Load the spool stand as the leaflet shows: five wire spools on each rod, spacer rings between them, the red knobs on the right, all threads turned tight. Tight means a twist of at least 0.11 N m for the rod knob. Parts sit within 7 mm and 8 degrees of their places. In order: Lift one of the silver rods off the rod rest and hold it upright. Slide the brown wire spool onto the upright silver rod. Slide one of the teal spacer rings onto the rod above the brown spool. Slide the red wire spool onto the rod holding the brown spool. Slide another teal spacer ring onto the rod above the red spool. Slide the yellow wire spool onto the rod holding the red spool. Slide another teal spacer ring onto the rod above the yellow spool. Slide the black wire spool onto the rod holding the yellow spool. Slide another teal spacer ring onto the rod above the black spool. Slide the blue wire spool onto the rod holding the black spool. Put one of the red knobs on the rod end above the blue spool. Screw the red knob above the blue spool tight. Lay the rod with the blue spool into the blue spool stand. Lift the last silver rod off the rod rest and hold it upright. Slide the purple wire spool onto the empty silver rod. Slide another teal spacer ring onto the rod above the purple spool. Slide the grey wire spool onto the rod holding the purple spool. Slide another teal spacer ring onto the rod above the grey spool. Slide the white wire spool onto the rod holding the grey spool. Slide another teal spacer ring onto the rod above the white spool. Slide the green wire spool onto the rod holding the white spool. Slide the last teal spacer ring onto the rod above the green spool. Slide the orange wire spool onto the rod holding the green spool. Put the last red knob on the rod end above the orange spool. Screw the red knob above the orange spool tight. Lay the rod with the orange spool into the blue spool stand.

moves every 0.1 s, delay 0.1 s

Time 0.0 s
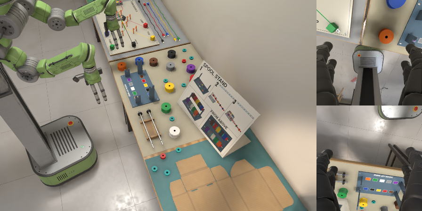C551 R421750480500600500448500585126t518426647i518574647m482574647r482426647e348714481 L434750587500600500552500415126t518574647i518426647m482426647r482574647e360707575

R499499500 L499499500
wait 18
B501498499
B504493498
R499500500 B507485497
B510478495
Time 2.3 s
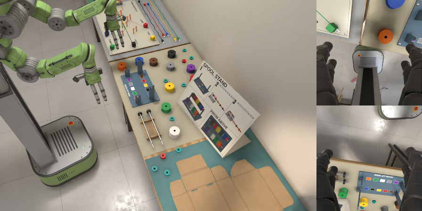C551 R421750480500600500448500585126t518426647i518574647m482574647r482426647e349714480 L435750586500600500552500415126t518574647i518426647m482426647r482574647e361707574

B514471493
B517465491
B520458489
B522453488
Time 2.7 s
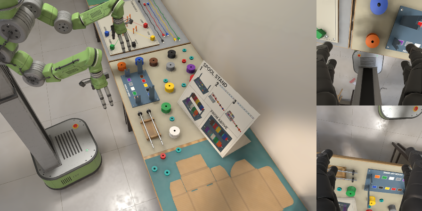C551 R434750468500600500450500587126t518426647i518574647m482574647r482426647e364714469 L450750575500600500550500413126t518574647i518426647m482426647r482574647e379707562

B524449487
B526446486
B527443486
B528440485
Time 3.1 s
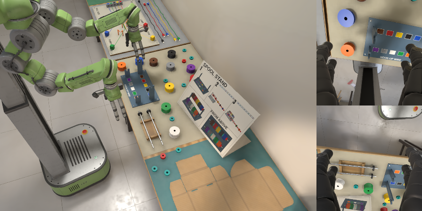C551 R451750452500600500453500588126t518426647i518574647m482574647r482426647e378714457 L470750558500600500547500412126t518574647i518426647m482426647r482574647e396707550

B529438484
B529438484
B529439485
B528441485
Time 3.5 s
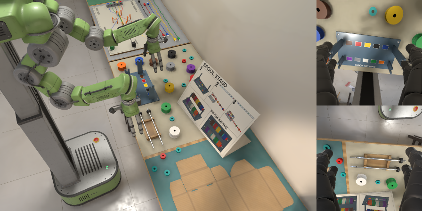C551 R475751426500600500458500591126t518426647i518574647m482574647r482426647e406714432 L500751530500600500542500409126t518574647i518426647m482426647r482574647e429707524

L497499501 B527443486
B525446486
B524450487
B522455489
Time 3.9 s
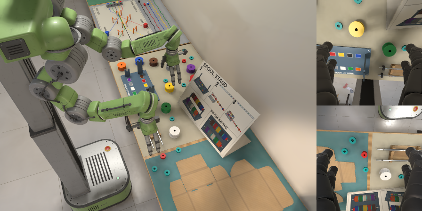C551 R492751406500600500461500592126t518426647i518574647m482574647r482426647e420714418 L521751509500600500539500408126t518574647i518426647m482426647r482574647e446708509

B519460490
B516466491
B513473493
B510480495
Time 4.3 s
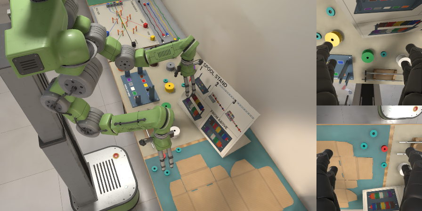C551 R506751388500600500464500593126t518426647i518574647m482574647r482426647e435714402 L539751490500600500536500407126t518574647i518426647m482426647r482574647e465708491

B506487497
hold
hold
hold
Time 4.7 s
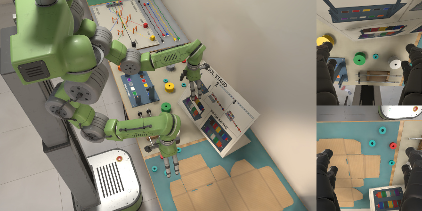C551 R509751384500600500465500594126t518426647i518574647m482574647r482426647e438714399 L543751486500600500535500406126t518574647i518426647m482426647r482574647e467708489

hold
hold
hold
R513500497
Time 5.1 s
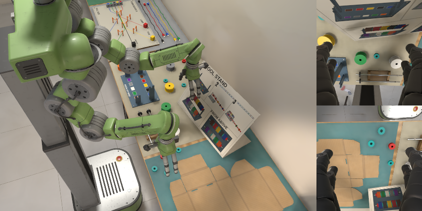C551 R509750384500600500465500594126t518426647i518574647m482574647r482426647e438714399 L542750487500600500535500406126t518574647i518426647m482426647r482574647e468707489

R525500497500499500500e524494495 Le500500499
R530503505499495499500e524494496
R527507518499489497500t500503500i500498500m500498500r500502500e516499498
R509512537498482495500t500508500i500492500m500492500r500508500e495506502
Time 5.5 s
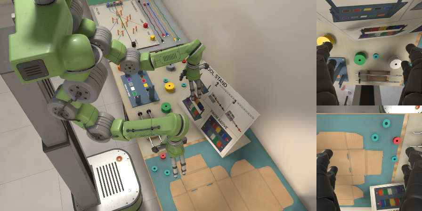C551 R520752385500600499460501592126t518426647i518574647m482574647r482426647e447713397 L543751486500600500535500406126t518574647i518426647m482426647r482574647e468708488

R489517553498476493500t500512500i500488500m500488500r500512500
R479518559498473493500t500511500i500489500m500489500r500511500
R477519560498473493500t500508500i500489500m500489500r500511500
R476520559498472493500t500506500i500489500m500489500r500511500
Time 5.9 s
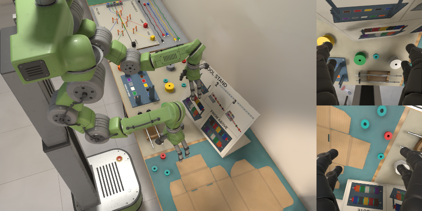C551 R517759407509600497431509572106t518439647i518561647m482561647r482439647e436718396 L542750486500600500535500406126t518574647i518426647m482426647r482574647e468708488

R474520558498472494500t500504500i500489500m500489500r500511500
R471520556499472494500t500505500i500489500m500489500r500511500
R467521554499472494500t500507500i500489497m500489497r500511497
R463520551499472494500t500508500i500489493m500489493r500511493
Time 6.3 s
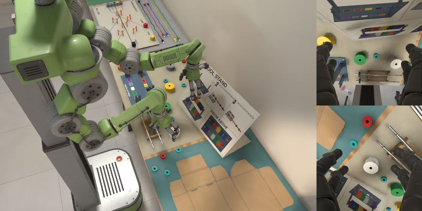C551 R506768432520598499409519538087t518445647i518548647m482548647r482452647e431721388 L543751486500600500535500406126t518574647i518426647m482426647r482574647e468708488

R459520549499472494500t500509500i500488487m500488487r500512487
R457520548499472494500t500509496i500488486m500488486r500512486
R456520546498473494500t500509493i500489490m500489490r500511490
R459518542498475495500t500508490i500497495m500497495r500503495
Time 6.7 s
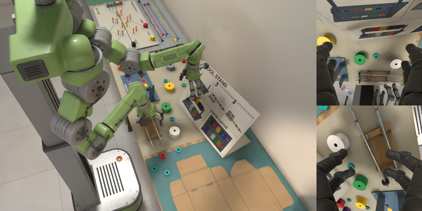C551 R490777453528596504404528498059t518457645i518532633m482532633r482468633e436723383 L542751486500600500535500406126t518574647i518426647m482426647r482574647e468708488

R464516537499477496500t500510488i500498499m500498499r500502499
R473512527500483498500t500511490i500497500m500497500r500503500
R481507518500489499500t500509494
R490503509500494499500t500502501i500491497m500491497r500509497
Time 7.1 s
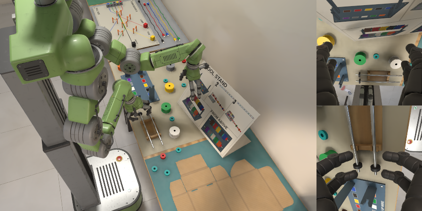C551 R478783466532594510410533472044t518468633i518529631m482529631r482471631e440724385 L543751486500600500535500406126t518574647i518426647m482426647r482574647e468708488

R496501503t500496501i500499500m500499500r500501500
Rt500502499
hold
hold
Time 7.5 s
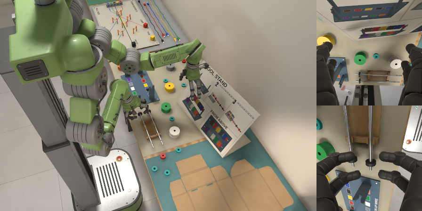C551 R475784469532594512412534467039t518470632i518524630m482524630r482476630e441725386 L542751486500600500535500406126t518574647i518426647m482426647r482574647e468708488

hold
hold
R498499500
hold
hold
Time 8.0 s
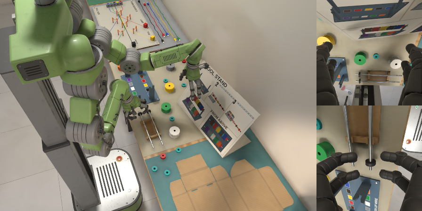C551 R475784469532594512412534467036t518474631i518526631m482526631r482474631e441725386 L542751486500600500535500406126t518574647i518426647m482426647r482574647e468708488

hold
R500507501
R502515502
R503518503500501500500
R503516503
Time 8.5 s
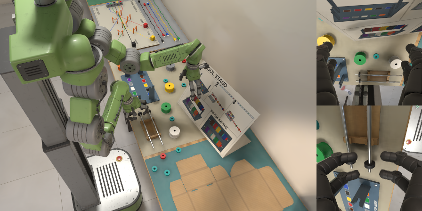C551 R476788469532594511412534467036t518474631i518526631m482526631r482474631e441726387 L542751486500600500535500406126t518574647i518426647m482426647r482574647e468708488

R503514502
R503511501501500500500
R501507500
R500502500
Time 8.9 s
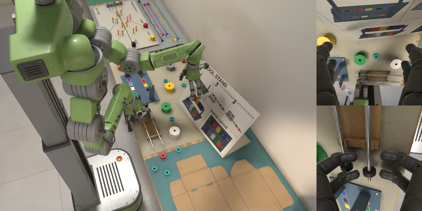C551 R477794470532594512412534468036t518474631i518526631m482526631r482474631e441726388 L542751486500600500535500406126t518574647i518426647m482426647r482574647e468708488

hold
Rt500503500i500497500m500497500r500503500
Rt500505500i500495500m500495500r500505500
Ri500495500m500495500
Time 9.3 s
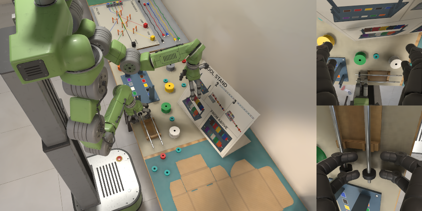C551 R478794470532594512412534468031t518476631i518524631m482524631r482476631e441726388 L542751486500600500535500406126t518574647i518426647m482426647r482574647e468708488

Rt500503500i500495500m500495500r500505500
Rt500502500i500495500m500495500r500505500
Rt500502500i500495500m500495500r500505500
Rt500503500i500495500m500500499r500500499
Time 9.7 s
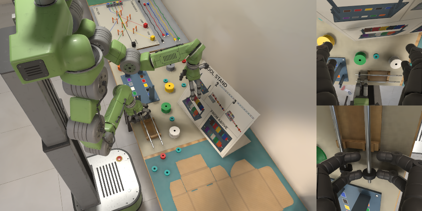C551 R478794470532594512412534468022t518480631i518518631m482519631r482480631e441726388 L542751486500600500535500406126t518574647i518426647m482426647r482574647e468708488

Rt500504500i500495500m500501500r500499500
Rt500504500i500495500
Rt500504500i500495500
Rt500504500i500495500
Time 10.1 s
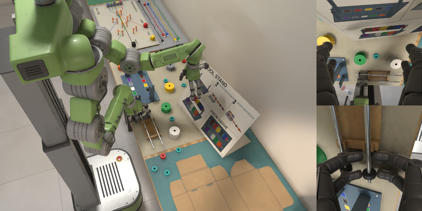C551 R478794470532594512412534468013t518484631i518513631m482520631r482479631e441726388 L542751486500600500535500406126t518574647i518426647m482426647r482574647e468708488

Ri500495500
Rt500503500i500495500
Rt500503500i500500499
Rt500503500
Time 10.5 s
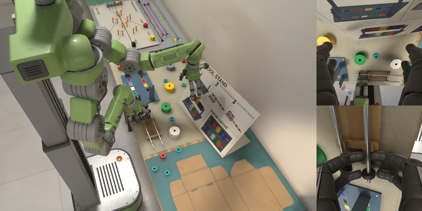C551 R478794470532594512412534468005t518487631i518509631m482520631r482479631e441726388 L542751486500600500535500406126t518574647i518426647m482426647r482574647e468708488

Rt500501498i500494497m500495498r500506497
Rt500506494i500484491m500486492r500515492
Rt500511491i500477485m500478487r500522487
Rt500512491i500477483m500478486r500524485
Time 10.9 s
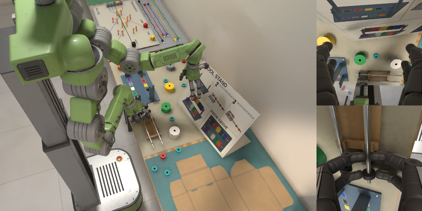C551 R478794470532594512411534468001t518490629i518507629m482516629r482481630e441726388 L542751486500600500535500406126t518574647i518426647m482426647r482574647e468708488

Rt500512492i500478484m500480488r500524486
Rt500511493i500479486m500480489
hold
Rm500480488
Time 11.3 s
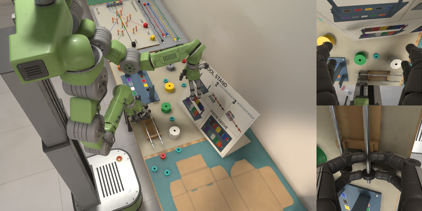C551 R478794470532594512411534468001t518490629i518507629m482516629r482481630e441726388 L542751486500600500535500406126t518574647i518426647m482426647r482574647e468708488

hold
hold
R500488500 L493497511500494500500t500494500i500506500m500506500r500494500
R501476499499499499500 L486494524500488500500t500489500i500511500m500511500r500489500
R507470495494497496500 L478491538500481500500t500488500i500512500m500512500r500488500
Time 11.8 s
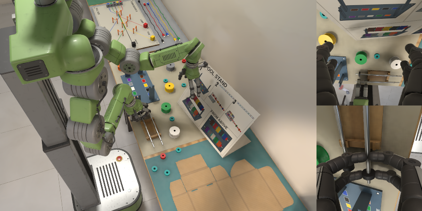C551 R478791470532594512412534468001t518490629i518507630m482516629r482481630e441726388 L541750490500600500541500409125t518571647i518429647m482429647r482571647e467709489

R513470490490496493500 L473489547500475500500t500491500i500511500m500511500r500489500
R517477486488496490500 L473489548500475500500t500493500i500511500m500511500r500489500
R519487484486495489500 L475490545500476500500t500495500i500511500m500511500r500489500
R520491483485494488500 L474490546500476501500t500495500i500511500m500511500r500489500
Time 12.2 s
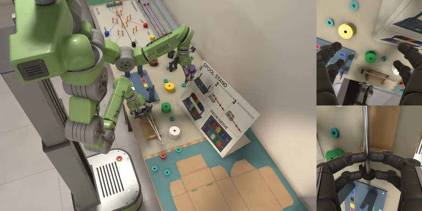C551 R484780465542591501418538458001t518490629i518506630m482516629r482481630e441724389 L530746509501600499569499428098t518558647i518444647m482444647r482556647e460712497

R523491481484494487500 L472489549501474501500t500494500i500511499m500511499r500489499
R525490479483494486500 L471487552501472501500t500493500i500511495m500511495r500489495
R525490478482494486500 L471487553500472501500t500492500i500505499m500505499r500495499
R525491478482494486500e500500502 L471488553500472500500t500491498i500504496m500504496r500496496e485482518
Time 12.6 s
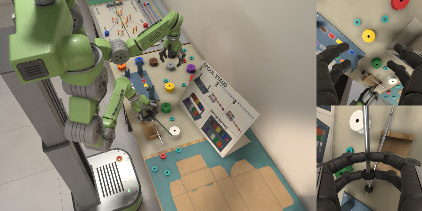C551 R495776456558580485430540441001t518490629i518506630m482516629r482481630e441723390 L519741531500600499592500461077t518551647i518458644m482458644r482542644e452707505

R525493478482493486500e500502501 L470489553501472500500t500491495i500501498m500501498r500499498e485481518
R525495478482493486500 L471493551501472501500t500495500i500513496m500513496r500487496
R526497477482493486500 L472501549501471501500t500498498i500500499m500500499r500500499
R527499478483493485500 L475510544501471500500t500499498
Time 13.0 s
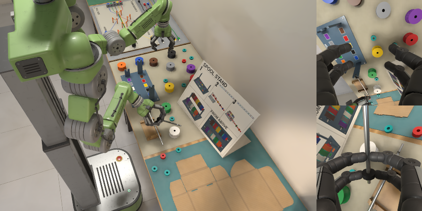C551 R508772446576559472446534423001t518490629i518506630m482516629r482481630e441724389 L505738557500600499600500509060t518542645i518465641m482465641r482535641e445701516

R527501477483493485500e498499497 L479521539501471500500
R526503476483494486500 L481533534501471500500
R526504476483494486500 L483542529501471500500
R527505476483493486500 L485549525501471500500
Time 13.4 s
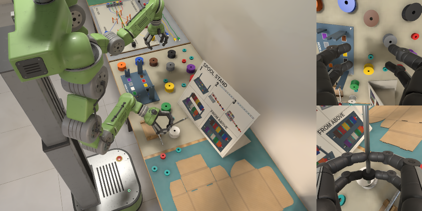C551 R521773436589534468459522411001t518490629i518506630m482516629r482481630e439724388 L496752573500600499586500551064t518540642i518460642m482460642r482540642e442710522

R527505476483493486500 L487554523501471500500
R525504477484493487500 L488552520501474500500
R522504479485494488500 L489547517501477500500
R517504483488495490500i500479484 L491537513501481499500
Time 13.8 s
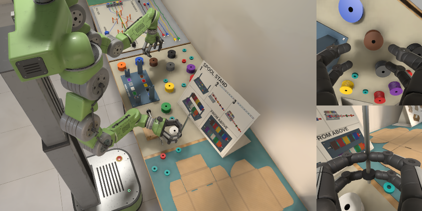C551 R532774426595509472471507405001t518490629i518506630m482516629r482481630e438726389 L491775583499600499559501581064t518540642i518460642m482460642r482540642e440714526

R512503488491496493500 L494526509501486499500
R506502492495497496500 L497515505501492500500
R502501496 L499505501e500495500
hold
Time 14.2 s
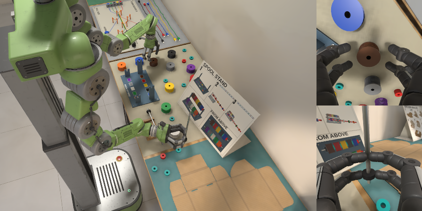C551 R536774423597500475475500403001t518490629i518506630m482516629r482481630e438727391 L490782586499600499547501588064t518540642i518460642m482460642r482540642e440714527

hold
hold
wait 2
L499499499
R500499498 L498498498
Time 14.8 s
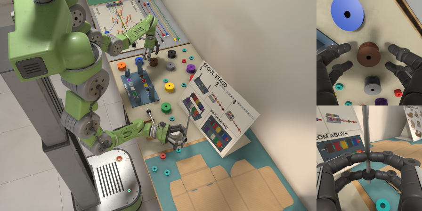C551 R536774423597500475475500403001t518490629i518506630m482516629r482481630e438727391 L490782586500600500548501588064t518540642i518460642m482460642r482540642e440714527

hold
L499499499
hold
L500501499
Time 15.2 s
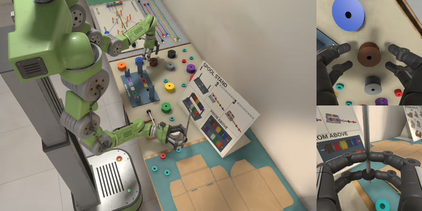C551 R536774423597500475475500403001t518490629i518506630m482516629r482481630e437727391 L489782585500600500548501588064t518540642i518460642m482460642r482540642e440714527

L500507499501500499500
L499514499
L499518499
L500517499
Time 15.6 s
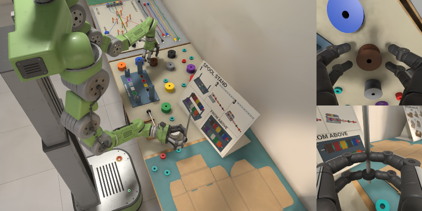C551 R536774423597500475475500403001t518490629i518506630m482516629r482481630e437727391 L489787585500600500548500588064t518540642i518460642m482460642r482540642e439715527

L500515499
L499512498t500498497i500503496m500503496r500497496
L499506499t500494493i500508489m500508489r500492489
L499502499t500490492i500506496m500506496r500494496
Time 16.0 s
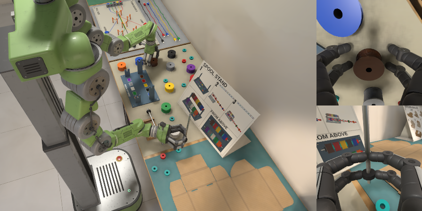C551 R536774423597500475475500403001t518490629i518506630m482516629r482481630e437727391 L490793585500600500548500588058t518538639i518464638m482464638r482536638e440714527

Lt500494499i500504501m500504501r500496501
Li500504503m500505503r500495503
L499499499
Lt500499500i500504499m500506499r500495499
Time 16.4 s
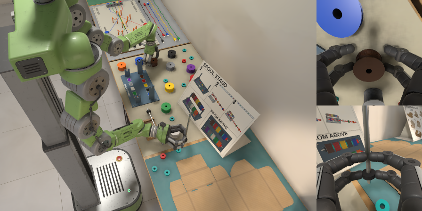C551 R536774423597500475475500403001t518490629i518506630m482516629r482481630e437727391 L490793585500600500548499588047t518532638i518469637m482466638r482533638e440714527

hold
hold
L500488497
L501475493
L507464480500501500500
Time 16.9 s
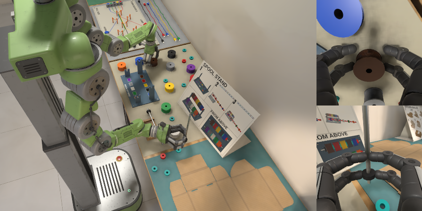C551 R536774423597500475475500403001t518490629i518506630m482516629r482481630e437727391 L490790585500600500548499588044t518531637i518471637m482467638r482533638e439715526

L512460465500502500500
L517461454500502500500
L519464449499502500500
L520465448499503501500
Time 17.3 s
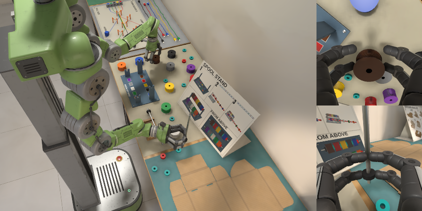C551 R536774423597500475475500403001t518490629i518506630m482516629r482481630e438727391 L495774569501600501550498587044t518531637i518471637m482467638r482533638e438718515

L520466448499503501500
L520466448499503500500
L520465448499503500500
L520465448499503500500
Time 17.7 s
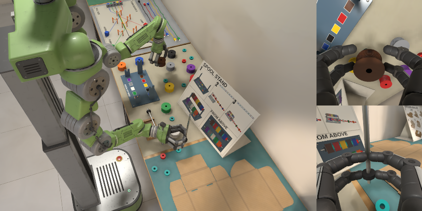C551 R536774423597500475475500403001t518490629i518506630m482516629r482481630e438727391 L504760547501600501554499584044t518531637i518471637m482467638r482533638e440716507

Re500501500 L520466448e511480486
Re500502500 L520466448499502501500e510471485
R499499500 L519465448499503501500
L519466448499503500500
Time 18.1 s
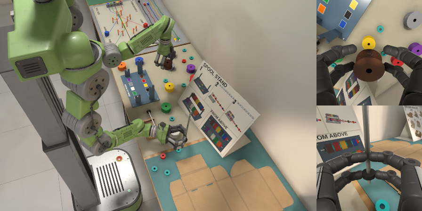C551 R536774423597500475475500403001t518490629i518506630m482516629r482481630e437727391 L512747527500600501556499583044t518531637i518471637m482467638r482533638e443709502

L519466449499503500500
L519465449499503500500
L519465449499503500500
L518465449499503500500
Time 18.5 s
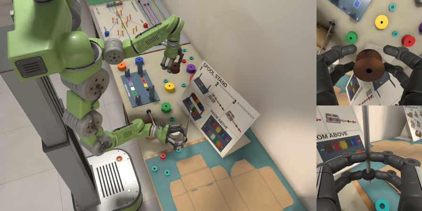C551 R536774423597500475475500403001t518490629i518506630m482516629r482481630e437727390 L520732505500600501560499580044t518531637i518471637m482467638r482533638e449697495

L518465449499503499500
L518466450499503499500
L518466449
L518468448500502500500
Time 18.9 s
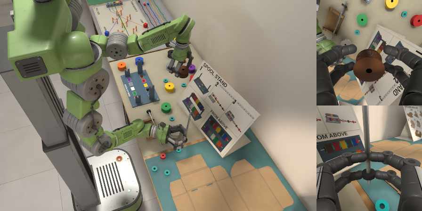C551 R536774423597500475475500403001t518490629i518506630m482516629r482481630e437727390 L530716480500600500564500577044t518531637i518471637m482467638r482533638e459679484

L516473446500503500500
Re500501500 L513481442499503499500e515468474
L509490439499503499500
L505501438499503499500
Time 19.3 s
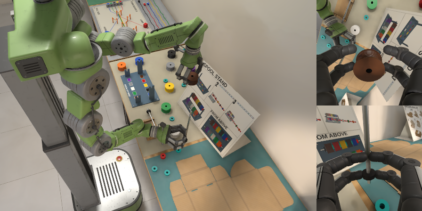C551 R536775423597500475475500403001t518490629i518506630m482516629r482481630e437727390 L536706458499600501566500575044t518531637i518471637m482467638r482533638e465668476

L502510440499503499500
L499515445499503499500
L498516453
L498513466499502499500
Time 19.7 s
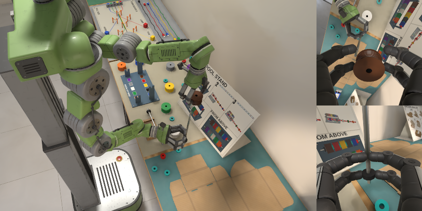C551 R536774423597500475475500403001t518490629i518506630m482516629r482481630e437727390 L537710429499600501570500572044t518531637i518471637m482467638r482533638e471668459

L498509479
L498504491
L498501499499500499500
hold
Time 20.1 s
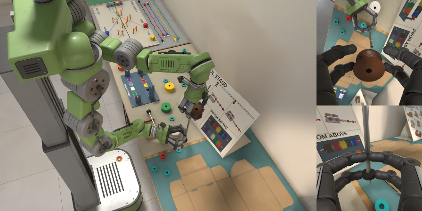C551 R536774423597500475475500403001t518490629i518506630m482516629r482481630e437727390 L537714420499600501571500571044t518531637i518471637m482467638r482533638e471670456

hold
hold
Rt500511494r500523486
L498499501
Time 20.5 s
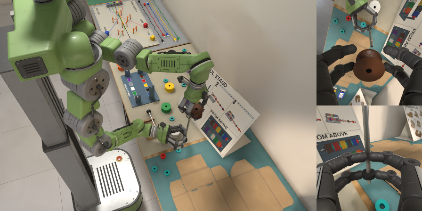C551 R536774423597500475475500403001t518490629i518506630m482516629r482481630e437727390 L537714421500600500571500571044t518531637i518471637m482467638r482533638e471670456

L498499502
hold
hold
hold
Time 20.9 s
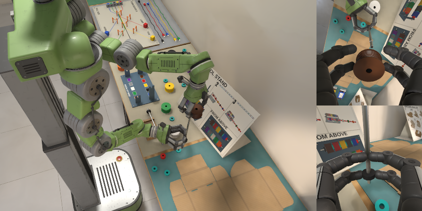C551 R536774423597500475475500403001t518490629i518506630m482516629r482481630e437727390 L537714421500600500571500571044t518531637i518471637m482467638r482533638e471670456

L497499502
L493499508499500501500
L490500515499500503500
L490501515
L492502511
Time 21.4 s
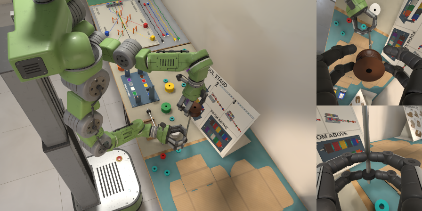C551 R536774423597500475475500403001t518490629i518506630m482516629r482481630e437727390 L535714424498600500571502571044t518531637i518471637m482467638r482533638e470671459

L495503506
L497504501
L498506499
L498509500
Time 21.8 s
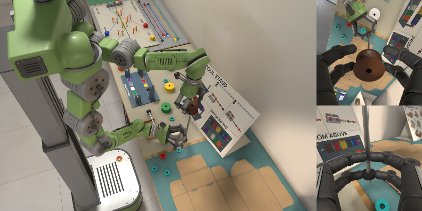C551 R536774423597500475475500403001t518490629i518506630m482516629r482481630e437727390 L533716427497600499571502571044t518531637i518471637m482467638r482533638e468674460

L498516501499500500500
L498523501498500498500
L497527501494500494500
L497528501490500490500
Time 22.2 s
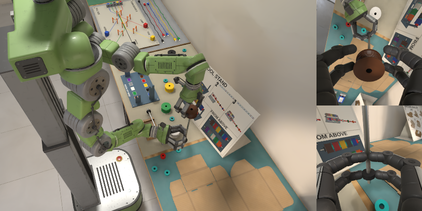C551 R536775423597500475475500403001t518490629i518506630m482516629r482481630e437727390 L533725426499600497571503571044t518531637i518471637m482467638r482533638e466683462

L497529502489499488500
L497529501488499488500
L496531500490500490500
L497533500493500493500
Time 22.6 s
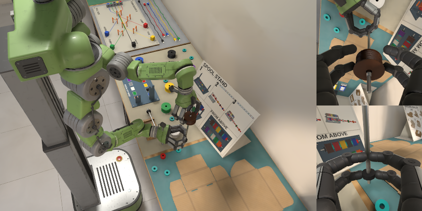C551 R536774423597500475475500403001t518490629i518506630m482516629r482481630e437727390 L533736426514598483571503571044t518531637i518471637m482467638r482533638e458698468

L498536500496500496500
L498539500
L497538500
L497534500
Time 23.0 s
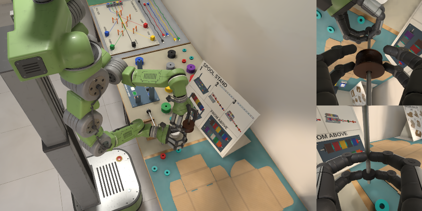C551 R536774423597500475475500403001t518490629i518506630m482516629r482481630e437727390 L533754426520595476571503571044t518531637i518471637m482467638r482533638e450709472

L497524501
L498515501t500500499
L498508501t500501500i500498501m500502500r500498500
Lt500506504i500492504m500497503r500503503
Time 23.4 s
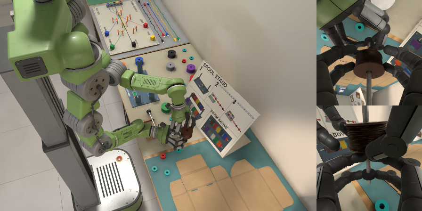C551 R536774423597500475475500403001t518490629i518506630m482516629r482481630e437727390 L532764426520595476571503571044t518531637i518471637m482467638r482533638e449711472

Ri500478483r500523485 L499500500t500508505i500489505m500493504r500507504
hold
hold
hold
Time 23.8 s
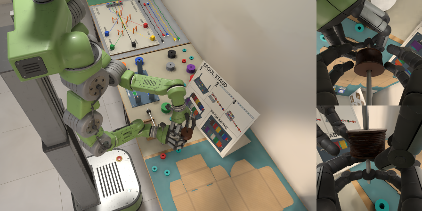C551 R536775423597500475475500403001t518490629i518506630m482516629r482481629e437727390 L532765426520595476571503571060t518538641i518462641m482461641r482539641e449711472

L494491505i500499500
L489484511
L483484517t500502500
L478487521
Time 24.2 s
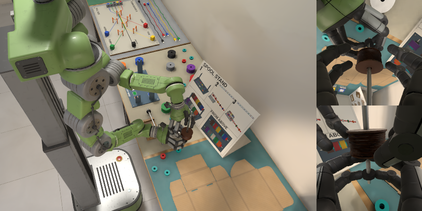C551 R536775423597500475475500403001t518490629i518506630m482516629r482481629e437727390 L530761429520595476571503571063t518539642i518460642m482460642r482540642e445713475

L481490519
L487493514
L491499507
Li500495500
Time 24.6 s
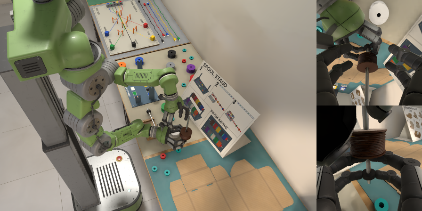C551 R535774423597499475475500403001t518490629i518506630m482516629r482481629e438728391 L524757435521595476570502571061t518541642i518464642m482460642r482540642e441714478

L497502500i500493500
Li500492500
R501498501500501502500 Li500491500 B500501499
Li500491501 B504507493
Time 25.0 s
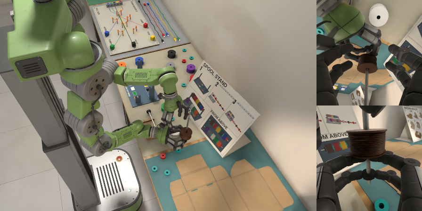C551 R536775423597498476476500403001t518490629i518506630m482516629r482481629e437728391 L523756436520595476571503571061t518541642i518464641m482460642r482540642e440714478

Li500490501 B511517481
Li500489500 B519528467
Li500489500 B526538456
B531545448
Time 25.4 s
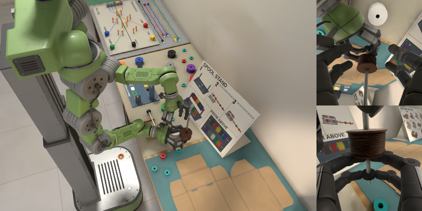C551 R536774422596498470470501404001t518490629i518506630m482516629r482481629e437728397 L524756436519595476574502567062t518541642i518462642m482460642r482540642e444714484

L499503504i500489500 B534549443
B534550442
B532547445
B528540451
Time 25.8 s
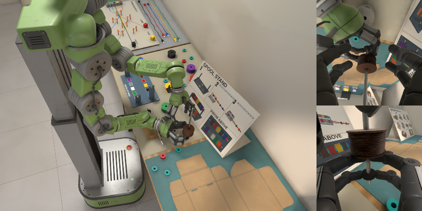C551 R539774427589498455455500411001t518490629i518506630m482516629r482481629e436728417 L530756443514595472584503554064t518541642i518461642m482460642r482540642e459714501

Li500489499 B523532461
B515522473
B507511487
hold
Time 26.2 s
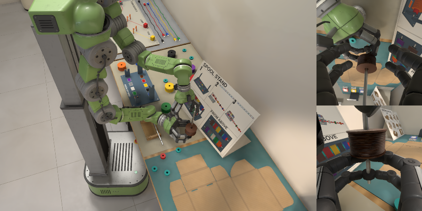C551 R542775428583498444444500417001t518490629i518506630m482516629r482481629e438728431 L536757445510595470591503542065t518541642i518460642m482460642r482540642e471714512

hold
hold
hold
hold
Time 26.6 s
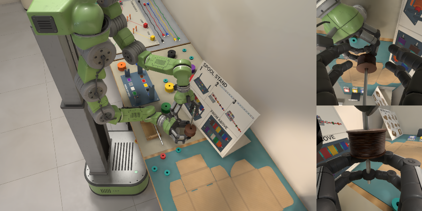C551 R541775427583498444444501417001t518490629i518506630m482516629r482481629e438728431 L534756444511595471591502542066t518541642i518459642m482460642r482540642e471714512

hold
Li500491500
hold
Li500492500
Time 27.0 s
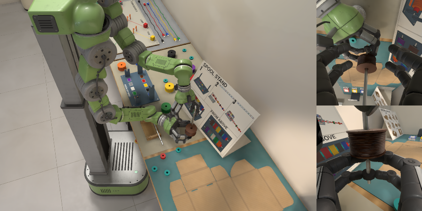C551 R542775428583498444444501417001t518490629i518506630m482516629r482481629e438728431 L535757445510595471591503542066t518541642i518459642m482460642r482540642e471714512

R498499500500500500500 L498499500t500499499i500495498m500501498r500499498
L497501509500497501500t500495494i500506491m500506491r500494491
L496504522500493501500t500488489i500515489m500512489r500488489
L492507539501489502500i500516491m500511491r500489491
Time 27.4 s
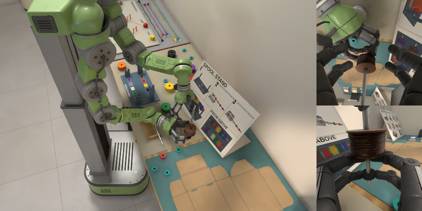C551 R541775427583497445445501417001t518490629i518506630m482516629r482481629e438728431 L534757447510595471589504545061t518537638i518460637m482464637r482536637e469715515

L489509552502485504500i500506496m500503496r500497496
L486511559502482505500t500497499i500503499m500502499r500498499
L486511561502481505500t500500503i500502499m500502499r500498499
L486512561502481505500t500506507i500507498m500507498r500493498
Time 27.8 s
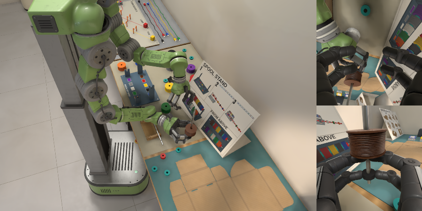C551 R541775428583498444444501417001t518490629i518506630m482516629r482481629e438728431 L530761470511596475576508565041t518528631i518471631m482471631r482529631e458719527

L487512561503481505500t500506504i500502500m500501500r500499500
L487512561503481505500t500502497i500501500m500500501r500500501
L487512561503481505500t500496493i500503499m500502499r500498499
L490512562503481505500t500496495i500499500m500499500r500501500
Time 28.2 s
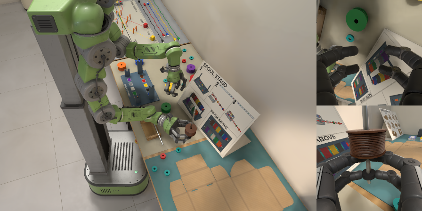C551 R542775428583498444444501417001t518490629i518506630m482516629r482481629e438728431 L525766493511597480557510581043t518533635i518474630m482474630r482526630e448721533

L494513562503481505500t500496498
L499513562503481505500
L505513561503480506500
L513512560503480506500
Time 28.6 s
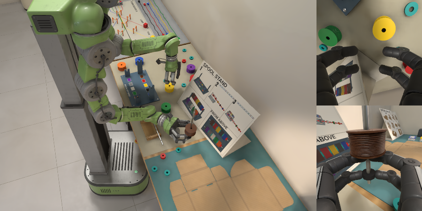C551 R541775428583498444444501417001t518490629i518506630m482516629r482481629e438728431 L523771520508599486531511594038t518528630i518474630m482474630r482526630e442721535

L519512560503481505500
L523512559503481505500
L526512558503481505500
L527511558503481504500
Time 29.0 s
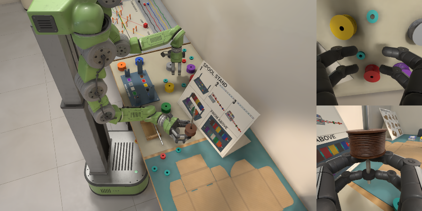C551 R541775428583498444444501417001t518490629i518506630m482516629r482481629e438728431 L532777549502599490498510599038t518528630i518474630m482473630r482527630e458721538

Rt500511493i500478482m500480489r500523486 L527511557503481504500
L527511557503481505500
L527510557503481505500
L525509554503482504500
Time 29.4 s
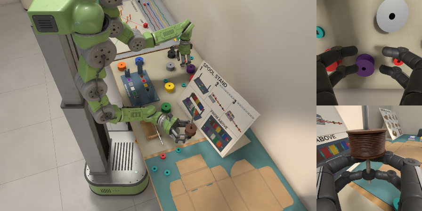C551 R541775428583498444444501417001t518490629i518506630m482516629r482481630e438728431 L543783574497600493469506595038t518528630i518474630m482473630r482527630e477717549

L522508549503484503500
L517506537503488502500
L512503525502492501500
R499499499 L506501513501495500500
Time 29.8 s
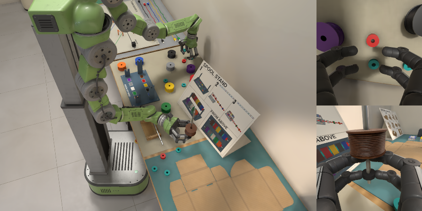C551 R542775428583498444444500417001t518490629i518506630m482516629r482481630e438728431 L551786591493600495451501587038t518528630i518474630m482473630r482527630e489711558

L502499505501498500500
hold
hold
hold
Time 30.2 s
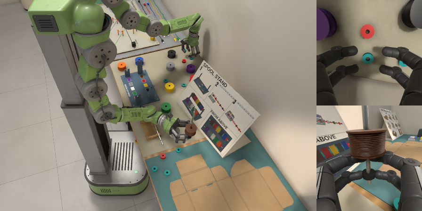C551 R542775428583498444444500417001t518490629i518506630m482516629r482481630e438728431 L553787595492600495447500585038t518528630i518474630m482473630r482527630e492708561

hold
hold
L500499498
hold
hold
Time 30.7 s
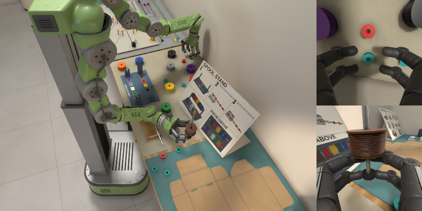C551 R542775428583498444444500417001t518490629i518506630m482516629r482481630e438728431 L554787594492600495447500585038t518528630i518474630m482473630r482527630e492708560

hold
L499507499
L500515499
L501518499
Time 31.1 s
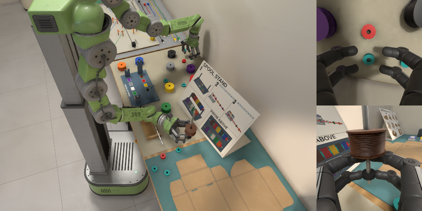C551 R542775428583498444444501417001t518490629i518506630m482516629r482481630e438728431 L554789594492600495447500585038t518528630i518474630m482473630r482527630e492708561

L501518500
L500516500
L499512500
L498506500
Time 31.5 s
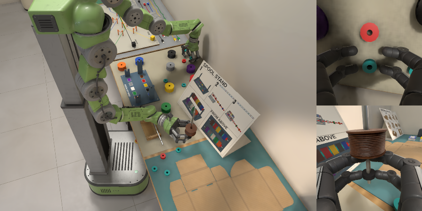C551 R542775428583498444444500417001t518490629i518506630m482516629r482481630e438728431 L554797594492600495447500585038t518528630i518474630m482473630r482527630e496706562

L498501499
Lm500499501r500501501
hold
Lt500497500i500503500m500502501r500498501
L498500499t500492500i500508500m500507501r500493501
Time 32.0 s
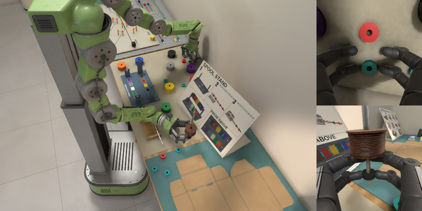C551 R542775428583498444444501417001t518490629i518506630m482516629r482481630e438728431 L554798594493600496447500585038t518527630i518474630m482474630r482526630e496706563

L498499499t500499500i500501500m500501501r500499501
L498500499t500498499i500504498m500504499r500496499
Lt500497499i500505498m500505498r500495498
Li500506498
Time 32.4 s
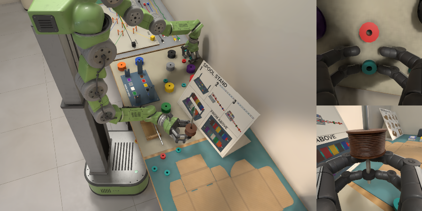C551 R542775428583498444444500417001t518490629i518506630m482516629r482481630e438728431 L554798594493600495447500585029t518524630i518478630m482478630r482522630e496706563

Lm500505499r500495499
L499499499t500497499i500503499m500505499r500495499
Li500503500
Lt500498500i500502500
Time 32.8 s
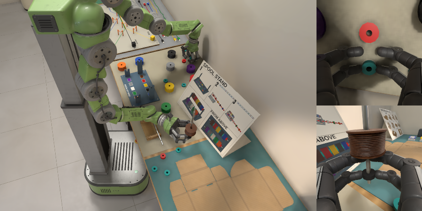C551 R542775428583498444444500417001t518490629i518506630m482516629r482481630e438728431 L554798594493600495447500585018t518518629i518484628m482480629r482520629e496706563

hold
hold
L499488498
L499474497500501500500
L501458491500505500500
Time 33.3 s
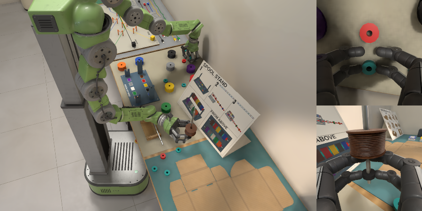C551 R542775428583498444444500417001t518490629i518506630m482516629r482481630e438728431 L554794594493600495448500585016t518517629i518485628m482480629r482520629e494707561

L502446482500510500500
L504439476500513500500
L505438472500514501500
L506438471499514501500
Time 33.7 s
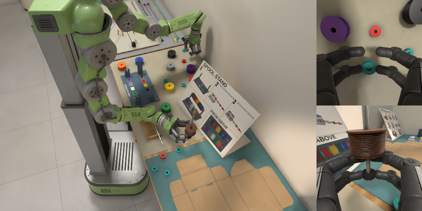C551 R542775428583498444444500417001t518490629i518506630m482516629r482481630e438728431 L555775588493600497459500591016t518517629i518485628m482480629r482520629e490708556

Re500501500 L506439472499514501500e506475490
L506439472499515501500
L506439472499515501500
Re500501500 L506439471500515501500e507453489
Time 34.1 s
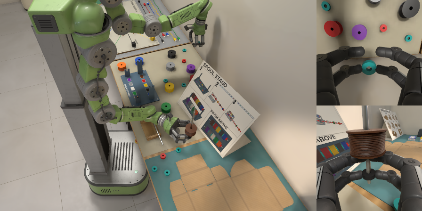C551 R542775428583498444444501417001t518490629i518506630m482516629r482481630e438728431 L558745574492600498482500598016t518517629i518485628m482480629r482520629e492696550

Re500502500 L506438470500515501500e505442488
Re500502500 L504442466499515501500e503445486
Re500502500 L503447461499516501500e503455484
Re500502500 L501457452500517501500e501467480
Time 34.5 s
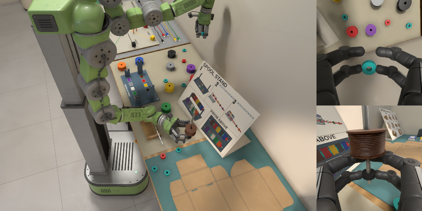C551 R542775428583498444444500417001t518490629i518506630m482516629r482481630e438728431 L561723563492600500501500600016t518517629i518485628m482480629r482520629e493678546

L499467444500517500500e499477477
L497479439499516500500
L495490435499515501500
L494497434499514501500
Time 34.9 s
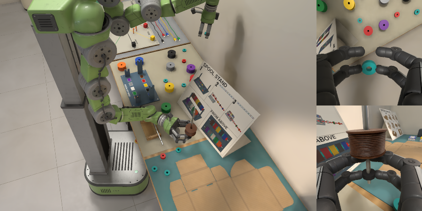C551 R542775428583498444444501417001t518490629i518506630m482516629r482481630e438728431 L561708536492600503529500596016t518517629i518485628m482480629r482520629e491667533

L494499434499514500500
L494499435499514500500
L494499436499514500500
L494500435499514500500
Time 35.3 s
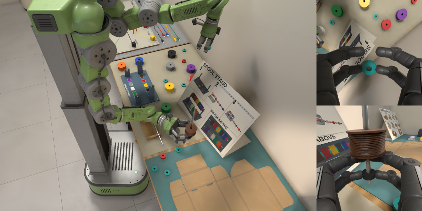C551 R542775428583498444444501417001t518490629i518506630m482516629r482481630e438728431 L558708510491600504546500589016t518517629i518485628m482480629r482520629e491667524

L493500435499515500500
L492500435499515500500
L491502436499514500500e506499468
L488505436499514500500e504501467
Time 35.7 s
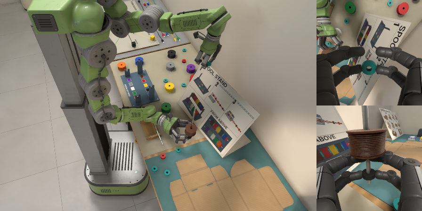C551 R542775427583498444444501417001t518490629i518506630m482516629r482481630e438728431 L556708482492599506565501576016t518517629i518485628m482480629r482520629e494666511

L485507437499514499500e503504466
L482510439499515499500
Ri499478481m499480488r499523486 L480511441499515499500
L479513445498513500500
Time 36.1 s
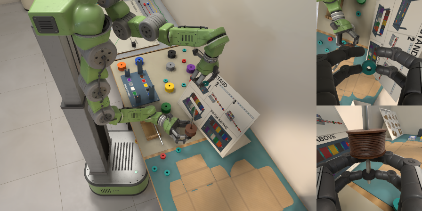C551 R542775427583498444444501417001t518490629i518506630m482516629r482481630e437729430 L549712450493599508582501557016t518517629i518485628m482480629r482520629e494667492

L480513451498512500500
L485511463499509500500
L490507476499506499500
L495503489498503499500
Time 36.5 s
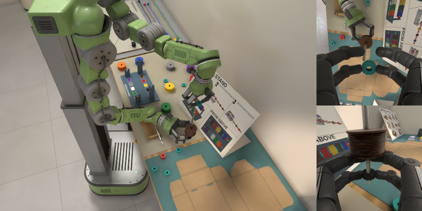C551 R542775427583498444444501417001t518490629i518506630m482516629r482481630e437729430 L541717431494599509590501544016t518517629i518485628m482480629r482520629e493669481

L497501498
L499499502
hold
L499499501500500500500
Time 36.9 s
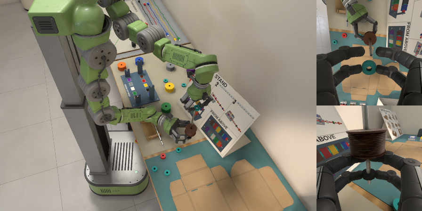C551 R542775427583498444444501417001t518490629i518506630m482516629r482481630e437729430 L540718429495600508591501542016t518517629i518485628m482480629r482520629e493670481

hold
L498500503
L497500510
L497501514499500501500
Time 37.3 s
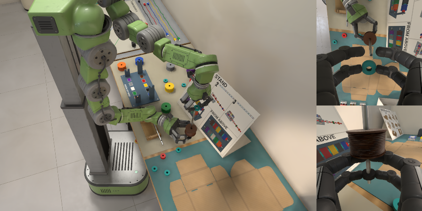C551 R542775427583498444444501417001t518490629i518506630m482516629r482481630e437729430 L540718429495600508591501542016t518517629i518485628m482480629r482520629e492670482

L497503512
L497504508500500500500
L498504504
L498505501
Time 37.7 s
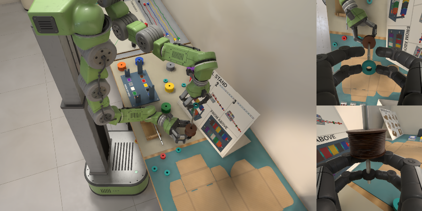C551 R542775428583498444444501417001t518490629i518506630m482516629r482481630e437729430 L539719433494600507591502542016t518517629i518485628m482480629r482520629e492672484

L498507500
L498509501499500500500
L498511502496500498500
L499515502493500496500
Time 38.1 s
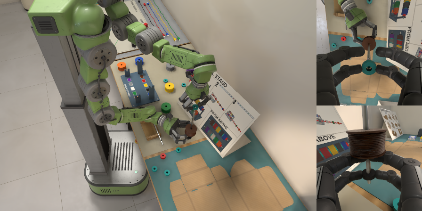C551 R542775427583498444444501417001t518490629i518506630m482516629r482481630e437729430 L539723433494600507591502542016t518517629i518485628m482480629r482520629e491675485

L499519502489500495500
L499522501486500494500
L498524501485499493500
L498525501485499493500
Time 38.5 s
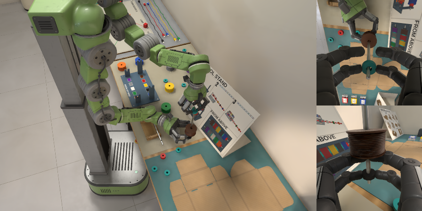C551 R542775427583498444444501417001t518490629i518506630m482516629r482481629e437729430 L540732433503599489591502542016t518517629i518485628m482480629r482520629e485694494

L498525501486500493500
L498527501488500494500
L498533501
L498537500498500499500
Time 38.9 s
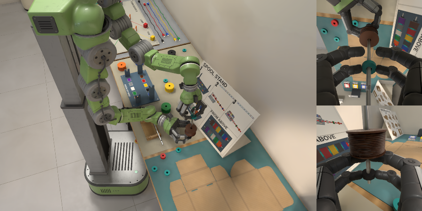C551 R542775427583498444444501417001t518490629i518506630m482516629r482481630e437729430 L539742432511595472591502542016t518517629i518485628m482480629r482520629e480705501

L498537500
L498531501
L498522501
L499513501t500501500
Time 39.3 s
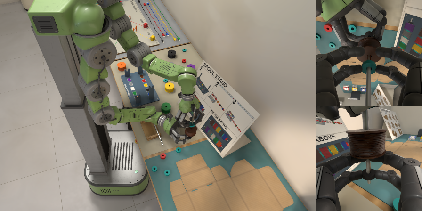C551 R542775427583498444444501417001t518490629i518506630m482516629r482481630e437729430 L539758432511595470591502542016t518517629i518485628m482480629r482520629e477711504

L499506501t500504501i500496501m500500499r500500499
Lt500508501i500491502m500495501r500505501
Lt500508501i500488502m500493501r500507501
Lt500506501m500493501r500507501
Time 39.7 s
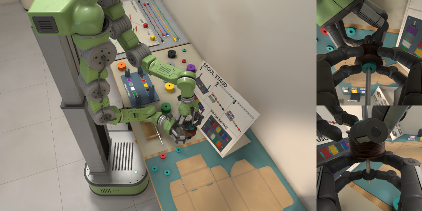C551 R542775427583498444444501417001t518490629i518506630m482516629r482481629e437729430 L539762432512595470591502542023t518521630i518482629m482479629r482521629e477711504

Li500495501m500496501r500504501
hold
hold
hold
L498499502
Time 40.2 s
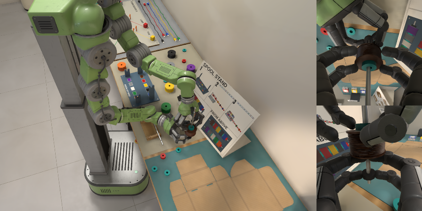C551 R542775427583498444444501417001t518490629i518506630m482516629r482481629e437729430 L539762432512595470591502542038t518527631i518473631m482473631r482527631e477711504

hold
hold
hold
L496491508
L492483518
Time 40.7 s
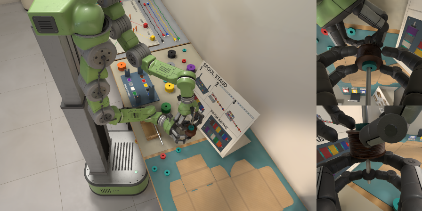C551 R542775427583498444444501417001t518490629i518506630m482516629r482481629e437729430 L539762432512595470591502542038t518527631i518473631m482473631r482527631e477712504

L486482535
L483484551501499501500t500501500i500498500m500499500r500501500
L485489560502499502500t500506501i500493502m500493502r500507502
L490493563504499502500t500509507i500487510m500488510r500512510
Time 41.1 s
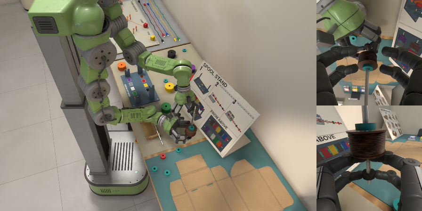C551 R542775427583498444444501417001t518490629i518506630m482516629r482481629e437729430 L533754449512595471590502543039t518528631i518473631m482472631r482527631e468716517

L494496563505499502500t500511511i500488511m500488511r500512511
L495497562505498502500t500508509
L494497562505498502500
L493496563505499502500t500504502
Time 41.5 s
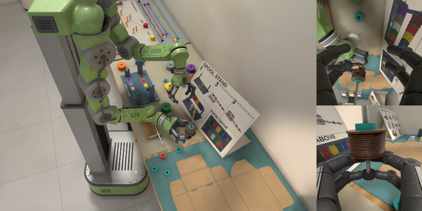C551 R542775428583498444444501417001t518490629i518506630m482516629r482481629e437729430 L531753473510596475590502544063t518539641i518460641m482460641r482540641e461716525

L493496564505499503500t500501500
L494497564505498503500t500500499
Re499500500 L495498563505498502500t500499499e487489509
L496499562506498502500
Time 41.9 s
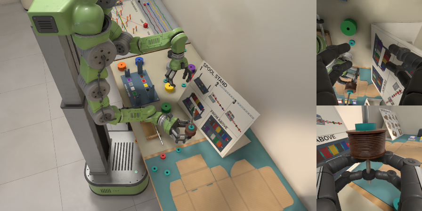C551 R542775428583498444444501417001t518490629i518506630m482516629r482481629e437729430 L529751504507598482588502547065t518540642i518459642m482459642r482541642e452713533

L502506561506498503500
L509514558506498503500
L519524551506498502500
L528533543506498502500
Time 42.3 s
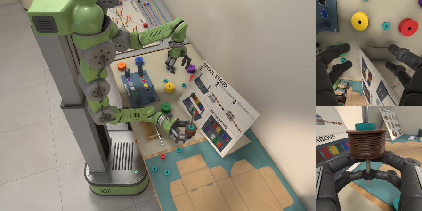C551 R541775428583498444444501417001t518490629i518506630m482516629r482481629e437729430 L531755529504599489587502549065t518540642i518459642m482459642r482541642e455712535

L534540534506499502500
L537542526506499502500
L535539520505498501500
L530534517504498500500
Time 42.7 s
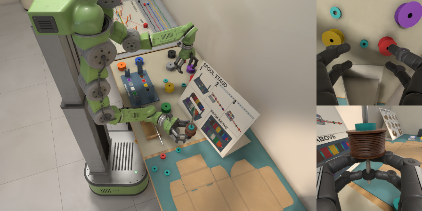C551 R542775428583498444444500417001t518490629i518506630m482516629r482481629e437729430 L546772543500600496586502551065t518540642i518459642m482459642r482541642e471715537

L521526512
L514517508502499499500
L506508504
hold
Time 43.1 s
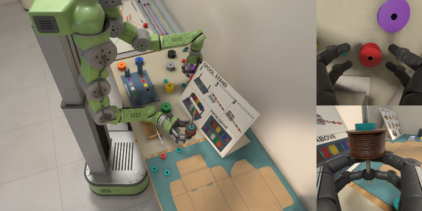C551 R542775428583498444444501417001t518490629i518506630m482516629r482481629e437729430 L555782547499600499585501553065t518540642i518459642m482459642r482541642e478715539

L499499500
hold
hold
hold
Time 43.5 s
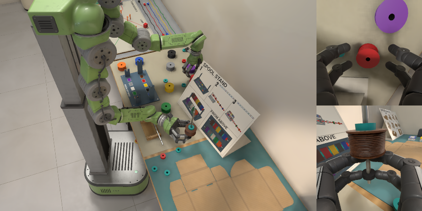C551 R542775428583498444444501417001t518490629i518506630m482516629r482481629e437729430 L555782548500600500585500553065t518540642i518459642m482459642r482541642e479715539

L500500500
L500500499
hold
hold
hold
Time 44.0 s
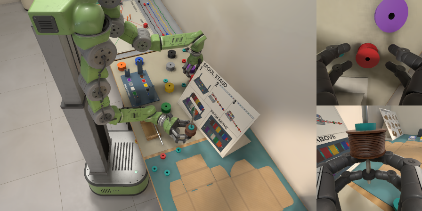C551 R542775428583498444444501417001t518490629i518506630m482516629r482481629e437729430 L555783548500600500585500553065t518540642i518459642m482459642r482541642e479715539

L498507498
L498515496
L498518496
L499517498
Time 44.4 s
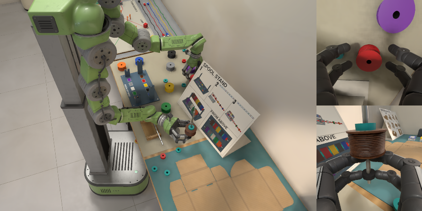C551 R542775428583498444444501417001t518490629i518506630m482516629r482481629e437729430 L555787547500600500585500553065t518540642i518459642m482459642r482541642e479716538

L499515499
L499511499t500498497i500503496m500503496r500497496
L499506500t500494493i500509489m500508489r500492489
L498503500t500490491i500506495m500506495r500494495
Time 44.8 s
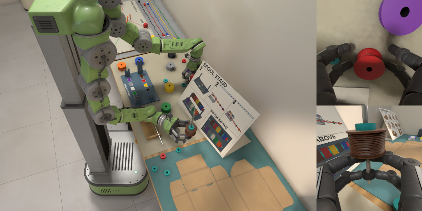C551 R542775428583498444444501417001t518490629i518506630m482516629r482481629e437729430 L555793546500600500585500553058t518538639i518463638m482463638r482537638e480717538

Lt500493499i500504501m500504501r500496501
Lt500498503i500503504m500505504r500495504
Rt500510494i499478480m499480488r499523486 Li500504502r500495502
Lt500500501i500505499m500506499r500494499
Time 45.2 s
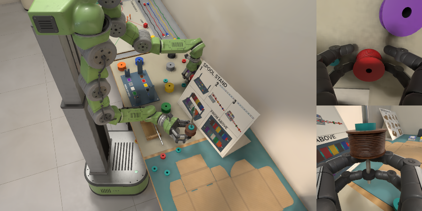C551 R542775428583498444444501417001t518490629i518506630m482516629r482481629e437729430 L555793546500600500585500553048t518532638i518468638m482466639r482534639e479717538

Lt500499498i500503498m500506497r500494497
Li500502498
hold
hold
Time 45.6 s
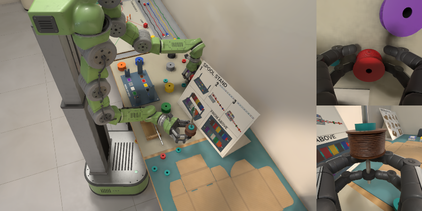C551 R542775428583498444444501417001t518490629i518506630m482516629r482481629e437729430 L555794546500600500585500553044t518531636i518472636m482466637r482533637e479717538

Ri499478480m499480488r499523486
Ri499478480m499480488r499523486 Lr500495499
Ri499478481m499480488r499523486
Ri499478481m499480488r499523486 L499498500
Ri499478481m499480488r499523486
Ri499478481m499480488r499523486
Ri499478481m499480488r499523486
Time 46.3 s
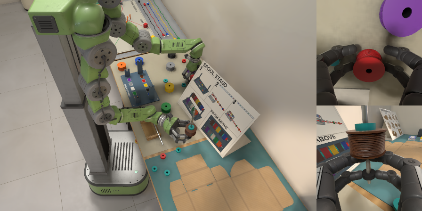C551 R542775428583498444444501417001t518490629i518506630m482516629r482481629e437729430 L555793546500600500585500553044t518531636i518472636m482466637r482534637e479717538

Ri499478481m499480488r499523486
Ri499478481m499480488r499523486 L500494500
Ri499478481m499480488r499523486 L500481500
Ri499478481m499480488r499523486 L502466499501501500500
Ri499478481m499480488r499523486 L505449497
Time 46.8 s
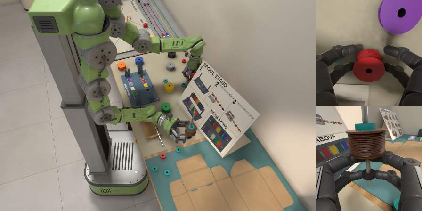C551 R542775428583498444444500417001t518490629i518506630m482516629r482481629e437729430 L555788546500600500585500553044t518531636i518472636m482466637r482534637e479716538

Ri499478481m499480488r499523486 L506439495500501500500
Ri499478481m499480488r499523486 L508434495
Ri499478481m499480488r499523486 L509434495499501501500
Ri499478481m499480488r499523486 L510434494
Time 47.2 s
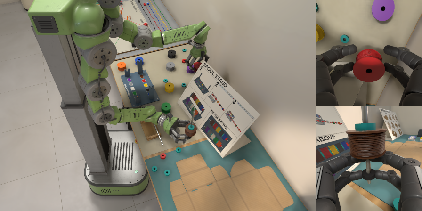C551 R542775428583498444444501417001t518490629i518506630m482516629r482481629e437729430 L559762544501600500586499551044t518531636i518472636m482466637r482534638e481710538

Ri499478481m499480488r499523486 L510434494500501501500
Ri499478481m499480488r499523486e499500500 L509433493500502501500e519457499
Ri499478481m499480488r499523486e500501500 L508435488e516449497
Ri499478481m499480488r499523486e500501501 L506439477500501501500e512447492
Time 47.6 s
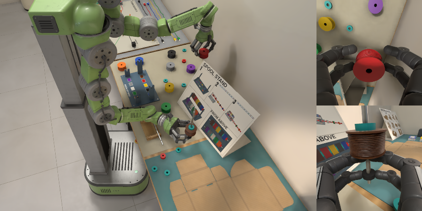C551 R542775428583498444444500417001t518490629i518506630m482516629r482481629e437729430 L563731540500600500587500550044t518531636i518472636m482467637r482534638e489690537

Ri499478481m499480488r499523486e500500499 L503448464e509456487
Ri499478481m499480488r499523486 L499464450500502500500e506473481
Ri499478481m499480488r499523486 L496479441e505486477
Ri499478481m499480488r499523487 L494491437499501500500e504493476
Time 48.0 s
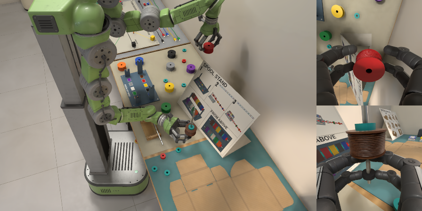C551 R542775428583498444444501417001t518490629i518506630m482516629r482481629e437729430 L564715524500600500588500548044t518531636i518472636m482467637r482534638e491678531

Ri499478481m499480488r499523487e501500501 L493497435499501501500e502494475
Ri499478481m499480488r499523486e500501500 L492499435e503492474
Ri499478481m499480488r499523486 L492499435499501500500e505496473
Ri499478481m499480488r499523486 L493499436499502499500e506496472
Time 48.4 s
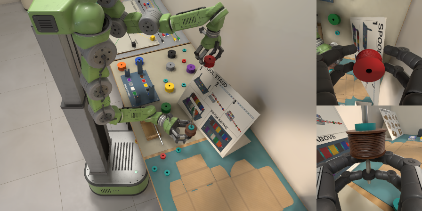C551 R542775428583498444444501417001t518490629i518506630m482516629r482481630e437729430 L561714491498600500588501547044t518531636i518472636m482467637r482534638e493674517

Ri499478481m499480488r499523487 L493499436e508494470
Ri499478481m499480488r499523487 L492499435499501500500e508494468
Ri499478481m499480488r499523487 L492499435499501500500
Ri499478481m499480488r499523486 L493499436
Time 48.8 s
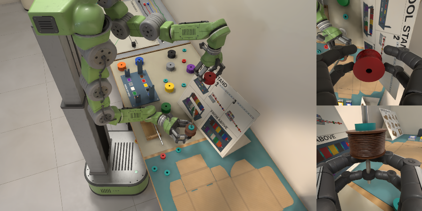C551 R542775427583498444444501417001t518490629i518506630m482516629r482481630e437730430 L558714466498600501589501545044t518531636i518472636m482467637r482534638e495672506

Ri499478481m499480488r499523486 L492499436498501499500
Ri499478481m498480488r499523487 L490499437498502499500
Ri499478481m498480488r499523487 L485498443
Ri499478481m498480488r499523487 L477498456
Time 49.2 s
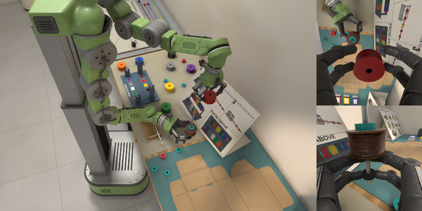C551 R542775427583498444444501417001t518490629i518506630m482516629r482481630e437730430 L553714435498600501590502543044t518531636i518472636m482467637r482534638e498668486

Ri499478481m498480488r499523486 L473499470
Ri499478481m498480488r498523487 L475499484499501500500
Ri499478481m498480488r498523487 L481498494
Ri499478481m498480488r498523487 L490499499
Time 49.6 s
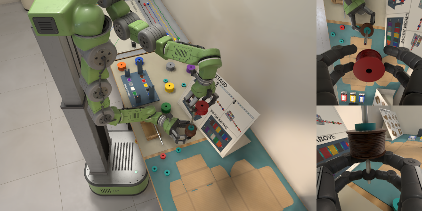C551 R541775427583498444444501417001t518490629i518506630m482516629r482481630e437730430 L543714426498600500591502542044t518531636i518472636m482467637r482534638e493669482

Ri499478481m498480488r498523486 L497499501499500500500
Ri499478481m498480488r498523486
Ri499478481m498480488r498523486
Ri499478481m498480488r498523487
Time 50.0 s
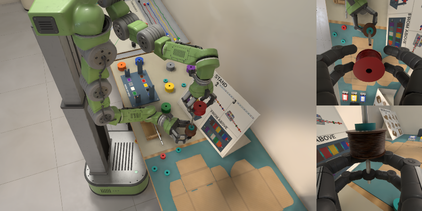C551 R542775427583498444444501417001t518490629i518506630m482516629r482481630e437730430 L543714426498600499591502542044t518531636i518472636m482467637r482534638e493670482

Ri499478481m498480488r498523487
Ri499478481m498480488r498523486
Ri499478481m498480488r498523486 L498499503
Ri499478481m498480488r498523486
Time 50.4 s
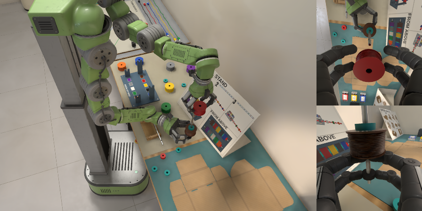C551 R542775427583498444444501417001t518490629i518506630m482516629r482481630e437730430 L542714426498600499591502542044t518531636i518472636m482467637r482534638e493670482

Rt501510495i499478481m498480488r498523486
Ri499478481m498480488r498523486
Ri499478481m498480488r498523486
Ri499478481m498480488r498523486 L496499505
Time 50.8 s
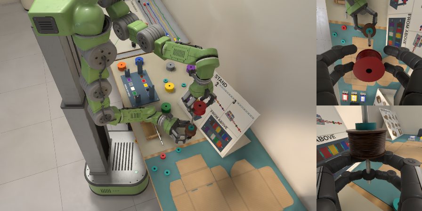C551 R542775427583498444444501417001t519489629i518506630m482516629r482481630e437730430 L543714426498600499591502542044t518531636i518472636m482467637r482534638e493670482

Ri499478481m498480488r498523486 L492499515
Ri499478481m498480488r498523486 L491500520499500500500
Ri499478481m498480488r498523486 L492501517
Ri499478481m498480488r499523486 L494502511
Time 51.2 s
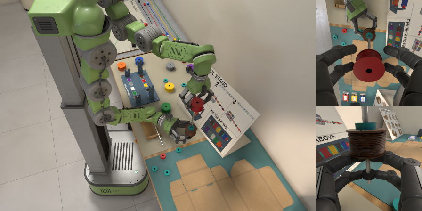C551 R542775427583498444444501417001t519489630i518506630m482516629r482481630e437730430 L540714431498600498591502542044t518531636i518472636m482467637r482534638e490673486

Ri499478481m499480488r499523486 L497504505
Ri499478481m499480488r499523486 L499506501
Ri499478481m499480488r499523486 L499508500
Ri499478481m499480488r499523486 L499511501
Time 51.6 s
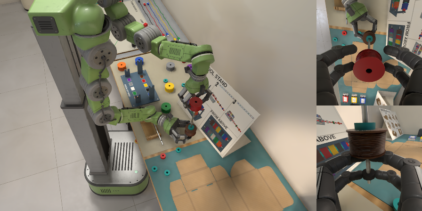C551 R542775427583498444444501417001t519489630i518506630m482516629r482481630e437730430 L539717433498600499591502542044t518531636i518472636m482467637r482534638e489675488

Ri499478481m499480488r499523486 L498518502499500499500
Ri499478481m499480488r499523486 L498524502496500498500
Ri499478481m499480488r499523486 L498527501491500496500e490531516
Ri499478481m499480488r499523486e501499501 L498528502487499493500e485539521
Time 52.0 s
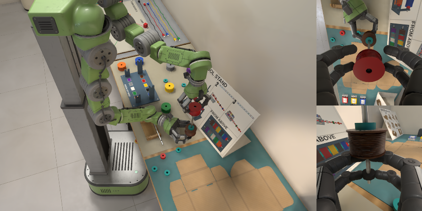C551 R542775427583498444444501417001t519489630i518506630m482516629r482481630e437730430 L539728433501600492591502542044t518531636i518472636m482467637r482534638e487685492

L497529502485499492500
L497529501485500493500
L498531501488500495500
L499532501492500496500m500505499
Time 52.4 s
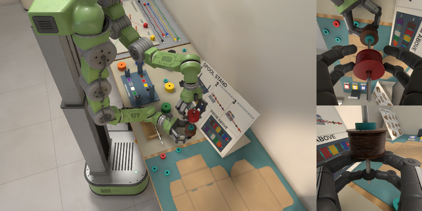C551 R542775427583498444444501417001t519489630i518506630m482516629r482481630e437729430 L539739432510596474591502542044t518531636i518472636m482467637r482534638e481699499

L499533500496500498500
L498530500
L498521501
L498512501i500499501
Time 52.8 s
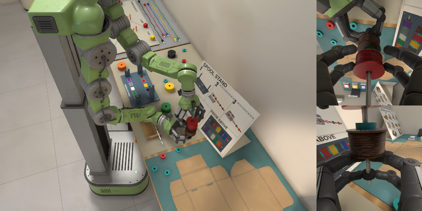C551 R542775427583498444444501417001t519489630i518506630m482516629r482481630e437729430 L539753432512594469591502542044t518531636i518472636m482467637r482534638e477707504

L499504501t500503503i500495503m500500502r500499502
L499501501t500507505i500490505m500495504r500505504
Lt500509505i500489505m500493504r500506504
Lt500506503m500494503r500506503
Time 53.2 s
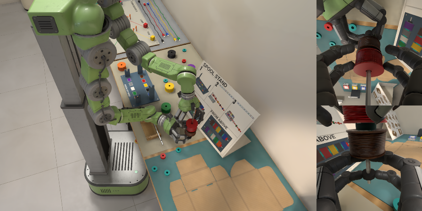C551 R542775427583498444444501417001t519489630i518506630m482516629r482481630e437729430 L539755432512594469591502542055t518536640i518465640m482464640r482536640e477709504

Lm500497501r500503501
hold
hold
hold
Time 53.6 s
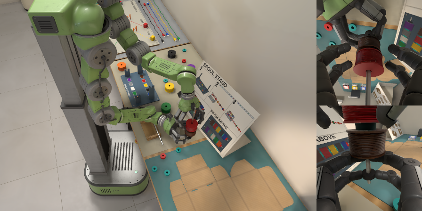C551 R542775427583498444444501417001t519489630i518506630m482516629r482481630e437729430 L539755432512594469591502542064t518540642i518460642m482460642r482540642e477709504

hold
hold
L495491509
L491484519
L486483536
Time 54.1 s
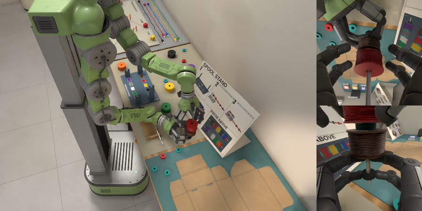C551 R542775427583498444444501417001t519489630i518506630m482516629r482481630e437729430 L538753434512594469591502542065t518540642i518460642m482459642r482540642e475709507

L483486551501499501500t500498497i500502496m500503496r500497496
L485492560502498502500t500494493i500508489m500508489r500492489
L491498563504498502500t500489489i500512489m500512489r500489489
Rt499511494m499480488 L494502563505497502500t500490492i500510493m500510493r500491493
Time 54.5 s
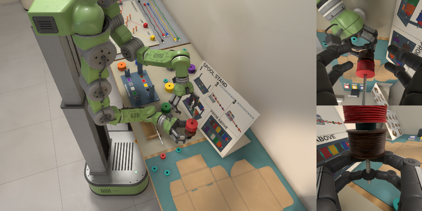C551 R542775427583498444444501417001t519489630i518506630m482516629r482481630e437729430 L533748453512595470590502544059t518538639i518463638m482463638r482536638e467712517

L495503563504497503500t500494495i500503497m500503497r500497497
L495502563504497503500t500497498i500502499m500502499r500497499
L494502563505497502500t500503505i500504499m500504499r500496499
L494502564505497502500t500507505i500501500m500501500r500499500
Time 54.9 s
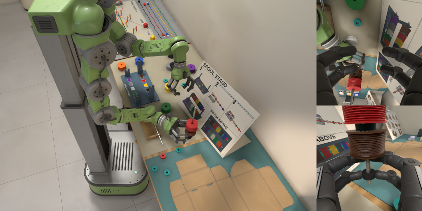C551 R542775427583498444444501417001t518489629i518506630m482516629r482481630e437729430 L531749480510596475588503547040t518528631i518472631m482472630r482528631e459713528

Re499500500 L494502564505497503500t500499499e484492511
L495503564505497503500t500494495i500502499m500501499r500498499e487491508
Re501499501 L495504563505498503500t500491494i500505498m500505498r500494498e490492506
L497505563505498502500t500499498i500499500m500500501r500501500
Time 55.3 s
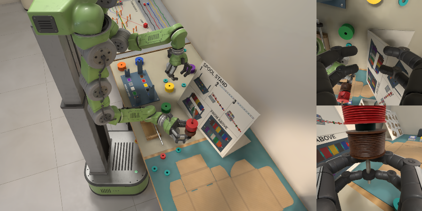C551 R542775428583498444444501417001t518489629i518506630m482516629r482481630e437729430 L529750511507598482586503552037t518527631i518474630m482474630r482526630e451710534

L498508562505497502500t500501500i500498501m500498501r500502501
L501511562505497503500
L503514562505497503500t500501501
L506518561505497502500
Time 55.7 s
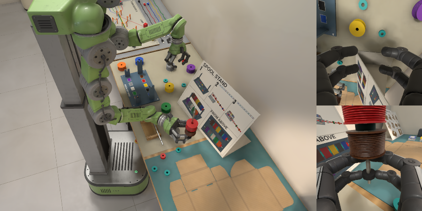C551 R542775427583498444444501417001t518489629i518506630m482516629r482481630e437729430 L529754538504599488584503555037t518527630i518474630m482473630r482526630e453709536

L508521560505497502500
L509522559505497502500
L509523558505497502500
L509523558505497502500
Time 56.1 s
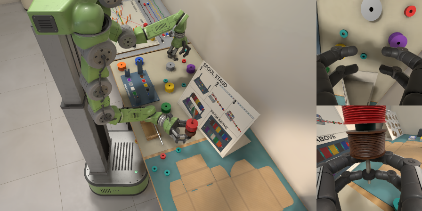C551 R542775428583498444444500417001t518489629i518506630m482516629r482481630e437729430 L533762560502600493581503558038t518527631i518473630m482473630r482527630e459710539

L510523558505497501500
L510523558505497501500
L509523558505497502500
L510522558505497502500
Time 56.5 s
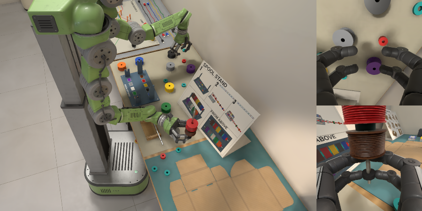C551 R542775428583498444444500417001t518489629i518506630m482516629r482481630e437729430 L537773585499600498579502562038t518527631i518473630m482473630r482527630e471710549

L510522557505497501500
L509520552505498501500
L507517546504498501500
L505512534503498500500
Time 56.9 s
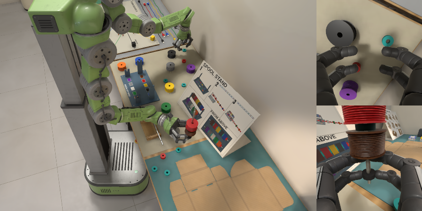C551 R542775428583498444444500417001t518489629i518506630m482516629r482481630e437729430 L543784612495600504576502565038t518527631i518473630m482473630r482527630e486705566

L503507522503499500500
L500503510
hold
L499499499
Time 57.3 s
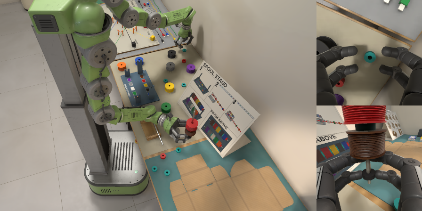C551 R542775428583498444444500417001t518489629i518506630m482516629r482481630e437729430 L544787620494600506575501566038t518527631i518473630m482473630r482527630e490703570

hold
L499500500
L500507500
L500514500
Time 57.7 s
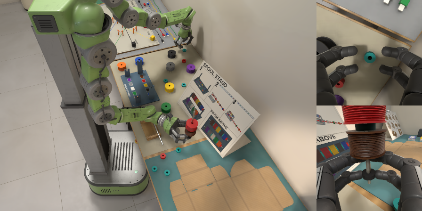C551 R542775428583498444444500417001t518489629i518506630m482516629r482481630e437729430 L544788621494600507575500566038t518527631i518473630m482473630r482527630e490703570

L500518500
L500517500
L499514499
L499510499t500496500i500503500m500503500r500497500
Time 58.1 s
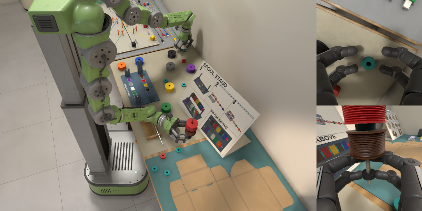C551 R542775428583498444444500417001t518489629i518506630m482516629r482481630e437729430 L544795621494600506575500566038t518527631i518473630m482473630r482527630e493701573

L499505499t500494500i500508500m500508500r500492500
L499501499i500507500m500510500r500493500
Lm500505500
Lt500498500i500505500m500504501r500496501
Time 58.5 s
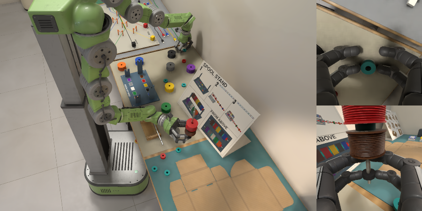C551 R542775428583498444444500417001t518489629i518506630m482516629r482481630e437729430 L545798621494600506575500566026t518522631i518480630m482480630r482521630e494701573

Lm500499500r500500501
Lt500497500
L498501499t500496500i500501500m500499500r500501500
Lt500500499i500502499m500504499r500496499
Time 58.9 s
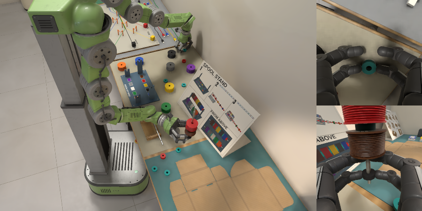C551 R542775428583498444444500417001t518489629i518506630m482516629r482481630e437729430 L545798621495600506575500566020t518519631i518483630m482479630r482520630e494701573

Lt500499498i500505497m500507498r500493498
hold
L498498499t500498499i500505498m500508498r500493498
L499488497r500493498
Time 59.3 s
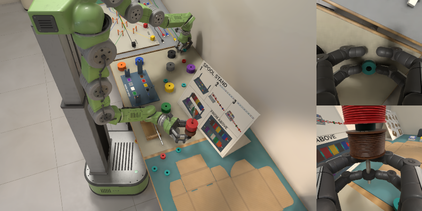C551 R542775428583498444444500417001t518489629i518506630m482516629r482481630e437729430 L545798621494600506575500566015t518518629i518487628m482480630r482519630e494701573

L500475494
L503463481
L506457467500501500500
L509456457500502500500
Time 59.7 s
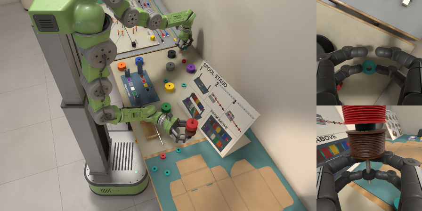C551 R542775428583498444444500417001t518489629i518506630m482516629r482481630e437729430 L546786616495600507575499566011t518517629i518490627m482481630r482519630e488705565

L511458452500503500500
Re500501500 L511459450499503501500e497492477
L511460450
L512460451499502501500
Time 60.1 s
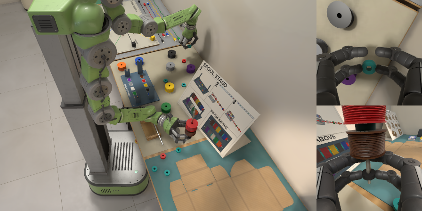C551 R542775428583498444444500417001t518489629i518506630m482516629r482481630e437729430 L551768595495600507578499563011t518516629i518490627m482481630r482519630e485703554

L512459451499502501500
L511459450499502501500
L511459450499503500500
L511459450499503500500
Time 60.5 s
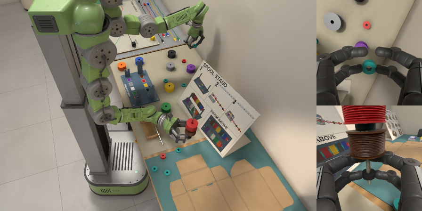C551 R542775428583498444444500417001t518489629i518506630m482516629r482481630e437729430 L555753577495600507579499561011t518516629i518490627m482481630r482519630e485699548

L511459451499502501500
L511460451499502501500
L512460450499502501500
Re500501500 L512460451499503501500e512463483
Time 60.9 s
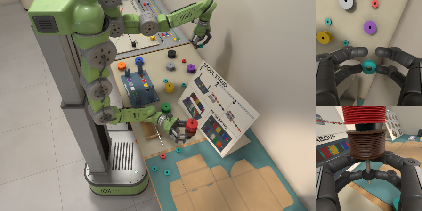C551 R542775428583498444444501417001t518489629i518506630m482516629r482481630e437729430 L560736555495600507582500558011t518516629i518490627m482481630r482519630e489691540

Re500501499 L510460450e511459482
L506464448499502500500e510468480
Re502498501 L503470444499503500500e508476479
L498478442499503500500
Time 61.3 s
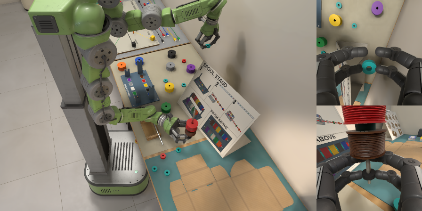C551 R542775428583498444444501417001t518489629i518506630m482516629r482481630e437729430 L565718530495600507584501554011t518516629i518490627m482481630r482519630e494673530

L493485440499502500500
L488492439499502500500
L485499440500503500500
L483503440
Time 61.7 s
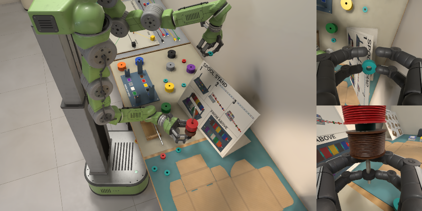C551 R542775427583498444444501417001t518489629i518506630m482516629r482481630e437729430 L562713503495600507586501551011t518516629i518490627m482481630r482519630e493671519

L482503440499502500500
L482503440498503500500e498502474
L482504440e499500473
L482504440499502500500
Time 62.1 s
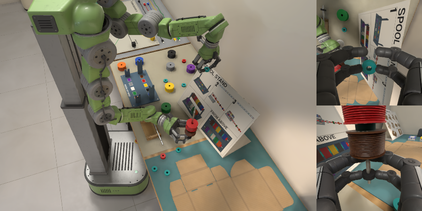C551 R542775427583498444444501417001t518489629i518506630m482516629r482481630e437729430 L555714480495600507588501548011t518516629i518490627m482481630r482519630e492672510

Ri499478482m499480488r499523487 L482504440499503500500
L482504440e502499468
L483503442499502500500e502494467
L484503447499502500500
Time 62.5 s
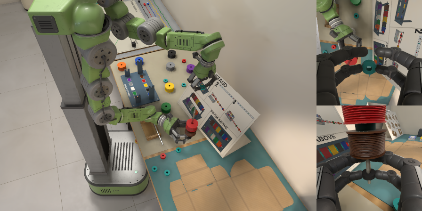C551 R542775427583498444444501417001t518489629i518506630m482516629r482481630e437730430 L547717450494600507589502545011t518516629i518490627m482481630r482519630e493670492

L486502453499502500500
L490501466
L493501479498501499500
L497500491
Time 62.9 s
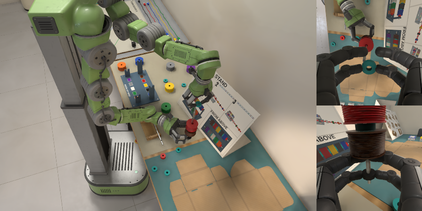C551 R542775427583498444444501417001t518489629i518506630m482516629r482481630e437730430 L541718431494600508590502543011t518516629i518490627m482481630r482519630e493669482

hold
L499499502
hold
hold
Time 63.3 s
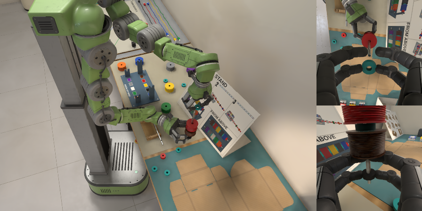C551 R542775427583498444444501417001t518489629i518506630m482516629r482481630e437730430 L541718430495600507590502543011t518516629i518490627m482481630r482519630e493670482

L497500505
L495500510
L494502511500500501500
L495503509
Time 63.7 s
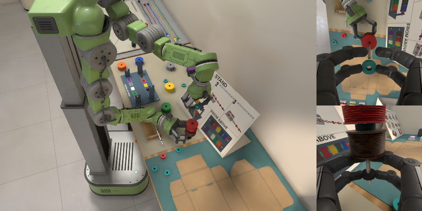C551 R542775427583498444444501417001t518489629i518506630m482516629r482481630e437730430 L540718432495600506590502543011t518516629i518490627m482481630r482519630e492671484

L497504506
Ri499478482m499480488r499523487 L498505503
Ri499478482m499480488r499523487 L499506501
Ri499478482m499480488r499523487 L498507501
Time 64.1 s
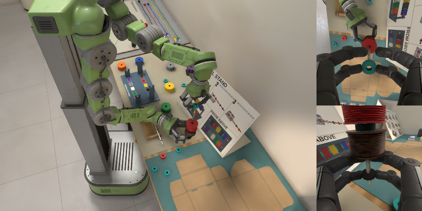C551 R542775427583498444444501417001t518489629i518506630m482516629r482481630e437730430 L539721433494600506590503543011t518516629i518490627m482481630r482519630e491673485

Ri499478482m499480488r499523487 L498509501498500499500
Ri499478482m499480488r499523487 L498512501495500497500
Ri499478482m499480488r499523487 L498517501491500496500
Ri499478482m499480488r499523487 L499520502488500494500
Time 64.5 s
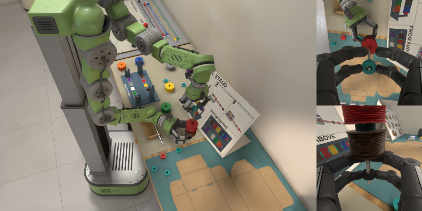C551 R542775427583498444444501417001t518489629i518506630m482516629r482481630e437730430 L539725433496600503591503542011t518516629i518490627m482481630r482519630e490678487

Ri499478482m499480488r499523487 L499522502486499493500
Ri499478482m499480488r499523487 L498523501485499493500
Ri499478482m499480488r499523487 L498524500485500493500
Ri499478482m499480488r499523487 L498524500486500493500
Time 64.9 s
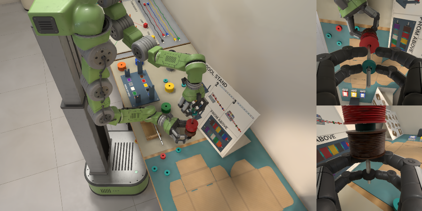C551 R542775427583498444444501417001t518489629i518506630m482516629r482481630e437730430 L539736432506598481591503542011t518516629i518490627m482481630r482519630e482699498

Ri499478482m499480488r499523487 L498526501490499495500
Ri499478482m499480488r499523487 L498529501495499498500
Ri499478482m499480488r499523487 L498526501
Ri499478482m499480488r499523487 L499518501
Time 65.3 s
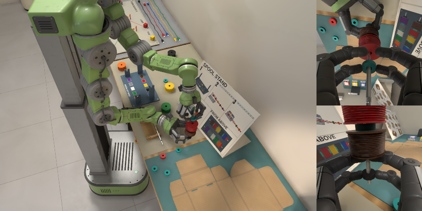C551 R542775427583498444444501417001t518489629i518506630m482516629r482481630e437730430 L539748432512594469590503543011t518516629i518490627m482481630r482519630e478708503

Ri499478482m499480488r499523487 L499510501t500501500i500498501m500505498r500495498
Ri499478482m499480488r499523487 L499504500t500505501i500491502m500499499r500501499
Ri499478482m499480488r499523487 Lt500509502i500485503m500494500r500506500
Ri499478482m499480488r499523487 Lt500509502i500485502m500492500r500507500
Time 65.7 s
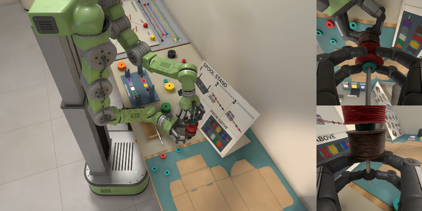C551 R542775427583498444444501417001t518489629i518506630m482516629r482481630e437730430 L539752432512594469590503543014t518518629i518488628m482480630r482520630e477709504

Ri499478482m499480488r499523487 Lm500493500r500507500
Ri499478482m499480488r499523487 Lm500496500r500504500
Ri499478482m499480488r499523487 Lm500499500
Ri499478482m499480488r499523487
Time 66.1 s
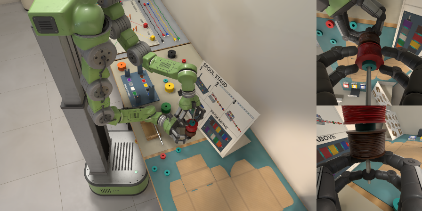C551 R542775427583498444444501417001t518489629i518506630m482516629r482481630e437730430 L539752432512594469590503543038t518527631i518473630m482473630r482527630e478709504

Ri499478482m499480488r499523487 L496493507
Ri499478482m499480488r499523487 L492485516
Ri499478482m499480488r499523487 L486483531500499500500
Ri499478482m499480488r499523487 L479487548501496501500t500501499i500499500m500499500
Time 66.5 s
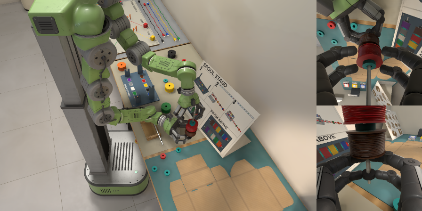C551 R542775427583498444444501417001t518489629i518506630m482516629r482481630e437730430 L537748436512594469590503543038t518527631i518473630m482473630r482527630e474710508

Ri499478482m499480488r499523487 L477496558503490503500t500506501i500494502m500494502r500506502
Ri499478482m499480488r499523487 L479505561505485505500t500509507i500488510m500488510r500512510
Ri499478482m499480488r499523487 L482511562507482506500t500511511i500488511m500488511r500512511
Ri499478482m499480488r499523487 L485513562507480507500
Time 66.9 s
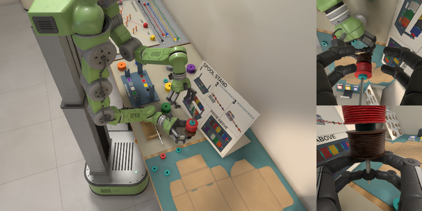C551 R541775428583498444444501417001t518489629i518506630m482516629r482481630e437730430 L529748461512596475582505558053t518534635i518465636m482465636r482535636e462715522

Ri499478482m499480488r499523487 L490514562507480507500
Ri499478482m499480488r499523487 L497514563507480507500
Ri499478482m499480488r499523487 L504514564508480506500t500502501
Ri499478482m499480488r499523487 L510513563508480506500t500500499
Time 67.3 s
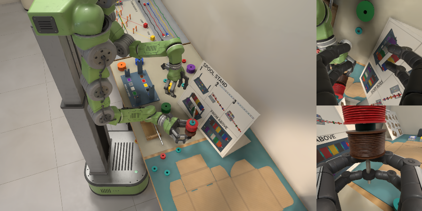C551 R542775427583498444444501417001t518489629i518506630m482516629r482481630e437730430 L526754488508599487561505579064t518539642i518460642m482460642r482540642e455716530

Ri499478482m499480488r499523487 L513512558507481506500t500501499e505495505
Ri499478482m499480488r499523487e502498501 L515511552506483505500e509494503
Ri499478482m499480488r499523487 L512508542505487504500t500501500
Ri499478482m499480488r499523487 L508506529504491503500
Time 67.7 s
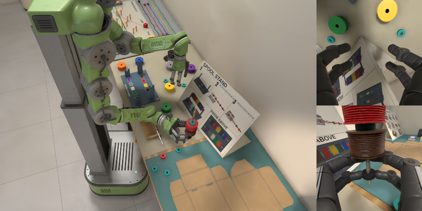C551 R542775428583498444444500417001t518489629i518506630m482516629r482481630e437729430 L532759512502600497538502593065t518540641i518460642m482460642r482540642e458714532

Ri499478482m499480488r499523487 L504503516503495501500
Ri499478482m499480488r499523487
Ri499478482m499480488r499523487
Ri499478482m499480488r499523487
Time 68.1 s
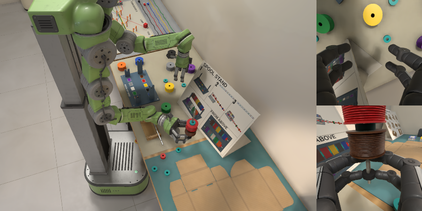C551 R542775428583498444444501417001t518489629i518506630m482516629r482481630e437729430 L534760518500600500532500595065t518540641i518460642m482460642r482540642e459714532

Ri499478482m498480488r499523487
Ri499478482m498480488r499523487
Ri499478482m498480488r499523487
Ri499478482m498480488r498523487
Ri499478482m498480488r498523487
Ri499478482m498480488r498523487
Ri499478482m498480488r498523487
Ri499478482m498480488r498523487 L500500500
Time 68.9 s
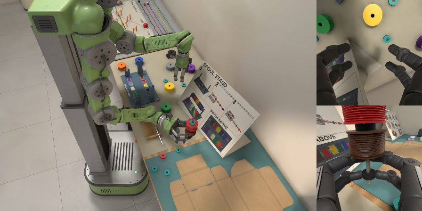C551 R542775428583498444444501417001t518489629i518506630m482516629r482481630e437729430 L534760518500600500532500595065t518540641i518460642m482460642r482540642e459714532

Ri499478482m498480488r498523487 B500499502
Ri499478482m498480488r498523487 L499499500 B499494512
Ri499478482m498480488r498523487 B497485528
Ri499478482m498480488r498523487 B495475545
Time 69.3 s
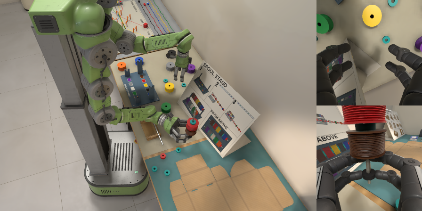C551 R544775430585498448448500415001t518489629i518506630m482516629r482481630e439729428 L532760520500600500528500596065t518540641i518460642m482460642r482540642e457714530

Ri499478482m498480488r498523487 B493468557
Ri499478482m498480488r498523487 B493465564
Ri499478482m498480488r498523487 B493464565
Ri499478482m498480488r498523487 B494467561
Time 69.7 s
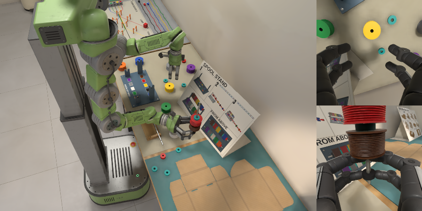C551 R549775437593498464464501407001t518489629i518506630m482516629r482481630e447729416 L521760523500600500510500600065t518540641i518460642m482460642r482540642e446714520

R501499502i499478482m498480488r498523487 B494472552
Ri499478482m498480488r498523487 B496480538
Ri498478482m498480488r498523487 B498490521
Ri498478482m498480488r498523487
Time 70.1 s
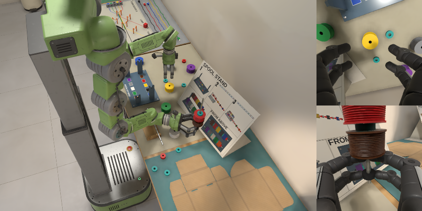C551 R553775442597498475475501403001t518489629i518506630m482516629r482481630e453729411 L515760524500600500498500600065t518540641i518460642m482460642r482540642e440714514

Ri498478482m498480488r498523487
Ri498478482m498480488r498523487
Ri498478482m498480488r498523487
Ri498478482m498480488r498523487
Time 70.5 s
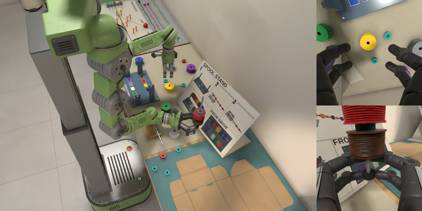C551 R552775444597498476476500403001t518489629i518506630m482516629r482481630e453729410 L515760526500600500498500600065t518540641i518460642m482460642r482540642e440714514

Ri498478482m498480488r498523487
Ri498478482m498480488r498523487
Ri498478482m498480488r498523487
Ri498478482m498480488r498523487
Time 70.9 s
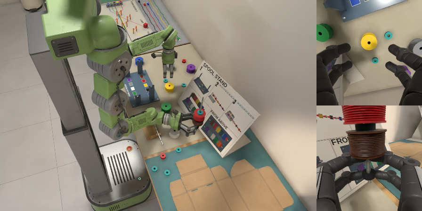C551 R552775443597498476476501403001t518489629i518506630m482516629r482481630e453729410 L515760525500600500498500600065t518540641i518460642m482460642r482540642e440714514

Ri498478482m498480488r498523487
Ri498478482m498480488r498523487
Ri498478482m498480488r498523487 L499504499
Ri498478482m498480488r498523487 L498516499
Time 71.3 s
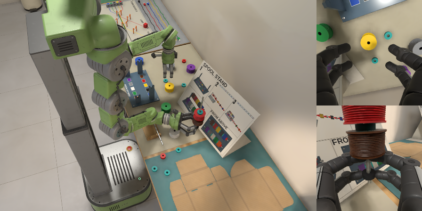C551 R552775443597498476476500403001t518489629i518506630m482516629r482481630e453729410 L515760526500600500498500600065t518540641i518460642m482460642r482540642e440714514

Ri498478482m498480488r498523487 L498530500
Ri498478482m498480488r498523487 L498541501
Ri498478482m498480488r498523487 L498542500
Ri498478482m498480488r498523487 L498533500
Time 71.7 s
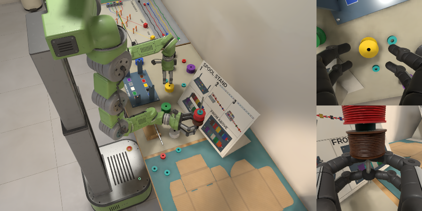C551 R552775443597498476476501403001t518489629i518506630m482516629r482481630e453729410 L514777526500600500498500600065t518540641i518460642m482460642r482540642e438719513

Ri498478482m498480488r498523487 L498520500
Ri498478482m498480488r498523487 L498509500
Ri498478482m498480488r498523487
Ri498478482m498480488r498523487
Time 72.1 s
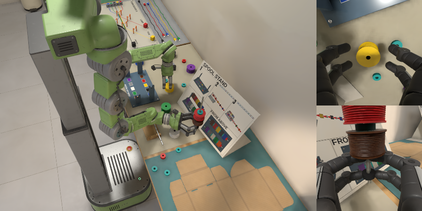C551 R552775443597498476476501403001t518489629i518506630m482516629r482481630e453729410 L514783526500600500498500600065t518540641i518460642m482460642r482540642e438721513

Ri498478482m498480488r498523487
Ri498478482m498480488r498523487 L500502499
Ri498478482m498480488r498523487 L499509499
Ri498478482m498480488r498523487 L499515499
Ri498478482m498480488r498523487 L499518499
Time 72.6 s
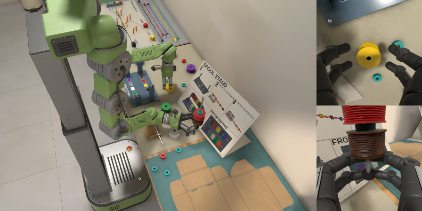C551 R552775443597498476476501403001t518489629i518506630m482516629r482481630e453729410 L514785525500600500498500600065t518540641i518460642m482460642r482540642e438721513

Ri498478482m498480488r498523487 L499517499
Ri498478482m498480488r498523487 L499514500
Ri498478482m498480488r498523487 L499510500t500497496i500505494m500505494r500495494
Ri498478482m498480488r498523487 L498506500t500492491i500510489m500510489r500490489
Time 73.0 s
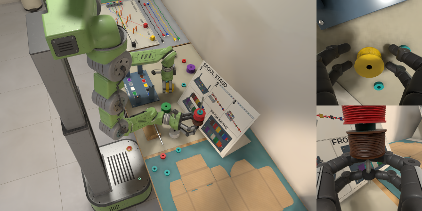C551 R552775443597498476476501403001t518489629i518506630m482516629r482481630e453729410 L514792525500600500498500600065t518540641i518460642m482460642r482540642e438722513

Ri498478482m498480488r498523487 Lt500490493i500502500m500502500r500498500
Ri498478482m498480488r498523487 Lt500496500i500504501m500504501r500496501
Ri498478482m498480488r498523487 Lt500499503i500503503m500505502r500495502
Ri498478482m498480488r498523487 Lt500500502i500507498m500507498r500493498
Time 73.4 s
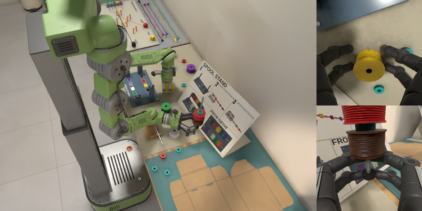C551 R552775443597498476476501403001t518489629i518506630m482516629r482481630e453729410 L514793525500600500498500600050t518532636i518466638m482465638r482535638e438723513

Ri498478482m498480488r498523487
Ri498478482m498480488r498523487
Ri498478482m498480488r498523487
Ri498478482m498480488r498523487
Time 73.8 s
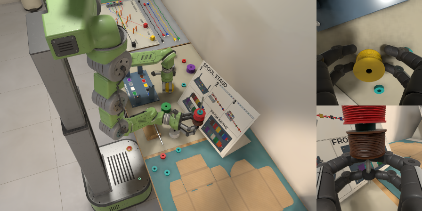C551 R552775443597498476476501403001t518489629i518506630m482516629r482481630e453729410 L514793525500600500498500600044t518532637i518472636m482467637r482533637e438723513

Ri498478482m498480488r498523487
Ri498478482m498480488r498523487
Ri498478482m498480488r498523487
Ri498478482m498480488r498523487 L499499499
Ri498478482m498480488r498523487
Ri498478482m498480488r498523487
Ri498478482m498480488r498523487
Ri498478482m498480488r498523487
Ri498478482m498480488r498523487
Ri498478482m498480488r498523487 L500492499
Ri498478482m498480488r498523487 L500479498
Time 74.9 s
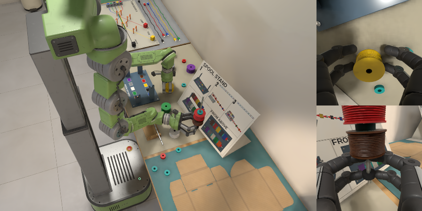C551 R552775443597498476476501403001t518489629i518506630m482516629r482481630e453729410 L514793525500600500498500600044t518532637i518472636m482467637r482533637e438723513

Ri498478482m498480488r498523487 L504465491499502500500
Ri498478482m498480488r498523487 L509454479499506501500
Ri498478482m498480488r498523487 L514449469500509501500
Ri498478482m498480488r498523487 L518449463500511500500
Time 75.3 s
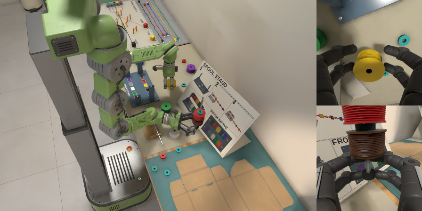C551 R552775443597498476476500403001t518489629i518506630m482516629r482481630e453729410 L517777519500600500503500600044t518532637i518472636m482467637r482534637e439720513

Ri498478482m498480488r498523487 L519449461499512500500
Ri498478482m498480488r498523487 L519449460499512500500
Ri498478482m498480488r498523487 L519449460499512500500
Ri498478482m498480488r498523487 L518449461499511501500
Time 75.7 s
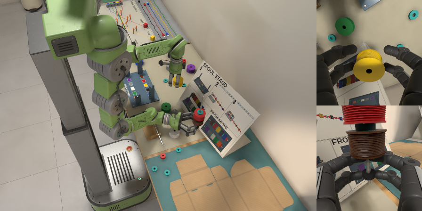C551 R553775443597498476476501403001t518489629i518506630m482516629r482481630e453729410 L526753500500600499523501597044t518532637i518472636m482467637r482533637e452710508

Ri498478482m498480488r498523487e499500500 L518449461499511501500e528460486
Rt501511493i498478482m498480488r498523486e499500500 L519449461499512500500e526451485
Ri498478482m498480488r498523486e499500500 L518449461499512500500e524449484
Ri498478482m498480488r498523487e500500500 L518448461499511500500e524449483
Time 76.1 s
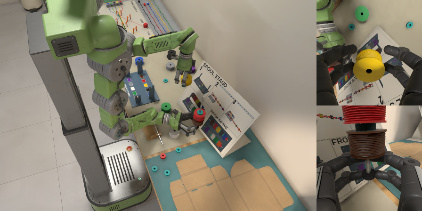C551 R552775443597498476476500403001t519489629i518506630m482516629r482481630e453729410 L534733485499600499538501593044t518532637i518472636m482467637r482533637e461696504

Ri498478482m498480488r498523487e500500500 L518450461499511500500e525453481
Rt499511494i498478482m498480488r498523486e500500500 L518452460499512499500e527457479
Ri498478482m498480488r498523486 L520461457499513499500
Ri498478482m498480488r498523486 L522474452499513500500
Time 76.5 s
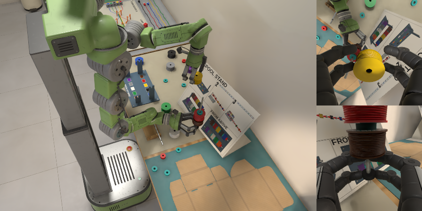C551 R553775443597498476476501403001t519489630i518506630m482516629r482481630e453729410 L542712467499600498554502584044t518532637i518472636m482467637r482533637e472675495

Rt500511493i498478482m498480488r498523486 L522490452499512500500
Ri498478482m498480488r498523486 L520505458499511499500
Ri498478482m498480488r498523486 L515513467499508498500
Ri498478482m498480488r498523487 L509514478499506498500
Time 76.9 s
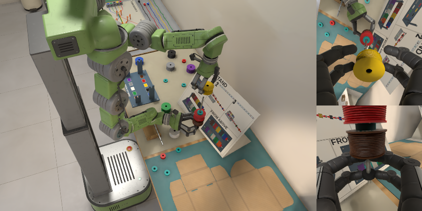C551 R553775443597498476476501403001t519489629i518506630m482516629r482481630e453729410 L552710447497600499568503574044t518532637i518472636m482467637r482533637e485666483

Ri498478482m498480488r498523487 L504510489
Ri498478482m498480488r498523486 L501505497499501499500
Ri498478482m498480488r498523486
Ri498478482m498480488r498523486
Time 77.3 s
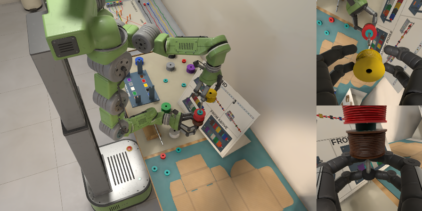C551 R552775443597498476476501403001t519489629i518506630m482516629r482481630e453729410 L554714442498600498571502571044t518532637i518472636m482467637r482533637e488667479

Ri498478482m498480488r498523486
Ri498478482m498480488r498523486
Ri498478482m498480488r498523486
Ri498478482m498480488r498523486 L498499502
Ri498478482m498480488r498523486
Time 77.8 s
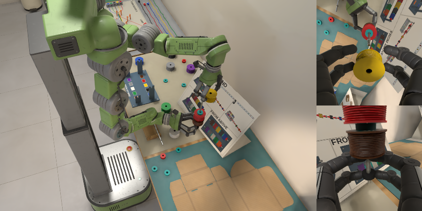C551 R553775443597498476476501403001t519489629i518506630m482516629r482481630e453729410 L554714442498600498571502571044t518532637i518472636m482467637r482533637e488668479

Ri498478482m498480488r498523486
Ri498478482m498480488r498523486
Ri498478482m498480488r498523486
Ri498478482m498480488r498523486
Ri498478482m498480488r498523486 L493499505
Ri498478482m498480488r498523486 L485500511
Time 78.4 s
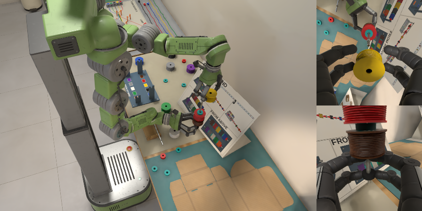C551 R553775443597498476476501403001t519489629i518506630m482516629r482481630e453729410 L554714443498600498571502571044t518532637i518472636m482467637r482533637e488668479

Ri498478482m498480488r498523486 L483501513
Ri498478482m498480488r498523486 L486502511
Ri498478482m498480488r498523486 L491504507
Ri498478482m498480488r498523486 L496505503
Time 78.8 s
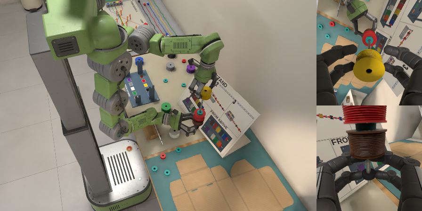C551 R552775443597498476476501403001t519489629i518506630m482516629r482481630e453729410 L548715447499600498571502571044t518532637i518472636m482467637r482533637e482672483

Ri498478482m498480488r498523486 L499506501
Ri498478482m498480488r498523486 L499507500
Ri498478482m498480488r498523486 L498513500
Ri498478482m498480488r498523486 L497520500499500499500
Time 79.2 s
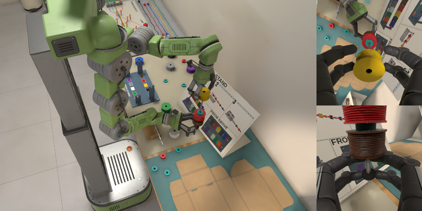C551 R553775443597498476476501403001t519489629i518506630m482516629r482481630e453729410 L549719447499600498571502571044t518532637i518472636m482467637r482533637e482675483

Ri498478482m498480488r498523486 L497526501496500496500
Ri498478482m498480488r498523486 L498528501491500492500
Ri498478482m498480488r498523486 L497529501489499489500
Ri498478482m498480488r498523486 L497528501488499488500
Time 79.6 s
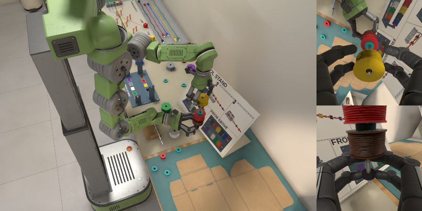C551 R553775443597498476476501403001t519489629i518506630m482516629r482481630e453729410 L549730447506599490571503571044t518532637i518472636m482467637r482533637e476690487

Ri498478482m498480488r498523486 L497526500489500489500
Ri498478482m498480488r498523486 L498523500492500491500
Ri498478482m498480488r498523486 L498519500495500494500
Ri498478482m498480488r498523486 L498515500t500499499
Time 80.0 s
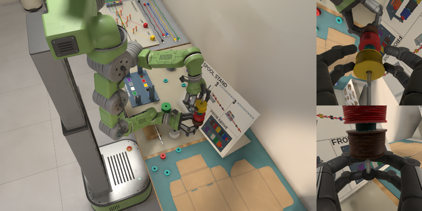C551 R552775443597498476476501403001t519489629i518506630m482516629r482481630e453729410 L548742447520595476571502571044t518532637i518472636m482467637r482533637e467702493

Ri498478482m498480488r498523486 L499509500499500499500t500501501i500498501m500504500r500496500
Ri499478482m498480488r498523486 L499505500t500503502i500494503m500499502r500501502
Ri499478482m498480488r498523486 Lt500508505i500489505m500494504r500505504
Ri499478482m498480488r498523486 Lt500508505i500490505m500493504r500506504
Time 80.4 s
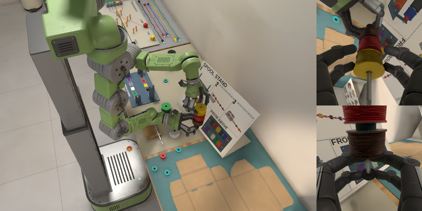C551 R553775443597498476476501403001t519489629i518506630m482516629r482481630e453729410 L549745446522594475571503571047t518533637i518470637m482466638r482534638e466704493

Ri499478482m498480488r498523486 Li500493503r500506503
Ri499478482m498480488r498523486 Lr500503501
Ri499478482m498480488r498523486 L498499501
Ri499478482m498480488r498523486e500500500 L495494505e496496503
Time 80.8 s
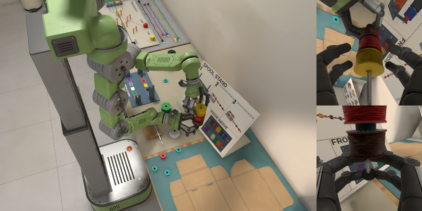C551 R552775443597498476476501403001t519489629i518506630m482516629r482481630e453729410 L548745446522594475571503571064t518540642i518460642m482460642r482541642e466704493

Ri499478482m498480488r498523486 L489486511
Ri499478482m498480488r498523486 L478485523
Ri499478482m498480488r498523486 L467490536501499501500t500499499i500500499m500501499r500499499
Ri499478482m498480488r498523486 L462503544503499503500t500495494i500506492m500506492r500494492
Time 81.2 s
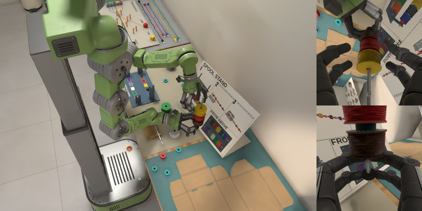C551 R553775443597498476476501403001t519489629i518506630m482516629r482481630e453729410 L542741453522594475570502571065t518540642i518460642m482459642r482541642e458705499

Ri499478482m498480488r499523486 L464517547504499505500t500488489i500511489m500512489r500488489
Ri499478482m498480488r499523486 L467526547505498506500i500511491m500511491r500488491
Ri499478482m498480488r499523486 L469529547506498506500t500493494i500503495m500503495r500497495
Ri499478482m499480488r499523486 L471531547506499506500i500502498m500502498r500498498
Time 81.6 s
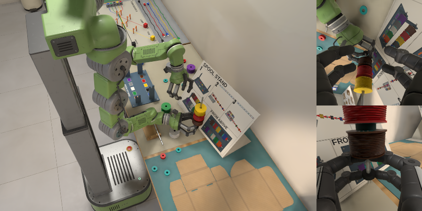C551 R552775443597498476476501403001t519489629i518506630m482516629r482481630e453729410 L529747471517596480569503573044t518530633i518470632m482470632r482530632e447708505

Ri499478482m499480488r499523486 L475531549506498506500t500500502i500502499m500503499r500498499
Ri499478482m499480488r499523486 L483532551507498506500t500505507i500507498m500507498r500493498
Ri499478482m499480488r499523486 L492533553507498506500t500507505i500502500m500502500r500498500
Ri499478482m499480488r499523486 L504533552506498506500t500499496
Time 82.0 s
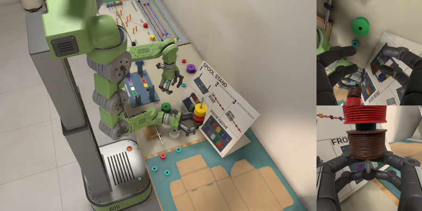C551 R552775443597498476476501403001t519489629i518506630m482516629r482481630e453729410 L519762496508599490567502575041t518531636i518474630m482475630r482525630e438712510

Ri499478482m499480488r499523486 L515531551506498506500t500496494m500498501r500502501
Ri499478482m499480488r499523486 L523530550507498506500
Ri499478482m499480488r499523486 L527529549507498505500t500498499
Ri499478482m499480488r499523486 L527526545506498504500
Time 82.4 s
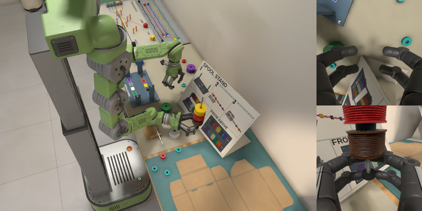C551 R552775443597498476476501403001t519489629i518506630m482516629r482481630e453729410 L526776518499600498564502577039t518528631i518474630m482474631r482527630e452712514

Ri499478482m499480488r499523486 L524523540505498503500t500499500
Ri499478482m499480488r499523486 L518518532504499502500
Ri499478482m499480488r499523486 L512512522503499501500
Ri499478482m499480488r499523486 L507506512
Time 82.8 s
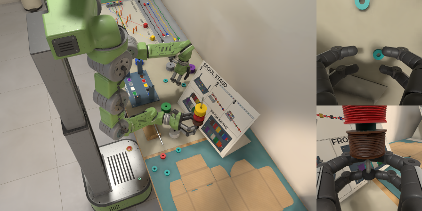C551 R553775443597498476476501403001t519489629i518506630m482516629r482481630e453729410 L535785533494600503562501578038t518527631i518473630m482473631r482527631e463710518

Ri499478482m499480488r499523486 L502501505502500500500
Ri499478482m499480488r499523486 L500500501
Ri499478482m499480488r499523486
Ri499478482m499480488r499523486
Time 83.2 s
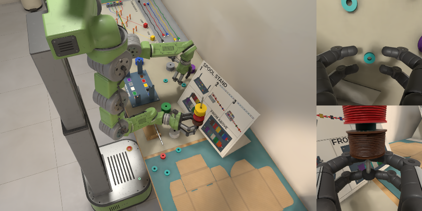C551 R552775443597498476476501403001t519489629i518506630m482516629r482481630e453729410 L537787536493600505562500578038t518527631i518473630m482473631r482527631e467710519

Ri499478482m499480488r499523486 L499503500
Ri499478482m499480488r499523486 L500511500
Ri499478482m499480488r499523486 L500517500
L500518499
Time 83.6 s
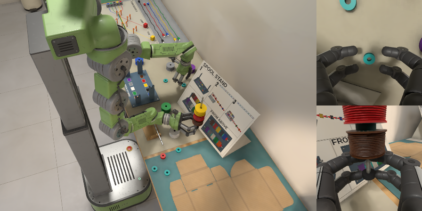C551 R552775443597498476476501403001t519489629i518506630m482516629r482481630e453729410 L537790536493600506562500578038t518527631i518473630m482473631r482527631e468710519

L499517499
L499513500
L499508500t500494500i500505500m500505500r500494500
L499503500t500489500i500510500r500490500
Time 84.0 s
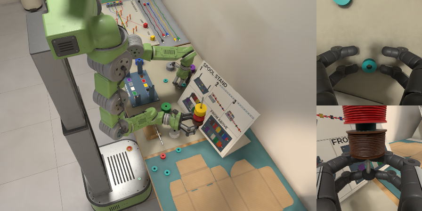C551 R553775443597498476476501403001t519489629i518506630m482516629r482481630e453729410 L538797536493600506562500578038t518527631i518473630m482473631r482527631e470711519

L498502500i500505500m500505500r500495500
Lt500498500i500505500m500505500r500495500
Lt500501499i500503500r500497500
Lt500501500m500501501r500500501
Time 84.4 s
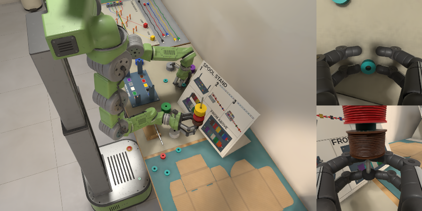C551 R552775443597498476476501403001t519489629i518506630m482516629r482481630e453729410 L538798536493600505562500578021t518517631i518480630m482478630r482520630e470711519

L498501500500500500500t500498500m500499500
Lt500501499i500502499m500503499r500498499
Lt500499498i500505498m500506498r500494498
Lt500499498i500505497m500507498r500494498
Lt500497499i500505498m500507498r500493498
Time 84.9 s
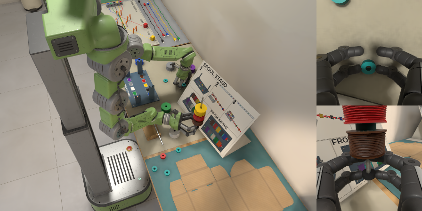C551 R552775443597498476476501403001t519489629i518506630m482516629r482481630e453729410 L538798536494600505562500578017t518518629i518485629m482479630r482519630e469711519

L498495500
L498484500t500499500
L500468500
L503452499
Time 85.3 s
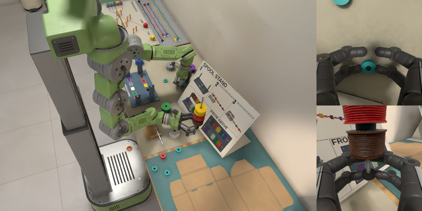C551 R553775443597498476476501403001t519489629i518506630m482516629r482481630e453729410 L538793536494600505562500578011t518516629i518489628m482480630r482518630e467710519

Re501500500 L506442499500501500500e503481500
L508438499
L509438498499501501500
L510438498499502501500
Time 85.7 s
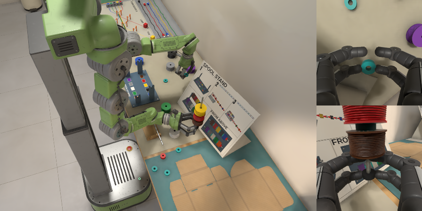C551 R552775443597498476476501403001t519489629i518506630m482516629r482481630e453729410 L540772536494600506563499578011t518516629i518489628m482480630r482518630e468705519

L510437498
L509437498500501501500
L509438495500501501500
L510439488500502501500
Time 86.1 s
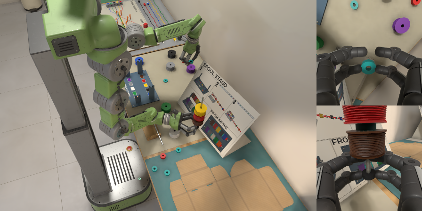C551 R553775443597498476476501403001t519489629i518506630m482516629r482481630e453729410 L545745535494600505564500577011t518516629i518489628m482480630r482518630e472693519

L511446477
L512456463499501501500
L511469452499502501500
L510483445
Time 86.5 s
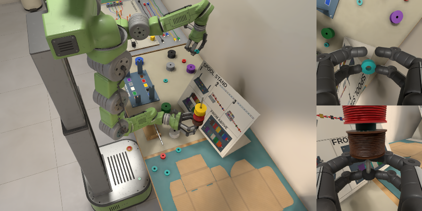C551 R552775443597498476476501403001t519489629i518506630m482516629r482481630e453729410 L550721523493600505566501575011t518516629i518489628m482480630r482518630e480676513

L509494440500501500500
L508498439499501500500
L508499439499501500500
L508499440499501500500e514494472
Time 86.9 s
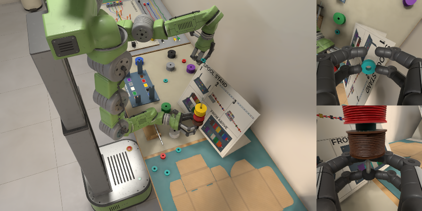C551 R552775443597498476476501403001t519489629i518506630m482516629r482481630e453729410 L555718496492600505568502574011t518516629i518489628m482480630r482518630e486674502

L508499440
L508499440499501499500
L507499440499502499500
L504499441
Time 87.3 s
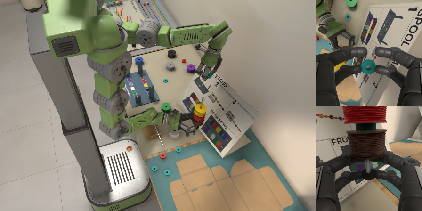C551 R553775443597498476476501403001t519489629i518506630m482516629r482481630e453729410 L559718470492600505569502572011t518516629i518489628m482480630r482518630e492670488

L497499447499501499500
L486499459499501499500
L479499472499501499500
L479499484
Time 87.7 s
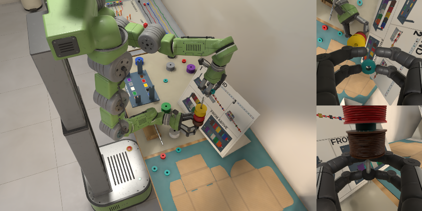C551 R553775443597498476476501403001t519489629i518506630m482516629r482481630e453729410 L557718450492600505570502571011t518516629i518489628m482480630r482518630e493669479

L484499493
L492499498
hold
hold
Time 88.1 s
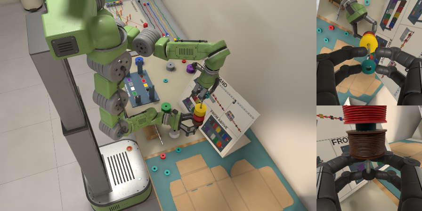C551 R552775443597498476476501403001t519489629i518506630m482516629r482481630e453729410 L551718445493600504570502571011t518516629i518489628m482480630r482518630e489671478

hold
L494500505
Re499500500 L490501509e493501506
L490501509e494500506
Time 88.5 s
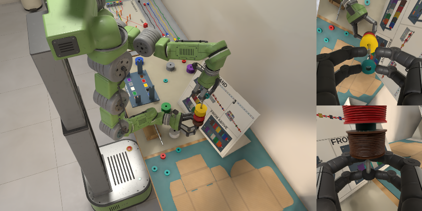C551 R553775443597498476476501403001t519489629i518506630m482516629r482481630e453729410 L551718445492600504570502571011t518516629i518489628m482480630r482518630e488672478

L493502506e497500504
L496504503
L498506501
L499506500
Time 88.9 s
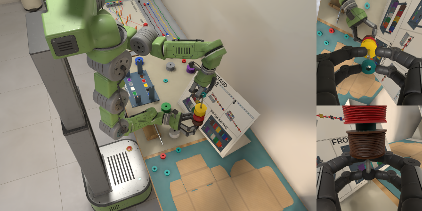C551 R552775443597498476476500403001t519489629i518506630m482516629r482481630e453729411 L548720448493600504570502571011t518516629i518489628m482480630r482518630e486672480

L498508500
L497510501498500498500
L497514501495500495500
L498518501491500492500
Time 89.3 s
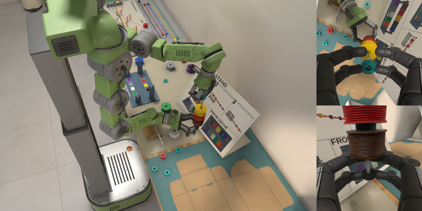C551 R553775443597498476476501403001t519489629i518506630m482516629r482481630e453729411 L548725447494600502570502571011t518516629i518489628m482480630r482518630e484679481

L498522501489500489500
L498523501489500488500
L498523500489500488500
L498519500489499490500
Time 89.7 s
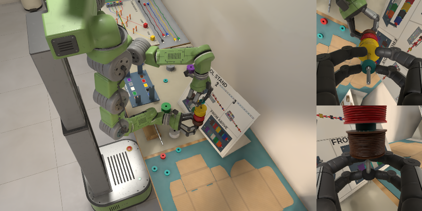C551 R552775443597498476476501403001t519489629i518506630m482516629r482481630e453729411 L549734447510599487571502570011t518516629i518489628m482480630r482518630e474697488

L498516500491499492500
L498512500494500494500
L498508501497500496500
L498504501t500503501i500496502m500503499r500497499
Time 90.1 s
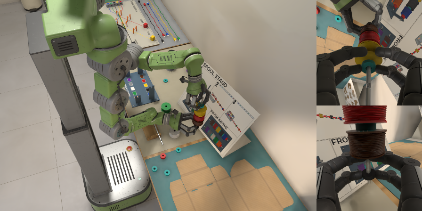C551 R552775443597498476476501403001t519489629i518506630m482516629r482481630e453729411 L549741446520595476571503571011t518516629i518489628m482480630r482518630e468705492

L499502500t500507502i500489503m500498500r500504500
Lt500510502i500485502m500494500r500508500
Li500487501m500493500r500508500
hold
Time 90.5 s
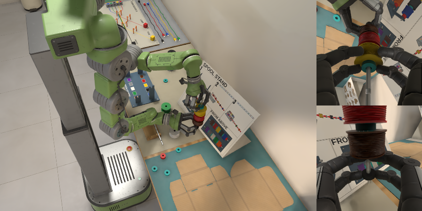C551 R553775443597498476476501403001t519489629i518506630m482516629r482481630e453729411 L549742446521595476571502571030t518524631i518478630m482477630r482523630e468705492

Lt500502500
Lm500499501
L497498502
L493490507
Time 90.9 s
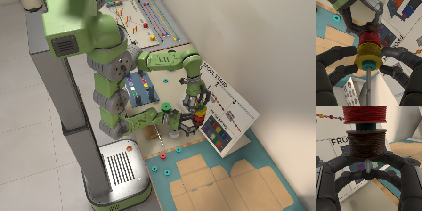C551 R553775443597498476476501403001t519489629i518506630m482516629r482481630e453729411 L549742446521595476571502571038t518527631i518473630m482472631r482527630e468705492

L486483515m500501500
L477483530
L471489545500500501500t500503500i500497500m500498500r500502500
L475499555501499502500t500507503i500492505m500492504r500508505
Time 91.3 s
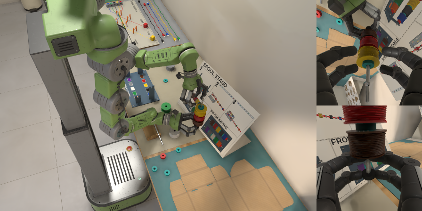C551 R553775443597498476476501403001t519489629i518506630m482516629r482481630e453729411 L542736456522594475571502571038t518527631i518473630m482473631r482527630e460707499

L485509560503499503500t500510508i500488511m500487511r500513511
L491513562504499503500t500511511i500489511
L492514562503499503500t500507508
L491514562503499504500
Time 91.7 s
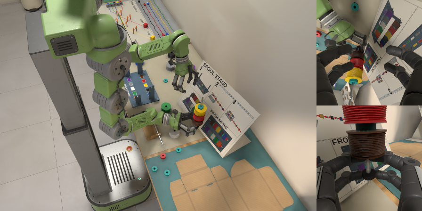C551 R552775443597498476476501403001t519489629i518506630m482516629r482481630e453729411 L536739478519596478570502572060t518537638i518461640m482461640r482539640e455709506

L491513562504498503500r500500501
L491514563504498503500
L490514563504499503500
L491515562504499503500
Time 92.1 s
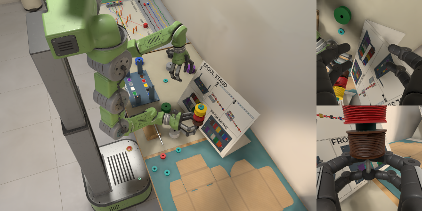C551 R553775443597498476476501403001t519489629i518506630m482516629r482481630e453729411 L533745505515597482568503573065t518540642i518459642m482460642r482541642e451710513

L491517562504498503500
L491519561504498503500
L492519560504499503500
L492521560503499503500
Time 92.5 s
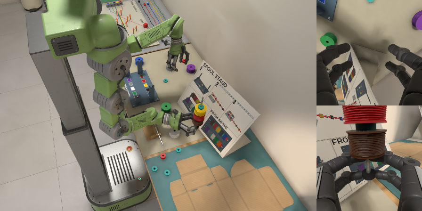C551 R552775443597498476476501403001t519489629i518506630m482516629r482481630e453729411 L529753535511599487566502575065t518540642i518459642m482460642r482540642e452710521

L491522560504499502500
L491524559504499502500
L491524558504498503500
L492524558504498503500
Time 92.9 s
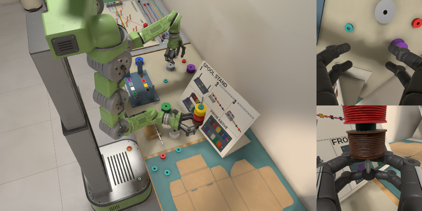C551 R552775443597498476476501403001t519489629i518506630m482516629r482481630e453729410 L526764561507599491565502576065t518540642i518459642m482460642r482540642e456710530

L492524559504499502500
L492524558504499502500
L492524557504498502500
L492522553504498502500
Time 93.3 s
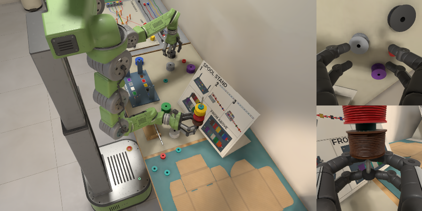C551 R552775443597498476476500403001t519489629i518506630m482516629r482481630e453729410 L523775586503600495563502577065t518540642i518459642m482460642r482540642e462706542

L493518547504499502500
L494513535
L496508522
L498503510502500500500
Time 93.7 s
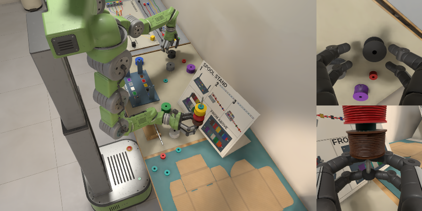C551 R552775443597498476476500403001t519489629i518506630m482516629r482481630e453729410 L521782605500600498562502578065t518540642i518459642m482460642r482540642e467701553

hold
hold
hold
hold
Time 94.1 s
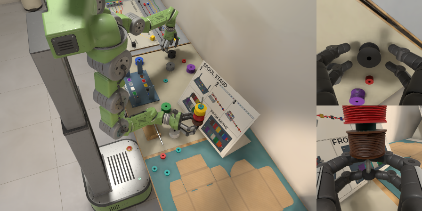C551 R552775443597498476476500403001t519489629i518506630m482516629r482481630e453729410 L521783606500600499562500578065t518540642i518459642m482460642r482540642e468701553

hold
hold
L500499498
hold
hold
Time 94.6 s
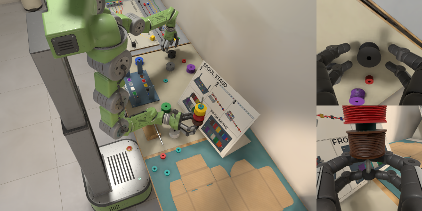C551 R552775443597498476476500403001t519489629i518506630m482516629r482481630e453729410 L521783606500600500562500578065t518540642i518459642m482460642r482540642e468701553

hold
L499506499
L499514499
L499517499
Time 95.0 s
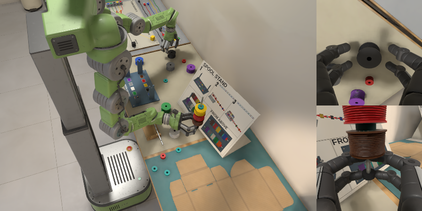C551 R552775443597498476476500403001t519489629i518506630m482516629r482481630e453729410 L521786606500600499562501578065t518540642i518459642m482460642r482540642e469700554

L499517499501500500500
L499514498
L499510498t500498497i500503496m500503496r500497496
L499505499t500494493i500509489m500508489r500492489
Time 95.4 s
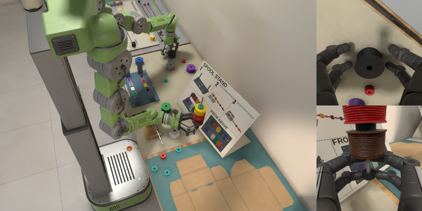C551 R552775443597498476476500403001t519489629i518506630m482516629r482481630e453729410 L521792606500600500562500578065t518540642i518459642m482460642r482540642e470700555

L498502499t500490491i500506495m500506495r500494495
Lt500494498i500504501m500504501r500496501
L499499499t500498503i500503504m500505504r500495504
Li500504502
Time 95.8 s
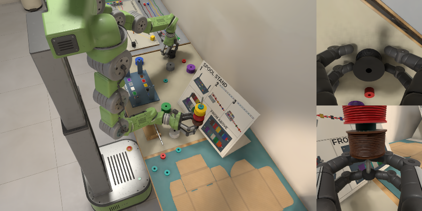C551 R552775443597498476476500403001t519489629i518506630m482516629r482481630e453729410 L521793606500600500562500578050t518532635i518466637m482465637r482535637e471699556

Lt500499500i500505499m500506499r500494499
Li500503498m500506497r500494497
hold
hold
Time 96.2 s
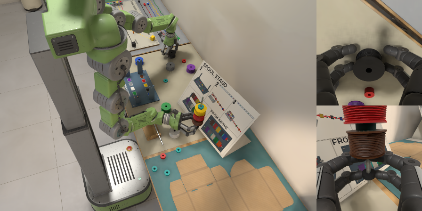C551 R552775443597498476476500403001t519489629i518506630m482516629r482481630e453729410 L521794606500600500562500578044t518531637i518471637m482466637r482534637e471699556

Lm500505499
Lr500495499
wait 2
L498498498
hold
L499498499
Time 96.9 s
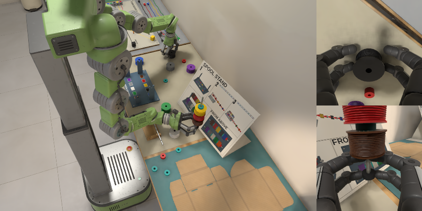C551 R552775443597498476476500403001t519489629i518506630m482516629r482481630e453729410 L521794606500600500562500578044t518531637i518472636m482466637r482534637e470700556

hold
hold
L499487497
L500474493
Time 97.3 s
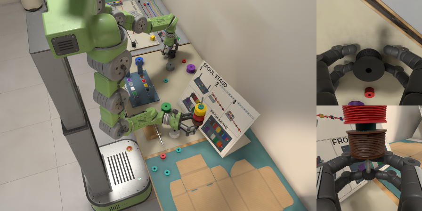C551 R552775443597498476476500403001t519489629i518506630m482516629r482481630e453729410 L521793606500600500562500578044t518531637i518472636m482466637r482534637e471699556

L503464480m500506499
L506461465
L509462454500501500500
L510464449
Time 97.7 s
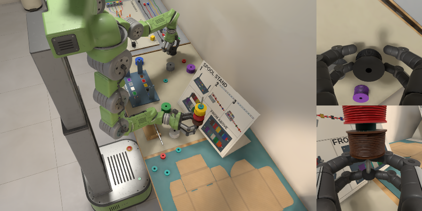C551 R552775443597498476476500403001t519489629i518506630m482516629r482481630e453729410 L523778596500600501562499578044t518531637i518471636m482466637r482534637e464706543

L511465447499501501500
L511466447498501501500
L511466447
L510466447499502500500
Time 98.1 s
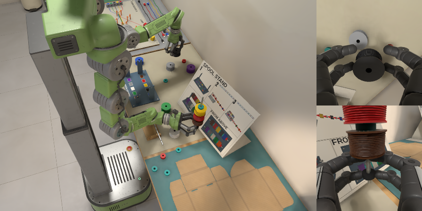C551 R552775443597498476476500403001t519489629i518506630m482516629r482481630e453729411 L527765576500600501563499577044t518531637i518471636m482466637r482534637e462707534

Re500501500 L510466447e501488481
L510466447499501501500
L511466447499501501500
L511466447
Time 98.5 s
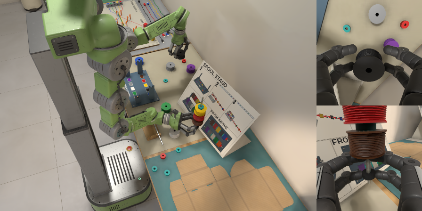C551 R552775443597498476476501403001t519489629i518506630m482516629r482481630e453729410 L531750553500600500565499576044t518531637i518471636m482466637r482534637e461703525

L510466448499501501500
Re500501500 L511465448499502501500e509474484
Re500502500 L511466447e508467484
Re500502500 L509466447499501500500e508466484
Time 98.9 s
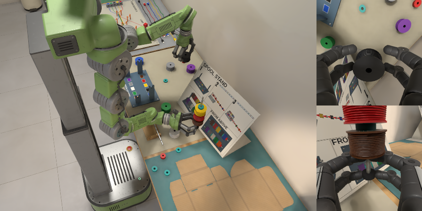C551 R553775443597498476476501403001t519489629i518506630m482516629r482481630e453729410 L537734527499600500566500575044t518531637i518471636m482466637r482534637e464691516

L509466448499501500500
L510465449499501500500
L510465449499501500500
L510466448499501500500
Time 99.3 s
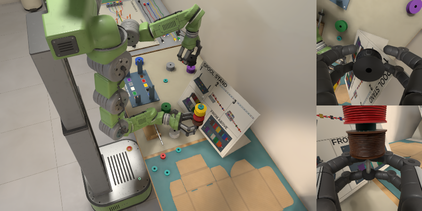C551 R552775443597498476476501403001t519489629i518506630m482516629r482481630e453729410 L542719505499600500567501574044t518531637i518471636m482466637r482534637e470679508

L510469447499501500500
Re501500500 L509473446499502500500e517474477
L510480443e518480475
L511489441499501499500e518488472
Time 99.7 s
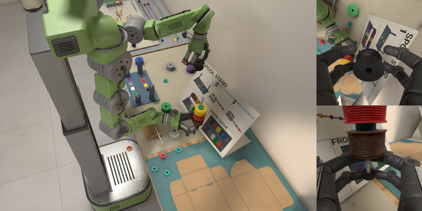C551 R553775443597498476476501403001t519489629i518506630m482516629r482481630e453729410 L546708484498600500569501573044t518531637i518471636m482466637r482534637e475671500

L511500441499501499500e518494471
L510508443
L509514449498501499500
L508516456
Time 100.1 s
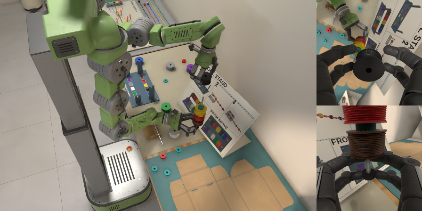C551 R553775443597498476476501403001t519489629i518506630m482516629r482481630e453730410 L551707458498600500570502572044t518531637i518471636m482466637r482534637e484667487

L506513468499501499500
L503508480
L501504492
hold
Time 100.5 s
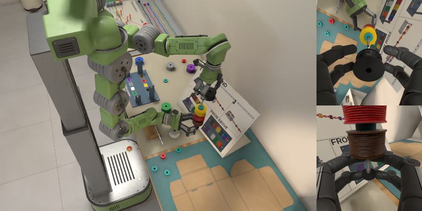C551 R553775443597498476476501403001t519489629i518506630m482516629r482481630e453730410 L554713442498600499571502571044t518531637i518471636m482466637r482534637e489668478

L498500502
hold
hold
hold
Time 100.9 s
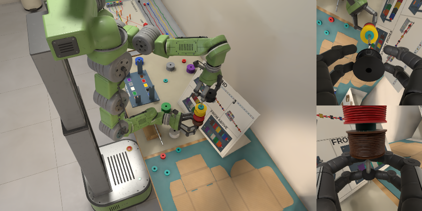C551 R553775443597498476476501403001t519489629i518506630m482516629r482481630e453730410 L554713442499600498571502571044t518531637i518471636m482466637r482534637e488669478

L498499502
hold
L498499502
hold
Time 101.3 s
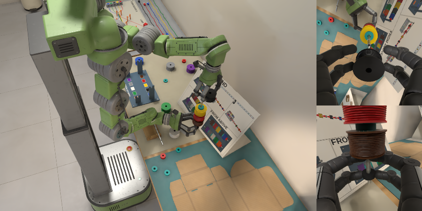C551 R553775443597498476476501403001t519489629i518506630m482516629r482481630e453730410 L554714442499600498571502571044t518531637i518471636m482466637r482534637e488669478

hold
hold
L491499507
L484500514499500500500
L484502514
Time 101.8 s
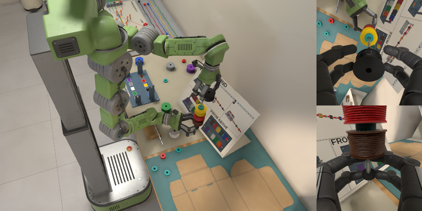C551 R553775443597498476476501403001t519489629i518506630m482516629r482481630e453730410 L552714444499600498571502571044t518531637i518471636m482466637r482534637e487670479

L488504510
L493505505
L497505502
L499506500
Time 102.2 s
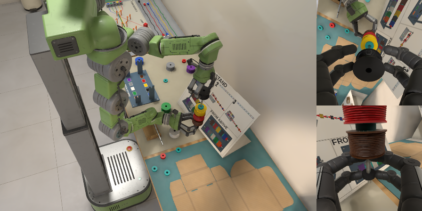C551 R552775443597498476476501403001t519489629i518506630m482516629r482481630e453730410 L548716448499600497571503571044t518531637i518471636m482466637r482534637e483675482

L499509500
L498516501
L497522501
L497527501
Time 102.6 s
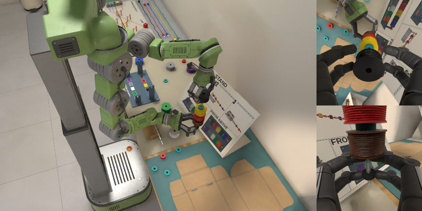C551 R553775443597498476476501403001t519489629i518506630m482516629r482481630e453730410 L549724447498600498571503571044t518531637i518471636m482466637r482534637e482679483

L498527500
L498522500
L498513500t500499499
L498506500t500501501i500497502m500503501r500497501
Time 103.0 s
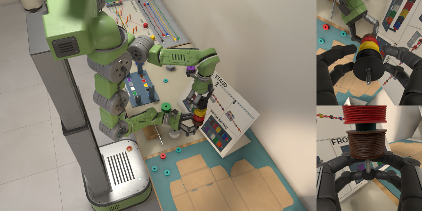C551 R553775443597498476476501403001t519489629i518506630m482516629r482481630e453730410 L548733447498600498571503571043t518531637i518471636m482466637r482534637e482686483

L498502501t500506504i500492504m500497503r500503503
Lt500508505i500489505m500494504r500506504
Lt500508504m500494503r500506503
Li500495502
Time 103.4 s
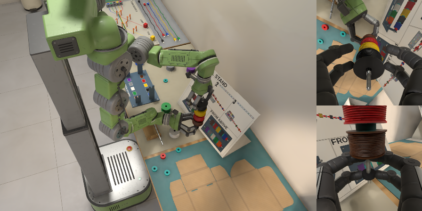C551 R552775443597498476476501403001t519489629i518506630m482516629r482481630e453730410 L548734447498600498571503571060t518538641i518462641m482461641r482539641e481686483

hold
L498498501
L493491506
L487484514
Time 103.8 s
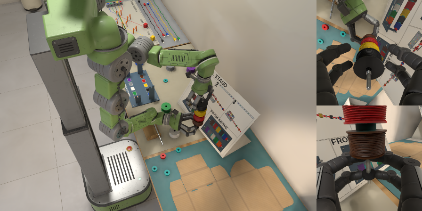C551 R553775443597498476476501403001t519489629i518506630m482516629r482481630e453730410 L548734447498600498571503571064t518540642i518460642m482460642r482540642e481686483

L480484530
L477489545501499501500t500498497i500502496m500503496r500497496
L490499554t500493493i500508489m500508489r500492489
L505509558502498501500t500488489i500511489m500512489r500488489
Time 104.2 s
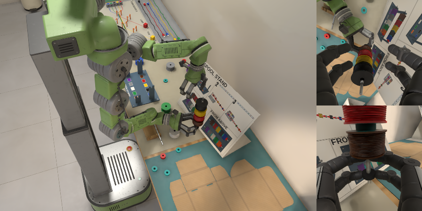C551 R552775443597498476476501403001t519489629i518506630m482516629r482481630e453730410 L541728465499600498570503571058t518538639i518463638m482464638r482536638e473688493

R500499500500497500500 L505516559503498502500i500510493m500509493r500491493e498505523
R501499500500493501500 L495520556502498502500i500503497m500503497r500497497e490508523
R500498500500490501500e494497495 L480523550502498501500t500498499i500501499m500501499e476514522
R498496500500489500500 L465525543503498501500t500504506i500504499m500505499r500495499
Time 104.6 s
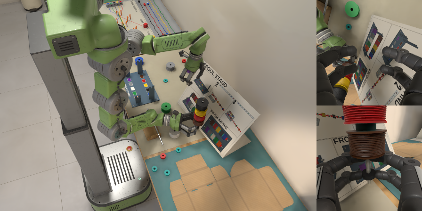C551 R553775443598499482482500402001t519489629i518506630m482516629r482481630e452729409 L542736487497600500568503573040t518528631i518472631m482472631r482529630e471690501

R497496500500490500500 L455525536503497501500t500507505i500501500m500501500r500498500
R497497500500493500500 L450525527502497501500t500499498i500501500
L446523514502498501500i500499500r500502500
R500499501500499500500 L444520502503498502500t500493495i500502499m500502499r500498499
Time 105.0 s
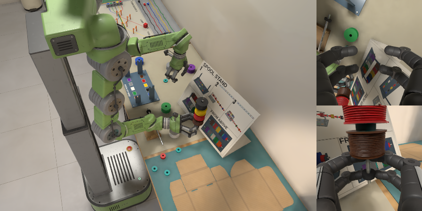C551 R553774443600499495495500400001t519489629i518506630m482516629r482481630e446727406 L523747501496600502565501576041t518530633i518473630m482473630r482526630e453699508

L447516492502498502500t500499499i500500501m500500501r500500501
L454512486501498502500t500499500
L465508487i500499501m500499501r500501501
L476505491501499501500
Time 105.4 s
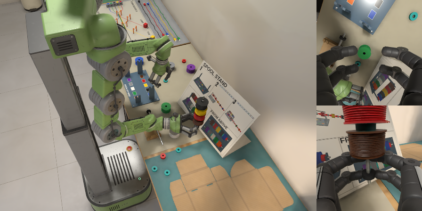C551 R553775444600499495495500400001t519489629i518506630m482516629r482481630e446727406 L500753498494600505563500578038t518527630i518473631m482473631r482527631e430705510

L488502495
R499498500
L499500500
hold
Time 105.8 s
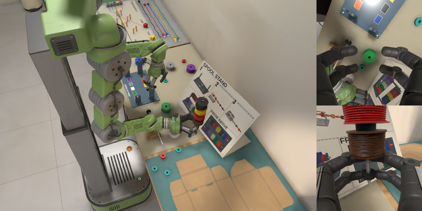C551 R553774444600499495495500400001t519489629i518506630m482516629r482481630e446727406 L498754496494600505562500578038t518527630i518473631m482473631r482527631e428705511

hold
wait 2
L499500499
hold
hold
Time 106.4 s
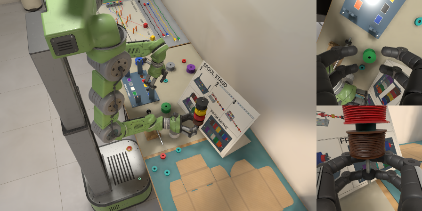C551 R553774444600499495495500400001t519489629i518506630m482516629r482481630e446727406 L498754496494600505562500578038t518527630i518473631m482473631r482527631e428705511

hold
B500497499
B501490496
B502479492
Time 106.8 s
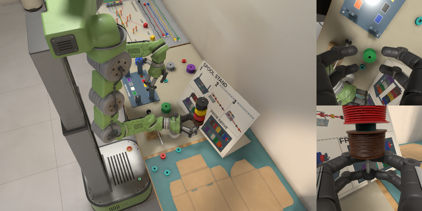C551 R553774443600499495495500400001t519489629i518506630m482516629r482481630e446727405 L498754496494600505562500578038t518527630i518473631m482473631r482527631e428705510

B502468488
B503458484
B503450481
B503445479
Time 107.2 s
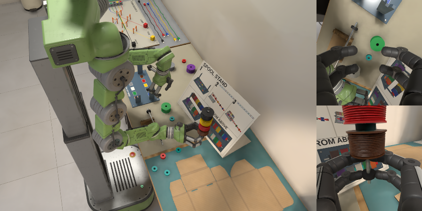C551 R560774420599499490490500401001t519489629i518506630m482516629r482481630e451727387 L507754475494600505566500575038t518527630i518473631m482473631r482527631e438705493

B503443478
B504442478
B504444479
B503448480
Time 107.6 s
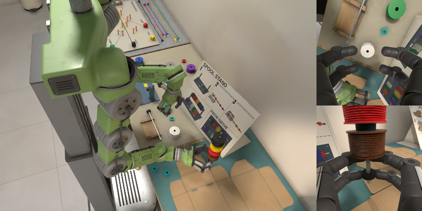C551 R566774391599499484484500401001t519489629i518506630m482516629r482481630e455727368 L517754449494600506570500571038t518527630i518473631m482473631r482527631e447705475

B503454482
R498497502500500500500 B503462485
B502471489
B501482493
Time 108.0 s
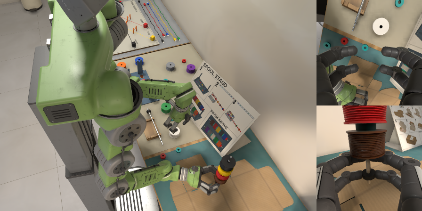C551 R570775366598500479479501402001t519489629i518506630m482516629r482481630e458727348 L524754427494600507574500567038t518527630i518473631m482473631r482527631e456705455

Ri501478482m501480488r501523486 B500493497
Ri501478482m501480488r501523486
Ri501478482m501480488r501523486
R499499501i501478482m501480488r501523486
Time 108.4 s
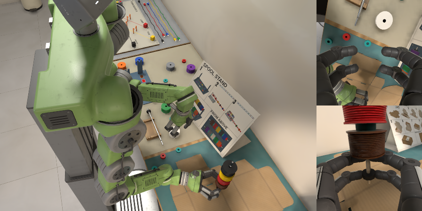C551 R570774363598499479479500402001t519489629i518506630m482516629r482481630e458727343 L524754424495600506575500567038t518527630i518473631m482473631r482527631e458705450

Ri501478482m501480488r501523486
Ri501478482m501480488r501523486
Ri501478482m501480488r501523486
Ri501478482m501480488r501523486
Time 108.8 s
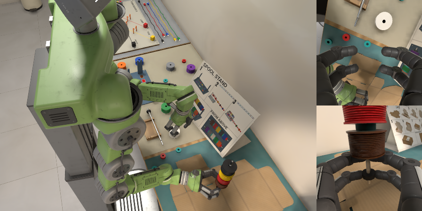C551 R570774363598499478478500402001t519489629i518506630m482516629r482481630e458727344 L525754424494600506574500567038t518527630i518473631m482473631r482527631e458705450

Ri501478482m501480488r501523486
Ri501478482m501480488r501523486
Ri501478482m501480488r501523486
Ri501478482m501480488r501523486 L500499500
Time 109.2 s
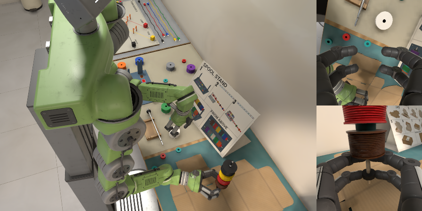C551 R570774363598499478478500402001t519489629i518506630m482516629r482481630e458727343 L525754424494600506574500567038t518527630i518473631m482473631r482527631e458705450

Ri501478482m501480488r501523486 L510499495
Ri501478482m501480488r501523486 L522501490
Ri501478482m501480488r501523486 L528509488
Ri501478482m501480488r501523486 L525521489
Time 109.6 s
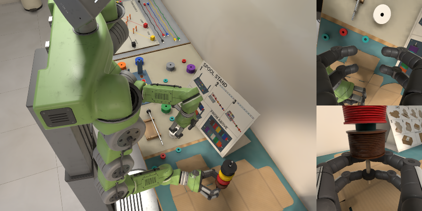C551 R570774363598499478478500402001t519489629i518506630m482516629r482481630e458727343 L533756420494600507574500567038t518527630i518473631m482473631r482527631e466706446

Ri501478482m501480488r501523486 L505537498
Ri501478482m501480488r501523486 L483549507
Ri501478482m501480488r501523486 L474551511
Ri501478482m501480488r501523486 L474547511
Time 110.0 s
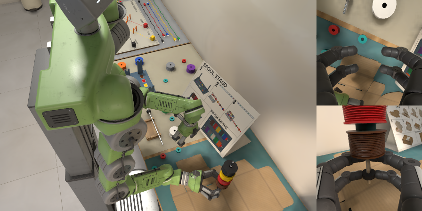C551 R571775363598500478478500402001t519489629i518506630m482516629r482481630e458727343 L532772421494600507574500567038t518527630i518473631m482473631r482527631e466712447

Ri501478482m501480488r501523486 L480536509
Ri501478482m501480488r501523486 L488524506
Ri501478482m501480488r501523486 L495512502
Ri501478482m501480488r501523486
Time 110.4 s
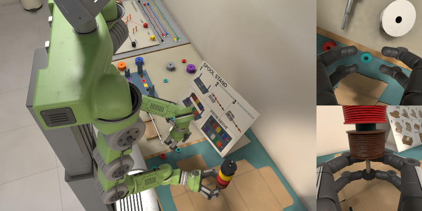C551 R570774363598499478478500402001t519489629i518506630m482516629r482481630e458727343 L524787424494600506574500567038t518527630i518473631m482473631r482527631e457717450

Ri501478482m501480488r501523486 L499499500
Ri501478482m501480488r501523486
Ri501478482m501480488r501523486 L498500501
Ri501478482m501480488r501523486 L498506499
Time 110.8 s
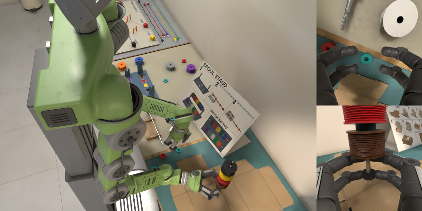C551 R570774363598499478478500402001t519489629i518506630m482516629r482481630e458727343 L525787424494600506574500567038t518527630i518473631m482473631r482527631e457717450

Ri501478482m501480488r501523486 L498514497
Ri501478482m501480488r501523486 L498518496
Ri501478482m501480488r501523486 L498519497
Ri501478482m502480488r501523486 L498515498
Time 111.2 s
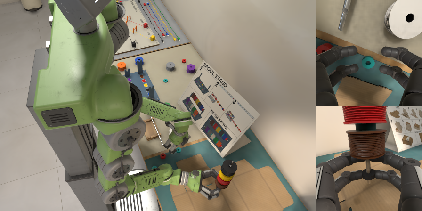C551 R570774363598499478478500402001t519489629i518506630m482516629r482481630e458727343 L524793423494600507575500567038t518527630i518473631m482473631r482527631e458719450

Ri501478482m502480488r501523486 L498511499t500498500i500503500m500503500r500498500
Ri501478482m502480488r501523486 L499507500t500495500i500506500m500505500r500492500
Ri501478482m502480488r501523486 Lm500505500r500495500
Ri501478482m502480488r501523486 L498501501i500506500m500505500r500495500
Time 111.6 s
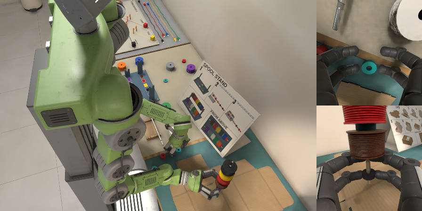C551 R570774363598499478478500402001t519489629i518506630m482516629r482481630e458727343 L524797422494600506574500567031t518524630i518477631m482476631r482523631e459720450

Ri501478482m502480488r502523486 Lt500498500i500506499m500505500r500495500
Ri501478482m502480488r502523486 L499501501t500498500m500505500r500495500
Ri501478482m502480488r502523486 Lt500497500i500503500m500500501r500500501
Ri501478482m502480488r502523486 Lt500497500m500499500r500501500
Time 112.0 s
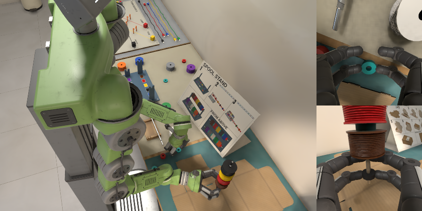C551 R570774363598499478478500402001t519489629i518506630m482516629r482481630e458727343 L524797422495600506574500567022t518521631i518483630m482479631r482520631e458720450

Ri501478482m502480488r502523486 Lt500501500m500501500r500499500
Ri501478482m502480488r502523486 Lt500500499i500503498m500505498r500495498
Ri501478482m502480488r502523486 Lt500498498i500506496m500507497r500492497
R499499500i501478482m502480488r502523486 L499499501i500506497
R500503501501503501500i501478482m502480488r502523486 L499488500m500507498
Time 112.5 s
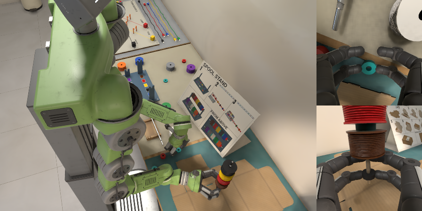C551 R570774363598499478478500402001t519489629i518506630m482516629r482481630e458727343 L524798422495600506574500567018t518519630i518486629m482480630r482519630e458720450

R501508502502506502500t499511492i502478482m502480488r502523486 L502474497i500501500
R503513504502508503500i502478482m502480488r502523486 L509461488500501501500
R503518503503510504500i502478482m502480488r502523486 L517452479
R503517503503509504500t501512493i502479482m502480488r502523486 L524448472501502502500
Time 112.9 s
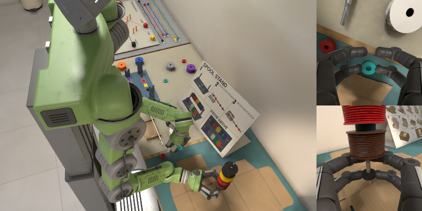C551 R571778363596502471471502404001t518489629i518506630m482517629r482481629e463728346 L526788420494600506575500566012t518517629i518489628m482480630r482519630e460718449

R501515501502506503500i501479483m502480489r502523487e509500507 L528449468e539477478
R500513500501503502500i501479482m502480488r502523486e512501510 L528449467501501502500
R499511500i501479482m502480488r502523486e511500509 L526449467501502502500
R499505501i501478482m502480489r502523487e506500505 L526449468500502502500
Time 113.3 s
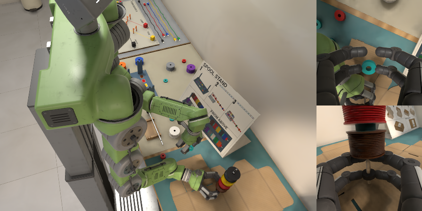C551 R572787364592507462462503408001t518489630i518506630m482517629r482481629e472729352 L539763405492599508576501564012t518517629i518489628m482480630r482519630e479705437

Ri501478482m502480489r502522487 L527450468500501502500
Ri501478482m502480488r502522487 L528450468500501501500
Ri501478482m502480488r502522487e499500500 L529450468500502501500e535454473
Ri501478482m502480488r502522487 L529451468500502502500e535448472
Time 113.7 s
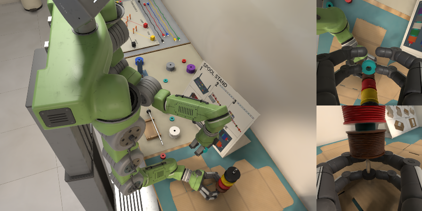C551 R572787364592507462462503408001t519489630i518506630m482517630r482482629e472729352 L549743393490599509578502563012t518517629i518489628m482480630r482519630e491694428

Ri501478482m502480488r502522487e502500501 L529454467e536450471
Ri501478482m502480488r502522487 L531468465500502501500e537462469
Ri501478482m502480488r502522487e497504498 L532483464500502501500e537474467
Ri501478482m502479488r502522487 L530497467500501501500
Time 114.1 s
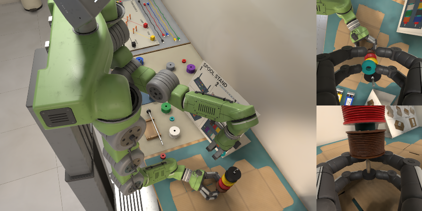C551 R572787364592507462462503408001t519489630i518506630m482517629r482482629e472729352 L562725378487599510579504561012t518517629i518489628m482480630r482519630e507673415

Rt499512492i501478482m502480488r502522487 L526510472500501500500
Ri501478482m502480489r502522487 L519517478499501500500
Ri501478481m502480488r502522487 L513516484499501499500
Ri501479481m502479488r502522487 L508512491
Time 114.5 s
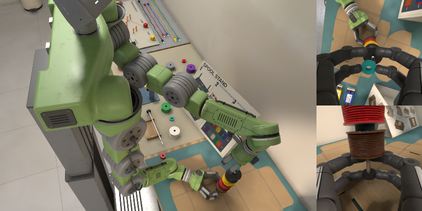C551 R572787364592508462462503408001t518489629i518506630m482517629r482482629e472729351 L573728365484598512580506559012t518517629i518489628m482480630r482519630e520664403

Ri501479482m502479489r502522488 L504507496
Ri501479482m502479489r501522488
Ri501479482m501479488r501522487
Ri501479482m501479488r501522487 L500500501499500500500
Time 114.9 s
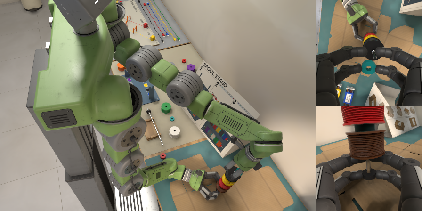C551 R572787364592508462462503408001t517489629i518506630m482517629r482482629e472729351 L575731362485598512581505559012t518517629i518489628m482480630r482519630e523660401

Rt501512493i501479482m501479488r501522487
Ri501479481m501479488r501522487
Ri501478481m501479488r501522487
Ri501478481m501479488r501522487 Le502492499
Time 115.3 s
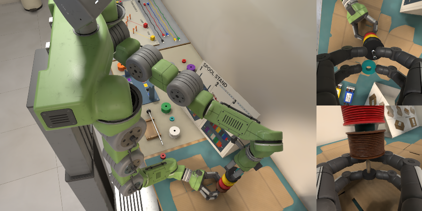C551 R572787364592508462462503408001t518489629i518506630m482517629r482482629e472729351 L575731362485598511581506559012t518517629i518489628m482480630r482519630e523660401

Ri501478481m501479488r501522487 L499499503499500501500
Ri501478481m501479488r501522487 L500498508499500502500e501510506
L500499513499499503500e500522509
Re503499503 L499500512e500521508
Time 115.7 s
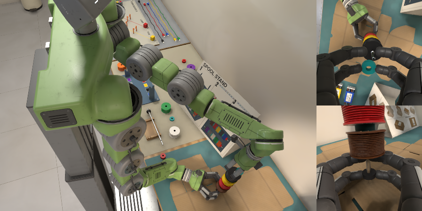C551 R572787364592508462462503408001t518489630i518506630m482517629r482482629e472729351 L576731363484598510581507559012t518517629i518489628m482480630r482519630e524660402

L499500509
L499502506
L498505503
L498506501
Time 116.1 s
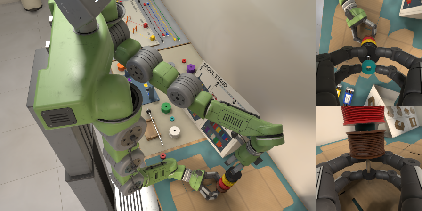C551 R572787364592508462462503408001t518489630i518506630m482517629r482482629e472729352 L576732367482598510580509559012t518517629i518489628m482480630r482519630e523667405

L498509501
L497514501
L496517502
L497516501
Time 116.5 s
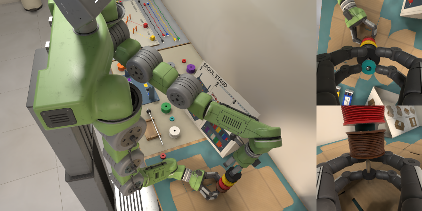C551 R572787364592508462462503408001t518489630i518506630m482517629r482482629e472729352 L575736367482598510580509559012t518517629i518489628m482480630r482519630e523668405

L498512501r500494498
L498506501t500505503i500494503m500501500r500499501
L498503501t500513507i500483508m500491505r500510505
Lt500518508i500476509m500484507r500517507
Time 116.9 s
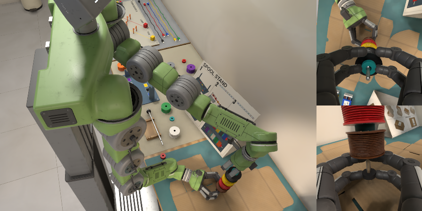C551 R572787364592508462462503408001t518489630i518506630m482517629r482482629e472729352 L574742367482598510580509559014t518518629i518488628m482480631r482519631e523670405

Lt500514505i500479507m500484506r500517506
L501500500499500499500m500488503r500513503
L501501499498500499500m500492501
L501500497498500498500i500498500m500494501r500502500
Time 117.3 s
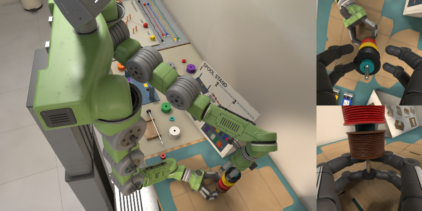C551 R572787364592508462462503408001t518489629i518506630m482517629r482482629e472729352 L575742367483598509580509559054t518535637i518465638m482466637r482536638e523670405

L502500497498500498500m500498501
L502499497498500498500t500501500m500501500r500499500
L502499497497500498500
L502501496497500498500
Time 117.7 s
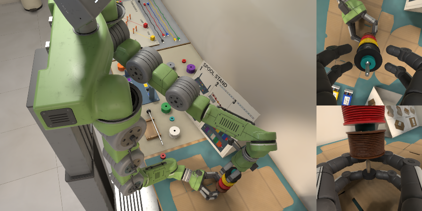C551 R572787364592508462462503408001t518489630i518506630m482517629r482482629e472729352 L576742365485599505580509559057t518536637i518463638m482461638r482538637e522673405

L502503497m500501500
L499513499499500499500
Rt500512492i501478481m501479488r501522488 L496524501
L495526502
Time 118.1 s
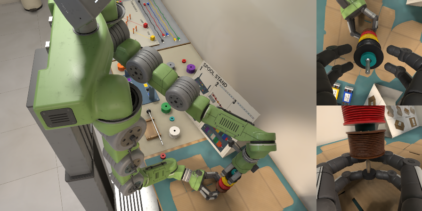C551 R572787364592508462462503408001t518489630i518506630m482517629r482482629e472729352 L577745363487599503580509559058t518536637i518463638m482462637r482537637e522672405

L496520502e506483496
L497515501e502489499
L497511501e498505502
L498507502
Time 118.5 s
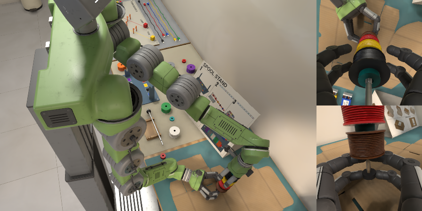C551 R572787364592508462462503408001t518489629i518506630m482517629r482482629e472729352 L575754364487599503580509559058t518536637i518463638m482463637r482537637e523669404

hold
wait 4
L498501501
hold
hold
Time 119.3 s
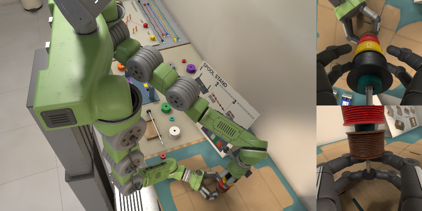C551 R572787364592508462462503408001t518489629i518506630m482517629r482482629e472729352 L575756364487599503580509559058t518536637i518463638m482463637r482537637e522671404

hold
L498502501
hold
L498502502e500498501
Le500498501
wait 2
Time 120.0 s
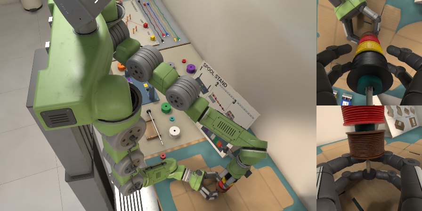C551 R572787364592508462462503408001t518489629i518506630m482517629r482482629e472729352 L575756364487599503580509559058t518536637i518463638m482463637r482537637e523670404

R497504499t501509496i500485490m500481492r500519492
Rt500496509i500495504m500495507r500506507
Rt500471519i500529520m500524520r500477520
Rt500449518i500558518m500549517r500453516
Rt501446509i500559512m500553509r500450508
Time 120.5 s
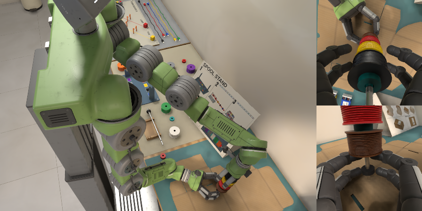C551 R571788364592508462462503408025t517475644i518516643m482527644r482472644e472729351 L575756364487599503580509559058t518536637i518463638m482463637r482537637e523670404

Rt501463500i500545499m500536499r500465499
Rt501482496i500522495m500517496r500483497
Rt500493498m500506498r500494498
Rt500496499
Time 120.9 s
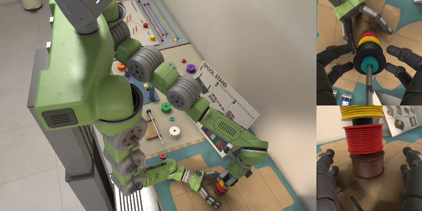C551 R572788363592508462462503408126t518428647i518571648m482572647r482427647e472729352 L575756364487599503580509559058t518536637i518463638m482463637r482537637e523670404

Rt500506500i500499499m500497499r500502499
R496499502499500502500t500506500i500495500m500495500r500505500
R493498504498500505500r500505500
R493497505497500505500t500503499i500495500m500495500r500505500
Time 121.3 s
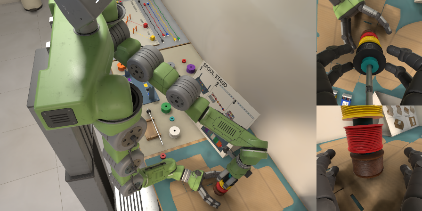C551 R571788364592510462462500408121t518432647i518569647m482569647r482431647e470729350 L575756364487599503580509559058t518536637i518463638m482463637r482537637e523670404

R493497503498500504500t500503500i500496500m500495500r500505500
R496497502499500502500t500503500i500496500r500504500
R498499501t500503500i500496500m500496500r500504500
Ri500496500m500496500r500504500
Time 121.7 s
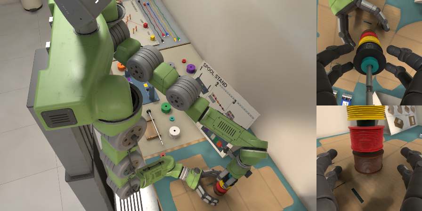C551 R569787365591513462462497408113t518435647i518564647m482564647r482436647e469729349 L575756364487599503580509559058t518536637i518463638m482463637r482537637e523670404

Rt500503500i500496500m500496500r500504500
Rt500503500i500496500m500496500r500504500
Rt500503500i500496500m500496500r500504500
Rt500503500i500496500m500496500r500504500
Rt500503500i500496500m500496500r500504500
Rt500503500i500496500m500496500r500504500
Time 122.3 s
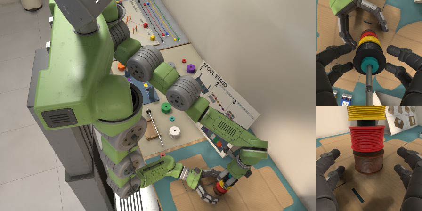C551 R569787365591513462462497408101t518441647i518557647m482557647r482443647e469729349 L575756364487599503580509559058t518536637i518463638m482463637r482537637e523670404

Rt500504500i500496500m500496500r500504500
Rt500504500i500496500m500495500r500505500
Rt500504500i500496500m500495500r500505500
Rt500503500i500496500m500495500r500505500
Rt500503500i500496500m500495500r500505500
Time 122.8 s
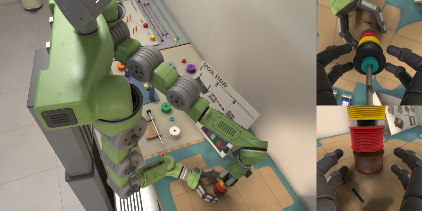C551 R569787365591513462462497408088t518447647i518551647m482550647r482450647e469729349 L575756364487599503580509559058t518536637i518463638m482463637r482537637e523670404

Rt500503500i500496500m500495500r500505500
Rt500504500i500496500m500495500r500505500
Rt500504500i500495500m500495500r500505500
Rt500504500i500495500m500495500r500505500
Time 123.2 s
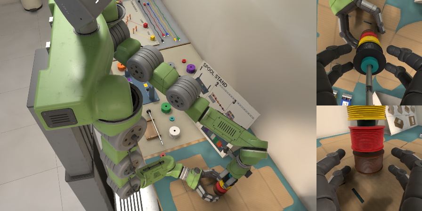C551 R569787365591513462462497408081t518450647i518547647m482545647r482455647e469729349 L575756364487599503580509559058t518536637i518463638m482463637r482537637e523670404

Rt500504500i500495500m500495500r500505500
Rt500504500i500495500m500495500r500505500
Rt500504500i500495500m500495500r500505500
Rt500504500i500495500m500495500r500505500
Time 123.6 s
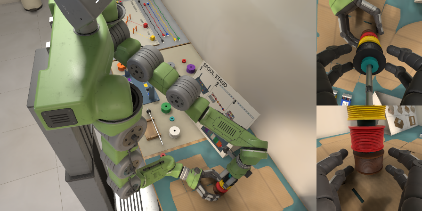C551 R569787365591513462462497408069t518456647i518541647m482539647r482461647e469729349 L575756364487599503580509559058t518536637i518463638m482463637r482537637e523670404

Rt500505500i500495500m500495500r500505500
Rt500505500i500495500m500495500r500505500
Rt500505500i500495500m500495500r500505500
Rt500505500i500495500m500495500r500505500
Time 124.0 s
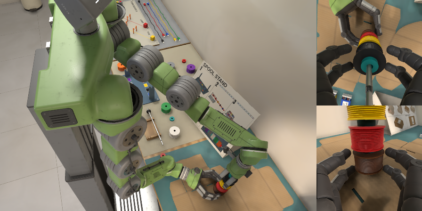C551 R569787365591513462462497408058t518461647i518535647m482533647r482467647e469729349 L575756364487599503580509559058t518536637i518463638m482463637r482537637e523670404

Rt500505500i500495500m500495500r500505500
Rt500505500i500495500m500495500r500505500
Rt500501500i500500499m500495500r500505500
Rm500495500r500505500
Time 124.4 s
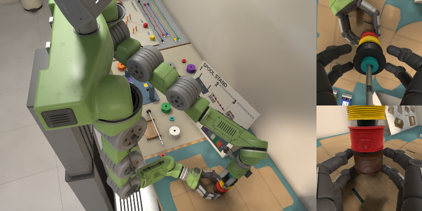C551 R569787365591513462462497408052t518465647i518533647m482528647r482472647e469729349 L575756364487599503580509559058t518536637i518463638m482463637r482537637e523670404

Rm500495500r500505500
Rm500495500r500505500
Ri500500501m500495500r500505500
Rm500495500r500505500
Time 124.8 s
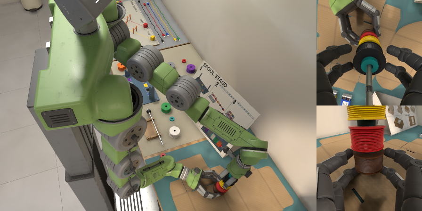C551 R569787365591513462462497408053t518465647i518534646m482523647r482477647e469729349 L575756364487599503580509559058t518536637i518463638m482463637r482537637e523670404

Rm500495500r500501500
Rm500495500
Rm500494500
Rm500497500
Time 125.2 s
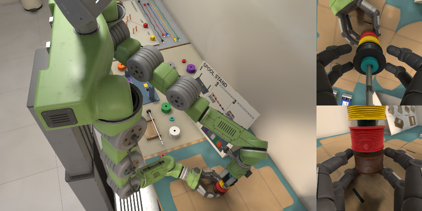C551 R569787365591513462462497408054t518465647i518534647m482518647r482478647e469729349 L575756364487599503580509559058t518536637i518463638m482463637r482537637e523670404

Rt500515496i500479494m500481491r500521492 L498499501e497507503
Rt500528491i500461485m500465479r500538480 L500488501e494518505
Rt500536485i500451475m500455468r500547469 L500477503e492525506
Rt500535486i500452476m500456470r500546471e501500501 L495470511e488531512
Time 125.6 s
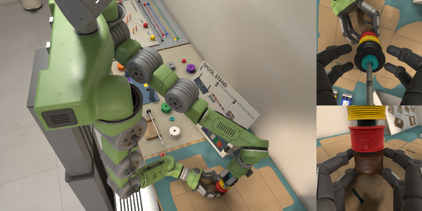C551 R569787365591513462462497408048t518468646i518532646m482515646r482480646e469729349 L575753364487599503580509559058t518536637i518463638m482463637r482537637e521674405

L487469519
L480473528
R498498501t500533487 L476477533
R498492501499500496500 L478483530
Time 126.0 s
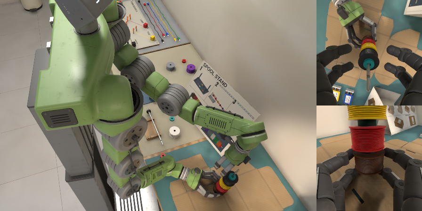C551 R569787365591513462462497408047t519468645i518532646m482515646r482481646e469729349 L569740375488599502580508559058t518536637i518463638m482463637r482537637e512691415

R499485501499500492500e501500501 L484488522500500501500e487500514
R500481501499502491500 L491493512e495495507
R500480501498505491500 Le499495502
R502484501498510494500
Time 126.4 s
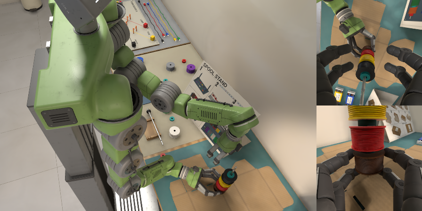C551 R569780365591502458459499409047t519468645i518532646m482515646r482481646e470729350 L565737380488599502580509559058t518536637i518463638m482463637r482537637e508691419

R503488501499514497500
R503491501500517499500
R502492501500517500500
R502492501500515500500
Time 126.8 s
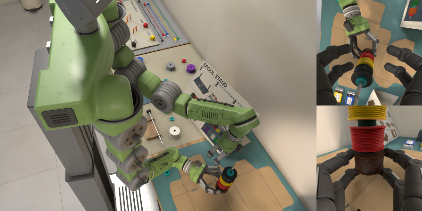C551 R570776364579500439439500421047t519468645i518532646m482515646r482481646e479729359 L565737380487599502580509559058t518536637i518463638m482463637r482537637e508691419

R501492501500513500500
R501493500500511500500
R500495500500508500500
hold
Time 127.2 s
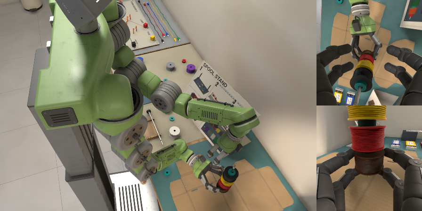C551 R571774364569500428428500431047t519468645i518532646m482515646r482481646e484728364 L565737380487599502580509559058t518536637i518463638m482463637r482537637e508691419

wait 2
R499498501
hold
L498499502
R499498502
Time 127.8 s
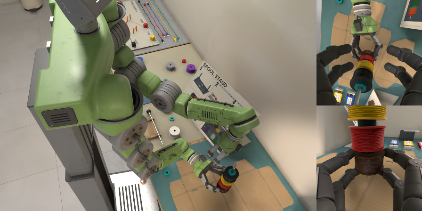C551 R571774364568500426426500432047t519468645i518532646m482515646r482481646e486727366 L565737380487599502580509559058t518536637i518463638m482463637r482537637e508691419

hold
R499498501
hold
hold
B498503506
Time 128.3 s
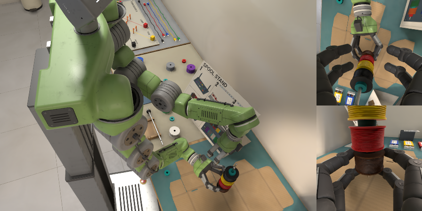C551 R571774364568500426426500432047t519468645i518532646m482515646r482481646e486727366 L565737381487599502580509559058t518536637i518463638m482463637r482537637e508691419

B495509518
B490517532
B486524546
B482530557
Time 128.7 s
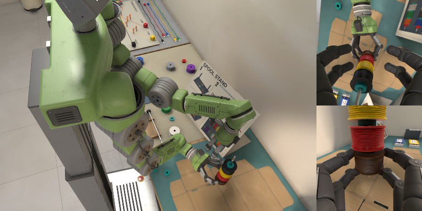C551 R569775380574501433433500426047t519468645i518532646m482515646r482481646e483727375 L561737396486599502575509566058t518536637i518463638m482463637r482537637e501691430

B479534565
B477537570
B477537572
B477536572
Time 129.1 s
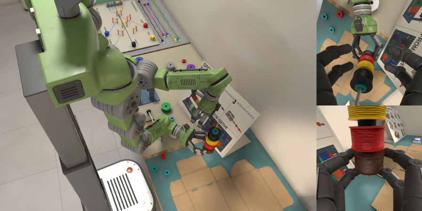C551 R556774421586500450450500414047t519468645i518532646m482515646r482481646e475727397 L545737435487599498559509580058t518536637i518463638m482463637r482537637e480691454

B479534567
B482530559
B485525549
B488519537
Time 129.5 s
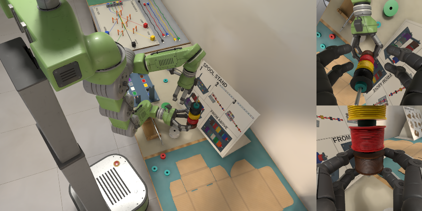C551 R539774452594500466466500406047t519468645i518532646m482515646r482481646e464727414 L526737464488599496544509589058t518536637i518463638m482463637r482537637e459691471

Rr500544473 B493512523
hold
hold
hold
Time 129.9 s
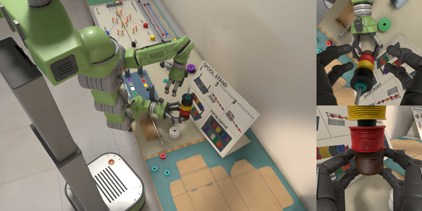C551 R534774458595500470470500405047t519468645i518532646m482515646r482481646e461727417 L521736470488599495540509591058t518536637i518463638m482463637r482537637e454691474

hold
hold
R496496501500500499500
hold
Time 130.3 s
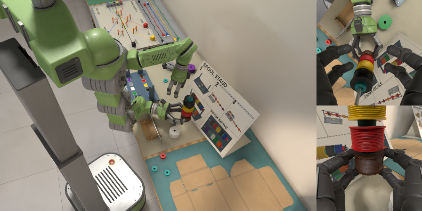C551 R536774457595500470470500405047t519468645i518532646m482515646r482481646e461727417 L522737469487599496540509591058t518536637i518463638m482463637r482537637e454691474

hold
hold
hold
hold
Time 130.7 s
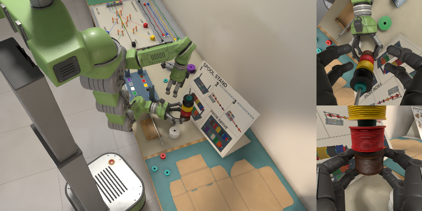C551 R536774458595500470470500405047t519468645i518532646m482515646r482481646e461727417 L522737469488599496540509591058t518536637i518463638m482463637r482537637e454691474

hold
hold
L492502512t500503503i500497504m500497504r500503504
Re500500502 L486506525500499499500t500503504e486502511
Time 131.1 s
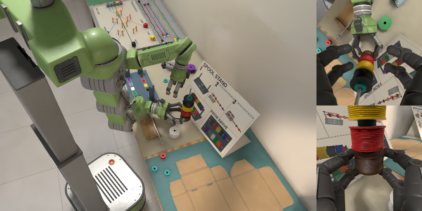C551 R536774457595500470470500405047t519468645i518532646m482515646r482481646e461727417 L521737471488599496540509591059t518537637i518462638m482462638r482538638e453691475

Re501500501 L479509540t500502504e478499517
L473509551501499499500e474503520
Re501498503 L471509556501499498500t500500501m500500501r500500501e474508521
L471509557501499498500t500501501
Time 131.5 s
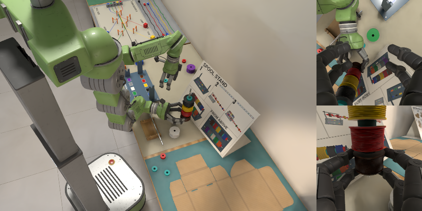C551 R536774458595500470470500405047t519468645i518532646m482515646r482481646e461727417 L513741488490599496539508592064t518539641i518460642m482459641r482540641e445692480

L470509556501499499500
L471509556501499499500
L471510556501499499500
L472509556502499499500
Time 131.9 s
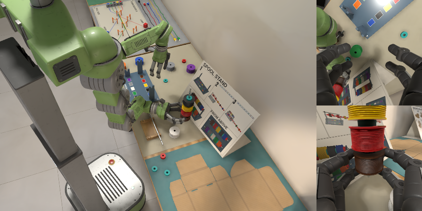C551 R535774458595500470470500405047t519468645i518532646m482515646r482481646e461727417 L499746516493600496537507592065t518540642i518460642m482459642r482541642e433697491

L471509557502499499500
L471509557501499499500
L471509556501499499500
Ri500451475m500457471 L472508555502499499500
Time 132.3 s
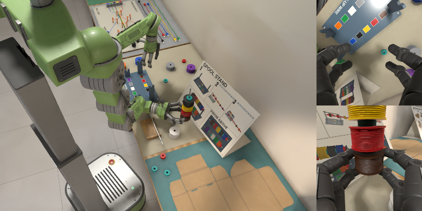C551 R535774458595500470470500405047t519468645i518532646m482515646r482481646e461727417 L489750538494600496536505593065t518540642i518460642m482459642r482541642e428699497

L472508556502498499500
L472509556502498498500
L472514554
L473521552502499498500
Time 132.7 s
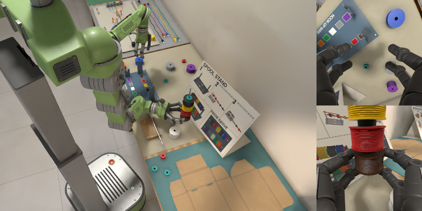C551 R535774458595500470470500405047t519468645i518532646m482515646r482481646e461727417 L477754563497600498534503594065t518540642i518460642m482459642r482541642e426699508

L477531545
L481540537502499498500
L486543526502498498500
L491541516
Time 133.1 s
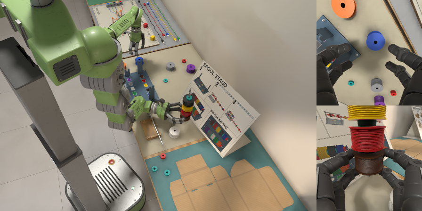C551 R535774458595500470470500405047t519468645i518532646m482515646r482481646e461727417 L467770583499600498533502594065t518540642i518460642m482459642r482541642e424700519

L496532508
L498522503
L500511500501500499500
hold
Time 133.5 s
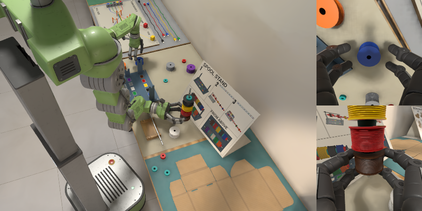C551 R535774458595500470470500405047t519468645i518532646m482515646r482481646e461727417 L466783587499600499532501595065t518540642i518460642m482459642r482541642e425701524

L500499498501500499500
hold
hold
hold
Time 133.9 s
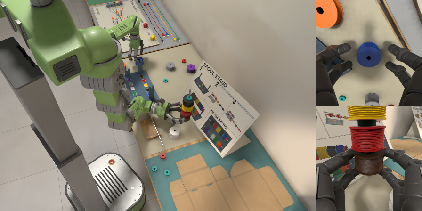C551 R535774458595500470470500405047t519468645i518532646m482515646r482481646e461727417 L466783587500600500532500595065t518540642i518460642m482459642r482541642e424701524

hold
L500498498
L501498497
hold
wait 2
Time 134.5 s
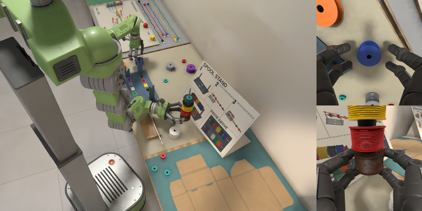C551 R535774458595500470470500405047t519468645i518532646m482515646r482481646e461727417 L466783586500600500532500595065t518540642i518460642m482459642r482541642e424701523

L498506499
L497514499
L498517499
L499517499
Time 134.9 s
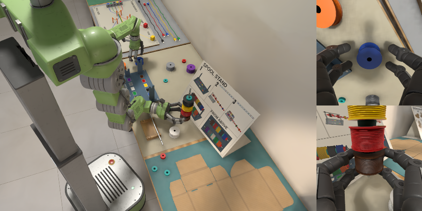C551 R535774458595500470470500405047t519468645i518532646m482515646r482481646e461727417 L466787586500600500532500595065t518540642i518460642m482459642r482541642e425701525

L499514498
L499510498t500498497i500503496m500503496r500497496
L499505499501500500500t500494492i500508489m500508489r500492489
L499502499t500490491i500506496m500506495r500494495
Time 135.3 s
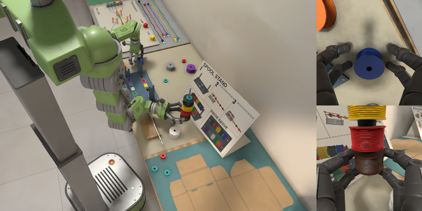C551 R535774458595500470470500405047t519468645i518532646m482515646r482481646e461727417 L466793586500600499532500595063t518540642i518461641m482460641r482540641e426700526

Lt500494498i500504501m500504501r500496501
Lt500498502i500504503m500505503r500495503
L499499498
Lt500500501i500504499m500506499r500494499
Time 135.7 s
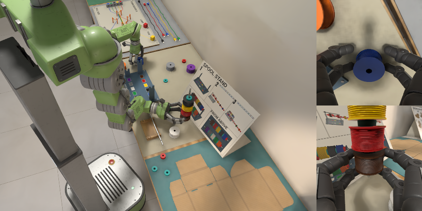C551 R535774458595500470470500405047t519468645i518532646m482515646r482481646e461727417 L466793586500600500532500595049t518532636i518467638m482466638r482534638e426700527

Lt500499500
hold
hold
hold
L500486498
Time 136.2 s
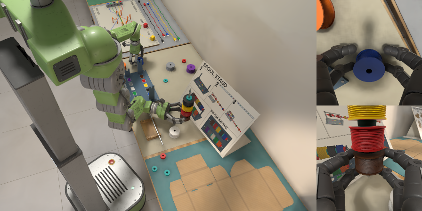C551 R535774458595500470470500405047t519468645i518532646m482515646r482481646e461727417 L466794586500600500532500595045t518531637i518471637m482466638r482534638e426700526

L503471497
L511454495
L518444491
L523440488500501501500
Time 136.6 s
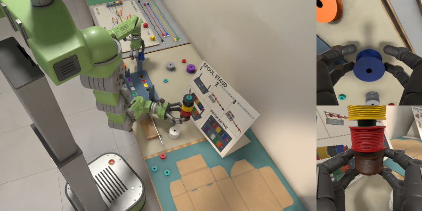C551 R535774458595500470470500405047t519468645i518532646m482515646r482481646e461727417 L469779585500600501532499595044t518531637i518471637m482466638r482534638e425702523

L526440487
L528440488
L528440488499501500500
L527440488
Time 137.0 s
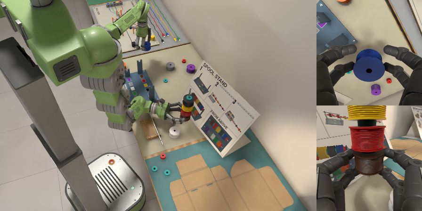C551 R535774458595500470470500405047t519468645i518532646m482515646r482481646e461727417 L482751579500600501533499594044t518531637i518471637m482466638r482534638e431693520

L527440488499501501500
L527440487500501501500
L527440487500501501500
L528442483
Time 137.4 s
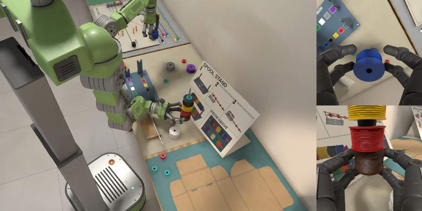C551 R535774458595500470470500405047t519468645i518532646m482515646r482481646e461727417 L494726574499600501534500594044t518531637i518471637m482466638r482534638e440679521

L530445478500501500500
L532455469500502500500
L534464460
Re501501501 L534477452e521479481
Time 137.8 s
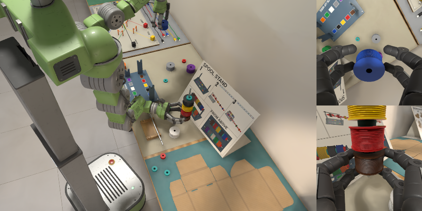C551 R535774458595500470470500405047t519468645i518532646m482515646r482481646e461727417 L508706562498600501536500593044t518531637i518471637m482466638r482534638e449664517

L533487447500501500500
L533494444
L532497443499501500500
L531499443
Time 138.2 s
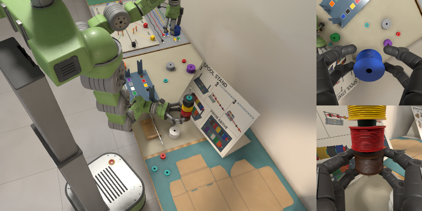C551 R535774458595500470470500405047t519468645i518532646m482515646r482481646e461727417 L521703541498600501537500593044t518531637i518471637m482466638r482534638e455661508

L531499444500501500500
Ri501451474m500457472 L530499444
L529499444500501500500
L526500442
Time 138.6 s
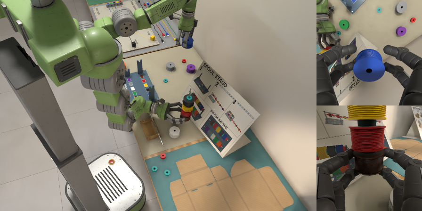C551 R536774458595500470470500405047t519468645i518532646m482515646r482481646e461727417 L537703513496600501539500592044t518531637i518471637m482466638r482534638e466660494

L521503440499501499500
L515505438500501499500
L508507437500501499500
L501510437
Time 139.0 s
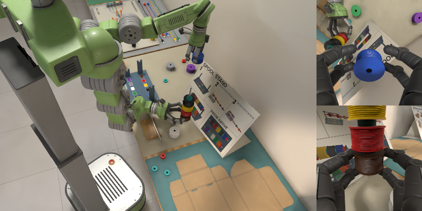C551 R536774457595500470470500405047t519468645i518532646m482515646r482481646e461727417 L545705490496600502540500592044t518531637i518471637m482466638r482534638e471660484

L495513439499501500500
L493512444
L492510451500501500500
L493507463
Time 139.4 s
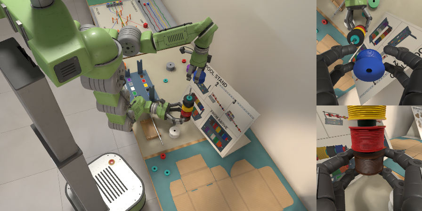C551 R536774457595500470470500405047t519468645i518532646m482515646r482481646e461727417 L543712461496600502541500591044t518531637i518471637m482466638r482534638e470666468

L495504476
L497502489
hold
hold
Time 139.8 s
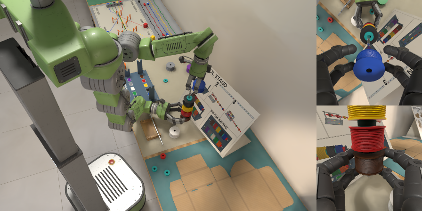C551 R536774457595500470470500405047t519468645i518532646m482515646r482481646e461727417 L543713455496600502541500591044t518531637i518471637m482466638r482534638e470667464

L497498501
hold
hold
L490499502
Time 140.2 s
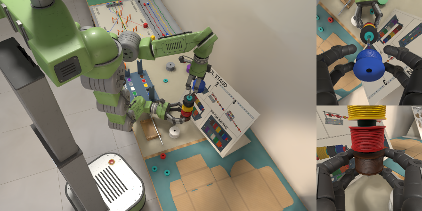C551 R536774458595500470470500405047t519468645i518532646m482515646r482481646e461727417 L543713455496600501541500591044t518531637i518471637m482466638r482534638e470667464

L481499507
Re500501501 L479500508e484508505
L483501506e488504504
L489502504e494503502
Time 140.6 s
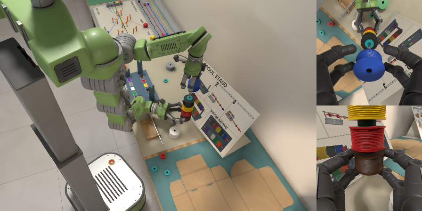C551 R536774458595500470470500405047t519468645i518532646m482515646r482481646e461727417 L536714458496600501541500591044t518531637i518471637m482466638r482534638e464671466

L495504501e499503501
L498506500500501500500e500503501
L498508500e500505501
L497513500e499509501
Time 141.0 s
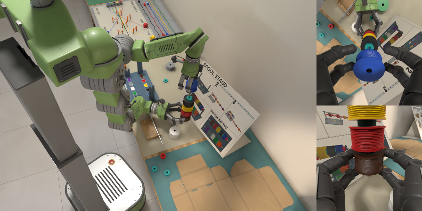C551 R536774457595500470470500405047t519468645i518532646m482515646r482481646e461727417 L535716458496600501542500591044t518531637i518471637m482466638r482534638e463672466

L497519500
L496524501
L496526501
L497523501
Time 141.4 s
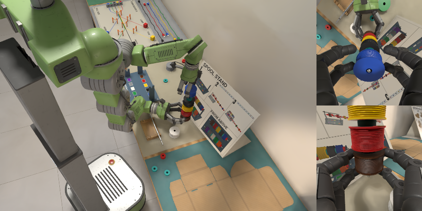C551 R536774457595500470470500405047t519468645i518532646m482515646r482481646e461727417 L534727458496600501542501591044t518531637i518471637m482466638r482534638e461680467

L498515500
L498508500i500499501m500504500r500496500
L498503500t500504503i500494503m500499502r500501502
Lt500507504i500490505m500494504r500505504
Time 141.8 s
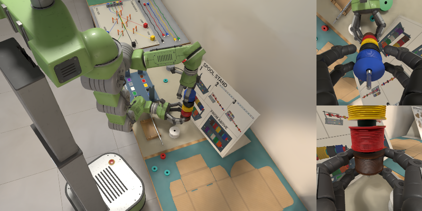C551 R536774457595500470470500405047t519468645i518532646m482515646r482481646e461727417 L534732458496600501542500591045t518531637i518470637m482466638r482534638e461683467

Rr501544474 Lt500508504i500490504m500494503r500506503
Lm500495502r500505502
hold
hold
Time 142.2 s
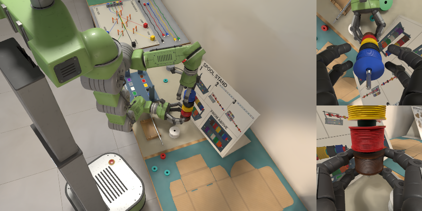C551 R536774457595500470470500405047t518468645i518532646m482515646r482481646e461727417 L534732458496600501542500591064t518540642i518460642m482460642r482540642e461683467

hold
L497499500
L496499501
hold
hold
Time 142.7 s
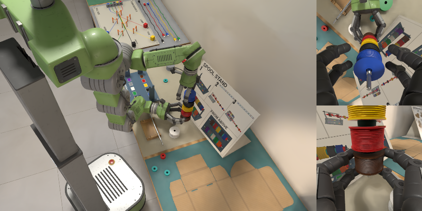C551 R536774457595500470470500405047t518468645i518532646m482515646r482481646e461727417 L534732458496600501542500591064t518540642i518460642m482460642r482540642e461683467

L496498501
L491491503
L483484508
L469483518500498500500
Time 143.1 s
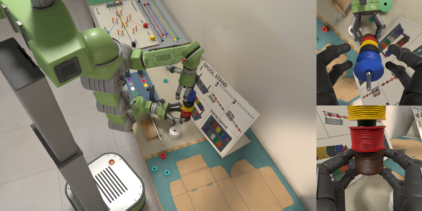C551 R536774457595500470470500405047t518468645i518532646m482515646r482481646e461727417 L532730459496600501542500591064t518540642i518460642m482460642r482540642e458684468

Re500499501 L458489530500496500500t500498498i500503496m500503496r500497496e465505515
Re499499501 L458501541500493500500t500494493i500508489m500508489r500492489e462503519
L463512548500490501500t500488489i500512489m500512489r500488489e466506521
R499498499500496500500 L467518551500489501500i500511493m500511493r500489493
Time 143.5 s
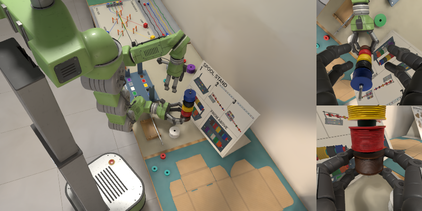C551 R536774457595500470470500405047t518468645i518532646m482515646r482481646e461727417 L518727471498600501536500593058t518537639i518464638m482463638r482536638e445686473

R499499498500492500500 L469520552501489501500i500510497m500510497r500490497
R499499497500488499500 L469520551501488501500i500505499m500506499r500494499
R499498497500484499500 L468519550501488500500t500498500i500505500m500506500r500494500
R498498496500483500500 L468518550501489500500t500495500i500504500m500504500
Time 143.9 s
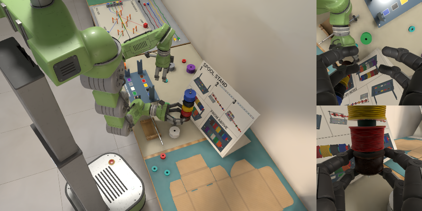C551 R536774457599500483483500401047t518468645i518531646m482515646r482481646e458728405 L503736496497600500518500598036t518528631i518476630m482476631r482524631e430695483

R498498496500482499500i501452474m501458473r501544474 L468518550501489500500t500497500i500501500m500501500r500499500e480510514
R499498497500482499500e489500465 L468519551500488500500t500496499i500503499m500503498r500497498
R499499497500482499500 L469519551500488500500t500497500i500501500m500501500r500499500
R499498497500484500500 L469519551501489500500t500499499i500503499m500503499r500497499
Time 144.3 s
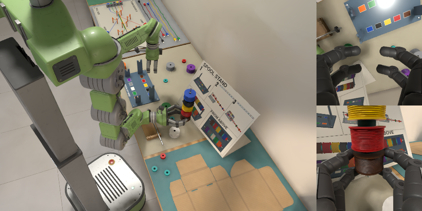C551 R536774457600500510510500400047t518468646i518531646m482516646r482481646e453728390 L490745519498600499500501600028t518523630i518479630m482479630r482520630e422700489

R499498497500486500500 L469518550501489500500t500498499i500506498m500506498r500495498
R499498497501489499500 L469518550501489500500t500499500i500501500m500501500r500499500
R499499498501493499500 L469518550501489500500i500498501m500498501r500502501
L469519550501488499500
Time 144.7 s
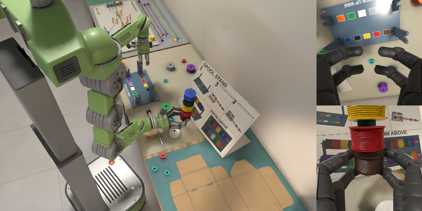C551 R536774456596500527527500404047t518468646i518531646m482516646r482481646e449727384 L479752538498600499486501599022t518521630i518483629m482483629r482517629e418703494

R499498500 L469518551501488499500
L469518551501489500500
L469518550501489500500
L470518550502489500500
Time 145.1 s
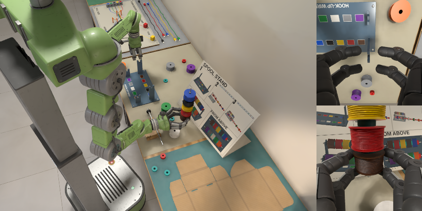C551 R536775456595500530530500405047t518468646i518531646m482516646r482481646e448727384 L464761564499600499467501594025t518521630i518480630m482480630r482520630e416706506

L470517549502489500500
L472515544501490499500
L476513538501491499500
L483509529502493500500
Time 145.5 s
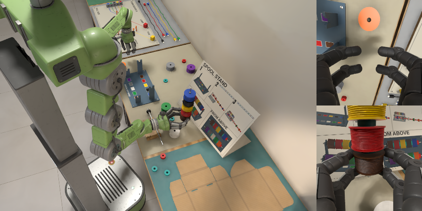C551 R536775456595500530530500405047t518468646i518531646m482516646r482481646e448727384 L453768582500600499454501589026t518521630i518479630m482480630r482520630e415705515

L489505519502496500500
L495502508501498500500
hold
hold
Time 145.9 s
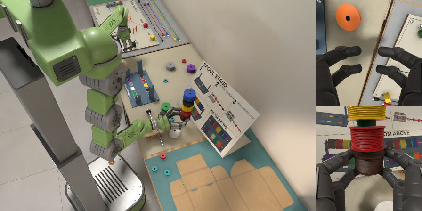C551 R535774457595500530530500405047t518468646i518531646m482516646r482481646e448727384 L448772592500600499447500585026t518521630i518479630m482480630r482520630e415703522

hold
L499499499
hold
L500499499
L500499498
L500499498
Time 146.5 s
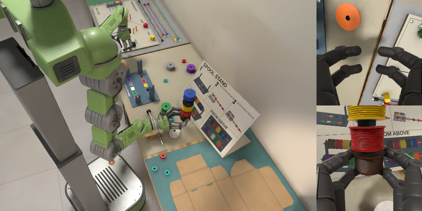C551 R535774456595500530530500405047t518468646i518531646m482516646r482481646e448727384 L448772592500600500447500585026t518521630i518479630m482480630r482520630e415703522

hold
hold
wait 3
B500501499
B500501498
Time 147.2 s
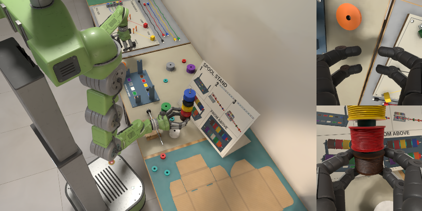C551 R535775456596500530530500404047t518468646i518531646m482516646r482481646e448727384 L448772591500600500447500585026t518521630i518479630m482480630r482520630e415703522

B500502498
B500502498
B500502497
B500502496
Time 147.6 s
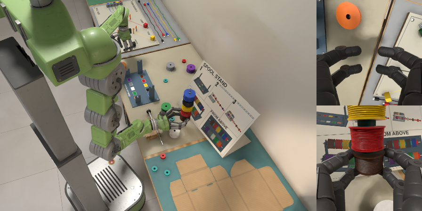C551 R535774456596500529529500404047t518468646i518531646m482516646r482481646e448727384 L449772592500600500448500585026t518521630i518479630m482480630r482520630e415703522

B500503496
B501504495
B501504495
B500504495
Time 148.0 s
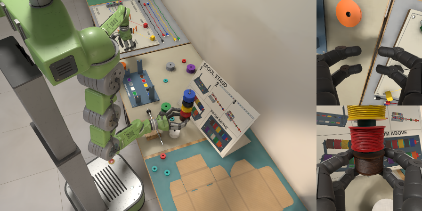C551 R535774455596500528528500404047t518468646i518531646m482516646r482481646e446727384 L451772592500600500449500586026t518521630i518479630m482480630r482520630e415703523

B500504495
B500504494
B500504493
B500504493
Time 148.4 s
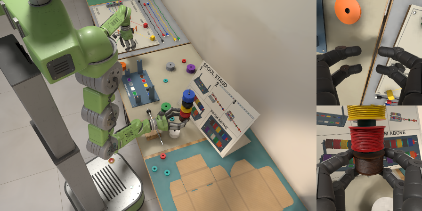C551 R534774455597500526526500403047t518468646i518531646m482516646r482481646e445727385 L452772593500600500450500587026t518521630i518479630m482480630r482520630e416703524

B501505493
B501505493
B500505493
B500505493
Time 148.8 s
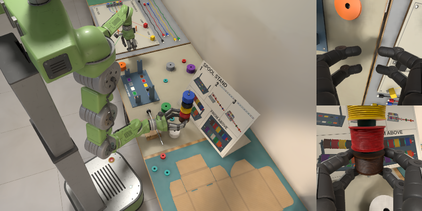C551 R534775454597500524524500403047t518468646i518531646m482516646r482481646e443727386 L455772594500600500452500588026t518521630i518479630m482480630r482520630e417703526

B501506492
B501506492
B500505492
B500505492
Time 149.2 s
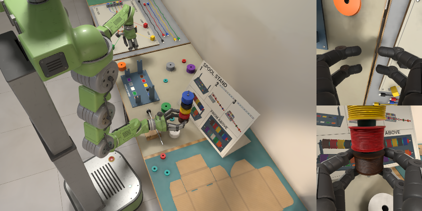C551 R533774453598500522522500402047t518468646i518531646m482516646r482481646e440727387 L457772595500600500454500589026t518521630i518479630m482480630r482520630e418703528

B500505492
B501506493
R499498499 B501505493
B500505493
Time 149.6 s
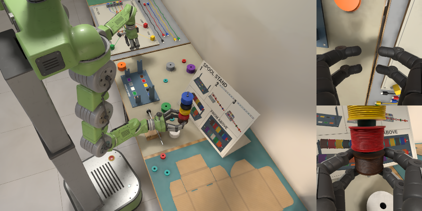C551 R532774452598500519519500402047t518468646i518531646m482516646r482481646e438727389 L460772595500600500457500590026t518521630i518479630m482480630r482520630e419703530

B500505493
B500505493
B501505493
B500505493
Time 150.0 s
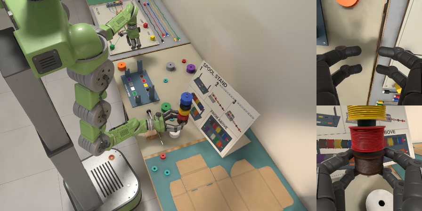C551 R531774451598500517517500402047t518468646i518531646m482516646r482481646e436727390 L462772596500600500458500591026t518521630i518479630m482480630r482520630e420703531

B500504494
B500504494
B501504494
B501504495
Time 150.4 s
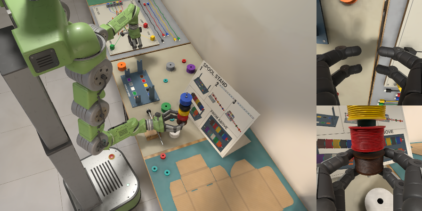C551 R531774450599500515515500401047t518468646i518531646m482516646r482481646e434727391 L465772596500600500460500592026t518521630i518479630m482480630r482520630e421703533

B500503496
B500503496
B500503496
B500502497
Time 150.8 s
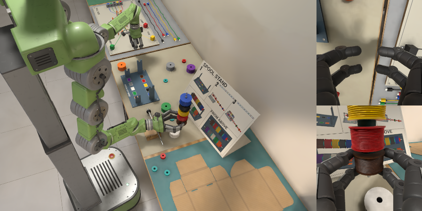C551 R530774450599500514514500401047t518468646i518531646m482516646r482481646e433727392 L466772597500600500461500592026t518521630i518479630m482480630r482520630e422703533

B500502497
hold
B500501498
hold
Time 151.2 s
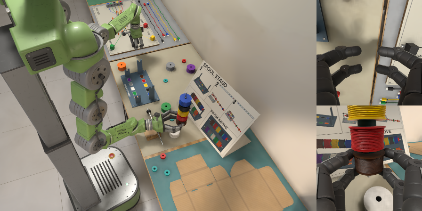C551 R530774449599500513513500401047t518468646i518531646m482516646r482481646e432727392 L466772597500600500462500592026t518521630i518479630m482480630r482520630e422703534

hold
hold
B500501499
hold
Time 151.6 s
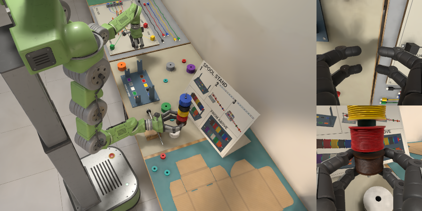C551 R530774449599500513513500401047t518468646i518531646m482516646r482481646e432727392 L467772597500600500462500593026t518521630i518479630m482480630r482520630e422703534

B500501498
B500501498
B501502497
B501503497
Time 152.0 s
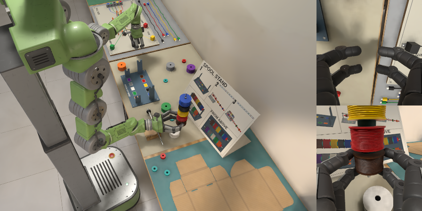C551 R530774449599500512512500401047t518468646i518531646m482516646r482481646e431727393 L468772597500600500463500593026t518521630i518479630m482480630r482520630e422703534

B500503497
B500503496
B500503495
B500503495
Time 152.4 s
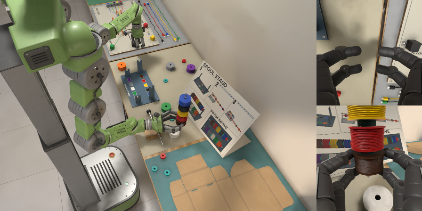C551 R529774449599500511511500401047t518468646i518531646m482516646r482481646e430727393 L469772598500600500464500593026t518521630i518479630m482480630r482520630e423703535

B500503495
B500504495
B500505494
B501505493
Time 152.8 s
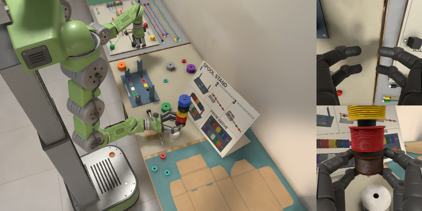C551 R529775448600500510510500400047t518468646i518531646m482516646r482481646e429727394 L470772598500600500465500594026t518521630i518479630m482480630r482520630e424703536

B501504493
B500505493
B500505493
B501505493
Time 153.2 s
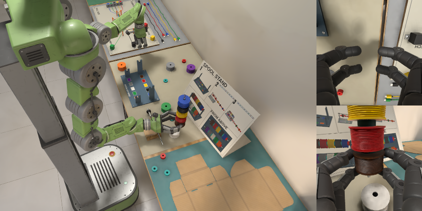C551 R528775447600500507507500400047t518468646i518531646m482516646r482481646e426727396 L473772598500600500468500595026t518521630i518479630m482480630r482520630e425703538

B501505493
B500506492
B500505492
B500505492
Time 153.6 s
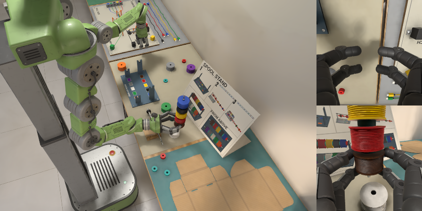C551 R527775446600500505505500400047t518468646i518531646m482516646r482481646e424727397 L476772599500600500470500595026t518521630i518479630m482480630r482520630e426703539

B501505493
B501506493
B500506492
B500505492
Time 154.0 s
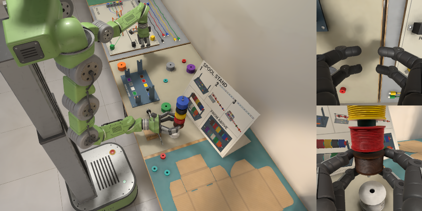C551 R526775445600500503503500400047t518468646i518531646m482516646r482481646e422727399 L479772599500600500472500596026t518521630i518479630m482480630r482520630e428703541

B500505493
B501505493
B500505493
B500504493
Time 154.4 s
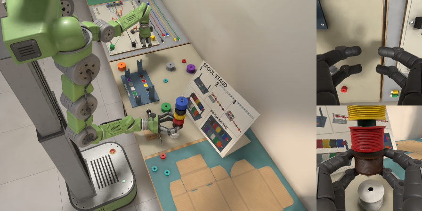C551 R525774445600500501501500400047t518468646i518531646m482516646r482481646e421727400 L481772599500600500474500597026t518521630i518479630m482480630r482520630e428703542

B500504494
B501504494
B501504494
B500504495
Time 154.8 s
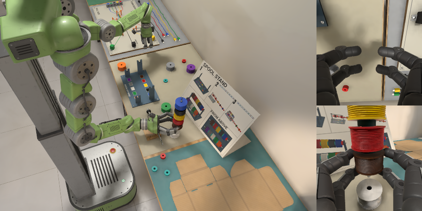C551 R525774444600500499499500400047t518468646i518531646m482516646r482481646e419727401 L483772599500600500476500597026t518521630i518479630m482480630r482520630e430703543

B500504495
B500503496
B500503496
B500502497
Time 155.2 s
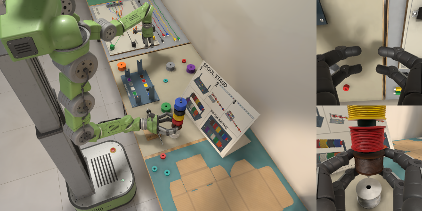C551 R524774444600500498498500400047t518468646i518531646m482516646r482481646e418727402 L484772599500600500477500597026t518521630i518479630m482480630r482520630e431703544

B500502497
B500502498
B500502498
hold
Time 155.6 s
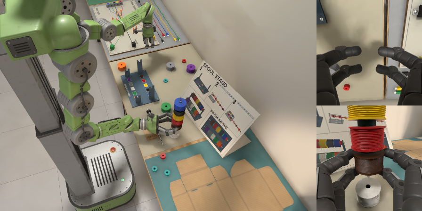C551 R523775443600500497497500400047t518468646i518531646m482516646r482481646e417727403 L485772599500600500478500598026t518521630i518479630m482480630r482520630e431703545

B501500499
hold
hold
B500501499
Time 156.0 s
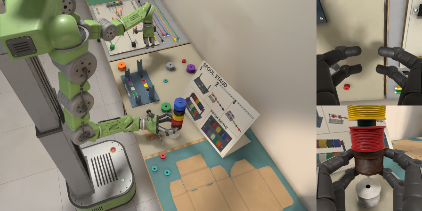C551 R524775443600500496496500400047t518468646i518531646m482516646r482481646e417727403 L486772599500600500478500598026t518521630i518479630m482480630r482520630e431703545

hold
B500501498
B500502497
B500503497
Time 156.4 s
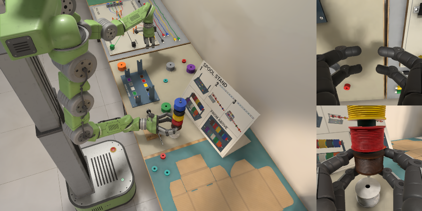C551 R523774443600500496496500400047t518468646i518531646m482516646r482481646e417727403 L486772599500600500479500598026t518521630i518479630m482480630r482520630e431703545

B500503497
Rt500534486i501452474m501458474r501543474 B500502496
B500503495
B500504495
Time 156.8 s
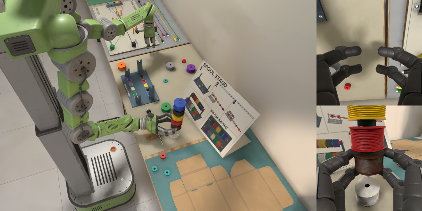C551 R523774443600500495495500400047t518468645i518531646m482516646r482481646e416727404 L488772600500600500480500598026t518521630i518479630m482480630r482520630e432703546

B500504495
B500504494
B500504494
B501504494
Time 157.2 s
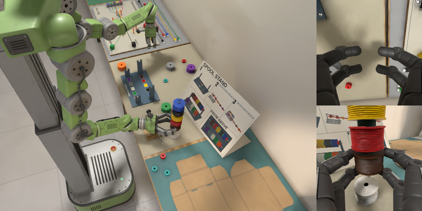C551 R522774442600500493493500400047t518468645i518531646m482516646r482481646e415727406 L489772600500600500481500598026t518521630i518479630m482480630r482520630e433703547

B501504493
B500505493
B500505493
B501505493
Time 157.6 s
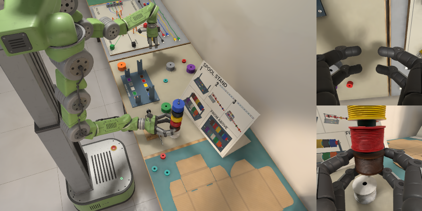C551 R521775441600500491491500400047t518468645i518531646m482516646r482481646e413727407 L492772599500600500484500599026t518521630i518479630m482480630r482520630e435703548

B501505492
B500506492
B500506492
B500505493
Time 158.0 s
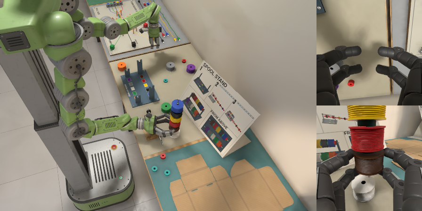C551 R520775441599500489489500401047t518468645i518531646m482516646r482481646e411727409 L495772599500600500486500599026t518521630i518479630m482480630r482520630e436703549

B501505493
B501506492
B500506492
B500505493
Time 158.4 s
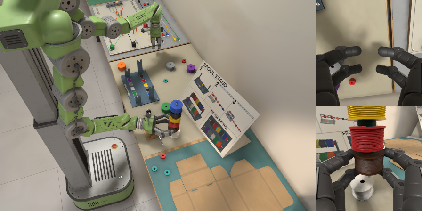C551 R519774440599500486486500401047t518468645i518531646m482516646r482481646e410727411 L497772599500600500488500599026t518521630i518479630m482480630r482520630e437703550

B500505493
B501505493
B500505493
B500504493
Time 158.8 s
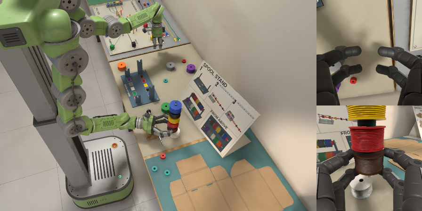C551 R518774440599500484484500401047t518468645i518531646m482516646r482481646e408727413 L500772599500600500490500600026t518521630i518479630m482480630r482520630e439703552

B500504494
B501504494
B501504495
B500504495
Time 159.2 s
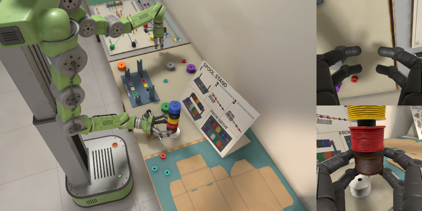C551 R517774439598500482482500402047t518468645i518531646m482516646r482481646e406727415 L502772599500600500492500600026t518521630i518479630m482480630r482520630e440703553

B500503495
B500503496
B500503497
B500502497
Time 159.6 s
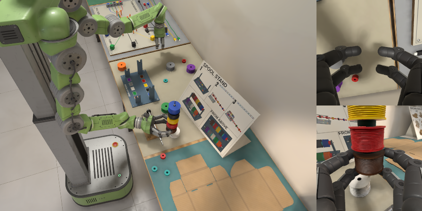C551 R517774439598500481481500402047t518468645i518531646m482516646r482481646e405727416 L503772599500600500493500600026t518521630i518479630m482480630r482520630e441703553

B500502497
B500501497
B500501498
hold
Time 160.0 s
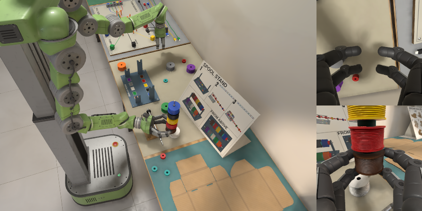C551 R516774438598500480480500402047t518468645i518531646m482516646r482481646e405727416 L504772599500600500494500600026t518521630i518479630m482480630r482520630e441703554

hold
hold
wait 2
B500501499
hold
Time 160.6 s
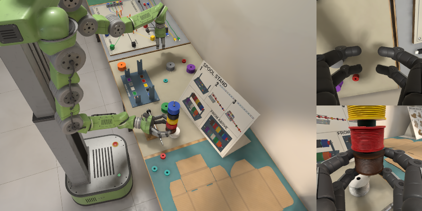C551 R516774438598500480480500402047t518468645i518531646m482516646r482481646e405727416 L504772599500600500494500600026t518521630i518479630m482480630r482520630e442703554

B501501498
B501501498
B500502497
B500503497
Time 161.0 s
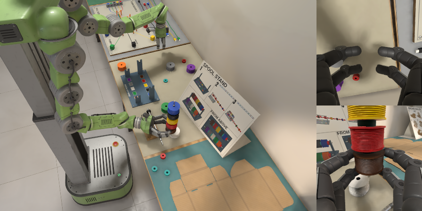C551 R516775438598500480480500402047t518468645i518531646m482516646r482481646e404727417 L505772599500600500495500600026t518521630i518479630m482480630r482520630e442703554

B500503496
B500503496
B500503496
B500503495
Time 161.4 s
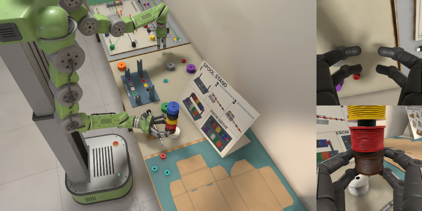C551 R515774438598500478478500402047t518468645i518531646m482516646r482481646e404727418 L506772599500600500496500600026t518521630i518479630m482480630r482520630e443703555

B500503495
B501504494
B501505494
B500505494
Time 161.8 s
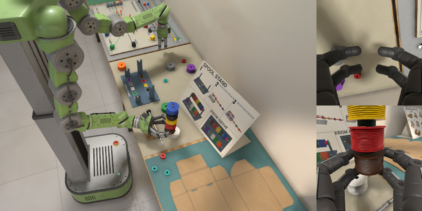C551 R515774437597500477477500403047t518468645i518531646m482516646r482481646e403727419 L508772598500600500498500600026t518521630i518479630m482480630r482520630e444703555

B500504494
B500504493
B500505492
B501506492
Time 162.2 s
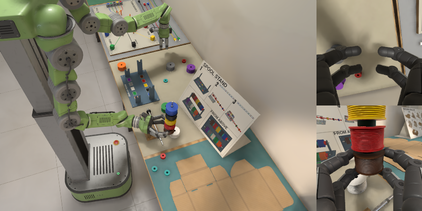C551 R514774437597500475475500403047t518468645i518531646m482516646r482481646e401727421 L511772598500600500500500600026t518521630i518479630m482480630r482520630e445703556

B501505493
B500505493
B500505493
B501506492
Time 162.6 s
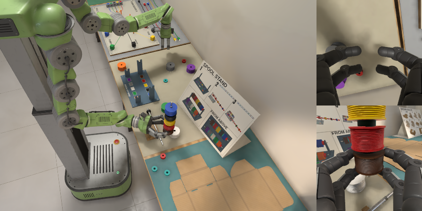C551 R513775437596500473473500404047t518468645i518531646m482516646r482481646e400727423 L513772597500600500502500600026t518521630i518479630m482480630r482520630e447703557

B501506492
B500505492
B500505493
B500505493
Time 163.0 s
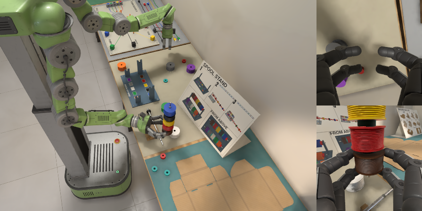C551 R511774436596500470470500404047t518468645i518531646m482516646r482481646e399727425 L516772597500600500504500600026t518521630i518479630m482480630r482520630e449703558

B501506492
B501505492
B500505493
B500505494
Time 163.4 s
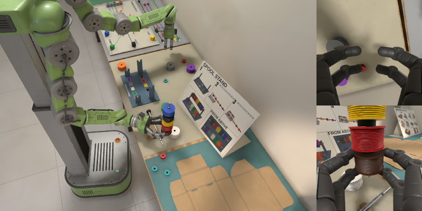C551 R510774436595500468468500405047t518468645i518531646m482516646r482481646e397727428 L519772596500600500507500600026t518521630i518479630m482480630r482520630e451703559

B500505493
B501504493
B500504494
B500504495
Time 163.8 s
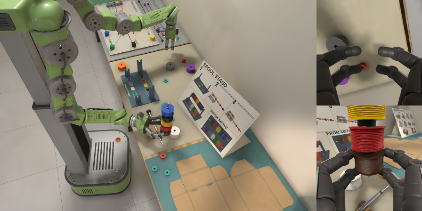C551 R509774435594499466466500406047t518468645i518531646m482516646r482481646e396727429 L521772596500600500509500600026t518521630i518479630m482480630r482520630e452703560

B500504495
B501503495
B500503495
B500503496
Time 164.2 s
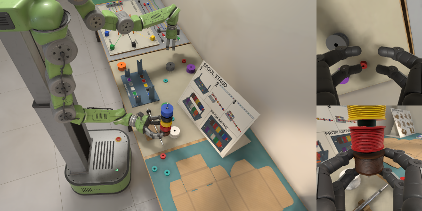C551 R508774435594500465465500406047t518468645i518531646m482516646r482481646e395727431 L523772595500600500510500599026t518521630i518479630m482480630r482520630e453703561

B500503497
B500502497
B500502497
hold
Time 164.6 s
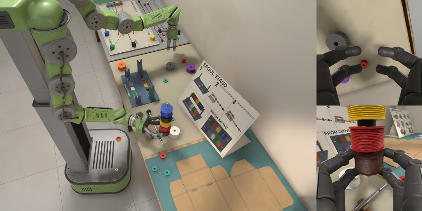C551 R508774435593500464464500407047t518468645i518531646m482516646r482481646e394727432 L523772595500600500511500599026t518521630i518479630m482480630r482520630e454703561

B500501499
hold
B500500499
hold
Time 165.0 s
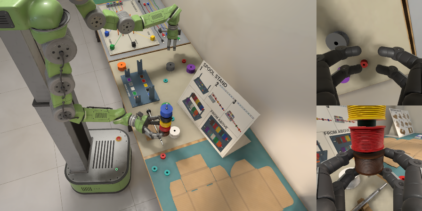C551 R508774435593500464464500407047t518468645i518531646m482516646r482481646e394727432 L524772595500600500512500599026t518521630i518479630m482480630r482520630e454703561

hold
B500501499
B501502498
B501502497
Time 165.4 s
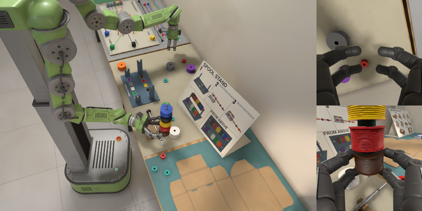C551 R508774435593500463463500407047t518468645i518531646m482516646r482481646e394727432 L524772594500600500512500599026t518521630i518479630m482480630r482520630e455703561

B500502497
B500502497
B500503497
B500503496
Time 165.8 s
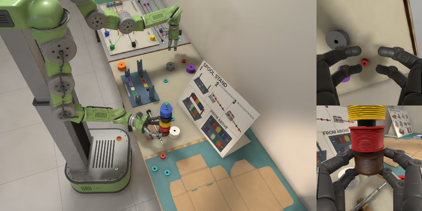C551 R507774435593500462462500407047t518468645i518531646m482516646r482481646e394727433 L525772594500600500513500599026t518521630i518479630m482480630r482520630e455703562

B500503495
B500503495
B500504495
B501504494
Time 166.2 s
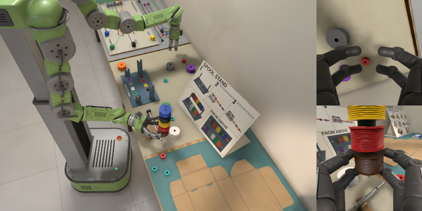C551 R506774434592500461461500408047t518468645i518531646m482516646r482481646e393727435 L527772594500600500514500599026t518521630i518479630m482480630r482520630e456703562

B501505493
B500505493
B500505494
B500505493
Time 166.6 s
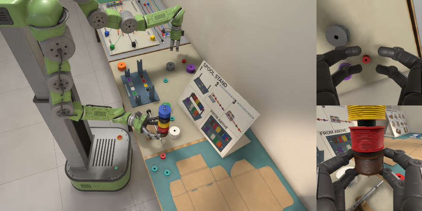C551 R506775434591500459459500409047t518468645i518531646m482516646r482481646e392727436 L529772593500600500516500599026t518521630i518479630m482480630r482520630e458703563

B501505493
B501505493
B500505493
B500505492
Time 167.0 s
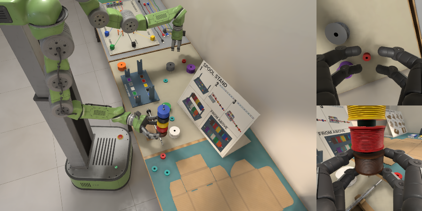C551 R504775434590500457457500410047t518468645i518531646m482516646r482481646e391727439 L532772592500600500518500598026t518521630i518479630m482480630r482520630e460703564

B500505492
B501506492
B501506492
B500505492
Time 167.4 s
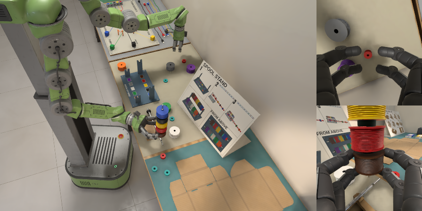C551 R503774433589500455455500411047t518468645i518531646m482516646r482481646e390727442 L534772591500600500521500598026t518521630i518479630m482480630r482520630e462703564

B500505493
B500505493
B501505493
B500505493
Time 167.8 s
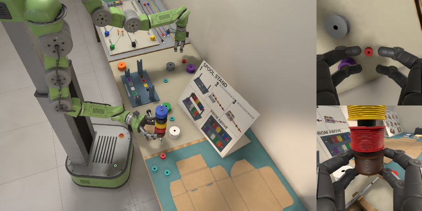C551 R502774433588500453453500412047t518468645i518531646m482516646r482481646e389727444 L536772590500600500523500597026t518521630i518479630m482480630r482520630e463703565

B500505493
B500505493
B501504494
B501504495
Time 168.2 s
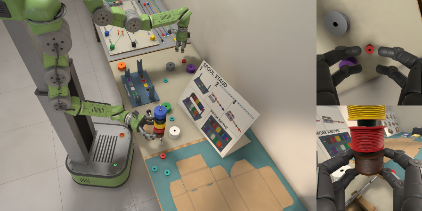C551 R501774433587500451451500413047t518468645i518531646m482516646r482481646e388727445 L538772589500600500525500597026t518521630i518479630m482480630r482520630e465703565

B500504495
B500504495
B500503495
B500502496
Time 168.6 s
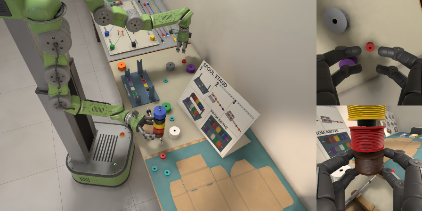C551 R500774433587500450450500413047t518468645i518531646m482516646r482481646e387727447 L540772589500600500526500596026t518521630i518479630m482480630r482520630e466703566

B500502496
B501502497
B501502497
B500502498
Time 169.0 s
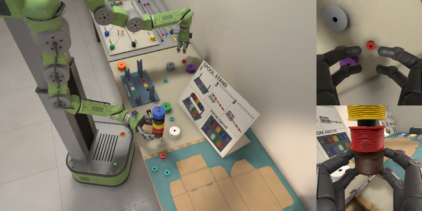C551 R500774433586500449449500414047t518468645i518531646m482516646r482481646e387727448 L541772588500600500527500596026t518521630i518479630m482480630r482520630e467703566

hold
B500501499
hold
hold
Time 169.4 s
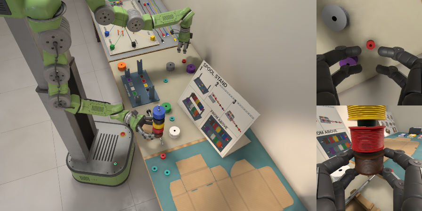C551 R499774433586500449449500414047t518468645i518531646m482516646r482481646e387727449 L542772588500600500528500596026t518521630i518479630m482480630r482520630e467703566

B500500499
B500501498
B500503496
B500504495
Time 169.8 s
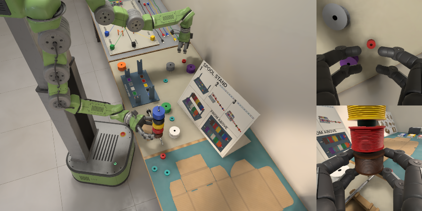C551 R499775432586500448448500414047t518468645i518531646m482516646r482481646e387727449 L542772587500600500528500596026t518521630i518479630m482480630r482520630e468703566

B500504495
B500504495
B501504494
B501505493
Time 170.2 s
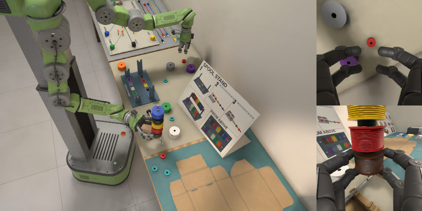C551 R498774433585500447447500415047t518468645i518531646m482516646r482481646e386727451 L544772587500600500530500595026t518521630i518479630m482480630r482520630e469703567

B500505492
B500505492
B500505493
B501505493
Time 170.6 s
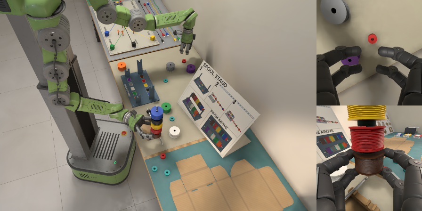C551 R497774432583500445445500417047t518468645i518531646m482516646r482481646e385727454 L546772585500600500532500595026t518521630i518479630m482480630r482520630e471703567

B501505494
B500504494
B500503495
B500503496
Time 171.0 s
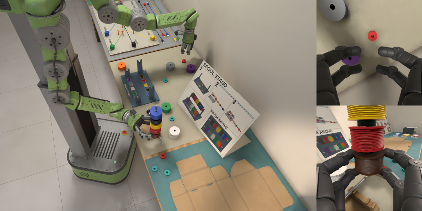C551 R496774432582500443443500418047t518468645i518531646m482516646r482481646e385727455 L548772584500600500534500594026t518521630i518479630m482480630r482520630e473703567

B500503497
B500502497
hold
hold
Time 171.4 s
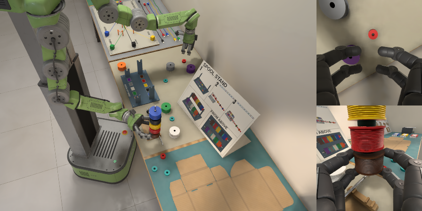C551 R495774432582500443443500418047t518468645i518531646m482516646r482481646e385727456 L549772584500600500535500594026t518521630i518479630m482480630r482520630e473703568

hold
hold
hold
L496508503
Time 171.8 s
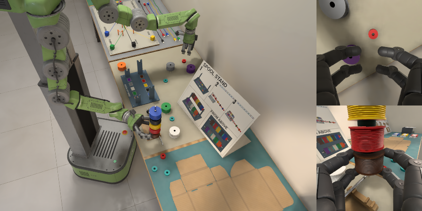C551 R496774432582500443443500418047t518468645i518531646m482516646r482481646e385727456 L549772584500600500535500594026t518521630i518479630m482480630r482520630e473703568

L493518505500499500500
L491525508500498500500
L491527509500498499500
L492523507500498499500
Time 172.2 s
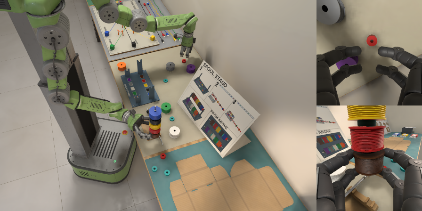C551 R495774432582500443443500418047t518468645i518531646m482516646r482481646e385727456 L546780586500600500533500594026t518521630i518479630m482480630r482520630e472705568

L494516504
L497507502
hold
hold
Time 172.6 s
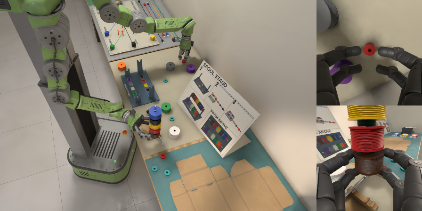C551 R496774432582500443443500418047t518468645i518531646m482516646r482481646e385727456 L545786588500600500532500595026t518521630i518479630m482480630r482520630e471707569

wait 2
L498507500
L498515501
L498518500
L499518500
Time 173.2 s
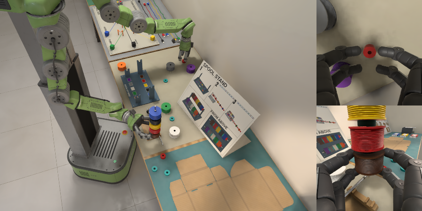C551 R495774432582500443443500418047t518468645i518531646m482516646r482481646e385727456 L545790588500600500532500595026t518521630i518479630m482480630r482520630e472707569

L499515500501500500500
L499511500t500497500i500502500m500503500r500497500
L498506500500500500500t500494500i500505500m500505500r500495500
L498502500
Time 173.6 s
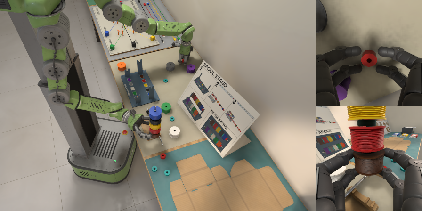C551 R496774432582500443443500418047t518468645i518531646m482516646r482481646e385727456 L545797588500600500532500595023t518519630i518480630m482481630r482519630e475707570

Li500505500m500505500r500495500
Lt500498500i500505500m500505500r500495500
Lt500498500i500505500m500505500r500495500
Lt500497500i500505500m500505500r500495500
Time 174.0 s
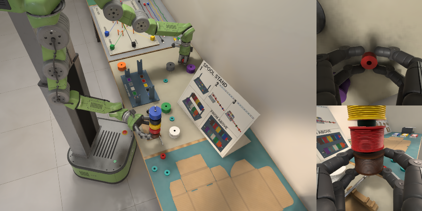C551 R495774432582500443443500418047t518468645i518531646m482516646r482481646e385727456 L545798588500600500532500595013t518515630i518486630m482487630r482513631e475707570

Lt500496500i500505500m500505500r500495500
Lt500496500i500505500m500505500r500495500
Lt500496500i500499500m500505500r500501500
Lt500496500m500505500r500501500
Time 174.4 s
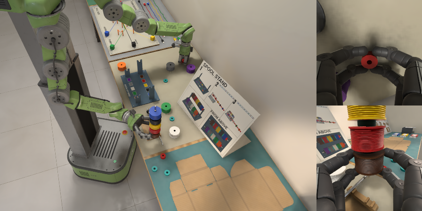C551 R496774432582500443443500418047t518468645i518531646m482516646r482481646e385727456 L545798588500600500532500595005t518511631i518491631m482491631r482509631e475707570

Lt500496500i500498500
Lt500495500
L499497499t500499499i500502499m500503498r500497499
L499487497t500498497i500506497m500506496r500494497
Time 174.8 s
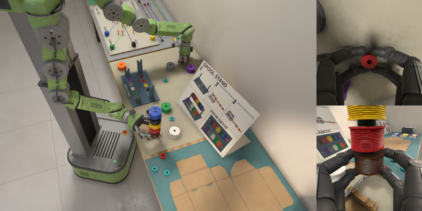C551 R495774432582500443443500418047t518468645i518531646m482516646r482481646e385727456 L545798588500600500531500595002t519507631i518489631m482494632r482510631e475707570

L498474493500498500500t500498497i500507496m500507495r500493496
L493466478500494500500
L488462461501491500500t500497498i500505498m500507496r500494497
L484463450501488500500
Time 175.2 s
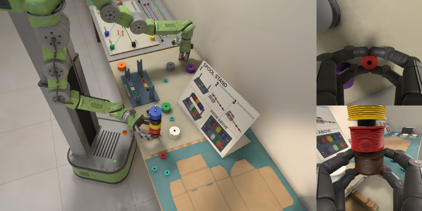C551 R496774432582500443443500418047t518468645i518531646m482516646r482481646e385727456 L543786582500600500526500597000t519507630i518492629m482495630r482508630e467710565

L484466445500486500500
L484468443500486501500
L484469443500486501500
L484469444499486501500
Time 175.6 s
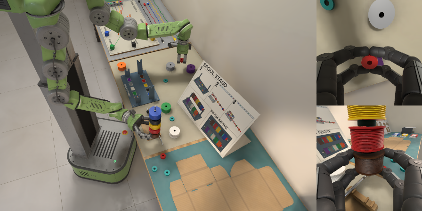C551 R495774432582499443443500418047t518468645i518531646m482516646r482481646e385727456 L537773561500600502509498600000t519507630i518492629m482496630r482508630e460711558

L484468444499486501500
L484467443500486501500
L483468443500486501500
L483469443500486501500
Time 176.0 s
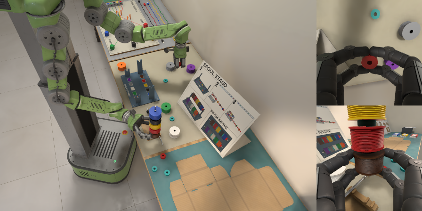C551 R495774432582500443443500418047t518468645i518531646m482516646r482481646e385727456 L530758533500600502485498599000t519507630i518492629m482496630r482508630e456709548

L484470443500486501500
L484471442500486500500
Re500500500 L483473441500486500500e505481476
Rm500457472r500543475e500500500 L483474441499487500500e505474475
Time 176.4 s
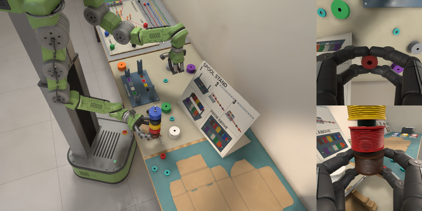C551 R495775432582500443443500418047t518468645i518531646m482516646r482481646e385727456 L523745508499600503464497593000t519507630i518492629m482496630r482508630e457703538

Re500500501 L482475442499487501500e505472474
L482476441500486501500e507475471
Re501500500 L483477441500486500500e507476468
L483477441499486500500e506476467
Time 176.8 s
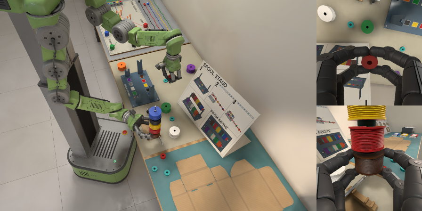C551 R495774432582499443443500418047t518468645i518531646m482516646r482481646e385726456 L515735482498600504446496584000t519507630i518492629m482496630r482508630e459691525

L483477441499486500500e506477464
L483477441500486500500e507477463
L483477442499487500500
L484478447499488499500
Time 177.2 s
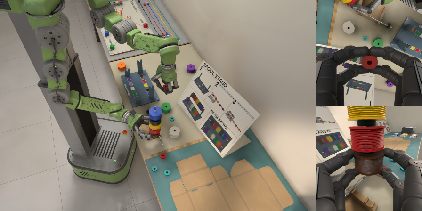C551 R495775432582500443443500418047t518468645i518531646m482516646r482481646e385727456 L509727459497600504431495572000t519507630i518492629m482496630r482508630e461683513

L486480453499489499500
L489485466499492500500
L493490479499495500500
L497495491
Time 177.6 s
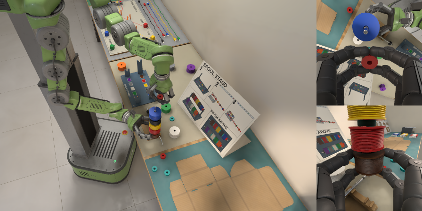C551 R495775432582500443443500418047t518468645i518531646m482516646r482481646e385727456 L503719438497600504420495560000t519507630i518492629m482496630r482508630e463674498

hold
hold
hold
L499499502499499500500
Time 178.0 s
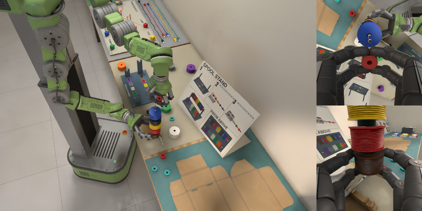C551 R495775432582500443443500418047t518468645i518531646m482516646r482481646e385727456 L502718435497600503419496559000t519507630i518492629m482496630r482508630e463673496

hold
L496500497
L490500490
L488501488
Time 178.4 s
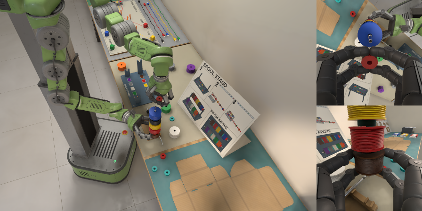C551 R495775432582500443443500418047t518468645i518531646m482516646r482481646e384727456 L502718435497600503419496558000t519507630i518492629m482496630r482508630e463673496

L490502490
L493503494
L497504500
L499505502499500500500
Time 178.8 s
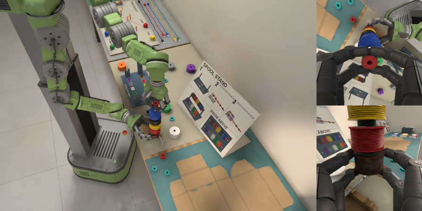C551 R495775432582500443443500418047t518468645i518531646m482516646r482481646e384727456 L498719429497600503419496558000t519507630i518492629m482496630r482508630e461673493

L499506503
L499509503
L498512502
L498512502
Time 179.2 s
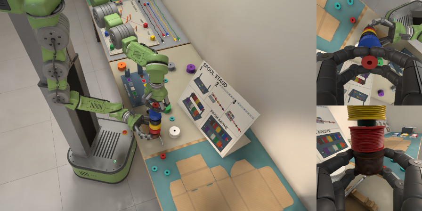C551 R496775432582500443443500418047t518468645i518531646m482516646r482481646e385727456 L498722430497600502419496558000t519507630i518492629m482496630r482508630e461676494

L498511502
L498508502
hold
hold
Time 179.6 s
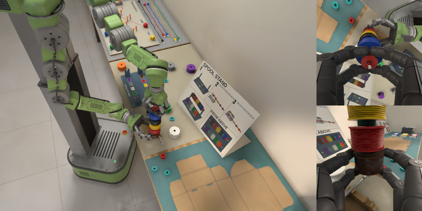C551 R495775432582500443443500418047t518468645i518531646m482516646r482481646e384727456 L498728430497600502419496558000t519507630i518493629m482496630r482508630e461679494

hold
hold
L499499503
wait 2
L498499502
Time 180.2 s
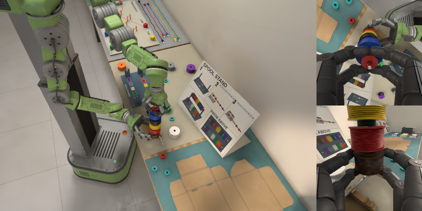C551 R495775432582500443443500418047t518468645i518531646m482516646r482481646e385727456 L498728430497600502419496558000t519507630i518493629m482496630r482508630e461679494

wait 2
L499499502499524500500
L499499502498548501500
Re501500500 L499499502498555501500e500489501
L499499502498556501500
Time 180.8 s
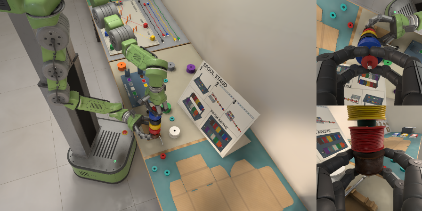C551 R495775432582500443443500418047t518468645i518531646m482516646r482481646e385727456 L498728430497600502453497588000t519507630i518492629m482496630r482508630e460677495

L498499502498556501500
L499500502499556501500
L499499502499556501500
L499499501498556501500
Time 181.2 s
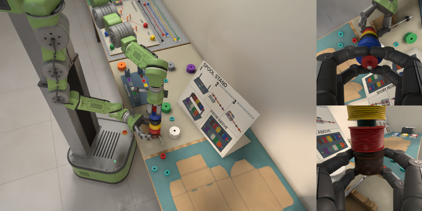C551 R495775432582500443443500418047t518468645i518531646m482516646r482481646e385727456 L498728430497600502535499594000t519507630i518492629m482496630r482508630e460673495

L499499502498556501500
L498499502498556501500
L498499502498556501500
L499499502499557501500e501497499
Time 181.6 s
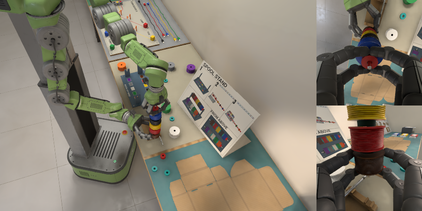C551 R495775432582500443443500418047t518468645i518531646m482516646r482481646e385727456 L498728430497600502593502537000t519507629i518492629m482496630r482508630e460670495

L499499502499557501500
Re499500500 L499499501498556501500e501502499
L499499501498556501500
L498500502498556501500e501500499
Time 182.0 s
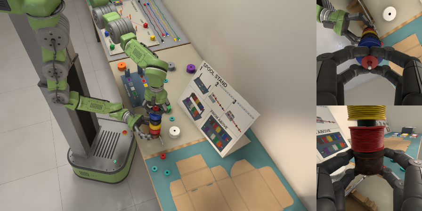C551 R495775432582500443443500418047t518468645i518531646m482516646r482481646e384727456 L498728430497600502589503454000t519507629i518492629m482496630r482508630e460670495

Re500500500 L498499502498556501500e501503499
L499499502498557501500
Re501499500 L499499502499557501500e501500499
L498499502499556501500
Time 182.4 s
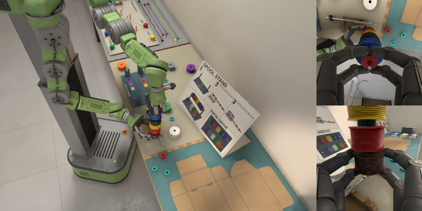C551 R495775432582500443443500418047t518468645i518531646m482516646r482481646e384727456 L498728430497600502534503406000t519507629i518492629m482496630r482508630e460670495

L498499502498556501500e501500500
L499499502498556502500e501500500
L499499502498556502500e501500499
L499499502498557501500m500506497e501499500
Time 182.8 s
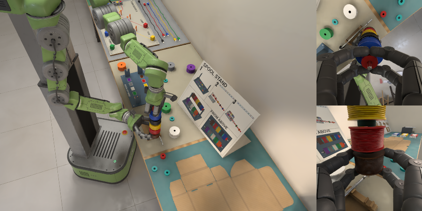C551 R495775432582500443443500418047t518468645i518531646m482516646r482481646e384727456 L498728430497600502443500418000t519507629i518492629m482496630r482508630e460670495

L499500502498557501500t500501499i500500499m500501498r500499498e500499500
L498499502498553501500t500508501i500493501m500491500r500506500e501500499
L498499502499533501500t500513502i500488501m500485500r500511500
Lt500513503i500488502m500484501r500512501
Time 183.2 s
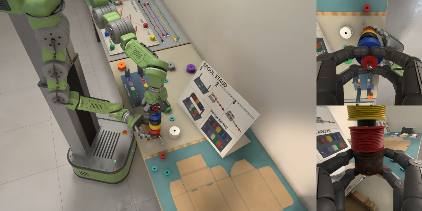C551 R495775432582500443443500418047t518468645i518531646m482516646r482481646e384727456 L498728430497600502402497483005t519511630i518490629m482493629r482510629e460670495

Lt500507500i500490501m500486501r500508501
L499499502500500500500i500495501m500494501
Li500499500m500499500
L499499502500497500500
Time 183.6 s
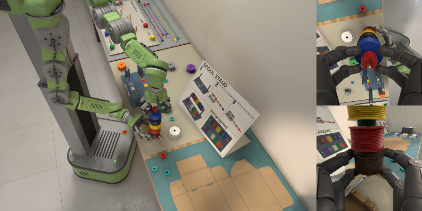C551 R495775432582500443443500418047t518468645i518531646m482516646r482481646e384727456 L498728430497600503401497487026t519521630i518479631m482478631r482520630e460669495

L499499501500478499500t500499500m500502500
L499499501501456498500
L499499502501445499500
L499499502501443499500
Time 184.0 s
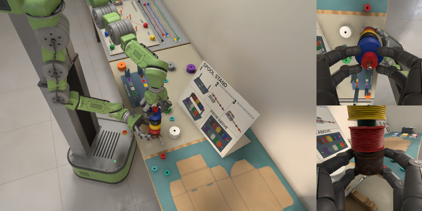C551 R495775432582500443443500418047t518468645i518531646m482516646r482481646e384727456 L498728430497600502411498455025t519520630i518479631m482480631r482520630e460671495

L499499502502443499500
L498499502502443498500
L498499502502443498500
L499499502502443499500
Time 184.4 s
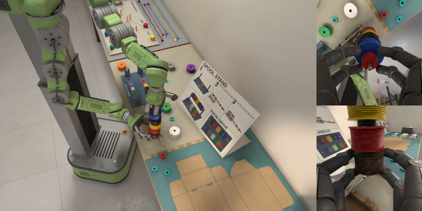C551 R495775432582500443443500418047t518468645i518531646m482516646r482481646e384727456 L498728430497600502476501403024t519520630i518479631m482480631r482520630e460676495

L499498501501443499500
L499498501502443498500
L498499502502442499500
L499499502502442499500
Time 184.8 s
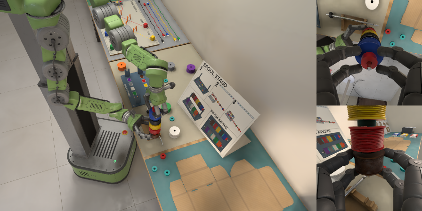C551 R495775432582500443443500418047t518468645i518531646m482516646r482481646e384727456 L498728430497600502567504426024t519520630i518479631m482480631r482520630e461680494

L499499502502443498500
L499499502502443498500
L498499502501443499500
L499498502501443499500
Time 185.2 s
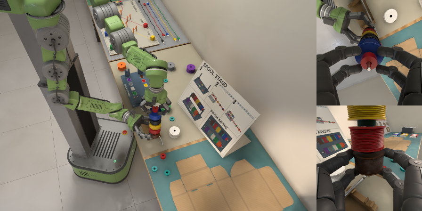C551 R495775432582500443443500418047t518468645i518531646m482516646r482481646e384727456 L498728430497600502600503503024t519520630i518479631m482480631r482520630e461682494

L499499502502443499500
L499499502502443499500
L499499502502443498500
L498499502502443498500t500499500i500502500m500502500r500498500
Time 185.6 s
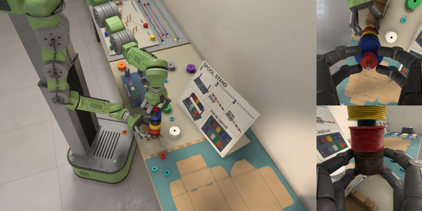C551 R495775432582500443443500418047t518468645i518531646m482516646r482481646e384727456 L498728430497600502562500578024t519520630i518479631m482480631r482520630e461684493

L498498501501442499500t500496500i500505500m500505500r500495500
L499498502501442499500i500505500
L499499502502443499500t500496500i500505500m500505500r500495500
L499499502502443498500t500497500i500505500m500505500r500495500
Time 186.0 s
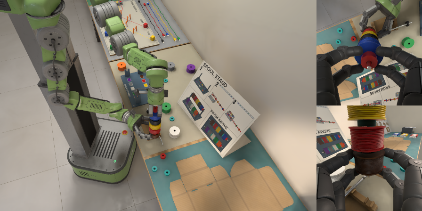C551 R495775432582500443443500418047t518468645i518531646m482516646r482481646e384727456 L498728430497600502491498600018t519517630i518483631m482484631r482517630e461685493

L498499502501443498500t500497500i500505500m500505500r500495500
L498499502501445499500t500497500i500505500m500505500r500495500
L499498502501464499500t500497500i500505500m500505500r500495500
Lt500496500i500505500m500505500r500495500
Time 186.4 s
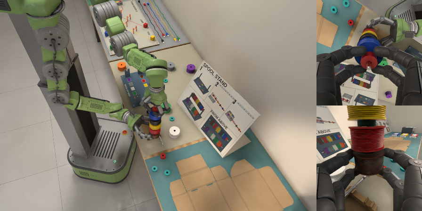C551 R495775432582500443443500418047t518468645i518531646m482516646r482481646e384727456 L498728430497600502416496554008t519513630i518489631m482490631r482511630e461685493

L498499502500498500500t500496500i500505500m500505500r500495500
Lt500496500i500505500m500501500r500495500
Lt500500499i500503498m500503498r500497498
L499499502500503500500t500498498i500506496m500506496r500495496
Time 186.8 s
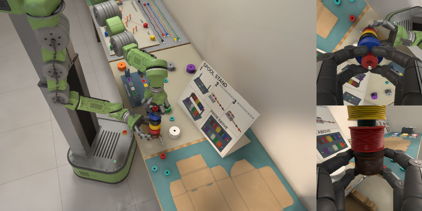C551 R495775432582500443443500418047t518468645i518531646m482516646r482481646e384727456 L498728430497600502413496549001t519509631i518492632m482492631r482507632e461685493

L499500502499521500500t500498497i500507494m500508495r500494495
L499499502498543501500t500496498i500508496r500492496
L499499502498554501500
L499498502498556501500
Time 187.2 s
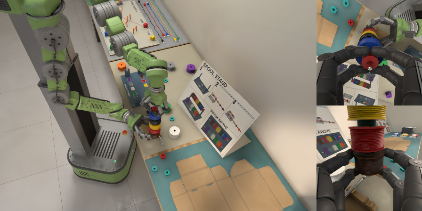C551 R495775432582500443443500418047t518468645i518531646m482516646r482481646e384727456 L498728430497600502433496574000t519509629i518493630m482494630r482507630e461685493

L498499502498556501500m500507497
Ri499452474m499457472r499543475 L498499502498556501500t500496498i500507496
Ri499452474m499457472r499543475 L499498502499556501500
Ri499452474m499457472r499543475 L499499502499556501500
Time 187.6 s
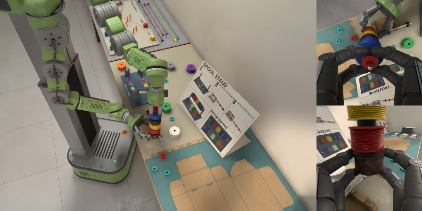C551 R495775432582500443443500418047t518468645i518531646m482516646r482481646e384727456 L498728430497600502522499598000t519509630i518494631m482494630r482507631e461684493

Ri499452474m499457472r499543475 L499499502498556501500
Ri499452474m499457472r499543475 L498499502498556501500
Ri499452474m499457472r499543475 L499499502498556501500
Ri499452474m499457472r499543475 L499499502498556501500
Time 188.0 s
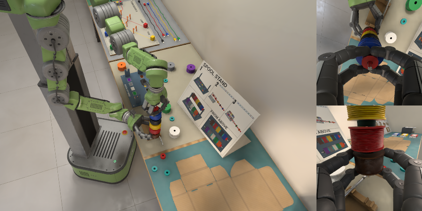C551 R495775432582500443443500418047t518468645i518531646m482516646r482481646e384727456 L498728430497600502582501558000t519508630i518494631m482494630r482507631e461683494

Ri499452474m499457472r499543475 L498499502499556501500
Ri499452474m499457472r499543475 L499499502499556501500
Ri499452474m499457472r499543475 L499499502498556501500
Ri499452474m499457473r499543475 L499499502498556501500
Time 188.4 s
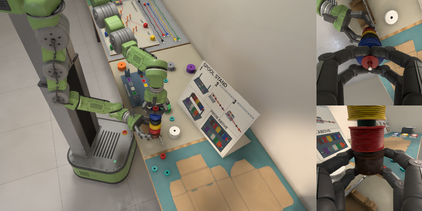C551 R495775432582500443443500418047t518468645i518531646m482516646r482481646e384727456 L498728430497600502594504467000t519508630i518494631m482494630r482507631e461680494

Ri499452474m499457473r499543475 L499499502498556501500
Ri499452474m499457472r499543475 L499498502498556501500
Ri499452474m499457472r499543475 L498499502498555501500
Ri499452474m499457472r499543475 L498499501498556501500
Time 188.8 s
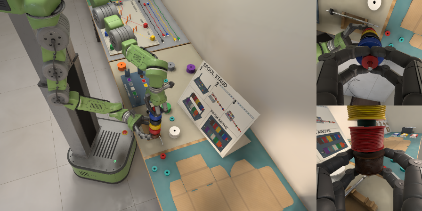C551 R496775432582500443443500418047t518468645i518531646m482516646r482481646e384727456 L498728430497600502538503408000t519508630i518494631m482494630r482507631e460678495

Ri499452474m499457473r499543475 L499499501498556501500
Ri499452474m499457473r499543475 L499499502498556501500
Ri499452474m499457473r499543475 L499499502498556501500
Ri499452474m499457472r499543475 L499499502498556501500
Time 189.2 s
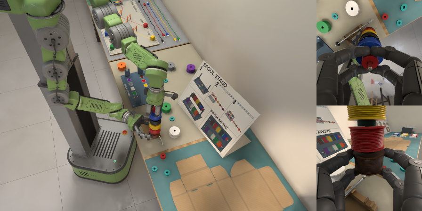C551 R495775432582500443443500418047t518468645i518531646m482516646r482481646e384727456 L498728430497600502466501406000t519508630i518494631m482494630r482507631e460675495

Ri499452474m499457472r499543475 L498499502498556501500t500500499i500503497m500503497r500496497
Ri499452474m499457473r499543475 L498499502499553501500t500506501i500494499m500494499r500505499
Ri499452474m499457473r499543475 L499499502499535500500t500511501i500487500m500487500r500512500
Ri499452475m499457473r499543475 L499498502499513500500t500511501i500486500m500486501r500513500
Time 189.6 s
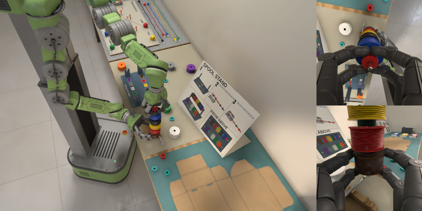C551 R495775432582500443443500418047t518468645i518531646m482516646r482481646e384727456 L498728430497600503405498468004t519511630i518491630m482492629r482509630e460670495

Ri499452474m499457472r499543475 Li500489501m500489501r500511501
Ri499452474m499457472r499543475 L499499502500500500500t500502500i500495501r500505501
Ri499452474m499457472r499543475 Li500499500m500498500r500501500
Ri499452475m499457473r499543475 L499499501500497500500
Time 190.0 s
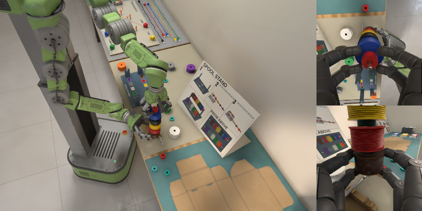C551 R495775432582500443443500418047t518468645i518531646m482516646r482481646e384727456 L498728430497600502404498473025t519520631i518479631m482480631r482521631e460670495

Ri499452475m499457473r499543475 L498499501500479500500
Ri499452474m499457472r499543475 L498499502501457499500
Ri499452474m499457472r499543475 L499499502502446498500
Ri499452474m499457472r499543475 L499499502502444498500
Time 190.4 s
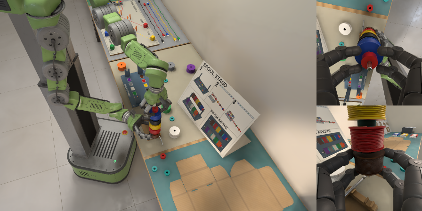C551 R495775432582500443443500418047t518468645i518531646m482516646r482481646e384727456 L498728430497600502424499435025t519520631i518480630m482480631r482520631e460673495

Ri499452475m499457473r499543475 L499499502501444499500
Ri499452475m499457473r499543475 L498499502501444499500
Ri499452474m499457472r499543475 L499499502502444499500
Ri499452474m499457472r499543475 L499499501502444499500
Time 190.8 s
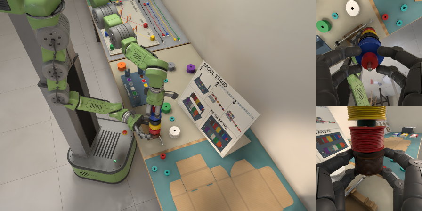C551 R495775432582500443443500418047t518468645i518531646m482516646r482481646e384727456 L498728430497600502498502400025t519520631i518480630m482480631r482520631e460677495

Ri499452474m499457472r499543475 L499498501502444498500
Ri499452475m499457473r499543475 L498499502502445498500
Ri499452475m499457473r499543475 L498499502501445499500
Ri499452474m499457472r499543474 L499499502501444499500
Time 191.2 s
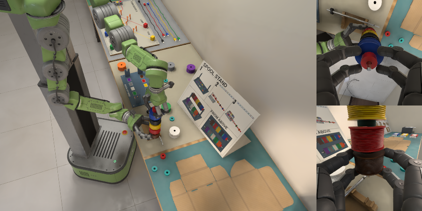C551 R495775432582500443443500418047t518468645i518531646m482516646r482481646e384727456 L498728430497600502566504425025t519520631i518480630m482480631r482520631e460679494

Ri499452474m499457472r499543475 L499498502502444499500
Ri499452474m499457472r499543475 L499499502502444499500
Ri499452475m499457473r499543475 L499499502502444498500
Ri499452475m499457473r499543475 L499499502502444498500
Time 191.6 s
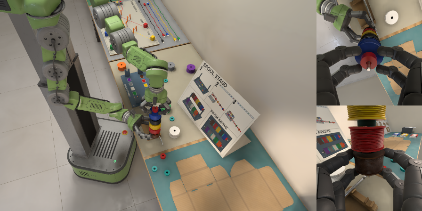C551 R495775432582500443443500418047t518468645i518531646m482516646r482481646e384727456 L498728430497600502599503510025t519520631i518480630m482480631r482520631e461682494

Ri499452474m499457472r499543474 L498499502501444499500
Ri499452474m499457472r499543475 L498499502501444499500
Ri499452474m499457472r499543475 L499498502502444499500
Ri499452475m499457473r499543475 L499499501502444499500t500497500i500502500m500502500r500498500
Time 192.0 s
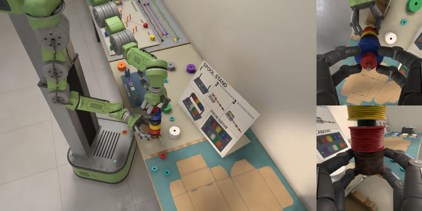C551 R495775432582500443443500418047t518468645i518531646m482516646r482481646e384727456 L498728430497600502558500581025t519520631i518480630m482480631r482520631e461684493

Ri499452475m499457473r499543475 L499499501501444498500t500494500i500505500m500505500r500495500
Ri499452474m499457472r499543474 L499499502501444498500
Ri499452474m499457472r499543474 L498499502501444499500i500505500m500505500r500495500
Ri499452474m499457472r499543474 L498498502502444499500t500498500i500505500m500505500r500495500
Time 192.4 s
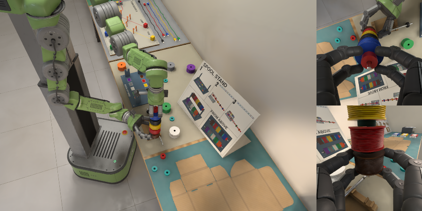C551 R495775432582500443443500418047t518468645i518531646m482516646r482481646e384727456 L498728430497600502478497597015t519515631i518484630m482484631r482516631e461685493

Ri499452475m499457473r498543475 L499498502502444499500t500498500i500505500m500505500r500495500
Ri498452475m499457473r498543475 L499499502501447499500t500497500i500505500m500505500r500495500
Ri498452474m499457472r498543474 L499499502500465499500t500497500i500505500m500505500r500495500
Ri498452474m499457472r498543474 L498499502500487499500t500496500i500505500m500505500r500495500
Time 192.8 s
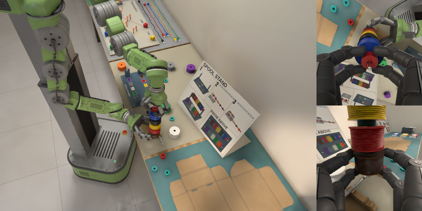C551 R495775432582500443443500418047t518468645i518531646m482516646r482481646e384727456 L498728430497600502419496558008t519512631i518488630m482488631r482512631e461685493

Ri498452474m499457472r498543474 Lt499496500i500505500m500505500r500495500
Ri498452475m499457473r498543475 Lt499501500i500505500m500500499r500495500
Ri498452475m498457473r498543475 L499499502500503500500t500498498i500504498m500504498r500496498
Ri498452474m498457472r498543474 L499499502500521501500t500495497i500507496m500508496r500493496
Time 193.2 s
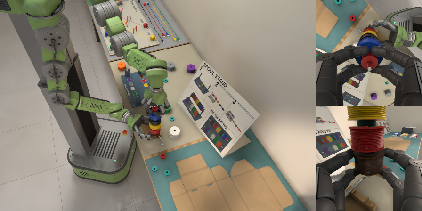C551 R495775432582500443443500418047t518468645i518531646m482516646r482481646e384727456 L498728430497600502412497548002t518510632i518492631m482492631r482508632e461686493

Ri498452474m498457472r498543474 L499499502499543501500t500494497i500507495m500509496r500492495
Ri498452474m498457472r498543474 L499499502498554501500
Ri498452475m498457473r498543475 L499499502498556501500
Ri498452475m498457473r498543475 L498498502498556501500
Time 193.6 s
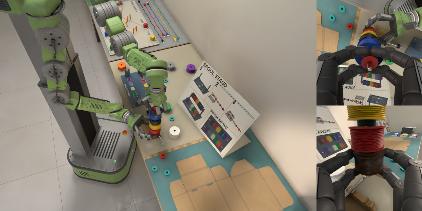C551 R496775432582500443443500418047t518468645i518531646m482516646r482481646e384727456 L498728430497600502449497586000t518508630i518494630m482494630r482507631e461685493

Ri498452474m498457472r498543474 L498498502498556501500
Ri498452474m498457472r498543474 L499499502498556501500
Ri498452474m498457472r498543474 L499499502499557501500
Ri498452475m498457473r498543475 L499498502499557502500
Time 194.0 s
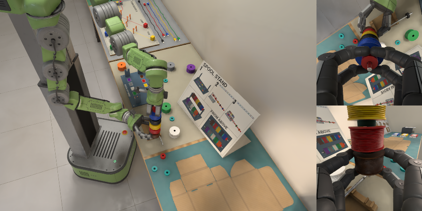C551 R495775432582500443443500418047t518468645i518531646m482516646r482481646e384727456 L498729430497600502541499591000t518508630i518494630m482494630r482507631e461684494

Ri498452475m498457473r498543475 L499498502498556502500
Ri498452474m498457472r498543474 L499499502498556501500
Ri498452474m498457472r498543474 L498499502498556501500
Ri498452474m498457472r498543474 L498498502498556501500
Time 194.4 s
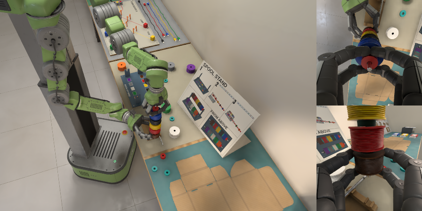C551 R496775432582500443443500418047t518468645i518531646m482516646r482481646e384727456 L498729430497600502592502539000t518508630i518494630m482494630r482507631e461683494

Ri498452475m498457473r498543475 L499498502498556501500
Ri498452475m498457473r498543475 L499499502498556501500
Ri498452474m498457472r498543474 L499499502498557501500
Ri498452474m498457472r498543474 L499499502498557501500
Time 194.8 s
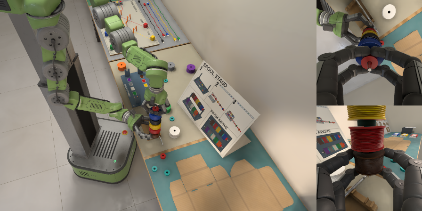C551 R495775432582500443443500418047t518468645i518531646m482516646r482481646e384727456 L498729430497600502585504448000t518508630i518494630m482494630r482507631e461680494

Ri498452474m498457472r498543474 L499498502498556501500
Ri498452475m498457473r498543475 L499498502498556501500e500495500
Ri498452475m498457473r498543475 L498498501498556501500
Ri498452474m498457472r498543474 L499499501498556501500
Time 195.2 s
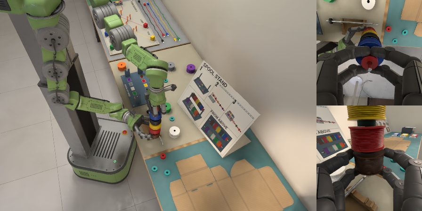C551 R495774432582500443443500418047t518468645i518531646m482516646r482481646e384727456 L498729430497600502517503401000t518508630i518494630m482494630r482507631e460677495

Ri498452474m498457472r498543474 L499499502498556501500
Ri498452474m498457472r498543474 L499498502498556501500
Ri498452474m498457472r498543474 L499498502498556501500
Ri498452474m498457472r498543474 L498498502498556501500t500499499i500502498m500503498r500497498
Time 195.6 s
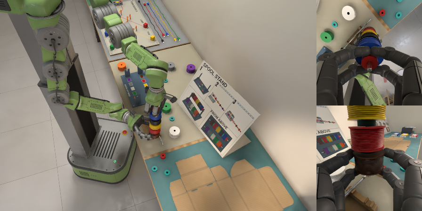C551 R495775432582500443443500418047t518468645i518531646m482516646r482481646e384727456 L498729430497600502446500416000t518508630i518494630m482494630r482507631e460675495

Ri498452474m498457472r498543474 L499499502498553501500t500506500i500494499m500494499r500506499
Ri498452474m498457472r498543474 L499499502499535501500t500511500i500487500m500488500r500512500
Ri498452474m498457472r498543474 L499498502499513500500t500511501i500487501m500487501r500513500
Ri498452474m498457472r498543474 Li500489501m500489501r500510500
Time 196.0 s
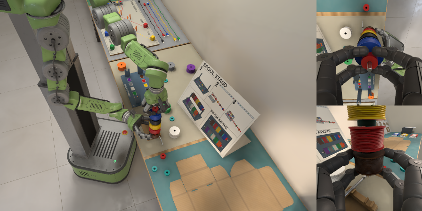C551 R495775432582500443443500418047t518468645i518531646m482516646r482481646e384727456 L498728430497600502404497474013t518516630i518486630m482487630r482514630e460671495

Ri498452474m498457472r498543474 L498500502500500500500t500503500i500495500m500495500r500505500
Ri498452474m498457472r498543474 Li500499500r500501500
Ri498452474m498457472r498543474 L499499502500497500500
Ri498452474m498457472r498543474 L499499502501478499500
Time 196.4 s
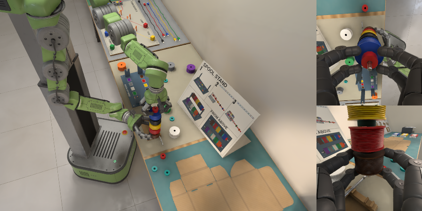C551 R495775432582500443443500418047t518468645i518531646m482516646r482481646e384727456 L498729430497600502403497474025t518520631i518479630m482480630r482520630e460671495

Ri498452474m498457472r498543474 L499499502501457499500
Ri498452474m498457472r498543474 L498499501501447499500
Ri498452474m498457472r498543474 L498499502502444499500
Ri498452474m498457472r498543474 L499499502502443498500
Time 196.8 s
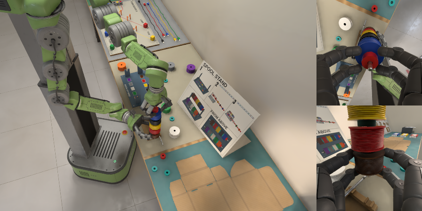C551 R495775432582500443443500418047t518468645i518531646m482516646r482481646e384727456 L498729430497600502430499429025t518521630i518480630m482480630r482520630e460674495

Ri498452474m498457472r498543474 L499499502502444498500
Ri498452474m498457472r498543474 L499499501501444499500
Ri498452474m498457472r498543474 L499498501501444499500
Ri498452474m498457472r498543474 L499498502502444498500
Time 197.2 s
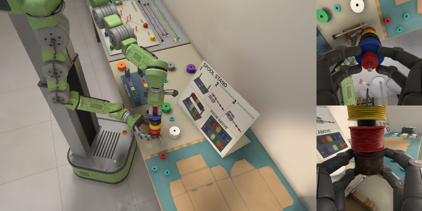C551 R495775432582500443443500418047t518468645i518531646m482516646r482481646e384727456 L498729430497600502518502402025t518521630i518480630m482480630r482520630e461678495

Ri498452474m498457472r498543474 L498499502502444498500
Ri498452474m498457472r498543474 L498499502502444499500
Ri498452474m498457472r498543474 L498499502501444499500
Ri498452474m498457472r498543474 L499499502501444499500
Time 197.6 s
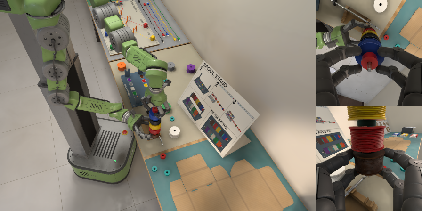C551 R495775432582500443443500418047t518468645i518531646m482516646r482481646e384727456 L498728430497600502586504449025t518521630i518480630m482480630r482520630e461681494

Ri498452474m498457472r498543474 L499499502502444499500
Ri498452474m498457472r498543474 L499498502502443499500
Ri498452474m498457472r498543474 L499499501502444498500
Ri498452474m498457472r498543474 L499499502502444499500
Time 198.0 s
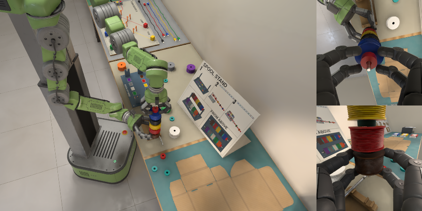C551 R495775432582500443443500418047t518468645i518531646m482516646r482481646e384727456 L498728430497600502598503521025t518521630i518480630m482480630r482520630e461683494

Ri498452474m498457472r498543474 L498498502501444499500
Ri498452474m498457472r498543474 L499499502501444498500
Ri498452474m498457472r498543474 L499499502502444499500t500497500i500502500m500502500r500498500
Ri498452474m498457472r498543474 L499499502502444499500t500494500i500505500m500505500r500495500
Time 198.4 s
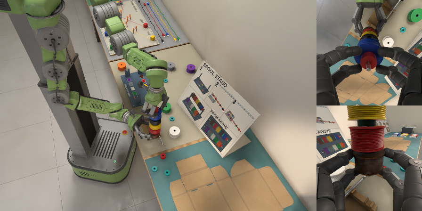C551 R495775432582500443443500418047t518468645i518531646m482516646r482481646e384727456 L498729430497600502549500587025t518521630i518480630m482480630r482520630e461685494

Ri498452474m498457472r498543474 L499499502501444498500
Ri498452474m498457472r498543474 L498499501501444498500t500496500i500505500m500505500r500495500
Ri498452474m498457472r498543474 L498498502501443499500t500498500i500505500m500505500r500495500
Ri498452474m498457472r498543474 L498498502502443499500t500498500i500505500m500505500r500495500
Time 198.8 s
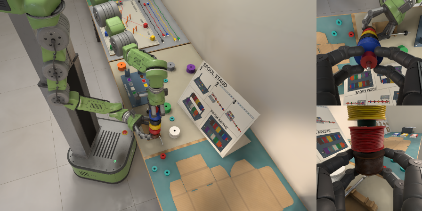C551 R495775432582500443443500418047t518468645i518531646m482516646r482481646e384727456 L498729430497600502467497595014t518515630i518485630m482484630r482515630e461685493

Ri498452474m498457472r498543474 L499499502502446499500t500497500i500505500m500505500r500495500
Ri498452474m498457472r498543474 L499499502501466499500t500497500i500505500m500505500r500495500
Ri498452474m498457472r498543474 L499499502500487499500t500496500i500505500m500505500r500495500
Ri498452474m498457472r498543474 Lt500496500i500505500m500505500r500495500
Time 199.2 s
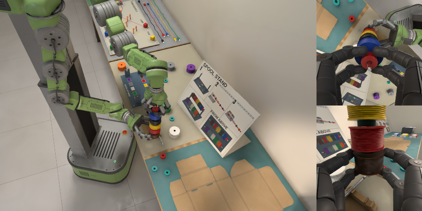C551 R495775432582500443443500418047t518468645i518531646m482516646r482481646e384727456 L498728430497600502412496548005t518512631i518491631m482490631r482509631e461685493

Ri498452474m498457472r498543474 Lt500501500i500505500m500505500r500495500
Ri498452474m498457472r498543474 L498499502499503500500t500499499i500504498m500503498r500497498
Ri498452474m498457472r498543474 L498499502499522501500t500496497i500507496m500506496r500493496
Ri498452474m498457472r498543474 L499499502499543501500t500494497i500508495m500507496r500492495
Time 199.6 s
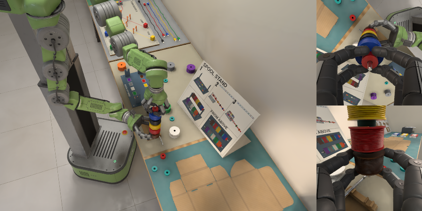C551 R495775432582500443443500418047t518468645i518531646m482516646r482481646e384727456 L498728430497600502415497552002t518511631i518493631m482493631r482508631e461686493

Ri498452474m498457472r498543474 L499499502498554501500
Ri498452474m498457472r498543474 L499499502498556501500
Ri498452474m498457472r498543474 L499499502498556501500t500496498r500492496
Ri498452474m498457472r498543474 L499499502499557501500
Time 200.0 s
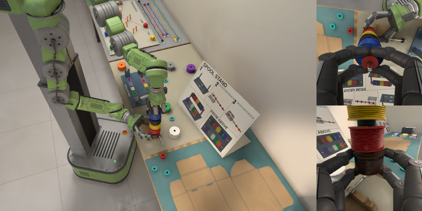C551 R495775432582500443443500418047t518468645i518531646m482516646r482481646e384727456 L498729430497600502478498598000t518508630i518494630m482494630r482507631e461685493

Ri498452474m498457472r498543474 L499499502499557501500
Ri498452474m498457472r498543474 L498499502498556501500
Ri498452474m498457472r498543474 L498499502498556502500
Ri498452474m498457472r498543474 L499499502498556501500
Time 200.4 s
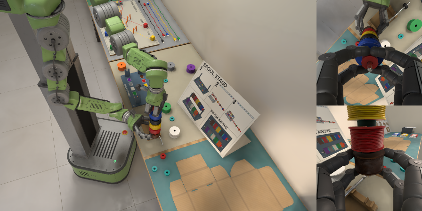C551 R495775432582500443443500418047t518468645i518531646m482516646r482481646e384727456 L498729430497600502559500581000t518508630i518494630m482494630r482507631e461684494

Ri498452474m498457472r498543474 L499499502498556501500
Ri498452475m498457473r498543475 L498499502499557501500
Ri498452474m498457472r498543474 L499498502498556501500
Ri498452474m498457472r498543474 L499499502498556501500
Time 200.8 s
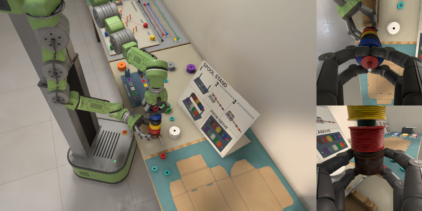C551 R495775432582500443443500418047t518468645i518531646m482516646r482481646e384727456 L498729430497600502598503519000t518508630i518494630m482494630r482507631e461682494

Ri498452474m498457472r498543474 L499499502498557501500
Ri498452474m498457472r498543474 L499499502498556501500
Ri498452474m498457472r498543474 L499499502498556501500
Ri498452475m498457472r498543474 L498499502498556501500
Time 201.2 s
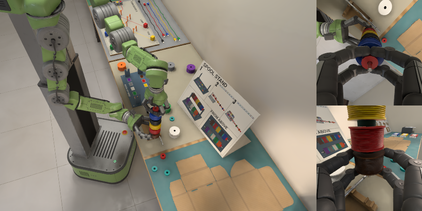C551 R495775432582500443443500418047t518468645i518531646m482516646r482481646e384727456 L498729430497600502572504431000t518508630i518494630m482494630r482507631e461679494

Ri498452475m498457472r498543474 L498499502498556501500
Ri498452474m498457472r498543474 L499499501498556501500e500495500
Ri498452474m498457472r498543474 L499498501498557501500
Ri498452474m498457472r498543474 L499499502498557501500
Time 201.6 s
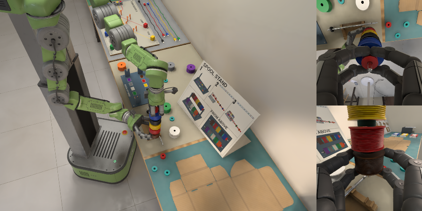C551 R495775432582500443443500418047t518468645i518531646m482516646r482481646e384727456 L498729430497600502496502400000t518508630i518494630m482494630r482507631e460677495

Ri498452475m498457472r498543474 L499499502498556501500
Ri498452475m498457472r498543474 L499499502498556501500
Ri498452475m498457472r498543474 L498499502498556501500t500500499i500503498m500502498r500497497
Ri498452474m498457472r498543474 L498499502498554501500t500506501i500494500m500494500r500505499
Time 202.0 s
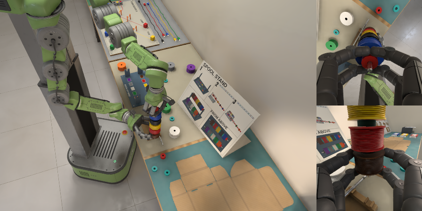C551 R495775432582500443443500418047t518468645i518531646m482516646r482481646e384727456 L498729430497600502429499429000t518508630i518494630m482494630r482507631e460674495

Ri498452474m498457472r498543474 L499499502499535501500t500511501i500487500m500487500r500512500
Ri498452475m498457472r498543474 L499499502499513500500t500511501i500486500m500486501r500513500
Ri498452475m498457472r498543474 L499498502500502500500t500508500i500487500m500487500r500512500
Ri498452475m498457472r498543474 Lt500503500i500494500m500495500r500505500
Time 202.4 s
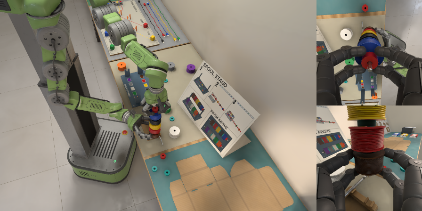C551 R495775432582500443443500418047t518468645i518531646m482516646r482481646e384727456 L498729430497600502403498475017t518517631i518485630m482484630r482516630e460672495

Ri498452474m498457472r498543474 Li500499500m500499500
Ri498452474m498457472r498543474 L498500502500497500500
Ri498452475m498457472r498543474 L499499501500478499500
Ri498452475m498457472r498543474 L499499502501455499500r500499500
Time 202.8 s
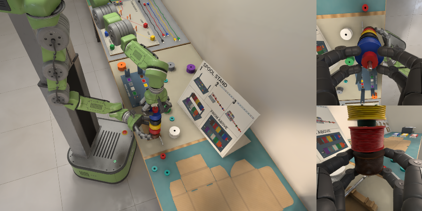C551 R495775432582500443443500418047t518468645i518531646m482516646r482481646e384727456 L498729430497600502404498473025t518521631i518480630m482479630r482521630e460672495

Ri498452475m498457472r498543474 L499499502501444499500
Ri498452475m498457472r498543474 L499499502502442498500
Ri498452475m498457472r498543474 L498499502502442498500
Ri498452475m498457472r498543474 L498499501502441499500
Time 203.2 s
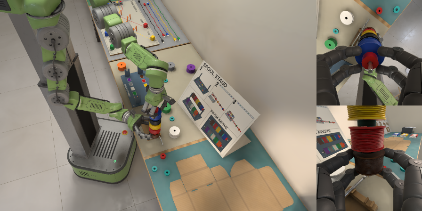C551 R495775432582500443443500418047t518468645i518531646m482516646r482481646e384727456 L498729430497600502459501409025t518520631i518480630m482480630r482520630e460676495

Ri498452475m498457472r498543474 L498499502501441499500
Ri498452475m498457472r498543474 L499498502501442498500
Ri498452475m498457472r498543474 L499499502502442499500
Ri498452475m498457472r498543474 L499498501502441499500
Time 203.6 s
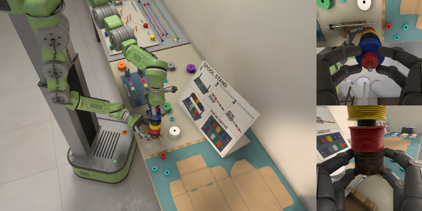C551 R495775432582500443443500418047t518468645i518531646m482516646r482481646e384727456 L498729430497600502544503410024t518520631i518480630m482480630r482520630e460680494

Ri498452475m498457472r498543474 L499499502502441499500
Ri498452475m498457472r498543474 L499499502502442498500
Ri498452475m498457472r498543474 L499499502502442498500
Ri498452475m498457472r498543474 L498499501501442499500
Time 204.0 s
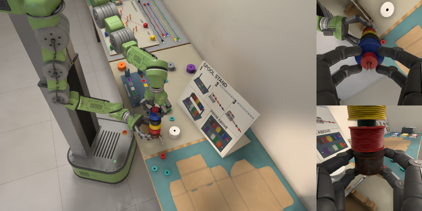C551 R495775432582500443443500418047t518468645i518531646m482516646r482481646e384727456 L498729430497600502597503478024t518520631i518480630m482480630r482520630e461682494

Ri498452475m498457472r498543474 L498499502501442499500
Ri498452475m498457472r498543474 L499499502502442499500
Ri498452475m498457472r498543474 L499499502502441499500
Ri498452475m498457472r498543474 L499498502502441498500t500498500i500502500m500502500r500498500
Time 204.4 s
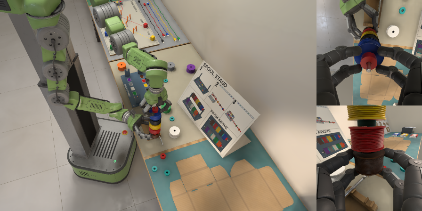C551 R495775432582500443443500418047t518468645i518531646m482516646r482481646e384727456 L498729430497600502579501561024t518520631i518480630m482480630r482520630e461684494

Ri498452475m498457472r498543474 L499499502502442498500t500495500i500504500m500505500r500496500
Ri498452475m498457472r498543474 L498498501501442499500r500496500
Ri498452475m498457472r498543474 L498499502501441499500t500496500i500504500m500505500r500496500
Ri498452475m498457472r498543474 L499499502502441499500t500497500i500504500m500505500r500496500
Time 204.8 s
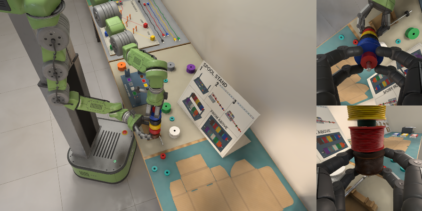C551 R495775432582500443443500418047t518468645i518531646m482516646r482481646e384727456 L498729430497600502514498599018t518516631i518483630m482483630r482517630e461685493

Ri498452475m498457472r498543474 L499499502502442499500t500497500i500504500m500505500r500496500
Ri498452475m498457472r498543474 L499499502501445498500t500497499i500504500m500505500r500496500
Ri498452475m498457472r498543474 L499499502501464498500t500496500i500504501m500505500r500496501
Ri498452475m498457472r498543474 L498499502500486500500i500504500m500505500r500496500
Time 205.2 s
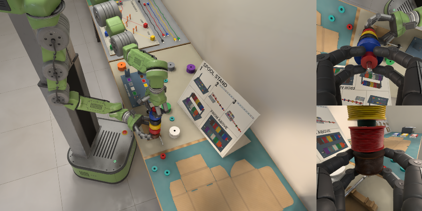C551 R495775432582500443443500418047t518468645i518531646m482516646r482481646e384727456 L498729430497600502434496575010t518513631i518487630m482489630r482513630e461685493

Ri498452475m498457472r498543474 Lt500496500i500505500m500505500r500495500
Ri498452475m498457472r498543474 Lt500502500i500500499m500505500r500495500
Ri498452475m498457472r498543474 L499499502500503500500i500499500r500495500
Ri498452475m498457472r498543474 L499499502499522500500t500498498i500503498m500503498r500498498
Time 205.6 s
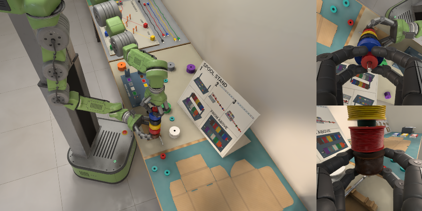C551 R495775432582500443443500418047t518468645i518531646m482516646r482481646e384727456 L498729430497600502425496566004t518511631i518490631m482493631r482509631e461686493

Ri498452475m498457472r498543474 L499499502498544500500t500494497i500507497m500505496r500496496
Ri498452475m498457472r498543474 L498499502498555501500t500495498r500496496
Ri498452475m498457472r498543474 L498498502499558501500t500496498m500505497r500495497
Ri498452475m498457472r498543474 L499498502499558501500i500506497m500505497r500495497
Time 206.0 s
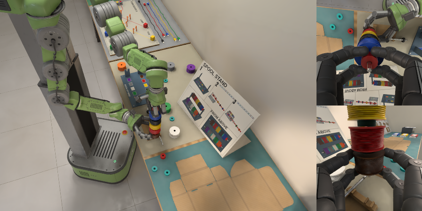C551 R495774432582500443443500418047t518468645i518531646m482516646r482481646e384727456 L498729430497600502481498598001t518509630i518492630m482495630r482507630e461685493

Ri498452475m498457472r498543474 L499498502498558501500r500494497
Ri498452475m498457472r498543474 L499498502498558501500t500496498i500506497m500506497
Ri498452475m498457472r498543474 L499498502498558501500
Ri498452475m498457472r498543474 L499498501498558501500i500506497
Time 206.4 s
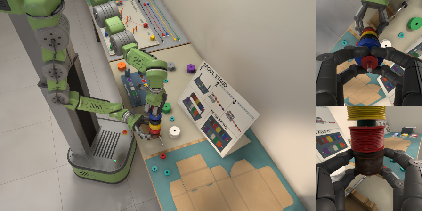C551 R496774432582500443443500418047t518468645i518531646m482516646r482481646e384727456 L498729430497600502554500584001t518509630i518492630m482495630r482507630e461684494

Ri498452475m498457472r498543474 L499498502498558501500
Ri497452475m498457472r498543474 L498498502498558501500
Ri497452475m498457472r498543474 L499498502498558501500
Ri497452475m498457472r498543474 L499498501499558501500
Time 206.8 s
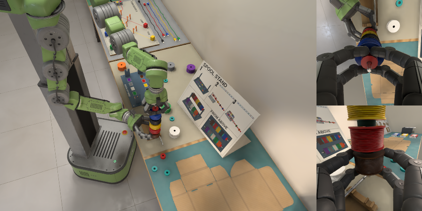C551 R496774432582500443443500418047t518468645i518531646m482516646r482481646e384727456 L498729430497600502599503513000t518508630i518492630m482495630r482507630e461683494

Ri497452475m498457472r497543474 L499498501499557501500
Ri497452475m498457472r497543474 L499498502498557501500
Ri497452475m498457472r497543474 L499498502498558501500
Ri497452475m498457472r497543474 L498498502498558501500
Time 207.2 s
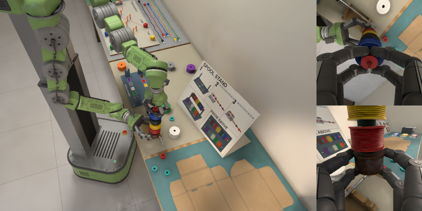C551 R496774432582500443443500418047t518468645i518531646m482516646r482481646e384727456 L498729430497600502574504433000t518508630i518492630m482495630r482507630e460680494

Ri497452475m498457472r497543474 L498498502498558501500
Ri497452475m498457472r497543474 L499498502498558502500e501494501
Ri497452475m498457472r497543474 L499498501498555501500
Ri497452475m498457473r497543474 L499498501498536501500t500498499i500506497m500504497r500492496
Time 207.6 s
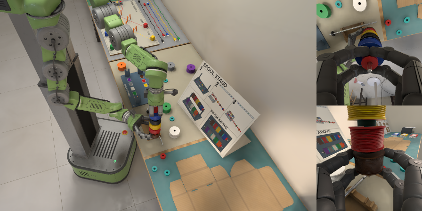C551 R495774432582500442442500418047t518468645i518531646m482516646r482481646e384727456 L498729430497600502495502400000t519506629i518493629m482497629r482507630e460678495

Ri497452475m497458473r497544473 L499498502499514500500
Ri497452475m497458473r497544473
Ri497452475m497458473r497544473
Ri497452475m497458474r497544473 L499498501500501500500
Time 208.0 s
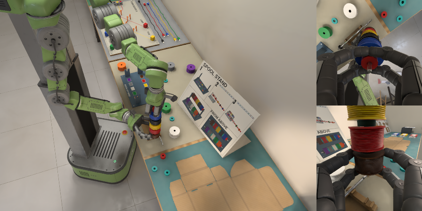C551 R496774432582500442442500418047t518468645i518531646m482515646r482481646e384727456 L498729430497600502465501407000t519504628i518493629m482498629r482508630e460677495

Ri497452475m497458474r497544473
Ri497452475m497458474r497544473 L499498502500506500500
Ri497452475m497458474r497544473 L499498502499516500500i500507497m500505497r500492497
Ri497452475m497458474r497544473 L499498502499520500500
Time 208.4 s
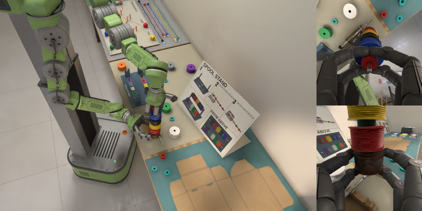C551 R495775432582500442442500418047t518468645i518531646m482515646r482481646e384727456 L498729430497600502458501409000t519505629i518493630m482498630r482507630e460676495

Ri497452475m497458474r497544473 Lt500498499
Ri497452475m497459474r497544472 L498498502500504500500
Ri497452475m497459474r497545472 Li500508496r500491496
Ri497452475m497459474r497545472
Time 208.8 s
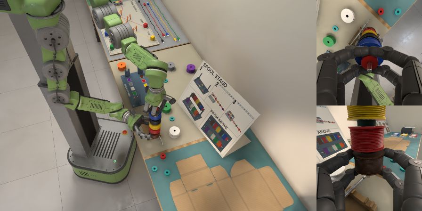C551 R495775432582500442442500418047t518468645i518531646m482515645r482480646e384727456 L498729430497600502445500416000t519505629i518493630m482498630r482507631e460676495

Ri497452475m497459474r497545472
Ri497452475m497459475r497545472
Ri497452475m497459475r497545472 L499498501
Ri497452475m497459475r497545472
Ri497452475m497459475r497545472 L499498502
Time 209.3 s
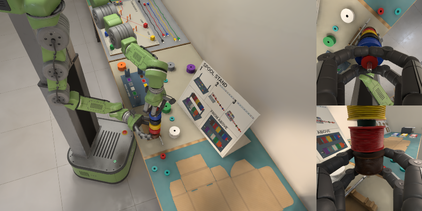C551 R495774432582500442442500418047t518468645i518531646m482515645r482480647e384727456 L498729430497600502446500416000t519505629i518493630m482498630r482507631e460675495

Ri497452475m497459475r497545472
Ri497452475m497459475r497545472
Ri497452475m497459475r497545471 L499498502499502500500
Ri497452475m497459475r497545471 L499498501499511500500
Ri497452475m497459475r497545471 L499498501499520500500
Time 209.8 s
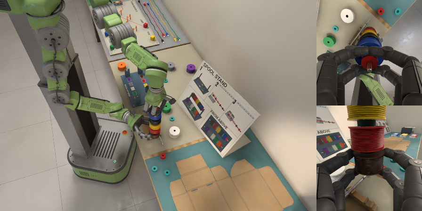C551 R495774432582500442442500418047t518468645i518531646m482515645r482480647e384727456 L498729430497600502443500418000t519505629i518493630m482498630r482507631e460675495

Ri497452475m497459475r497545471 L499498502500516500500
Ri497452475m497459475r497544472 L498498502500507500500
Ri497453476m497459475r497544472
Ri497453476m497459475r497544472
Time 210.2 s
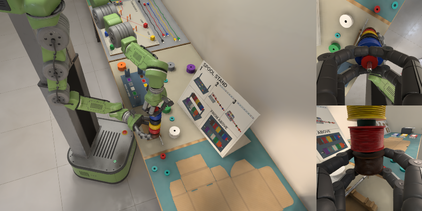C551 R495774432582499442442500418047t518468645i518531646m482515645r482481647e385727456 L498729430497600502429500429000t519505629i518493631m482498630r482507631e460674495

Ri497453476m497459475r497544472 L499498502499502500500
Ri497453475m497459475r497544471 L499498502499511500500
Ri497453475m497459475r497544471 L499498502499520501500
Ri497453476m497459475r497543472 L499498502500517501500
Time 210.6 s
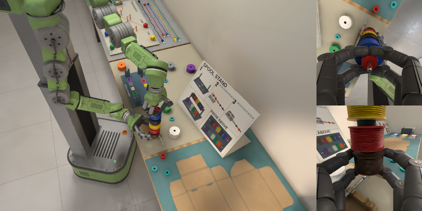C551 R495774432582499442442500418047t518468645i518531645m482515646r482482646e385727456 L498729430497600502425499434000t519505629i518493631m482498630r482507631e460674495

Ri497453477m497459475r497543472
Ri497454477m497460475r497543471
Ri497454477m497460475r497543471 L498499502499501499500t499498499
Ri497454477m497460475r497543471
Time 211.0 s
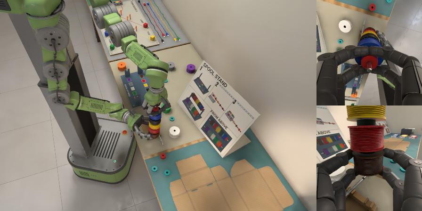C551 R495774432582498442442500418047t518467645i518530645m482515646r482482647e385727456 L498729430496600503416499445000t519505629i518493631m482498630r482507631e460673495

Ri497454477m497460475r497543471
Ri497454477m497460475r497543471 L498498502500501500500
Ri497454477m497460475r497543471 L499499501500511500500
Ri497454477m497460475r497543471 L499499501499521500500
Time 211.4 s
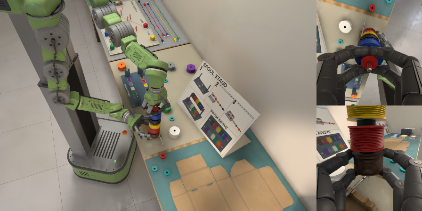C551 R495774432582498442442500418047t518467645i518530645m482515646r482482647e385727456 L498729430497600502416499446000t518505630i518493631m482498630r482507631e460673495

Ri497454478m497461476r497541472 L498499502499517501500t500497498
Ri497455478m497461476r497541472
Ri497455479m497463477r497540473 L498498502499502500500
Ri497455479m497463477r497540473
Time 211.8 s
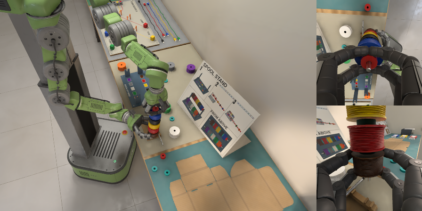C551 R495774432582498442442500418047t518467645i518530644m482513646r482485646e385727456 L498729430497600503407498464000t518505630i518493631m482497630r482506631e460672495

Ri497455479m497463476r497539473
Ri497455479m497463476r497539473 Lt500496497i500510494m500507495r500490495
Ri497455479m497463476r497539473 Lt500492494i500517489m500514489r500483489
Ri497455479m497463476r497539473 Lt500487490i500524482m500521483r500476482
Ri497455479m497463476r497539473 Lm500521482
Ri497455480m497462476r497539473 Lt500487490i500524482
Ri497455480m497462476r497539473 L499497502
Ri497455480m497462476r497539473 L499496502
Ri497455480m497463476r497539473 Lr500476482
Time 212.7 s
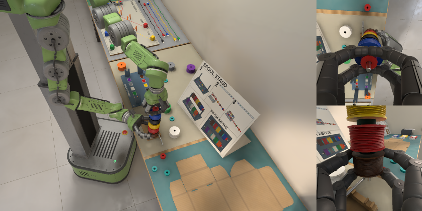C551 R495774432582497443442500418047t518467645i518530644m482513646r482485646e385727456 L498729430497600502407498464000t519504629i518494631m482497630r482506631e460672495

Ri497455480m497463476r497540473
Ri497455480m497463475r497540472 L498497501i500523483m500521483r500477483
Ri497455480m497462475r497540472 Lm500520483
Ri497455480m497462475r497539472 Lt499488491i500522484m500520484r500478484
Ri497455480m497462475r497539472 Lt499489491m500519484
R499501501t500529490i498462486m498469482r498533479 Li500522485m500519485r500479485
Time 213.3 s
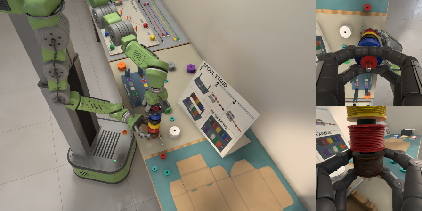C551 R495774432582497443442500418047t518467645i518530644m482513646r482485646e385727456 L498728430497600502407498464000t519503630i518495630m482497631r482506631e460672495

Rt500512498i499484497m499487495r499514494 Lt500492494i500516490m500514489r500483489
R500501501t500499500i500500501m500500501r500499500 Lm500513490r500484490
R500501500t500499500i500501500m500501500 Lt500493495i500514491m500512491r500486491
Rt500499500i500501500m500501499r500499499 Lt500494495i500513492m500511492
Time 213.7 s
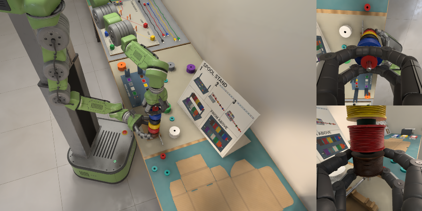C551 R496774432582498442442500418050t518465645i518532645m482514647r482483647e385727456 L498729430496600502407498464000t519503630i518495631m482497631r482505631e460672495

R498500501t500499500i500501500m500502499r500499499 Li500512492m500510492r500488492
Rt500496500i500504500m500506499r500495499 Lt500494495
Rt500488501i500512502m500519500r500482500
Rt500488501i500514502m500524501r500475500 Li500512492m500511492r500487492
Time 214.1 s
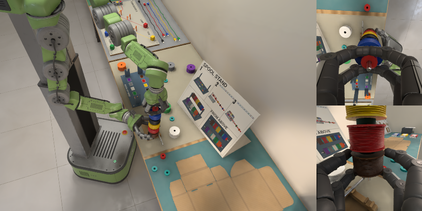C551 R495775432582499443443500418056t518462645i518535645m482518646r482479646e385727456 L498729430497600502407498464000t519504630i518495631m482497631r482505631e460672495

Rt500493500i500509501m500521500r500481500 Lt500493495i500513491m500512491r500486491
Rt500499500i500502500m500513500r500490500
Rt500503500i500497500 Lt500494495i500512492m500511492r500488492
Rt500504500 Li500511493m500510492
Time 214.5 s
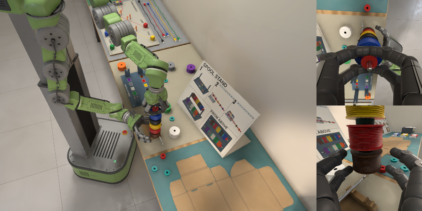C551 R495775432582499443443500418076t518453646i518545646m482540646r482459646e385727456 L498729430497600502407498464000t519504630i518495631m482496631r482505631e460672495

Rt500504500
Li500512492m500511491
hold
hold
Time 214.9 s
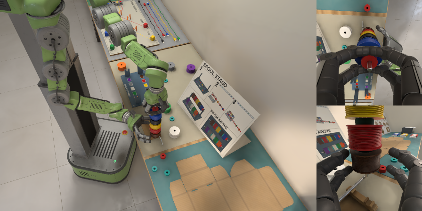C551 R495775432582499443443500418069t518457646i518543647m482542647r482458647e385727456 L498729430497600502407498464000t519504630i518496631m482496631r482505631e460672495

Lt500493495r500487491
R499498502
R499489501500500501500
R500479501501500501500 Lr500488491
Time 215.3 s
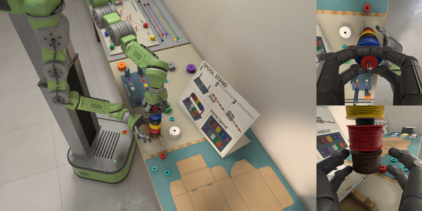C551 R496773432582500443443500418069t518457646i518543647m482542647r482458647e383727456 L498729430497600502407498464000t519504630i518496631m482496631r482505631e460672495

R499472501502500501500
R499469501501500502500
R499472501
R499478501501500501500t500503500i500498500m500498500r500502500
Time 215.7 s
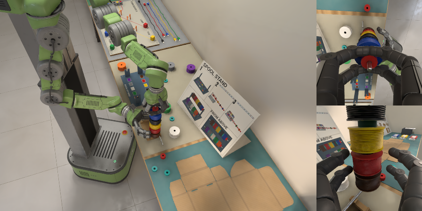C551 R496763432582503443443500418069t518457646i518543647m482542647r482458647e378725455 L498729430497600502407498464000t519504630i518496631m482496631r482505631e460672495

R500487501t500508500i500492500m500492500r500508500
Rt500512500i500488500m500488500r500512500
Rt500512500i500488500m500488500r500512500
Rt500512500i500488500m500488500r500498500
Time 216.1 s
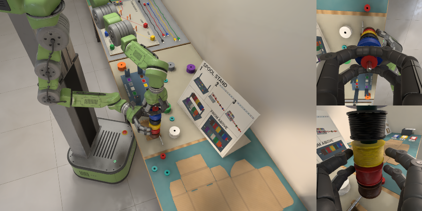C551 R496758432582505443443500418053t518466646i518535647m482534647r482466647e375724455 L498729430497600502407498464000t519504630i518496631m482496631r482505631e460672495

Rt500505499i500492498m500492498r500508498
Rt500518494i500472491m500473491r500529491
Rt500531488i500456481m500459482r500548480
Rt500535485i500451476m500454477r500552475
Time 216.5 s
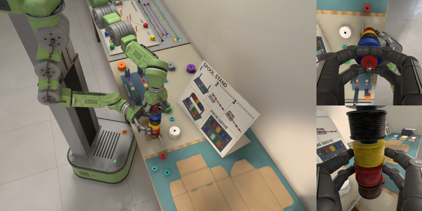C551 R496759432582504443443501418048t518468646i518533646m482530646r482466646e375724455 L498729430497600502407498464000t519504630i518496631m482496631r482505631e460672495

Rt500534486
Rr500550476
Ri500451476r500549476
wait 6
L499499502
L499501502
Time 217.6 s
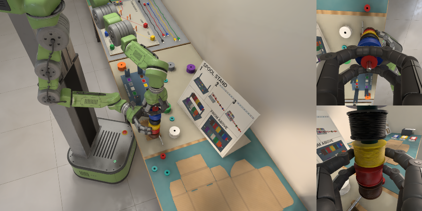C551 R496759431582504443443500418048t518469646i518533646m482531646r482467646e375724455 L498729430497600502407498464000t519504630i518496631m482496631r482505631e460672495

R498498502 L499501502t500499497i500506495m500505494r500494494
R499497502 Lt500509501i500494498m500493498r500506498
Lt500515502i500485500m500485500r500514500
Lt500516503i500483501m500484501r500515501
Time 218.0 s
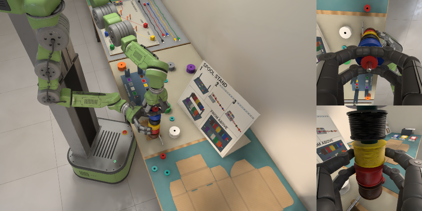C551 R496759432582505443443500418048t518469646i518533646m482531646r482467646e375724455 L498729430497600502407498464003t519511631i518491629m482492629r482509629e460673495

Lt500511500i500485501m500485501r500514501
L499499503t500504499i500489500m500489501r500506500
Lt500500499i500497500m500496500r500502500
Li500501500m500501500
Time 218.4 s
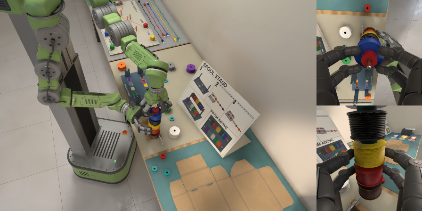C551 R496759432582505443443500418047t518469646i518533646m482531646r482467646e375724455 L498729430497600502407498464028t519521631i518477630m482478631r482521631e460673495

Li500503500
hold
L499498502
L499497502i500501500
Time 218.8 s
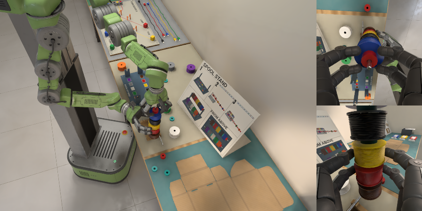C551 R496759432582505443443500418047t518469646i518533646m482531646r482467646e375724455 L498729430497600502407498464025t519520631i518479630m482479630r482520631e460673495

L499495501
L498492501
L499485501
L501479503500499500500t500503500i500497500m500497500r500503500
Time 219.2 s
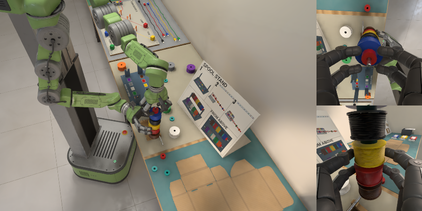C551 R496759432582504443443501418047t518469646i518533646m482531646r482467646e375724455 L498727430497600502407498464024t519520631i518480630m482480630r482520631e460672495

L510473511500493500500t500509500i500491500m500491500r500509500
L520471522500486500500t500513503i500486504m500486504r500514504
L532473533501478499500t500514508i500483511m500483511r500517511
L540478541501472499500t500512510i500487511
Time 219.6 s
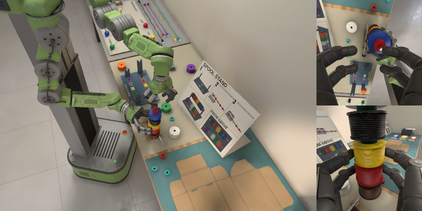C551 R496759431582504443443501418047t518469646i518533646m482531646r482467646e375724455 L505716436497600501413498451044t519530633i518470633m482470633r482530633e463667497

L542482546501470500500
L539484547501470500500r500502502
L533488550501470500500
R498497502 L526493553501470500500
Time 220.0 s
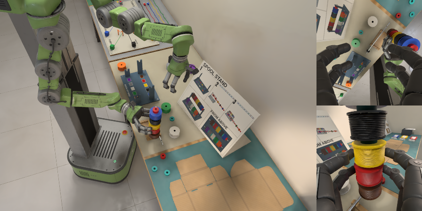C551 R496759432582505443443500418047t518469646i518533646m482531646r482467646e375724455 L525708458496600501448499414064t519540642i518460642m482460641r482540642e472664510

R499494510502501502500 L518498557501469499500
R500490520505503504500 L512502561501469499500
R502485531509505506500e506500492 L507507563501470500500e493510536
R502481540512505509500e522502488 L503510565501470500500e489509536
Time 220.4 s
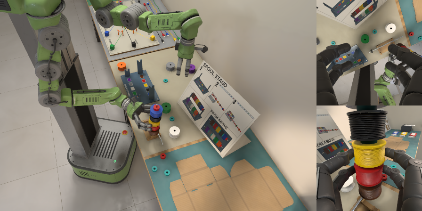C551 R496756439579514440439504421047t518469646i518533646m482531646r482467646e377724450 L531709483497600499493499400064t519540642i518460642m482460641r482541642e472669525

R503479546513506510500e515502495 L501512565501470500500e487510535
R503480546513506510500e517503500 L501512565501470500500e487511532
R504480546513506510500e538508515 L501512565502470500500
R504480546512507511500e541508524 L501512565502470500500
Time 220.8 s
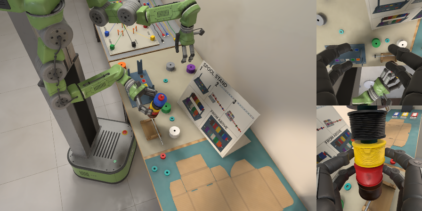C551 R497749458570537439432509427048t518469646i518533646m482531646r482467646e390726451 L533714511498600499538499407064t519540642i518460642m482460641r482541642e466674540

R503481546513506511500e540505529 L501513564501470500500
R502481545513506510500e538499531 L501512564501470500500
R500483544513507510500 L500512564502470500500
R498486543513507510500 L500512564502471500500
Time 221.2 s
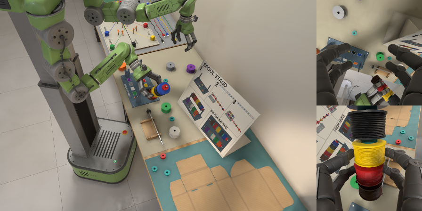C551 R498742478557560443424511436048t518469646i518533646m482531646r482467646e407726464 L534719539499600499575500434064t519540642i518460642m482460641r482541642e462681551

R496491542513506510500 L501512563501471500500
R493495541513506510500 L501512563501470500500
R490499541513507510500e515494516 L501511563501470500500e503507521
R488503541514507510500e511495513 L501511562501470500500e504502522
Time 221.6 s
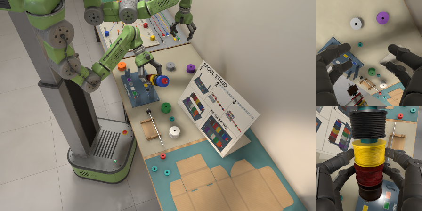C551 R495742497542578453417511445048t518469646i518533646m482531646r482468646e418723475 L535725567499600498596501474064t519540642i518460642m482460641r482541642e462685561

R486506541513507511500 L500511562502470500500
R486506541513507511500 L501510561502471499500
R485507539513507510500 L501509556502473499500
R484508539513506510500 L500508549501476499500
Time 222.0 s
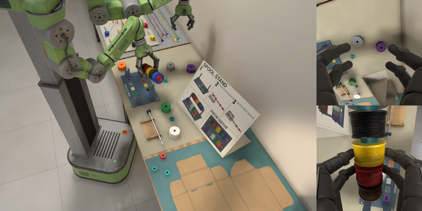C551 R488746516524591467411507455048t518469646i518533646m482531646r482467646e424714482 L536730594499600499598501518064t519540642i518460642m482460641r482541642e466687571

R484508539513506510500 L500506537501482499500
R485508538513506510500e510495513 L500503523501489499500
R487511532511506508500e508498509 L499500511501495500500e503499505
R490514523509505506500e505501506 L498499502501498500500e501497501
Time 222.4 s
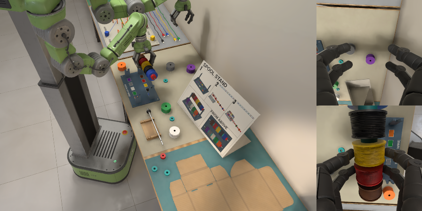C551 R482751533508598484407501464047t519469646i518533646m482531646r482467646e427712487 L537732606500600499593501536064t519540642i518460642m482460641r482541642e468688576

R494515512e503502501
R498514503502501501500
R500507500 L499498498
R500501499
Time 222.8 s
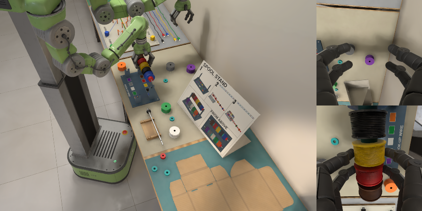C551 R480757537504599488406500465047t519469646i518533646m482531646r482467646e427713488 L537732606500600500593500537064t519540642i518460642m482460641r482541642e468688576

hold
hold
hold
hold
R499497498 L498499498
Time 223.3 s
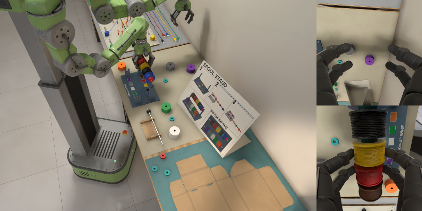C551 R480758537504599489406500466047t519469646i518533646m482531646r482467646e427714487 L537732606500600500593500537064t519540642i518460642m482460641r482541642e468688576

R499498497 L498499496
hold
hold
R499497499
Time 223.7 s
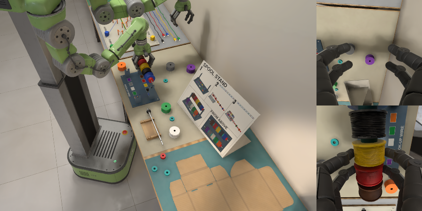C551 R480758536504599489406500466047t519469646i518533646m482531646r482467646e427714487 L537732605500600500593500537064t519540642i518460642m482460641r482541642e468688576

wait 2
R499504500
R500511501499501500500
R499513501
R499511501
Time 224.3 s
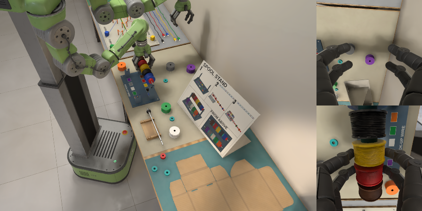C551 R481762536504599488406499467047t519469646i518533646m482531646r482467646e427715487 L537732605500600500593500537064t519540642i518460642m482460641r482541642e468688576

R498509500
R498507500
R498503502
R497500503501500500500
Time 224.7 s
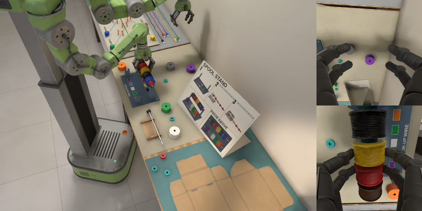C551 R481766537504599488406500467047t519469646i518533646m482531646r482467646e427716487 L537732605500600500593500537064t519540642i518460642m482460641r482541642e468688576

R498500502503500500500
R499501500504500501500
R499501498505500501500
R499501498505500501500
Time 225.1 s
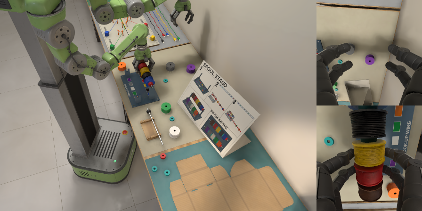C551 R480768538503600493406500467047t519469646i518533646m482531646r482467646e427717485 L537732606500600500593500537064t519540642i518460642m482460641r482541642e468688576

R499502498505500502500
R499501498504500502500
R499501498502500501500
R499500499502500500500
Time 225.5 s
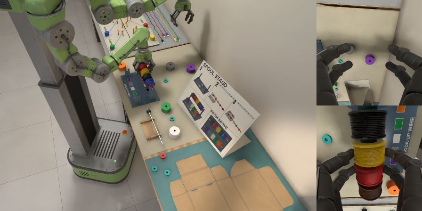C551 R480769537500600499406500467047t519469646i518533646m482531646r482467646e426718483 L537732605500600500593500537064t519540642i518460642m482460641r482541642e468688576

R499499499
hold
hold
R499500499t500523492i500455479m500460485r500542484
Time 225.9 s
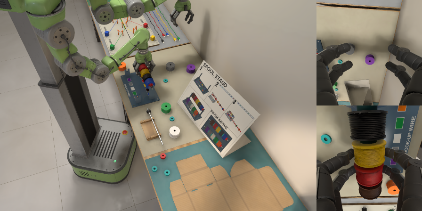C551 R480770537500600501406500467047t519469646i518533646m482531646r482467646e426719483 L537732605500600500593500537064t519540642i518460642m482460641r482541642e468688576

Rt500511500i500471494m500479496r500525495
Rt500488506i500505505m500508505r500495505
Rt500465503i500534503m500532503r500472503
Rt500463500i500542499m500540499r500462500
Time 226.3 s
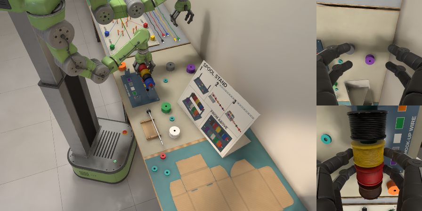C551 R480770537500600501406500467050t519466648i518532648m482533648r482467648e426719483 L537732605500600500593500537064t519540642i518460642m482460641r482541642e468688576

Rt500473496r500468497
Rt500487496m500518495r500480495
Rt500493498
Rt500496499i500502499
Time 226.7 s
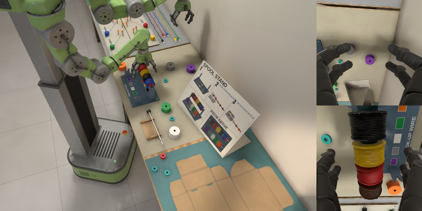C551 R481770537500600501406500467126t519428647i518573647m482572647r482429647e426719483 L537732605500600500593500537064t519540642i518460642m482460641r482541642e468688576

Rt500498499m500501500r500498500
R499490499
R499477499t500501500
R502465491
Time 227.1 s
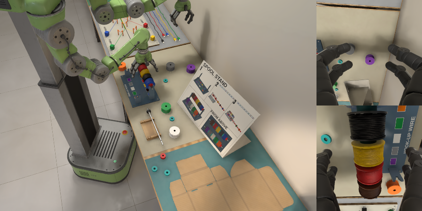C551 R480768537500600501406500467126t519425646i518574647m482574646r482426646e426719483 L537732605500600500593500537064t519540642i518460642m482460641r482541642e468688576

R506458480
R510465464
R512480449t500501500i500499500m500499500r500501500
R511498442t500507500i500493500m500493500r500507500
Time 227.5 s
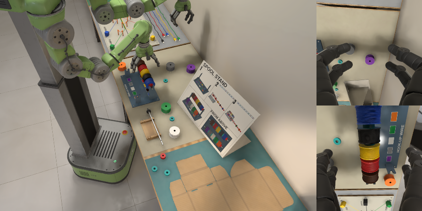C551 R484752526500600501406501467126t519426647i518574647m482574647r482426647e426714478 L537732606500600500593500537064t519540642i518460642m482460641r482541642e468688576

R507513440t500512500i500488500m500488500r500512500
R505525442t500511500i500489500m500489500r500511500
R503531445t500509499i500490499m500489499r500510499
R503537449t500506500i500490500m500489500r500510500
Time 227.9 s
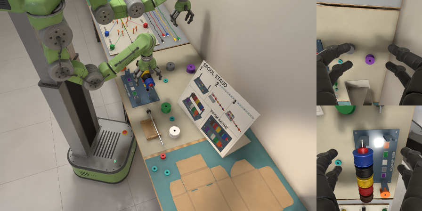C551 R487757504500600502406501467110t519437647i518563647m482563647r482437647e421718469 L537732605500600500593500537064t519540642i518460642m482460641r482541642e468688576

R503541453t500505500i500489500m500489500r500510500
R502540457t500505500i500488500m500488500r500511500
R502536462499500499500t500507500i500489499m500489498r500511499
R501528471t500508500i500489494m500489493r500511495
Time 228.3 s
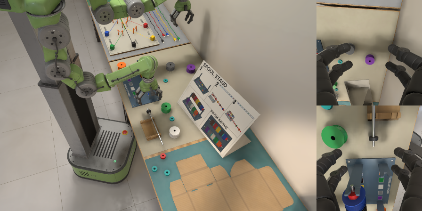C551 R489774484499600501406500467090t519444647i518551647m482550647r482449647e415723463 L537732605500600500593500537064t519540642i518460642m482460641r482541642e468688576

R500519480t500508500i500488488m500488487r500512489
R500510489t500508498i500488485m500488486r500513485
Rt500509494i500489489m500489490r500511488
R499500499t500509491i500491494m500496495r500509493
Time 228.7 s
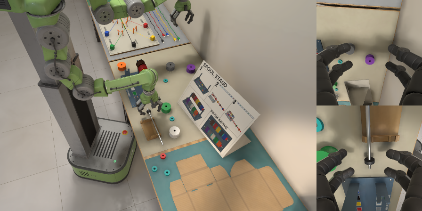C551 R489783474500600501406500466065t519454646i518535636m482534635r482465637e413724462 L537732605500600500593500537064t519540642i518460642m482460641r482541642e468688576

Rt500510488i500497498m500497498r500503498
Rt500511490i500497500m500497500r500503500
Rt500509493
R498503500t500505499i500498500m500498500r500502500
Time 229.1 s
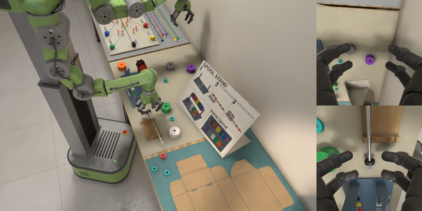C551 R489783474500600500406500466044t519467634i518528630m482528630r482472631e413724462 L537732605500600500593500537064t519540642i518460642m482460641r482541642e468688576

R498510501499499500500i500490496m500490496r500510496
R498516501t500499499i500499500m500499500r500501500
R498518500t500502498i500501501
R499517500
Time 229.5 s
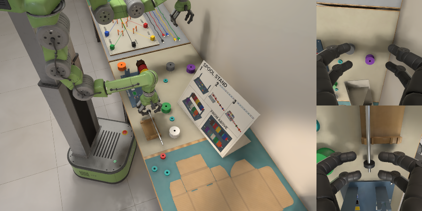C551 R489788475500600499406500466034t519472632i518522629m482523629r482478629e413725462 L537732605500600500593500537064t519540642i518460642m482460641r482541642e468688576

R499514499
R498511499
R499505499i500501500r500499500
R499501500
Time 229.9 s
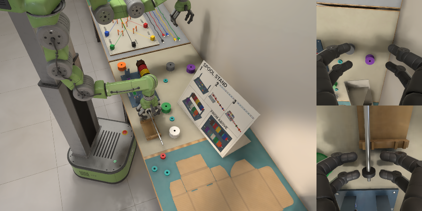C551 R489794474500600499406500466035t519474631i518525631m482525631r482475631e413725462 L537732605500600500593500537064t519540642i518460642m482460641r482541642e468688576

hold
Rt500505500i500495500m500496500r500505500
Rm500495500
Rt500505500i500495500m500495500r500505500
Ri500495500m500495500r500505500
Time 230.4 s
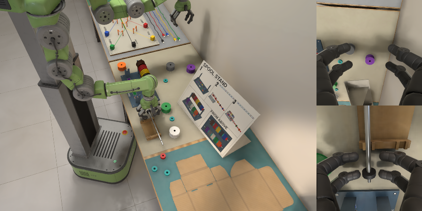C551 R489794475500600499406500466029t519477631i518523631m482523631r482477631e413726462 L537732605500600500593500537064t519540642i518460642m482460641r482541642e468688576

Rt500502500i500495500m500495500r500505500
Rt500502500i500495500m500495500r500505500
Rt500503500i500495500m500500499r500500499
Rt500504500i500495499m500500499r500499499
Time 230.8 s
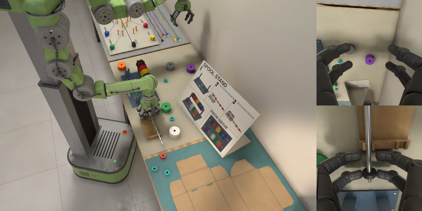C551 R489794475500600499406500466020t519481631i518517631m482519631r482481631e413725462 L537732605500600500593500537064t519540642i518460642m482460641r482541642e468688576

Rt500504500i500495500
Rt500504500i500495500
Rt500503500i500495500
Rt500503500i500495500
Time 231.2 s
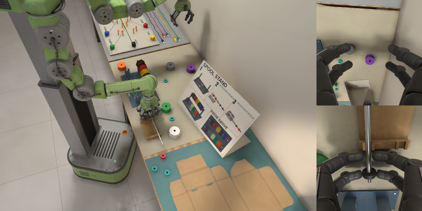C551 R489794475500600499406500466011t519485631i518512631m482520630r482479631e413726462 L537732605500600500593500537064t519540642i518460642m482460641r482541642e468688576

Rt500503500i500499500
Rt500503500
Rt500503500
Rt500502497i500492495m500493497r500507497
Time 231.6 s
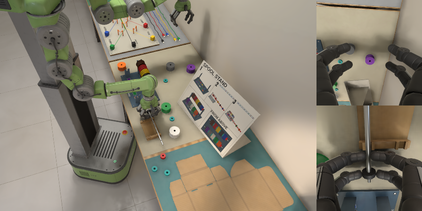C551 R489794475500600499406500466006t519488631i518510631m482520630r482479631e413726462 L537732605500600500593500537064t519540642i518460642m482460641r482541642e468688576

Rt500507494i500483489m500484492r500516492
Rt500512490i500476482m500477486r500523486
Rm500479487r500523486
Rt500512492i500479485m500480488
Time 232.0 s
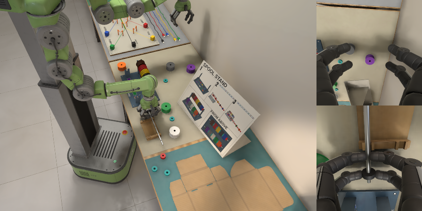C551 R489795475500600499406500466001t519490629i518507629m482516629r482481629e413726462 L537732605500600500593500537064t519540642i518460642m482460641r482541642e468688576

Ri500480486r500523487
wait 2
R500487499 L502509492500501500500
R500475497498500499500 L506521484500502500500
R500471492493498496500 L510534475500504500500
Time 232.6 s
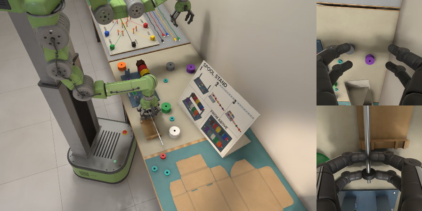C551 R489792475500600499406500466001t519490629i518507629m482516629r482481629e413725462 L537734604500600500593500536064t519540642i518460642m482460641r482541642e468689575

R499474488488497493500 L513543469500505499500
R499483483484496490500 L515548466500505499500
R500492480481496488500 L515549464500504499500
R500496480480495488500 L516549464500504499500
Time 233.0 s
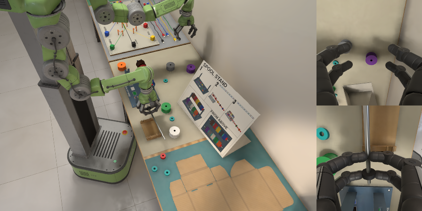C551 R490782468513597480408504461001t519490629i518507629m482516629r482481629e406725461 L544755590499600500596501529064t519540642i518460642m482460641r482541642e471700569

R500496480480495488500 L516548465500505499500
R500497479480496488500 L514544468500505499500
R501497479480496487500 L512539472500504499500
R501496479480495487500 L509529479
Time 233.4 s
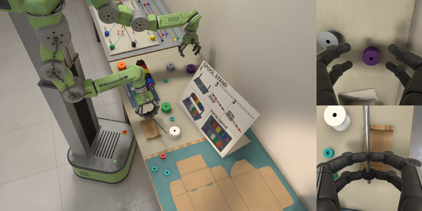C551 R491780460529585457411507454001t519490629i518507629m482516629r482481629e400725459 L550773577499600500597501523064t519540642i518460642m482460641r482541642e475703565

R500496479480495488500 L505518486500502498500
R499497479480495488500 L502508493
R500497479480495487500
R500497479480495487500
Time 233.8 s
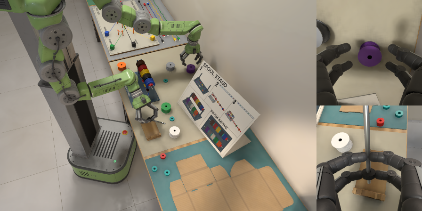C551 R492778449549559435417508444001t519490629i518507629m482516629r482481629e393726455 L554782571500600500598500520064t519540642i518460642m482460641r482541642e478703563

R500498478480496487500
R501498478480496487500
R501497479480495488500 L499499500
R501497480481495489500
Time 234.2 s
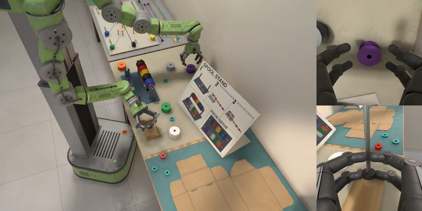C551 R493776440560531427422506438001t519490629i518507629m482516629r482481629e391726454 L553782571500600500598500520064t519540642i518460642m482460641r482541642e478703563

R500497482483496490500
R500498486488497492500
R500499492492498494500
R499499496
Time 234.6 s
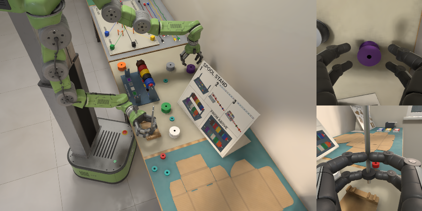C551 R494775432568504427426501432001t519490629i518507629m482516629r482481629e392727456 L553782571500600500598500520064t519540642i518460642m482460641r482541642e478703563

hold
hold
Rt500511493i500480487r500523486
hold
L499499500
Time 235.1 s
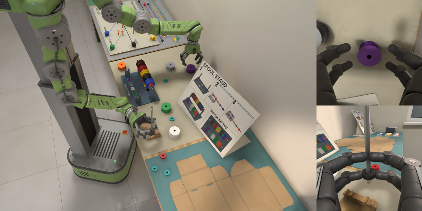C551 R494774432568500427427500432001t519490629i518507629m482516629r482481629e393728456 L553782571500600500598500520064t519540642i518460642m482460641r482541642e478703563

R499499501
L499499501
hold
L499499500
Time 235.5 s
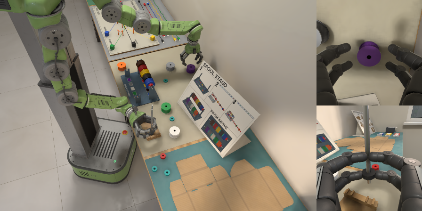C551 R494774432568500427427500432001t519490629i518507629m482516629r482481629e393728456 L553782571500600500598500520064t519540642i518460642m482460641r482541642e478703563

hold
L499504499
L499512500
L499517500501500500500
L499518500
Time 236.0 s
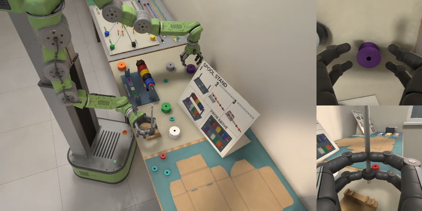C551 R494774432568500427427500432001t519490629i518507629m482516629r482481629e393728456 L553786571500600500598500520064t519540642i518460642m482460641r482541642e479703563

L499516499500500500500
L498513500
L498508500t500496495i500505492m500506492r500494492
L499504500t500491490i500510489m500510489r500489489
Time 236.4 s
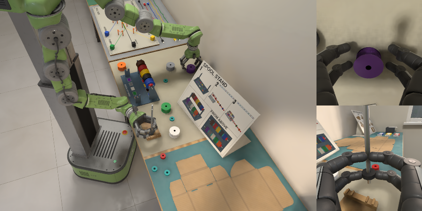C551 R494774432568500427427500432001t519490629i518507629m482516629r482481629e393728456 L553793571499600500598500520064t519540641i518460642m482460641r482540642e482703563

Lt500491495i500503500m500503500r500497500
L498500499t499497501i500504502m500504502r500496502
Li500503504m500505503r500496503
Lt500500502i500506499m500506499r500494499
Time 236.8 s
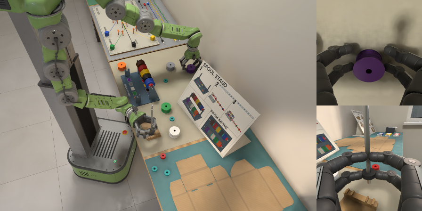C551 R494774432568500427427500432001t519490629i518507629m482516629r482481629e393728456 L554794571500600500598500520050t519531636i518466638m482465638r482535638e482702563

L499499500t500499499m500505498
Li500502498m500505498r500494498
Li500501499
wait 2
L498486498
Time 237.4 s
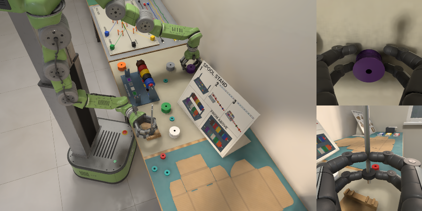C551 R494774432568500427427500432001t519490629i518507629m482516629r482481629e393728456 L554794571500600500598500520044t518531636i518472637m482467637r482533637e482702563

L496473495
L491464482
L485460468
L481459458
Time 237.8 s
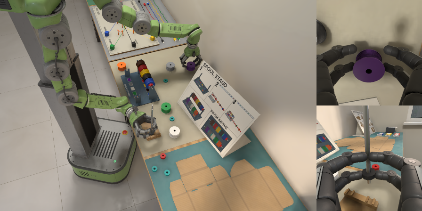C551 R494774432568500427427500432001t519490629i518507629m482516629r482481629e393728456 L551782566500600500598500520044t518531636i518472637m482467637r482533637e473706559

L480461453
L479463451
L479464451
L480464451
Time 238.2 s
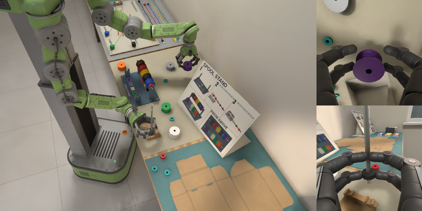C551 R494774432568500427427500432001t519490629i518507629m482516629r482481629e393728456 L542766546501600501598499520044t518531636i518472637m482467637r482533637e464707552

L480464451
Rt499511493i501481488m501480488r501523485 L479463451
Re500500499 L479463451e495483483
L479463451
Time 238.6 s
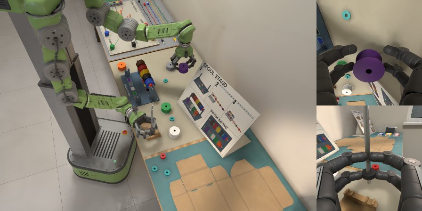C551 R494774432568500427427500432001t519490629i518507630m482516629r482481629e393728456 L535752528501600501598499520044t518531636i518472637m482467637r482533637e461704547

L479464451
L479464451
Re500500499 L479463451e499470480
Re499500500 L479463452e498462480
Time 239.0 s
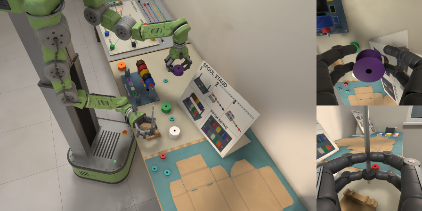C551 R494774432568500427427500432001t518490629i518507630m482516629r482481629e393728456 L525734504501600501598499520044t518531636i518472637m482467637r482533637e459692537

Re499500500 L479463452e498461480
Re500500499 L479463452e500465478
L479464452499499500500
L479465452
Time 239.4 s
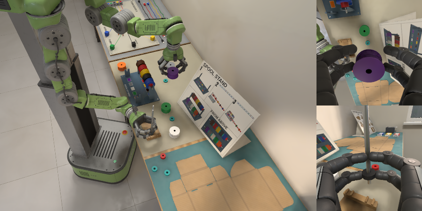C551 R494774432568500427427500432001t518490629i518507630m482516629r482481629e393728456 L516719482500600501598500520044t518531636i518472637m482467637r482533637e458677527

L479468451
Re500500499 L477475448e501475469
L476484446e500480467
L475495445
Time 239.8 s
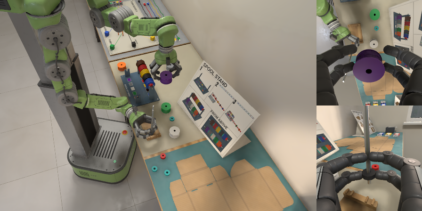C551 R494774432568500427427500432001t518490629i518507630m482516629r482481629e393728456 L506707460500600501598500521044t518531636i518472637m482467637r482533637e458667513

L476505445
L478513451
L482516459
L487514471
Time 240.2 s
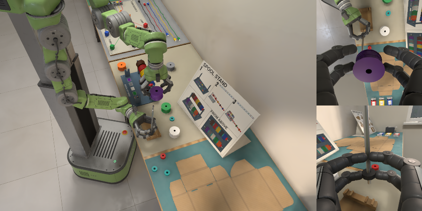C551 R494774431568500427427500432001t518490629i518507630m482516629r482481629e393728456 L496710437500600501598500521044t518531636i518472637m482467637r482533637e458668498

L491509482
L495505492
Rt501511493i500480486r500522486
hold
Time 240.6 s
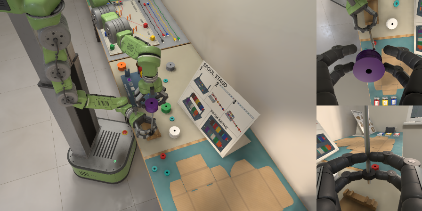C551 R494774431568500427427500432001t518490629i518507630m482516629r482481629e393728456 L493713429500600501598500521044t518531636i518472637m482467637r482533637e457669495

hold
hold
hold
L500499503
hold
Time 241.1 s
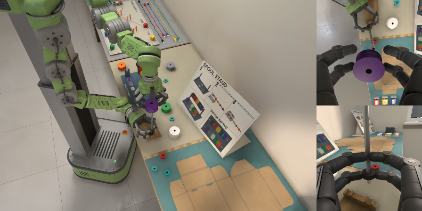C551 R494774431568500427427500432001t519490629i518507630m482516629r482481629e393728456 L493714429500600500598500521044t518531636i518472637m482467637r482533637e457669495

hold
hold
L500499510502500502500
L502499517503500505500
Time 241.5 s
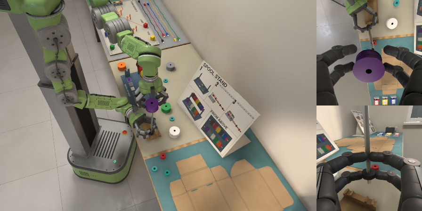C551 R494774431568500427427500432001t519490629i518507630m482516629r482481629e393728456 L494714431499600501598501521044t518531636i518472637m482467637r482533637e457669496

L502501516502500504500
L501502511
L499504507
L498504503
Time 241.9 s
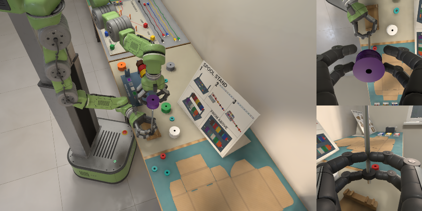C551 R494774432568500427427500432001t519490629i518507630m482516629r482481629e393728456 L495715435495600503598504521044t518531636i518472637m482467637r482533637e458669498

L498506502
L499509502
L499516502
L498523502498500499500
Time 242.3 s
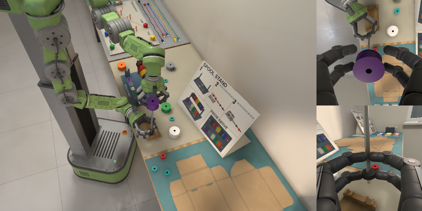C551 R494774431568500427427500432001t519490629i518507630m482516629r482481629e393728456 L494720436495600503598504521044t518531636i518472637m482467637r482533637e458673499

L497527503492500498500
L497528503487499497500
L497529504484499496500
L497529503483500496500
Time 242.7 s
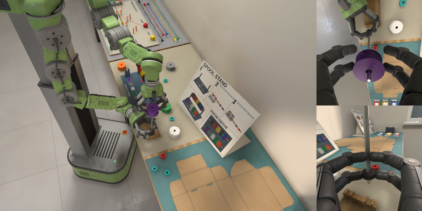C551 R494774431568500427427500432001t519490629i518507630m482516629r482481629e393728456 L494733436499599487598503521044t518531636i518472637m482467637r482533637e454690507

L497531503486500497500
L498533503490499498500
L498537502494500499500
L497539502
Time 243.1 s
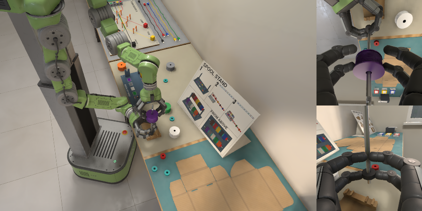C551 R494774432568500427427500432001t519490629i518507630m482516629r482481629e393728456 L493747436502596472598504521044t518531636i518472637m482467637r482533637e450704517

L497538502
L497535503
L498526503
L498516502t500499499r500495499
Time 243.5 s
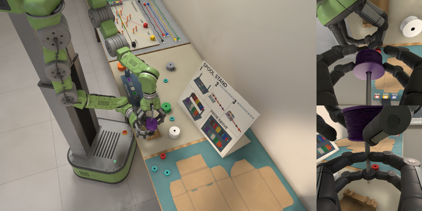C551 R494774431568500427427500432001t519490629i518506630m482516629r482481629e393728456 L492761437502596472598504521044t518531636i518472637m482467637r482533637e449708518

L499508502t500501500i500497501m500503500r500498500
L499502501t500505504i500492504m500497503r500503503
Lt500508505i500489505m500493504r500507504
L499499501t500508505i500491504m500493504r500507504
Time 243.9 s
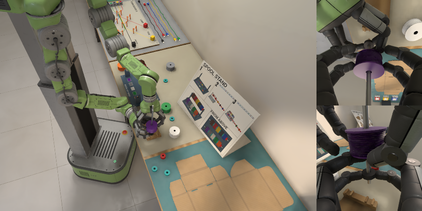C551 R494774431568500427427500432001t519490629i518506630m482516629r482481629e393728456 L492765437502596471598504521055t518536640i518465640m482464640r482536640e448709519

hold
Lm500498501r500502501
L499498503i500499500
L498490510
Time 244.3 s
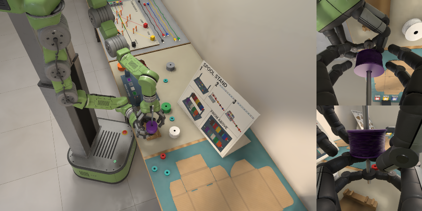C551 R494774431568500427427500432001t519490629i518506630m482516629r482481629e393728456 L492765437502596472598504521064t518540642i518460642m482459642r482541642e448709519

L497483520
L498482537502499500500
L503487553504498501500t500498497i500502496m500503496r500497496
Re500500501 L514495558507498502500t500494493i500508489m500509489r500492489e497499524
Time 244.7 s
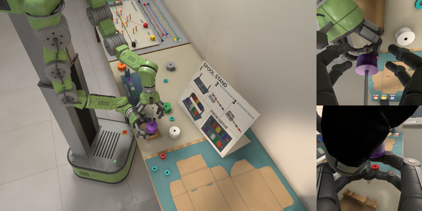C551 R494774431568500427427500432001t519490629i518506630m482516629r482481629e393728456 L492758448503596473598503522064t518540642i518461642m482459642r482541642e446711525

L525503558510497502500t500488489i500511489m500512489r500488489
L530507556512497502500i500509493m500510493r500490493
L531508556512497502500i500503498m500503498r500497497
L531507556512496502500t500498498i500502499m500502499r500498499
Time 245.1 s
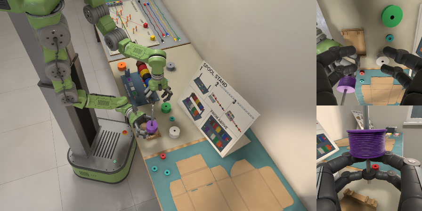C551 R494774432568500427427500432001t519490629i518506630m482516629r482481629e393728456 L503760473501599486596503526041t518528631i518471631m482471631r482529631e446710534

L530507556512496502500t500503505i500504498m500504498r500495498
L528506552511497502500t500507505i500502500m500501500r500499500
L525505546510497501500t500499499
L518505535508498501500t500494495i500501500m500501500r500499500
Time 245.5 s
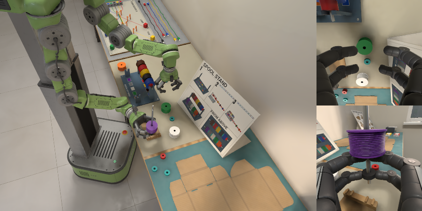C551 R494774432568500427427500432001t519490629i518506630m482516629r482481629e393728456 L517763499498600503595501532043t518532635i518474630m482473630r482526630e453707538

L511503523505499501500t500491494i500505498m500505498r500495498
L505501511503499500500t500499499i500499500m500499500r500501500
Li500498501m500498501r500502501
L499499501m500497501r500503501
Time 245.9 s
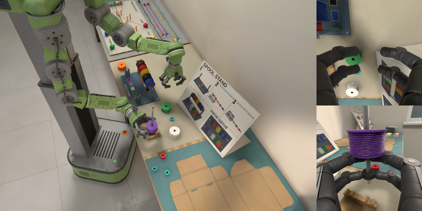C551 R494774432568500427427500432001t519490629i518506630m482516629r482481629e393728456 L520764505497600508594500534036t518526630i518474630m482474630r482526630e455707538

hold
hold
B500500501
B500499502
B500498504
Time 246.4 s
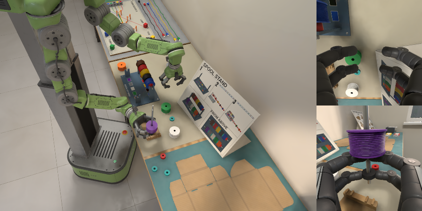C551 R494774432568500427427500432001t519490629i518506630m482516629r482481629e393728456 L520764505497600508594500534038t518527631i518473631m482473631r482527631e455707538

B501497506
Rt499512492r501522487 B501496508
B501495510
B501495511
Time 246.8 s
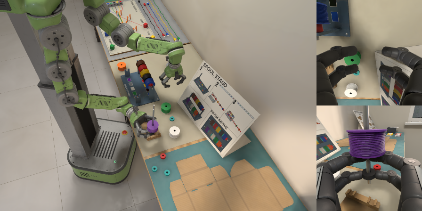C551 R496774432570500428428500430000t518490629i518506630m482516629r482481629e395728455 L520764506497600508593500536038t518527631i518473631m482473631r482527631e454707538

B501495513
B501494514
B501493515
B502493515
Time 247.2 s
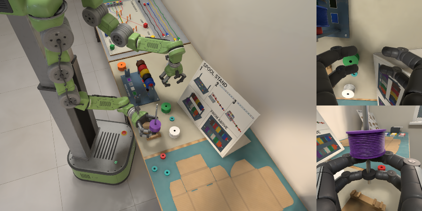C551 R498774434572500431431500428000t517490629i518506630m482516629r482481629e396728453 L521764508497600508592500539038t518527631i518473631m482473631r482527631e454707538

B502492516
B501492517
B501492517
B502492517
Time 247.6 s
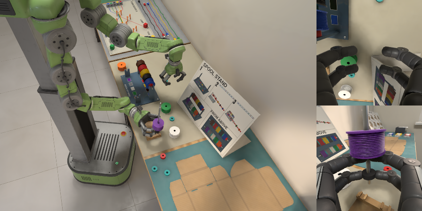C551 R503774436576500435435500424000t517490629i518506630m482516629r482481629e400728449 L521764511496600508590500544038t518527631i518473631m482473631r482527631e452707537

B502492517
B501493517
B501493517
B502493516
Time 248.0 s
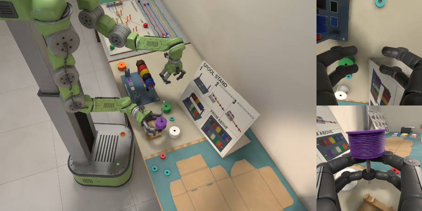C551 R506774438579500438438500421000t517490629i518506630m482516629r482481629e403728447 L521764514496600508588500548038t518527631i518473631m482473631r482527631e451707537

B502493515
B501493514
B501494513
B501495511
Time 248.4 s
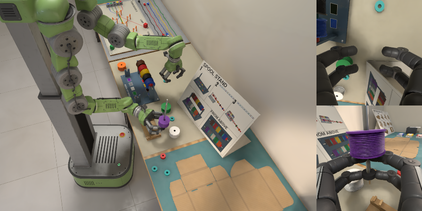C551 R509774440582500442442500418000t517490629i518506630m482516629r482481629e406728444 L520764517496600507585500552038t518527631i518473631m482473631r482527631e450707537

B501495510
L499500501 B501496509
B501497507
B500498505
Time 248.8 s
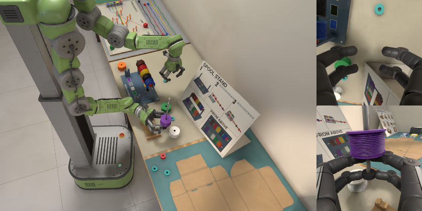C551 R512774442584500445445500416000t517490629i518506630m482516629r482481629e408728442 L520764519495600507584500555038t518527631i518473631m482473631r482527631e449707536

hold
hold
B500499501
B501498504
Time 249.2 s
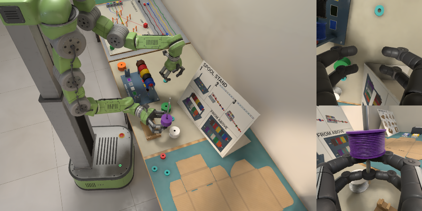C551 R512774442584500446446500416000t517490629i518506630m482516629r482481629e408728442 L520764520495600507583500555038t518527631i518473631m482473631r482527631e449707536

B501497506
Ri500480485 B501496508
B501495511
B501494513
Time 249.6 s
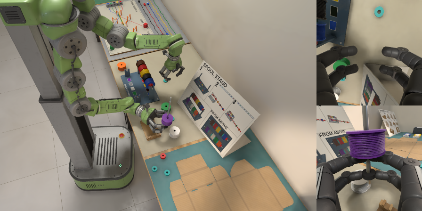C551 R514774443585500447447500415000t517490629i518506630m482516629r482481629e410728440 L520764521495600507582500557038t518527631i518473631m482473631r482527631e448707536

B501494514
B501493515
B501493516
B502492517
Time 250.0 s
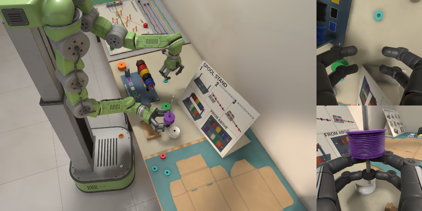C551 R516774446587500451451500413000t517490629i518506630m482516629r482481629e413728438 L519764523495600507579500561038t518527631i518473631m482473631r482527631e447707535

B502492517
B501492516
B501493515
B501494514
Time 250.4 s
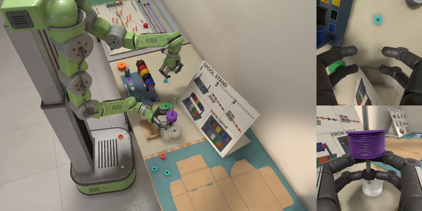C551 R519774448589500455455500411000t517490629i518506630m482516629r482481629e416728436 L519764526494600507577500564038t518527631i518473631m482473631r482527631e446707535

B501495513
B501495511
B501496509
B501497507
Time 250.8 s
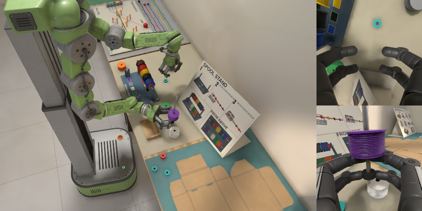C551 R522774451591500459459500409000t517490629i518506630m482516629r482481629e419728435 L518764528494600506574500567038t518527631i518473631m482473631r482527631e445707534

B501498504
hold
B500499502
Rt501511492i499480484m499480488r499522487 B500498504
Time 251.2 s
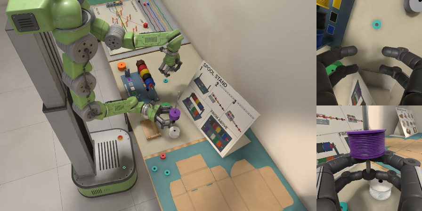C551 R523774451592500460460500408000t517490629i518506630m482516629r482481629e421728434 L518764529494600506573500568038t518527631i518473631m482473631r482527631e445707534

Ri499480484m499480488r499522487 B500497507
Ri499480485m499480489r499522488 B501496509
B501495511
B501494513
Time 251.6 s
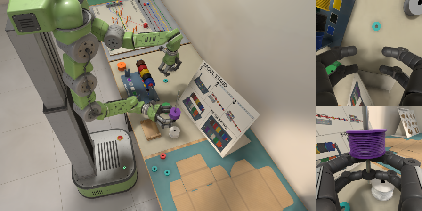C551 R524774453593500462462500407000t518490629i518506630m482516629r482481629e423728433 L517764531494600506571500570038t518527631i518473631m482473631r482527631e444707534

B501493515
B502493516
Ri499480485m499480489r499522488 B502493516
Ri499480485m499480489r499522488 B501492516
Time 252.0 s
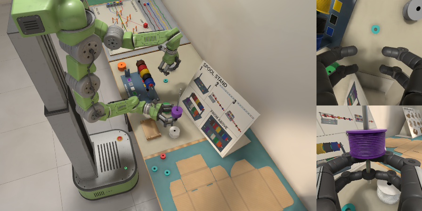C551 R527774456594500466466500406001t518490629i518506630m482516629r482481629e426728431 L516764533494600506568500573038t518527631i518473631m482473631r482527631e443707533

Ri499480485m499480489r499522488 B501492516
Ri499480485m499480488r499522487 B501493516
B502494515
B501494513
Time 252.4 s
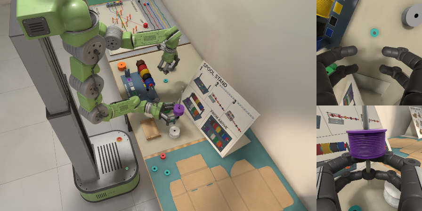C551 R529774459596500470470500404000t518490629i518506630m482516629r482481629e429728430 L515764535494600506565500576038t518527631i518473631m482473631r482527631e442707532

B501495511
B501496509
B501497506
B500498504
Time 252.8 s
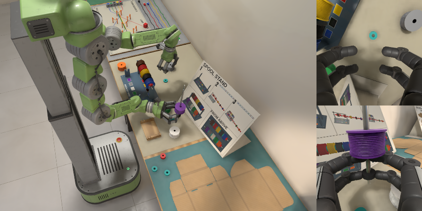C551 R531774461596500474474500404000t518490629i518506630m482516629r482481629e432728429 L515764537493600505562500578038t518527631i518473631m482473631r482527631e442707531

hold
Ri499480485m499480488r499522487 B500499502
Ri499480485m499480488r499522487 B501498503
Ri499480485m499480488r499522487 B501497506
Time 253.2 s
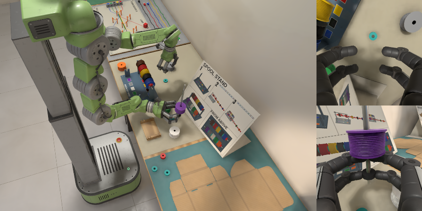C551 R531774462597500475475500403001t518490629i518506630m482516629r482481629e433728429 L514764538493600505562500579038t518527631i518473631m482473631r482527631e441707531

Ri499480485m499480488r499522487 B501496509
Rt500511493i499480485m499480488r499522487 B501495511
Ri499480485m499480488r499522487 B501494513
Ri499480485m499480488r499522487 B501494514
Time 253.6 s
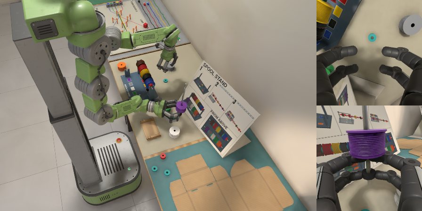C551 R532774464597500477477500403000t518490629i518506630m482516629r482481629e435728428 L514764539493600505560500580038t518527631i518473631m482473631r482527631e441707531

Ri499480485m499480488r499522487 B501493515
Ri499480485m499480488r499522487 B501493516
Ri499480485m499480488r499522487 B502492517
Ri499480485m499480488r499522487 B502492517
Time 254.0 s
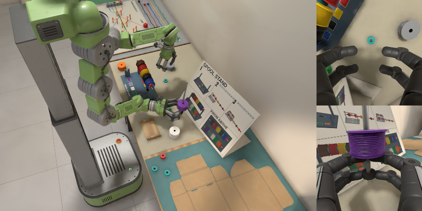C551 R534774467598500481481500402000t518490629i518506630m482516629r482481629e439728427 L512764541493600505556500583038t518527631i518473631m482473631r482527631e440707530

Ri499480485m499480488r499522487 B501492517
Ri499480485m499480488r499522487 B501493516
Ri499480485m499480488r499522487 B502494514
Ri499480485m499480488r499522487 B501494512
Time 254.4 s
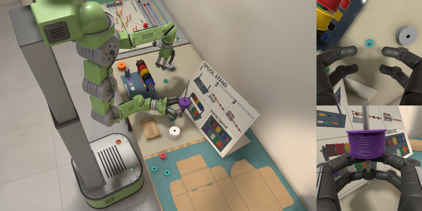C551 R537774471599500487487500401000t518490629i518506630m482516629r482481629e444728426 L511764544493600505551500586038t518527631i518473631m482473631r482527631e439707529

Ri499480485m499480488r499522487 B501495511
Ri499480485m499480488r499522487 B501496510
Ri499480485m499480488r499522487 B501497507
Ri499480485m499480488r499522487 B500498505
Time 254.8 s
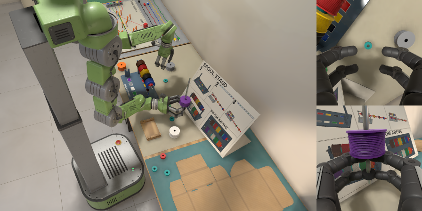C551 R538774473599500490490500401000t518490629i518506630m482516629r482481629e446728426 L509764546493600504549500587038t518527631i518473631m482473631r482527631e438707528

Ri499480485m499480488r499522487
Ri499480485m499480488r499522487 B500498503
Ri499480485m499480488r499522487 B501497506
Ri499480485m499480488r499522487 B501496509
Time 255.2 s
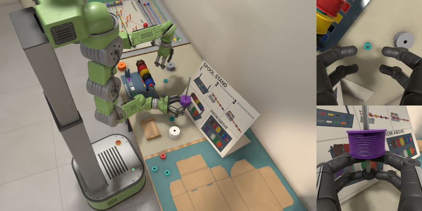C551 R538774475600500491491500400000t518490629i518506630m482516629r482481629e447728425 L509764547493600504547500588038t518527631i518473631m482473631r482527631e438707528

Ri499480485m498480488r499522487 B501497508
Ri499480485m498480488r498522487
Ri499480485m498480488r498522487
Ri498480485m498480488r498522487
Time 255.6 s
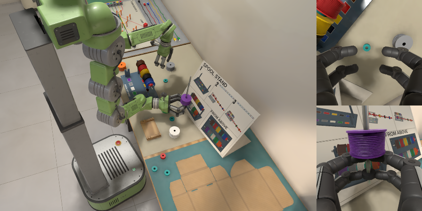C551 R539775476600500493493500400000t518490629i518506630m482516629r482481629e449728425 L509764547492600504546500589038t518527631i518473631m482473631r482527631e438707527

Ri498480485m498480488r498522487
Ri498480485m498480488r498522487
Ri498480485m498480488r498522487
Ri498480485m498480488r498522487
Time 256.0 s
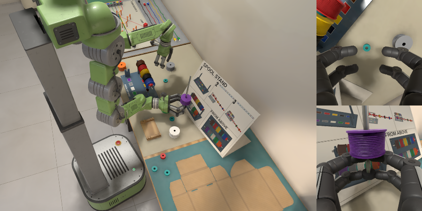C551 R539774476600500493493500400000t518490629i518506630m482516629r482481629e449728425 L508764548492600504546500589038t518527631i518473631m482473631r482527631e438707527

Ri498480485m498480488r498522487
Ri498480485m498480488r498522487
Ri498480485m498480488r498522487
Ri498480485m498480488r498522487 L499505499
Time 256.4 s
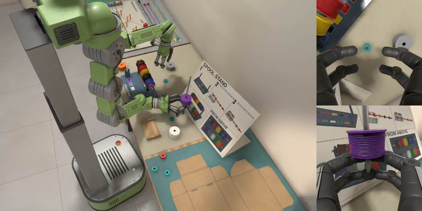C551 R539774476600500493493500400000t518490629i518506630m482516629r482481629e449728425 L508764548492600504546500589038t518527631i518473631m482473631r482527631e438707528

Ri498480485m498480488r498522487 L499518498
Rt501511493i498480485m498480488r498522487 L500531497500501500500
Ri498480485m498480488r498522487 L501542495
Ri498480485m498480488r498522487 L501542495500501499500
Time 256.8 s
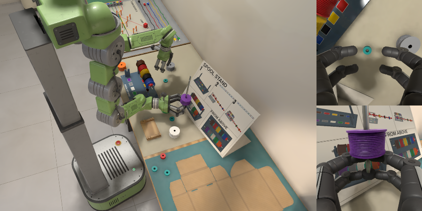C551 R539774476600500493493500400001t519490629i518506630m482516629r482481629e449728425 L509774547492600504547500588039t518527631i518473631m482473631r482527631e438709527

Ri498480485m498480488r498522487 L500532496
Ri498480485m498480488r498522487 L499520497
Ri498480486m498480488r498522487
Ri498480486m498480488r498522487
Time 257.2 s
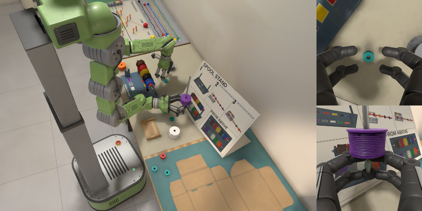C551 R539774476600500493493500400001t520490629i518506629m482516629r482481629e449728425 L509787545492600504547500588039t518527631i518473631m482473631r482527631e439713527

Ri498480486m498480488r498522487 L499499500
Ri499480486m499480488r499522487
Ri499480486m499480488r499522487 L499503500
Ri499480486m499480488r499522487 L499510500
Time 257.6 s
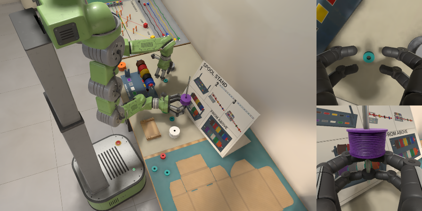C551 R539774476600500493493500400001t520490629i518506629m482516629r482481629e448728425 L509787545493600504547500588039t518527631i518473631m482473631r482527631e439713527

Ri499480486m499480488r499522487 L499517499
Ri499480486m499480488r499522487 L499519499
Ri499480486m499480488r499522487 L498518500
Ri499480486m499480488r499522487 L499513500
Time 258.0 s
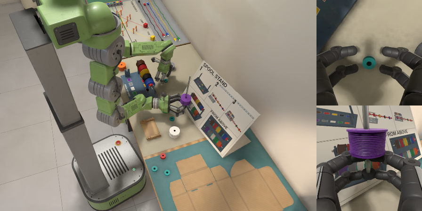C551 R539774476600500493493500400001t520490629i518506629m482516629r482481629e449728425 L509794545492600504547500588039t518527631i518473631m482473631r482527631e440714527

Rt499511493i499480486m499480488r499522487 L499509500t500493500i500505500m500505500r500495500
Ri499480486m499480488r499522487 L499504500i500510500m500511500r500490500
L498502500i500505500r500493500
Li500505500m500505501
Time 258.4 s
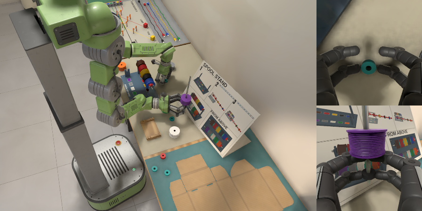C551 R539774476600500493493500400001t519490629i518506630m482516629r482481629e448728425 L509798545493600504547500588027t518522631i518479631m482479630r482521630e441714527

Lt500499500i500504500m500499500r500501500
Lt500499500
Lt500497500
Lt500500499i500501499m500501500r500499500
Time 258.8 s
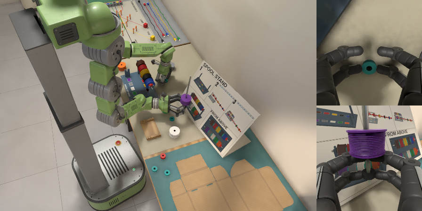C551 R539774476600500493493500400001t519490629i518506630m482516629r482481629e449728425 L509798545493600504547500588019t518519631i518483631m482480630r482521630e441714527

Lt500499498i500504498m500505499r500496499
Lt500498498i500505497m500507498r500494498
Lt500498499
L498497499t500498499i500504498m500507498r500493498
L499486498t500499500i500502500
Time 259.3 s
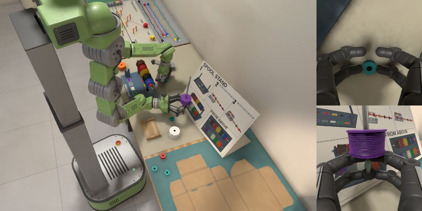C551 R539774476600500493493500400001t519490629i518506630m482516629r482481629e449728425 L509798545493600504547500588013t518517629i518488628m482481630r482520629e440714527

L501472495500501501500m500506498
L505459486
L509451478500501501500
L512448471500501501500
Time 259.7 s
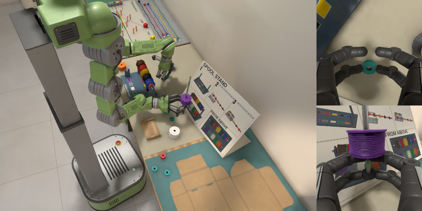C551 R539774476600500493493500400001t519490629i518506630m482516629r482481629e449728425 L511781540492600504548500588011t518516629i518489628m482481630r482520630e440712525

L514449468500501502500
L515449467500502502500
L515448467
L514448467499501501500
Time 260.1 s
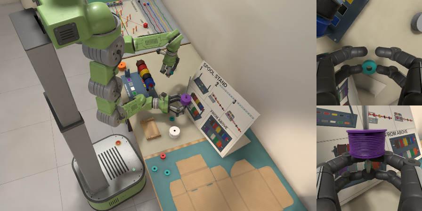C551 R539774476600500493493500400001t519490629i518506630m482516629r482481629e449728425 L517762527491599505550500587011t518516629i518489628m482481630r482520630e444706522

L514448467499502501500
L514449468
Re499500500 L514449468499501501500e522458487
Re499500500 L514449467499501502500e521451486
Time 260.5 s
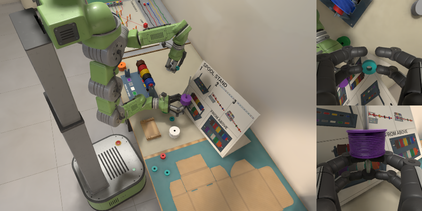C551 R539774476600500493493500400001t519490629i518506630m482516629r482481629e449728425 L524737511490599504552501585011t518516629i518489628m482481630r482520630e455689515

Re500500500 L514449467500502501500e521449485
L515450467500502501500
L515455465
L516469461499501501500
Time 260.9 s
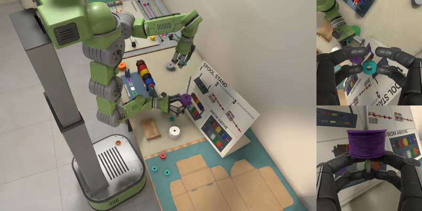C551 R539774476600500493493500400001t519490629i518506630m482516629r482481629e449728425 L530718498488599505554502584011t518516629i518489628m482481630r482520630e461673509

L516485460499502501500
L515501464
L513511470
L508515479499501499500
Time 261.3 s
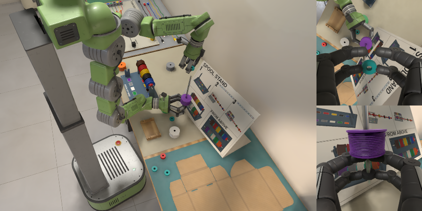C551 R539774476600500493493500400001t519490629i518506630m482516629r482481629e449728425 L538714482486599505555504583011t518516629i518489628m482481630r482520630e471663500

L504512488
L501507495
hold
hold
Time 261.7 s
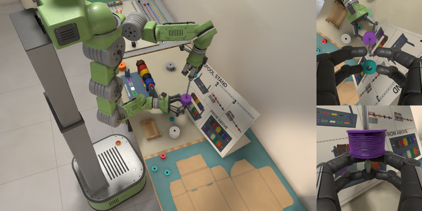C551 R539774476600500493493500400001t519490629i518506630m482516629r482481629e449728425 L540718476487599504556504583011t518516629i518489628m482481630r482520630e475665497

L498500501500500500500
hold
hold
L493500504
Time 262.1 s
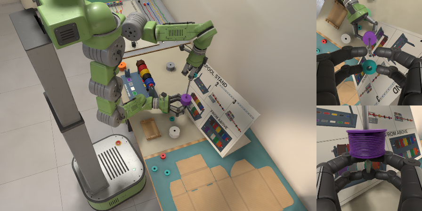C551 R539774476600500493493500400001t519490629i518506630m482516629r482481629e449728425 L540718477487599504556504583011t518516629i518489628m482481630r482520630e475665497

L489500508499500499500
L489500508
L491500506
L495502503
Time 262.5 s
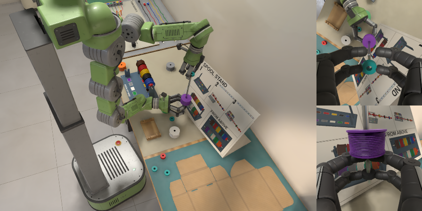C551 R539774476600500493493500400001t519490629i518506630m482516629r482481629e449728425 L536719479488599503556504583011t518516629i518489628m482481630r482520630e471669499

L498505501
L498507500
L498508500
L497510500498500497500
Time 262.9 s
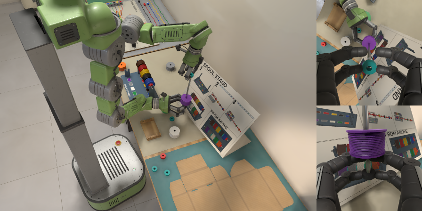C551 R539774476600500493493500400001t519490629i518506630m482516629r482481629e449728425 L536722479487599503556504583011t518516629i518489628m482481630r482520630e471671499

L497514500497500494500
L497518501494500491500
L497521501492499488500
L497523500491499486500
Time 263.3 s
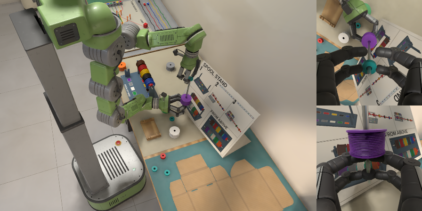C551 R539774476600500493493500400001t519490629i518506630m482516629r482481629e449728425 L536730479500600495556504583011t518516629i518489628m482481630r482520630e464685502

L497524500490500486500
L497525500491500487500
L497526500492499488500
L497531500495499492500
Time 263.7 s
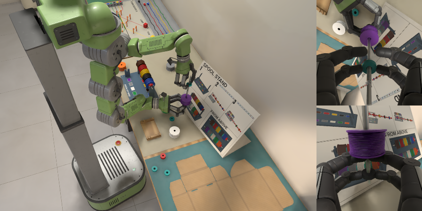C551 R539774476600500493493500400001t519490629i518506630m482516629r482481629e448728425 L536739479517597483557504582011t518516629i518489628m482481630r482520630e455698506

L496536499
L496537499
L497534500
L497525500
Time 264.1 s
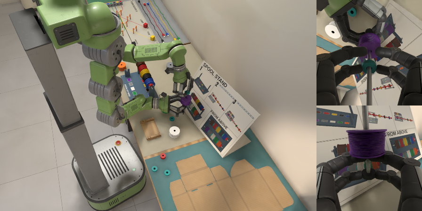C551 R539774476600500493493500400001t519490629i518506630m482516629r482481629e449728425 L535756478522596481556504583011t518516629i518489628m482481630r482520630e447708508

L497516500r500494498
L497508501t500502501i500496501m500503499r500497499
L498503501t500507501i500489502m500497500r500502500
Lt500510502i500485503m500492501r500506501
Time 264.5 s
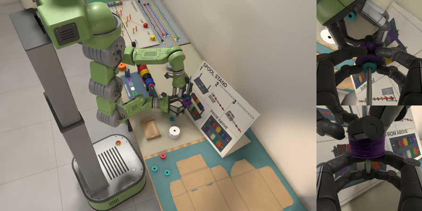C551 R539774476600500493493500400001t519490629i518506630m482516629r482481629e449728425 L535761478522596480556504583017t518519630i518486629m482480630r482521630e446710508

Li500487502m500492501r500507501
L499499500
Lt500502500r500503500
Lm500499500r500501500
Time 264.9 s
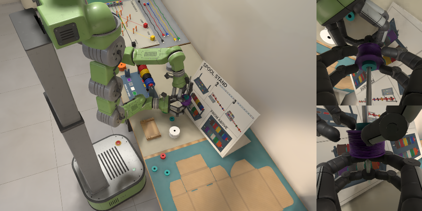C551 R539774476600500493493500400001t519490629i518506630m482516629r482481629e448728425 L535761478522596481556504583037t518527631i518474631m482473631r482527631e447710508

L496496502
L490488506
L482482515
L473485530500500501500
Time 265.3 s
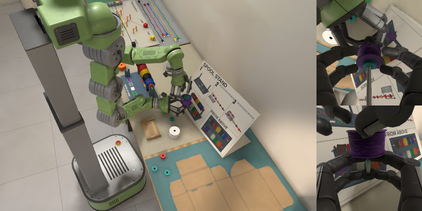C551 R539774476600500493493500400001t519490629i518506630m482516629r482481629e449728425 L531757481522596481556504583038t518527631i518473631m482473631r482527631e443711510

L469493544501499502500t500503500i500496500m500497500r500503500
L479506555503498504500t500507504i500491505m500491505r500509505
L490516561504498505500t500511509i500487511m500487511r500513511
L495520562504498505500t500510510
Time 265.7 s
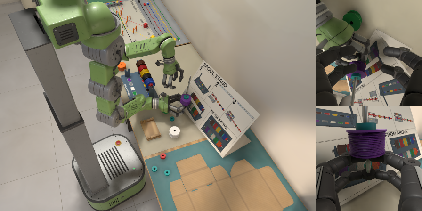C551 R539774476600500493493500400001t519490629i518506630m482516629r482481629e449728425 L523758500519597483555504584048t518532633i518468634m482468634r482532634e436713516

L495520562504498505500
L494520562505498505500t500503503
L493520562505498505500
L494519561505498505500
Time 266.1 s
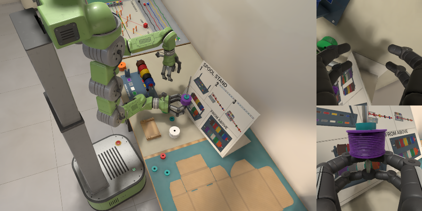C551 R539774476600500493493500400001t519490629i518506630m482516629r482481629e448728425 L521768531511599490552503586065t518540642i518459642m482459642r482541642e438713525

L494519561505498505500t500499500
L495520561505498504500t501500500
L495520560504498504500t501500500
L495517555504498504500t500501500
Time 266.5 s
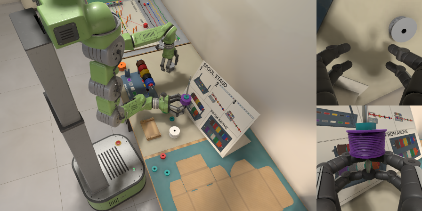C551 R539774476600500493493500400001t519490629i518506630m482516629r482481629e448728425 L519777558504600495549502587065t519540642i518460642m482459642r482541642e443711534

Rt500512492i499481486m499480488r499522487 L496514547504499503500
L497510534503499502500
L497506521503499502500
L498502509
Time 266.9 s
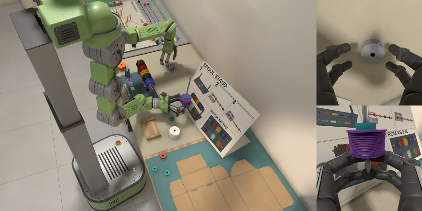C551 R539774476600500493493500400001t519490629i518506630m482516629r482481629e448728425 L518782574500600499548501588065t518541642i518460642m482459642r482541642e449707541

hold
hold
hold
hold
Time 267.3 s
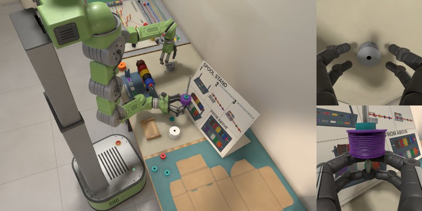C551 R539774476600500493493500400001t519490629i518506630m482516629r482481629e448728425 L517782574500600500548500588065t518541642i518460642m482459642r482541642e449707542

hold
L500499499
hold
hold
L499507499
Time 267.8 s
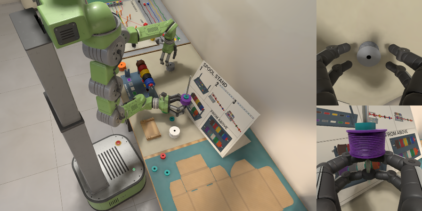C551 R539774476600500493493500400001t519490629i518506630m482516629r482481629e448728425 L518782574500600500548500588065t518541642i518460642m482459642r482541642e449707541

L499515499499500499500
L499519499
L499518500
L499515499
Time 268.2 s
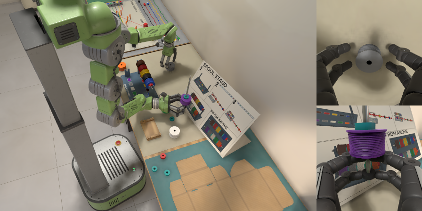C551 R539774476600500493493500400001t519490629i518506630m482516629r482481629e448728425 L518790574500600499548501588065t518541642i518460642m482459642r482541642e450707542

L499511499t500498497i500503496m500503496r500497496
L498506499t500493493i500508489m500509489r500491489
L499502500t500489491i500506495m500506495r500494495
Lt500493499i500504501m500504501r500496501
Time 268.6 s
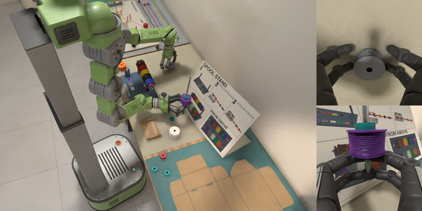C551 R539774476600500493493500400001t519490629i518506630m482516629r482481629e448728425 L518793574500600499548501588055t518536637i518466635m482465636r482535635e451707543

Lt500498502i500504503m500505503r500495503
Lt500501504
Lt500500499i500505499m500506499r500494499
Li500503499m500506498r500494498
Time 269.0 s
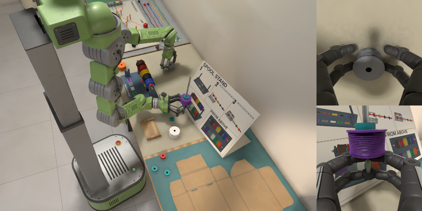C551 R539774476600500493493500400001t519490629i518506630m482516629r482481629e448728425 L518793574500600499548500588045t518532637i518471637m482466638r482533638e451707543

Li500502499
Li500501499r500495498
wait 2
L499489498
L499477496
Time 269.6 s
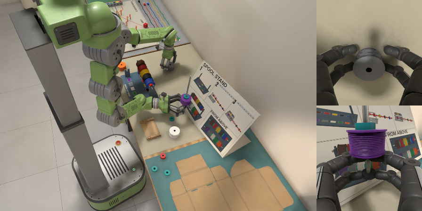C551 R539774476600500493493500400001t519490629i518506630m482516629r482481629e448728425 L518793574500600499548501588043t518531636i518472636m482467637r482533637e451707543

L502463487
L505455474500501501500
Re499500501 L509452464e501492484
L511452459500501501500e504489484
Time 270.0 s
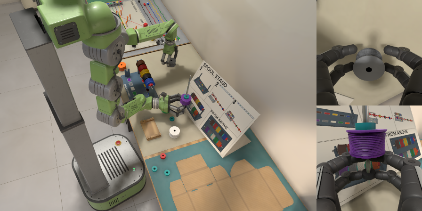C551 R539774476600500493493500400001t519490629i518506630m482516629r482481629e448728425 L519777567500600500548500588043t518531636i518472636m482467637r482533637e448708539

Re501499502 L511453456e507487484
L511454456499502501500
L511454456499502502500
L511453457
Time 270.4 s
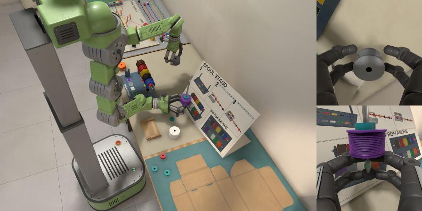C551 R539774476600500493493500400001t519490629i518506630m482516629r482481629e449728426 L524757548499600500550500587043t518531636i518472636m482467637r482533637e449703531

L511453457499501501500
L511453456499502501500
L511453456
L511453456499501501500
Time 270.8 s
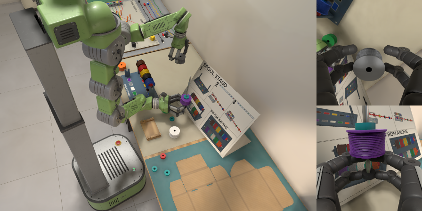C551 R539774476600500493493500400001t519490629i518506630m482516629r482481629e449728425 L529737529498600500552501586043t518531636i518472636m482467637r482533637e455694524

Re500501500 L510453457499501501500e516456483
Re500502500 L510454458500502501500e514450482
Re500501499 L510457456e515454480
L511460453499501501500
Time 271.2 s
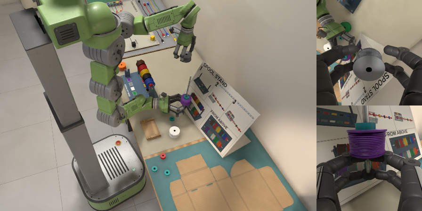C551 R539774476600500493493500400001t519490629i518506630m482516629r482481629e449728425 L534717510497600500553502585043t518531636i518472636m482467637r482533637e461677516

L512473449499502501500
L513487446
L512501450499501500500
L510510458499501500500
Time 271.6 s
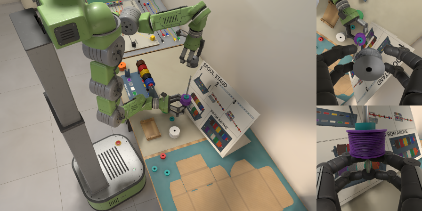C551 R539774476600500493493500400001t519490629i518506630m482516629r482481629e448728425 L541709485495600499555504583043t518531636i518472636m482467637r482533637e471664503

L506514469
L503512480499501499500
L501507490
hold
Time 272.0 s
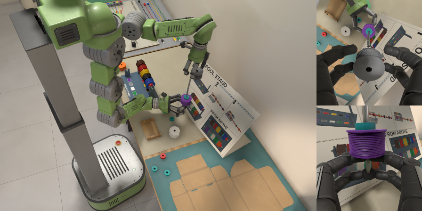C551 R539774476600500493493500400001t519490629i518506630m482516629r482481629e449728425 L543714475494600499556504583043t518531636i518472636m482467637r482533637e474665498

hold
hold
hold
hold
L497499501
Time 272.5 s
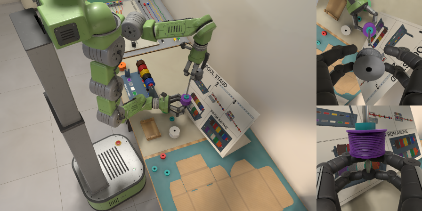C551 R539774476600500493493500400001t519490629i518506630m482516629r482481629e448728425 L543714475495600499556504583043t518531636i518472636m482467637r482533637e474666498

hold
L497499502
hold
hold
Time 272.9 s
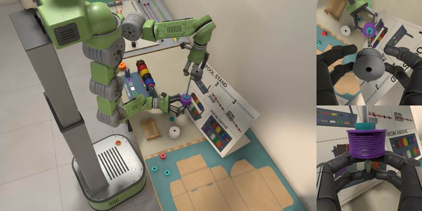C551 R539774476600500493493500400001t519490629i518506630m482516629r482481629e448728425 L543714475495600499556504583043t518531636i518472636m482467637r482533637e473666498

hold
L490499504
L484499509
L484501509
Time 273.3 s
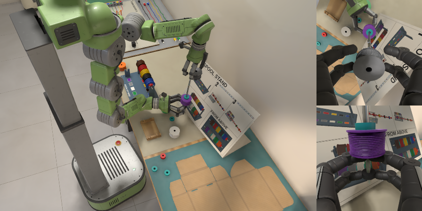C551 R539775476600500493493500400001t519490629i518506630m482516629r482481629e448728425 L540714477495600499556504583043t518531636i518472636m482467637r482533637e470668499

L488501507
L493503504
L497505501
L499506500
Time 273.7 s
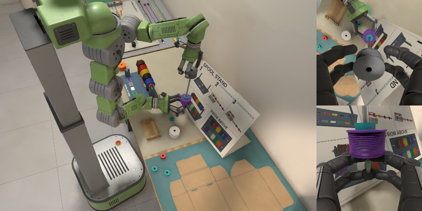C551 R539774476600500493493500400001t519490629i518506630m482516629r482481629e448728425 L537716479495600499556504583043t518531636i518472636m482467637r482533637e468671500

L498509500
L497515500
L496522500499500498500
L496526500496500494500
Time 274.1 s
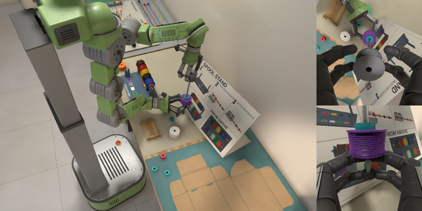C551 R539774476600500493493500400001t519490629i518506630m482516629r482481629e448728425 L537723478495600498556504583043t518531636i518472636m482467637r482533637e467676500

L496528501493499489500
L496529501491499486500
L496529501490499486500
L496529500492499488500
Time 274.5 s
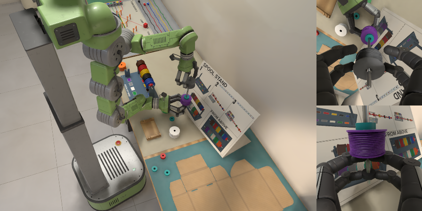C551 R539774476600500493493500400001t519490629i518506630m482516629r482481629e448728425 L537734478511599488556504583043t518531636i518472636m482467637r482533637e459691504

L496531500494500491500
L497532499496500495500
L497532500
L497524500500500499500
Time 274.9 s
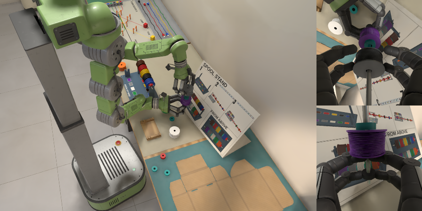C551 R539774476600500493493500400001t519490629i518506630m482516629r482481629e448728425 L536748478521596480556505583043t518531636i518472636m482467637r482533637e450704508

L497515500t500499500
L497507500t500501501i500497501m500502500r500498500
L498503500t500505504i500492504m500497503r500503503
Lt500507505i500488506m500493505r500507505
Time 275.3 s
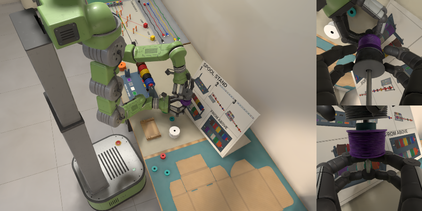C551 R539774476600500493493500400001t519490629i518506630m482516629r482481629e448728425 L536755478522596481556504583047t518533637i518469637m482466638r482534638e448707508

Lt500508505m500493504r500507505
Lm500496502r500504502
hold
L497498502
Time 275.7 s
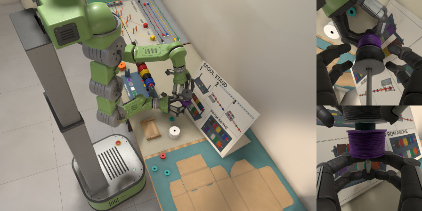C551 R539775476600500493493500400001t519490629i518506630m482516629r482481629e448728425 L536755478522596481556504583064t518540642i518460642m482460642r482540642e448707508

L492491506
L484483511
L471480521501499501500
Re500500500 L459481531502497504500t500498497i500502496m500503496r500497496e472502512
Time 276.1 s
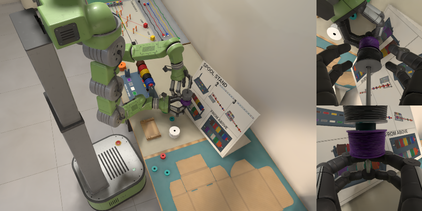C551 R539775476600500493493500400001t519490629i518506630m482516629r482481629e448728425 L529749483522596481555504583065t518541642i518460642m482460642r482540642e442709510

L455485537504494508500t500493492i500508489m500508489r500492489
L456490540507491511500t500488488i500511489m500511489r500488489
L457500541508489514500t500490491i500509493m500509493r500491493
L459510540508488515500i500503498m500503498r500497498
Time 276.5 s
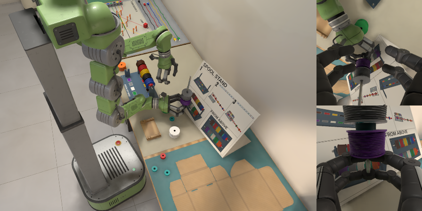C551 R539774476600500493493500400001t519490629i518506630m482516629r482481629e448728425 L512745498513599489546504589046t518531633i518469632m482469632r482530632e434708514

L464517536508489513500t500498499i500503499m500503499r500498499
L469520530507491511500t500503506i500505499m500504499r500496499
L477516522506494509500t500507505i500502500m500502500r500499500
L484511514504496506500t500499499
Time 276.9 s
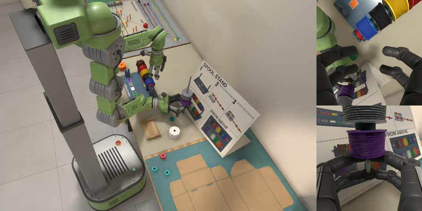C551 R539774476600500493493500400001t519490629i518506630m482516629r482481629e449728425 L497753514495600501531501595041t518531635i518474630m482474630r482526630e425707518

L492505507502498503500t500494495i500501500m500502500r500499500
Lt500491494i500505498m500505498r500495498
Lt500499499i500499500m500499500r500501500
Lt500501500
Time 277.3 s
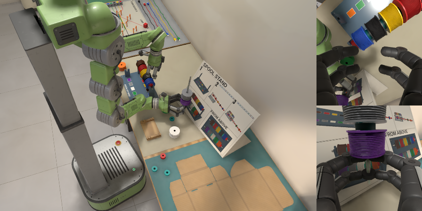C551 R539774476600500493493500400001t519490629i518506630m482516629r482481629e449728425 L495754516492600502530500595032t518525630i518476630m482476630r482524629e425707518

Lr500503501
hold
Rt500512491i500481487 B499498498
B495492494
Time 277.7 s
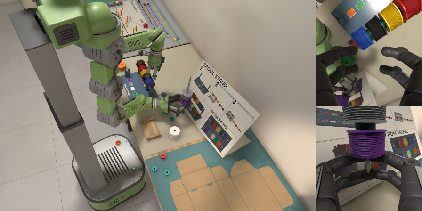C551 R539774476600500493493500400001t519490629i518506630m482516629r482481629e448728425 L495754515492600502530500595037t518527630i518473631m482473631r482527630e425707518

B489482488
B483473481
B478465474
B474458469
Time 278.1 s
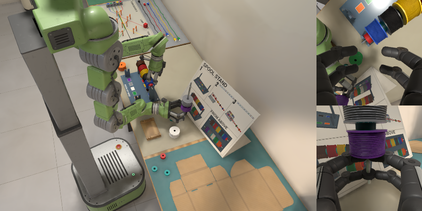C551 R539774461599500489489500401001t519490629i518506630m482516629r482481629e447728416 L497754503492600502534501594038t518527630i518473631m482473631r482527630e426707509

B470452466
L499500499 B467448463
B466445460
B465444459
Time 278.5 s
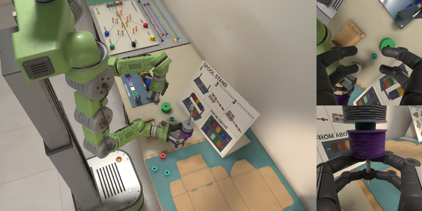C551 R536774415597500476476500403001t519490629i518506630m482516629r482481629e438728380 L499754461492600504545500589038t518527630i518473631m482473631r482527630e430707476

B465445459
B466447460
B468450463
B471454467
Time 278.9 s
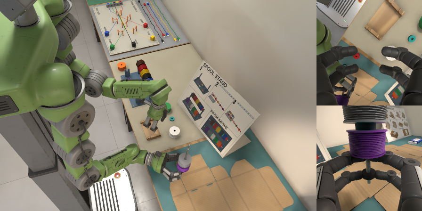C551 R528775372594500465465501406001t519490629i518506630m482516629r482481629e427728350 L497754422493600505556500583038t518527630i518473631m482473631r482527630e430707445

B475460471
B480468477
B485476483
B491485489
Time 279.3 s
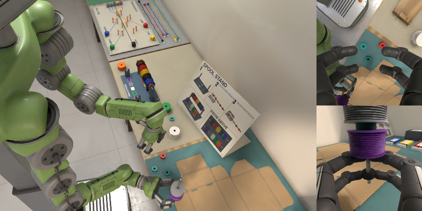C551 R520774346591500458458501409001t519490629i518506630m482516629r482481629e418728332 L493754399493600506562500579038t518527630i518473631m482473631r482527630e428707427

hold
hold
hold
hold
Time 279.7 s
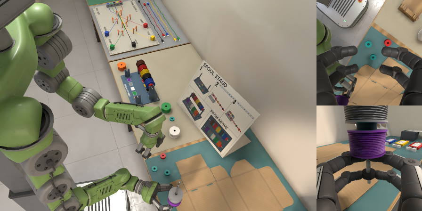C551 R519774345591500458458500409001t519490629i518506630m482516629r482481629e417728330 L492754397493600505562500578038t518527630i518473631m482473631r482527630e428707425

hold
hold
hold
hold
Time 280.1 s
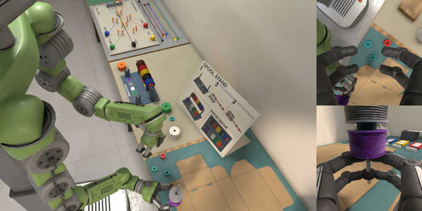C551 R519774344590500457457500410001t519490629i518506630m482516629r482481629e417728330 L493754397493600505562500578038t518527630i518473631m482473631r482527630e428707425

hold
hold
L499511501
L499525499
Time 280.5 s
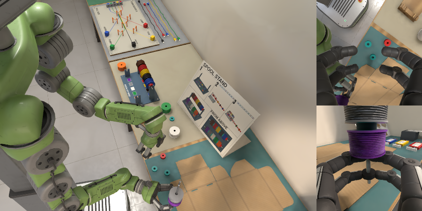C551 R519774345590500457457500410001t519490629i518506630m482516629r482481629e417728330 L493755397493600505562500578038t518527630i518473631m482473631r482527630e428707425

L499540498
L500550498
L500551499
L500545499
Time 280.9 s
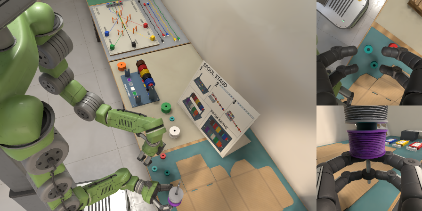C551 R519774344590500457457500410001t519490629i518506630m482516629r482481629e417728330 L493776396492600506562500578038t518527630i518473631m482473631r482527630e428716425

L499533500
L498521500
L499510500
hold
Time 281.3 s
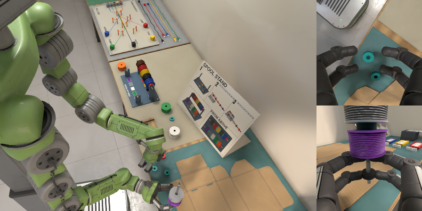C551 R519774345590500457457500410001t519490629i518506630m482516629r482481629e417728330 L493787396493600505562500578038t518527630i518473631m482473631r482527630e428719425

hold
hold
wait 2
Rt499512491i501481487m501480488r501523486 L499500500
hold
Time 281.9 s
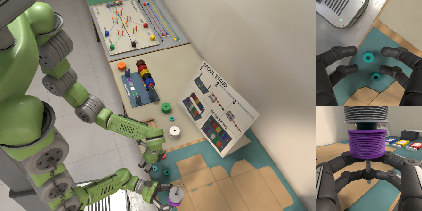C551 R519774345590500457457500410001t519490629i518506630m482516629r482481629e417728330 L493787396493600505562500578038t518527630i518473631m482473631r482527630e427719425

hold
L499499500
hold
L499500500
L499507500
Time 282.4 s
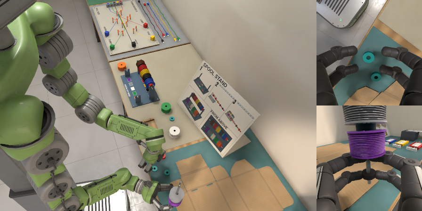C551 R519774345590500457457500410000t518490629i518506630m482516629r482481629e417728330 L493787396493600505562500578038t518527630i518473631m482473631r482527630e427719425

L498515500
L499518499
L498518500
L499515500
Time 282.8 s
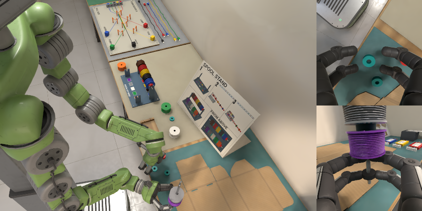C551 R519774345590500457457500410000t518490629i518506630m482516629r482481629e417728330 L493792396493600505562500578038t518527630i518473631m482473631r482527630e428720425

L499511500t500495500i500503500m500503500r500498500
L499506500t500493500i500509500m500508500r500492500
L499502500t500494500i500505500m500510500r500490500
Li500505500m500505500r500495500
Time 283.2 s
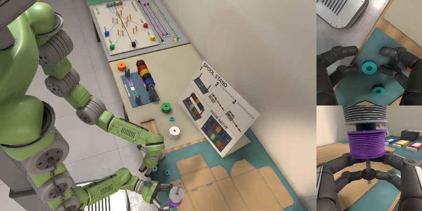C551 R519774345590500457457500410000t518490629i518506630m482516629r482481629e417728330 L493797395493600505562500578028t518522630i518478631m482477630r482523630e429720424

Li500505500m500505500r500495500
Lt500499500i500504500m500499500r500501500
Lt500498500
Lt500501500m500501500r500499500
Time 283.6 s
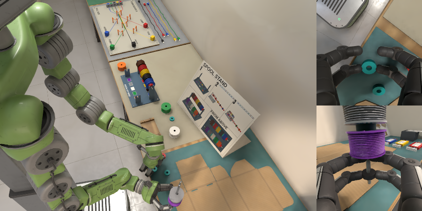C551 R519774345590500457457500410000t518490629i518506630m482516629r482481629e417728330 L493798395493600505562500578020t518519630i518483631m482480630r482520630e428721424

Lt500500499i500503498m500505499r500496499
Lt500498498i500506497m500507498r500493498
hold
L499498501
L499488501m500506498
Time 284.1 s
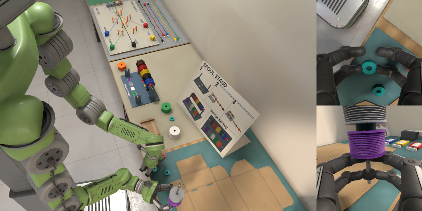C551 R519774345590500457457500410000t518490629i518506630m482516629r482481629e417728330 L493798395493600505562500578013t518517629i518488628m482481630r482520630e428721424

L500474498
L504459491501502501500
L509448483501503501500
L512443477500504501500
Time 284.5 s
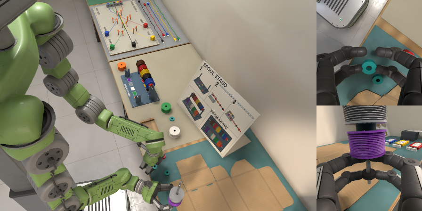C551 R519774345590500457457500410000t518490629i518506630m482516629r482481629e417728330 L495784393493600506564500577012t518517629i518489628m482481630r482519630e430717423

L514443473500505501500
R499499500 L515443472500505502500
L514443473500505502500
L514443473500505501500
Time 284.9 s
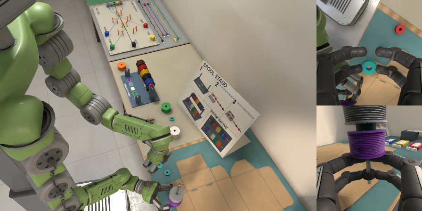C551 R519774344590500457457500410000t518490629i518506630m482516629r482481629e417728330 L500763383492600506568501573012t518517628i518489628m482481630r482519630e438710417

Re500500500 L514443474500505501500e524454479
Re500500500 L514443474500505501500e523444480
Re500500500 L513443474500504501500e521440480
Re500500499 L513443474500504501500e521442480
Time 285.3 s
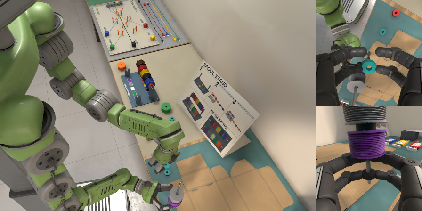C551 R519774344590500457457500410000t518490629i518506630m482516629r482481629e417728330 L507738371491599507574502568012t518517628i518489628m482481630r482519630e448690408

Re500500500 L514445474500505501500e522447479
L515456471500505501500
L516470468500505501500
L516490469499505501500
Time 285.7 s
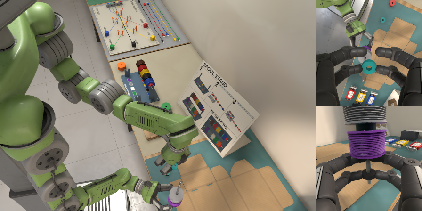C551 R519774344590500457457500410000t518490629i518506630m482516629r482481629e417728330 L513716359490599508578503562012t518517628i518489628m482481630r482519630e458667398

L514507473499504500500
L510515481499503500500
L506514488
L501510495
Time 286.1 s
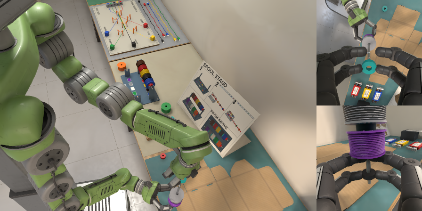C551 R519775344590500457457500410000t518490629i518506630m482516629r482481629e416728330 L520715347489599509582504557012t518517628i518489628m482481630r482519630e466662389

L499504500
hold
hold
hold
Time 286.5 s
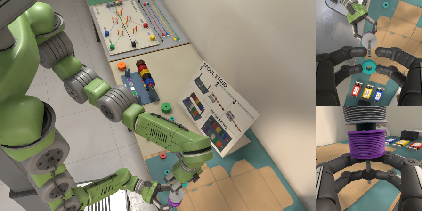C551 R519774344591500457457500409000t518490629i518506630m482516629r482481629e416728330 L521718345489599508582504557012t518517628i518489628m482481630r482519630e467664388

hold
L496500505
L493500509
L492501509
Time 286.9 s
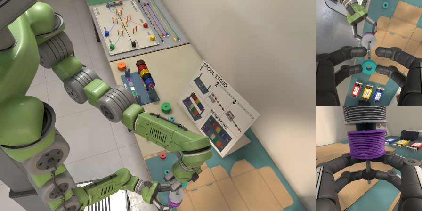C551 R519775344590500457457500410000t518490629i518506630m482516629r482481629e416728330 L520718346489599508582504557012t518517628i518489628m482481630r482519630e466664388

L494502506
L497503504
L498504502
L498507501
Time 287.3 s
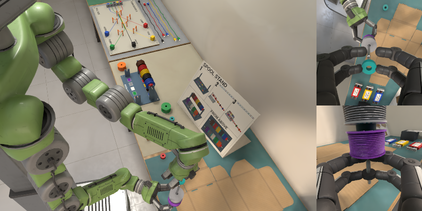C551 R519774344591500457457500409000t518490629i518506630m482516629r482481629e416728330 L519719348489599508582504557012t518517628i518489628m482481630r482519630e464667390

L498509501
L497510501498500499500
L497512501495500496500
L497517502491500493500
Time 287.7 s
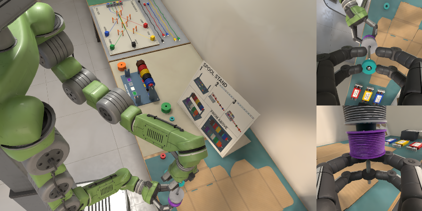C551 R519775344590500457457500410000t518490629i518506630m482516629r482481629e416728330 L518724348490599506582504557012t518517628i518489628m482481630r482519630e464670391

L497521502488500492500
L497523502487499491500
L498523501486499490500
L497524501487499491500
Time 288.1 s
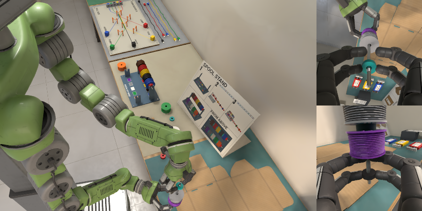C551 R519774344591500457457500409000t518490629i518506630m482516629r482481629e416728330 L518735348505599486582504557012t518517628i518489628m482481630r482519630e454692400

L497524501488499492500
L497527501492500495500
L497529501
L497524501499500499500
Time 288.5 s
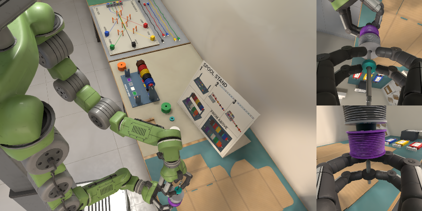C551 R519774344590500457457500410000t518490629i518506630m482516629r482481629e416728330 L518745347512596475582505557012t518517628i518489628m482481630r482519630e448701406

L497516501
L498507501t500503501i500496501m500503499r500497499
L498502501t500507502i500489502m500497500r500503500
L499500501t500509502i500485502m500493500r500507500
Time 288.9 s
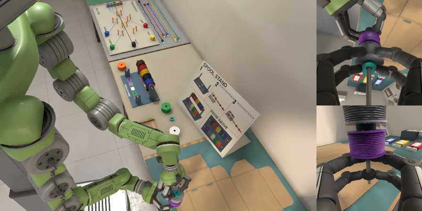C551 R519775344590500457457500410000t518490629i518506630m482516629r482481629e416728330 L517751348513596474582505557018t518520629i518485629m482480630r482520630e446705407

Lt500508501i500488502m500492500r500507500
hold
Lt500502500m500497500
hold
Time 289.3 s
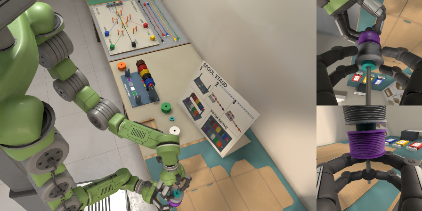C551 R519774344591500457457500409000t518490629i518506630m482516629r482481629e416728330 L517752348513596474582505557038t518527630i518474630m482472630r482527630e447705407

L497496502i500499500
L494489507
L489483517
L482484533501499500500
L481491546502496501500t500504500i500496500m500497500r500504500
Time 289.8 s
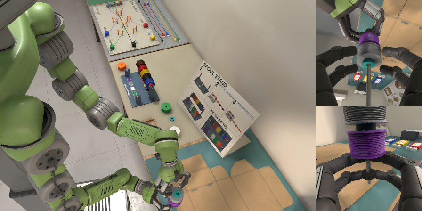C551 R519775344591500457457500409000t518490629i518506630m482516629r482481629e416728330 L515748351513596474582504557038t518527630i518473631m482472630r482527630e445705409

Rt501511492i499480486m499480488r499522486 L489506553503493503500t500507504i500490506m500491506r500509506
L499518556503490504500t500511510i500487511m500488511r500513511
L504524556504489504500t500510510i500490510m500490510r500510510
L505525555505488504500t500506507m500495506e495504517
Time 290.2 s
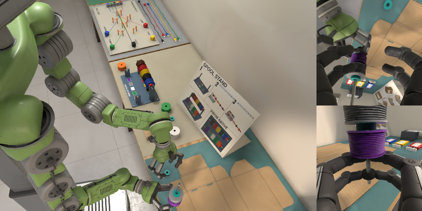C551 R519774345591500458458500409001t519490629i518506630m482516629r482481629e416728330 L511750376512597479575505567058t518536637i518462638m482462638r482538638e436711421

L505524554505488504500t500504503r500501502e496503515
L504524554504489504500t500503502e497504514
L503524554504489504500t500499500e499505513
L504524554505488504500t500499499e501504512
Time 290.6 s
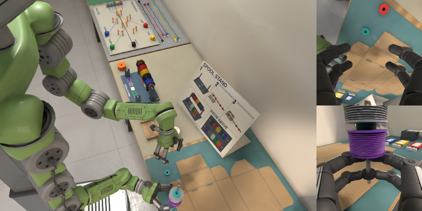C551 R519775344591500457457500409001t519490629i518506630m482516629r482481629e417728330 L514760396509599486563505577066t518542642i518460642m482460642r482541642e435712426

L505524554505488503500t500499499e503503511
L505523554505489503500
L505523554504489503500
L504523552504489503500
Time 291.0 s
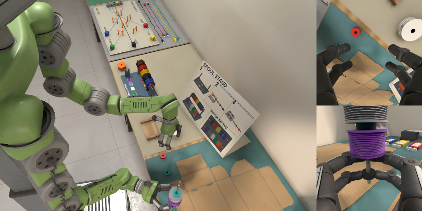C551 R519774345591500457457500409001t519490629i518506630m482516629r482481629e417728330 L516771420505600493549504587065t518541642i518460642m482460642r482540642e436713432

L504520546504490503500
L503516539504491503500
L502511528503494502500
L501507517502497500500
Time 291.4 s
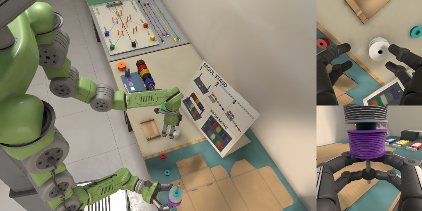C551 R519774345591500457457500409001t519490629i518506630m482516629r482481629e417728330 L518780441501600498535502594065t518541642i518460642m482460642r482540642e441714437

L500503507501498500500
L499500502501499500500
L499499500
hold
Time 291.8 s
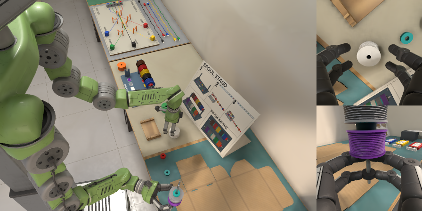C551 R519774345591500457457500409001t519490629i518506630m482516629r482481629e417728330 L519782446500600500531500595065t518541642i518460642m482460642r482540642e442713438

hold
hold
L499499499
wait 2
L499507500
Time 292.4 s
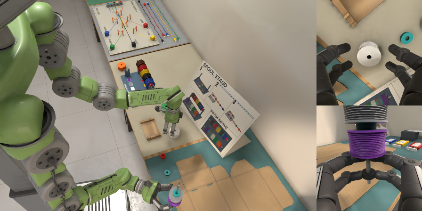C551 R519774345590500457457500410001t519490629i518506630m482516629r482481629e417728330 L519782445500600500531500595065t518541642i518460642m482460642r482540642e442713438

L499515500
L499519500
L499518500
L499515500
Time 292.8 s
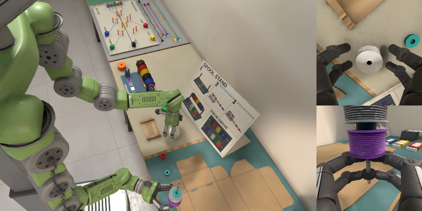C551 R519774345590500457457500410001t519490629i518506630m482516629r482481629e417728330 L519790445500600500532500595065t518541642i518460642m482460642r482540642e443714438

L498511499t500498497i500503496m500503496r500497496
L498506500t500493493i500508489m500508489r500491489
L499503500t500490491i500506495m500506495r500494495
Lt500493499i500504501m500504501r500496501
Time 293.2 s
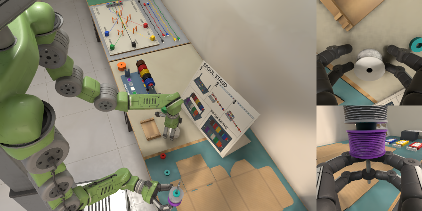C551 R519774345590500457457500410001t519490629i518506630m482516629r482481629e417728330 L519793445500600500532500595052t518534635i518467634m482466634r482534634e443715438

Lt500498502i500504503m500505503r500495503
hold
Lt500499500i500505499m500506499r500494499
Lt500499499i500503498m500505498r500495498
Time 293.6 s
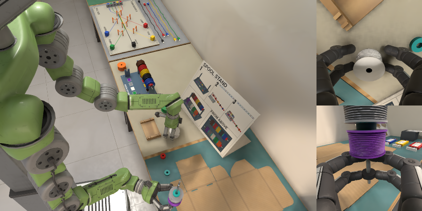C551 R519774345590500457457500410001t519490629i518506630m482516629r482481629e417728330 L519793445500600500532500595044t518531637i518471636m482467638r482533638e443715438

Li500502499
Lm500505498r500495498
hold
L499498500
L499490499
L499478497
L500465488500503500500
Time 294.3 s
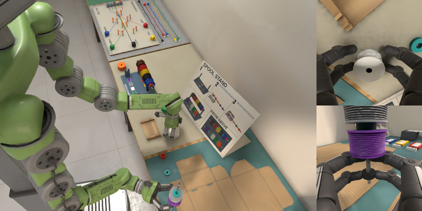C551 R519774345590500457457500410001t519490629i518506630m482516629r482481629e417728330 L519791445500600500531500595043t518531636i518472636m482467637r482533637e442715438

L500455474499505500500
L501451464499507500500
L502452458500508501500
L502453455500508502500
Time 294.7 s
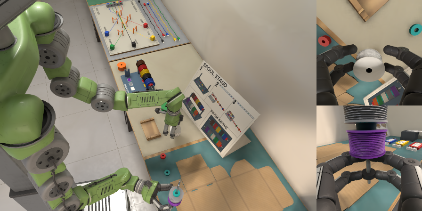C551 R519774345590500457457500410001t519490629i518506630m482516629r482481629e417728330 L519775435500600499538500593043t518531636i518472636m482467637r482533637e441712435

L502454454500508502500
L502454455500509501500
L501453455499509501500
L501453455499508501500
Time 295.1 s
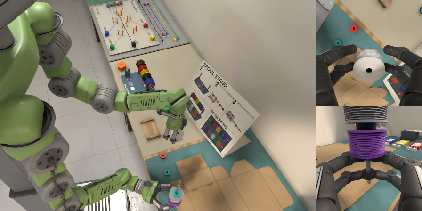C551 R519775344590500457457500410001t519490629i518506630m482516629r482481629e417728330 L520753414499600500550500586043t518531636i518472636m482467637r482533637e447703426

L501453455499508501500
Re500501500 L502453455500508502500e516463479
Re500501499 L502453456500508501500e515455479
Re500501500 L501454456499509501500e513452479
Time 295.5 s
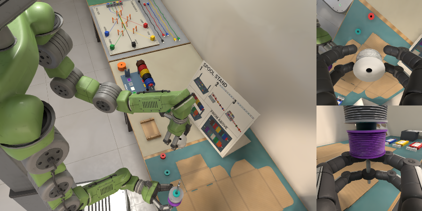C551 R519774344590500457457500410001t519490629i518506630m482516629r482481629e417728330 L521735396497600500559501581043t518531636i518472636m482467637r482533637e452692420

Re500500500 L500454456499509501500e513451478
L501456454499508501500e515457475
Re502498502 L501461452499509501500e516463472
L501473448500509501500
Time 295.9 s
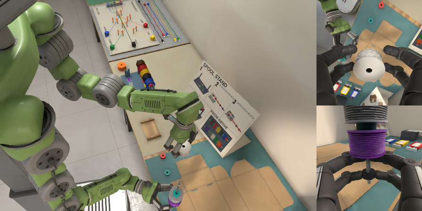C551 R519774344590500457457500410001t519490629i518506630m482516629r482481629e417728330 L522713373495600500570503571043t518531636i518472636m482467637r482533637e459668406

L501486445500509500500
L501499448499509500500
L501510455498508500500
L500513467498505500500
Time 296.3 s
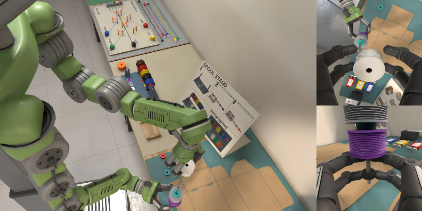C551 R519775344590500457457500410001t519490629i518506630m482516629r482481629e417728330 L523709353494600502579504562043t518531636i518472636m482467637r482533637e464662395

L500512479499503500500
L500508490499502499500
hold
hold
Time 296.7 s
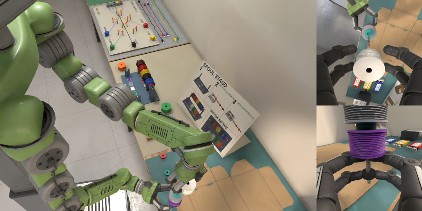C551 R519775344590500457457500410001t519490629i518506630m482516629r482481629e417728330 L523714341493600502582504557043t518531636i518472636m482467637r482533637e467663388

hold
L498499501
hold
hold
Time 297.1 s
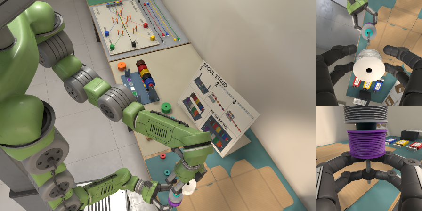C551 R519774344590500457457500410001t519490629i518506630m482516629r482481629e417728330 L523714342494600501582504557043t518531636i518472636m482467637r482533637e467663388

L498498502
hold
hold
hold
hold
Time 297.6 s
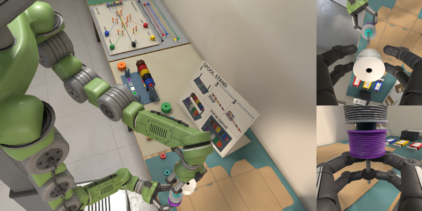C551 R519774344590500457457500410001t519490629i518506630m482516629r482481629e417728330 L523714342494600501582504557043t518531636i518472636m482467637r482533637e466663388

L491499510500500499500
L484499518
L484500518
L489499513
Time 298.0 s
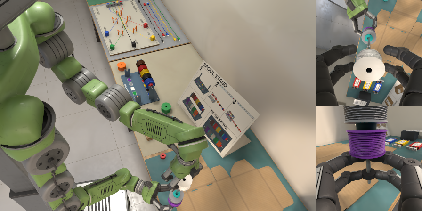C551 R519774344591500457457500409001t519490629i518506630m482516629r482481629e417728330 L519714347495600501582504557043t518531636i518472636m482467637r482533637e462668393

L494502507
L498504502
L499506500
L498509500
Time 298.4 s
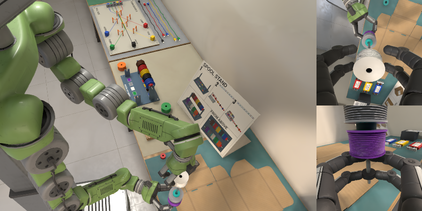C551 R519774344590500457457500410001t519490629i518506630m482516629r482481629e417728330 L518715348495600501582504557043t518531636i518472636m482467637r482533637e461669394

L497516501499500499500
L497523502498500498500
L497528503494500495500
L497529502489500492500
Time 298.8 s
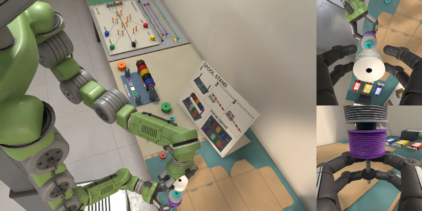C551 R519774344591500457457500409001t519490629i518506630m482516629r482481629e417728330 L518724348497600499582503557043t518531636i518472636m482467637r482533637e460675394

L496529502487499491500
L496528502487499491500
L496525502489500492500
L497521501491500494500
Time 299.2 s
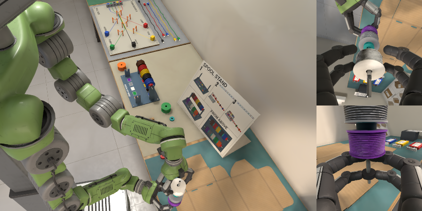C551 R519774344591500457457500409001t519490629i518506630m482516629r482481629e417728330 L517737348509598481582503557043t518531636i518472636m482467637r482533637e451694403

Ri501481487m501480488r501522487 L498516501494499497500
L498512501t500499499
L498507501499500499500t500501501i500497502m500502501r500498501
L499503501t500505504i500492504m500497503r500503503
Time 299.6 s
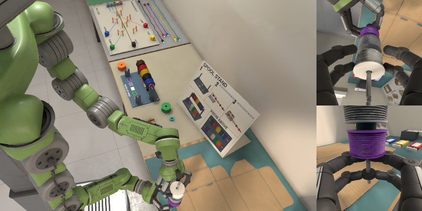C551 R519775344590500457457500410001t519490629i518506630m482516629r482481629e417728330 L517744348513596474582504557043t518531636i518472636m482467637r482533637e446702407

Lt500508505i500488505m500493504r500507504
Lt500508504i500490504m500493504r500507504
L498499501
Lm500498501r500502501
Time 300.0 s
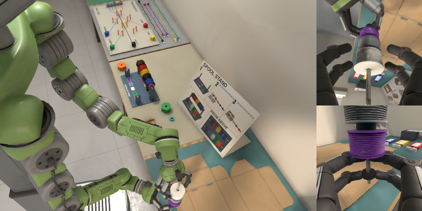C551 R519775344590500457457500410001t519490629i518506630m482516629r482481629e417728330 L517744348514596474582504557062t518539641i518461641m482460642r482540642e446702407

L498498502
L494490507r500499500
L489484516
Rt499512492i501481487m501480488r501523486e500501500 L483487531502500501500e485500517
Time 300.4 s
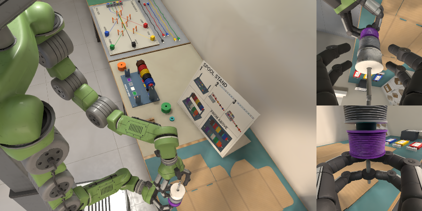C551 R519775344591500457457500409001t519490629i518506630m482516629r482481629e417728330 L515741351514595474582504557065t518540642i518460642m482459642r482541642e444702409

L479498545504501502500t500498498i500503496m500503496r500497496
Ri501481487m501480488r501522486 L485517550506501503500t500494493i500508489m500509489r500492489
Ri501481487m501480488r501522487 L494534548509502505500t500489489i500512489m500512489r500488489
L499544544511502506500t500490492i500509493m500510493
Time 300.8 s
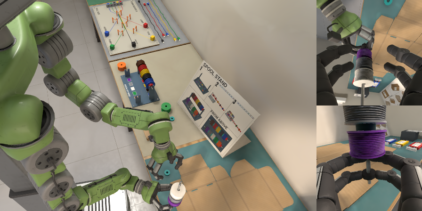C551 R519774345591500458458500409001t518490629i518506630m482516629r482481629e417728330 L509745369511597480583502556054t518536637i518466635m482466636r482534636e438704417

L500549540511502506500t500494495i500503497m500503497r500497497
L500552533511502506500i500502499m500503499r500498499
L499553528511501505500t500503505i500504499m500504498r500496499
L499551521509501504500t500507505i500501500m500501500r500498500
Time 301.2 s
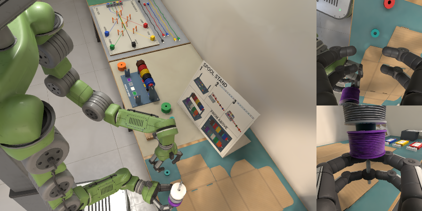C551 R519775344590500457457500410001t518490629i518506630m482516629r482481629e417728330 L510767385501600496584502554040t518528631i518472630m482472631r482528630e438708420

L498546515508501503500t500499499
L499534509506501502500t500496495m500499500r500501500
L499522505504501501500t500493495i500502499m500503499r500498499
L499510503t500499498i500500501m500500501r500501500
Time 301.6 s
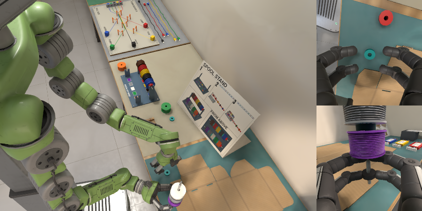C551 R519775344590500457457500410001t518490629i518506630m482516629r482481629e417728330 L509786392495600507585500552038t518527630i518473630m482474630r482527630e443711418

Lt500499500m500499500
Lt500501501i500499501m500498501r500501501
Lm500499500
L499500500
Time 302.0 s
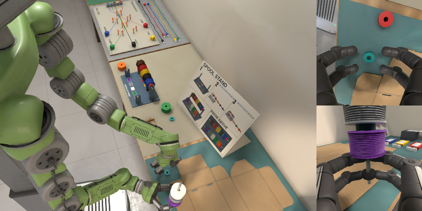C551 R519774344590500457457500410001t518490629i518506630m482516629r482481629e417728330 L509787392496600507585500552038t518527631i518473631m482473631r482527631e443711418

L499501500
L499507500
L499514501
L499518501
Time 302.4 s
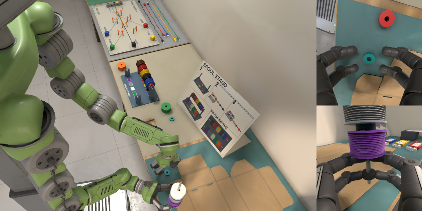C551 R519775344590500457457500410001t518490629i518506630m482516629r482481629e417728330 L509789392496600508585500552038t518527631i518473631m482473631r482527631e443711418

L499518500
L499515500
L498511500t500497500i500503500m500502500r500498500
L499506501t500491500i500508500m500508500r500492500
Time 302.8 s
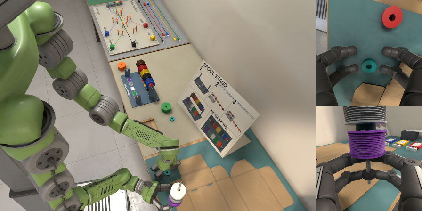C551 R519775344590500457457500410001t518490629i518506630m482516629r482481629e417728330 L509797392495600508585500552038t518527631i518473631m482473631r482527631e445712417

L499503501t500499499i500502499m500501499r500499499
Lt500498499i500504498m500504499r500496499
Lt500498498i500505497m500505498r500494498
hold
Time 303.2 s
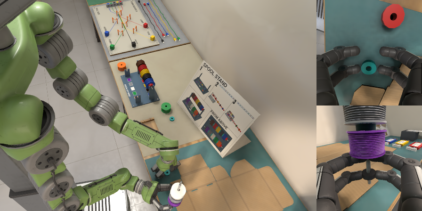C551 R519774344590500457457500410001t518490629i518506630m482516629r482481629e417728330 L510798392496600507585500552029t518523630i518478630m482477629r482523629e445712417

Lt500497499m500505499
Lt500497500i500503500m500505499r500496499
Li500503500r500496499
hold
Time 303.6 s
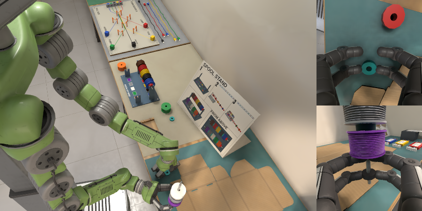C551 R519775344590500457457500410001t518490629i518506630m482516629r482481629e417728330 L510798392496600507585500552019t518518629i518484628m482480629r482520629e445712417

hold
Ri501480486 L498486500
L499470498
L501453493
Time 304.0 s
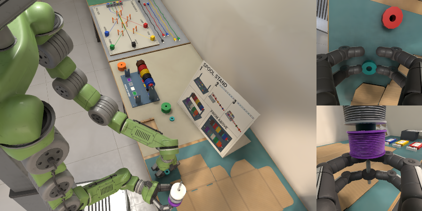C551 R519775344591500457457500409001t518490629i518506630m482516629r482481629e417728330 L509792391496600507585500552017t518518629i518485628m482480629r482520629e443712418

L502442488501499501500
L503436484501499502500
L504436481500499502500
Re500501500 L505436480e514468487
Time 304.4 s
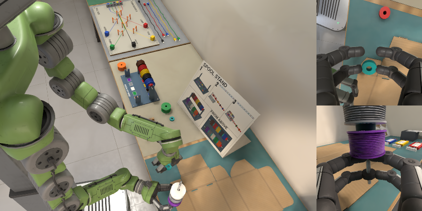C551 R519774344590500457457500410001t518490629i518506630m482516629r482481629e417728330 L510769386495600508585500553017t518518629i518485628m482480629r482520629e444707416

L504436481501499502500
L503435481
L504434480500499501500
L504436478500499501500
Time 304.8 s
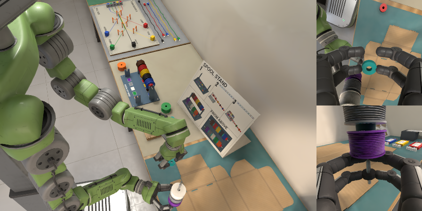C551 R519775344590500457457500410001t518490629i518506630m482516629r482481629e417728330 L513738376493599508584501554017t518518629i518485628m482480629r482520629e451689409

Re500501500 L505441474500499502500e518447481
L508453464500499502500
L510466456500499501500
L510482454500499501500
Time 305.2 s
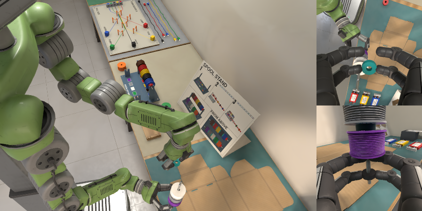C551 R519774344590500457457500410001t518490629i518506630m482516629r482481629e417728330 L516719364491599508583503556017t518518629i518485628m482480629r482520629e457673402

L509496457500499501500
L506503467
L503504478
L501503490
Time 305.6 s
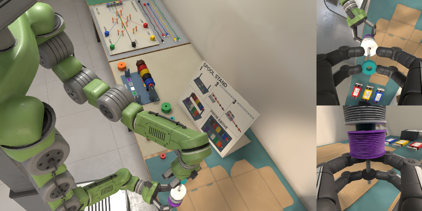C551 R519775344590500457457500410001t518490629i518506630m482516629r482481629e417728330 L520717346489599509582504557017t518518629i518485628m482480629r482520629e466664388

L499501498
hold
hold
hold
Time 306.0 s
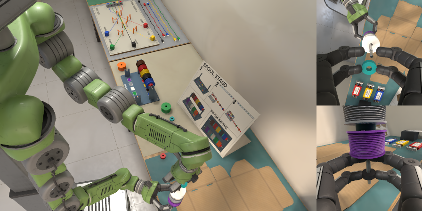C551 R519774344591500457457500409001t518490629i518506630m482516629r482481629e416728330 L520718345490599508582504556017t518518629i518485628m482480629r482520629e466665387

hold
L499500501
hold
hold
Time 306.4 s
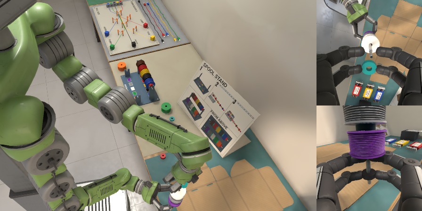C551 R519775344590500457457500410001t518490629i518506630m482516629r482481629e416728330 L520718345490599508582504556017t518518629i518485628m482480629r482520629e466665387

hold
L497500506500500501500
L495500510500500502500
L495501510
L496501508
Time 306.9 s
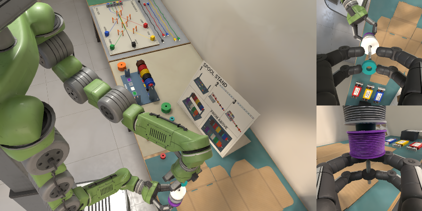C551 R519775344591500457457500409001t518490629i518506630m482516629r482481629e416728330 L520718347488599508582505557017t518518629i518485628m482480629r482520629e466666389

L497503505
L497504502
L497506501
L498508501
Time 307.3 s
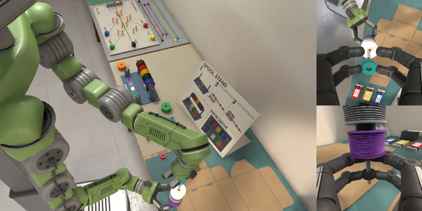C551 R519775344591500457457500409001t518490629i518506630m482516629r482481629e416728330 L519720348488599508582505556017t518518629i518485628m482480629r482520629e465667390

L498511501497500498500
L497514502494499496500
L496519502491499493500
L497522502488499491500
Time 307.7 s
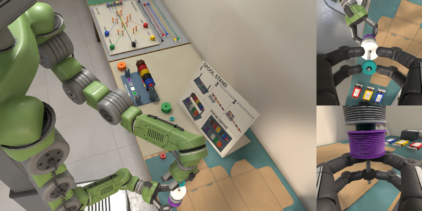C551 R519775344591500457457500409001t518490629i518506630m482516629r482481629e416728330 L519726348492600502582505557017t518518629i518485628m482480629r482520629e461679394

L497523502486499491500
L496522501486499491500
L496520501488500492500
L497516501490500493500
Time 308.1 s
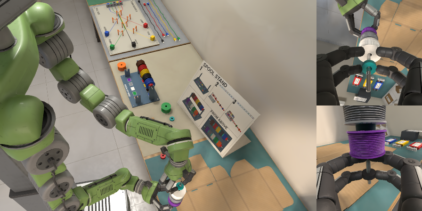C551 R519774344591500457457500409001t518490629i518506630m482516629r482481629e416728330 L518736348505598483582506557017t518518629i518485628m482480629r482520629e453696403

L498511500493499495500
L498508501496499497500
L499505501t500502500i500497501m500501499r500498499
Lt500506501i500492502m500497501r500503501
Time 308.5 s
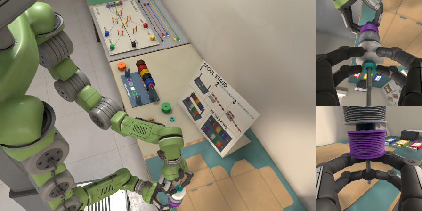C551 R519775344590500457457500410001t518490629i518506630m482516629r482481629e416728330 L518741348512596474582505557017t518518629i518485628m482480629r482520629e449701406

Lt500509501i500489502m500493501r500507501
Lt500507501i500490502m500493501r500507501
L498499501i500494501
hold
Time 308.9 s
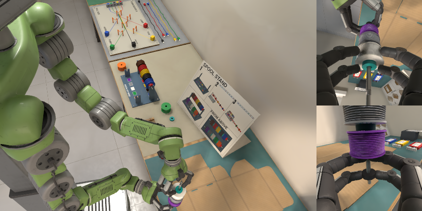C551 R519775344590500457457500410000t518490629i518506630m482516629r482481629e416728330 L518741348512596474582505557034t518526630i518476630m482475630r482525630e449702406

hold
hold
Lm500501500
hold
Ri499480485r499522488
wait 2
L495490507
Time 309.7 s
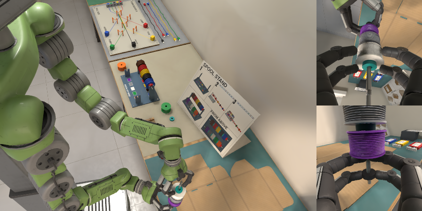C551 R519775344590500457457500410000t518490629i518506630m482516629r482481629e416728330 L518741348512596474582505557038t518527630i518473631m482473630r482527630e449702406

L490482516
L483483531501500500500
L480490546502500501500t500503500i500497500m500497500r500503500
L488503554504499503500t500507504i500491505m500491505r500508505
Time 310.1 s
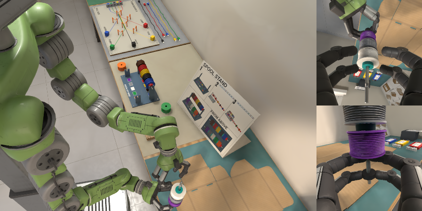C551 R519775344591500457457500409000t518490629i518506630m482516629r482481629e416728330 L512735360512596475582505557039t518527630i518473631m482473630r482528630e443704413

L498515556506497504500t500510509i500487511m500487511r500513511
L504522556507497504500t500511511m500489511r500511511
L506523556507497504500
L505523556507497504500
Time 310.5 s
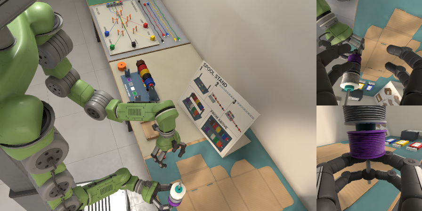C551 R519775344591500457457500409000t518490629i518506630m482516629r482481629e417728330 L514743384508598484579504561064t518540641i518460641m482460642r482541642e441706421

L504522556507497503500i500500501
Re500500499 L504522556507497503500e499499514
L504522555507497503500
L504519550506497503500
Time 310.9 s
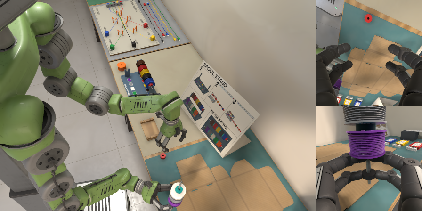C551 R519774344591500457457500409000t518490629i518506630m482516629r482481629e416728330 L516752406503600492577502564065t518540642i518460642m482460642r482541642e440707426

L504516543506498502500
L503512531505499502500
L501507520503499501500
L499503510
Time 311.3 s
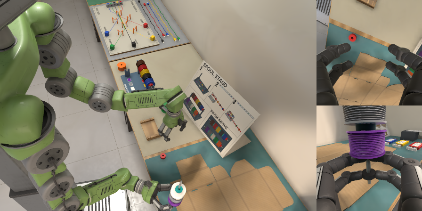C551 R519775345591500457457500409000t518490629i518506630m482516629r482481629e416728330 L518759424500600499575501566065t518541642i518460642m482460642r482541642e442707431

hold
hold
hold
hold
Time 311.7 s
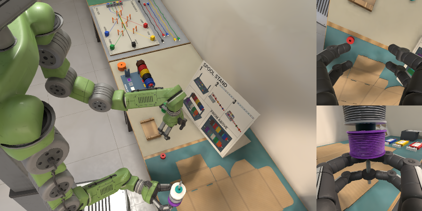C551 R519774344591500457457500409000t518490629i518506630m482516629r482481629e416728330 L518759424500600500575500567065t518541642i518460642m482460642r482541642e441707431

hold
L500500500
L500500499
hold
Ri499480484m499480488r499522488
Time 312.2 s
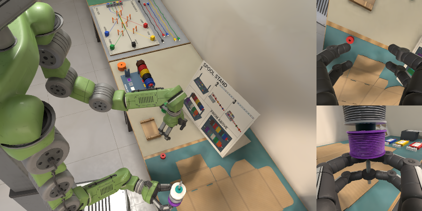C551 R519775345590500457457500410000t518490629i518506630m482516629r482481629e416728330 L518760424500600500575500567065t518541642i518460642m482460642r482541642e442707431

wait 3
B501500502
B502500504
B502499507
B503499509
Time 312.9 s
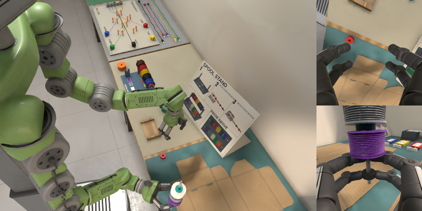C551 R520774345591500458458500409000t518490629i518506630m482516629r482481629e418728330 L518760425500600500574500567065t518541642i518460642m482460642r482541642e442707432

Ri499480484m499480488r499522488 B504500511
Ri499480484m499480488r499522488 B505500512
Ri499480484m499480488r499522488 B505499513
Ri499480484m499480488r499522488 B506499515
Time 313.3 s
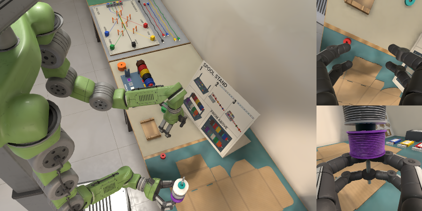C551 R523774350592500461461500408000t518490629i518506630m482516629r482481629e422728331 L518760429500600500572500570065t518541642i518460642m482460642r482541642e442707433

Ri499480484m499480488r499522488 B506499516
Ri499480484m499480488r499522488 B506499517
Ri499480484m499480488r499522488 B506499517
Ri499480484m499480488r499522488 B506499517
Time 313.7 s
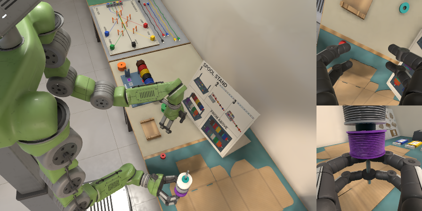C551 R527775356594500466466500406000t518490629i518506630m482516629r482481629e427728332 L519760435500600500568500573065t518541642i518460642m482460642r482541642e442707436

Ri499480484m499480488r499522488 B506499516
Ri499480484m499480488r499522488 B506499516
Ri499480484m499480488r499522488 B506500516
Rt501511492i499480484m498480488r498522488 B506500514
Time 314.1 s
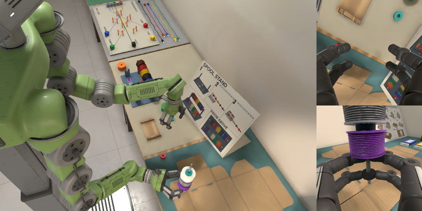C551 R530774362595500470470500405000t518490629i518506630m482516629r482481629e431728334 L519760441500600500565500576065t518541642i518460642m482460642r482541642e442707437

Ri499480484m498480488r498522488 B505499512
Ri499480484m498480488r498522487 B504499511
Ri499480485m498480489r498522488 B503500510
Rt500512493i499480485m498480488r498522487 B503500508
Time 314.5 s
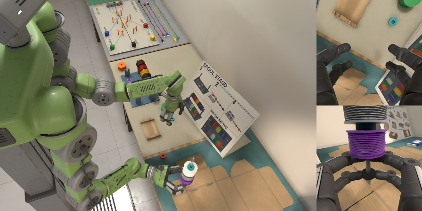C551 R533775368597500474474500403001t519490629i518506629m482516629r482481629e435728335 L519760446500600500562500579065t518541642i518460642m482460642r482541642e442707439

Ri499480485m498480488r498522487 B502499505
Ri499480485m499480488r499522487 B501499503
Ri499480485m499480488r499522487
Ri499480485m499480488r499522487 B501500502
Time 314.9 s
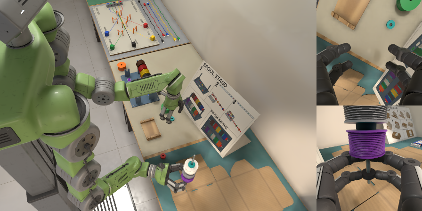C551 R535774370597500476476500403001t519490629i518506629m482516629r482481629e436728336 L518760448500600500561500580065t518541642i518460642m482460642r482541642e442707440

Ri499480485m499480488r499522487 B502500504
Ri499480485m499480488r499522487 B503500507
Ri499480485m499480488r499522487 B504500510
Ri499480485m499480488r499522487 B505499512
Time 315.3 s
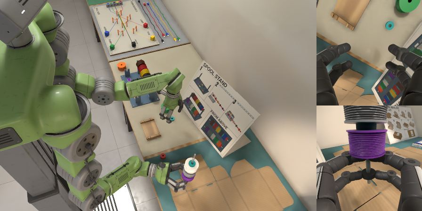C551 R535774372597500477477500403001t519490629i518506629m482516629r482481629e438728337 L518760449500600500560500580065t518541642i518460642m482460642r482541642e442707441

Ri499480485m499480488r499522487 B505499514
Ri499480485m499480488r499522487 B505499515
Ri499480485m499480488r499522487 B506500516
B506499516
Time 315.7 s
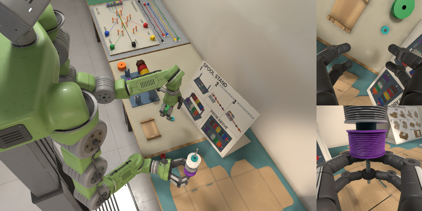C551 R538775378598500481481500402001t519490629i518506629m482516629r482481629e442728338 L518760454500600500556500583065t518541642i518460642m482460642r482541642e442707443

B506499516
B506499516
B506500516
B505499514
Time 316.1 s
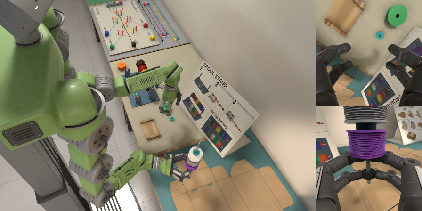C551 R541774385599500486486500401001t519490629i518506629m482516629r482481629e447728341 L516760460500600500552500585065t518541642i518460642m482460642r482541642e441707445

B505499512
B504499511
B503500509
B502500506
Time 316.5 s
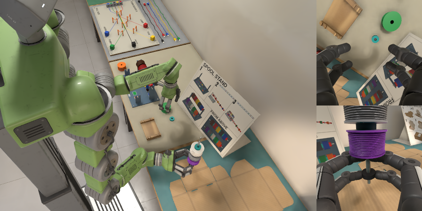C551 R543775390599500490490500401001t519490629i518506629m482516629r482481629e450728343 L516760465500600500549500587065t518541642i518460642m482460642r482541642e441707447

hold
B501500501
B501500502
B502500505
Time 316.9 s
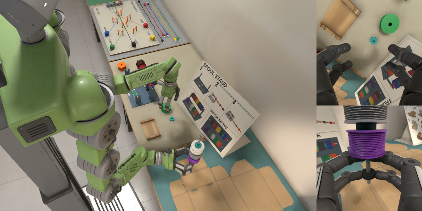C551 R543774392600500491491500400001t519490629i518506629m482516629r482481629e452728344 L515760467500600500548500588065t518541642i518460642m482460642r482541642e441707448

B503499507
B504499510
B504499512
B505500513
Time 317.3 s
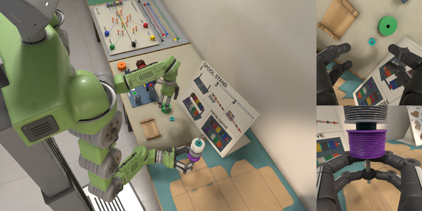C551 R544775396600500493493500400001t519490629i518506629m482516629r482481629e454728345 L514760470500600500545500589065t518541642i518460642m482460642r482541642e441707449

B505500514
B506499516
B506499517
B506499517
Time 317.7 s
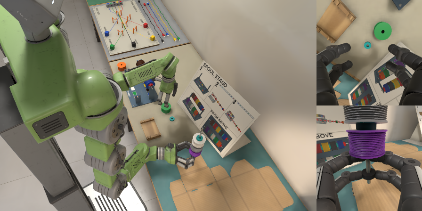C551 R546774402600500497497500400001t519490629i518506629m482516629r482481629e457728347 L513760474500600500542500591065t518541642i518460642m482460642r482541642e440707450

B506499516
B506499516
B506499515
B505499514
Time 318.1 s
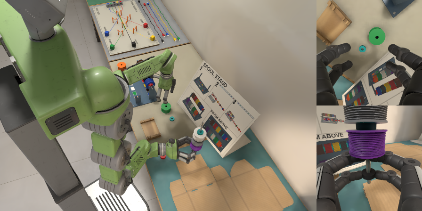C551 R547775410600500503503500400001t519490629i518506629m482516629r482481629e463728351 L511760481500600500537500593065t518541642i518460642m482460642r482541642e439707453

B505500512
B504500510
B503500508
B502499506
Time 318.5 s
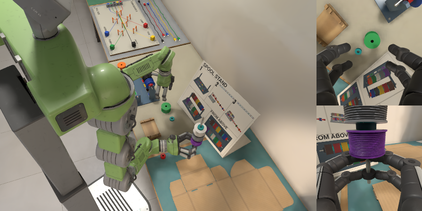C551 R548775416600500506506500400001t519490629i518506629m482516629r482481629e465728354 L509760485500600500533500594065t518541642i518460642m482460642r482541642e438707455

B501500504
B501500502
B502500503
Rt499512492i500480486 B502499505
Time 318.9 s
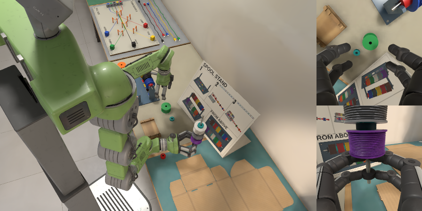C551 R548775417600500507507500400001t519490629i518506629m482516629r482481629e466728354 L508760486500600500532500595065t518541642i518460642m482460642r482541642e438707455

hold
hold
hold
hold
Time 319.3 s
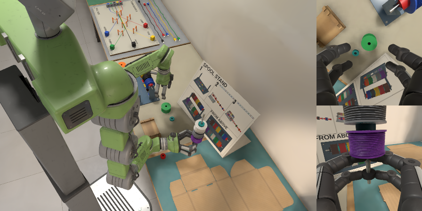C551 R549775419600500508508500400001t519490629i518506630m482516629r482481629e467728355 L508760487500600500532500595065t518541642i518460642m482460642r482541642e438707455

hold
hold
hold
L499513500
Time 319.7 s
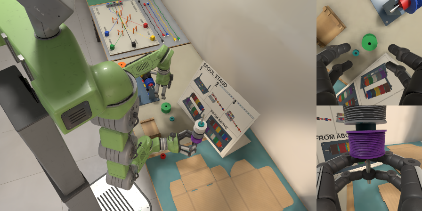C551 R548774419600500508508500400001t518490629i518506630m482516629r482481629e467728355 L508760487500600500532500595065t518541642i518460642m482460642r482541642e438707455

L499528500
L499539500
L499543500
L499537500
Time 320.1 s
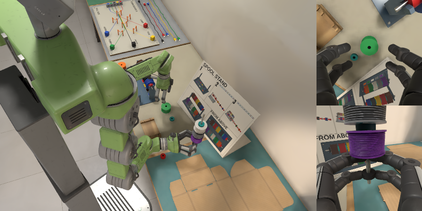C551 R549774419600500508508500400001t518490629i518506630m482516629r482481629e467728355 L508773487499600500532501595065t518541642i518460642m482460642r482541642e438712455

L499525500
L499511500
L498503499
hold
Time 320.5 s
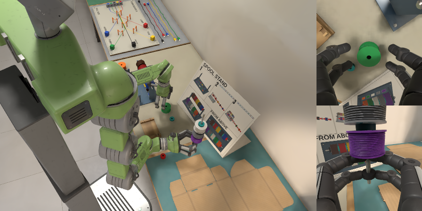C551 R549775419600500508508500400001t518490629i518506630m482516629r482481629e467728355 L508782487500600500532500595065t518541642i518460642m482460642r482541642e438714455

hold
L499507500
L499515500
L498518500
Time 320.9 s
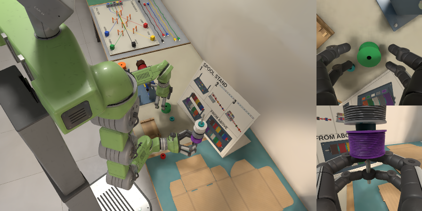C551 R549774419600500508508500400001t518490629i518506630m482516629r482481629e467728355 L508785487500600500532500595065t518541642i518460642m482460642r482541642e438714455

L498517499
L498515499
L499511499t500498497i500503496m500502496r500497496
L499506500t500494492i500508489m500508489r500491489
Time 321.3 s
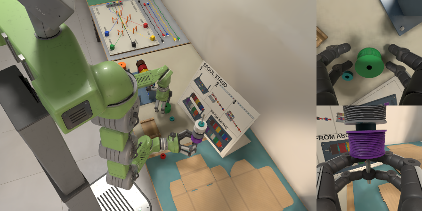C551 R549775419600500508508500400001t518490629i518506630m482516629r482481629e467728355 L508792487500600500532500595065t518540642i518460642m482460642r482541642e439715455

L499502500t500490491i500506495m500506495r500493495
Lt500493499i500504501m500504501r500496501
Lt500497502i500504503m500505503r500496503
Lt500500503r500495501
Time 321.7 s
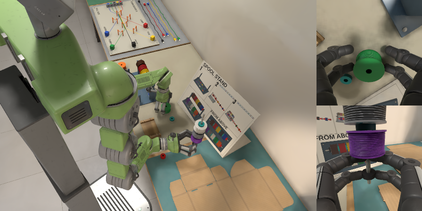C551 R549775419600500508508500400001t518490629i518506630m482516629r482481629e467728355 L508793487500600500532500595049t518532635i518466636m482465636r482534636e439715456

L499500499i500504499m500506499r500495499
Lt500499499i500503498m500506498r500495498
hold
Lm500505498
hold
L499498500
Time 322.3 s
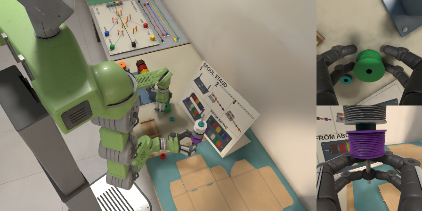C551 R549775419600500508508500400001t518490629i518506630m482516629r482481629e467728355 L508793487500600500532500595043t518531637i518472636m482467637r482533637e439715456

L500489499
L501477498
L506462490
L513452480500501500500
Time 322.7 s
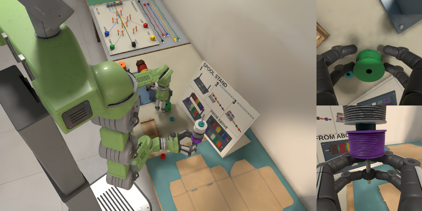C551 R549775419600500508508500400001t518490629i518506630m482516629r482481629e467728355 L509784485500600500532500595043t518531637i518472636m482467637r482533637e438714455

L518448472500502501500
L520448468499502502500
L522448467499502502500
L522449467
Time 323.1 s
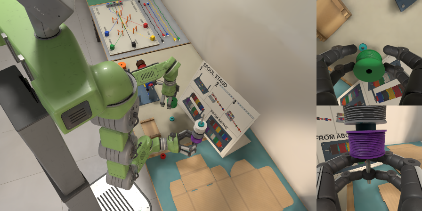C551 R549774419600500508508500400001t518490629i518506630m482516629r482481629e467728355 L516765474499600500534500594043t518531637i518472636m482467637r482533637e442710452

L522448467499502501500
L522448467499502501500
L522448467499502501500
L521448467499502501500
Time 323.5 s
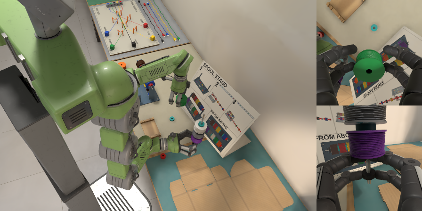C551 R549775419600500508508500400001t518490629i518506630m482516629r482481629e467728355 L526743460497600499536501593043t518531637i518472636m482467637r482533637e452699449

Re500500500 L521449468499501501500e525456490
Re500500500 L521449468499501501500e524448489
Re501500500 L521450467499502501500e523446488
Re501500500 L521452465499502501500e525450486
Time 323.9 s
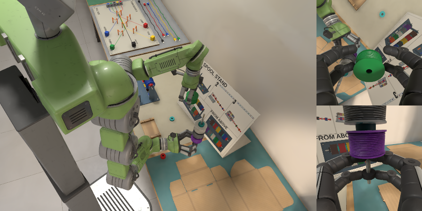C551 R549775419600500508508500400001t518490629i518506630m482516629r482481629e467728355 L537719444495600499539503592043t518531637i518472636m482467637r482533637e465675442

L524463462499502501500e527462484
L526478459499502500500e530474482
L525495462499502500500
L521509467499502500500
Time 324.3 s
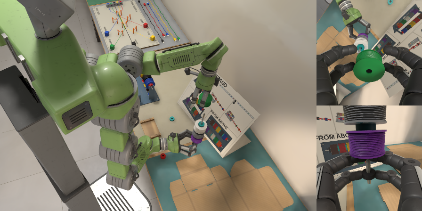C551 R549775418600500508508500400001t518490629i518506630m482516629r482481629e467729355 L549708427493600498542505591043t518531637i518472636m482467637r482533637e477662435

L515514475
L509513484
L503509493
L499504498
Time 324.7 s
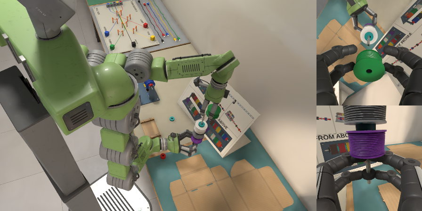C551 R549775418600500508508500400001t518490629i518506630m482516629r482481629e467728355 L554714419493600498543505590043t518531637i518472636m482467637r482533637e482662430

L498500500
hold
hold
L486499505
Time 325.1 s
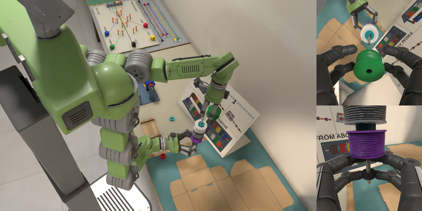C551 R549775419600500508508500400001t518490629i518506630m482516629r482481629e467728355 L554714419493600497543505590043t518531637i518472636m482467637r482533637e482663430

L475498510
L475498510
L482499507
Rt500512491m500480489 L490502504
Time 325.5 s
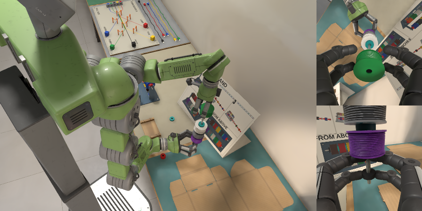C551 R549774419600500508508500400001t518490629i518506630m482516629r482481629e467729355 L547714422494600497543505590043t518531637i518472636m482467637r482533637e476667432

L496504501
L499506500
L498509500
L496515500
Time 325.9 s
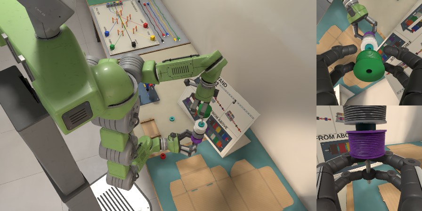C551 R549775418600500508508500400001t518490629i518506630m482516629r482481629e467728355 L545717422493600497543505590043t518531637i518472636m482467637r482533637e474670433

L495522500
L495528499
L496528499
L497522500
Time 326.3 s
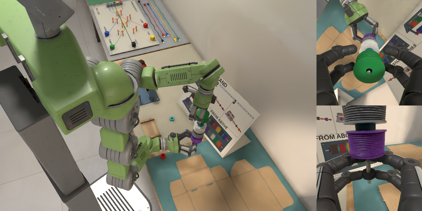C551 R549774419600500508508500400000t518490629i518506630m482516629r482481629e467729355 L544728422493600497543505590043t518531637i518472636m482467637r482533637e473678433

L498513500t500500499
L498506500500500499500t500501501i500497502m500502501r500497501
Lt500505503i500492504m500497503r500503503
L498499500t500509505i500488505m500493504r500506504
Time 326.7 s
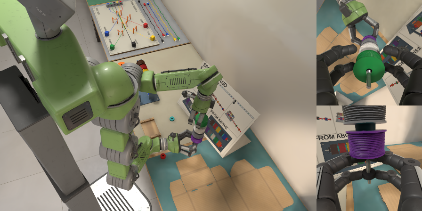C551 R549775419600500508508500400000t518490629i518506630m482516629r482481629e467729355 L544733422493600497543505590045t518531637i518471637m482466638r482534638e472681433

L498499500t500508504i500490504m500493503r500507503
Lm500495502
Lm500498501r500502501
hold
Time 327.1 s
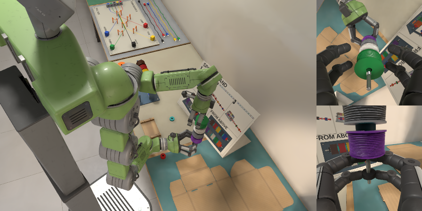C551 R549775418600500508508500400001t518490629i518506630m482516629r482481629e467729355 L544733422494600497543505590064t518540642i518460641m482459642r482541642e472681433

hold
L497498501
hold
hold
hold
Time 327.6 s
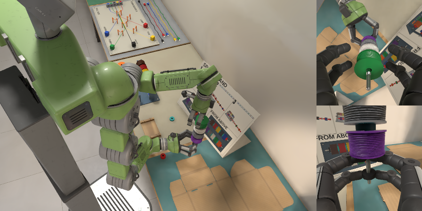C551 R549775419600500508508500400001t518490629i518506630m482516629r482481629e467729355 L544732422494600497543505590064t518540642i518460642m482459642r482541642e472681433

L490491503
L481484509
L469488519
L462501528t500498498i500503496m500503496r500497496
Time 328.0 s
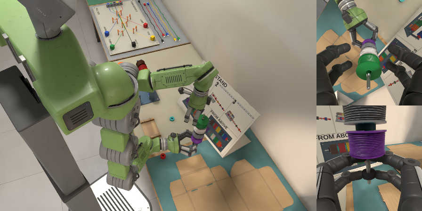C551 R549775418600500508508500400001t518490629i518506630m482516629r482481629e467728355 L537728426494600497543505590064t518540642i518460642m482459642r482541642e465682435

L468523533501501501500t500493493i500509489m500509489r500492489
L479542535502502501500t500488489i500512489m500512489r500488489
L485551535502502501500i500509493m500510493r500490493e485525512
Re499499501 L486552535502501501500i500503498m500503498r500497498e485524512
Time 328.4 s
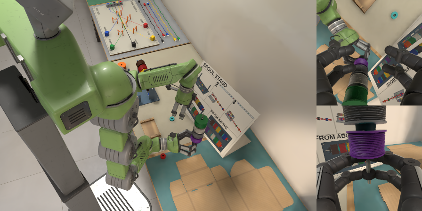C551 R548774419600500508508500400001t518490629i518506630m482516629r482481629e467729355 L528741439494600499544504590045t518531633i518470631m482469632r482531632e456690440

L485551535502501501500t500498499m500501499r500499499
L485550535502501500500t500505506i500505498m500505498r500495498
L485550535502501500500t500507505i500501500m500501500r500499500
L485550535502501500500t500499499i500501500r500499500
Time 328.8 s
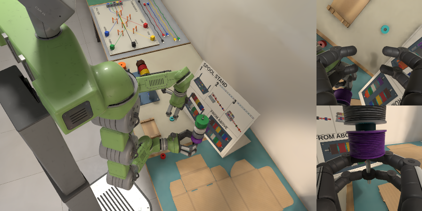C551 R549775419600500508508500400001t518490629i518506630m482516629r482481629e467728355 L522767457492600502546502589042t518532635i518474630m482474630r482526630e450703446

L486546532502501499500m500499501
L488540528502501499500t500495496
L492529520
L494518513501501499500
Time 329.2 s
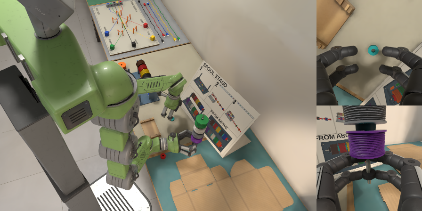C551 R549775419600500508508500400001t518490629i518506630m482516629r482481629e467728355 L517784469492600503547501588038t518527631i518473630m482473631r482527631e448708450

L496509506
hold
hold
hold
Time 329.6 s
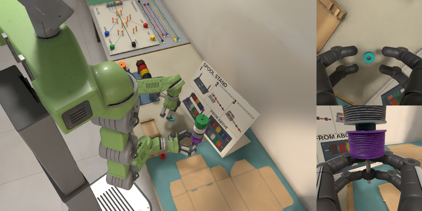C551 R549775419600500508508500400001t518490629i518506630m482516629r482481629e467728355 L516787471493600504548500588038t518527631i518473630m482473631r482527631e447709450

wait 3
L499499500
hold
hold
L499507499
L499515500
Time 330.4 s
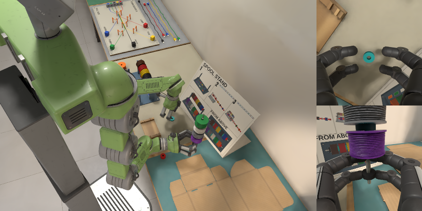C551 R549775419600500508508500400001t518490629i518506630m482516629r482481629e467728355 L517787471493600504548500588038t518527631i518473630m482473631r482527631e447709451

L499519500
L499518500
L499515499500500500500
L499511500t500497500i500502500m500503500r500497500
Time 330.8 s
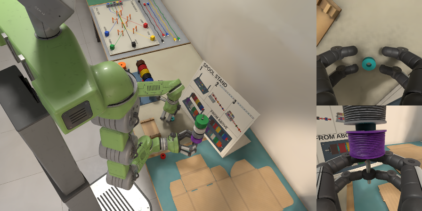C551 R549775419600500508508500400001t518490629i518506630m482516629r482481629e467728355 L517796471492600504548500588038t518527631i518473630m482473631r482527631e450710451

L498506500t500492500i500508500m500509500r500492500
L498502500t500499500i500501500m500501500r500499500
Lt500498499i500504499m500504499r500496499
L498501500t500498498i500505498m500505498r500494498
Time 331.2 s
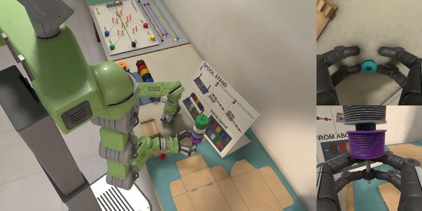C551 R549775418600500508508500400001t518490629i518506630m482516629r482481629e467728355 L517798471492600504548500588030t518523631i518477630m482478630r482522630e450710451

Lt500496498i500506498r500494498
Li500505499m500505499
Lt500497500i500504499m500505499r500495499
Lt500498500
hold
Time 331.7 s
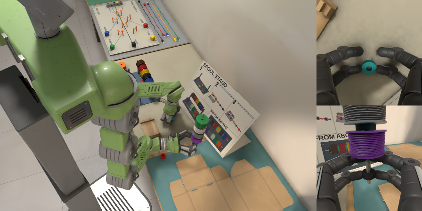C551 R549775419600500508508500400001t518490629i518506630m482516629r482481629e467728355 L517798471492600504548500588018t518518629i518485628m482480629r482520629e450710451

hold
R498499501t500512492i499481486m499480488r499522487 L498498500
R496501506500497500500 L498488499
R493503512500493501500 L500475499
R490505519500488501500 L503459496500498501500m500505498
R488507524500485501500 L505447493500497501500
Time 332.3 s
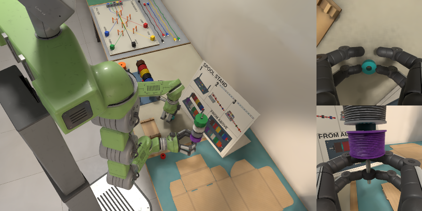C551 R547776422599501513513500401001t518490629i518506630m482516629r482481629e467728355 L517793471492600504548500588018t518518629i518485628m482480630r482519630e449710451

R486509527500483501500 L508441491500497502500
R486510527501482502500 L509440490499496502500
R487509526501483502500 L510440489499496502500
R489509524500485502500e499499500 L510440489499496503500e517467500
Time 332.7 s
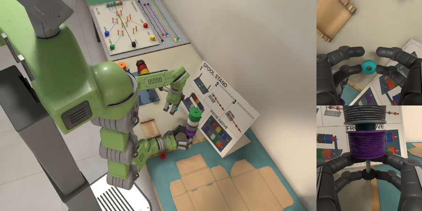C551 R542780434593502536536501407001t518490629i518506630m482516629r482481629e467728355 L520769467491600503543501590017t518518629i518485628m482480630r482519630e450704450

R491509519500489501500 L510440489499496503500
R494510511500493501500 L510440489499495503500
R496510506500496500500 L512441487499495502500
R498510501500498500500 L514445484498495502500
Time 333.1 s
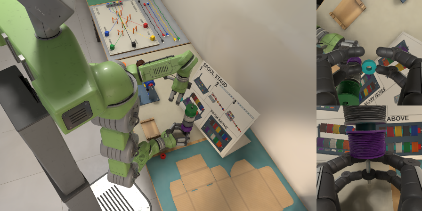C551 R538786443585504552552502415001t518490629i518506630m482516629r482481629e468729359 L525740462487599501536503593017t518518629i518485628m482480630r482519630e458686449

R499505500 L519461479498495503500
R499499500500500500500 L499499500500500500500
L489514510
hold
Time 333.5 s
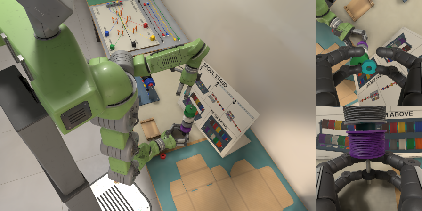C551 R538787443585503553553502415001t518490629i518506630m482516629r482481629e468729360 L529729457486599500533505594017t518518629i518485628m482480630r482519630e462680448

R499499500
hold
hold
hold
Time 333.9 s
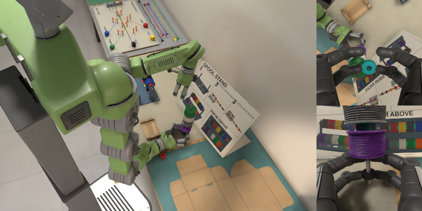C551 R538787443585504553553502415001t518490629i518506630m482516629r482481629e468729360 L528731459486599500534505594017t518518629i518485628m482480630r482519630e461682448

hold
hold
R500498500499500501500 L500498499
R501498500498500502500 L505494495500499501500
R500497501499500503500e499500497 L511491490499498501500e514483498
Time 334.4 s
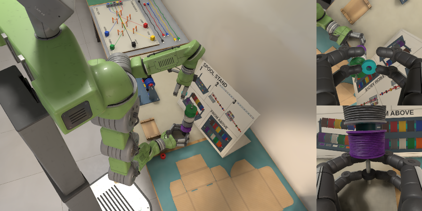C551 R538787443585505553553502415001t518490629i518506630m482516629r482481629e468729359 L528731459486599500533505594017t518518629i518485628m482480630r482519630e461681448

L519491485498497502500
R499498500499500501500 L525493481498496503500
R500501499 L525500481498496503500
R500501500 L521507484499497502500
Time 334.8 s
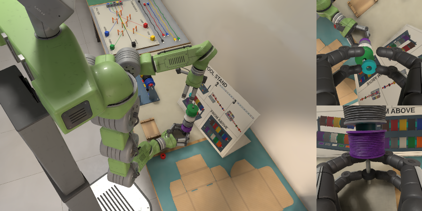C551 R539788443585509553553502415001t518490629i518506630m482516629r482481629e468729358 L539728451481598496528509596017t518518629i518485628m482480630r482519630e474673447

L515509488499498501500
L509507492499498500500
L503504497
hold
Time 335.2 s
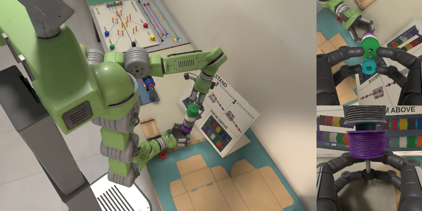C551 R539788443585509553553502415001t518490629i518506630m482516628r482481629e468729358 L544732447479598495525511596017t518518629i518485628m482480630r482519630e480672445

L499499500
hold
L498500500
L494500503499500501500
L491500505498500502500
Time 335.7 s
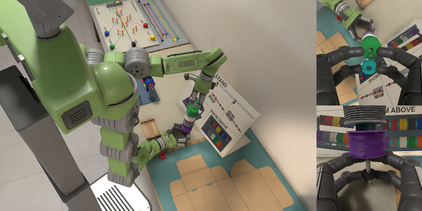C551 R539788443585509553553502415001t518490629i518506630m482516628r482481629e468729358 L544732447479598495525511596017t518518629i518485628m482480630r482519630e480672445

L491500505
L493501503
L495503501
L497505500
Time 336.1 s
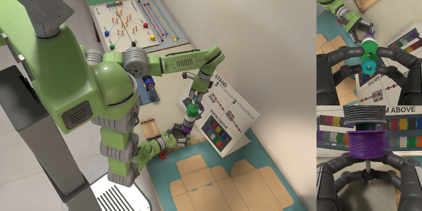C551 R539788443585509553553502415001t518490629i518506630m482516628r482481629e468729358 L541732448478597493525513596017t518518629i518485628m482480630r482519630e478673447

Ri499480485m499480489r499522488 L497506499
L497508499
L496513498
L496518498
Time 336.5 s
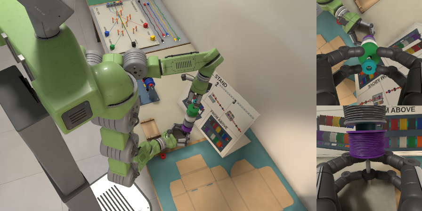C551 R539788443585509553553502415001t518490629i518506630m482516628r482481629e468729358 L541735448478597493525513596017t518518629i518485628m482480630r482519630e477675446

L496516499
L497511499i500499500
L498506499t500504503i500495503m500500501r500500501
L498503500t500512506i500486507m500491505r500510505
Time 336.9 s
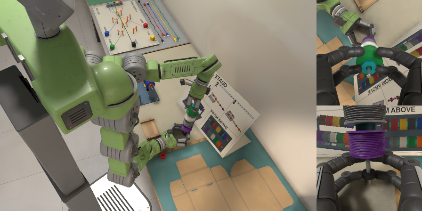C551 R539788443585509553553502415001t518490629i518506630m482516628r482481629e468729358 L540742448477597493525513596017t518518629i518485628m482480630r482519630e477680446

L498501500t500516507i500480509m500484507r500516507
Lt500513504i500483506m500484506r500516506
L500499499500500498500m500487504r500512504
L502501499499500497500m500491503r500507502
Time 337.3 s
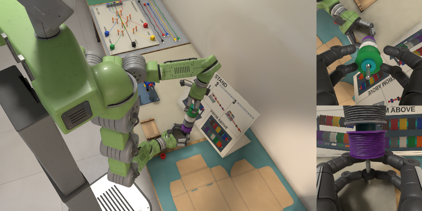C551 R539788443585509553553502415001t518490629i518506630m482516629r482481629e468729358 L540743447478597493525513596052t518534636i518466637m482467636r482534637e476681446

L504501499499500497500m500493502r500502500
R499500500 L505499499499499497500m500499500
L505498498499499496500m500502499
L503501499t500502501r500499500
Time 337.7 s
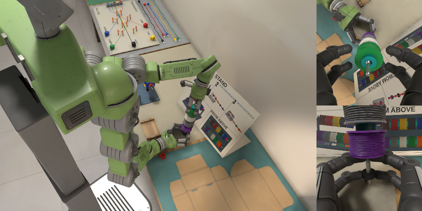C551 R539788443585509553553502415001t518490629i518506630m482516629r482481629e468729358 L542743447482598491525513596056t518535636i518464637m482460638r482538637e476682446

L500510498500500498500
L499518498500500498500m500501500
L496525498
L495525497
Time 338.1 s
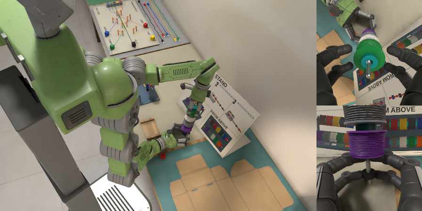C551 R539788443585509553553502415001t518490629i518506630m482516629r482481629e468729358 L543749446485598491525513596058t518537637i518463637m482462637r482537637e475686446

L495521497
L497514499
L498507500
hold
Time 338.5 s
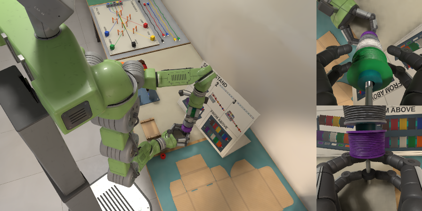C551 R539788443585509553553502415001t518490629i518506630m482516629r482481629e468729358 L542757445485598491525513596058t518537637i518463637m482463637r482537637e474689445

hold
L497502500
L497503500
hold
L497503500
Rt500512491i499480485m499480489r499522488
Ri499480485m499480489r499522488
Ri499480485m499480489r499522488
Ri499480485m499480489r499522488
Rt501510492i499483488m499483491r499519491
Rt500505501i499488497m499489500r499515498
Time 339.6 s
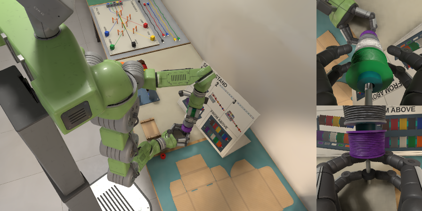C551 R539788443585509553553502415001t519490629i518506630m482516629r482481629e468729358 L542757445486599491525512596058t518537637i518463637m482463637r482537637e474689445

Rt500484515i499513515m499509516r499494515
R499500500t501458520i500547520m500540521r500463520
Rt500446515i500558515m500551514r500452514
Rt500456504i500551504m500542503r500459504
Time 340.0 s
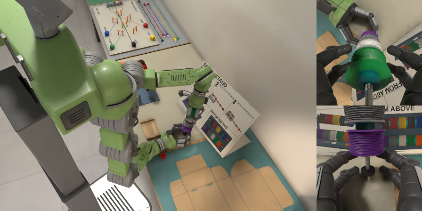C551 R539788443585509553553502415072t519454650i518542651m482548650r482452650e468729358 L542757445486599491525512596058t518537637i518463637m482463637r482537637e474689445

Rt499476498i500528497m500521498
Rt499487497i500516496m500512497r500488497 L496503499
hold
Rt500498499i500502499m500502499r500498499
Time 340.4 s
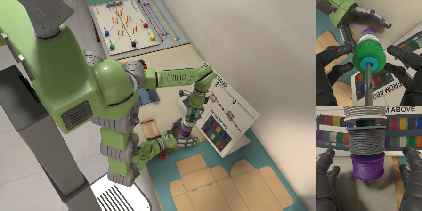C551 R539788443585509553553502415126t518427647i518572647m482572647r482428647e468729358 L542757445486599491525512596058t518537637i518463637m482463637r482537637e474689445

R497499499499500501500t500509500i500496500m500496500r500504500
R494499497497500503500t500508500m500495500
R492498496496500505500i500496500m500496500r500504500
R492497497496499504500t500502499i500497499m500496499r500504499
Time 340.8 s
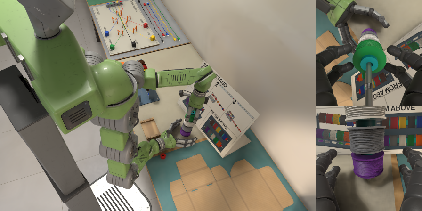C551 R537788442584513552553501415117t518435647i518568647m482568647r482432647e467728356 L542757445486599491525512596058t518537637i518463637m482463637r482537637e474689445

R494498498498499503500i500497500m500496500
R497499499499500501500t500502500i500496500m500496500r500504500
Rt500502500i500496500m500495500r500505500
Rt500503500m500495500r500506500
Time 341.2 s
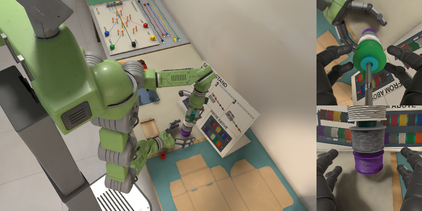C551 R536788441583517552553500415111t518436646i518564647m482563647r482436647e466728352 L542757445486599491525512596058t518537637i518463637m482463637r482537637e474689445

Rt500503500i500496500m500495500r500505500
Rt500503500i500496500m500495500r500505500
Rt500503500i500496500m500495500r500505500
Rt500503500i500496500m500495500r500505500
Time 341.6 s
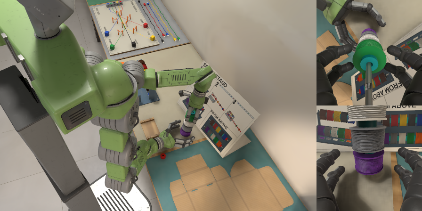C551 R536788441584517552553500415103t518440647i518559647m482557647r482443647e466728352 L542757445486599491525512596058t518537637i518463637m482463637r482537637e474689445

Rt500503500i500496500m500495500r500505500
Rt500503500i500496500m500495500r500505500
Rt500504500i500496500m500495500r500505500
Rt500504500i500496500m500495500r500505500
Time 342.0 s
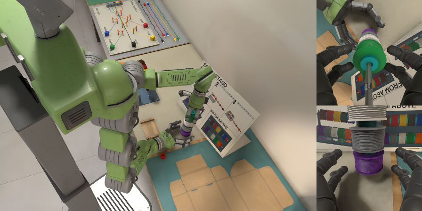C551 R536788441584517552553500415093t518445647i518554647m482551647r482449646e466728352 L542757445486599491525512596058t518537637i518463637m482463637r482537637e474689445

Rt500504500i500496500m500495500r500505500
Rt500504500i500496500m500495500r500505500
Rt500504500i500496500m500495500r500505500
Rt500504500i500496500m500495500r500505500
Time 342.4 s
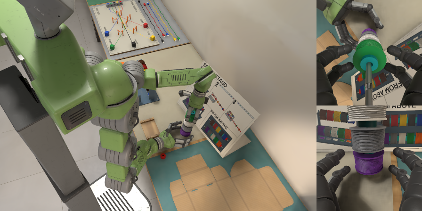C551 R536788441584517552553500415085t518449646i518550647m482546647r482454646e466728352 L542757445486599491525512596058t518537637i518463637m482463637r482537637e474689445

Rt500504500i500496500m500495500r500505500
Rt500504500i500495500m500495500r500505500
Rt500504500i500495500m500495500r500505500
Rt500504500i500495500m500495500r500505500
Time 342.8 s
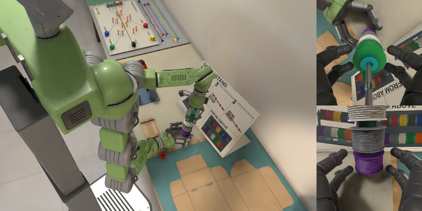C551 R536788441584517552553500415075t518454646i518545647m482540647r482460646e466728352 L542757445486599491525512596058t518537637i518463637m482463637r482537637e474689445

Rt500505500i500495500m500495500r500505500
Rt500505500i500495500m500495500r500505500
Rt500505500i500495500m500495500r500505500
Rt500505500i500495500m500495500r500505500
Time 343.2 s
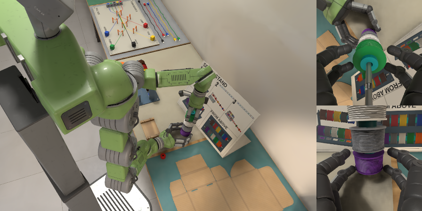C551 R536788441584517552553500415064t518460646i518540647m482535647r482465646e466728352 L542757445486599491525512596058t518537637i518463637m482463637r482537637e474689445

Rt500505500i500495500m500495500r500505500
Rt500505500i500495500m500495500r500505500
Rt500505500i500495500m500495500r500505500
Rt500505500i500495500m500495500r500505500
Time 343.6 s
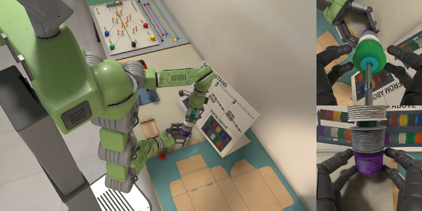C551 R536788441583517552553500415052t518466647i518534647m482529647r482471647e466728352 L542757445486599491525512596058t518537637i518463637m482463637r482537637e474689445

Rt500499500i500499500m500495500r500505500
Rt500499500m500495500r500505500
Rm500495500r500505500
Rm500495500r500505500
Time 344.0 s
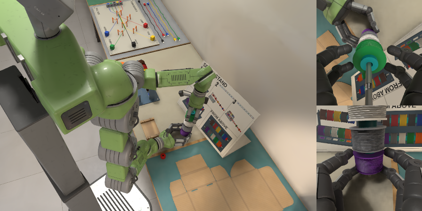C551 R536788441584517552553500415053t518465647i518534647m482523647r482476647e466728352 L542757445486599491525512596058t518537637i518463637m482463637r482537637e474689445

Rm500495500r500505500
Rm500495500r500505500
Rm500495500r500505500
Rm500494500r500506500
Rt500510498i500486497m500487495r500513495
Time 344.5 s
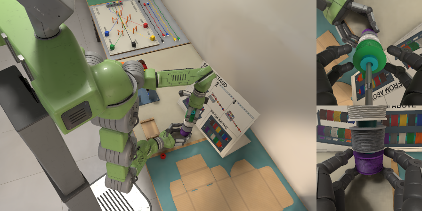C551 R536788441584517552553500415053t518465647i518534647m482519647r482480647e466728352 L542757445486599491525512596058t518537637i518463637m482463637r482537637e474689445

R499499502t500524494i500467489m500470485r500530485
Rt500535487i500453477m500456471r500544471
Rt500532488i500455479m500458473r500541474
Rt500532488i500454478m500457472r500541474
Rt500525492i500462485m500464480r500534482
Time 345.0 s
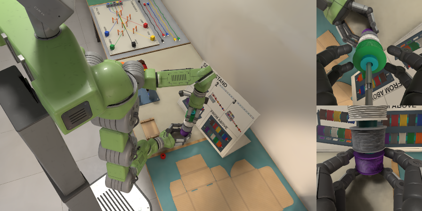C551 R536788442584517552553500415047t518468646i518531646m482518646r482483646e466728352 L542757445486599491525512596058t518537637i518463637m482463637r482537637e474689445

Rt500528490i500458482m500461476r500537478 L497499500
Rt500532488i500454478m500457472r500541474 L498487501
Rt500533487i500452476m500455470r500543472 L497475503
Rt500527491i500460483m500463478r500536480 L487467508
Rt500525492i500463485m500465480r500533482 L472467511
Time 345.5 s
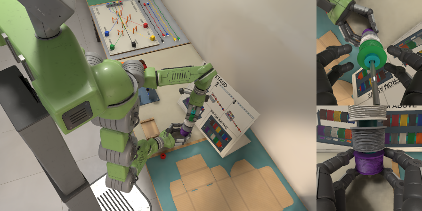C551 R536788442583517552553500415047t518468646i518531646m482517646r482483646e466728352 L542750446486599491525512596058t518537637i518463637m482463637r482537637e472688446

Rt500524492i500464486m500466481r500532483 L459472514
R498497500501500498500e499500501 L453480519t500502504i500496505m500497505r500504505e461499506
R498490500504500494500t500527491i500460483m500463478r500536480 L452492529500501500500t500503505e459499509
R500483499506501491500t500530489i500456480m500459474r500540476 L453503539e460501511
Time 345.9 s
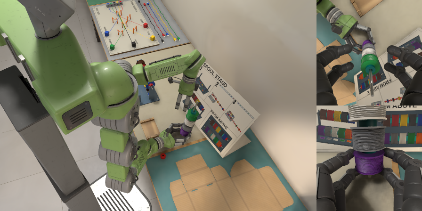C551 R536788442583517552553500415047t518468646i518532646m482517646r482482646e466728352 L527740452487599491525512596059t518538638i518462638m482462638r482538638e459690448

R502480495506504490500t500533486i500452476m500456470r500543472 L454511546501501500500r500500501e463504511
R506482489505508491500t500534486i500451475m500455469e502503503 L455515549e465507510
R511486483502512495500 L456516548501501499500e468510509
R514489477501516498500 L456515548502501499500e470509508
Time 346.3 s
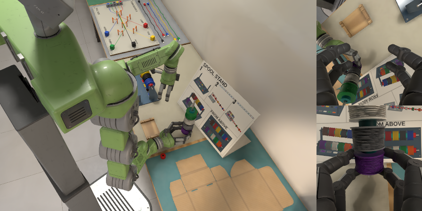C551 R538780438589501546546500411047t518469646i518531646m482517646r482482646e467728353 L506745474489599492526511596065t518540642i518459642m482460642r482541642e439693453

R515490475501518499500e501501505 L455514548
R515492475500518500500 L455516548502501499500
R514492478500517500500 L456516549
R512492481500514499500 L456515549502501499500
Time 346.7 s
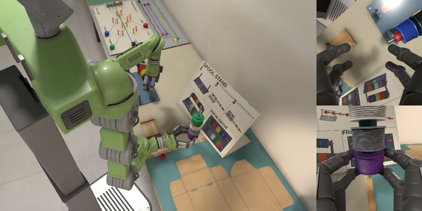C551 R545776427597501522522500403047t518469646i518532646m482517646r482482646e467728355 L487751495492599494528509596065t518540642i518459642m482460642r482541642e428697456

R509494487500510499500 L456516549502501499500
R505496491500507500500 L456515549502501499500
L455515549502500499500
L456515548502500498500
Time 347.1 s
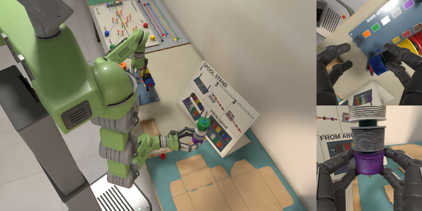C551 R549774422600501509509500400047t518469646i518532646m482517646r482482646e467728356 L469758516494600495529507596065t518540642i518459642m482460642r482541642e423700461

L457516549502501498500
L459517550502501499500
L462520552502501499500
R500499499 L467522553503501498500
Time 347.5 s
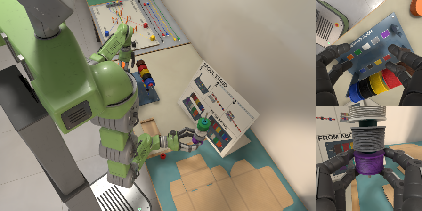C551 R548774422600500509509500400047t518469646i518531646m482517646r482482646e467728356 L452765538496600496530505595065t518540642i518459642m482460642r482541642e421701473

L472525555
L476526555503501499500
L481525551503501498500
L486522544
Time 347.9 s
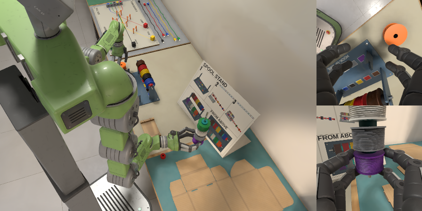C551 R549774422600501509509500400047t518469646i518531646m482517646r482482646e467728356 L441776561498600498531503595065t518540642i518459642m482460642r482540642e421698492

L490515532502500499500
L494508520
L497503508
hold
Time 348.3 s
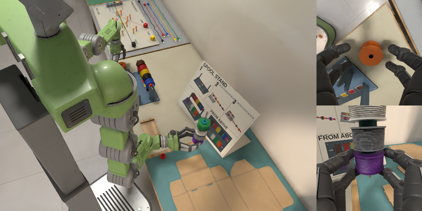C551 R549774422600500509509500400047t518469646i518531646m482517646r482482646e467728356 L437783574500600499532501595065t518540642i518459642m482460642r482540642e421693504

hold
hold
hold
hold
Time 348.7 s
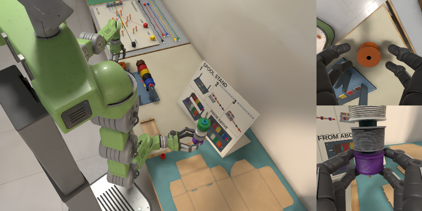C551 R549774421600500509509500400047t518469646i518531646m482517646r482482646e467728356 L437783574500600500531501595065t518540642i518459642m482460642r482540642e421693504

L500499498
R500498498
hold
hold
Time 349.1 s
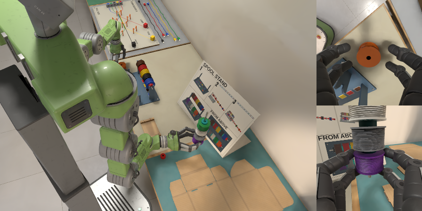C551 R549774422600500509509500400047t518469646i518531646m482517646r482482646e467728356 L437783574500600500531500595065t518540642i518459642m482460642r482540642e421694503

R500499499
hold
L500505498
L500512498501500500500
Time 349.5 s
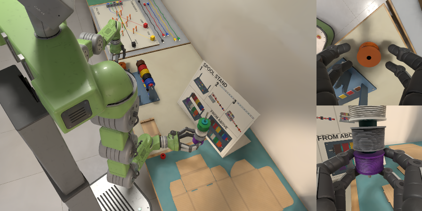C551 R549774421600500509509500400047t518469646i518531646m482517646r482482646e467728356 L437783574500600500531500595065t518540642i518459642m482460642r482540642e421694503

L499516498
L499517498
L500514499
L500511499t500499499i500501498m500501498r500499498
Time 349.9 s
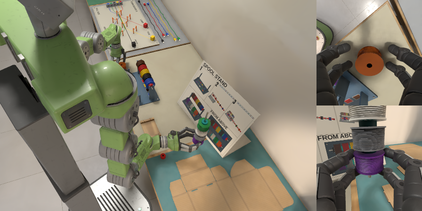C551 R549774421600500509509500400047t518469646i518531646m482517646r482482646e467728356 L437791574500600500531500595065t518540642i518459642m482460642r482540642e422694506

L500507498t500495494i500507491m500506491r500493491
L500503498t500495492i500510489m500510489r500490489e500499502
L499500498t500497494i500505493m500504493r500496493e500501500
Lt500499498i500504496m500499501r500502501e500501500
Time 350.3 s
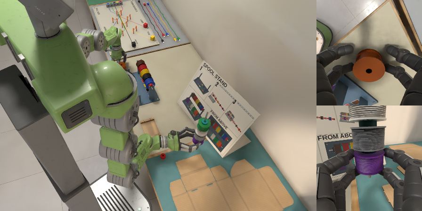C551 R549774421600500509509500400047t518469646i518531646m482517646r482482646e467729356 L438794574500600500531500595051t518535635i518468633m482466634r482534634e422692508

Lt500499499
Lt500498498
Lt500497496
Lt500497497
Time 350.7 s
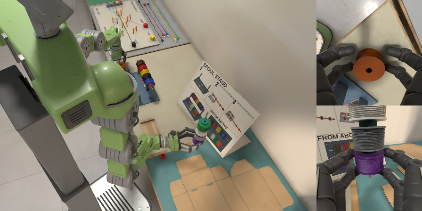C551 R549774421600500509509500400047t518469646i518531646m482517646r482482646e467729356 L437794574500600500531500595046t518532631i518470631m482464636r482536636e422693508

Lt500499501i500502499m500502499r500497499
Lt500499502i500505498m500506498r500493498
Lt500499500i500499500m500503496r500497496
Lt500499499i500500501m500499500r500501500
Lt500499500i500502500m500503500r500497500
L500497498t500498500i500507498m500507500r500492500
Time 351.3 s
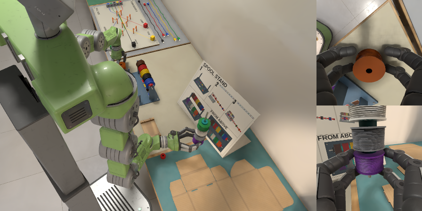C551 R549774421600500509509500400047t518469646i518531646m482517646r482482646e467729356 L437794574500600500531500595044t518531632i518471630m482466634r482535634e422693508

Lm500508499r500492499
Lt500498498m500508497r500493497
Lm500507497r500493497
Lt500501499i500493502m500504495r500497495
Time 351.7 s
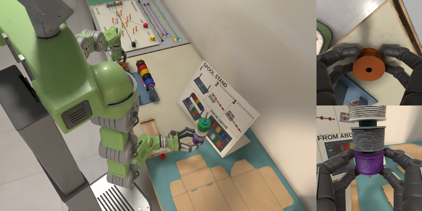C551 R549774421600500509509500400047t518469646i518531646m482517646r482482646e467729356 L437794574500600500531500595036t518529632i518478628m482467635r482533635e422693508

L499496498i500492502m500503496
L500485497m500504495r500496495e498511489
Re501499503 L503471497m500505496r500495496e497513482
Re499500501 L511457493m500506496r500494497e501507480
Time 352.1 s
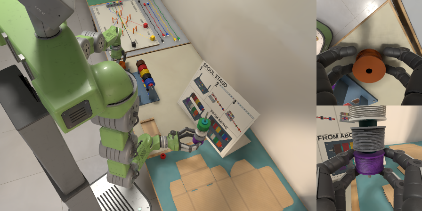C551 R549774422600500509509500400047t518469646i518531646m482517646r482482646e467728356 L438791574500600500531500595043t518530631i518471630m482467631r482534631e422695505

L519448490500501500500r500493498
L526443488m500507498
L530444487r500492498
L532444487499501501500m500508499
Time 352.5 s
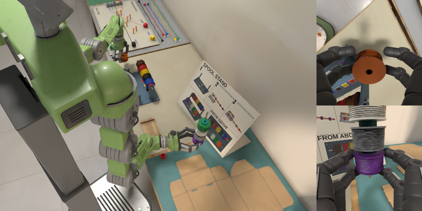C551 R549774421600500509509500400047t518469646i518531646m482517646r482482646e467728356 L447768570500600501532499595044t518530631i518470630m482467629r482533630e424696495

L532444487r500491498
L531444486m500509499r500491499
Ri499451475m499455469r499543473 L531444486499501501500
L531445487m500510498r500490498
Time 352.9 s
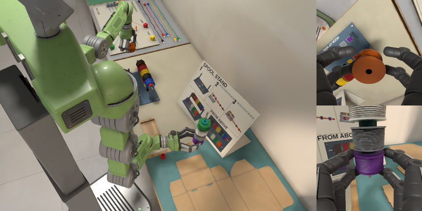C551 R549774421600500509509500400047t518469646i518531646m482517646r482482646e467729356 L459747565499600501533499594044t518530631i518470630m482467630r482533630e429690493

L531444487499501501500m500511498
L532444485r500489497
L533446483499501501500m500511497
L535452477m500512497r500488497
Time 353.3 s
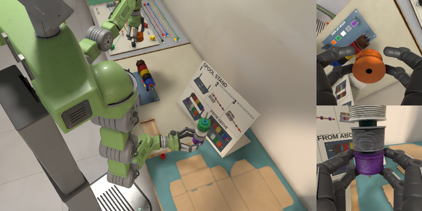C551 R549774421600500509509500400047t518469646i518531646m482517646r482482646e467728356 L472723560498600501534500594044t518530631i518470630m482467631r482533631e436677493

L537459470499501501500m500512496
L539469463m500513496r500487497
L541478457499501500500
L540489452499501500500
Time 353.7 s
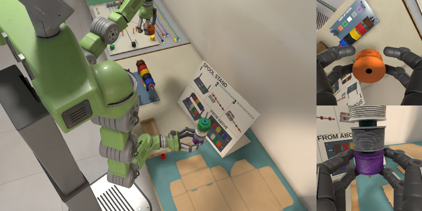C551 R549774421600500509509500400047t518469646i518531646m482517646r482482646e467728356 L489706547497600500535501594044t518530631i518470630m482467631r482532631e445665489

L539495450500501501500m500514495r500486496
L538498449
L538499449499501500500m500515495r500486495
L538499450499501500500r500485495
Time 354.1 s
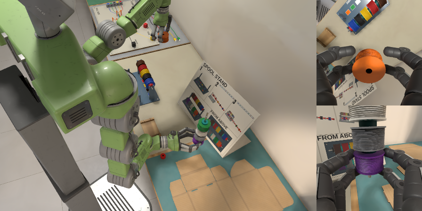C551 R549774421600500509509500400047t518469646i518531646m482517646r482482646e467728356 L506703526495600500537501593044t518530631i518470630m482467631r482532631e452664479

R499498500 L538499450
L538499450499501500500m500516494
L538498450r500484494
L538498450500501500500e527495481
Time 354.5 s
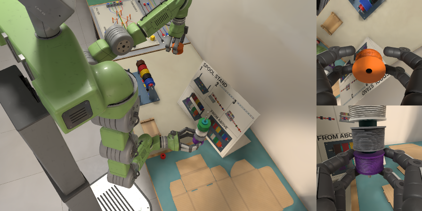C551 R549774421600500509509500400047t518469646i518531646m482517646r482482646e467728356 L526703502494600500538503592044t518530631i518470630m482468631r482532631e464664468

L537499449m500517494e526491480
L535500448500501500500
L532501447r500483493
Ri499451475m499455469r499543473 L529502445m500518493e522497477
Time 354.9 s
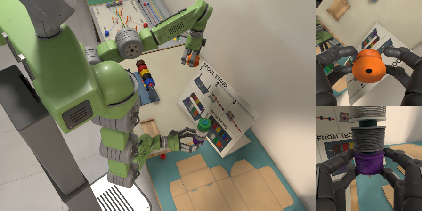C551 R549774421600500509509500400047t518469646i518531646m482517646r482482646e467728356 L540704482493600500539503592044t518530631i518470630m482468631r482532631e473661460

Ri499451475m499455469r499543473 L524504444499501499500e518496475
Ri499451475m499455469r499543473 L519507442r500483493e516501473
R498498500500500499500i499451475m499455469r499543473e499502498 L514509440499501500500m500519493r500482493e513506472
Ri499451475m499455469r499543473e501498503 L510510439e511507471
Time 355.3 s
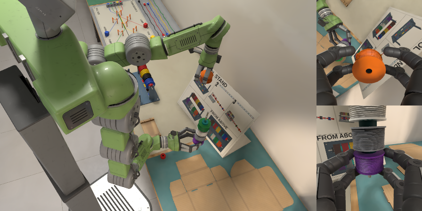C551 R549775421600501509509500400047t518469646i518531646m482517646r482482646e467729356 L552706457492600500540503592044t518530631i518470630m482468631r482532631e481660449

Rt501533486i499451475m499455469r499543473 L508510440m500519492
Ri499451475m499455469r499543473 L506510445500501499500m500520492
Ri499451475m499455469r499543473 L504509453
Ri499451475m499455469r499543474 L503506465r500481492
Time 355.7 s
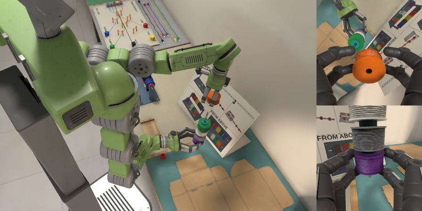C551 R549774421600500509509500400047t519469646i518532646m482517646r482482646e467729357 L557712428491600500541503591044t518530631i518470630m482468631r482532631e486662433

Ri499451475m499455469r499543473 L501503477499500500500
Ri499451475m499455469r499543473 L499500489m500521492
Ri499451475m499455469r499543473 Lr500480492
Ri499451475m499455469r499543474 Lm500521491
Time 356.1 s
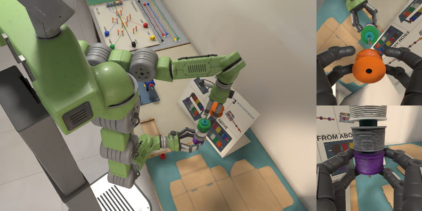C551 R549774421600500509509500400047t519469646i518532646m482517646r482482646e467729357 L558713419491600500541504591044t518530631i518470630m482468631r482532631e487661430

Ri499451475m499455469r499543474 Lm500522491
hold
Lr500479491
L497499501
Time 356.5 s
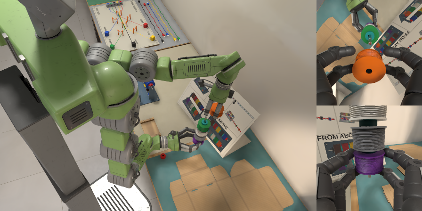C551 R549774421600500509509500400047t519469646i518532646m482517646r482482646e467729357 L558713420491600499541504591044t518530631i518470630m482468631r482532631e487661430

R499498500 L496499502m500523491
hold
Lm500523490
Lr500478491
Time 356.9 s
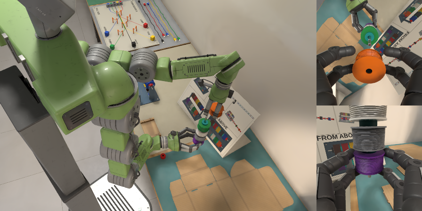C551 R549774421600500509509500400047t519469646i518532646m482517646r482482646e467729357 L558713420491600499541504591044t518530631i518470630m482468631r482532631e487662430

Lm500524490
L495499501r500478490
L487499505500500499500
L480499509r500477490
L481503508500500499500m500525489
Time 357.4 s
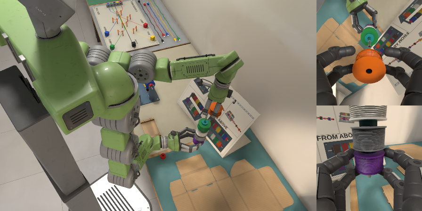C551 R549775421600500509509500400047t519469646i518532646m482517646r482482646e467729357 L556713421492600499541504591044t518530631i518470630m482468631r482532631e485664431

L486506505
Re500500500 L491506502e495502501
L496505500r500476489e498498500
L498506500
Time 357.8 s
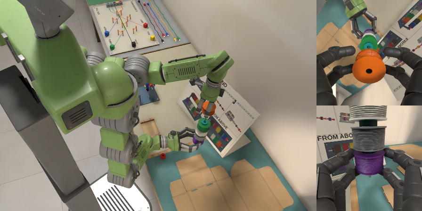C551 R549774421600500509509500400047t519469646i518532646m482517646r482482646e467729357 L551716423493600499541504591044t518530631i518470630m482468631r482532631e480670432

L497510500m500526489
L496515500
L495521500m500526488
L495526500
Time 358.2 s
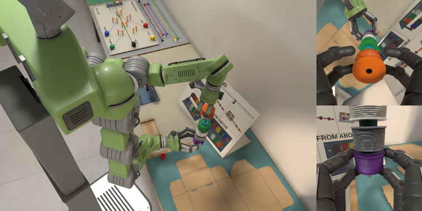C551 R549775421600500509509500400047t519469646i518532646m482517646r482482646e467729357 L550721423492600499541504591044t518530631i518470630m482468631r482532631e479673432

L496526500m500527488r500475488
L497519500
L497512500t500503501i500496502m500525491r500477491
L497506500t500507507i500491510m500522502r500479502
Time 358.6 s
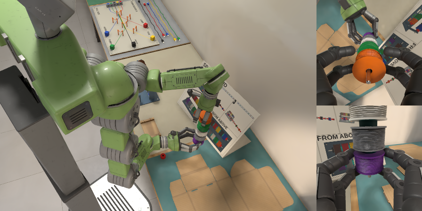C551 R549774421600500509509500400047t519469646i518532646m482517646r482482646e467729357 L549732423492600499541504591044t518530631i518470630m482468631r482532631e478680432

L497502500t500509511i500490511m500521507r500481507
Lm500519507r500482508
Lm500518504r500483505
Lt500503502m500516501r500484501
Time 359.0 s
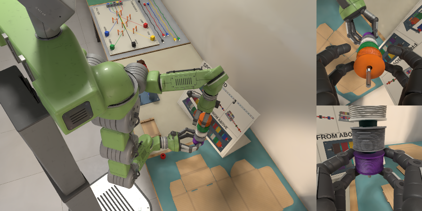C551 R549775421600500509509500400047t519469646i518532646m482517646r482482646e467729357 L550733423493600499541504591064t518539641i518459641m482469642r482533642e477680432

Lt500501500m500514499r500485499
Lt500500499m500512498r500487498
L496502501t500498499m500510498r500489498
L490495503t500501500m500508497r500491497
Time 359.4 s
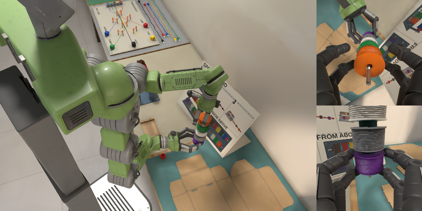C551 R549775421600500509509500400047t519469646i518532646m482517646r482482646e467729357 L550733423493600499541504591065t518540642i518459642m482469645r482533644e477681433

L483488507t500501500m500506497r500493497
L471488516500497500500m500505496r500494496
Re501500500 L460493525501493500500t500499498i500503497m500498500r500502500e467509513
Ri500455478r500543473 L462514530501485500500t500494494i500508490m500493501r500508501e465517515
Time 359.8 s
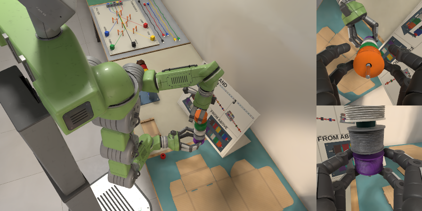C551 R549774422600499509509499400047t519466645i518529645m482517646r482483646e468729357 L541729428494600499539503592065t518540642i518459642m482466643r482532643e467684436

Rm500458471r500538475e499500500 L472534532501477500500t500489489i500512489m500494501r500510501e473531515
R499499498502497501500 L479547533501472500500t500490491i500511492m500497500r500508501
R500499499502493500500 L483550531502471499500i500510497
R500499497501489500500 L488551528502471499500t500497498i500506499r500502500
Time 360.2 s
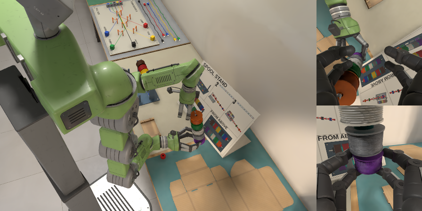C551 R549774421599500512512499401047t519467645i518530645m482514645r482485646e466728355 L530744442495600498505502600042t518529631i518472631m482459644r482540644e456700442

R499498497500485500500 L493552525501471498500t500498500i500505500
R498498497500484500500 L500552522501471498500t500498500i500504500r500501500
R498498498501486500500 L505553519502472498500t500497500
R498499499501490500500 L511549516502475498500t500497500
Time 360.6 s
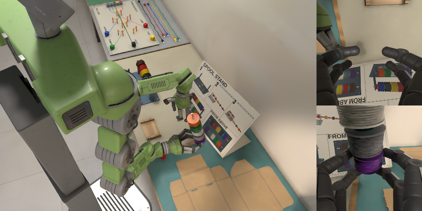C551 R549774421595500532532500405047t520467645i518530645m482514645r482485646e460726347 L529768453497600499462500592033t518527631i518478631m482458644r482542644e454709446

R499500499500493500500 L513543512501478498500
Rt499536486i500454477m500460472r500539474 L512531508501483497500
R499498500500499500500 L508520504501489498500t500499500
L503509502501494498500
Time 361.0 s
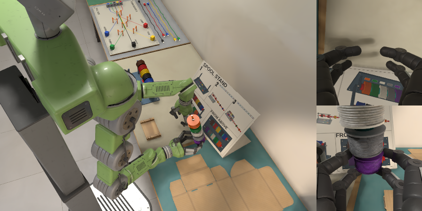C551 R549775421592500540540500408047t519467645i518530645m482514645r482485646e457726347 L534785457499600500436500577029t518524631i518479630m482458644r482542644e459708448

hold
L498499500500500499500t500510504i500502499m500502500r500497500
Lt500508503i500505498m500508499r500492499
Lt500505499i500500501m500504494r500496494
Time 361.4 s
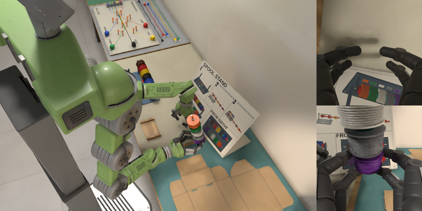C551 R549774421591500540540500409047t519467645i518530645m482514645r482485646e457726347 L535786458500600500433500575030t518525631i518480630m482458644r482542644e459709448

Lt500495497i500498501m500508487r500493487
Lt500492498i500497501m500508488r500493488
R498498500 L500499499m500509492r500491492
Lm500509497r500490497
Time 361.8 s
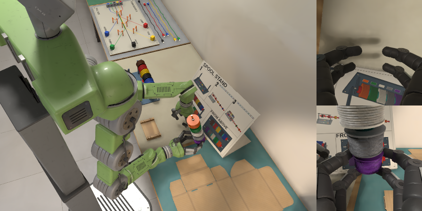C551 R549775421591500540540500409047t519467645i518530645m482514645r482485646e457726347 L535786458500600500434500575030t518525631i518480631m482470632r482531632e460708448

L499499500t500496500m500506499r500494499
Lm500505500r500495500
Lt500501499i500502499m500501499r500499499
Lt500503500i500501500m500501500r500499500 B498500499
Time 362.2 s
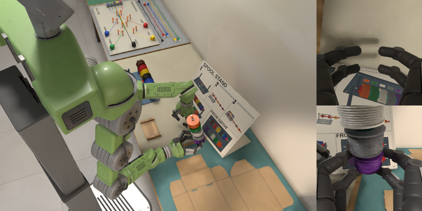C551 R549774421591500540540500409047t519467645i518530645m482514645r482485646e457726347 L535786458500600500434500575026t518521631i518479631m482477631r482523631e460708448

Lt500502500m500501500r500499500 B490500495
Lt500498499i500503499m500505499r500496499 B476500488
Lt500497500i500499500m500502500r500498500 B462499481
Lt500497499i500502499m500503499r500497499 B451499475
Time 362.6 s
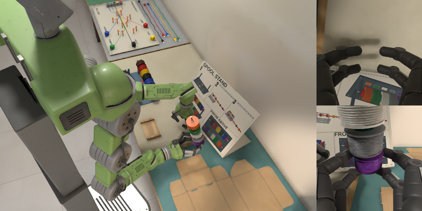C551 R546775415592500538538500408047t519467645i518530645m482514645r482485646e448726339 L533787452500600499436500576025t518522630i518481630m482479630r482521630e454709440

Lt500499501i500498501m500499501r500500501 B444500471
Lm500500501 B440500470
B443500471
B450500475
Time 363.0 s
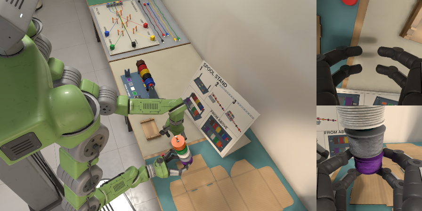C551 R529774390595499531531500405047t519467645i518530645m482514645r482485646e430726325 L519786427500600500442500581024t518521631i518480630m482480631r482521630e443709426

B461500480
Ri501454477m501460473r501540474 B474500486
B488500493
hold
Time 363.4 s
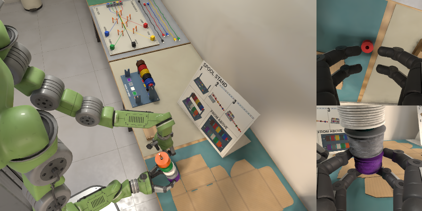C551 R514774372597499525525500403047t519467645i518530645m482514645r482485646e413726314 L507786410501600500447500585025t518521631i518480631m482480631r482521631e432708413

hold
hold
R498498500
hold
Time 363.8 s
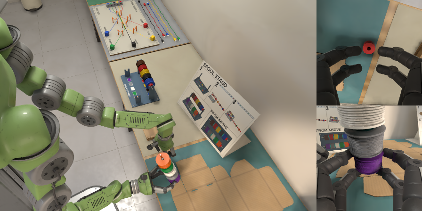C551 R516775372597500525525500403047t519467645i518530645m482514645r482485646e412726314 L508787411500600500447500585025t518521631i518480631m482480631r482521631e432708413

hold
Ri501454477m501460473r501540473
Ri501454477m501460473r501540473
Ri501454477m501460473r501540473
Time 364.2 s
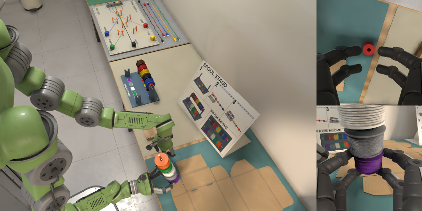C551 R515774372597499525525500403047t519467645i518530645m482514645r482485646e412726313 L507786410501600500447500585025t518521631i518480631m482480631r482521631e431708413

Ri501454477m501460473r501540473
R498498500i501454477m501460473r501540473
Ri501454477m501460473r501540473
Rt499536486i501454477m501460473r501540473 L497500499
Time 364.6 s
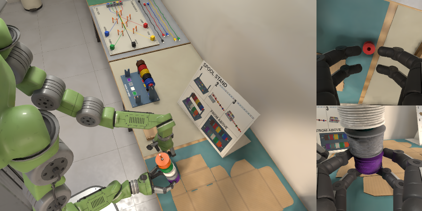C551 R515775372597500525525500403047t519467645i518530645m482514645r482485646e412726314 L508787410500600500447500585025t518521631i518480631m482480631r482521631e431708413

Ri501454477m501460473r501540473 L498507500
Ri501454477m501460473r501540473 L499515500
Ri502454477m501460473r501540473 L500518501
Ri502454477m501460473r501540473 L499518500
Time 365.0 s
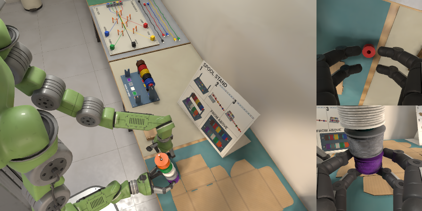C551 R515774372597500525525500403047t518467645i518530645m482514645r482485646e412726313 L507791410500600500447500585025t518521631i518480631m482480631r482521631e433707413

Ri502454477m501460473r501540473 L499515500
Ri502454477m501460473r501540473 L498510500t500497500i500503500m500503500r500497500
Ri502454477m501460473r501540473 L498505500t500495500i500505500m500506500r500495500
Ri502454477m501460473r501540473 L498503500t500495500i500505500r500495500
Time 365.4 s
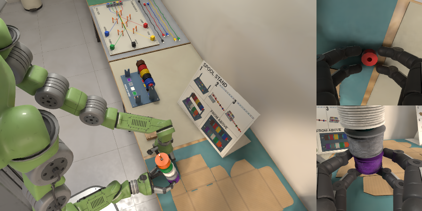C551 R515775372597500525525500403047t518467645i518530645m482514645r482485646e412726313 L508797410500600500447500585024t518520631i518480631m482480631r482520631e435706413

Ri502454477m501460473r501540473 L499500501500500500500t500496500i500505500m500506500r500495500
Ri502454477m501460473r501540473 Lt500497500i500505500m500505500r500495500
Ri502454477m501460473r501540473 Lt500497500i500505500m500505500r500495500
Ri502454478m501460474r501540473 Lt500497500i500505500m500506500r500495500
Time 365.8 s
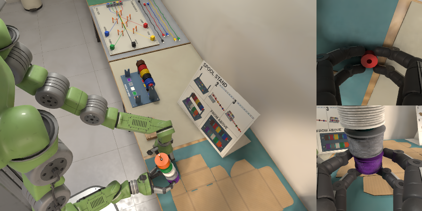C551 R515774372597500525525500403047t518467645i518530645m482514645r482485646e412726313 L508798410500600500447500585011t518514631i518487631m482488631r482514631e436705413

Ri502454478m501460474r501540473 L498499500t500496500i500505500m500505500r500495500
Ri502454477m501460474r501540473 Lt500496500i500505500m500505500r500495500
Ri502454477m501460473r502540473 Lt500496500i500505500m500502500r500494500
Ri502454477m501460474r502540473 Lt500500499i500502499m500502499r500498499
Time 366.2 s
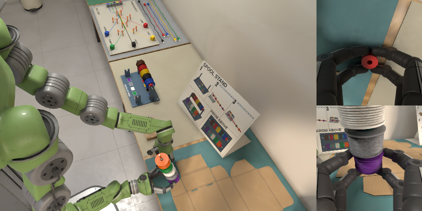C551 R515774372597500525525500403047t518467645i518530646m482514645r482485646e412726313 L508798410500600500447500585003t518510631i518491631m482492631r482509631e436705413

Ri502454477m502460474r502540473 Lt500498497i500505496m500505496r500496496
Ri502454477m502460474r502540473 Lt500497496i500506495m500507495r500494495
Ri502454477m502460474r502540473 Li500505496r500495496
Ri502454477m502460474r502540473 Lt500496499i500505498r500494498
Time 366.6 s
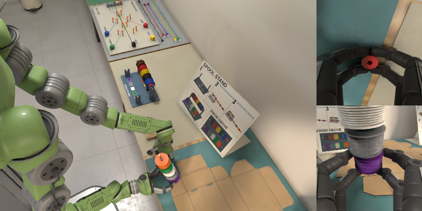C551 R515775372597500525525500403047t518467645i518530646m482514645r482485646e412726313 L508798410500600500447500585000t518510630i518493629m482494630r482508630e436705413

Ri502454477m502460474r502540473 Lm500506498r500494498
Ri502454477m502460474r502540473 L497498500
Ri502454477m502460474r502540473 Lt500496498i500506497m500507497r500494497
Ri502454477m502460474r502540473
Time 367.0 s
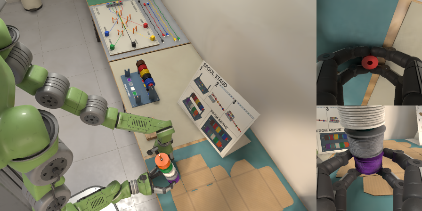C551 R515774372597500525525500403047t518467645i518530646m482514645r482485646e412726313 L507798410500600500447500585000t518509630i518494630m482494630r482507630e436706413

Ri502454477m502460474r502540473
Ri502454477m502460474r502540473
Ri502454477m502460474r502540473 L499492500
Ri502454477m502460474r502540473 L500479499500499500500
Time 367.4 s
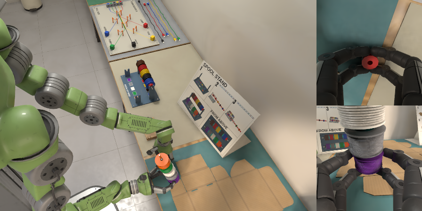C551 R515774372597500525525500403047t518467645i518530646m482514645r482485646e412726313 L507797410500600500447500585000t518509630i518494630m482494630r482508630e435706413

Ri502454477m502460474r502540473 L502463497500494500500
Ri502454477m502460474r502540473 L506448495500487501500
Ri502454477m502461474r502540473 L510440492500481502500
Ri502454477m502461474r502540473 L514437490500477502500
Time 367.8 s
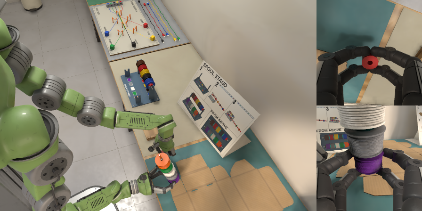C551 R515774372597500525525500403047t518467645i518530646m482514645r482485646e412726313 L510780408500600500436500577000t518509630i518494630m482494630r482508630e434705412

Ri502454477m502461474r502540473 L516436489501476502500
Ri502454477m502461474r502540472 L515437489501476502500
Ri502454477m502461474r502540472 L515436489500475502500
Ri502454477m502461474r502540472 L514436488500474502500
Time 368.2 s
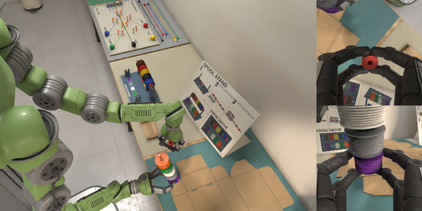C551 R515775372597500525525500403047t518467645i518530646m482514645r482485646e412726313 L516756404498600500416498554000t518509630i518494630m482494630r482508630e440697410

Ri502454477m502461474r502540472 L510438482501474502500
Ri502454477m502461474r502540472 L505443473501473502500
Ri502454477m502461474r502540472 L500452466501475502500
Ri502454477m502461474r502540472 L496463463500478502500
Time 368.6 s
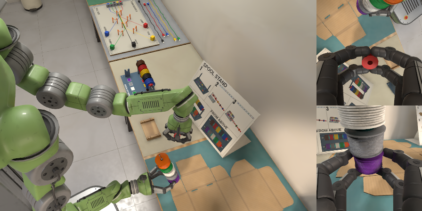C551 R515774372597500525525500403047t518467645i518530646m482514645r482485646e412726313 L521727394495600500401495512000t518509630i518494630m482494630r482508630e450680404

Ri502454477m502461474r502540472 L493475467500483502500
Ri502454477m502461474r502540472 L493484475500488501500
Ri502454477m502461474r502540472 L494491486500493500500
Ri502454477m502461474r502540472 L496496495
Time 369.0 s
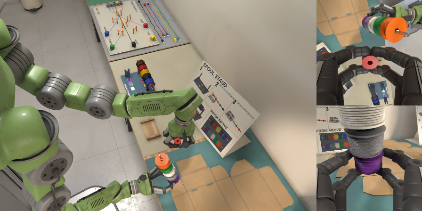C551 R515774372597500525525500403047t518467645i518530646m482514645r482485646e412726313 L519718381493600499401493488000t518509630i518494630m482494630r482508630e450675398

Ri502454477m502461474r502540472 L497499500
Ri502454477m502461474r502540472
Ri502454477m502461474r502540472
Ri502454477m502461474r502540472
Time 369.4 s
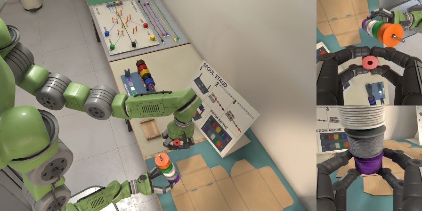C551 R515774372597500525525500403047t518467645i518530646m482514645r482485646e412726313 L519718380493600498401493487000t518509630i518494630m482494630r482508630e450675398

Ri502454477m502461474r502540472
Ri502454477m502461474r502540472 L497499500
Ri502454477m502461474r502540472
Ri502454477m502461475r502540472 L497499501
Ri502454477m502461475r502540472
Ri502454477m502461475r502540472
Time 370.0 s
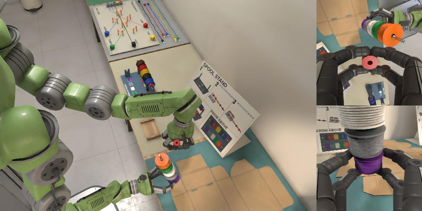C551 R515774372597500525525500403047t518467645i518530646m482514645r482485646e412726313 L519718380493600498401493487000t518509630i518494630m482494630r482508630e450675398

Ri502454477m502461475r502540472
R498499501500500501500i502454477m502461475r502540472
R497501502499500503500i502454477m502461475r502540472
R497502503499500504500i502454477m502461475r502540472
R496503505499500505500i502454477m502461475r502540472
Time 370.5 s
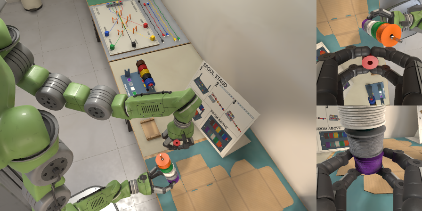C551 R515775372597503525525500403047t518467645i518530646m482514645r482485646e412726313 L519718380493600498401493487000t518509630i518494630m482494630r482508630e450675398

R496504505499500506500i502454477m502461475r502540472
R496505505498500506500i502454477m502461475r502540472
R496504504498500506500i502454477m502461475r502540472
R495504504499500506500i502454477m502461475r502540472
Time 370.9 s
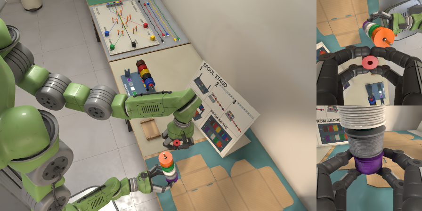C551 R513779374596513524524500403047t518467645i518530646m482514645r482485646e412726311 L519718380493600498401493487000t518509630i518494630m482494630r482508630e450675398

R495505505499500506500i502454477m502461475r502540472
R495504505498500506500i502454477m502461475r502540472
R496504505498500505500i502454477m502461475r502540472
R496504505499500505500i502454477m502461475r502540472
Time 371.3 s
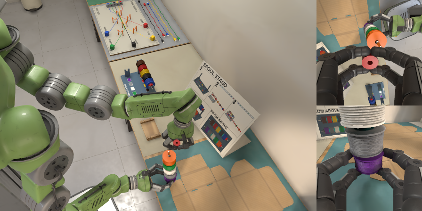C551 R512782376595522524524500403047t518467645i518530646m482514645r482485646e413725311 L519718380493600498401493487000t518509630i518494630m482494630r482508630e450675398

R496504504499500506500i502454477m502461475r502540472
R495504504499500506500i502454477m502461475r502540472
R495504504499500505500i502454477m502461475r502540472
R496503504499500504500i502454477m502461475r502540472
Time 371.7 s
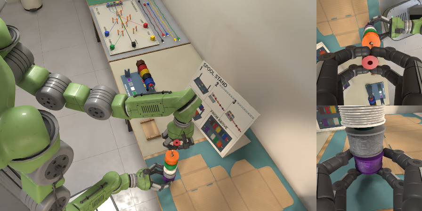C551 R511785378592531523524500403047t518467645i518530646m482514645r482485646e414726310 L519718380493600498401493487000t518509630i518494630m482494630r482508630e450675398

R497501503499500503500i502454477m502461475r502540472
R498499502i502453477m502461475r502540472
R498499501i502453477m502461475r502540472
Ri502453477m502461475r502540472
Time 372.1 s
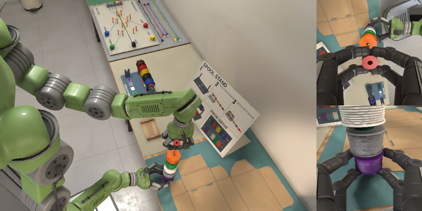C551 R510786379591534523524500403047t518467645i518530646m482514645r482485646e414726310 L519718380493600498401493487000t518509630i518494630m482494630r482508630e450675398

Ri502453476m502461475r502540472
Ri502453476m502461475r502540472
Ri502453476m502461475r502540472
Ri502453476m502461475r502540472
R498497500i502453476m502461475r502540472
Ri502453476m502461475r502540472
Ri502453476m502461475r502540472
Ri502453476m502461475r502540472
Ri502453476m502461475r502540472
Ri502453476m502461475r502540472
R498498501i502453476m502461476r502540472
R498499501i502453476m502461476r502540472
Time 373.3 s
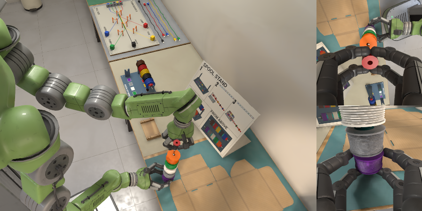C551 R510786379591534523524500403047t518467645i518530646m482514645r482485646e414726310 L519718380493600498401493487000t518509630i518494630m482494630r482508630e450675398

R498500500i502453476m502461476r502540472
R498500500i502453476m502461475r502540472
R498500500i502453476m502461475r502540472
Ri502453476m502461475r502540472
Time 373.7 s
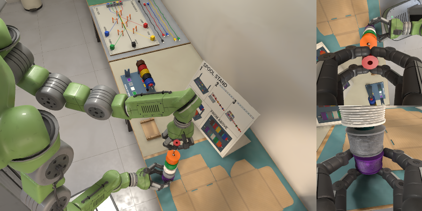C551 R510787379591534523524500403047t518467645i518530646m482514645r482485646e415726311 L519718380493600498401493487000t518509630i518494630m482494630r482508630e450675398

R498499500i502453476m502461475r502540472
Ri502453476m502461476r502540472
R498500500i502453476m502461476r502540472
Ri502453476m502461476r502540472
R498498500i502453476m502461475r502540472
Ri502453476m502461475r502540472
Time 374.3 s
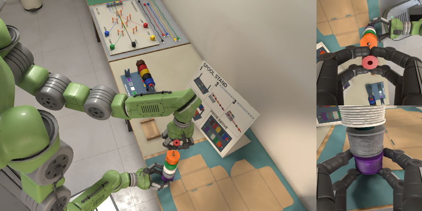C551 R510787379592533523524500403047t518467645i518530646m482514645r482485646e415726311 L519718380493600498401493487000t518509630i518494630m482494630r482508630e450675398

Ri502453476m502461476r502540472
Ri502453476m502461476r502540472
Ri502453476m502461476r502540472
Ri502453476m502461476r502540472
Ri502453476m502461476r502540472
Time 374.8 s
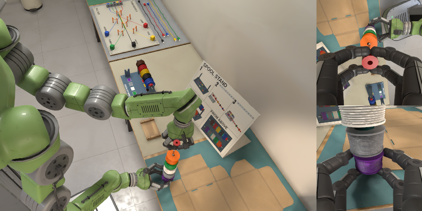C551 R510787379591534523524500403047t518467645i518530646m482514645r482485646e415726311 L519718380493600498401493487000t518509630i518494630m482494630r482508630e450675398

R499499500i502453476m502461476r502540472
Ri502453476m502461476r502540472
Ri502453476m502461476r502540472
Ri502453476m502461476r502540472
Ri502453476m502461476r502540472
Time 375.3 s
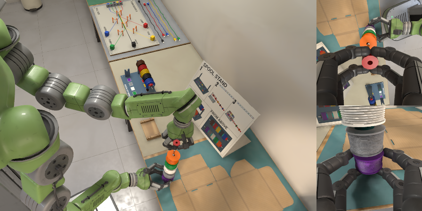C551 R510787379591534523524500403047t518467645i518530646m482514645r482485646e415726311 L519718380493600498401493487000t518509630i518494630m482494630r482508630e450675398

Ri502453476m502461476r502540472
Ri502453476m502461476r502540472
Ri502453476m502461476r502540472
R498498500i502453476m502461476r502540472
Ri502453476m502461476r502540472
Ri502453476m502461476r502540472
Ri502453476m502461476r502540472
Ri502453476m502461476r502540472
Ri502453476m502461476r502540472
Ri502453476m502461476r502540472
Ri502453476m502461476r502540472
Ri502453476m502461476r502540472
Ri502453476m502461476r502540472
Ri502453476m502461476r502540472
Ri502453476m502461476r502540472
Ri502453476m502461476r502540472
Ri502453476m502461476r502540472
Ri502453476m502461476r502540472
Ri502453476m502461476r502540472
Ri502453476m502461476r502540472
Ri502453476m502461476r502540472
Ri502453476m502461476r502540472
Ri502453476m502461476r502540472
Ri502453476m502461476r502540472
Ri502453475m502461476r502540471
Ri502453475m502462476r502540471
Ri502453476m502462477r502540472
Ri502453476m502461477r502540472
Ri502453475m502461476r502540472
Ri502453475m502461476r502540472 L497506505499500500500
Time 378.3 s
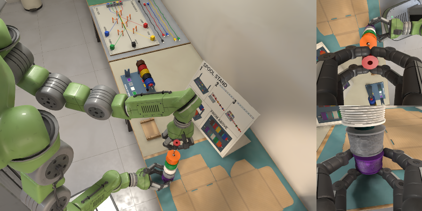C551 R510787379591534523524500403047t518467645i518530646m482514645r482485646e415726311 L519718380493600498401493487000t518509630i518494630m482494630r482508630e450675398

Ri502453476m502461476r502540472 L496514512499500501500e499507508
Ri502453476m502461476r502540472 L496522518498500502500e499510511
Ri502453475m502461476r502540472 L496526521497500502500e498513513
Ri502453475m502461476r502540472 L496524518497500502500
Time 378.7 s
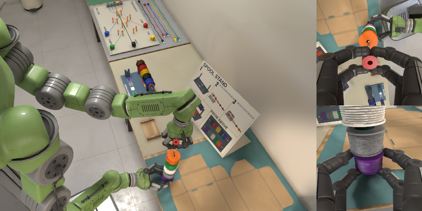C551 R510787379591534523524500403047t518467645i518530646m482514645r482485646e415725311 L518723384491600497401491488000t518509630i518494630m482494630r482508630e449678401

Ri502453475m502461476r502540472 L497515513498500501500
Ri502453475m502461476r502540472 L497508507
Ri502453475m502461476r502540472
Ri502453475m502461476r502540472
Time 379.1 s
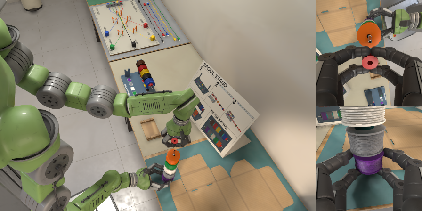C551 R510787379591534523524500403047t518467645i518530646m482514645r482485646e414726311 L517732390489599494401488488000t518509630i518494630m482494630r482508630e449683405

Ri502453475m502461476r502540472
Ri502453475m502461476r502540472 L498499500
Ri502453475m502462476r502540472 L499499493499500500500
Ri502453475m502461476r502540472 L500499485
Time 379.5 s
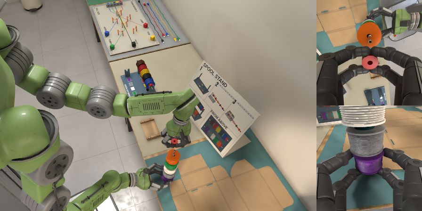C551 R510787379591534523524500403047t518467645i518530646m482514645r482485646e415726311 L518732389489599493401488488000t518509630i518494630m482494630r482508630e449683404

Ri502453475m502461476r502540472 L500501484499500500500
Ri502453475m502461476r502540472 L499503487
Ri502453475m502462476r502540472 L498504493
Ri502453475m502462476r502540472 L498504498
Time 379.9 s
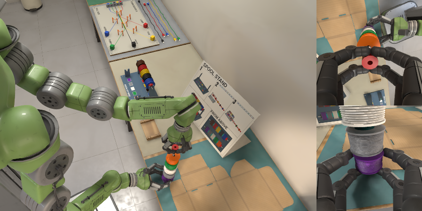C551 R510787379591534523524500403047t518467645i518530646m482514645r482485646e415726311 L518733383489599493401488488000t518509630i518494630m482494630r482508630e450682402

Ri502453475m502462476r502540472 L497505500
Ri502453475m502462476r502540472 L497507500
Ri502453475m502461476r502540472 L497509500500500499500
Ri502453475m502461476r502540472 L497511499
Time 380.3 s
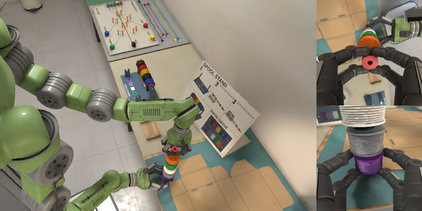C551 R510787379591534523524500403047t518467645i518530646m482514645r482485646e415726311 L518736383489599492401488488000t518509630i518494630m482494630r482508630e449684402

Ri502453475m502462476r502540472 L497512499
Ri502453475m502462476r502540472 L497511499
Ri502453475m502462476r502540472 L497506500
Ri502453475m502462476r502540472
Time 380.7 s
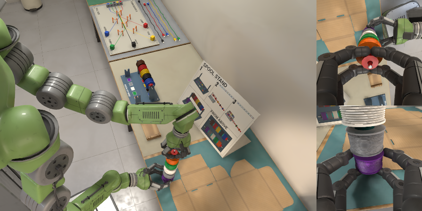C551 R510787379591534523524500403047t518467645i518530646m482514645r482485646e414726311 L517741382489599493401488488000t518509630i518494630m482494630r482508630e448686402

Ri502453475m502462476r502540472
Ri502453475m502462476r502540472
Ri502453475m502462476r502540472
Ri502453475m502462476r502540472
Ri502453475m502462476r502540472
Ri502453475m502462476r502540472 L499498501
Ri502453475m502462476r502540472
Ri502453475m502462477r502540472
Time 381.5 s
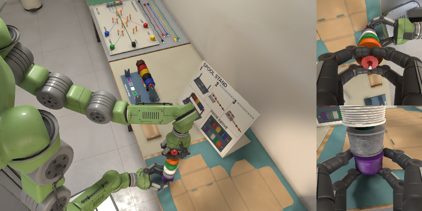C551 R510787379591534523524500403047t518467645i518530646m482514645r482485646e415726311 L517741383489599493401488488000t518508630i518494630m482494630r482508630e448686402

Ri502453475m502462477r502540472
Ri502453475m502462477r502540472
Ri502453475m502462477r502540472
Ri502453475m502462477r502540472 L498499500
R498499500t500522494i501469489m501475489r501527486
Rt500504499i500494499m500495498r500505498
Rt500499500i500501500m500501500r500499500
Rt500499500i500501500m500502500r500498500
Rt500499500i500501500m500502500r500498500
Rt500498500i500501500m500503500r500497500
Rt500493500i500507500m500512500r500488500
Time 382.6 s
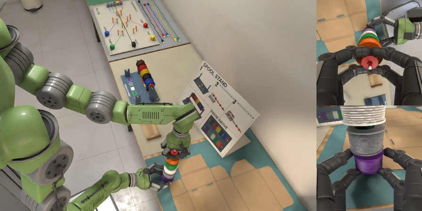C551 R510787379591533523524500403053t519464646i518533646m482517646r482483646e415726311 L517741383489599493401488488000t518508630i518494630m482494630r482508630e448686402

Rt500486500i500513500m500527500r500473500
Rt500488501m500534499r500465499
Rt500494501i500507500m500531498r500468498
Rt500501500i500501500m500510500r500487499
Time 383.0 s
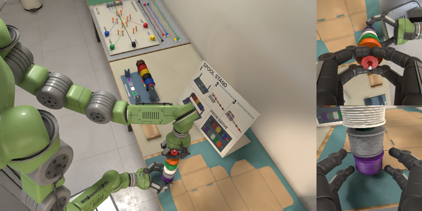C551 R510787379592533523524500403077t519452646i518544647m482543646r482457646e415726311 L517741383489599493401488488000t518508630i518494630m482494630r482508630e448686402

R499500500t500503500m500497501r500502501
Rt500504500r500508502
Rm500494501r500507501
hold
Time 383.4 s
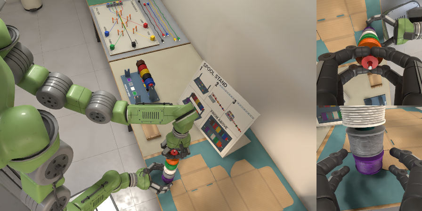C551 R510787379592533523524500403073t519455647i518545647m482546646r482454647e415726311 L517741383489599493401488488000t518508630i518494630m482494630r482508630e448686402

Rr500502500
hold
hold
hold
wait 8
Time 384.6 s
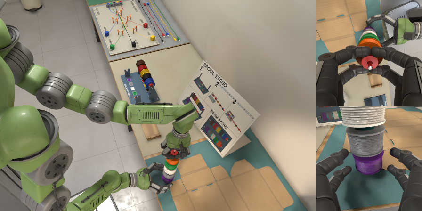C551 R510787379592533523524500403073t519456647i518544647m482544647r482456646e415726311 L517741383489599493401488488000t518508630i518494630m482494630r482508630e448686402

hold
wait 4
R499500501500500498500
R500501501500500497500
R500502501501500495500
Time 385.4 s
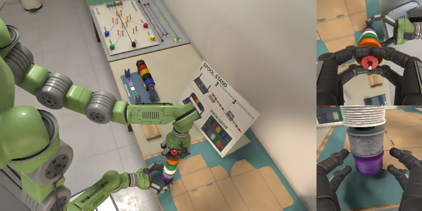C551 R510787379592531523524499403073t519456647i518544647m482544647r482456646e415726311 L517741383489599493401488488000t518508630i518494630m482494630r482508630e448686402

R499502500501500492500
R499501501501499491500
R499500501501499492500
R500500501500500493500
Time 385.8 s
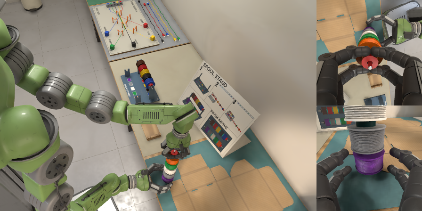C551 R511788379595521524525498403073t519456647i518544647m482544647r482456646e417727313 L517741383489599493401488488000t518508630i518494630m482494630r482508630e448686402

R499500501500500493500
R499500501501500495500
R499500501501500497500
hold
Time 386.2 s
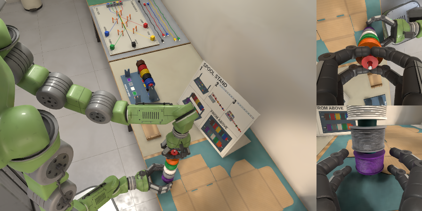C551 R511788379596513524525497403073t519456647i518544647m482544647r482456646e419727316 L517741383489599493401488488000t518508630i518494630m482494630r482508630e448686402

hold
hold
R498498499499500500500t500505500i500495500m500495500r500505500
R497498498
R498498499499500500500t500505500i500495500m500495500r500505500
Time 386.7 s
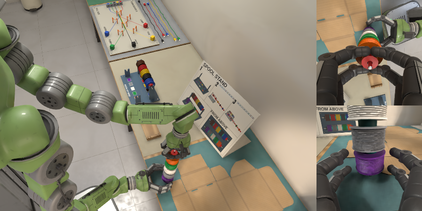C551 R511787379596512524525496403068t519458647i518543647m482542647r482458646e419727316 L517741383489599493401488488000t518508630i518494630m482494630r482508630e448686402

Rt500505500i500495500m500495500r500505500
Rt500505500i500495500m500495500r500505500
Rt500505500i500495500m500495500r500505500
Rt500505500i500495500m500495500r500505500
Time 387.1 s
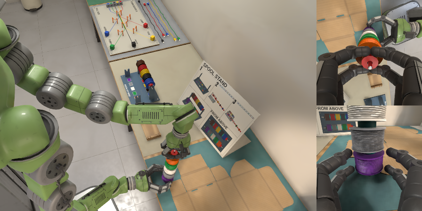C551 R511787379596513524525496403058t519463647i518538647m482537647r482463646e419727316 L517741383489599493401488488000t518508630i518494630m482494630r482508630e448686402

Rt500505500i500495500m500495500r500505500
Rt499500500i500495500m500495500r500505500
Rt500499500i500500499m500495500r500505500
Ri500501500m500495500r500505500
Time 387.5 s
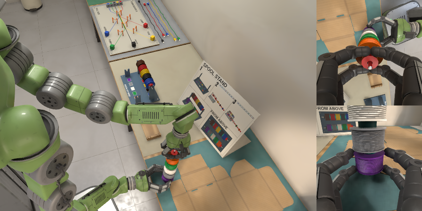C551 R511787379596513524525496403051t518466647i518534647m482532647r482468647e419727316 L517741383489599493401488488000t518508630i518494630m482494630r482508630e448686402

Ri500501500m500495500r500505500
Rm500500499r500505500
Rm500501500r500505500
Rr500505500
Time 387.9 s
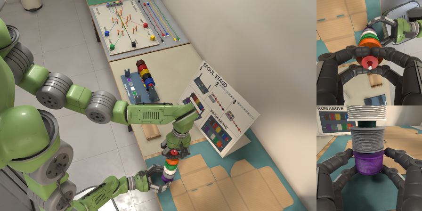C551 R511787379596513524525496403054t519465647i518535647m482529647r482473647e419727316 L517741383489599493401488488000t518508630i518494630m482494630r482508630e448686402

Rr500505500
Rr500505500
Rr500506500
Rr500506500
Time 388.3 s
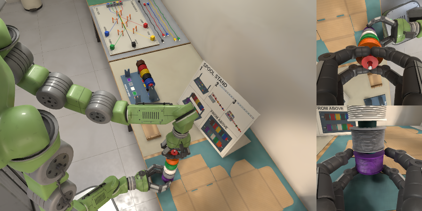C551 R510787379596513524525496403054t518465647i518535647m482530647r482477647e419727316 L517741383489599493401488488000t518508630i518494630m482494630r482508630e448686402

Rr500506500
Rr500506500
Rt500507498i500490498m500490497r500510496
Rt500521494i500471491m500471489r500528486
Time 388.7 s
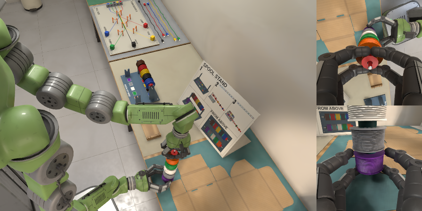C551 R510787379596513524525496403053t518465647i518535647m482530647r482481648e419727316 L517741383489599493401488488000t518508630i518494630m482494630r482508630e448686402

Rt500533488i500455480m500456478r500542472
Rt500534486i500449475m500462480r500543470
Rm500464482r500542472
Rm500465482
Rr500541473
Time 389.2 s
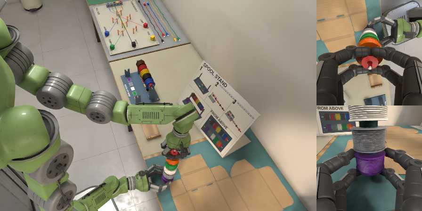C551 R511787379596513524525496403047t518470645i518533646m482520644r482486645e419727316 L517742383489599492401488488000t518508630i518494630m482494630r482508630e448686402

Rr500540473
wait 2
Rt500517495i500472492m500481493r500523489
Rt500501500i500499500m500499500r500501500
Rt500499500i500501500m500501500r500499500
Rt500498500i500501500m500501500r500499500
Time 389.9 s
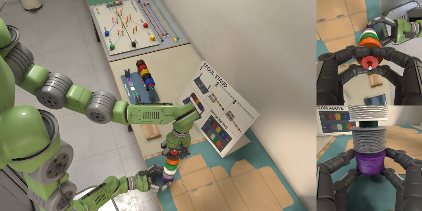C551 R510787379596513524525496403050t518469646i518535646m482521645r482485645e419727316 L517741383489599492401488488000t518508630i518494630m482494630r482508630e448686402

Rt500499500i500501500m500501500r500499500
Rt500498500i500502500m500502500r500498500
Rt500493500i500506500m500513501r500487500
Rt500492500m500517501r500478500
Rt500496501i500503500m500518502r500474500
Rt500500501i500499500m500514501r500477500
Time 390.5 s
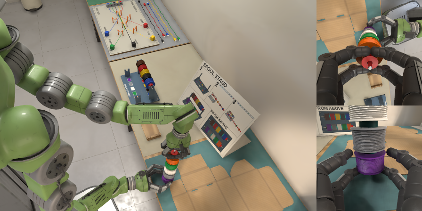C551 R511787379596513524525496403064t518461646i518541646m482534646r482471646e419727316 L517741383489599492401488488000t518508630i518494630m482494630r482508630e448686402

Rt500503500i500497500m500503500r500491500
Rt500502500i500496500m500497500r500502501
Rm500495500r500507501
hold
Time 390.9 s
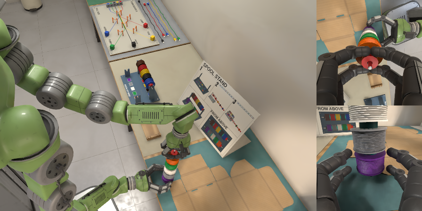C551 R511787379596513524525496403060t518463646i518539646m482541646r482457646e419727316 L517741383489599492401488488000t518508630i518494630m482494630r482508630e448686402

hold
hold
R499499500
R501499500
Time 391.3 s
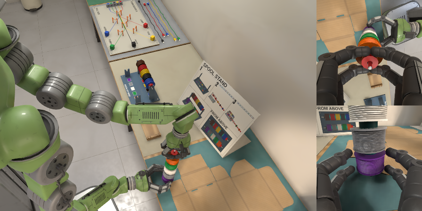C551 R511787379596513524525496403058t518463646i518537646m482538646r482463647e419727316 L517741383489599492401488488000t518508630i518494630m482494630r482508630e448686402

Rt500505500i500495500m500495500r500505500
R500500500
Rt500505500i500495500m500495500r500505500
R499499500t500500501i500499500m500495500r500505500
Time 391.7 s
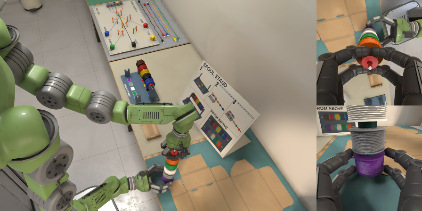C551 R511787379596513524525496403052t518466647i518534647m482534646r482466647e419727316 L517741383489599492401488488000t518508630i518494630m482494630r482508630e448686402

Rt500499500i500501500m500495500r500505500
Rm500495500r500505500
Rt500500499m500495500r500501500
Rm500495500
Rm500495500r500499500
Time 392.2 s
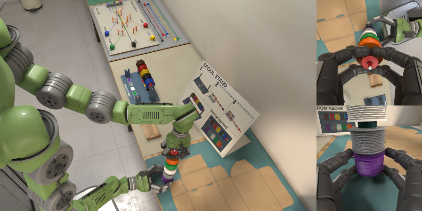C551 R511787379596513524525496403054t518465647i518535647m482529647r482470647e419727316 L517741383489599492401488488000t518508630i518494630m482494630r482508630e448686402

Rm500495500
Rm500495500
Rm500495500
Rm500494500
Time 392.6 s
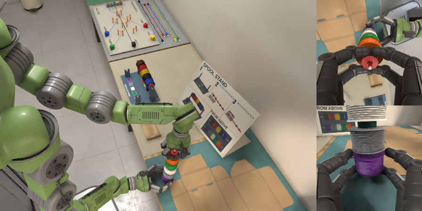C551 R511787379596513524525496403054t518465646i518535647m482524647r482469647e419727316 L517741383489599492401488488000t518508630i518494630m482494630r482508630e448686402

Rm500494500
Rm500494499
Rm500493499
Rt500507499i500490498m500489496r500511497
Rt500521495i500470492m500471487r500530490
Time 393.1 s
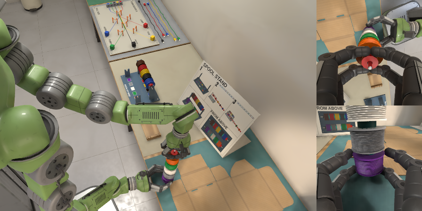C551 R511788379596513524525496403054t518465646i518535647m482521647r482469647e419727316 L517741383489599492401488488000t518508630i518494630m482494630r482508630e448686402

Rt500533489i500455481m500457474r500545479
Rt500537485i500453477m500459472r500538480
Rm500460473r500535481
Rm500460474r500535482
Rt500535486
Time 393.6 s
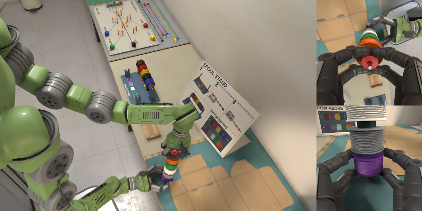C551 R511788379596513524525496403047t519467646i518530646m482515645r482480644e419727316 L517741383489599493401488488000t518508630i518494630m482494630r482508630e448686402

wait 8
Rr500534483
hold
hold
hold
hold
R498494501 L498494501
R498489501 L498490500
R499487500 L498488500
R499488499501501499500 L497488499500501500500
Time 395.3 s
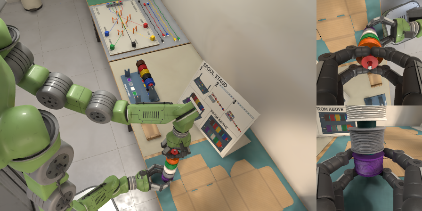C551 R511786379596513524525496403047t519467646i518530646m482515645r482480644e418727315 L518740383489599492401489488000t518508630i518494630m482494630r482508630e448686402

R500490499501503498500 L497490497500503499500
R500493497501505498500i500454477m500461475r500533484 L498493495501504498500
R501494496501505498500 L498494494501505498500
R502493496501506498500 L498493493501506498500
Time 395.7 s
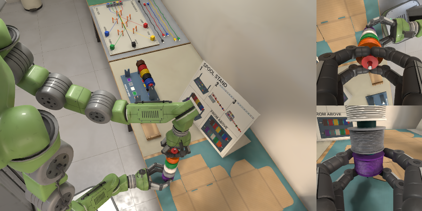C551 R512782377598511519520496402047t519467646i518530646m482515645r482480644e418727315 L517736381491599494401490492000t518508630i518494630m482494630r482508630e448685400

R501493496501506498500 L497492492501506498500
R500492496501506498500 L497493492501506498500
R501492496501506497500 L497493493500506497500
R501493496502506497500t500536485i500454476 L497493493501506497500
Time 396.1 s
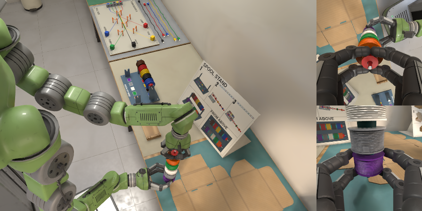C551 R513780375599508512512497401047t519467646i518530646m482515645r482480644e420727316 L517734378493600496400493501000t518508630i518494630m482494630r482508630e447684398

R501493496502506498500 L497494493501506498500
R501493496501507498500 L497493493501506498500
R501493496501507497500 L497493493501506498500
R501493496501506497500 L497494493501505498500
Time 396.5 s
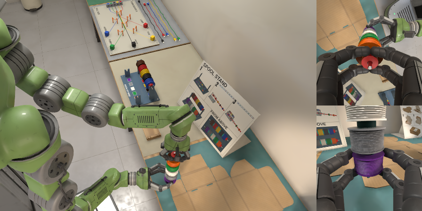C551 R514777373600504501501498400047t519467646i518530646m482515645r482480644e422728319 L517731374496600498401497511000t518508630i518494630m482494630r482508630e446684396

R501493496501505498500 L497494494500505498500
R501494497501505498500 L497494495500505498500
R500495498501504498500 L497496496500504498500
R500496499501503499500 L498497498
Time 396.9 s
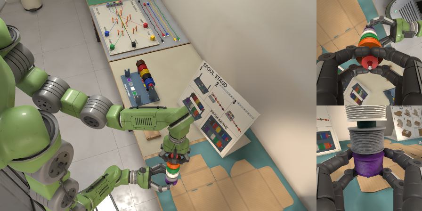C551 R515775371600501494494499400047t519467646i518530646m482515645r482480644e423728321 L517729371499600499402499518000t518508630i518494630m482494630r482508630e445684394

Rt499535485m501461476r501533485
L498498500500500500500
R498498500
hold
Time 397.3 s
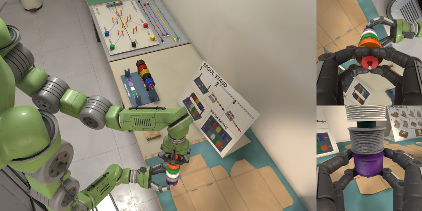C551 R515775371600501492492500400047t518467646i518530646m482515645r482480644e423728321 L517728371500600499402500519000t518508630i518495630m482494630r482507630e445684394

L498499500500496500500
L498499501500476500500t500500499i500501499m500502498r500498498
L498499501500458500500t500507501i500492500m500493500r500506500
L498499501500463500500t500511500i500486501m500487500r500512500
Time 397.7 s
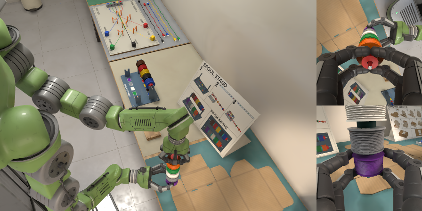C551 R515775371600501492492500400047t518467646i518530646m482515645r482480644e423728321 L517728371499600499400500504000t518509630i518495630m482494630r482507630e445685394

Rm500460474r501531486 L498498500500476500500t500510501i500483502m500487501r500515502
L498498500500483500500t500506500i500483502m500489500r500516502
L497499500500485500500i500492501m500495500r500506501
L497499501500486500500i500499500m500499500r500501500
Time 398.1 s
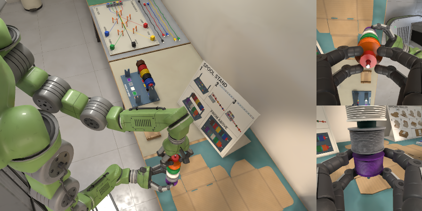C551 R515775371600501492492500400047t518467646i518530646m482515646r482480644e423728321 L517728371499600499407499463023t518520631i518481630m482481631r482519631e445686394

L498499501500486500500
L498499500500486500500
L498499500500487500500r500499500
L498499500500490500500
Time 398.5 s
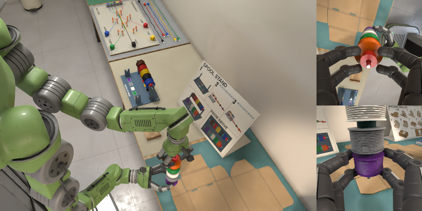C551 R515775371600501492492500400047t518467646i518530646m482515646r482480644e423728321 L517728371499600499419499441025t518520631i518479630m482480631r482521631e446687394

L497498501500495500500
hold
Rr500530487
hold
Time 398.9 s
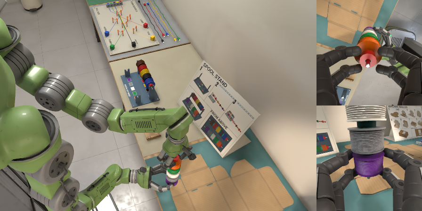C551 R515775371600501492492500400047t518467646i518530646m482515646r482480644e423728321 L517728371499600499423499436025t518520631i518479630m482480631r482520631e446689394

hold
hold
hold
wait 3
L498499501499525500500t500495500i500505500m500505500r500495500
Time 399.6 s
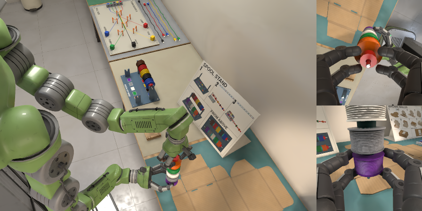C551 R515775371600501492492500400047t518467646i518530646m482515646r482480644e423728321 L516728371499600499423499436025t518520631i518479630m482480631r482520631e446689394

L498499501499550499500
L497499501500558499500i500505500m500505500r500495500
L497499500500559499500t500497500i500505500m500505500r500495500
L498499500499559499500i500505500m500505500r500495500
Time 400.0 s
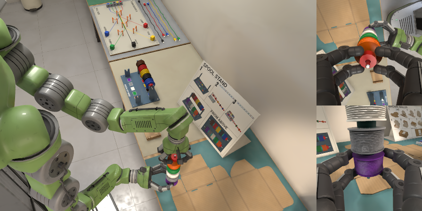C551 R515775371600501492492500400047t518467646i518530645m482515646r482480644e423728321 L516728371499600499401500511015t518515631i518485630m482485631r482515631e446689394

L498499500499559499500t500497500i500505500m500505500r500495500
L498498501500559499500t500497500i500505500m500505500r500495500
L497499501500559499500t500496500i500505500m500505500r500495500
L498499500500559499500t500496500i500499500m500505500r500495500
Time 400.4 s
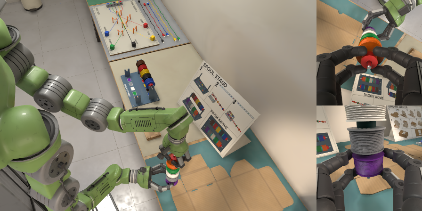C551 R515775371600501492492500400047t518467646i518530645m482515646r482480645e423728321 L516728371499600499437501578007t518512631i518489631m482490631r482510631e446688394

L498499500500559499500t500496500i500499500m500500499r500495500
L498499500499559499500t500496500m500499500r500500499
Rm500462475r500531487 L498499501499559499500t500495500
L497499501500559499500t500500499i500502498m500502499r500498498
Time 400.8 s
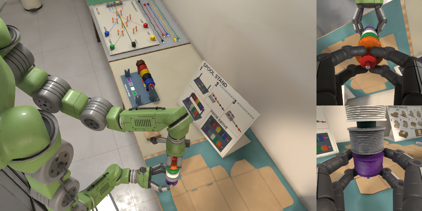C551 R515775370600501492492500400047t518467646i518530645m482514646r482480645e423728321 L516728371499600498532502595003t518507631i518488631m482491631r482508631e445686394

L497499501500559499500t500499498i500506497m500505497r500494497
L498499500500559499500t500498497i500508496m500508496r500491496
L498498500499559499500
L498498500499559499500
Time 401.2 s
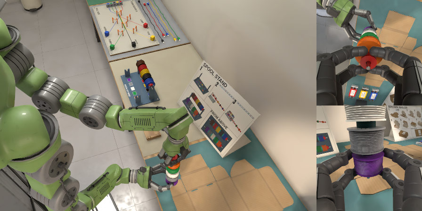C551 R515775371600500492492500400047t518467646i518530645m482514646r482480645e423728321 L516728371499600498594502535001t518507630i518490630m482493630r482506630e445683394

L498499501500559499500t500497498i500506497
L498498501500559499500
L498498500499559499500
L498498500499559499500
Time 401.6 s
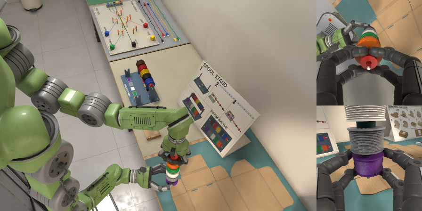C551 R515775371600501492492500400047t518467646i518530645m482514646r482480645e423728321 L516729371499600499586500449000t518507630i518491630m482493630r482506630e444680394

L498499501499559499500
L498498501499559498500
Rt501536484m500462476 L498498501499559498500
L498498500500559499500t500500499i500502498m500501498r500498498
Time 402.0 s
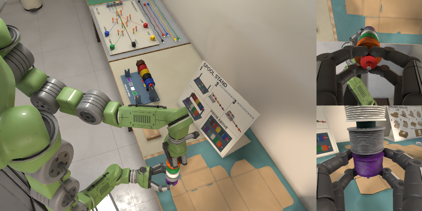C551 R515775371600501492492500400047t518467645i518530645m482514646r482479645e423728321 L516729371499600498514498401000t518507630i518491630m482493630r482506630e443677395

L498498500500555499500t500508501i500495500m500493500r500507500
L498498500499534499500t500512501i500490501m500487501r500513501
L498499501499512500500t500512501i500489501m500487501r500514501
L498499501500502500500t500508500i500492501r500512500
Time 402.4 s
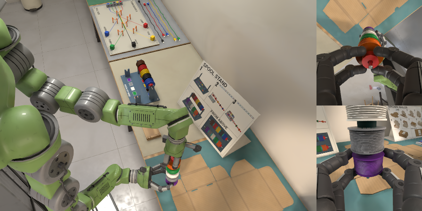C551 R515775370600501492492500400047t519467645i518530645m482514645r482479646e423728321 L516728371499600498462498407019t518518631i518483631m482484630r482516631e443674395

Lt500503500i500497500m500496500r500505500
L498499500500497500500t500500499m500499500r500501500
L497500500500477500500t500499500
L498499501501455500500
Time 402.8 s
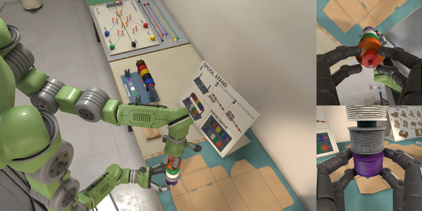C551 R515775371600501492492500400047t519467645i518530645m482514645r482479646e423728321 L516728371499600498476498403025t518521630i518480631m482480631r482521631e443675395

L498499501501444501500
L498498500500441501500
L497500500500441500500
L498500501501441500500
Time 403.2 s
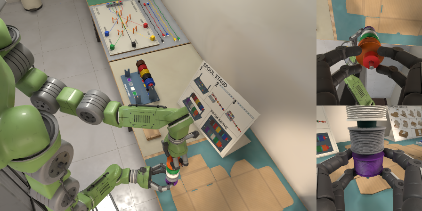C551 R515775371600501492492500400047t519467645i518530645m482514645r482479646e423728321 L516728371499600498549499413024t518520631i518480631m482480631r482520631e444678395

L498499500501441501500
Rt499536485i500454475m500463477r500532486 L498498500500441501500
L498499500500441501500
L498499501501441501500
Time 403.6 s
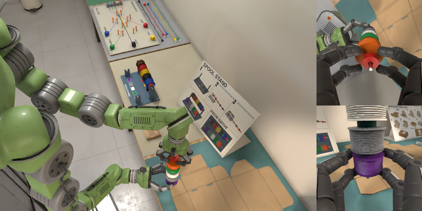C551 R515775371600501492492500400047t519467645i518530645m482514646r482479646e423728321 L516729371499600498600501494024t518520631i518480631m482480631r482520631e444682394

L498499501501441501500
L498499500501441501500
L498499500500441501500
L498498500500441500500
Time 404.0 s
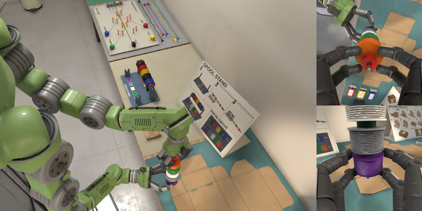C551 R515775371600501492492500400047t519467645i518530645m482514646r482479646e423728321 L516729371499600498567502574024t518520631i518480631m482480631r482520631e445685394

L498499501501441500500
L497499501501441501500
L498499501500441501500
L498499500500442501500t500498500i500502500m500502500r500498500
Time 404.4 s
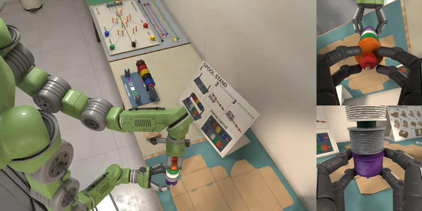C551 R515775371600501492492500400047t519467645i518530645m482514646r482479646e423728321 L516728371499600498485501599024t518520631i518480631m482480631r482520631e445687394

L498499500501441501500t500495500i500505500m500505500r500495500
L498498500501441501500
L498499501500441500500t500496500i500505500m500505500r500495500
L498499501500441500500t500497500i500505500m500505500r500495500
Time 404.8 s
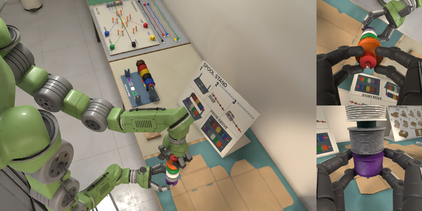C551 R515775371600501492492500400047t519467645i518530645m482514646r482479646e423728321 L517728371499600499414500550015t518515631i518485631m482484631r482516631e446688394

L497499501500441501500t500497500i500505500m500505500r500495500
L497498501501444501500t500497500i500505500m500505500r500495500
L498499500501464500500t500496500i500505500m500505500r500495500
L498499500500486500500t500496500i500505500m500505500r500495500
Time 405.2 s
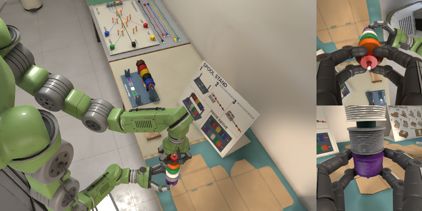C551 R515775371600501492492500400047t519467645i518530645m482514646r482479646e423728321 L516729371499600499403499478006t518512631i518490631m482490631r482510631e446689394

Lt500496500i500499500m500505500r500499500
Lt500495500m500505500r500501500
L498499501500503499500t500495499
L498499500500522499500t500499499i500503499m500502499r500498499
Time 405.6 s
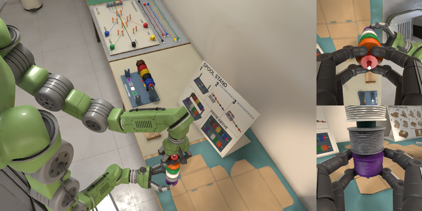C551 R515775371600501492492500400047t519467645i518530645m482514646r482479646e423728321 L517728371499600499403499477002t518508632i518489631m482493632r482510631e446689394

L497499500499543499500t500499497i500506497m500505496r500494497
L497499500499554499500t500496496i500510495m500508494r500490495
L498499501500556499500m500507496
L498498501500556499500t500496498i500507497
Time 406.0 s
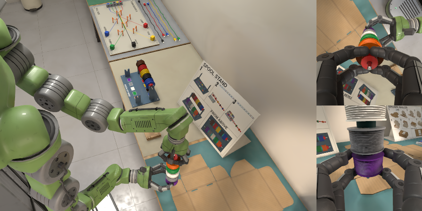C551 R515775371600501492492500400047t519467645i518530645m482514646r482479646e423728321 L516729371499600499412500548000t518507630i518493629m482495630r482507630e446688394

Rm500464478r500532485 L498498501500556499500
L498498500499556499500
L498499500499556499500
L498499501500556499500
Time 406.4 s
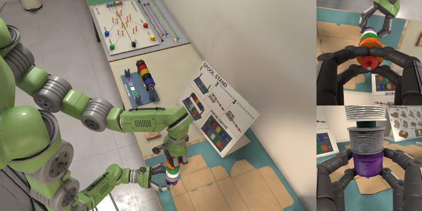C551 R515775371600501492492500400047t519467645i518530645m482514646r482479646e423728321 L516729371499600498467502594000t518507630i518493630m482495630r482507630e446688394

L498498501500556499500
L498498500500556499500
L498499500500556499500
L498499501499556499500
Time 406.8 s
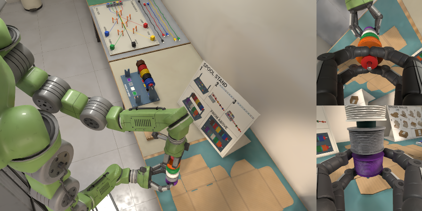C551 R515775371600501492492500400047t519467645i518530645m482514646r482479646e423728321 L516729371499600499549501587000t518507630i518493630m482495630r482507630e445686394

L497499501499556499500
L498498501500556499500
L498498500500557499500
L498498500499556499500
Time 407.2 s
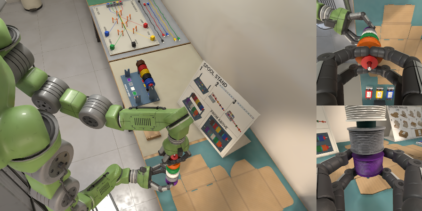C551 R515775371600501492492500400047t519467645i518530645m482514646r482479646e423728321 L516729371499600499599501510000t518507630i518493630m482495630r482507630e445683394

L498499500499556499500
L498499500499556499500
L498498501499556499500
L497498501499556499500
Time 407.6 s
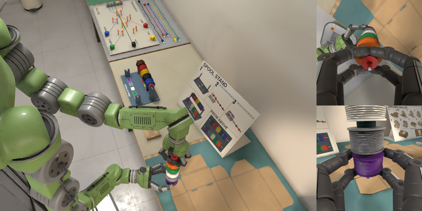C551 R515775371600501492492500400047t519467645i518530645m482514646r482479646e423728321 L516729371499600499574500432000t518507630i518493630m482495631r482507630e444680394

L498498501499556499500
L498499500499556499500
L498499500499556499500
L498499500499556499500t500500499i500502498m500502497r500497498
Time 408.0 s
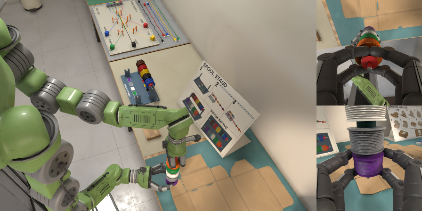C551 R515775371600501492492500400047t519467645i518530645m482514646r482479646e423728321 L516729371499600499509499400000t518507630i518493630m482495630r482507630e444677394

L498498501499553499500t500507500i500494500m500493499r500505499
L497498501500535499500t500512502i500488501m500486501r500512501
L498498501500513499500t500513502i500487501m500485501r500513501
Lt500508500i500488501m500487501r500510501
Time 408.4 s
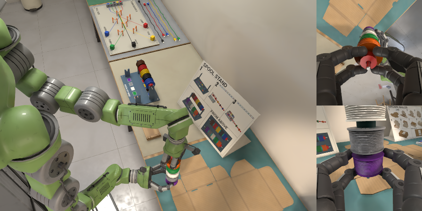C551 R515775371600501492492500400047t518467645i518530645m482514646r482479646e423728321 L516729371499600499449499414013t519515631i518487630m482487630r482513630e443674395

Lt500503499i500495500m500494500
L498499500t500500499m500499500r500501500
L498499500500483500500i500501500
L498499500500460500500
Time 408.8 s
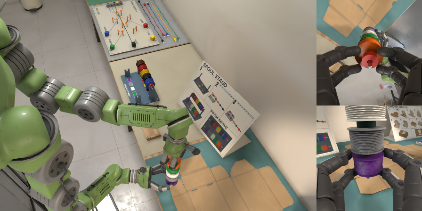C551 R515775371600501492492500400047t518467645i518530645m482514646r482479646e423728321 L516729371499600499451498413025t519520630i518479631m482479631r482520631e443674395

L498499501500448501500
L498499501501445501500
Rm500464479 L498499500501444501500
L497499500500444501500
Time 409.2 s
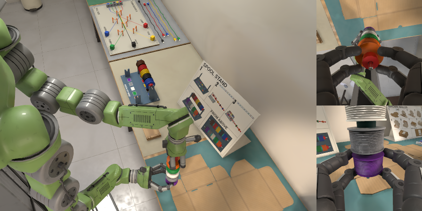C551 R515775371600501492492500400047t518467645i518530645m482514646r482479646e423728321 L516729371499600499536499407024t519520630i518480631m482480631r482520631e444678394

L497499500500444500500
L498499501501444500500
L498499501501444501500
L498499500500444501500
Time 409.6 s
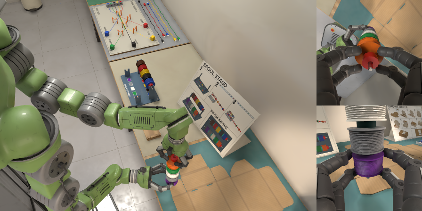C551 R515775371600501492492500400047t518467645i518530645m482514646r482479646e423728321 L516729371499600499594500466024t519520630i518480631m482480631r482520631e444681394

L498499500500445501500
L498499500501445501500
L498499501501444501500
L498499501501444501500
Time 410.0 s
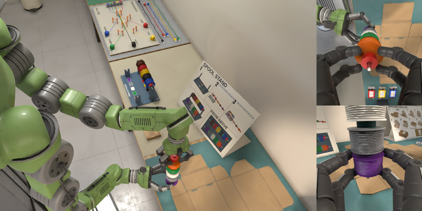C551 R515775371600501492492500400047t518467645i518530645m482514646r482479646e423728321 L516729371499600499593501537024t519520630i518480631m482480631r482520631e445683394

L498499500500444501500
L498498500500444500500
L497499501501444500500
L498499501501444501500
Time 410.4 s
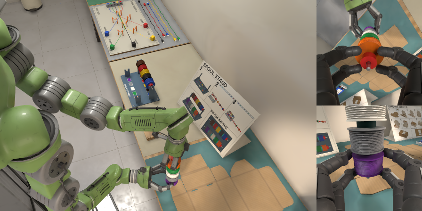C551 R515775371600501492492500400047t518467645i518530645m482514646r482479646e423728321 L516729371499600499523501597024t519520630i518480631m482480631r482520631e445687394

L498499500500444501500
L498499500500445501500t500499500i500501500m500501500r500499500
L498499500501445500500t500495500i500505500m500505500r500495500
L498499501501444500500
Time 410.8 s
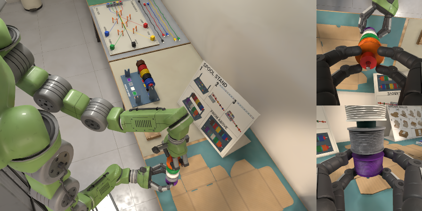C551 R515775371600501492492500400047t518467645i518530645m482514646r482479646e423728321 L516729371499600498452501588023t519520630i518480631m482480631r482519631e446687394

L498499501500444501500t500496500i500505500m500505500r500495500
L498498501500444501500t500497500i500505500m500505500r500495500
L497498500500444500500i500505500m500505500r500495500
L498499500501445500500t500497500i500505500m500505500r500495500
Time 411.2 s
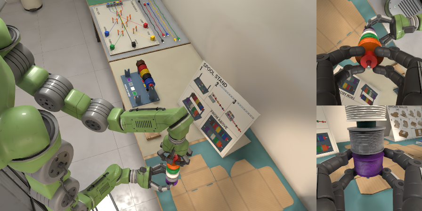C551 R515775371600501492492500400047t518467645i518530645m482514646r482479646e423728321 L516729371499600498402499522012t519514631i518486631m482486631r482513631e446688394

L498499501501461501500t500497500i500505500m500505500r500495500
L498498501500483500500t500496500i500505500m500505500r500495500
Lt500496500i500499500m500505500r500499500
Rm500465480 L497499500t500496500i500499500m500505500r500501500
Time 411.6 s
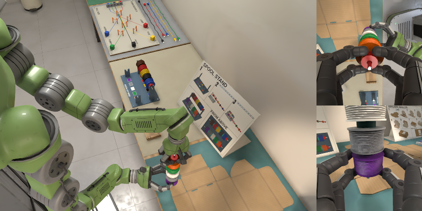C551 R515775371600501492492500400047t518467645i518530645m482514646r482479646e423728321 L516729371499600499403499476004t519511631i518491631m482492631r482509631e446689394

L497499500500501500500t500495499
L498499500500517500500
L498499500499540499500t500499499i500502499m500503498r500497499
L498499501499553499500t500498498i500506497m500505496r500494497
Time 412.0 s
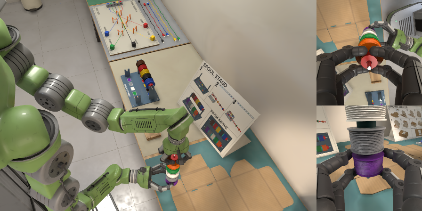C551 R515775371600501492492500400047t518467645i518530645m482514646r482479646e423728321 L516729371499600498400499505002t519507631i518489631m482495631r482510631e446689394

L498499501500556499500t500497497i500508495m500507495r500492495
L498499501500556499500i500508496m500507496r500492496
L497499500499556499500
L497498500499556499500
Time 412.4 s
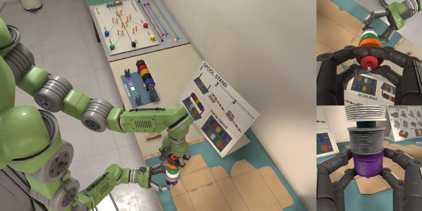C551 R515775371600501492492500400047t518467645i518530645m482514646r482479646e423728321 L516729371499600498437501578000t519507629i518493629m482496630r482508630e446688394

L498498501500556499500
L498499501500556499500
L498499500499556499500
L498499500499556499500
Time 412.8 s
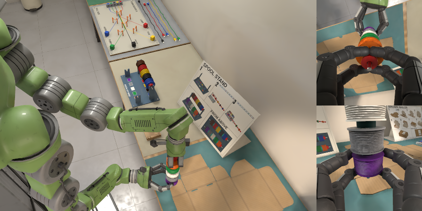C551 R515775371600501492492500400047t518467645i518530645m482514646r482479646e423728321 L516729371499600498517502599000t519507629i518493630m482496630r482508630e445687394

L498498501500556499500
L498498501500556499500
L498499500499556499500
L498499500499556499500
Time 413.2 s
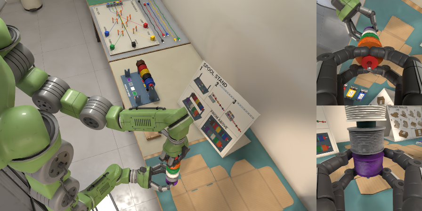C551 R515775371600501492492500400047t518467645i518530645m482514646r482479646e423728321 L516729371499600498579502562000t519507629i518493630m482496631r482508630e445685394

L498498501500555499500
L498498501500556498500
L498499500499556499500
L498499500499556499500
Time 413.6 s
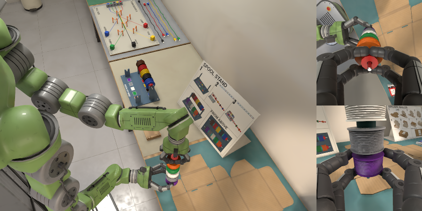C551 R515775371600501492492500400047t518467645i518530645m482514646r482479646e423728321 L516729371499600499598501482000t519507629i518493630m482496631r482508630e444682394

L498498501499556499500
L497498501499556499500
L498498501500556499500
L498499500499556499500
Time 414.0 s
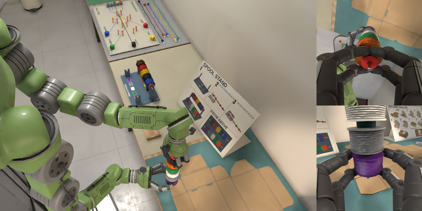C551 R515775371600501492492500400047t518467645i518530645m482514646r482479646e423728321 L516729371499600499542500409000t519507629i518493630m482496631r482508630e444678394

L498499500499556499500m500507496
L498499500499556499500t500499499i500503498m500504497r500496497
L498498500499555499500t500506501i500496500m500495499r500503499
L498498501499539499500t500512503i500489501m500486500r500510500
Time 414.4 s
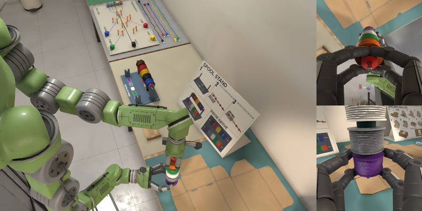C551 R515775371600501492492500400047t518467645i518530645m482514646r482479646e423728321 L516729371499600499470498404000t519507630i518493630m482496630r482508630e443675395

L498499501500516499500t500512501i500487501m500485500r500512500
Lt500509501i500488501m500485501
L498499500500500500500t500504499i500494500m500493500
Lt500501499i500498500m500498500
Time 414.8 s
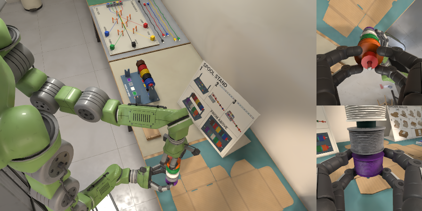C551 R515775371600501492492500400047t518467645i518530645m482514646r482479646e423728321 L516729371499600499448498415025t519520631i518479631m482479631r482520630e443674395

L498499501500499500500i500501500
L497499501500483500500
L497499501500461500500
L498499500501448500500
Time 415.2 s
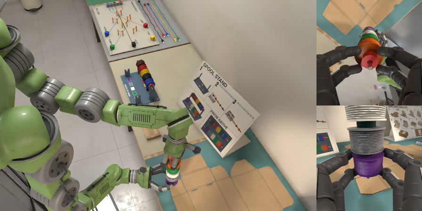C551 R515775371600501492492500400047t518467645i518530645m482514646r482479646e423728321 L516729371499600498474498404025t519520630i518480631m482480630r482520630e443676395

L498498500501444501500
L498498500500444501500
L498499500500444500500
L498500501501444500500
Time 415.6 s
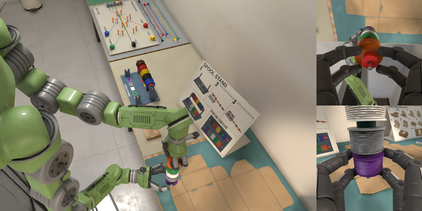C551 R515775371600501492492500400047t518467645i518530645m482514646r482479646e423728321 L516729371499600498555499416024t519520630i518480631m482480630r482520630e444679394

L498500501501444501500
Rt500536484m501465481r501533484 L498499500500444501500
L498498500500444501500
L498499500501444501500
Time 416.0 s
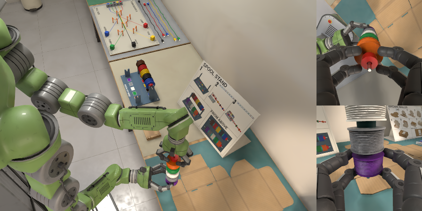C551 R515775371600501492492500400047t519467645i518530645m482514646r482479646e423728321 L516729371499600498597500475024t519520630i518480631m482480630r482520630e444682394

L498499501501444501500
L498499500500445500500
L498499501500445500500
L497499501501444501500
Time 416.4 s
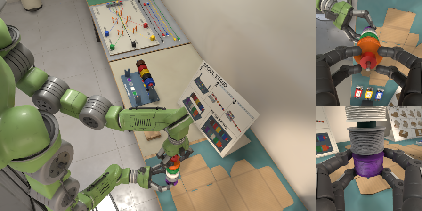C551 R515775371600501492492500400047t519467645i518530645m482514646r482479646e423728321 L516729371499600498577502564024t519520630i518480631m482480630r482520630e445685394

L498498500501444501500
L498498500500444501500
L498499500500444501500
L498499501501444500500
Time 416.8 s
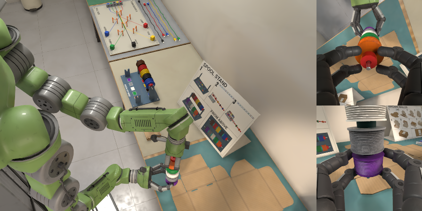C551 R515775371600501492492500400047t519467645i518530645m482514646r482479646e423728321 L516729371499600498513502599024t519520630i518480631m482480630r482520630e445686394

L498499501501445500500t500499500i500501500m500501500r500499500
L498499500500445501500t500495500i500505500m500505500r500495500
L498499500500444501500
L498499501500444500500i500505500m500505500
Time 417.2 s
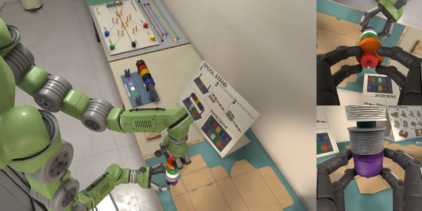C551 R515775371600501492492500400047t519467645i518530645m482514646r482479646e423728321 L516729371499600499427500569017t519516630i518483631m482483630r482517630e446688394

L498498501500444500500t500497500i500505500m500505500r500495500
L497499501501444501500i500505500m500505500
L497499500501445501500t500497500i500505500m500505500r500495500
L498499500500461500500t500497500i500505500m500505500r500495500
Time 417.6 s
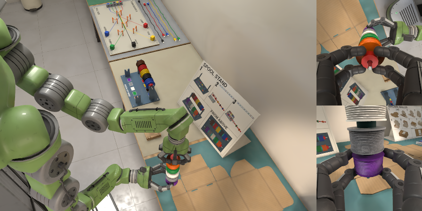C551 R515775371600501492492500400047t519467645i518530645m482514646r482479646e423728321 L516729371499600499400499502010t519514630i518488631m482488630r482513630e446689394

L498498500500483500500t500496500i500505500m500505500r500495500
Lt500496500i500505500m500505500r500495500
Lt500496500i500499500m500505500r500501500
L498499501t500496500i500499499
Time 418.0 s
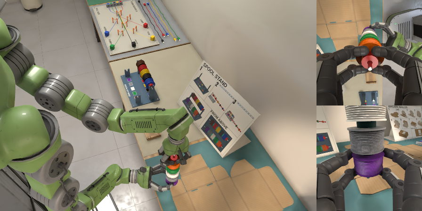C551 R515775371600501492492500400047t519467645i518530645m482514646r482479646e423728321 L516729371499600499403499476002t519510631i518492632m482493631r482509631e446689394

L498499501500517499500t500495500
L498499501499540499500t500497499i500501499m500501499r500499499
L497499500499553499500t500499499i500505498m500504498r500495498
L497499500500556499500t500497497i500509496m500507496r500491496
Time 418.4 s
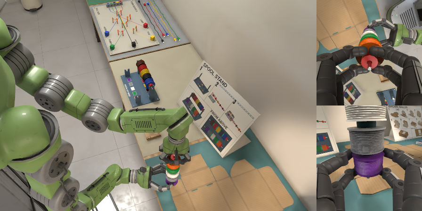C551 R515775371600501492492500400047t519467645i518530645m482514646r482479646e423728321 L516729371499600498401500515000t519506631i518490631m482495631r482511631e446689394

L498499500500556499500i500509496m500508496
L498499501499556499500
L498499501499556499500
L498499501500556499500r500493497
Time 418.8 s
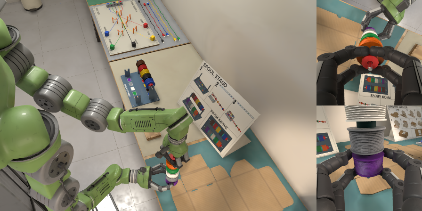C551 R515775371600501492492500400047t519467645i518530645m482514646r482479646e423728321 L516729371499600498446501584000t519506630i518493630m482497630r482508630e446688394

L498499501500556499500
L498499500500556499500
L498499500500556499500
L498499501500557499500
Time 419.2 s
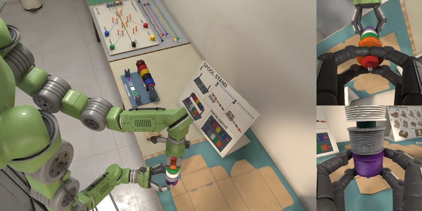C551 R515775371600501492492500400047t519467645i518530645m482514646r482479646e423728321 L516729371499600499527502596000t519506630i518493630m482497630r482507630e445687394

L498498501499556499500
L497499500499556499500
L498499501500556499500
L498499500500556499500
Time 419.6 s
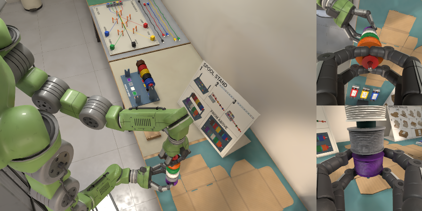C551 R515775371600501492492500400047t519467645i518530645m482514646r482479646e423728321 L516729371499600499594501534000t519506630i518493630m482497630r482507630e445684394

L498499500499556499500
L498499500499556499500
L498498501499556499500
L498498501499556499500
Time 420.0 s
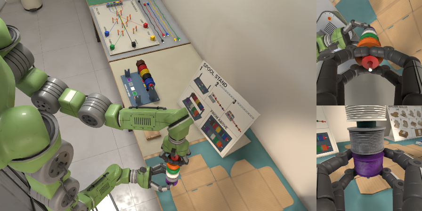C551 R515775370600501492492500400047t519467645i518530645m482514646r482479646e423728321 L516729371499600499592501462000t519506630i518493630m482497630r482507630e444682394

L498499500499556499500
L498499500499556498500
L497499500499556499500
L498499501500556499500t500496498i500507497
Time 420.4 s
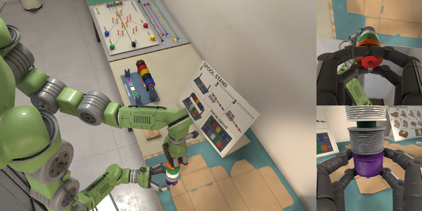C551 R515775371600501492492500400047t519467645i518530645m482514646r482479646e423728321 L516729371499600498522499403000t519506630i518493630m482497630r482507630e444678395

L498499501499556499500t500499498i500504497m500503497r500497497
L498499500499555499500t500506500i500496499m500494499r500504499
L498499500500539499500t500512501i500488500m500485500r500511500
L498498500500517499500t500513503i500487501m500483501r500513502
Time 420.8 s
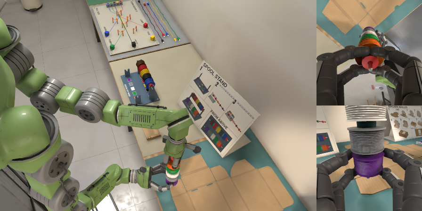C551 R515775371600501492492500400047t519467645i518530645m482514646r482479646e423728321 L516730371499600499454498411001t519509629i518492629m482495629r482508629e443675395

Lt499510501i500487501m500484501r500512502
L498499501t499504500i500493501m500492501r500505501
Li500498500m500498500
Lt500499499i500501500
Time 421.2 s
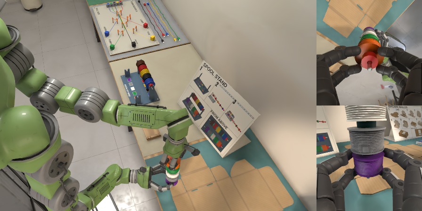C551 R515775371600501492492500400047t519467645i518530645m482514646r482479646e423728321 L516729371499600499447499415026t518521631i518479631m482479631r482520631e443674395

L498499501500496500500
L498499500500476500500m500501500
L498499500500455501500
L498499500500446501500
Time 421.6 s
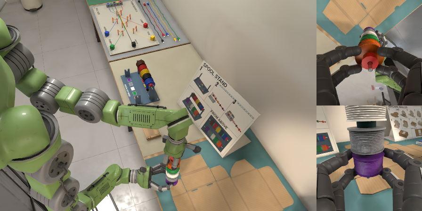C551 R515775371600501492492500400047t519467645i518530645m482514646r482479646e423728321 L516729371499600498469498405024t518520630i518480630m482480631r482520631e443675395

L498498501501445501500
L497499501501445501500
L497499500500444500500
L498499500501444500500
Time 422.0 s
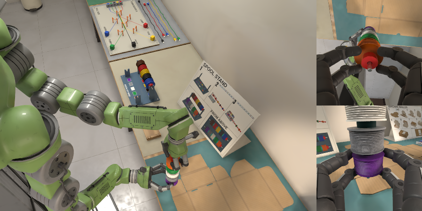C551 R515775371600501492492500400047t519467645i518530645m482514646r482479646e423728321 L516729371499600498559499419024t518520630i518480630m482480631r482520631e444680395

L498499500501444501500
L498499500500445501500
L498499501500445501500
L498499501501444501500
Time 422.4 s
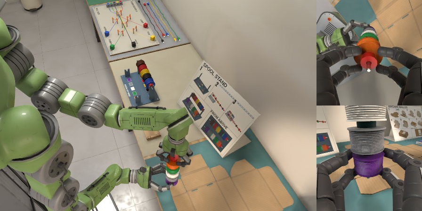C551 R515775371600501492492500400047t519467645i518530645m482514646r482479646e423728321 L516729371499600498598501480024t518520630i518480630m482480631r482520631e444682394

L498499501501444501500
L498499500501445500500
L498499500501445500500
L498498500500444501500
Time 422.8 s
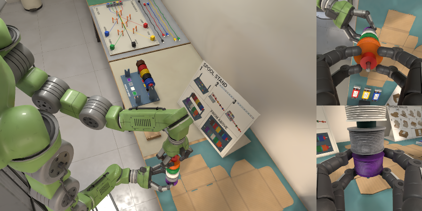C551 R515775371600501492492500400047t519467645i518530645m482514646r482479646e423728321 L516729371499600499581501559024t518520630i518480630m482480631r482520631e445685394

L498498501500444501500
L498499501500444501500
L498499500501444500500t500498500i500503500m500503500r500497500
L498499500501445500500t500496500i500505500m500505500r500495500
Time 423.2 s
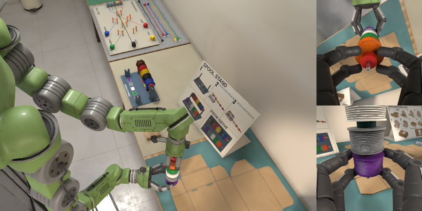C551 R515775371600501492492500400047t519467645i518530645m482514646r482479646e423728321 L517729371499600498509502600024t518520630i518480630m482480631r482520631e445687394

L497499500500445501500r500495500
L498499501500444501500t500496500i500505500m500505500r500495500
L498499501500444501500i500505500m500505500r500495500
L498499501501444500500t500497500i500505500m500505500r500495500
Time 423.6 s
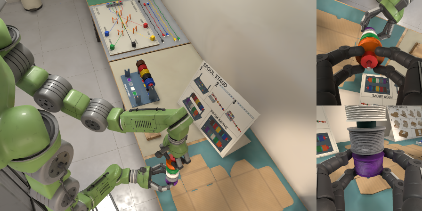C551 R515775371600501492492500400047t519467645i518530645m482514646r482479646e423728321 L516729371499600498431500573014t518515630i518485630m482485631r482515631e446688394

Rt500536485i501454475m501465480r501533484 L498499501501449500500t500497500i500505500m500505500r500495500
L497499500500468500500t500496500i500505500m500505500r500495500
Lt500496500i500505500m500505500r500495500
L498499500500498500500t500496500i500499500m500505500r500499500
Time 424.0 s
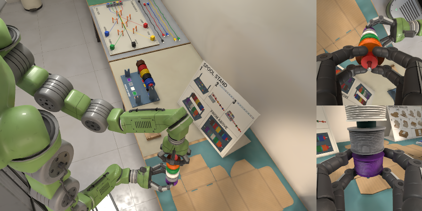C551 R515775371600501492492500400047t519467645i518530645m482514646r482479646e423728321 L516729371499600499402500521005t518511630i518491631m482491631r482509631e446689394

Lt500496500i500499500
Lt500496500
Lt500495500m500503499r500500499
Lt500499499i500503498m500503498r500496498
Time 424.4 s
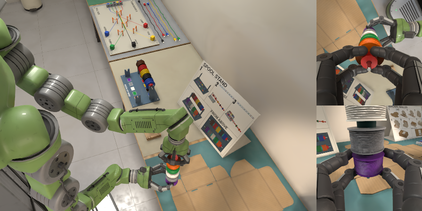C551 R515775371600501492492500400047t519467645i518530645m482514646r482479646e423728321 L517729371499600499402500521002t518508631i518490631m482493632r482509631e446689394

L497499501t500498497i500506496m500506496r500493496
Lt500497497i500508496m500508495r500492496
hold
hold
L498499501500523500500i500506497
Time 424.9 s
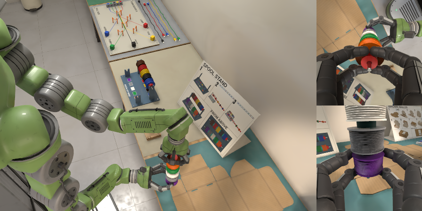C551 R515775371600501492492500400047t519467645i518530645m482514646r482479646e423728321 L516729371499600499402500521000t518507630i518492630m482494630r482507630e446689394

L498499501499546499500
L498499500499554499500
Ri501454475m501465480r501533484 L497499500500555499500
Ri501454475m501465480r501533484 L497499500500555499500
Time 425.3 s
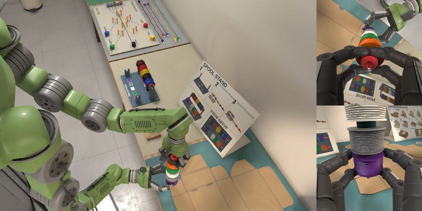C551 R515775371600501492492500400047t519467645i518530645m482514646r482479646e423728321 L516730371499600498427500568000t518507630i518492630m482495630r482507630e446689394

Ri501454475m501465480r501533484 L498499501499555499500
Ri501454475m501465480r501533484 L498499501499555499500
Ri501454475m501465480r501533484 L498499501500555499500
Ri501454475m501465480r501533484 L498499500500555499500
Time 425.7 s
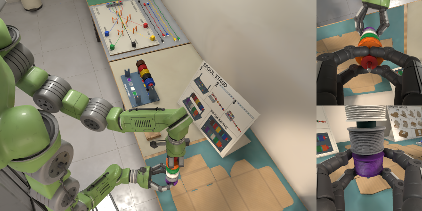C551 R515775371600501492492500400047t519467645i518530645m482514646r482479646e423728321 L516730371499600498501502600000t518507630i518492630m482495630r482507630e445687394

Ri501454475m501465480r501533484 L498498500500555499500
Ri501454475m501465480r501533484 L498498500499555499500
Ri501454475m501465480r501533484 L498499500499555499500
Ri501454475m501465480r501533484 L498499501500555499500
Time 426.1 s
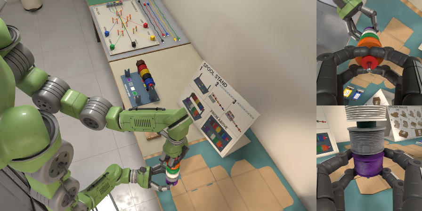C551 R515775371600501492492500400047t519467645i518530645m482514646r482479646e423728321 L516730371499600498581502558000t518507630i518493630m482495630r482507630e445685394

Ri501454475m501465480r501533484 L498498501500555499500
Ri501454475m501465480r501533484 L498498501499555499500
Ri501454475m501465480r501533484 L498499500499555499500
Ri501454475m501465480r501533484 L498499500499555499500
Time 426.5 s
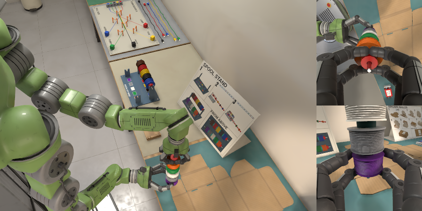C551 R515775371600501492492500400047t519467645i518530645m482514646r482479646e423728321 L516730371499600498598501480000t518507630i518493630m482495630r482507630e444682394

Ri501454475m501465480r501533484 L498499501500555499500
Ri501454475m501465480r501533484 L497498501499554499500
Ri501454475m501465480r501533484 L498498500499551499500
Ri501454475m501465480r501533484 L498498500500532499500
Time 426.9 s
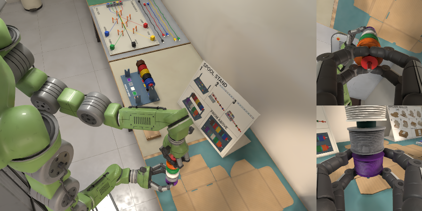C551 R515775371600501492492500400047t519467645i518530645m482514646r482479646e423728321 L516730371499600498552499415000t518507630i518493630m482495630r482507630e444679394

Ri501454475m501465480r502533484 L498499501500511499500
Ri501454475m501465480r502533484 L498499501
Ri501454475m501465480r502533484 L498499501500500500500
Ri501454475m501465480r502533484
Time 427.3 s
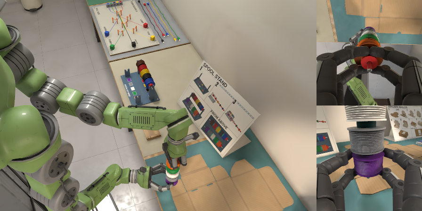C551 R515775371600501492492500400047t519467645i518530645m482514646r482479646e423728321 L516730371499600499535499406000t518507630i518493630m482495630r482507630e443679395

Ri501454475m501465480r502533484 L498498500500502500500
Ri501454475m502465480r502533484 L498498500500511500500
Ri501454475m502465480r502533484 L498499500500520500500
Ri501454475m502465480r502533484 L498499500499515499500
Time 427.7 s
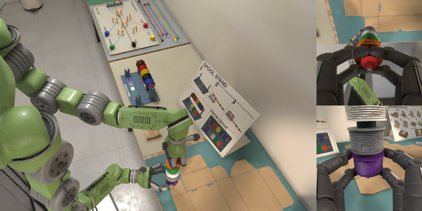C551 R515775371600501492492500400047t519467645i518530645m482514646r482479646e423728321 L516730371499600499524499403000t518507630i518493630m482495630r482507630e444678394

Ri501454475m502465480r502533484 L498498500499506499500
Ri501454475m502465480r502533484 L497498501500501500500
Ri501454475m502465480r502533484
Ri501454475m502465480r502533484
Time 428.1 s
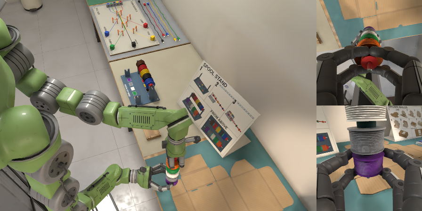C551 R515775371600501492492500400047t519467645i518530645m482514646r482479646e423728321 L516730371499600499515499401000t518507630i518493630m482495630r482507630e443678395

Ri501454475m502464480r502533484
Ri501454475m502464480r502533484
Ri501454475m502465480r502533484 L498499500500506500500
Ri501454475m502465480r502533484 L498499500500517499500
Ri502454475m502465480r502533484 L498498501500519499500
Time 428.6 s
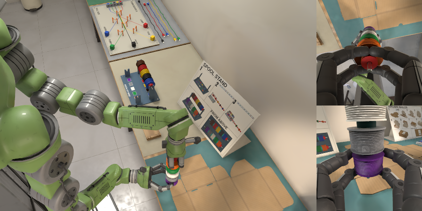C551 R515775371600501492492500400047t519467645i518530645m482514646r482479646e423728321 L516730371499600499508499400000t518507630i518493630m482495630r482507630e443678395

Ri502454475m502465480r502533484 L498498501500510500500
Ri502454475m502465480r502533484
Ri502454475m502465480r502533484
Ri502454475m502465480r502533484
Ri502454475m502465480r502533484
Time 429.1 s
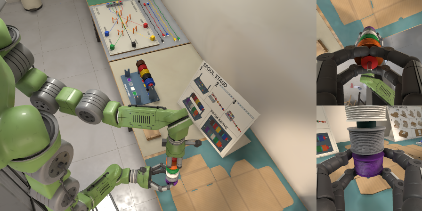C551 R515775371600501492492500400047t519467645i518530645m482514646r482479646e423728321 L516730371499600499494499400000t518507630i518493630m482495630r482507630e443677394

Ri502454475m502465480r502533484 L498499500500502500500
Ri502454475m502465480r502533484 L498499500499512500500
Ri502454475m502465480r502533484 L498498501499521499500
Ri502454475m502465480r502533484 L498498501500515499500
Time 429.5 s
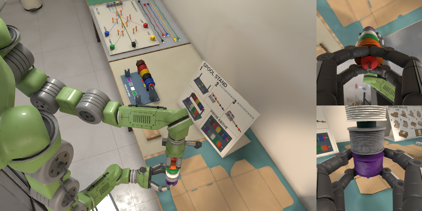C551 R515775371600501492492500400047t519467645i518530645m482514646r482479646e423728321 L516730371499600498478498403000t518507630i518493630m482495630r482507630e443676395

Ri502454475m502465480r502533484 L498498500500505500500
Ri502454475m502465480r502533484 L498499500500501500500
Ri502454475m502465480r502533484
Ri502454475m502465480r502533484 L498498501500502500500
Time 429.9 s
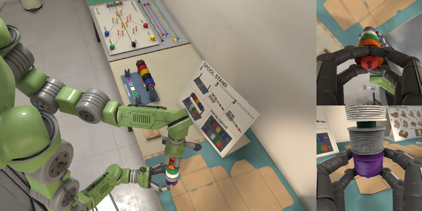C551 R515775371600501492492500400047t519467645i518530645m482514646r482479646e423728321 L516730371499600499473498404000t518507630i518493630m482495630r482507630e443676395

Ri502454475m502465480r502533484 L498498501500511500500
Ri502454475m502464480r502533484 L498498500500520499500
Ri502454475m502464480r502533484 L498499500500515499500
Ri502454475m502465480r502533484 L498499500500506500500
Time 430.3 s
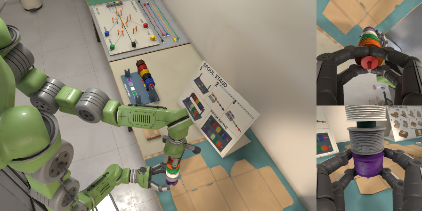C551 R515775371600501492492500400047t519467645i518530645m482514646r482479646e423728321 L516730371499600499455499411000t518507630i518493630m482495630r482507630e443675395

Ri502454475m502465480r502533484
Ri502454475m502465480r502533484
Ri502454475m502465480r502533484 L497498501500502500500
Ri502454475m502465480r502533484 L497498501499511499500
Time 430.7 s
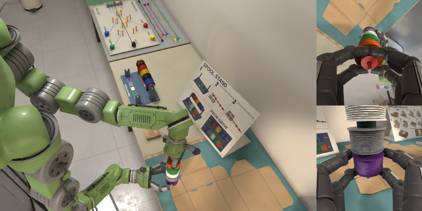C551 R515775371600501492492500400047t519467645i518530645m482514646r482479646e423728321 L516730371499600499453498412000t518507630i518493630m482495630r482507630e443675395

Ri502454474m502464479r502533483 L498499501499520499500
Ri502454475m502464480r502533484 L498499501500515500500
Ri502454475m502465480r502533484
Ri502454475m502465480r502533484 L498498500500501500500
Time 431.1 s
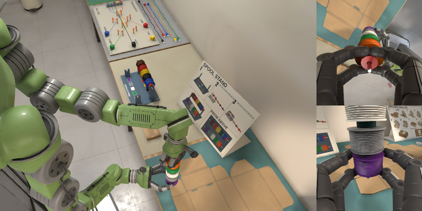C551 R515775371600501492492500400047t519467645i518530645m482514646r482479646e423728321 L516730371499600499437498423000t518507630i518493630m482495630r482507630e443674395

Ri502454475m502464480r502533484
Ri502454475m502464480r502533484
Ri502454475m502464480r502533484
Ri502454475m502464480r502533484
Ri502454475m502464480r502533484
Ri502454474m502464479r502533483 L499498500
Ri502454474m502464479r502533483
Ri502454475m502464480r502533484
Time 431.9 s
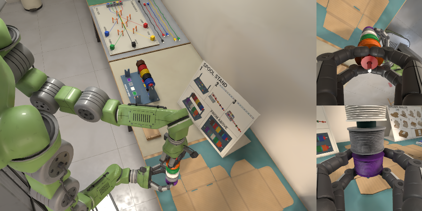C551 R515775371600501492492500400047t519467645i518530645m482514646r482479646e423728321 L516730371499600499436498423000t518507630i518493630m482495630r482507630e443674395

Ri502454475m502464480r502533484
Ri502454475m502464480r502533484
Ri502454474m502464479r502533483 L497498501500488500500t500498498i500504498m500505497r500494497
Ri502454474m502464479r502533483 L498498501500467500500t500504500i500498500m500497499r500502499
Ri502454475m502464480r502533484 L498498501501451500500t500511501i500490501m500488500r500510500
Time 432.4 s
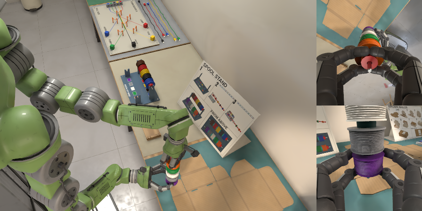C551 R515775371600501492492500400047t519467645i518530645m482514646r482480646e423728321 L516730371499600498456498410000t518508630i518493630m482494630r482507630e443675395

Ri502454475m502464479r502533484 L498498500501447500500t500513502i500487501m500486500r500513500
Ri502454475m502464479r502533484 L498499500500446500500t500511502i500487501m500486501r500513501
Ri502454475m502464479r502533484 L498499500500446501500t500505499i500494500m500493500r500506500
Ri502454475m502464479r502533484 L498499501500446501500t500501499r500502500
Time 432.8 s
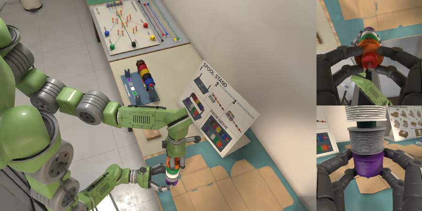C551 R515775370600501492492500400047t519467645i518530645m482514646r482480646e423728321 L516729371499600498525499403024t518521632i518480631m482481631r482520631e443678395

Ri502454475m502464479r502533484 L498499501501447501500t500499499
Ri502454475m502464479r502533484 L497500501501447501500t500492500i500505500m500505500r500495500
Ri502454475m502464479r502533484 L498499500501446500500t500493500
Ri502454475m502464479r502533484 L498499500500446500500i500505500
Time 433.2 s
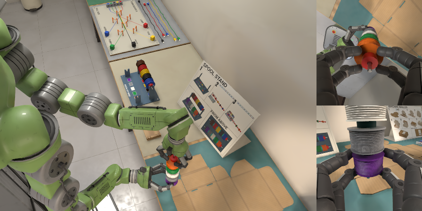C551 R515775371600501492492500400047t519467645i518530645m482514646r482480646e423728321 L516730371499600499587500451020t518517631i518481631m482481630r482519630e444681394

Ri502454475m502464479r502533484 L498499500500447501500t500498500i500505500m500505500r500495500
Ri502454475m502464479r502533484 L498499501500447501500t500498500i500505500m500505500r500495500
Ri502454475m502464479r502533484 L498499500501446501500t500498500i500505500r500495500
Ri502454475m502464479r502533484 L498499500501458501500t500497500i500505500m500505500r500495500
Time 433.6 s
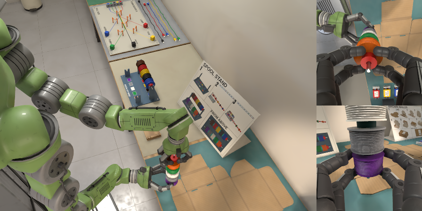C551 R515775371600501492492500400047t519467645i518530645m482514646r482480646e423728321 L516729371499600498592501539009t518513631i518488631m482488630r482512630e445685394

Ri502454475m502464479r502533484 L498499500500480500500t500496500i500505500m500505500r500495500
Ri502454475m502464479r502533484 Lt500496500i500505500m500505500r500500501
Ri502454475m502464479r502533484 Lt500496500i500505500m500499500r500501500
Ri502454475m502464479r502533484 Lt500496500
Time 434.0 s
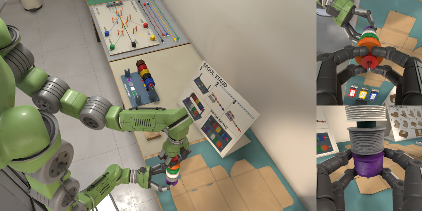C551 R515775371600501492492500400047t519467645i518530645m482514646r482480646e423728321 L516729371499600498584502555001t518509631i518492631m482491631r482511631e445685394

Ri502454475m502464479r503533484 Lt500495499
Ri502454475m502464479r503533484 Lt500499498i500503497m500505498r500496498
Ri502454475m502464479r503533484 Lt500498497i500506496m500509497r500493497
Ri502454475m502464479r503533484 Li500505496m500507497r500494497
Ri502454475m502464479r503533484 L498499501i500505497
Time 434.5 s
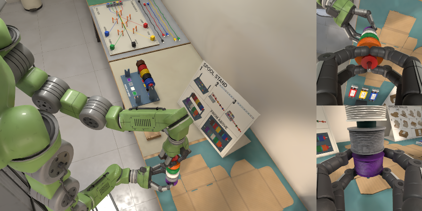C551 R515775371600501492492500400047t519467645i518530645m482514646r482480646e423728321 L516730371499600498584502555000t518507630i518494630m482492630r482509630e445685394

Ri502454475m502464479r503533484 Lm500504498r500495498
Ri502454475m502464479r503533484
Ri502454475m502464479r503533484 L498499500500502500500
Ri502454475m502464479r503533484 L498499500500514500500
Ri502454475m503464479r503533484 L497499500500528499500
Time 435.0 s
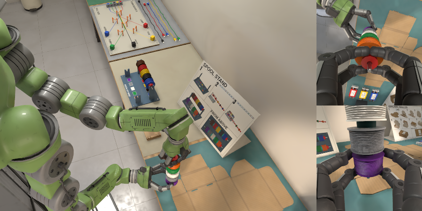C551 R515775371600501492492500400047t519467645i518530645m482514646r482480646e423728321 L516730371499600498586502551000t518507630i518494630m482493630r482508630e445685394

Ri502454475m503464479r503533484 L498498501500534499500
Ri502454475m503464479r503533484 L498499501500532499500
Ri502454475m503464479r503533484 L498499501500520500500t500497498i500506497m500505497r500495497
Rt499536486i502454475m503464479r503533484 L498499500500507500500t500498499i500505498m500504498r500496498
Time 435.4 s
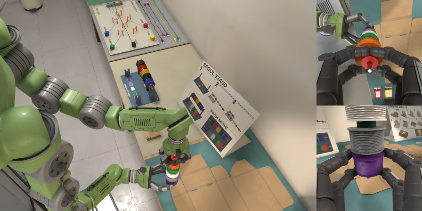C551 R515775371600501492492500400047t519467645i518530645m482514646r482480646e423728321 L516730371499600499599501512000t518507630i518494630m482493630r482508630e444684394

Ri502454475m503464479r503533484 L498498500
Ri502454475m503464479r503533484 Lt500497499
Ri502454475m503464479r503533484 L498499501500503500500t500497498i500506497m500505498r500494497
Ri502454475m503464479r503533484 L498499501499519499500t500496498i500507496m500506497
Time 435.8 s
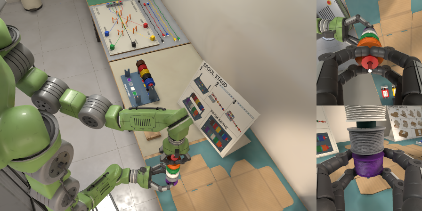C551 R515775371600501492492500400047t518467645i518530645m482514646r482480646e423728321 L516730371499600499600501505000t519507630i518494630m482494630r482508630e444684394

Ri502454475m503464479r503533484 L498498501499534499500i500506497m500505498
Ri502454475m502464479r503533484 L498498500500526500500t500498499i500505498m500503499r500495498
Ri502454475m502464479r503533484 L498499500
R499498500500499499500i502454475m502464479r503533484 Lt500498499i500506497m500504498r500494497
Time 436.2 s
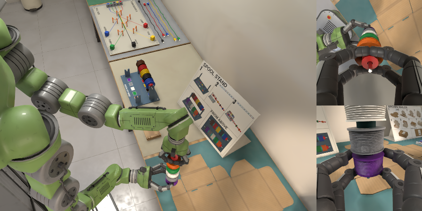C551 R515775371600501491491500400047t518467645i518530645m482514646r482480646e423728321 L516730371499600499596501471000t519506630i518495631m482495630r482508630e444682394

Ri502454475m502464479r503533484 Lt500497498i500507496m500505497r500493497
Ri502454475m502464479r502533484 Lr500492496
Ri502454475m502464479r502533484 L498499501500503499500m500505497
Ri502454475m502464479r502533484 L498499501500520499500
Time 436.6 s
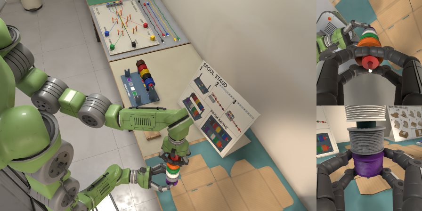C551 R515775370600500492492500400047t518467645i518530645m482514646r482480646e423728321 L516730371499600499596501471000t519506630i518494631m482495630r482508630e444682394

Ri502454475m502464479r502533484 L497499500499534499500
R498498501i502454475m502464479r502533484 L497499500499526500500
Ri502454474m502465479r502533483
Ri502454475m502465480r502534483
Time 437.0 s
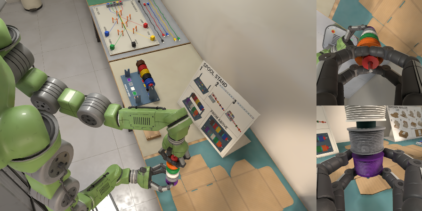C551 R515775370600500492492500400047t518467645i518530645m482514646r482479646e423728321 L516730371499600498581500441000t519506630i518494631m482496629r482508630e444681394

R499498501500499500500i502454475m502465480r502534483
Ri502455475m502465480r502534483
R498497500i502455475m502465480r502534483
Ri502455475m502465480r502534482
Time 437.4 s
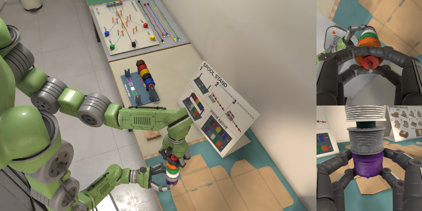C551 R515775371600500492492500400047t518467645i518530645m482514646r482479646e423728321 L516730371499600498580500440000t519505630i518494631m482496629r482508630e444681394

Ri502455475m502465480r502534482
Ri502455475m502465480r502534482 L498499500500504500500
Ri502455475m502465480r502534482 L498499500500520499500
Ri502455475m502465480r502534483 L498499501500534499500
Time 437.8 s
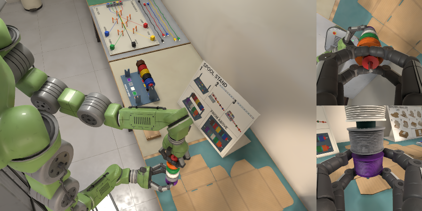C551 R515775371600500492492500400047t518467645i518529645m482514646r482479646e423728321 L516730371499600498572500431000t519506630i518494631m482496629r482508630e444681394

Ri502455475m502465480r502533483 L498499501500526500500
Ri502455476m502466481r502533483 L498499500500510500500
Ri502455476m502466480r502532483
Ri502455476m502466480r502532483
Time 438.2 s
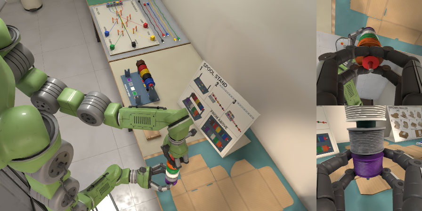C551 R515775371600500492492500400047t518466645i518529644m482514646r482480646e423728321 L516730371499600499555500416000t519506630i518494631m482496629r482508630e444680394

Ri502455476m502466480r502532483 L497499501500503499500
Ri502455476m502466480r502532483 L497499501499519499500
Ri502455477m502466481r502532483 L498499500499534500500
Ri502456477m502466481r502532483 L498499500500526500500
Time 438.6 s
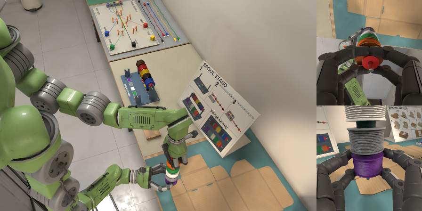C551 R515775371600499492492500400047t518466645i518529644m482513646r482480646e423728321 L516730371499600498531499405000t519505630i518494631m482497629r482509630e444679395

Ri501455477m502466481r502532483 Lt499497498
Ri501455477m502466481r502532483 L498499501500502499500i500509495
Ri501455477m502466481r502532483
Ri501456477m502466481r502532483 Lt500497498
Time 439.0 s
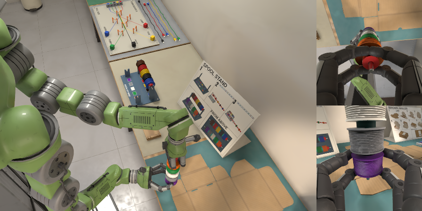C551 R515775371600499492492500400047t518466645i518529644m482514646r482480646e423728321 L516730371499600499523499403000t519505630i518494631m482497629r482508630e444678394

Ri501456477m502466481r502532483 L498499500500503500500
Ri501456477m501466481r502532483 L498499500500520500500
Ri501456477m501466481r501533483 L498499500500534499500
Ri501456477m501466481r501533483 L497499500499526499500
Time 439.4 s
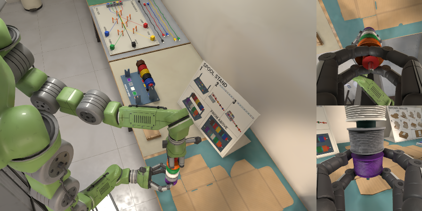C551 R515775371600499492492500400047t518466645i518529644m482514646r482480646e423728321 L516730371499600499504499400000t519504630i518495630m482497629r482508630e444677394

Ri501456477m501466481r501533483 Lt500497498i500508496m500504497
Ri501456478m501466480r501532483
Ri501456478m501466481r501532483 L498499501
Ri501456478m501466481r501532483 L498499501500504500500
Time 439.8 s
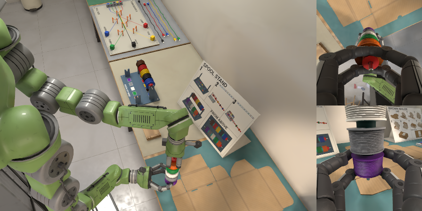C551 R515775371600499492492500400047t518466645i518529644m482514646r482481646e423728321 L516730371499600498488498401000t519504630i518495630m482497629r482508630e443677395

Ri501456478m501466481r501532483 L498499501500520499500
Ri501456478m501466480r501532482 L498499500500533499500
Ri501456478m501466480r501532482 L497499500500525499500
Rt501537485i501456478m501466480r501532482 L497499501500510499500
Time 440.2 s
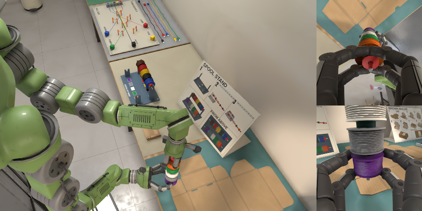C551 R515775371600499492492500400047t518466645i518529643m482513646r482481646e424728321 L516730371499600499456498410000t519504630i518495631m482497629r482509630e443675395

L497499501500502500500
hold
hold
Lt499496497i500511494m500506496r500489495
Ri501456479m501466481r501532482 Lt499491494i500517489m500513491r500482490
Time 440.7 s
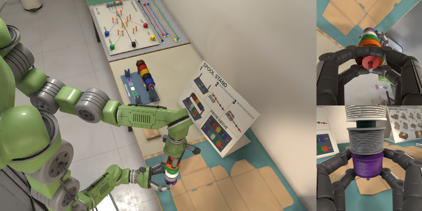C551 R515775371600499492492499400047t519466645i518529643m482513646r482481646e424728322 L516729371499600499455498411000t519503630i518495631m482497629r482508630e443675395

Lt500487489i500524482m500519484r500476483
Lt500487489m500520484r500475483
R499499500 L498498501t500489491i500520485m500517487r500479486
L498497501i500519487m500516489r500480488
Lt500490492i500518487m500515489r500481488
L498497500i500517488m500514490r500482489
Lt500492494i500515490m500513492r500483491
hold
Ri501457480m501466481r501532482 Li500514490m500512492r500484491
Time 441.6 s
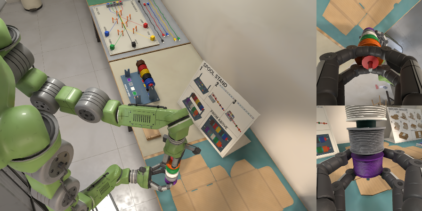C551 R515774371600498492492499400047t519466645i518529644m482513646r482481646e424728322 L516729371499600499455498411000t519503631i518495631m482497630r482508631e443675395

Lt500494495i500512493m500509494r500487493
R499500500t500529490i501466487m501474486r501525487 Li500511493m500508494
R499501500t500510498i500487498m500490497r500509497
Rt500499500i500500501m500501500r500499500 Lt499495495r500487493
R499501499500500502500t500499500i500501500r500499500 Lm500509494
Rt500499500i500502500m500502499r500499499 Lt500494495i500512492m500510493r500486492
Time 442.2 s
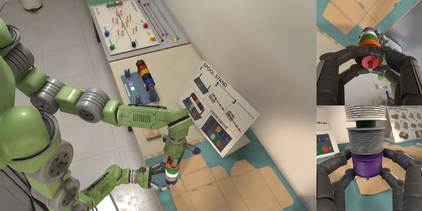C551 R515775371600499492492500400050t519464645i518530644m482515647r482479647e424728322 L516729371499600499455498411000t519503631i518495631m482496630r482507631e443675395

R498499500t500499500m500502499r500499499 Lt500493494i500513491m500512492r500485491
Rt500495501i500505501m500507500r500493500
Rt500488501i500513502m500521500r500480500
Rt500490501i500514502m500530499r500475499 Lt500494495i500512492m500510493r500488493
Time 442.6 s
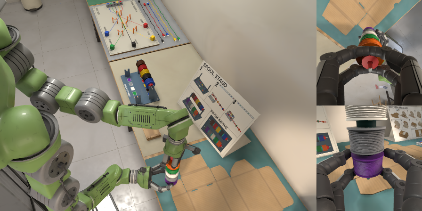C551 R515775371600500492492499400055t519462645i518533644m482517646r482477646e423728321 L516729371499600499455498411000t519503631i518496631m482497630r482506631e443675395

Rt500495500i500508501m500531498r500476498 Lt500485488i500525480m500523481r500476481
Rt500501500i500501500m500517499r500492499
Rt500503500i500497500m500502500r500501500
Rt500504500m500494501r500506501 Lt499500499i500501498m500500499r500498499
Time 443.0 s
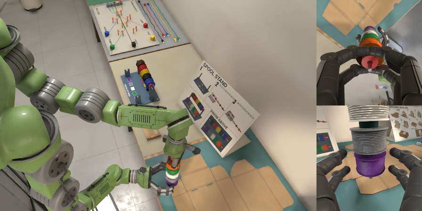C551 R515775371600500492492500400075t519453646i518544646m482548645r482452645e423728321 L516730371499600499455498411000t519503631i518496632m482497631r482505631e443675395

Rt500504500 Li500500499m500499500r500499500
Rm500496501 Lm500500499r500498499
Lt500495496i500508494m500508494r500491494
R499498500 Lt500494495i500510493m500511493r500489492
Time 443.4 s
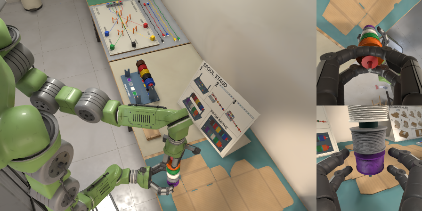C551 R515775371600500492492500400068t519458646i518542646m482543646r482458646e423728321 L516729371499600499455498411000t519504631i518495632m482495631r482506632e443675395

R498489501
R498479501 Lt500484487i500526479m500524480r500476480
R498473501
R498471501 Lt500496497i500507495m500506496r500492495
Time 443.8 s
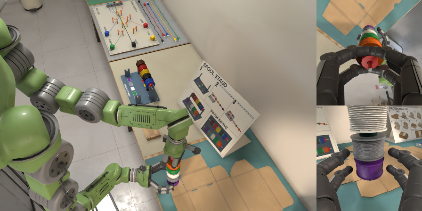C551 R515769371600501492492500400068t519458646i518542646m482542647r482458646e421728317 L516729371499600499455498411000t519503631i518496632m482496631r482505631e443675395

R497474501501500499500 Lt499501500i500500499m500499500r500499500
R497480501t500503500i500497500m500497500r500503500
R498489501t500508500i500492500m500492500r500508500 Lt499498498i500504497m500504497r500495497
R499496501t500512500i500488500m500488500r500512500 Lt500495496i500508494m500509494r500491494
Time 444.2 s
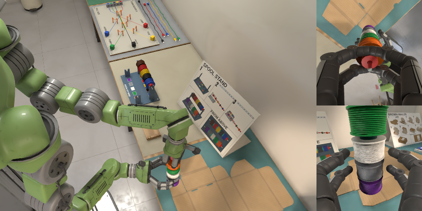C551 R515760371600500492492500400067t519459646i518541646m482542647r482459646e420727314 L516729371499600499455498411000t519504631i518495632m482495632r482505632e443675395

Rt500512500i500488500m500488500r500512500 Li500509494
R499499500t500511500i500501500m500488500r500512500 Li500508494
Rt500506499i500490498m500490498r500509498 Lt500484487i500526479m500524480r500476480
Rt500519494i500468490m500471490r500528491
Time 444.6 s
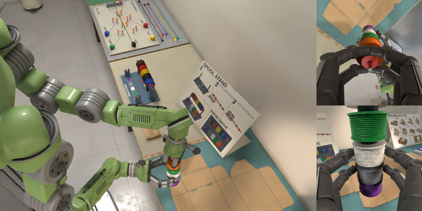C551 R515759371600500492492500400052t519468647i518536647m482534647r482467647e420727314 L516729371499600499455498411000t519504631i518495632m482496631r482505632e443675395

Rt500530487i500450478m500453478r500544479 Lt499497497i500505496m500505496r500495496
Rt500534485i500449475m500451475r500548475 Lt499500499i500500499m500500499r500499499
Ri500450476m500452476r500548476
Lt500497497i500505496m500505496r500494496
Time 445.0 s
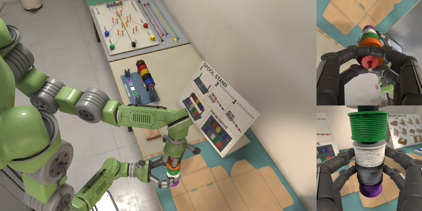C551 R515759371600500492492500400048t519469646i518534646m482532646r482469646e420727314 L516729371499600499455498411000t519504631i518496632m482496631r482505631e443675395

Rr500547477 Lt500494496i500509494m500509494r500490494
Lt500494495i500510492m500510493r500489492
Lt500494496i500509493m500509494r500490493
L498499501t500485488i500524481m500522482r500478482
L498501501t500487491i500521485m500520486r500481486
Lt499494494i500513490m500512491r500488491
L497500500t499506498i500497496m500496497r500503497
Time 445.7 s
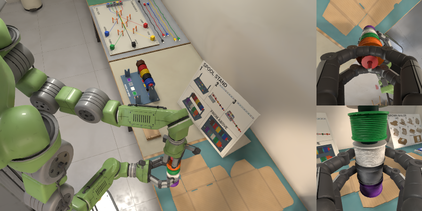C551 R515760371600500492492500400048t519470646i518534646m482532646r482469646e420727314 L516730371499600499455498411000t519503631i518496632m482496631r482505631e443675395

Lt499515500i500485499m500485499r500514499
Lt500516501i500484500m500484500r500515500
Lt500514502i500484501m500485502r500515501
Lt500509501i500493501m500493501r500510500
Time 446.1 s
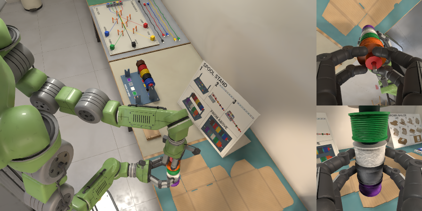C551 R515760371600500492492501400048t519470646i518534646m482532646r482469646e420727314 L516730371499600499455499411017t518517631i518484630m482484630r482517631e443676395

Lt500506500r500507499
hold
hold
L498499501t500498500i500501500r500498500
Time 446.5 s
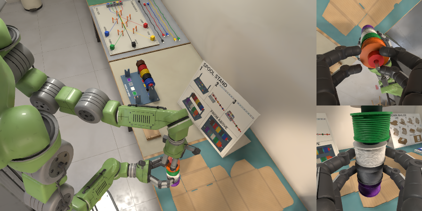C551 R515760371600500492492501400048t519470645i518534646m482532646r482469646e420727314 L516730371499600499455498411029t519524631i518479631m482480631r482524630e443676395

Lt500496500r500496501
L498497501
L498493501r500497500
L498489500t500499500
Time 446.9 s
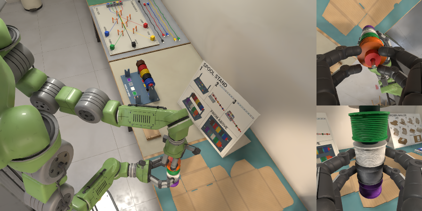C551 R515760371600500492492501400048t519470645i518534646m482532646r482469646e420727314 L516729371499600499455498411025t519521631i518480631m482480631r482521631e443675395

L498483500
L497477503500499500500t500503500i500496500m500497500r500503500
L496475513500492500500t500509500i500491500m500491500r500509500
L495476525500483500500t500513503i500486504m500486504r500514504
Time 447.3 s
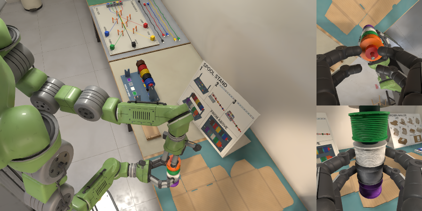C551 R515760371600500492492501400048t519470645i518534646m482532646r482469646e420727314 L516721372499600499457498410027t519522631i518479631m482478631r482522631e443671396

L494481535500476500500t500514508i500483511m500483511r500517511
L493485541500472501500t500512510i500487510
R499497501500504500500 L492490544500470501500
R499495501500508500500t500532487i500449475 L493494544501470501500m500498502
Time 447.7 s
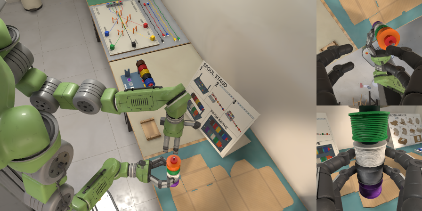C551 R515760371600500491491500400048t519470645i518534646m482532646r482469646e420727315 L514714388500600498493498400062t519538640i518461641m482461641r482539641e440671404

R499494502500512499500 L493499544501470501500t500502502
R499493502500515499500 L493501544501471500500t500500501
R498493503500515500500 L492503544501471500500e495506519
R498494503500513500500 L492505544500470501500e495504519
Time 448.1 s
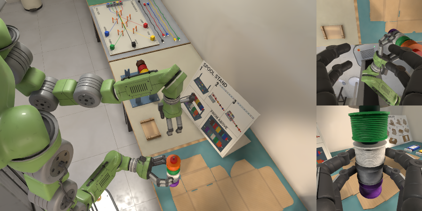C551 R515758371596500473473501404048t519470646i518534646m482532646r482469646e425728324 L512714407500600498537499407065t519540643i518460642m482460642r482540641e437674413

R499494502499510500500 L492505544500470501500e496502520
R499494501500507500500 L493505544501471500500e497503519
L493504544501471500500
L492505543501470500500
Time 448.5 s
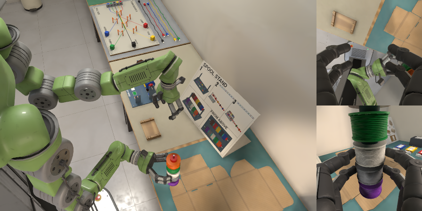C551 R515757371592501460460501408048t519470646i518534646m482532646r482469646e428728330 L510716426500600498574499433064t519540642i518460642m482460642r482540641e435676421

L492505543501470500500
L493505544501471501500
L493504544500471501500
L493504544501470500500
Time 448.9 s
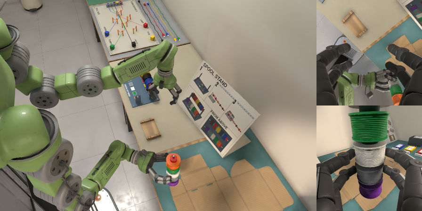C551 R515756371592501460460501408048t519470646i518534646m482532646r482469646e428728330 L508719443500600499595500467064t519540642i518460642m482460642r482540641e435678428

L493505544501470500500
L493504543501471500500
L493504539501474500500
L494503534501477500500
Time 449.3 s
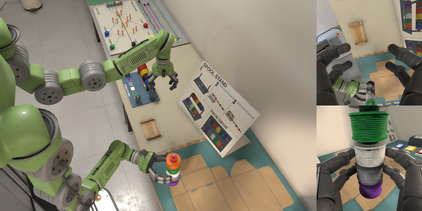C551 R515757371592501460460501408048t519470646i518534646m482532646r482469646e428728330 L506721463500600499599501512064t519540642i518460642m482460642r482540641e436680437

L495502525501483500500
L496501515501489499500
L497500507500494499500
hold
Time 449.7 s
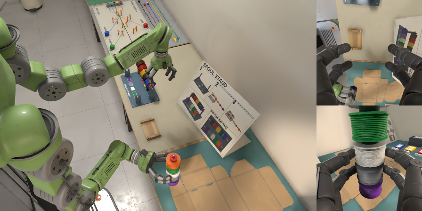C551 R515757371592501460460501408048t519470646i518534646m482532646r482469646e428728330 L504723475500600499592500540064t519540642i518460642m482460642r482540641e437681443

hold
hold
hold
hold
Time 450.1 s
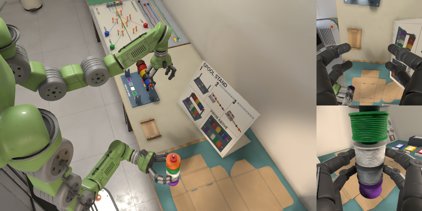C551 R515756371592501460460501408048t519470646i518534646m482532646r482469646e428728330 L504723475500600499592500540064t519540642i518460642m482460642r482540641e437681443

R499498499 L499499498
hold
hold
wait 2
B500501500
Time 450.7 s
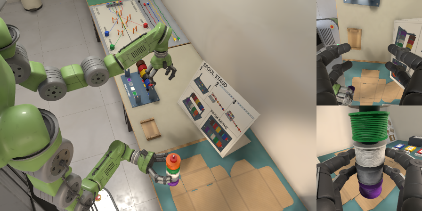C551 R515756371592501460460501408048t519470646i518534646m482532646r482469646e428728330 L504723475500600499592500540064t519540642i518460642m482460642r482540641e437681443

B500503499
R499498500 B500505499
B501506499
B501507499
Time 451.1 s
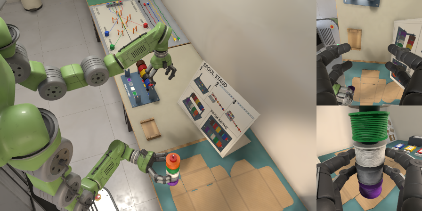C551 R515757372592501460460501408048t519470646i518534646m482532646r482469646e427728331 L504723476500600499592500540064t519540642i518460642m482460642r482540641e436681444

B501508498
B501509498
B501510498
B501510498
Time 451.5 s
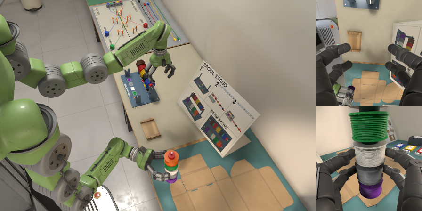C551 R513757375591501460460501409048t519470646i518534646m482532646r482469646e425728335 L503723479500600499592500539064t519540642i518460642m482460642r482540641e435681448

B501510498
B501510498
B501510498
B501509498
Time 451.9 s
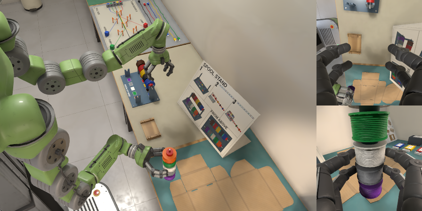C551 R511756378591500459459501409048t519470646i518534646m482532646r482469646e424728338 L502723482500600499592500539064t519540642i518460642m482460642r482540641e434681451

B500509498
B500508498
B501507498
B501505499
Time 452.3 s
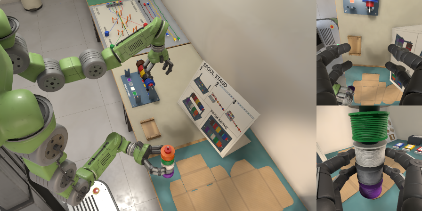C551 R510756381591500458458501409048t519470646i518534646m482532646r482469646e422728341 L501723485500600499592500538064t519540642i518460642m482460642r482540641e433681454

B500504499
B500503500
hold
hold
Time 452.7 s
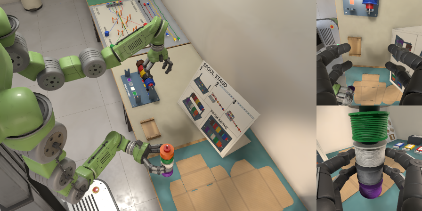C551 R509756382591500458458501409048t519470646i518534646m482532646r482469646e421728343 L500723486500600499592500538064t519540642i518460642m482460642r482540641e432681456

B500501499
B500503499
B501505499
B501507499
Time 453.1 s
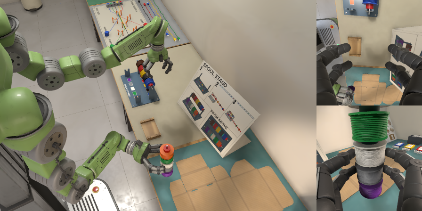C551 R509757382591501458458501409048t519470646i518534646m482532646r482469646e421728343 L500723486500600499593500538064t519540642i518460642m482460642r482540641e432681456

B501508498
B501508498
B501509498
B500510498
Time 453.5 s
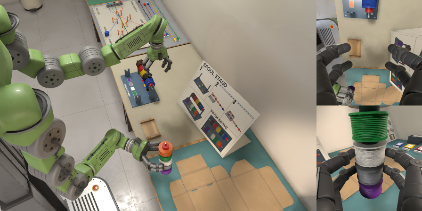C551 R507756386591500458458501409048t519470646i518534646m482532646r482469646e419728347 L499723490500600499593500537064t519540642i518460642m482460642r482540641e431681460

B500510498
B501510498
B501510498
B501510498
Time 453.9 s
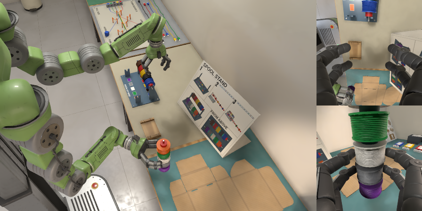C551 R505756388590500457457501410048t519470646i518534646m482532646r482469646e417728351 L498723492500600499593500537064t519540642i518460642m482460642r482540641e430681463

B501509498
Rt500531488 B501508498
B501508498
B501507499
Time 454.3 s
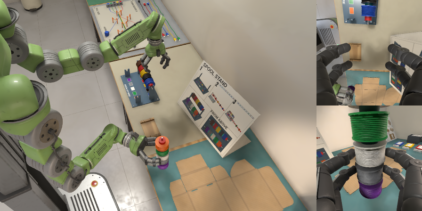C551 R504757391590500457457500410048t519470646i518534646m482532646r482469646e416728353 L498723495500600499593500536064t519540642i518460642m482460642r482540641e429681466

B500505499
B500503499
hold
B500501500
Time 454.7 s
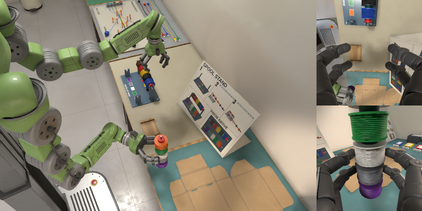C551 R503756393590500456456501410048t519470646i518534646m482532646r482469646e415728355 L497723497500600499593500536064t519540642i518460642m482460642r482540641e428681468

B500501500
B501503500
B501504499
B500505499
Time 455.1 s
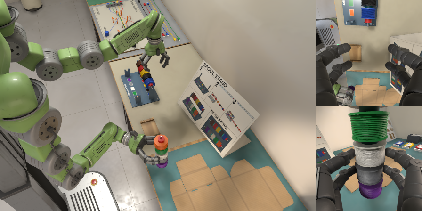C551 R503757393590501456456501410048t519470646i518534646m482532646r482469646e414728356 L497723497500600499593500536064t519540642i518460642m482460642r482540641e428681469

B500507499
R498498500 B501508498
B501509498
B501509498
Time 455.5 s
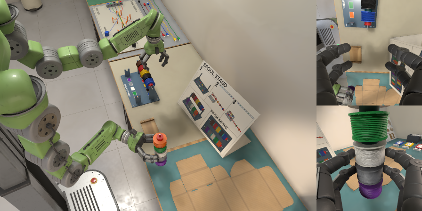C551 R502757395590500456456501410048t519470646i518534646m482532646r482469646e413728358 L496723499500600499594500535064t519540642i518460642m482460642r482540641e427681471

B501510498
B501510498
B501510498
B501510498
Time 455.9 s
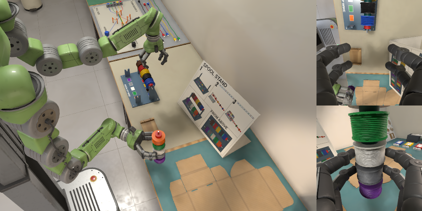C551 R500757399589501455455501411048t519470646i518534646m482532646r482469646e411728363 L495723503500600499594500535064t519540642i518460642m482460642r482540641e426681475

B501510498
B501509498
B501508498
B500507498
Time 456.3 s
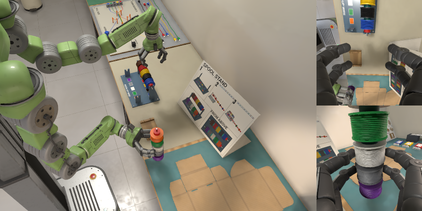C551 R499757402589500455455501411048t519470646i518534646m482532646r482469646e409728366 L494723506500600499594500534064t519540642i518460642m482460642r482540641e425681479

B500506499
B500504499
B501503499
hold
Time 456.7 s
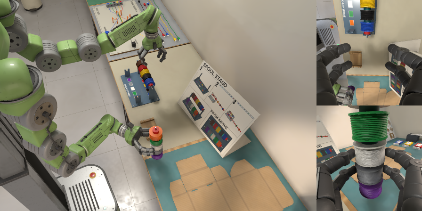C551 R498757403589500454454501411048t519470646i518534646m482532646r482469646e408728368 L494723508500600499594500534064t519540642i518460642m482460642r482540641e424681480

hold
B500501500
B500503500
B500505499
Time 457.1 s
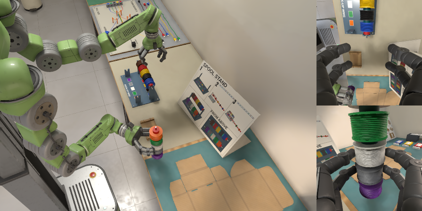C551 R498757404589501454454501411048t519470646i518534646m482532646r482469646e408728368 L494723508500600499594500534064t519540642i518460642m482460642r482540641e424681481

B500506499
B501508498
L498499501 B501509498
B501509498
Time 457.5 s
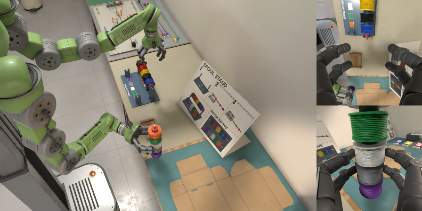C551 R496757406589500454454501411048t519470646i518534646m482532646r482469646e407728372 L493723510500600499594500533064t519540642i518460642m482460642r482540641e423681484

B501509498
B501510498
B501510498
B501510498
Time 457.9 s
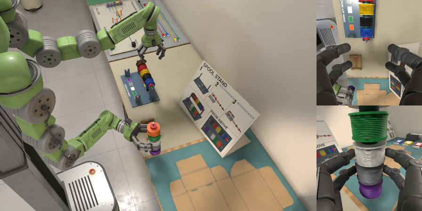C551 R495757409588501453453501412048t519470646i518534646m482532646r482469646e405728375 L492723514500600499594500533064t519540642i518460642m482460642r482540641e422681487

B501510498
B501509498
B501508498
B500507499
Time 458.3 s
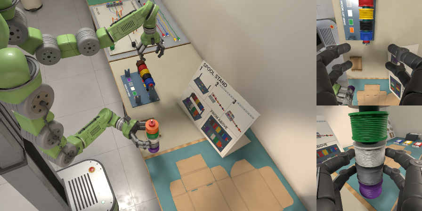C551 R494757413588500453453501412048t519470646i518534646m482532646r482469646e403728379 L491723517500600499595500532064t519540642i518460642m482460642r482540641e422681491

B500506499
B500505499
hold
B500501500
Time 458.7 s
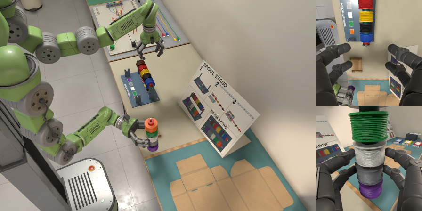C551 R493757414588500453453501412048t519470646i518534646m482532646r482469646e402728380 L491723518500600499595500532064t519540642i518460642m482460642r482540641e421681492

B501501500
B501502499
B500503499
B500505499
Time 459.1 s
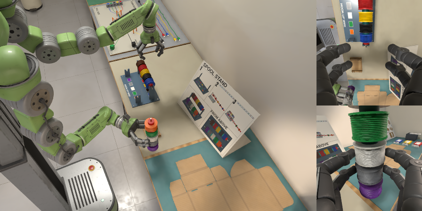C551 R493757414588501452452501412048t519470646i518534646m482532646r482469646e402728381 L491723519500600499595500532064t519540642i518460642m482460642r482540641e421681493

B501506499
B501507499
B501508498
B501509498
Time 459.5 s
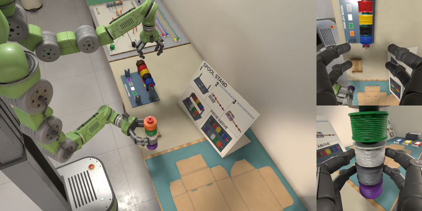C551 R491757417588500452452501412048t519470646i518534646m482532646r482469646e401728384 L490723521500600499595500531064t519540642i518460642m482460642r482540641e420681496

B501510498
B500510498
B501510498
B501510498
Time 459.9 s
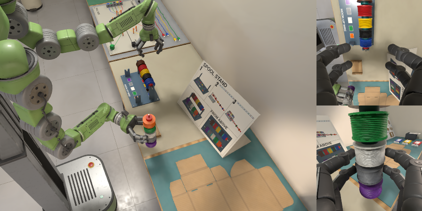C551 R490757420587501452452501413048t519470646i518534646m482532646r482469646e400728387 L490723524500600499595500531064t519540642i518460642m482460642r482540641e419681499

B501510498
B501509498
B501508498
B500507498
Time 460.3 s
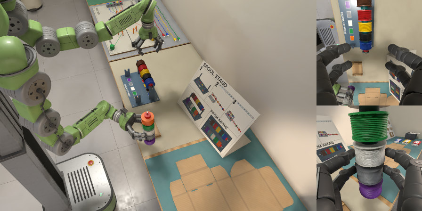C551 R489757423587500451451501413048t519470646i518534646m482532646r482469646e398728391 L489723528500600499595500530064t519540642i518460642m482460642r482540641e418681503

B500506499
B501505499
hold
B500501500
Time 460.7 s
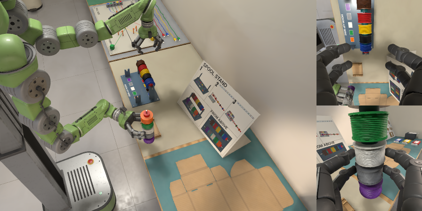C551 R488756425587500451451501413048t519470646i518534646m482532646r482469646e397728393 L488723529500600499595500530064t519540642i518460642m482460642r482540641e418681505

B500501500
B500502499
B500503499
B500505499
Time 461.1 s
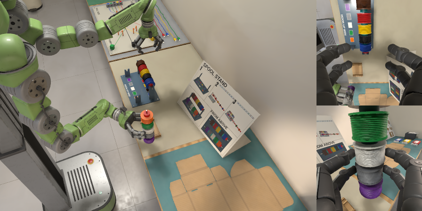C551 R488757425587501451451501413048t519470646i518534646m482532646r482469646e397728394 L488723529500600499595500530064t519540642i518460642m482460642r482540641e418681505

B501506499
B501507499
R499498501499500500500 B501508499
B501509498
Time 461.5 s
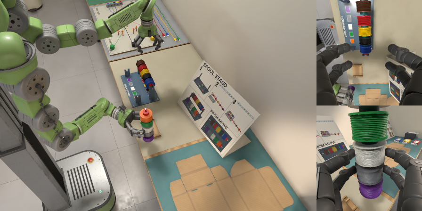C551 R487757428587500450450500413048t519470646i518534646m482532646r482469646e396728397 L488723532500600499596500530064t519540642i518460642m482460642r482540641e417681508

B501510498
B501510498
B501510498
B501510497
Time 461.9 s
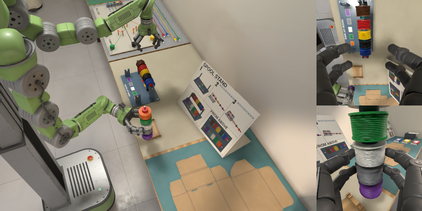C551 R485757431586500450450500414048t519470646i518534646m482532646r482469646e394728401 L487723535500600499596500529064t519540642i518460642m482460642r482540641e416681512

B501510498
Ri500449474 B500509498
B500508498
B501507498
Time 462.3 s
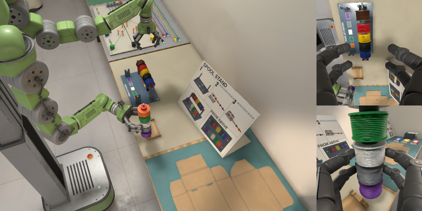C551 R484757434586500449449500414048t519470646i518534646m482532646r482469646e392728404 L486723539500600499596500528064t519540642i518460642m482460642r482540641e415681515

B501506499
B500505499
hold
hold
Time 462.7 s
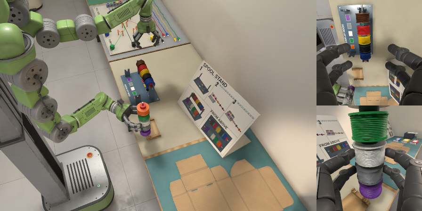C551 R483757436586500449449500414048t519470646i518534646m482532646r482469646e392728406 L486723540500600499596500528064t519540642i518460642m482460642r482540641e415681517

B501501500
B501502500
B500503500
B500505499
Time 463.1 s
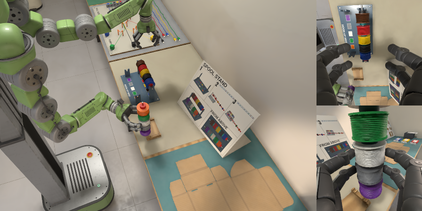C551 R483757436586500449449500414048t519470646i518534646m482532646r482469646e392728407 L486723540500600499596500528064t519540642i518460642m482460642r482540641e415681517

B501507498
B501508498
B500508499
B501509498
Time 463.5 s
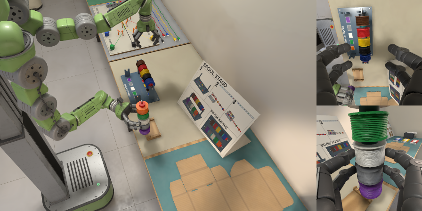C551 R482757439586500448448500414048t519470646i518534646m482532646r482469646e390728410 L485723543500600499596500527064t519540642i518460642m482460642r482540641e414681520

B501510498
B501510498
B501510498
B501510498
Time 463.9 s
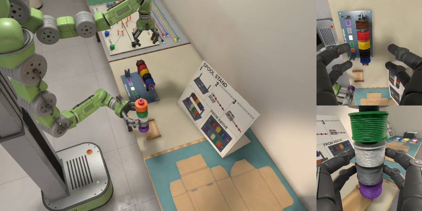C551 R481757442585500448448500415048t519470646i518534646m482532646r482469646e389728413 L485723546500600499596500527064t519540642i518460642m482460642r482540641e413681523

B501510498
B501509498
B501508498
B500507498
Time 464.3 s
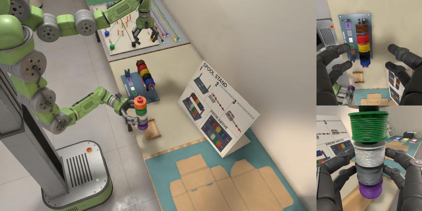C551 R479757445585500447447500415048t519470646i518534646m482532646r482469646e387728417 L484723550500600499596500526064t519540642i518460642m482460642r482540641e412681528

B500506499
B500504499
B501503499
hold
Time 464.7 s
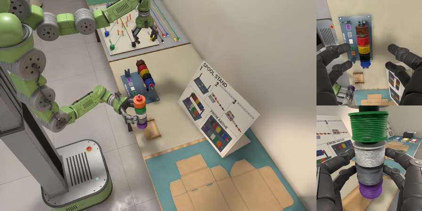C551 R479756447585500447447500415048t519470646i518534646m482532646r482469646e387728419 L483723551500600499597500526064t519540642i518460642m482460642r482540641e412681529

hold
B500501500
B500503500
B500505499
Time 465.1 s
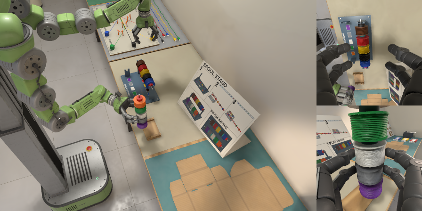C551 R479757447585500447447500415048t519470646i518534646m482532646r482469646e387728419 L484723551500600499597500526064t519540642i518460642m482460642r482540641e412681530

B500506499
B501508498
B501509498
B501509498
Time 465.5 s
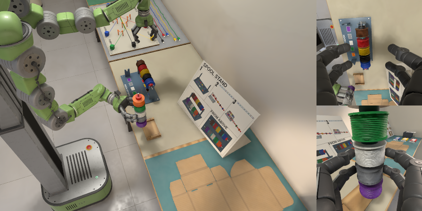C551 R478757450585500447447500415048t519470646i518534646m482532646r482469646e385728423 L483723554500600499597500525064t519540642i518460642m482460642r482540641e411681533

B501509498
B501510498
B501510498
B501510498
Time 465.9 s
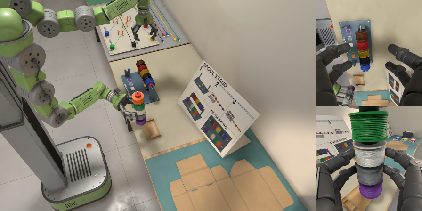C551 R477757453584500446446500416048t519470646i518534646m482532646r482469646e384728426 L483723557500600499597500525064t519540642i518460642m482460642r482540641e411681536

B501510498
B501509498
B501508498
B500507499
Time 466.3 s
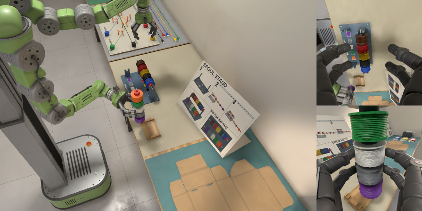C551 R475757456584500446446500416048t519470646i518534646m482532646r482469646e383728430 L482723561500600499597500524064t519540642i518460642m482460642r482540641e410681540

B500507499
B500505499
B501503499
B500502500
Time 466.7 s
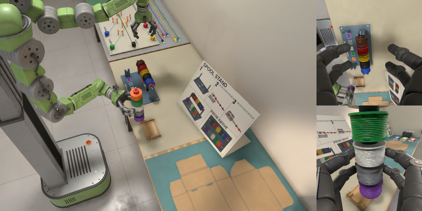C551 R474756458584500445445500416048t519470646i518534646m482532646r482469646e382728432 L481723562500600499597500524064t519540642i518460642m482460642r482540641e410681542

hold
B500504499
B501508498
B502512497
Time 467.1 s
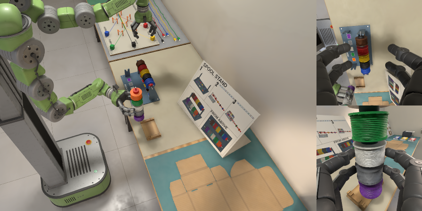C551 R474757459584501445445500416048t519470646i518534646m482532646r482469646e381728434 L481722563500600500597500524064t519540642i518460642m482460642r482540641e409681544

L497499503500500500500 B502514497
B501513497
B500510498
L498499498
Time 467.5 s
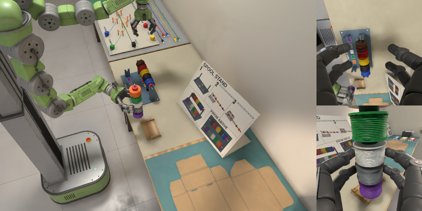C551 R473756464583500444444500417048t519470646i518534646m482532646r482469646e379728439 L480723569500600499597500523064t519540642i518460642m482460642r482540641e408681548

hold
hold
hold
hold
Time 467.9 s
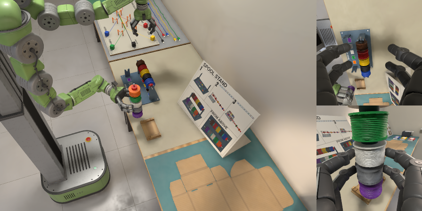C551 R472757463583500444444500417048t519470646i518534646m482532646r482469646e379728439 L480723567500600500597500523064t519540642i518460642m482460642r482540641e408681548

hold
hold
hold
hold
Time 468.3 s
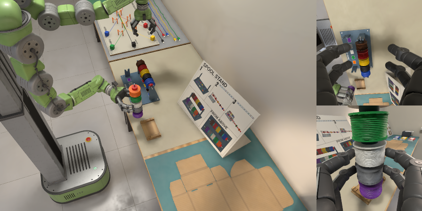C551 R473757464583500444444500417048t519470646i518534646m482532646r482469646e379728439 L480723568500600499597500523064t519540642i518460642m482460642r482540641e408681548

hold
R496499505504500502500t500531489i500449473
R492499512508501503500
R488499520511502505500
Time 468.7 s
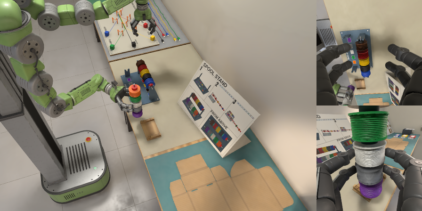C551 R472757465583504444444502417048t519469646i518533646m482532646r482469646e379728439 L480723567500600500597500523064t519540642i518460642m482460642r482540641e408681548

R485499525514502507500t500532488i500451474
R483499527516502508500
R483499528517502508500
R484499527518502508500
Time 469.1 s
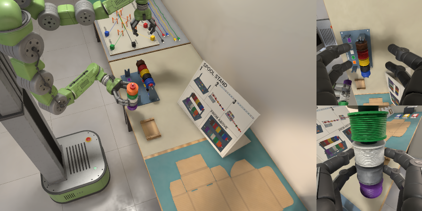C551 R464758478579528446440516421048t519469646i518533646m482532646r482469646e381728443 L480723568500600499597500523064t519540642i518460642m482460642r482540641e408681548

R485499527517503508500
R485500527517503508500
R487499527517502508500
R490499527517502508500
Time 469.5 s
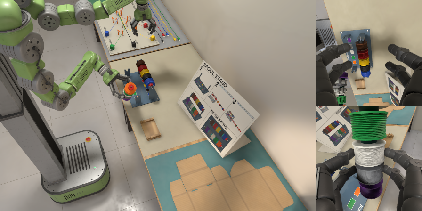C551 R458760490572551453435528429048t519469646i518533646m482532646r482469646e383727448 L480723568500600500597500523064t519540642i518460642m482460642r482540641e408681548

R492499528517502508500
R496500528516502508500
R499500529516502508500
R501499529517502507500
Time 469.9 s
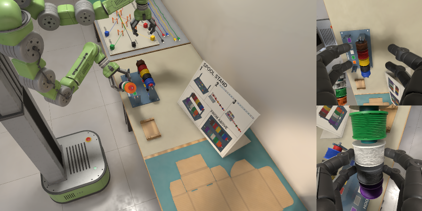C551 R457761501565568465430535438048t519469646i518533646m482532646r482469646e385726452 L480723568500600500597500523064t519540642i518460642m482460642r482540641e408681548

R503499529517502507500
R504500529517502508500
R504500529517502508500
R503500529517502508500
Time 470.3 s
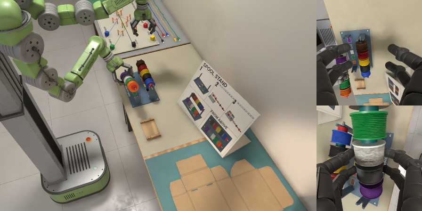C551 R458763517553583484422541452048t519469646i518533646m482532646r482469646e390724459 L480723568500600499597500523064t519540642i518460642m482460642r482540641e408681548

R503500528517502507500
R503504524514502506500
R502509518511501505500
R501512510507500503500
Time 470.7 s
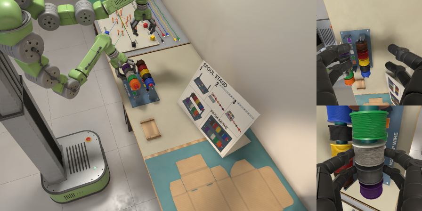C551 R460766528544590501417542464048t519469646i518533646m482532646r482469646e393723462 L480723568500600499597500523064t519540642i518460642m482460642r482540641e408681548

R499513503503500501500
R498508499
hold
R499497499
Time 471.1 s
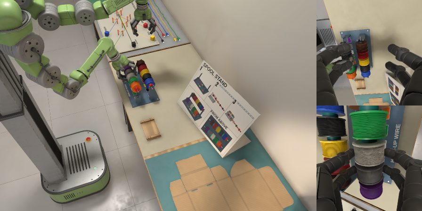C551 R460770529543590504416542465048t519469646i518533646m482532646r482469646e393724461 L480723568500600499597500523064t519540642i518460642m482460642r482540641e408681548

R499498499i500451475
R499499499
R499505499
R499512499
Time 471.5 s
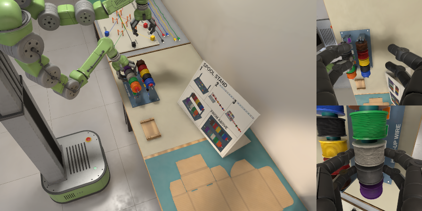C551 R460771529543590504416542465048t519469646i518533646m482532646r482469646e393724461 L480723568500600499597500523064t519540642i518460642m482460642r482540641e408681548

R498513499500500499500
R498511499
R498509500
R498508500
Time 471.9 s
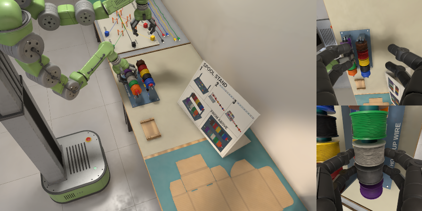C551 R460777529544590504416542465048t519469646i518533646m482532646r482469646e392724461 L480723568500600499597500523064t519540642i518460642m482460642r482540641e408681548

R497504502
R497500503
R498501501502500501500
R499502499504500502500
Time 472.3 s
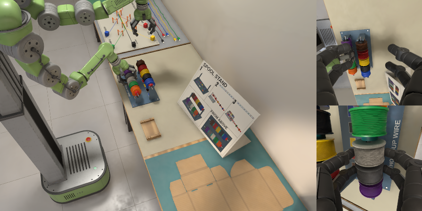C551 R460779531544590505416543465048t519469646i518533646m482532646r482469646e392724461 L480723568500600499597500523064t519540642i518460642m482460642r482540641e408681548

R499503498505500502500
R499504498505500502500
R499506498505500502500
R500507498504500502500t500534487i500453477
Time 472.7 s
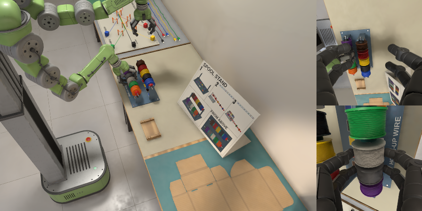C551 R460780531542590512415543469048t519467646i518532645m482532646r482469646e392725458 L480722567500600500597500523064t519540642i518460642m482460642r482540641e408681548

R500508498503500502500
R500510498503500502500t500527492i500464487m500462485r500537486
Rt500510498i500487498m500486497r500514497
Rt500499500i500501501m500500501r500500501
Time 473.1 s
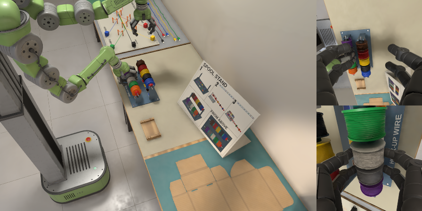C551 R460780531541590515415543470048t519467646i518531644m482532646r482468646e392725457 L480722568500600500597500523064t519540642i518460642m482460642r482540641e409681548

Rt500499500i500502501m500501500r500499500
Rt500499500i500502500m500502500r500499500
Rt500499500i500503500m500502500r500500499
Rt500495500i500506500m500507500r500495500
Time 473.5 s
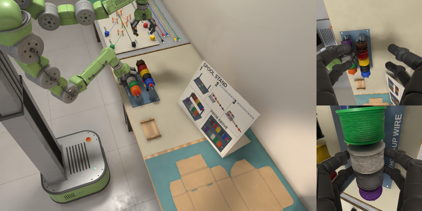C551 R460783531540591515415542470053t519464646i518533645m482534647r482466646e392725457 L481723568500600499597501523064t519540642i518460642m482460642r482540641e408681548

Ri500506501r500494500
hold
Ri500503501
hold
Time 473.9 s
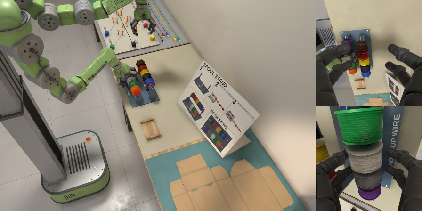C551 R460783530540590515415543470062t519460646i518539646m482539647r482461646e391725457 L480723568500600500597500523064t519540642i518460642m482460642r482540641e408681548

hold
hold
R495489497
R490478494
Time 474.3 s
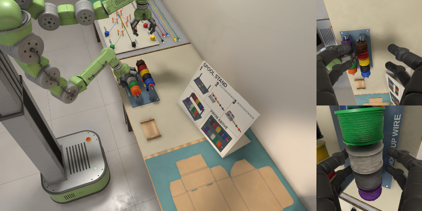C551 R459781530540591515415542470064t519460646i518540646m482540647r482460646e391726456 L480723568500600499597500523064t519540642i518460642m482460642r482540641e408681548

R488468487
R488464479
R495469471
R502479467
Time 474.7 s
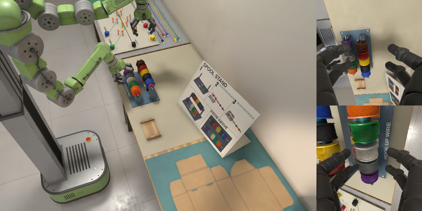C551 R455769524540590516415543470064t519460646i518540646m482540647r482460646e388726452 L480723568500600499597500523064t519540642i518460642m482460642r482540641e408681548

R504487472
R502492481
R501496490
hold
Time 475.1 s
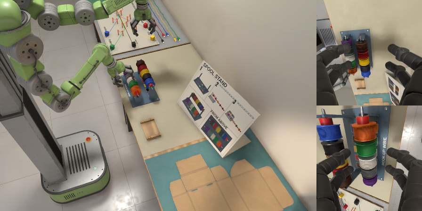C551 R456764513540590516415543470064t519460646i518540646m482540647r482460646e384727445 L480723568500600500597500523064t519540642i518460642m482460642r482540641e408681548

hold
hold
R498503509498500499500
R497507519496500499500
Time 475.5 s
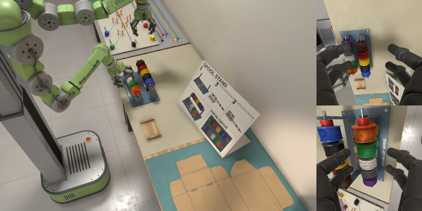C551 R456764513540591515415543470064t519460646i518540646m482540647r482460646e384727445 L480723568500600499597500523064t519540642i518460642m482460642r482540641e408681548

R496510526495500498500
R497511529495501498500
R498512526495500498500
R499512520496500499500
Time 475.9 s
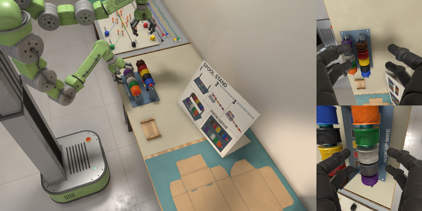C551 R456769526543590507416542467064t519460646i518540646m482540647r482460646e390725456 L480723568500600500597500523064t519540642i518460642m482460642r482540641e408681548

R502513511
R505513505
R505514501
R506513500
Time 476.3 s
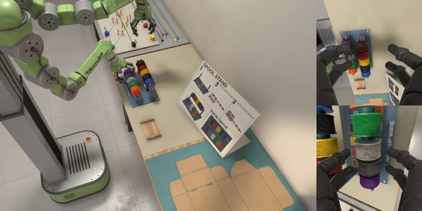C551 R457775530543590505416542466064t519460646i518540646m482540647r482460646e391724460 L480723568500600499597500523064t519540642i518460642m482460642r482540641e408681548

R506513500
R505511500
R502506500
hold
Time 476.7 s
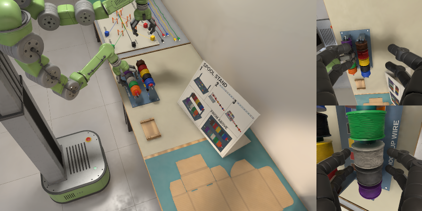C551 R460780530542590505416541466064t519460646i518540646m482540647r482460646e392724461 L480723568500600499597500523064t519540642i518460642m482460642r482540641e408681548

hold
Rt500503500i500497500m500497500r500503500
Rt500509500i500492500m500492500r500508500
Rt500512500i500488500m500488500r500512500
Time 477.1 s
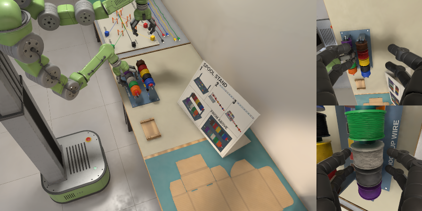C551 R460780530543590505416542466062t519461646i518539646m482539647r482461646e392724460 L480723568500600499597500523064t519540642i518460642m482460642r482540641e408681548

Rt500512500i500488500m500488500r500512500
Rt500501500i500496500m500496500r500501500
Rt500513496i500481495m500481494r500519495
Rt500527491i500463486m500462485r500537486
Rt500537485i500452476m500452476r500550476
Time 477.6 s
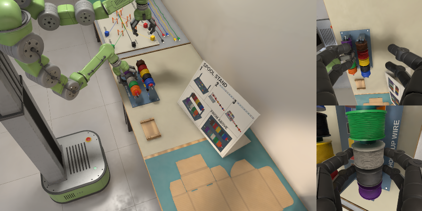C551 R460780530543590505416542466050t519466647i518532647m482532647r482466647e392724460 L480723568500600499597500523064t519540642i518460642m482460642r482540641e408681548

hold
Ri500454477r500548477
hold
hold
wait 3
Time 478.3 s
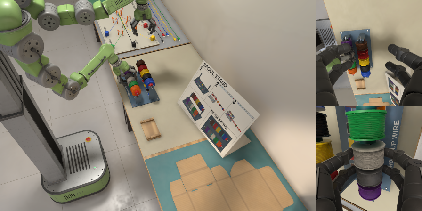C551 R460780530543590505416542466047t519468646i518531646m482531646r482468646e392724460 L480723568500600499597500523064t519540642i518460642m482460642r482540641e408681548

hold
R499499499500500499500
R499498499499500499500
R499498500
R499497501
R499497501
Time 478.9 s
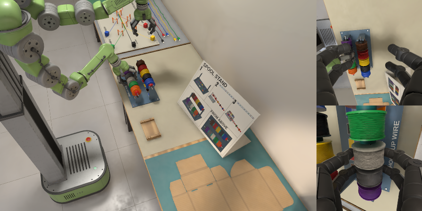C551 R460780530543590504416542466047t519468646i518531646m482531646r482468646e392724461 L480723568500600499597500523064t519540642i518460642m482460642r482540641e408681548

R498498502
R498498502
R500498499
hold
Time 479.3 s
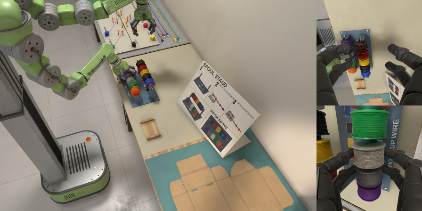C551 R459781530543590504416542466047t519468646i518531646m482531646r482468646e393724461 L480723568500600499597500523064t519540642i518460642m482460642r482540641e408681548

hold
hold
hold
hold
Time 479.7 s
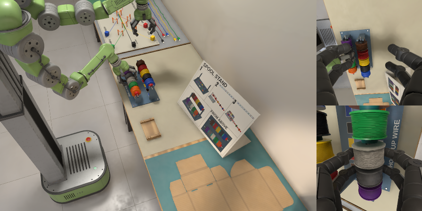C551 R460780530543590505416542466047t519468646i518531646m482531646r482468646e392724461 L480723568500600499597500523064t519540642i518460642m482460642r482540641e408681548

hold
hold
hold
hold
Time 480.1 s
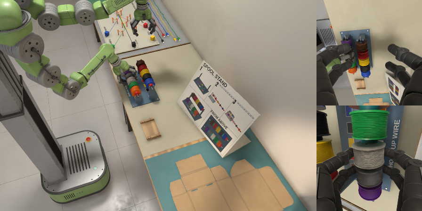C551 R460780530543590505416542466047t519468646i518531646m482531646r482468646e393724461 L480723568500600499597500523064t519540642i518460642m482460642r482540641e408681548

hold
hold
hold
hold
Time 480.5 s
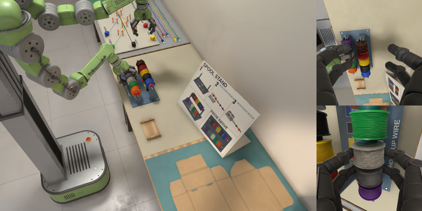C551 R460780530543590505416542466047t519468646i518531646m482531646r482468646e393724461 L480723568500600499597500523064t519540642i518460642m482460642r482540641e408681548

hold
hold
hold
hold
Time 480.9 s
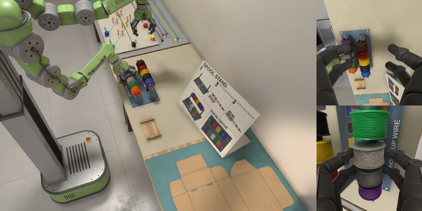C551 R460780530543590505416542466047t519468646i518531646m482531646r482468646e393724461 L480723568500600499597500523064t519540642i518460642m482460642r482540641e408681548

hold
hold
hold
hold
hold
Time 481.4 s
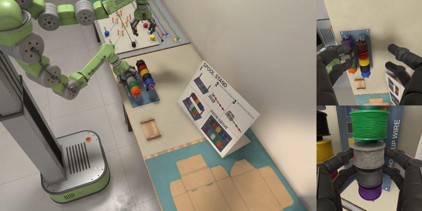C551 R460780530543590505416542466047t519468646i518531646m482531646r482468646e393724461 L480723568500600499597500523064t519540642i518460642m482460642r482540641e408681548

hold
hold
hold
hold
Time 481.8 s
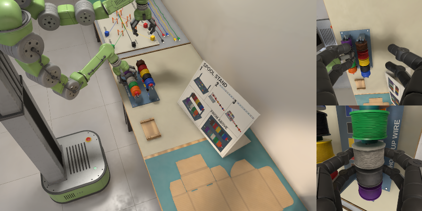C551 R460780530543590505416542466047t519468646i518531646m482531646r482468646e393724461 L480723568500600499597500523064t519540642i518460642m482460642r482540641e408681548

hold
hold
hold
hold
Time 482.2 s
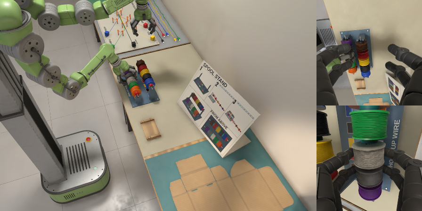C551 R460780530543590505416542466047t519468646i518531646m482531646r482468646e393724461 L480723568500600499597500523064t519540642i518460642m482460642r482540641e408681548

hold
hold
hold
R498497500
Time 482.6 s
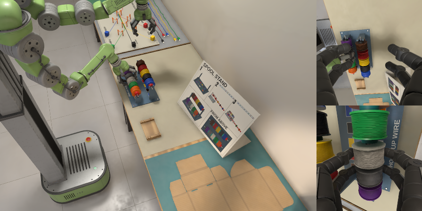C551 R460780530543590505416542466047t519468646i518531646m482531646r482468646e393724461 L480723568500600499597500523064t519540642i518460642m482460642r482540641e408681548

R498498500500500500500
R499499500501500500500
R499499499503500501500
R499500498503500501500
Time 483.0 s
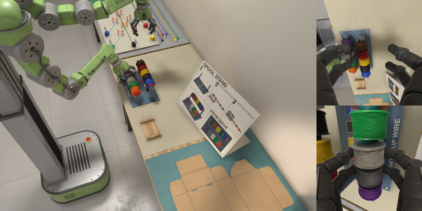C551 R460781531543590506416542466047t519468646i518531646m482531646r482468646e393724461 L480723568500600499597500523064t519540642i518460642m482460642r482540641e408681548

R499500498503500501500
R499499499503500501500
R498500499503500501500
R499500499502500500500
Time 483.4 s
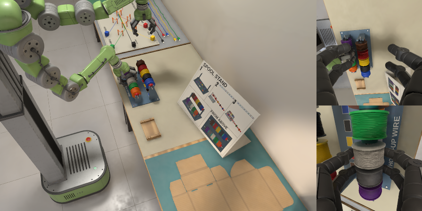C551 R460782531540591511415542469047t519468646i518531646m482531646r482468646e392725458 L480723568500600499597500523064t519540642i518460642m482460642r482540641e408681548

R499499499502500500500
R499499498t499534486i501453476r501547477
R499500498501500500500
hold
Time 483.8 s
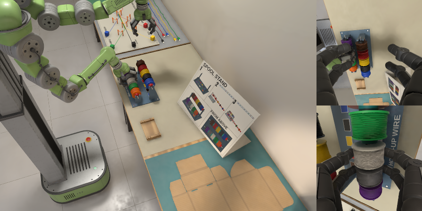C551 R460782530540590513415543470047t518468646i518531646m482531646r482468646e392725457 L480723568500600499597500523064t519540642i518460642m482460642r482540641e408681548

hold
hold
hold
hold
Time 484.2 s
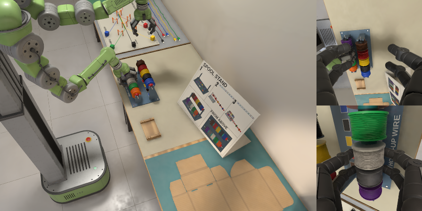C551 R460782530540591513415543470047t518468646i518531646m482531646r482468646e392725457 L480723568500600499597500523064t519540642i518460642m482460642r482540641e408681548

hold
hold
hold
hold
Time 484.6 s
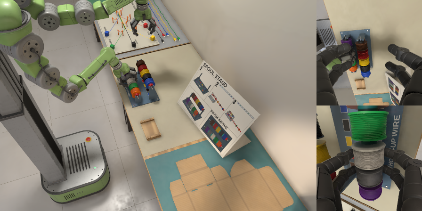C551 R460782530540591513415542470047t518468646i518531646m482531646r482468646e392725457 L480723568500600499597500523064t519540642i518460642m482460642r482540641e408681548

Rt500527491i501462485m501462485r501537486
Rt500509498i500486497m500486497r500514497
Rt500499500i500500501m500501500r500500501
Rt500499500i500501500m500501500r500499500
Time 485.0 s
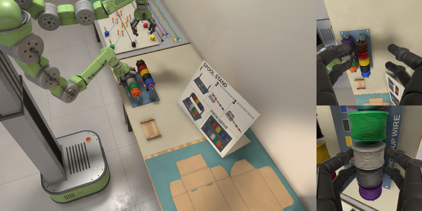C551 R460783530540591513415542470049t518468646i518532646m482533647r482467646e392725457 L480723568500600499597500523064t519540642i518460642m482460642r482540641e408681548

Rt500498500i500501500m500501500r500498500
Rt500498500i500501500m500501500r500498500
Rt500494500i500505500m500505500r500495500
R499499499i500506500m500506500r500495500
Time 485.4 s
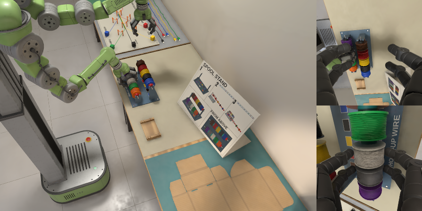C551 R460782530540591513415543470054t518465646i518535647m482535647r482465646e392725457 L480723568500600499597500523064t519540642i518460642m482460642r482540641e408681548

hold
Rm500502500
R498498499i500501500
R495490497
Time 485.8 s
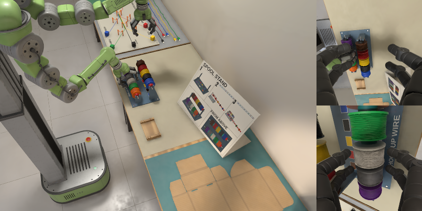C551 R459782530540591513415542470064t518460646i518540647m482540647r482461646e391725457 L480723568500600499597500523064t519540642i518460642m482460642r482540641e408681548

R491481496
R489475495
R488473494
R489471489
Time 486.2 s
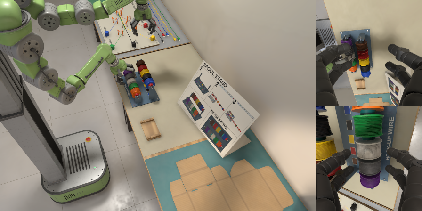C551 R456774529540590514415543470064t518460646i518540647m482540647r482461646e390725455 L480723568500600499597500523064t519540642i518460642m482460642r482540641e408681548

R491469482
R493469475
R495470471
R497477475
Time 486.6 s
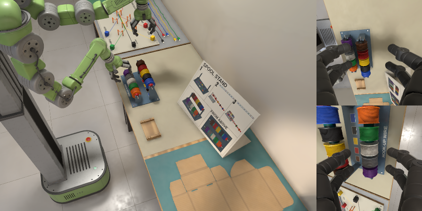C551 R452759519540590514415543470064t518460646i518540647m482540647r482461646e386726448 L480723568500600499597500523064t519540642i518460642m482460642r482540641e408681548

R498485483
R498492492
hold
R500499500
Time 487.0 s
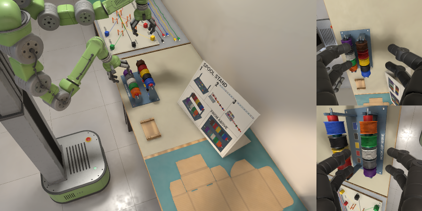C551 R451755514540590514415543470064t518460646i518540647m482540647r482461646e385726446 L480723568500600500597500523064t519540642i518460642m482460642r482540641e408681548

hold
hold
hold
hold
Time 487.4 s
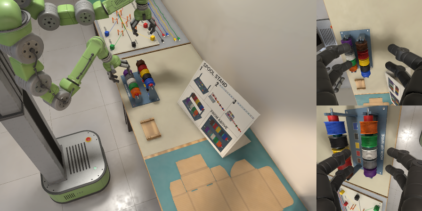C551 R452755514540591513415542470064t518460646i518540647m482540647r482461646e385726447 L480723568500600499597500523064t519540642i518460642m482460642r482540641e408681548

hold
hold
hold
hold
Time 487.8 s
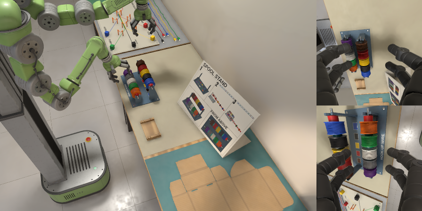C551 R452755514540591513415542470064t518460646i518540647m482540647r482461646e385726447 L480723568500600500597500523064t519540642i518460642m482460642r482540641e408681548

hold
hold
hold
hold
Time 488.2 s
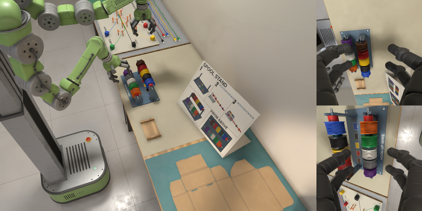C551 R452755514540591513415542470064t518460646i518540647m482540647r482461646e385726447 L480723568500600499597500523064t519540642i518460642m482460642r482540641e408681548

done
